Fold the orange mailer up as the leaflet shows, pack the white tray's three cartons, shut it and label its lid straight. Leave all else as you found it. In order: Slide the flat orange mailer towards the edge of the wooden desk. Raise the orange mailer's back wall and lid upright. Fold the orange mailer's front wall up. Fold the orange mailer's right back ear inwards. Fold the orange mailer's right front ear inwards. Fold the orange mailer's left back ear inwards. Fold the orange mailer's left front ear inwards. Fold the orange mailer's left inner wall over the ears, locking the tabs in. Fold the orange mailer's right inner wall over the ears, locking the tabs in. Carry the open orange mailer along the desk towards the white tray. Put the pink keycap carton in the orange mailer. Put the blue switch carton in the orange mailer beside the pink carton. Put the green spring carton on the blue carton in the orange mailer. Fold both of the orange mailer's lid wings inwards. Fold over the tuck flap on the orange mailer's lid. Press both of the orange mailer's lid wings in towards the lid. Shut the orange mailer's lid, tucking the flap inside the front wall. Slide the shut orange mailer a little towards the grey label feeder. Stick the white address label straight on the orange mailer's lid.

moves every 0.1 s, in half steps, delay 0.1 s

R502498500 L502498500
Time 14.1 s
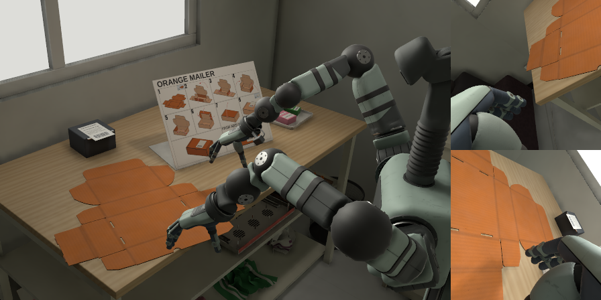C529 R512678563501600501403500526081t513490603i518589604m503590605r489590602e597603578 L493671462500600500597500474081t513510603i518411604m503411605r489410602e558613403

R502496500 L502496500
R502490500e496492500 L502488500e498490502
R502480500e496482500 L502478500e498480502
R502470500e496472500 L502470500e496470502
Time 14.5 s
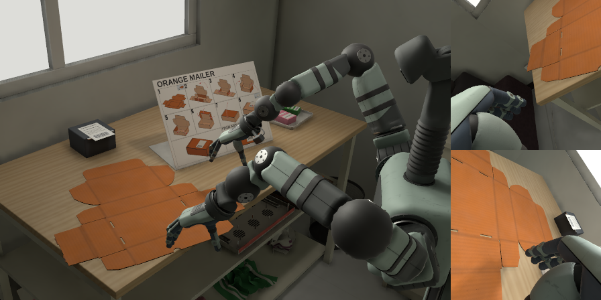C529 R512676563501600501403500526081t513490603i518589604m503590605r489590602e597601578 L493669462501600500597500474081t513510603i518411604m503411605r489410602e558611403

R502462502e498464500 L502462502e496464502
R502454502e500460498 L502454502e498458502
R504448500e502458498 L504448500e502456504
R504452500e500460498 L504452500e500458502
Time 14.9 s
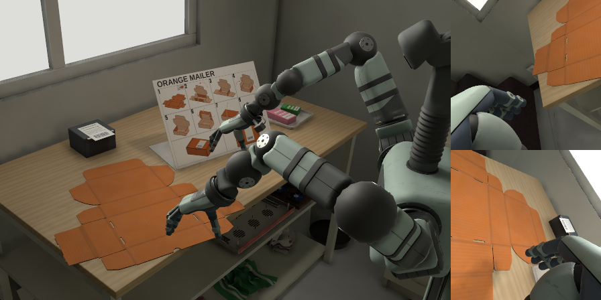C529 R512667563501600501403500526081t513490603i518589604m503590605r489590602e597594578 L493661462501600500597500474081t513510603i518411604m503411605r489410602e558604403

R502460500e496462498 L502460500e496462502
R500462500e496462498 L502462500e496462502
R500460500e496462500 L502460500e498460502
R502456500e498460500 L502458500e498460502
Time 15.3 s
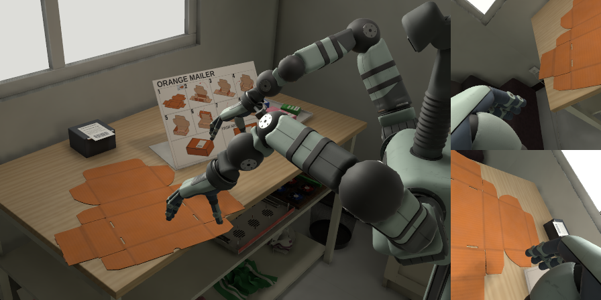C529 R512657563501600501403501526081t513490603i518589604m503590605r489590602e597583578 L493650462501600500597500474081t513510603i518411604m503411605r489410602e559593403

R504458500e498460500 L502458502e496460502
R504458502e498460500 L502458502e496460502
R502460502e496462500 L502460500e498460502
R502458500e496462498 L502458500e498460502
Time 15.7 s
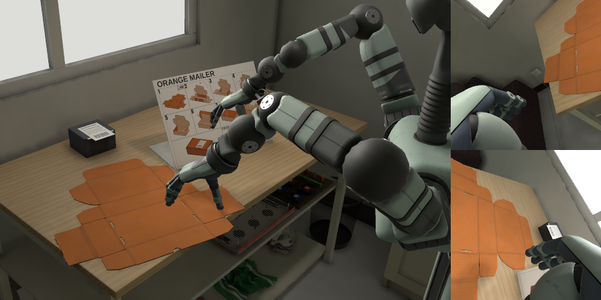C529 R512648563501600501403500526081t513490603i518589604m503590605r489590602e598574578 L493641462501600500597500474081t513510603i518411604m503411605r489410602e559584403

R502460500e496462498 L504460500e498460502
R502458500e496460498 L504458500e498460502
R502458500e496460500 L502456500e498460502
R502458500e496460500 L502456502e496460502
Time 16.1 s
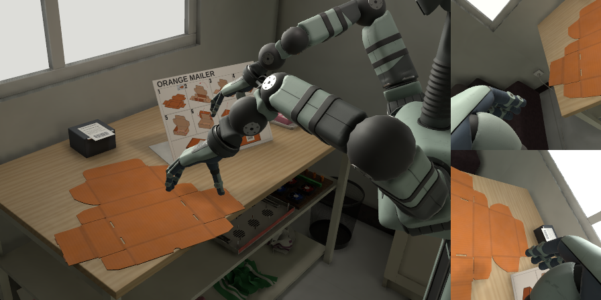C529 R512639563501600501403500526081t513490603i518589604m503590605r489590602e598565578 L493632462500600500597500474081t513510603i518411604m503411605r489410602e559575403

R502458502e496460500 L502460502e496460502
R502460502e496460500 L502460500e498460502
R504460500e496460500 L502458500e498460502
R504456500e498460498 L504456500e498458502
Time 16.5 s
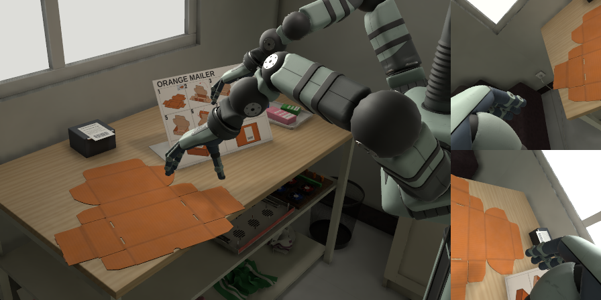C529 R512630563501600501403500526081t513490603i518589604m503590605r489590602e598556578 L493623462501600500597500474081t513510603i518411604m503411605r489410602e559566403

R502458500e496460498 L504458500e498460502
R502458500e496462498 L502458500e498460502
R502460500e496462500 L502460502e496460502
R502466500e494464503 L502466502e494462503
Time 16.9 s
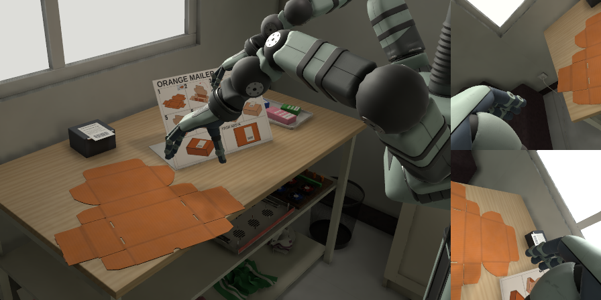C529 R512622563501600501403500526081t513490603i518589604m503590605r489590602e598549578 L493615462501600500597500474081t513510603i518411604m503411605r489410602e559559403

R504476500e492468503 L502476500e494468501
R504486502e494482501 L502486500e496482500
hold
R502498500 L504496500
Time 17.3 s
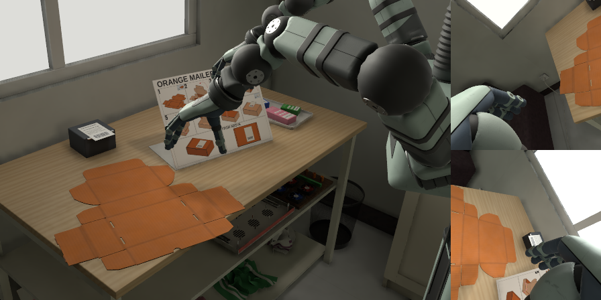C529 R512618563501600501403500526081t513490603i518589604m503590605r489590602e597542578 L493611462501600500597500474081t513510603i518411604m503411605r489410602e558552403

hold
hold
hold
B501501499
B504506494
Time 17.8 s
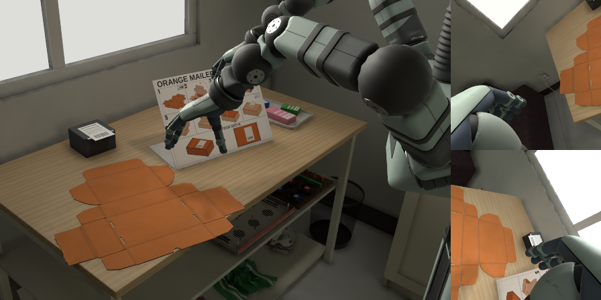C529 R512617563501600501403500526081t513490603i518589604m503590605r489590602e597542578 L493611462501600500597500474081t513510603i518411604m503411605r489410602e558552403

B510513486
B517522477
B523530468
B529536461
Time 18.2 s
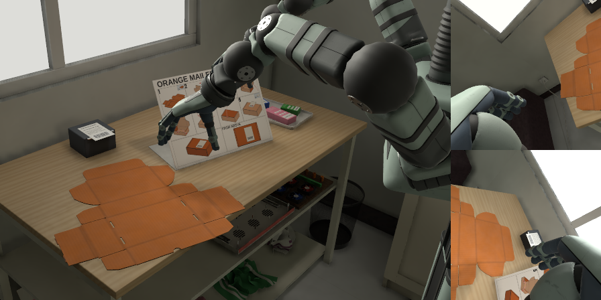C529 R511617564500600500405500530081t513490603i518589604m503590605r489590602e595542575 L488610464500600500595500470081t513510603i518411604m503411605r489410602e549552402

B533541455
B537546450
B540549447
B541550445
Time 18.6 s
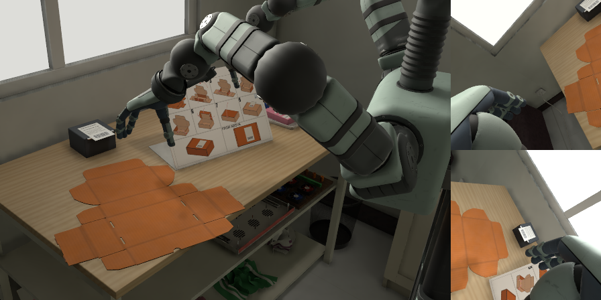C529 R501617567501600501411500545081t513490603i518589604m503590605r489590602e586542563 L463611471501600500590500455081t513510603i518411604m503411605r489410602e510552401

B542551444
B541550445
B539548447
B536545451
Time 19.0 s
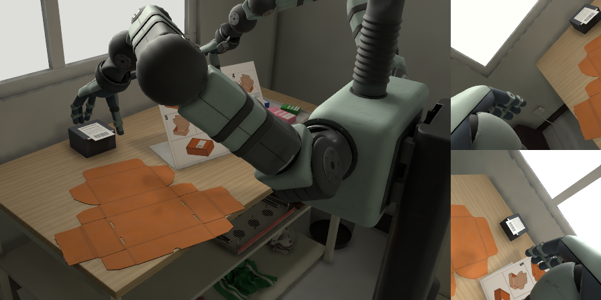C529 R492617571501600501419501559081t513490603i518589604m503590605r489590602e576542554 L438611484501600500581499441081t513510603i518411604m503411605r489410602e473552407

B532540457
B527534463
B522527470
B515520479
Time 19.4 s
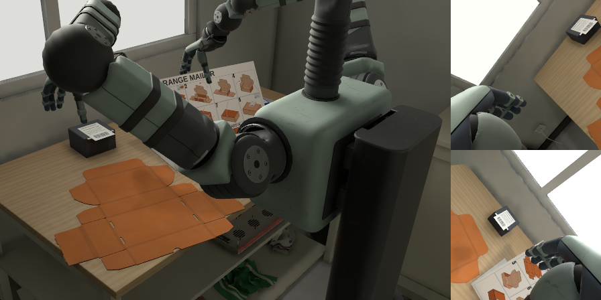C529 R486617576501600500428501569081t513490603i518589604m503590605r489590602e568542548 L421611496501600500572499431081t513510603i518411604m503411605r489410602e449552414

B509512487
hold
hold
hold
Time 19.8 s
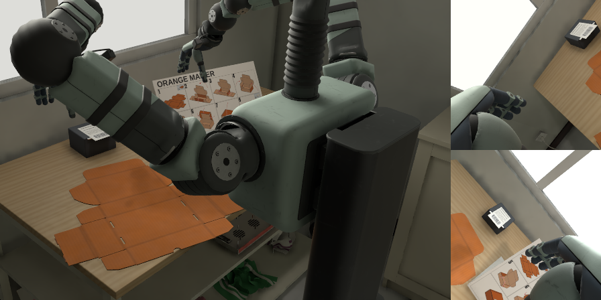C529 R485617577501600500430501571081t513490603i518589604m503590605r489590602e567542547 L417611500501600500570499429081t513510603i518411604m503411605r489410602e444552416

hold
L496502500
hold
hold
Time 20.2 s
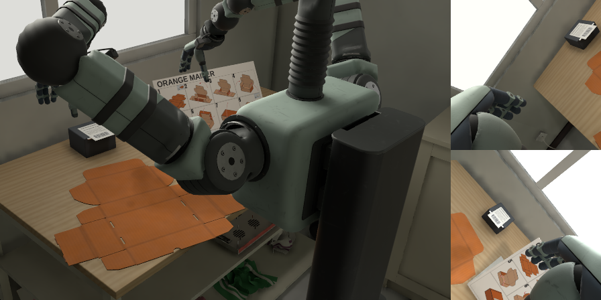C529 R485617578501600500430500571081t513490603i518589604m503590605r489590602e566542547 L418611500501600500570500429081t513510603i518411604m503411605r489410602e444552416

hold
hold
hold
Lt501500500i500499500
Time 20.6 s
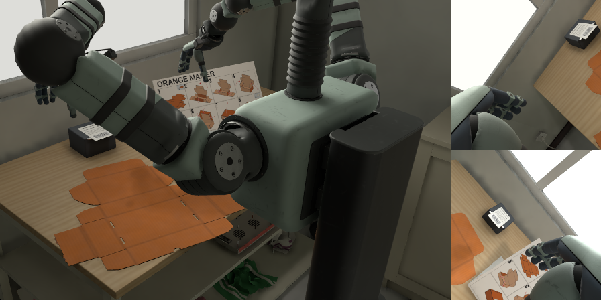C529 R485617577501600500430500571081t513490603i518589604m503590605r489590602e566542547 L418610500501600500570500429081t513510603i518411604m503411605r489410602e444552416

Lt520487502i501492497m500496500r500499500
Lt544462495i502484491m500486497r499492497
Lt549438479i504471480m500471488r498483492
Lt525425463i504474479m500472487r497479489
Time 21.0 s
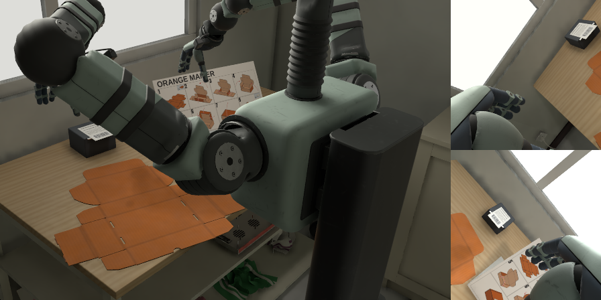C529 R485617577501600500430500571081t513490603i518589604m503590605r489590602e566542547 L417611500501600500570500429081t534498605i518405602m503405605r489408602e444552416

Lt495437464i503484485m500479487r497479485
Lt484461477m500490492r498486489
Lt486482488i501496496m500493493r499491491
Lt493493495
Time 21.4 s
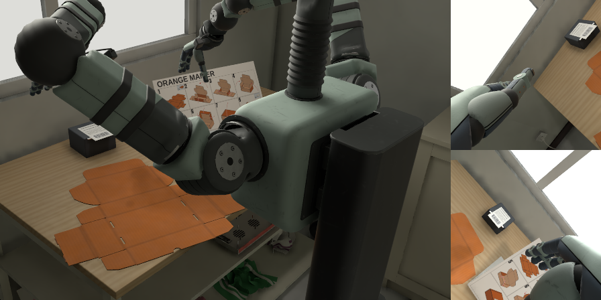C529 R485617577501600500430500571081t513490603i518589604m503590605r489590602e566542547 L418611500501600500570500429027t554418565i522383585m503375589r486381585e444552416

Rt501500500i500501500 Lt494497499
Rt520513502i501508497m500504499r500501500 Li500498498
Rt544538495i502516491m500514497r499508497
Rt549562479i504529480m500530489r498517492 Li500501500
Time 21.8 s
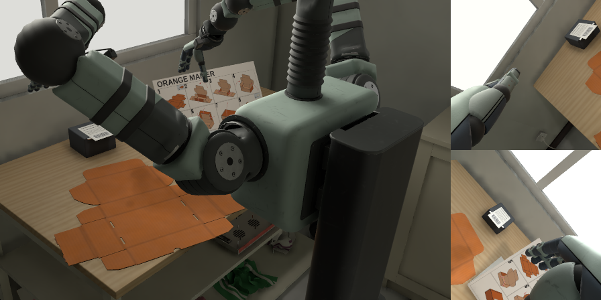C529 R485617577501600500430500571081t524495605i518592603m503592605r489591602e566542547 L418611500501600500570500429026t547413563i523379581m503371586r486378582e444552416

Rt525575463i504526479m500528487r497521488
Rt496563464i503516485m500520487r497522485
Rt484539477r498513490 Li500501500
Rt485518489m501507494r499508492 Li500501500
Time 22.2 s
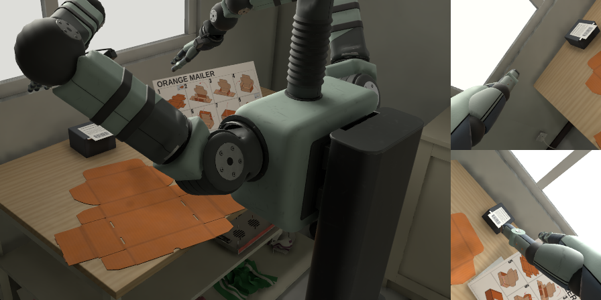C529 R485617577501600500430500571039t564568574i522617585m503622593r487613590e566542547 L418611500501600500570500429024t546413563i522382584m503371586r486378582e444552416

Rt491507496m501505495r499504495 Li500497496
R506510497t494503499 L502512500500502500500
R515546492498500496500m500500499 L499550506496508498500
R525580487493500495500m500499500 L497586510492514497500
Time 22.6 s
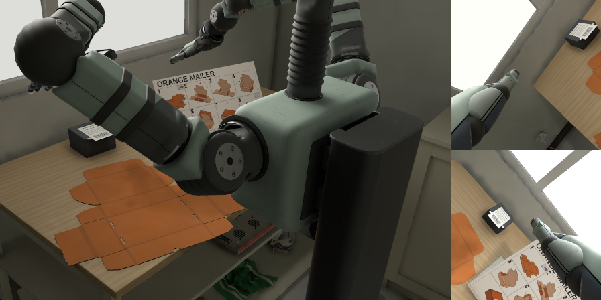C529 R486619577501600500430501571023t547587563i522617585m504627588r485621582e566543549 L418613500501600500569499428024t546413563i522382585m503371586r486378582e443554417

R527592489493500495500m500499500 L493600513492518497500
R527592489493500495500m500503496 L495600515494518497500i500501500
R529592485493500495500 L497600512493518495500
R531590485493500495500 L497598510493518495500i500497497
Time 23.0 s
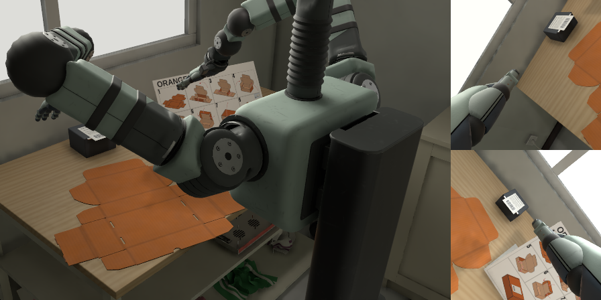C529 R492640574506600495430508571022t546587563i522618585m504625590r485622582e563550555 L416635503504600493559492420023t546413563i522383586m503371586r486378582e436562423

R531590485493500495500 L497598510494516497500e472548537
R529592485493500495500 L497598510494516497500e476548541
R527592487493498495500i500503497m500499500 L497598512492518497500i500500499e480548544
R529590489493498495500m500502497 L497598512492518497500i500500499e483552548
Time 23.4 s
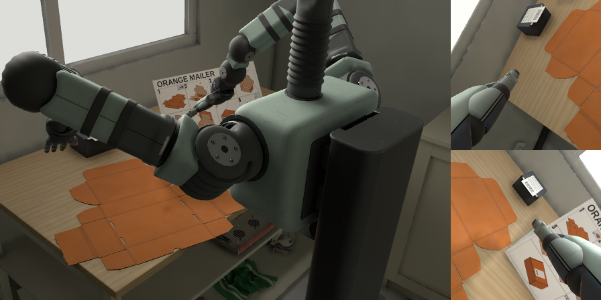C529 R498661571511599490430515570023t546587563i522618585m504626589r485622582e558559562 L415657505506599486548485413025t546413563i522380582m503371586r486378582e431572432

R529590487493500495500 L497598512494516497500e485556548
R529592485493500495500i500502497 L497598512494516497500i500501500
R529592485495500494500i500502497e479568526 L497598512494518497500i501497496
R527588487495500494500 L497594510494516497500
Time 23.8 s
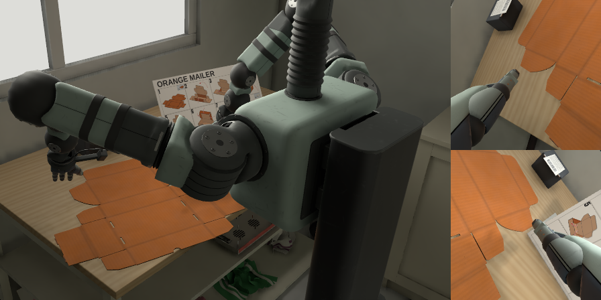C529 R504681568515598485431521569023t546587563i522620582m504626590r485622582e553573568 L414680508507598479535478409023t546413563i522383586m503371586r486378582e429584443

R523576490494500497500i500501498 L499582510496514496500
R519556492496500496500 L501562508496510498500
R511528493 L500530502498506500500
Li500501500
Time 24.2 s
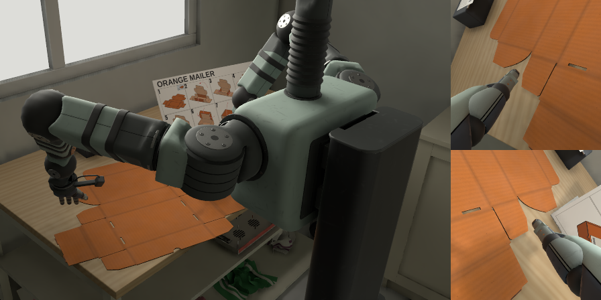C529 R509696566519597482432526568023t546587563i522619584m504626589r485622582e550582570 L413696510507596475526474407024t546413563i522382584m503371586r486378582e429593450

R502498498 L502498496
Li500497497
hold
hold
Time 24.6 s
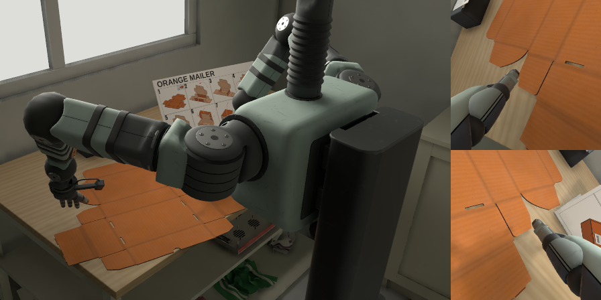C529 R509696566519597482431526568023t546587563i522619584m504626589r485622582e550582570 L413696510506597475525474407024t546413563i522382585m503371586r486378582e429594450

L502496500i500500499
Li500500499
hold
Li500501500
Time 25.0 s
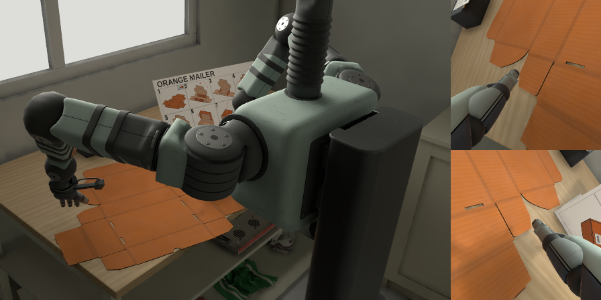C529 R509696566519597482431526568023t546587563i522619584m504626589r485622582e550582570 L413696510506597475525474407024t546413563i522382585m503371586r486378582e429593450

Li500497496
hold
R502512496 L504512496
R501528490 L507528489500498500500
R503538488500498500500m500499500 L507538487
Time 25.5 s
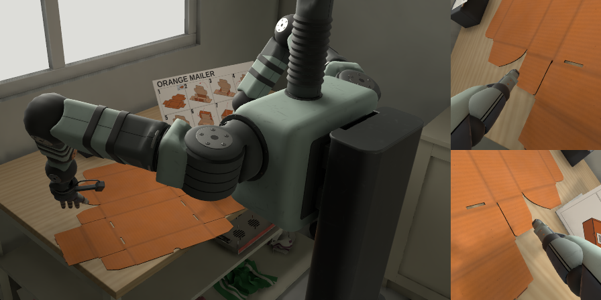C529 R509699565519597482431526568023t546587563i522619584m504626589r485622582e549585570 L414699509506597475526474407024t546413563i522382584m503371586r486378582e429595450

R501540488m500503496 L505540487i500501500
R501540488 L507540485
R501538490 L507538485
R503526492 L505526489500498500500i501496495
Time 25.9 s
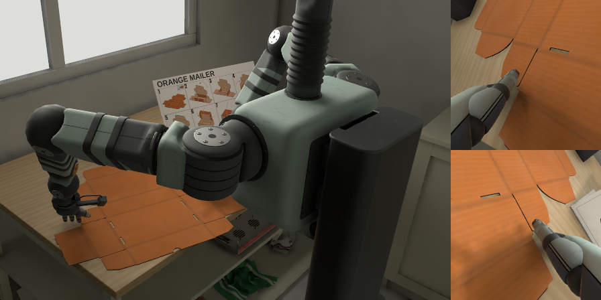C529 R508708563518597482431525568024t546587563i522619583m503628586r485622582e545592570 L415708507507597475526474407023t546413563i522384587m503371585r486378582e429601451

R504516496m501497502 Li501495494
Rm501499500 Li501496494
R502508500496498496500m502497503 Li501496495m501502503
Rm502499500 Li501497495
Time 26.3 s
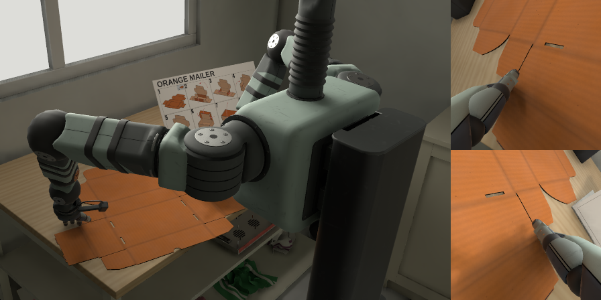C529 R509709562516597484430523568025t546587563i522619583m502630585r485622582e545593570 L415709506506597477527476407025t546413563i522382584m503369582r486378582e429602451

R502508500m502497503 Li501497495m501503504
R497504488m503499500 L512500497i501498495m500504505
R493500475m503496503 L529494493i500500499m500505506e497494494
R499498474493494495500m505499499 L544494479496496498500i500501501
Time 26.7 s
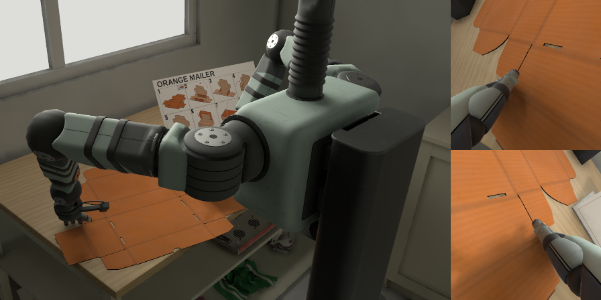C529 R508709561516597485430523568025t546587563i522619583m501630585r485622582e544593570 L417709506506597477527476407027t546413563i522379581m503369583r486378582e429602450

R514498480496486496500i501501498m505496502 L552496461498490498500i500500501m501505505
R523500488496482496500m505497501 L559498448498486498500m502504504
R523500492496482496500i501501498m502498499 L561500446498484498500m502504504
R521500494498484498500m501498500 L559500448498484500500
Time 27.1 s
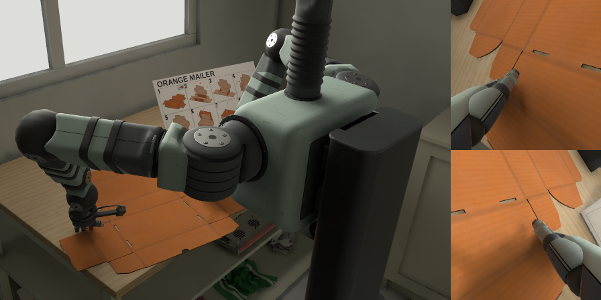C529 R511708558520597485424525560025t546587563i522620583m506629583r485622582e545592570 L429708497509597477537475410025t546413563i522379582m503371585r486378582e427599442

R522500498498484498500i501501497 L557500450498484500500m502504504
R520500496498484498500i501501497m499499502 L556502454498486498500e496508478
R518500496498484498500i501501497 L552502457498486498500m502504504
R514500495500486500500i501501497m499500503 L548500461498488498500
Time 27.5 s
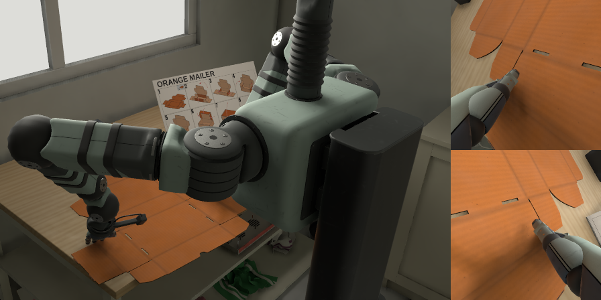C529 R514708558521597487418525552025t546587563i522620582m505629582r485622582e548591571 L440708488511597479546476415025t546413563i522379582m503372586r486378582e426599438

R514500495500488500500i501501497 L545500463498490498500m502504505
R512502497498490498500i500499499m500498503 L541502468498490498500
R510500497500490498500i500501496m500497504 L535500472498492498500
R511474509502492504500e529480507 L512474477502496502500m501503504
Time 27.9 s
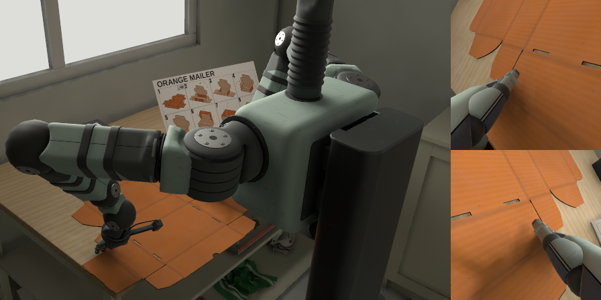C529 R517708557522597489413525544026t546587563i523620582m503630583r485622582e551591572 L449708481514597480554475419025t546413563i522379582m504372586r486378582e426600435

R511438527505496514500i501502495m501497504e563456510 L482440480511498507500e495466432
R507440525505500514500i500500501m500500501e555460507 L479442488513500509500m499499499e499472434
R505472508i500499502m500501499 L493474493m499498497e501488472
Ri499498503 Lm499497497e500498500
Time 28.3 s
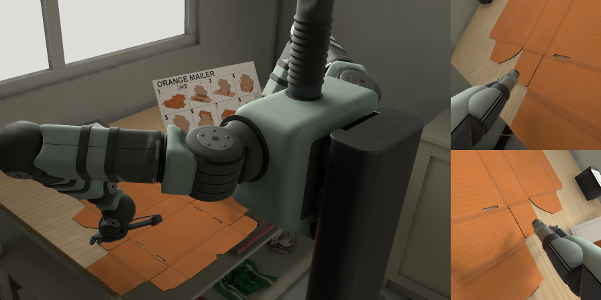C529 R518699561515599492411517543025t546587563i523621579m504628586r485622582e560584573 L446698478509599486555483418024t546413563i522379582m504374589r486378582e425596425

Ri500500501
Ri500500501
Ri500500501 Lm500497497
R504498498i500499500
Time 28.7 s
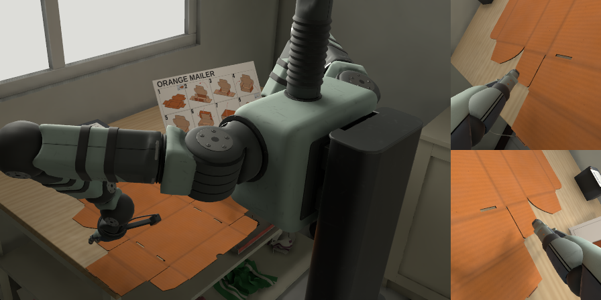C529 R518699562516598492411518543025t546587563i523620582m504628586r485622582e561584573 L446698479509599486555483418025t546413563i522379582m504372587r486378582e426595424

Lm500498497
R506498499i500500499 L502498496m500499499
Lm500501501
Lm500501501
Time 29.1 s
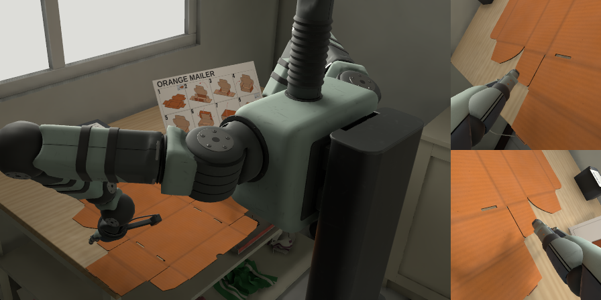C529 R518698562516598492411518543025t546587563i523620581m504628586r485622582e561584573 L446698478509599486555483418026t546413563i522379582m504370584r486378582e426595424

hold
hold
R511500487503478506500 L464504506506520501500
R521502474503454512500 L427510513512540501500
R525502467502446516500 L411510515516548502500
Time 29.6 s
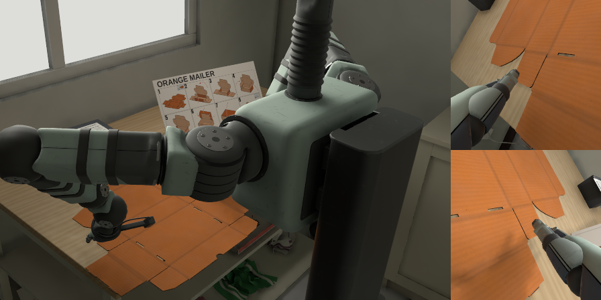C529 R520699559513599495405514527025t546587563i523620581m504628586r485622582e566585574 L438700480507599489542487410025t546413563i523379582m504371585r486378582e426596417

R525504469502446516500 L409508515519548504500
R525504471503446514500 L409508515517548504500
R525506465503448512500 L411510517517548504500
R520512442501450510500 L413512517516548502500
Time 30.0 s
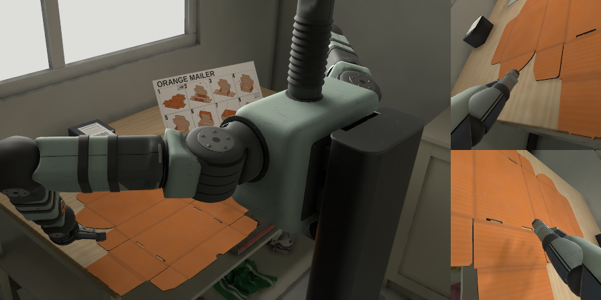C529 R525700552503600500401503487025t546587563i523620581m504628586r485622582e573589576 L417702484502600500507500400025t546413563i523379582m504371585r486378582e426598417

R516518418501452508500 L418516520516546502500
R511520406500460504500 L439530534516542500500
R507520405500468500500 L462544546514538499500
R505522407500472500500 L479550550514532499500
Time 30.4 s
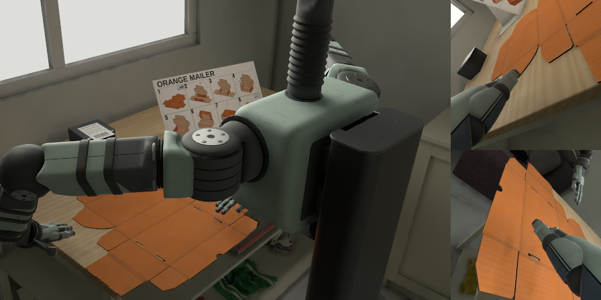C529 R528704533500600501410500457025t546587563i523620581m504628586r485622582e567596576 L403709492504599511474512404025t546413563i523379582m504371585r486378582e426612430

R505526409500472500500 L489546549512526497500
R505536431500480500500 L497530530506516497500
R505552467500492500500
R505552489 L500498498
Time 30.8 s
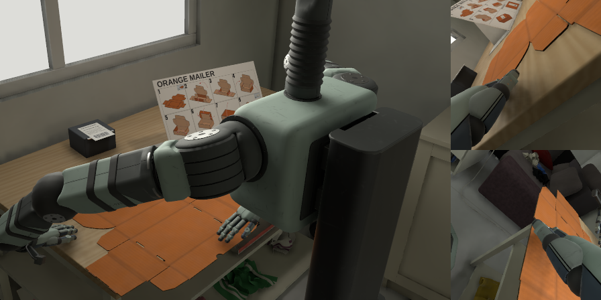C529 R528713519500600501417501444025t546587563i523620581m504629585r485622582e558609574 L402716499508598516461517409025t546413563i523379582m504371585r486378582e432628440

R502544498m500500501e499540494 L502498500
R500528502 L514498517500500502500
R502512502500498500500r500499501 L532498539500504502500
Rm500500499 L541500552500506500500
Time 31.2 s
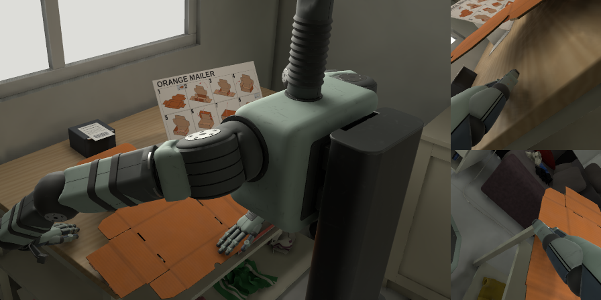C529 R528719518500600500417500444025t546587563i523620581m504629586r485622580e558615573 L404716502507599516461517410025t546413563i523379582m504371585r486378582e432628440

Rm500499500 L544500556500506500500
Rm500500499r501499502 L544498554500506500500
L541498552500506500500
L530498537
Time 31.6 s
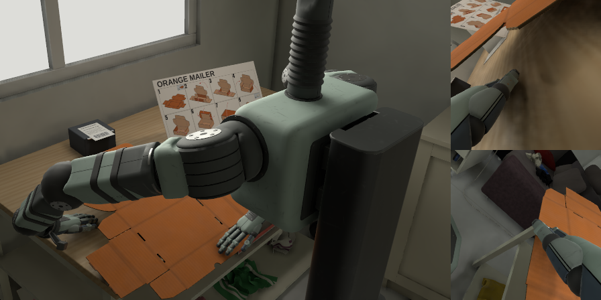C529 R528719519499600500417500444025t546587563i523620581m504629585r485623580e558615573 L414717515508599515456517412025t546413563i523379582m504371585r486378582e434627449

Rr500498503
Rm500500501r500498502
Rr500499501
Rr500498502
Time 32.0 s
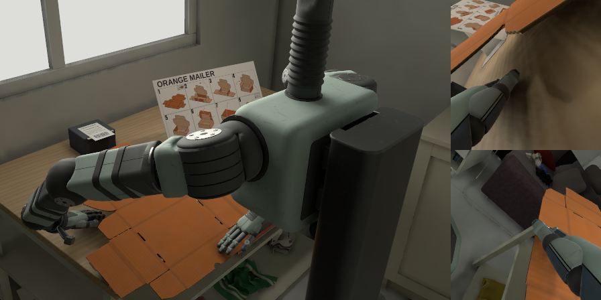C529 R528719519499600500417499444025t546587563i523620581m504629585r486621583e558615573 L415717517508599515456517412025t546413563i523379582m504371585r486378582e434627451

hold
Rm500500499 L502498500
L502498502
Rm500500499
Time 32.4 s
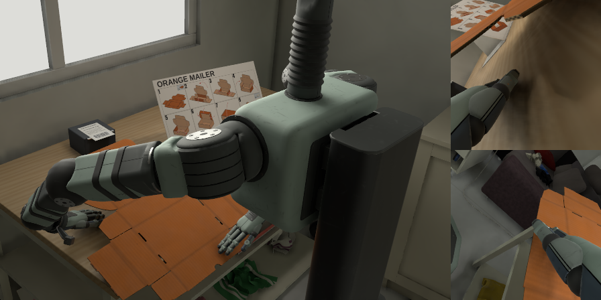C529 R528719518499600500417500444025t546587563i523620581m504629586r486620584e558615573 L415717517508599515456517412025t546413563i523379582m504371585r486378582e434627451

Rr499501498
Rr499501498
Rr499501497
R502492500r499501497 L502494498502500500500
R502470498500502500500r499501497 L502488500510502497500
R500454496498506502500r498501496 L502486502514504495500
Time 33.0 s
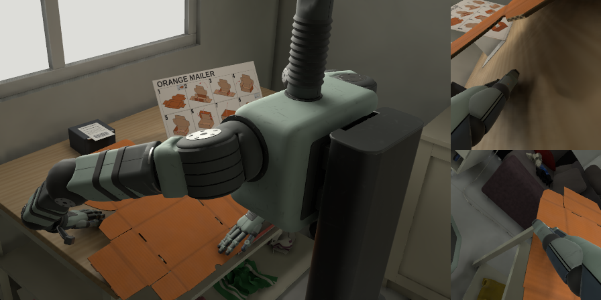C529 R528718519499600500417500443025t546587563i523620581m504629585r486620584e558614573 L415716518508598516456518412025t546413563i523379582m504371585r486378582e434627451

R493456495496510504500r498503495 L502490498
R479466492496516504500r500503496
R449484491497526506500r501501499
R424498487497534508500
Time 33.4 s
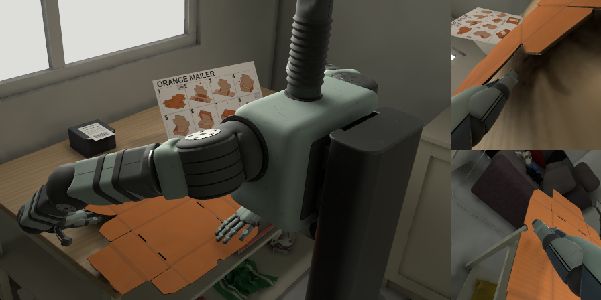C529 R526710518497600498413496450025t546587563i523620581m504629585r484622580e561609575 L415714518511597521455524414025t546413563i523379582m504371585r486378582e434629449

R416502486497536508500
R416504486497536508500
R416506486499538510500
R426512487499534508500
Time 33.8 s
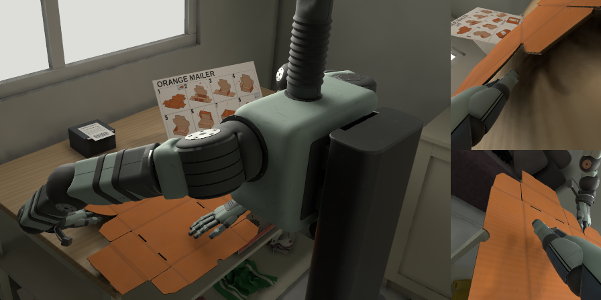C529 R505710515490599498403489479025t546587563i523620581m504629585r485621581e550619570 L415715518511597521455524414025t546413563i523379582m504371585r486378582e434629449

R457528492498520504500
R484540498500508502500e494540482 Lm499501500
R498546500500504502500r500499501
R502544500m500500501r500499501 L508486499498502500500i500501500
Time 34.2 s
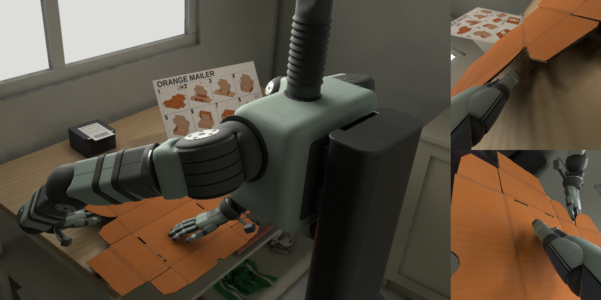C529 R496716513486599499401486492026t546587563i523620581m504630583r485622581e547625566 L415715518511597521455524414025t546413563i522380582m504371586r486378582e435629449

R506532499i500499501m500498503r500499502 L515456488494506503500i500501500m500499500
Ri500496505m500496506 L522430476489508507500t502500499i500500499m501500501
Ri499495507 L532420463483514512500m501500500e468368483
Ri499494508m500493509r499496506 L540422454479520514500i501497497e485374487
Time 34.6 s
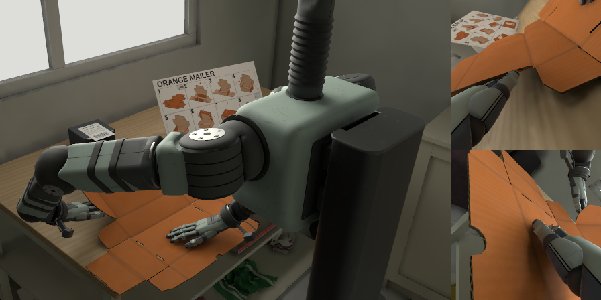C529 R496720513481598499402481494030t546587563i523625575m504635577r485626576e548631564 L419704514508599514450516415024t547413563i522382584m503371586r486378582e428607446

Ri499494509m500492510r499494508 L545438451479522512500t499499500
Ri499493509m500491511r500492509 L548456453483522508500i502497497
Rm500491511r500491510 L554480454490520505500i503498497
Ri500494508m500490512r500491510 L558500454496516502500
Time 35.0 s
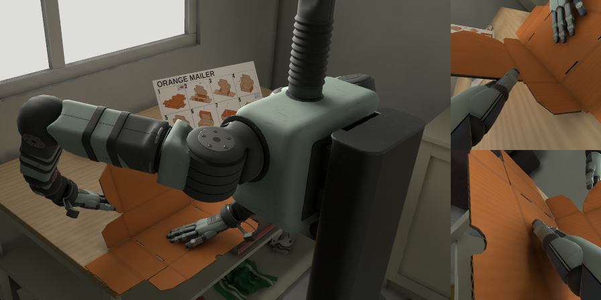C529 R495719513480598499402480494029t546587563i523624577m504634579r485625578e548631564 L428692504500600501437501422025t547413562i520380582m504371585r486378582e428589445

Rm500490512r500493508 L556514454498512498500t501500500i504498498
Ri500494508m500490512r500493508 L550524459i505499499
Rm500489513r500492509 L543532468t499500500
Ri499493508m500488514 L538538474
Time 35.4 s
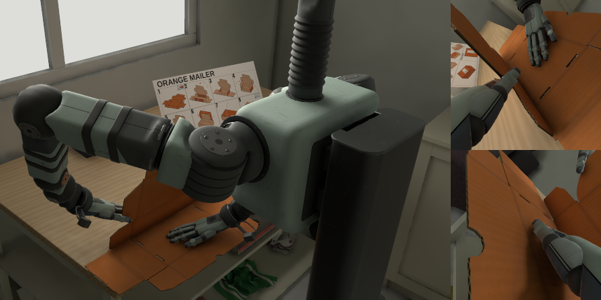C529 R495719513480598499402480494028t546587563i523623579m504633581r485624579e548631564 L438694495500600501433501426027t549413562i519377578m504371585r486378582e428587442

Rm500487514r500492509 L532542479i506502502
Rm500485515r500491510 L526542481i506504505e496530502
Rm500485515r500491510 L524540483t498499500i506504506
L523538486t498499500i505505507
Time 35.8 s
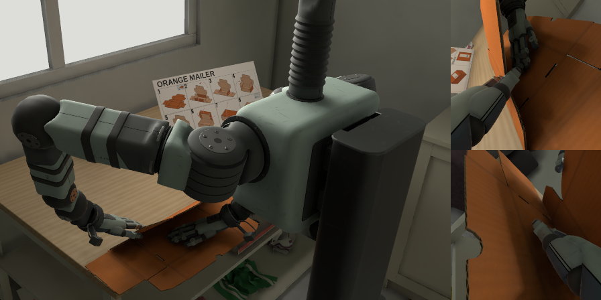C529 R495718513479598499402479494027t546587563i523621580m504631583r485623581e548631564 L445702490501600502432502426029t549414563i522375575m504371585r486378582e427593441

L519530488m500501501
Ri500494506r500491509 Lt496498500i507506509m501501502
Rm500485514 L511518493t496498500i508507510m503501502
Li509509511
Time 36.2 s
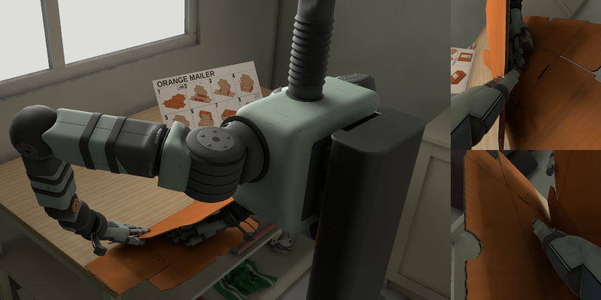C529 R495718513479598499402479494026t546587563i523621581m504631583r485622582e548631564 L446705489503600504434505425030t548413563i518373572m501370584r486378582e426595440

Ri499493506m500484515r500492508 Lt498499499i510510513m504502503
Ri499493506r500493507 Li510511514m505502503
Rm499484515 Lt498499499i511512515
Ri499492507 Lt498499499i510513515m505500500
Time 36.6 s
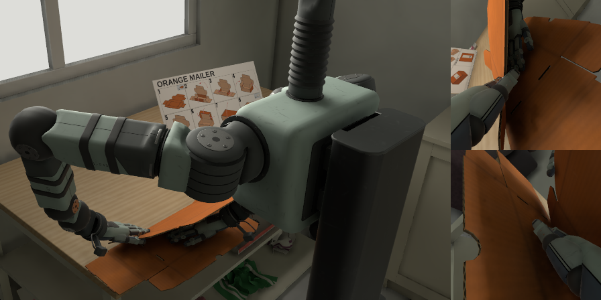C529 R495718513479598499403479494026t546587563i523620581m504630584r485622582e548631564 L446705489503600505434506425028t546413563i519374574m502370585r486378582e426596440

R514524501i499493507m499483515 Lt497498499i511514515m505502502
Rm499483516r499492507 Li511515515
Ri499494506 Lt498498499i511515515m505501500
Ri499494507m499483516 Lt498499499i512515514m505501500
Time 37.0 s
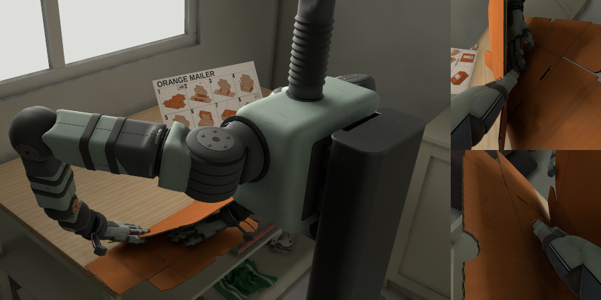C529 R494718513479598499403479494025t546587563i523620581m504630584r485621582e548631564 L447704489504600505434506425027t547413563i520375576m503372587r486378582e426596440

Rm499483515r500492507 Lt498499499i512515513
Ri499493507m499482516r500492508 Li513515513m502501501
Ri499494506r500492508 Lt496497498i513514513
Rr500492508 Li513515513m501501501
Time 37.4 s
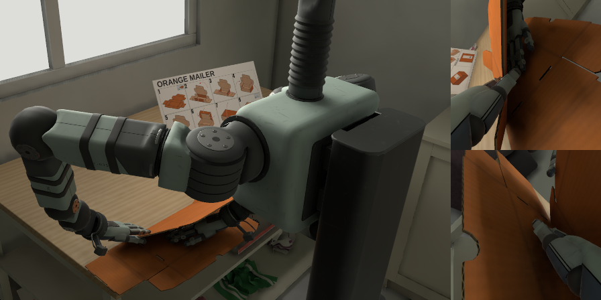C529 R494718513478598499403478493025t546587563i523620582m504630585r485621583e548631564 L447705490503600504434506425027t547413563i521375576m505372585r486378582e426596440

Rr500493507 Lt498499499i513516514
Lt498499499
Li513518516m500501502
Ri498495506 Li512518516
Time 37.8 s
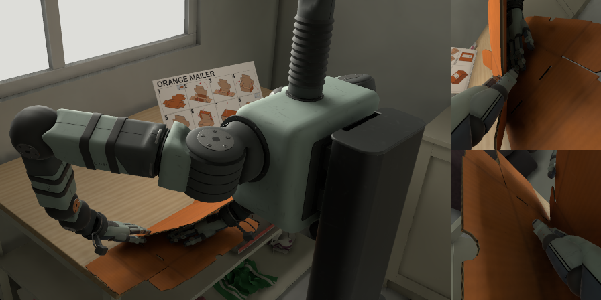C529 R494718513478598499403478493025t546587563i523620582m504630585r485621583e548631564 L447705490503600504434505425026t546412562i522376575m506371585r486378582e427595440

Rr500493507 Li512519517m499501502
Ri498495505m499482515 Lt498499500i512520517
Ri499495506r500494507 L507516489i512520518
Rm499481515r500494506 L494496499t499500500i512521518m499501501
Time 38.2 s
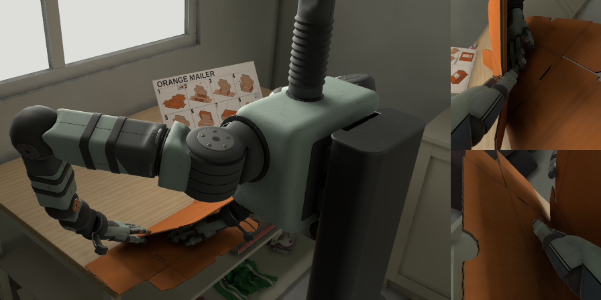C529 R494718513479598499403478493025t546587563i522620582m504630585r485621582e548631564 L447704490503600504434505425026t546412562i522376576m505371586r486378582e427595440

Ri499496504 L477474510i512521518m499500500
Ri498492508r499495506 L460462520
Ri498495504m499480516r499494506 L448456523495502507500i506519515
R514524499i498496504 L436464523496498504500i503517513m500499499
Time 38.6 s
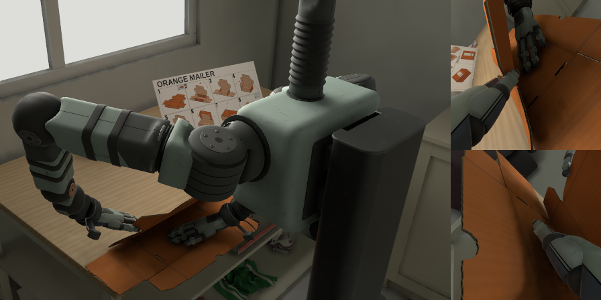C529 R494718513478598498403478493025t546587563i522619583m504629585r485621583e548630564 L439696495500600501434501425023t547413563i530385586m504372586r486378582e428588442

R516520500i498496503m499480516r499496504 L424476520498496502500i502514510
R516502500i499497502r500495505 L411492499498494500500t498498499i502509506
R516484500i499497501r500496504 L405504477498492500500t500499500i495490494
R514474499m500482514r500496504 L420508468500492500500t501500500i492484488
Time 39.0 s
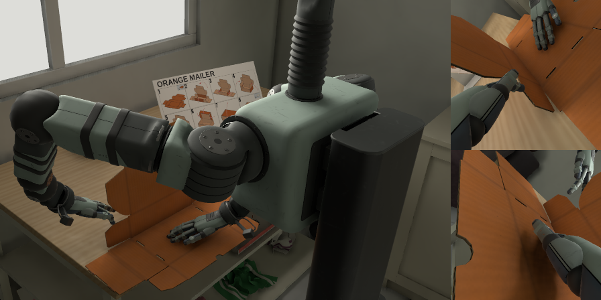C529 R495715513482598499402482493020t546587563i521616587m503623591r485617587e547627566 L420694494500600500437500422017t546412562i531395594m504371585r486378582e427590440

R514472499i500502497m500486511r500503497 L446504467500492500500i495487489
R520472502i501504496m500490507r500505495 L485494451500492502500i495492492
R525472508500498498500i501504496m500496503r500505494 L521486432500492502500t501501500i497496496e498472442
R529470511500498502500m500510493 L542478417500492502500
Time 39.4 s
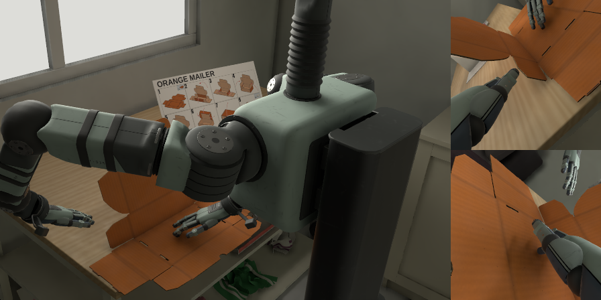C529 R498709514485599499401485493015t546587563i522619583m503609602r485620583e549621569 L415693484500600500442500418024t547412562i523381582m504371585r486378582e426589431

R531468511500498504500m500515489 L551476410500492500500t500500501i499499499
R533468511m500514489 L556478422500492500500
R535472511498498504500m501509492 L558482442498494500500
R543478510499498506500m501506493e560502512 L569486489
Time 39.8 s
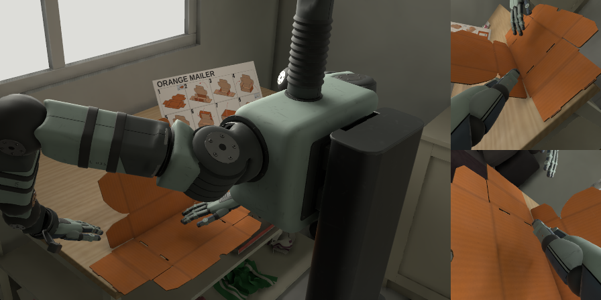C529 R505702517483598498402483491023t546587563i522620581m503625590r485621582e557617572 L427688467499600500447500415025t547413563i523380581m504371585r486378582e429579416

R553484509499500508500 L582490538500502498500
R557490506499500510500 L585494566500504500500e494500545
R555490505501498510500m500501499 L582496576500506500500e494504561
R553490503501498508500 L580498578500506500500e495506573
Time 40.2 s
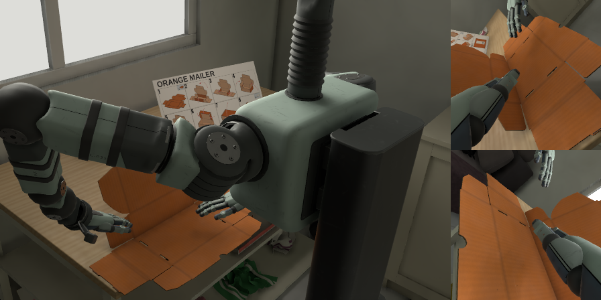C529 R516699518476597498403476490025t546587563i522620581m504628585r485621582e573621574 L445686479500600500445500416025t547413563i522380581m504371585r486378582e429578424

R550492501499500508500 L578498579500506500500
R550492499499500508500 L576496575500506500500
R548492499499498508500 L573496571
R530494501501500506500 L549498545502502500500
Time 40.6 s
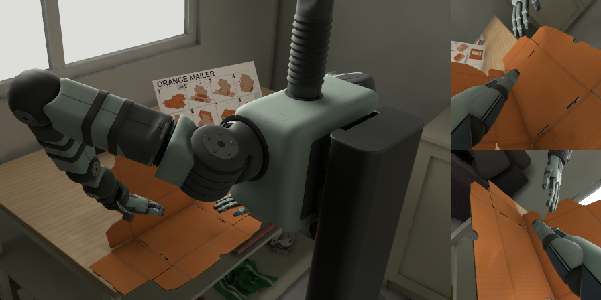C529 R527697519470595497405470490025t546587563i522620581m504629585r485621582e586621573 L461686496499600499442499418025t546413563i522380581m504371585r486378582e430579442

R510498499500500502500 L518498514
R500500496
hold
hold
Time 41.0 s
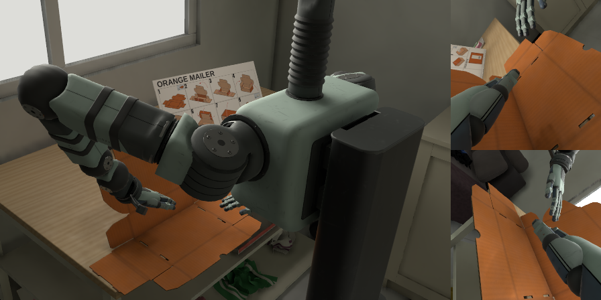C529 R528697519469595497405469490025t546587563i522620581m504629585r485621582e588621573 L463686498500600500442500419025t546413563i522380581m504371585r486378582e430579444

hold
hold
R500502498 L500502498
hold
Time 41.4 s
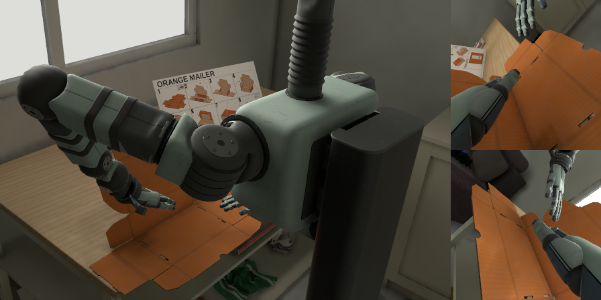C529 R528697519469595497405469490025t546587563i522620581m504629585r485621582e587621573 L463686498500600500442500419025t546413563i522380581m504371585r486378582e430579444

hold
hold
R502500500
R502502500 L502500498
Re492496499 Le497502506
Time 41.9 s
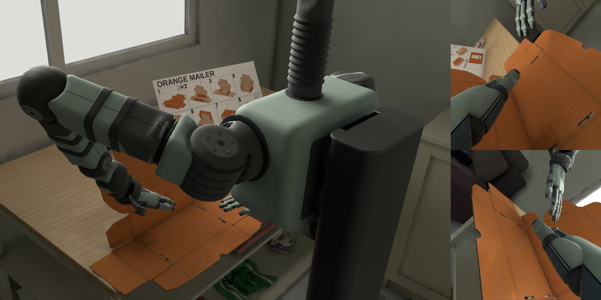C529 R528697519469595497405469490025t546587563i522620581m504629585r485621582e587621573 L463686498500600500442500419025t546413563i522380581m504371585r486378582e430579444

Re488492497 Le495500509
R500498498e487490495 Le495498511
Re490492497 L500500498e497498510
hold
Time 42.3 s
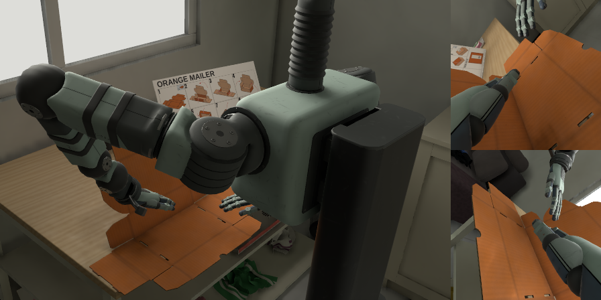C529 R527697519469595497405469490025t546587563i522620581m504629585r485621582e585619572 L463686498500600500442500419025t546413563i522380581m504371585r486378582e429578446

hold
hold
hold
hold
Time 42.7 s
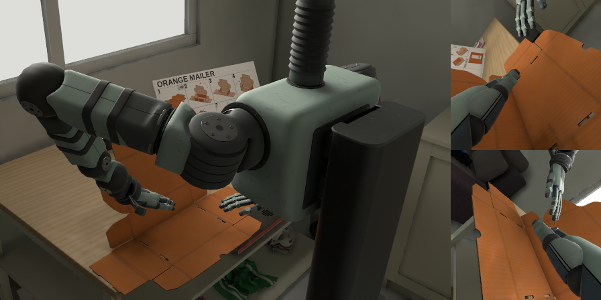C529 R528697519469595497405469490025t546587563i522620581m504629585r485621582e585619572 L463686498500600500442500419025t546413563i522380581m504371585r486378582e429579446

R498498498 L498498500 B499500501
R496498500 L496498504500502500500 B497499502
R492498503500502500500 L493500507 B495497503
R490500505 L491498509500502500500 B493496505
R491500507500502500500 L487498513500502500500 B491496506
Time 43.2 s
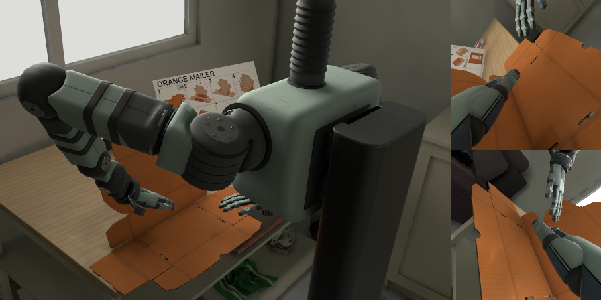C529 R527697519470595497405469490025t546587563i522620581m504629585r485621582e585619572 L463686498500600500441500419025t546413563i522380581m504371585r486378582e431578446

R487498509 L483498516500502500500 B489495507
R483498510500504500500 L482498518500504500500 B488494507
R481498512500504502500 L482498520500504500500 B487494508
R483500512500504502500 L480500520500504500500 B487494509
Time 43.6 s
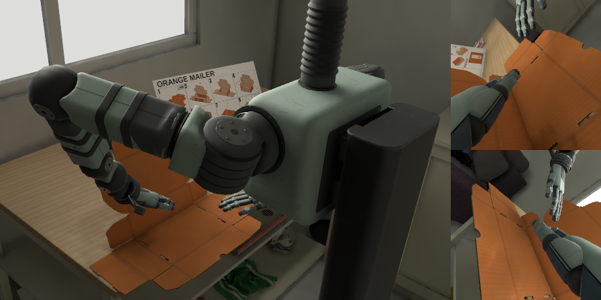C529 R527697519469595497405469490025t546587563i522620581m504629585r485621582e585618571 L463686498500600500441500419025t546413563i522380581m504371585r486378582e438579443

R481500512500504500500 L478500518 B486494509
R481498510 L478498518500502500500 B486494509
R483498510500502500500 L480498518500504500500 B487494508
R485498510500504500500 L484498518 B489494508
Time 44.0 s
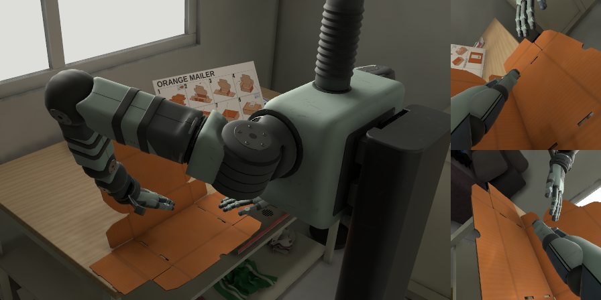C529 R527697519469595496406469490025t546587563i522620581m504629585r485621582e585616570 L463686498500600499442500419025t546413563i522380581m504371585r486378582e445580440

R485498510 L485498516502502500500 B490495507
R487500507502502500500 L485500514502502500500 B491496506
R490500505502502500500 L487500509500502500500 B492496504
R494498503500502500500 L492498505 B494497503
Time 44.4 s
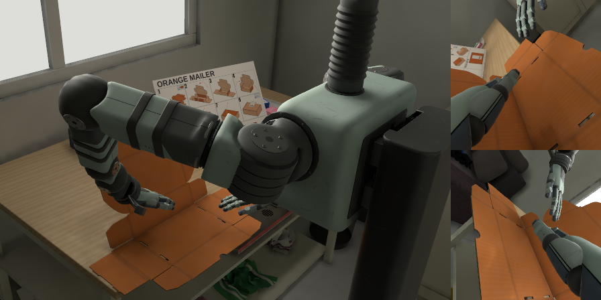C529 R527697519469595497405469490025t546587563i522620581m504629585r485621582e586615569 L463686498500600500441500419025t546413563i522380581m504371585r486378582e450581439

R496498500 L498498502 B497499502
hold
hold
L498500498
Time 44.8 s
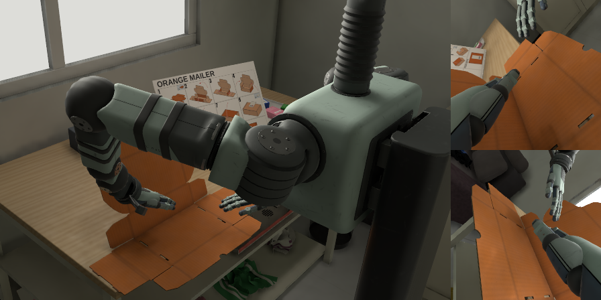C529 R527697519469595497405469490025t546587563i522620581m504629585r485621582e586615569 L463686498500600500442500419025t546413563i522380581m504371585r486378582e451581438

hold
hold
hold
hold
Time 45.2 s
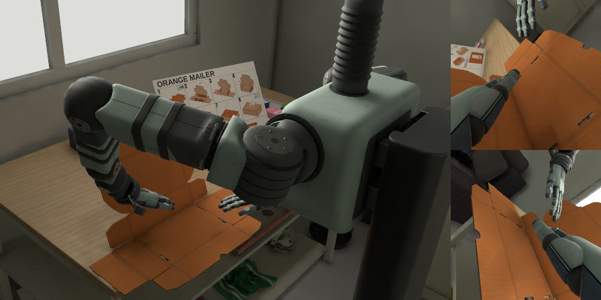C529 R527697519469595497405469490025t546587563i522620581m504629585r485621582e586615569 L463686498500600500442500419025t546413563i522380581m504371585r486378582e451581438

hold
Lt501500500i500500501
Lt512510505i499505506m500503503r500501501
Lt519532520i497515514m500513511r501506506
Lt508557534i496522518m499527517r502512511
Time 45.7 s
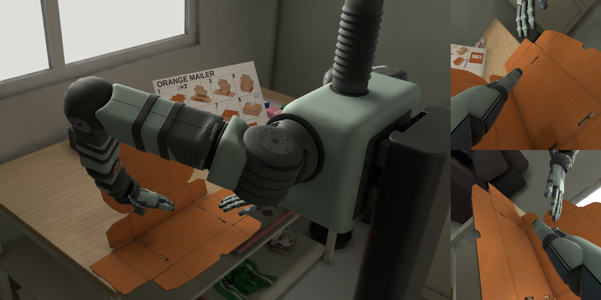C529 R527697519469595497405469490025t546587563i522620581m504629585r485621582e586615569 L463686498500600500442500419030t558422568i521385588m504375590r486380584e451581438

Lt476575537i497521515m499530515r503524516
Lt450570523m500526508
Lt459544509i499511505m500515503r502513507
Lt474523498r501510504
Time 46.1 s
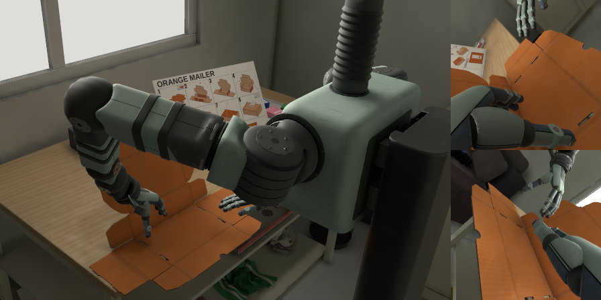C529 R527697519469595497405469490025t546587563i522620581m504629585r485621582e586615569 L463686498500600500442500419081t524501606i518407602m503408605r489403599e451581438

hold
Lt494504498
hold
hold
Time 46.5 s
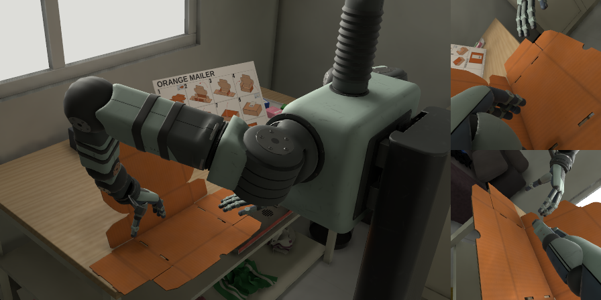C529 R527697519469595497405469490025t546587563i522620581m504629585r485621582e586615569 L463686498500600500442500419081t513510603i518410604m503410605r489410602e451581438

hold
Rt506496502i500498504m500499502
Rt519478514i498490511m500492508r501497504
Rt515453529i497482516m499478515r502488511
Rt491431538i496476517m499471516r503482515
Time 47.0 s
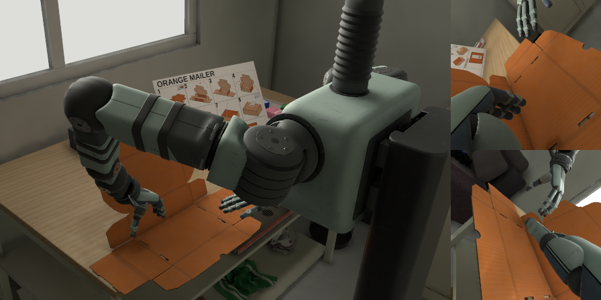C529 R527697519469595497405469490030t559576569i521614588m504624591r485620584e586615569 L463686498500600500442500419081t512510603i518410604m503410605r489410602e451581438

Rt452423529i497479512m500473512r503478514
Rt455445514m500482505
Rt467469501m500490502r502486506
Rt487487497
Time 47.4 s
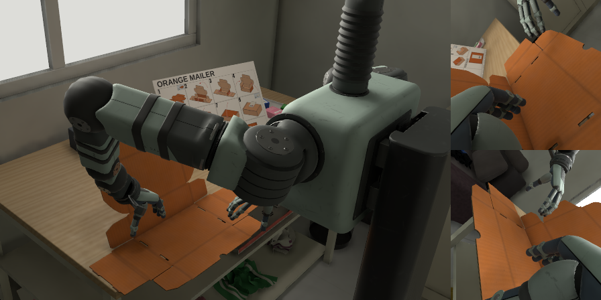C529 R527697519469595497405469490081t519494605i517589604m503591605r489595600e586615569 L463686498500600500442500419081t512510603i518410604m503410605r489410602e451581438

Rt493495498
hold
hold
hold
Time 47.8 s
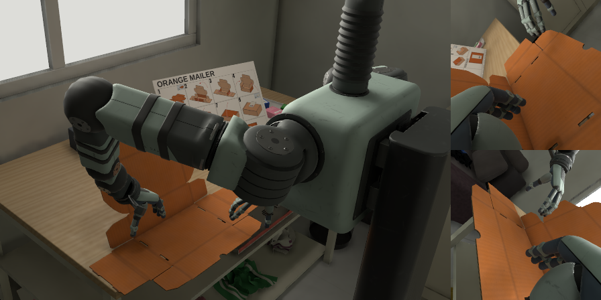C529 R527697519469595497405469490081t513490603i517589604m503590605r490590602e586615569 L463686498500600500442500419081t512510603i518410604m503410605r489410602e451581438

hold
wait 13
R499504492500500504500t500503501i500497501m500497500r500497500 L518506534500504500500
R496508484499500510500t500510502m500498500r500494500 L531516569500508500500
R494510484499500512500t501525503i500490503m500494501 L535532571500508500500
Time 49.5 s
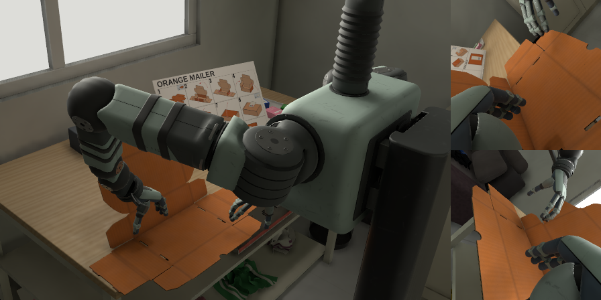C529 R527698517466594496407466490081t513493604i517587605m503588605r490587602e586619568 L466688506500600500439500421081t512510603i518410604m503410605r489410602e453584445

R494508484499500510500t500505501i500498501m500498500r500499500 L532544559500506500500
R494508482499500510500t500501500i500497500m500496500r500498500 L528562541
R494508480499500510500t500496498i500498499m500495499r500495500 L525574526
R492510481499498510500t500499499i500495499m500492500r500491500 L516566515
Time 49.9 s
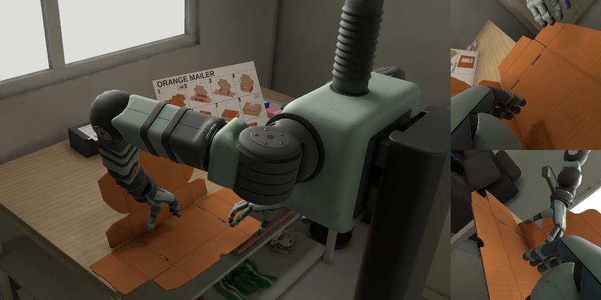C529 R525700514460591495409459490069t513501605i517581607m503584606r490584602e585624566 L471699515501600499437500422081t512510603i518410604m503410605r489410602e456593454

R494510482499498512500t500502500i500496499m500491500r500495500 L509548507
R494510482499500512500t500505500m500495500r500496500 L504536502
R494510482499500510500t500506500i500496499m500495500r500495500 L500530496
R492510485499500510500t500508500i500493499m500495500r500491500 L499530492
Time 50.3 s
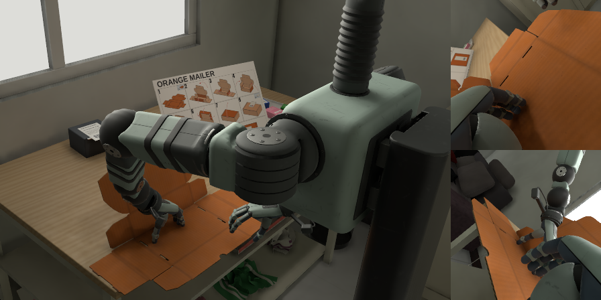C529 R523702510451587494413451490057t513505605i517575606m503575605r490576602e583632562 L473708518501600502437503422081t512511603i518410604m504412604r489410602e459605457

R490510485499500510500t500504500i500491500m500494500r500495500 Lt500500501m499498502
R491512487499500510500t500503500i501494500m500495500r500495500e502528484
R489514489499500510500t500503500i501495500m500495500r500495500e508528481
R485526493t500503500i500495500m500495500e500526480 Lm498496502
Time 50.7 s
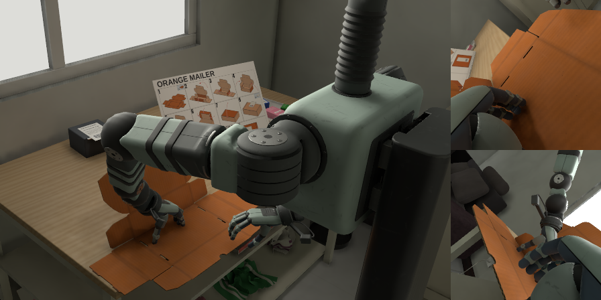C529 R521704507445583494417445490046t513510605i518567606m504569605r490569602e583637559 L473708518501600503437503423081t513512603i518410604m505413604r489410602e459605457

R476536500500500504500t500504500m500495500r500495500 Lt500498500m498495502
R459526510t500504500m500496500r500496500 Lm497495502
R447506517t500502500i500498500m500499500 Lm497494502
R459472516t500510498i500494499m500497499 Lt500497501m497494503
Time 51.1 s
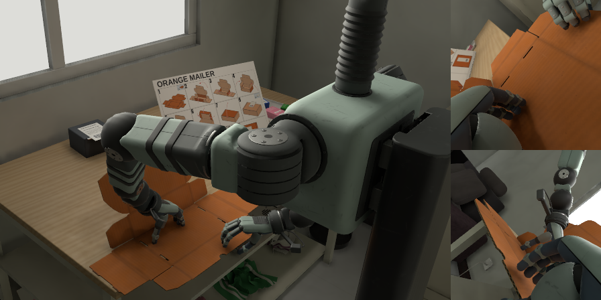C529 R515710507443582494419442490036t513514605i517562606m504564605r490563602e581641555 L473708518501600503437503423081t513511602i518410604m504412604r489410602e459605457

R479444514t499501500i500499500m500499500
R476434522t498511499i500496499m500498500r500496500 Lt500496501m497494502
R467440527t499517497i500493498m500496499r500494500 Lm497494501
R457452536t499521496i500491498 Lt502496501
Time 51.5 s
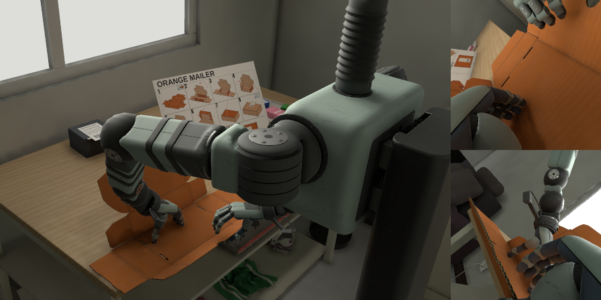C529 R509700510443582494419443490034t515513605i517558605m504562605r490561602e578634560 L473708518502600504437504422081t512509603i518410604m503411606r489410602e459605457

R450466543498498500500t498501500i500506501m500501500r500503500
R448484543t497497501
R452504541e486484505 Lm498495500
R458522538t496500500 Lt503498500
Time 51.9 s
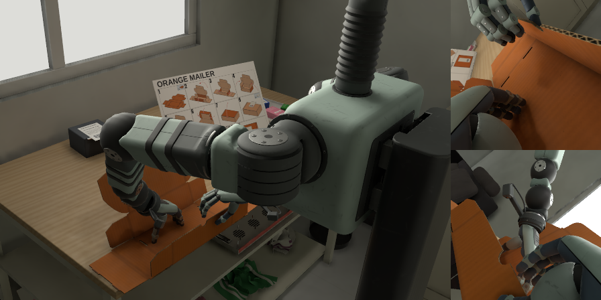C529 R499695519443582493419443490035t516514605i517561605m504562605r490562603e574624564 L473708518501600504437504423081t512508603i518410604m503410606r489410602e459605457

R465536534t495502500
R475538527t494501499 Lm498495500
R482536520t494502500
R482536518t492502500 Lt504498500
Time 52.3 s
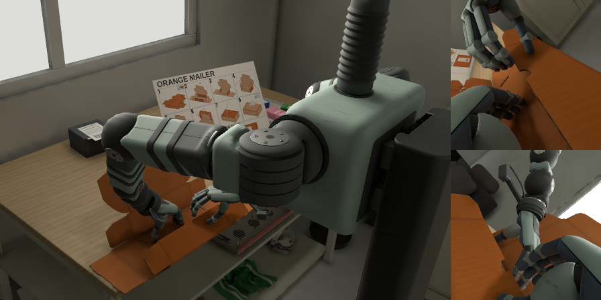C529 R495699523444582492418443491033t518517604i517562605m504562605r490562603e572625563 L473708517501600504437503422081t511508603i518410604m501410606r489410602e459605457

Rt490500501 Lm500496499
Rt489499501
Rt487498501 Lt505498501m501496500
Rt486497501
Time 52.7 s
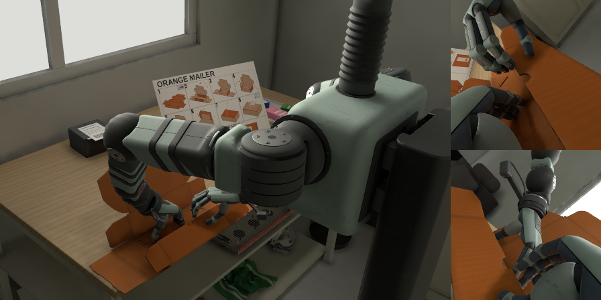C529 R495699523444583492418444491031t518519603i517562605m504562605r490562603e572625563 L473708518500600503437503422081t512509602i518410604m501410604r489410602e459605457

Rt485497501 Lm502496501
Rt485496501
Rt484496500 L499528492492500501500t505498501m502496501
Rt484496500 Lm502496501
Rt483496499 Lm503496501
Rt483496499 Lt505498500
Rt482496499
Rt482496499
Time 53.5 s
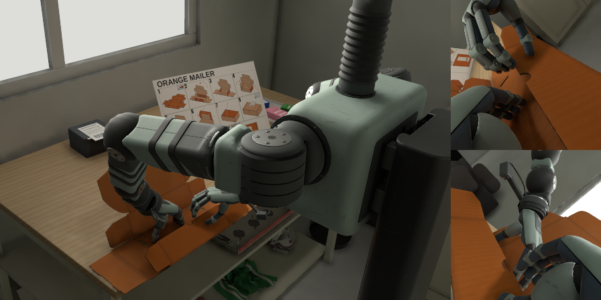C529 R495699523444583491418444491032t515517604i517562605m504562605r490562603e572625563 L473708518500600504437503422081t513508603i518410604m503409605r489410602e459605457

Rt481496499
Lm503498500
L503530494m503498501
R482528518t482495499 Lm504499501
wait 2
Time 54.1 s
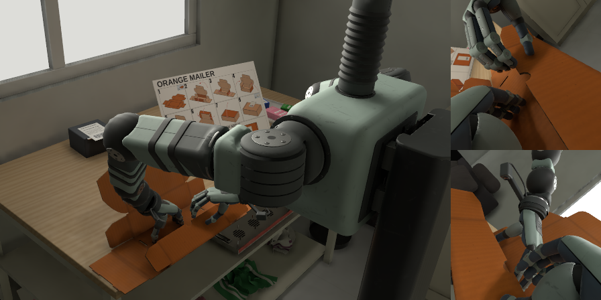C529 R495699522444583491418444491032t513517605i517562605m504562605r490562603e571625563 L472708518499600504438503422081t514508603i518410604m503409605r489410602e459605457

Rt482494499 Lm504499501
hold
Lm504500501
Rt482494498
Lt503498500
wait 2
Lt502498501m504501502
Rt483495498
hold
Rt484494498 Lm504501502
hold
Rt485494499
hold
Rt485495499 Lt501497500
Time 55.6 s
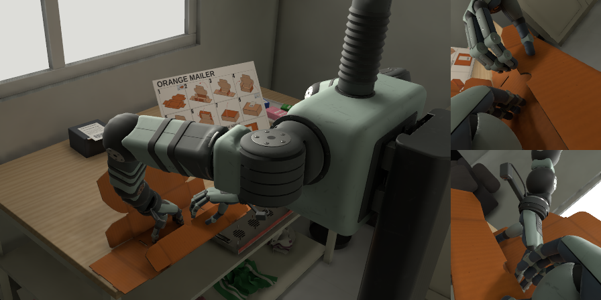C529 R494699522444583491418444491033t513516604i517562605m504562605r490562603e571626563 L473708518500600504438503422081t514509602i518410604m503409605r489410602e459605457

hold
Rt486495500
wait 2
Rt486495500 Lm504502501
Rt487495500
R489518513
R504494500
R521474486 Lt500497501m504502502
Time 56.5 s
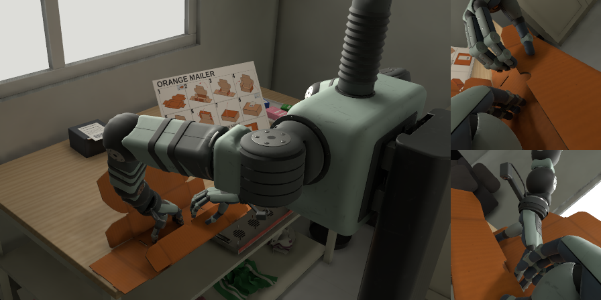C529 R495699523444583492418444491033t513517605i517562605m504562605r490562603e571625563 L473708518500600504438503422081t514509602i518410604m503410605r489410602e459605457

R539472470t491496499 Lt499497501
R552482461t498498499m500501500r500501500 Lt497497501
R553496463502498500500t502499500 Lt496497501m501502502
R546498481503496492500t508501501i500502500m500502500r500502500 Lt496496500m501502502
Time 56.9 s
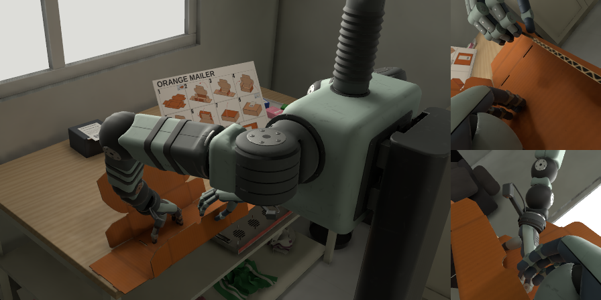C529 R503693516444582493418443490038t502512604i517562605m504562605r490563603e576626564 L472708519501600504438503422081t516510602i518410604m505410605r489410602e459605457

R546484516504490480500t510501501i500504500m500503500r500503500e531440529 Lt496496500m501502502
R546468542507484469500m500503500r500503500e538390542 Lt495496500m500501502
R545462552507482465500t504497500i500505500m500505500r500505500e538368536
R545462552506482463500t502499500i500502500m500502500r500502500 Lm500502502
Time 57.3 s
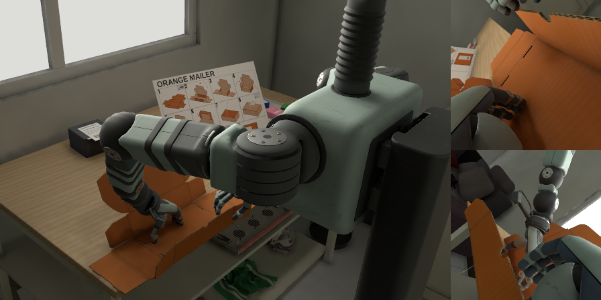C529 R514689520459591493411458480041t512513605i517566605m504565605r490566603e584606571 L472708518501600503438503422081t515509602i518410604m504410605r489410602e459605457

R546462554506482461500t501496500i500504500m500504500r500504500 Lt495496500
R539468546507486467500t500496500i500504500m500505500r500505500
R521484526504492481500i500504500m500504500 Lt494496500
hold
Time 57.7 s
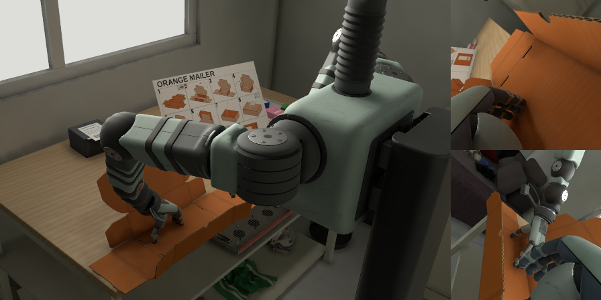C529 R524682530482598495407481468050t512508605i518570606m503571605r490571603e588585572 L472708518501600503438503422081t514509602i518410604m504410605r489410602e459605457

R498502504500500498500
hold
hold
Lt494496501
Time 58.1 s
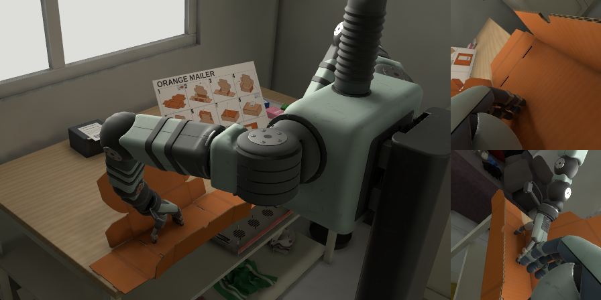C529 R524682531484599495407483468052t512507605i518572605m503572605r490573603e588585571 L473708518501600504438503422081t513510602i518410604m503411605r489410602e459605457

Lm501502503
R498502502
R496502502
Lt495496500
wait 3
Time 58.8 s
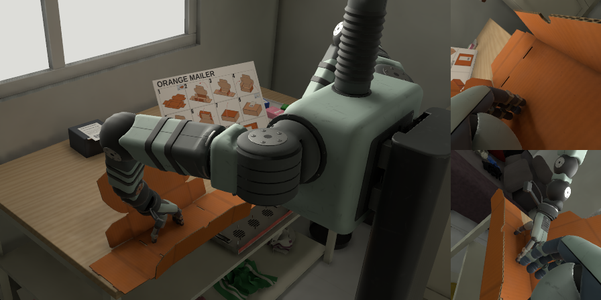C529 R524682531484599495407483468052t512507605i518572605m503572605r490573603e587585572 L473708518501600504438504422081t512509602i518410604m504410606r489410602e459605457

Lt496497500m500501501
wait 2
Lt497496501
hold
R500500500
hold
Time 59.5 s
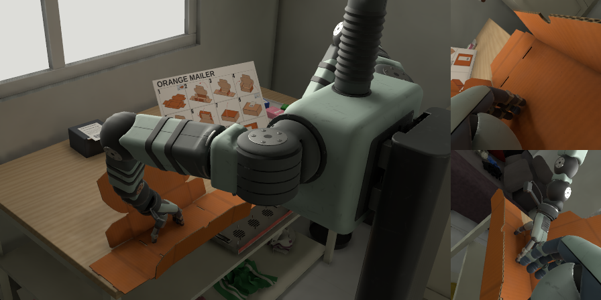C529 R524682531484599494407483468052t512507605i518572605m503572605r490573603e587585572 L473708518501600504438503422081t512510602i518410604m503411605r489410602e459605457

Lt498496500m501500502
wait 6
Lt498497501
hold
Lt499497501
hold
hold
hold
Lm500499502
hold
hold
R495506535503494494500t500497500i500502500m500503501r500502500 L503528488
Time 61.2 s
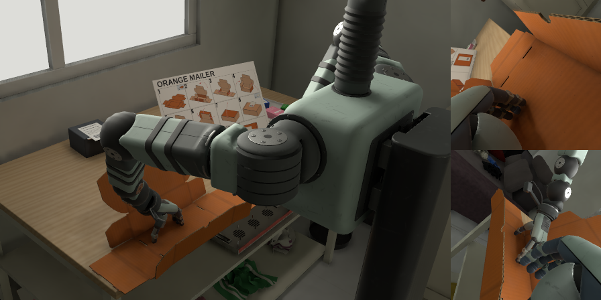C529 R524682531484599495407483468052t512507605i518572605m503572605r490573603e587585572 L473708518501600504437503422081t512509603i518410604m504411605r489410602e459605457

R495510569507488489500m500503501
R494512581507484487500t500494500i500506500m500505500r500505500 Lt500497500
R494512579507484485500t500497500i500503500m500502500r500502500 L503526490
R494512579507486485500t500495500i500505500m500505500r500505500
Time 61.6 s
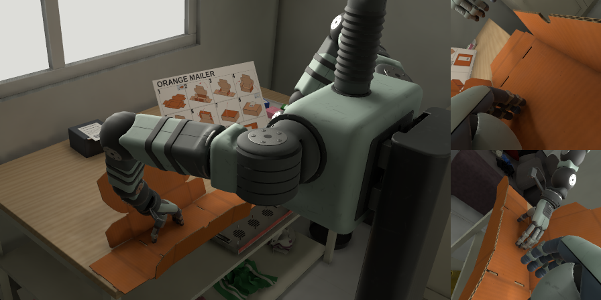C529 R523684547493600498410493457061t512503605i518576606m503576606r490577603e583579570 L472708518501600503437503422081t512508602i518410604m504410605r489410602e459605457

R496512579507486485500m500503500 L505524489
R496512579507484485500t500494500i500506500m500506500r500506500
R496512579509484485500t500497500i500503500m500503500r500503499
R492514579509486487500t500495500i500505500m500506500r500505499 L505522489
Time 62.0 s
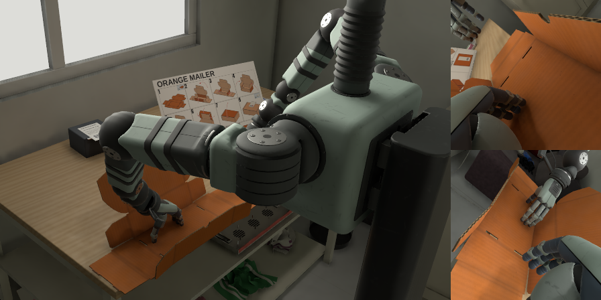C529 R522687565504600504415506447072t512497605i518582606m503581606r490582602e576578569 L472708518501600503437503422081t512508602i518410604m503410605r489410602e459604457

R484518582507488487500 Lt500498501
R470526577505492489500t501494499i500505499m500506500r500506500
R453534571505498491500t501494499i500504499m500505500r500505500 Lm500501501
R442538564505504493500t500496499m500504499r500504500 Lt501498500
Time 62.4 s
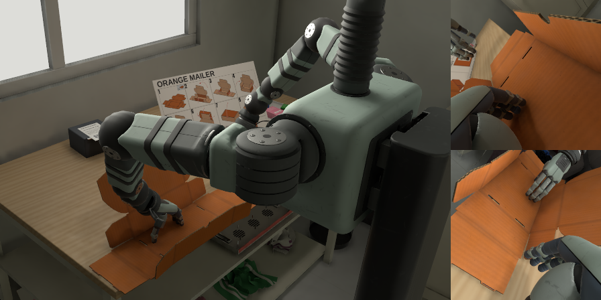C529 R515692582512599508420515442081t513491604i518587605m503588606r490588602e565588568 L473708518501600504437503422081t512508603i518410604m503410606r489410602e459604457

R438538559504506498500
R448532541502506498500
R458524520502506498500 Lt502498500
R452520485497504494500 Lt502498501
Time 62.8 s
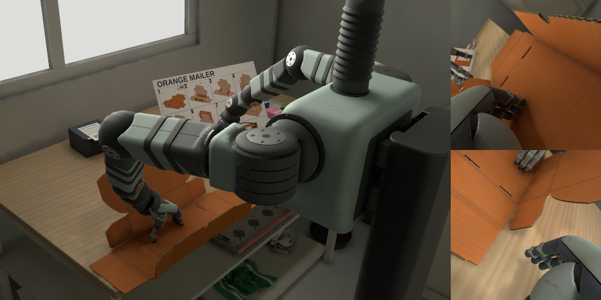C529 R504699591515598508418517446081t513489603i518588605m503590605r489590602e556605563 L472708518501600503437503422081t512508602i518410604m503410605r489410602e459604457

R447520453491504491500
R463514451493502493500
R492506465498500496500
R528502461500496498500
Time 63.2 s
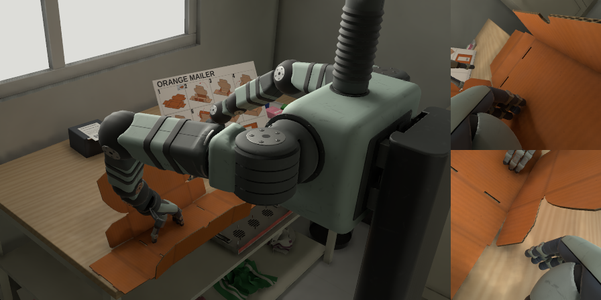C529 R496702583521598504418519446081t513489603i518588605m503590605r489590602e550610559 L473708518501600503437503422081t512508603i518410604m503410605r489410602e459604457

R551500451500496500500 Lt503498500
R550498439508500503500e528430523 Lm501501501
R537498430520508504500e519432512 Le507514505
R522498421529516505500i500502499e504444502 Lm501501502
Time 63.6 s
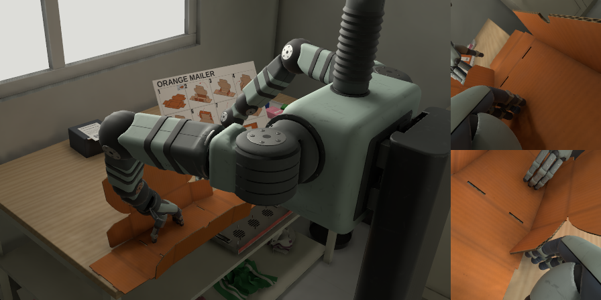C529 R506702570519597511417522449081t513489603i517588605m503590605r489590602e555593564 L473708518501600503437503422081t513508602i518410604m503410605r489410602e459604457

R510500417533524507500e489458491
R498502418527524507500e472482483
R482502423517516506500
R467502435510506503500m501501500 Lm500502502
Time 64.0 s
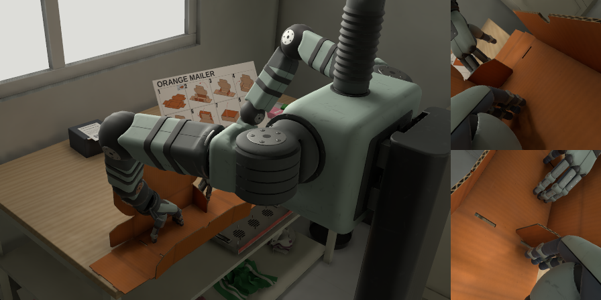C529 R506702553517595527409526468081t513489603i517587605m503589605r490590602e550587560 L472708518501600503437503422081t513508602i518410604m504410605r489410602e459604457

R455502450506500501500i500503499
R453502469506498501500
R458500484508498503500
R469500493506498503500r500502500
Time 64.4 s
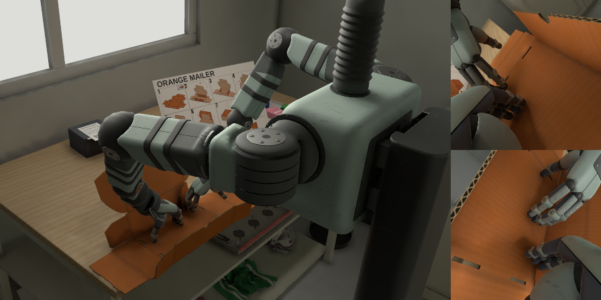C529 R498702546516593532409526469081t513489603i517588604m503590605r490589602e543588555 L472708518501600503437503422081t513508602i518410604m503410605r489410602e459604457

Lm500503501
hold
hold
Rr500502500 Lm501503502
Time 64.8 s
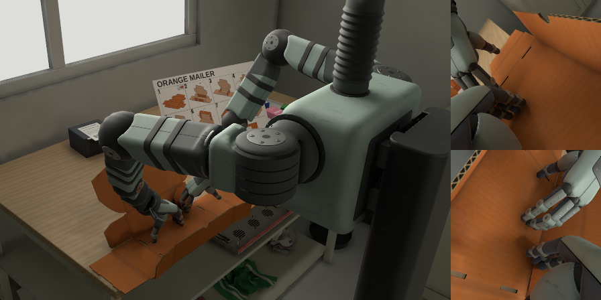C529 R495702545515593534409526469081t513489603i517589604m504590605r490590602e540589553 L472708518501600503437503422081t513508602i518410604m503410605r489410602e459604457

hold
Rr499501499
hold
Lt503499501m501504502
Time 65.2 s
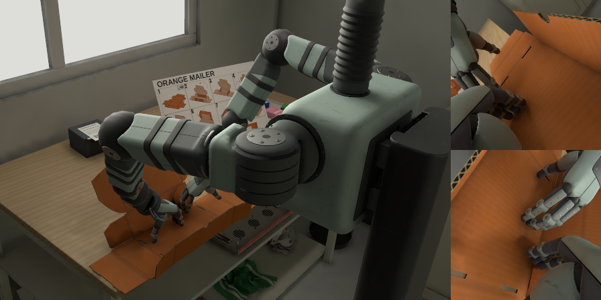C529 R495702545515593534409526469081t513490603i517589604m504590605r489590602e540589553 L472708518501600503437503422081t513508602i518410604m503410605r489410602e459604457

hold
hold
R500500500
Lt503498500m500503502
hold
Rr500501500
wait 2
Rr500501500
hold
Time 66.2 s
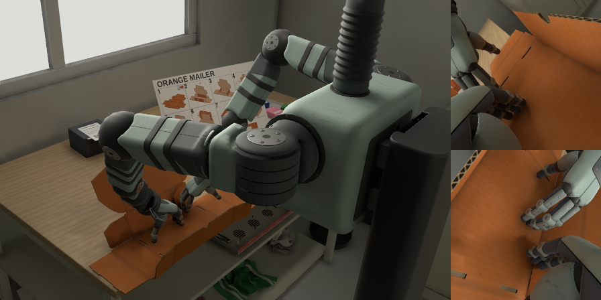C529 R495702545515593534409526469081t513490603i517589604m504590605r489590602e540589553 L472708518501600503437503422081t513508602i518410604m503410605r489410602e459604457

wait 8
Rr500500501 Lm501504502
Rr500500501
Rr501500500
Rr500500499
hold
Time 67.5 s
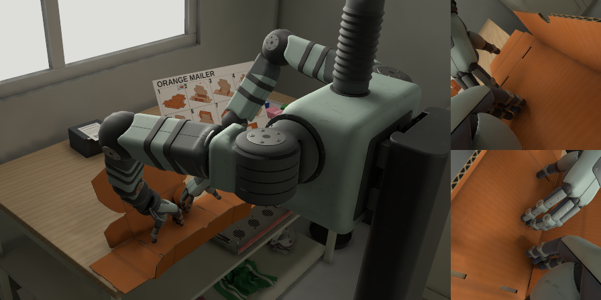C529 R495702545515593534409526469081t513490603i517589604m504590605r490590603e540589553 L472708518501600503437503422081t513508603i518410604m504410605r489410602e459604457

hold
R528472497482502504500
R554442497466502505500
R565428510464488500500e594446551 Lm500505502
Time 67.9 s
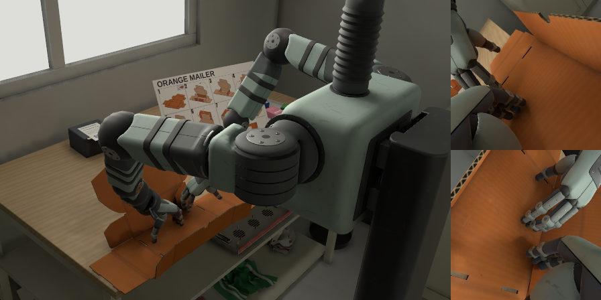C529 R497700544514595529408523468081t513490603i517589604m504590605r490590602e544586556 L472708518501600503437503422081t513508603i518410604m504410605r489410602e459604457

R568428519471474495500e588446537
R581448508486470497500e577456524
R595476488500472504500e570470519
R602492478507474507500e572482519
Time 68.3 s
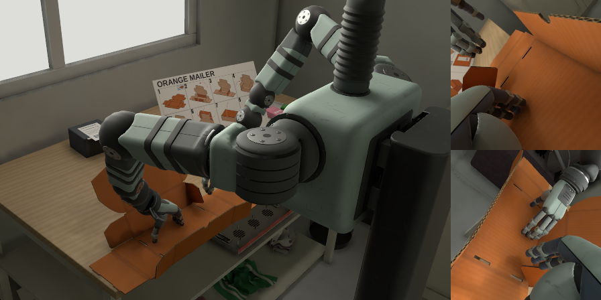C529 R516686546511599513416516449081t513490603i517589604m504590605r489590602e567573565 L473708518501600503437503422081t514508602i518410604m503411605r489410602e459604457

R602496476509476509500
R598502476509476511500 Lt502498500
R588508477509478511500
R559526486511482509500 Lt501498500
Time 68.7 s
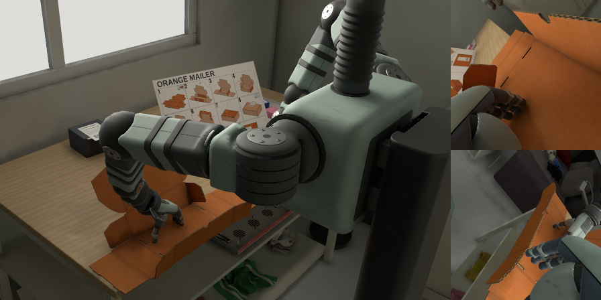C529 R537685540500598520425514435081t513490603i517589604m504590605r489590602e584573569 L473708518501600503437503422081t514508602i518410604m503410605r489410602e459604457

R528546495511484509500
R508574503511486509500 Lm501504502
R495588509513486511500
R481562514513490507500
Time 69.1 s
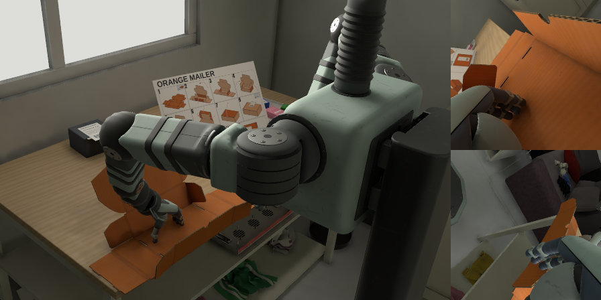C529 R543698540490596528433514427081t513490603i517589604m504590605r489590602e583588572 L473708518501600503437503422081t514508602i518410604m503410605r489410602e459604457

R468524519512494499500
R447500531511498491500
R429494537509502485500e430478483 Lt500499500
R420492526498504482500 Lm501503502
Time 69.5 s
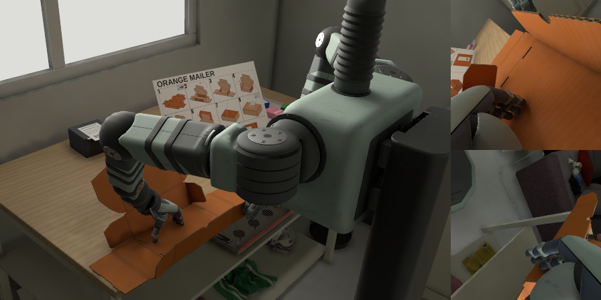C529 R536703545490593535436521426081t513490603i517589604m504590605r490590602e575589570 L473708518501600503437503422081t514508602i518410604m503411605r489410602e459605457

R420494508488506477500
R421494490479510474500
R419494472475512472500 Lt499499500
R437498456482508480500m498502499
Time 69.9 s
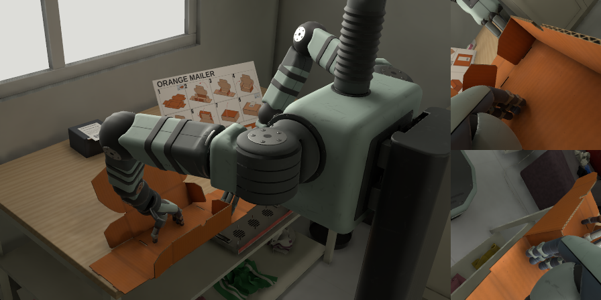C529 R517702547510596526437526427081t512490603i517589604m504588606r490590602e554587563 L473708518501600503437503422081t514508602i518410604m503411605r489410602e459605457

R457498450493504491500m499502499
R480498460
R495500470i501501500m501500500 Lm501503502
hold
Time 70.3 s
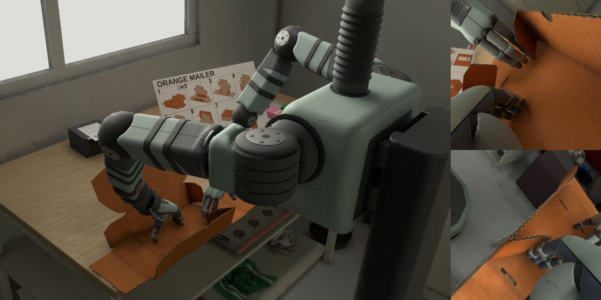C529 R509702537517596520436527427081t512490603i517588605m503590605r490590602e548588559 L473708518501600503437503422081t514508602i518410604m503410605r489410602e459604457

R500500496
R500500500i501502499
hold
Lt499498501
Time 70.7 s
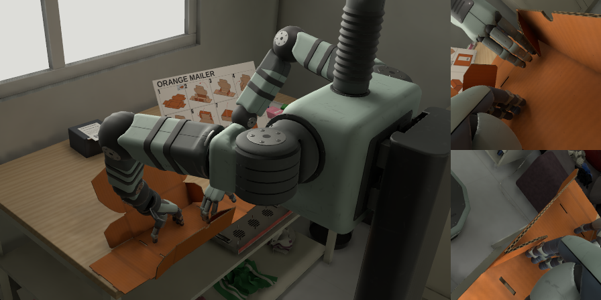C529 R509702536517596520436526428081t512490603i518588605m504590605r490590602e548588559 L473708518501600503437503422081t514508602i518410604m503410605r489410602e459604457

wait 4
Lm502502502
Lt498499500
hold
R502500498i500501499
Ri500499500
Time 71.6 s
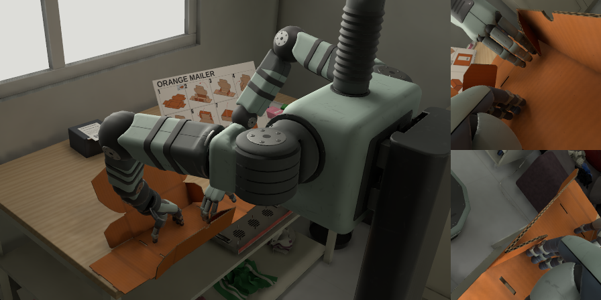C529 R509702536517596520436526427081t512490603i518589604m504590605r490590602e548588559 L473708518501600503438503422081t514507603i518410604m503410605r489410602e459604457

Lm502502501
Ri500497501
Ri500496501
Ri500495501
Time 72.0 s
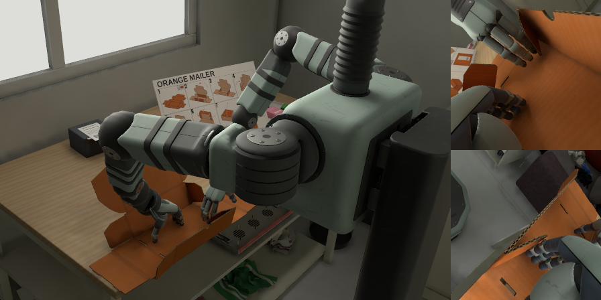C529 R509702536517596520436526427081t512490603i518587604m504590605r490590602e548588559 L473708518501600503438503422081t514507603i518410604m503410605r489410602e459604457

Ri500495502
Ri500495501
Ri500495501
hold
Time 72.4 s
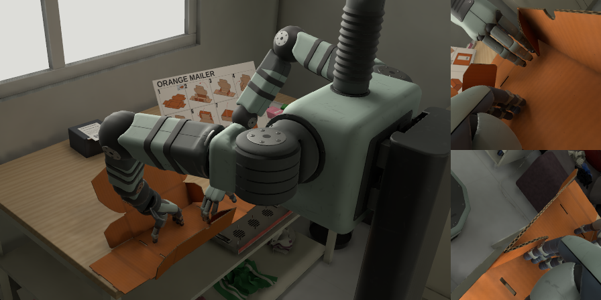C529 R509702536517596520436526427081t512489603i517581606m504590605r490590602e548588559 L473708518501600503438503422081t514507603i518410604m503410605r489410602e459604457

hold
Ri500499501 Lm502502502
hold
hold
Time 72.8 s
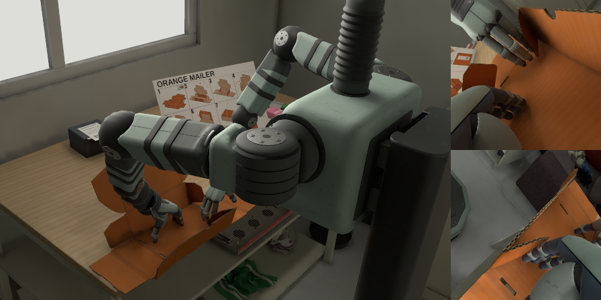C529 R509702536517596520436526427081t512489603i517579607m504590605r490590602e548588559 L473708518501600503438503422081t514507603i518410604m503410605r489410602e459604457

Ri501499500
Ri501500499
Ri501502499
hold
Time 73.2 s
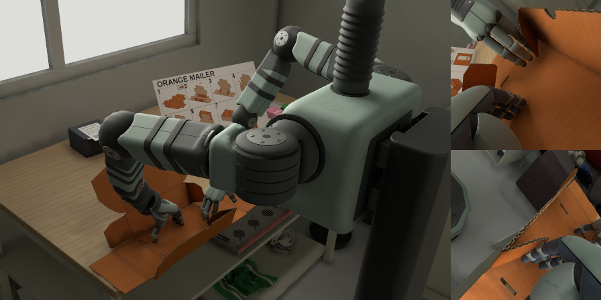C529 R509702536517596520436526427081t512489603i518578606m504590605r490590602e548588559 L473708518501600503438503422081t514507603i518410604m503410605r489410602e459604457

Ri500503500
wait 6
Ri500501499
Ri500502499 Lm502502502
hold
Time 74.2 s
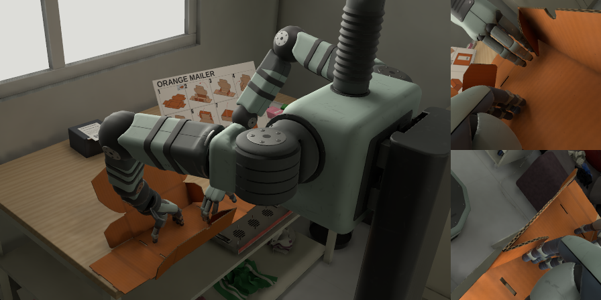C529 R509702536517596520436526427081t512489603i517580606m504590605r490590602e548588559 L473708518501600503438503422081t514507603i518410604m503410605r489410602e459604457

Ri500500501
R500492502496506502500t500503501i500504500m500497500r500497500 L503506492t497495501i500504501m502507502r500504500
R501480506493516507500i500504500 L501480494
R501472508493522509500i500502499m500496500r500497500 L500444496t499500502i500502501r500502500
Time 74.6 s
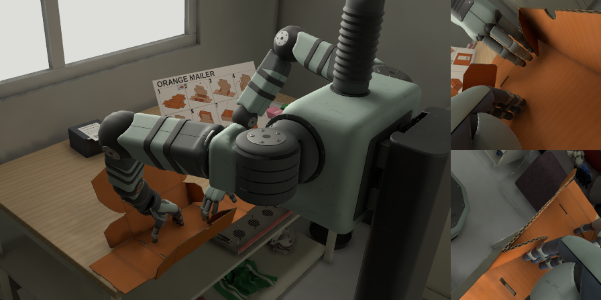C529 R509701536517597518434524429081t513491604i517583606m504588605r490588602e551587560 L473707518501600502438502422081t512505603i518412604m504412606r489412602e459602457

R500472504493518509500t500503501r500497500 L499408494t501504501i500499500m499500500r500499500e486424485
R484474500491506509500t500515503i500494501m500495501r500495500e521500512 L496402480i499500500m498498498r500499500
R455478496489488511500t501532503i500486502m500490501 L489416471496500502500t502504499i500498499m498494498r500497500
R439492494489482511500t501532501i500486501m500490501r500497500 L473440454492496505500t501503499
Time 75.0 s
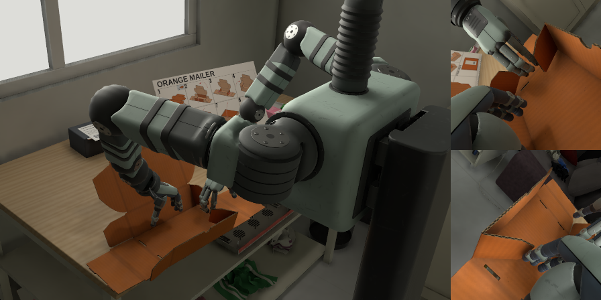C529 R506695537511599510426515434068t513500606i517577607m504584605r490584602e555586563 L472689515499600500437500422081t512508604i517413605m504415606r489412602e456584452

R439516492491488511500t502538494i500482498m500488499 L455464436489492507500
R442536488491494509500t502527492i500487497m500491499r500499500 L446482419485490510500i500499500
R442548482493498509500t499496499i501493497m499482500r500475500 L443488415485490510500
R452550483495500509500t498482501i501502498m499488500r500478500 L441490415485490510500
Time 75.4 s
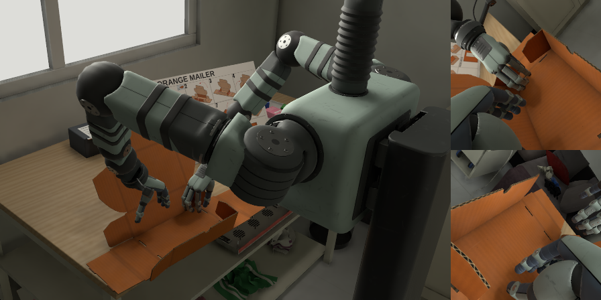C529 R494698535504600503432505427013t514538603i517556607m504571605r490582602e550593560 L463682503494600492442490419081t512510603i518411604m503411605r489410602e454576445

R473542491496500504500t498477502i500508499m500495500r500486500 L439492416485490512500
R490534497498500502500t499483501i500510500m500505500r500502499 L434504426489492507500
R498530498t500486500i500511500m500509500r500508500 L426520443498492500500
R506528501t499487500i500511500m500512500r500511500 L419532458506492497500
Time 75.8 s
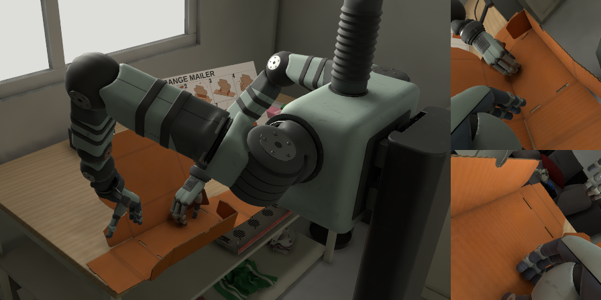C529 R485707532500600500432500427033t514517604i518563605m503563605r490564602e545604556 L447682483489598482449479417081t513510603i518411604m503411605r489410602e452572434

Rt499482500i500515500m500516500r500511500 L421540474510494495500
R510528503t499476499i500520499m500519499r500511500 L426542501510496495500
Rt498473499i500522499m500518499r500509500 L429540537504494498500
Rt498473497i500510499m500509499 L434536561498492500500
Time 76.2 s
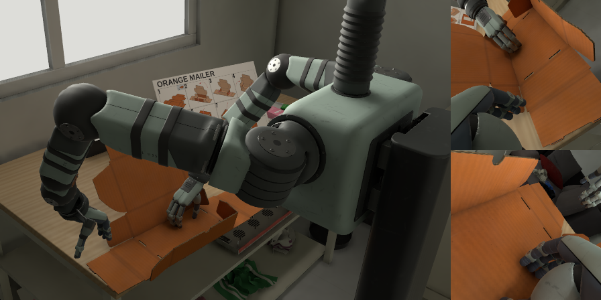C529 R484707532499600500432500427053t514512604i518576605m503578605r490576602e544605555 L432689479493599487452486413081t513510603i518411604m503411605r489410602e449583431

Rt497474495i500499500m500499500 L438532566496492502500
Rt497479494i500494501m500494501 L448528560496494502500
Rt499505501i500493502m500493503 L468520545496494502500
Rt501529504i500485503m500488503 L496514539496496500500
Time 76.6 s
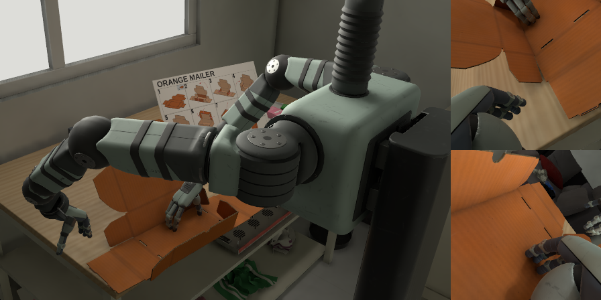C529 R484708532498600499432498427081t512486601i518587604m503591602r489581602e544606556 L418697492494599485456483412081t513510603i518411604m503411605r489410602e451602442

Rt502545502i499478503m500483502 L531514551495496492500
Rt503555496i499471501m500479501 L557516551493498489500
Rt504549495i499476501m500485501 L560512514
Rt503537495i500481499m500493500 L556504476498502500500
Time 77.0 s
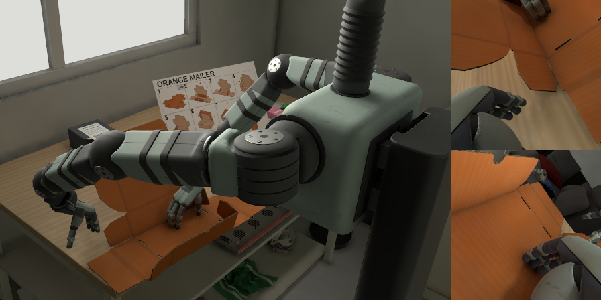C529 R485707533499600501431500427055t511507605i517573607m503574605r489581602e545604556 L425701502499598480457481412081t513510603i518411604m503411605r489410602e456608450

Rt502515498i500492499m500499500 L556500454500504502500e474430464
Rt499472503i501505499m500503501r500491500 L564500455499500508500
Rt499475503i501504499m500498500r500488500 L576500472500492522500
Rt499475501i501509499m500501500r500493500 L573498489501486528500
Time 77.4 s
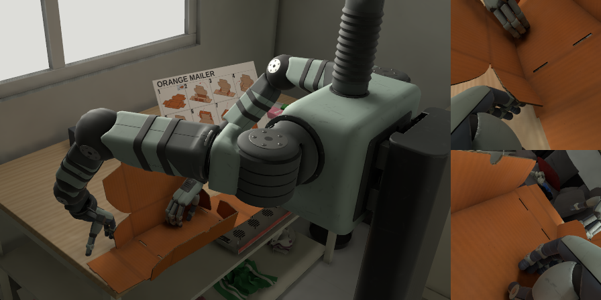C529 R484708532498600498432497427027t513529603i517565605m503572605r490577602e545606556 L438701493494598479459479411081t513510603i517411604m503411605r489410602e452592444

Rt499468501i502515500m500504500r500502500 L542498498
Rt500462499i502519499m500509500r500508500 L514500501498498504500
Rt500458497i501518498m500511500r500509500 Li501500500
Rt500456495i500506500m500509500
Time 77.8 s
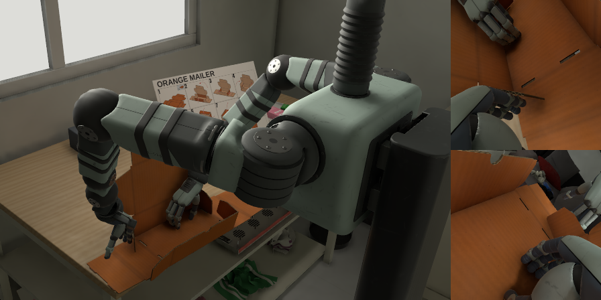C529 R484708531498600499432498427044t513521603i518578605m503575605r489576603e544606556 L445701492485597479467475409081t513510603i517411604m503411605r489410602e452588445

Rt500462492i499498501m500502500
Rt500472490i499494501m500498500 L502498504
Rt500505502i499495501
Rt499515505i499494501m500492503 Li500499500
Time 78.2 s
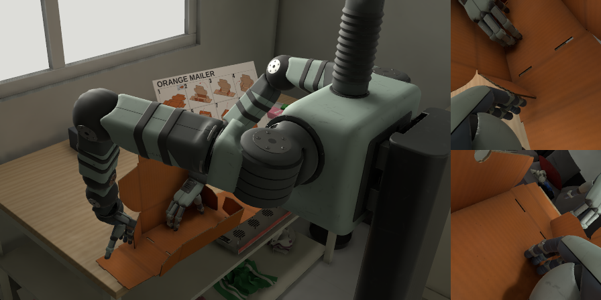C529 R485708532498600499432498427081t514480599i518586604m503587603r489582603e545606556 L445701493485597479467475409081t513510603i518411604m503411605r489410602e452588445

Rt499519506i499493501m500490503
R500500498500500500500t500518504i499492501m500488503
Rt500517503i500493501m500487503
Rt500515501i500498501m501489502
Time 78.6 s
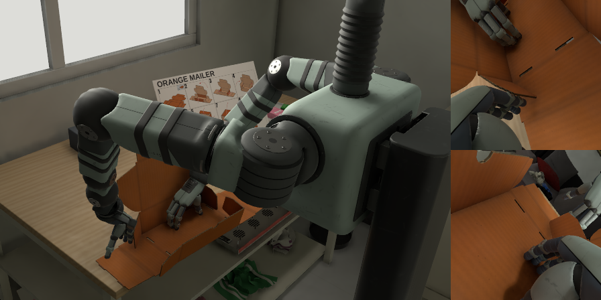C529 R484708532496600497432495427076t513492602i517579605m503581605r489582603e546606556 L445701492485597479467475409081t513510603i518411604m503411605r489410602e452588445

Rt500513499i501502500
Rt499511498m500496500 Li499499499
Ri500502500m500499500
Rt499503499m500501500 Li500498499
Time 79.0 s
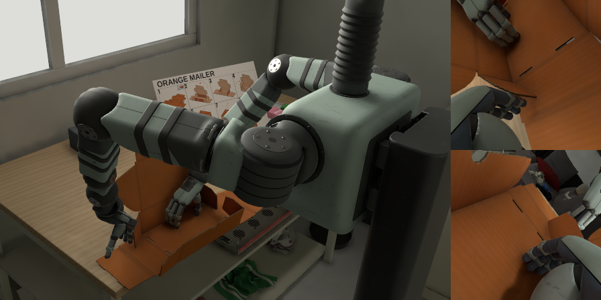C529 R484708532497600498432497427064t513501602i518580605m504575606r489582603e545606556 L445701493485597479467475409081t513510603i517412605m503411605r489410602e452588445

Rt500502500m500502500
Rt500501501m500504500 Li501497499
Rm500504500
Rt500499502m500505500 Li501496499
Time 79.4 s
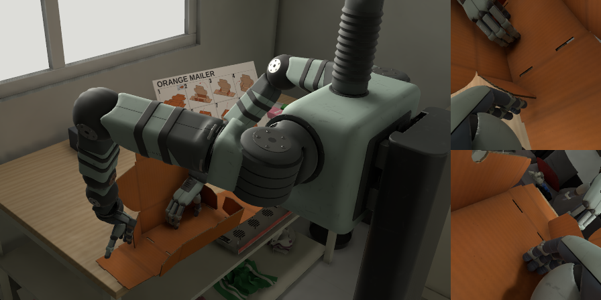C529 R484708532497600498432496427064t512502602i517581606m504576606r489582603e545606556 L445701493485597479467475409081t513510603i517413605m503411605r489410602e452588445

Rt500499501m500503499
Rt500498501 Li500497499
Li500498499
Rt500499501
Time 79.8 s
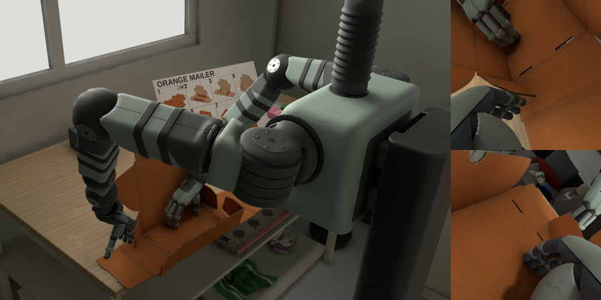C529 R484707532497600499432497427067t512501604i517581606m504580605r489582603e545605556 L445701492485597479467475409081t513510603i518410604m503411605r489410602e452588445

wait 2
Rt500498500 Li500498499
hold
Li500497499
Rt501497500
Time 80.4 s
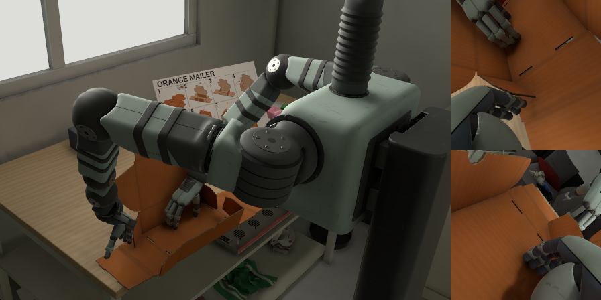C529 R484707531497600499432497427067t512501604i517581606m504581605r489582603e545605556 L445701492485597479467475409081t513511603i518412605m503411605r489410602e452588445

Li500496498
hold
Ri500499500m500499500r500499500
R512504503500504498500t500493500i500503500m500503500r500502500
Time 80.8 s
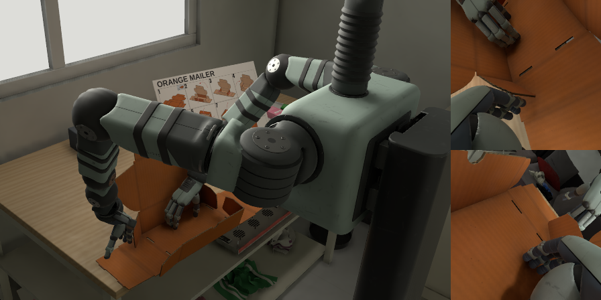C529 R483707531497600499432497427068t513501605i517580606m504581605r489581603e545605556 L445701492485597479467475409081t513510603i517411604m503411605r489410602e452588445

R516494502500508496500t500494500i500502500m500499500r500499500
R520488502500508498500t501494499i500502499m500503500r500502500
R527486505500506498500t500497499i500503500r500502500
R533492509t500497499i500505499m500506500r500506500 Li501496498
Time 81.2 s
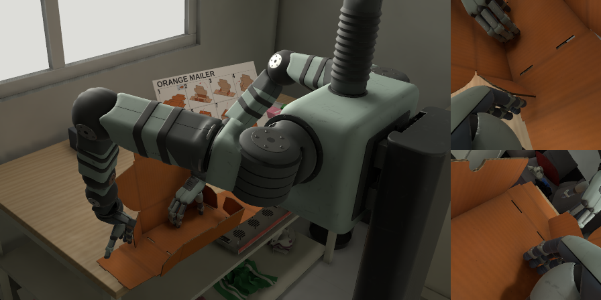C529 R488706532500600499428499430077t513494604i517584605m504583605r489583603e547602558 L445701493485597479466475409081t513511603i517412604m503411605r489410602e452588445

R535498511m500503500 Li501497499
R527510507t500499500m500503500 Li500499499
R514522503t500497500i500504499m500504500r500503499
R506528501
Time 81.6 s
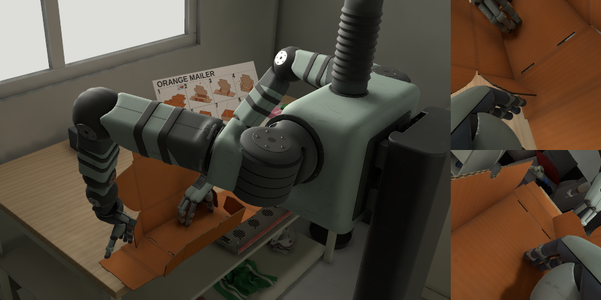C529 R493707534500600499428499431081t513492604i517584606m503587605r489588603e550601560 L445701493485597479467475409081t513511603i518412604m503411605r489410602e452588445

R504528500502500500500r500502500
R506532499m499504501
Rm499505501 Li501496499
Rm498507502 Li501495498
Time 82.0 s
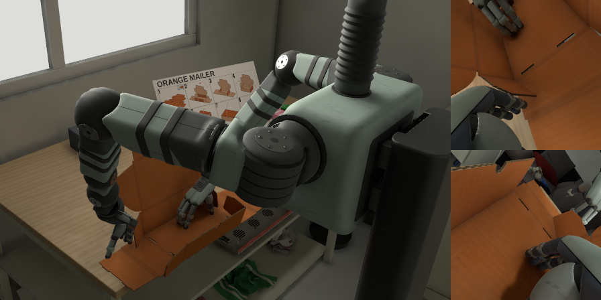C529 R492708534497600499428497431081t513488603i517588604m504585604r489590602e550604560 L445701492485597479467475409081t513510603i517414605m503411605r489410602e452588445

hold
Rt499503501m498509502
Rm498510501 Li500496498
Rt499503501m497511501
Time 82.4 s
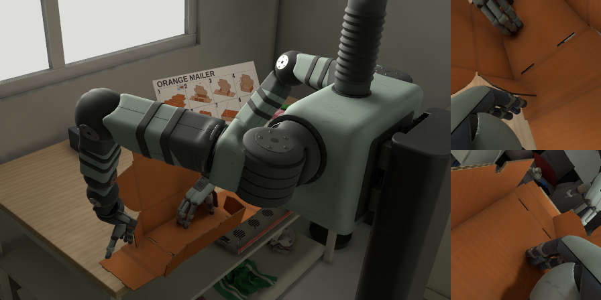C529 R492708534497600498428496430081t513488603i517588604m504585605r489590602e550604560 L445701492485597479467475409081t513510603i518413605m503411605r489410602e452589445

Rm497512500
Rt499503501 Li501495498
Rm496513500
hold
Rm496514499
Rm496514498
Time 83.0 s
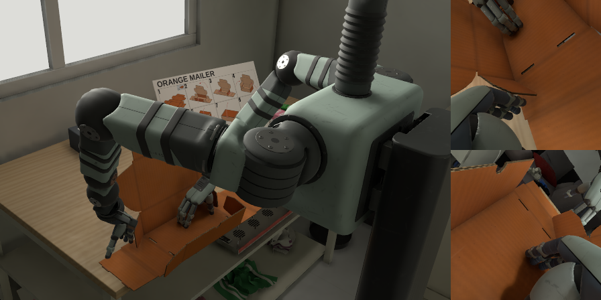C529 R493708534496600498428496430081t513490603i517588604m504587606r489590602e550604560 L445701492485597479467475409081t513510603i518410604m503411605r489410602e452589445

Rm497511498 L507500507500506496500i500497499
Rt498505501 L521500514499512492500i500498499
Rt498506502m499498501 L548500517500502504500i499499500
Rm500496501 L572502517502482522500i499501500
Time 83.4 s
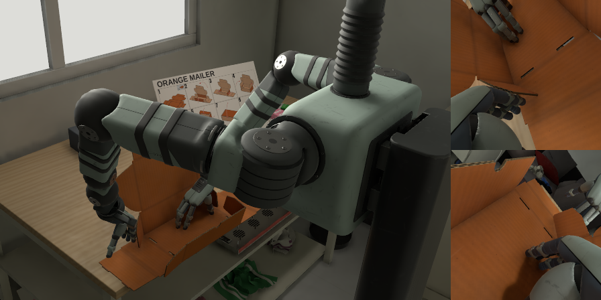C529 R492709534498600500428499431081t513486602i517589604m501601604r489590602e549604559 L448701494487597480462476411081t513511603i518409603m503411605r489410602e453588447

Rt498507502m500494502 L578500518505476526500
Rt498508502m501491502 L573500525506484520500i500501500
Rm501489503 L558500538503492512500m501499500
Rt498509503i501501500m502487503 L543500550501498508500
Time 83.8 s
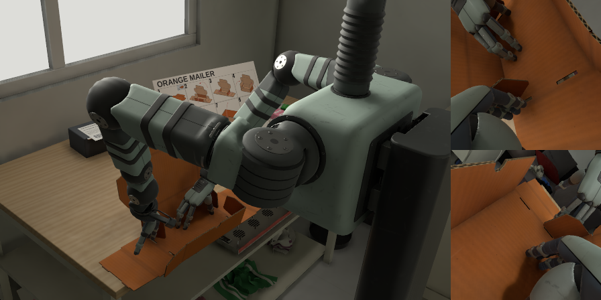C529 R492709534499600500428499431081t513486602i517589604m501600603r489590602e549604559 L464701499474595480479474406081t513511603i517413605m503411605r489410602e458586456

Rt498510503m502485503 L528500556503502508500m501499500e526510540
Rt498511503i501502499m503483503 L515502553503502510500e523514534
Rt497512503m502482503 L506502536501502508500
Rm502482503 Lr500498500
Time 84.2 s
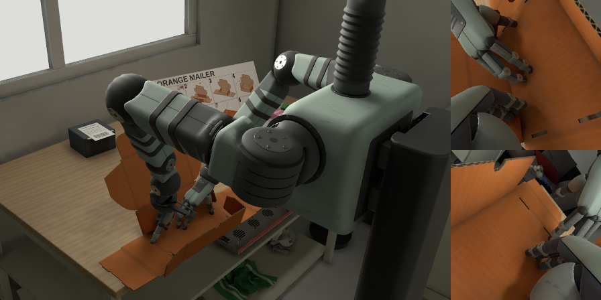C529 R492709534498600499428498431081t513486602i518589604m502598603r489590602e549604559 L469701510468593481480474405081t513510603i517414605m504410605r490411602e463588464

Rt497514504m502481504
Rt497515504i500501500m502480503 L500500500
Rt497516504m502478503 Lr500498499
Rt497517504m502477503
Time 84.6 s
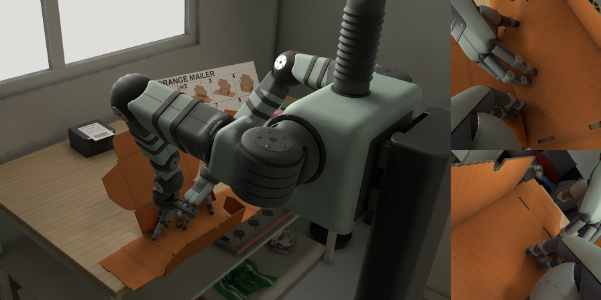C529 R492709534498600499428498431081t513486602i518590604m503597603r489590602e549604559 L469701511468593481480474406081t513510603i517414605m504410605r490410603e464588464

Rm502477503
Rt497518504i499500500m501477503
Rt497519504m501476503
Rt497520504i499499500m501476503
Rm501475503
Rt497521504m501475503
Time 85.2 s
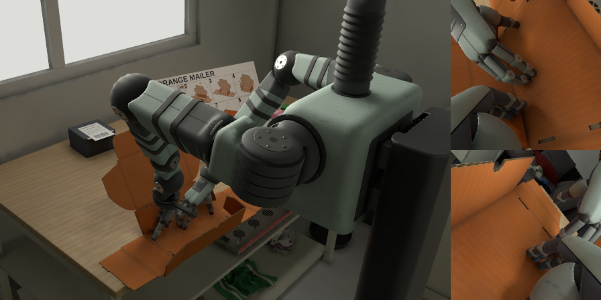C529 R492708534498600499428498431081t513487602i517589604m504593604r489590602e549604559 L469701511468593481480474406081t513510603i517414605m504410605r490410602e464588464

Rt497522504m501475503
Rt497523504m501474503
Rt497523504 L498502502
Rt497524504m501474502 L496502502
Rm501473502 L498502502
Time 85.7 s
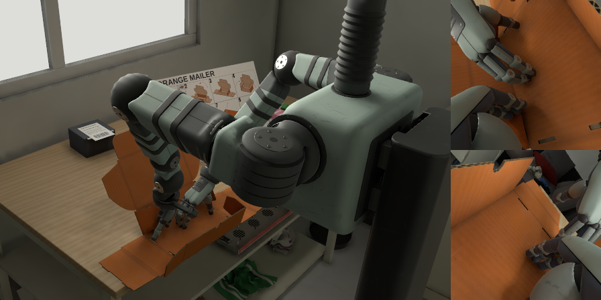C529 R492708534497600499428497431081t513488603i517589604m504592605r489590602e549604560 L469701511468593482480474406081t513510603i517413605m504410605r490409602e464589464

Rt497524504 Lr499500500
hold
Rt497524504i501500500m500473502
hold
Rm500473501
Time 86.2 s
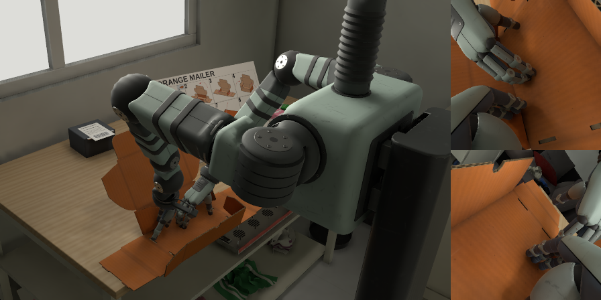C529 R492708533497600499428497431081t512490603i518589604m503589605r489590602e549604560 L469701511467593482479474406081t513510603i517413605m504410605r489410602e464589464

Rt498522503
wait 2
Lr500500501
Rt499521504
Rt499520503
Rt499519503
Rt499518503m500476501
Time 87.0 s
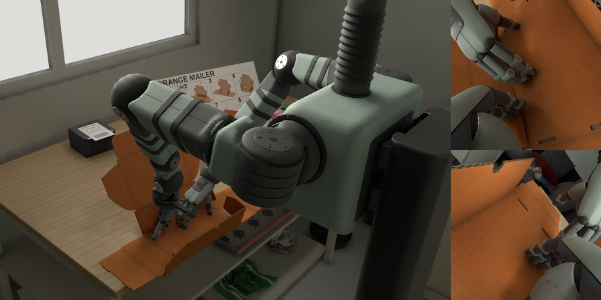C529 R492708533497600499428497430081t512491604i518589604m504588605r489590602e549604560 L469701511467593482479474406081t513510603i517413605m504410605r489410603e464589464

Lr500500499
Rt499518503m500477501
Rt499517503
Rm500478501
Rt499516503 Lr499500500
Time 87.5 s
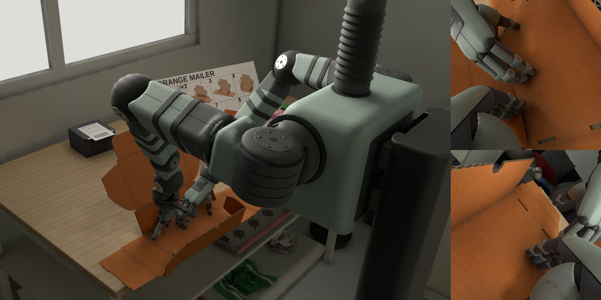C529 R492708533497600499428497430081t512490603i518589604m503588605r489590602e549604560 L469701511468593482479474406081t513510603i517412605m504410605r489410602e464589464

hold
Rt500515503m500479501
Li500499500
Rt500514503 L503484486503500488500
Rm500480502 L510458459507498471500
Rt500513503 L502436441505506465500r500499500
Rm500481502 L488426437499522468500
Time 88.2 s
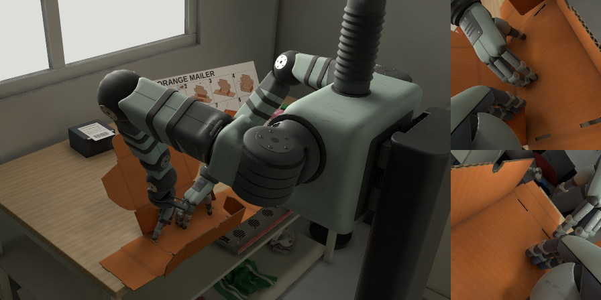C529 R491708533497600499428497430081t512490603i518589604m504588605r489590602e549604559 L471695505480597484476480405081t513510603i517411604m504410605r489410602e459585458

Rt500512502 L495440428498530480500
Rm500482502 L515466412501528494500e480466422
Rm500483502 L528486403504526504500
Rt500511502 L534496402507526509500
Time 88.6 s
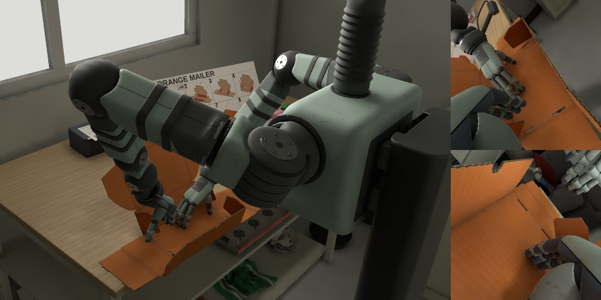C529 R491708533497600499428497430081t512489603i518589604m504587605r489590602e550604560 L473684484487599489454484413081t513511603i517411604m504410605r489409602e452572435

Rt500510502m500484502 L536504402509526511500
Rt500508501 L536510402509526511500
Rt500507501m500484502 L529526427509522511500
Rt499505500 L514550462509518513500
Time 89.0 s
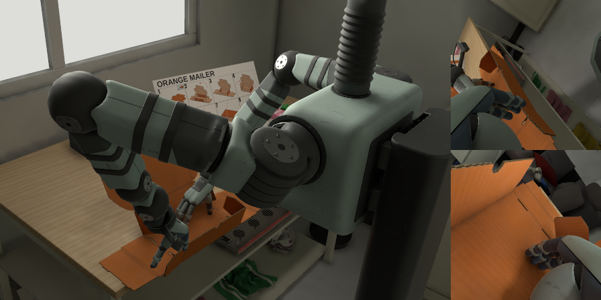C529 R492708533497600499428497430081t512490603i518589604m504588606r489590602e549604560 L480686465477597501440486421081t513511603i517411604m504410605r489409602e449575420

Rt500504500m500484502 L501570490509516513500e483576490
Rm500485502 L494578503509514513500
L487562513505510512500
Rm499486502 L480532524501506510500
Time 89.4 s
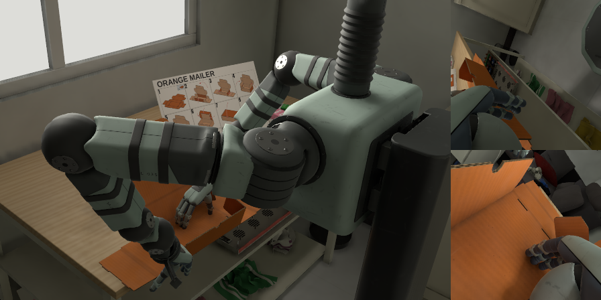C529 R491708533497600499428497430081t513489602i518589604m504588605r489590602e550604560 L479701464468594509433485427081t513511603i517411604m504410605r489409602e447591421

L466506546493502509500
Rt500506501m499487502 L451494571485500510500
Rm499488502 L454492587480496502500
L475494589477492486500
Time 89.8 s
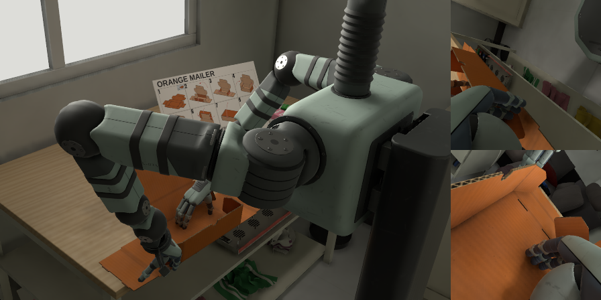C529 R491708533497600499428497430081t512489602i518589604m503588605r489590602e549604560 L470702477464593501434475429081t513511603i517411604m504410605r490410602e450587437

L497494587476490476500r499500500e525500572
Rm499489502 L518494583475488472500m499499500
L535496567480490480500
L543498548491496491500m499499499
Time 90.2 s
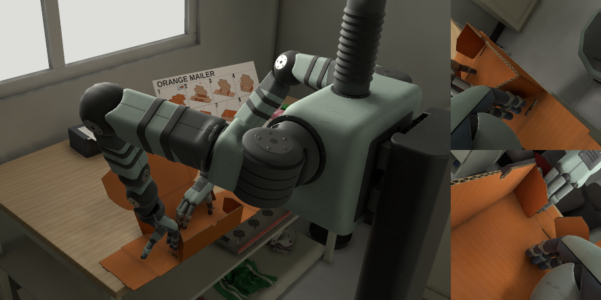C529 R491708533497600499429497430081t512489602i518589604m503588605r489590602e549604560 L473701494481597482434474429081t513511603i517412604m504411606r489410602e455587452

L541500528
Rm499490502 L529500513i501499500
Rm499490503 L519500506500500500500i501498499
hold
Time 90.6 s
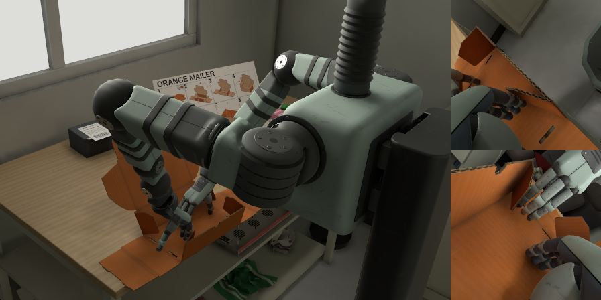C529 R492708534497600499429497430081t512489602i518589604m503588605r489590602e549604560 L480701498482597481434474429081t513511603i517412605m503410605r489410602e458588456

hold
Rt501505501m499491502 Li501497499m500500501
hold
Li501496498
hold
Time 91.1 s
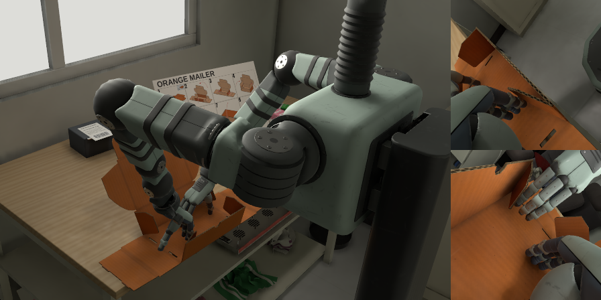C529 R492708534497600499429497430081t512490602i518589604m503589605r489590602e549604560 L480701498482597481434474429081t513511603i518412605m503410605r489410602e458588456

Li501496499
Rt502505501
Rm499492502
Li500498499
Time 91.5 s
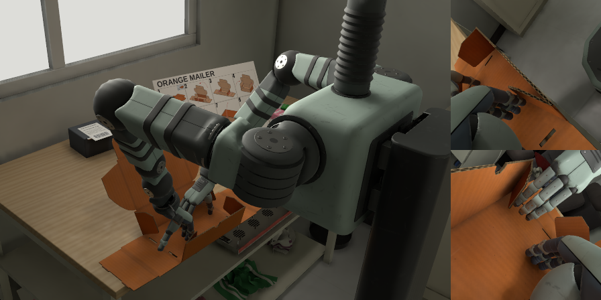C529 R492708534497600499429497430081t512490602i518589604m503589605r489590602e549604560 L480701498482597481434474429081t513511603i518409603m503410606r489410602e458588456

hold
hold
Li499500500
Rm499493502 Li500501500
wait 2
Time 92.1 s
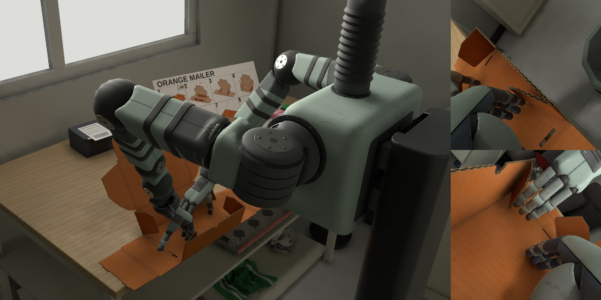C529 R492708534497600499429497430081t512490602i518589604m504589605r489590602e549604560 L480701498482597481434474429081t513511603i517410603m503410606r489410602e458588456

hold
Li500501500
Rm499493503
Li500502500
Rt502504501m499494503 Li501503501
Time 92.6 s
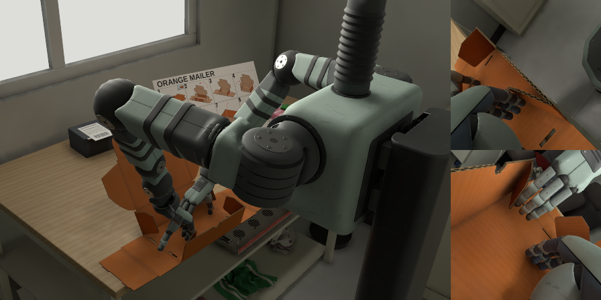C529 R492708534497600499429497430081t513490602i518589604m504589605r489590602e549604560 L480701498482597481434474429081t513511603i517411603m503410606r489410602e458588456

Li501504502
Li500506502
Li500507502
Rt502504501m498494502
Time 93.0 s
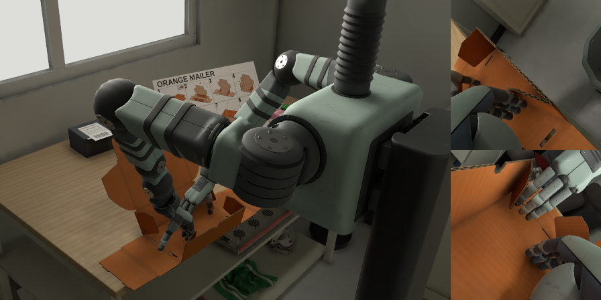C529 R492708534497600499429497430081t513490602i518589604m504589606r489590602e549604560 L480701498482597481434474429081t513510603i518416605m503410606r489410602e458588456

Li500504501
Li500503501
hold
Rm498495501
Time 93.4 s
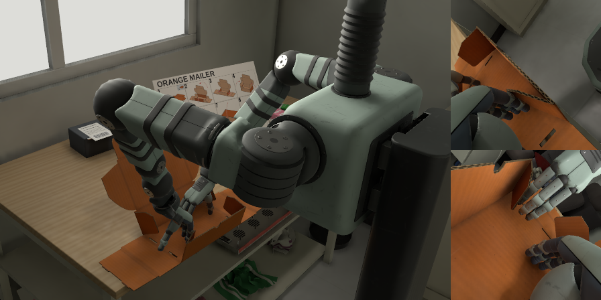C529 R492708534497600499429497430081t513490602i518589604m504589606r489590602e549604560 L480701498482597481434474429081t513510603i517421606m503410606r489410602e458588456

Li500499500
Rt503504501
Li500498499
Li500497499
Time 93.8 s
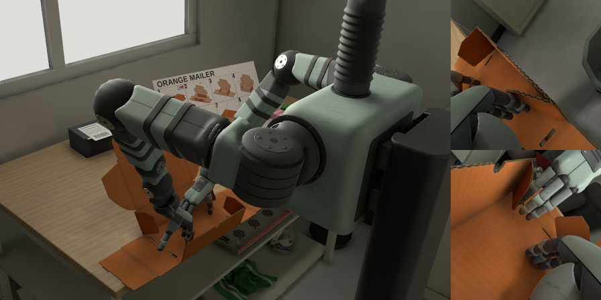C529 R492708534498600499429498430081t513490602i518589604m504589605r489590602e549604559 L480701498482597481434474429081t513510603i517421607m503410606r489410602e458588456

hold
L496492498502494498500i500497499
Rm498496502 L485468493509478493500
L473444491515468488500
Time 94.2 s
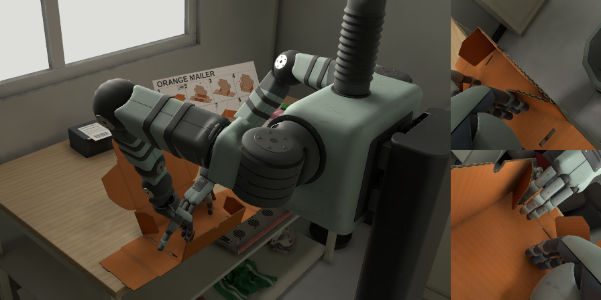C529 R492708534498600499429498430081t513490602i518589604m504589605r489590602e549604559 L479699497484597482437476426081t513510603i517419606m503410606r489410602e455586452

L465424487517478486500i501496500
L464422482515490488500i501494499e477458414
L466446465513490493500i500494499
L464474445509486493500i500497499
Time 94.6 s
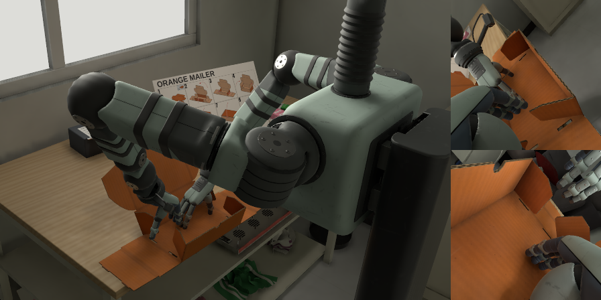C529 R492708534498600499429498430081t513490602i518589604m503589605r489590602e549604559 L472683494495600492448491415081t513510603i518414605m503410606r489410602e450578432

L460494426509482493500
L463506411510480495500
Rm498496503 L471518406510478495500
L477530408510480495500
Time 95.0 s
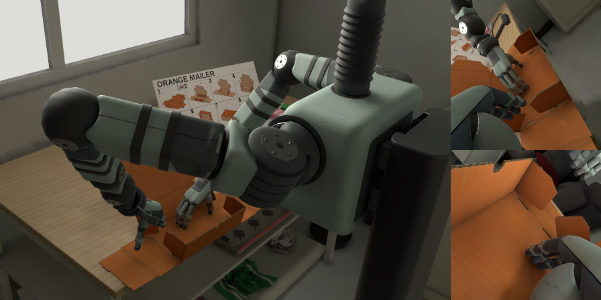C529 R492708534498600499429498430081t513490602i518589604m504589605r489590602e549604560 L465682477500600500460500408081t513510603i518411604m503410606r489410602e449580409

L481540409510480497500e514542396
L487544409510480497500e522544399
R512532503m498497502 L489546409508482497500e529540407
L487542413508482497500
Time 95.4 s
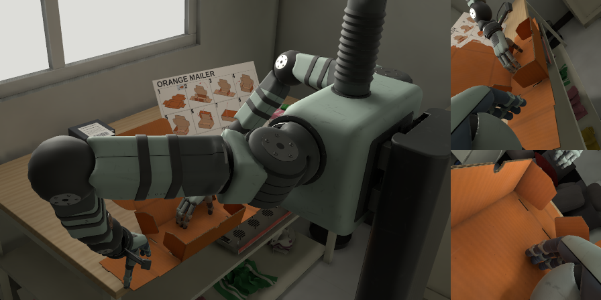C529 R492708534497600499429497430081t513490602i518589604m504589606r489590602e550604560 L461691456502600508475508403081t513511603i518411604m503410606r489410602e453589387

L488538423508484497500
L492530440506488499500
L497516470502492500500
Rm497497501
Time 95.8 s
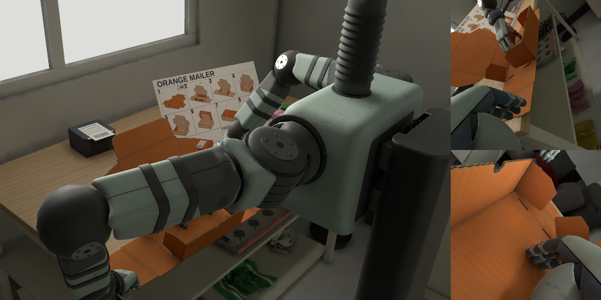C529 R492708534497600499429497430081t513491602i518589604m504589606r489590602e550604560 L459698441502599514486514402081t513511603i518411604m503410606r489410602e459594376

L500502502500500500500
hold
Rt504504501
hold
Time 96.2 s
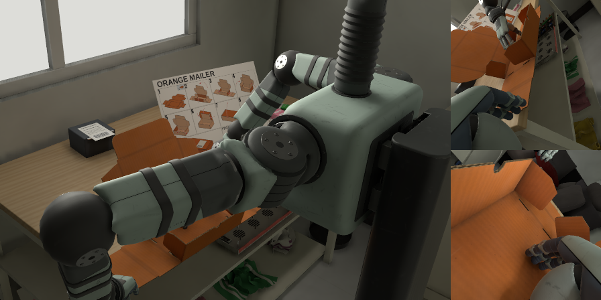C529 R492708534498600499429498430081t513490602i518589604m503589605r489590602e549604559 L459698440501599514487514402081t513511603i518411604m503410606r489410602e459594376

hold
L501498506
Rm498498502
hold
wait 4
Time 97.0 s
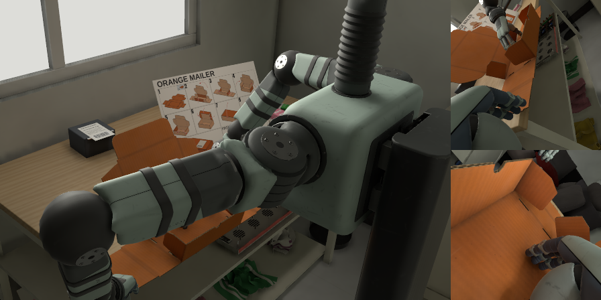C529 R492708534497600499429498430081t513491602i518589604m503589605r489590602e549604559 L459698441501599514487514402081t513511603i518411604m503410606r489410602e459594376

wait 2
Lt514491502i501494498m500498499
Lt540467497i502483491m500489497r499494498
Lt550442483i503476485m501473490r498486494
Lt533426466i504474480m501472488r497480490
Lt498430461m501475485r497478486
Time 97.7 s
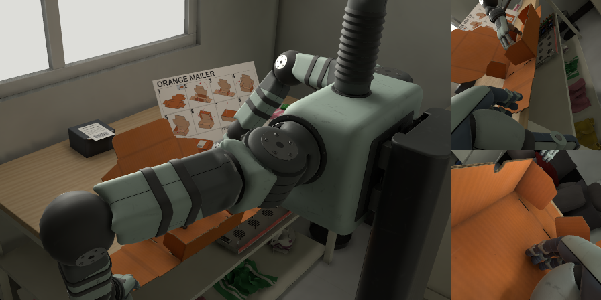C529 R492708534497600499429498430081t513491602i518589604m503589605r489590602e549604559 L459698441501599514487514402074t551483601i519397597m503398603r488404600e459594376

Lt482455474
Lm500492492r499492492
Rt505503501 Lt490494498r499496495
Rm498499501 Lt495498499i500499499r499496495
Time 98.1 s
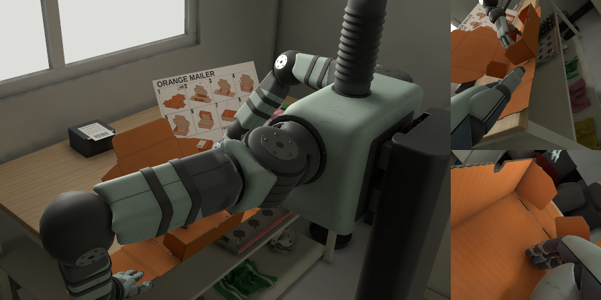C529 R492708534497600499429498430081t513491602i518589604m503589605r489590602e549604559 L459698441501599514487514402026t550415563i522380582m504372587r486382586e459594376

hold
Lr500498498
hold
Lt500499500
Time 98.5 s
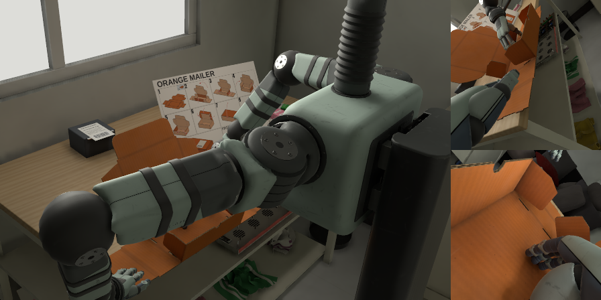C529 R492708534498600499429498430081t513490603i518589604m504589605r489590602e549604559 L459698441501599514487514402026t546413563i523379581m504371585r485378582e459594376

Rt504503500
hold
hold
Rm497499502
hold
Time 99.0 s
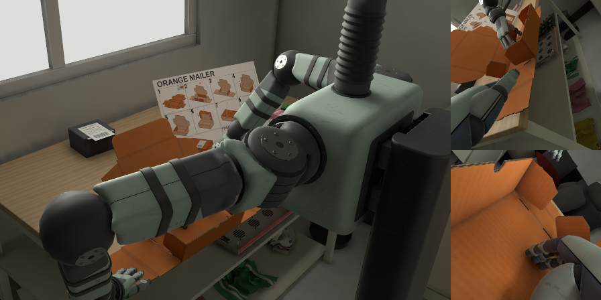C529 R492708534498600499429498430081t513491602i518589604m503590605r489590602e549604559 L459698441501599514487514402025t547413563i523379581m504371585r485378582e459594376

Lt501500500
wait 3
Lt499500500
Rm497498502
Lt500499500
Lt499499500
hold
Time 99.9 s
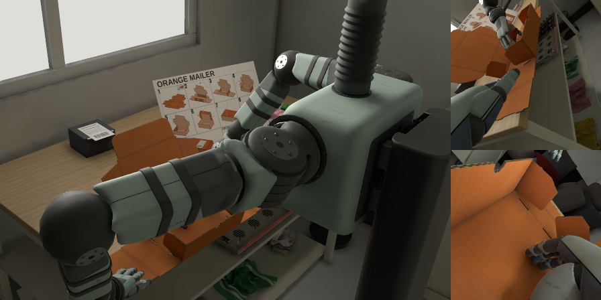C529 R492708534498600499429498430081t513491602i518589604m503590605r489590602e549604559 L459698441501599514487514402025t547413562i523379581m504371585r485378582e459594376

Lt501500500
hold
hold
Lt499500500
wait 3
Lt498499500
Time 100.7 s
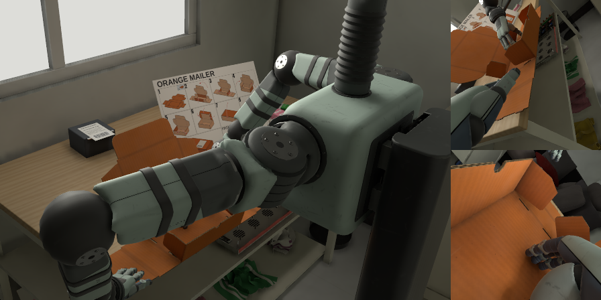C529 R492708534497600499429498430081t513491602i518589604m503590605r489590602e549604559 L459698441501599514487514402026t547413562i523379581m504371585r485378582e459594376

Lt499499500
Lt501500500
hold
hold
Rm497497502
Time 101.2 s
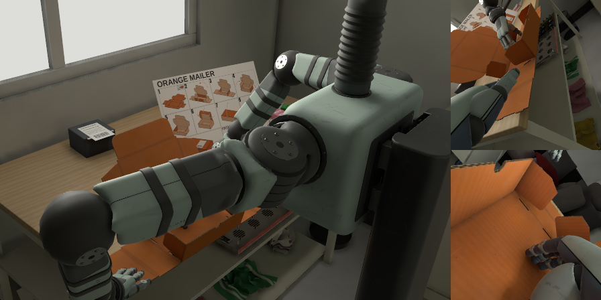C529 R492708534497600499429498430081t513491602i518589604m503590605r489590602e549604559 L459698441501599514487514402026t548413562i523379581m504371585r485378582e459594376

hold
Lt499500500
hold
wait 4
L502528496502500500500
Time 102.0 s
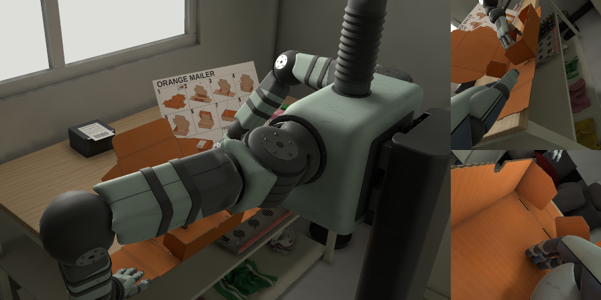C529 R492708534497600499429498430081t513491602i518589604m503590605r489590602e549604559 L459698441501599514487514402025t547413562i523379581m504371585r485378582e459594376

L503558490506500497500e473538549
L505570485508500497500e470550559
L505568491508500499500
L508564495506500499500
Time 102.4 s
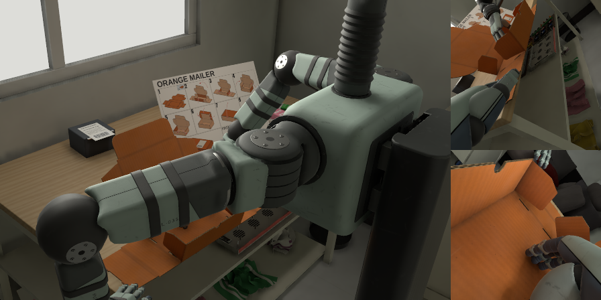C529 R492708534497600499429498430081t513491602i518589604m503590605r489590602e549604560 L460712438503598519487519403026t547413562i523379581m504371585r485378582e454605386

L506554503
L502540518
L494524541
L488510558
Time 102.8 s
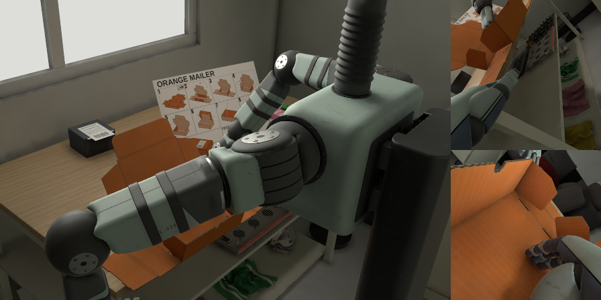C529 R492708534497600499429498430081t513491602i518589604m503590605r489590602e549604560 L460721440503598520487520403026t547413562i523379581m504371585r485378582e454613391

L489502553500500500500
L492496539
Rm498497501 L492472523m499500501
L491446515500504500500
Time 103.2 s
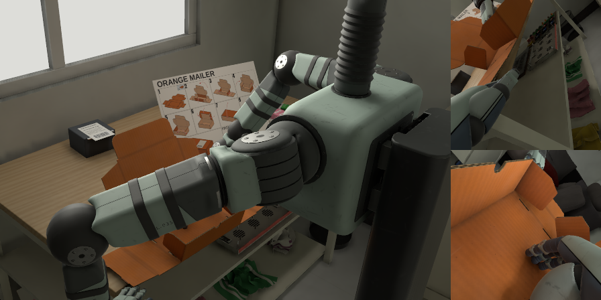C529 R492708534497600499429498430081t513491602i518589604m503590605r489590602e549604560 L458719450503598520487520403026t547413562i523379581m504371585r488380584e451613397

L475430527500520500500
L462426542500540500500
L458428563500550500500i500502502m500498497e483446548
L463432576498552498500
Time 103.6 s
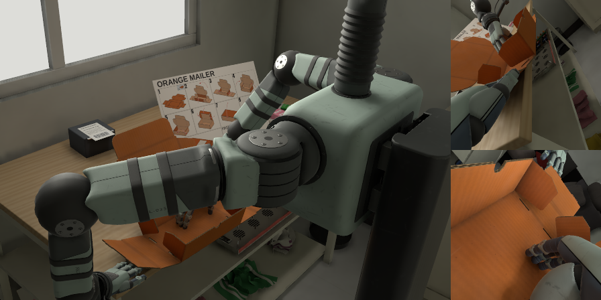C529 R492708534498600500429498430081t513490602i518589604m503590605r489590602e549604559 L451704459508598520462521410025t547413562i523380583m503372587r485378582e448600402

L477442575498542498500i500499498m500499499
L493454567500528500500
Rm497497502 L509460573500522500500m500498497
L522460582500520500500m500498497
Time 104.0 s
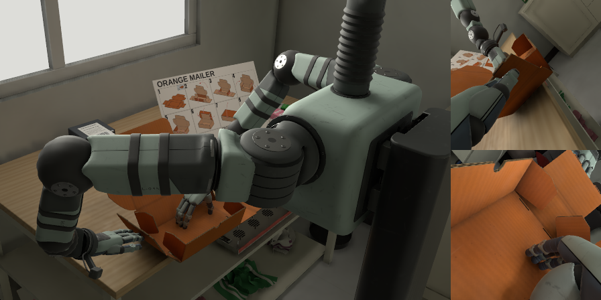C529 R492708534498600500429498430081t513491602i518589604m504590605r489590602e549604559 L448694472512598517443521421024t547413562i523380581m504373588r485378582e447595413

L520472558500514500500
L508490523m500498496
Lm500498496
hold
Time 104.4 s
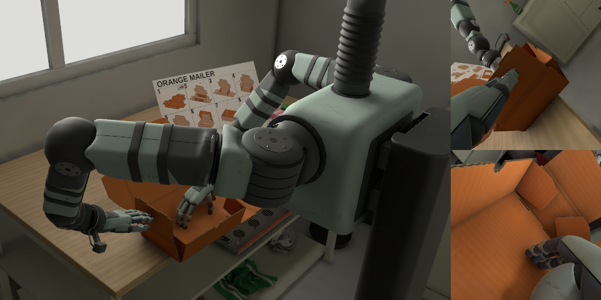C529 R492708534498600499429498430081t513491602i518589604m503590605r489590602e549604559 L451689482514598516436521426025t547413562i523379581m504372586r485378582e447591422

Rm497497502 Lm499496496
Lm499495495
Rm497497502
Rm497497503 Lm500499499
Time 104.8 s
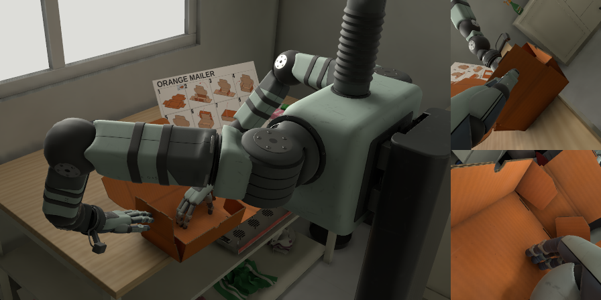C529 R492708534498600499429498430081t513491602i518589604m503590605r489590602e549604559 L451690482514598516436521426027t547413562i523379581m503369582r485378582e447592422

hold
Lm500501501
L500502502m500501502
Lm500501502
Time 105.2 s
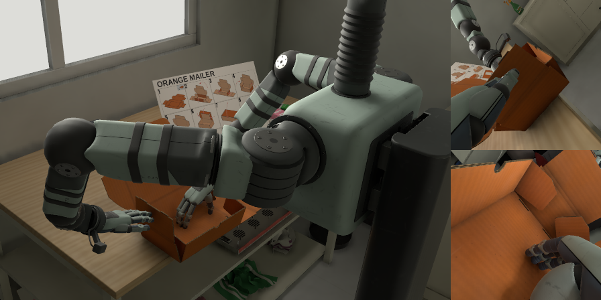C529 R492708534497600499429497430081t513491602i518589604m503590606r489590602e550604560 L451690482514598516436521426026t547413562i523379581m503369582r485378582e447592422

Lm500502503
hold
hold
Rm497497501 Lm500499499
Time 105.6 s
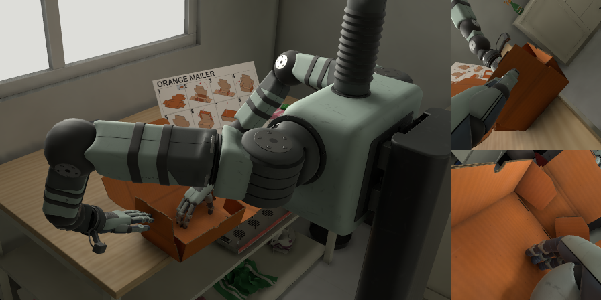C529 R492708534497600499429497430081t513491602i518589604m503590606r489590602e550604560 L451690482514598516436521426026t547413562i523379581m503371585r485378582e447592422

Lt507505503i499503504m500501500
Lt519525516i498512512m500508507r501504504
Lt514550531i496519517m500520515r502512511
Lt487571538i496526518m500532517r503519515
Lt455575528m500527511r503524515
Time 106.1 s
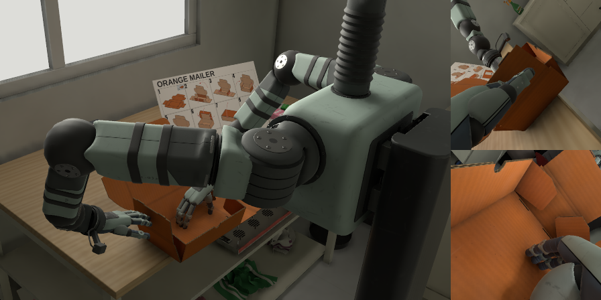C529 R492708534497600499429498430081t513491602i518589604m503590605r489590602e549604560 L451690482514598516436521426043t564445584i520393595m503385597r486386589e447592422

Lt456551513i499513507m500520506r502516508
Lt471530500r502514505
Lm500506501r501507502
Lt492505498r500504502
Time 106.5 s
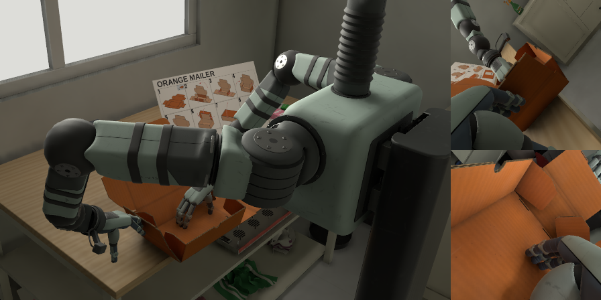C529 R492708534497600499429498430081t513491602i518589604m503590605r489590602e549604560 L451690482514598516436521426081t519508604i518411604m503410606r489408601e447592422

Lm500502500
hold
hold
Rm498496501 L507500509511500489500t500497501i500502501m500504500r500503500
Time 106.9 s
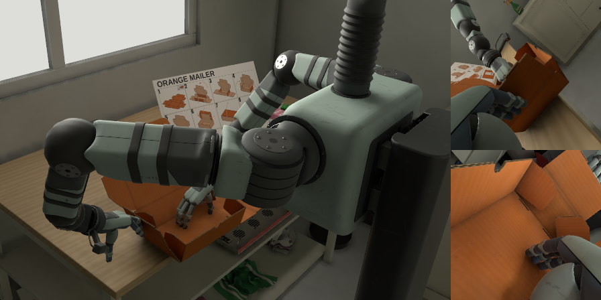C529 R492708534497600499429498430081t513491602i518589604m503590605r489590602e549604560 L451690482514598516436521426081t513510603i518412605m503413606r489410602e447592422

L516502519522500480500t500494502m500502500r500501500
L516504519526500477500t500494501i500505500m500504499r500504500
L516502519526500477500t500494500i500504500m500504499r500504500
L516500520526500477500t500495500i500504500m500504500
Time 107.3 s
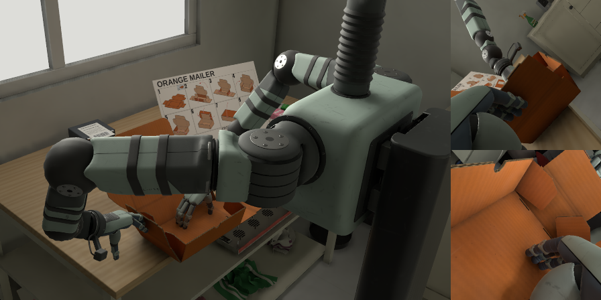C529 R492708534498600500429498430081t513490602i518589604m503590604r489590602e549604559 L454690485525593528440538430078t513506605i518415606m503416605r489413603e447601419

L518500522526500477500t500495500i500505500m500505500r500504500
Rm498496502 L520500522524500479500t500496500i500505500r500504500
L521496524520498484500t500498500i499500500m500501500r500505500
Rm497496503 L527482531515498486500t500490500i500504500m500502500r500505500
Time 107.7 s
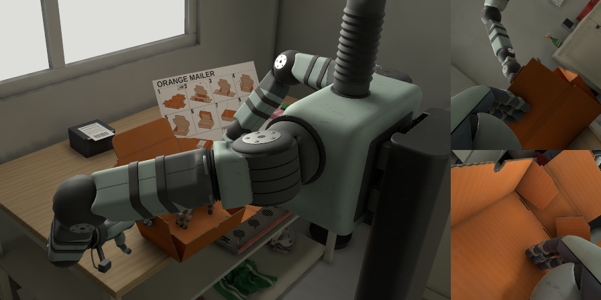C529 R492708534498600500429498430081t513490602i518589604m503590604r489590602e549604559 L458689490540580545448560439064t513499604i518422605m503423605r489418602e449616416

L536474539511500489500t500487500i500506500m500503500
L536482541t500491500i500504500m500503500
L532494537504500498500t500502500i500499500m500499500
L530508535502500500500t500511500i500493500m500495500r500498500
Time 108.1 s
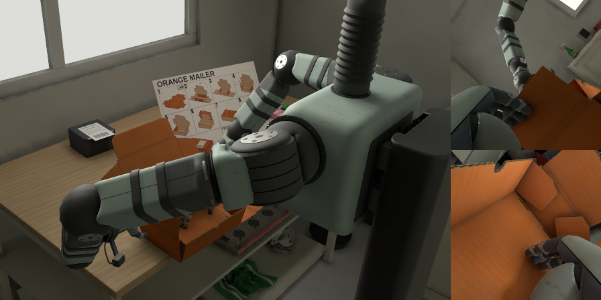C529 R492708534497600499429498430081t513491602i518589604m503590605r489590602e549604560 L466685498545572552453569445049t513488605i517428606m503426605r489423602e451619419

L529520533498500502500t500505500i500499500m500501500r500504500
Rm498496502 L527526531494500505500t500505500i500496500m500499500r500501500
L525530528491500507500t500503500i500495499m500499500r500499500
L518530520487500511500t500504500i500493499m500497500r500496500
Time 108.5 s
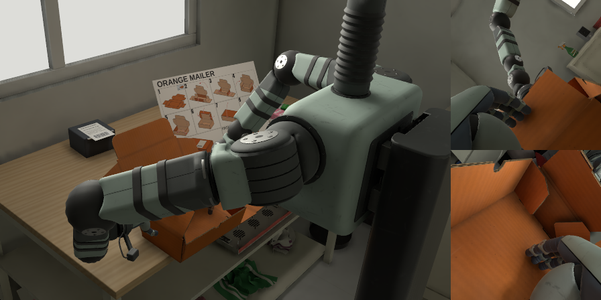C529 R492708534497600499429498430081t513491602i518589604m503590605r489590602e549604560 L472689505544574551452567444059t513496605i517425606m503424605r489424602e452621425

L512524515485500514500m500497500
L507514507489500509500i500499500
L502506504t500501500
Li500502501m500499501
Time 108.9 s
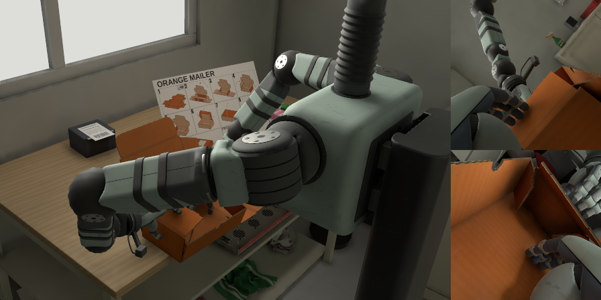C529 R492708534497600499429497430081t513491602i518589604m503590605r489590602e549604560 L474693507539580545448560439067t513499605i517419605m503421605r489421603e451618429

hold
Li500501500
hold
Lm500500501
hold
Lm500501501
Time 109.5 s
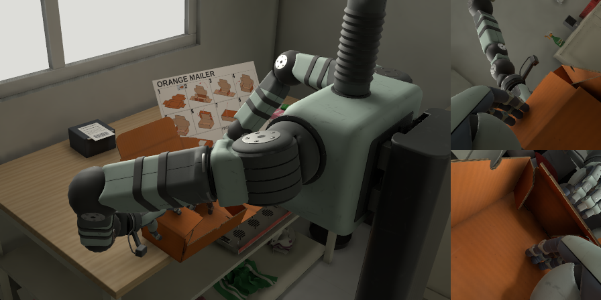C529 R492708534497600499429498430081t513491602i518589604m503590605r489590602e549604560 L474693507539581545447559439067t513500605i517421605m504421605r489421602e451618429

hold
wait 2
Lm499501500
hold
hold
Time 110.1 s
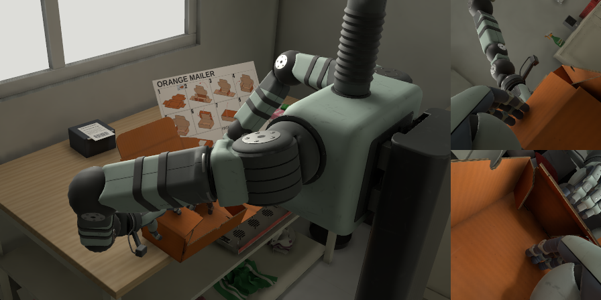C529 R492708534497600499429498430081t513491602i518589604m503590605r489590602e549604560 L474693507539581545447559439066t513500605i517421605m503421605r489421602e451618429

hold
hold
Lm500501500
Rm497497501
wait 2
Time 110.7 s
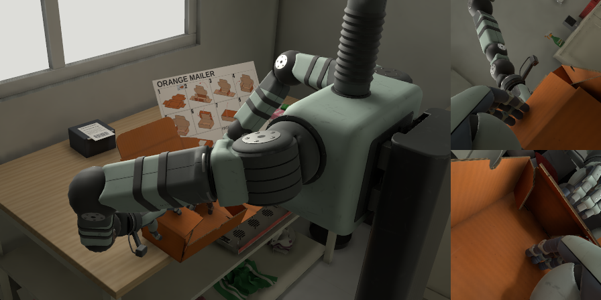C529 R492708534497600499429498430081t513491602i518589604m503590605r489590602e549604560 L474693507539581545447559439066t513500605i517421605m503421605r489421602e451618429

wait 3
Rm498496502 Lm500502500
hold
hold
R517506504t503508502i500496501m498491502r500496500
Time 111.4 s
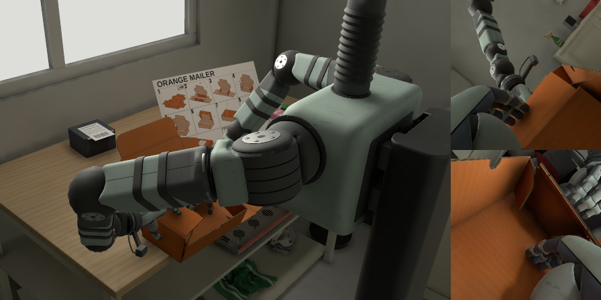C529 R492708534498600500429498430081t513491602i518589604m503590605r489590602e549604559 L474693507539581545447559439066t513500605i517421605m503421605r489421602e451618429

R521480510500500496500m498490502
R517440510500498498500t500501501i500499501m500490502r500499500
R517408504500500500500t498498502i500499501m501498500r500498500e530426519
R524402502500510500500t497495500i500502500m502506499r500502500
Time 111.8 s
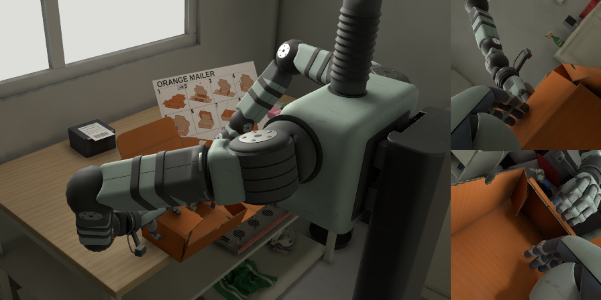C529 R495697536499600499429499430077t515495604i518587605m502581607r489587602e554592563 L474693507539581545447559439067t513500605i517421605m503421605r489421602e451617429

R526412503500522498500t498494499i500502499m502508498r500503500
R529446505500542498500m501507499
R531478507500560500500 Lm500502501
R533490507500566500500
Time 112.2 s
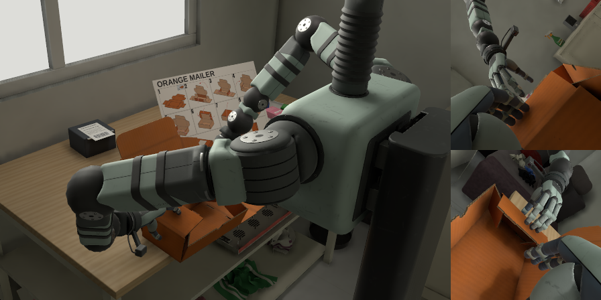C529 R502684537500600500411500454081t513490603i518586605m503589605r489590602e565582567 L474693507539581545447559439067t513500605i517421605m503421605r489421602e451617429

R533490505498568500500 Lm501503501
R533490505498568498500
R531490505500568498500e515500505
R529490505500568500500e500498500
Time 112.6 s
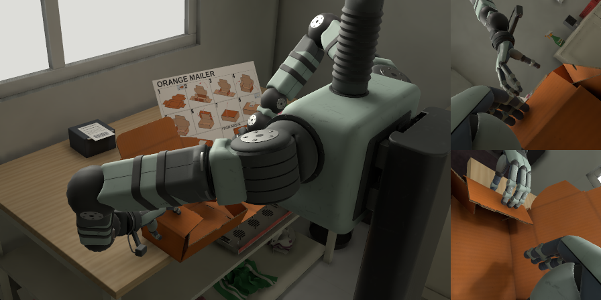C529 R508682538500600499400500505081t513489603i518585605m503590605r489590602e572581569 L474693507539581545447559439066t513500605i517421605m503421606r489421602e451617429

R527494507500566498500e473492491
R513500509500566496500e440494480 Lm500502500
R501506512498566496500e421502472
R495508513498564496500e412506463 L502502498
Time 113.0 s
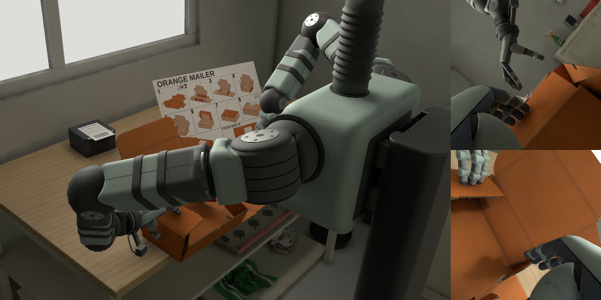C529 R512681541501600498415502553081t513489603i518585605m503590605r489590602e562580565 L474693507539581545447559439066t513500605i517421605m503421606r489421602e451617429

R495506513500560496500 Lm500502499
R497502508500540496500
R500502504500516498500
Lm501504500
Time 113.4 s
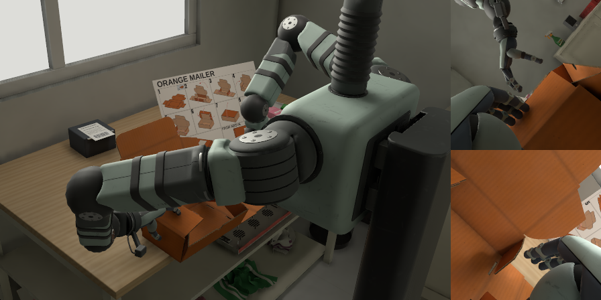C529 R511682543502600497434504575081t513489603i518586605m503590605r489590602e550581559 L474693507539581545447559439067t513500605i517421605m503420605r489421602e451617429

hold
hold
hold
hold
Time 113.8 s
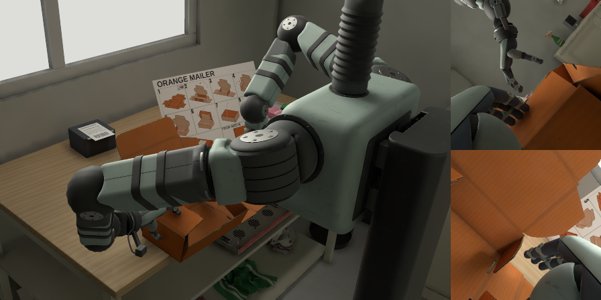C529 R511682543502600497434504575081t513489603i518586605m503590605r489590602e550581559 L474693507539581545447559439066t513500605i517421605m504421605r489421602e451617429

R504500496 Lm500503501
hold
hold
hold
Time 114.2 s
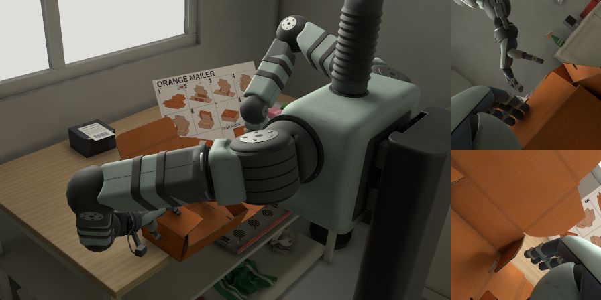C529 R511682543502600497434504575081t513489603i518586605m503590605r489590602e550581559 L474693507539581545447559439066t513500605i517421605m503422605r489421602e451617429

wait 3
Ri500504499
Rt500496499i500508497m500503499r500501499
Rt499489494i500515492m500510495r500506497
Rt499484490i500518488m500515491r500510494
Rt499485488i500516487m500514489r500517489
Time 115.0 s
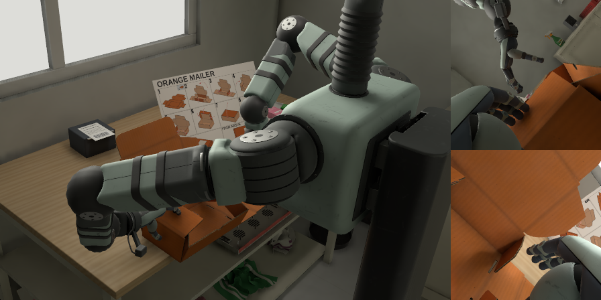C529 R511682543502600497434504575081t512482600i518597601m503596603r489593601e550581559 L474693507539581545447559439066t513500605i517421605m503422605r489421602e451617429

Rt500490491i500509491m500511491r501513491
Ri500505495m500507494 Lm500502500
Rr500505495
Rm500502498
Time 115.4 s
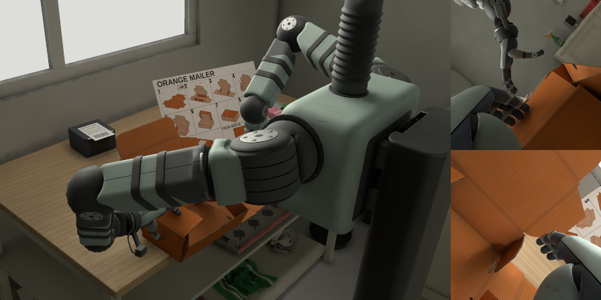C529 R511682543502600497434504575081t512470590i518609590m503609593r490607591e550581559 L474693507539581545447559439066t513500605i517421605m503421605r489421602e451617429

R494506499498502498500
R478520498495504494500
R470534497495506494500
R481544496496504496500
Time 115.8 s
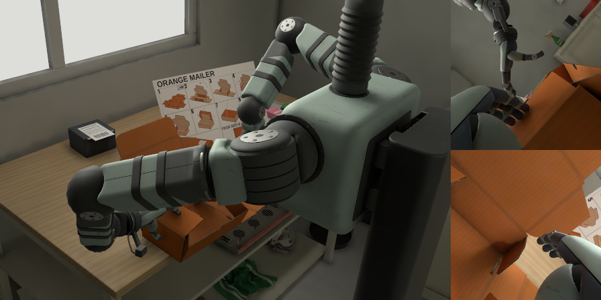C529 R508685542505600495436507577081t512469589i518610590m503611591r489611588e546584557 L474693507539581545447559439066t513500605i517421605m503421605r489421602e451618429

R499540494
R513526489
R520516482
R526514477502500502500
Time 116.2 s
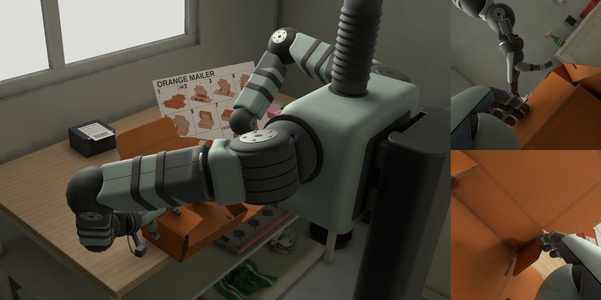C529 R507693541506600493437509577081t512469589i518610590m503611591r489611588e545589557 L474693507539581545447559439066t513500605i517421605m503421605r489421602e451617429

R524512479
R520510482502500502500
R517512488509502505500t500500501i500499501m500499501r500500501
R512520495522502516500
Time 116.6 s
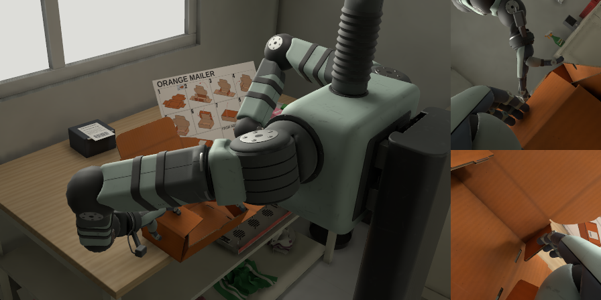C529 R512695537505600494437507577081t512469589i518610590m503611591r489611588e542592555 L474693507539581545447559439066t513500605i517421605m503421605r489421602e451617429

R504520498524500520500t500502502i500497502m500497502r500498502
R496510500515500513500t501500500i500495504m500495504r500494504
R493506507507500505500i500492506m500493506r500494504 Lm499505500
R491504511i500496504m500496504r500495504
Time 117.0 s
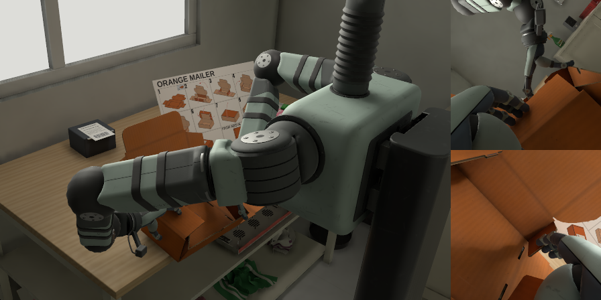C529 R512698536495600507437491577081t511469589i518607592m503608593r490608590e535601548 L474693507539580545447560439068t513500605i517421605m504418605r489421602e451617429

R491502513i500495504m500495504r500494505 Lm499507500
R491502513i500495504m500495504r500492506
R493502511i500493504m500492505r500490507 Lm499506501
R495504509i500493504r500494503 Lm500506501
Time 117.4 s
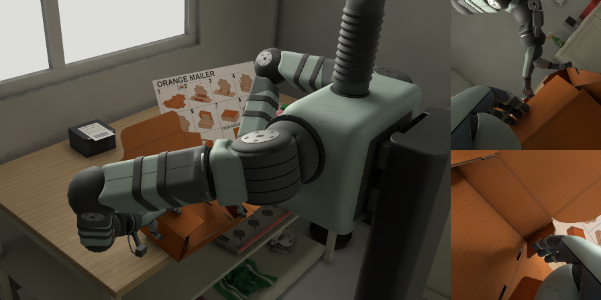C529 R511698537494600507437491577081t511468589i518600599m503600599r490599597e536599549 L474693507539580545447560439067t513500605i517421605m503420605r489421602e451618429

R497504506i500494503m500494503r500495502 Lm500506501
R497504506t502504503i500497501m500499500 Lm500506501
Rt502510507i500494502m500497500r500499501 Lm501506501
Rt502516511i499490503m500495501 Lm501506501
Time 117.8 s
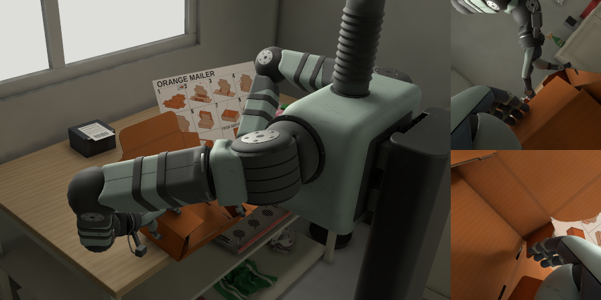C529 R511697538495600507437491577081t510469589i518593602m503595602r490593600e536599549 L474693507539580545447560439067t513500605i517421605m503421605r489421602e451618429

hold
Rt503513507i500496501r500497502 Lm501506500
Rt502509504i500494503m500492503r500495502
Rt501499500i501506499m500503500r500500499 Lm500502500
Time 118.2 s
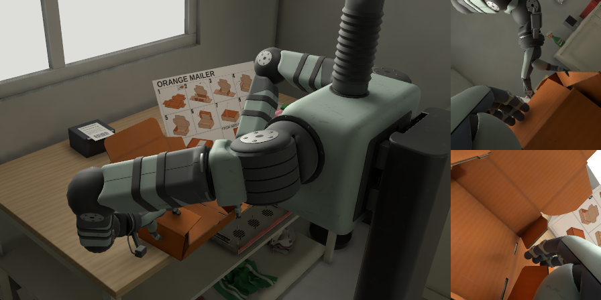C529 R510698538494600508437490577081t512483599i517584605m503589603r490592602e536599549 L474693507539580545448559439065t513500605i517421605m504424606r489421602e451618429

Rt499505504i500508498m500504500r500502499
Rt502505503i500508497 Lm500501500
Rt502507503i500506497 Lm501500500
Rt503505502
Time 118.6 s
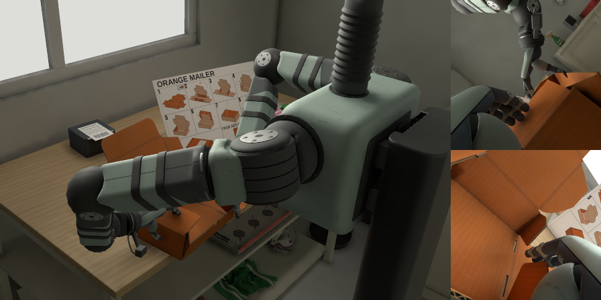C529 R510698538494599508437490577081t511486602i517589604m503592604r490593601e536600549 L474693507539581545447559439065t513500605i517421605m503425606r489421602e451618429

Ri500504498 Lm500499500
Lm500498500
Rt502502501
Rt502501500 Lm500498500
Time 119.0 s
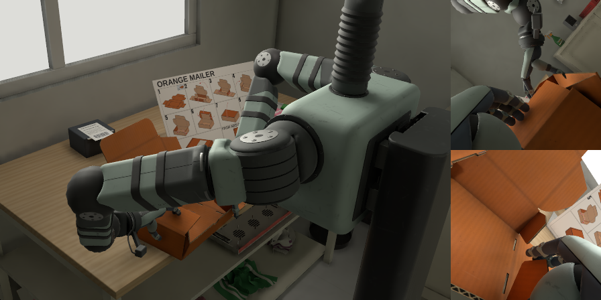C529 R510698538494599508437490577081t512488603i517590604m503592604r490593601e536600549 L474693507539581545447559439065t513500605i517421605m503423605r489421602e451618429

R500496500t502499499m500502499r500502499
R500488502t501495497i500509495m500505497r500505497
R498480502t501498499i500504498m500501499r500501499
R496474502t499495498i500508496m500503498r500503498
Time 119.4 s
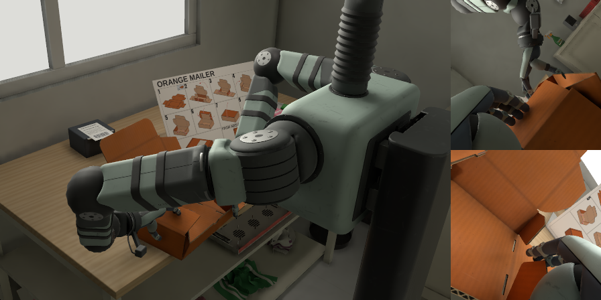C529 R510697539493599508437489577081t514487602i517591603m503594603r490595600e536599549 L474693507539581545447559439066t513500605i517421605m503421605r489421602e451618429

R494468505t499498499i501504498m500501500r500501500
R489460509t497495497i501509494m500504497r500504497
R485462512498498498500t499499500i500503498m501500500r500500499
R479470514496494496500t500496498i500508495m500503498r500503498
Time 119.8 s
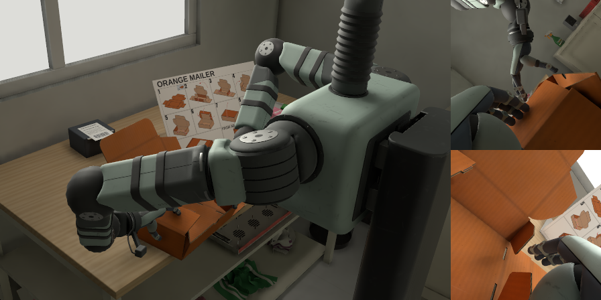C529 R507689540494599508437490577081t512482599i518596601m503598601r490598598e538590551 L474693507539581545447559439066t513500605i517421605m503421605r489421602e451617429

R470482521489490491500t499495496i500508494m500506496r500506496e537454526
R451494533480480482500t498492494i500512491m500509493r500509494e539452524
R445496534478476480500t500490492i500511490m500511492r500511492e532460517
R466496520487484491500i500507493m500508494r500508494
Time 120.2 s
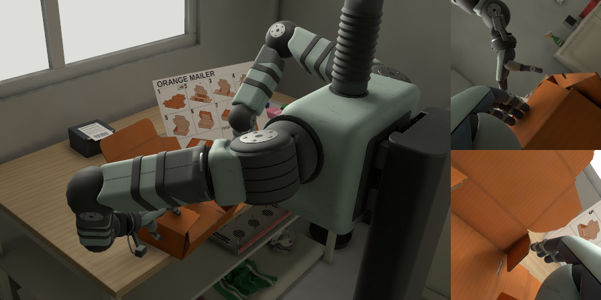C529 R499686546504600498429504571081t511475595i517603597m503604596r490605593e545580555 L474693507539581545447559439066t513500605i517421605m503421605r489421602e451618429

R492498505496494498500t502496496i500505494
Rt501498498i500503497
hold
Rt500499499
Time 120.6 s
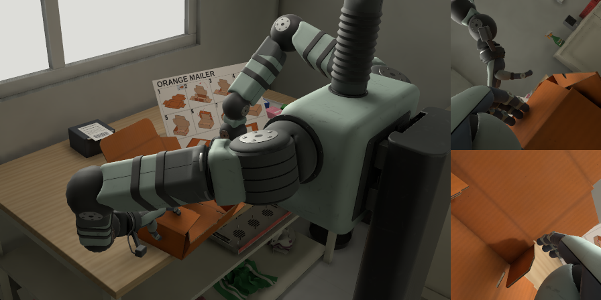C529 R496686547507600494426509567081t513469590i517610590m503611591r489611588e546580556 L474693507539581545447559439067t513500605i517421605m503421605r489421602e451617429

hold
hold
Lm500501500
R502498502
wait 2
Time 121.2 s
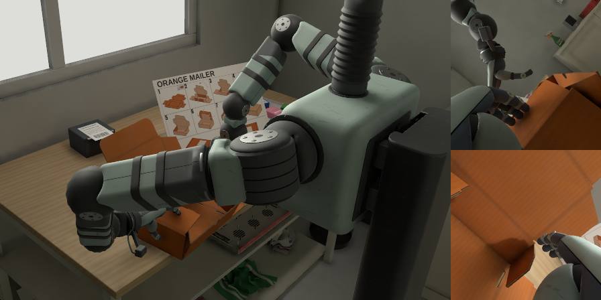C529 R496686547507600494426509567081t513469589i517610590m503611591r489611588e546580556 L474693507539581545447559439067t513500605i517421605m503421605r489421602e451617429

R502498500 Lm500502501
hold
R502500500
R495510509
R486524520
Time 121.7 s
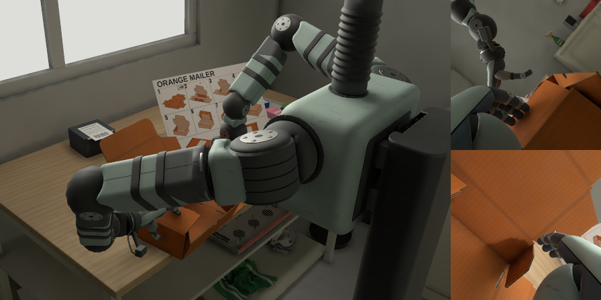C529 R496686548506600494426509567081t513469589i517610590m503611591r489611588e546580556 L474693507539581545447559439066t513500605i517421605m503421606r489421602e451617429

R489528515 Lm500502500
R501524506
R512516495
R521506486
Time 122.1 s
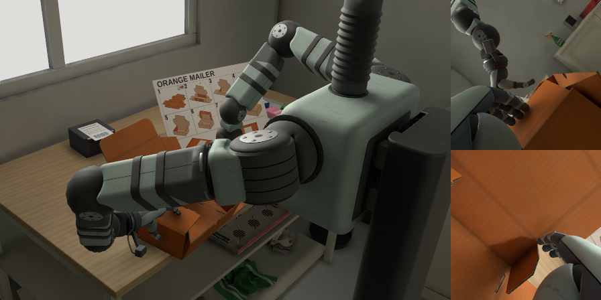C529 R494691550507600494426509567081t513469589i517610590m503611591r489611588e545584556 L474693507539581545447559439066t513500605i517421605m504421606r489421602e451617429

R524502483
R524504483
R524506483 Lm500502499
R526506483
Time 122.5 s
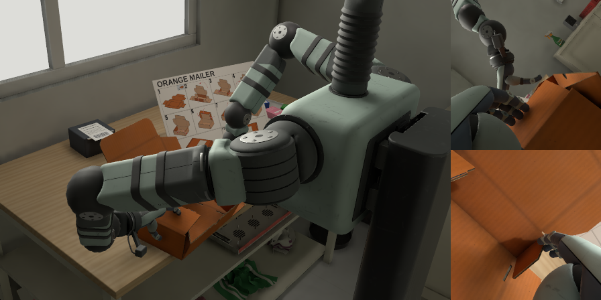C529 R499693547506600494426509567081t513469589i517610590m503611591r489611588e545585556 L474693507539581545447559439066t513500605i517421605m503421606r489421602e451617429

R524504483
R523502486
R519502486
R515504488 Lm500502501
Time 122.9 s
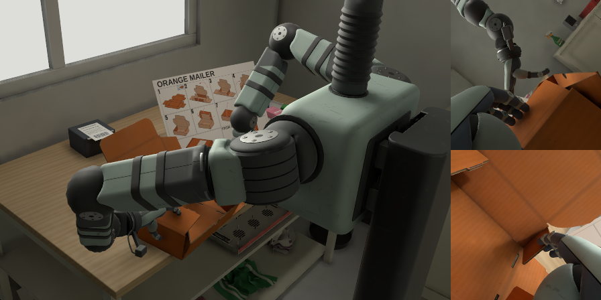C529 R504694544506600494426509567081t513469589i517610590m503611591r489611588e545585557 L474693507539581545447559439066t513500605i517421605m503421605r489421602e451618429

R511504493
R506500497
hold
hold
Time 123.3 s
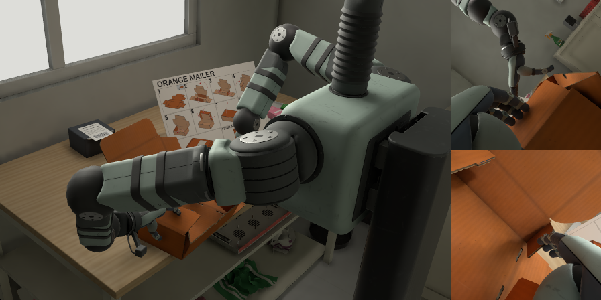C529 R505695542507600494426509567081t513469589i517610590m503611591r489611588e545586556 L474693507539581545447559439066t513500605i517421605m503421605r489421602e451617429

R506480495
R508464495498500502500
R504468504489502511500e547484529
R499482512478504520500 Lm500503500
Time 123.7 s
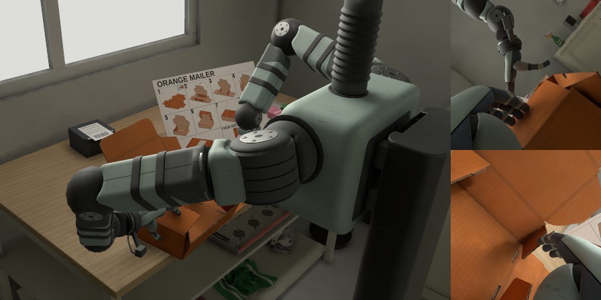C529 R506690542505600492426509567081t513469589i517610590m503611591r489611588e546583557 L474693507539581545447559439066t513500605i517421605m503421605r489421602e451617429

R498490518471504527500
R494490523467502531500
R492492525465502532500
R492496523467504531500
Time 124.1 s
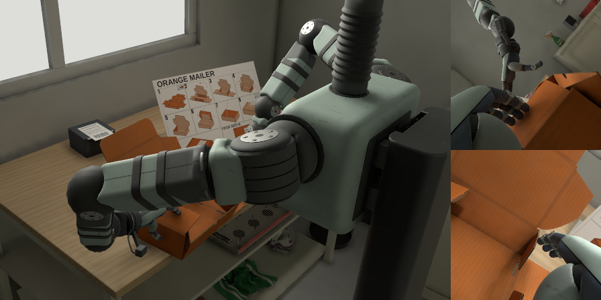C529 R504687546482593467426509567081t513469589i517610590m503611591r489611588e570586569 L474693507539581545447559439066t513500605i517421605m503422605r489421602e451617429

R488510517473504529500
R485526512478502522500
R486522499487502511500
R489512489
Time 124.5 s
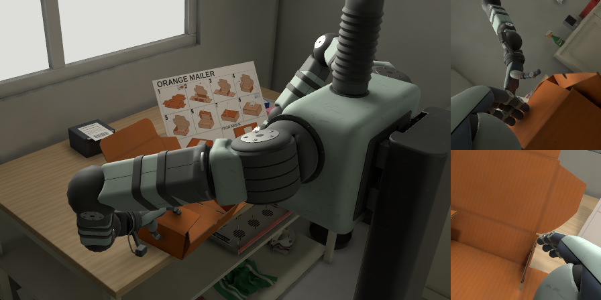C529 R500691548467582453426509567081t513469589i517610590m503611591r489611588e576596571 L474693507539581545447559439066t513500605i517421605m504422605r489421602e451618429

R495508488500500502500
R501508494 Lm499502501
R511508493
R519508488
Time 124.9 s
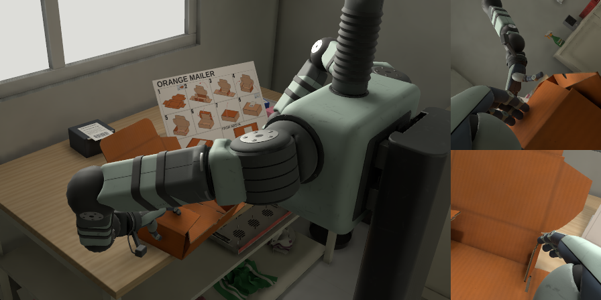C529 R500692546466582453426508567081t513469589i519612589m503611591r489611588e575597571 L474693507539581545447559439066t513500605i517421605m503422606r489421602e451618429

R523510486i499498501 Lm500502500
R523512486498500498500
R523514488i498497502 Lm500501500
R521510488i500499501
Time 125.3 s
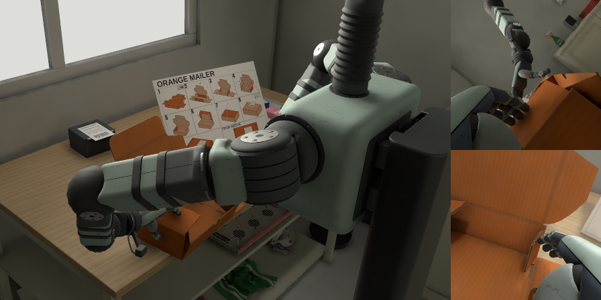C529 R504695543467582453426509567081t513469589i518610590m503611591r489611588e577599571 L474693507539581545447559439066t513500605i517421605m503422606r489421602e451618429

R519510488 Lm500501500
R515508490i500501500
hold
R504502498
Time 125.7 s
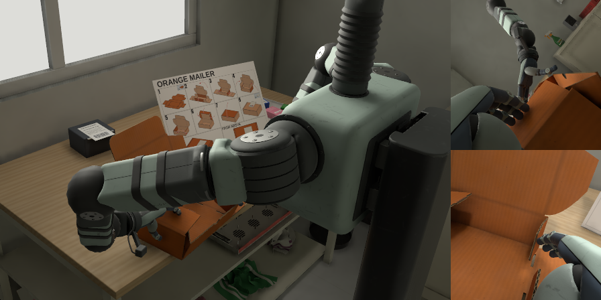C529 R507697542467582453426509567081t513469589i518610590m503611591r489611588e579601571 L474693507539581545447559439066t513500605i517421605m503422605r489421602e451618429

hold
hold
Lm500501500
hold
R500498498
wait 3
R498484502
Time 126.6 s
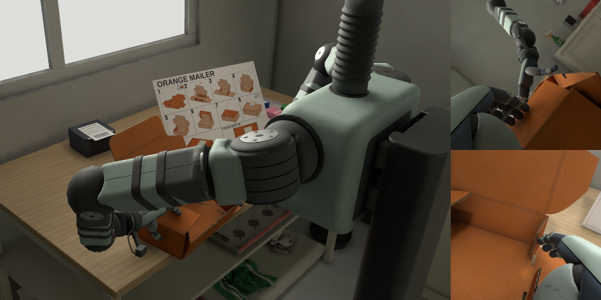C529 R507697542467582453426509567081t513469589i517610590m503611591r489611588e578601571 L474693507539581545447559439066t513500605i517421605m503422605r489421602e451618429

R497468506
R495464509e510474503
R489466507e506480503
R478478504
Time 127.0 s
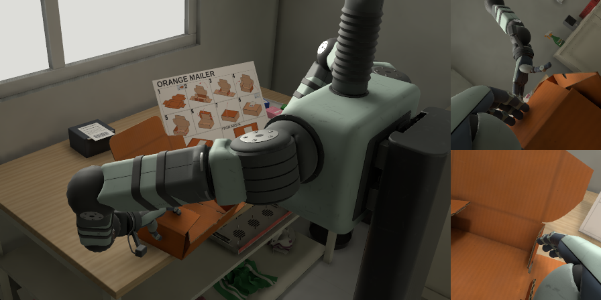C529 R506691543467582453426509567081t513469589i517610590m503611591r489611588e580596572 L474693507539581545447559439066t513500605i517421605m503422605r489421602e451618429

R470490503
R478496502
hold
Lm500501500
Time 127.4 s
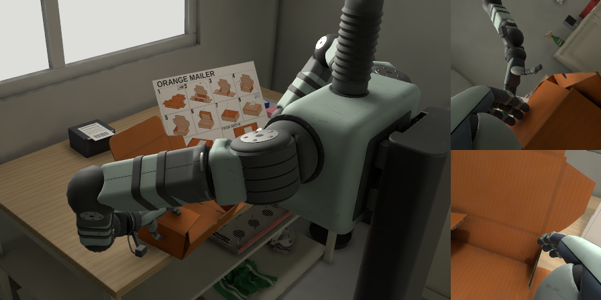C529 R501689544467582453426509567081t513469589i517610590m503611591r489611588e577595571 L474693507539581545447559439066t513500605i517421605m504421605r489421602e451618429

hold
hold
hold
R502510498
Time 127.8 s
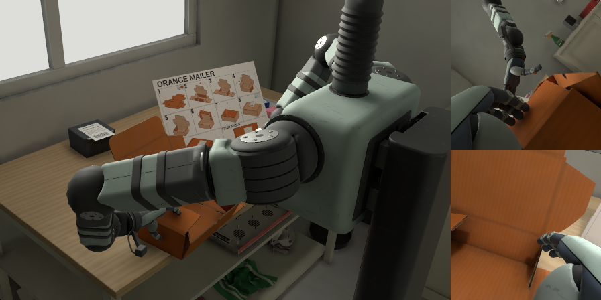C529 R501688544467582453426509567081t513469589i517610590m503611591r489611588e577595571 L474693507539581545447559439066t513500605i517421605m503421605r489421602e451618429

R502518498
R502520500
R504520500
R509516493
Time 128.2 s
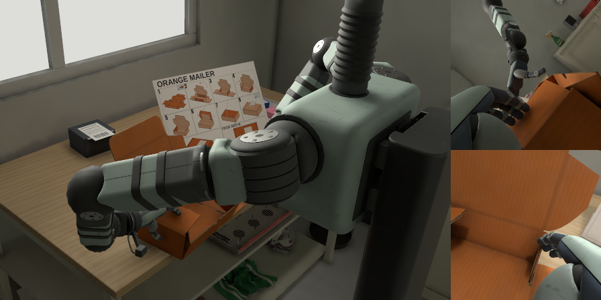C529 R501693544466581453426509567081t513469589i519611590m503611591r489611588e576598571 L474693507539581545447559439066t513500605i517421605m503421605r489421602e451617429

R517512490i499499500
R521512488
R523514486m501498501
R521512488i497498500m502497501
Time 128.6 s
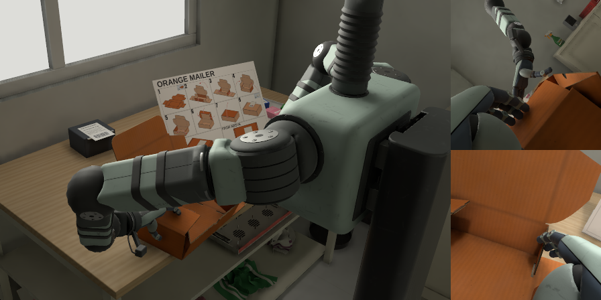C529 R504695542466582453426508567081t513469589i520611589m502613590r489611588e577600571 L474693507539581545447559439066t513500605i517421605m504421605r489421602e451618429

R517512490
R511508493i495498501m502496502 Lm500500501
Rm503495503
Ri494498501
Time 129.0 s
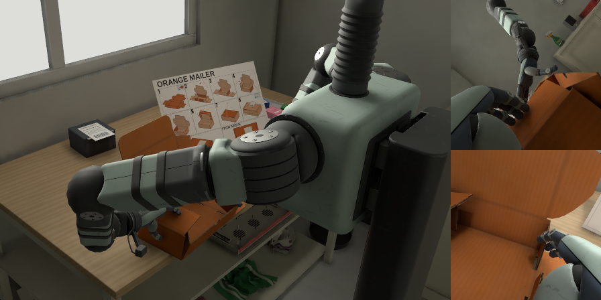C529 R506696541466582453426508567081t513469589i520611589m502613589r489611588e578601571 L474693507539581545447559439066t513500605i517421605m504421605r489421602e451618429

Ri494498501m503494503 Lm499500500
Rm504494504
Ri493498501 L502500498
R504504496m504493504 L497500494
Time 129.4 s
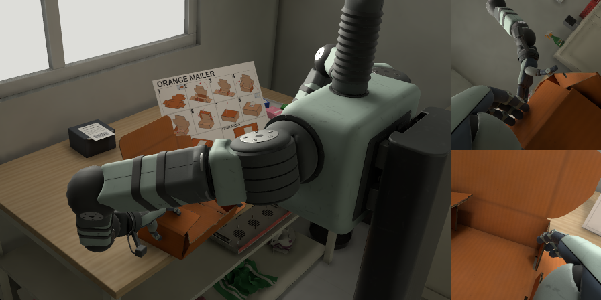C529 R506696541466582453426508567081t513469589i520610589m502613589r489611588e578601571 L474693507539581545447559439066t513500605i517421605m503421605r489421602e451618429

R505506493 L493500489m500501500
R507508491i492499501m505493504 L495500488
R511512491i492500500 L497500494
R511514491i493501499 Lm500503500
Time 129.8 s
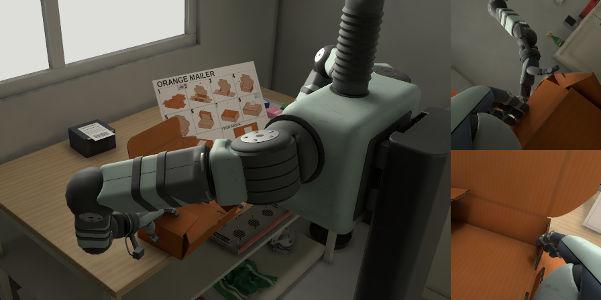C529 R508698540466582454426508567081t513469589i519607592m501611590r489611588e578603571 L472693505539581545447559439067t513500605i517421605m503420605r489421602e451617427

R511514491i493502498m506493504
R511514493i492502498m506492504
Rt499500500i492501498 Lm500502501
R502504498m507491504
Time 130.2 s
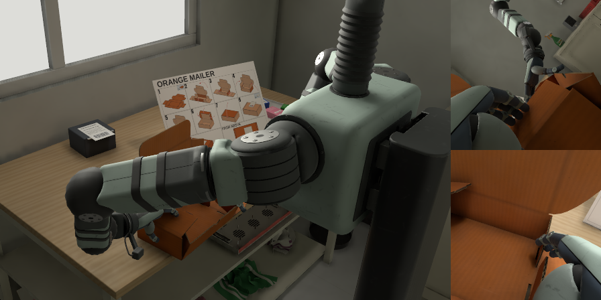C529 R509699539466582454426507567081t513468589i518608592m502613590r489611588e579604571 L472693505539580545447559439066t513500605i517421605m503422605r489421602e451617427

Rt498501500i492503496
Rt499500500i496499501m505492505r500497502
R500504502502498502500t500501500i498500500m502495504r500495504 Lm500501501
R499504506505498506500t500505504i499498502m502496502r500494505
R497502510505500506500
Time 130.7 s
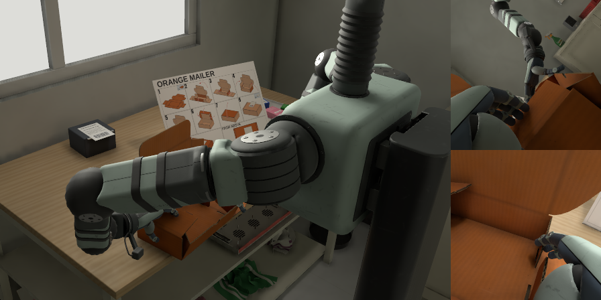C529 R509699539465582455426505567081t514468589i519607593m502611591r490608591e579605571 L472693505539580545447559439066t513500605i517421605m503422606r489421602e451617427

R495502513505500506500i499499500
R495500511505500506500 Lm501501500
R497498508t498504503i499498500m501498501r500498501
R497498508502500504500
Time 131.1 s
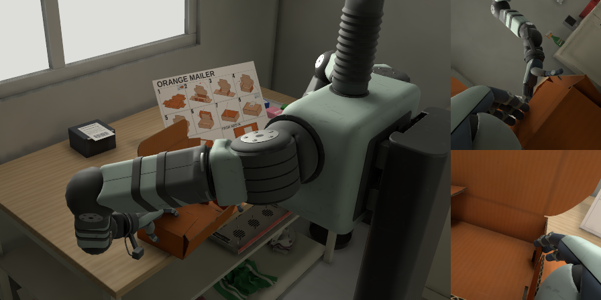C529 R508699542462582457426501567081t514472592i519604594m502609592r490604593e579606571 L472693505539581545447559439066t513500605i517421605m504421606r489421602e451617427

R497498508t499503502i499499501
R497496506502500502500t499503502m501498502r500499501 Lm500501499
R495496507r500499501
R495496507i499499501
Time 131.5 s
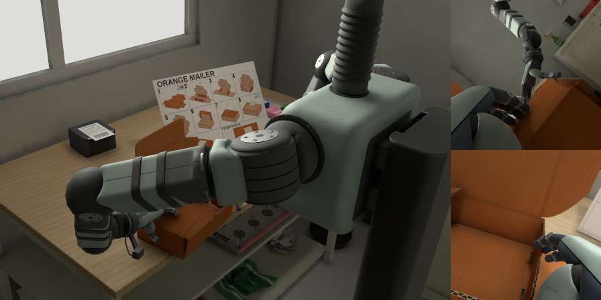C529 R507699543461582458426499567081t513475594i519603595m502607593r490603595e579606571 L472693505539581545447559439067t513500605i517421605m504421605r489421602e451617427

R496496504t499502501m501498501r500498501
R498496502i499499501m501498501
Rt500502501m501498501
Lm500502501
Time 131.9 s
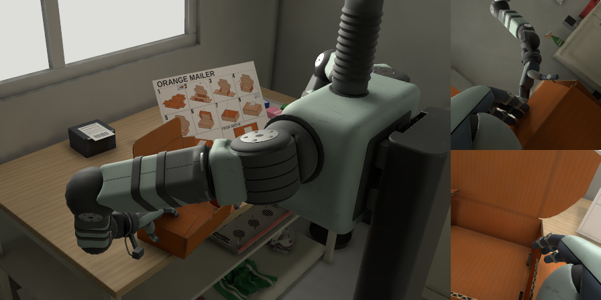C529 R506698544461582458426499567081t513477595i519602596m502606594r490601595e579605571 L472693505539581545447559439067t513500605i517421605m504421605r489421602e451617427

Ri499499500
Rt500501501m501499501 Lm500503501
hold
Rr500499501 L502500500498496502500i500503500r500501500
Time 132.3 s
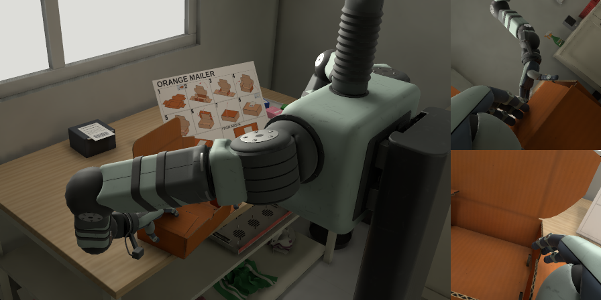C529 R506698544461582458426499567081t513478596i519600596m503606594r490601596e579605571 L472693505539581545447559439066t513500605i517421605m503421606r489421602e451617427

Rt500502501i499499501m501498501r500498501 L507504505489480507500t500498500m500501500r500503500e493480491
Rt500504502i499498502m501496502r500498502 L509508511479466514500t500486501i500508501m500504500r500504500
Rt500505503i499497503r500498501 L507510507480474516500t501472498i500516500m500508499
Rt500506503i499496502m501495503r500498501 L504510504483486512500t502468495i500518499m500511499r500505500
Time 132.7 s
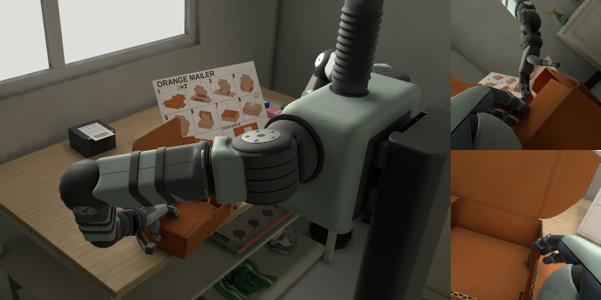C529 R506698544461582458426499567081t513480598i518599598m503605595r490599597e579605571 L473694507526587541455549425056t513493605i518426606m504423605r489424602e449613426

Rt500507503i499495502m501495503r500498501 L504510504485494510500t502478496m500507499r500505500
Rt500507503i499495502m501495503r500498502 Lt501486497i500515498m500508500
R502500498t500506502i499496502 Lt500492498m500509500r500506500
R502498498t500506502i499496502m501495502r500498501 Lt500497499i499510499r500508500
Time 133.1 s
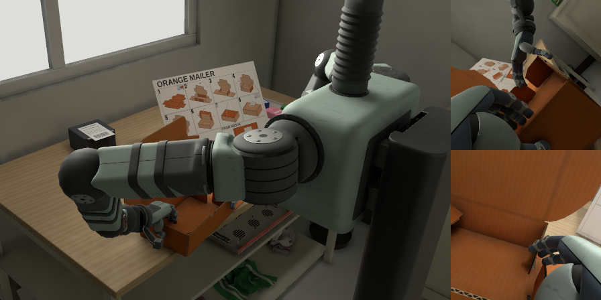C529 R506698544461582459426499567081t513489602i519594600m502601598r490597599e579605571 L474696507520592535456540420030t513478604i518436605m504435605r489430602e449609428

Rt500507502i498495502m501495503r500497501 Lt499501500i499505499m500503500r500510500
Rt500508502i498494502m501494503 Lt500499500r500509500
Rt500508502i499494502m501494503r500497502 Lm499500500
Rt500507501i499494502m501494502r500497502 Lt500500499i500502500m500499500r500501499
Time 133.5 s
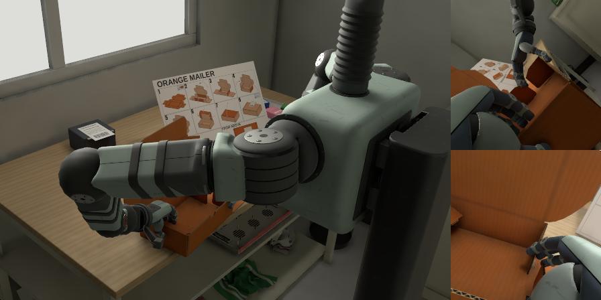C529 R506698544461582459426499567081t513495603i519589602m502597600r490594600e579605571 L474696507520592535455540420031t513481604i517438605m504437605r489439603e449609428

Rt500508501i499494502m501494502r500497502 Lt500501500r500502499
Rt501513502i499490504m501490504r499494501 Lt500501500i500501500r500501500
Rr499493501 Lt500501500m500501500r500499500
Rt500510502i500493503m500494503r500497501 Lt500501500r500499500
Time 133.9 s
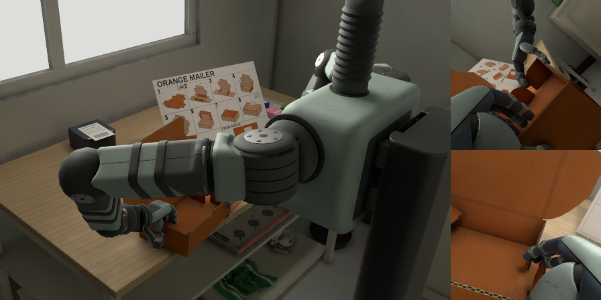C529 R506698544461582458426499567066t513505605i518579607m504588604r489588602e579605571 L474696507520592535456540420034t513483604i517438605m504436605r489440602e449609428

Rt501513500i500492500m500489501r501497501
Rt501507500i500495499m500491500r501499500 Lt500501500i500501500
Rt501502500i500500498m499493500r501500500
Rt501499500i500505499m499496500 L502504498496500502500t500501500m499500500
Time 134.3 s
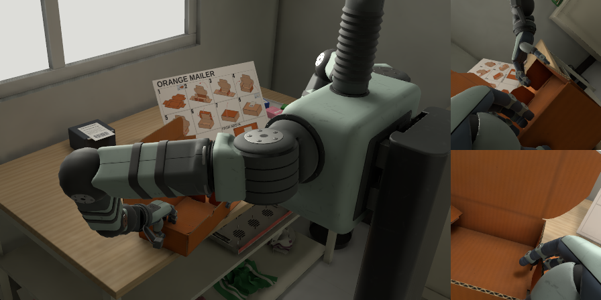C529 R506698544461582458426499567061t512505606i518572607m504585605r489587602e579605571 L474696507520591535456540420034t513484604i517437605m504436605r489439602e449609428

Rt501498500i500505500m499497501 L502508504489496507500t500502500i500499500m500499500r500498500
Rt501497500i500504500m499498501 L503512506481494510500t500501500m500501500
Rt501497500r500501500 L502518504475496513500m500501500r500498500
Ri500502499m499497500 L500520500473498515500t500497500m500501500r500502500
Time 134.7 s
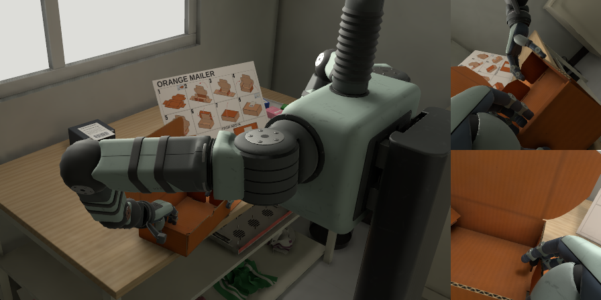C529 R506698544461582458426499567068t513500605i518578606m504584605r490587603e579605571 L474698508513596524456527415037t513485604i517436605m503436605r489437602e449605433

Rt500498500 L498518496475500513500t500492499i500504499m500502499r500504500
Rm500498500r500501500 L497514494479500510500i500504500m500502500r500501500
Ri500501500 L497510492485498510500i500504500m500502500r500501500
Rt500499499 L497506492489498507500t500496500i500503500m500502500r500502500
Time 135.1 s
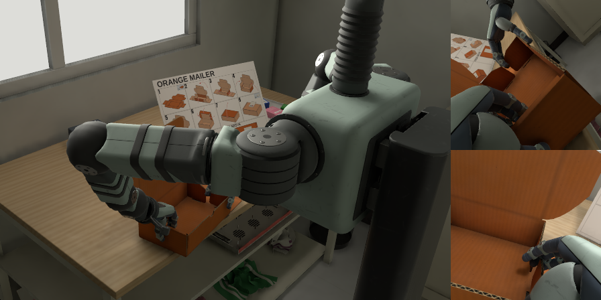C529 R506698544461582458426499567071t513498605i518579605m504583605r489589603e579605571 L473701507505599510455511412028t513479604i517439605m503437605r489438602e450600439

Rr500501500 L497504492488500505500t501495500i500505500m500503500r500501500
L497504492488500505500t501494499i500505499m500503500r500501500
Rt500494499i500507499m500501500r500498500 L497504494490500505500t501493498i500506499m500504499r500502500
Rt500495500i500504500m500503500r500497500 L499504494492500505500t500492498i500507499m500504499
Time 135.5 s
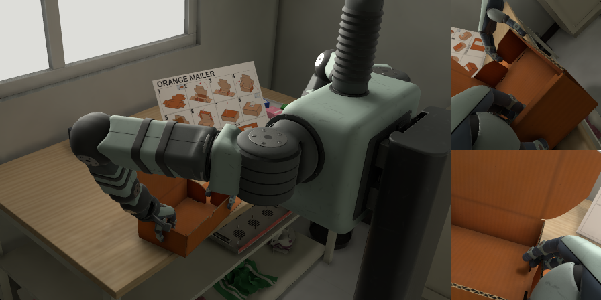C529 R506698544461582458426499567073t513496604i518581605m504582605r489589602e579605571 L472702506501600502454502411021t513474603i517442605m503440605r489440602e451598442

Rt500494499i500504500m500506500r500500499 Lt500492498i500507499m500504499
Ri500502500r500501500 Lt500491498i500507499m500504500r500502500
Ri500503500 L500502496498500500500t501489497i500508498
Lt501488496i500509498m500505499r500502499
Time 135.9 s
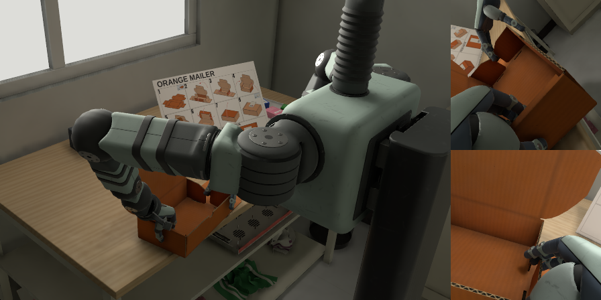C529 R506698544461582458426499567081t513491604i518587605m504587605r489589602e579605571 L472702506500600500454500411020t513474603i518443605m503441605r489441602e451597443

Lt501486496i500510498r500503499
Lt501485495
hold
Lt502483494i499511497m500506499
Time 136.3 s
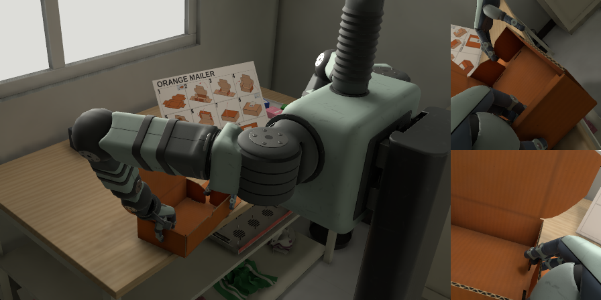C529 R506698544461582458426499567081t513491603i518586605m504588605r489589602e579605571 L472702506500600500454500411019t513474604i518443605m503442605r489442602e451597443

Rm499501499 Lt502481493i499512496m500507498r501502500
hold
Lt502479492i500513496
Rm500501500 Lt502478491m501507498r500502500
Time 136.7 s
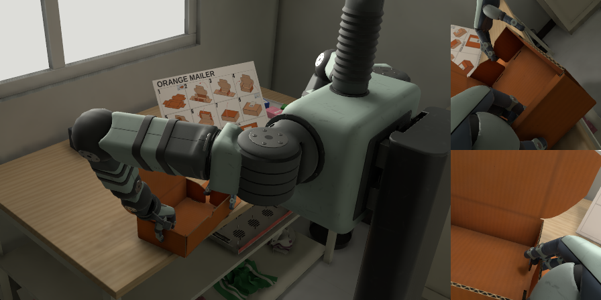C529 R506698544461582458426499567081t513491603i518586605m503588605r489589602e579605571 L472702506500600500454500411017t513474603i518445605m503443605r490443602e451597443

hold
Lt502476490i499514496r500503499
hold
Lt503474489i499515495m500508498
Rm501501500
Rm501501501 Lt503472487i499516494m500509497
hold
Lt504471486i499517494r500503499
Lt504470485i500518494
Lt504469484i500518493m500510496
hold
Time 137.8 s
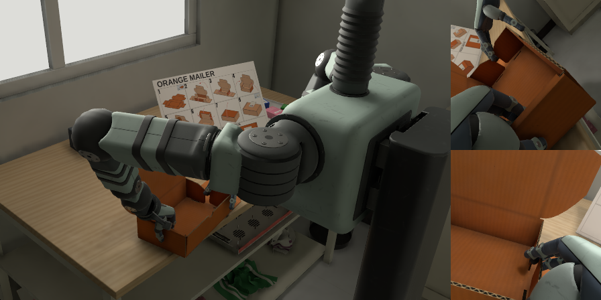C529 R506698544461582458426499567081t513491603i518586605m504589606r489589602e579605571 L472702506500600500454500411017t513473604i517445605m503443605r489443602e451597443

Rm499500499 Lt504467483i500520493m500511496
hold
Lt505466481i499520492r500504499
hold
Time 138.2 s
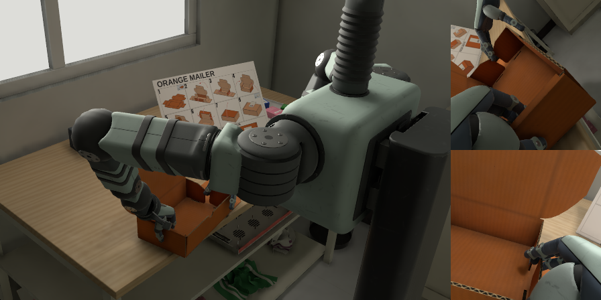C529 R506698544461582458426499567081t513491603i518586605m503588605r489589602e579605571 L472702506500600500454500411016t513473604i519445605m503444605r489444602e451597443

Lt505465479i498521491m501511496
hold
hold
Lt505466480i498521491m500511496r501504500
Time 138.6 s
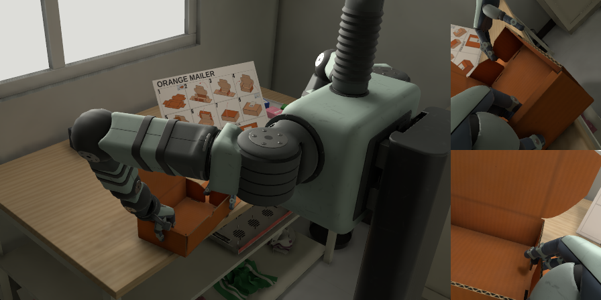C529 R506698544461582458426499567081t513491603i518586605m503588605r489589602e579605571 L471702506500600500454500411004t514466601i519450604m504448603r489446601e451597443

Lt504471483i498521491m500511496r501504499
hold
Lt504471482i499521490r500505499
L502502500t505472483m500510496r500503499
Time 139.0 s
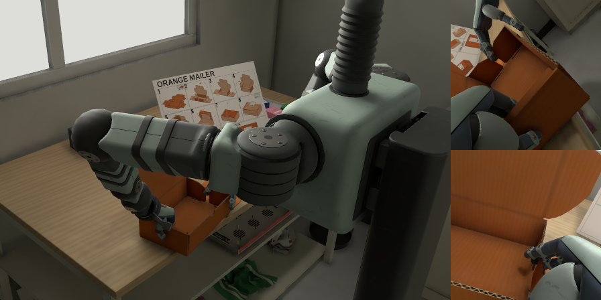C529 R506698544461582458426499567081t513491603i518586605m503589605r489589602e579605571 L472702506500600500454500411004t513465602i515450604m504449604r490448601e451597443

Lt503480490i501513494m500506497r500502499
L504502500t501495498i499503499m500501499r500500499
Lt499500500i499500500m501500500r500499500
L506504499t500500499i499499500m500499500
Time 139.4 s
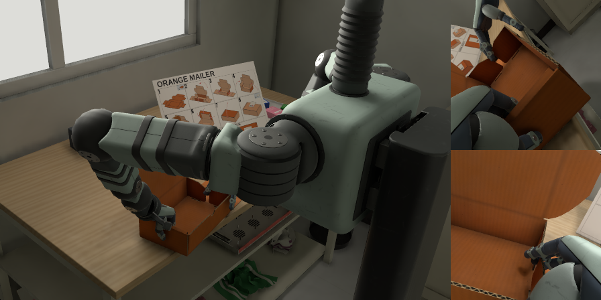C529 R506698544461582458426499567081t513491603i518586605m503589605r489589602e579605571 L472702506500600500454500411006t513467602i517450604m503448604r490448601e451597443

L506504499t500499499
L506502499t501499499i499499500m500499500r500499500
L504504500t501501500i499497500m500497500r500496500
L504512498t501503500i499495500m500496500r500495500
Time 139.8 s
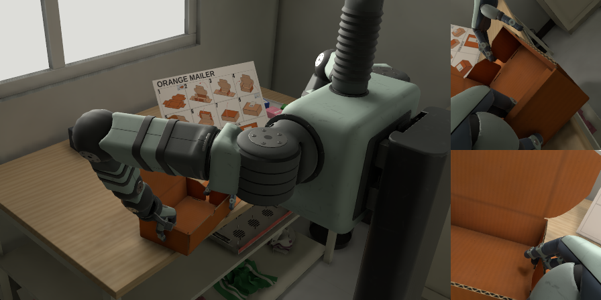C529 R506698544461582458426499567081t513491603i518586605m503589605r489589602e579605571 L473703506500600500454500411009t512468602i516448604m503447604r490447601e451598444

L502518498t501503500r500497500
Lt500503500i500498500r501500500
L500502498t500506502i501500501m500499501r500501501
Rm501500500 Lt500506502i502500501r500500501
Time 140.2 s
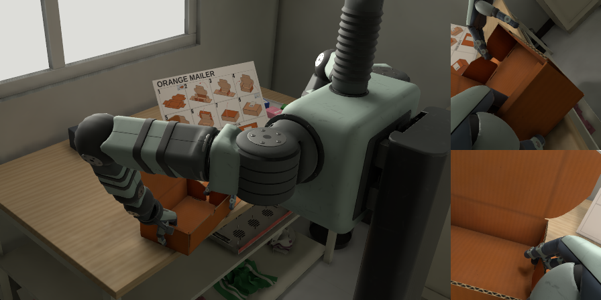C529 R506698544461582458426499567081t513491603i518586605m503588605r489589602e579605571 L473705506500600500454500411016t513472602i515444604m503444604r490443601e452600444

Lt500505502i502499501
Lt500503501r500499500
Lt500502501i501499500
L502498496m500499500
L501496494
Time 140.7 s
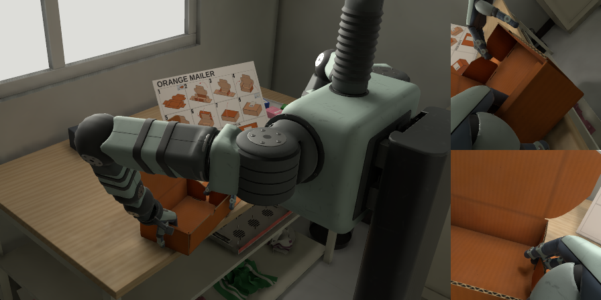C529 R506698544461582458426499567081t513491603i518586605m504588605r489589602e579605571 L473705506500600500454500411023t513478604i517443605m503443605r490442602e452600444

hold
hold
Rm500499500
Rm500499501
Lt500496500i500503500m500503500r500503500
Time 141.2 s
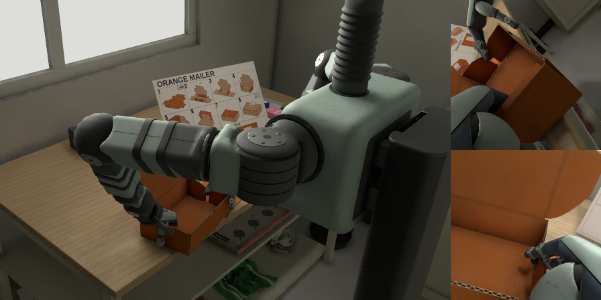C529 R506698544461582458426499567081t513491603i518586605m504588605r489589602e579605571 L473705506500600500454500411024t513479605i518443605m503442605r490442602e452600444

Lt500494500i500505500m500504500r500504500
Rm499500500 Li500505500m500504500r500504500
Lt500495500i500505500m500504500r500504500
Lt500495500i500505500m500504500r500504500
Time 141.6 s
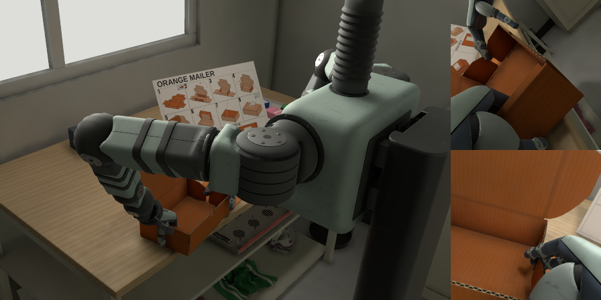C529 R506698544461582458426499567081t513491603i518586605m503588606r489589602e579605571 L473705506500600500454500411013t513473605i518447606m503446605r490447602e452600444

Lt500495500i500506500m500505500r500504500
Lt500495500i500506500m500505500r500504500
Lt500500499i500501499m500505500r500505500
Lt501490497i500506498m500501499r500506500
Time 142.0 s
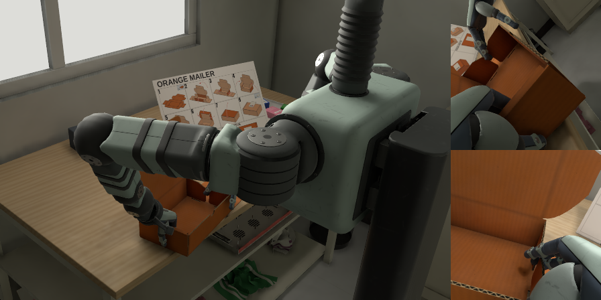C529 R506698544461582458426499567081t513491603i518586605m503588606r489589602e579605571 L473705506500600500454500411007t513471605i518452606m503451606r490451602e452600444

Lt503473488i499514494m500505497r500503499
Lt506461476i498521489m501509494r500506498
Lt507459472i498523487m501510494r501507497
Lt506460473i498524487m501511494
Rm501500499 Lm500511495
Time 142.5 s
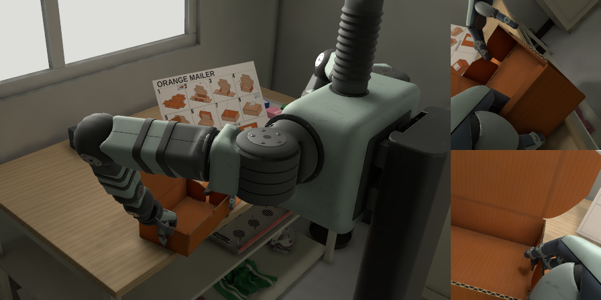C529 R506698544461582458426499567081t513491603i518586605m503588606r489589602e579605571 L473705505500600500454500411003t513468604i518453605m504452604r490451603e452600444

Lr501508496
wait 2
R502476498t500499500i500502499r500501500
R504454500t500501501i500501500m500499501r500499500
R506452503t500498499i500505498m500502500r500503499
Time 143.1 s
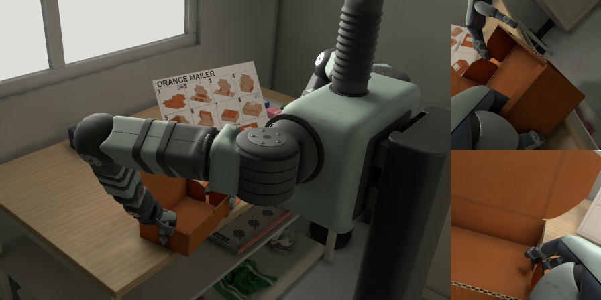C529 R506695544461582458426499567081t513490603i518586605m504589605r489589602e581601571 L473705506500600500454500411003t513468604i518453605m503452605r490451602e452600444

R511456505t500501500i500502499m499500500r500499500
R513458509502498500500t500497499i500504498m499503499r500503499 Lr500506497
R517462508506494499500t500499500i500499500m500499500r500499500 L500500498500500500500
R525470510520480494500t500497499i500503499m500503499r500503499 L493500491500508500500
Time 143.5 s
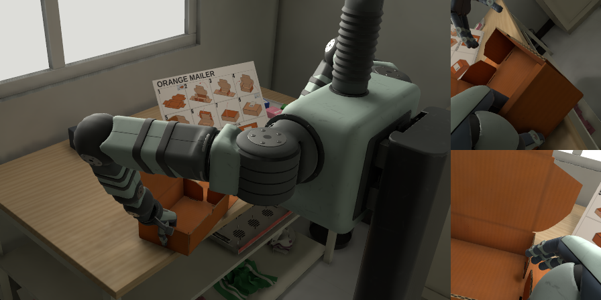C529 R509686546462583459425498566081t513489603i518589604m503590605r489590602e587594572 L473705506500600500454500411003t513468604i518452605m503452605r490452602e452600444

R535478509535466486500t500499500i500500501m500500501r500500501 L484498481500516500500
R541486506545458483500t500498499i500503499m500503499r500503499 L480498478500518500500
R543490506549454483500t500499499i500501499 L480500478500518500500
R545492508549452483500t500495497i500505497m500505497r500505497e512464495 L482498480500518500500t505462474i498526486
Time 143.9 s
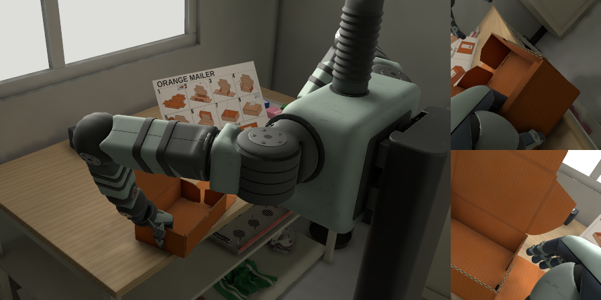C529 R516682549476593472412492547081t513488603i518590604m503591605r489592602e590586572 L470705503500600500446500416003t514467604i517452606m503452604r489453601e451599443

R549496507547452485500t500493496i500510495m500507496r500507495 L484498481500516500500
R568512513533458491500t501490494i500514492m500510494r500508495 L491498489500510502500
R586530517518466498500t499492495i500510493m500508494r500508494
R595542521506472503500i500508494
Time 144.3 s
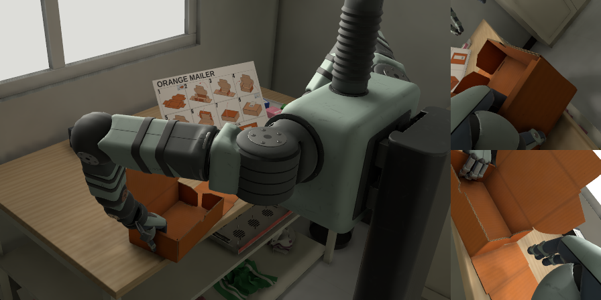C529 R531683553491600499401491508081t513479598i518598600m503600599r489600596e601582570 L466705499500600500437500423003t515467604i518451606m503453604r490454601e451598443

R597544522502474504500t500497498 L504498500500500500500
R595544523500474504500t500499499
R591544521500476504500
R586542517500478504500 Lt503462475i498527485r501502499
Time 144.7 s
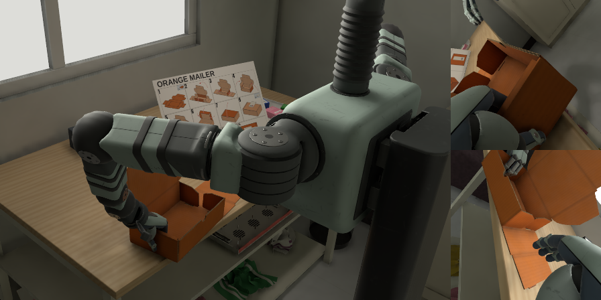C529 R552693558488599498402488487081t513475595i518603596m503604596r489604593e613588568 L467705500500600500437500423003t515467604i518451606m503453604r490454601e451598443

R576536515500482504500
R545520510500490502500
R514504501500496500500
hold
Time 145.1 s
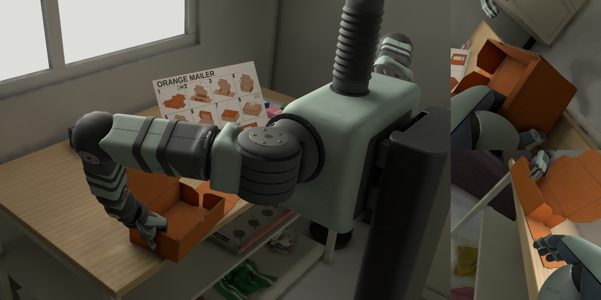C529 R564700561486599497404485477081t512475595i518603595m503604596r489604593e617591567 L467705500500600500437500423003t515467604i517451606m503453604r490454601e451598443

L498500496
R500498498 Lt502462475
hold
Rt504502502i500501499m500501500
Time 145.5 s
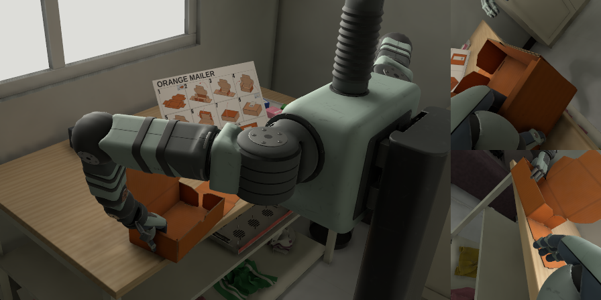C529 R564700561486599497404486476081t512475595i518603595m503604596r489604593e617591567 L467705499500600500437500423003t514467604i517451606m503453604r490454601e451599443

Rt527519506i501506496m500505500r500502500
Rt549545500i503509494m500513498r499506497
Rt551570484i504513490m500517495r498510495
Rt525582468m501519490r497514491
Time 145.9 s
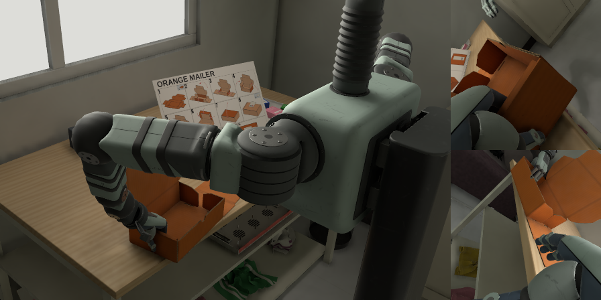C529 R564700561486599497404486476081t550502599i519611591m503613595r489608592e617591567 L467705499500600500437500423003t514467604i517451606m503453604r490454601e451599443

Rt493572464i502506494r497510493
Rt478544478i501504495
Rt480519494r499503497
Rt490506499
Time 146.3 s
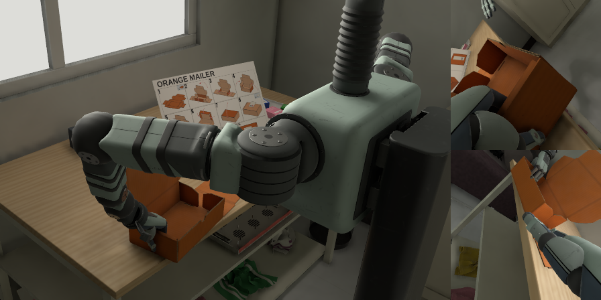C529 R564700561486599497404486476029t557582562i522619582m504629586r486620584e617591567 L467705499500600500437500423003t514467604i517451606m503453604r490454601e451599443

R479496508502504496500t493503501e492498503 Lt501462475r500501500
R439490528503508490500t495502500
R411486539502510484500
R402488542502512484500
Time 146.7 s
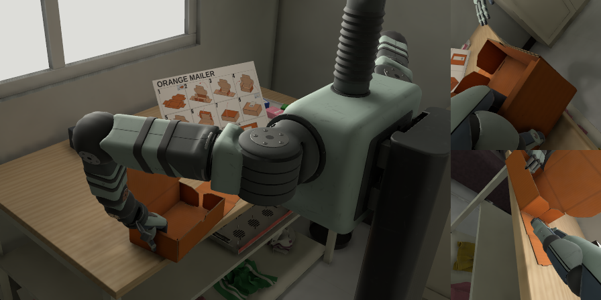C529 R553698567493600499402493481025t547587563i522621581m504629586r485622582e608589570 L467705499500600500437500423003t514467604i517451606m503453604r490454601e451599442

R402488542502512484500 L500500498i499528484r500503499
R406486542502512484500
R403490538502516484500
R400496528500522484500
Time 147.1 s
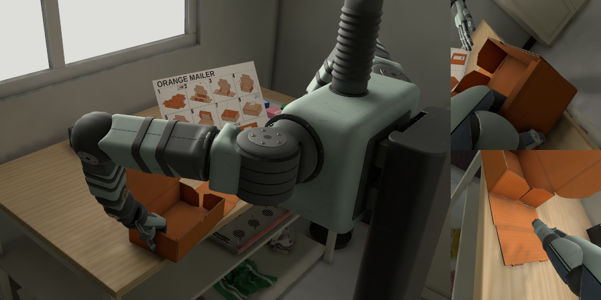C529 R534697576504600500401504490025t547587563i522621581m504629586r485622582e593586572 L467705500500600500437500423003t514467604i517451606m503453604r490454601e451599442

R397504516500528482500
R396512504500534480500
R415520494500534484500
R449528489499526490500
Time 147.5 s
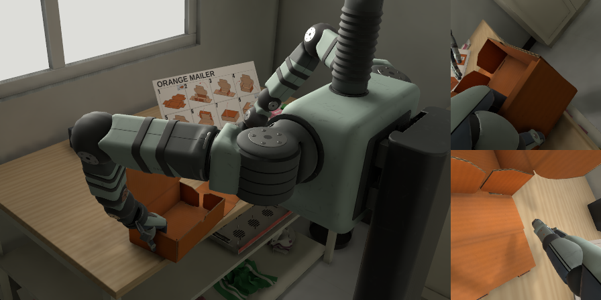C529 R510700578520598497403520515025t547587563i522621581m504629586r485622582e565589568 L467705500500600500437500423003t514467604i517451606m503453604r490454601e451598442

R481534488499518492500
R497542488499514494500e475540490 Le500504500
R510534483500512496500e494532497
R532516475500510496500 Lt500462475
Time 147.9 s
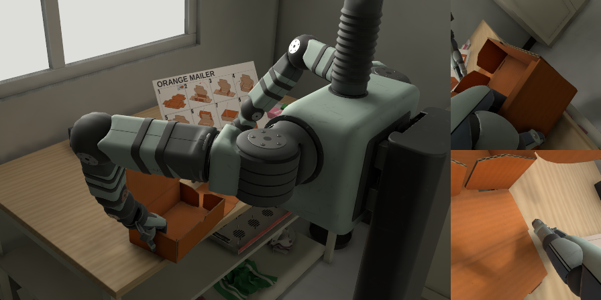C529 R508708575524597493407525526026t547587563i522621581m504630585r485622582e559596566 L467705499500600500437500423003t514467604i517451606m503453604r490454601e451598442

R545502469500512500500m500501499
R553502467500514500500
R549500467500516500500
R543500468500516498500
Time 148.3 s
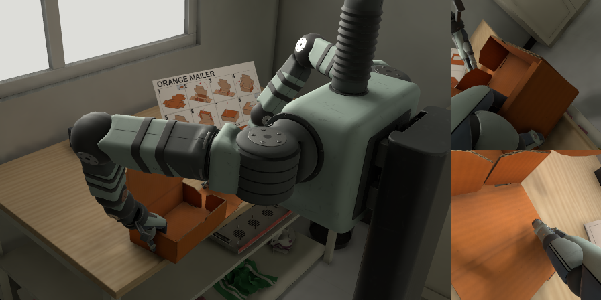C529 R518708569523597491410525536027t547587563i522621581m504632582r485622582e565594568 L467705499500600500437500423003t512467604i517452606m503452605r490453602e451598442

R535500470500514498500m500498502
R528500475498510500500
R523486492500496504500
R522464516505476512500m500496504 Lt503462475i499526485r501506498
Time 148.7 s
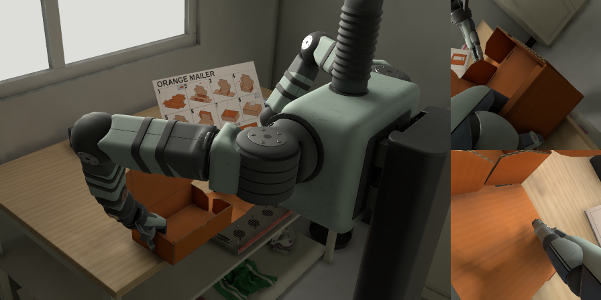C529 R525707564522597490412524541026t547587563i522621581m504630584r485622582e570592569 L467705499500600500437500423003t511468604i517453605m503452605r490451602e451598442

R536460520506462520500
R569478503504460522500m500499501e602494514
R591494489502462522500
R597500482502462524500
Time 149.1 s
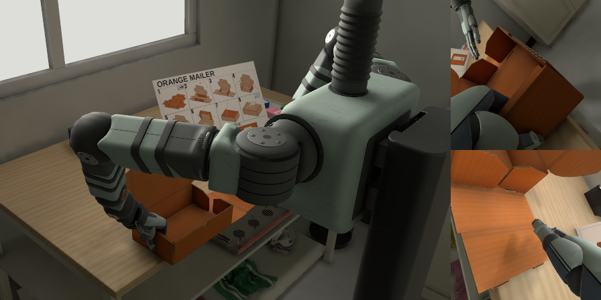C529 R535702566510599497402511518025t547587563i522621581m504628586r485622582e584589572 L467705499500600500437500423003t511468604i517453605m503452605r490452602e451599442

R597502482502462524500
R599504480502464522500
R591504481502466520500
R579504484502470518500
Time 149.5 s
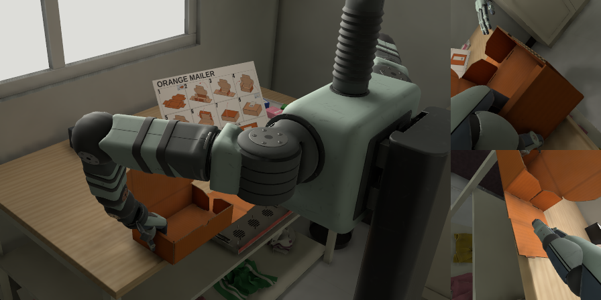C529 R556703562493600498401493490025t547587563i522621581m504628586r485622582e607592570 L467705500500600500437500423003t511468604i517453605m503452605r490452602e451599442

R555502488501478512500 Lt504462475
R525500493e518504494
hold
hold
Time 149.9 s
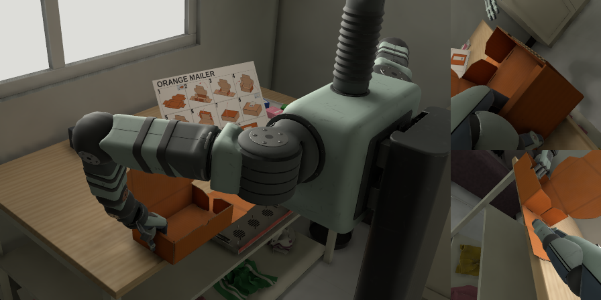C529 R565703561486599497404486477025t547587563i522621581m504628586r485622582e616594568 L467705500500600500437500423003t511468604i517453605m503452605r490452602e451599442

hold
hold
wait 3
R498498496 L500500496519498484500t503467482i499522489m501509496r500505498
L497498494537498470500t502473487i499518491m501507497r500504498
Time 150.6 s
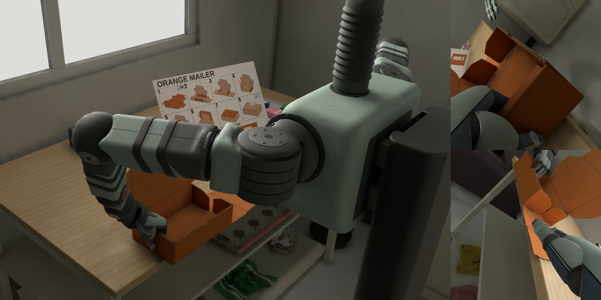C529 R565703561486599497404486477025t547587563i522621581m504628586r485622582e615594568 L467705500502600502437502423003t511468604i517453605m503452605r490452602e450601440

R500496496 L493498489543498466500t501477489i499516492m500506497
L493500489541496468500t500483494i499512495m500504498r500503499
L497502492532496475500t499494498i498505498m500502499r500502499
L499502494520498484500t499500500i497499500m501500500r500501500
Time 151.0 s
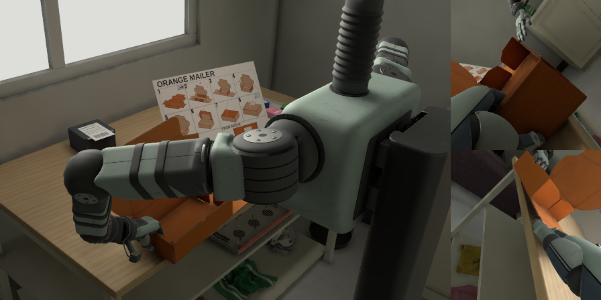C529 R565703561486599497404486477025t547587563i522621581m504628586r485622582e615594568 L466705499525592531444540427005t512469604i519452605m503451605r490450603e451616428

L500504496509500493500t500500499i499499500m500499500r500499500
L500506498
L502508500t500500499
L502508498t500502500i500498500m500498500r500498500
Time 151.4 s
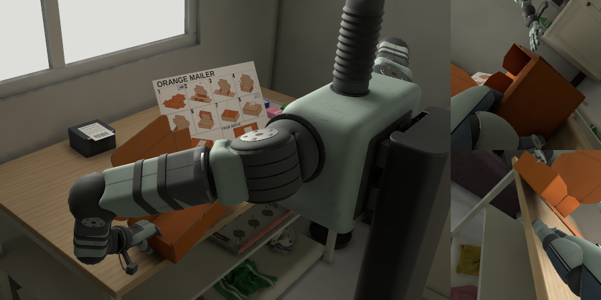C529 R565703561486599497404486477025t547587563i522621581m504628586r485622582e615594568 L466705499529588537446547430008t512470604i518450606m504450606r489449603e452620427

L502506498t500507500i500494499m500494499r500494500
Lt501507500i500494499r500495500
Lt501505500i500495499m500496500r500498500
Li500497500m500499501
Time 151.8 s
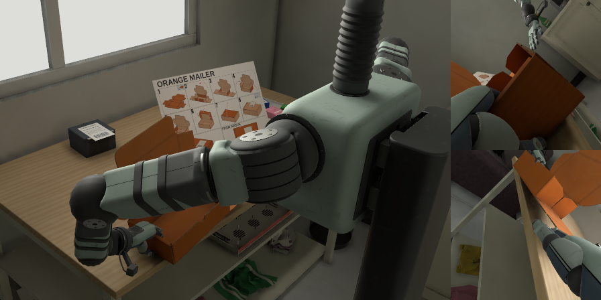C529 R565703561486599497404486477025t547587563i522621581m504628586r485622582e615594568 L466706499529588537446547430018t512474604i518444605m504445605r489444603e452621427

L500504496t501501501r500502500
L500514496t501496500i500504500m500501500r500504500
L502526496t501491498i500508499m500503499r500502499
Lt501490497i500509498m500503498r500503499
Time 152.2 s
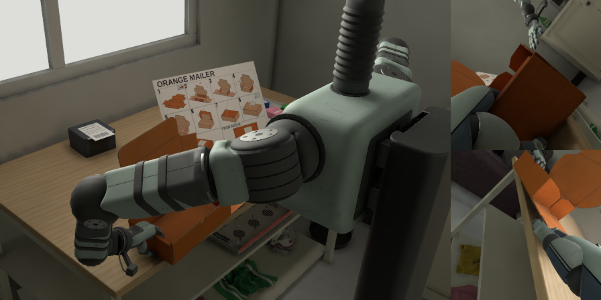C529 R565703561486599497404486477025t547587563i522621581m504628586r485622582e615594568 L466707499528588537446547430014t513471603i518444605m504444605r489447603e452622427

L506520499i500505499r500503499
L506514499t501498500m500502499r500502499
hold
Lm500501500
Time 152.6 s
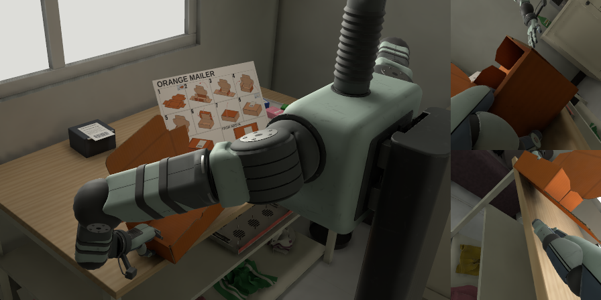C529 R565703561486599497404486477025t547587563i522621581m504628586r485622582e615594568 L466708499529588538446547430006t513465601i518448604m504447604r489447602e453623427

Lt500500501i500502499r500501500
Lt500501501
L506512499498500500500t500504502i499500500m500500501r501500500
L506500501490500505500t500505502
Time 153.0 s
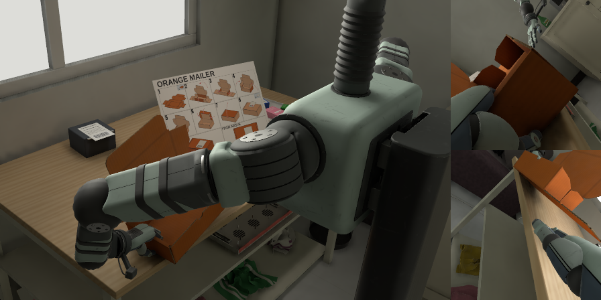C529 R565703561486599497404486477025t547587563i522621581m504628586r485622582e615594568 L466708499529588537446547430006t513465601i518447604m504447604r489447602e453623428

L508490503483500512500r500501500e485452510
L506486501480500516500t500505502i501500500m500499500
L504486500480500516500m500500499
L504490500481500516500i500499501
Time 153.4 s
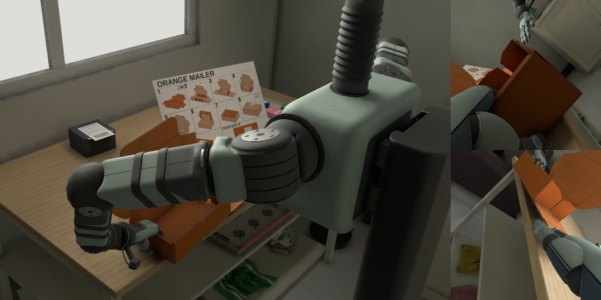C529 R565703561486599497404486477025t547587563i522621581m504628586r485622582e615594568 L466706500520595526442532425013t513472604i518447605m503446605r489447602e450612431

R498492496500498500500 L504492500481500516500t500499500
R478462500501492494500e463456510 L502492500480500516500t500502500r500498500
R460430502505488485500 L502492502480500516500m500499501
R446420501506484479500 L500494502481500514500t500504501r500498500
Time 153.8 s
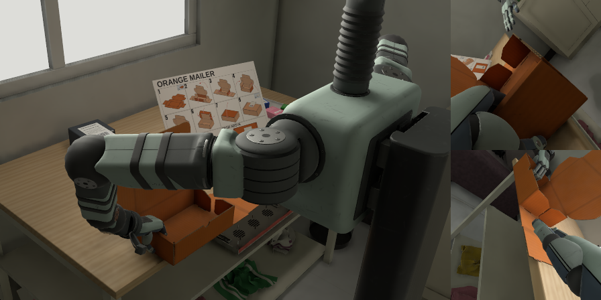C529 R562698561490599498404489473025t547587563i522621581m504628586r485622582e608584569 L467705500508599511439513422014t513473604i517446606m504447604r489447602e450602437

R439428494506482479500 L500496500483500514500
R426452483508480481500 L502496498489500509500
R413476475509478485500
R406488469509478485500
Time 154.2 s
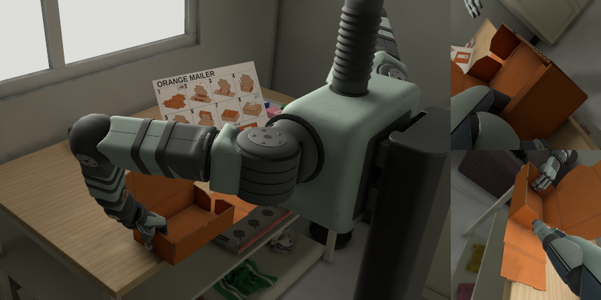C529 R550685561503600502408504462025t547587563i522621581m504628586r485622582e594571568 L467705500500600501439501421018t513476605i517446606m503446605r489445602e451598441

R404492469509480485500 L500500498500500500500
R406494467507480487500
R408494467507478487500
R410494467509478487500
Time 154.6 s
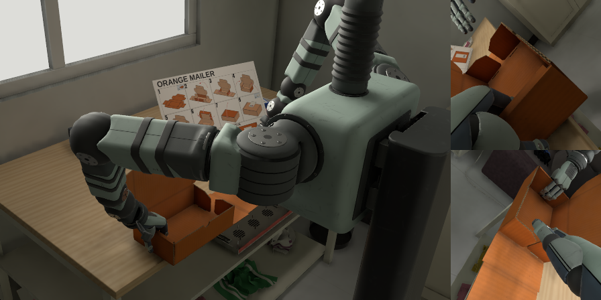C529 R529684555513599510416516448025t547587563i522621581m504628586r485622582e570568564 L467705500500600500439500421018t513476605i517446606m503446605r489445602e451598442

R419494470507482489500
R452496483503490494500
R487498493502496498500 L502498500
R502498500
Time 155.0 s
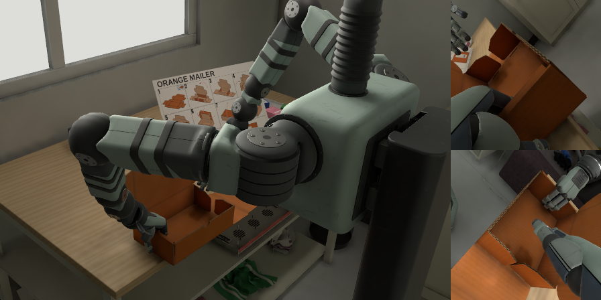C529 R512683549520597517426526438025t547587563i522621581m504628586r485622582e552567556 L466705499500600500439500421018t513476605i517446606m503446605r489445602e451598441

hold
hold
hold
R502500500
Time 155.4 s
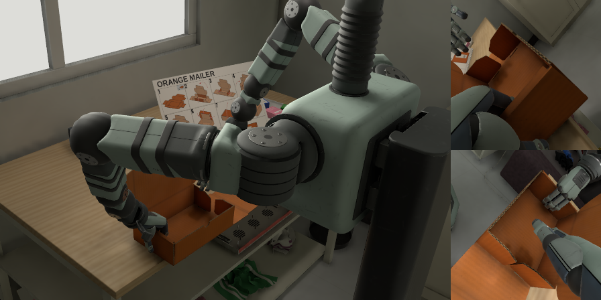C529 R513683549520597517426526438025t547587563i522621581m504628586r485622582e552567556 L467704500500600500439500421018t513476605i517446606m503446605r489445602e451598441

hold
hold
hold
R482526478509496489500 L504490500500502500500t500498500i500501500r500502500
R464552459516492480500 L504482500500504500500t500494499i500504499m500501500
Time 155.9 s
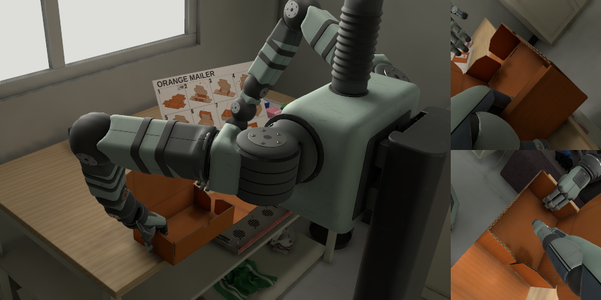C529 R513683549520597517426526438025t547587563i522621581m504628586r485622582e552567556 L467705500500600500439500421018t513476605i517446606m503446605r489445602e451598441

R464556457514492482500 L500488498t500497500i500502500
R475550468511496487500 Lt500497500i500502500r500501500
R490548483 Lt500501500m500502500
R499546492
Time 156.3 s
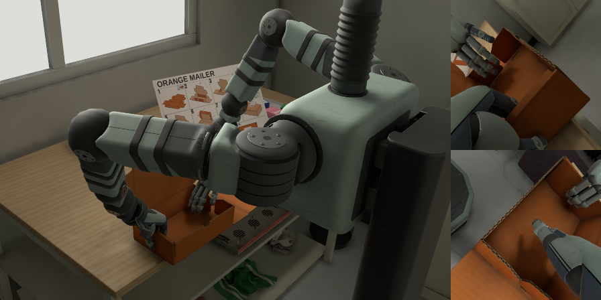C529 R505696542531591528433542438025t547587563i522621581m504628586r485622582e535578546 L467702499500600500437500422013t513472605i517448605m504446605r489447602e450596442

R500544498
R500542498
R500526498 Li500499500
Rm499499501
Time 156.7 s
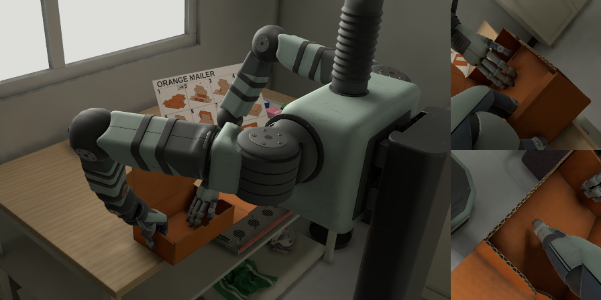C529 R505704541530591528433541438026t547587563i522621581m504630583r485622582e534585546 L467702500500600500437500422013t513474604i517449605m504448605r489447602e451596442

Lt500499500
Rm499497504
hold
Lt500498500
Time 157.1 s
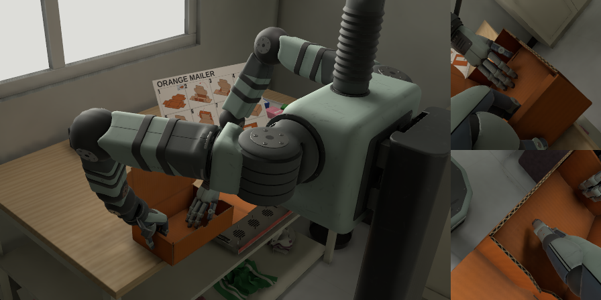C529 R505705541528592527432539438026t547587563i522621581m504631583r485622582e535586547 L467702500500600500437500422014t513474605i517448605m504448605r489447602e451597442

Rm499498503 L500498498509500493500i500501500m500501500r500503500
Rm498498503 L498498496528500477500t500494498i500503499r500506500
Rm498497504 L495500494539500468500t501489497i500505498m500502499
Rm498496505 L495502492543500466500t502485495i500507497m500503498
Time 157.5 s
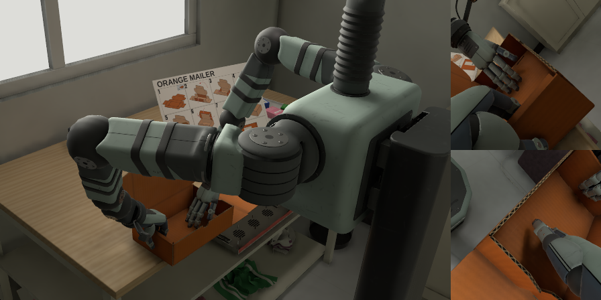C529 R505705541528592526432538438026t547587563i522621581m504631583r485622582e535586547 L467702500508599510438512423014t512475605i517449605m504449605r489450602e449600437

L497502494537502470500t501488497i500504499m500502499
L500502498526502479500t502486495i500504499m500502499r501504498
L502508500513500489500t502488496r501505498
L504520502506498495500i500505498
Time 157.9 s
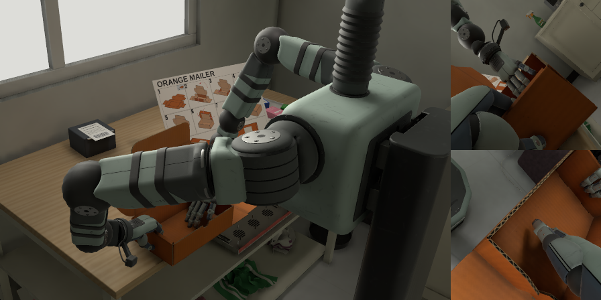C529 R505704541528592526432538438026t547587563i522621581m504629585r485622582e535586547 L466702499528590534443544431008t512471604i517452604m504451604r489451603e450615427

L504524502t501490497i500504499m500501500r500504498
L504526500t501489497r500503499
L504528502t500495499i500503500r500502499
L504530502t500501500i500502499m500500499r500501500
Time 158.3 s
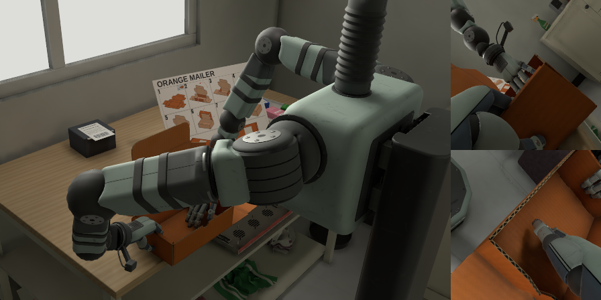C529 R505704541528592527432539438026t547587563i522621581m503629585r485622582e535586547 L466703499529588537444547432008t513471603i518450605m503451604r489451603e451618427

Li500502499r501500500
Lt500501500i500502499m500499500
Lm500498501r500499500
hold
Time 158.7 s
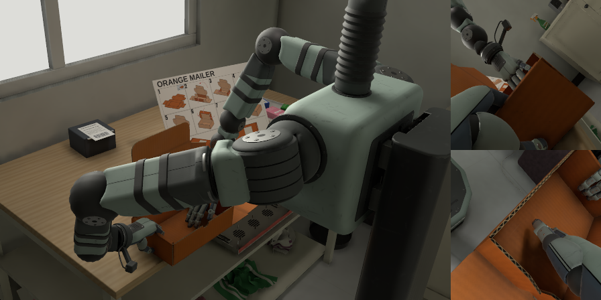C529 R505705541528592526432538438026t547587563i522621581m504630585r485622582e535586547 L467704500529588537444547432014t512475604i518447604m503450604r490449603e451620427

L504518496m500499500
L501522494
L497528492498502498500t501497500i499504500
L497530490i499505499
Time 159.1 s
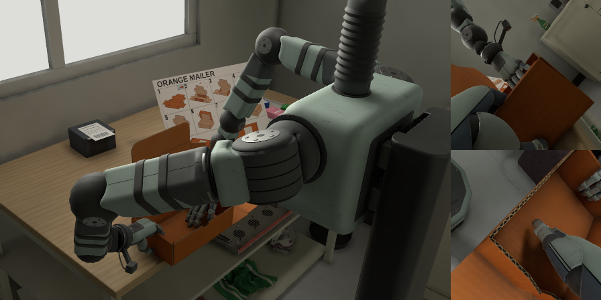C529 R505705541528592526432538438026t547587563i522621581m503630585r485622582e535586547 L467705500529588537444547432016t512475604i518446605m503449604r489448603e452620428

Rm500496504 Lt501496500
Rm500496504 Li499508498r501502499
Rm500495505 Lt500495499
Rm500495506 Li500508498
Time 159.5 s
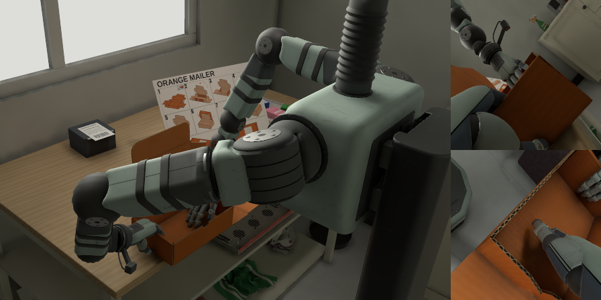C529 R505705541528592526432539438026t547587563i522621581m503630584r485622582e535586547 L467705500529588537443547432016t513475604i517446605m503449604r490448603e452620428

Li500509498r500502500
Lt501495499i500509498
R504490502503500494500m500494506 L497512490498500498500t501497499i500507498m500498500r500499500
R507458505502500498500m500494507e513464507 L497484492494500501500
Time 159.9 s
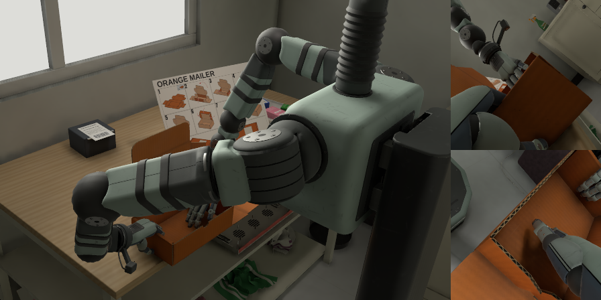C529 R505704541528592526432538438026t547587563i522621581m503630585r485622582e535585547 L467705500529589536443546432015t513475604i517448604m503449604r490449603e451619428

R518436514496502502500 L500460496490500505500t501500499i500502499m500495500r500496499
R534426519491508509500m501500500 L506444503485500514500t500504501i500495502m500493501r500492500e482422502
R557430526489512515500m500503496 L513444505480500518500i500494502m500496501
R574436533486516520500m500504495 L513448505476500521500t499507501i500489502m500494501r500492500
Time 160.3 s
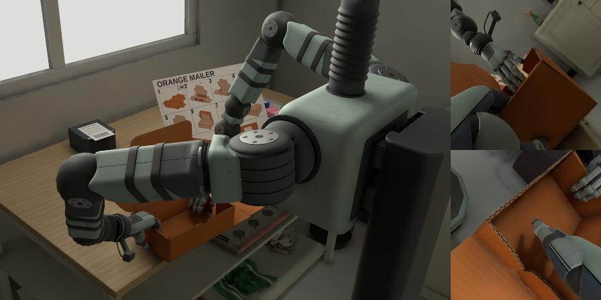C529 R509691544524595521428532439023t547587563i522621581m504625590r485622582e547572554 L466697499522594527441535428019t513477604i518449604m503443604r490443602e448603428

R584454536484520522500 L511454505476500519500t500504500i500493500m500498500r500497500
R590482535486524520500 L507460507478500516500t500506500i500491500m500495500r500496500
R596502531490526517500 L505470510483500514500t500501500i500498500m500499500r500501500
R599508526492526517500 L505484512489500511500t500504500i500496500m500497500r500497500
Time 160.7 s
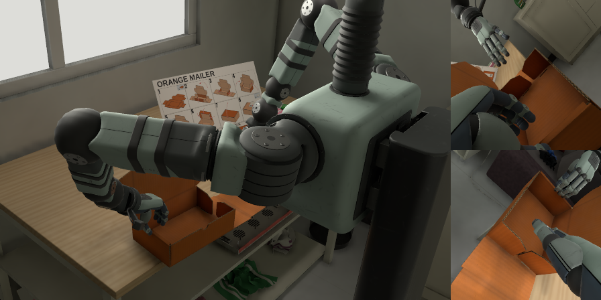C529 R528684552512599508415514449025t547587563i522621581m503629586r485622582e573568565 L467687500509599511437514423032t513482604i518439605m503438605r490438602e449588434

R599516524492524517500 L505494514493500507500m500498500
R597526522492522519500 L508498515494500505500t500506500i500494500m500494500r500494500
R593538521492522519500e610558511 L508500517t500503500i500497500m500497500r500498500
R588550519494520517500e599568502 L508502517498500502500t500505500i500495500m500495500r500496500
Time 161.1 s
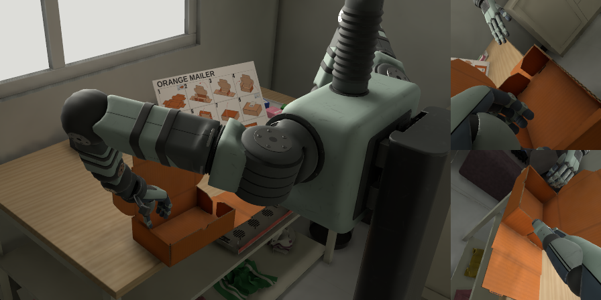C529 R549688557498600500406498466025t547587563i522621581m503629586r485622582e599577570 L468686504504600505437506423040t513487604i518434605m503434605r490434602e450586439

R578552514495516515500 L508504517496500502500t500502500i500498500m500498500r500498500
R561544510497512512500 L506504518496500502500t500505500i500495500m500495500r500495500
R539528506499506508500 L506504518498500502500t500502500i500498500m500498500r500497500
R516510500 L508508517498500502500t500505500i500495500m500495500r500495500
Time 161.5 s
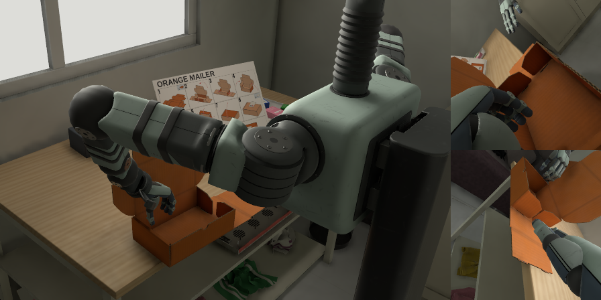C529 R564699560487599497404487477025t547587563i522621581m503629586r485622582e613589568 L470687508502600502437503423048t512491604i518430605m503430605r490430602e452587443

R502500498 L508514519498500502500t500502500i500498500m500498500r500498500
L512522521498500502500t500505500i500495500m500496500r500496500
L517542524498500502500t500502500i500498500m500499500r500498500
L523570528t500505500i500495500m500496500r500495500
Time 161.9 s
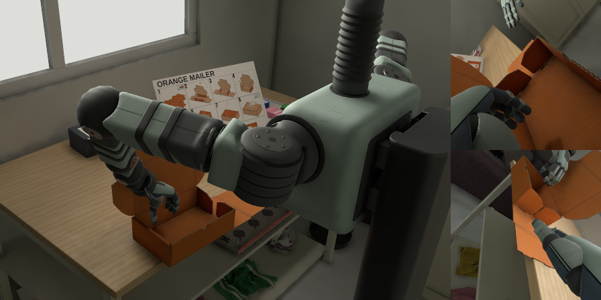C529 R565699560487599497404486477025t547587563i522621581m503629586r485622582e613590568 L472691513501600501437501423056t512495604i518426605m503426605r490426603e454591450

L520578522t500507500i500493500m500493500r500493500
L511564511t500510500i500491500m500490500r500490500
L504544502t500511499i500492500m500489500r500490500
L502530498t500509498i500494499m500490500r500491499
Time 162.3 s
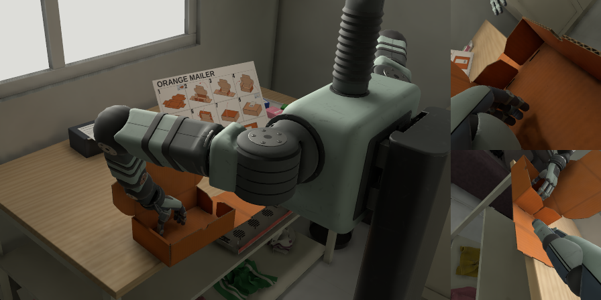C529 R565699560487599497404486477025t547587563i522621581m503629586r485622582e613590568 L475707517501600500437500423074t512503605i518417605m503418605r490417603e458604456

L502518496t500505499i500495499
L501518494t500503499m499491501
Lt501502500m500490501r500499500
L502516496494500503500m499489501
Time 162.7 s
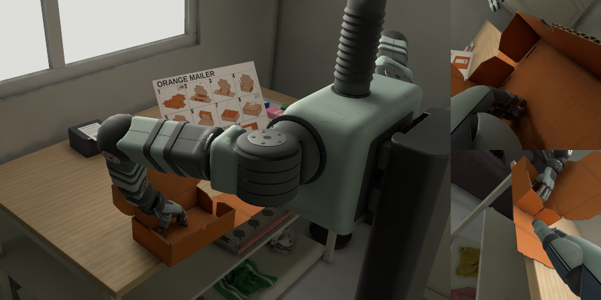C529 R565699560486599497404486477025t547587563i522621581m503629586r485622582e613590568 L475708518501600503437503423081t512509603i518411604m504417604r490410602e458605456

Lt501502499m499487500
Lm499486500
Lm498484500
Lm498483499
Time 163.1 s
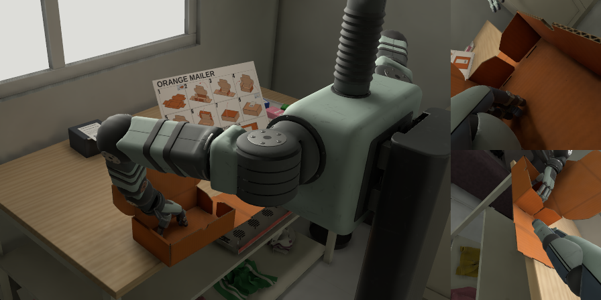C529 R565699560487599497404486477025t547587563i522621581m503629586r485622582e613590568 L475708518501600503437503423081t513511603i518411604m504417605r489410602e458605455

R498500500 Lm498485499
Lt501500500
Lt501499501
Lt500498501m499501500
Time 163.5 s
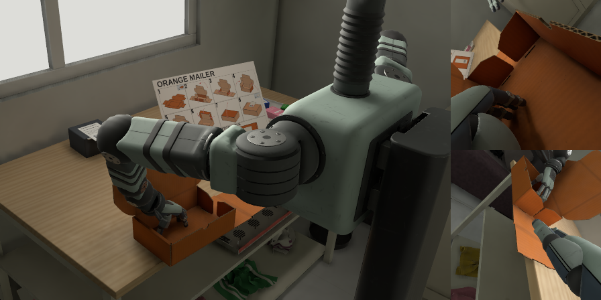C529 R565699560487599497404486477025t547587563i522621581m503629586r485622582e613590568 L475708518501600502437502423081t513513602i518411604m503400604r489410602e458605456

Lt499497501m500503501
Lm500505501
Lt500496501m500507502
Lt500495501m501509502
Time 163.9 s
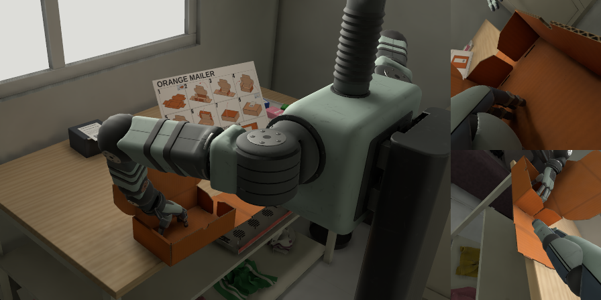C529 R565699560487599497404486477025t547587563i522621581m503629586r485622582e613590568 L476708518501600502437502423081t513513602i518411604m502400603r489410602e458605456

L499512492t500494502m501511503
Lt500493502m501513503
Lt500491503m501515503
Lt500490503m501516503
Lt500489503m501517503
Lt500489503m501518503
Lt500489503m501519503
Lt500488503m501519503
Lm501519503
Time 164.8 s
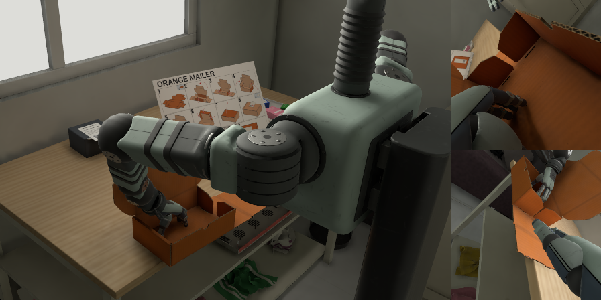C529 R565699560486599497404486477025t547587563i522621581m503629586r485622582e613590568 L476708518501600502437502423081t513510603i518411604m503406604r489410602e458605456

hold
Lm501518503
Lm501518503
Lm501518503
hold
Lt499492501m501518502
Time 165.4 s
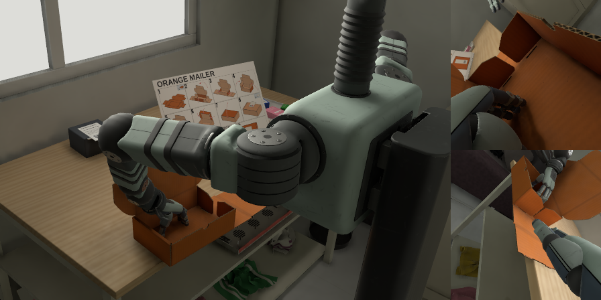C529 R565699560487599497404486477025t547587563i522621581m503629586r485622582e613590568 L476708519501600503436503423081t513507604i518411604m504410605r489410602e458605456

Lt499493501
Lt499494501
hold
Lm500517502
Lt499495501
Lt499496500
Lt500497500
Lt500498500
Lt500499500
hold
hold
hold
Lm501515502
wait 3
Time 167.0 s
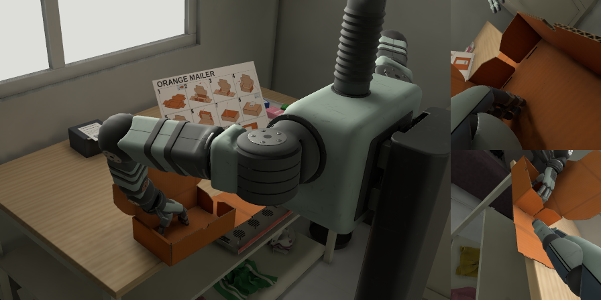C529 R565699560486599497404486477025t547587563i522621581m503629586r485622582e613590568 L476708519501600503436503423081t513508603i518411604m503411605r489410602e458605456

Lt500498500
Lm500514502
hold
hold
hold
hold
Lt501498500
hold
Lm500513501
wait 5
Lm501513502
hold
hold
Lt501499500
Lt501499501
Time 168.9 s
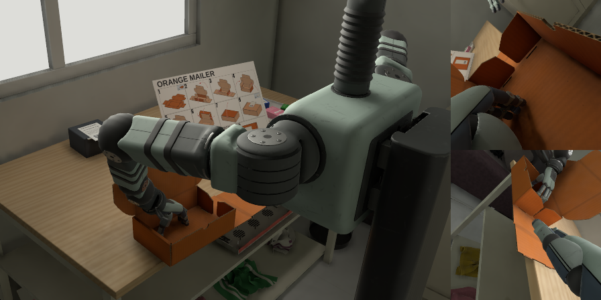C529 R565699560487599497404486477025t547587563i522621581m503629586r485622582e613590568 L476708519501600503436503423081t513508602i518411604m504411605r489410602e458605456

R500502496500502500500 Lm500513503
R509524487498504502500
R522548476499504506500e535558488 Le504506504
R527558473499506506500 Lm500512502
R528560475501506506500
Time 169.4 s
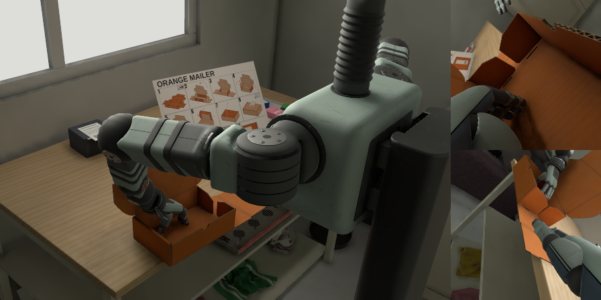C529 R567705557484599496404484479025t547587563i522621581m503629586r485622582e616596567 L476707519501600503436503423081t513507603i518411604m504411606r489410602e458605456

R524560476501506506500
R510554479498504504500 Lt502499500
R495544486 Lm500511502
R479530494
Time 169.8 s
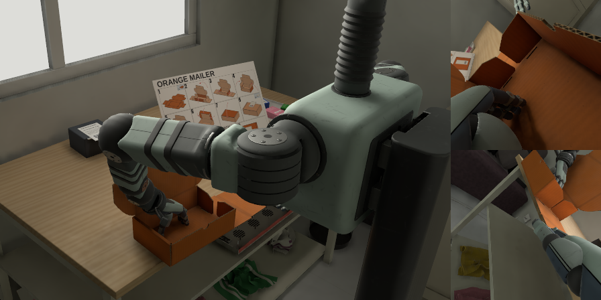C529 R571719553480598496404479483025t547587563i522621581m503629586r485622582e613613566 L476708519501600503436503423081t513507603i518411604m503411606r489410602e458605456

R466516501
R450504507
R441496510 Lm500511501
R455472509
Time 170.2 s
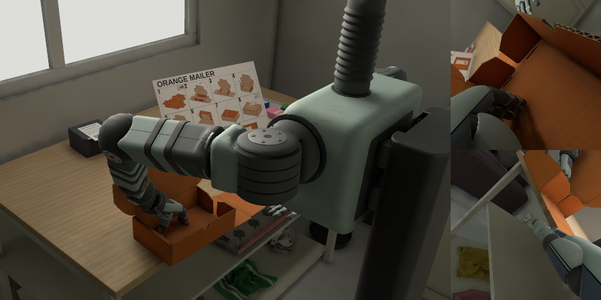C529 R562722554480598496404479483025t547587563i522621581m503629586r485622582e607615567 L476708519501600503436503423081t513507603i518411604m503411606r489410602e458605456

R479446506500498500500m500500501
R478432516500480500500
R459428532500458500500m500501500 Lm500510502
R438428538500448500500
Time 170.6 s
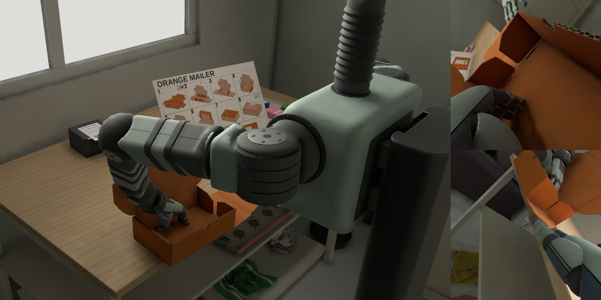C529 R557713556480598495405479477025t547587563i522621581m504628587r485622582e608606569 L476708519501600503436503423081t513508603i518411604m503411605r489410602e458605456

R423430534500448500500i499500500
R426442520500458498500m500500499 Lt501499500
R434454505500472500500i500501499
R430460487500478500500m500503496
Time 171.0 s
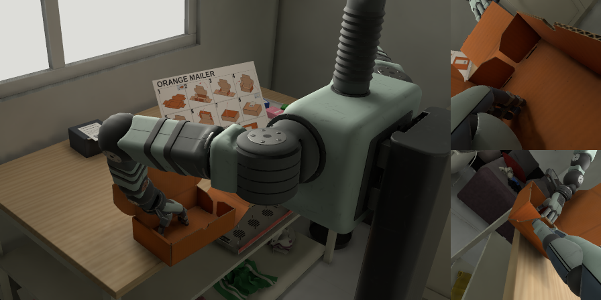C529 R542698563483598488419479444024t547587563i522620582m504626589r485622582e595594572 L476708519501600503436503423081t514508603i518411604m504411605r489410602e458605456

R421460474500480500500 Lm500510502
R439470478500486500500m499504494
R475488488m499504493
Rm499504493 Lt500499500m500510502
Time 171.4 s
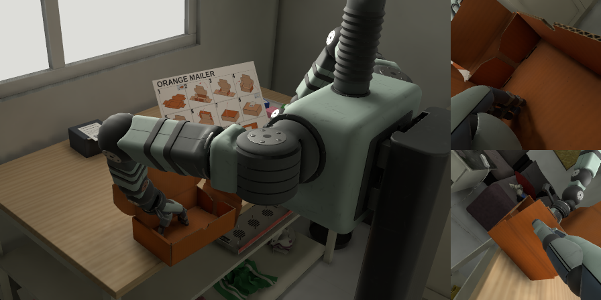C529 R527691559485598486429479433024t547587563i522621581m504626589r485622582e583589572 L476708519501600503436503423081t514507603i518411604m503411605r489410602e458605456

Rm499504493
Rm499504493
Rm500504493
Rm500504493
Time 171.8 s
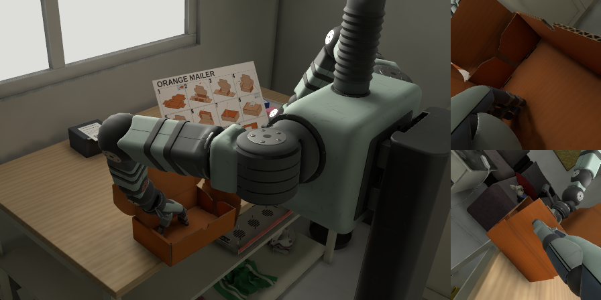C529 R528691559485598486429479433025t547587563i522621581m503628588r485622582e583589572 L476708519501600503436503423081t513507603i518411604m503411605r489410602e458605456

R498498496m500503493
Rm500504492
Lm500509502
Rm500505491
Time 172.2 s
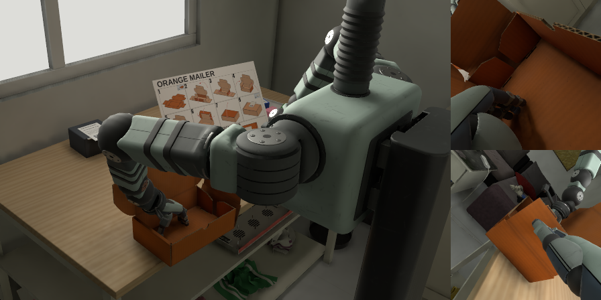C529 R527691559485598486428479433026t547587563i522621581m503629584r485622582e583589572 L476708519501600503436503423081t513507603i518411604m503411605r489410602e458605456

Rm500502497
hold
Rm500499502 Lt500499500
Rm500499502
Rm500498505
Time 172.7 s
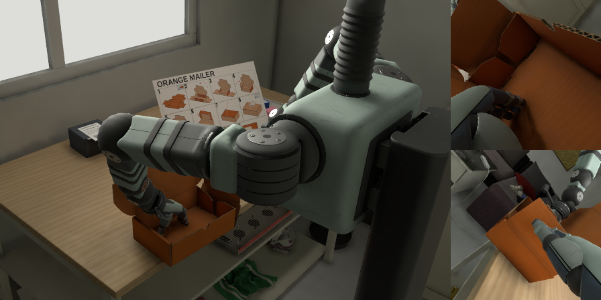C529 R527690559485598486429479433027t547587563i522621581m503632580r485622582e583589572 L476708519501600503436503423081t513507603i518411604m503410605r489410602e458605456

Rt504498501i500498502m500497505
Rt517482511i498491510m500493509r500497503
Rt517458527i497480518m500480517r502491509
Rt497434538i496473520m500471518r503483513
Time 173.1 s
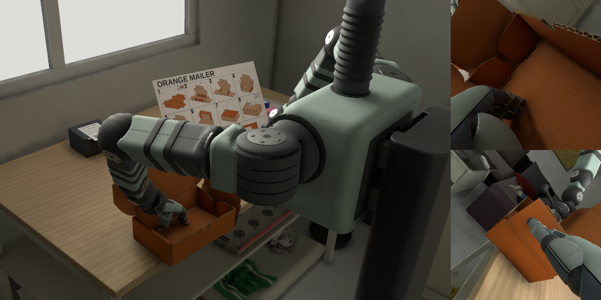C529 R527690559485598486429479433034t561571573i521612590m503623591r486619585e583589572 L476708519501600503436503423081t513507602i518411604m503410605r489410602e458605456

Rt460423532i497480513m500469514r503476515 Lm501509503
Rt454444518i498486507m500479507r503478511
Rt467464503m500488503r502485507 Lt499499500
Rt486483497m500494501r501493503
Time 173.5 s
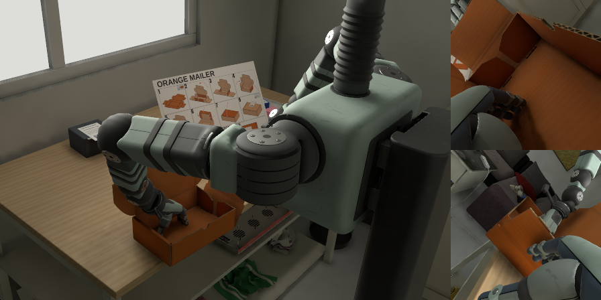C529 R527690559485598486428479433081t522497606i518590604m503591605r489593601e583589572 L476708519501600503437503423081t514507603i518411604m504410606r489410602e458605456

Rt491492497m500496500 Lm500510502
Rt493497499
hold
hold
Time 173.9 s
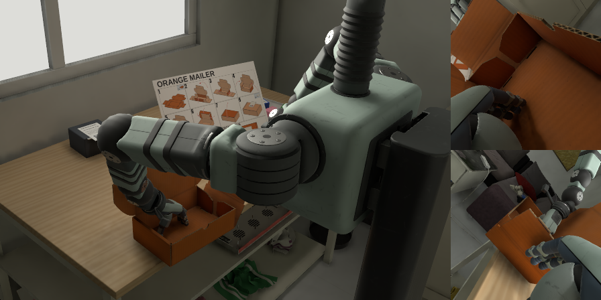C529 R527690559485598486429479433081t513489603i518589604m503587605r490590602e583589572 L476708519501600503437503423081t513507602i518411604m503410606r489410602e458605456

R491500491491500511500t500503501i500497501m500498500r500497500
R484500485480500522500t500506502r500494500 Lm500510501
R484500483476500524500t500520504i500489503m500494501r500493500
R482500484476500524500t501528503i500484503m500491500r500494500
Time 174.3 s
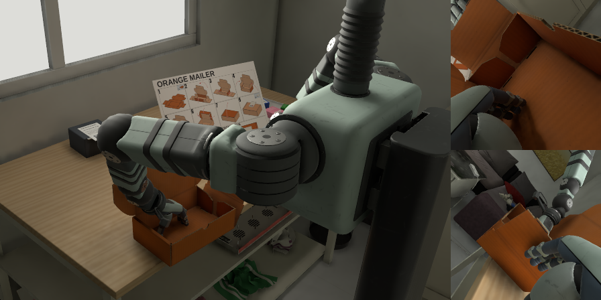C529 R525690557475594476431465436080t513493604i518586605m503585605r490586602e585594572 L476708519501600503437503423081t513507602i518411604m503410605r489410602e458605456

R482500482477500526500t501539499i499478502m500488499r500495500
R482500482479500526500t502533496i499481500m500490499r500496500 Lm500509502
R480498480480500522500t502525491i500484497m500488498r500496500
R478492476482500518500t499483499i501502497m500493500r499489500
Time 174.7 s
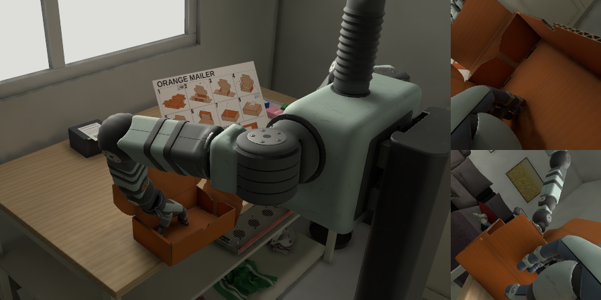C529 R520690552456580459441440445015t514537603i517560607m504570605r490578602e589612570 L476708519501600503436503423081t513507602i518411604m503410605r489410602e458605456

R471482469485500516500t498472501i501510498m500500501r500490500
R464474461491500511500t498485503i501500500m500492501r500483499 Lm501509502
R462480462495500507500t499495500i500498500m500495500r500490500
R466492465t500497500i500501500m499500500r500499500
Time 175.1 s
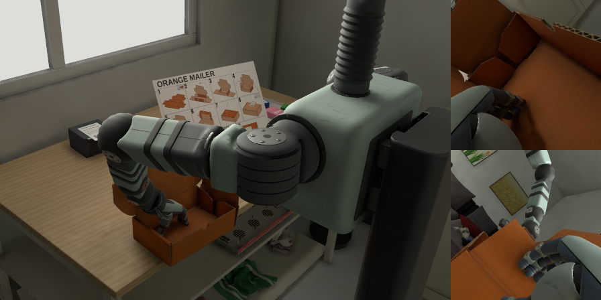C529 R513686546450573453447431450034t513517605i518563606m504563605r490564602e588616569 L476708519501600503436503423081t513507602i518411604m503410605r489410602e458605456

R469506467t500491500i500508500m500509500r500509500
R469516469t500499500i500501500m500502500r500501500e477516492
R469526469504500496500t500499500i500503500m500502500r500501500e477516492
R473532473509502491500t500499500i499504500r500501500
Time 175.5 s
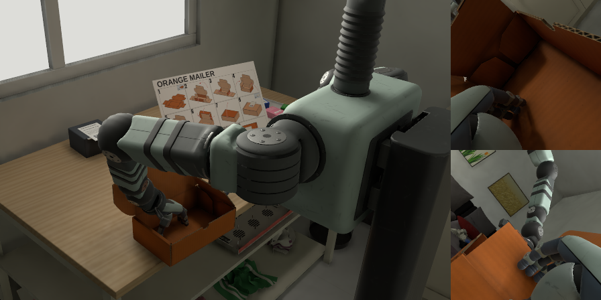C529 R507688539450572453447431451040t512513605i518564605m503566605r490566602e583617568 L476708519501600503437503423081t513507602i518411604m503410605r489410602e458605456

R478532478517502484500t500495500i499509500m500505500r500506500
R484528483522500476500t500499500i500505500m500501500r500501500
R489526489523500472500t500498500i500503500m500504501r500502500
R493524493525500471500t501499500m500503501r500501500
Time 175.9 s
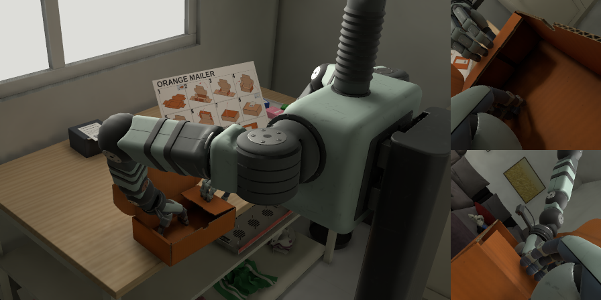C529 R503695536462586465437448442049t512508605i517570605m503569605r490569602e575612569 L476708519501600503437503423081t513507602i518411604m503410605r489410602e458605456

R495522494525500471500r500502500
R500518498524500476500i500498500r500498500 Lm500509503
R502514500518500480500t500507500i500496500m500498500r500496500
R502514502516500482500t500508499m500497499r500495500
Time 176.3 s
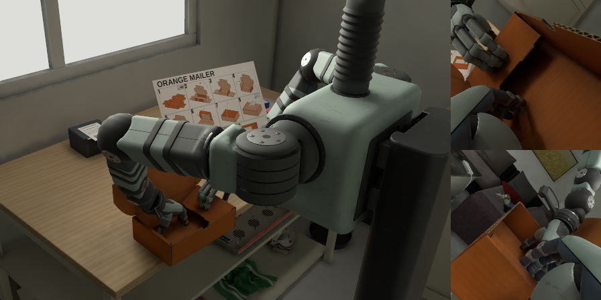C529 R503699536478596480430471435049t513509605i517570605m503571606r489569602e567603568 L476708519501600503437503423081t513507602i518411604m503410605r489410602e458605456

R502514502514500482500i500496500m500497499r500498500
R504514504514500482500t500506500i500495500m500496500r500499500
R504516504515500484500t500505500i500495500m500496500r500499500 Lm501510502
R504516504515500484500i500495500m500496500
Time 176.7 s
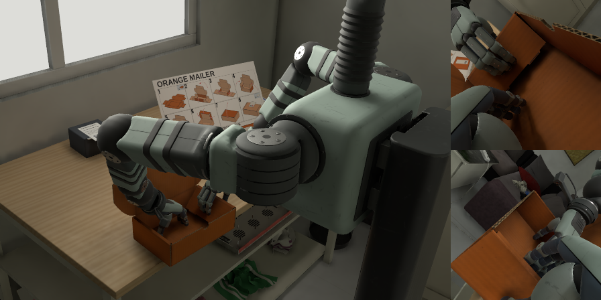C529 R504702537490599491428487432037t513517604i517566605m503567605r489566602e562599567 L476708519501600503437503423081t513507602i518411604m503410606r489410602e458605456

R505518506514500482500t500504500i500495500m500496500
R505516506513500485500t500504500i500495500m500496500r500499500
R504510504507500491500t500504499i500495499m500496500
Rt500505499i500494499m500496500r500499500 Lm500510501
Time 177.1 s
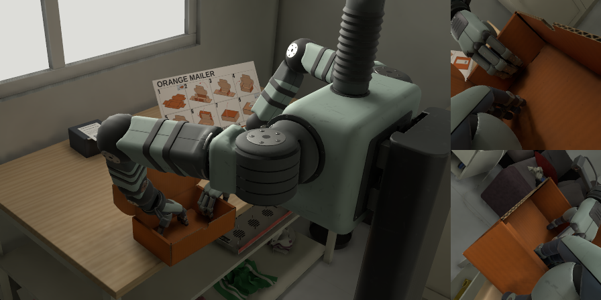C529 R505705538499600499427499432029t513521604i517563605m503564605r490566602e557597565 L476708519501600503437503423081t513507602i518411604m504410606r489410602e458605456

Rt500505499i500493499m500495500r500499500
Rt500505499m500495499r500498500
Rt500505499i500493499
Rt500506498i500492499m500495499r500498500
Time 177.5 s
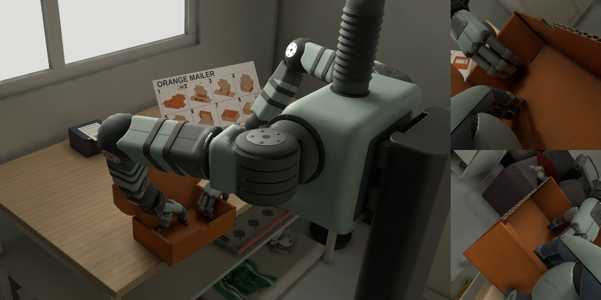C529 R505705538500600499427499432024t513525603i517561605m503562605r490564602e557597564 L476708519501600503437503423081t513507602i518411604m503410605r489410602e458605456

Rt501507498r500498500
Rt501508498i500491498r500498500
Rt501508498m501495499r500497499
Rt501509497i500490498m501494499
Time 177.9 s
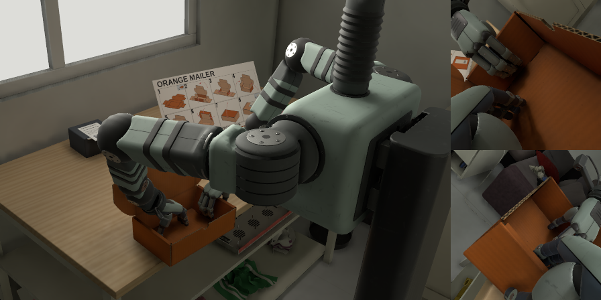C529 R505705538500600500427499432022t513526603i518560605m503561605r490562602e557597564 L476708519501600503436503423081t513507602i518411604m503410605r489410602e458605456

Rt501512497i500489498m500493499 Lm501511502
Rt501513496i499488498
Rt501514495i499488497m500492498
Rt501515495i499487497 Lt500499500
Rt502516494
Rt502517493i500486496r500498500
Rt502518493m500492498
R502504502t502519493i500485496m500491498 Lm501511503
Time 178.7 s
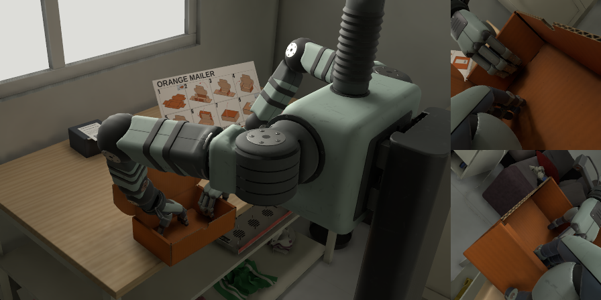C529 R505705538500600499427499431021t513527603i517559605m503560605r489561602e557597564 L476708519501600503437503423081t513507602i518411604m503410605r489410602e458605456

Rt502520492i500484495m500491497r500497500
Rt502521491
Rt503522490i499484495m501491497
hold
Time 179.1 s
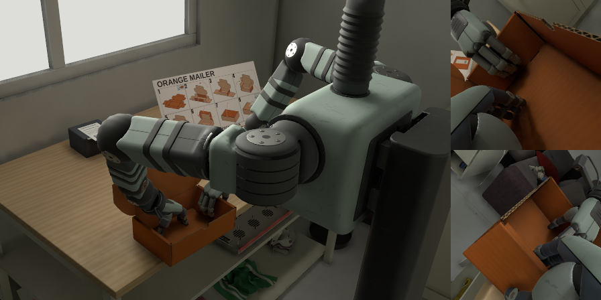C529 R505705538500600499427499431020t513527603i518558605m503560605r489560602e557597564 L476708519501600503437503423081t513507602i518411604m504410605r489410602e458605456

Rt503524489i499483495m500491497r500496499 Lm500512502
hold
Rt503526488i500480494m500489497
Rt503527487m501489497
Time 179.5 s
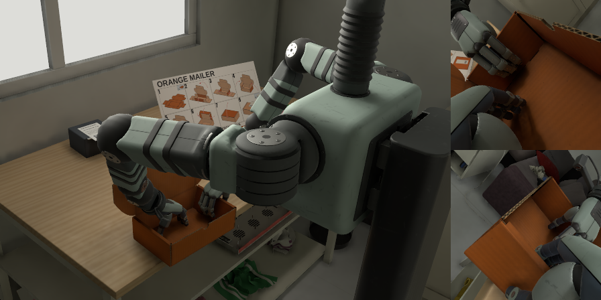C529 R505705538500600500427500431016t513528602i517556605m503558604r489558601e557597564 L476708519501600503437503423081t513507602i518411604m503410605r489410602e458605456

Rt504528486i500481493r501497500
Rt504529485i499482493m500491497r500497500
R498500496500500500500
Rt503526486i499484494m500492498r500497499
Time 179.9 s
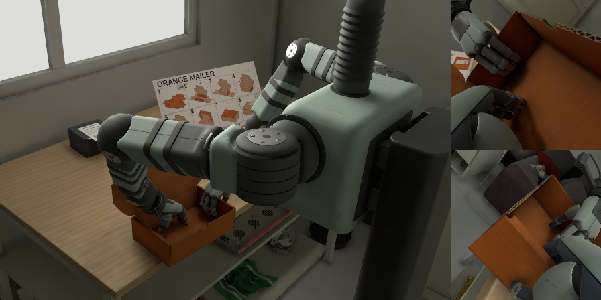C529 R506705539500600500427500432004t514534601i518550603m504551603r490555601e557597564 L476708519501600503436503423081t513507602i518411604m503412605r489410602e458605456

Rt504527485i500482493m501491497r500496499
Rt504528484i500481492m501490497 Lm500509502
Rt505530482i499480491m501489496
Rt505531480i498479490
hold
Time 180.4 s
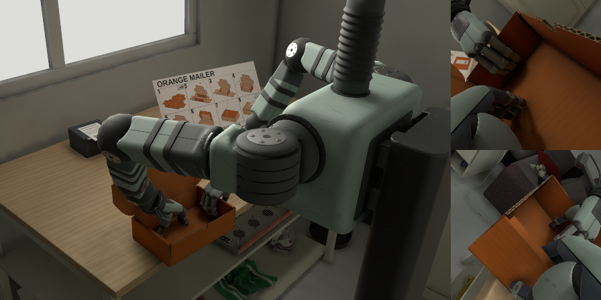C529 R506705539500600500427500432003t514534602i518549604m504550604r489552601e557596564 L476708519501600503436503423081t513507602i518411604m503411605r489410602e458605456

Lm501508501
Rt505532480m500489495r501497500
hold
R496498496
R496494498
R494490501m499489494r500496499 Lm500508502
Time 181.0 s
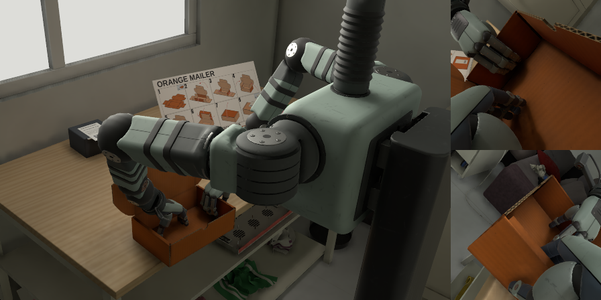C529 R506705539500600500427500432003t514534602i518549604m505550604r490552601e557596564 L476708519501600503437503423081t513507602i518411604m504411605r489410602e458605456

R492488501
R492488501 Lm500507503
R494488499
hold
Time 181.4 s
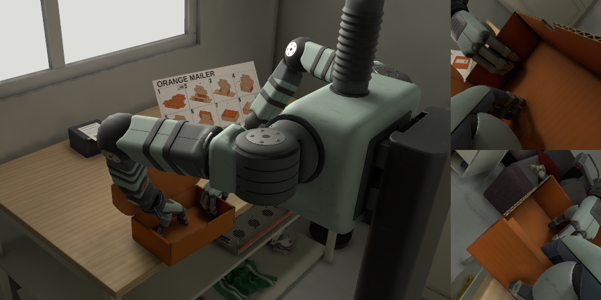C529 R505704539501600500427500431004t514533602i518549604m503550604r490551602e557596564 L475708519501600503437503423081t513507602i518411604m503411605r489410602e458605456

hold
Lm501507502
hold
Ri498480490m502488493r500495498
Lm502506502
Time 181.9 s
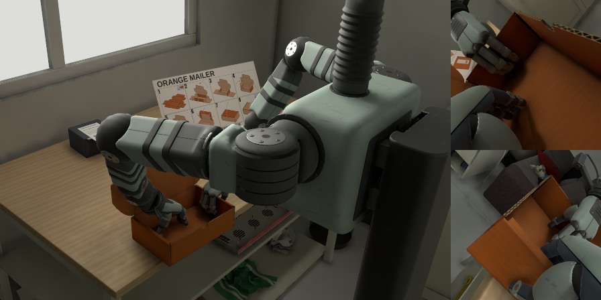C529 R505704539501600500427500431004t514533602i518549604m503550604r490551602e557596564 L475707519501600504437503423081t513506602i518411604m503411605r489410602e458605456

hold
hold
hold
hold
Lm501505502
hold
Lt499500500
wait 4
Lm501504501
hold
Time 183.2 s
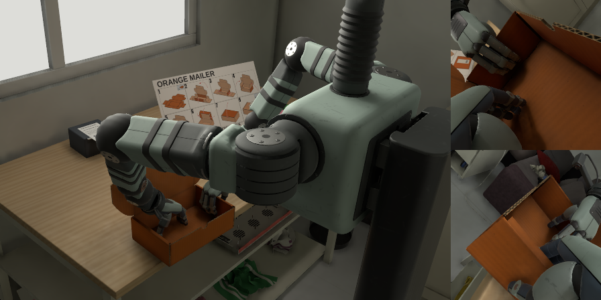C529 R505704539500600500427500432004t514533602i519549604m505550604r490551602e557596564 L475707519501600504437503422081t514506602i518411604m504411605r489410602e458605455

Lt498500500
Rt504532480r501494498 Lm501504502
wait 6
Lm501503503
hold
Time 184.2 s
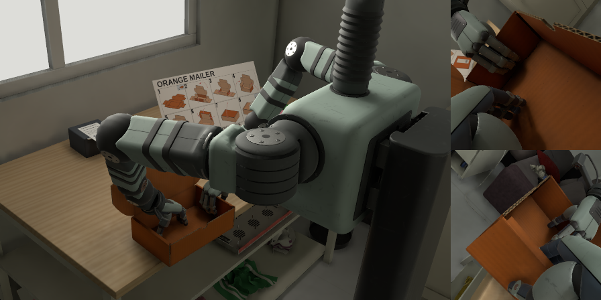C529 R505704539500600500427500431004t514533603i519549604m505550604r490551602e557596564 L475707519501600503437503422081t513506602i518411604m503411605r489410602e458605456

Ri498481491m499488493
hold
Lt499500500
Rt504530482i500482491r500494497
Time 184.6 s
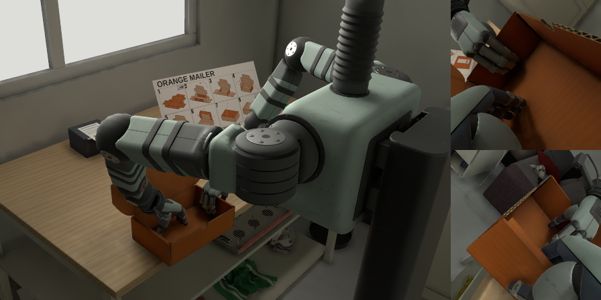C529 R505704539501600500427500431004t514533603i516549604m505550604r490551602e557596564 L475707519501600504437504422081t513506602i518411604m503410606r489410602e458605455

R496492498489500513500t503524488i500486494m499490495r500495498 Lm501504501
R498492502475500529500t502519492i501490496m499492496r500496498
R500494504468500537500t502515493i501493497m499493496r500497499
R503496506466500540500t501513495i501495498m499495497r500498499 Lt501499500m501503501
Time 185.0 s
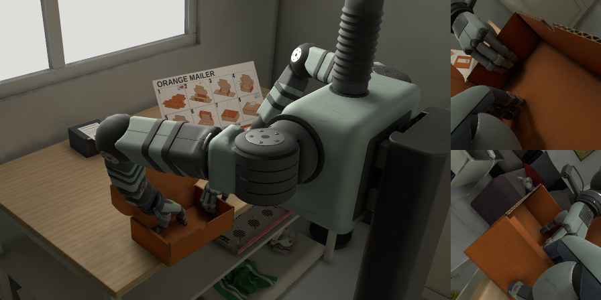C529 R504704539484597484429478433005t514531603i517548604m504549604r490550601e564604567 L475708519501600503437503422081t512507602i518411604m503411605r489410602e458605456

R503498506471500533500t501512496i500496499
R502500504478500524500t500511497i500497499m500496498
R504508502487502515500t500512496
R504518502493502507500t500512496m500498499r500499499 Lm502503502
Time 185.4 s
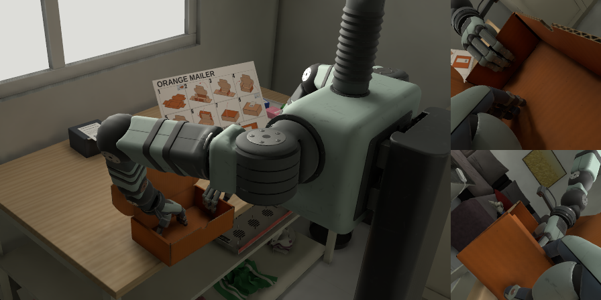C529 R504704539467589470435455438010t514527605i518551605m503548603r490550601e571615567 L475708518500600503437503422081t512506602i518411604m502410605r489410602e458605456

R504522502t500506498i500497499m500499499r500499500 Lt501500501m503503502
R504522502496500502500t500499500i500499500m500501500r500501500
R504524502t500498501i500499500m500502500r500502500 Lt502501500
R506524501i500499500m500502500r500502500
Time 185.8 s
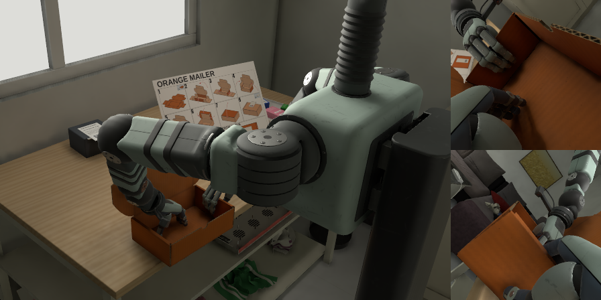C529 R503705539466589469436454438014t514525604i518554605m503549603r490551601e571617566 L475708518500600503437503422081t513506603i518411604m502410606r489410602e458605456

R508522501t499500500r500502500 Lm504503501
hold
Ri499496499
Rt500502499i499495499 Lm503504501
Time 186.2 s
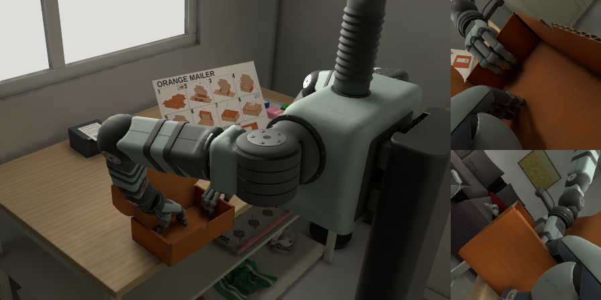C529 R503705539465588468437453439018t514523605i518556605m503551603r490554601e571619566 L475708519500600503437503422081t513506602i518411604m503410605r489410602e458605456

Lm503504501
Ri499494498
Rt499504499i499497499m500503501r500502501
Rt499509498i500496499m500502501r500501501
Rt500514496i500495499m500500501r500499500
R508524503t500514496i500493499m500498500r500497499
R508528501
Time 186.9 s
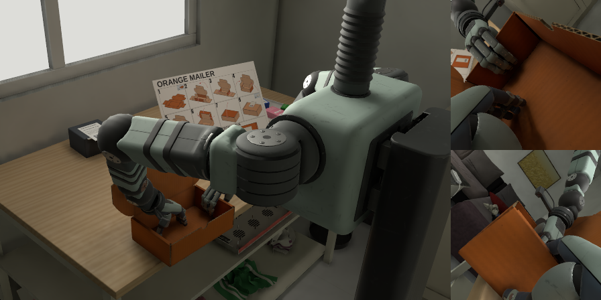C529 R503705539465588468437453439017t514524604i518555604m503552604r490554602e571619566 L475708519500600503437502422081t513506602i518411604m503410605r489410602e458605456

R510528501r500499500 Lm504504502
hold
hold
hold
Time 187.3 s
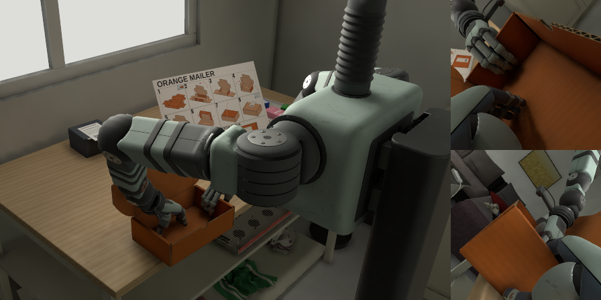C529 R503706539465588469436453439016t514525604i518556605m503551604r490554602e571619566 L475708518500600503437503422081t514506602i518411604m503410605r489410602e458605456

hold
hold
hold
hold
hold
Lm504505501
hold
hold
hold
Lm503505502
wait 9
Lt500500501
Lt500500501m502506502
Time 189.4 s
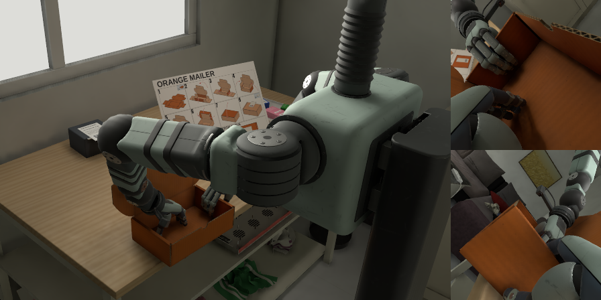C529 R503706539465588469436453438016t514525604i518556605m503551604r490554602e571619566 L475708518500600503437503422081t513506602i518411604m504410605r489410602e458605456

Lt500501500
Lt500500499
Lt500497501i500502501m502509502r500502500
R510510501498498496500t500506499i500497500 L505502487t500496501i500503501m502510501r500504500
R510486499501496494500t500499500i500501500r500501500 L507478487492506501500t500496502m502506501r500501500e493474495
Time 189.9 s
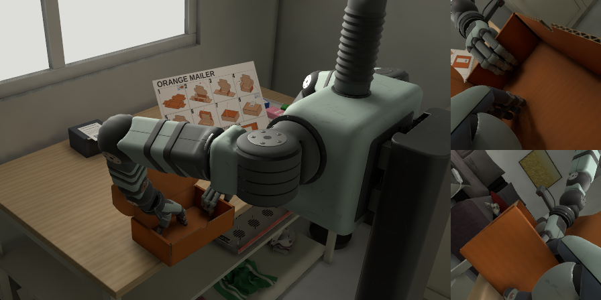C529 R503706539465588469436453438016t514525604i518556605m503551604r490554602e571619566 L475708518500600503437503422081t513506603i518411604m503410605r490410602e458605456

R506474495507496489500m500501500 L503458488t500498502i500505501m500504500r500503500
R501476490513498485500t501500500i500501500m500499500r500499500e491450509 L502450484t500500501i500505500m499501499r500505500
R501486486520500478500t500499500i500501500m500503500r500502500e476444502 L500456476500502502500t500497500i500505500m498502499
R499490488529500471500m500504500 L497462474i500504499m499504499r500505500
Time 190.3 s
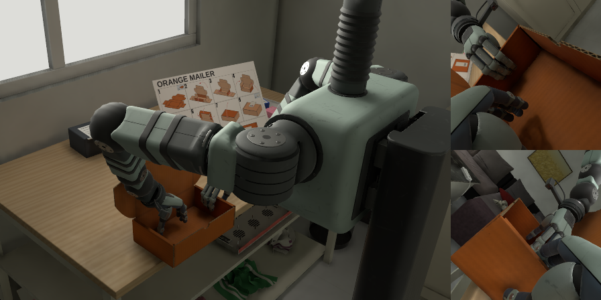C529 R504702539476594476433466434017t514524604i518556605m503551604r490554602e568605568 L476699515500600500435500424073t513503605i518418606m504417606r490416602e455595452

R497494492531498467500t500497500i500503500m500506500r500504500 L494464477i500504500m500505500r500505500
R495496494529500469500i500501500r500503500 L494466479t500497500i500505500m500505500r500505500
R498496496522500478500t500498500m500503501 L494468479t500496500i500506500m500505500r500505500
Rt499498500m500502501 L496468478t500495500i500505500m500505500r500505500
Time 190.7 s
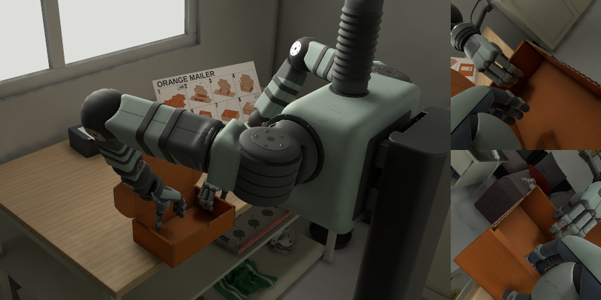C529 R503700539498600497429496429023t513522604i518558605m503557604r489558602e557593564 L474692511500600500435500424064t513499605i518424605m504423605r490422602e453588448

R504498498502500498500t499499501i500501501 L494472477t500493500i500505500m500505500r500505500
Rt499499501 L489480473t500496500i500506500m500505500r500505500
Rm500501500 L481488470t500494500m500505500r500505500
L475494470i500505500m500505500r500505500
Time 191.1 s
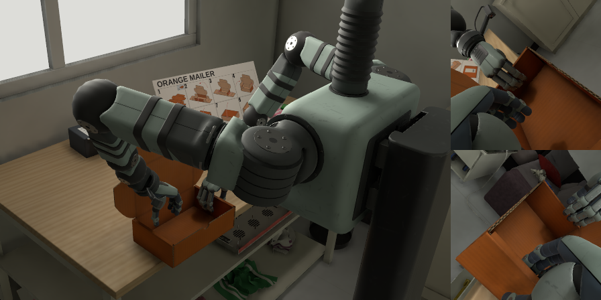C529 R504700539500600500429500429026t513520604i518559606m503558605r489559602e556592564 L473687506500600500435500424052t513493605i518430605m504428605r490427602e452584444

L475500468t500494500i500505500m500505500r500505500
L475506470i500505500m500505500r500505500
L482528478t500496500i500505500m500505500r500505500
L493560489t500496500i500505500m500505500r500505500
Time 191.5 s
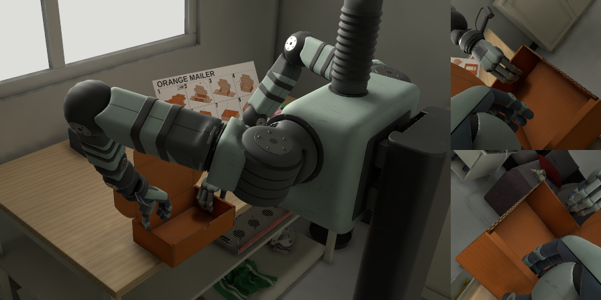C529 R504700539500600500429500429026t513520605i518559606m503559605r489559602e556592564 L466687499500600500435500424039t513487605i517437605m504435605r490434602e450584438

L500566496t500496500i500504500m500505500r500505500
L500546498t500496500m500504500r500504500
L502522500500500500500t500499500m500501500
Lt500494499i500503500m500501500
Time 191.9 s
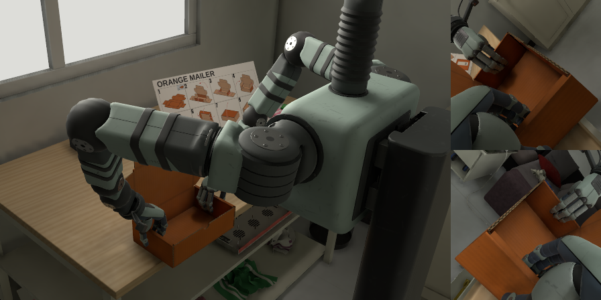C529 R504700539500600500429500429026t513520605i518559606m503559605r489559602e556592564 L465699498500600500435500424030t513483605i517441605m504441605r490440602e450593441

Lt500498500i501500500
Lt500496500i500501500m500501500
Lt499500500i500499500
hold
R502500500 Lt500501500
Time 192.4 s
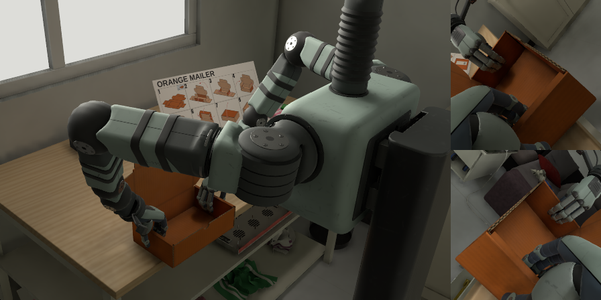C529 R504700539500600500429500429026t513520605i518559606m503559605r489559602e556592564 L466699498500600500435500424026t512480604i518442605m504441605r490440602e450593441

R504500500
hold
hold
Rt500501500i500498500
Rt500505500i500494500m500497501r500497500 Lt500496500i500504500m500504500r500503500
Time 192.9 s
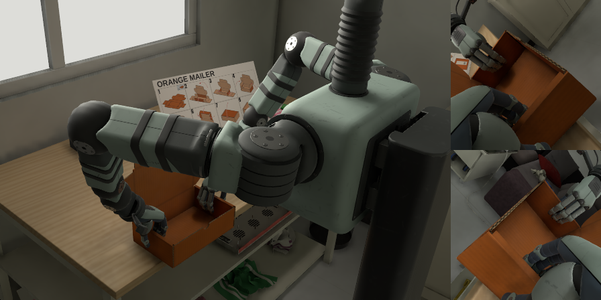C529 R504700539500600500429500429026t513520605i518559606m503559605r489559602e557592564 L466699498500600500435500424026t513480604i518442605m504441605r490440602e450593441

Rt500506500i500493500m500496501r500496500 Lt500495500i500505500m500505500r500505500
Rt500506500i500493500m500495500r500496500 Lt500495500i500505500m500505500
Rt500505500i500493500m500494500r500496500 Lt500496500i500505500m500505500r500505500
Rt500505500i500493500m500494500r500496500 Lt500496500i500505500m500505500r500505500
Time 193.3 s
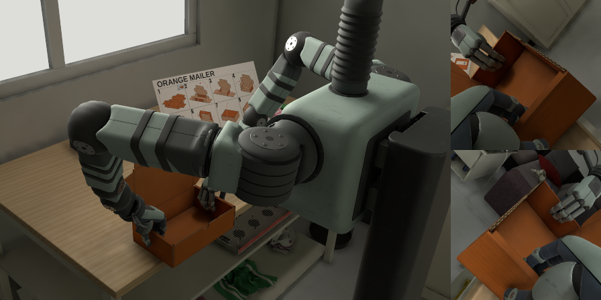C529 R504700539500600500429500429015t513526605i518551606m503554606r490555602e557592564 L466699498500600500435500424017t513475605i518447605m504446605r490445602e450593441

Rt500506500i500493500m500494500r500496500 Lt500496500i500505500m500505500r500505500
Rt500501499i500494499m500494499r500496500 Lt500496500i500505500m500505500r500505500
Ri499497498m500494499r500496500 Lt500495500i500505500m500505500r500505500
Rt500508498i499493498m500498499r500494500 Lt500498499i500502499m500501499r500506500
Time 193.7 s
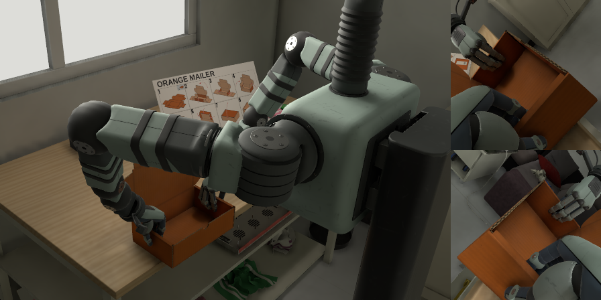C529 R504700539500600499429500429007t513527605i518546606m503548606r489549602e556592564 L466699498500600500435500424008t513472605i518452606m504452606r490451602e450593441

Rt501516496i499490497m500498499r500492500 Lt500491497i500505498m500502498r500501499
Rt502523492i499486495m500496497r500495499 Lt501483493i499508496m500504497r500503499
Rt503524490i498486494 Lt502480492i499510496m500506498r500504498
Ri498486494r501494497 Lm500505498r500503499
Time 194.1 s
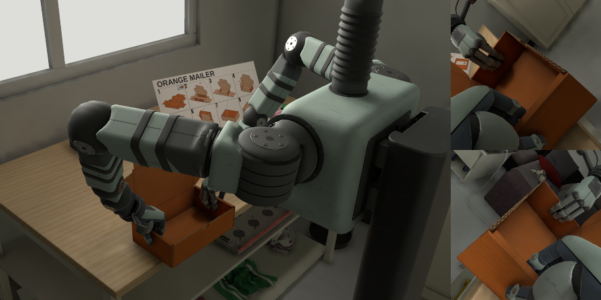C529 R504700539500600500429500429005t512529605i519545606m503547605r489547603e556592564 L466699498500600500435500424005t513470604i518453605m503452605r489452602e450593441

Rt503523491m501496498r501495498 Li499511496m500506498r501504498
hold
Rt503522491
hold
R500492500 L504492496500498500500r500503499
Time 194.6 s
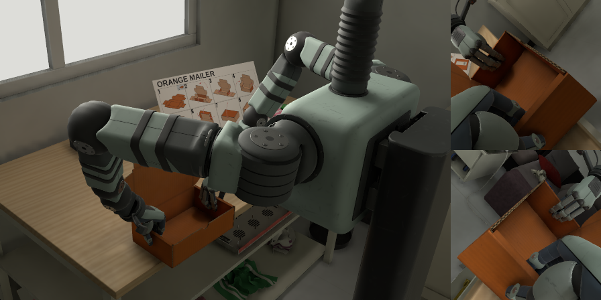C529 R504700539500600500429500429005t512529605i519545606m504547605r489548603e556592564 L466699498500600500434500424005t513470604i516453605m503452605r490452602e450593441

R496482502502498500500 L505480493500496500500
R492478499 L501478490500498500500
R489484487500504500500 L491486487500504500500e497494488
R483492468500512500500r501493497 L474494481500510500500e497500488
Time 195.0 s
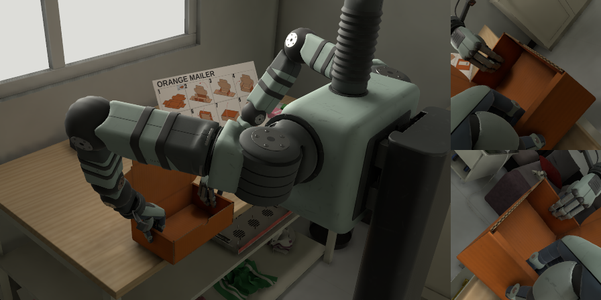C529 R503697539500600500430500429005t512529605i519545606m504547605r489548603e556590564 L466696497500600500435500424005t513470604i516453605m503452605r489452602e450590440

R475494448500518500500 L453496475500516500500e497504490
R467496435500522500500 L443496470500522500500
R467496431500522500500 L442496468500524500500
R467494431500522502500 L442494468500522500500
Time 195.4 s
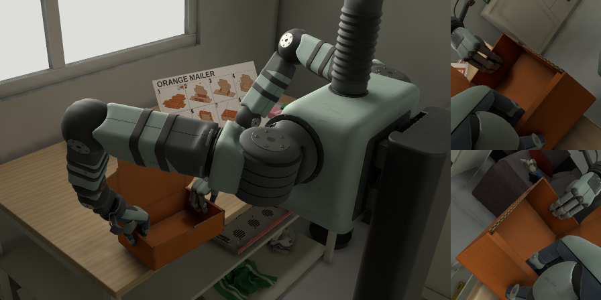C529 R497696527501600500421501439005t512529605i519545606m504547605r489547603e552590562 L455695491500600500425500434005t513470604i516453605m503453605r489453602e449590437

R467494433500524502500e470518481 L442494468500522500500
R477496452500518500500e476514484 L460496478500516500500
R492498479 L485498489
hold
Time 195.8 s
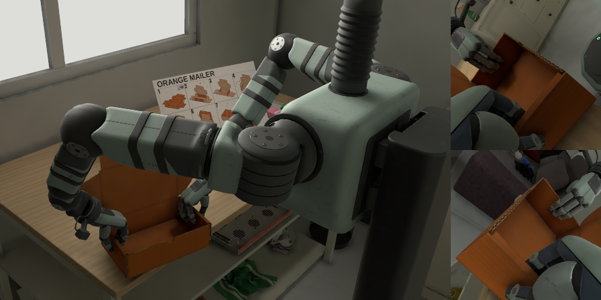C529 R491696515501600500413501451005t512529605i519545606m504547605r489547603e546592558 L444695485500600500417500444005t513470604i516453605m503453605r489453602e449592437

Rt503523491i498488495m500497499
hold
hold
R502498500
L504498502
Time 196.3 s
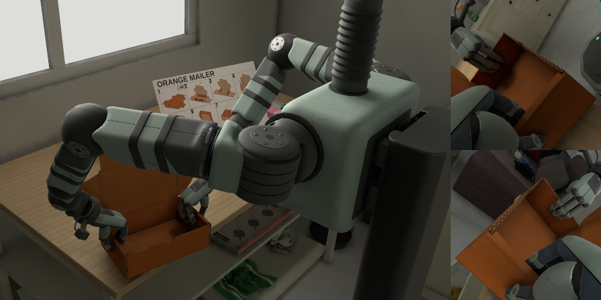C529 R491696515500600500413501451005t512529605i520545606m504547605r489547603e545592557 L444695485500600500417500444005t513470604i516453605m503453605r489453602e449592437

hold
hold
hold
L504498500
Rt504523491i497487495r501493496 B500497501
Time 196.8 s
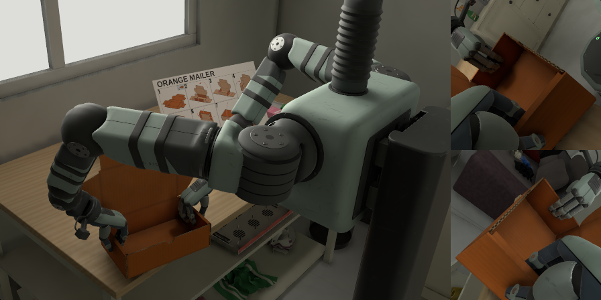C529 R491696515500600500413501451005t512529605i520544606m504547605r489547603e545592557 L444695486500600500417500444005t513470604i516453605m503453605r489453602e449592437

B500491502
B500484503
R504498504498502502500 B500479504
B499473506
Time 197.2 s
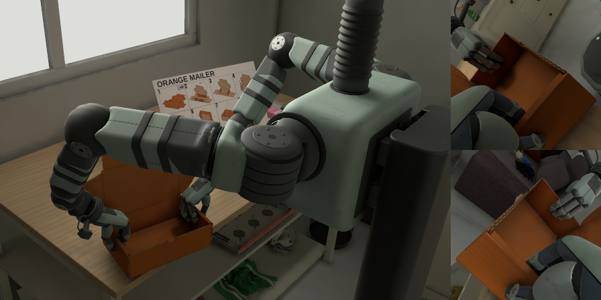C529 R493696518501600500413501450005t513528605i519544606m504547605r489547602e549592562 L447695488500600500417500444005t513470604i516453605m503453605r489453602e453592441

B499468507
B500463508
B500458509
B499453510
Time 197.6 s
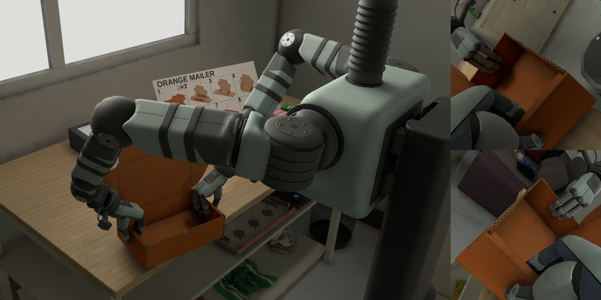C529 R500696526500600500414500449005t513528605i519544606m504547605r489547602e554592570 L455695495500600500418500442005t513470604i516453605m503453605r489453602e461592447

B499448511
Lt501482493i501510496 B500444511
B500441512
B500439513
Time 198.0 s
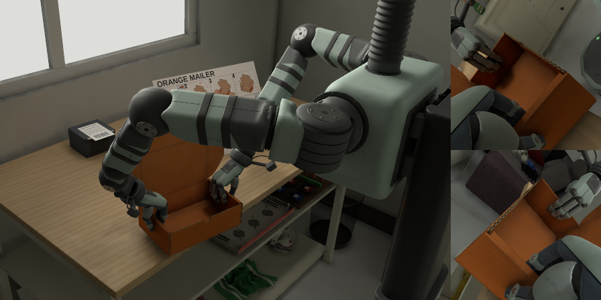C529 R514696544500600500416500445005t513528605i519544606m504547605r489547602e568592592 L470695511500600500421500439005t513470604i518453605m503453605r489453602e480592465

B500436514
B500433514
B499431515
Ri498488495m500498500 B499430515
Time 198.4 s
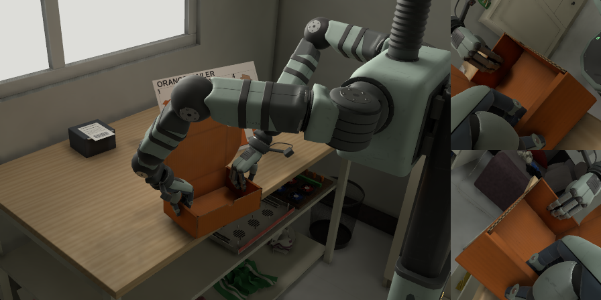C529 R529696563500600500419500442005t513528605i519544606m504547605r489547602e581592614 L486695529500600500423500436005t513470604i518453605m503453605r489453602e498592484

R504498500 B500430515
B500430515
B500429515
B500430515
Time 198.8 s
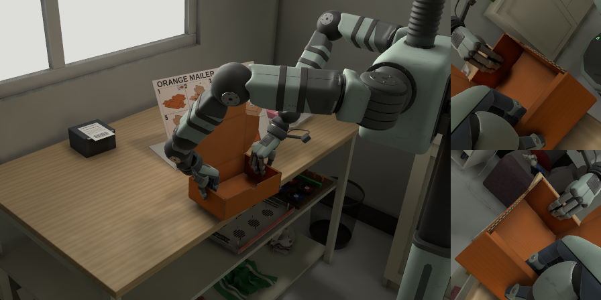C529 R544696585500600500421500438005t513528605i520544606m504547606r489547602e593592639 L503695549500600500427500432005t513470604i518453605m503453605r489453602e517592504

B499432514
B499434514
B500436514
B500438513
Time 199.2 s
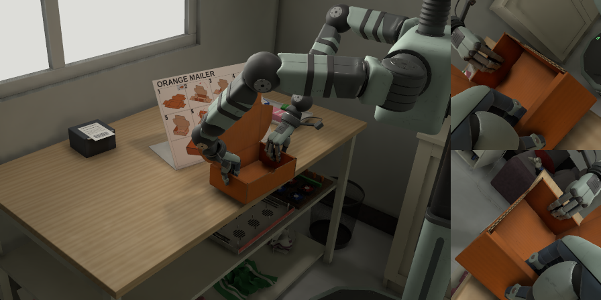C529 R556696604500600500424500435005t513528605i520544606m504547606r489547602e601592656 L516695566500600500429500429005t513470604i518453605m503453605r489453602e530592520

B500441512
B500445511
B499450511
B499454510
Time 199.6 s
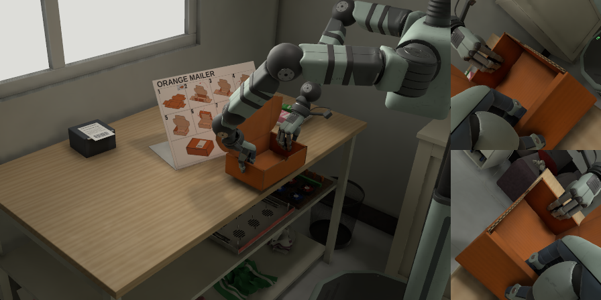C529 R568696626500600500427500432005t513528605i520544606m504547606r489547602e612592682 L530695587500600500432500426005t513470604i518453605m503453605r489453602e547592542

B500458509
B500463508
B499469507
B499475505
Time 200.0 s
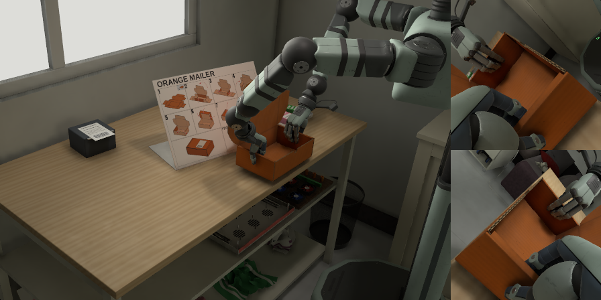C529 R574696638500600500428500430005t513528605i520544606m504547606r489547602e616592693 L537695597500600500434500425005t513470604i518453605m503453605r489453602e554592552

B500480504
B500486503
B500492502
hold
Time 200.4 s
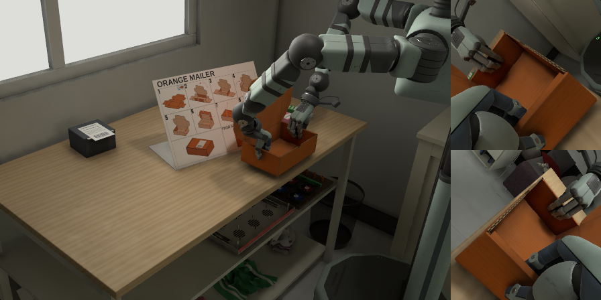C529 R578696646500600500429500429005t513528605i520544606m504547606r489547602e619592701 L541695604500600500435500424005t513470604i518453605m503453605r489453602e559592559

hold
R509506489500510500500 L498508500500510500500
R518516482500518500500 L495516507500516500500
R515520488500512500500 L497518508500512500500
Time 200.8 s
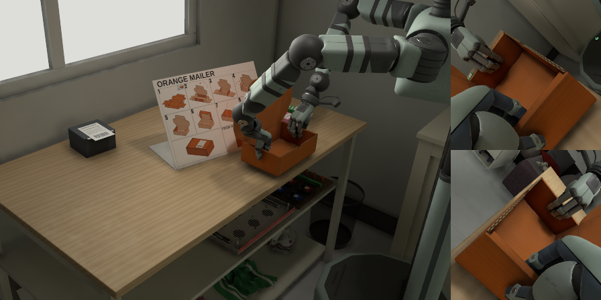C529 R579697644500600500426500433005t513528605i520544606m504547606r489547602e619594700 L540696604500600500432500427005t513470604i518453605m503453605r489453602e559595562

R506520497i497487494m500497498 L502518504
R502512502500502502500 L504512500t502481493r500503499
hold
hold
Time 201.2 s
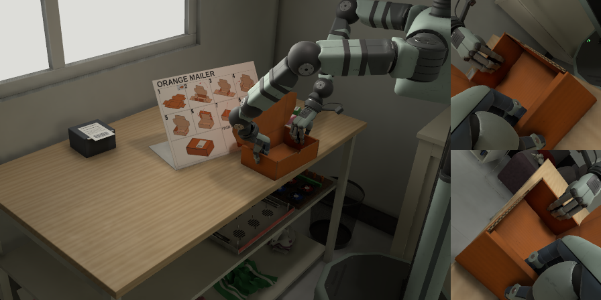C529 R580700643500600500424500435005t513528605i522544606m503546605r489547602e618597700 L540699605501600500429500430005t513470604i519453605m503453605r489453602e559598563

hold
Ri494486494m500498499
Rt502512496i496492497m500499499r501497498 Lt501490497i499505498m500502499r500502499
Rt499500500i499500500m500499500r500499500 Lt499500500i500501500m500501500r500500501
Rt499500500i499501500m500501500r500501500 Lt500501500i500499500m500499500r500499500
Rt499500500i501501500
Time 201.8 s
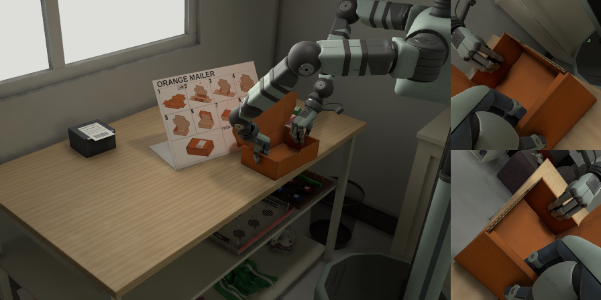C529 R580700643500600500424500435007t513526605i522544606m503547605r489547602e618597700 L540699605500600500429500430007t513472605i518453605m503453605r489453602e559598563

Rt500500499m500502500r500501500 Lt500500499i500499500m500498500r500498499
R502500500i500501500m500502500r500502500 Lt500501500i500498500m500498500r500498500
Rt500496499i500506499m500505500r500506500 L502498500t500504500i500494500m500495500r500494500
Rt500493499i498513498m500508500r500509500 Lt500508500i500491500m500492500r500492500
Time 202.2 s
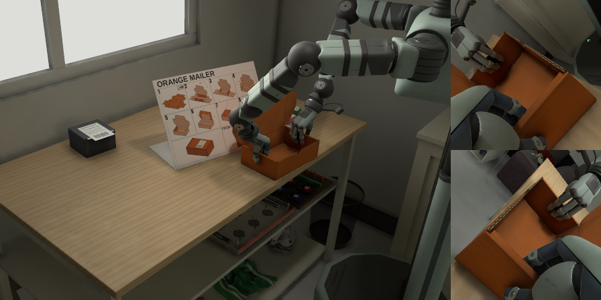C529 R580700643500600500424500436010t513525605i522546606m503549605r489549602e618597700 L540700605501600500429500429010t513473605i518451605m503451605r489451602e559598563

Ri497513498r500507500 Lt500505500i500493500
Rt500498500i496507500 Lt500502500i499496500
Rt500501500 Li499499500
Rt500502500i498499501
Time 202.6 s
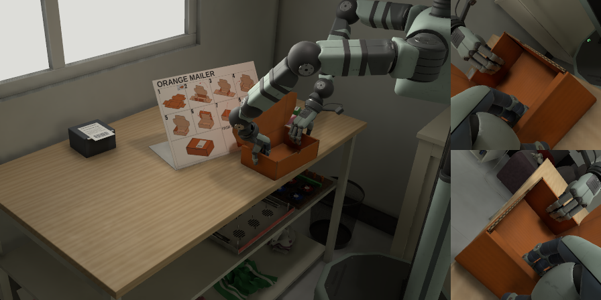C529 R580700643500600500424500436025t513520604i519558605m503556605r489557602e618597700 L540700605500600500429500429023t513479605i518443605m503443605r489443602e559598563

R502486500t500499500i499502500m500503500r500503500 L502486500t500502500i500497500m501497500r501497500
R502464500 L502462500
R502446500t500497500i500503500m500504500r500504500 L502446500t500503500
R504442500t500496500i500504500m500504500r500504500 L504442500t500504500i500496500m500496500r500496500
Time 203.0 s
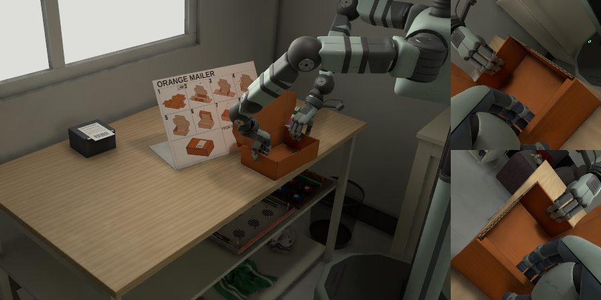C529 R580694643500600500424500436028t513519604i518560605m503559605r489560602e619591701 L540693605500600500429500429027t512480605i518440605m504440605r490441602e559592562

R506448497 L506446495500498500500t500503500i500498500m500498500r500497500
R507456493t500496500i500504500m500504500r500504500 L509454491500496500500t500505500i500496500m500496500r500495500
R514456480500504498500i500502500r500502500e504470498 L516458480500488500500t500502500i500499500m500499500r500498500
R527452465500508498500t500495500i500505500m500505500r500504500 L528454463500478500500t500505500i500496500m500496500r500496500
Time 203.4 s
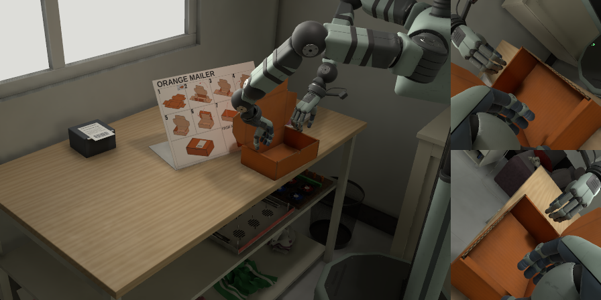C529 R581685642500600500423500436035t513516604i518564605m503563605r489564602e620584701 L541684604500600500431500427035t512484605i518437605m504437605r490436602e560584559

R527460467502508500500 L530460463500478500500t500504500i500496500m500496500r500496500
R516480482i500503500r500503500 L518478480i500496500
Lm500498500
L500500504
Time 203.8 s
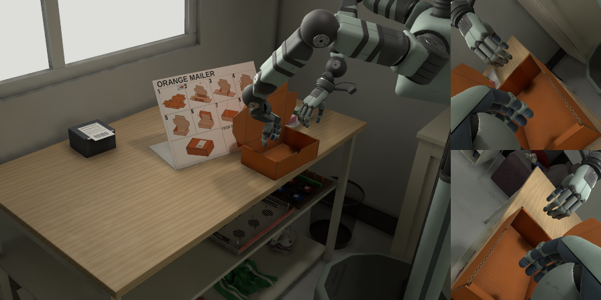C529 R585678636500600501421501439043t513512604i518568605m503567605r489568602e620578699 L546677598500600500440500420043t512488605i518433605m504433605r490432602e562574550

hold
hold
hold
R506498497
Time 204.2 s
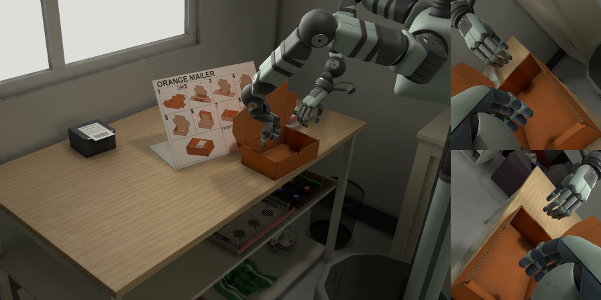C529 R585678637500600501421501439044t513512604i518568605m503568605r489568602e620578699 L545677598500600500440500420043t512488605i518433605m504433605r490432602e562574550

R504498500 L504498500
hold
hold
hold
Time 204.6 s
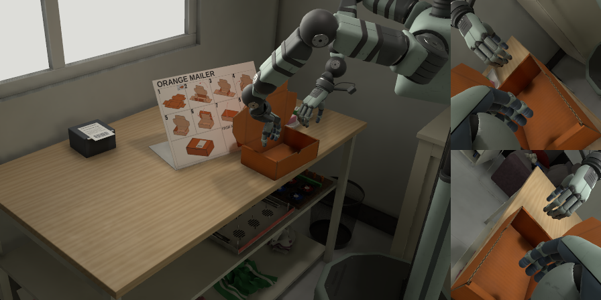C529 R585678637500600501421501439044t513512604i518568605m503568605r489568602e620578699 L546677598500600500440500420043t512488605i518433605m504433605r490432602e562574550

R510502517498498500500t500498500i500501500m500501500r500501500 L479494472502488500500t500501500i500499500m500499500r500499500
R518504536500494500500 L454492442506478497500
R522506542500492502500t500495500i500504500m500504500r500505500 L445492431506476497500t500502500i500499500m500499500
R520508542500492502500t500499500i500501500m500501500r500501500 L445492431504476498500i500499500m500499500r500499500
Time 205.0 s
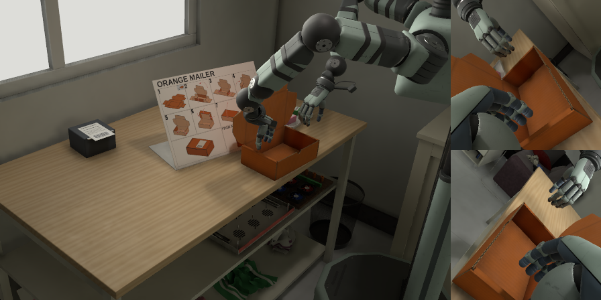C529 R587679642500600501422500437046t513510604i518568605m503568605r489569602e622578702 L539676590501600503449503414045t512489605i518432605m504432605r490431602e563576544

R521508544500492500500t500496500i500504500m500504500r500504500 L445492433506474497500m500499500
R519508548500492500500t500499500i500501500m500501500r500501500 L447492433506474497500t500501500i500499500m500498500r500498500
R514508555500492500500t500496500i500504500m500504500r500504500 L449492435504476498500i500499500m500499500
R507508566500492500500t500499500i500501500m500501500r500501500 L454492444504478500500r500499500
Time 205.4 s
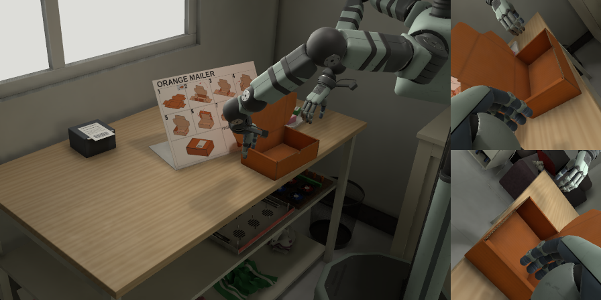C529 R591681654500600500427500432053t512507604i518572605m503572605r489573602e632579712 L524675573503600507469508405047t512490605i518431605m504430605r490430602e565582532

R494506583t500496500i500504500m500504500r500504500e541504532 L475494466
R480504597500498500500t500494500i500506500m500507500r500506500e539504528 L493496491500496500500
R468504600t500490500i500509500m500510500r500509500
R462504598i500508500r500508500 L502498502
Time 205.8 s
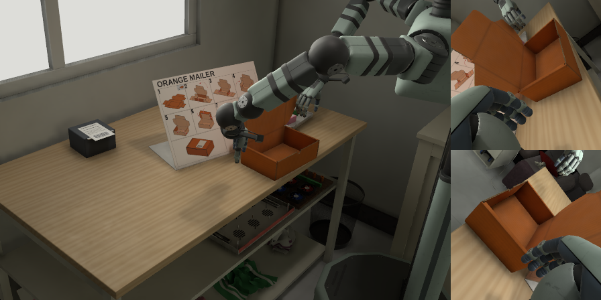C529 R587682673500600500429500430067t512500604i518579605m503579605r489579602e640579718 L521674569502600508474509404048t512491605i518431605m504430605r490430602e566585529

R459502597
R459502595500502500500
R459502595 L504498500
R461502594
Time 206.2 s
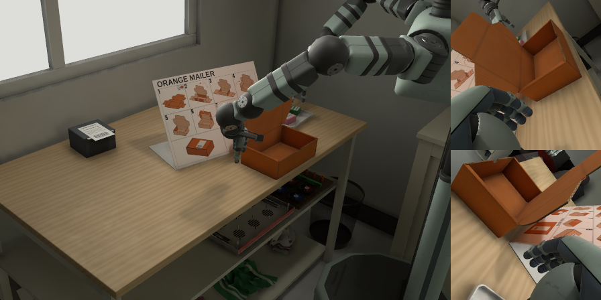C529 R577683695500600500428500430076t512495604i518584605m503583605r489584602e640582718 L521674569502600508474509404048t512491605i518431605m504430605r490430602e566584529

R464500586500502500500
R469500571
R484500540
R497500512
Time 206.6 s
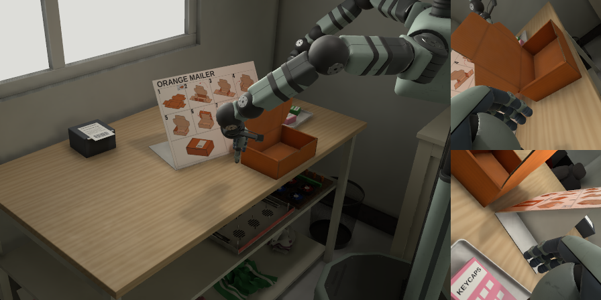C529 R570684709501600500428500431076t512495604i518584605m503583605r489584602e638587718 L521674569502600508474508404048t512491605i518431605m504430605r490430602e566584529

R502498500
hold
hold
hold
R500500502 L500498502
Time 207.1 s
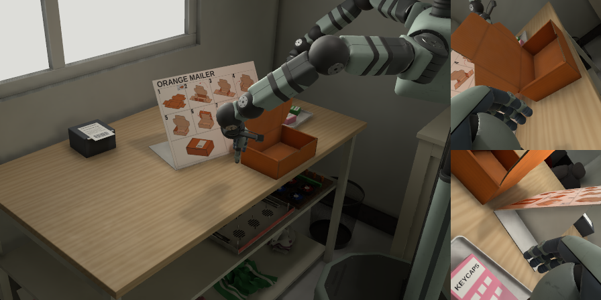C529 R570684710500600500427500431076t512495604i518584605m503583605r489584602e638587718 L521674569502600508474509404048t512491605i518431605m504430605r490430602e566584529

R500500502 L500498504
hold
hold
hold
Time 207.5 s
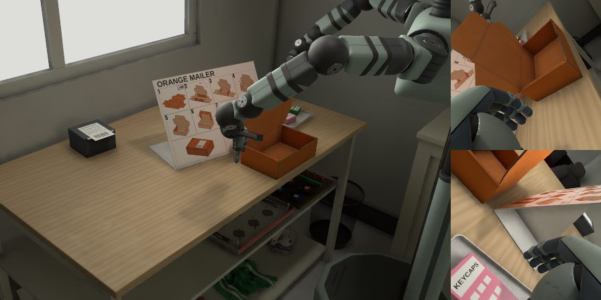C529 R570684710500600500427500431076t512495604i518584605m503583605r489584602e638588718 L520674570502600508474509404048t512491605i518431605m504430605r490430602e566585530

R500532498500498500500
R496566496500496500500
R496574496500496500500
R498562498
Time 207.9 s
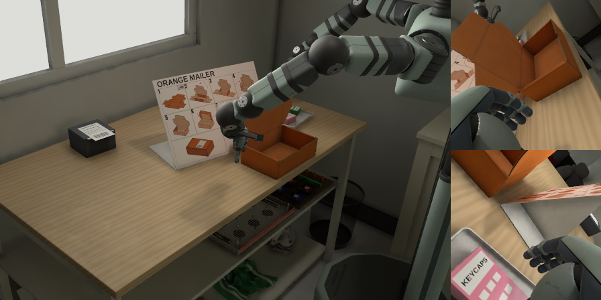C529 R569693709501600500429500430076t512495604i518584605m503583605r489584602e635594716 L520674569502600508474509404048t512491605i518431605m504430605r490430602e566585530

R502550500502498502500
R504538500
R502520498
hold
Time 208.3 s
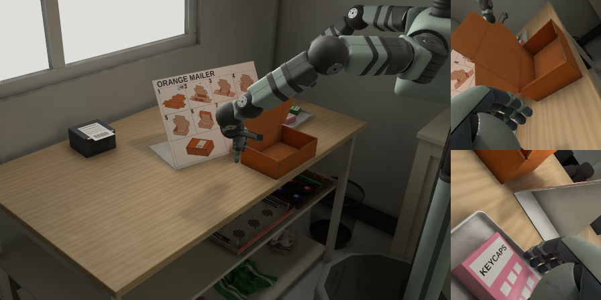C529 R568704709500600500430500429076t512495604i518584605m503583605r489584602e632605713 L520674569502600508474509404048t512491605i518431605m504430605r490430602e566584530

hold
Rt500503500i500498500m500498500r500498500
Rt500506500i500495500m500495500r500495500
Ri500495500
Rt500505500i500495500m500495500r500495500
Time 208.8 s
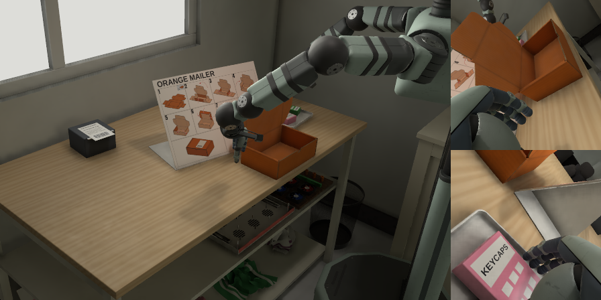C529 R568704709500600501430500429067t513500604i518579605m503579605r489580602e632606713 L520674569502600508474509404048t512491605i518431605m504430605r490430602e566585530

Rt500505500i500495500m500495500r500495500
Rt500506500i500495500m500495500r500495500
Rt500505500i500495500m500495500r500495500
Rt500505500i500495500m500495500r500495500
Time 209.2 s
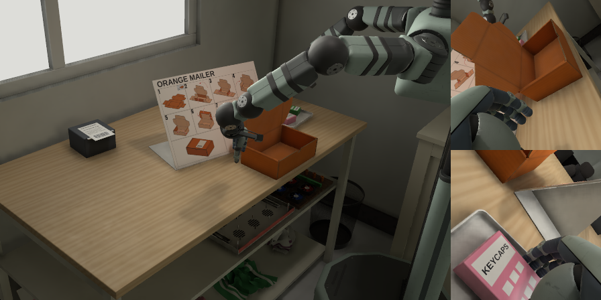C529 R568704709500600501430500429056t513505604i518574605m503574605r489574602e632606713 L520674569502600508474509404048t512491605i518431605m504430605r490430602e566585530

Rt500501500i500499500m500499500r500494500
Rt500508500i500497500m500499500
Rt500516499i500493500m500498499r501499500
Rt501520498i500491500m500496499r501499500
hold
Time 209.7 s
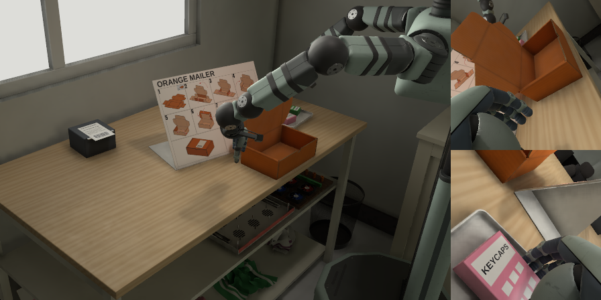C529 R568704709500600501430500429053t513507604i518573605m503573605r490573602e632606713 L520674569502600508474509404048t512491605i518431605m504430605r490430602e566585530

Rt500519498i500489499m500493499
hold
hold
Rm500494500
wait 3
R504454500
R506412497e518424522
R513408491
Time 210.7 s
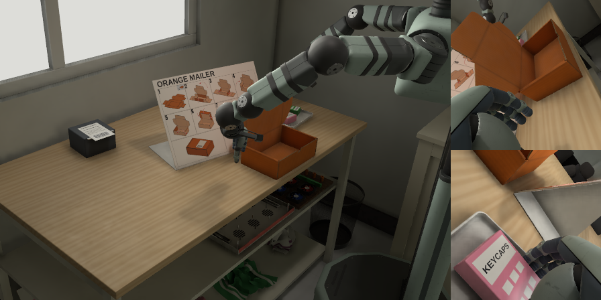C529 R568700709500600501430500429053t513507604i518572605m503573605r490573602e633602714 L520674570502600508474509404048t512491605i518431605m504430605r490430602e566585530

R526426477
R544452459498498500500
R562474439
R574490432500498500500
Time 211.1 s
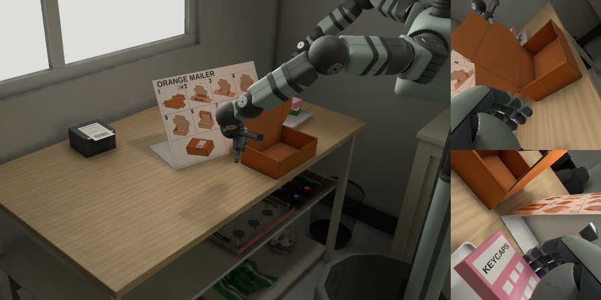C529 R576684703500600500430500428053t513507604i518572605m503573605r490573602e641583719 L520674569502600508474509404048t512491605i518431605m504430605r490430602e566585530

R576494432500496500500
R575496430
R575496428500496498500e525490510
R569498427500496498500
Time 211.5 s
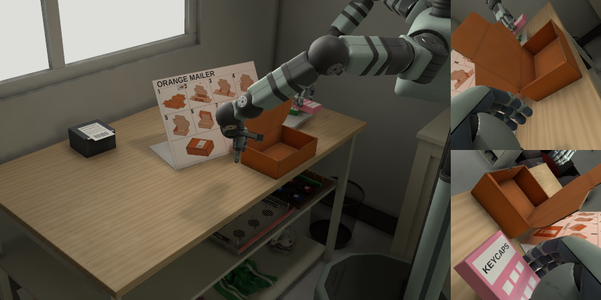C529 R592683687500600501432500427053t513507604i518572605m503573605r490573602e648578722 L520674569502600508474509404048t512491605i518431605m504430605r490430602e566585530

R555496422
R518498416498498500500
R479498414
R452500418
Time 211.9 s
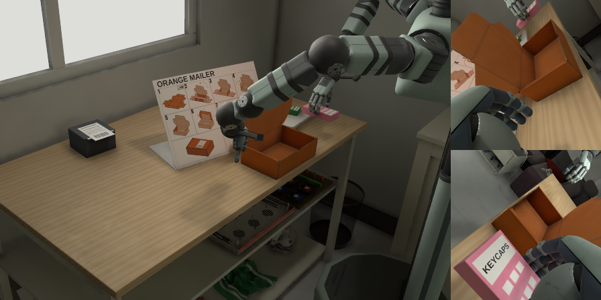C529 R600682672500600500433500426053t513507604i518572605m503572605r490573602e646578721 L521674570502600508474508404048t512491605i518431605m504430605r490430602e566585530

R436500424
R430498427
R431498429e432514443
R433498430e438516440
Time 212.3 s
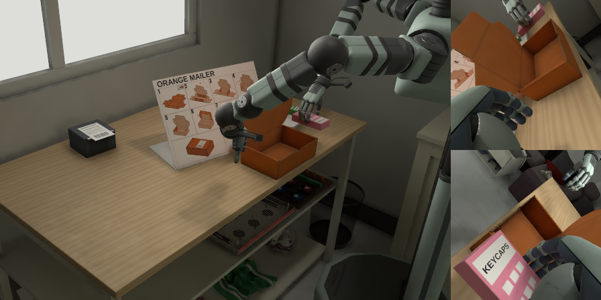C529 R587683655500600500433500426053t513507604i518572605m503572605r490573602e629580710 L520675569502600508474509404048t512491605i518431605m504430605r490430602e566585530

R433498430e444516439
R433498428e447518435
R433498428500500500500e453520434
R431498431
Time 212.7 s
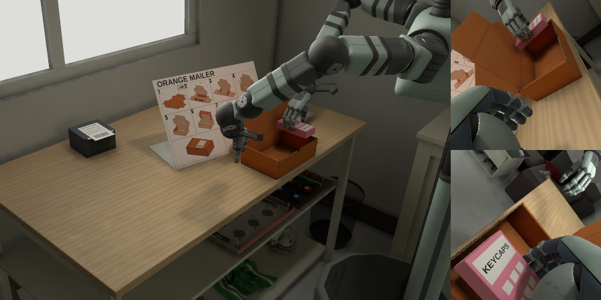C529 R569683637500600500433500426053t513507604i518572605m503572605r490573602e614584693 L520674569502600508474509404048t512491605i518431605m504430605r490430602e566584530

R433498432
R437498436
R446498443
R470496465
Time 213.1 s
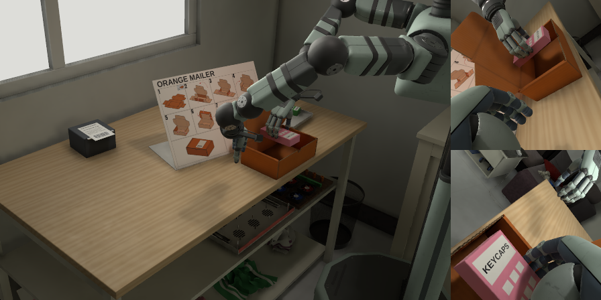C529 R554683622501600500433501426053t513507604i518572605m503572605r490573602e607589677 L520674569502600508474509404048t512491605i518431605m504430605r490430602e566584530

hold
R502498504
hold
R502504502
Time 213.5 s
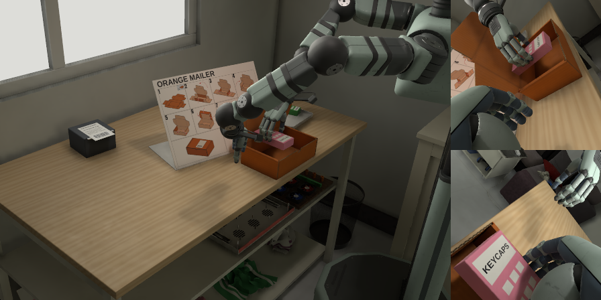C529 R552683619500600500433500426053t513507604i518572605m503572605r490573602e607589676 L520674569502600508474509404048t512491605i518431605m504430605r490430602e566584530

R502534500
R500566500
R500576500
R502572502
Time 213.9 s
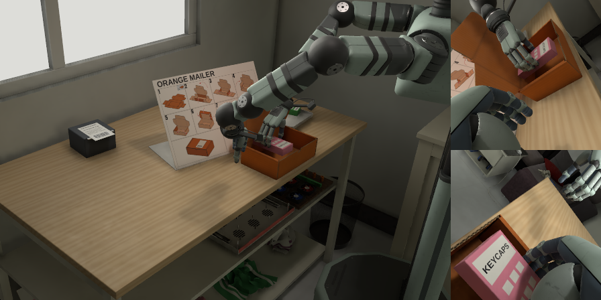C529 R551693619500600500433500426053t513507604i518572605m503572605r490573602e606599673 L520674569502600508474509404048t512491605i518431605m504430605r490430602e566584530

R504554502
R504534502t500514499i499492500m501495499r499498500
R504516502t500505500i500497500m500498500r500499500
Rt500499500i500501500m500501500r500501500
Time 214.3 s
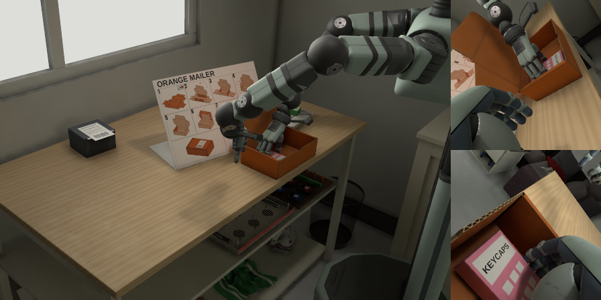C529 R551704619500600500433500426053t513507604i518572605m503572605r489573602e606606671 L520674569502600508474509404048t512491605i518431605m504430605r490430602e566584530

hold
Ri500501500m500501500r500502500
Rt500499500i500501500m500501500
Rt500497500i500503500m500503500r500503500
Rt500493500i500506500m500507500r500506500
R502498500t500495500i500505500m500505500r500505500
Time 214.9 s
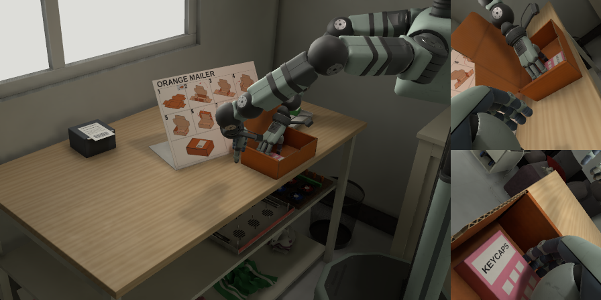C529 R551704619500600500433500426062t513502604i518577605m503577605r489577602e606606671 L520674569502600508474509404048t512491605i518431605m504430605r490430602e566584530

Ri500502500m500502500r500502500
hold
hold
R504452500e497468512
R504410502e499432526
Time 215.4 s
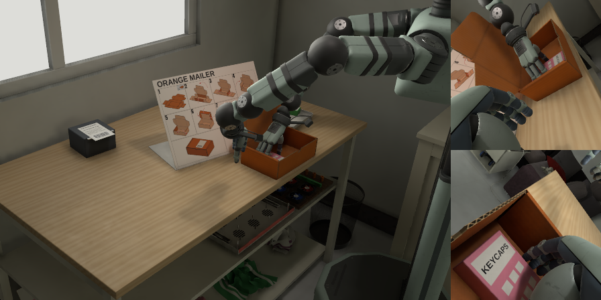C529 R551704619500600500433500426067t513499604i518579605m503579605r489579602e606606671 L520674569502600508474509404048t512491605i518431605m504430605r490430602e566584530

R505406506e500428524
R513424509e506440523
R527452525
R545476544r500501500
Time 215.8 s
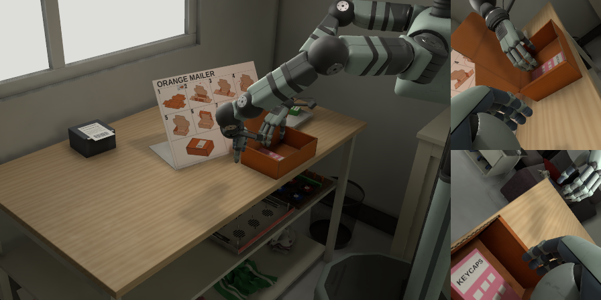C529 R552686620500600500433500426067t513499604i518579605m503579605r489579602e607591677 L520674569502600508474509404048t512491605i518431605m504430605r490430602e566584530

R560490560
R571494571i500501500
R576498577500498500500
R576498575m500501500e545486568 L504498500
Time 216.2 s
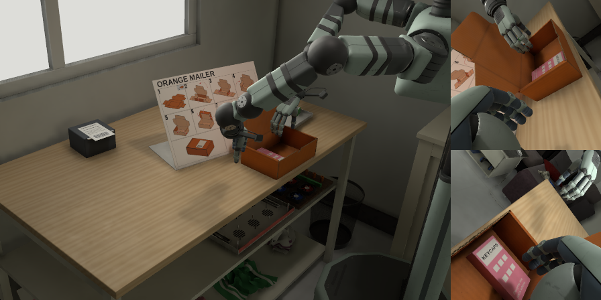C529 R564683632500600500433500426068t513499604i518579605m503579605r489580602e613584690 L520674569502600508474509404048t512491605i518431605m504430605r490430602e566584530

R576498573e553490571
R576500575t500499500
R576500575
R576498575
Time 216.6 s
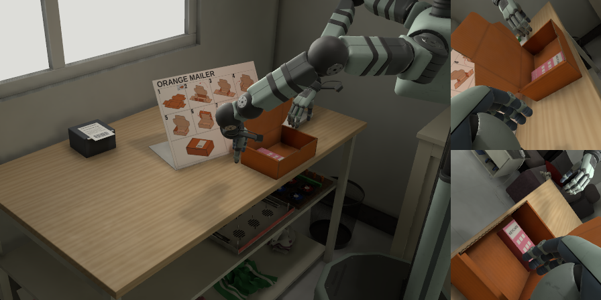C529 R581683649500600500434500425068t513499604i518580605m503580605r489580602e624581706 L520674569502600508474509404048t512491605i518431605m504430605r490430602e566585530

R576498575
R574500577500502500500r500501500
R560500578500508500500
R542500576500518500500e574500537
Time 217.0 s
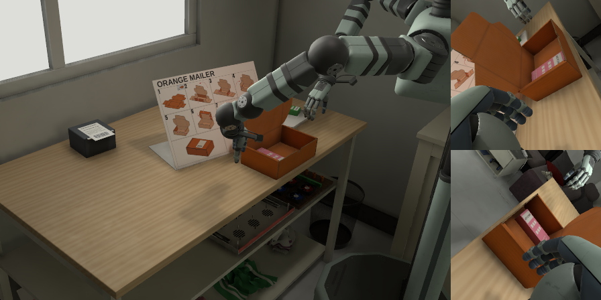C529 R599682668500600500433500426069t513498604i518580605m503580605r489581602e645578720 L520674569502600508474509404048t512491605i518431605m504430605r490430602e566585530

R501500572500532500500e553506525
R464502566500546498500
R446502560500552498500
R441502554500552500500
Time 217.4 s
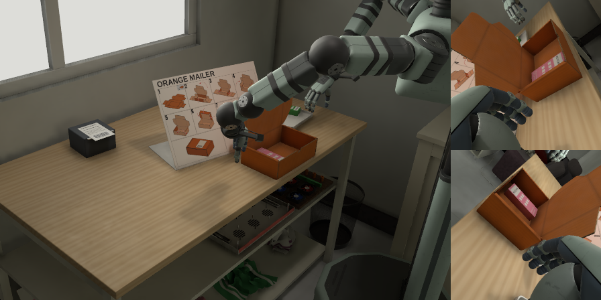C529 R596683683500600500415500448069t513498604i518580605m503580605r489581602e652579724 L521674569502600508474508404048t512491605i518431605m504430605r490430602e566585530

R443500554502554500500
R443500556502554500500
R443500556500552502500
R443500556500552502500
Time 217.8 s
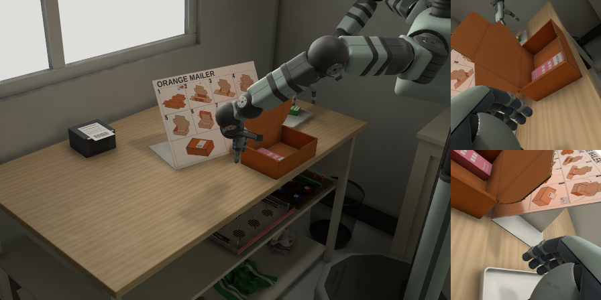C529 R584683694501600500402501481069t513498604i518580605m503580605r489581602e648580722 L520674569502600508474509404048t512491605i518431605m504430605r490430602e566585530

R443502554500552500500
R443502554500554500500e458518480
R443500554500554500500
R443500556500552500500
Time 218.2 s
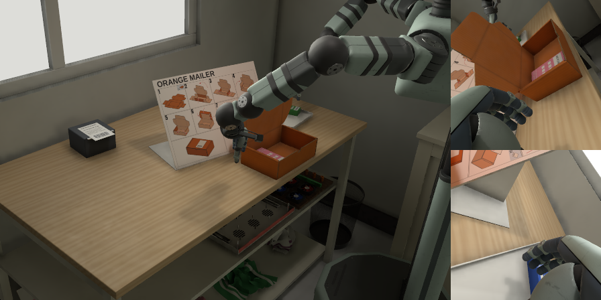C529 R571684706500600500402500521069t513498604i518580605m503580605r489581602e640582718 L520674569502600508474509404048t512491605i518431605m504430605r490430602e566585530

R443500556500552500500
R443502556500554500500
R443502556500554500500
R445500554502552502500
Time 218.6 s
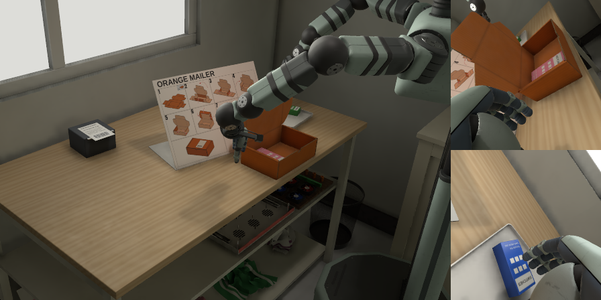C529 R556685720501600500422501563069t513498604i518580605m503580605r489581602e626589708 L520674569502600508474509404048t512491605i518431605m504430605r490430602e566585530

R452500547502544502500
R462502540500538500500
R469500533500532500500
R484498518500518502500
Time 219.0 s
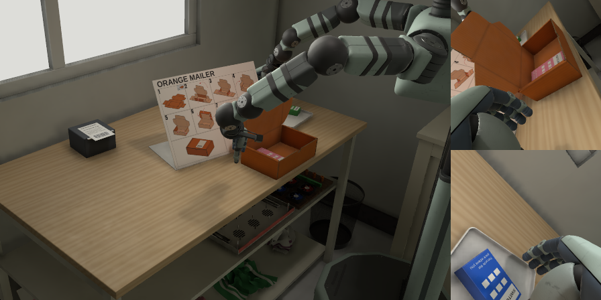C529 R546685729500600500444501583069t513498604i518580605m503580605r489581602e617598699 L520675569502600508474509404048t512491605i518431605m504430605r490430602e566585530

hold
R504496502502500500500
hold
hold
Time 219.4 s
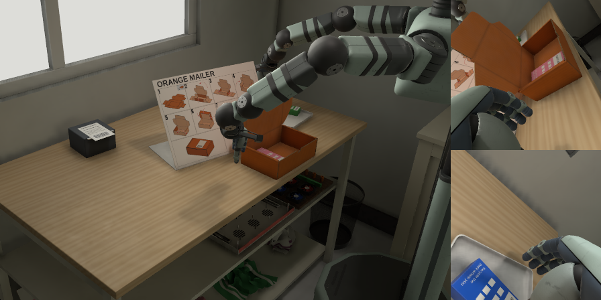C529 R544685731500600500451500587069t513498604i518580605m503580605r489581602e614602693 L520674569502600508474509404048t512491605i518431605m504430605r490430602e566584530

hold
hold
R506498501
R508498501
hold
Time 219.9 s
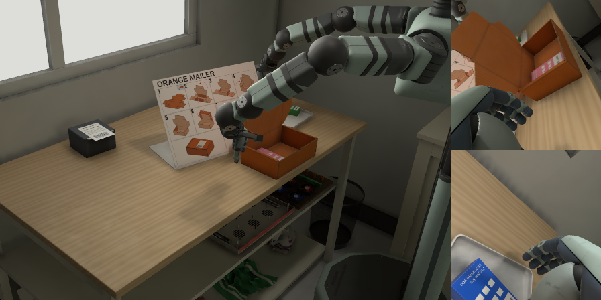C529 R544685731500600500451500587069t513498604i518580605m503580605r489581602e614602693 L520675569502600508474509404048t512491605i518431605m504430605r490430602e566585530

hold
hold
R504504500 L502504502
R504518500e495524492 L504518502e500526498
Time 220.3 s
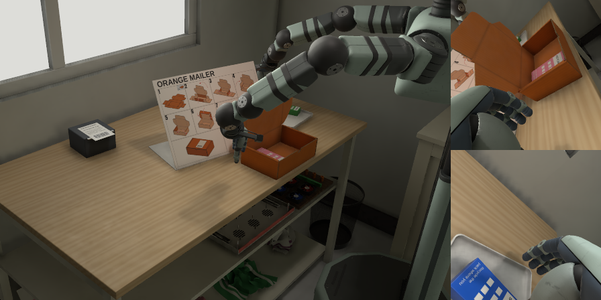C529 R544685731500600500451500587069t513498604i518580605m503580605r489581602e614602693 L520675569502600508474509404048t512491605i518431605m504430605r490430602e566585530

R504534502e497538494 L504532500e502542498
R504538500e498544496 L504536500e500544500
R504530500e498538496 L502528502e498536504
R506514501 L502514502
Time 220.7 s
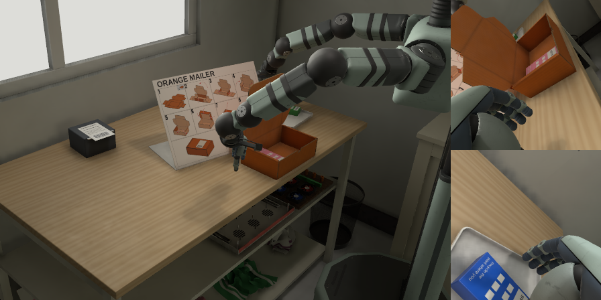C529 R544693731500600500451500587069t513498604i518580605m503580605r489581602e614610693 L520683569502600508474509404048t512491605i518431605m504430605r490430602e566593529

R506502501
hold
hold
hold
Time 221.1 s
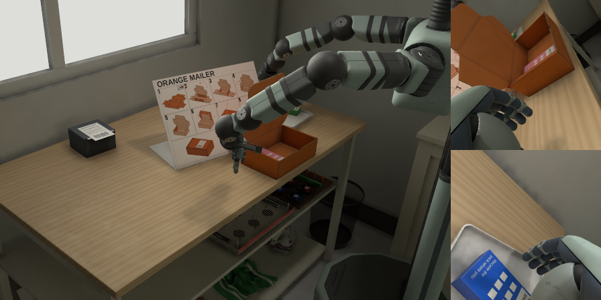C529 R544694732500600500451500587069t513498604i518580605m503580605r489581602e614610693 L520683569502600508474509404048t512491605i518431605m504430605r490430602e566594529

R504524504
R507546505
R506548503
R506536501
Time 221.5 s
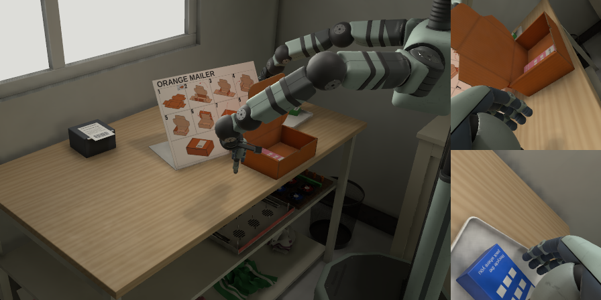C529 R544701733501600500451500587069t513498604i518580605m503580605r489581602e614619690 L520683569502600508474509404048t512491605i518431605m504430605r490430602e566594529

R506520499
hold
hold
Rt500502500i500497500m500499500r500499500
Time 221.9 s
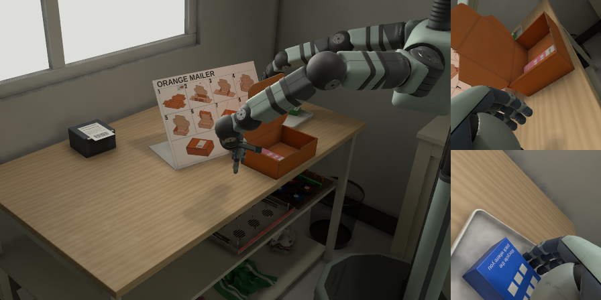C529 R544704733500600500451500587069t513498604i518580605m503580605r489581602e613622687 L520683569502600508474509404048t512491605i518431605m504430605r490430602e566594529

Rt500506500i500494500m500495500r500496500
hold
Rt500505500i500494500m500495500r500496500
Rt500505500i500494500m500495500r500496500
Rt500505500i500494500m500495500r500495500
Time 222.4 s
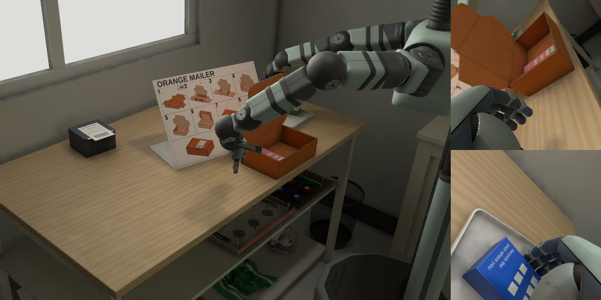C529 R544704733500600500451500587057t513504604i518573605m503575605r489577602e613622687 L520683569502600508474509404048t512491605i518431605m504430605r490430602e566594529

Rt500505500i500495500m500495500r500495500
Rt500501500i500495500m500495500r500495500
Ri499500500m500495500r500495500
Rm500498500r500495500
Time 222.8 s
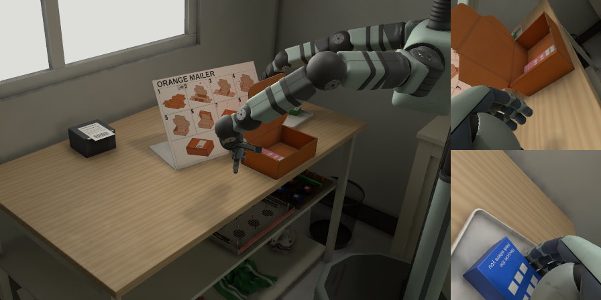C529 R544704733500600500451500587050t513506604i518568605m503569606r489570602e613622687 L520683569502600508474509404048t512491605i518431605m504430605r490430602e566594529

Rt500508500i500497500r500494500
Rt500515499i500492499m500498499
Rt501521498i500490499m500496499r500498500
Rt500519498r500498499
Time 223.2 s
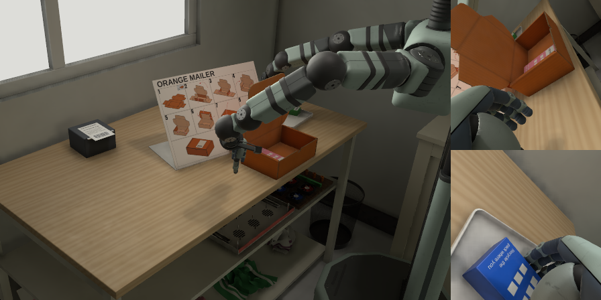C529 R544704733500600500451500587048t513507604i518567605m503568605r489567603e613622687 L520683569502600508474509404048t512491605i518431605m504430605r490430602e566594529

Rt500520498i500490499m500495499r501497499
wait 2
Rr500497500
hold
R508496497
hold
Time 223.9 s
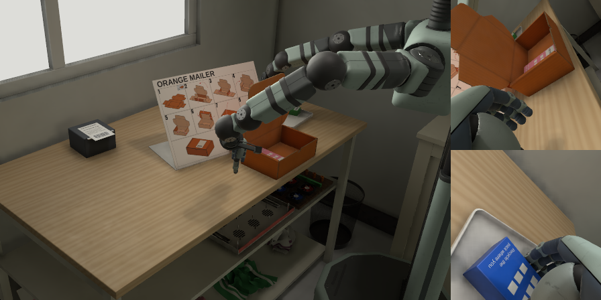C529 R544704733500600500451500587047t513508605i518568605m503568605r489568602e614622688 L520683569502600508474509404048t512491605i518431605m504430605r490430602e566594529

hold
hold
R506452499
R508408497498498502500
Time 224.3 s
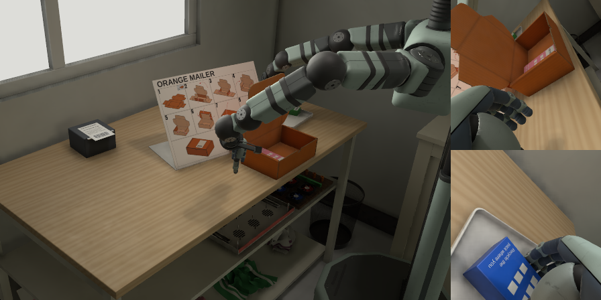C529 R544704732500600500451500587047t513508605i518568605m503568605r489568602e614621688 L520683569502600508474509404048t512491605i518431605m504430605r490430602e566594529

R513400493498492502500
R524424481500482500500
R541454466500468500500e548436559
R555480450500454500500
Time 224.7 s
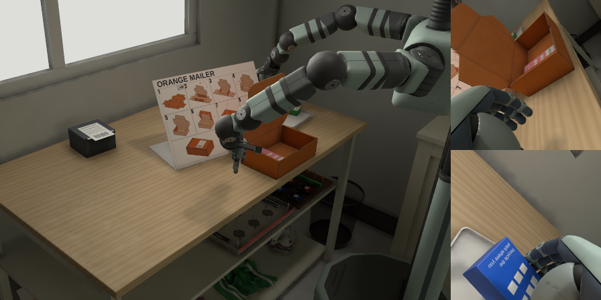C529 R548685729500600500442499582047t513508605i518568605m503568605r489568602e622596704 L520683569502600508474509404048t512491605i518431605m504430605r490430602e566593529

R561494444500448500500
R563498443500446500500
R561498444498446500500
R560498442498448500500
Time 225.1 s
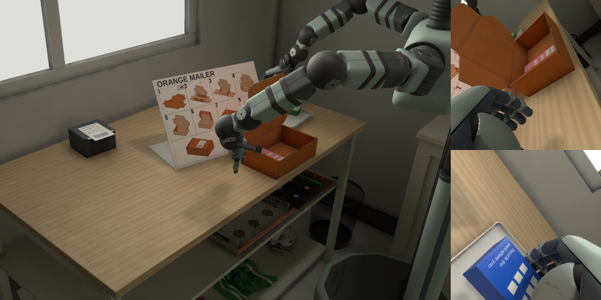C529 R561684717499600501415499553047t513508605i518568605m503568605r489568602e636588715 L520683569502600508474509404048t512491605i518431605m504430605r490430602e566594529

R560498442500448500500e553492531
R563498443500446500500
R563498445500446500500
R561498444500446500500
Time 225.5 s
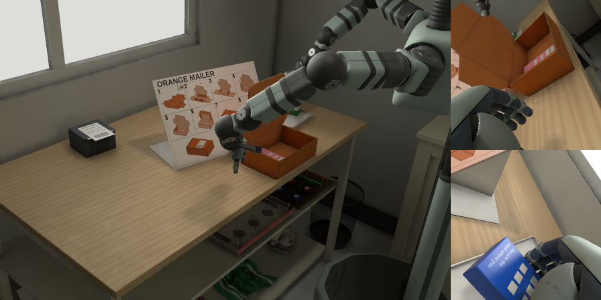C529 R574683705499600500401499515047t513508605i518568605m503568605r489568602e648585721 L520683569502600508474509404048t512491605i518431605m504430605r490430602e566594529

R561498444500448500500
R561498444500448500500
R561498444500446498500
R561498444500446498500t499519497m501495499
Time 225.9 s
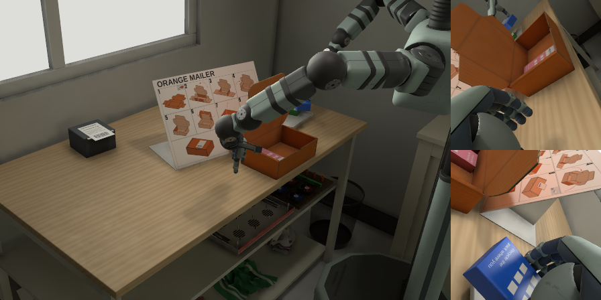C529 R587683692499600500403500475047t513508605i518568605m503568605r489568602e656584724 L520683569502600508474509404048t512491605i518431605m504430605r490430602e566594529

R561498444500448500500e523502508
R559498444500448500500e515502505
R546498441500450500500
R528498435500458500500
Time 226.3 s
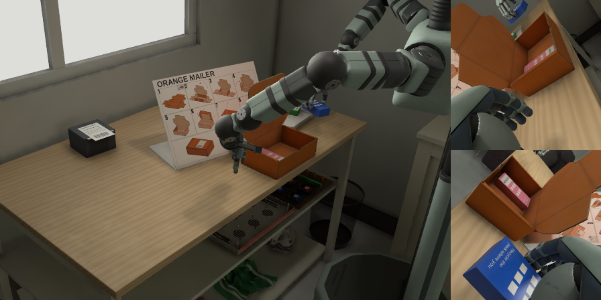C529 R600683680500600500421500438047t513508605i518568605m504568605r489568602e658584725 L520683570502600508474508404048t512491605i518431605m504430605r490430602e566594529

R489498427500472500500
R452498420500486500500
R434500422
R428500425
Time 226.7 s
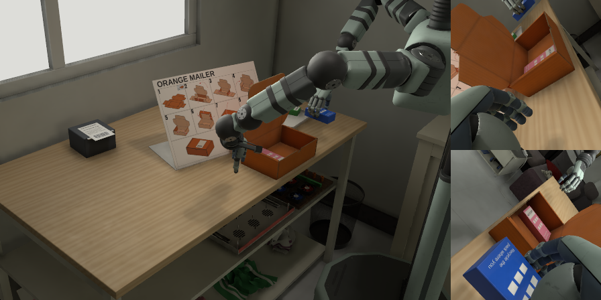C529 R595683663500600500434500425047t513508604i518567605m504568605r489568602e640583717 L520683570502600508474508404048t512491605i518431605m504430605r490430602e566594529

R426498427498500500500
R428496427e426514441
R428498427e432518439
R431498429e439518438
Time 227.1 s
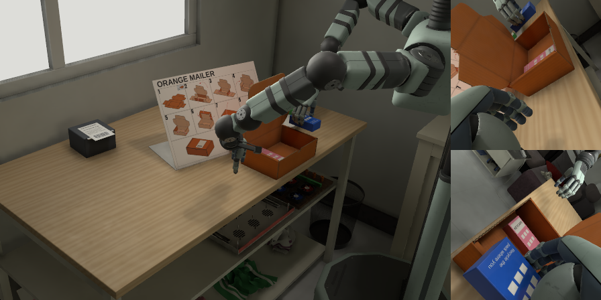C529 R580683649500600500434500425047t513508604i518567605m504568605r489568602e627584707 L520683569502600508474509404048t512491605i518431605m504430605r490430602e566594529

R444498443
R462498462
R482496482
hold
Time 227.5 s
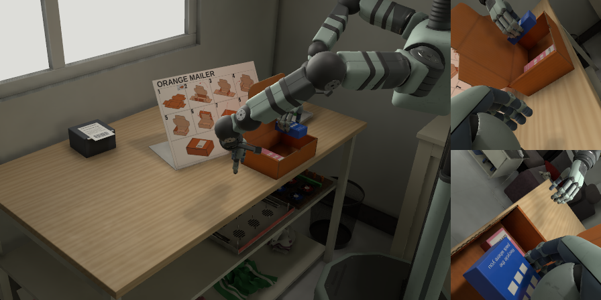C529 R567683635500600500434500425047t513508604i518568605m504568605r489568602e617587695 L520683569502600508474509404048t512491605i518431605m504430605r490430602e566594529

hold
hold
R502498500
Rt501519498
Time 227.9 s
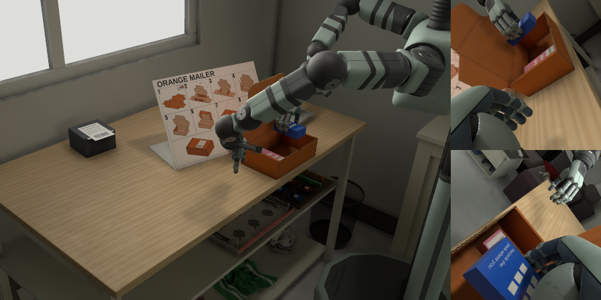C529 R567683635500600500434500425047t513508604i518567605m504568605r489568602e617587695 L520683569502600508474508404048t512491605i518431605m504430605r490430602e566594529

R500500500
R498500502
hold
hold
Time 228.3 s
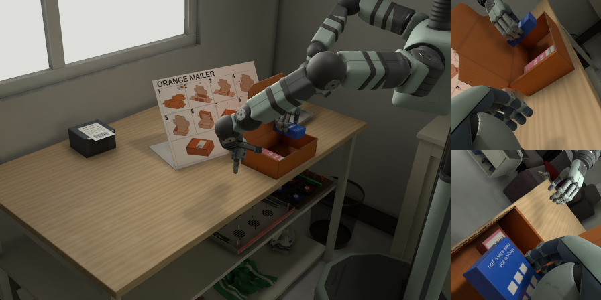C529 R566683635500600500434500425047t513508605i518568605m504568605r489568602e616588694 L520683569502600508474509404048t512491605i518431605m504430605r490430602e566594529

R502534502
R502568504
R502580504
R502572502
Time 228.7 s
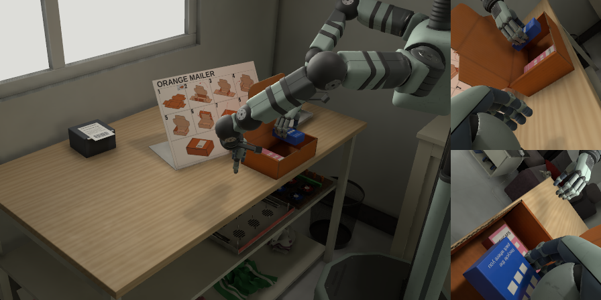C529 R566693635500600500434500425047t513508605i518568605m504568605r489568602e614597693 L520683569502600508474509404048t512491605i518431605m504430605r490430602e566594529

R504554502
R504534502t500514498i499492499m500496499r500498500
R504516502t500505500i500497500m500499500r500499500
Rt500499500i500501500m500501500r500501500
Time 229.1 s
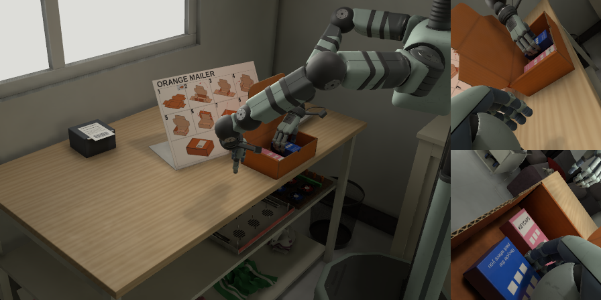C529 R566704636500600500434500425047t513508605i518568605m504568605r489568602e613603692 L520683569502600508474509404048t512491605i518431605m504430605r490430602e566594529

R502498500
Ri500501500m500501500r500501500
Rt500499500i500501500m500501500r500502500
Rt500497500i500503500m500503500r500503500
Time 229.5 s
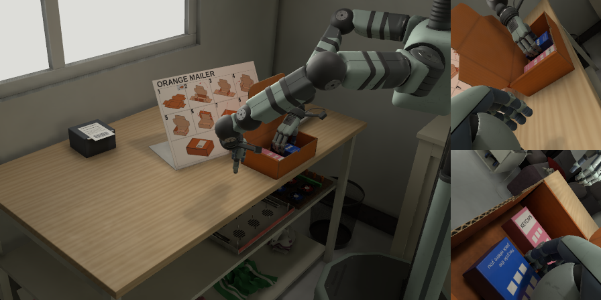C529 R566704636500600500434500425051t514506605i518569605m504570605r489569602e613604691 L520683569502600508474509404048t512491605i518431605m504430605r490430602e566594529

Rt500494500i500507500m500507500r500507500
Rt499496500i500506500m500506500
Rt499499500
hold
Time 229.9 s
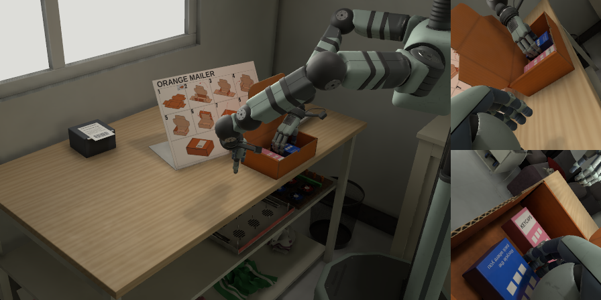C529 R566704636500600500434500425062t513502605i518576605m504576605r489576602e613604691 L520683569502600508474509404048t512491605i518431605m504430605r490430602e566594529

hold
R502456502e505472508
R504414502e512438515
R506406503e516430515
R515422511e520442516
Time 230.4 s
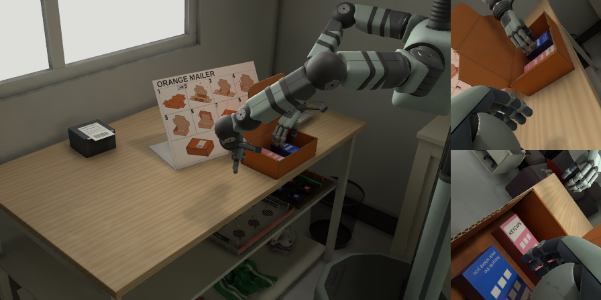C529 R566693636499600500434499425062t513502605i518576605m504576605r489576602e615593694 L520683569502600508474509404048t512491605i518431605m504430605r490430602e566593529

R538450534e534458537
R560474558e548472554
R573490571e559482562
R576498573r500501500e562490560
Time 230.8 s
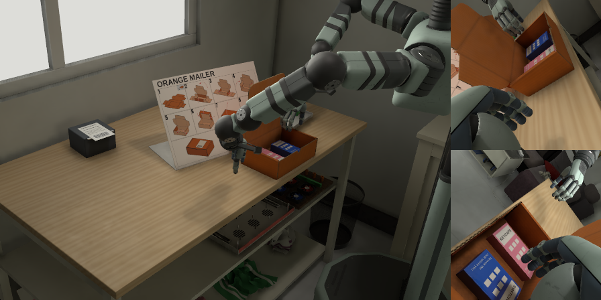C529 R575683645500600500434500425062t513502605i518576605m504576605r489576602e626585705 L520683569502600508474509404048t512491605i518431605m504430605r490430602e566594529

R575500571e566490556
R573498569i500501500m500501500e572494553
R573498571e579496550
R572500575e585498546
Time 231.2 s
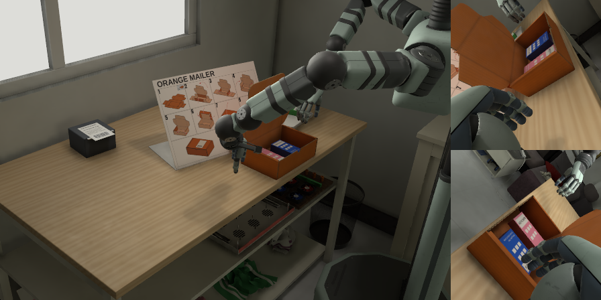C529 R589683659499600499434499425062t513502605i518576605m504576605r489577602e638584715 L520683569502600508474509404048t512491605i518431605m504430605r490430602e566594529

R558500581500498500500e582500538
R541502588502496500500e571500527
R509504594502492498500
R481504594500490498500
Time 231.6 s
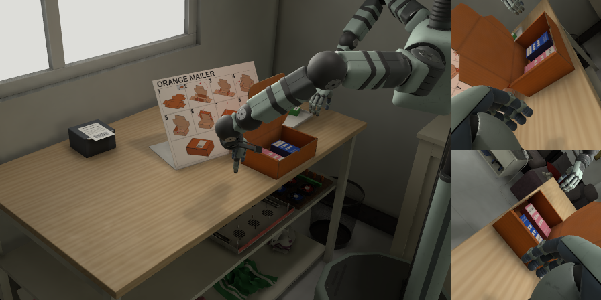C529 R602683676499600500435499424062t513502605i518577605m504577605r489577602e656583724 L521683569502600508474509404048t512491605i518431605m504430605r490430602e566594529

R465504592500488500500
R461504590502488500500
R459502591502488500500
R459502591500488500500
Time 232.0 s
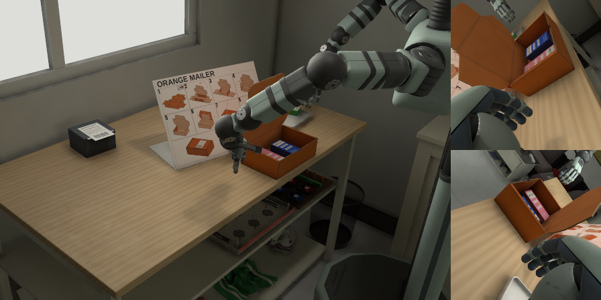C529 R594684700500600500443500418062t513502605i518577605m504577605r489577602e654585723 L520683570502600508474508404048t512491605i518431605m504430605r490430602e566594529

R461504590500488500500
R463504588500490500500
R467502574502492500500
R476502557502492502500
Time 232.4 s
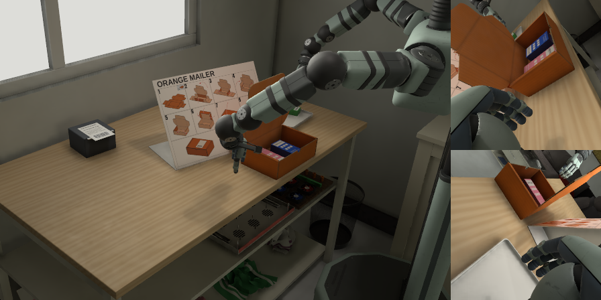C529 R585685719501600499450500414062t513502605i518577605m504577605r489577602e645592721 L520683570502600508474508404048t512491605i518431605m504430605r490430602e566594529

R487500531
hold
hold
hold
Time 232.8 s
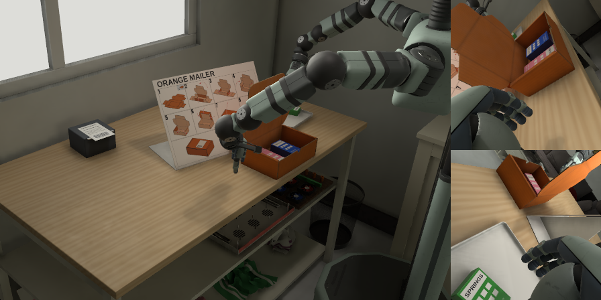C529 R582686725500600500452500412062t513502605i518577605m504577605r489577602e643595721 L520683570502600508474508404048t512491605i518431605m504430605r490430602e566594529

R500546500500494500500t500501500i500498500m500498500r500499500
R498588500500486500500t500503500m500499500r500498500
R500590498t500509500i500495500m500497500
R500566498500496500500t500501500i500499500m500499500
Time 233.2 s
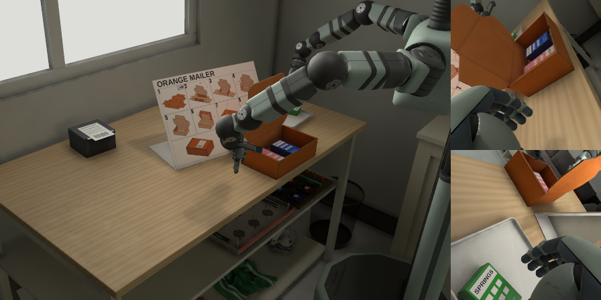C529 R581698725500600500458500409059t513504605i518575605m504576605r489576602e638609718 L520683569502600508474508404048t512491605i518431605m504430605r490430602e566594529

R504534498
hold
hold
Rt500501500i500498500m500498500r500499500
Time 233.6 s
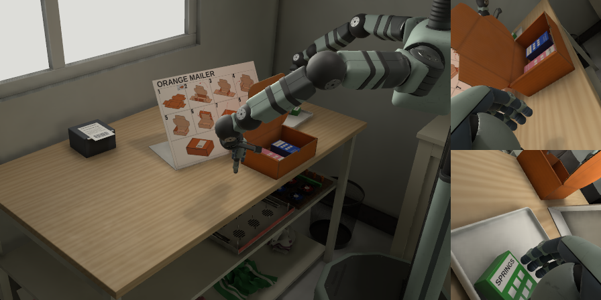C529 R581704725500600499459500409056t513506605i518574605m504575605r489575602e637613717 L520683569502600508474508404048t512491605i518431605m504430605r490430602e566594529

Rt500504500i500495500m500495500r500496500
Ri500495500r500496500
Rt500504500i500495500m500495500r500496500
Rt500504500i500495500m500495500r500495500
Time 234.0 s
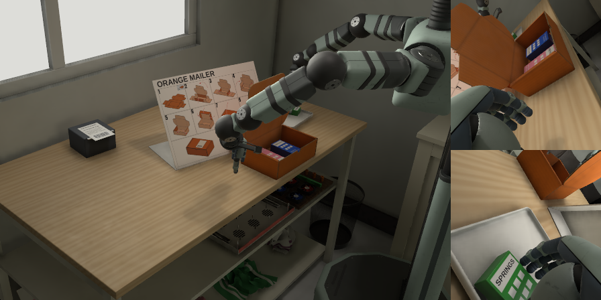C529 R581704725500600500459500409050t513508605i518570605m504571605r489572602e637613717 L520683570502600508474509404048t512491605i518431605m504430605r490430602e566594529

R502498500t500504500i500495500m500495500r500495500
Rt500504500i500495500m500495500r500495500
Rt500499500i499500500m500495500r500495500
Rt500506499i500497499m500499499r500494500
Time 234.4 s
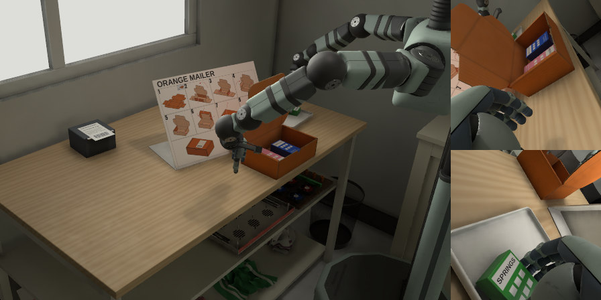C529 R581704725500600500459500409043t513510605i518565605m504565606r489566602e637614717 L520683569502600508474509404048t512491605i518431605m504430605r490430602e566594529

Rt501513498i500494499m500498499
Rt501520497i500491499m500497499r500498499
Rt501518497r500497499
Rt500518497i500489499m500494499
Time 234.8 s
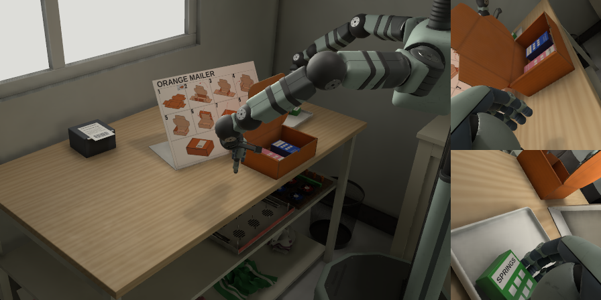C529 R581704725500600500459500409040t513512604i518565605m504565605r489564602e637614717 L520683570502600508474508404048t512491605i518431605m504430605r490430602e566594529

Ri500489498
hold
R504490498m500495499
R502452498
R504414498
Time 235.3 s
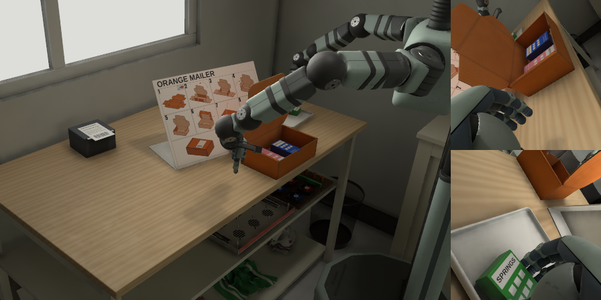C529 R581703725500600499459500409040t513512604i518564605m503564605r489564602e638609718 L520683570502600508474508404048t512491605i518431605m504430605r490430602e566594529

R509410485500504502500
R519428466500506500500
R532454440500510498500e539434512
R542478417500514500500
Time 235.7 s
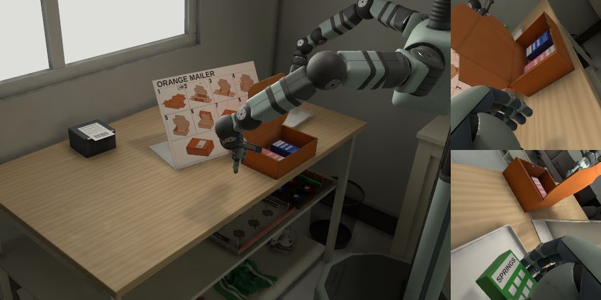C529 R584685720500600500455500411040t513512604i518564605m503564605r489564602e645590721 L520683569502600508474509404048t512491605i518431605m504430605r490430602e566594529

R547490407500514500500
R547494403498516500500t499518497r501497500
R547496403498516500500
R549498403498516500500
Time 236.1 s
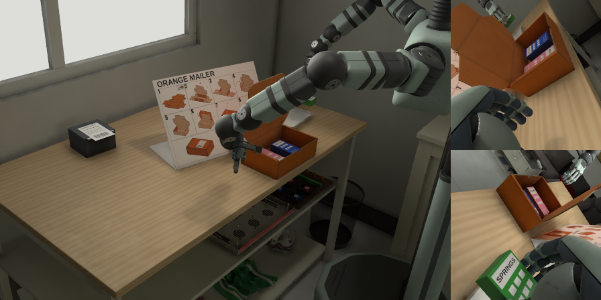C529 R594683699500600500445500417040t513512604i518564605m503564605r489564602e655583723 L520683569502600508474509404048t512491605i518431605m504430605r490430602e566594529

R545498403498516500500
R534496402500514498500e498502500
R508496403500510498500
R478498406498508500500
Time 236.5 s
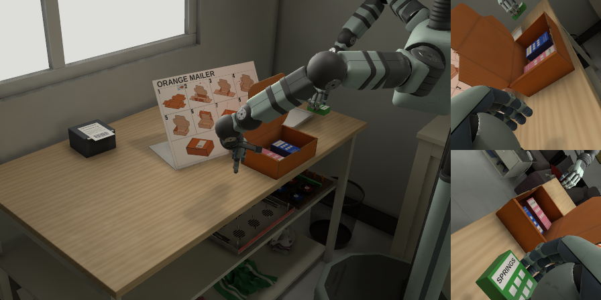C529 R602683678500600500436500423040t513512605i518564605m503564605r490564603e654582723 L521683570502600508474508404048t512491605i518431605m504430605r490430602e566594529

R451500412
R434498420
R428498425
R428498425
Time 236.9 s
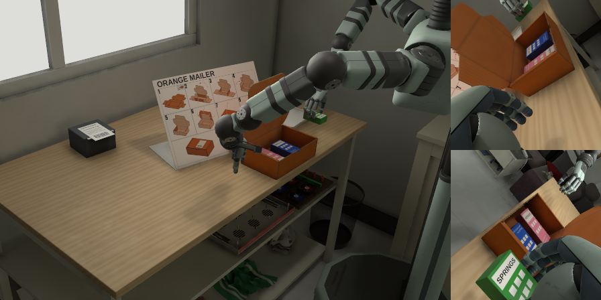C529 R590683659500600500434500425040t513512605i518564605m503564605r490564603e635583713 L520683569502600508474508404048t512491605i518431605m504430605r490430602e566594529

R428498427
R428498427e434518438
R429498429e442522440
R435498436
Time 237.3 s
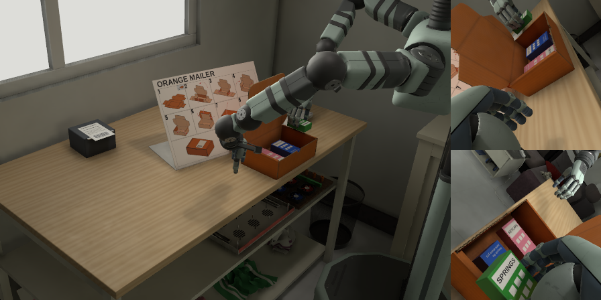C529 R575683644500600500434500425040t513512605i518564605m503564605r490564603e623585702 L520683569502600508474509404048t512491605i518431605m504430605r490430602e566594529

R462498462
R491498487
hold
R504498504
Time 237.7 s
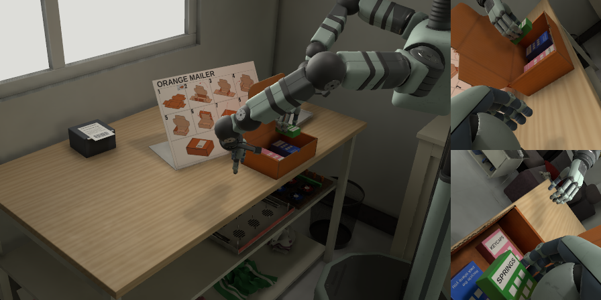C529 R566683635500600500434500425040t513512605i518564605m503564605r490564603e616587694 L520683569502600508474509404048t512491605i518431605m504430605r490430602e566593529

hold
hold
hold
R502500502
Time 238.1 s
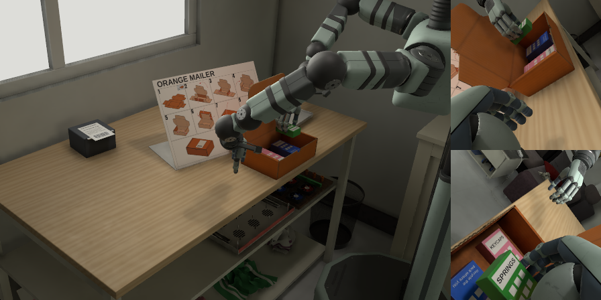C529 R566683635500600500434500425040t513512605i518564605m503564605r490564603e616587694 L520683569502600508474509404048t512491605i518431605m504430605r490430602e566594529

hold
hold
hold
R502534502
R502568502
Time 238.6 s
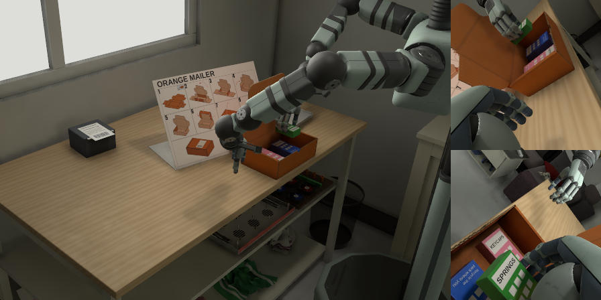C529 R565684635499600500434499425040t513512605i518564605m503564605r490564603e616590694 L520683569502600508474509404048t512491605i518431605m504430605r490430602e566594529

R502564502
R502542502t500514498i499493499m500496499r500497499
R504520500t500505500i500497500m500499500r500499500
Rt500499500i500501500m500501500r500501500
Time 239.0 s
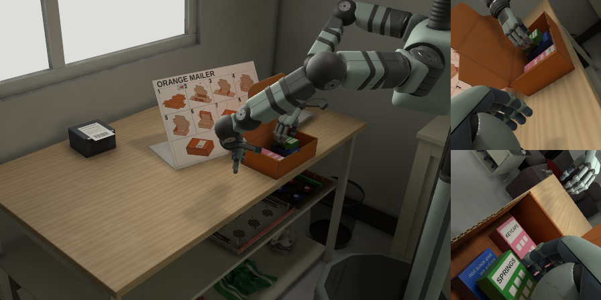C529 R566697636500600500434500425040t513512605i517564605m503564605r490564602e614598692 L520683569502600508474509404048t512491605i518431605m504430605r490430602e566594529

hold
Ri500501500m500501500r500501500
Rt500499500i500501500m500501500r500502500
Rt500498500i500503500m500503500r500503500
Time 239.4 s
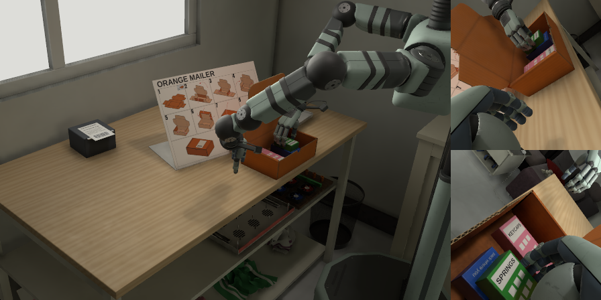C529 R566697636500600500434500425044t513509605i518566605m503566605r489566603e614598692 L520683569502600508474509404048t512491605i518431605m504430605r490430602e566594529

Rt500494500i500507500m500506500r500508500
Rt500496500i500506500m500506500
Rt500498500
Ri500501500r500501499
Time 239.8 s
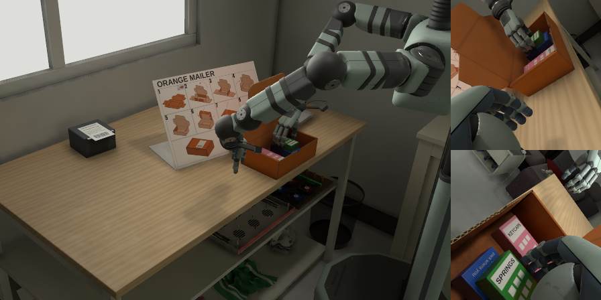C529 R566697636500600500434500425054t513505605i518572605m503572605r489573603e614598692 L520683569502600508474509404048t512491605i518431605m504430605r490430602e566594529

Rt500501500
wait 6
R504460500
R506424501t500501500i500499500m500499500r500499500
R513424507t500504500i500498500e522448520
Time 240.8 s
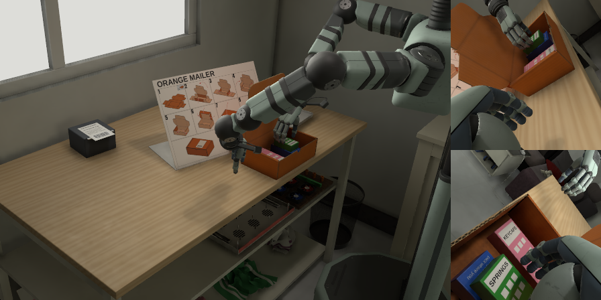C529 R566689636500600500434499425054t513506605i518572605m503572605r489573602e615591693 L520683569502600508474509404048t512491605i518431605m504430605r490430602e566594529

R523440514498498502500t500501500i500499500r500498500e527462527
R539446526494496505500t500501500i500499500m500499500
R548450535492494505500t500507500i500495500m500497500
R534468523t500501500i500499500m500499500
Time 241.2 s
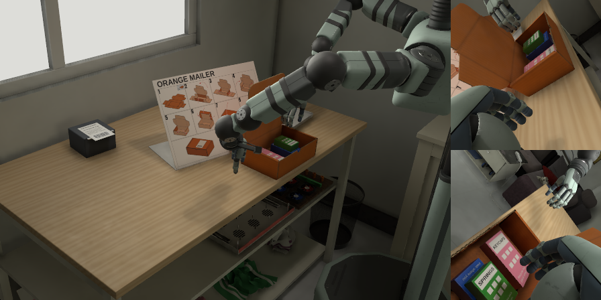C529 R572678640497600497435496424051t513508605i518571605m503571605r489571602e621584699 L520683569502600508474509404048t512491605i518431605m504430605r490430602e566593529

Rt500508500i500496500m500497500
R502500500500500500500t500497500i500501500m500500499
Ri500501500m500500499
Rm500501500
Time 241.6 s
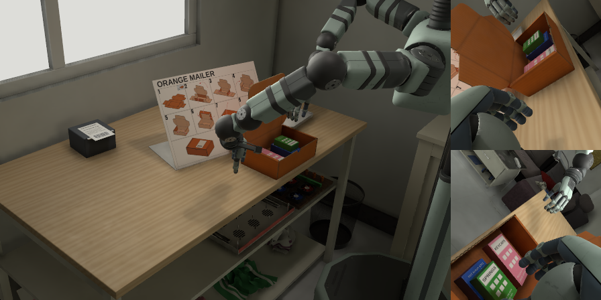C529 R574675641497600496436494423044t513512605i518568605m503569605r489571602e625581703 L520683569502600508474509404048t512491605i518431605m504430605r490430602e566594529

hold
R504498504 L506496501 B500501499
R502498504 L506498501 B499502498
R500500504500498500500 L504498502 B499503497
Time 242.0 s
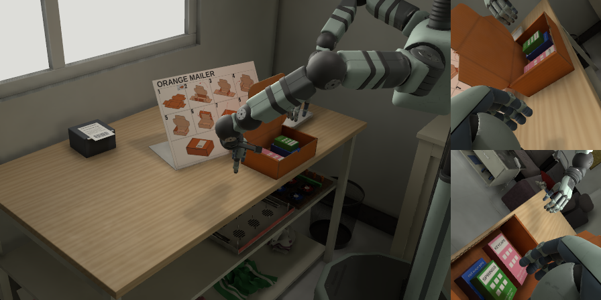C529 R575675642497600496436494423049t513509605i518569605m503570605r489571602e626581703 L521683570502600508474508404048t512491605i518431605m504430605r490430602e566593529

R503500506 L506498503500498500500 B499505497
R503498508500498500500 L507498505 B499506496
R501498506 L508498503500498500500 B498506495
R501498508500498500500 L509496505 B498507495
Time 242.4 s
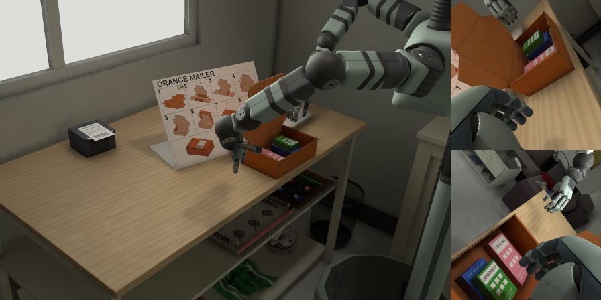C529 R574675642497600496436495423049t513509605i518569605m503570605r489571602e627581703 L520683570503600508474509404048t512491605i518431605m504430605r490430602e565593528

R505498510 L509496505500498502500 B498508495
R503498510500498502500 L511498505500496500500 B498509494
R501500510500496502500 L511498505500496500500 B498510493
R501500512500496500500 L509498505 B497511492
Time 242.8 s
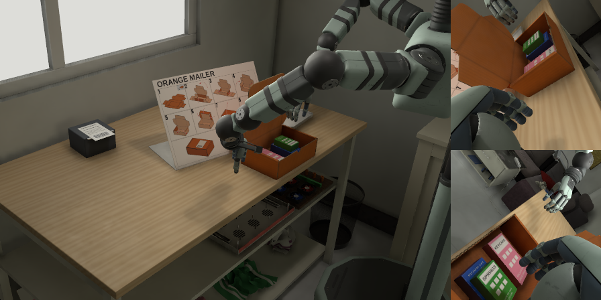C529 R574675642496600496437494423049t513509605i518569605m503570605r489571602e629581700 L521683570502600508475509404048t512491605i518431605m504430605r490430602e563591525

R503500514 L511498505500498500500 B497511491
R504498516500496500500 L513498507500496500500 B497512491
R502498516 L513498509500496500500 B497513491
R501498514500496500500 L511498509500496500500 B497514490
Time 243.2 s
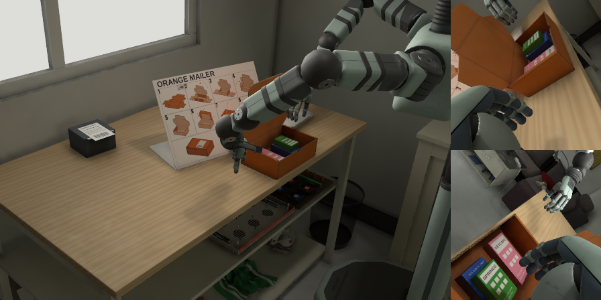C529 R575675642497600496436494423049t513509605i518569605m503570605r489571602e632581697 L521683570502600508474509404048t512491605i518431605m504430605r490430602e560590522

R501498514500496500500 L511498507500496500500 B497514490
R502498516500496500500 L513498507500496500500 B496514490
R502500518500496500500 L515498509500496500500 B496515489
R504500518500496502500 L515496509500496502500 B497515489
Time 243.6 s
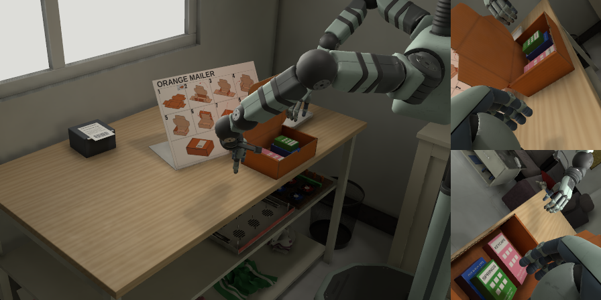C529 R574675642497600496436495423049t513509605i518569605m503570605r489571602e634581693 L521683570503600508474509404048t512491605i518431605m504430605r490430602e558590519

R502498516500496500500 L513498509500494502500 B497515489
R502498518500494500500 L513500509 B496516489
R502500518 L513498509500496500500 B496517488
R502500516500496500500 L515498509500494500500 B496517488
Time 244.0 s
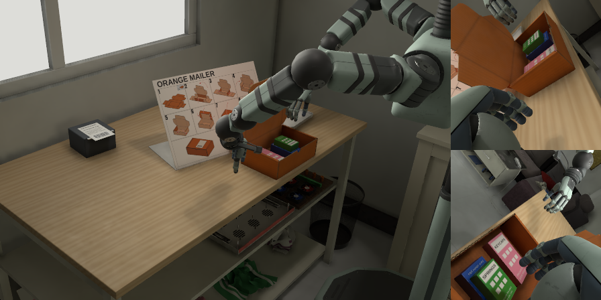C529 R574675642496600496436494423049t513509605i518569605m503570605r489571602e637581689 L521683570502600508474509404048t512491605i518431605m504430605r490430602e554588515

R502500518500494500500 L515498509 B496516488
R502498520500496500500 L513498509500496500500 B496516488
R504498520500496500500 L513496511500494500500 B496516488
R502498518500494500500 L515496509 B496516488
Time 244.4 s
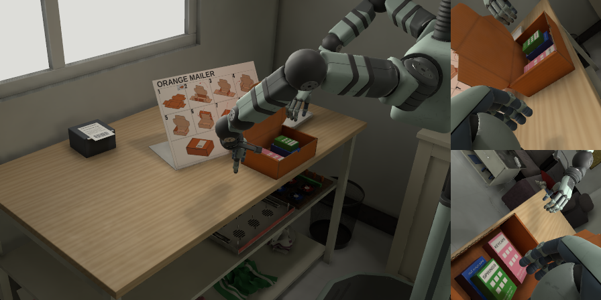C529 R575675642497600496436495423049t513509605i518569605m503570605r489571602e640581683 L521683570502600508474509404048t512491605i518431605m504430605r490430602e550587511

R502498516 L515498509500496500500 B496516489
R504500516500496500500 L513498509500496500500 B496516489
R502500516500494500500 L513498509500496500500 B496516489
R502500516 L513498509500496500500 B496516489
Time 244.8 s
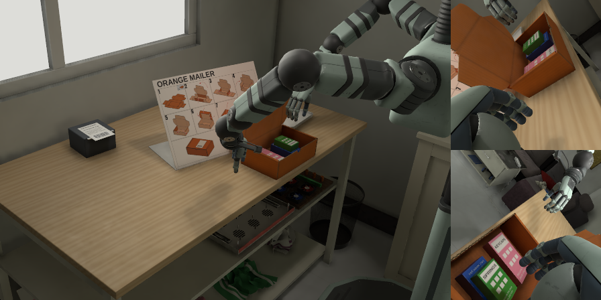C529 R575675642497600496436495423049t513509605i518569605m503570605r489571602e642581677 L521683570502600508474509404048t512491605i518431605m504430605r490430602e546587508

R502500516500496500500 L513498507500494500500 B497515489
R502498516500496502500 L513498507 B497514489
R504498516500496502500 L513498507500496502500 B497514490
R504498516500496500500 L513498509500496502500 B497513490
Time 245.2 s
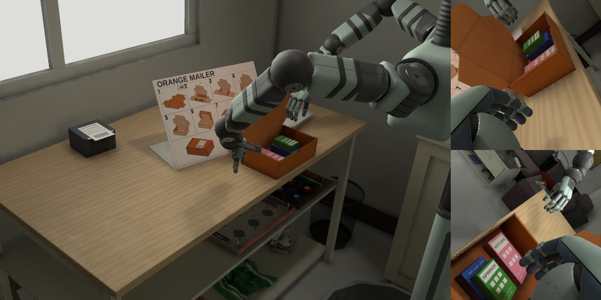C529 R575675642496600495436494423049t513509605i518569605m503570605r489571602e644582672 L520683570502600508474509404048t512491605i518431605m504430605r490430602e542586505

R501498514500496500500 L511498507500496500500e500504498 B497513491
R501500512500496500500 L511498507e500506498 B497512491
R503500512 L511498505500498500500 B497511492
R503498512500498500500 L511498505500496500500 B497511492
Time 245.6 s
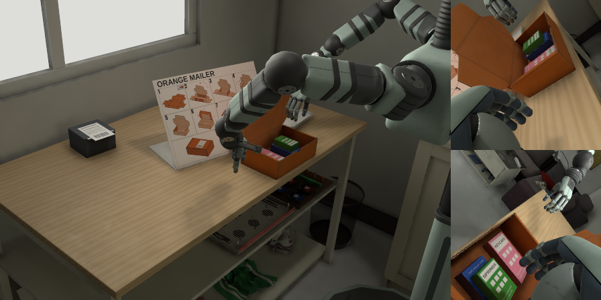C529 R575675642497600495436494423049t513509605i518569605m503570605r489571602e645583666 L520683570502600508474509404048t512491605i518431605m504430605r490430602e537586502

R503498512500496500500 L511498505 B497510493
R503500508 L509498505500498500500 B498509493
R503500508500498500500 L509498505500498500500 B498508494
R501498510 L508498503500498500500 B498507495
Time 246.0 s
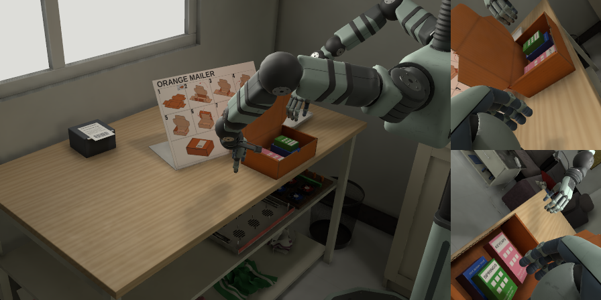C529 R575675642497600495436494423049t513509605i518569605m503570605r489571602e645583663 L521683571503600508474509404048t512491605i518431605m504430605r490430602e535586500

R503498506500498500500 L506498503500498502500 B498506496
R504498504 L506498503 B499506496
R502500504 L506498501500498500500 B499505496
R500500504 B499503497
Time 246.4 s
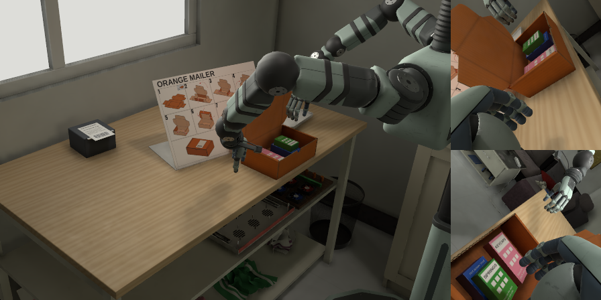C529 R575675642497600495436495424049t513509605i518569605m503570605r489571602e645583660 L521683570502600508474509404048t512491605i518431605m504430605r490430602e533586499

R502500504500498502500 L504498502 B499502499
hold
B500501499
hold
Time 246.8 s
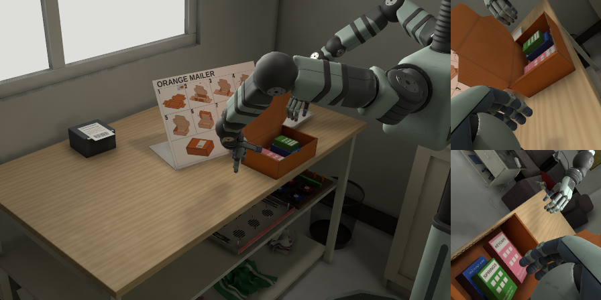C529 R575675642496600496436494423049t513509605i518569605m503570605r489571602e645583660 L521683570502600508474509404048t512491605i518431605m504430605r490430602e532586499

R502498500
hold
hold
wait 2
R500500498e503514506
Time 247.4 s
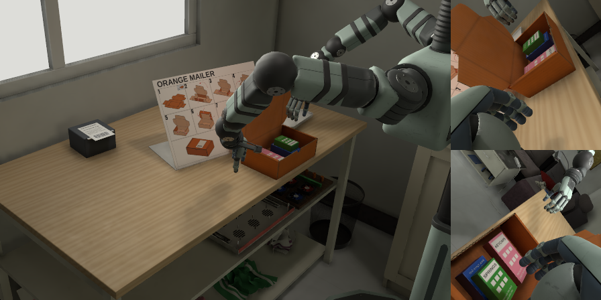C529 R575675642496600496436494423049t513509605i518569605m503570605r489571602e646583660 L521683571502600508474509404048t512491605i518431605m504430605r490430602e532586499

Re509526511
Re513530513
R504498504e515530513
Re511522509
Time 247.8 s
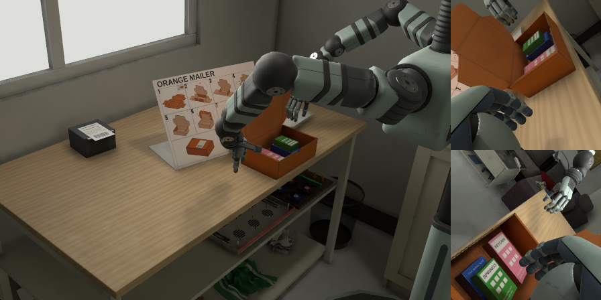C529 R575675642496600495436494423049t513509605i518569605m503570605r489571602e649589662 L521683571502600508474509404048t512491605i518431605m504430605r490430602e532586499

R504498502
hold
hold
hold
hold
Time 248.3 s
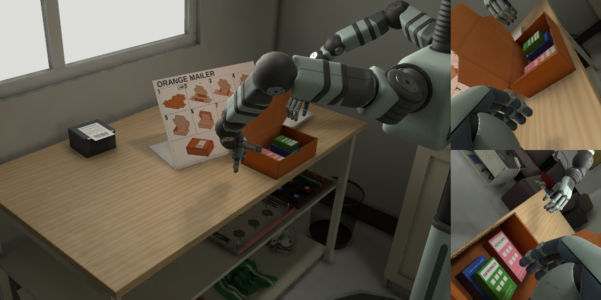C529 R575675643496600495436494423049t513509605i518569605m503570605r489571602e650590663 L521683571502600508474509404048t512491605i518431605m504430605r490430602e532586499

hold
R504500498
hold
R502498498
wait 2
R522472522496488502500 L512468521502524498500
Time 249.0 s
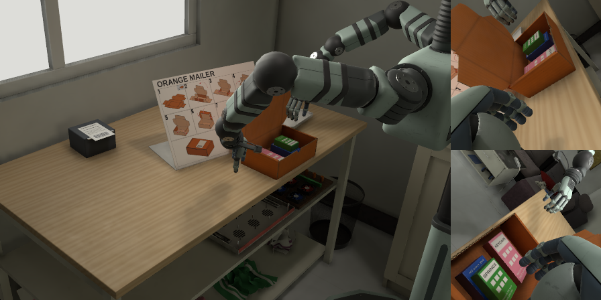C529 R575675642496600495436494423049t513509605i518569605m503570605r489571602e650590663 L521683571502600508474509404048t512491605i518431605m504430605r490430602e532586499

R543446544492476505500 L523440544504546498500
R552436553491472507500 L527430554504554498500
R548438554493470509500t500499500i500502500m500501500r500501500 L527430554504556496500
R531440551499466514500 L527430552504554496500
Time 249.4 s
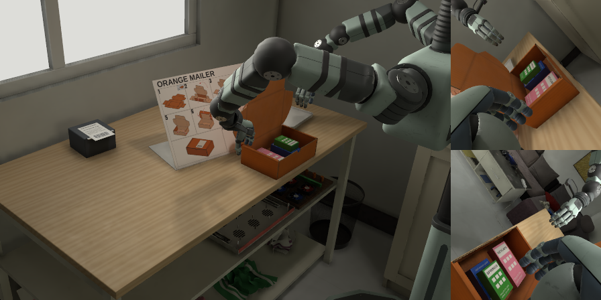C529 R583664651493599489451487414049t513509605i518569605m503570605r489571602e655585663 L525671580507599509444512418048t512491605i518431605m504430605r490430602e532581507

R511446545504464520500t500498500i500502500m500502500 L525432550506554497500t500501500i500499500m500499500r500499500
R483464532511468525500t500498500i500502500m500502500r500502500 L517438553510554501500
R460482520517474530500t500498500 L512448557515550507500t500502500i500499500
R451490515520476534500t500497500i500503500m500503500r500503500 L500464560523542514500t500503500i500497500m500498500r500498500
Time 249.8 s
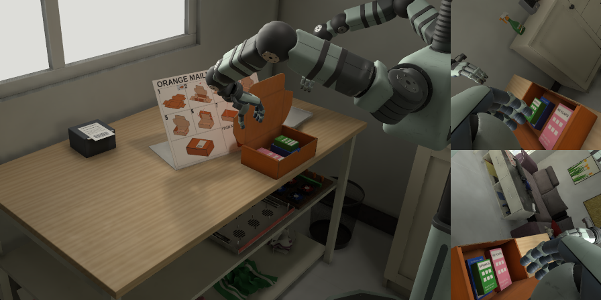C529 R582655660479597491476486404053t513507605i518572605m503572605r489573602e655580662 L529657592511599511416516449049t512491605i518430605m504430605r490429602e534576522

R449492513518476536500i500502500m500502500 L488478561532536521500t500502500i500498500r500499500
R449494511518476534500t500496500i500504500m500504500r500503500 L482488560537530526500t501504500i500496500m500496500r500496500
R453494511517480532500 L480492558539528526500t501502500i500498500m500498500r500498500
R472496505512488521500i500502500 L479494552536524522500t500504500i500496500m500496500r500496500
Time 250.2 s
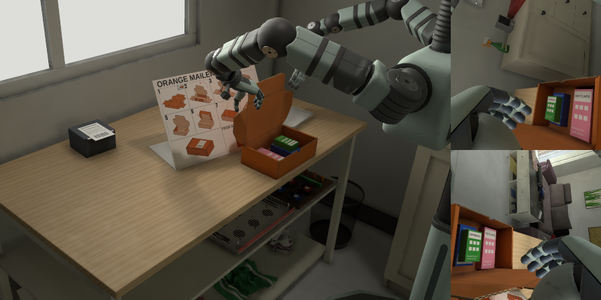C529 R569653664455589498497496400059t512504605i518575605m503575605r489576602e649582661 L526653607501594533403509477055t512494605i518427605m504427605r490426602e535577532

R492498501 L484494544530520519500t500503500
L492496523517512512500
hold
L502498498
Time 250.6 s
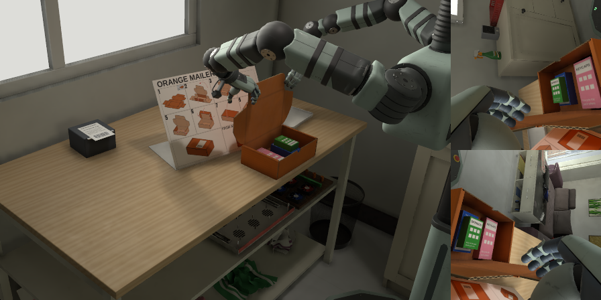C529 R566653665450587499501499400062t512502605i518576605m503577605r489576602e648582660 L522652615496587550400501490061t513497605i518424605m504424605r490424602e536580537

hold
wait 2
L502500496
hold
L502498496
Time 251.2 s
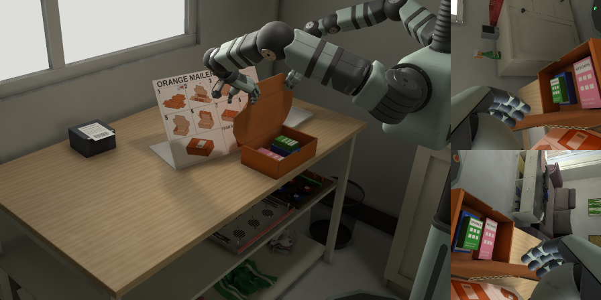C529 R567653665450587499500499400062t512502605i518576605m503577605r489576602e648582660 L522652615496587550401501490061t513497605i518424605m504424605r490423602e536580537

hold
hold
hold
R501532490 L512534503
R498566482 L521566508
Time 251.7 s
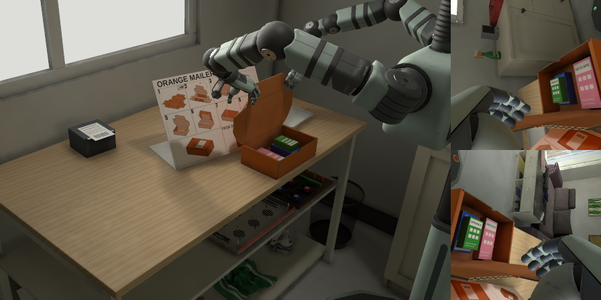C529 R567655664450587499500499400062t512502605i518576605m503577605r489576602e647584660 L523655615496587550401501490062t513498605i518424605m504424605r490423602e535581537

R496576480 L523574512500498500500
R498564482498506500500i500499500m500499500 L521564510500494498500
R505536485488520501500t500502500 L518538500501480490500i500501500
R511508489480534502500t500507500i500496500m500497500r500497500e540530520 L513508493502466482500t500499500m500502500r500502500e482518464
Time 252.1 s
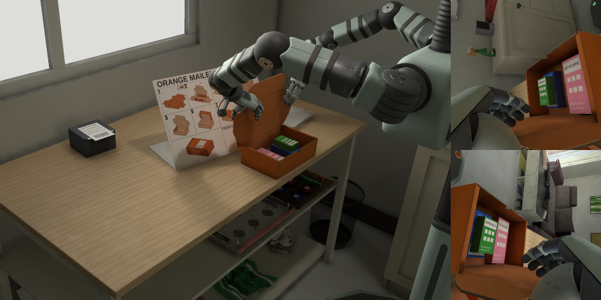C529 R566669661450587499494495400061t512502605i518576605m503576605r489576602e647591662 L527668617495587549402505482062t513498605i518424605m504424605r490423602e534588540

R515494490480536500500t501513500i500493500m500496500r500495500e548526521 L511494487504464480500i499500500m500501500r500504500
R515492492480534500500t501516499i500491500m500495500e548518515 L511492485504466480500t500493500i500503500m500502500r500501500
R511492491478538500500t501511499i500494500m500497500e546518514 L511494489502462478500t501485500i500507501m500503500r500503500
R509492487476542500500t501509498i500493499m500494499 L513494493502458476500t502480499i500511500m500505499r500503500
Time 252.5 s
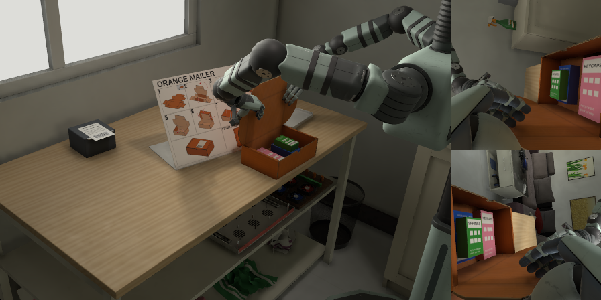C529 R568668659450587499470482406042t512515604i518568605m503572605r490574602e655594665 L529667615495587550410518460056t512494605i518426606m504425605r490424602e532589531

R508492483476542500500t501502500i500497500m500496500 L517494492504458478500
R506492481476542500500t501496500i500501500r499496500 L521494494504458478500t502484497i500511498m500509499
R502494478476542500500t501491501i500505501m500502501r499497500 L524494500504458476500t502490498m500510500
R497494474476542500500t502492500i500505500 L525494506504460476500t502494499
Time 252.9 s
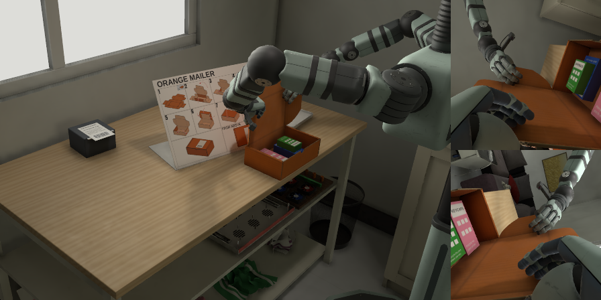C529 R569667656450587499442466425040t511514604i518566605m503568605r491571602e666598667 L533667614495587549432533434032t511480604i518438605m504433604r491425602e530590522

R491496471478536500500t503495500m500502500 L527496513504464480500t502498499i500500501m500503500
R485498467480530502500t505498501 L528496519502470484500t503501500i500498501
R479500468488518501500t506500501r498502501 L529496525501482488500t503501500i500497500m500499500r499501501
R477500472496506500500r498503501 L527498527502492496500t503501500i500498500
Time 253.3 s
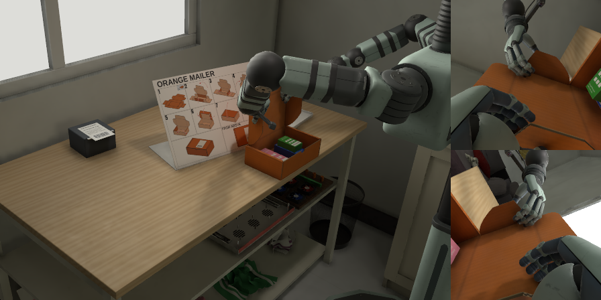C529 R567667650450586499426457448052t509505604i518570605m503570605r490569602e670601668 L538666617495587550456543421031t509482604i518440605m504438605r491430602e529592518

R482500482i500499500r499501501 L518498520i500498500
R493500491500500500500t503510500i500495500m500497500r500497500 Lt503499500r499500500
Rt502517499i500492499m500496499r500496500 Li500499500m500499500
R508500497498498500500t502519498i500491499m500495499r500496500 L503498492500502498500i500499500
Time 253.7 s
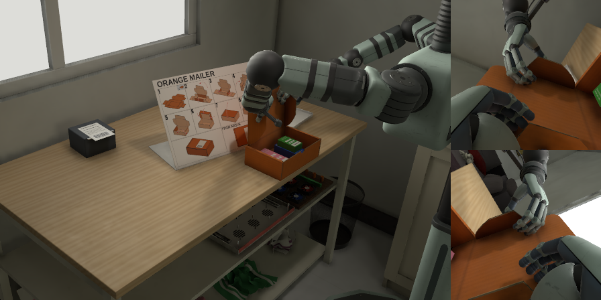C529 R564666647450586499425456450049t512506605i518567605m503568605r489567602e667602668 L540666621495586550459544420036t510486604i518438605m504438605r490430602e529593521

R536492502488494497500t501512499i500495500m500496500 L500492462499506488500t502498500
R571486511478492496500t501497500i500506501m500502501r500504500e564506502 L495486428498508476500i500499500
R589484523466500497500t500491501 L485484409500500464500t501500500i500498500m500498500
R590488535457512496500t500494501i500503500m500501500r500501500 L476488406502488456500r500502500
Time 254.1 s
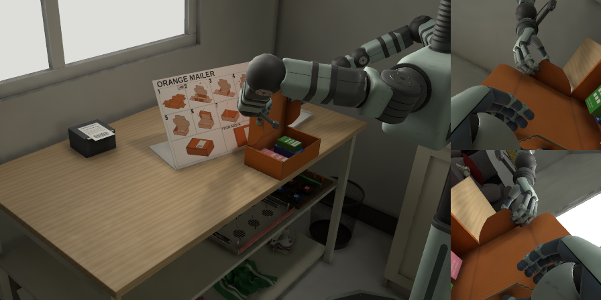C529 R577664650452586483425450457041t513513604i518566606m503567605r489568602e681603668 L539663607511586550465550421037t512485604i518436605m504436605r489430602e529593508

R578492538455516496500t500497500i500502500m500501500r500501500 L470492419502482456500t500504500i500496500m500496500
R560498536455518494500t500500499 L468498437500482456500r500501500
R526506538451522491500t500501500i500501500 L467506469495478450500
R498514536446526487500 L466514497493474446500
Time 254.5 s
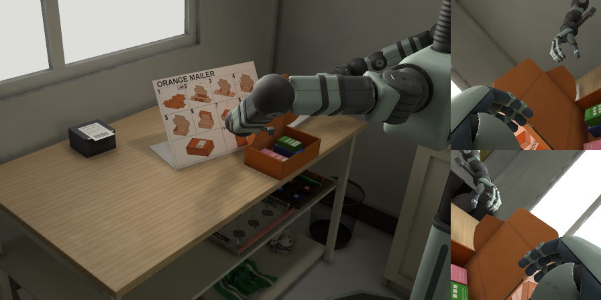C529 R589663657451578461418443488044t513511604i518568606m503568605r489568602e692607666 L533662594533578552497556418044t512488604i518433605m504433605r489432602e531599495

R485518536446528485500 L463518512490472445500
R483516534446528485500 L465516514490470445500
R485516532446528485500 L467514511492470444500
R487516529446530487500 L469514511492470444500
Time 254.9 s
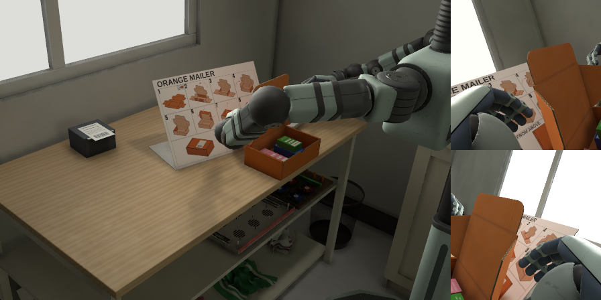C529 R585667665450564442414457528044t513511605i518567605m503568605r489569602e688612666 L525666597552564557537543418044t512489604i518432605m504432605r489432602e530606498

R485516532444530487500 L467516511492470444500
R485516532444528485500 L467518511492470444500e501534510
R487516527450526487500 L471516511491472449500e503532506
R488512523459524488500 L475512509492476457500e501522510
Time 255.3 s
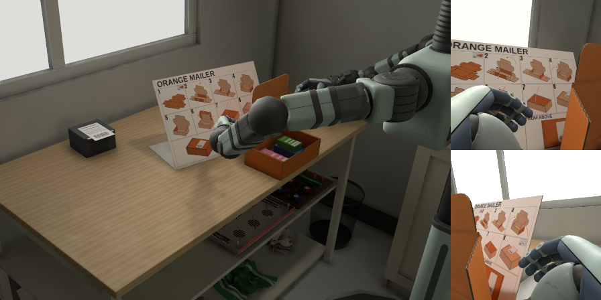C529 R582670671443546432419481556044t513511605i518567605m503568605r489569602e686617666 L519669600561546565564519426044t512489604i518432605m504432605r489432602e531612499

R495506513475514492500 L486506503495486474500
hold
hold
hold
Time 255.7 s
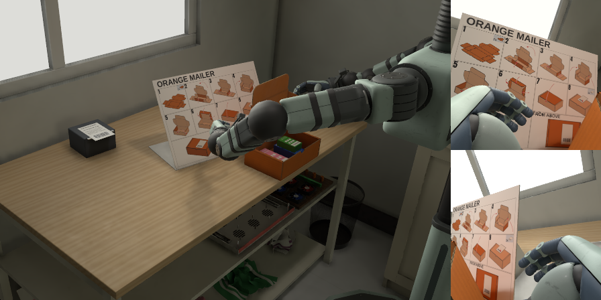C529 R581671673438538431424494564044t513511605i518567605m503568605r489569602e685619666 L516670601562538569573506432044t512489604i518432605m504432605r489432602e531614500

hold
hold
R500498498
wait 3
R479500468t500502500i500499500m500499500r500498500 L532500521500498500500t501499500i500501500r500502500
R458500440498498500500t500507499i500496499m500498499r500496500e478512500 L559500544t501494500i500503500m500501500r500503500
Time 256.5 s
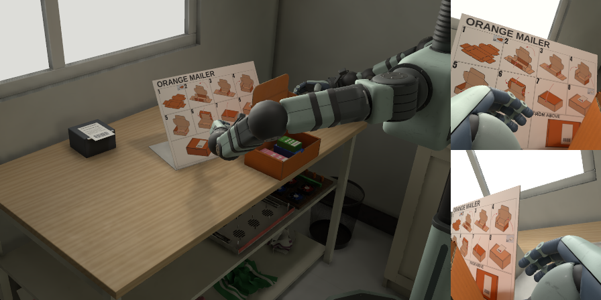C529 R580671673438538431424493565044t513511605i518567605m503568605r489569602e685619666 L517670601561538569573506432044t512489604i518432605m504432605r489432602e531614500

R456500438t500503500i500497500m500497500r500497500 L559500548t500498500i500501500r500501500
R463500451500500500500t500504500i500497500m500498500r500495500 L547500544t500496500i500504500m500504500r500504500
R468498459t500499500i500500501r500499500 L538498538i500504500m500504500r500504500
R470498463t500503500i500497500m500497500r500496500 L534498535t500496500i500505500m500504500r500505500
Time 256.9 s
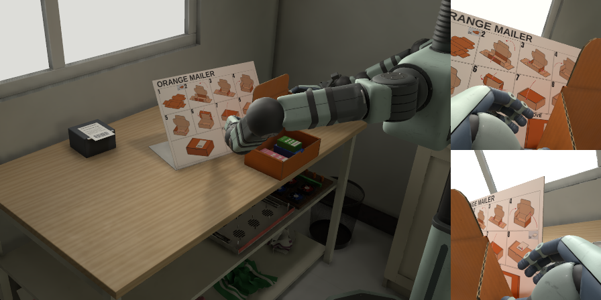C529 R570671660439537430423494564036t512516604i518564605m503565605r489564602e680621666 L528670612561538569573506432038t512485604i518435605m504435605r489435602e530615505

R470498463t501500500i500499500m500498500 L531498533i500504500m500504500
R470498465t501505500i500497500m500499500r500496500 L529498531t501496500i500502500m500500501r500503500
R471498467t501510498i500494499m500498499 L529498531t501490499i500505500m500502500
R475498470t501510498r500497500 L527498529i500505499r500504500
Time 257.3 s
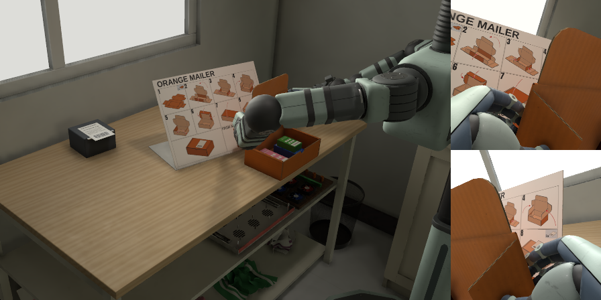C529 R564671653439538430423494564031t512519604i518562605m503563605r489560602e675622666 L535670619561538569573506432030t512481604i518440605m504438605r489440602e530616511

R484498481t501504499i500498499m500499500 L516498519t501496500i500502500
R491496493t501501500i500498499m500498500r500497500 L505498510t501498500i500504499m500503500r500505500
R496496500t501501500i500497500r500497500 L498498504t501497500i500505500m500503500
R498498502t501503500m500498500 L498498502t502495499i500506499m500503500r500503500
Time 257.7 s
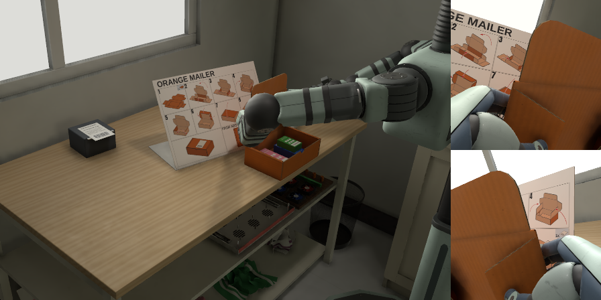C529 R561671650439538430423494564022t512524603i518557604m503561604r489557602e671622666 L537670623561538569573506432021t512476604i518444605m504441605r489445602e530616515

R498498502t501504500m500498500 Lt502493498i500505499m500503499r500503500
Rt502507499i500497499m500498500r500499500 Lt501491498i500506499m500504500
Rt502508498i500495499m500497500r500498500 Lt501495499i500504499m500502500r500502500
Rt501509498i500494499m500497500 Li500504499m500501500
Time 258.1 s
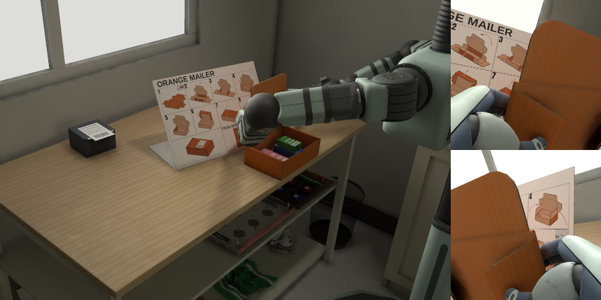C529 R560671651439538430423494564018t512527603i518556604m503558604r489555602e671622665 L536670623561538569573506432015t513472603i518446605m504445605r489447602e530616516

Rt501509498i500494499m500497500r500498500 Li500505499m500501500r500502500
Rt501506499r500498500 Lt500497499
Rt500501500i500497500r500498500 Lt500496499r500502500
Rt500501500i500497500m500499500r500498500 Lt500495499m500501500
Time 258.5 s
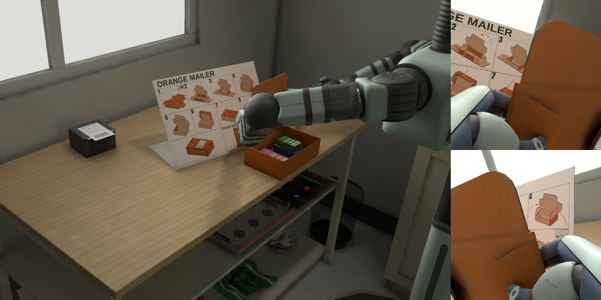C529 R560671651439538430423494564012t513530603i518553604m503555604r489553602e671622665 L537670623561538569573506432014t512473603i518447605m504446605r489449603e530616515

Rt500501500r500498500 Lt500494499
Ri500498500r500498500 Lm500501500r500502499
Rt500501500i500499500 Lt500497499i500502500
R510498501t500501500r500500499 L499498490t500499500i500501500r500501500
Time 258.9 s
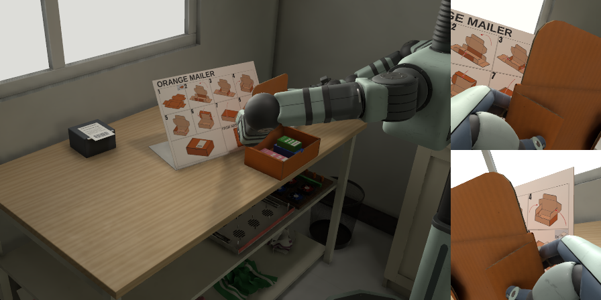C529 R560671651439537430423494564013t512528604i518553605m503555604r489551603e671622665 L537670623561538569573506432012t512472604i518448605m504447605r489450602e530616515

R521498508t500501500i500500499r500501500 L494498479t500501500i500501500r500500501
R537498528t500501500i500500499m500501500 L476498458t500501500i500500499m500499500r500499500
R553498547t500502499i500499500m500501500r500499500 L458498440t500499500i500501500m500500499r500501500
R568498559t500501499i500499500r500499500e548494499 L448498425m500499500r500501499e504496443
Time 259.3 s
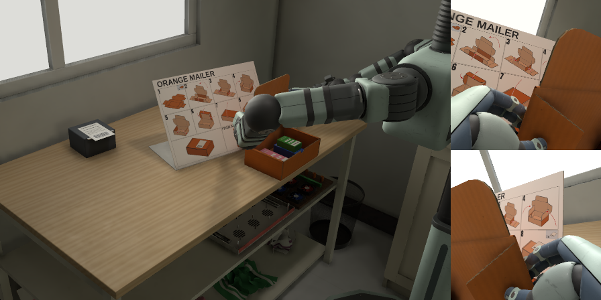C529 R567671657439538430423494564015t512528604i518554605m503555604r489552603e677621666 L531670615561538569573506432014t512473604i518447605m504447604r489449603e530615509

R572498559t500499499i500501500m500502500r500501500e550494497 L452498420t500501500i500499500m500498500r500499500
R556492541502500500500t500492500i500506500m500506500r500508500 L471500433498500504500t500507500i500494500m500494501r500492500
R534478521506500497500t500490501i500508500m500508500r500509499 L493500450495500511500t500503500i500497500m500498501r500494500
R512448503516502494500t500491501m500505500r500509499 L527506453486502521500t500505501i500495501m500496501r500493499
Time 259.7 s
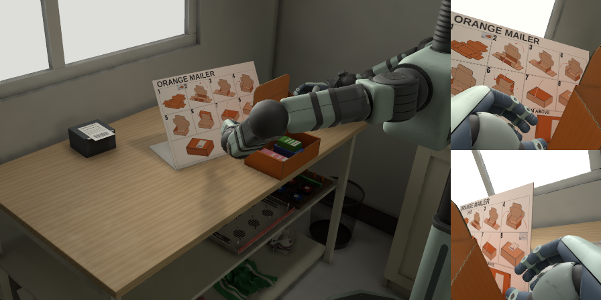C529 R579670666439539431423493564021t512524603i518557605m503559604r489556603e685619666 L524670602560540569573507432020t512476604i518444605m504443605r489445603e531614499

R501418488523506490500t500494501i500504500m500502501 L557510444477504534500i500498500m500499500r500497499
R498404478527506487500 L572510438474504543500t501505500i500496500m500497500r500496500
R496404476529506487500 L575510442472504543500t501501500i499500500m499500500r501500500
R488410477529506489500 L574514456472504543500t501502500i500498500m500499500r500499500
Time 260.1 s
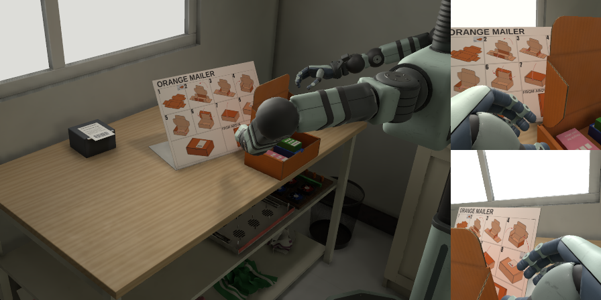C529 R579650664440557444426487565033t512517604i518562605m503563605r489563602e693605665 L538674588544569557568515429028t513481604i518441605m503441605r489440602e535606485

R479422476527504489500 L572516475470504541500i499500500
R463444470527506491500e467474507 L567518509468502539500i500499500e481496550
R450462463527506493500 L564520538468500537500t500499500i500501500r500501500e462496606
R452478465522504496500 L555518545471498531500t500499500r500501500e465492628
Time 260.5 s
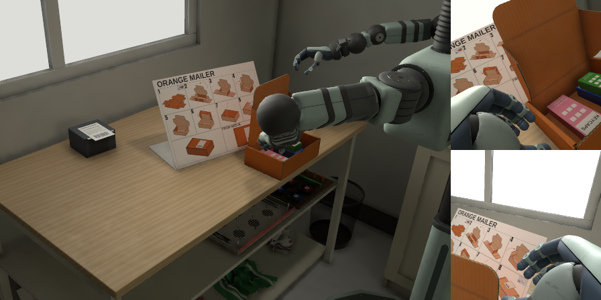C529 R573638658442570458427479565034t512516604i518562605m503562605r489563602e691600666 L551678587524588540563517424029t513481605i517440605m504440605r489440602e534605488

R459484470518504498500 L544514542476498524500e479490629
R465488471516504498500 L542512538480498522500m500501500
R467488471516504498500 L540512534480498522500
R469490475514504499500 L535510533482498520500e534464683
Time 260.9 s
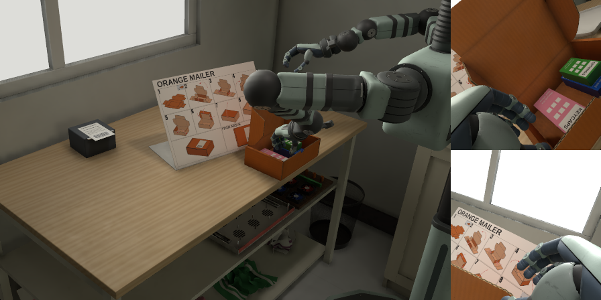C529 R562635652443577472429470563034t512516604i518562605m503562605r489563602e676595668 L561683597504598521560515421027t513480605i518441605m504441605r489441602e529601527

R470490477512502497500 L529508533484498520500e558474677
R472490479512502497500 L527506531484496520500e571498648
R482492484508502499500 L516502519e547504586
L506500503496498504500e517502528
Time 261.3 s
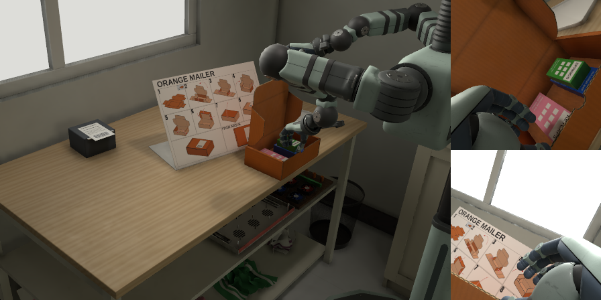C529 R557634649444580478429467562034t512516604i518562605m503562605r489563602e668592667 L567684603493599512559514420027t513480605i518441605m504441605r489441602e539598553

hold
hold
hold
hold
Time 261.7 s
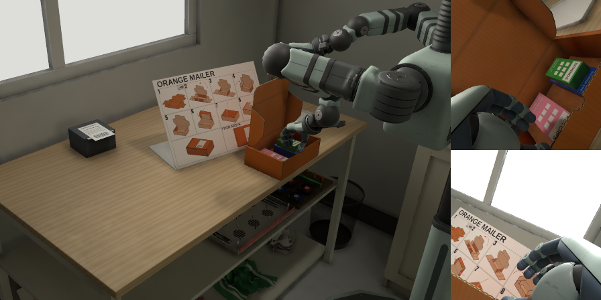C529 R556634648443580479429466562034t512516604i518562605m503562605r489563602e667591667 L566684603492599511559514420027t513480605i518441605m504441605r489441602e542598557

R502498500
R500500500
hold
hold
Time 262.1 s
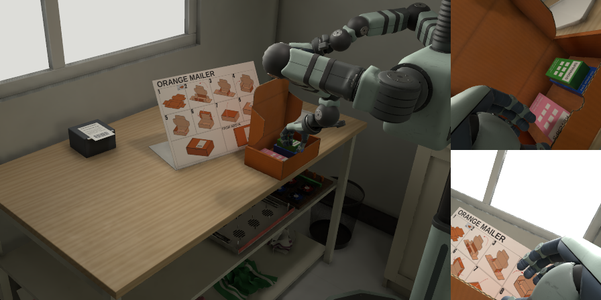C529 R556634649443580479429466562034t512516604i518562605m503562605r489563602e667592667 L566684603492599511559514421027t513480605i518441605m504441605r489441602e542598557

R502498496
hold
R504508496502500502500 L502512498500498500500
R506530495504500504500 L504534498
R508544495504498504500 L506548499500498500500
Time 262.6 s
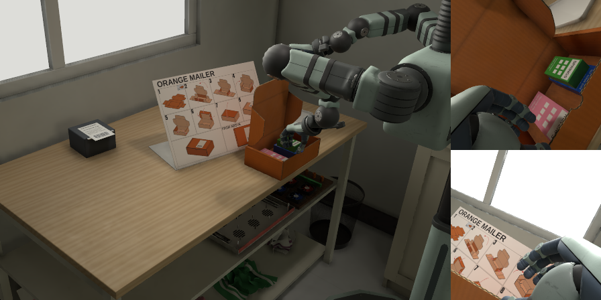C529 R557637648442579480430464561034t512516604i518562605m503562605r489563602e668594667 L566688603492599511560514421027t513480605i518441605m504441605r489441602e542601558

R507546493504498504500 L504550502
R505536493502498504500t500504500i500497500m500496500r500497500 L504536500t500496500i500503500m500503500r500503500
R503516494t500506500i500496500m500495500r500496500 L504514496t500495500i500505500m500505500r500505500
Ri500496500m500495500r500496500 Lt500495500
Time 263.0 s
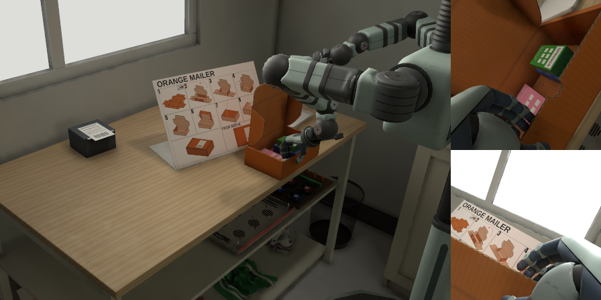C529 R558645648441578480429462560028t512519605i518560605m503559605r489561602e669599668 L567696603491599511560514421022t513478605i518444605m504444605r489443602e542607558

Rt500505500i500496500m500495500r500496500 L504498498500498500500t499495500i500505500m500505500r500505500
Rt500504500i500496500m500495500r500496500 Lt499495500i500505500m500505500r500505500
Rt500504500i500496500m500494500r500496500 L502500498t500495500i500505500m500505500r500505500
Rt500504500i500496500m500494500r500496500 Lt500495500i500505500m500505500r500505500
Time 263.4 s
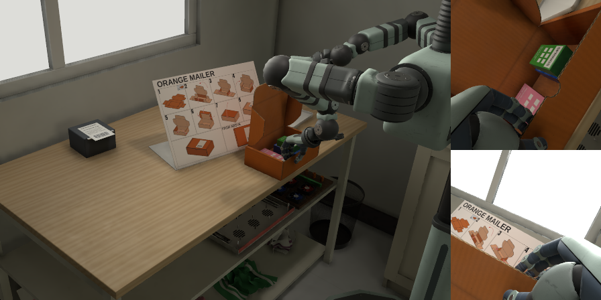C529 R558644647441578480429462560019t512524605i518556605m503554606r489557602e669599668 L567696603491599510561514422011t512473605i518449605m504449605r489448602e543607559

Rt500504500i500496500m500494500r500496500 Lt500495500i500505500m500505500r500505500
Rt500504500i500496500m500494500r500496500 Lt500495500i500505500m500505500r500505500
Rt500504500i500496500m500494500r500496500 Lt500495500i500506500m500505500r500505500
Rt500505500i500496500m500494499r500496500 Lt501492497i500505498m500502499r500506500
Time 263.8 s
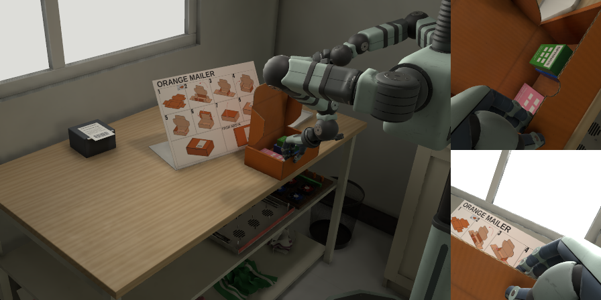C529 R558645647441578480429462560008t513529605i518551605m503547606r489552602e669599668 L567696603491599510561514422001t513468605i518453606m504455605r489454602e543607559

Rt500505500i500496500r500496500 Lt503477488i499514493m500505496
Rt500505500i500495500r500496500 Lt505464477i498522487m500509494
Rt500500499i500495500m500499500r500495500 Lt506462473i497524485m501511493r502507497
Rt500502499i500498500r500495500 Lt505463474i497525485m501511494
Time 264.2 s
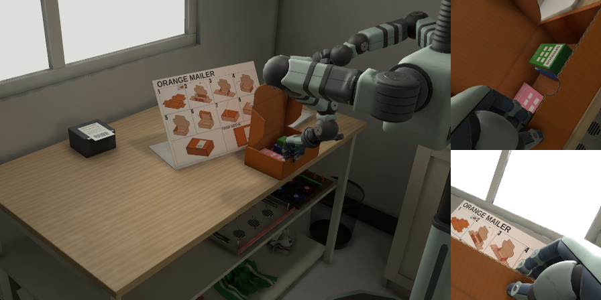C529 R558644647441578480429462560001t513532605i518547606m503544606r489547602e669599668 L567696603491599510561513422000t514464604i518454605m502457604r489458603e543607559

Rt502518493i499492496m500494497r500493500 Lt505464475r502507496
Rt504533482i498484491m501490494
Rt507541473i498478487m501487492
R503500494509500511500t506538474r502492496 Lr500505497
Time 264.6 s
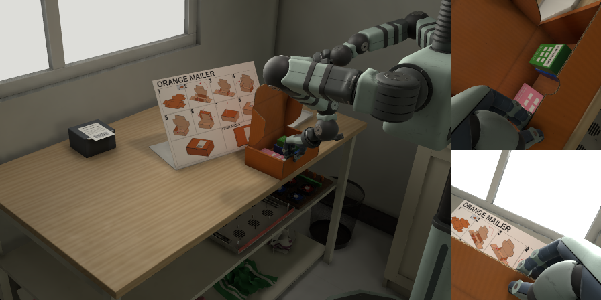C529 R558645647441578480429462560000t514535604i519546605m504543606r488542603e669599668 L567696603491599510561514422000t515465604i518455605m507457604r491460602e543607559

R509504487523500526500m500486491r503491496e518562502 Le498498500
R515508486530500535500i498477487e522594498
R519510488532500539500t505536475r502492496e513598491
R521516488534502539500e496592484
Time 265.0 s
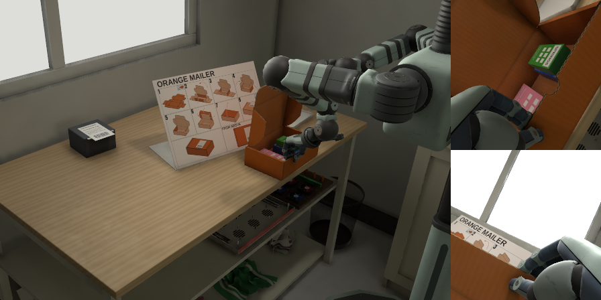C529 R560645646427567491439440551000t514537603i518547605m504543605r490541603e672610668 L567696603491599510561514422000t515465604i518455605m507457604r490460602e543607559

R522524484532504537500t504535476i498475485r501493496e482588478
R522534482527504531500
R517544488520504522500
R510550497511502511500t504535475i498475486m501486492r501493496
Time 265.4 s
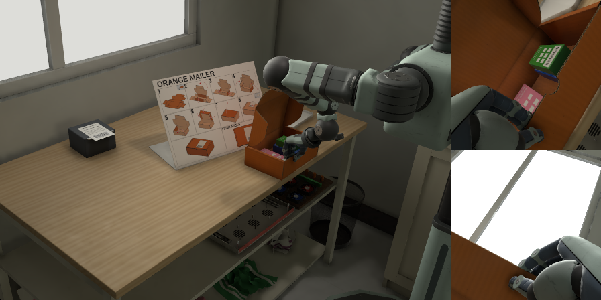C529 R564647642411546504458416536000t515538603i518549605m503544606r490542603e671627664 L567696603491599511561514422000t515464604i518455605m507457604r489460602e543607558

R502552502504502500500
R497550506497502490500t502521488i498484493m501490495r501494497
R497546506491502487500t501504498i500498499m500496498r501496499
R500540502488502485500t502501499i501503501m500498499r502495499 L498498498500500500500
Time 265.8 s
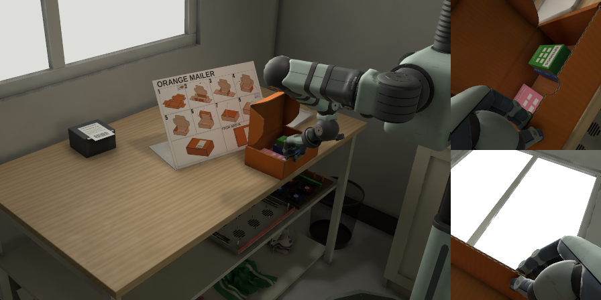C529 R564654642411545506459415534000t514535604i517546604m504548607r488549605e669632662 L567696603491599511561514422000t515464604i518455605m507457604r489460602e543607558

R502534500488500485500i501505501r501494498 L500498498
R502534500486500485500i501503501
R502534500486500485500t502506498i500502500m500495498r501491497
R502538500486500481500t503504497i500504500m500496497r501490496
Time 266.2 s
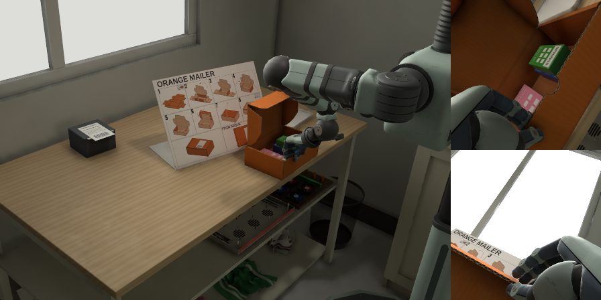C529 R564658642414551503454421540010t513530605i518550605m504555609r489558607e670631662 L567696603491599511561514422000t515464604i518455605m507457604r489460602e542607558

R500540500484500481500t503500498i500507500m500499496r501492495
R502538500486500483500t502496498i500509500m500500495r500495494
R500520500491500489500t500493500i500506500m500503497r500496494 Lt503464475m497512493r501506497
Rt498493501i499502500m500504500r499501496
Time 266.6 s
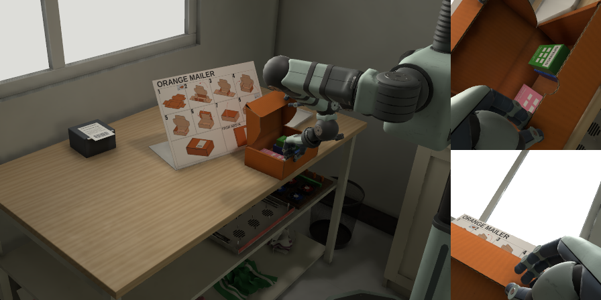C529 R564664643420559499447428545018t515526603i518559605m504556604r490556601e670630663 L567696603491599511561514422000t515464604i518455605m507457604r489460602e542607558

Rt498495501i499499500
Lt503464475m499511494r502507497
Rr500500501
Ri500499500 Lm500509495r503508496
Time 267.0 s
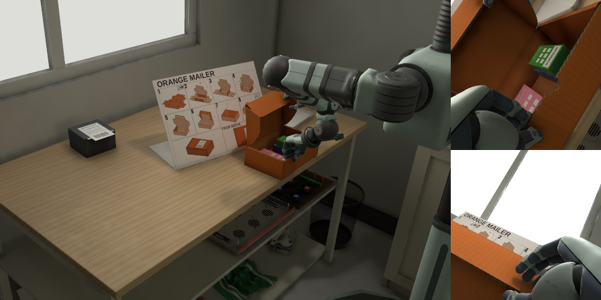C529 R564664642420560499446429546023t513522604i517558605m504558605r490557599e670630663 L567696603491599511561514422000t514464603i518455605m503457604r489460602e542607558

Li498525485m502507497
Rr500499501
Rr499499502 Lt503464476m502508496r500506496
hold
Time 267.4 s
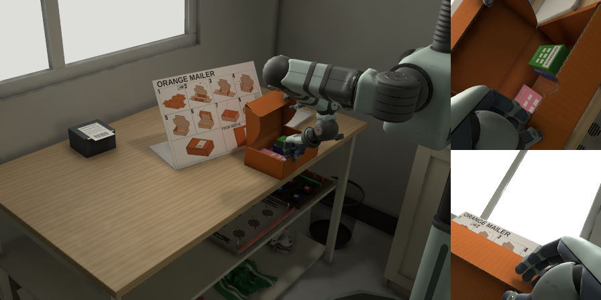C529 R564664643420560499446429546023t513522604i517557605m504558605r490557601e670630663 L567696603491599511561514422000t514464603i518454605m503457605r491460602e542607558

hold
Lm500510494
hold
Rr500500501
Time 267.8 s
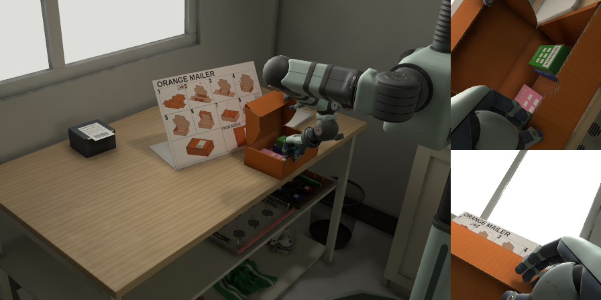C529 R564664643420560499446429546023t513522604i517557605m504558605r489557602e670630663 L567696603491599511561514422000t514464604i518455605m507457605r490460601e542607558

Lm497511493
hold
hold
hold
hold
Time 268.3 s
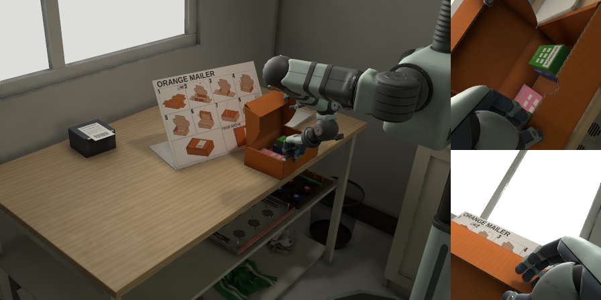C529 R564664643420560499446429546023t513522604i517557605m504558605r489558603e670630663 L567696603491599511561514422000t514464604i518455605m506457604r490460601e542607558

hold
Rr501500499
hold
hold
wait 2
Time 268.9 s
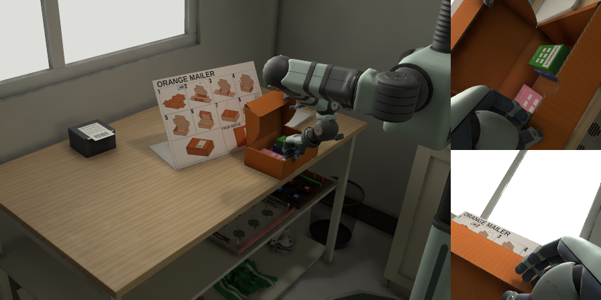C529 R564664643420560499446429546023t513522604i517557605m504558605r490558602e670630663 L567696603491599511561514422000t514464604i518455605m506457604r490460601e542607558

Rr499499501
hold
hold
hold
R505492491498500498500t500496500i500504500m500503500r500503500 Lt500477488i499516492m499507496r501504498
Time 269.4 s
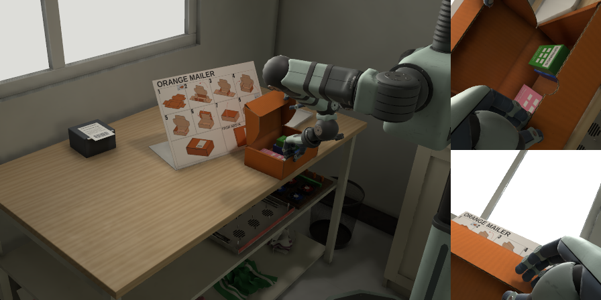C529 R564664642420560499446429546023t513522604i517557605m504558605r489558602e670630663 L567696603491599511561514422000t514464604i518455605m506457604r490460601e542607558

R511480487493500495500t500498500i500502500m500502500r500502500 Lt500496499i500503499m500501500r500501500
R511472487491498489500t500495500i500505500m500505500r500506500 Lt500501500i501500500m500499500r500499500
R507466489489498487500t500498500i500502500m500502500r500503500 Lt500499500i501500500
R503460492486500485500t500495500i500505500m500504500r500507500e517456512 Lt500499499
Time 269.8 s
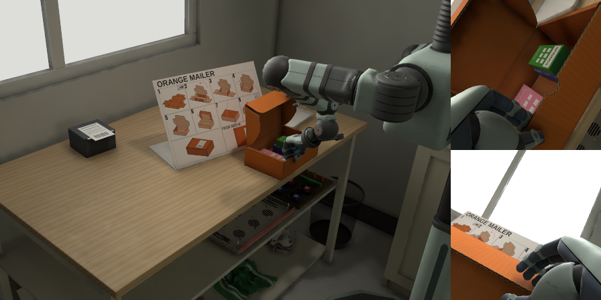C529 R566659641424565495442435549030t513518604i517561605m504561605r489562602e672626664 L567696603491599511561514422000t514467604i518453606m506455605r490459602e542607558

R501458494484500481500t500498500i500501500m500501500r500503500 Lt500499499i500500499r500499500
R498456496482498480500t500496500i500504500m500504500r500504500 Lt500502499i500497499m501497500r500497500
R496456498479498476500t500499500i500501500m500501500r500499500 Lt499507499i500492499m500491500r500490500
R494460501479498474500t500496500i500504500m500504500r500503500 Lt499512500i500489500m499488500r500486500
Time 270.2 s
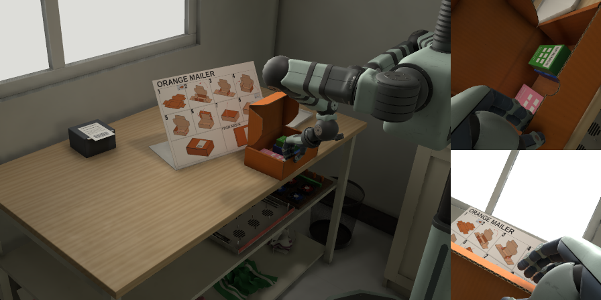C529 R566651640433573486434450556037t512515604i517564605m504564605r489566602e676614667 L567696603491599511561514422004t514468604i518451605m506454605r490457602e542607558

R484464504481500470500t500498500i500501500m500501500r500500499 L502492498t499504501i500498501m499497501r500494500
R451474497492496461500t500495500i500504500m500504500r500504500 L500460496t499503501i500499501m498498501r500495500
R419484490505494453500t500499500i500501500m500501500r500501500 L493430493502502498500t500503500i500498500m498497500r500496500e491440489
R396490484513492448500t500496500i500504500m500504500r500504500 L478444482503504494500t500507500i500493500m499492500r500492500e467442447
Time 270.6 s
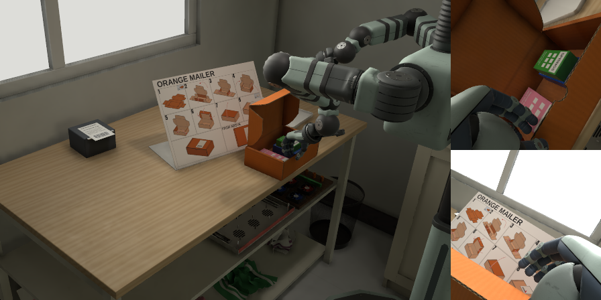C529 R557644640458588479421476557045t512511604i518568605m504568605r489569602e658592665 L567688603492599511560514421019t513476604i518445606m504446605r490445602e542601557

R394494481515490448500t500499500i500501500m500501500r500501500 L465474469503506492500t500501500i499500500m499499500r500499500e445472397
R418494480514492460500t500496500i500504500m500504500r500504500 L458492464505510489500t500502500i500499500m500498500r500498500e438488367
R448496485510496475500t500493500i500507500m500507500r500506500 L458498466507510489500t500501500i500499500m500499500r500498500e452500360
R479496494505498489500t500490500i500510500m500510500r500509500 L461498470509510491500t500506500i500494500m500494500r500494500
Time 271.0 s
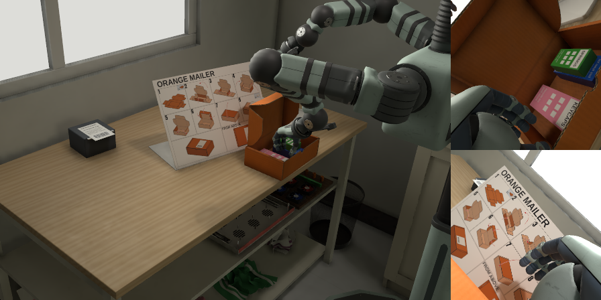C529 R539643637488598486414497551052t512507604i518572606m503572605r489573602e631582650 L558685596500599515557512419026t513480604i518442605m503442605r490441602e531597532

Rt500489500i500511500m500511500r500511500 L461500470507510491500t500501500i500499500m500499500r500499500
L457500472507510489500t500503500i500497500m500497500r500497500
R504500502500500500500r500504500 L455502470507510489500i500499500m500499500r500499500
L454504466507510489500t500505500i500495500m500495500r500495500
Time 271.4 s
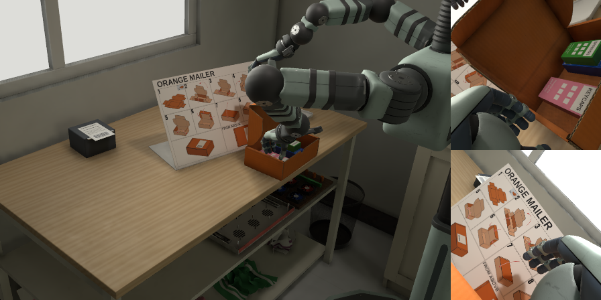C529 R539643637489598487414497551074t512496604i518583605m503582605r489583602e629582649 L548685590509598520552513415033t513483604i518438606m503438605r490438602e529599508

L456504466507510489500t500501500i500499500m500499500r500499500
L457504472507510489500t500504500i500497500m500497500r500497500
L458504480507510489500t500501500i500499500m500499500r500499500
L459508492507508491500t500505500i500496500m500496500r500495500
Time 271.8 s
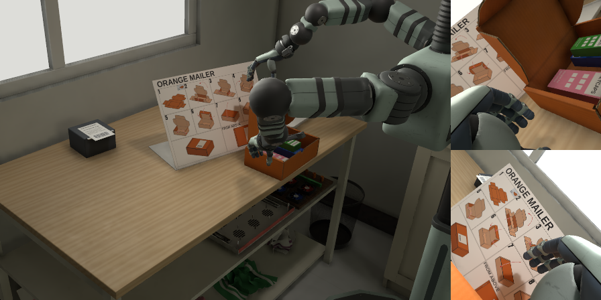C529 R538643636489599487414497551075t512496604i518583605m503583605r489583602e629582649 L540686584517596524547513413038t513486604i518435606m503435606r490435602e531600497

L456510506507506493500t500501500i500499500m500499500r500499500
R502500502 L459518528507506493500t500504500i500496500m500496500r500496500
L459522550507504493500t500501500i500499500m500499500r500499500
L460524564508502495500t500504500i500496500m500496500r500496500
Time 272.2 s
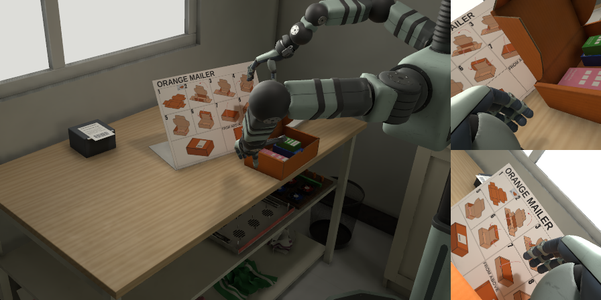C529 R538643637489599487414497551075t512496604i518583605m503583605r489583602e629582649 L529690590525593529543516411045t512489604i518432606m503432606r490431602e530603502

L465524568508502497500t500501500i500499500m500499500r500499500
L482520558506502497500t500504500i500496500m500496500r500496500
L503514546t500507500i500493500m500494500r500494500e500528542
L531516551t500510500i500490500m500490500r500491500
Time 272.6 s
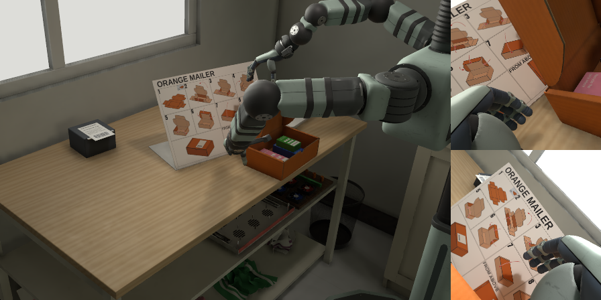C529 R538643637489599487414497551075t512496604i518583605m503583605r489583602e629582649 L524695603527591532542519411053t512493604i518428606m503428606r490427602e529608514

L554520555t500511500i500489500m500489500r500490500
L548514535t500511499i500489499m500489499r500489500
L531506507t500510499i500491499m500490500r500489500
L516500494m500493500
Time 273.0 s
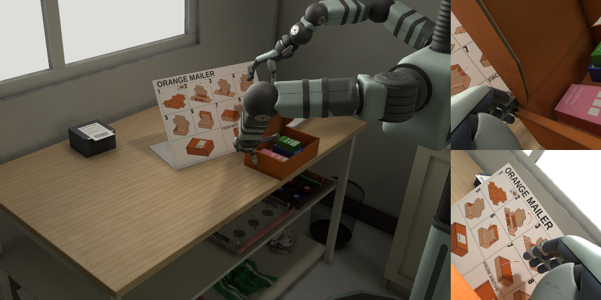C529 R538643637489598487414497551075t512496604i518583605m503583605r489583602e629582649 L533698611527591532542519411081t512507604i518413605m503414605r490414602e529612521

Li500498499
hold
Li500498499
Li500497499
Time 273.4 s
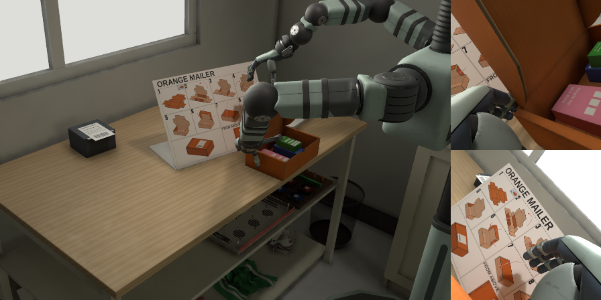C529 R538643637489599487414497551075t512496604i518583605m503583605r489583602e629582649 L533698610527591532542519411081t512510603i517413605m503411606r490410602e529611521

Li500496499
Li501496499
R506498499
R506498499 Li500501500
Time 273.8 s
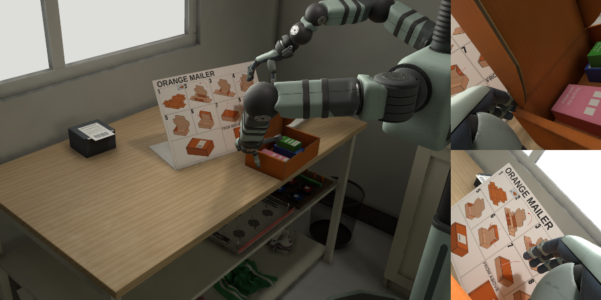C529 R538643637489599487414497551075t512496604i518583605m503583605r489583602e629582649 L533698610527591532542519411081t512510603i518410604m503411606r490410602e529611521

L504498502
hold
Li500498499
R522494516494502505500t500503500i500497500m500497500r500497500 L496498496i501496499
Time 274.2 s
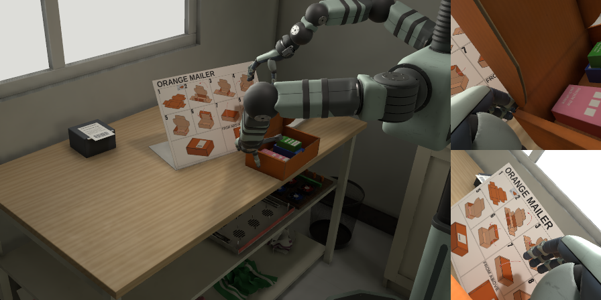C529 R539643637489599487414497551075t512496604i518583605m503583605r489583602e630582649 L533698610527591532542519411081t512510603i517414605m503411606r490410602e529611521

R555488547483504512500t501506501i500498500m500499500 L483498492500496500500
R579484570476504517500t501517501i500492501m500495500r500494500 L467488475500494500500
R586484576474504519500t500502500i500499500m500498500r500498500 L453474450i500499500
R584486572472506519500t500502500i500497500m500495500r500496500 L452468443504496496500i500501500r500502500
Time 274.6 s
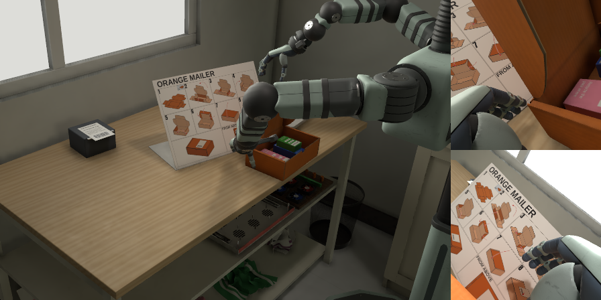C529 R552641650478593472416496554059t513507605i518577606m503579605r489578602e651585662 L526696604526591533544519412081t512510603i518411604m503411606r490410602e529609515

R581494568472506519500t500499499i500499499m500495500r500495500 L468468461509494487500t500492502i499505501m500503500
R572518561468504523500i500494499m500495500 L486470481512492479500t500499500i500503501m500501500
R562554554463502528500t500503500i500497500m500495500r500495500 L494468497516490474500t500497501i500504501m500504500r500504500
R551582545459500532500t500504500i500495500m500495500r500495500 L498470502515488470500t500497500i500506500m500504500r500505500
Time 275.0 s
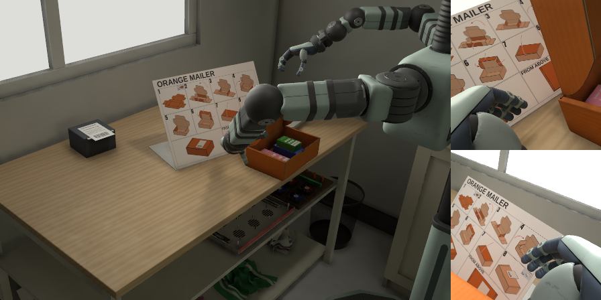C529 R567645662461578451418496558055t513506605i518573605m503573605r489573602e676597668 L522689599537583542552519417081t512507604i518415605m503413606r490413602e529608507

R544594536459500534500t500504500i500494500m500495500r500495500 L498468500517488470500t500494500i500505500m500504500r500505500
R537598526459500534500t500504500i500495500m500495500r500495500 L500468498517488470500i500504500m500504500r500505500
R532600519459500532500t500504500i500495500m500495500r500495500e503596488 L500468498517488470500t500496500i500504500m500504500r500505500
R512582497468502525500t500504500i500495500m500495500r500495500 L500468498517488470500t500495500i500504500m500507500r500505500
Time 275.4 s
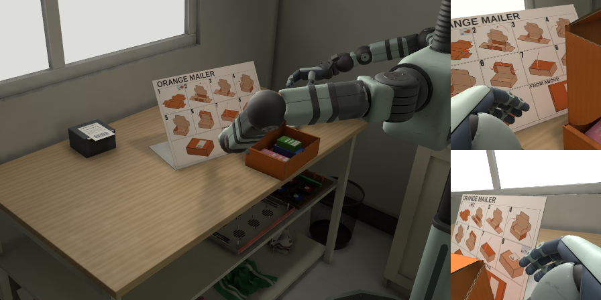C529 R575665668446547431419495559044t513511605i518568605m504567605r489567602e684616666 L522681600549567556564516425069t512501604i518422606m503418605r490420602e530610502

R474544462483502516500t500504500i500495500m500495500r500496500 L498468500517488470500t500494500i500504500m500505500r500505500
R459514452493500507500t500504500 L500468498517488470500t500495500i500504500m500506500r500505500
R477502472t500508499i500496499m500498499 L500468496517488472500t500495500i500504500m500505500r500505500
Rt501518496i500490498m500495499 L507472507516490476500t500495500i500507500m500507500r500505500
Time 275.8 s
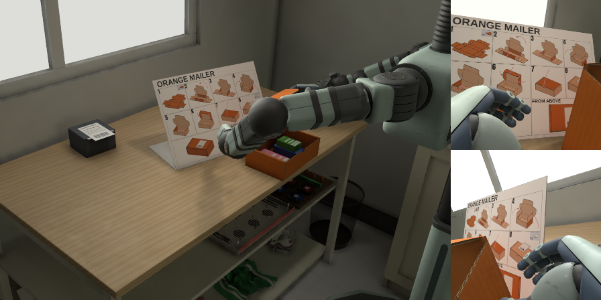C529 R570671661443537427420494560034t513516604i517562605m504562605r489563602e679624665 L521674601557547568573510433056t512495604i518427605m503425605r490426602e531613499

Rt499500500i500500501m499500500 L520480522510492483500t500495500i500504500r500505500
Rt499495501i500503501m500501501 L532488537505496489500t500493500i500504500m500507500r500505500e498514520
L537496545t500496500i500505500r500505500e497514528
R493500491t500497501i500501500m501500500r500499500 L537500545t500496500m500505500r500505500
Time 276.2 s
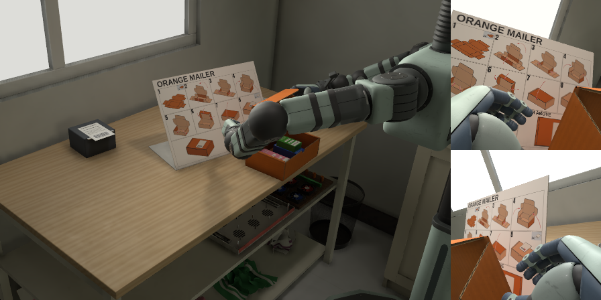C529 R570671662442537427420494560032t512518604i518562606m503562605r489563602e679624665 L527671608558538572576506436043t512488604i518433606m503433606r490432602e531615502

R479498474m500499500 L534500541t500496500i500505500m500505500r500505500
R472498463t501503500i500498500r500497500 L532498537i500505500m500506500r500505500
R470498461t500502500m500498500r500498500 L532498535t500496500r500505500
R472498463i500499500m500499500r500497500 L529498533t501496500i500504500m500504500r500504500
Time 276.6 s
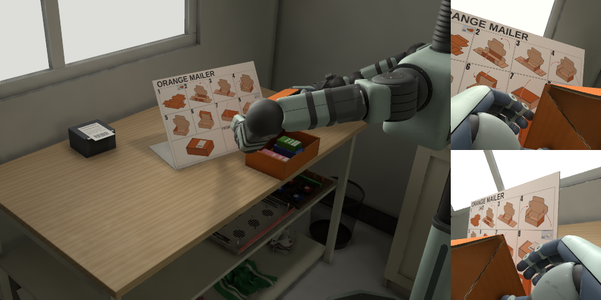C529 R565671656442537427420494560031t512518605i518561605m503561605r489561602e676624665 L533671616558538572576506436034t512485604i517438606m503438606r490437602e530616507

R474500464t501506499i500497500m500498500 L529498531t501499500
R481500474t501508498i500495499m500498499r500494500 L521498524t501494499i500504499m500502499r500505500
R489498489t501508498m500498499 L507498513r500505500
R494498499i500496499m500498499r500495500 L499500506t501493499i500505499m500503499r500506500
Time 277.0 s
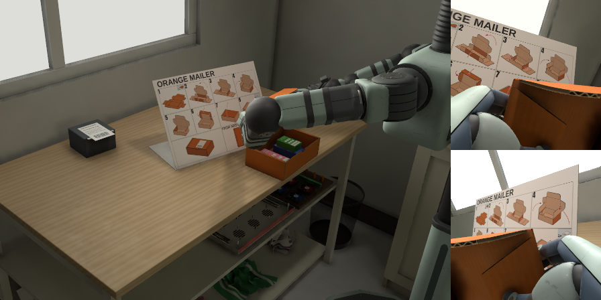C529 R560671650443538427420494560023t512523604i517558605m504559605r489557602e672626665 L538671622558538572576506435027t512481604i517442605m503442605r490442602e530617513

R494498501t501505499i500496499m500498500 L496498504
R496498502t501506499i500495499 L496498502t501494499i500504499
R496498502t501507499m500498500 L494498503t501493499i500504499m500502500r500502500
R496498502t501508498i500495499m500498500r500499500 Lt501492498i500505499m500502500
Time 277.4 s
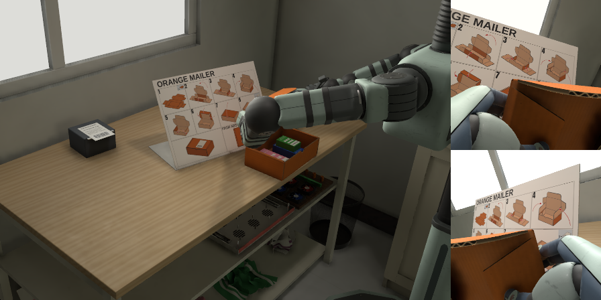C529 R559671651443537427420494560018t512526603i517556605m504556604r489554602e670626664 L536671623558538572576506436021t513478604i517445604m503444604r490447602e530618514

Rt501509498i500494499m500497500r500498500 Lt501491498i500505499m500503500r500502500
R502498500t501509498i500493499 Lt500491498i500506499m500503500r500502500
Rt501509497i500493498m500497499r500498500 Lt500491498i500507499m500503500r500502500
Rt501510497i500492498m500497499r500498500 Lt500491498i500508498m500503499r500502500
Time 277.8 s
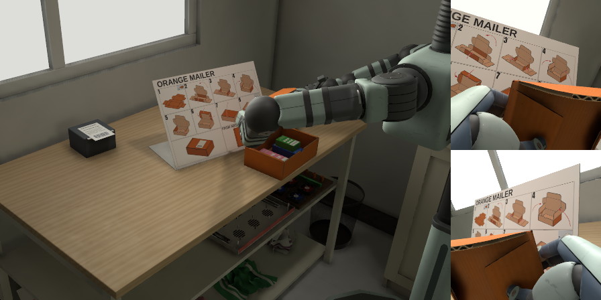C529 R558671651443537427420494560010t513531603i518552604m504553604r489552602e670626664 L536671623558538572576506436012t513472603i518448604m503448604r490449602e530618514

Rt501510497i500492498m500497499r500498500 Lt501491497i500509498m500504499r500503500
Rt501510497m500497500 Lt501490497i499509497m500504499
Rt501510497i499492498m500497500r500498500 Lt501490497i499509497m500504499r500503500
Rt501511496i499491497m500497500r500498500 Lt501489496i499509497m500504499
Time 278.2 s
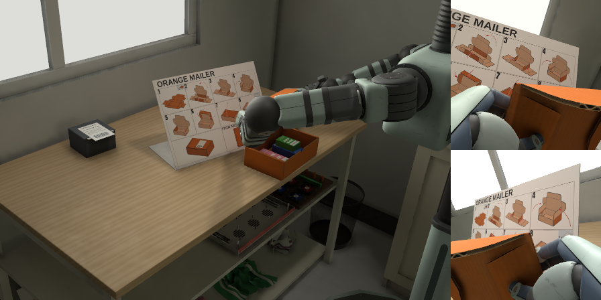C529 R558671651442538427420494560004t513534602i518550604m504550604r489550602e670626664 L536671623558538572576506436005t513468602i517451604m503451604r490452602e530618514

Rt501513495i499489496m500496499r500497500 Lt501488496i500510497r500503500
Rt501515493i500488495m500495498 Lt501486495i500511496m500505499r500504498
Rt501514494i500489496r500496498 Lt501484494i500512496r500504498
Rt500511496i499491497m500497499 Lt501486495i499511496
Rt500508497i499493498m500498499 Lt500489497i499508498r500502499
Rt500506498i499496499m500499500r501498499 Lt500493498i499505498m501502499
Rt499504499i500497499r501499500 L502500500t499496499i500503499m501501500r500501500
Rt499502499i500498499m501500500 L502500500t499498499i500502499
Rt499501500i500499500r500499500 Lt499500500i500501500m499500500
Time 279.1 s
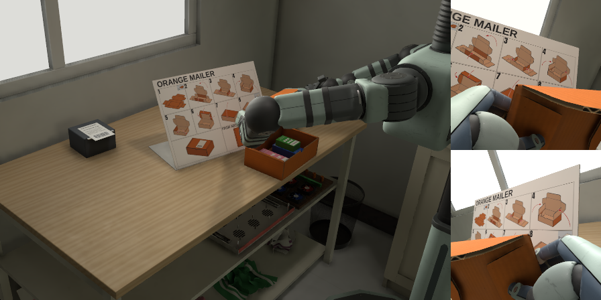C529 R558671652442537427420494560005t512532603i518549605m504549604r490548602e670626664 L536671623558538572576506436006t512471604i518452605m503452605r489454602e530618514

Rt499500500 Lt499500500
Rt499501500i500498500m499500500
Ri500498499 Lm500501500
R500500496
Ri500499500 Lt500499500m501500500
Lt500501500i500501500
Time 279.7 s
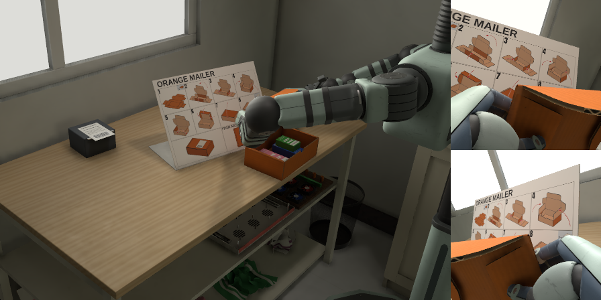C529 R558671651442538427420494560006t512531604i518549605m503549604r490548602e670626664 L536671623558538572576506436007t512471604i518452605m503453605r489454602e530618514

hold
Rt500502500
Rt500501500 Lt500499500
Rm500500501
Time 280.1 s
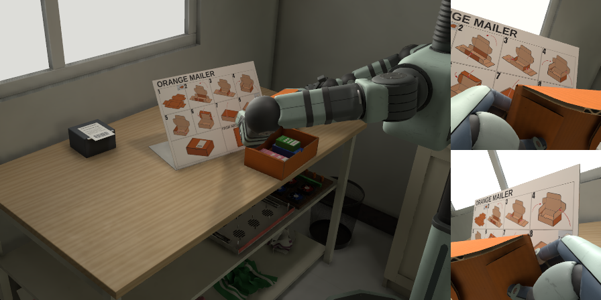C529 R558671651442538427420494560006t512531604i518549605m503549605r490548602e670626664 L536671623558538572576506436009t512473604i518452605m504452605r489454602e530618514

Rt500501500i500500499 Lt500499500
R504498496t500501500i500500499m500500499r500499500 L504498496i500501500r501500500
R508498495t500501500i500500501m500500499r500501500 L507498493t500500499i500499500r500499500
R510498495t500500499i500500501 L507498491t500501500m500499500
R514498501 L503498486t500499500i500501500m500501500r500501500
R533498525t500500499i500500499m500501500 L482498464t500499500i500501500m500500499r500501500
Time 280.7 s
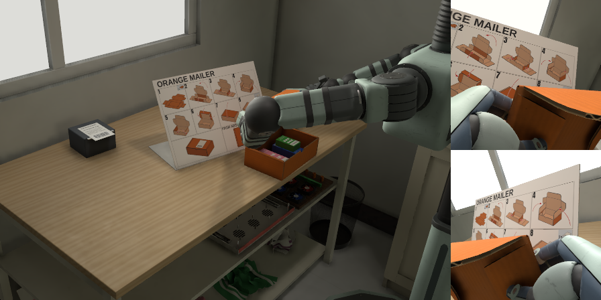C529 R560671651443537427420494560009t512529604i518550606m503550604r489550603e672625665 L537671622558538572576506436012t512475604i518451606m504451605r489452603e530617513

R552498553i500501499m500501500r500500499e538496500 L460498440t500500499i500499500m500499500r500500499
R565496570t500497500i500505499m500505500r500504499 L453498436t500504499i500494499m500494499r500495499
R569494571502500500500t500497500i500503500m500503500r500504500 L458498444t500501500i500496500m500497501r500497499
R550486555506500497500t500494500i500505500m500505500r500507500 L463498455t501503501i500495500m500495501r500493500e505500467
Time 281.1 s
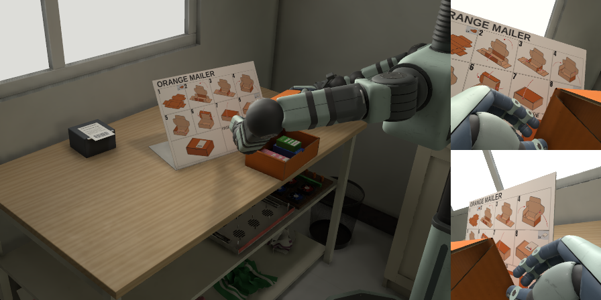C529 R571671663442538427420494560013t512528604i518553605m503553604r489551602e681623665 L529671610558538572576506436016t512477604i518448605m504448604r489450602e530615503

R523472528509500493500t501497501i500502501m500503501r500504500 L468500465500500502500i500497500r500494500
R494438499520500482500t501494501i500505500m500506501r500506500 L473504471499502506500t501505500i500494500m500494500r500492500
R474406479533500471500t501497500i500502500m500503500r500503500 L479510476493504511500t500501500i500499500m500499500r500498500
R465392469541500466500t500495500i500505500m500505500r500505500 L490520483488508521500t500503500i500497500m500496500r500497500
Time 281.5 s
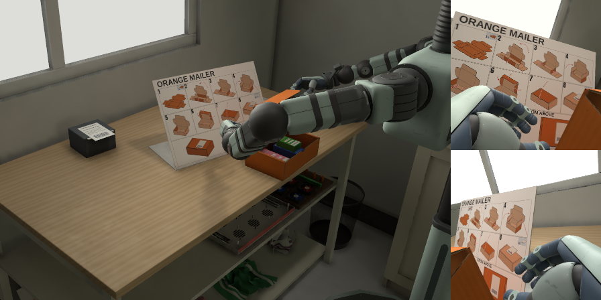C529 R575664668445548431420494560021t512523604i518556606m503557605r489557602e684616666 L522671604557540572576507435023t513479605i518444605m504444605r489443602e531615499

R465394467543500466500t500499500i500501500m500501500r500501500 L499530490483512530500t500501500i500499500m500499500r500499500
R460406464541498468500t500496500i500503500m500504500r500503500e438420502 L504534496481514534500t500505500i500495500m500495500r500495500
R451426455537496470500t500498500i500501500m500502500r500501500 L504534498481514534500t500501500i500499500m500499500r500499500
R439462438536496474500t500495500i500505500m500505500r500505500 L504534498479514534500t500504500i500497500m500496500r500496500
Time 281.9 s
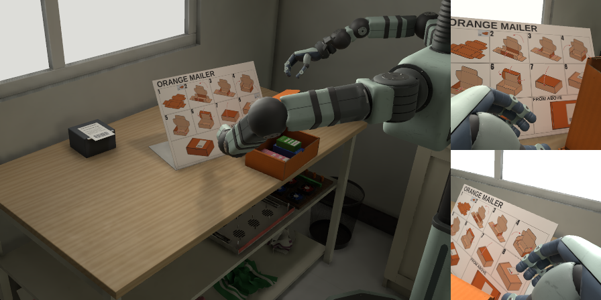C529 R566641661463581454418496557030t512519604i518560605m503562605r489561602e671593667 L521679601552561560567515427031t512483605i518440605m504440605r489439602e530611502

R428492425534494477500t500498500i500502500m500501500r500501500 L504536496479514534500t500501500i500499500m500499500r500499500
R425512417530492479500t500496500i500504500m500504500r500504500 L506534495481514534500t500505500i500495500m500496500r500496500
R425520417526492481500t500498500i500501500m500501500r500501500e372476449 L506534497481514534500t500501500i500499500m500499500r500499500
R430522423524492483500t500495500i500504500m500505500r500505500e379488440 L508532499481514532500t500504500i500496500m500496500r500496500
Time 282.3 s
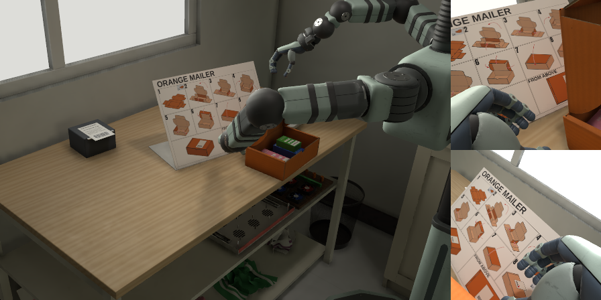C529 R550641646481595474415497552037t512515604i518564605m503565605r489564602e644583659 L521688600539581544554519418037t512486605i518437606m504437606r489437602e529608507

R439518430523492486500t500493500i500507500m500507500r500507500 L515530507485512528500t500501500i500499500m500499500r500499500
R466510457513496493500t500490500i500510500m500510500r500510500 L536530535492506517500t500505500i500496500m500496500r500496500
Rt500489500i500511500m500511500r500511500 L554532561495502507500t500507500i500493500m500493500r500493500e502528564
Rt500488500i500511500m500511500r500511500 L548522556t500510500i500490500m500490500r500490500
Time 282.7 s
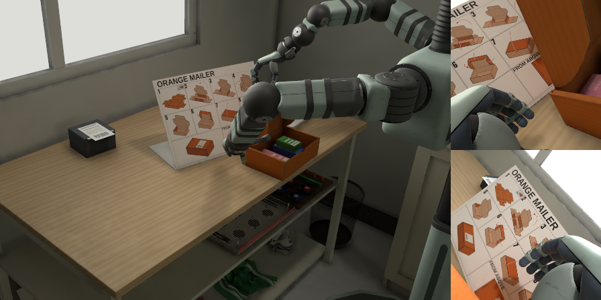C529 R539644634490599487412497548054t512507604i518572606m503574605r489573602e630581650 L526696604527590534545519413043t512489605i518434606m504434606r489433602e529610518

Rt500491500i500509500r500509500 L529510533500500502500t500511500i500489500m500489500r500489500
L511502511t500512500i500489500m500489500r500489500
L504500500t501512499i500490500m500489500r500489500
Lt501510498i500490498m500489499r500490500
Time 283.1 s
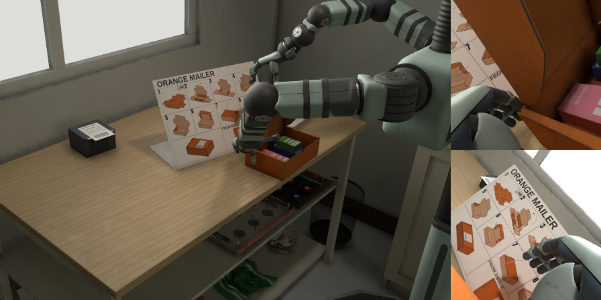C529 R540644635489598486412497548074t512496604i518583606m503583605r489583602e630581650 L531699611526591533544519412071t512503605i518420606m503420606r489420602e529612521

Li500493498m500492499
Lt500503499r500495500
Lm500498500
R504498502
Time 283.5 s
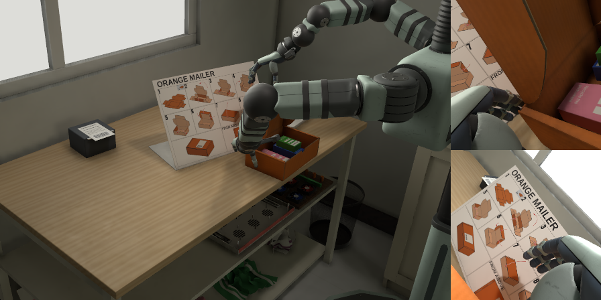C529 R540644634489598486412497548075t512496604i518583606m503583605r489584602e630581650 L531699611526591533544519412081t513510603i518411604m503411605r489410602e529612521

R504498502
hold
hold
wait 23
R519528488 L511498493
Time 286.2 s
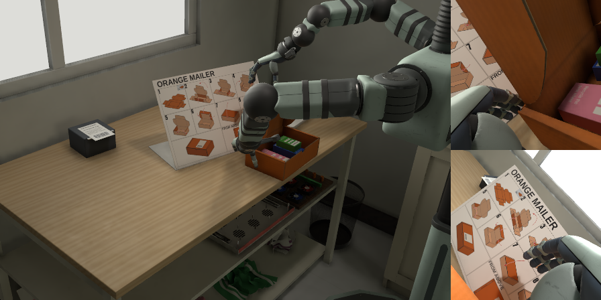C529 R540644635489598486412497548075t512496604i518583606m503583605r489584602e630581650 L531699611526591533544519412081t513511603i518411604m503410605r489410602e529612521

R534554475500498500500 L521500488500498500500
R541554468 L517500492
R543542468
R541542470
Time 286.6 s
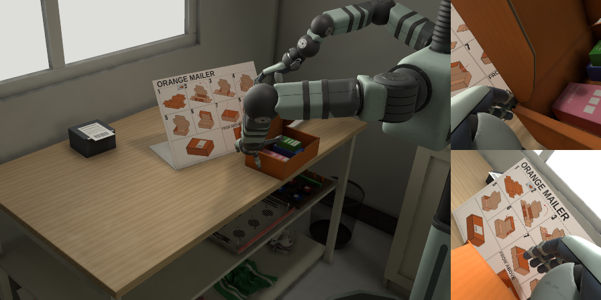C529 R545653630489598486412497547075t512496604i518583606m503583605r489584602e632585652 L533699609526591533545519413081t513511603i518411604m503410605r489410602e529612520

R537546472t501499500
R534550475
R530552479e497536506
R524552483e497540506
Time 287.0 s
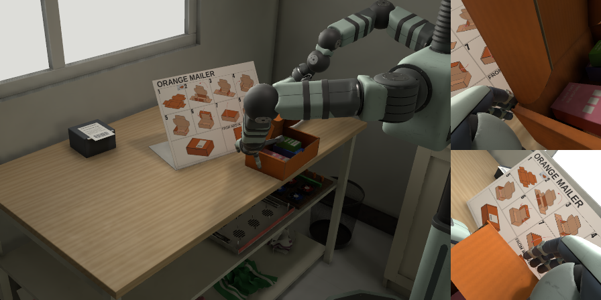C529 R554664624489598486412497547076t513495604i518584605m503583605r489584602e633591654 L533699609526591533545519413081t513511603i518411604m503410605r489410602e529612520

R521554486500500498500
R513560493495500492500t500502500i499497500
R508564495493500491500t499503501
R511562493502498500500t499504501i499494501m501496501r500499500
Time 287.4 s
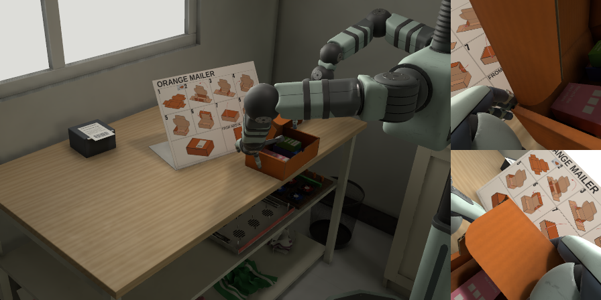C529 R557675621491598485412499548081t513492604i518586604m503586605r489584602e631597654 L534699609526591533545519413081t513511603i518411604m503410605r489410602e529612520

R513560493511498513500t499505501i500494501
R517550490514500519500t499506501i500493502m501495501
R523544486514500519500t499506501i500493502m500494501r500498500
R534534482509500511500i500492502m500493501e508534501
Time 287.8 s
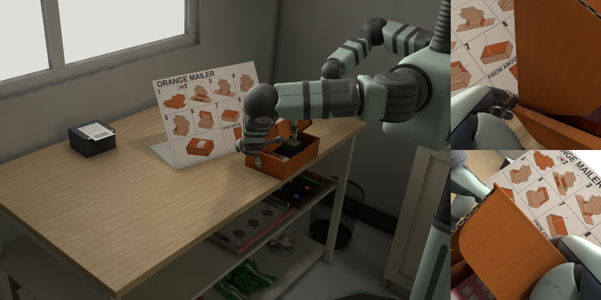C529 R558684620479598494413484547080t513495604i518587604m504587605r489585602e631605655 L534699609526591533545519413081t513511603i518411604m503410605r489410602e529612520

R542524482504498502500i500490503e511522505
R544520481502498498500i500488503m499489501r500495501
R544520479i499487503m499488501r500494501
R542524478493498489500i499486503m499487501
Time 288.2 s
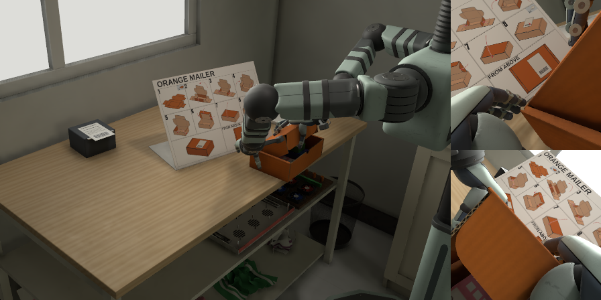C529 R564687617472596499415475546080t512496604i518588604m504589604r489587601e633607656 L533699609526591533545519413081t513511603i518411604m503410605r489410602e529612520

R536532478488498481500i499485503m499486502r500493502
R532538481486498477500t500503501i500483503m499484502r500492502
R528544483486498479500t500506501i500488503m500491502r500494502
R519536488488498483500t500510502m500491502r501495502
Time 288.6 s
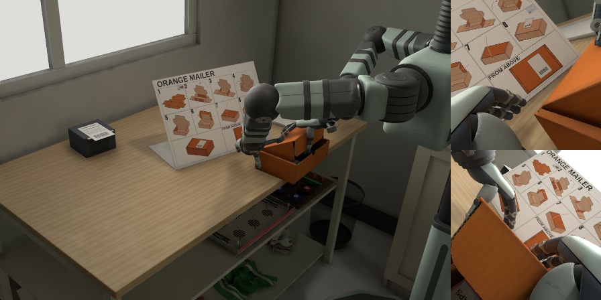C529 R571689613475597496414480547081t512494604i518590603m503594604r489591601e634610656 L534699609526591533545519413081t513511603i518411604m503410605r489410602e529612520

Ri500489503r500494502
Rm500488503r500494502
R510524495t500507501i500487504
Rt500508501i500486504m500486503
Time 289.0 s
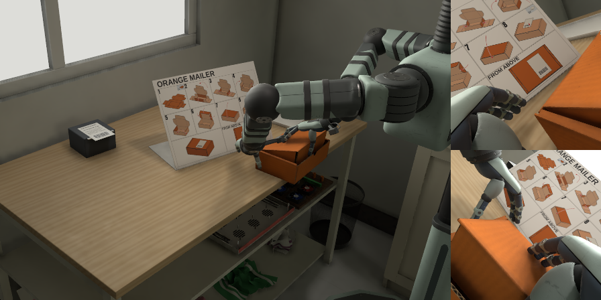C529 R572690612477597495414482547081t513500605i518593602m504598602r489595600e634611656 L534699609526591533545519413081t513511603i518411604m503410605r489410602e529612520

Rt500509501i499484505r500492503
Rt500510501
Rt500511501i499483505m500485504
Rt500512501i500482505m500484504
Rt501513501
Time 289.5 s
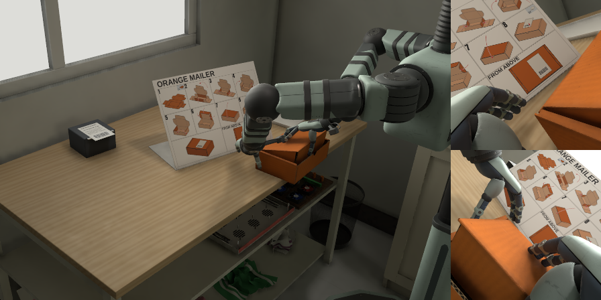C529 R572690612477597495414482547081t512501605i518594602m504598602r489595600e634611656 L534699609526591533545519413081t513511603i518411604m503410605r489410602e529612520

Rt501514501i499481505m500483504 L500500500
Rt501514501i499480505 L498500500
Rt501515500i499479505
Rt501516500m500482504
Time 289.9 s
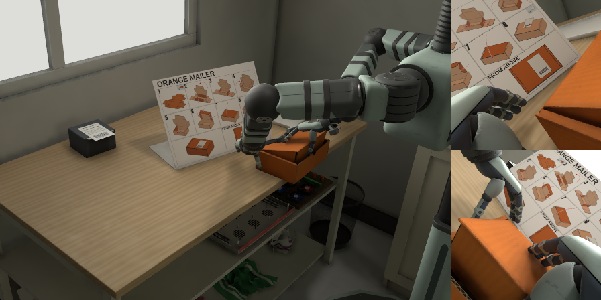C529 R572690612476597495414482547080t513503606i518594602m504598602r489595600e634611656 L533699609526591533545519413081t513511603i518411604m503410605r489410602e529612520

Rt501517500i499478505
Rt501517500i499477505m500481504
Rt501512500i499479505m500482504
Rt501509500i499481505m500483504
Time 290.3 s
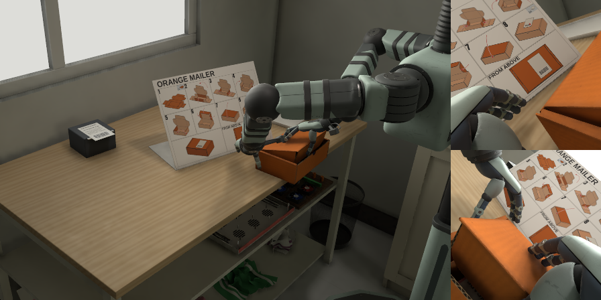C529 R572690612476597495414481547077t513507606i518593602m504598602r489595600e634611656 L533699609526591533545519413081t513511603i518411604m503410605r489410602e529612520

Rt500507500r500492503
Rt500505500i500482504m500484503
Rt500502500i500485504m500485503
Rt500500501i500486504m500486503r500493503
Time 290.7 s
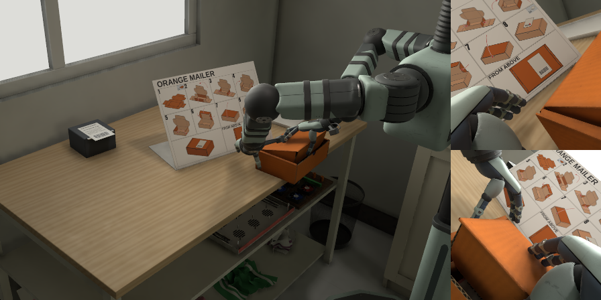C529 R572690612476597495414481547078t512505605i518593602m504598602r489595600e634611656 L533699609526591533545519413081t513511603i518411604m503410605r489410602e529612520

Rt500499500i499488504m500487503
Ri499487504
Rt500507501i499484505m499485504
Rt500515501i499480505m500483504r500492503
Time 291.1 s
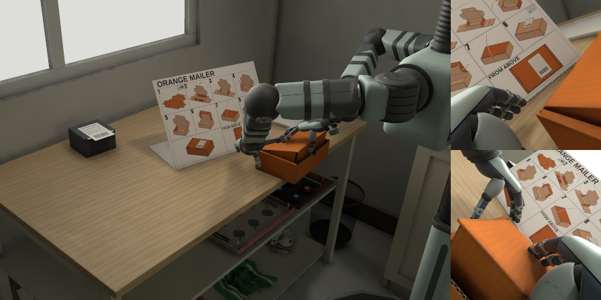C529 R572690612477597495414482547081t513501605i518593602m504598602r490596600e634611656 L533699609526591533545519413081t513511603i518411604m503410605r489410602e529612520

Rt500514501i499481505
Rt500515501i500480505
Rt501515500i499479505
hold
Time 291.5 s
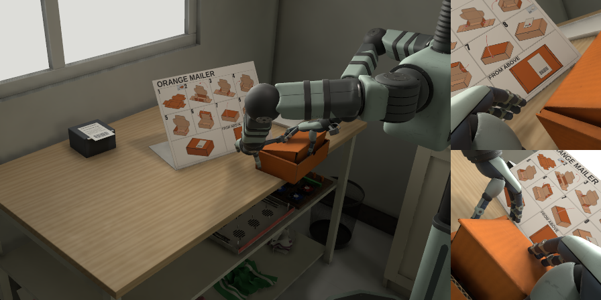C529 R572690612477597495414482547080t513504606i518593602m504598602r490596600e634611656 L533699609526591533545519413081t513511603i518411604m503410605r489410602e529612520

Rt501516500m500482504r500491503
Rt500512500i499480505
Rt500507501i500482505m500484504r500492503
Rt500503500i500484504m500485503
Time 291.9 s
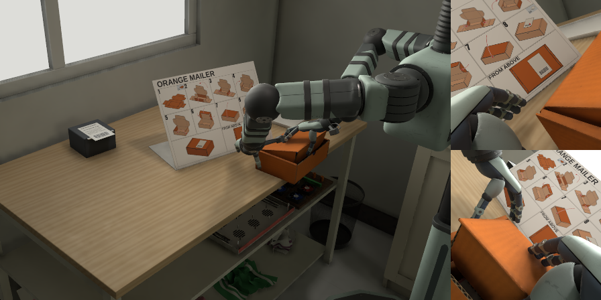C529 R572690612476597495414482547077t513506606i518593602m504598602r490596600e634611656 L533699609526591533545519413081t513511603i518411604m503410605r489410602e529612520

Rt500502500i500485504r500493503
Rt500509501i499482505m500484504r500492503
Rt500511501i499481505m499484504
Rt500509501i499483505
Rt500511501i499481505
Rt501515500i499479505m500482504r500491503
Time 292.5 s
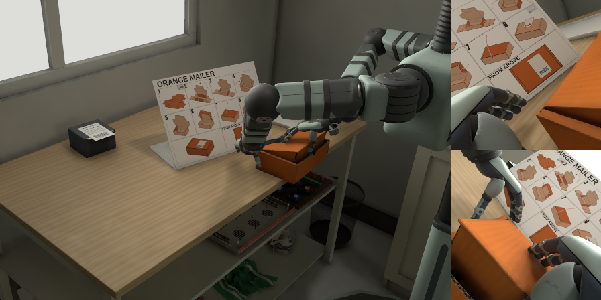C529 R572690612477597495414482547080t513504606i518594602m504598602r489596600e634611656 L533699609526591533545519413081t513511603i518411604m503410605r489410602e529612520

Rt501517500i499478505
Rt501518500m500481504
Rt500514500
Rt500510500i500480505m500483503
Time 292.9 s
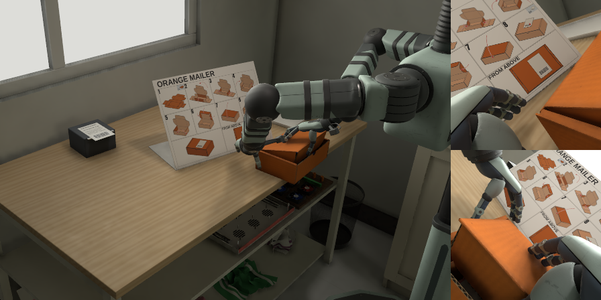C529 R572690612476597495414481547077t513506606i518593602m504598602r489596600e634611656 L533699609526591533545519413081t513511603i518411604m503410605r489410602e529612520

Rt500508500i500481504r500492503
Rt500507500i500482504
Rt500506500i499483504m500484503
Rt500503500i499485504m500485503
Rt500501500i499487504m500486503r500493502
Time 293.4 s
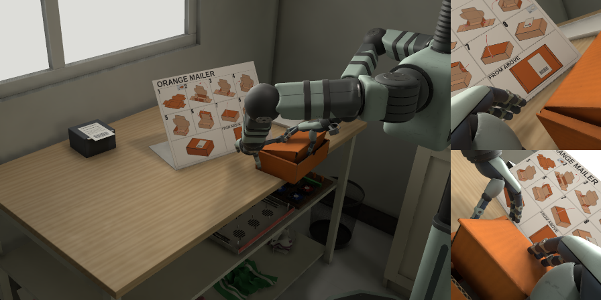C529 R572690612476597495414481547079t513504605i518593602m504598602r490596600e633611656 L533699609526591533545519413081t513511603i518411604m503410605r489410602e529612520

Rt500499500i500488504m500487503r500494502
Rt500499500m499488503
Rt500498500i500489503
hold
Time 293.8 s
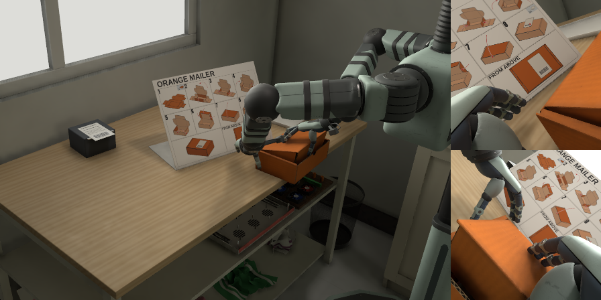C529 R572690612477597495414482547081t513501605i518593602m504597602r490595600e633611656 L533699609526591533545519413081t513511603i518411604m503410605r489410602e529612520

Rt500503501i499487504m500487504
hold
hold
Rt500508501i500485505m500486504r500493503
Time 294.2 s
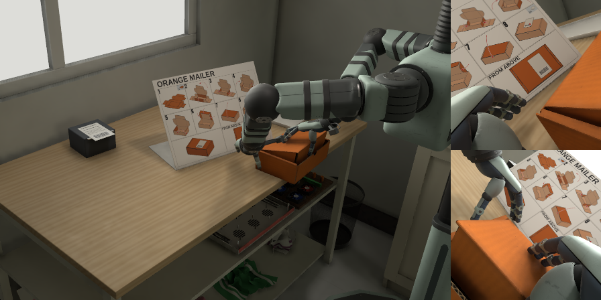C529 R572690612477597495414482547081t513500605i518593602m504598602r490595600e634611656 L533699609526591533545519413081t513511603i518411604m503410605r489410602e529612520

Rt500514501i500482505m500483504r500492503
Rt500517501i499480505
Rt500525499i499475505m500480504r500490503
Rt501528498i499473505m500478504
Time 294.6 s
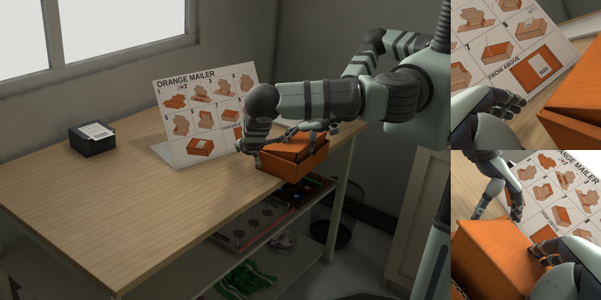C529 R572690612477597495414482547080t513503606i518593603m504598602r490596600e634611656 L533699609526591533545519413081t513511603i518411604m503410605r489410602e529612520

Rt501523499i499475505m500479504
Rt500515500i499478505m500481504r500491503
Rt500506500i499482504m500483503r500492503
Rt500501500i500485504m500485503r500493503
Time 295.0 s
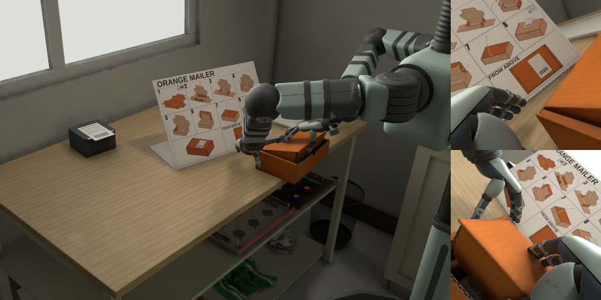C529 R572690612476597495414481547075t513508606i518593603m504598603r489595600e634611656 L533699609526591533545519413081t513511603i518411604m503410605r489410602e529612520

Rt500498500i500486504m500486503
Rt500498500i500488504
Rt499498500m499488503r500494502
Rt499502501i499487504m499487503
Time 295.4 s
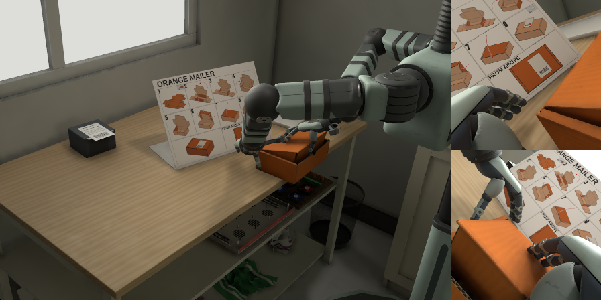C529 R572690612476597495414482547080t513502605i518593603m504597602r489595600e634611656 L533699609526591533545519413081t513511603i518411604m503410605r489410602e529612520

Rt499507501i499485504m499486503r500493502
Rt500511501i499483504m500485503 L500494496
R502516500495498490500t500519500i499479504m500482503r500492503 L491468475
R496508504497498494500t500519500 L485442455498500502500
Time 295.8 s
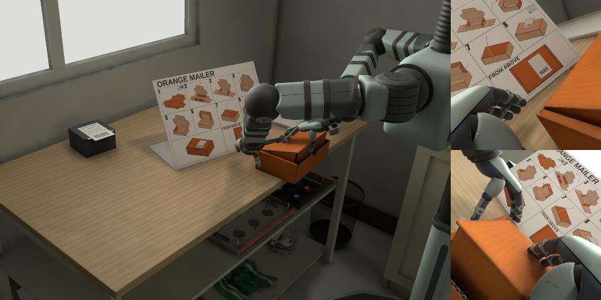C529 R572690612476597495414482547081t513501605i518592603m504597602r489595600e633611656 L533697608526591533545519413081t513511603i518411604m503410605r489410602e529610517

R493502507498500496500t500517500m500483503 L493442454494506505500
R491500509498500496500t500511501i500484504m500487503e506500503 L507454465491516507500
R493502509t500504501i500488503m500490502r500496501 L518466476485528514500
Rt500498500i500493502m499494501r500499500 L526472481482536518500e502460504
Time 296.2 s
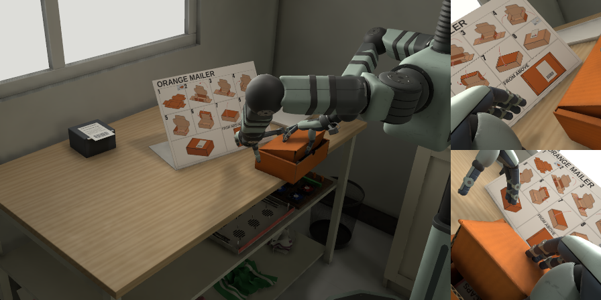C529 R570689613474597497414479547070t513506606i518586605m504590604r489590602e634610656 L533686599524593527537517409081t513511603i518411604m503410605r489410602e529599509

Ri500494501m499495501 L530474481480540518500e503460512
Rt499503500 L530474481478540520500e506452518
R500508502498500496500i500493502m499494502r500499500 L532474481478540520500
Rt499506501 L534474482480540518500
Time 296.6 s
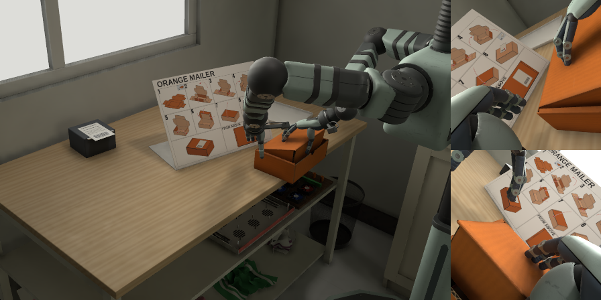C529 R570689613475597496414479547076t514500605i518586604m504590604r489590602e634611656 L539681594514599506506505400081t513511603i518411604m503410605r489410602e530589512

Rt499508501i500492502r500498500 L532474483480540518500
Rt499509501i500492502m500493501 L532478483480540518500
Rt499505501i500494502m500495501 L533488493485538516500
L535502507491536509500
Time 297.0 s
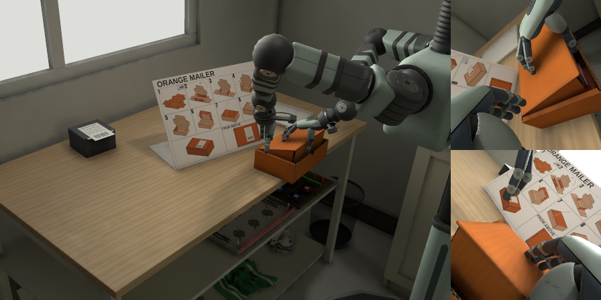C529 R570689613474596496415479548075t514500605i518586605m504590605r489589602e634611656 L545675590499599490475490404081t513511603i518411604m503410605r489410602e533579519

L540516520494540505500
R500508504t499507500i500493501m499494501r500498501 L543528530498542502500
Rt499508501i500492501 L532532519500526500500
R502506502t499510501m499493501 L517530504
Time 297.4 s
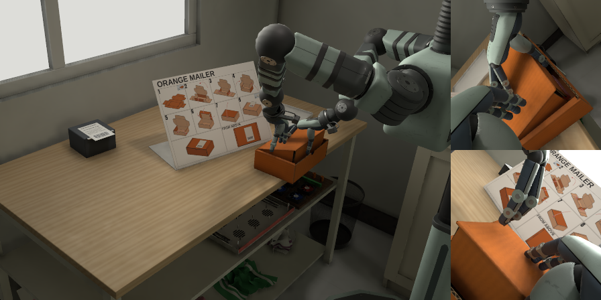C529 R570689613474596496415479548077t514499605i518586605m504590605r489589602e634611656 L554680594492599488449485415081t513511603i518411604m503410605r489410602e534580530

R506496499500498496500t499511501i500491502 L506518497
R510482495502496500500t499512501
R519472492502488504500t500511501i500491502m500493501 L502506496498500500500
R530468495505480506500t500511500i500494500m500496500
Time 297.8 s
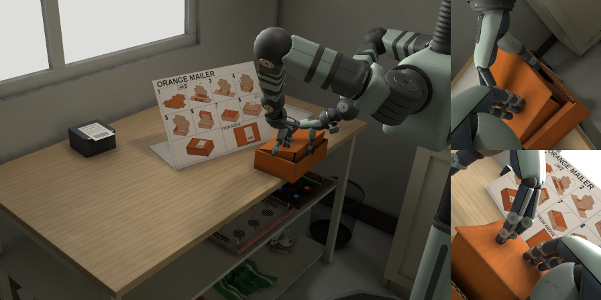C529 R572688612474597497414479546067t513503606i518580606m503585605r489588603e635610656 L554682594493599489448487416081t513511603i517410603m503410605r489410602e533582531

R537468508504474504500t499489498i500506498m500500499r500496499
R538468522500470502500t499484498m500501500 Li500502501
R537466532500466500500t500487499i500506499m500501500r500496499
R543468550506462497500t500495499i500503500m500501500r500501500 Li501503501
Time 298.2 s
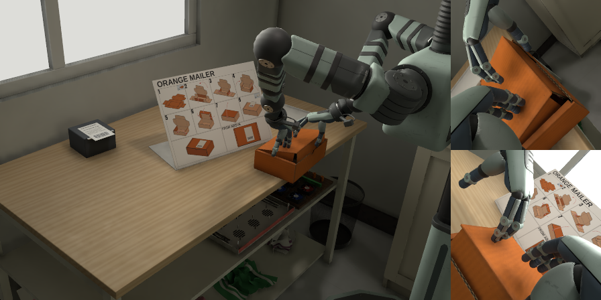C529 R580681615473596493407476526073t512497605i518582605m503583605r489583602e647594662 L554683594493599488448486416081t513511603i517409603m503410605r489410602e533582531

R553470567510460495500t500498500i500502500m500502500 Li501504501
R556474577511462491500 Li501505501
R556478577513464489500i500501500m500502500r500501500 Li500506501
R551480571513466489500i500501500r500501500 Li500506502
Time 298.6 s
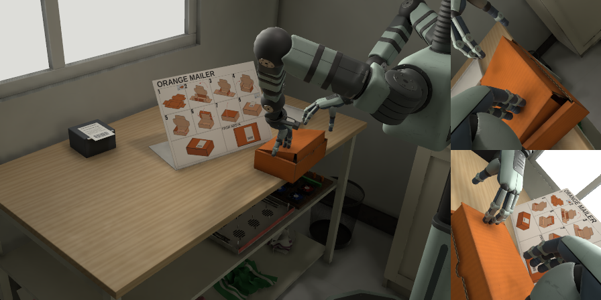C529 R591675630480598493402480496078t512494604i518584605m503584605r489585602e670583665 L555683594493599488448486416081t513511603i518412604m503410605r489410602e533582531

R544482562511470491500 Li500507502
R526490538507482493500 Li500508502
hold
Li500506501
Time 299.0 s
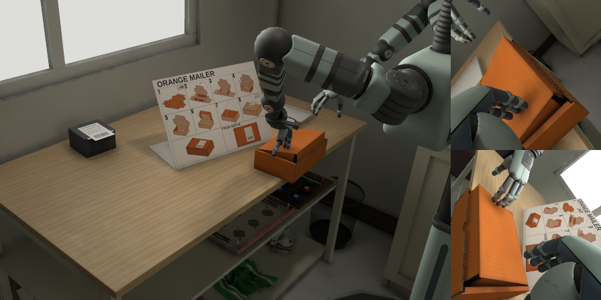C529 R599672642486599497404486478079t512494605i518585605m503585605r489586602e678578664 L555683594493599488448486416081t513511603i517418606m503410605r489410602e533582531

Li500505501
Li500505501
Li500503501
L502500498i500503501
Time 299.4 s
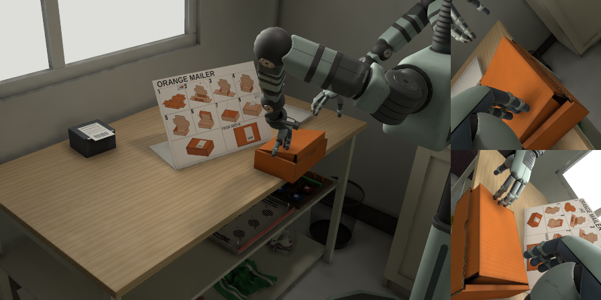C529 R599672641487599497403486478079t512494605i518585605m503585605r489586602e678578664 L555683594493599488448486416081t513511603i517422607m503410605r489410602e533582531

R499500494 Li500502500
Li500501500
R500498496
hold
Li501500500
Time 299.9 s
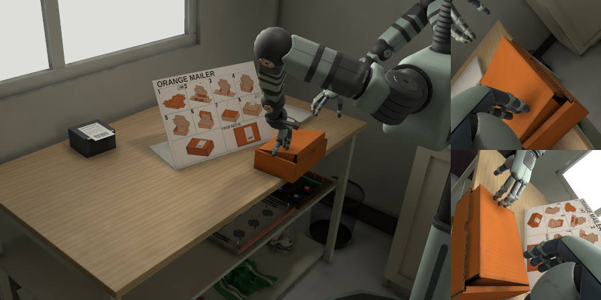C529 R599672641487599497403486478079t512494605i518585605m503585605r489586602e677578664 L554683594493599488448486416081t513511603i517422607m503410605r489410602e533582531

Li501499500
hold
hold
Li500498499
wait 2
Li500498500
Li500499500
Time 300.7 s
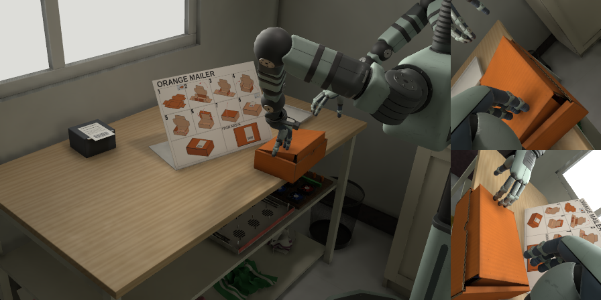C529 R599672641487599497403486478079t512494605i518585605m503585605r489586602e677578664 L555683594493599488448486416081t513511603i517420606m503410605r489410602e533582531

hold
Li500501500
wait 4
Li500501501
Li500502501
hold
hold
Li501500500
hold
Li500499499
hold
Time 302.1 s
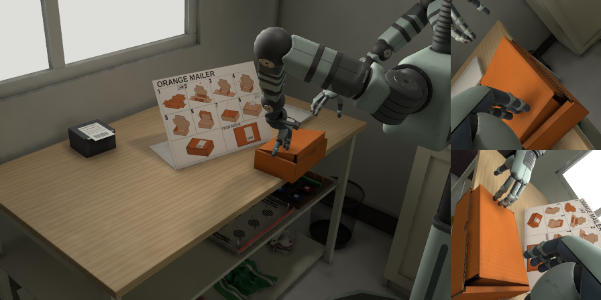C529 R599672641487599497403486478079t512494605i518585605m503585605r489586602e677578664 L555683594493599488448486416081t513511603i518421606m503410605r489410602e533582531

Li500498499
L502504500i500499500
L500510504500498500500
L501516506
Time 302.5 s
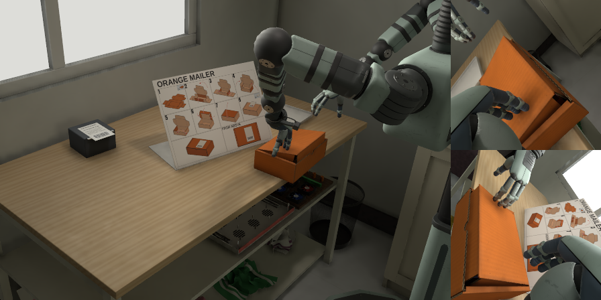C529 R599672641487599497403486478079t512494605i518585605m503585605r489586602e677578664 L555684594493599488448486416081t513511603i517420606m503410605r489410602e533583532

L502518502i500501500e495520507
L504520498500498502500
L504522496i500501501
L502520496i500496500
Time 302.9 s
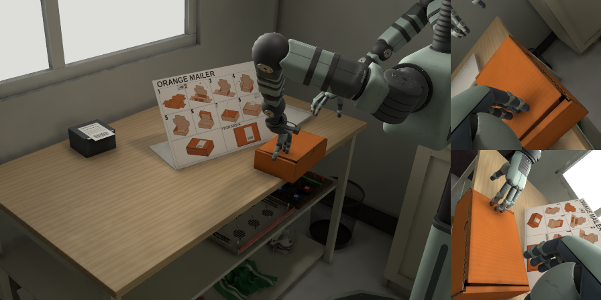C529 R599672641487599497403486478079t512494605i518585605m503585605r489586602e677578664 L555688595493599488449486415081t513511603i518420606m503410605r489410602e533586533

L502512496i500492498
Li500492498
hold
hold
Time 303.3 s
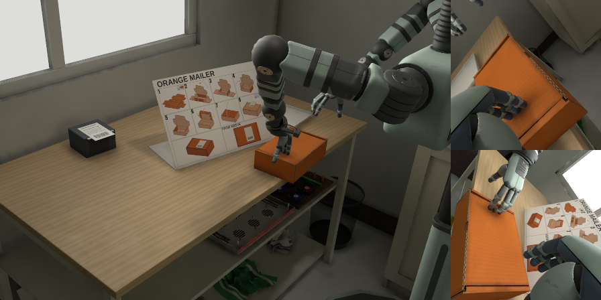C529 R599672641487599497403486478079t512494605i518585605m503585605r489586602e677578664 L555689595493599489449487415081t513511603i518411604m503411605r489410602e532587533

Lm500499501
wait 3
R490518501505482487500t500498500i500502500m500502500r500502500
R480536502512464475500 Lm501499501
R474542501513458471500t500497499i500503499m500504500r500504500
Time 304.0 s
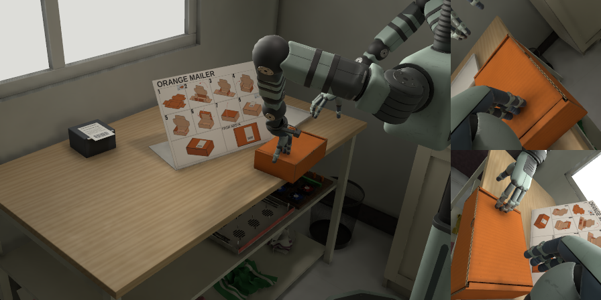C529 R597676641496600500406497465081t512492604i518587605m503587605r489587602e667576663 L555689595493599489450487415081t513511603i518411604m503411605r489410602e532587533

R476540500513460473500m500502500r500502500 Lm501498501
R484540500510470481500t500498499i500502499m500502500r500502500
R492540499505480489500 Lm500498501
R496538500502488496500
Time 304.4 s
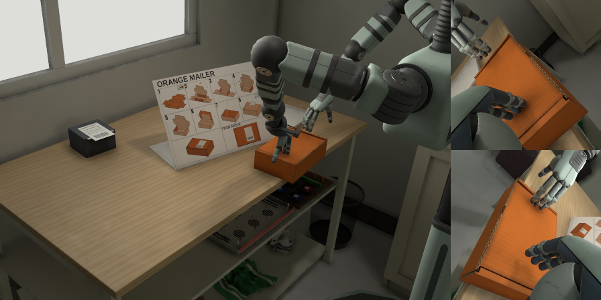C529 R593684642511599507417513445081t512491603i518589604m503589605r489590602e652577660 L555689595493599490449488415081t513511603i518411604m504410605r489410602e532587533

R496534498 L498506498496502500500
R489522495500504500500 L480506500496508500500
R481506490500512500500 L460506504496512500500m500498500
R477504488500516498500m500503500 L449506509496514500500m498500500
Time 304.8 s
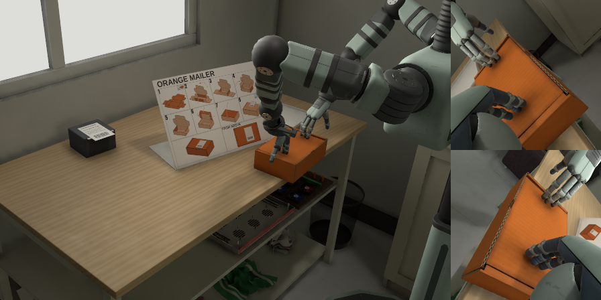C529 R592689641511599507418513444081t512490603i518589604m504586605r489590602e647581659 L553689595493599490446488417081t513511603i518411604m506408606r489410602e532587533

R475504488500516498500m500506500 L445506512496516502500
R475504488502516498500m500507500 L447506509496516502500m497504501
R475504486500518498500 L449506509496514502500m497506501
R477506486500516498500m499509499 L451506509496512502500m496508502
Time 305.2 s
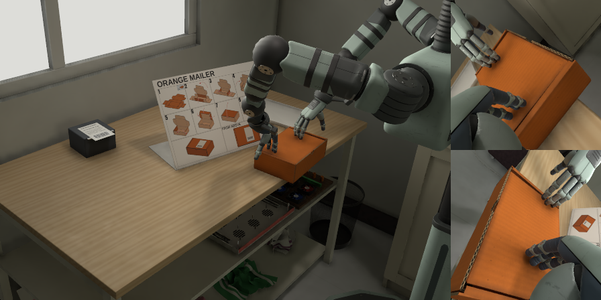C529 R585689638512599506411513456081t512490603i518589604m504585605r489590602e643582658 L541689598492599491434488425081t513511603i518411604m506405604r489410602e533588536

R477506488502514498500m499509499 L453506509496512502500m496509502
R479506490502514498500m499510499 L456506506496510502500m496509502
R483502492500512498500m499510499 L460502504496508502500m497509502
R493482495500508500500m499510499 L474482499498502500500m497510502
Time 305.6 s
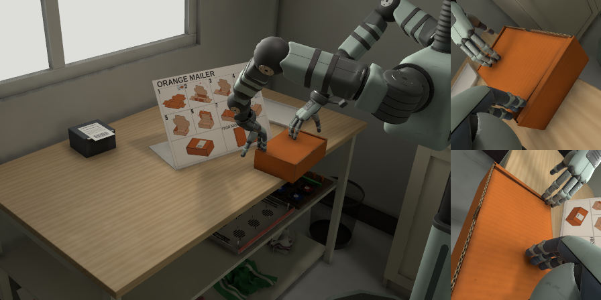C529 R581689636512599505407513465081t512490603i518589604m503590605r489590602e640583656 L532689600491599491428487432081t513511603i518411604m503408605r489410602e534590540

R506458497498506500500m499507499 L487458491500496500500
R514442497498506502500m500498500 L497440488502492500500m501500500
R516444496500504504500m501494501 L501442488502492500500m502496499
R510466497 L503466492m502495499
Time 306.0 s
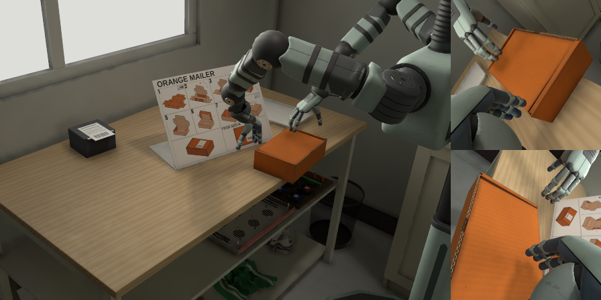C529 R582679636510599504406511468081t512490603i518589604m503593605r489590602e645575656 L530678598492599492431489428081t513511603i518411604m502414606r489410602e534583535

R504490500500502500500
L498500500500500498500
hold
hold
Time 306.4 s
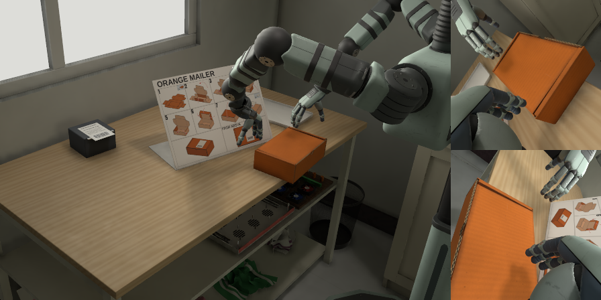C529 R582678636510599503405511469081t512490603i518589604m504590605r489590602e646574656 L529677598493599492431489428081t513511603i518411604m503411605r489410602e534582534

hold
hold
hold
R502500502 L504498498
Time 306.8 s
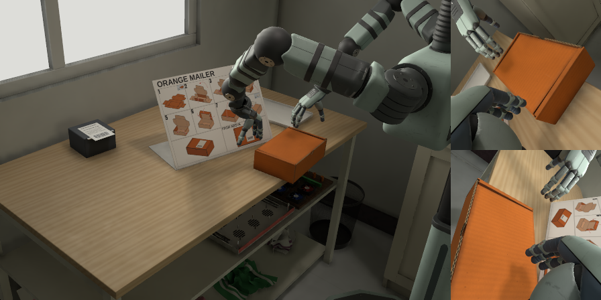C529 R583678636510599504405511469081t512490603i518589604m504590605r489590602e646574656 L530677598493599492431489428081t513511603i518411604m503411605r489410602e534582534

hold
hold
hold
hold
R502498500
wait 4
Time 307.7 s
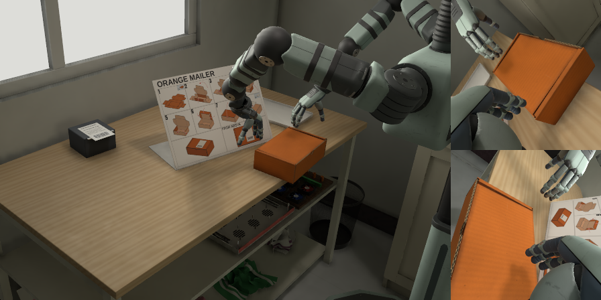C529 R583678636510599504405511469081t512490603i518589604m504590605r489590602e646574656 L530677598493599492431489428081t513511603i518411604m503411605r489410602e534582534

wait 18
R512504523495486507500t500503501i500497501m500496500r500496500 L509506487506492497500t500497501i500501500m500501500r500501500e489516473
R523510548491474513500t500507502i500494502m500498500r500498500 L518512476513484493500t500495501i500504501m500505500r500505500e481526448
R526512558492470517500i500493501m500495500r500496500 L521512472515484490500t500493501i500505501
R526512558492468517500t500506501i500494501m500495500r500495500 L521510472515484490500t500493501i500507501m500505500r500505500
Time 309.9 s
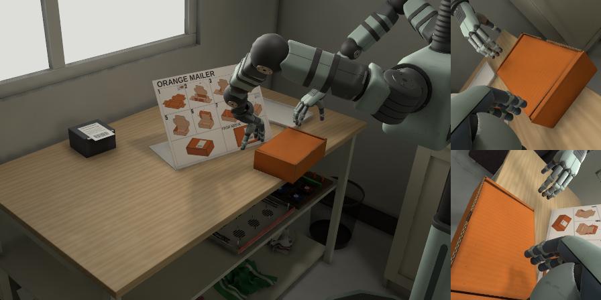C529 R586680644502600499411502454078t512495604i518584606m504587605r489587602e654579661 L533679594498600499438498422079t513506604i518415605m503415605r489414602e531585524

R526514558491468515500t500505500i500495500m500495500e532546523 L521512472515482488500t500494500m500505500r500504500
R526514556489470515500i500496500m500494500r500494500e522546518 L519514472515482488500t500495500i500504500m500505500r500506500
R523516552489472515500t500503500i500496500m500495500r500495500e511546513 L519516472515484488500t500496500i500503500m500505500
R523522544491472515500t500504500i500496500m500494500r500494500e507552511 L523522474515486490500t500495500i500504500m500505500r500505500
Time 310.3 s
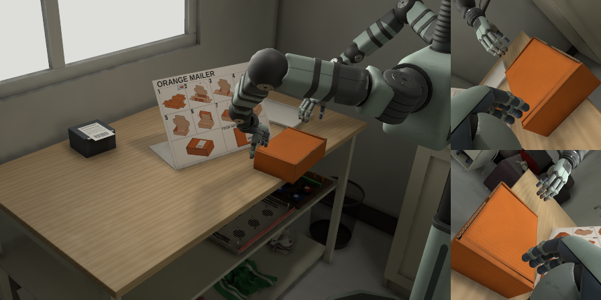C529 R591683657492599491425488435066t513500605i518578606m504580605r489580602e659588665 L537682589506599511449512415066t513499605i517421606m503420605r489420602e529591511

R522540522489480515500t500504500i500496500m500495500r500495500 L528542481515492490500t500495500m500505500r500505500
R520560496487488515500t500505500i500496500m500494500r500495500 L531562489517498490500t500495500i500504500m500506500r500506500
R514568480487492513500t500504500i500496500m500495500r500495500 L532570495515502490500t500495500i500507500m500505500
R508564475489496511500t500504500i500496500m500495500r500495500 L528564499513502493500t500496500i500504500m500505500r500505500
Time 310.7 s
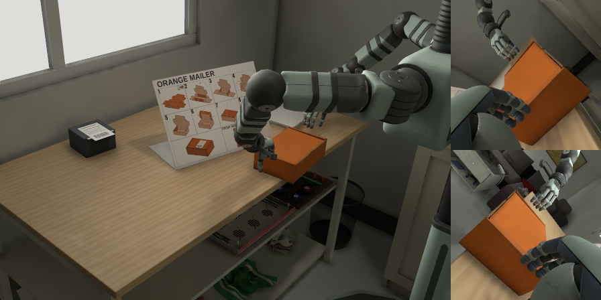C529 R594695657482596480435473429056t513505605i518573606m504573605r489574602e660603667 L544694587513597522453526415054t513493605i517427606m503427605r489426602e529603508

R499542472493498507500t500504500i500496500m500495500r500495500 L525542508510502495500t500496500i500503500m500505500r500505500
R491520473t500504500i500496500m500496500r500496500 L521520514i500504500m500504500r500505500
R490508477t500501500i500500499m499500500 L518508516t500490499i500505499
R492502481t501510499i500494499m500497499 L514502515t501476495i500513498m500506499
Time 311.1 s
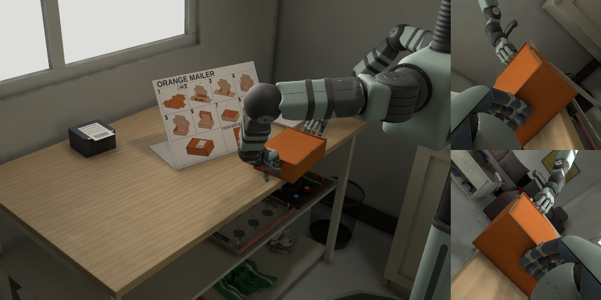C529 R593701653480595477437469429046t513509605i518569606m504567605r489569602e659609666 L548701589515595526453530417045t513490605i517431606m503434605r489431602e529609511

R492492485t501522496i499487498m500496499 L511492513t500501500i500501500m500497500
R491488487500500500500t500501500i500500501m500505501 L503486512500504500500m500492501
R484488485500506500500i500504501m500511502 L480486516500512500500t499513502i500494501m500488502
R480488480500514500500m500514503r500502500 L458488520500518500500m500486502
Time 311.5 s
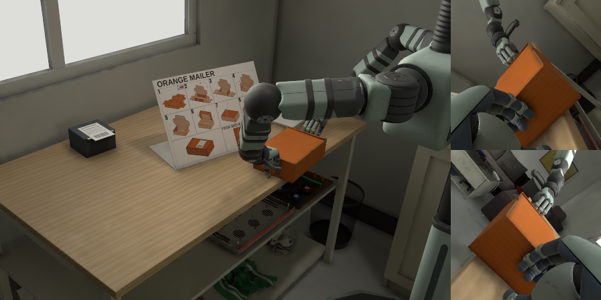C529 R591700651479595477434469431033t513516604i517565605m503558604r489566602e659608666 L546699591516595527452531418037t513487604i517434605m503441604r489433602e529608513

R476490476502518500500i500503500m500516502 L450490525500520500500m501485501
R473494475502516500500t500498500m501516501r500502500 L448492525498520502500m501484501
R471494475500516500500i500503500m501517500 L450492527498522502500m501483501
R471494473500518500500m501518500 L453492529500522500500m500483500
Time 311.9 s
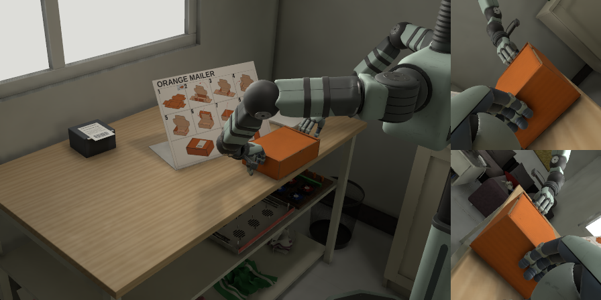C529 R587700648476595480425469442040t513512605i517567605m503561605r489569602e659608667 L533699594519595524441531426041t513489605i517432606m504438605r489432602e529611522

R471494475500516500500m501519500r500499500 L459494528500520500500m500483500
R474494477502512500500m501519500r500499500 L468498523500518502500m500482499
R480502480502506502500i500499500m501519500 L486506518500512502500
R488508485m501518499 L501512510m501482499
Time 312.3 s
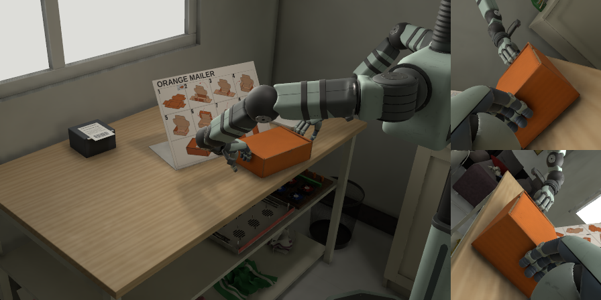C529 R584700646474595483419469450043t513511604i517569605m504565605r489568602e659608666 L523699597522595522434531432043t513489605i517432606m503435605r489432602e531616528

R502498496500498500500m500518499 L500502500
R515488505502498498500t500498500i500501500m500518499r500501500 L491486491498504502500t500501500i500499500m501482499r500499500
R519474508504502496500m500517499r500502500 L488474485496500504500t500502500i500498500m501483499r500498500
R520460504503506494500t500497500i500502500r500503500e523462506 L492460483494496505500i500498500r500497500
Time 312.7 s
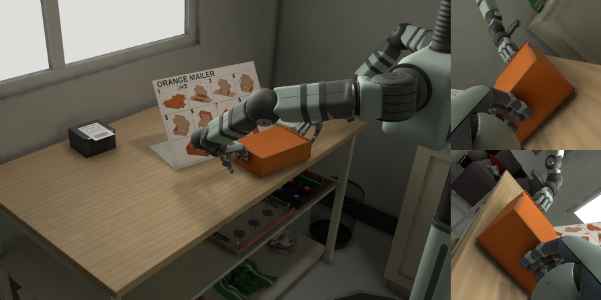C529 R586699647474595484418470451052t513510605i517568605m504581605r489569602e661606667 L521699596522595521433530433051t513490605i517432606m504421605r489432602e531617529

R522440502505510489500t500496500i500504500m500507499r500505500 L492438479491490507500t500505500i500496500m500492499r500495500
R528424501507514487500t500495500i500505500m500494501 L491422473489484511500i500496500m499504501
R528416501507516487500t500494500i500506500m500492501r500506500 L493416473489484511500t500507500i500494500m499507501r500494500
R526424499507514487500m500492501e543436492 L495422474489486509500m499508501e502424460
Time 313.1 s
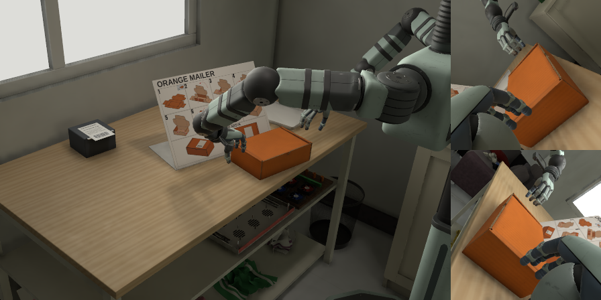C529 R591686648480597490413477457059t513506605i518573606m504583605r489573602e667595667 L519686591514597517437522425059t513494605i517428606m504417605r489427602e529603523

R516452500503508492500i500503500m500496500 L496452484492490505500t500503500e503460472
R506484499 L499484494m500503500e502488496
Le501500506
hold
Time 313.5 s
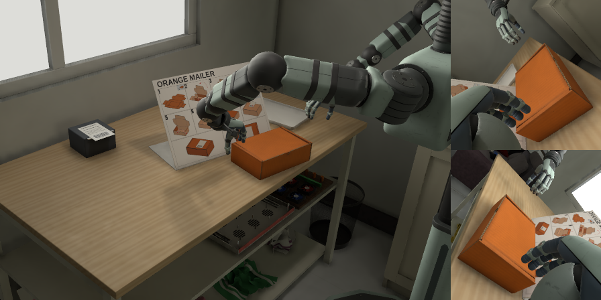C529 R593678648484598493409483461061t513503605i518576606m504577605r489577602e674587666 L518678589510599514441517421061t512498605i517424606m503423605r489423602e529592517

hold
hold
B500503497
B501510490
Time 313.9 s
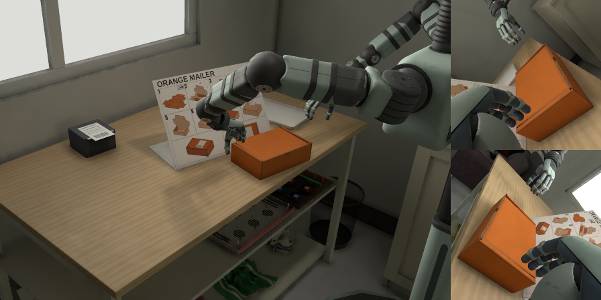C529 R594678648484598493409482461061t513503605i518576606m504577605r489577602e674587666 L518677589510599513441517421061t512498605i517424606m503424605r489423602e529592517

B502520480
B503530470
B504539460
B505547452
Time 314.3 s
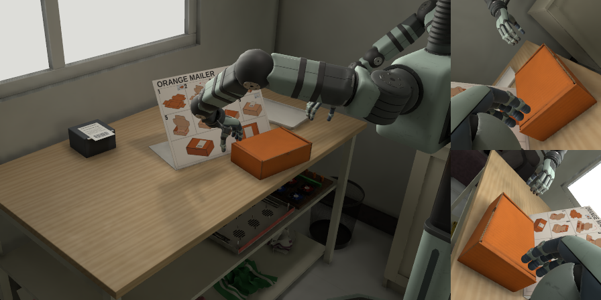C529 R594678646483598494407482468061t513503605i518576606m504577605r489577602e675587659 L514677592511599513436517425061t512498605i517424606m503424605r489423602e522592519

B506554446
B507558441
B507560438
B507561437
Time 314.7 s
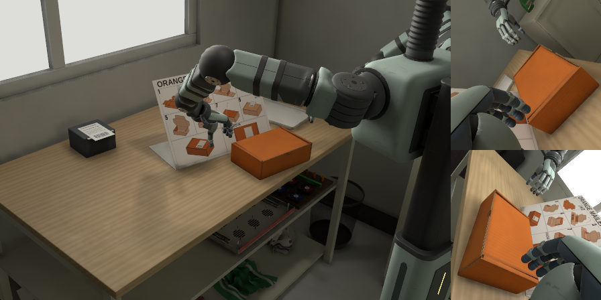C529 R593678637483598497402482487061t513503605i518576606m504577605r489577602e676587633 L504678600514599510422517439061t512498605i517424606m503424605r489423602e496592528

B508560439
B507556442
B506552447
B505546453
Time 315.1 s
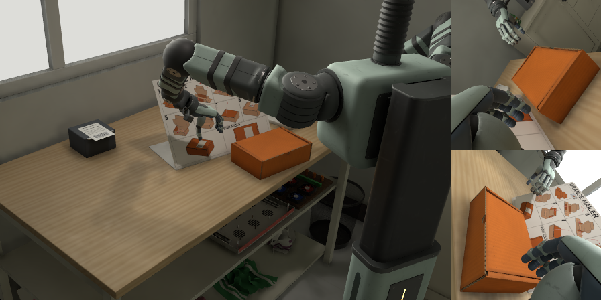C529 R591678630483598500402483505061t513503605i518576606m504577605r489577602e671587611 L497678609516598508413517454061t512498605i517424606m503424605r489423602e476592540

B504538461
B503529470
B502519481
B501508491
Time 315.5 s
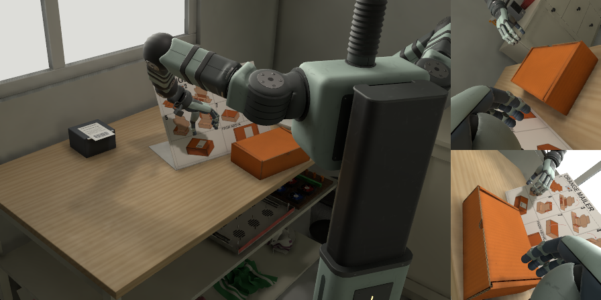C529 R589678626483598502402483514061t513503605i518576606m504577605r489577602e668587600 L494678615516598506409517463061t512498605i517424606m503424605r489423602e467592548

hold
hold
hold
hold
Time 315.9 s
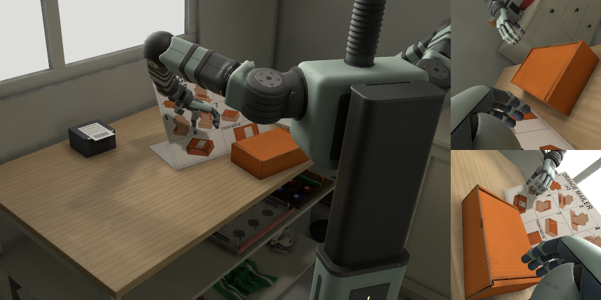C529 R590678627482598502403482514061t513503605i518576606m504577605r489577602e668587600 L495677615516599506408517463061t512498605i517424606m503424605r489423602e466592548

hold
hold
hold
hold
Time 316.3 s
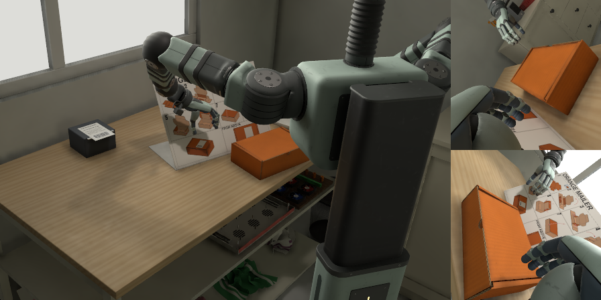C529 R590678627483598502403483514061t513503605i518576606m504577605r489577602e668587600 L494678615516599506409517463061t512498605i517424606m503424605r489423602e466592548

Li500499500
Lt500503500i501496500m500498500r500503500
Lt500507500i501492500m501494501r500517495
Lt500510499i502489499m501490500r501537479
Lt500510499i502491499m502489500r502538461
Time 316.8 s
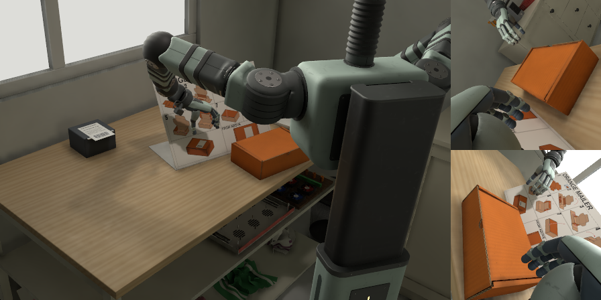C529 R590678626483598502403482514061t513503605i518576606m504577605r489577602e668587600 L494678615516599506409517463071t512502605i518418606m504420606r489435600e466592548

Lr504523460
Lr502507475
Lr500501493
Lr500500497
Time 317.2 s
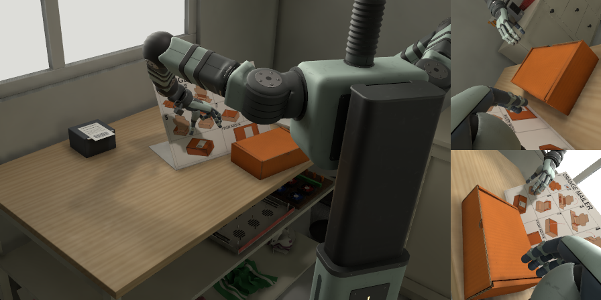C529 R590678626483598502403482514061t513503605i518576606m504577605r489577602e668587600 L494678615516599506409517463081t512510603i520413605m505411605r492466558e466592548

L493496493502492500500t500498501i500501500m500503500
L478488482510472499500
L465482473516454496500t500495501i500502500m500502500
L461480468518448496500i500501500m500504500
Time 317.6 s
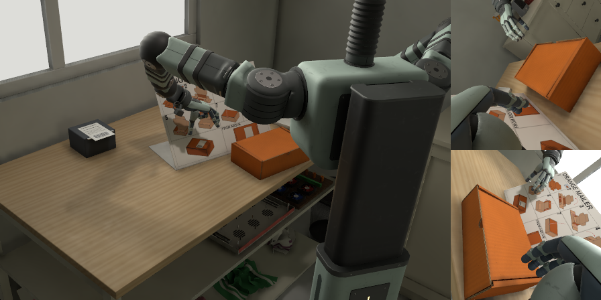C529 R590678627483598502403482514061t513503605i518576606m504577605r489577602e668587600 L491676614515598513415520451081t512509604i520416606m505413605r492466556e461591538

L461482468518448496500t500490502r500500499
L463482472516448496500t500499500i500495498m500501500
L465482473516448496500t500497500i500497499m500502500
L465482471518448496500t500498499i500501498m500505500
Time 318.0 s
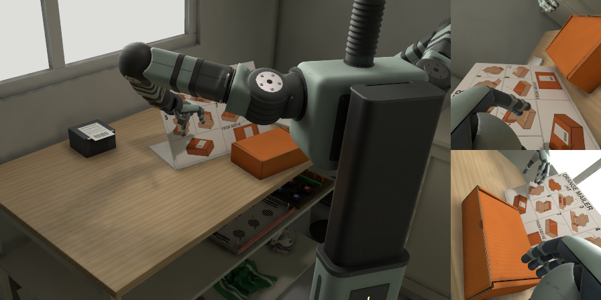C529 R590678626483598502403482514061t513503605i518576606m504577605r489577602e668587600 L483672608510595529438529427071t512502605i519420607m505416605r492466555e456592521

L465480471518448496500i501505499m500508500
L465480471518448498500t500496500i501505499m500505500
L463482474516448498500t500495500i500506499m500505500
L458484478516448496500t500495500i500503500m500505500
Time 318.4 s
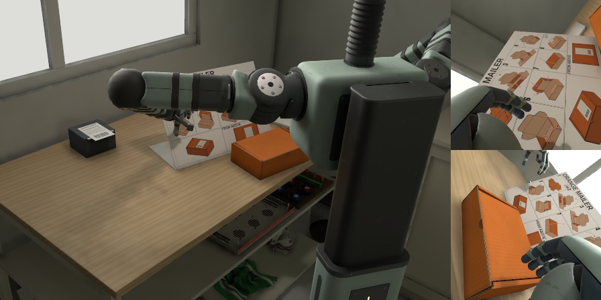C529 R590678626483598502403482514061t513503605i518576606m504577605r489577602e668587600 L474668602496590544476542413063t513499604i520424606m505423605r492466555e455605496

L446488487518448496500t500495500i500503500m500505500
L429494497518448498500t500495500i500504500m500505500
L416500508516450498500t500495500i500507500m500505500
L405504520516452498500t500496500i500504500m500505500e489466575
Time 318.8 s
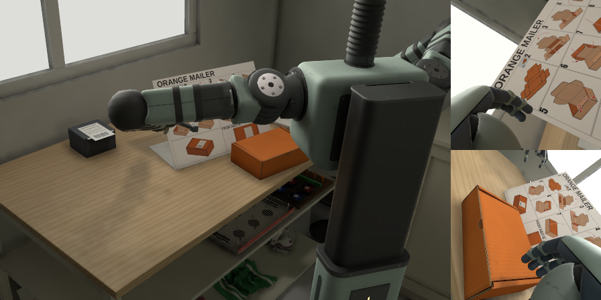C529 R590678626483598502403482514061t513503605i518576606m504577605r489577602e668587600 L459666601480584550512553416051t513493605i520429606m505429605r492466555e455605496

L400506526516454498500t500494500i500504500m500505500
L400506528516454498500i500505500m500505500
L406504526516456498500t500494500i500505500m500505500
L416504523514460499500i500506500m500505500
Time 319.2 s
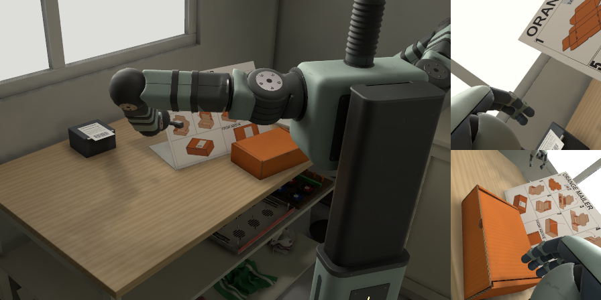C529 R590678627483598502403483514061t513503605i518576606m504577605r489577602e668587600 L436668606463579549541561432039t513487605i520435606m505435605r492466555e454601513

L434502519510468499500t500496500i500505500m500505500
L467500509t500496500m500504500
L494498501502496500500t501492499i500505499m500504499
Lt501484496i499509498m500508497r500500498
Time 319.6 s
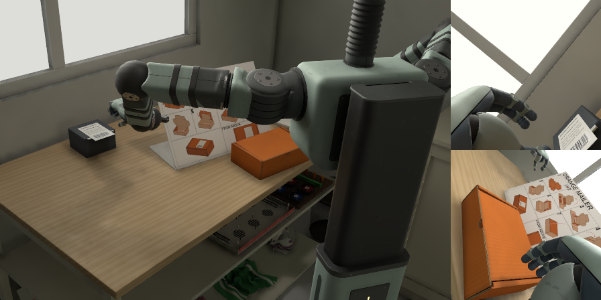C529 R590678627483598502403483514061t513503605i518576606m504577605r489577602e668587600 L424669610455576547553565445029t513482605i520441606m505441605r492466555e455601520

Lt500499500i500499500m501500500r500500501
L502498498498500500500t499504501i500497501m500498501r500500501
hold
R502498498e500504498 Le499510494
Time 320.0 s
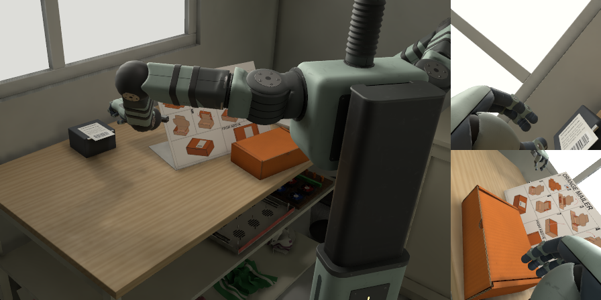C529 R590678626483598502403483514061t513503605i518576606m504577605r489577602e668587600 L424668610455577546553564445023t513478604i520442605m506442605r492466555e455601520

R502496498e504508496 Le499516488
Re503510494 Le499518486
Re503510492 Le498520484
Re505514489 L500498498e498526480
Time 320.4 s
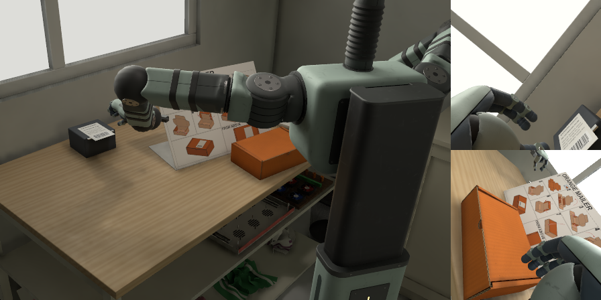C529 R590678626483598502403482514061t513503605i518576606m504577605r489577602e669589598 L424669609455577546553564445026t512480604i520442606m505442605r492466556e454605516

Re507516489 Le498528478
Re507518489 Le498530478
Re505518489 Le500532480
Re505518487 Le500532480
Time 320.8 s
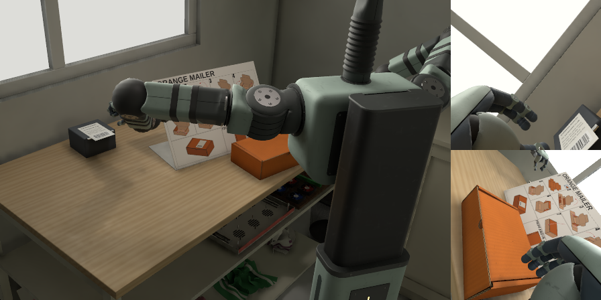C529 R590678626483598502403482514061t513503605i518576606m504577605r489577602e671591596 L424668610455577546553564445026t512480604i520442606m505442605r492466556e454610512

Re505520487 Le500536480
Re505520487 Le500536482
R500498498e505520487 Le500536484
Re505522487 L502498498e501536486
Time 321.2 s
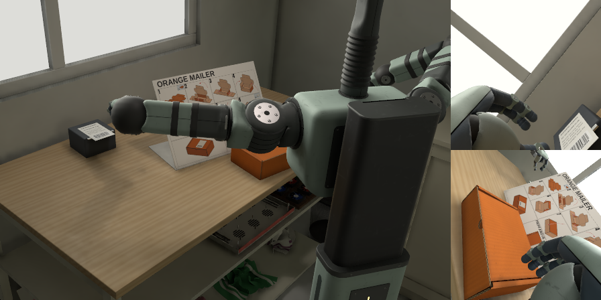C529 R590678627483598502403482514061t513503605i518576606m504577605r489577602e673597592 L424668610455577546553564445026t512480604i520442606m505442605r492466556e454621506

Re505522487 Le501536488
Re503522488 L502498498e501534490
R502500498e501518490 Le501528494
Re501514494 L502498498e500520498
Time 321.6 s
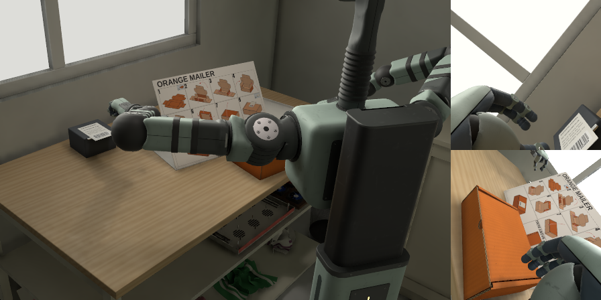C529 R590678627483598502403482514061t513503605i518576606m504577605r489577602e674600589 L424669610455576546553564445026t512480604i520442606m505442605r492466556e454627503

Le500512500
hold
L502500498
hold
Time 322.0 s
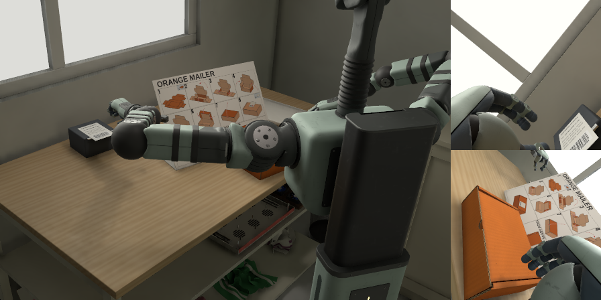C529 R590678626483598502403483514061t513503605i518576606m504577605r489577602e674602588 L424668610455576546553564445026t512480604i520442606m505442605r492466556e454630502

hold
L500502500502500502500i500501500
L496522504509500509500i500500499
L491542507518500516500
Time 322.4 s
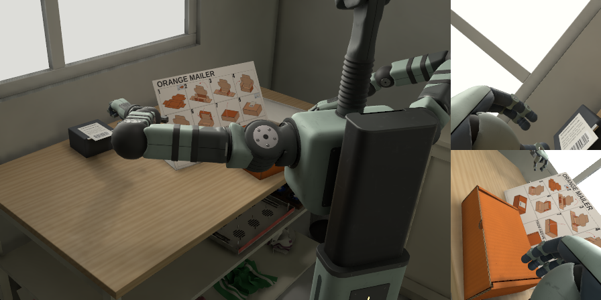C529 R590678626483598502403483514061t513503605i518576606m504577605r489577602e674602588 L424669610454575548552566446026t512480604i520442606m505442605r492466556e454630502

L486550505522500520500
L484554506522498524500
L485560508525498526500
L485560512527500525500i500500501e527554626
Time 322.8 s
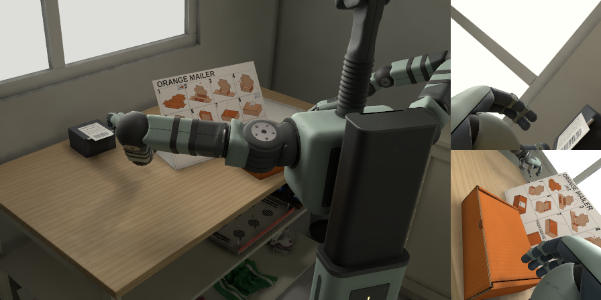C529 R590678626483598502403483515061t513503605i518576606m504577605r489577602e674602588 L419683612442556559539583460026t512480604i520442605m505442605r492466556e455633522

L484550518522502518500e529560594
L481538526513502511500t500499500m500501500
L471522529t501497500i500501500
L469508531t500498500i500502500m500502500
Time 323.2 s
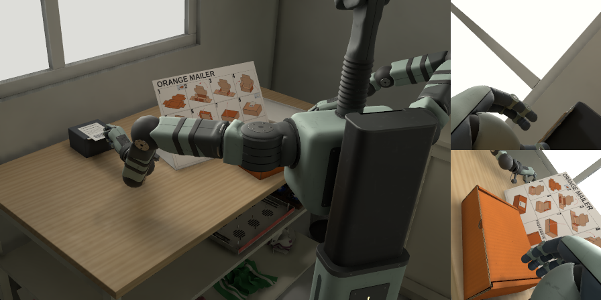C529 R590678627483598502403483514061t513503605i518576606m504577605r489577602e674603588 L415691617438544564531590468025t512479604i520442606m505442605r492466556e459643535

L474502525t501496499i500504499
L482500518t500499500i500503500
L491498509t500496500i500505500m500504500
Li500505500m500505500
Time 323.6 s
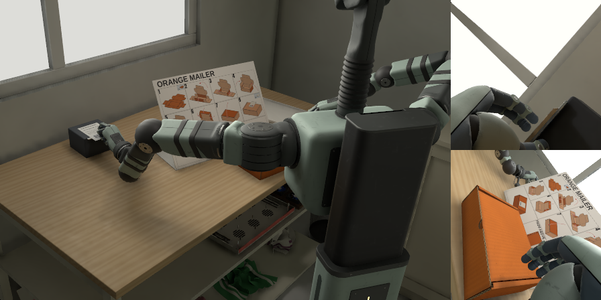C529 R590678627483598502403483515061t513503605i518576606m504577605r489577602e674603588 L409692622437544564530590468019t513476604i520446606m505444605r492466556e461646539

L502496498t500496500i500506500m500505500
Lt500496500i500506500m500505500
Lt500496500i500505500m500505500
Lt500496500i500506500m500505500
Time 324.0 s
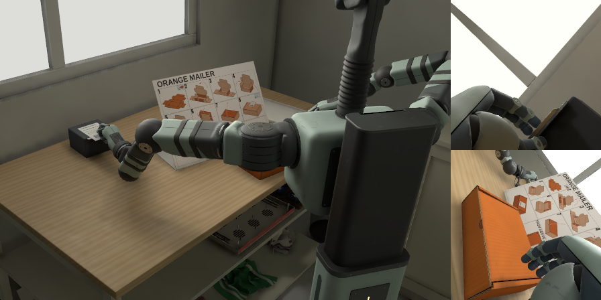C529 R590678626483598502403483514061t513503605i518576606m504577605r489577602e674603588 L409692622437544564531590468007t513471604i520453606m505451605r492466556e461646539

Lt500496500i500506500m500505500
Lt500496500i500501499m500505500
Lt500496500m500505500
Lt500498499i499505499m500501499
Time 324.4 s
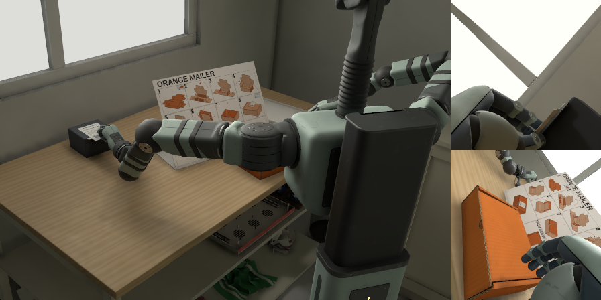C529 R590678626483598502403483514061t513503605i518576606m504577605r489577602e674603588 L409692622437544564531590468001t513468605i520455606m505455606r492466556e461646539

Lt500494497i499507498m500503497r500500498
Lt501490496i498509497m499505496
Lt501489496r500500497
Li498506498m500503499
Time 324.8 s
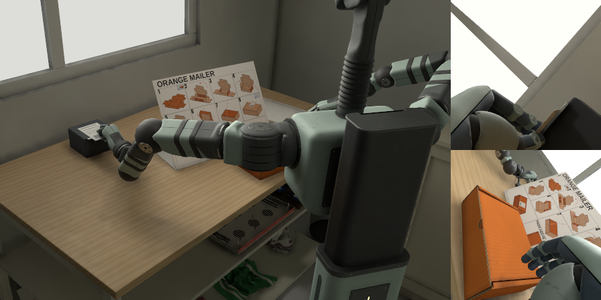C529 R590678626483598502403483514061t513503605i518576606m504577605r489577602e674603588 L409691622437544565530590469000t513468604i520458605m505457604r492466553e461646539

Lr500500498
Lr500500498
Lr500500498
hold
L502498498r500500498
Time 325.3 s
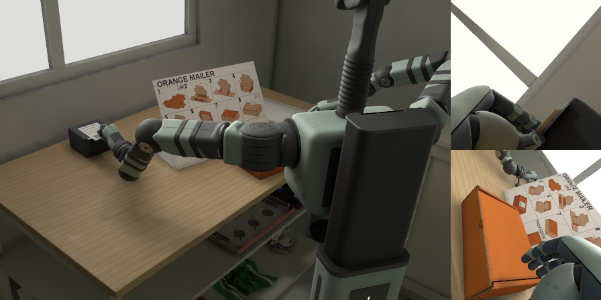C529 R590678626483598502403483514061t513503605i518576606m504577605r489577602e674603588 L409691622437544565530590469000t513468604i520457606m506456605r492466551e461646539

L502482498
L502460498
L507428491i498507497m499504498r500499498
L513402485
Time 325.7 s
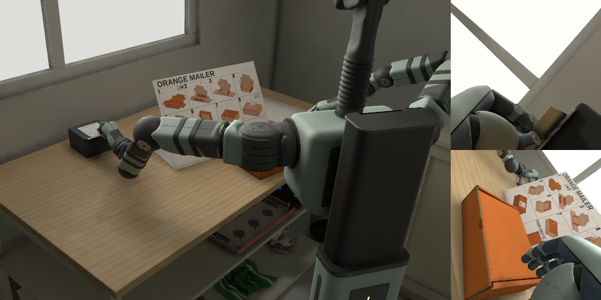C529 R589678627483598502403483514061t513503605i518576606m504577605r489577602e674603588 L409686622437544564531590468000t513466604i520458606m506457605r492466549e459639535

L515394484502500500500
L513406487e484456445
L507444493i499506498r500499499
L502480498
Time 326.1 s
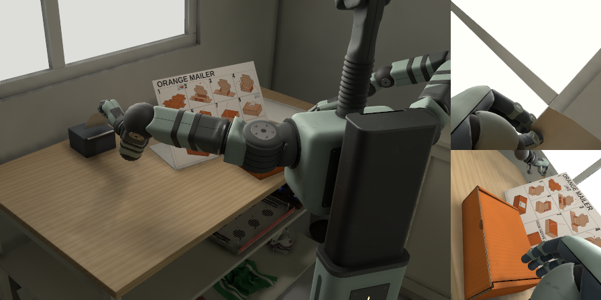C529 R590678626483598502403482514061t513503605i518576606m504577605r489577602e674603588 L412667620437544564531590469000t512466604i519458605m505457605r492465547e456630526

hold
hold
hold
B498496504
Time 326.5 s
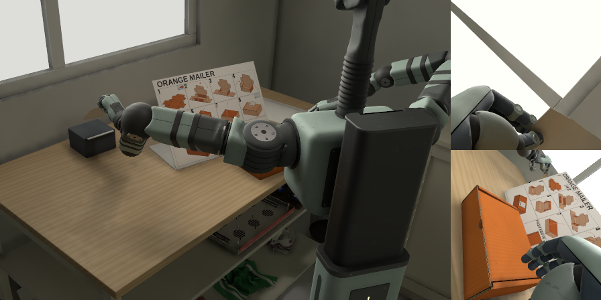C529 R590678627483598502403483514061t513503605i518576606m504577605r489577602e674603588 L412664620437544565531590469000t513466604i520459605m505457605r492464547e456629524

B495490512
B492484520
B489477528
B486470535
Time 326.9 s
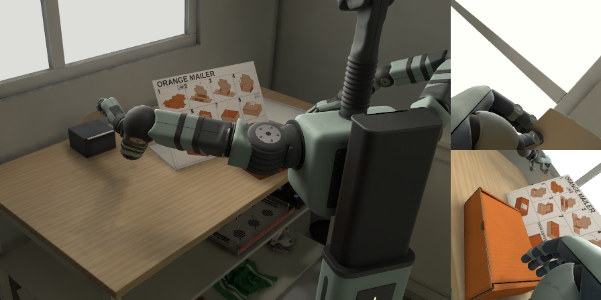C529 R590678626483598501402483510061t513503605i518576606m504577605r489577602e677603592 L412665611435544562532590470000t513466604i520459605m505457605r492464547e462629515

L506496497 B483464542
B481458549
B479453555
B477449560
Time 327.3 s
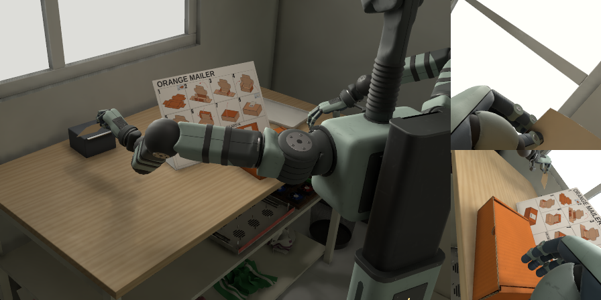C529 R592678623483598499402483496061t513503605i518576606m504577605r489577602e683603602 L418664584427544552536590475000t513466604i520459605m505457605r492464547e482629495

B476445565
B475441569
B474439572
B473437573
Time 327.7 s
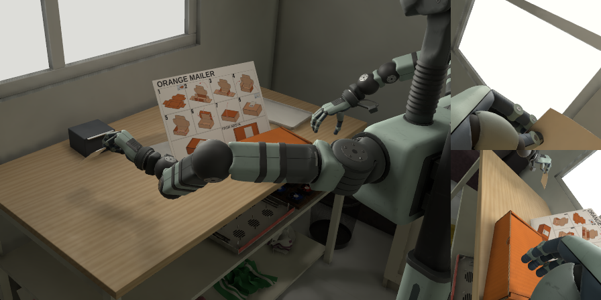C529 R595678620483598496404483476061t513503605i518576606m504577605r489577602e689603619 L433665546418544536540590483000t513466604i520459605m505457605r492464547e515629472

B473436575
B473436575
B473436575
B473437573
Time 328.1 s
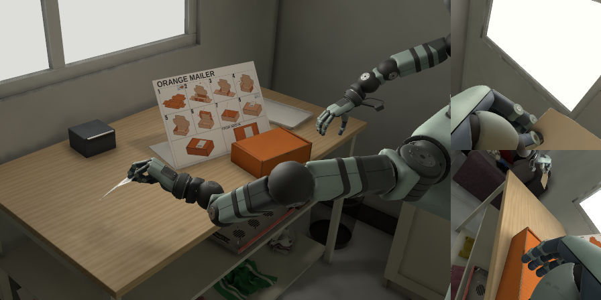C529 R599678617485598492412483455061t513503605i518576606m504577605r489577602e691603638 L459664508412544516543590493000t513466604i520459605m505457605r492464547e555629455

B474440571
B475443567
B476446564
B478450559
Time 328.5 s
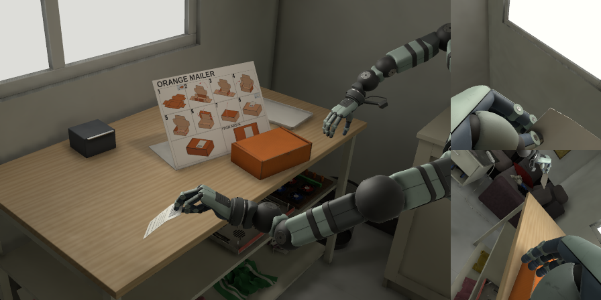C529 R604678616486598489423483439061t513503605i518576606m504577605r489577602e690603651 L487664482410544499544590501000t513466604i520459605m505457605r492464547e586629449

B480455553
B482461546
B484466540
B487472533
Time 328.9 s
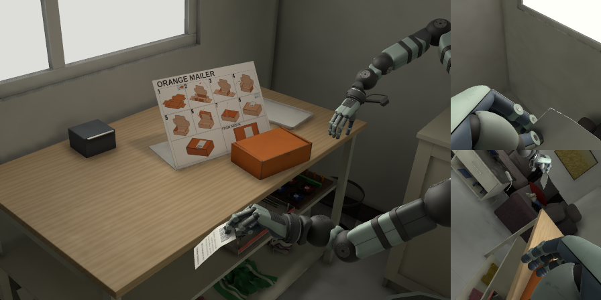C529 R607678616489598487435482426061t513503605i518576606m504577605r489577602e685603667 L517664463412544483543590509000t513466604i520459605m505457605r492464547e623629448

B490479525
B493486517
B496493509
hold
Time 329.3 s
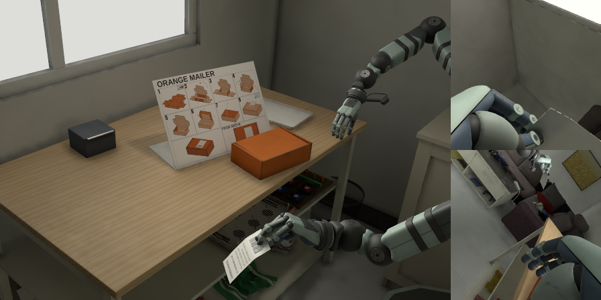C529 R609678616490598486440482422061t513503605i518576606m504577605r489577602e683603671 L529664457413544476542590512000t513466604i520459605m505457605r492464547e634629449

hold
hold
hold
L504496502
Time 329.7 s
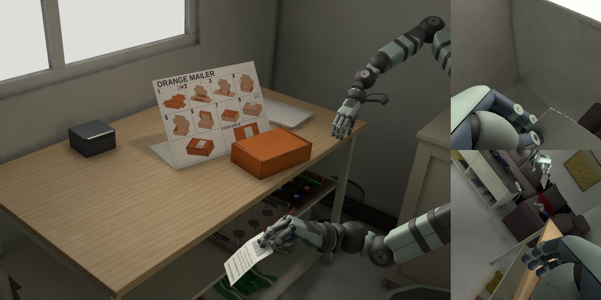C529 R609678615490598486440483422061t513503605i518576606m504577605r489577602e684603671 L529665456413544476542590512000t513466604i520459605m505457605r492464547e634629449

hold
hold
hold
R473494535506508495500t500497500i500503500m500502500r500503500 L511498545500510500500
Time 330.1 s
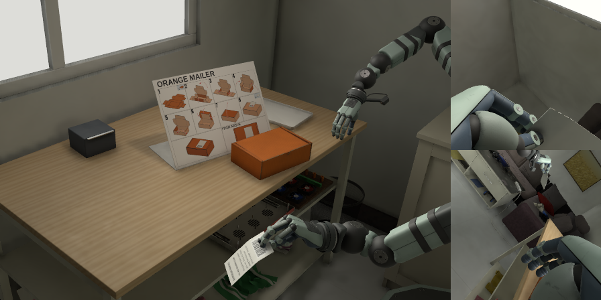C529 R609678616490598486440483422061t513503605i518576606m504577605r489577602e684603671 L529664456413544476542590512000t513466604i520459605m505457605r492464547e634629449

R445488570511514489500i500502500r500502500 L519500589500518502500
R436486581511516487500t500495500i500505500m500505500r500505500 L519500605500520502500
R434486581511516489500t500498500i500502500m500502500r500502500 L518502603500520500500
R436484581513516489500t500496500i500504500m500504500r500504500 L520500602500522500500
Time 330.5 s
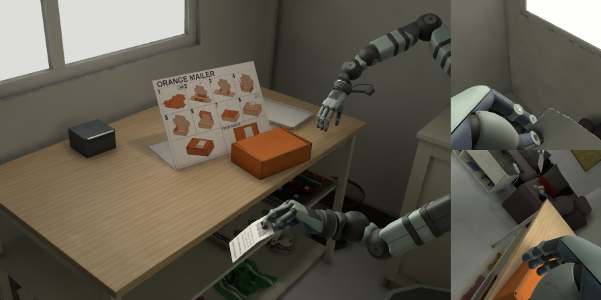C529 R595676632497600495431494428070t512498605i518581606m504581605r489581602e676599666 L533665478411543489543590506000t513466604i520459605m505457605r492464547e629627453

R436484579513516489500t500498500i500501500m500502500r500502500 L522502600500522502500e473506531
R436486579513518489500t500495499i500505499m500505500r500505500 L520502600500522502500
R436486579513518489500t500498500i500502500m500502500r500502500 L520502602500522502500
R441486574511516489500t500495499i500504499m500505500r500505500 L520498602500522502500
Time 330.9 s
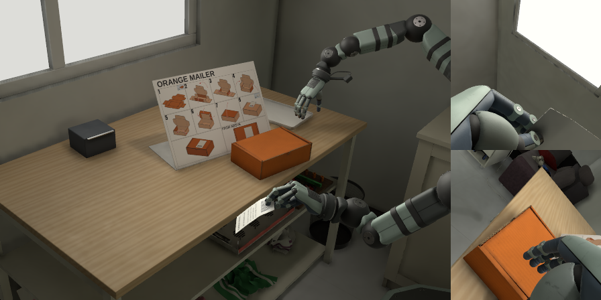C529 R581672650507600504422508438078t512494604i518585605m504585605r489585602e664600658 L537665501410542504542591499000t513466604i520459605m505457605r492464547e623628461

R450488565509514491500t500495499i500504499m500505500r500505500 L520500600500522500500
R472492537 L520500600500520502500
R493496511504502500500 L520500600500520502500
L520500602500522502500e475510549
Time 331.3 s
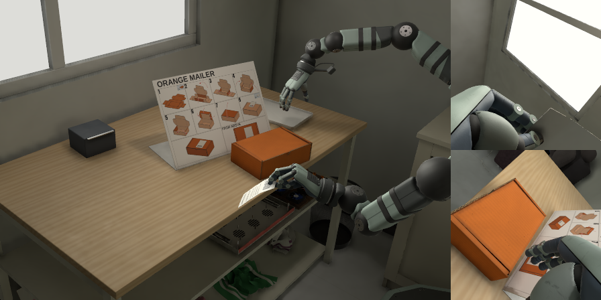C529 R573671659512599508419514443081t512489603i518589604m503589605r489590602e655604653 L540666524411542518541591492000t513466604i520459605m505457605r492464547e617628471

L520500602500522502500e477510549
L520502600500522500500e481508550
L520502600500522500500e481504550
L520500599500522502500e485510554
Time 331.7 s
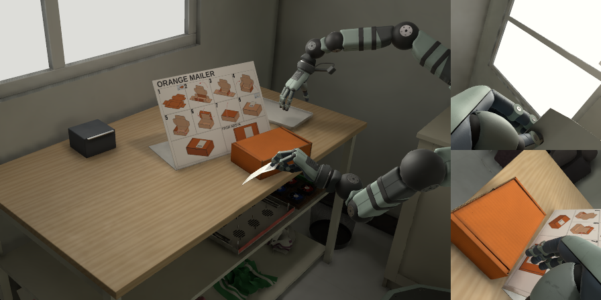C529 R573671659512599508419514443081t512489603i518589604m503589605r489590602e655604653 L544666544415541531539591487000t513466604i520459605m505457605r492464547e613629479

L518500601500522502500
L518500601500522500500
L520502599500520500500
L520502599500520500500
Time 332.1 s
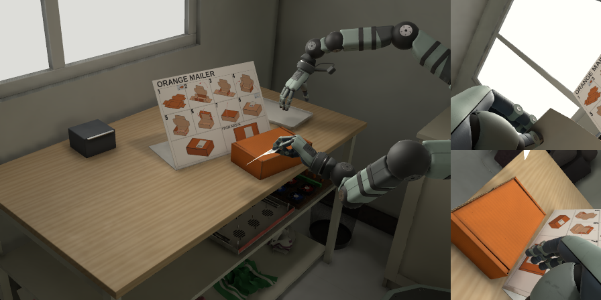C529 R573671659512599508419514443081t512489603i518589604m503589605r489590602e655604653 L548667570421541546535591480000t513466604i520459605m505457605r492464547e609631494

L518500599500522502500
L518500599502522502500
L520500599502520500500e499522554
L520500599500520500500
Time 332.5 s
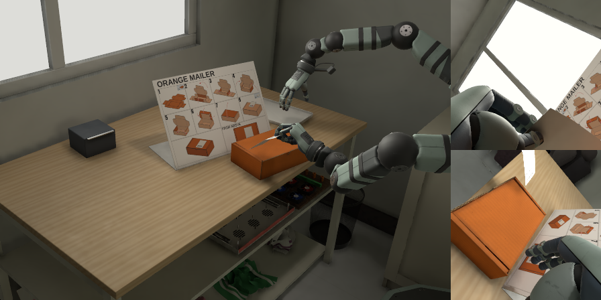C529 R573671659512599508419514443081t512489603i518589604m503589605r489590602e655604653 L552667593430540559531592475000t513466604i520459605m505457605r492464547e609634507

L518500599500522500500
L518500599500522502500
L520500597500520502500
L517500585500518500500
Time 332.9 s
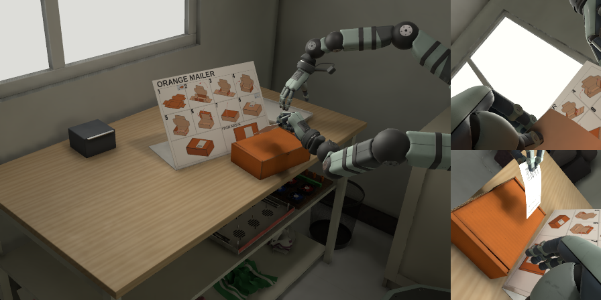C529 R573671659512599508419514443081t512489603i518589604m503589605r489590602e655604653 L556668616440539570526592470000t513466604i520459605m505457605r492464547e611638521

L513500567500514500500
L508498535500508500500
L505498508
hold
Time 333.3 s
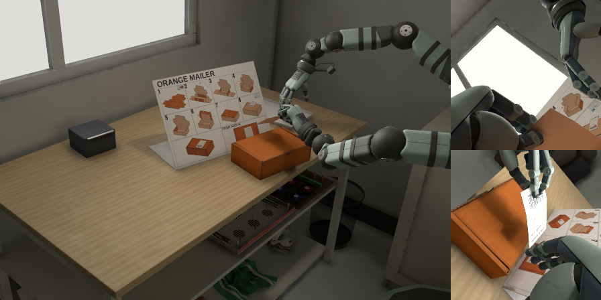C529 R573671659512599508419514443081t512489603i518589604m503589605r489590602e655604653 L557668626445539574524592468000t513466604i520459605m505457605r492464547e613641528

hold
hold
hold
R502498498
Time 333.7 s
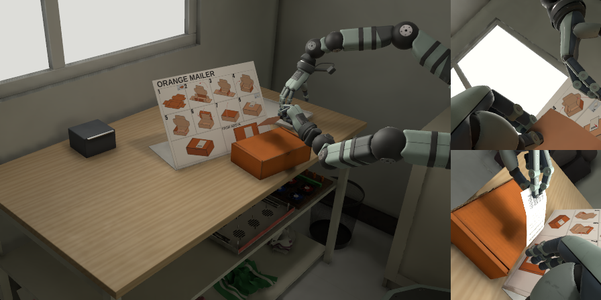C529 R573671659511599508419514443081t512489603i518589604m503589605r489590602e655604653 L557668626445539574524592469000t513466604i520459605m505457605r492464547e613641528

R502498496 L500498496
hold
L502498496
hold
hold
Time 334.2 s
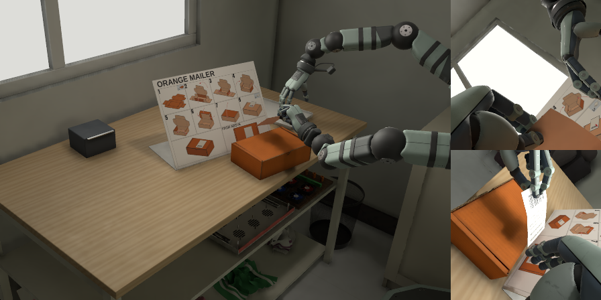C529 R573671659512599508419514443081t512489603i518589604m503589605r489590602e655604653 L557668626445539574524592469000t513466604i520459605m505457605r492464547e613641528

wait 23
L503524492
L503550486500498500500
L506548483
L510532483
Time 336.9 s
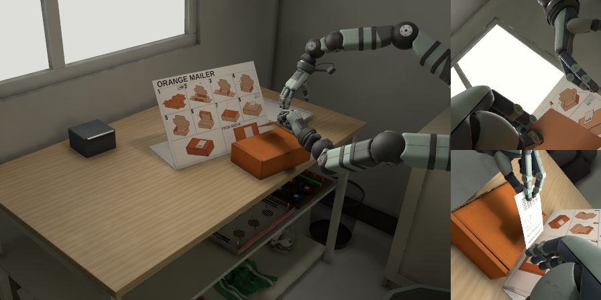C529 R573671659511599508419514443081t512489603i518589604m503589605r489590602e655604653 L557674624444540573524592469000t513466604i520459605m505457605r492464547e613645528

L512524483
L513520485
L509510489
hold
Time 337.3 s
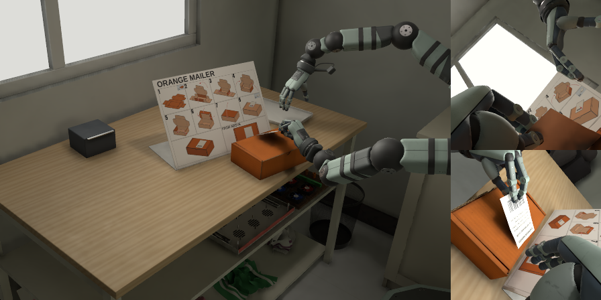C529 R573671659511599508419514443081t512489603i518589604m503589605r489590602e655604653 L559680621444540573524592469000t513466604i520459605m505457605r492464547e614649528

L502498498
hold
hold
hold
hold
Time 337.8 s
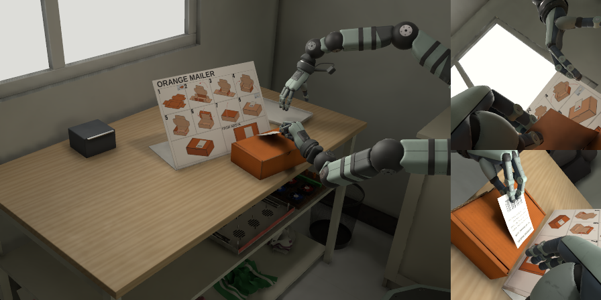C529 R573671659512599508419514443081t512489603i518589604m503589605r489590602e655604653 L559681621444540573524592469000t513466604i520459605m505457605r492464547e614649527

Lt502490496i498506497m500504498
hold
hold
hold
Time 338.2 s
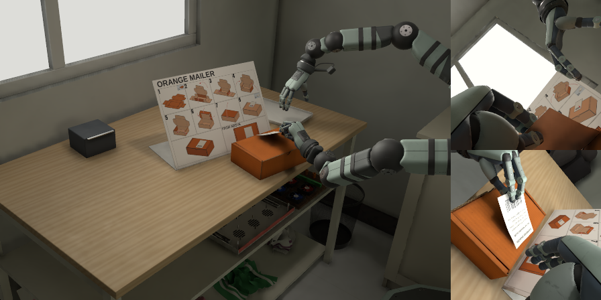C529 R573671659512599508419514443081t512489603i518589604m503589605r489590602e655604653 L559681621444540573524592469000t513466603i520459605m505456605r492464547e614649527

hold
hold
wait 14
L499482506500488500500e500500504
L499470510500480502500
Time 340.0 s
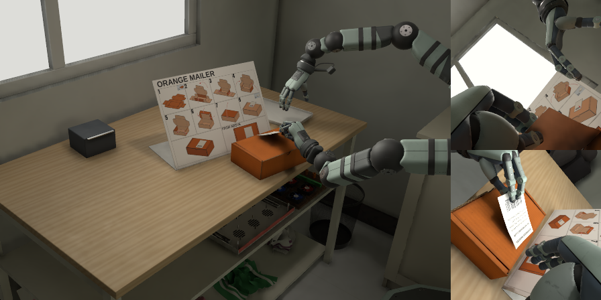C529 R573671659512599508419514443081t512489603i518589604m503589605r489590602e655604653 L559680621443540572525592469000t513466603i520458605m505456605r492464547e614649528

L510492497500486502500
L517518484500494500500
L513518485
L505506493
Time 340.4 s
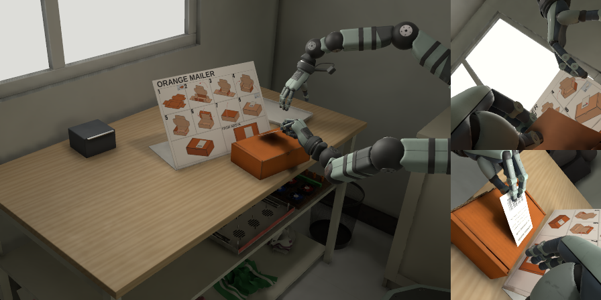C529 R573671659511599508419514443081t512489603i518589604m503589605r489590602e655604653 L560680621437540567527592471000t513466603i520458605m505456605r492464547e614649527

hold
hold
hold
hold
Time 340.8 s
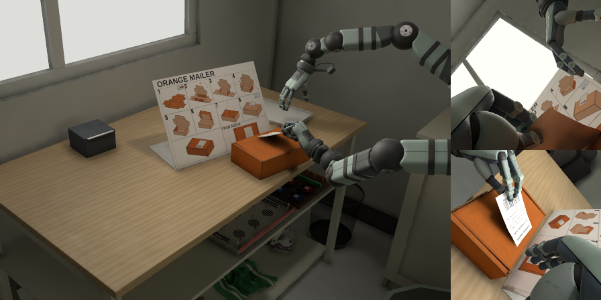C529 R573671659511599508419514443081t512489603i518589604m503589605r489590602e655604653 L561681621437539567527592471000t513466603i520458605m505456605r492464547e614649528

hold
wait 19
R488510477
R473524454500498500500 L504496498
R467528447
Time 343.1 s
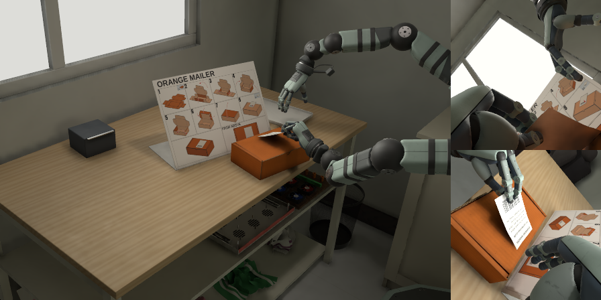C529 R571673656511599508419514443081t512489603i518589604m503589605r489590602e654604652 L561681621437539567527592471000t513466603i520458605m505456605r492464547e614649528

R469528449 L501500494
R476528456 L507514491
R480526464 L511528491t503491497m500505497
R481526468 L511530491
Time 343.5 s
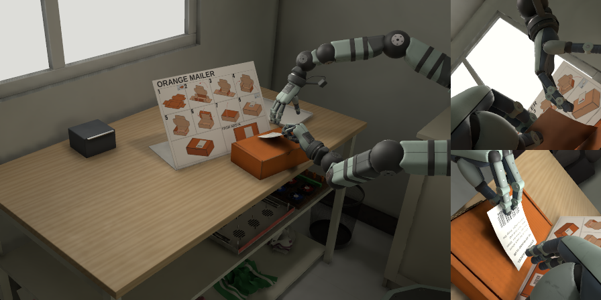C529 R564680646512599508419514443081t512489603i518589604m503589605r489590602e648609646 L561683620437540567527592471000t513466603i520458605m505456605r492464547e614650527

R481526470 L509526489
R486526477 L507516491
R490526485
R495524492
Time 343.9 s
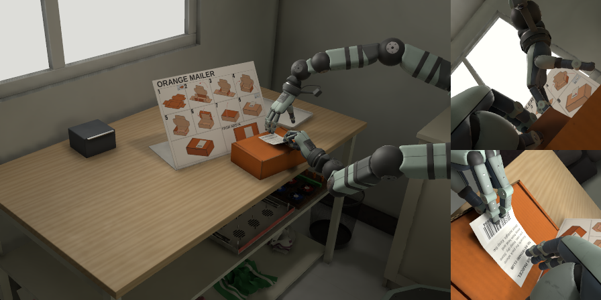C529 R560686641512599508419514443081t512489603i518589604m503589605r489590602e643615643 L563688618437539567527592471000t513466604i520458605m506457604r492464547e615654528

R500522496 Lt501493498i498505499m499504499
R504512498 Lt500498499i499502499m500501499
Lt500501500i500500499m500499500
R504506500
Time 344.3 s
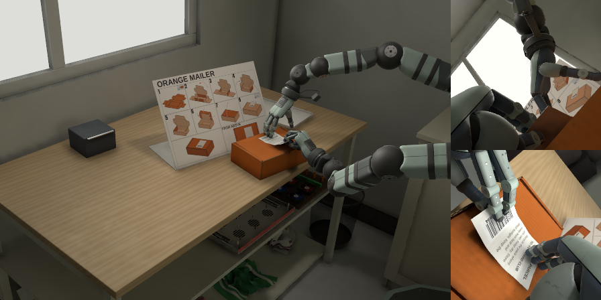C529 R559689640510599508419513443081t512489603i518589604m503589605r489590602e642618642 L563688618437539567527592471000t513467604i520458605m506457604r492464547e615654528

Rm500501501 Lt500501500i500499500m500498500
Lt500501500i500499500
Lt500503500i500497500m500496500
Lt500508500i500491500m500492500r500501503
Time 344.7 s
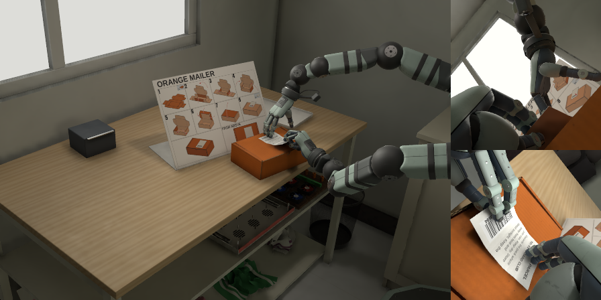C529 R559689640510599508419513442081t512489603i518589604m504589605r489590602e642618642 L563688618437539567527592471000t513468604i521457605m506455604r492464547e615654528

Lt500512500i500489500m500491500r500502505
Rm499502500 Lt500512501m500493501r500502505
Lt500510500r500501505
Lr500500504
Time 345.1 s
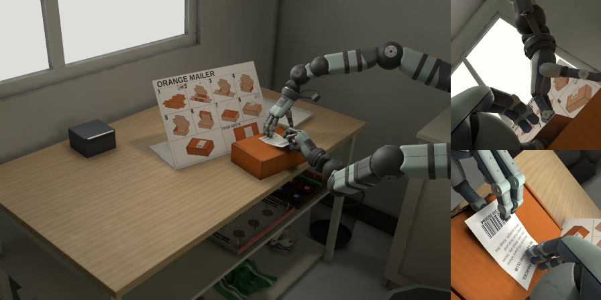C529 R559689640510599508419513442081t512489603i518589604m504589605r489590602e642618642 L563687618437539567527592471019t513477604i521446605m506446605r492466551e615654528

Rm499503500 Lt499508500m499499500
Li499499501r500500502
Lt499507501
hold
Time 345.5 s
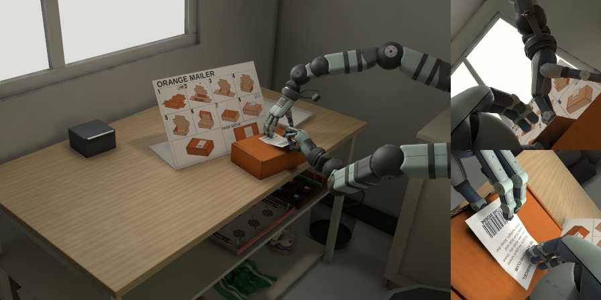C529 R559689640510599508419513442081t512489603i518589604m503589605r489590602e642618642 L563687618437539567527592472022t513479604i520444606m505444605r492466555e615654528

hold
hold
hold
L516496480t500504501
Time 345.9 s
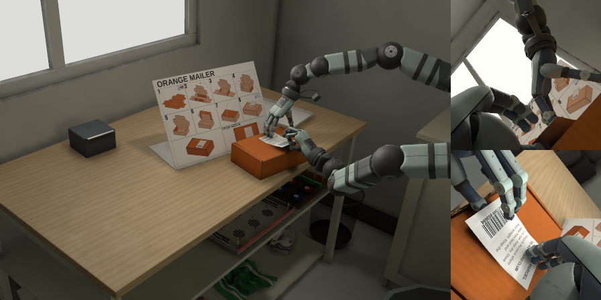C529 R559689640510599508419513442081t512489603i518589604m503589605r489590602e642618642 L563687618437539567527592472023t513479604i520444606m505444605r492466556e615654528

L531486465t500506501i500497499m500497500
L538474458t500504501
R506506497 L536466462i500498500
R497506492 L525462473t500503500i500496500m500496500
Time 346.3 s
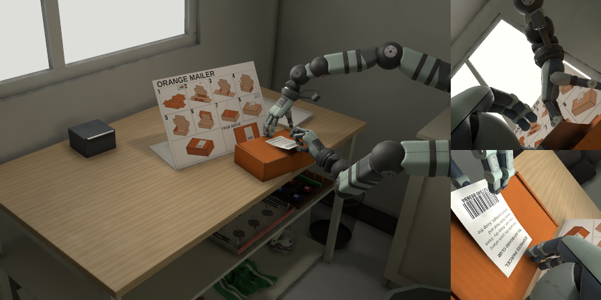C529 R559689640510599508419512442081t512489603i518589604m504592605r489590602e642618642 L569683611437540567527592471030t512485605i520442605m505442605r492466556e612648524

R484506485m499499501 L516462482t500501499i500498500m500498500
R480508480 L513464485t500504499i500495500m500495500
R486508481 L513466485t501501499i500498500m500498500e494476480
R514508503m500505500 L513464487t501504499i500495500m500495500
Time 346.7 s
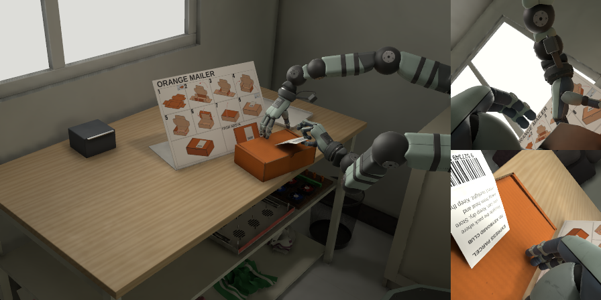C529 R555689637510599508419513443081t512489603i518589604m502585606r489590602e639622638 L573674607437540566527592471038t512487604i520438605m505437605r492466556e610639519

R543508524m500508499 L513464489i500497500m500497500
R554508533m501505499 L513466489t500506500i500494500m500495500
R551506529m502497501 L513468489t500503500i500498500m500498500
R543506508m502493502 L513470487t500505500i500495500m500495500
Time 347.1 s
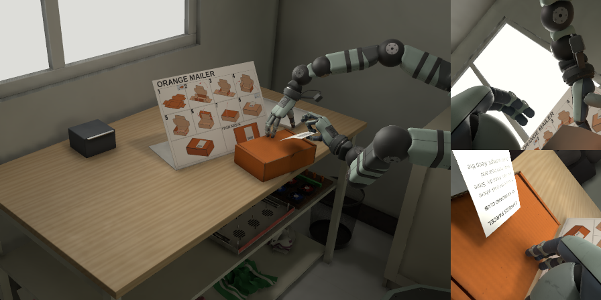C529 R562689642510599508419512442081t512489603i518589604m502598603r489590602e644616644 L575668605437540567527592471046t513491604i520433605m505433605r492466556e610634517

R535506484m501491502 L513470487t500503500i500498500m500498500
R531506471m501490502e511488511 L513472487t500505500i500495500m500495500
R525506465m502490502 L511470487t500502500i500498500m500498500e500486480
R498506460m502492502 L511472487t500505500i500495500m500495500e498486476
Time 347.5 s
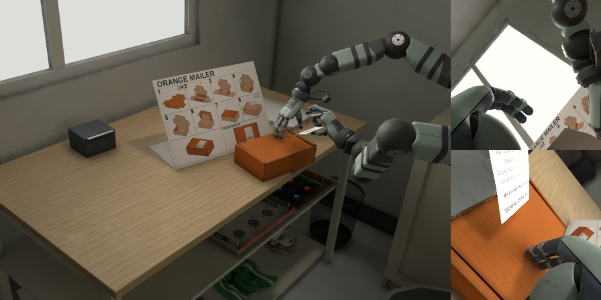C529 R568689638510599508419512443081t512489603i518589604m502592604r489590602e649611649 L578661603437540567527592471054t513496604i520429605m505429605r492466556e610628514

R469506455m502494502 L511472487t500502500i500498500m500498500e500484480
R461506456 L511472487t500505500i500495500m500495500e500492476
R472506461m501504501 L511472487t500502500i500498500m500498500e499498470
R501508454m501508500 L509474487t500505500i500495500m500495500
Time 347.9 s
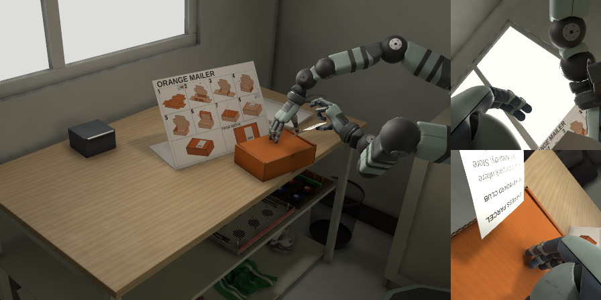C529 R562689629510599508419513443081t512489603i518589604m504579606r489590602e643613642 L580654600437540567527592471064t513500604i520424605m505424605r492466556e609625507

R527508449m501511500 L509478491500502502500t500507500i500493500m500493500
R534508462m502511499 L510486495t501509499i500493500m500490500
R533508485m502509499 L504496498t501508498i500493500m500489500
R541508512 Li500494499
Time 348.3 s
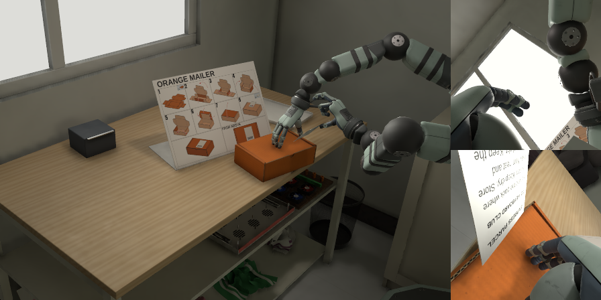C529 R567690622510599508419513443081t512489603i518589604m503592605r489590602e645609643 L581651599437539567526592471081t513509603i520416605m505414605r492466556e610623505

R551506531 Lt501502499i500495499
R550504533m501496501
R539500528m500493502 Lt500499500
R524478520m500491502
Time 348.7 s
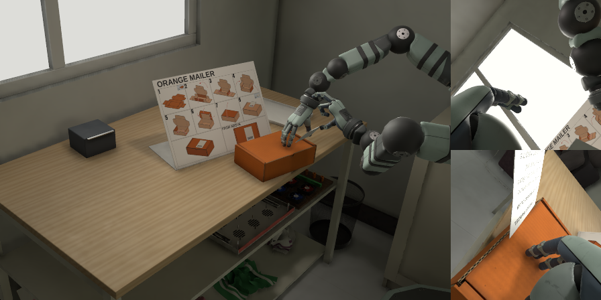C529 R575690628510599508419513442081t512489603i518589604m505596604r489590602e652606650 L581651599437539567526592471081t514511602i520411604m505411605r492466556e610623505

R512452521m499491502 Lt499498500
R505438546m499496500 Lt500498500
R502440578m499500500 Lt500497501
R501444594 Lt500497501
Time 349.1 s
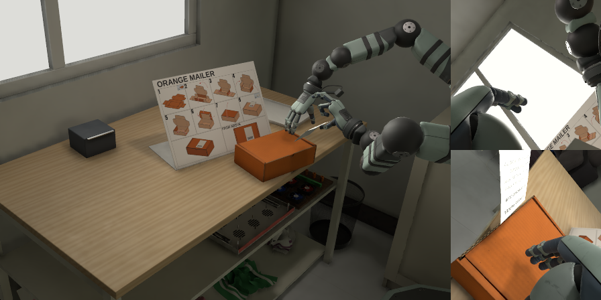C529 R577680636511599508419514443081t512489603i518589604m504588605r489590602e656601651 L581651599437539567527592471081t513509602i520411604m505410605r492466556e610623505

R501450592
R502458578
R502466558
R501480530
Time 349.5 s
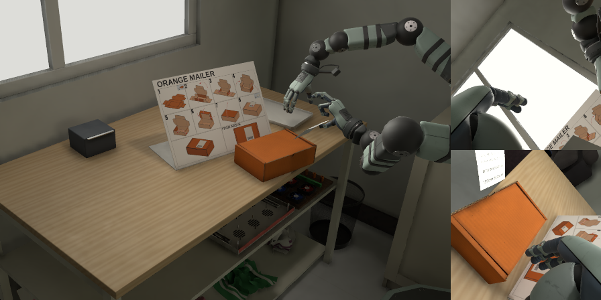C529 R576669657511599508419514443081t512489603i518589604m504590606r489590602e658601654 L581652599437539567527592471081t514506603i520411604m505410605r492466556e610623505

Lt499500500
R502498498
hold
hold
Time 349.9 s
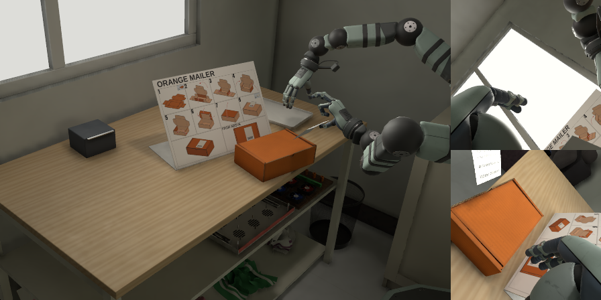C529 R576668658512599508419514443081t512489603i518589604m504590606r489590602e658601654 L581652599437539567527592471081t513506603i520411604m505410605r492466556e610623505

hold
hold
hold
hold
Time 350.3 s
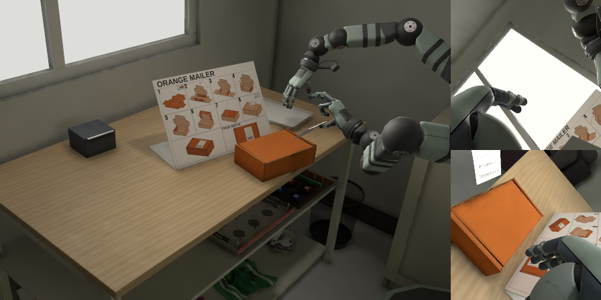C529 R576668658512599508419514443081t512489603i518589604m504590606r489590602e658601654 L581652599437539567527592471081t513506603i520411604m505410605r492466556e610623505

Lt501500500
hold
hold
hold
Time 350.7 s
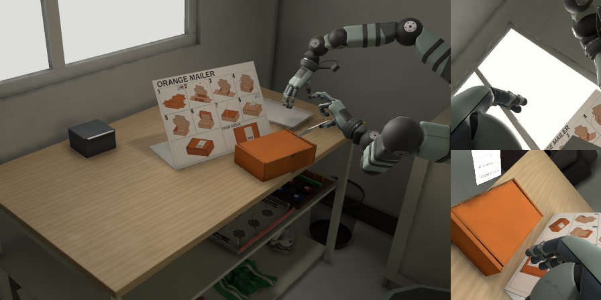C529 R576668658512599508419514443081t512489603i518589604m504590606r489590602e658601654 L581652599437539567527592471081t514506603i520411604m505410605r492466556e610623505

hold
hold
hold
hold
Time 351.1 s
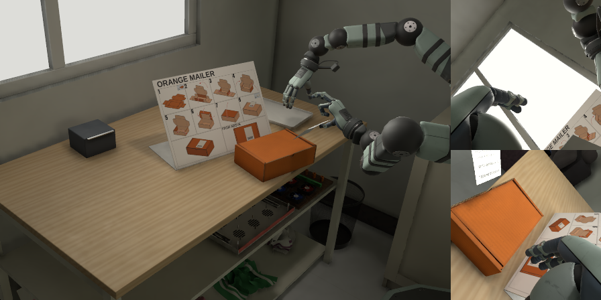C529 R576668658512599508419514443081t512489603i518589604m504590606r489590602e658601654 L581652599437539567527592471081t514506603i520411604m505410605r492466556e610623505

hold
hold
hold
Lt500501500
hold
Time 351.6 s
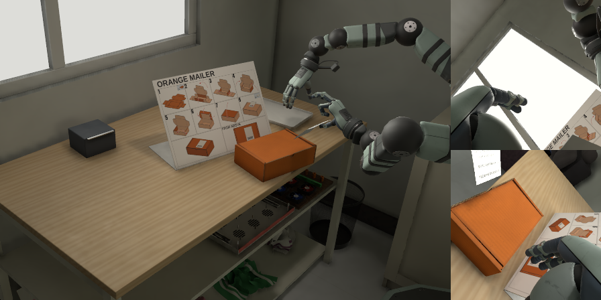C529 R576668658512599508419514443081t512489603i518589604m504590606r489590602e658601654 L581652599437539567527592471081t514506603i520411604m505410605r492466556e610623505

hold
Lt500499500
Lt499499500
hold
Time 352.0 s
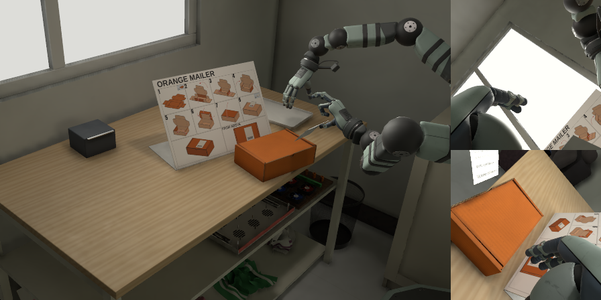C529 R576668658512599508419514443081t512489603i518589604m504590606r489590602e658601654 L581652599437539567527592471081t514506603i520411604m505410605r492466556e610623505

hold
hold
hold
hold
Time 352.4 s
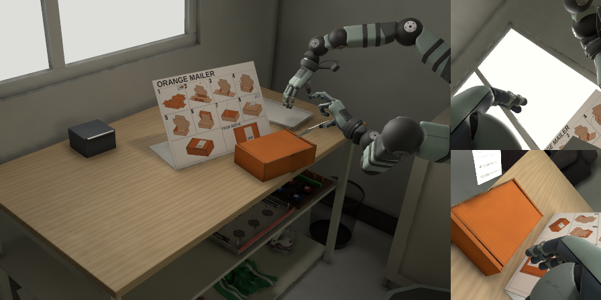C529 R576668658512599508419514443081t512489603i518589604m504590606r489590602e658601654 L581652599437539567527592471081t513506603i520411604m505410605r492466556e610623505

Lt501500500
hold
hold
hold
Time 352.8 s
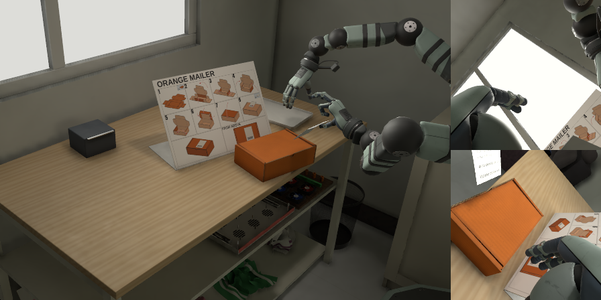C529 R576668658512599508419514443081t512489603i518589604m504590606r489590602e658601654 L581652599437539567527592471081t513506603i520411604m505410605r492466556e610623505

hold
hold
hold
hold
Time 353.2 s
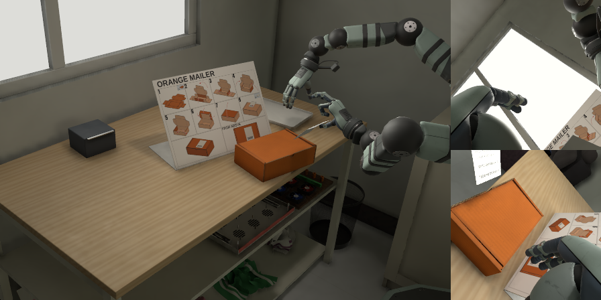C529 R576668658512599508419514443081t512489603i518589604m504590606r489590602e658601654 L581652599437539567527592471081t513506603i520411604m505410605r492466556e610623505

hold
hold
hold
hold
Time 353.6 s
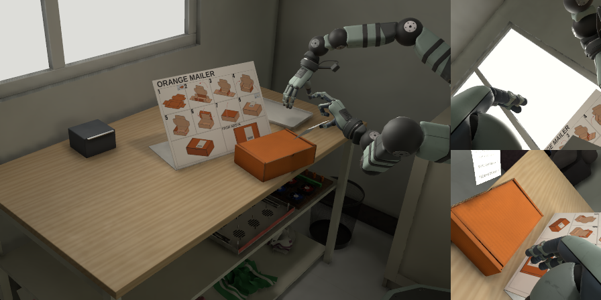C529 R576668658512599508419514443081t512489603i518589604m504590606r489590602e658601654 L581652599437539567527592471081t513506603i520411604m505410605r492466556e610623505

hold
hold
hold
hold
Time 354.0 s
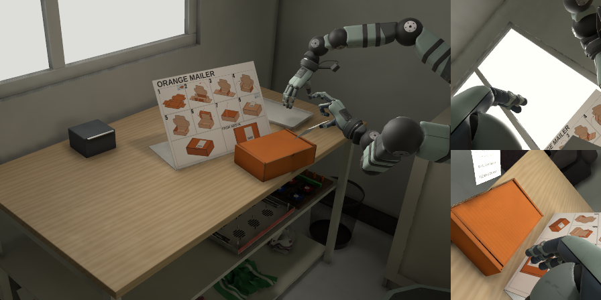C529 R576668658512599508419514443081t512489603i518589604m504590606r489590602e658601654 L581652599437539567527592471081t513506603i520411604m505410605r492466556e610623505

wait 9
Lt499500500
hold
L500500500
L483502516
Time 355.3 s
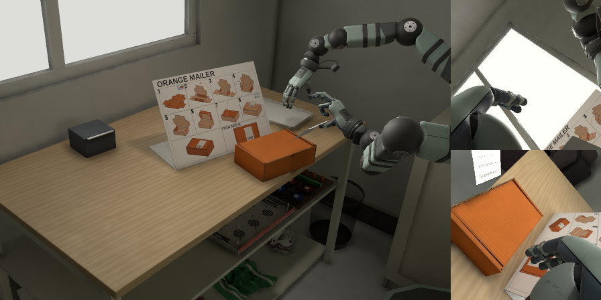C529 R576668658512599508419514443081t512489603i518589604m504590606r489590602e658601654 L581652599437539567527592471081t513506603i520411604m505410605r492466556e610623505

L465506536500504500500
L456508545
L454508545500504498500t500497501i500503501m500503500
L460512540500504498500t501498500
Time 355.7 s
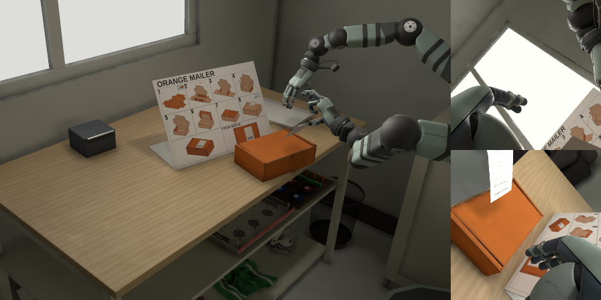C529 R576668658512599508419514443081t512489603i518589604m504590606r489590602e658601654 L572654609439539569526592470081t513506604i520411604m505411605r492466556e610624511

R504498498 L465514534500504500500t500495502i500501500m500501500
L474516525t500497501i500503500m500503500
L485516516500502500500t500495501i500501500m500501500
L491514509t500492500i500503501m500503500r500500499
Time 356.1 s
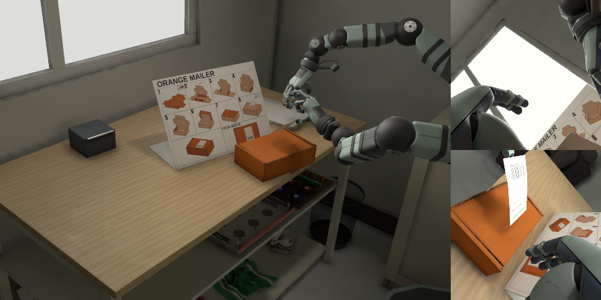C529 R576669658512599508419514443081t512489603i518589604m504590606r489590602e658601654 L566657615440539570525592470075t513502605i520415605m505414605r492466556e610628515

L493514507500502500500t500491500m500503500r500500497
L495514507t500490500i500504501m500505500
L496514504t500496500i500502500m500502500
L496514502500502500500t500496501i500502501m500502501r500500498
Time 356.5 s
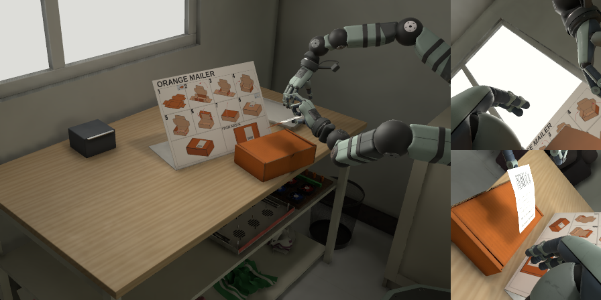C529 R576668658512599508419514443081t512489603i518589604m504590606r489590602e658601654 L564661617441540571525592470060t513491605i520418606m505418605r492466553e610632518

L496514502t500501500i500499500m500500501r500500498
L496514502t500498500i500501500m500501500r500500498
L496514504t500501500i500501500m500499500r500500498
L494514505502502500500t500499500i500499500m500501500r500500498
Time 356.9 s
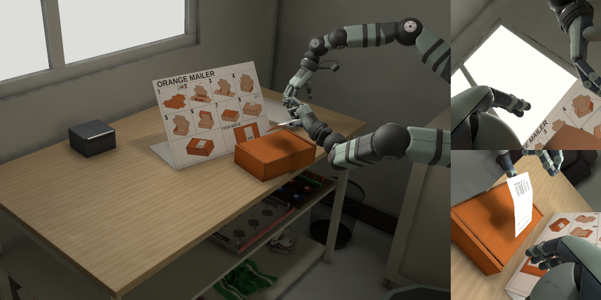C529 R576668658512599508419514443081t512489603i518589604m504590606r489590602e658601654 L562664618442540571525592469058t513490605i520421607m505419606r492466551e610634520

L496514504t500501500i500496499m500499500r500500498
L496512502t500499500i500498499m500501500r500499498
L498510502t500498500
L500506500t500494499i500501500m500504500
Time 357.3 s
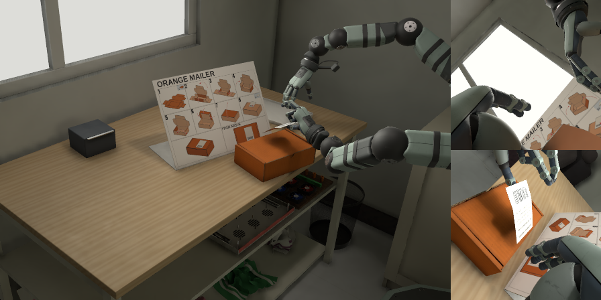C529 R576668658512599508419514443081t512489603i518589604m504590606r489590602e658601654 L561668620443539572525592470057t513490605i519422607m505419606r492466548e611638522

Li500501499m500504500r500499499
Lt500494499i500502499m500505500
Lt500494499i500503498m500506499r500499499
Li500502498m500505499
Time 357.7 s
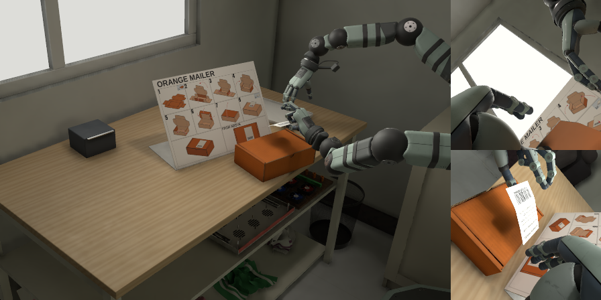C529 R576668658512599508419514443081t512489603i518589604m504590606r489590602e658601654 L561668620443539572525592470046t513484604i519427608m505424606r492465547e611639522

Lt500495499i501502497m500505499
Lt500495499i501503498m500505499r500499500
Lt500494499i500505499m500506500
Lt500493499i500506500m500506500
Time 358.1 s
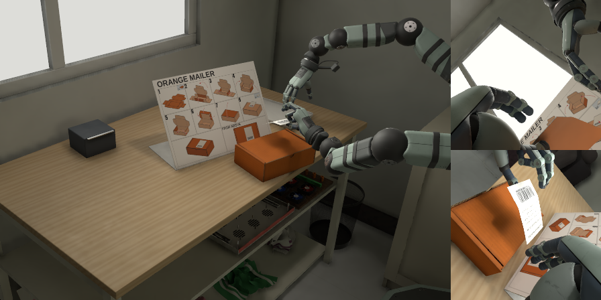C529 R576668658512599508419514443081t512489603i518589604m504590606r489590602e658601654 L561668620443539572525592470035t513478603i520431605m505430604r492464547e611639522

Lt500494499i500505500m500506500
Lt500495499i500505499m500505499
Lt500495499i500505499m500505499
Lt499513502i500502500m500502501r500503509
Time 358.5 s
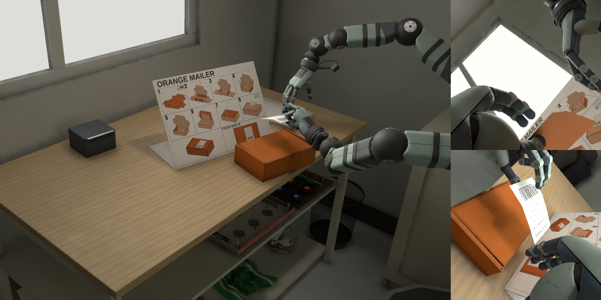C529 R576668658512599508419514443081t512489603i518589604m504590606r489590602e658601654 L561668620443539572525592470020t513470602i519439605m505438604r492463547e611639522

Lt499517503
Lt499518502r500502506
Lt500511500r500500502
Lt500506500
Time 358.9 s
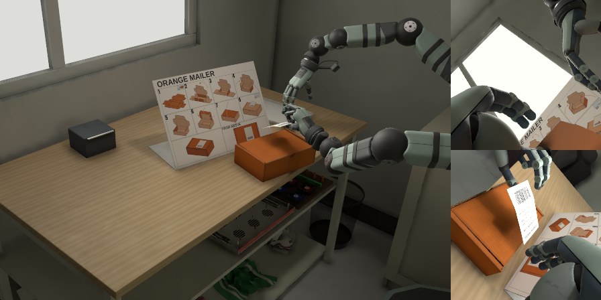C529 R576668658512599508419514443081t512489603i518589604m504590606r489590602e658601654 L561668620443539572525592470036t512487605i520439605m505438605r492466555e611639522

Lt500502500
Lt500499500
Lt500497500
Lt500496500
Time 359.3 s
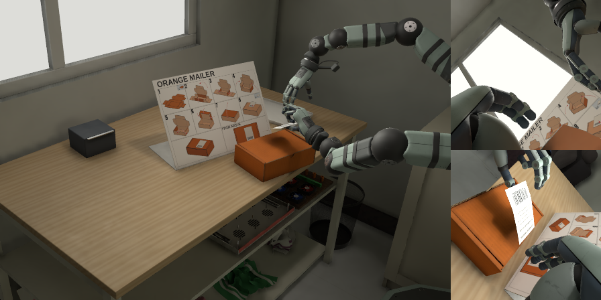C529 R576668658512599508419514443081t512489603i518589604m504590606r489590602e658601654 L561668620443539572525592470038t512489605i520439605m505438605r492466555e611639522

Lt500496500
Lt500496500
Lt500496500
Lt500496500
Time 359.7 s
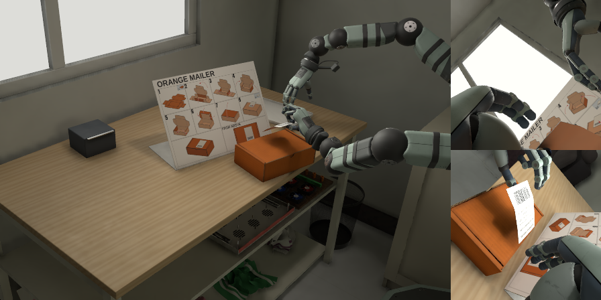C529 R576668658512599508419514443081t512489603i518589604m504590606r489590602e658601654 L561668620443539572525592470034t513485605i520439605m505438605r492466555e611639522

hold
Lt500498500
hold
hold
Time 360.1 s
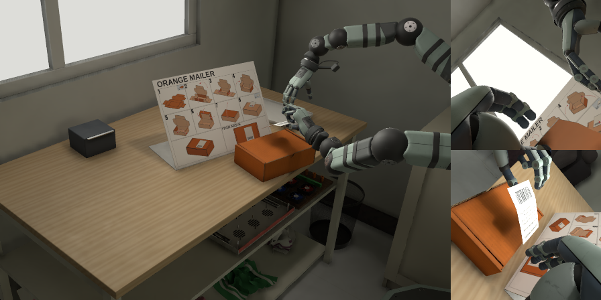C529 R576668658512599508419514443081t512489603i518589604m504590606r489590602e658601654 L561668620443539572525592470031t513482605i520439605m505438605r492466555e611639522

hold
hold
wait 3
Lt500501500
hold
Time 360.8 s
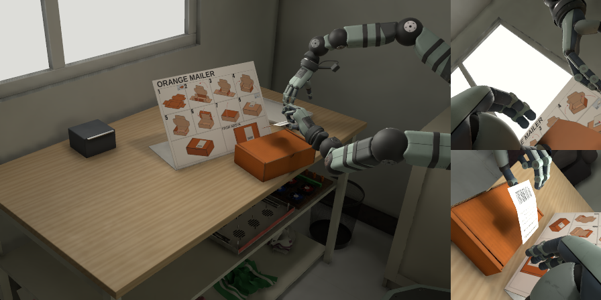C529 R576668658512599508419514443081t512489603i518589604m504590606r489590602e658601654 L561668620443539572525592470031t513482605i520439605m505438605r492466555e611639522

hold
hold
hold
hold
hold
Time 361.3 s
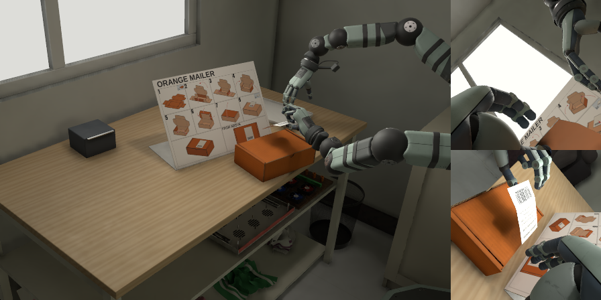C529 R576668658512599508419514443081t512489603i518589604m504590606r489590602e658601654 L561668620443539572525592470032t513483605i520439605m505438605r492466555e611639522

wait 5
Lt500500499
hold
hold
hold
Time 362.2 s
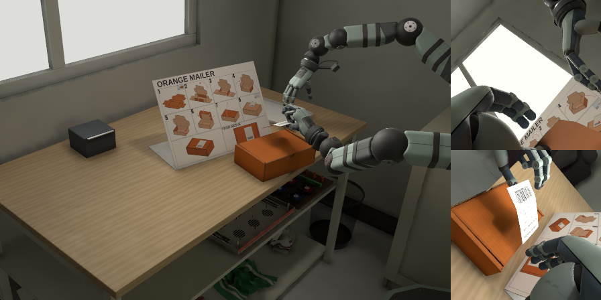C529 R576668658512599508419514443081t512489603i518589604m504590606r489590602e658601654 L561668620443539572525592470032t513483604i520439605m505438605r492466555e611639522

hold
Lt500500501
hold
hold
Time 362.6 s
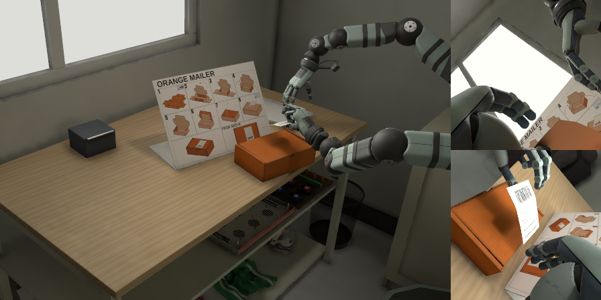C529 R576668658512599508419514443081t512489603i518589604m504590606r489590602e658601654 L561668620443539572525592470032t513483604i520439605m505438605r492466555e611639522

hold
hold
hold
hold
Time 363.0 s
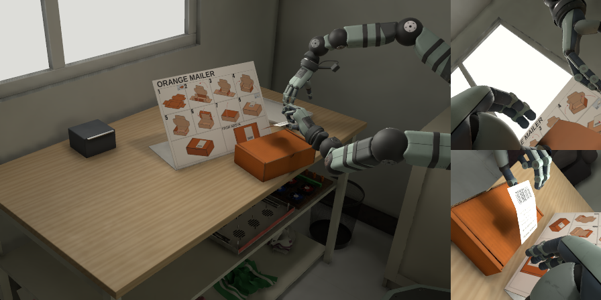C529 R576668658512599508419514443081t512489603i518589604m504590606r489590602e658601654 L561668620443539572525592470032t513483605i520439605m505438605r492466555e611639522

hold
hold
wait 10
Lt500501499
hold
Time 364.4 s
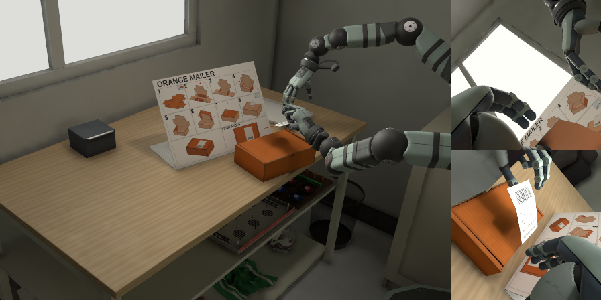C529 R576668658512599508419514443081t512489603i518589604m504590606r489590602e658601654 L561668620443539572525592470032t513483605i520439605m505438605r492466555e611639522

hold
hold
hold
Lt500499500
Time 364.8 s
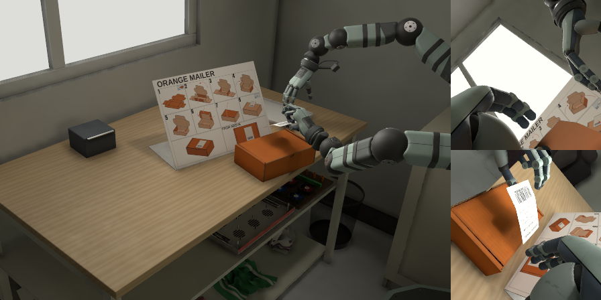C529 R576668658512599508419514443081t512489603i518589604m504590606r489590602e658601654 L561668620443539572525592470033t513484604i520439605m505438605r492466555e611639522

Lt500499501
hold
hold
hold
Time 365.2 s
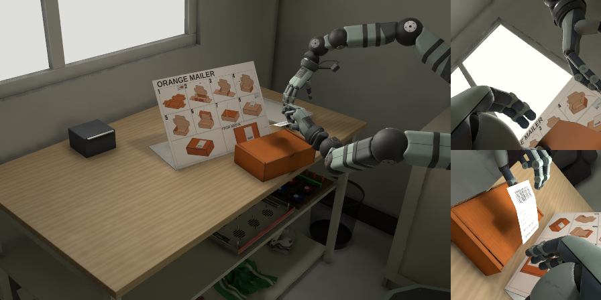C529 R576668658512599508419514443081t512489603i518589604m504590606r489590602e658601654 L561668620443539572525592470032t513483605i520439605m505438605r492466555e611639522

hold
hold
hold
hold
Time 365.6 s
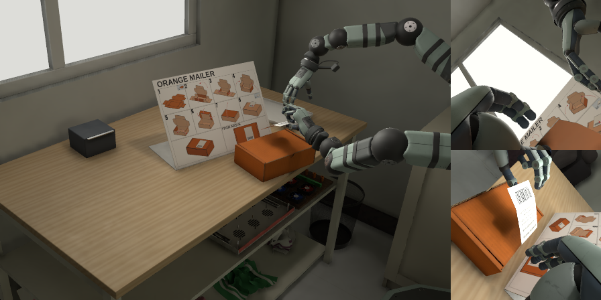C529 R576668658512599508419514443081t512489603i518589604m504590606r489590602e658601654 L561668620443539572525592470032t513483605i520439605m505438605r492466555e611639522

hold
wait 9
Lt500500499
hold
hold
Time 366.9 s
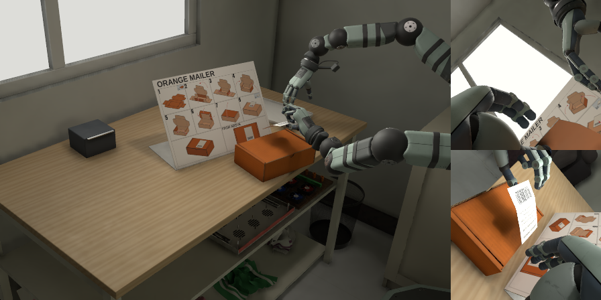C529 R576668658512599508419514443081t512489603i518589604m504590606r489590602e658601654 L561668620443539572525592470032t513483604i520439605m505438605r492466555e611639522

hold
hold
hold
Lt500500501
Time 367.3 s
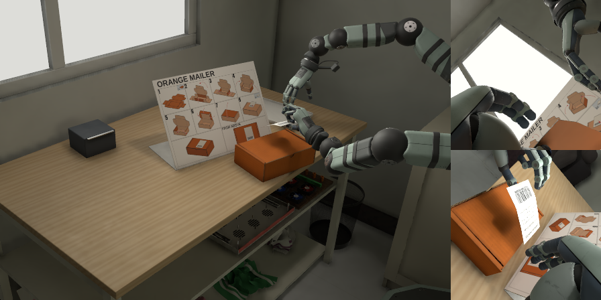C529 R576668658512599508419514443081t512489603i518589604m504590606r489590602e658601654 L561668620443539572525592470032t513483604i520439605m505438605r492466555e611639522

hold
hold
hold
hold
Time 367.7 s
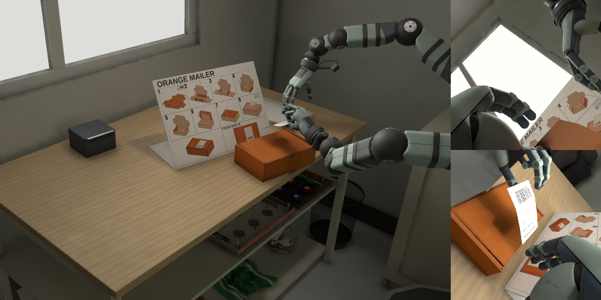C529 R576668658512599508419514443081t512489603i518589604m504590606r489590602e658601654 L561668620443539572525592470032t513483605i520439605m505438605r492466555e611639522

hold
hold
hold
hold
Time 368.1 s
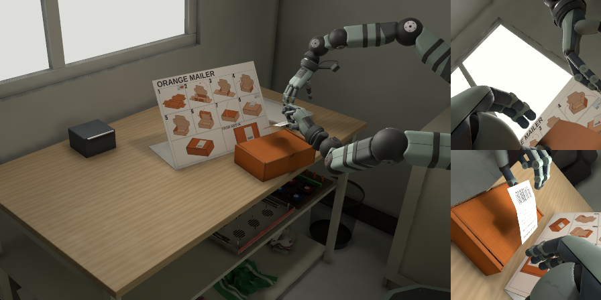C529 R576668658512599508419514443081t512489603i518589604m504590606r489590602e658601654 L561668620443539572525592470032t513483605i520439605m505438605r492466555e611639522

hold
hold
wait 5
Lt500500499
hold
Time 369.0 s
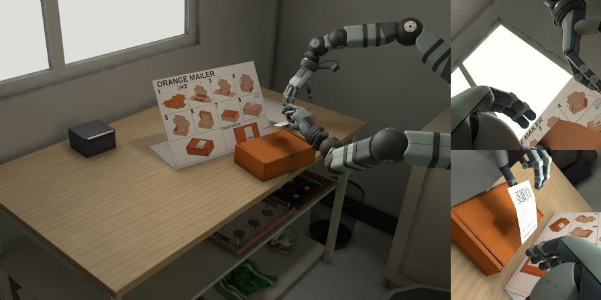C529 R576668658512599508419514443081t512489603i518589604m504590606r489590602e658601654 L561668620443539572525592470032t513483605i520439605m505438605r492466555e611639522

hold
hold
hold
hold
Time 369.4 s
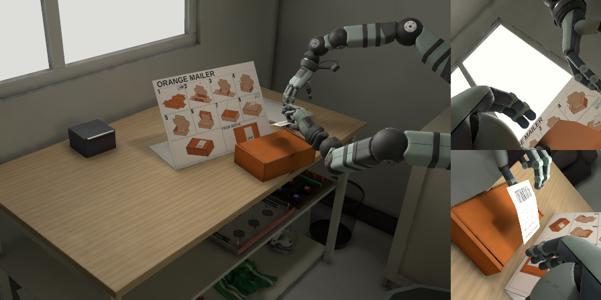C529 R576668658512599508419514443081t512489603i518589604m504590606r489590602e658601654 L561668620443539572525592470032t513483604i520439605m505438605r492466555e611639522

Lt499500501
hold
hold
hold
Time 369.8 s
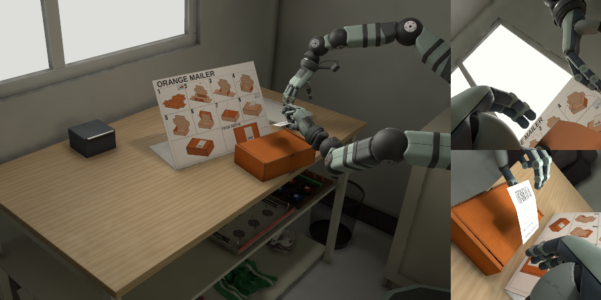C529 R576668658512599508419514443081t512489603i518589604m504590606r489590602e658601654 L561668620443539572525592470032t512483605i520439605m505438605r492466555e611639522

hold
Lt501500500
hold
hold
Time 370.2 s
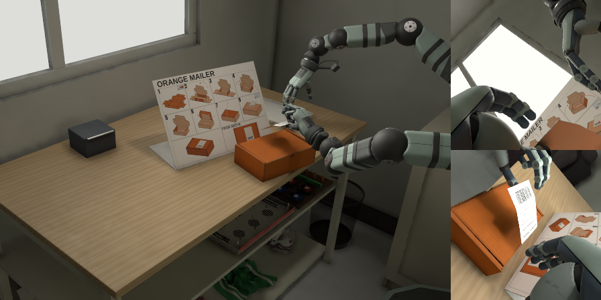C529 R576668658512599508419514443081t512489603i518589604m504590606r489590602e658601654 L561668620443539572525592470032t512483605i520439605m505438605r492466555e611639522

hold
hold
hold
hold
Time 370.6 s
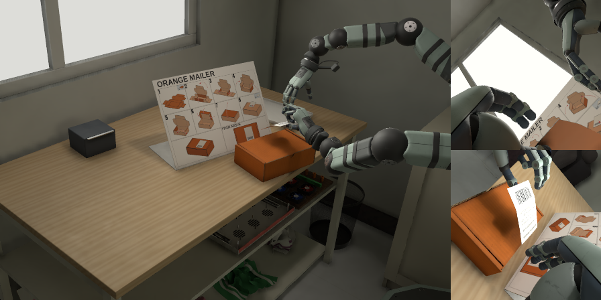C529 R576668658512599508419514443081t512489603i518589604m504590606r489590602e658601654 L561668620443539572525592470032t513483605i520439605m505438605r492466555e611639522

hold
L505514493496494498500
L511530489493490495500e499516494
L511534487493490495500t500499499e499520494
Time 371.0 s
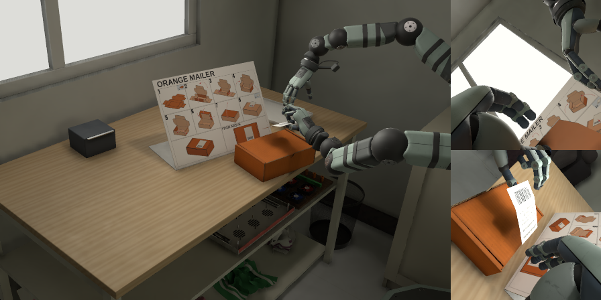C529 R576668658512599508419514443081t512489603i518589604m504590606r489590602e658601654 L561670619441541569527591468032t513483605i520439605m505438605r492466555e611640522

L509530487e500520502
L507528491
L505524493
L506512495t500501500
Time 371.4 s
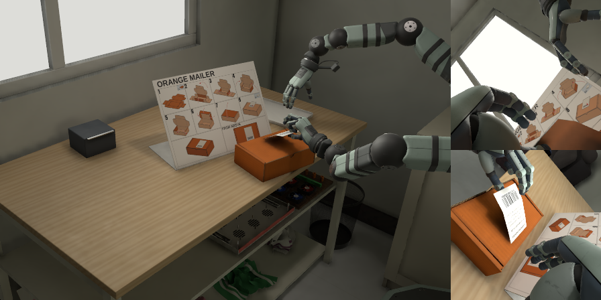C529 R576668658512599508419514443081t512489603i518589604m504590606r489590602e658601654 L563678617440544566530590467031t513482604i520439605m505438605r492466555e611644522

L504502496
hold
Lt500501501
hold
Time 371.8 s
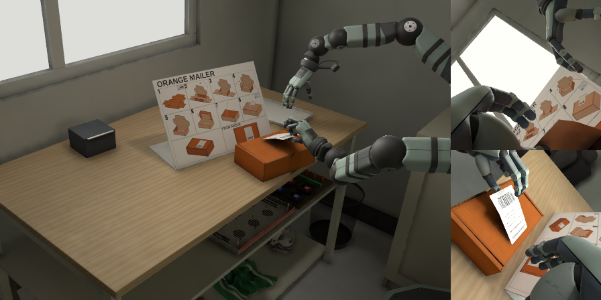C529 R576668658512599508419514443081t512489603i518589604m504590606r489590602e658601654 L563679617440544567530590467032t513483604i520439605m505439605r492466555e611644522

hold
hold
hold
hold
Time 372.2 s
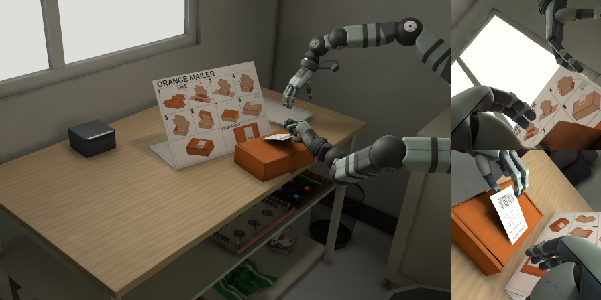C529 R576668658512599508419514443081t512489603i518589604m504590606r489590602e658601654 L563679617440544567530590467032t513483605i520439605m505438605r492466555e611644522

Lt500499500
hold
hold
hold
hold
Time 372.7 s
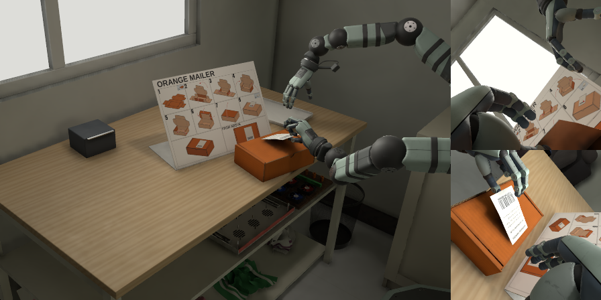C529 R576668658512599508419514443081t512489603i518589604m504590606r489590602e658601654 L563679617440544567530590467032t513483605i520439605m505438605r492466555e611644522

hold
Lt500500499
hold
hold
hold
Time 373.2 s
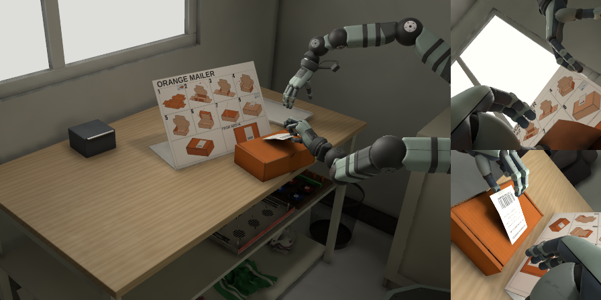C529 R576668658512599508419514443081t512489603i518589604m504590606r489590602e658601654 L563679617440544567530590467031t513483604i520439605m505439605r492466555e611644522

hold
hold
hold
Lt500500501
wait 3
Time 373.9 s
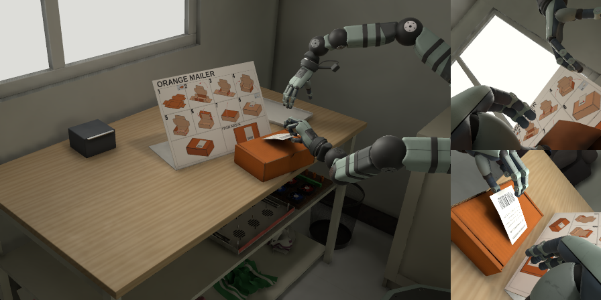C529 R576668658512599508419514443081t512489603i518589604m504590606r489590602e658601654 L563679617440544567530590467032t513483605i520439605m505439605r492466555e611644522

hold
hold
R494508482 L502502496
R489520467 L504506496
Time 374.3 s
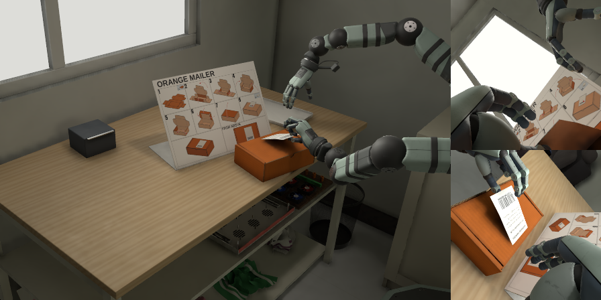C529 R576669657512599508419514443081t512489603i518589604m504590606r489590602e658601653 L563679617440544567530590467032t513483605i520439605m505438605r492466555e611644522

R486524461500502500500 L504508496t500501500
R484524461 L503508494
R484522463500502502500 L505506493
R486522463 L506506495500498500500t500500499
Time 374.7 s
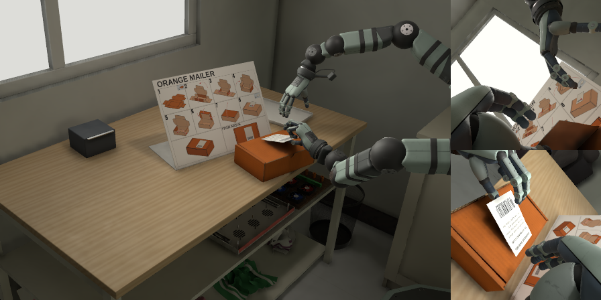C529 R572675649511599508418514444081t512489603i518589604m504590606r489590602e654603651 L564681616440544567530590467032t513483605i520439605m505439605r492466555e612645522

R484522463500502500500 L504508496
R479524468 L504510496
R475524468 L503512494
R475524468 L505512493
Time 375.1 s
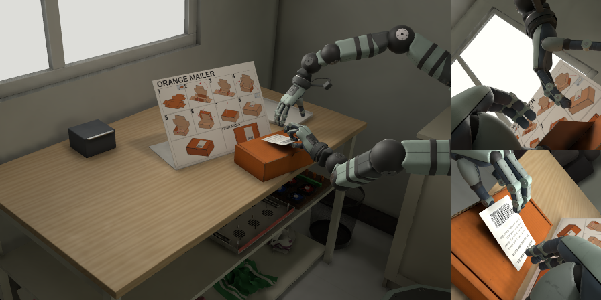C529 R567681642512599508418514444081t512489603i518589604m504590606r489590602e649607647 L564684615439544566530590468032t513483604i520439605m505439605r492466555e612647522

R477526472 L506506495
R479530476 L504502498
R488532485 Lt500500501
R497530494
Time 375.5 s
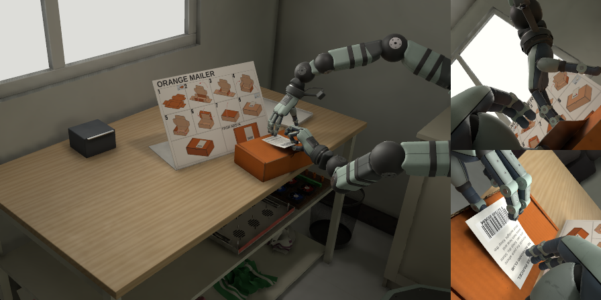C529 R562688637512599508418514444081t512489603i518589604m504590606r489590602e644613643 L564685615439544566530590468032t513483604i520439605m505439605r492466555e612648523

R502516498
hold
Rm499501500 Lt500499500
hold
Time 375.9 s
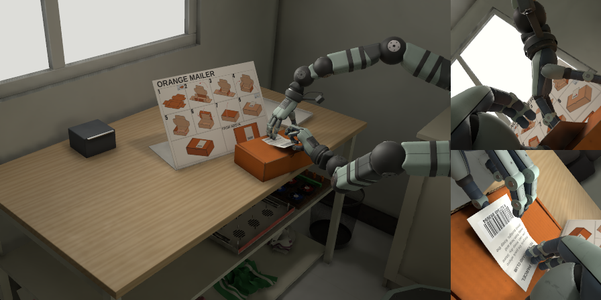C529 R562689637510599507418513444081t512489603i518589604m504589605r489590602e644614644 L565685615439544566530590468032t513483605i520439605m505439605r492466555e612648523

hold
Rm499502500
hold
R513506507
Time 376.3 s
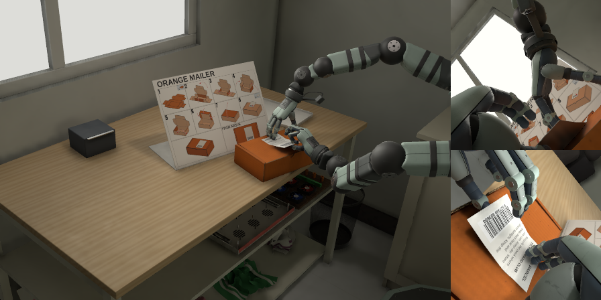C529 R562689637510599507418513444081t512489603i518589604m503589605r489590602e644614644 L565685615439544566530590468032t513483605i520439605m505438605r492466555e612648523

R528508515
R521506510m500500501
R493506489 Lt499500499
R473506471m500494502
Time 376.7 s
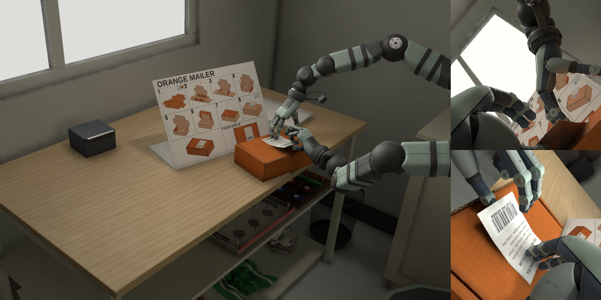C529 R563689638510599507418512444081t512489603i518589604m503590605r489590602e645613645 L565685615439544566530590467031t512482605i520439605m505439605r492466555e612648523

R473508467m500498501
R488508465m500502500
R512508461m501505500
R534508475m501506500e511488513 L500498498
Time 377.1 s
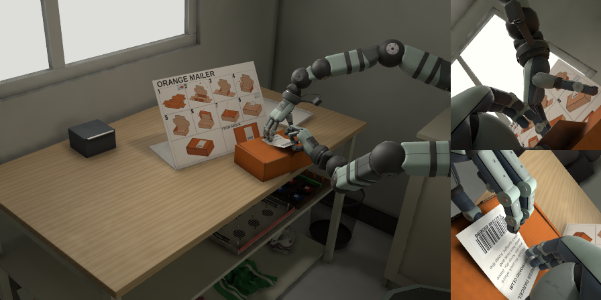C529 R560689630510599507418512445081t512489603i518589604m502586605r489590602e642614640 L565685615439544566530590468032t512483604i520439605m505438605r492466555e612648523

R548506501m502505500 L498498500
R550506521m503502500
R545506526m502498501 L502500500
R525506512m501495502
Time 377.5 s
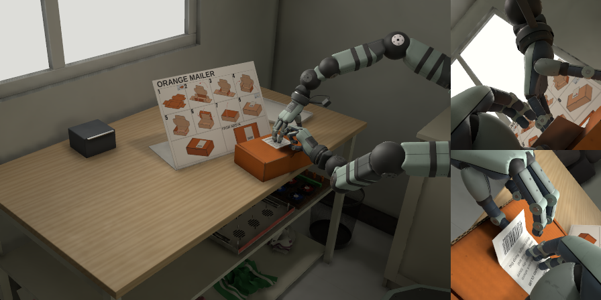C529 R568689633510599507418512444081t512489603i518589604m504596604r489590602e648610648 L564685615439544566530590468032t512483604i520439605m505439605r492466555e612648523

R497506490m501493502
R484506483m500492502
R491508489m500495501
R499510494
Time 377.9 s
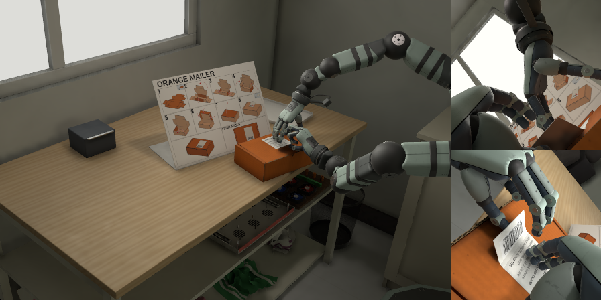C529 R566689631510599507418512445081t512489603i518589604m504585606r489590602e647611646 L564685615439544566530590468032t512483604i520439605m505439605r492466555e612649523

Rm500503500
hold
Rm500505500
Rm500506500
Rm500507500
Rm500508500
Rm500509500 L498500498
Rm500510499
Rm500511499
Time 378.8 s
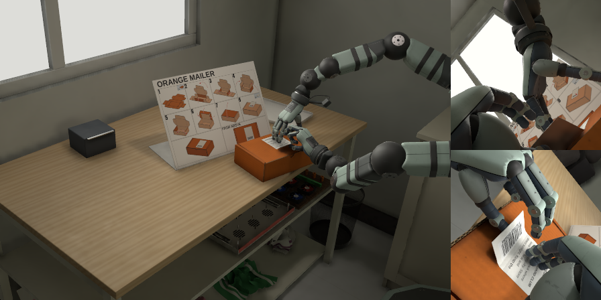C529 R566689631510599507418512445081t512489603i518589604m504585606r489590602e647611646 L564685616439544566530590468032t512483604i520439605m505439605r492466555e612649523

hold
Rm500509499
Rm500508499
L502500498
R504512498 L504500496
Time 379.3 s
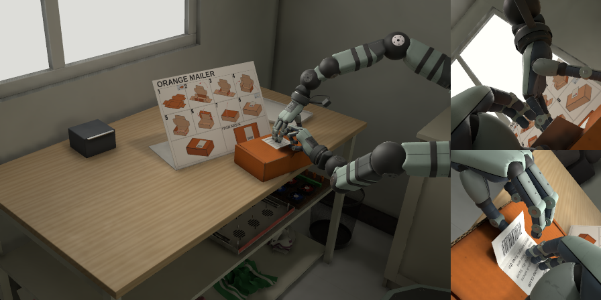C529 R566689631510599507418512445081t512489603i518589604m504591605r489590602e647611646 L564685616439544566530590468032t512483604i520439605m505439605r492466555e612649523

L503500494
L505498491
Rm499506499 L505500489
Rm499505499 L505500489
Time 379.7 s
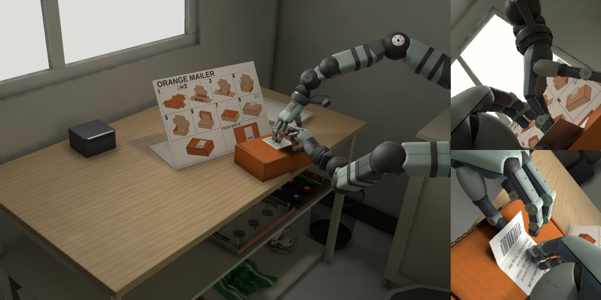C529 R566689631509599507418512444081t512489603i518589604m504591605r489590602e647611646 L565685614439544566530590467032t512483604i520439605m505438605r492466555e612648522

L505500491
L505500491
Rm500504500
hold
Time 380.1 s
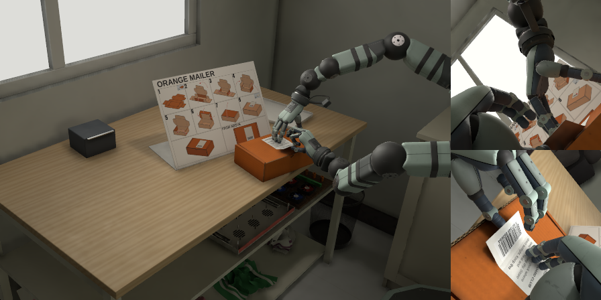C529 R566689631509599507418512444081t512489603i518589604m503591605r489590602e647611646 L566685613439544566530590468032t512483604i520439605m505439605r492466555e612648521

hold
L505500493
Rm500504500 L509500487
Rm500503500 L509498485
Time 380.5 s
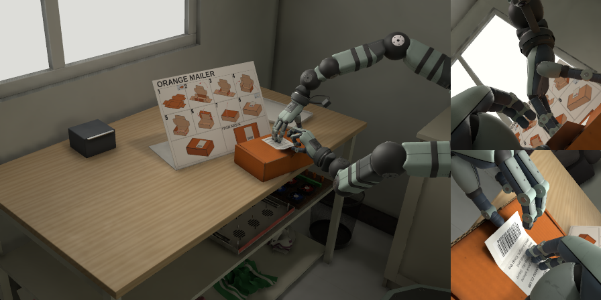C529 R566689631509599507418512444081t512489603i518589604m503591605r489590602e647611646 L567685612439544566530590468032t512483604i520439605m505438605r492466555e612648521

L509498485
L509500487
L509500489
L505500491
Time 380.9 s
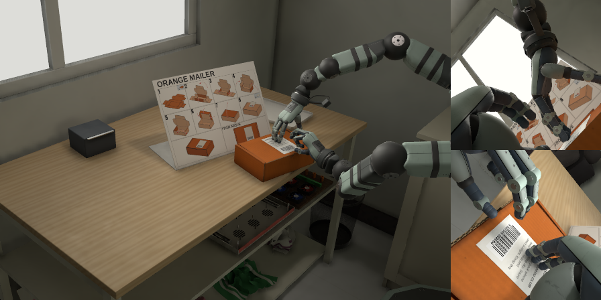C529 R566689631509599507418512444081t512489603i518589604m503591605r489590602e647611646 L569685609439544566530590468032t512483604i520439605m505439605r492466555e611647519

Rm499502500
hold
hold
R499508488 L507490491t500504500i500496500m500496500
R492506477m500502501 L512482483t500503500i500497500m500498500
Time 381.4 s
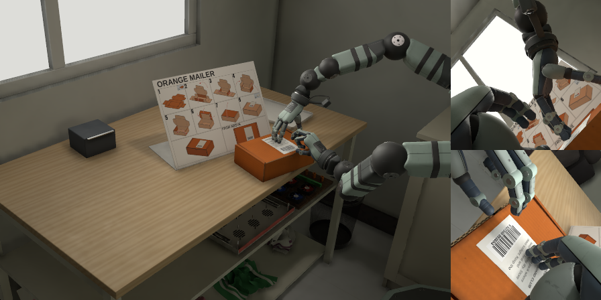C529 R566689631509599507418512444081t512489603i518589604m503590605r489590602e646611645 L569685608439544566530590468032t512483604i520439605m505438605r492466555e611646518

R491506471 L512478479t500506501i500495500m500495500
R500506478 L512476481t500502501i500498500m500499500
R526506501 L513474485t500504500i500496500m500496500
R549506523m502503500 L511472487t500501500i500499500m500499500
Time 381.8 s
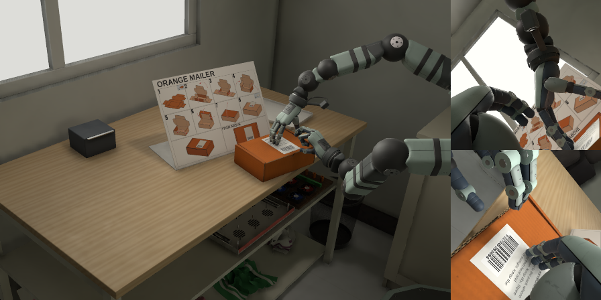C529 R564689627510599507418512445081t512489603i518589604m502591606r489590602e646610644 L572680604439544566530590468041t512488605i520434605m505434605r492466555e610641515

R551506527 L511470489t500504500i500496500m500496500
R546504517m502494501 L511468489t501501500i500499500m500499500
R543504488m501493501 L509470487t501504500i500496500m500496500e496480482
R542504462m501492501 L507470487t500501500i500499500m500499500e498480482
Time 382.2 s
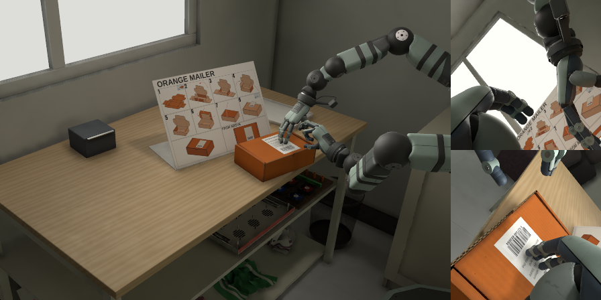C529 R574689630510599507418512444081t512489603i518589604m504595604r489590602e652606650 L574674602439544566530590468047t512490605i520431605m505431605r492466555e609635512

R526504459m501493501 L509470487t500504500i500496500m500495500e496480482
R503504470m501494501 L509470489t500501500i500499500m500499500e501478488
R477504468m501496501 L509470489t500504500i500496500m500496500e501476488
R460504464 L509470487t500502500i500499500m500499500
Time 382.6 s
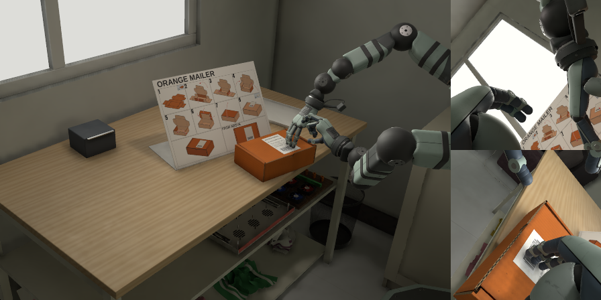C529 R576690623510599508418513445081t512489603i518589604m504585605r489590602e651605648 L575667600439544566530590468052t513493605i520428605m505428605r492466555e609630508

R463504468m500503501 L507472487t500505500i500495500m500496500
R474498479m500506500 L507478489t500507500i500493500m500493500
R489478493m500507500 L506486495t500510500i500490500m500490500
R501458508m500506499 Lt500511499i500490500m500489500
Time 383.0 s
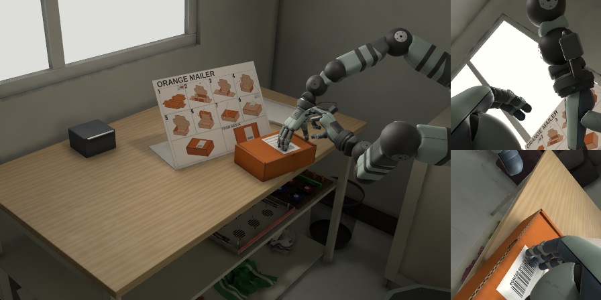C529 R569689617511599508418514444081t512489603i518589604m504587606r489590602e646606642 L577662597439544566530590468065t513499605i520422605m505422605r492466555e609626506

R517446545m499502499 L504496500t500509499m500490500
R530450579 Lt500506499i500495499
R534454595
R534458597e538492540 L502500500
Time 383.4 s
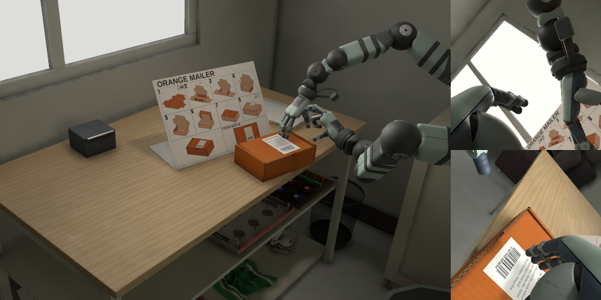C529 R572678630511599508418514445081t512489603i518589604m503590605r489590602e654600649 L577661597439544566530590468081t512510603i520412605m505411606r492466555e609625506

R532460595
R531462589
R525468568
R516480539
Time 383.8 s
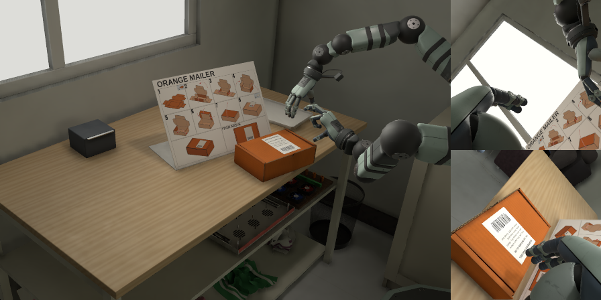C529 R579670650511599507418513444081t512489603i518589604m503590605r489590602e662598655 L577661598439544566530590468081t513511603i520411604m505411606r492466555e609625506

R508492517
hold
hold
hold
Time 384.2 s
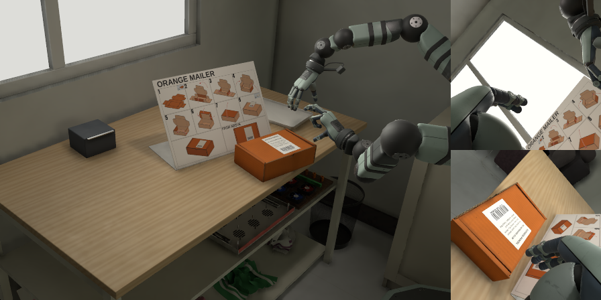C529 R580669654511599507418514444081t512489603i518589604m503590605r489590602e662598656 L577661598439544566530590468081t513511603i520411604m505411606r492466555e609625506

hold
hold
hold
hold
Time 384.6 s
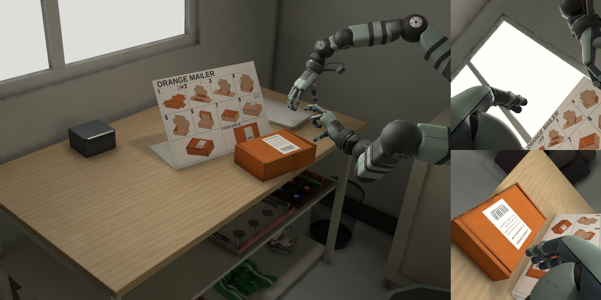C529 R580669654512599508418514445081t512489603i518589604m503590605r489590602e662598656 L577661598439544566530590468081t513511603i520411604m505411606r492466555e609625506

hold
hold
hold
hold
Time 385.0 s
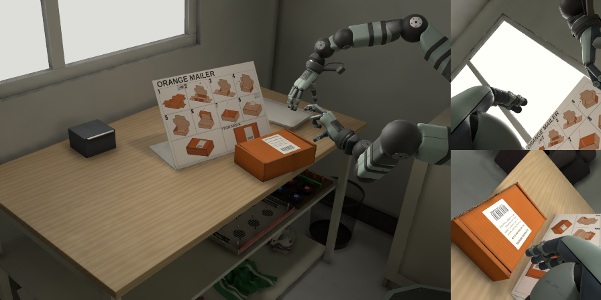C529 R580669654512599508418514445081t512489603i518589604m503590605r489590602e662598656 L577661598439544566530590468081t513511603i520411604m505411606r492466555e609625506

done
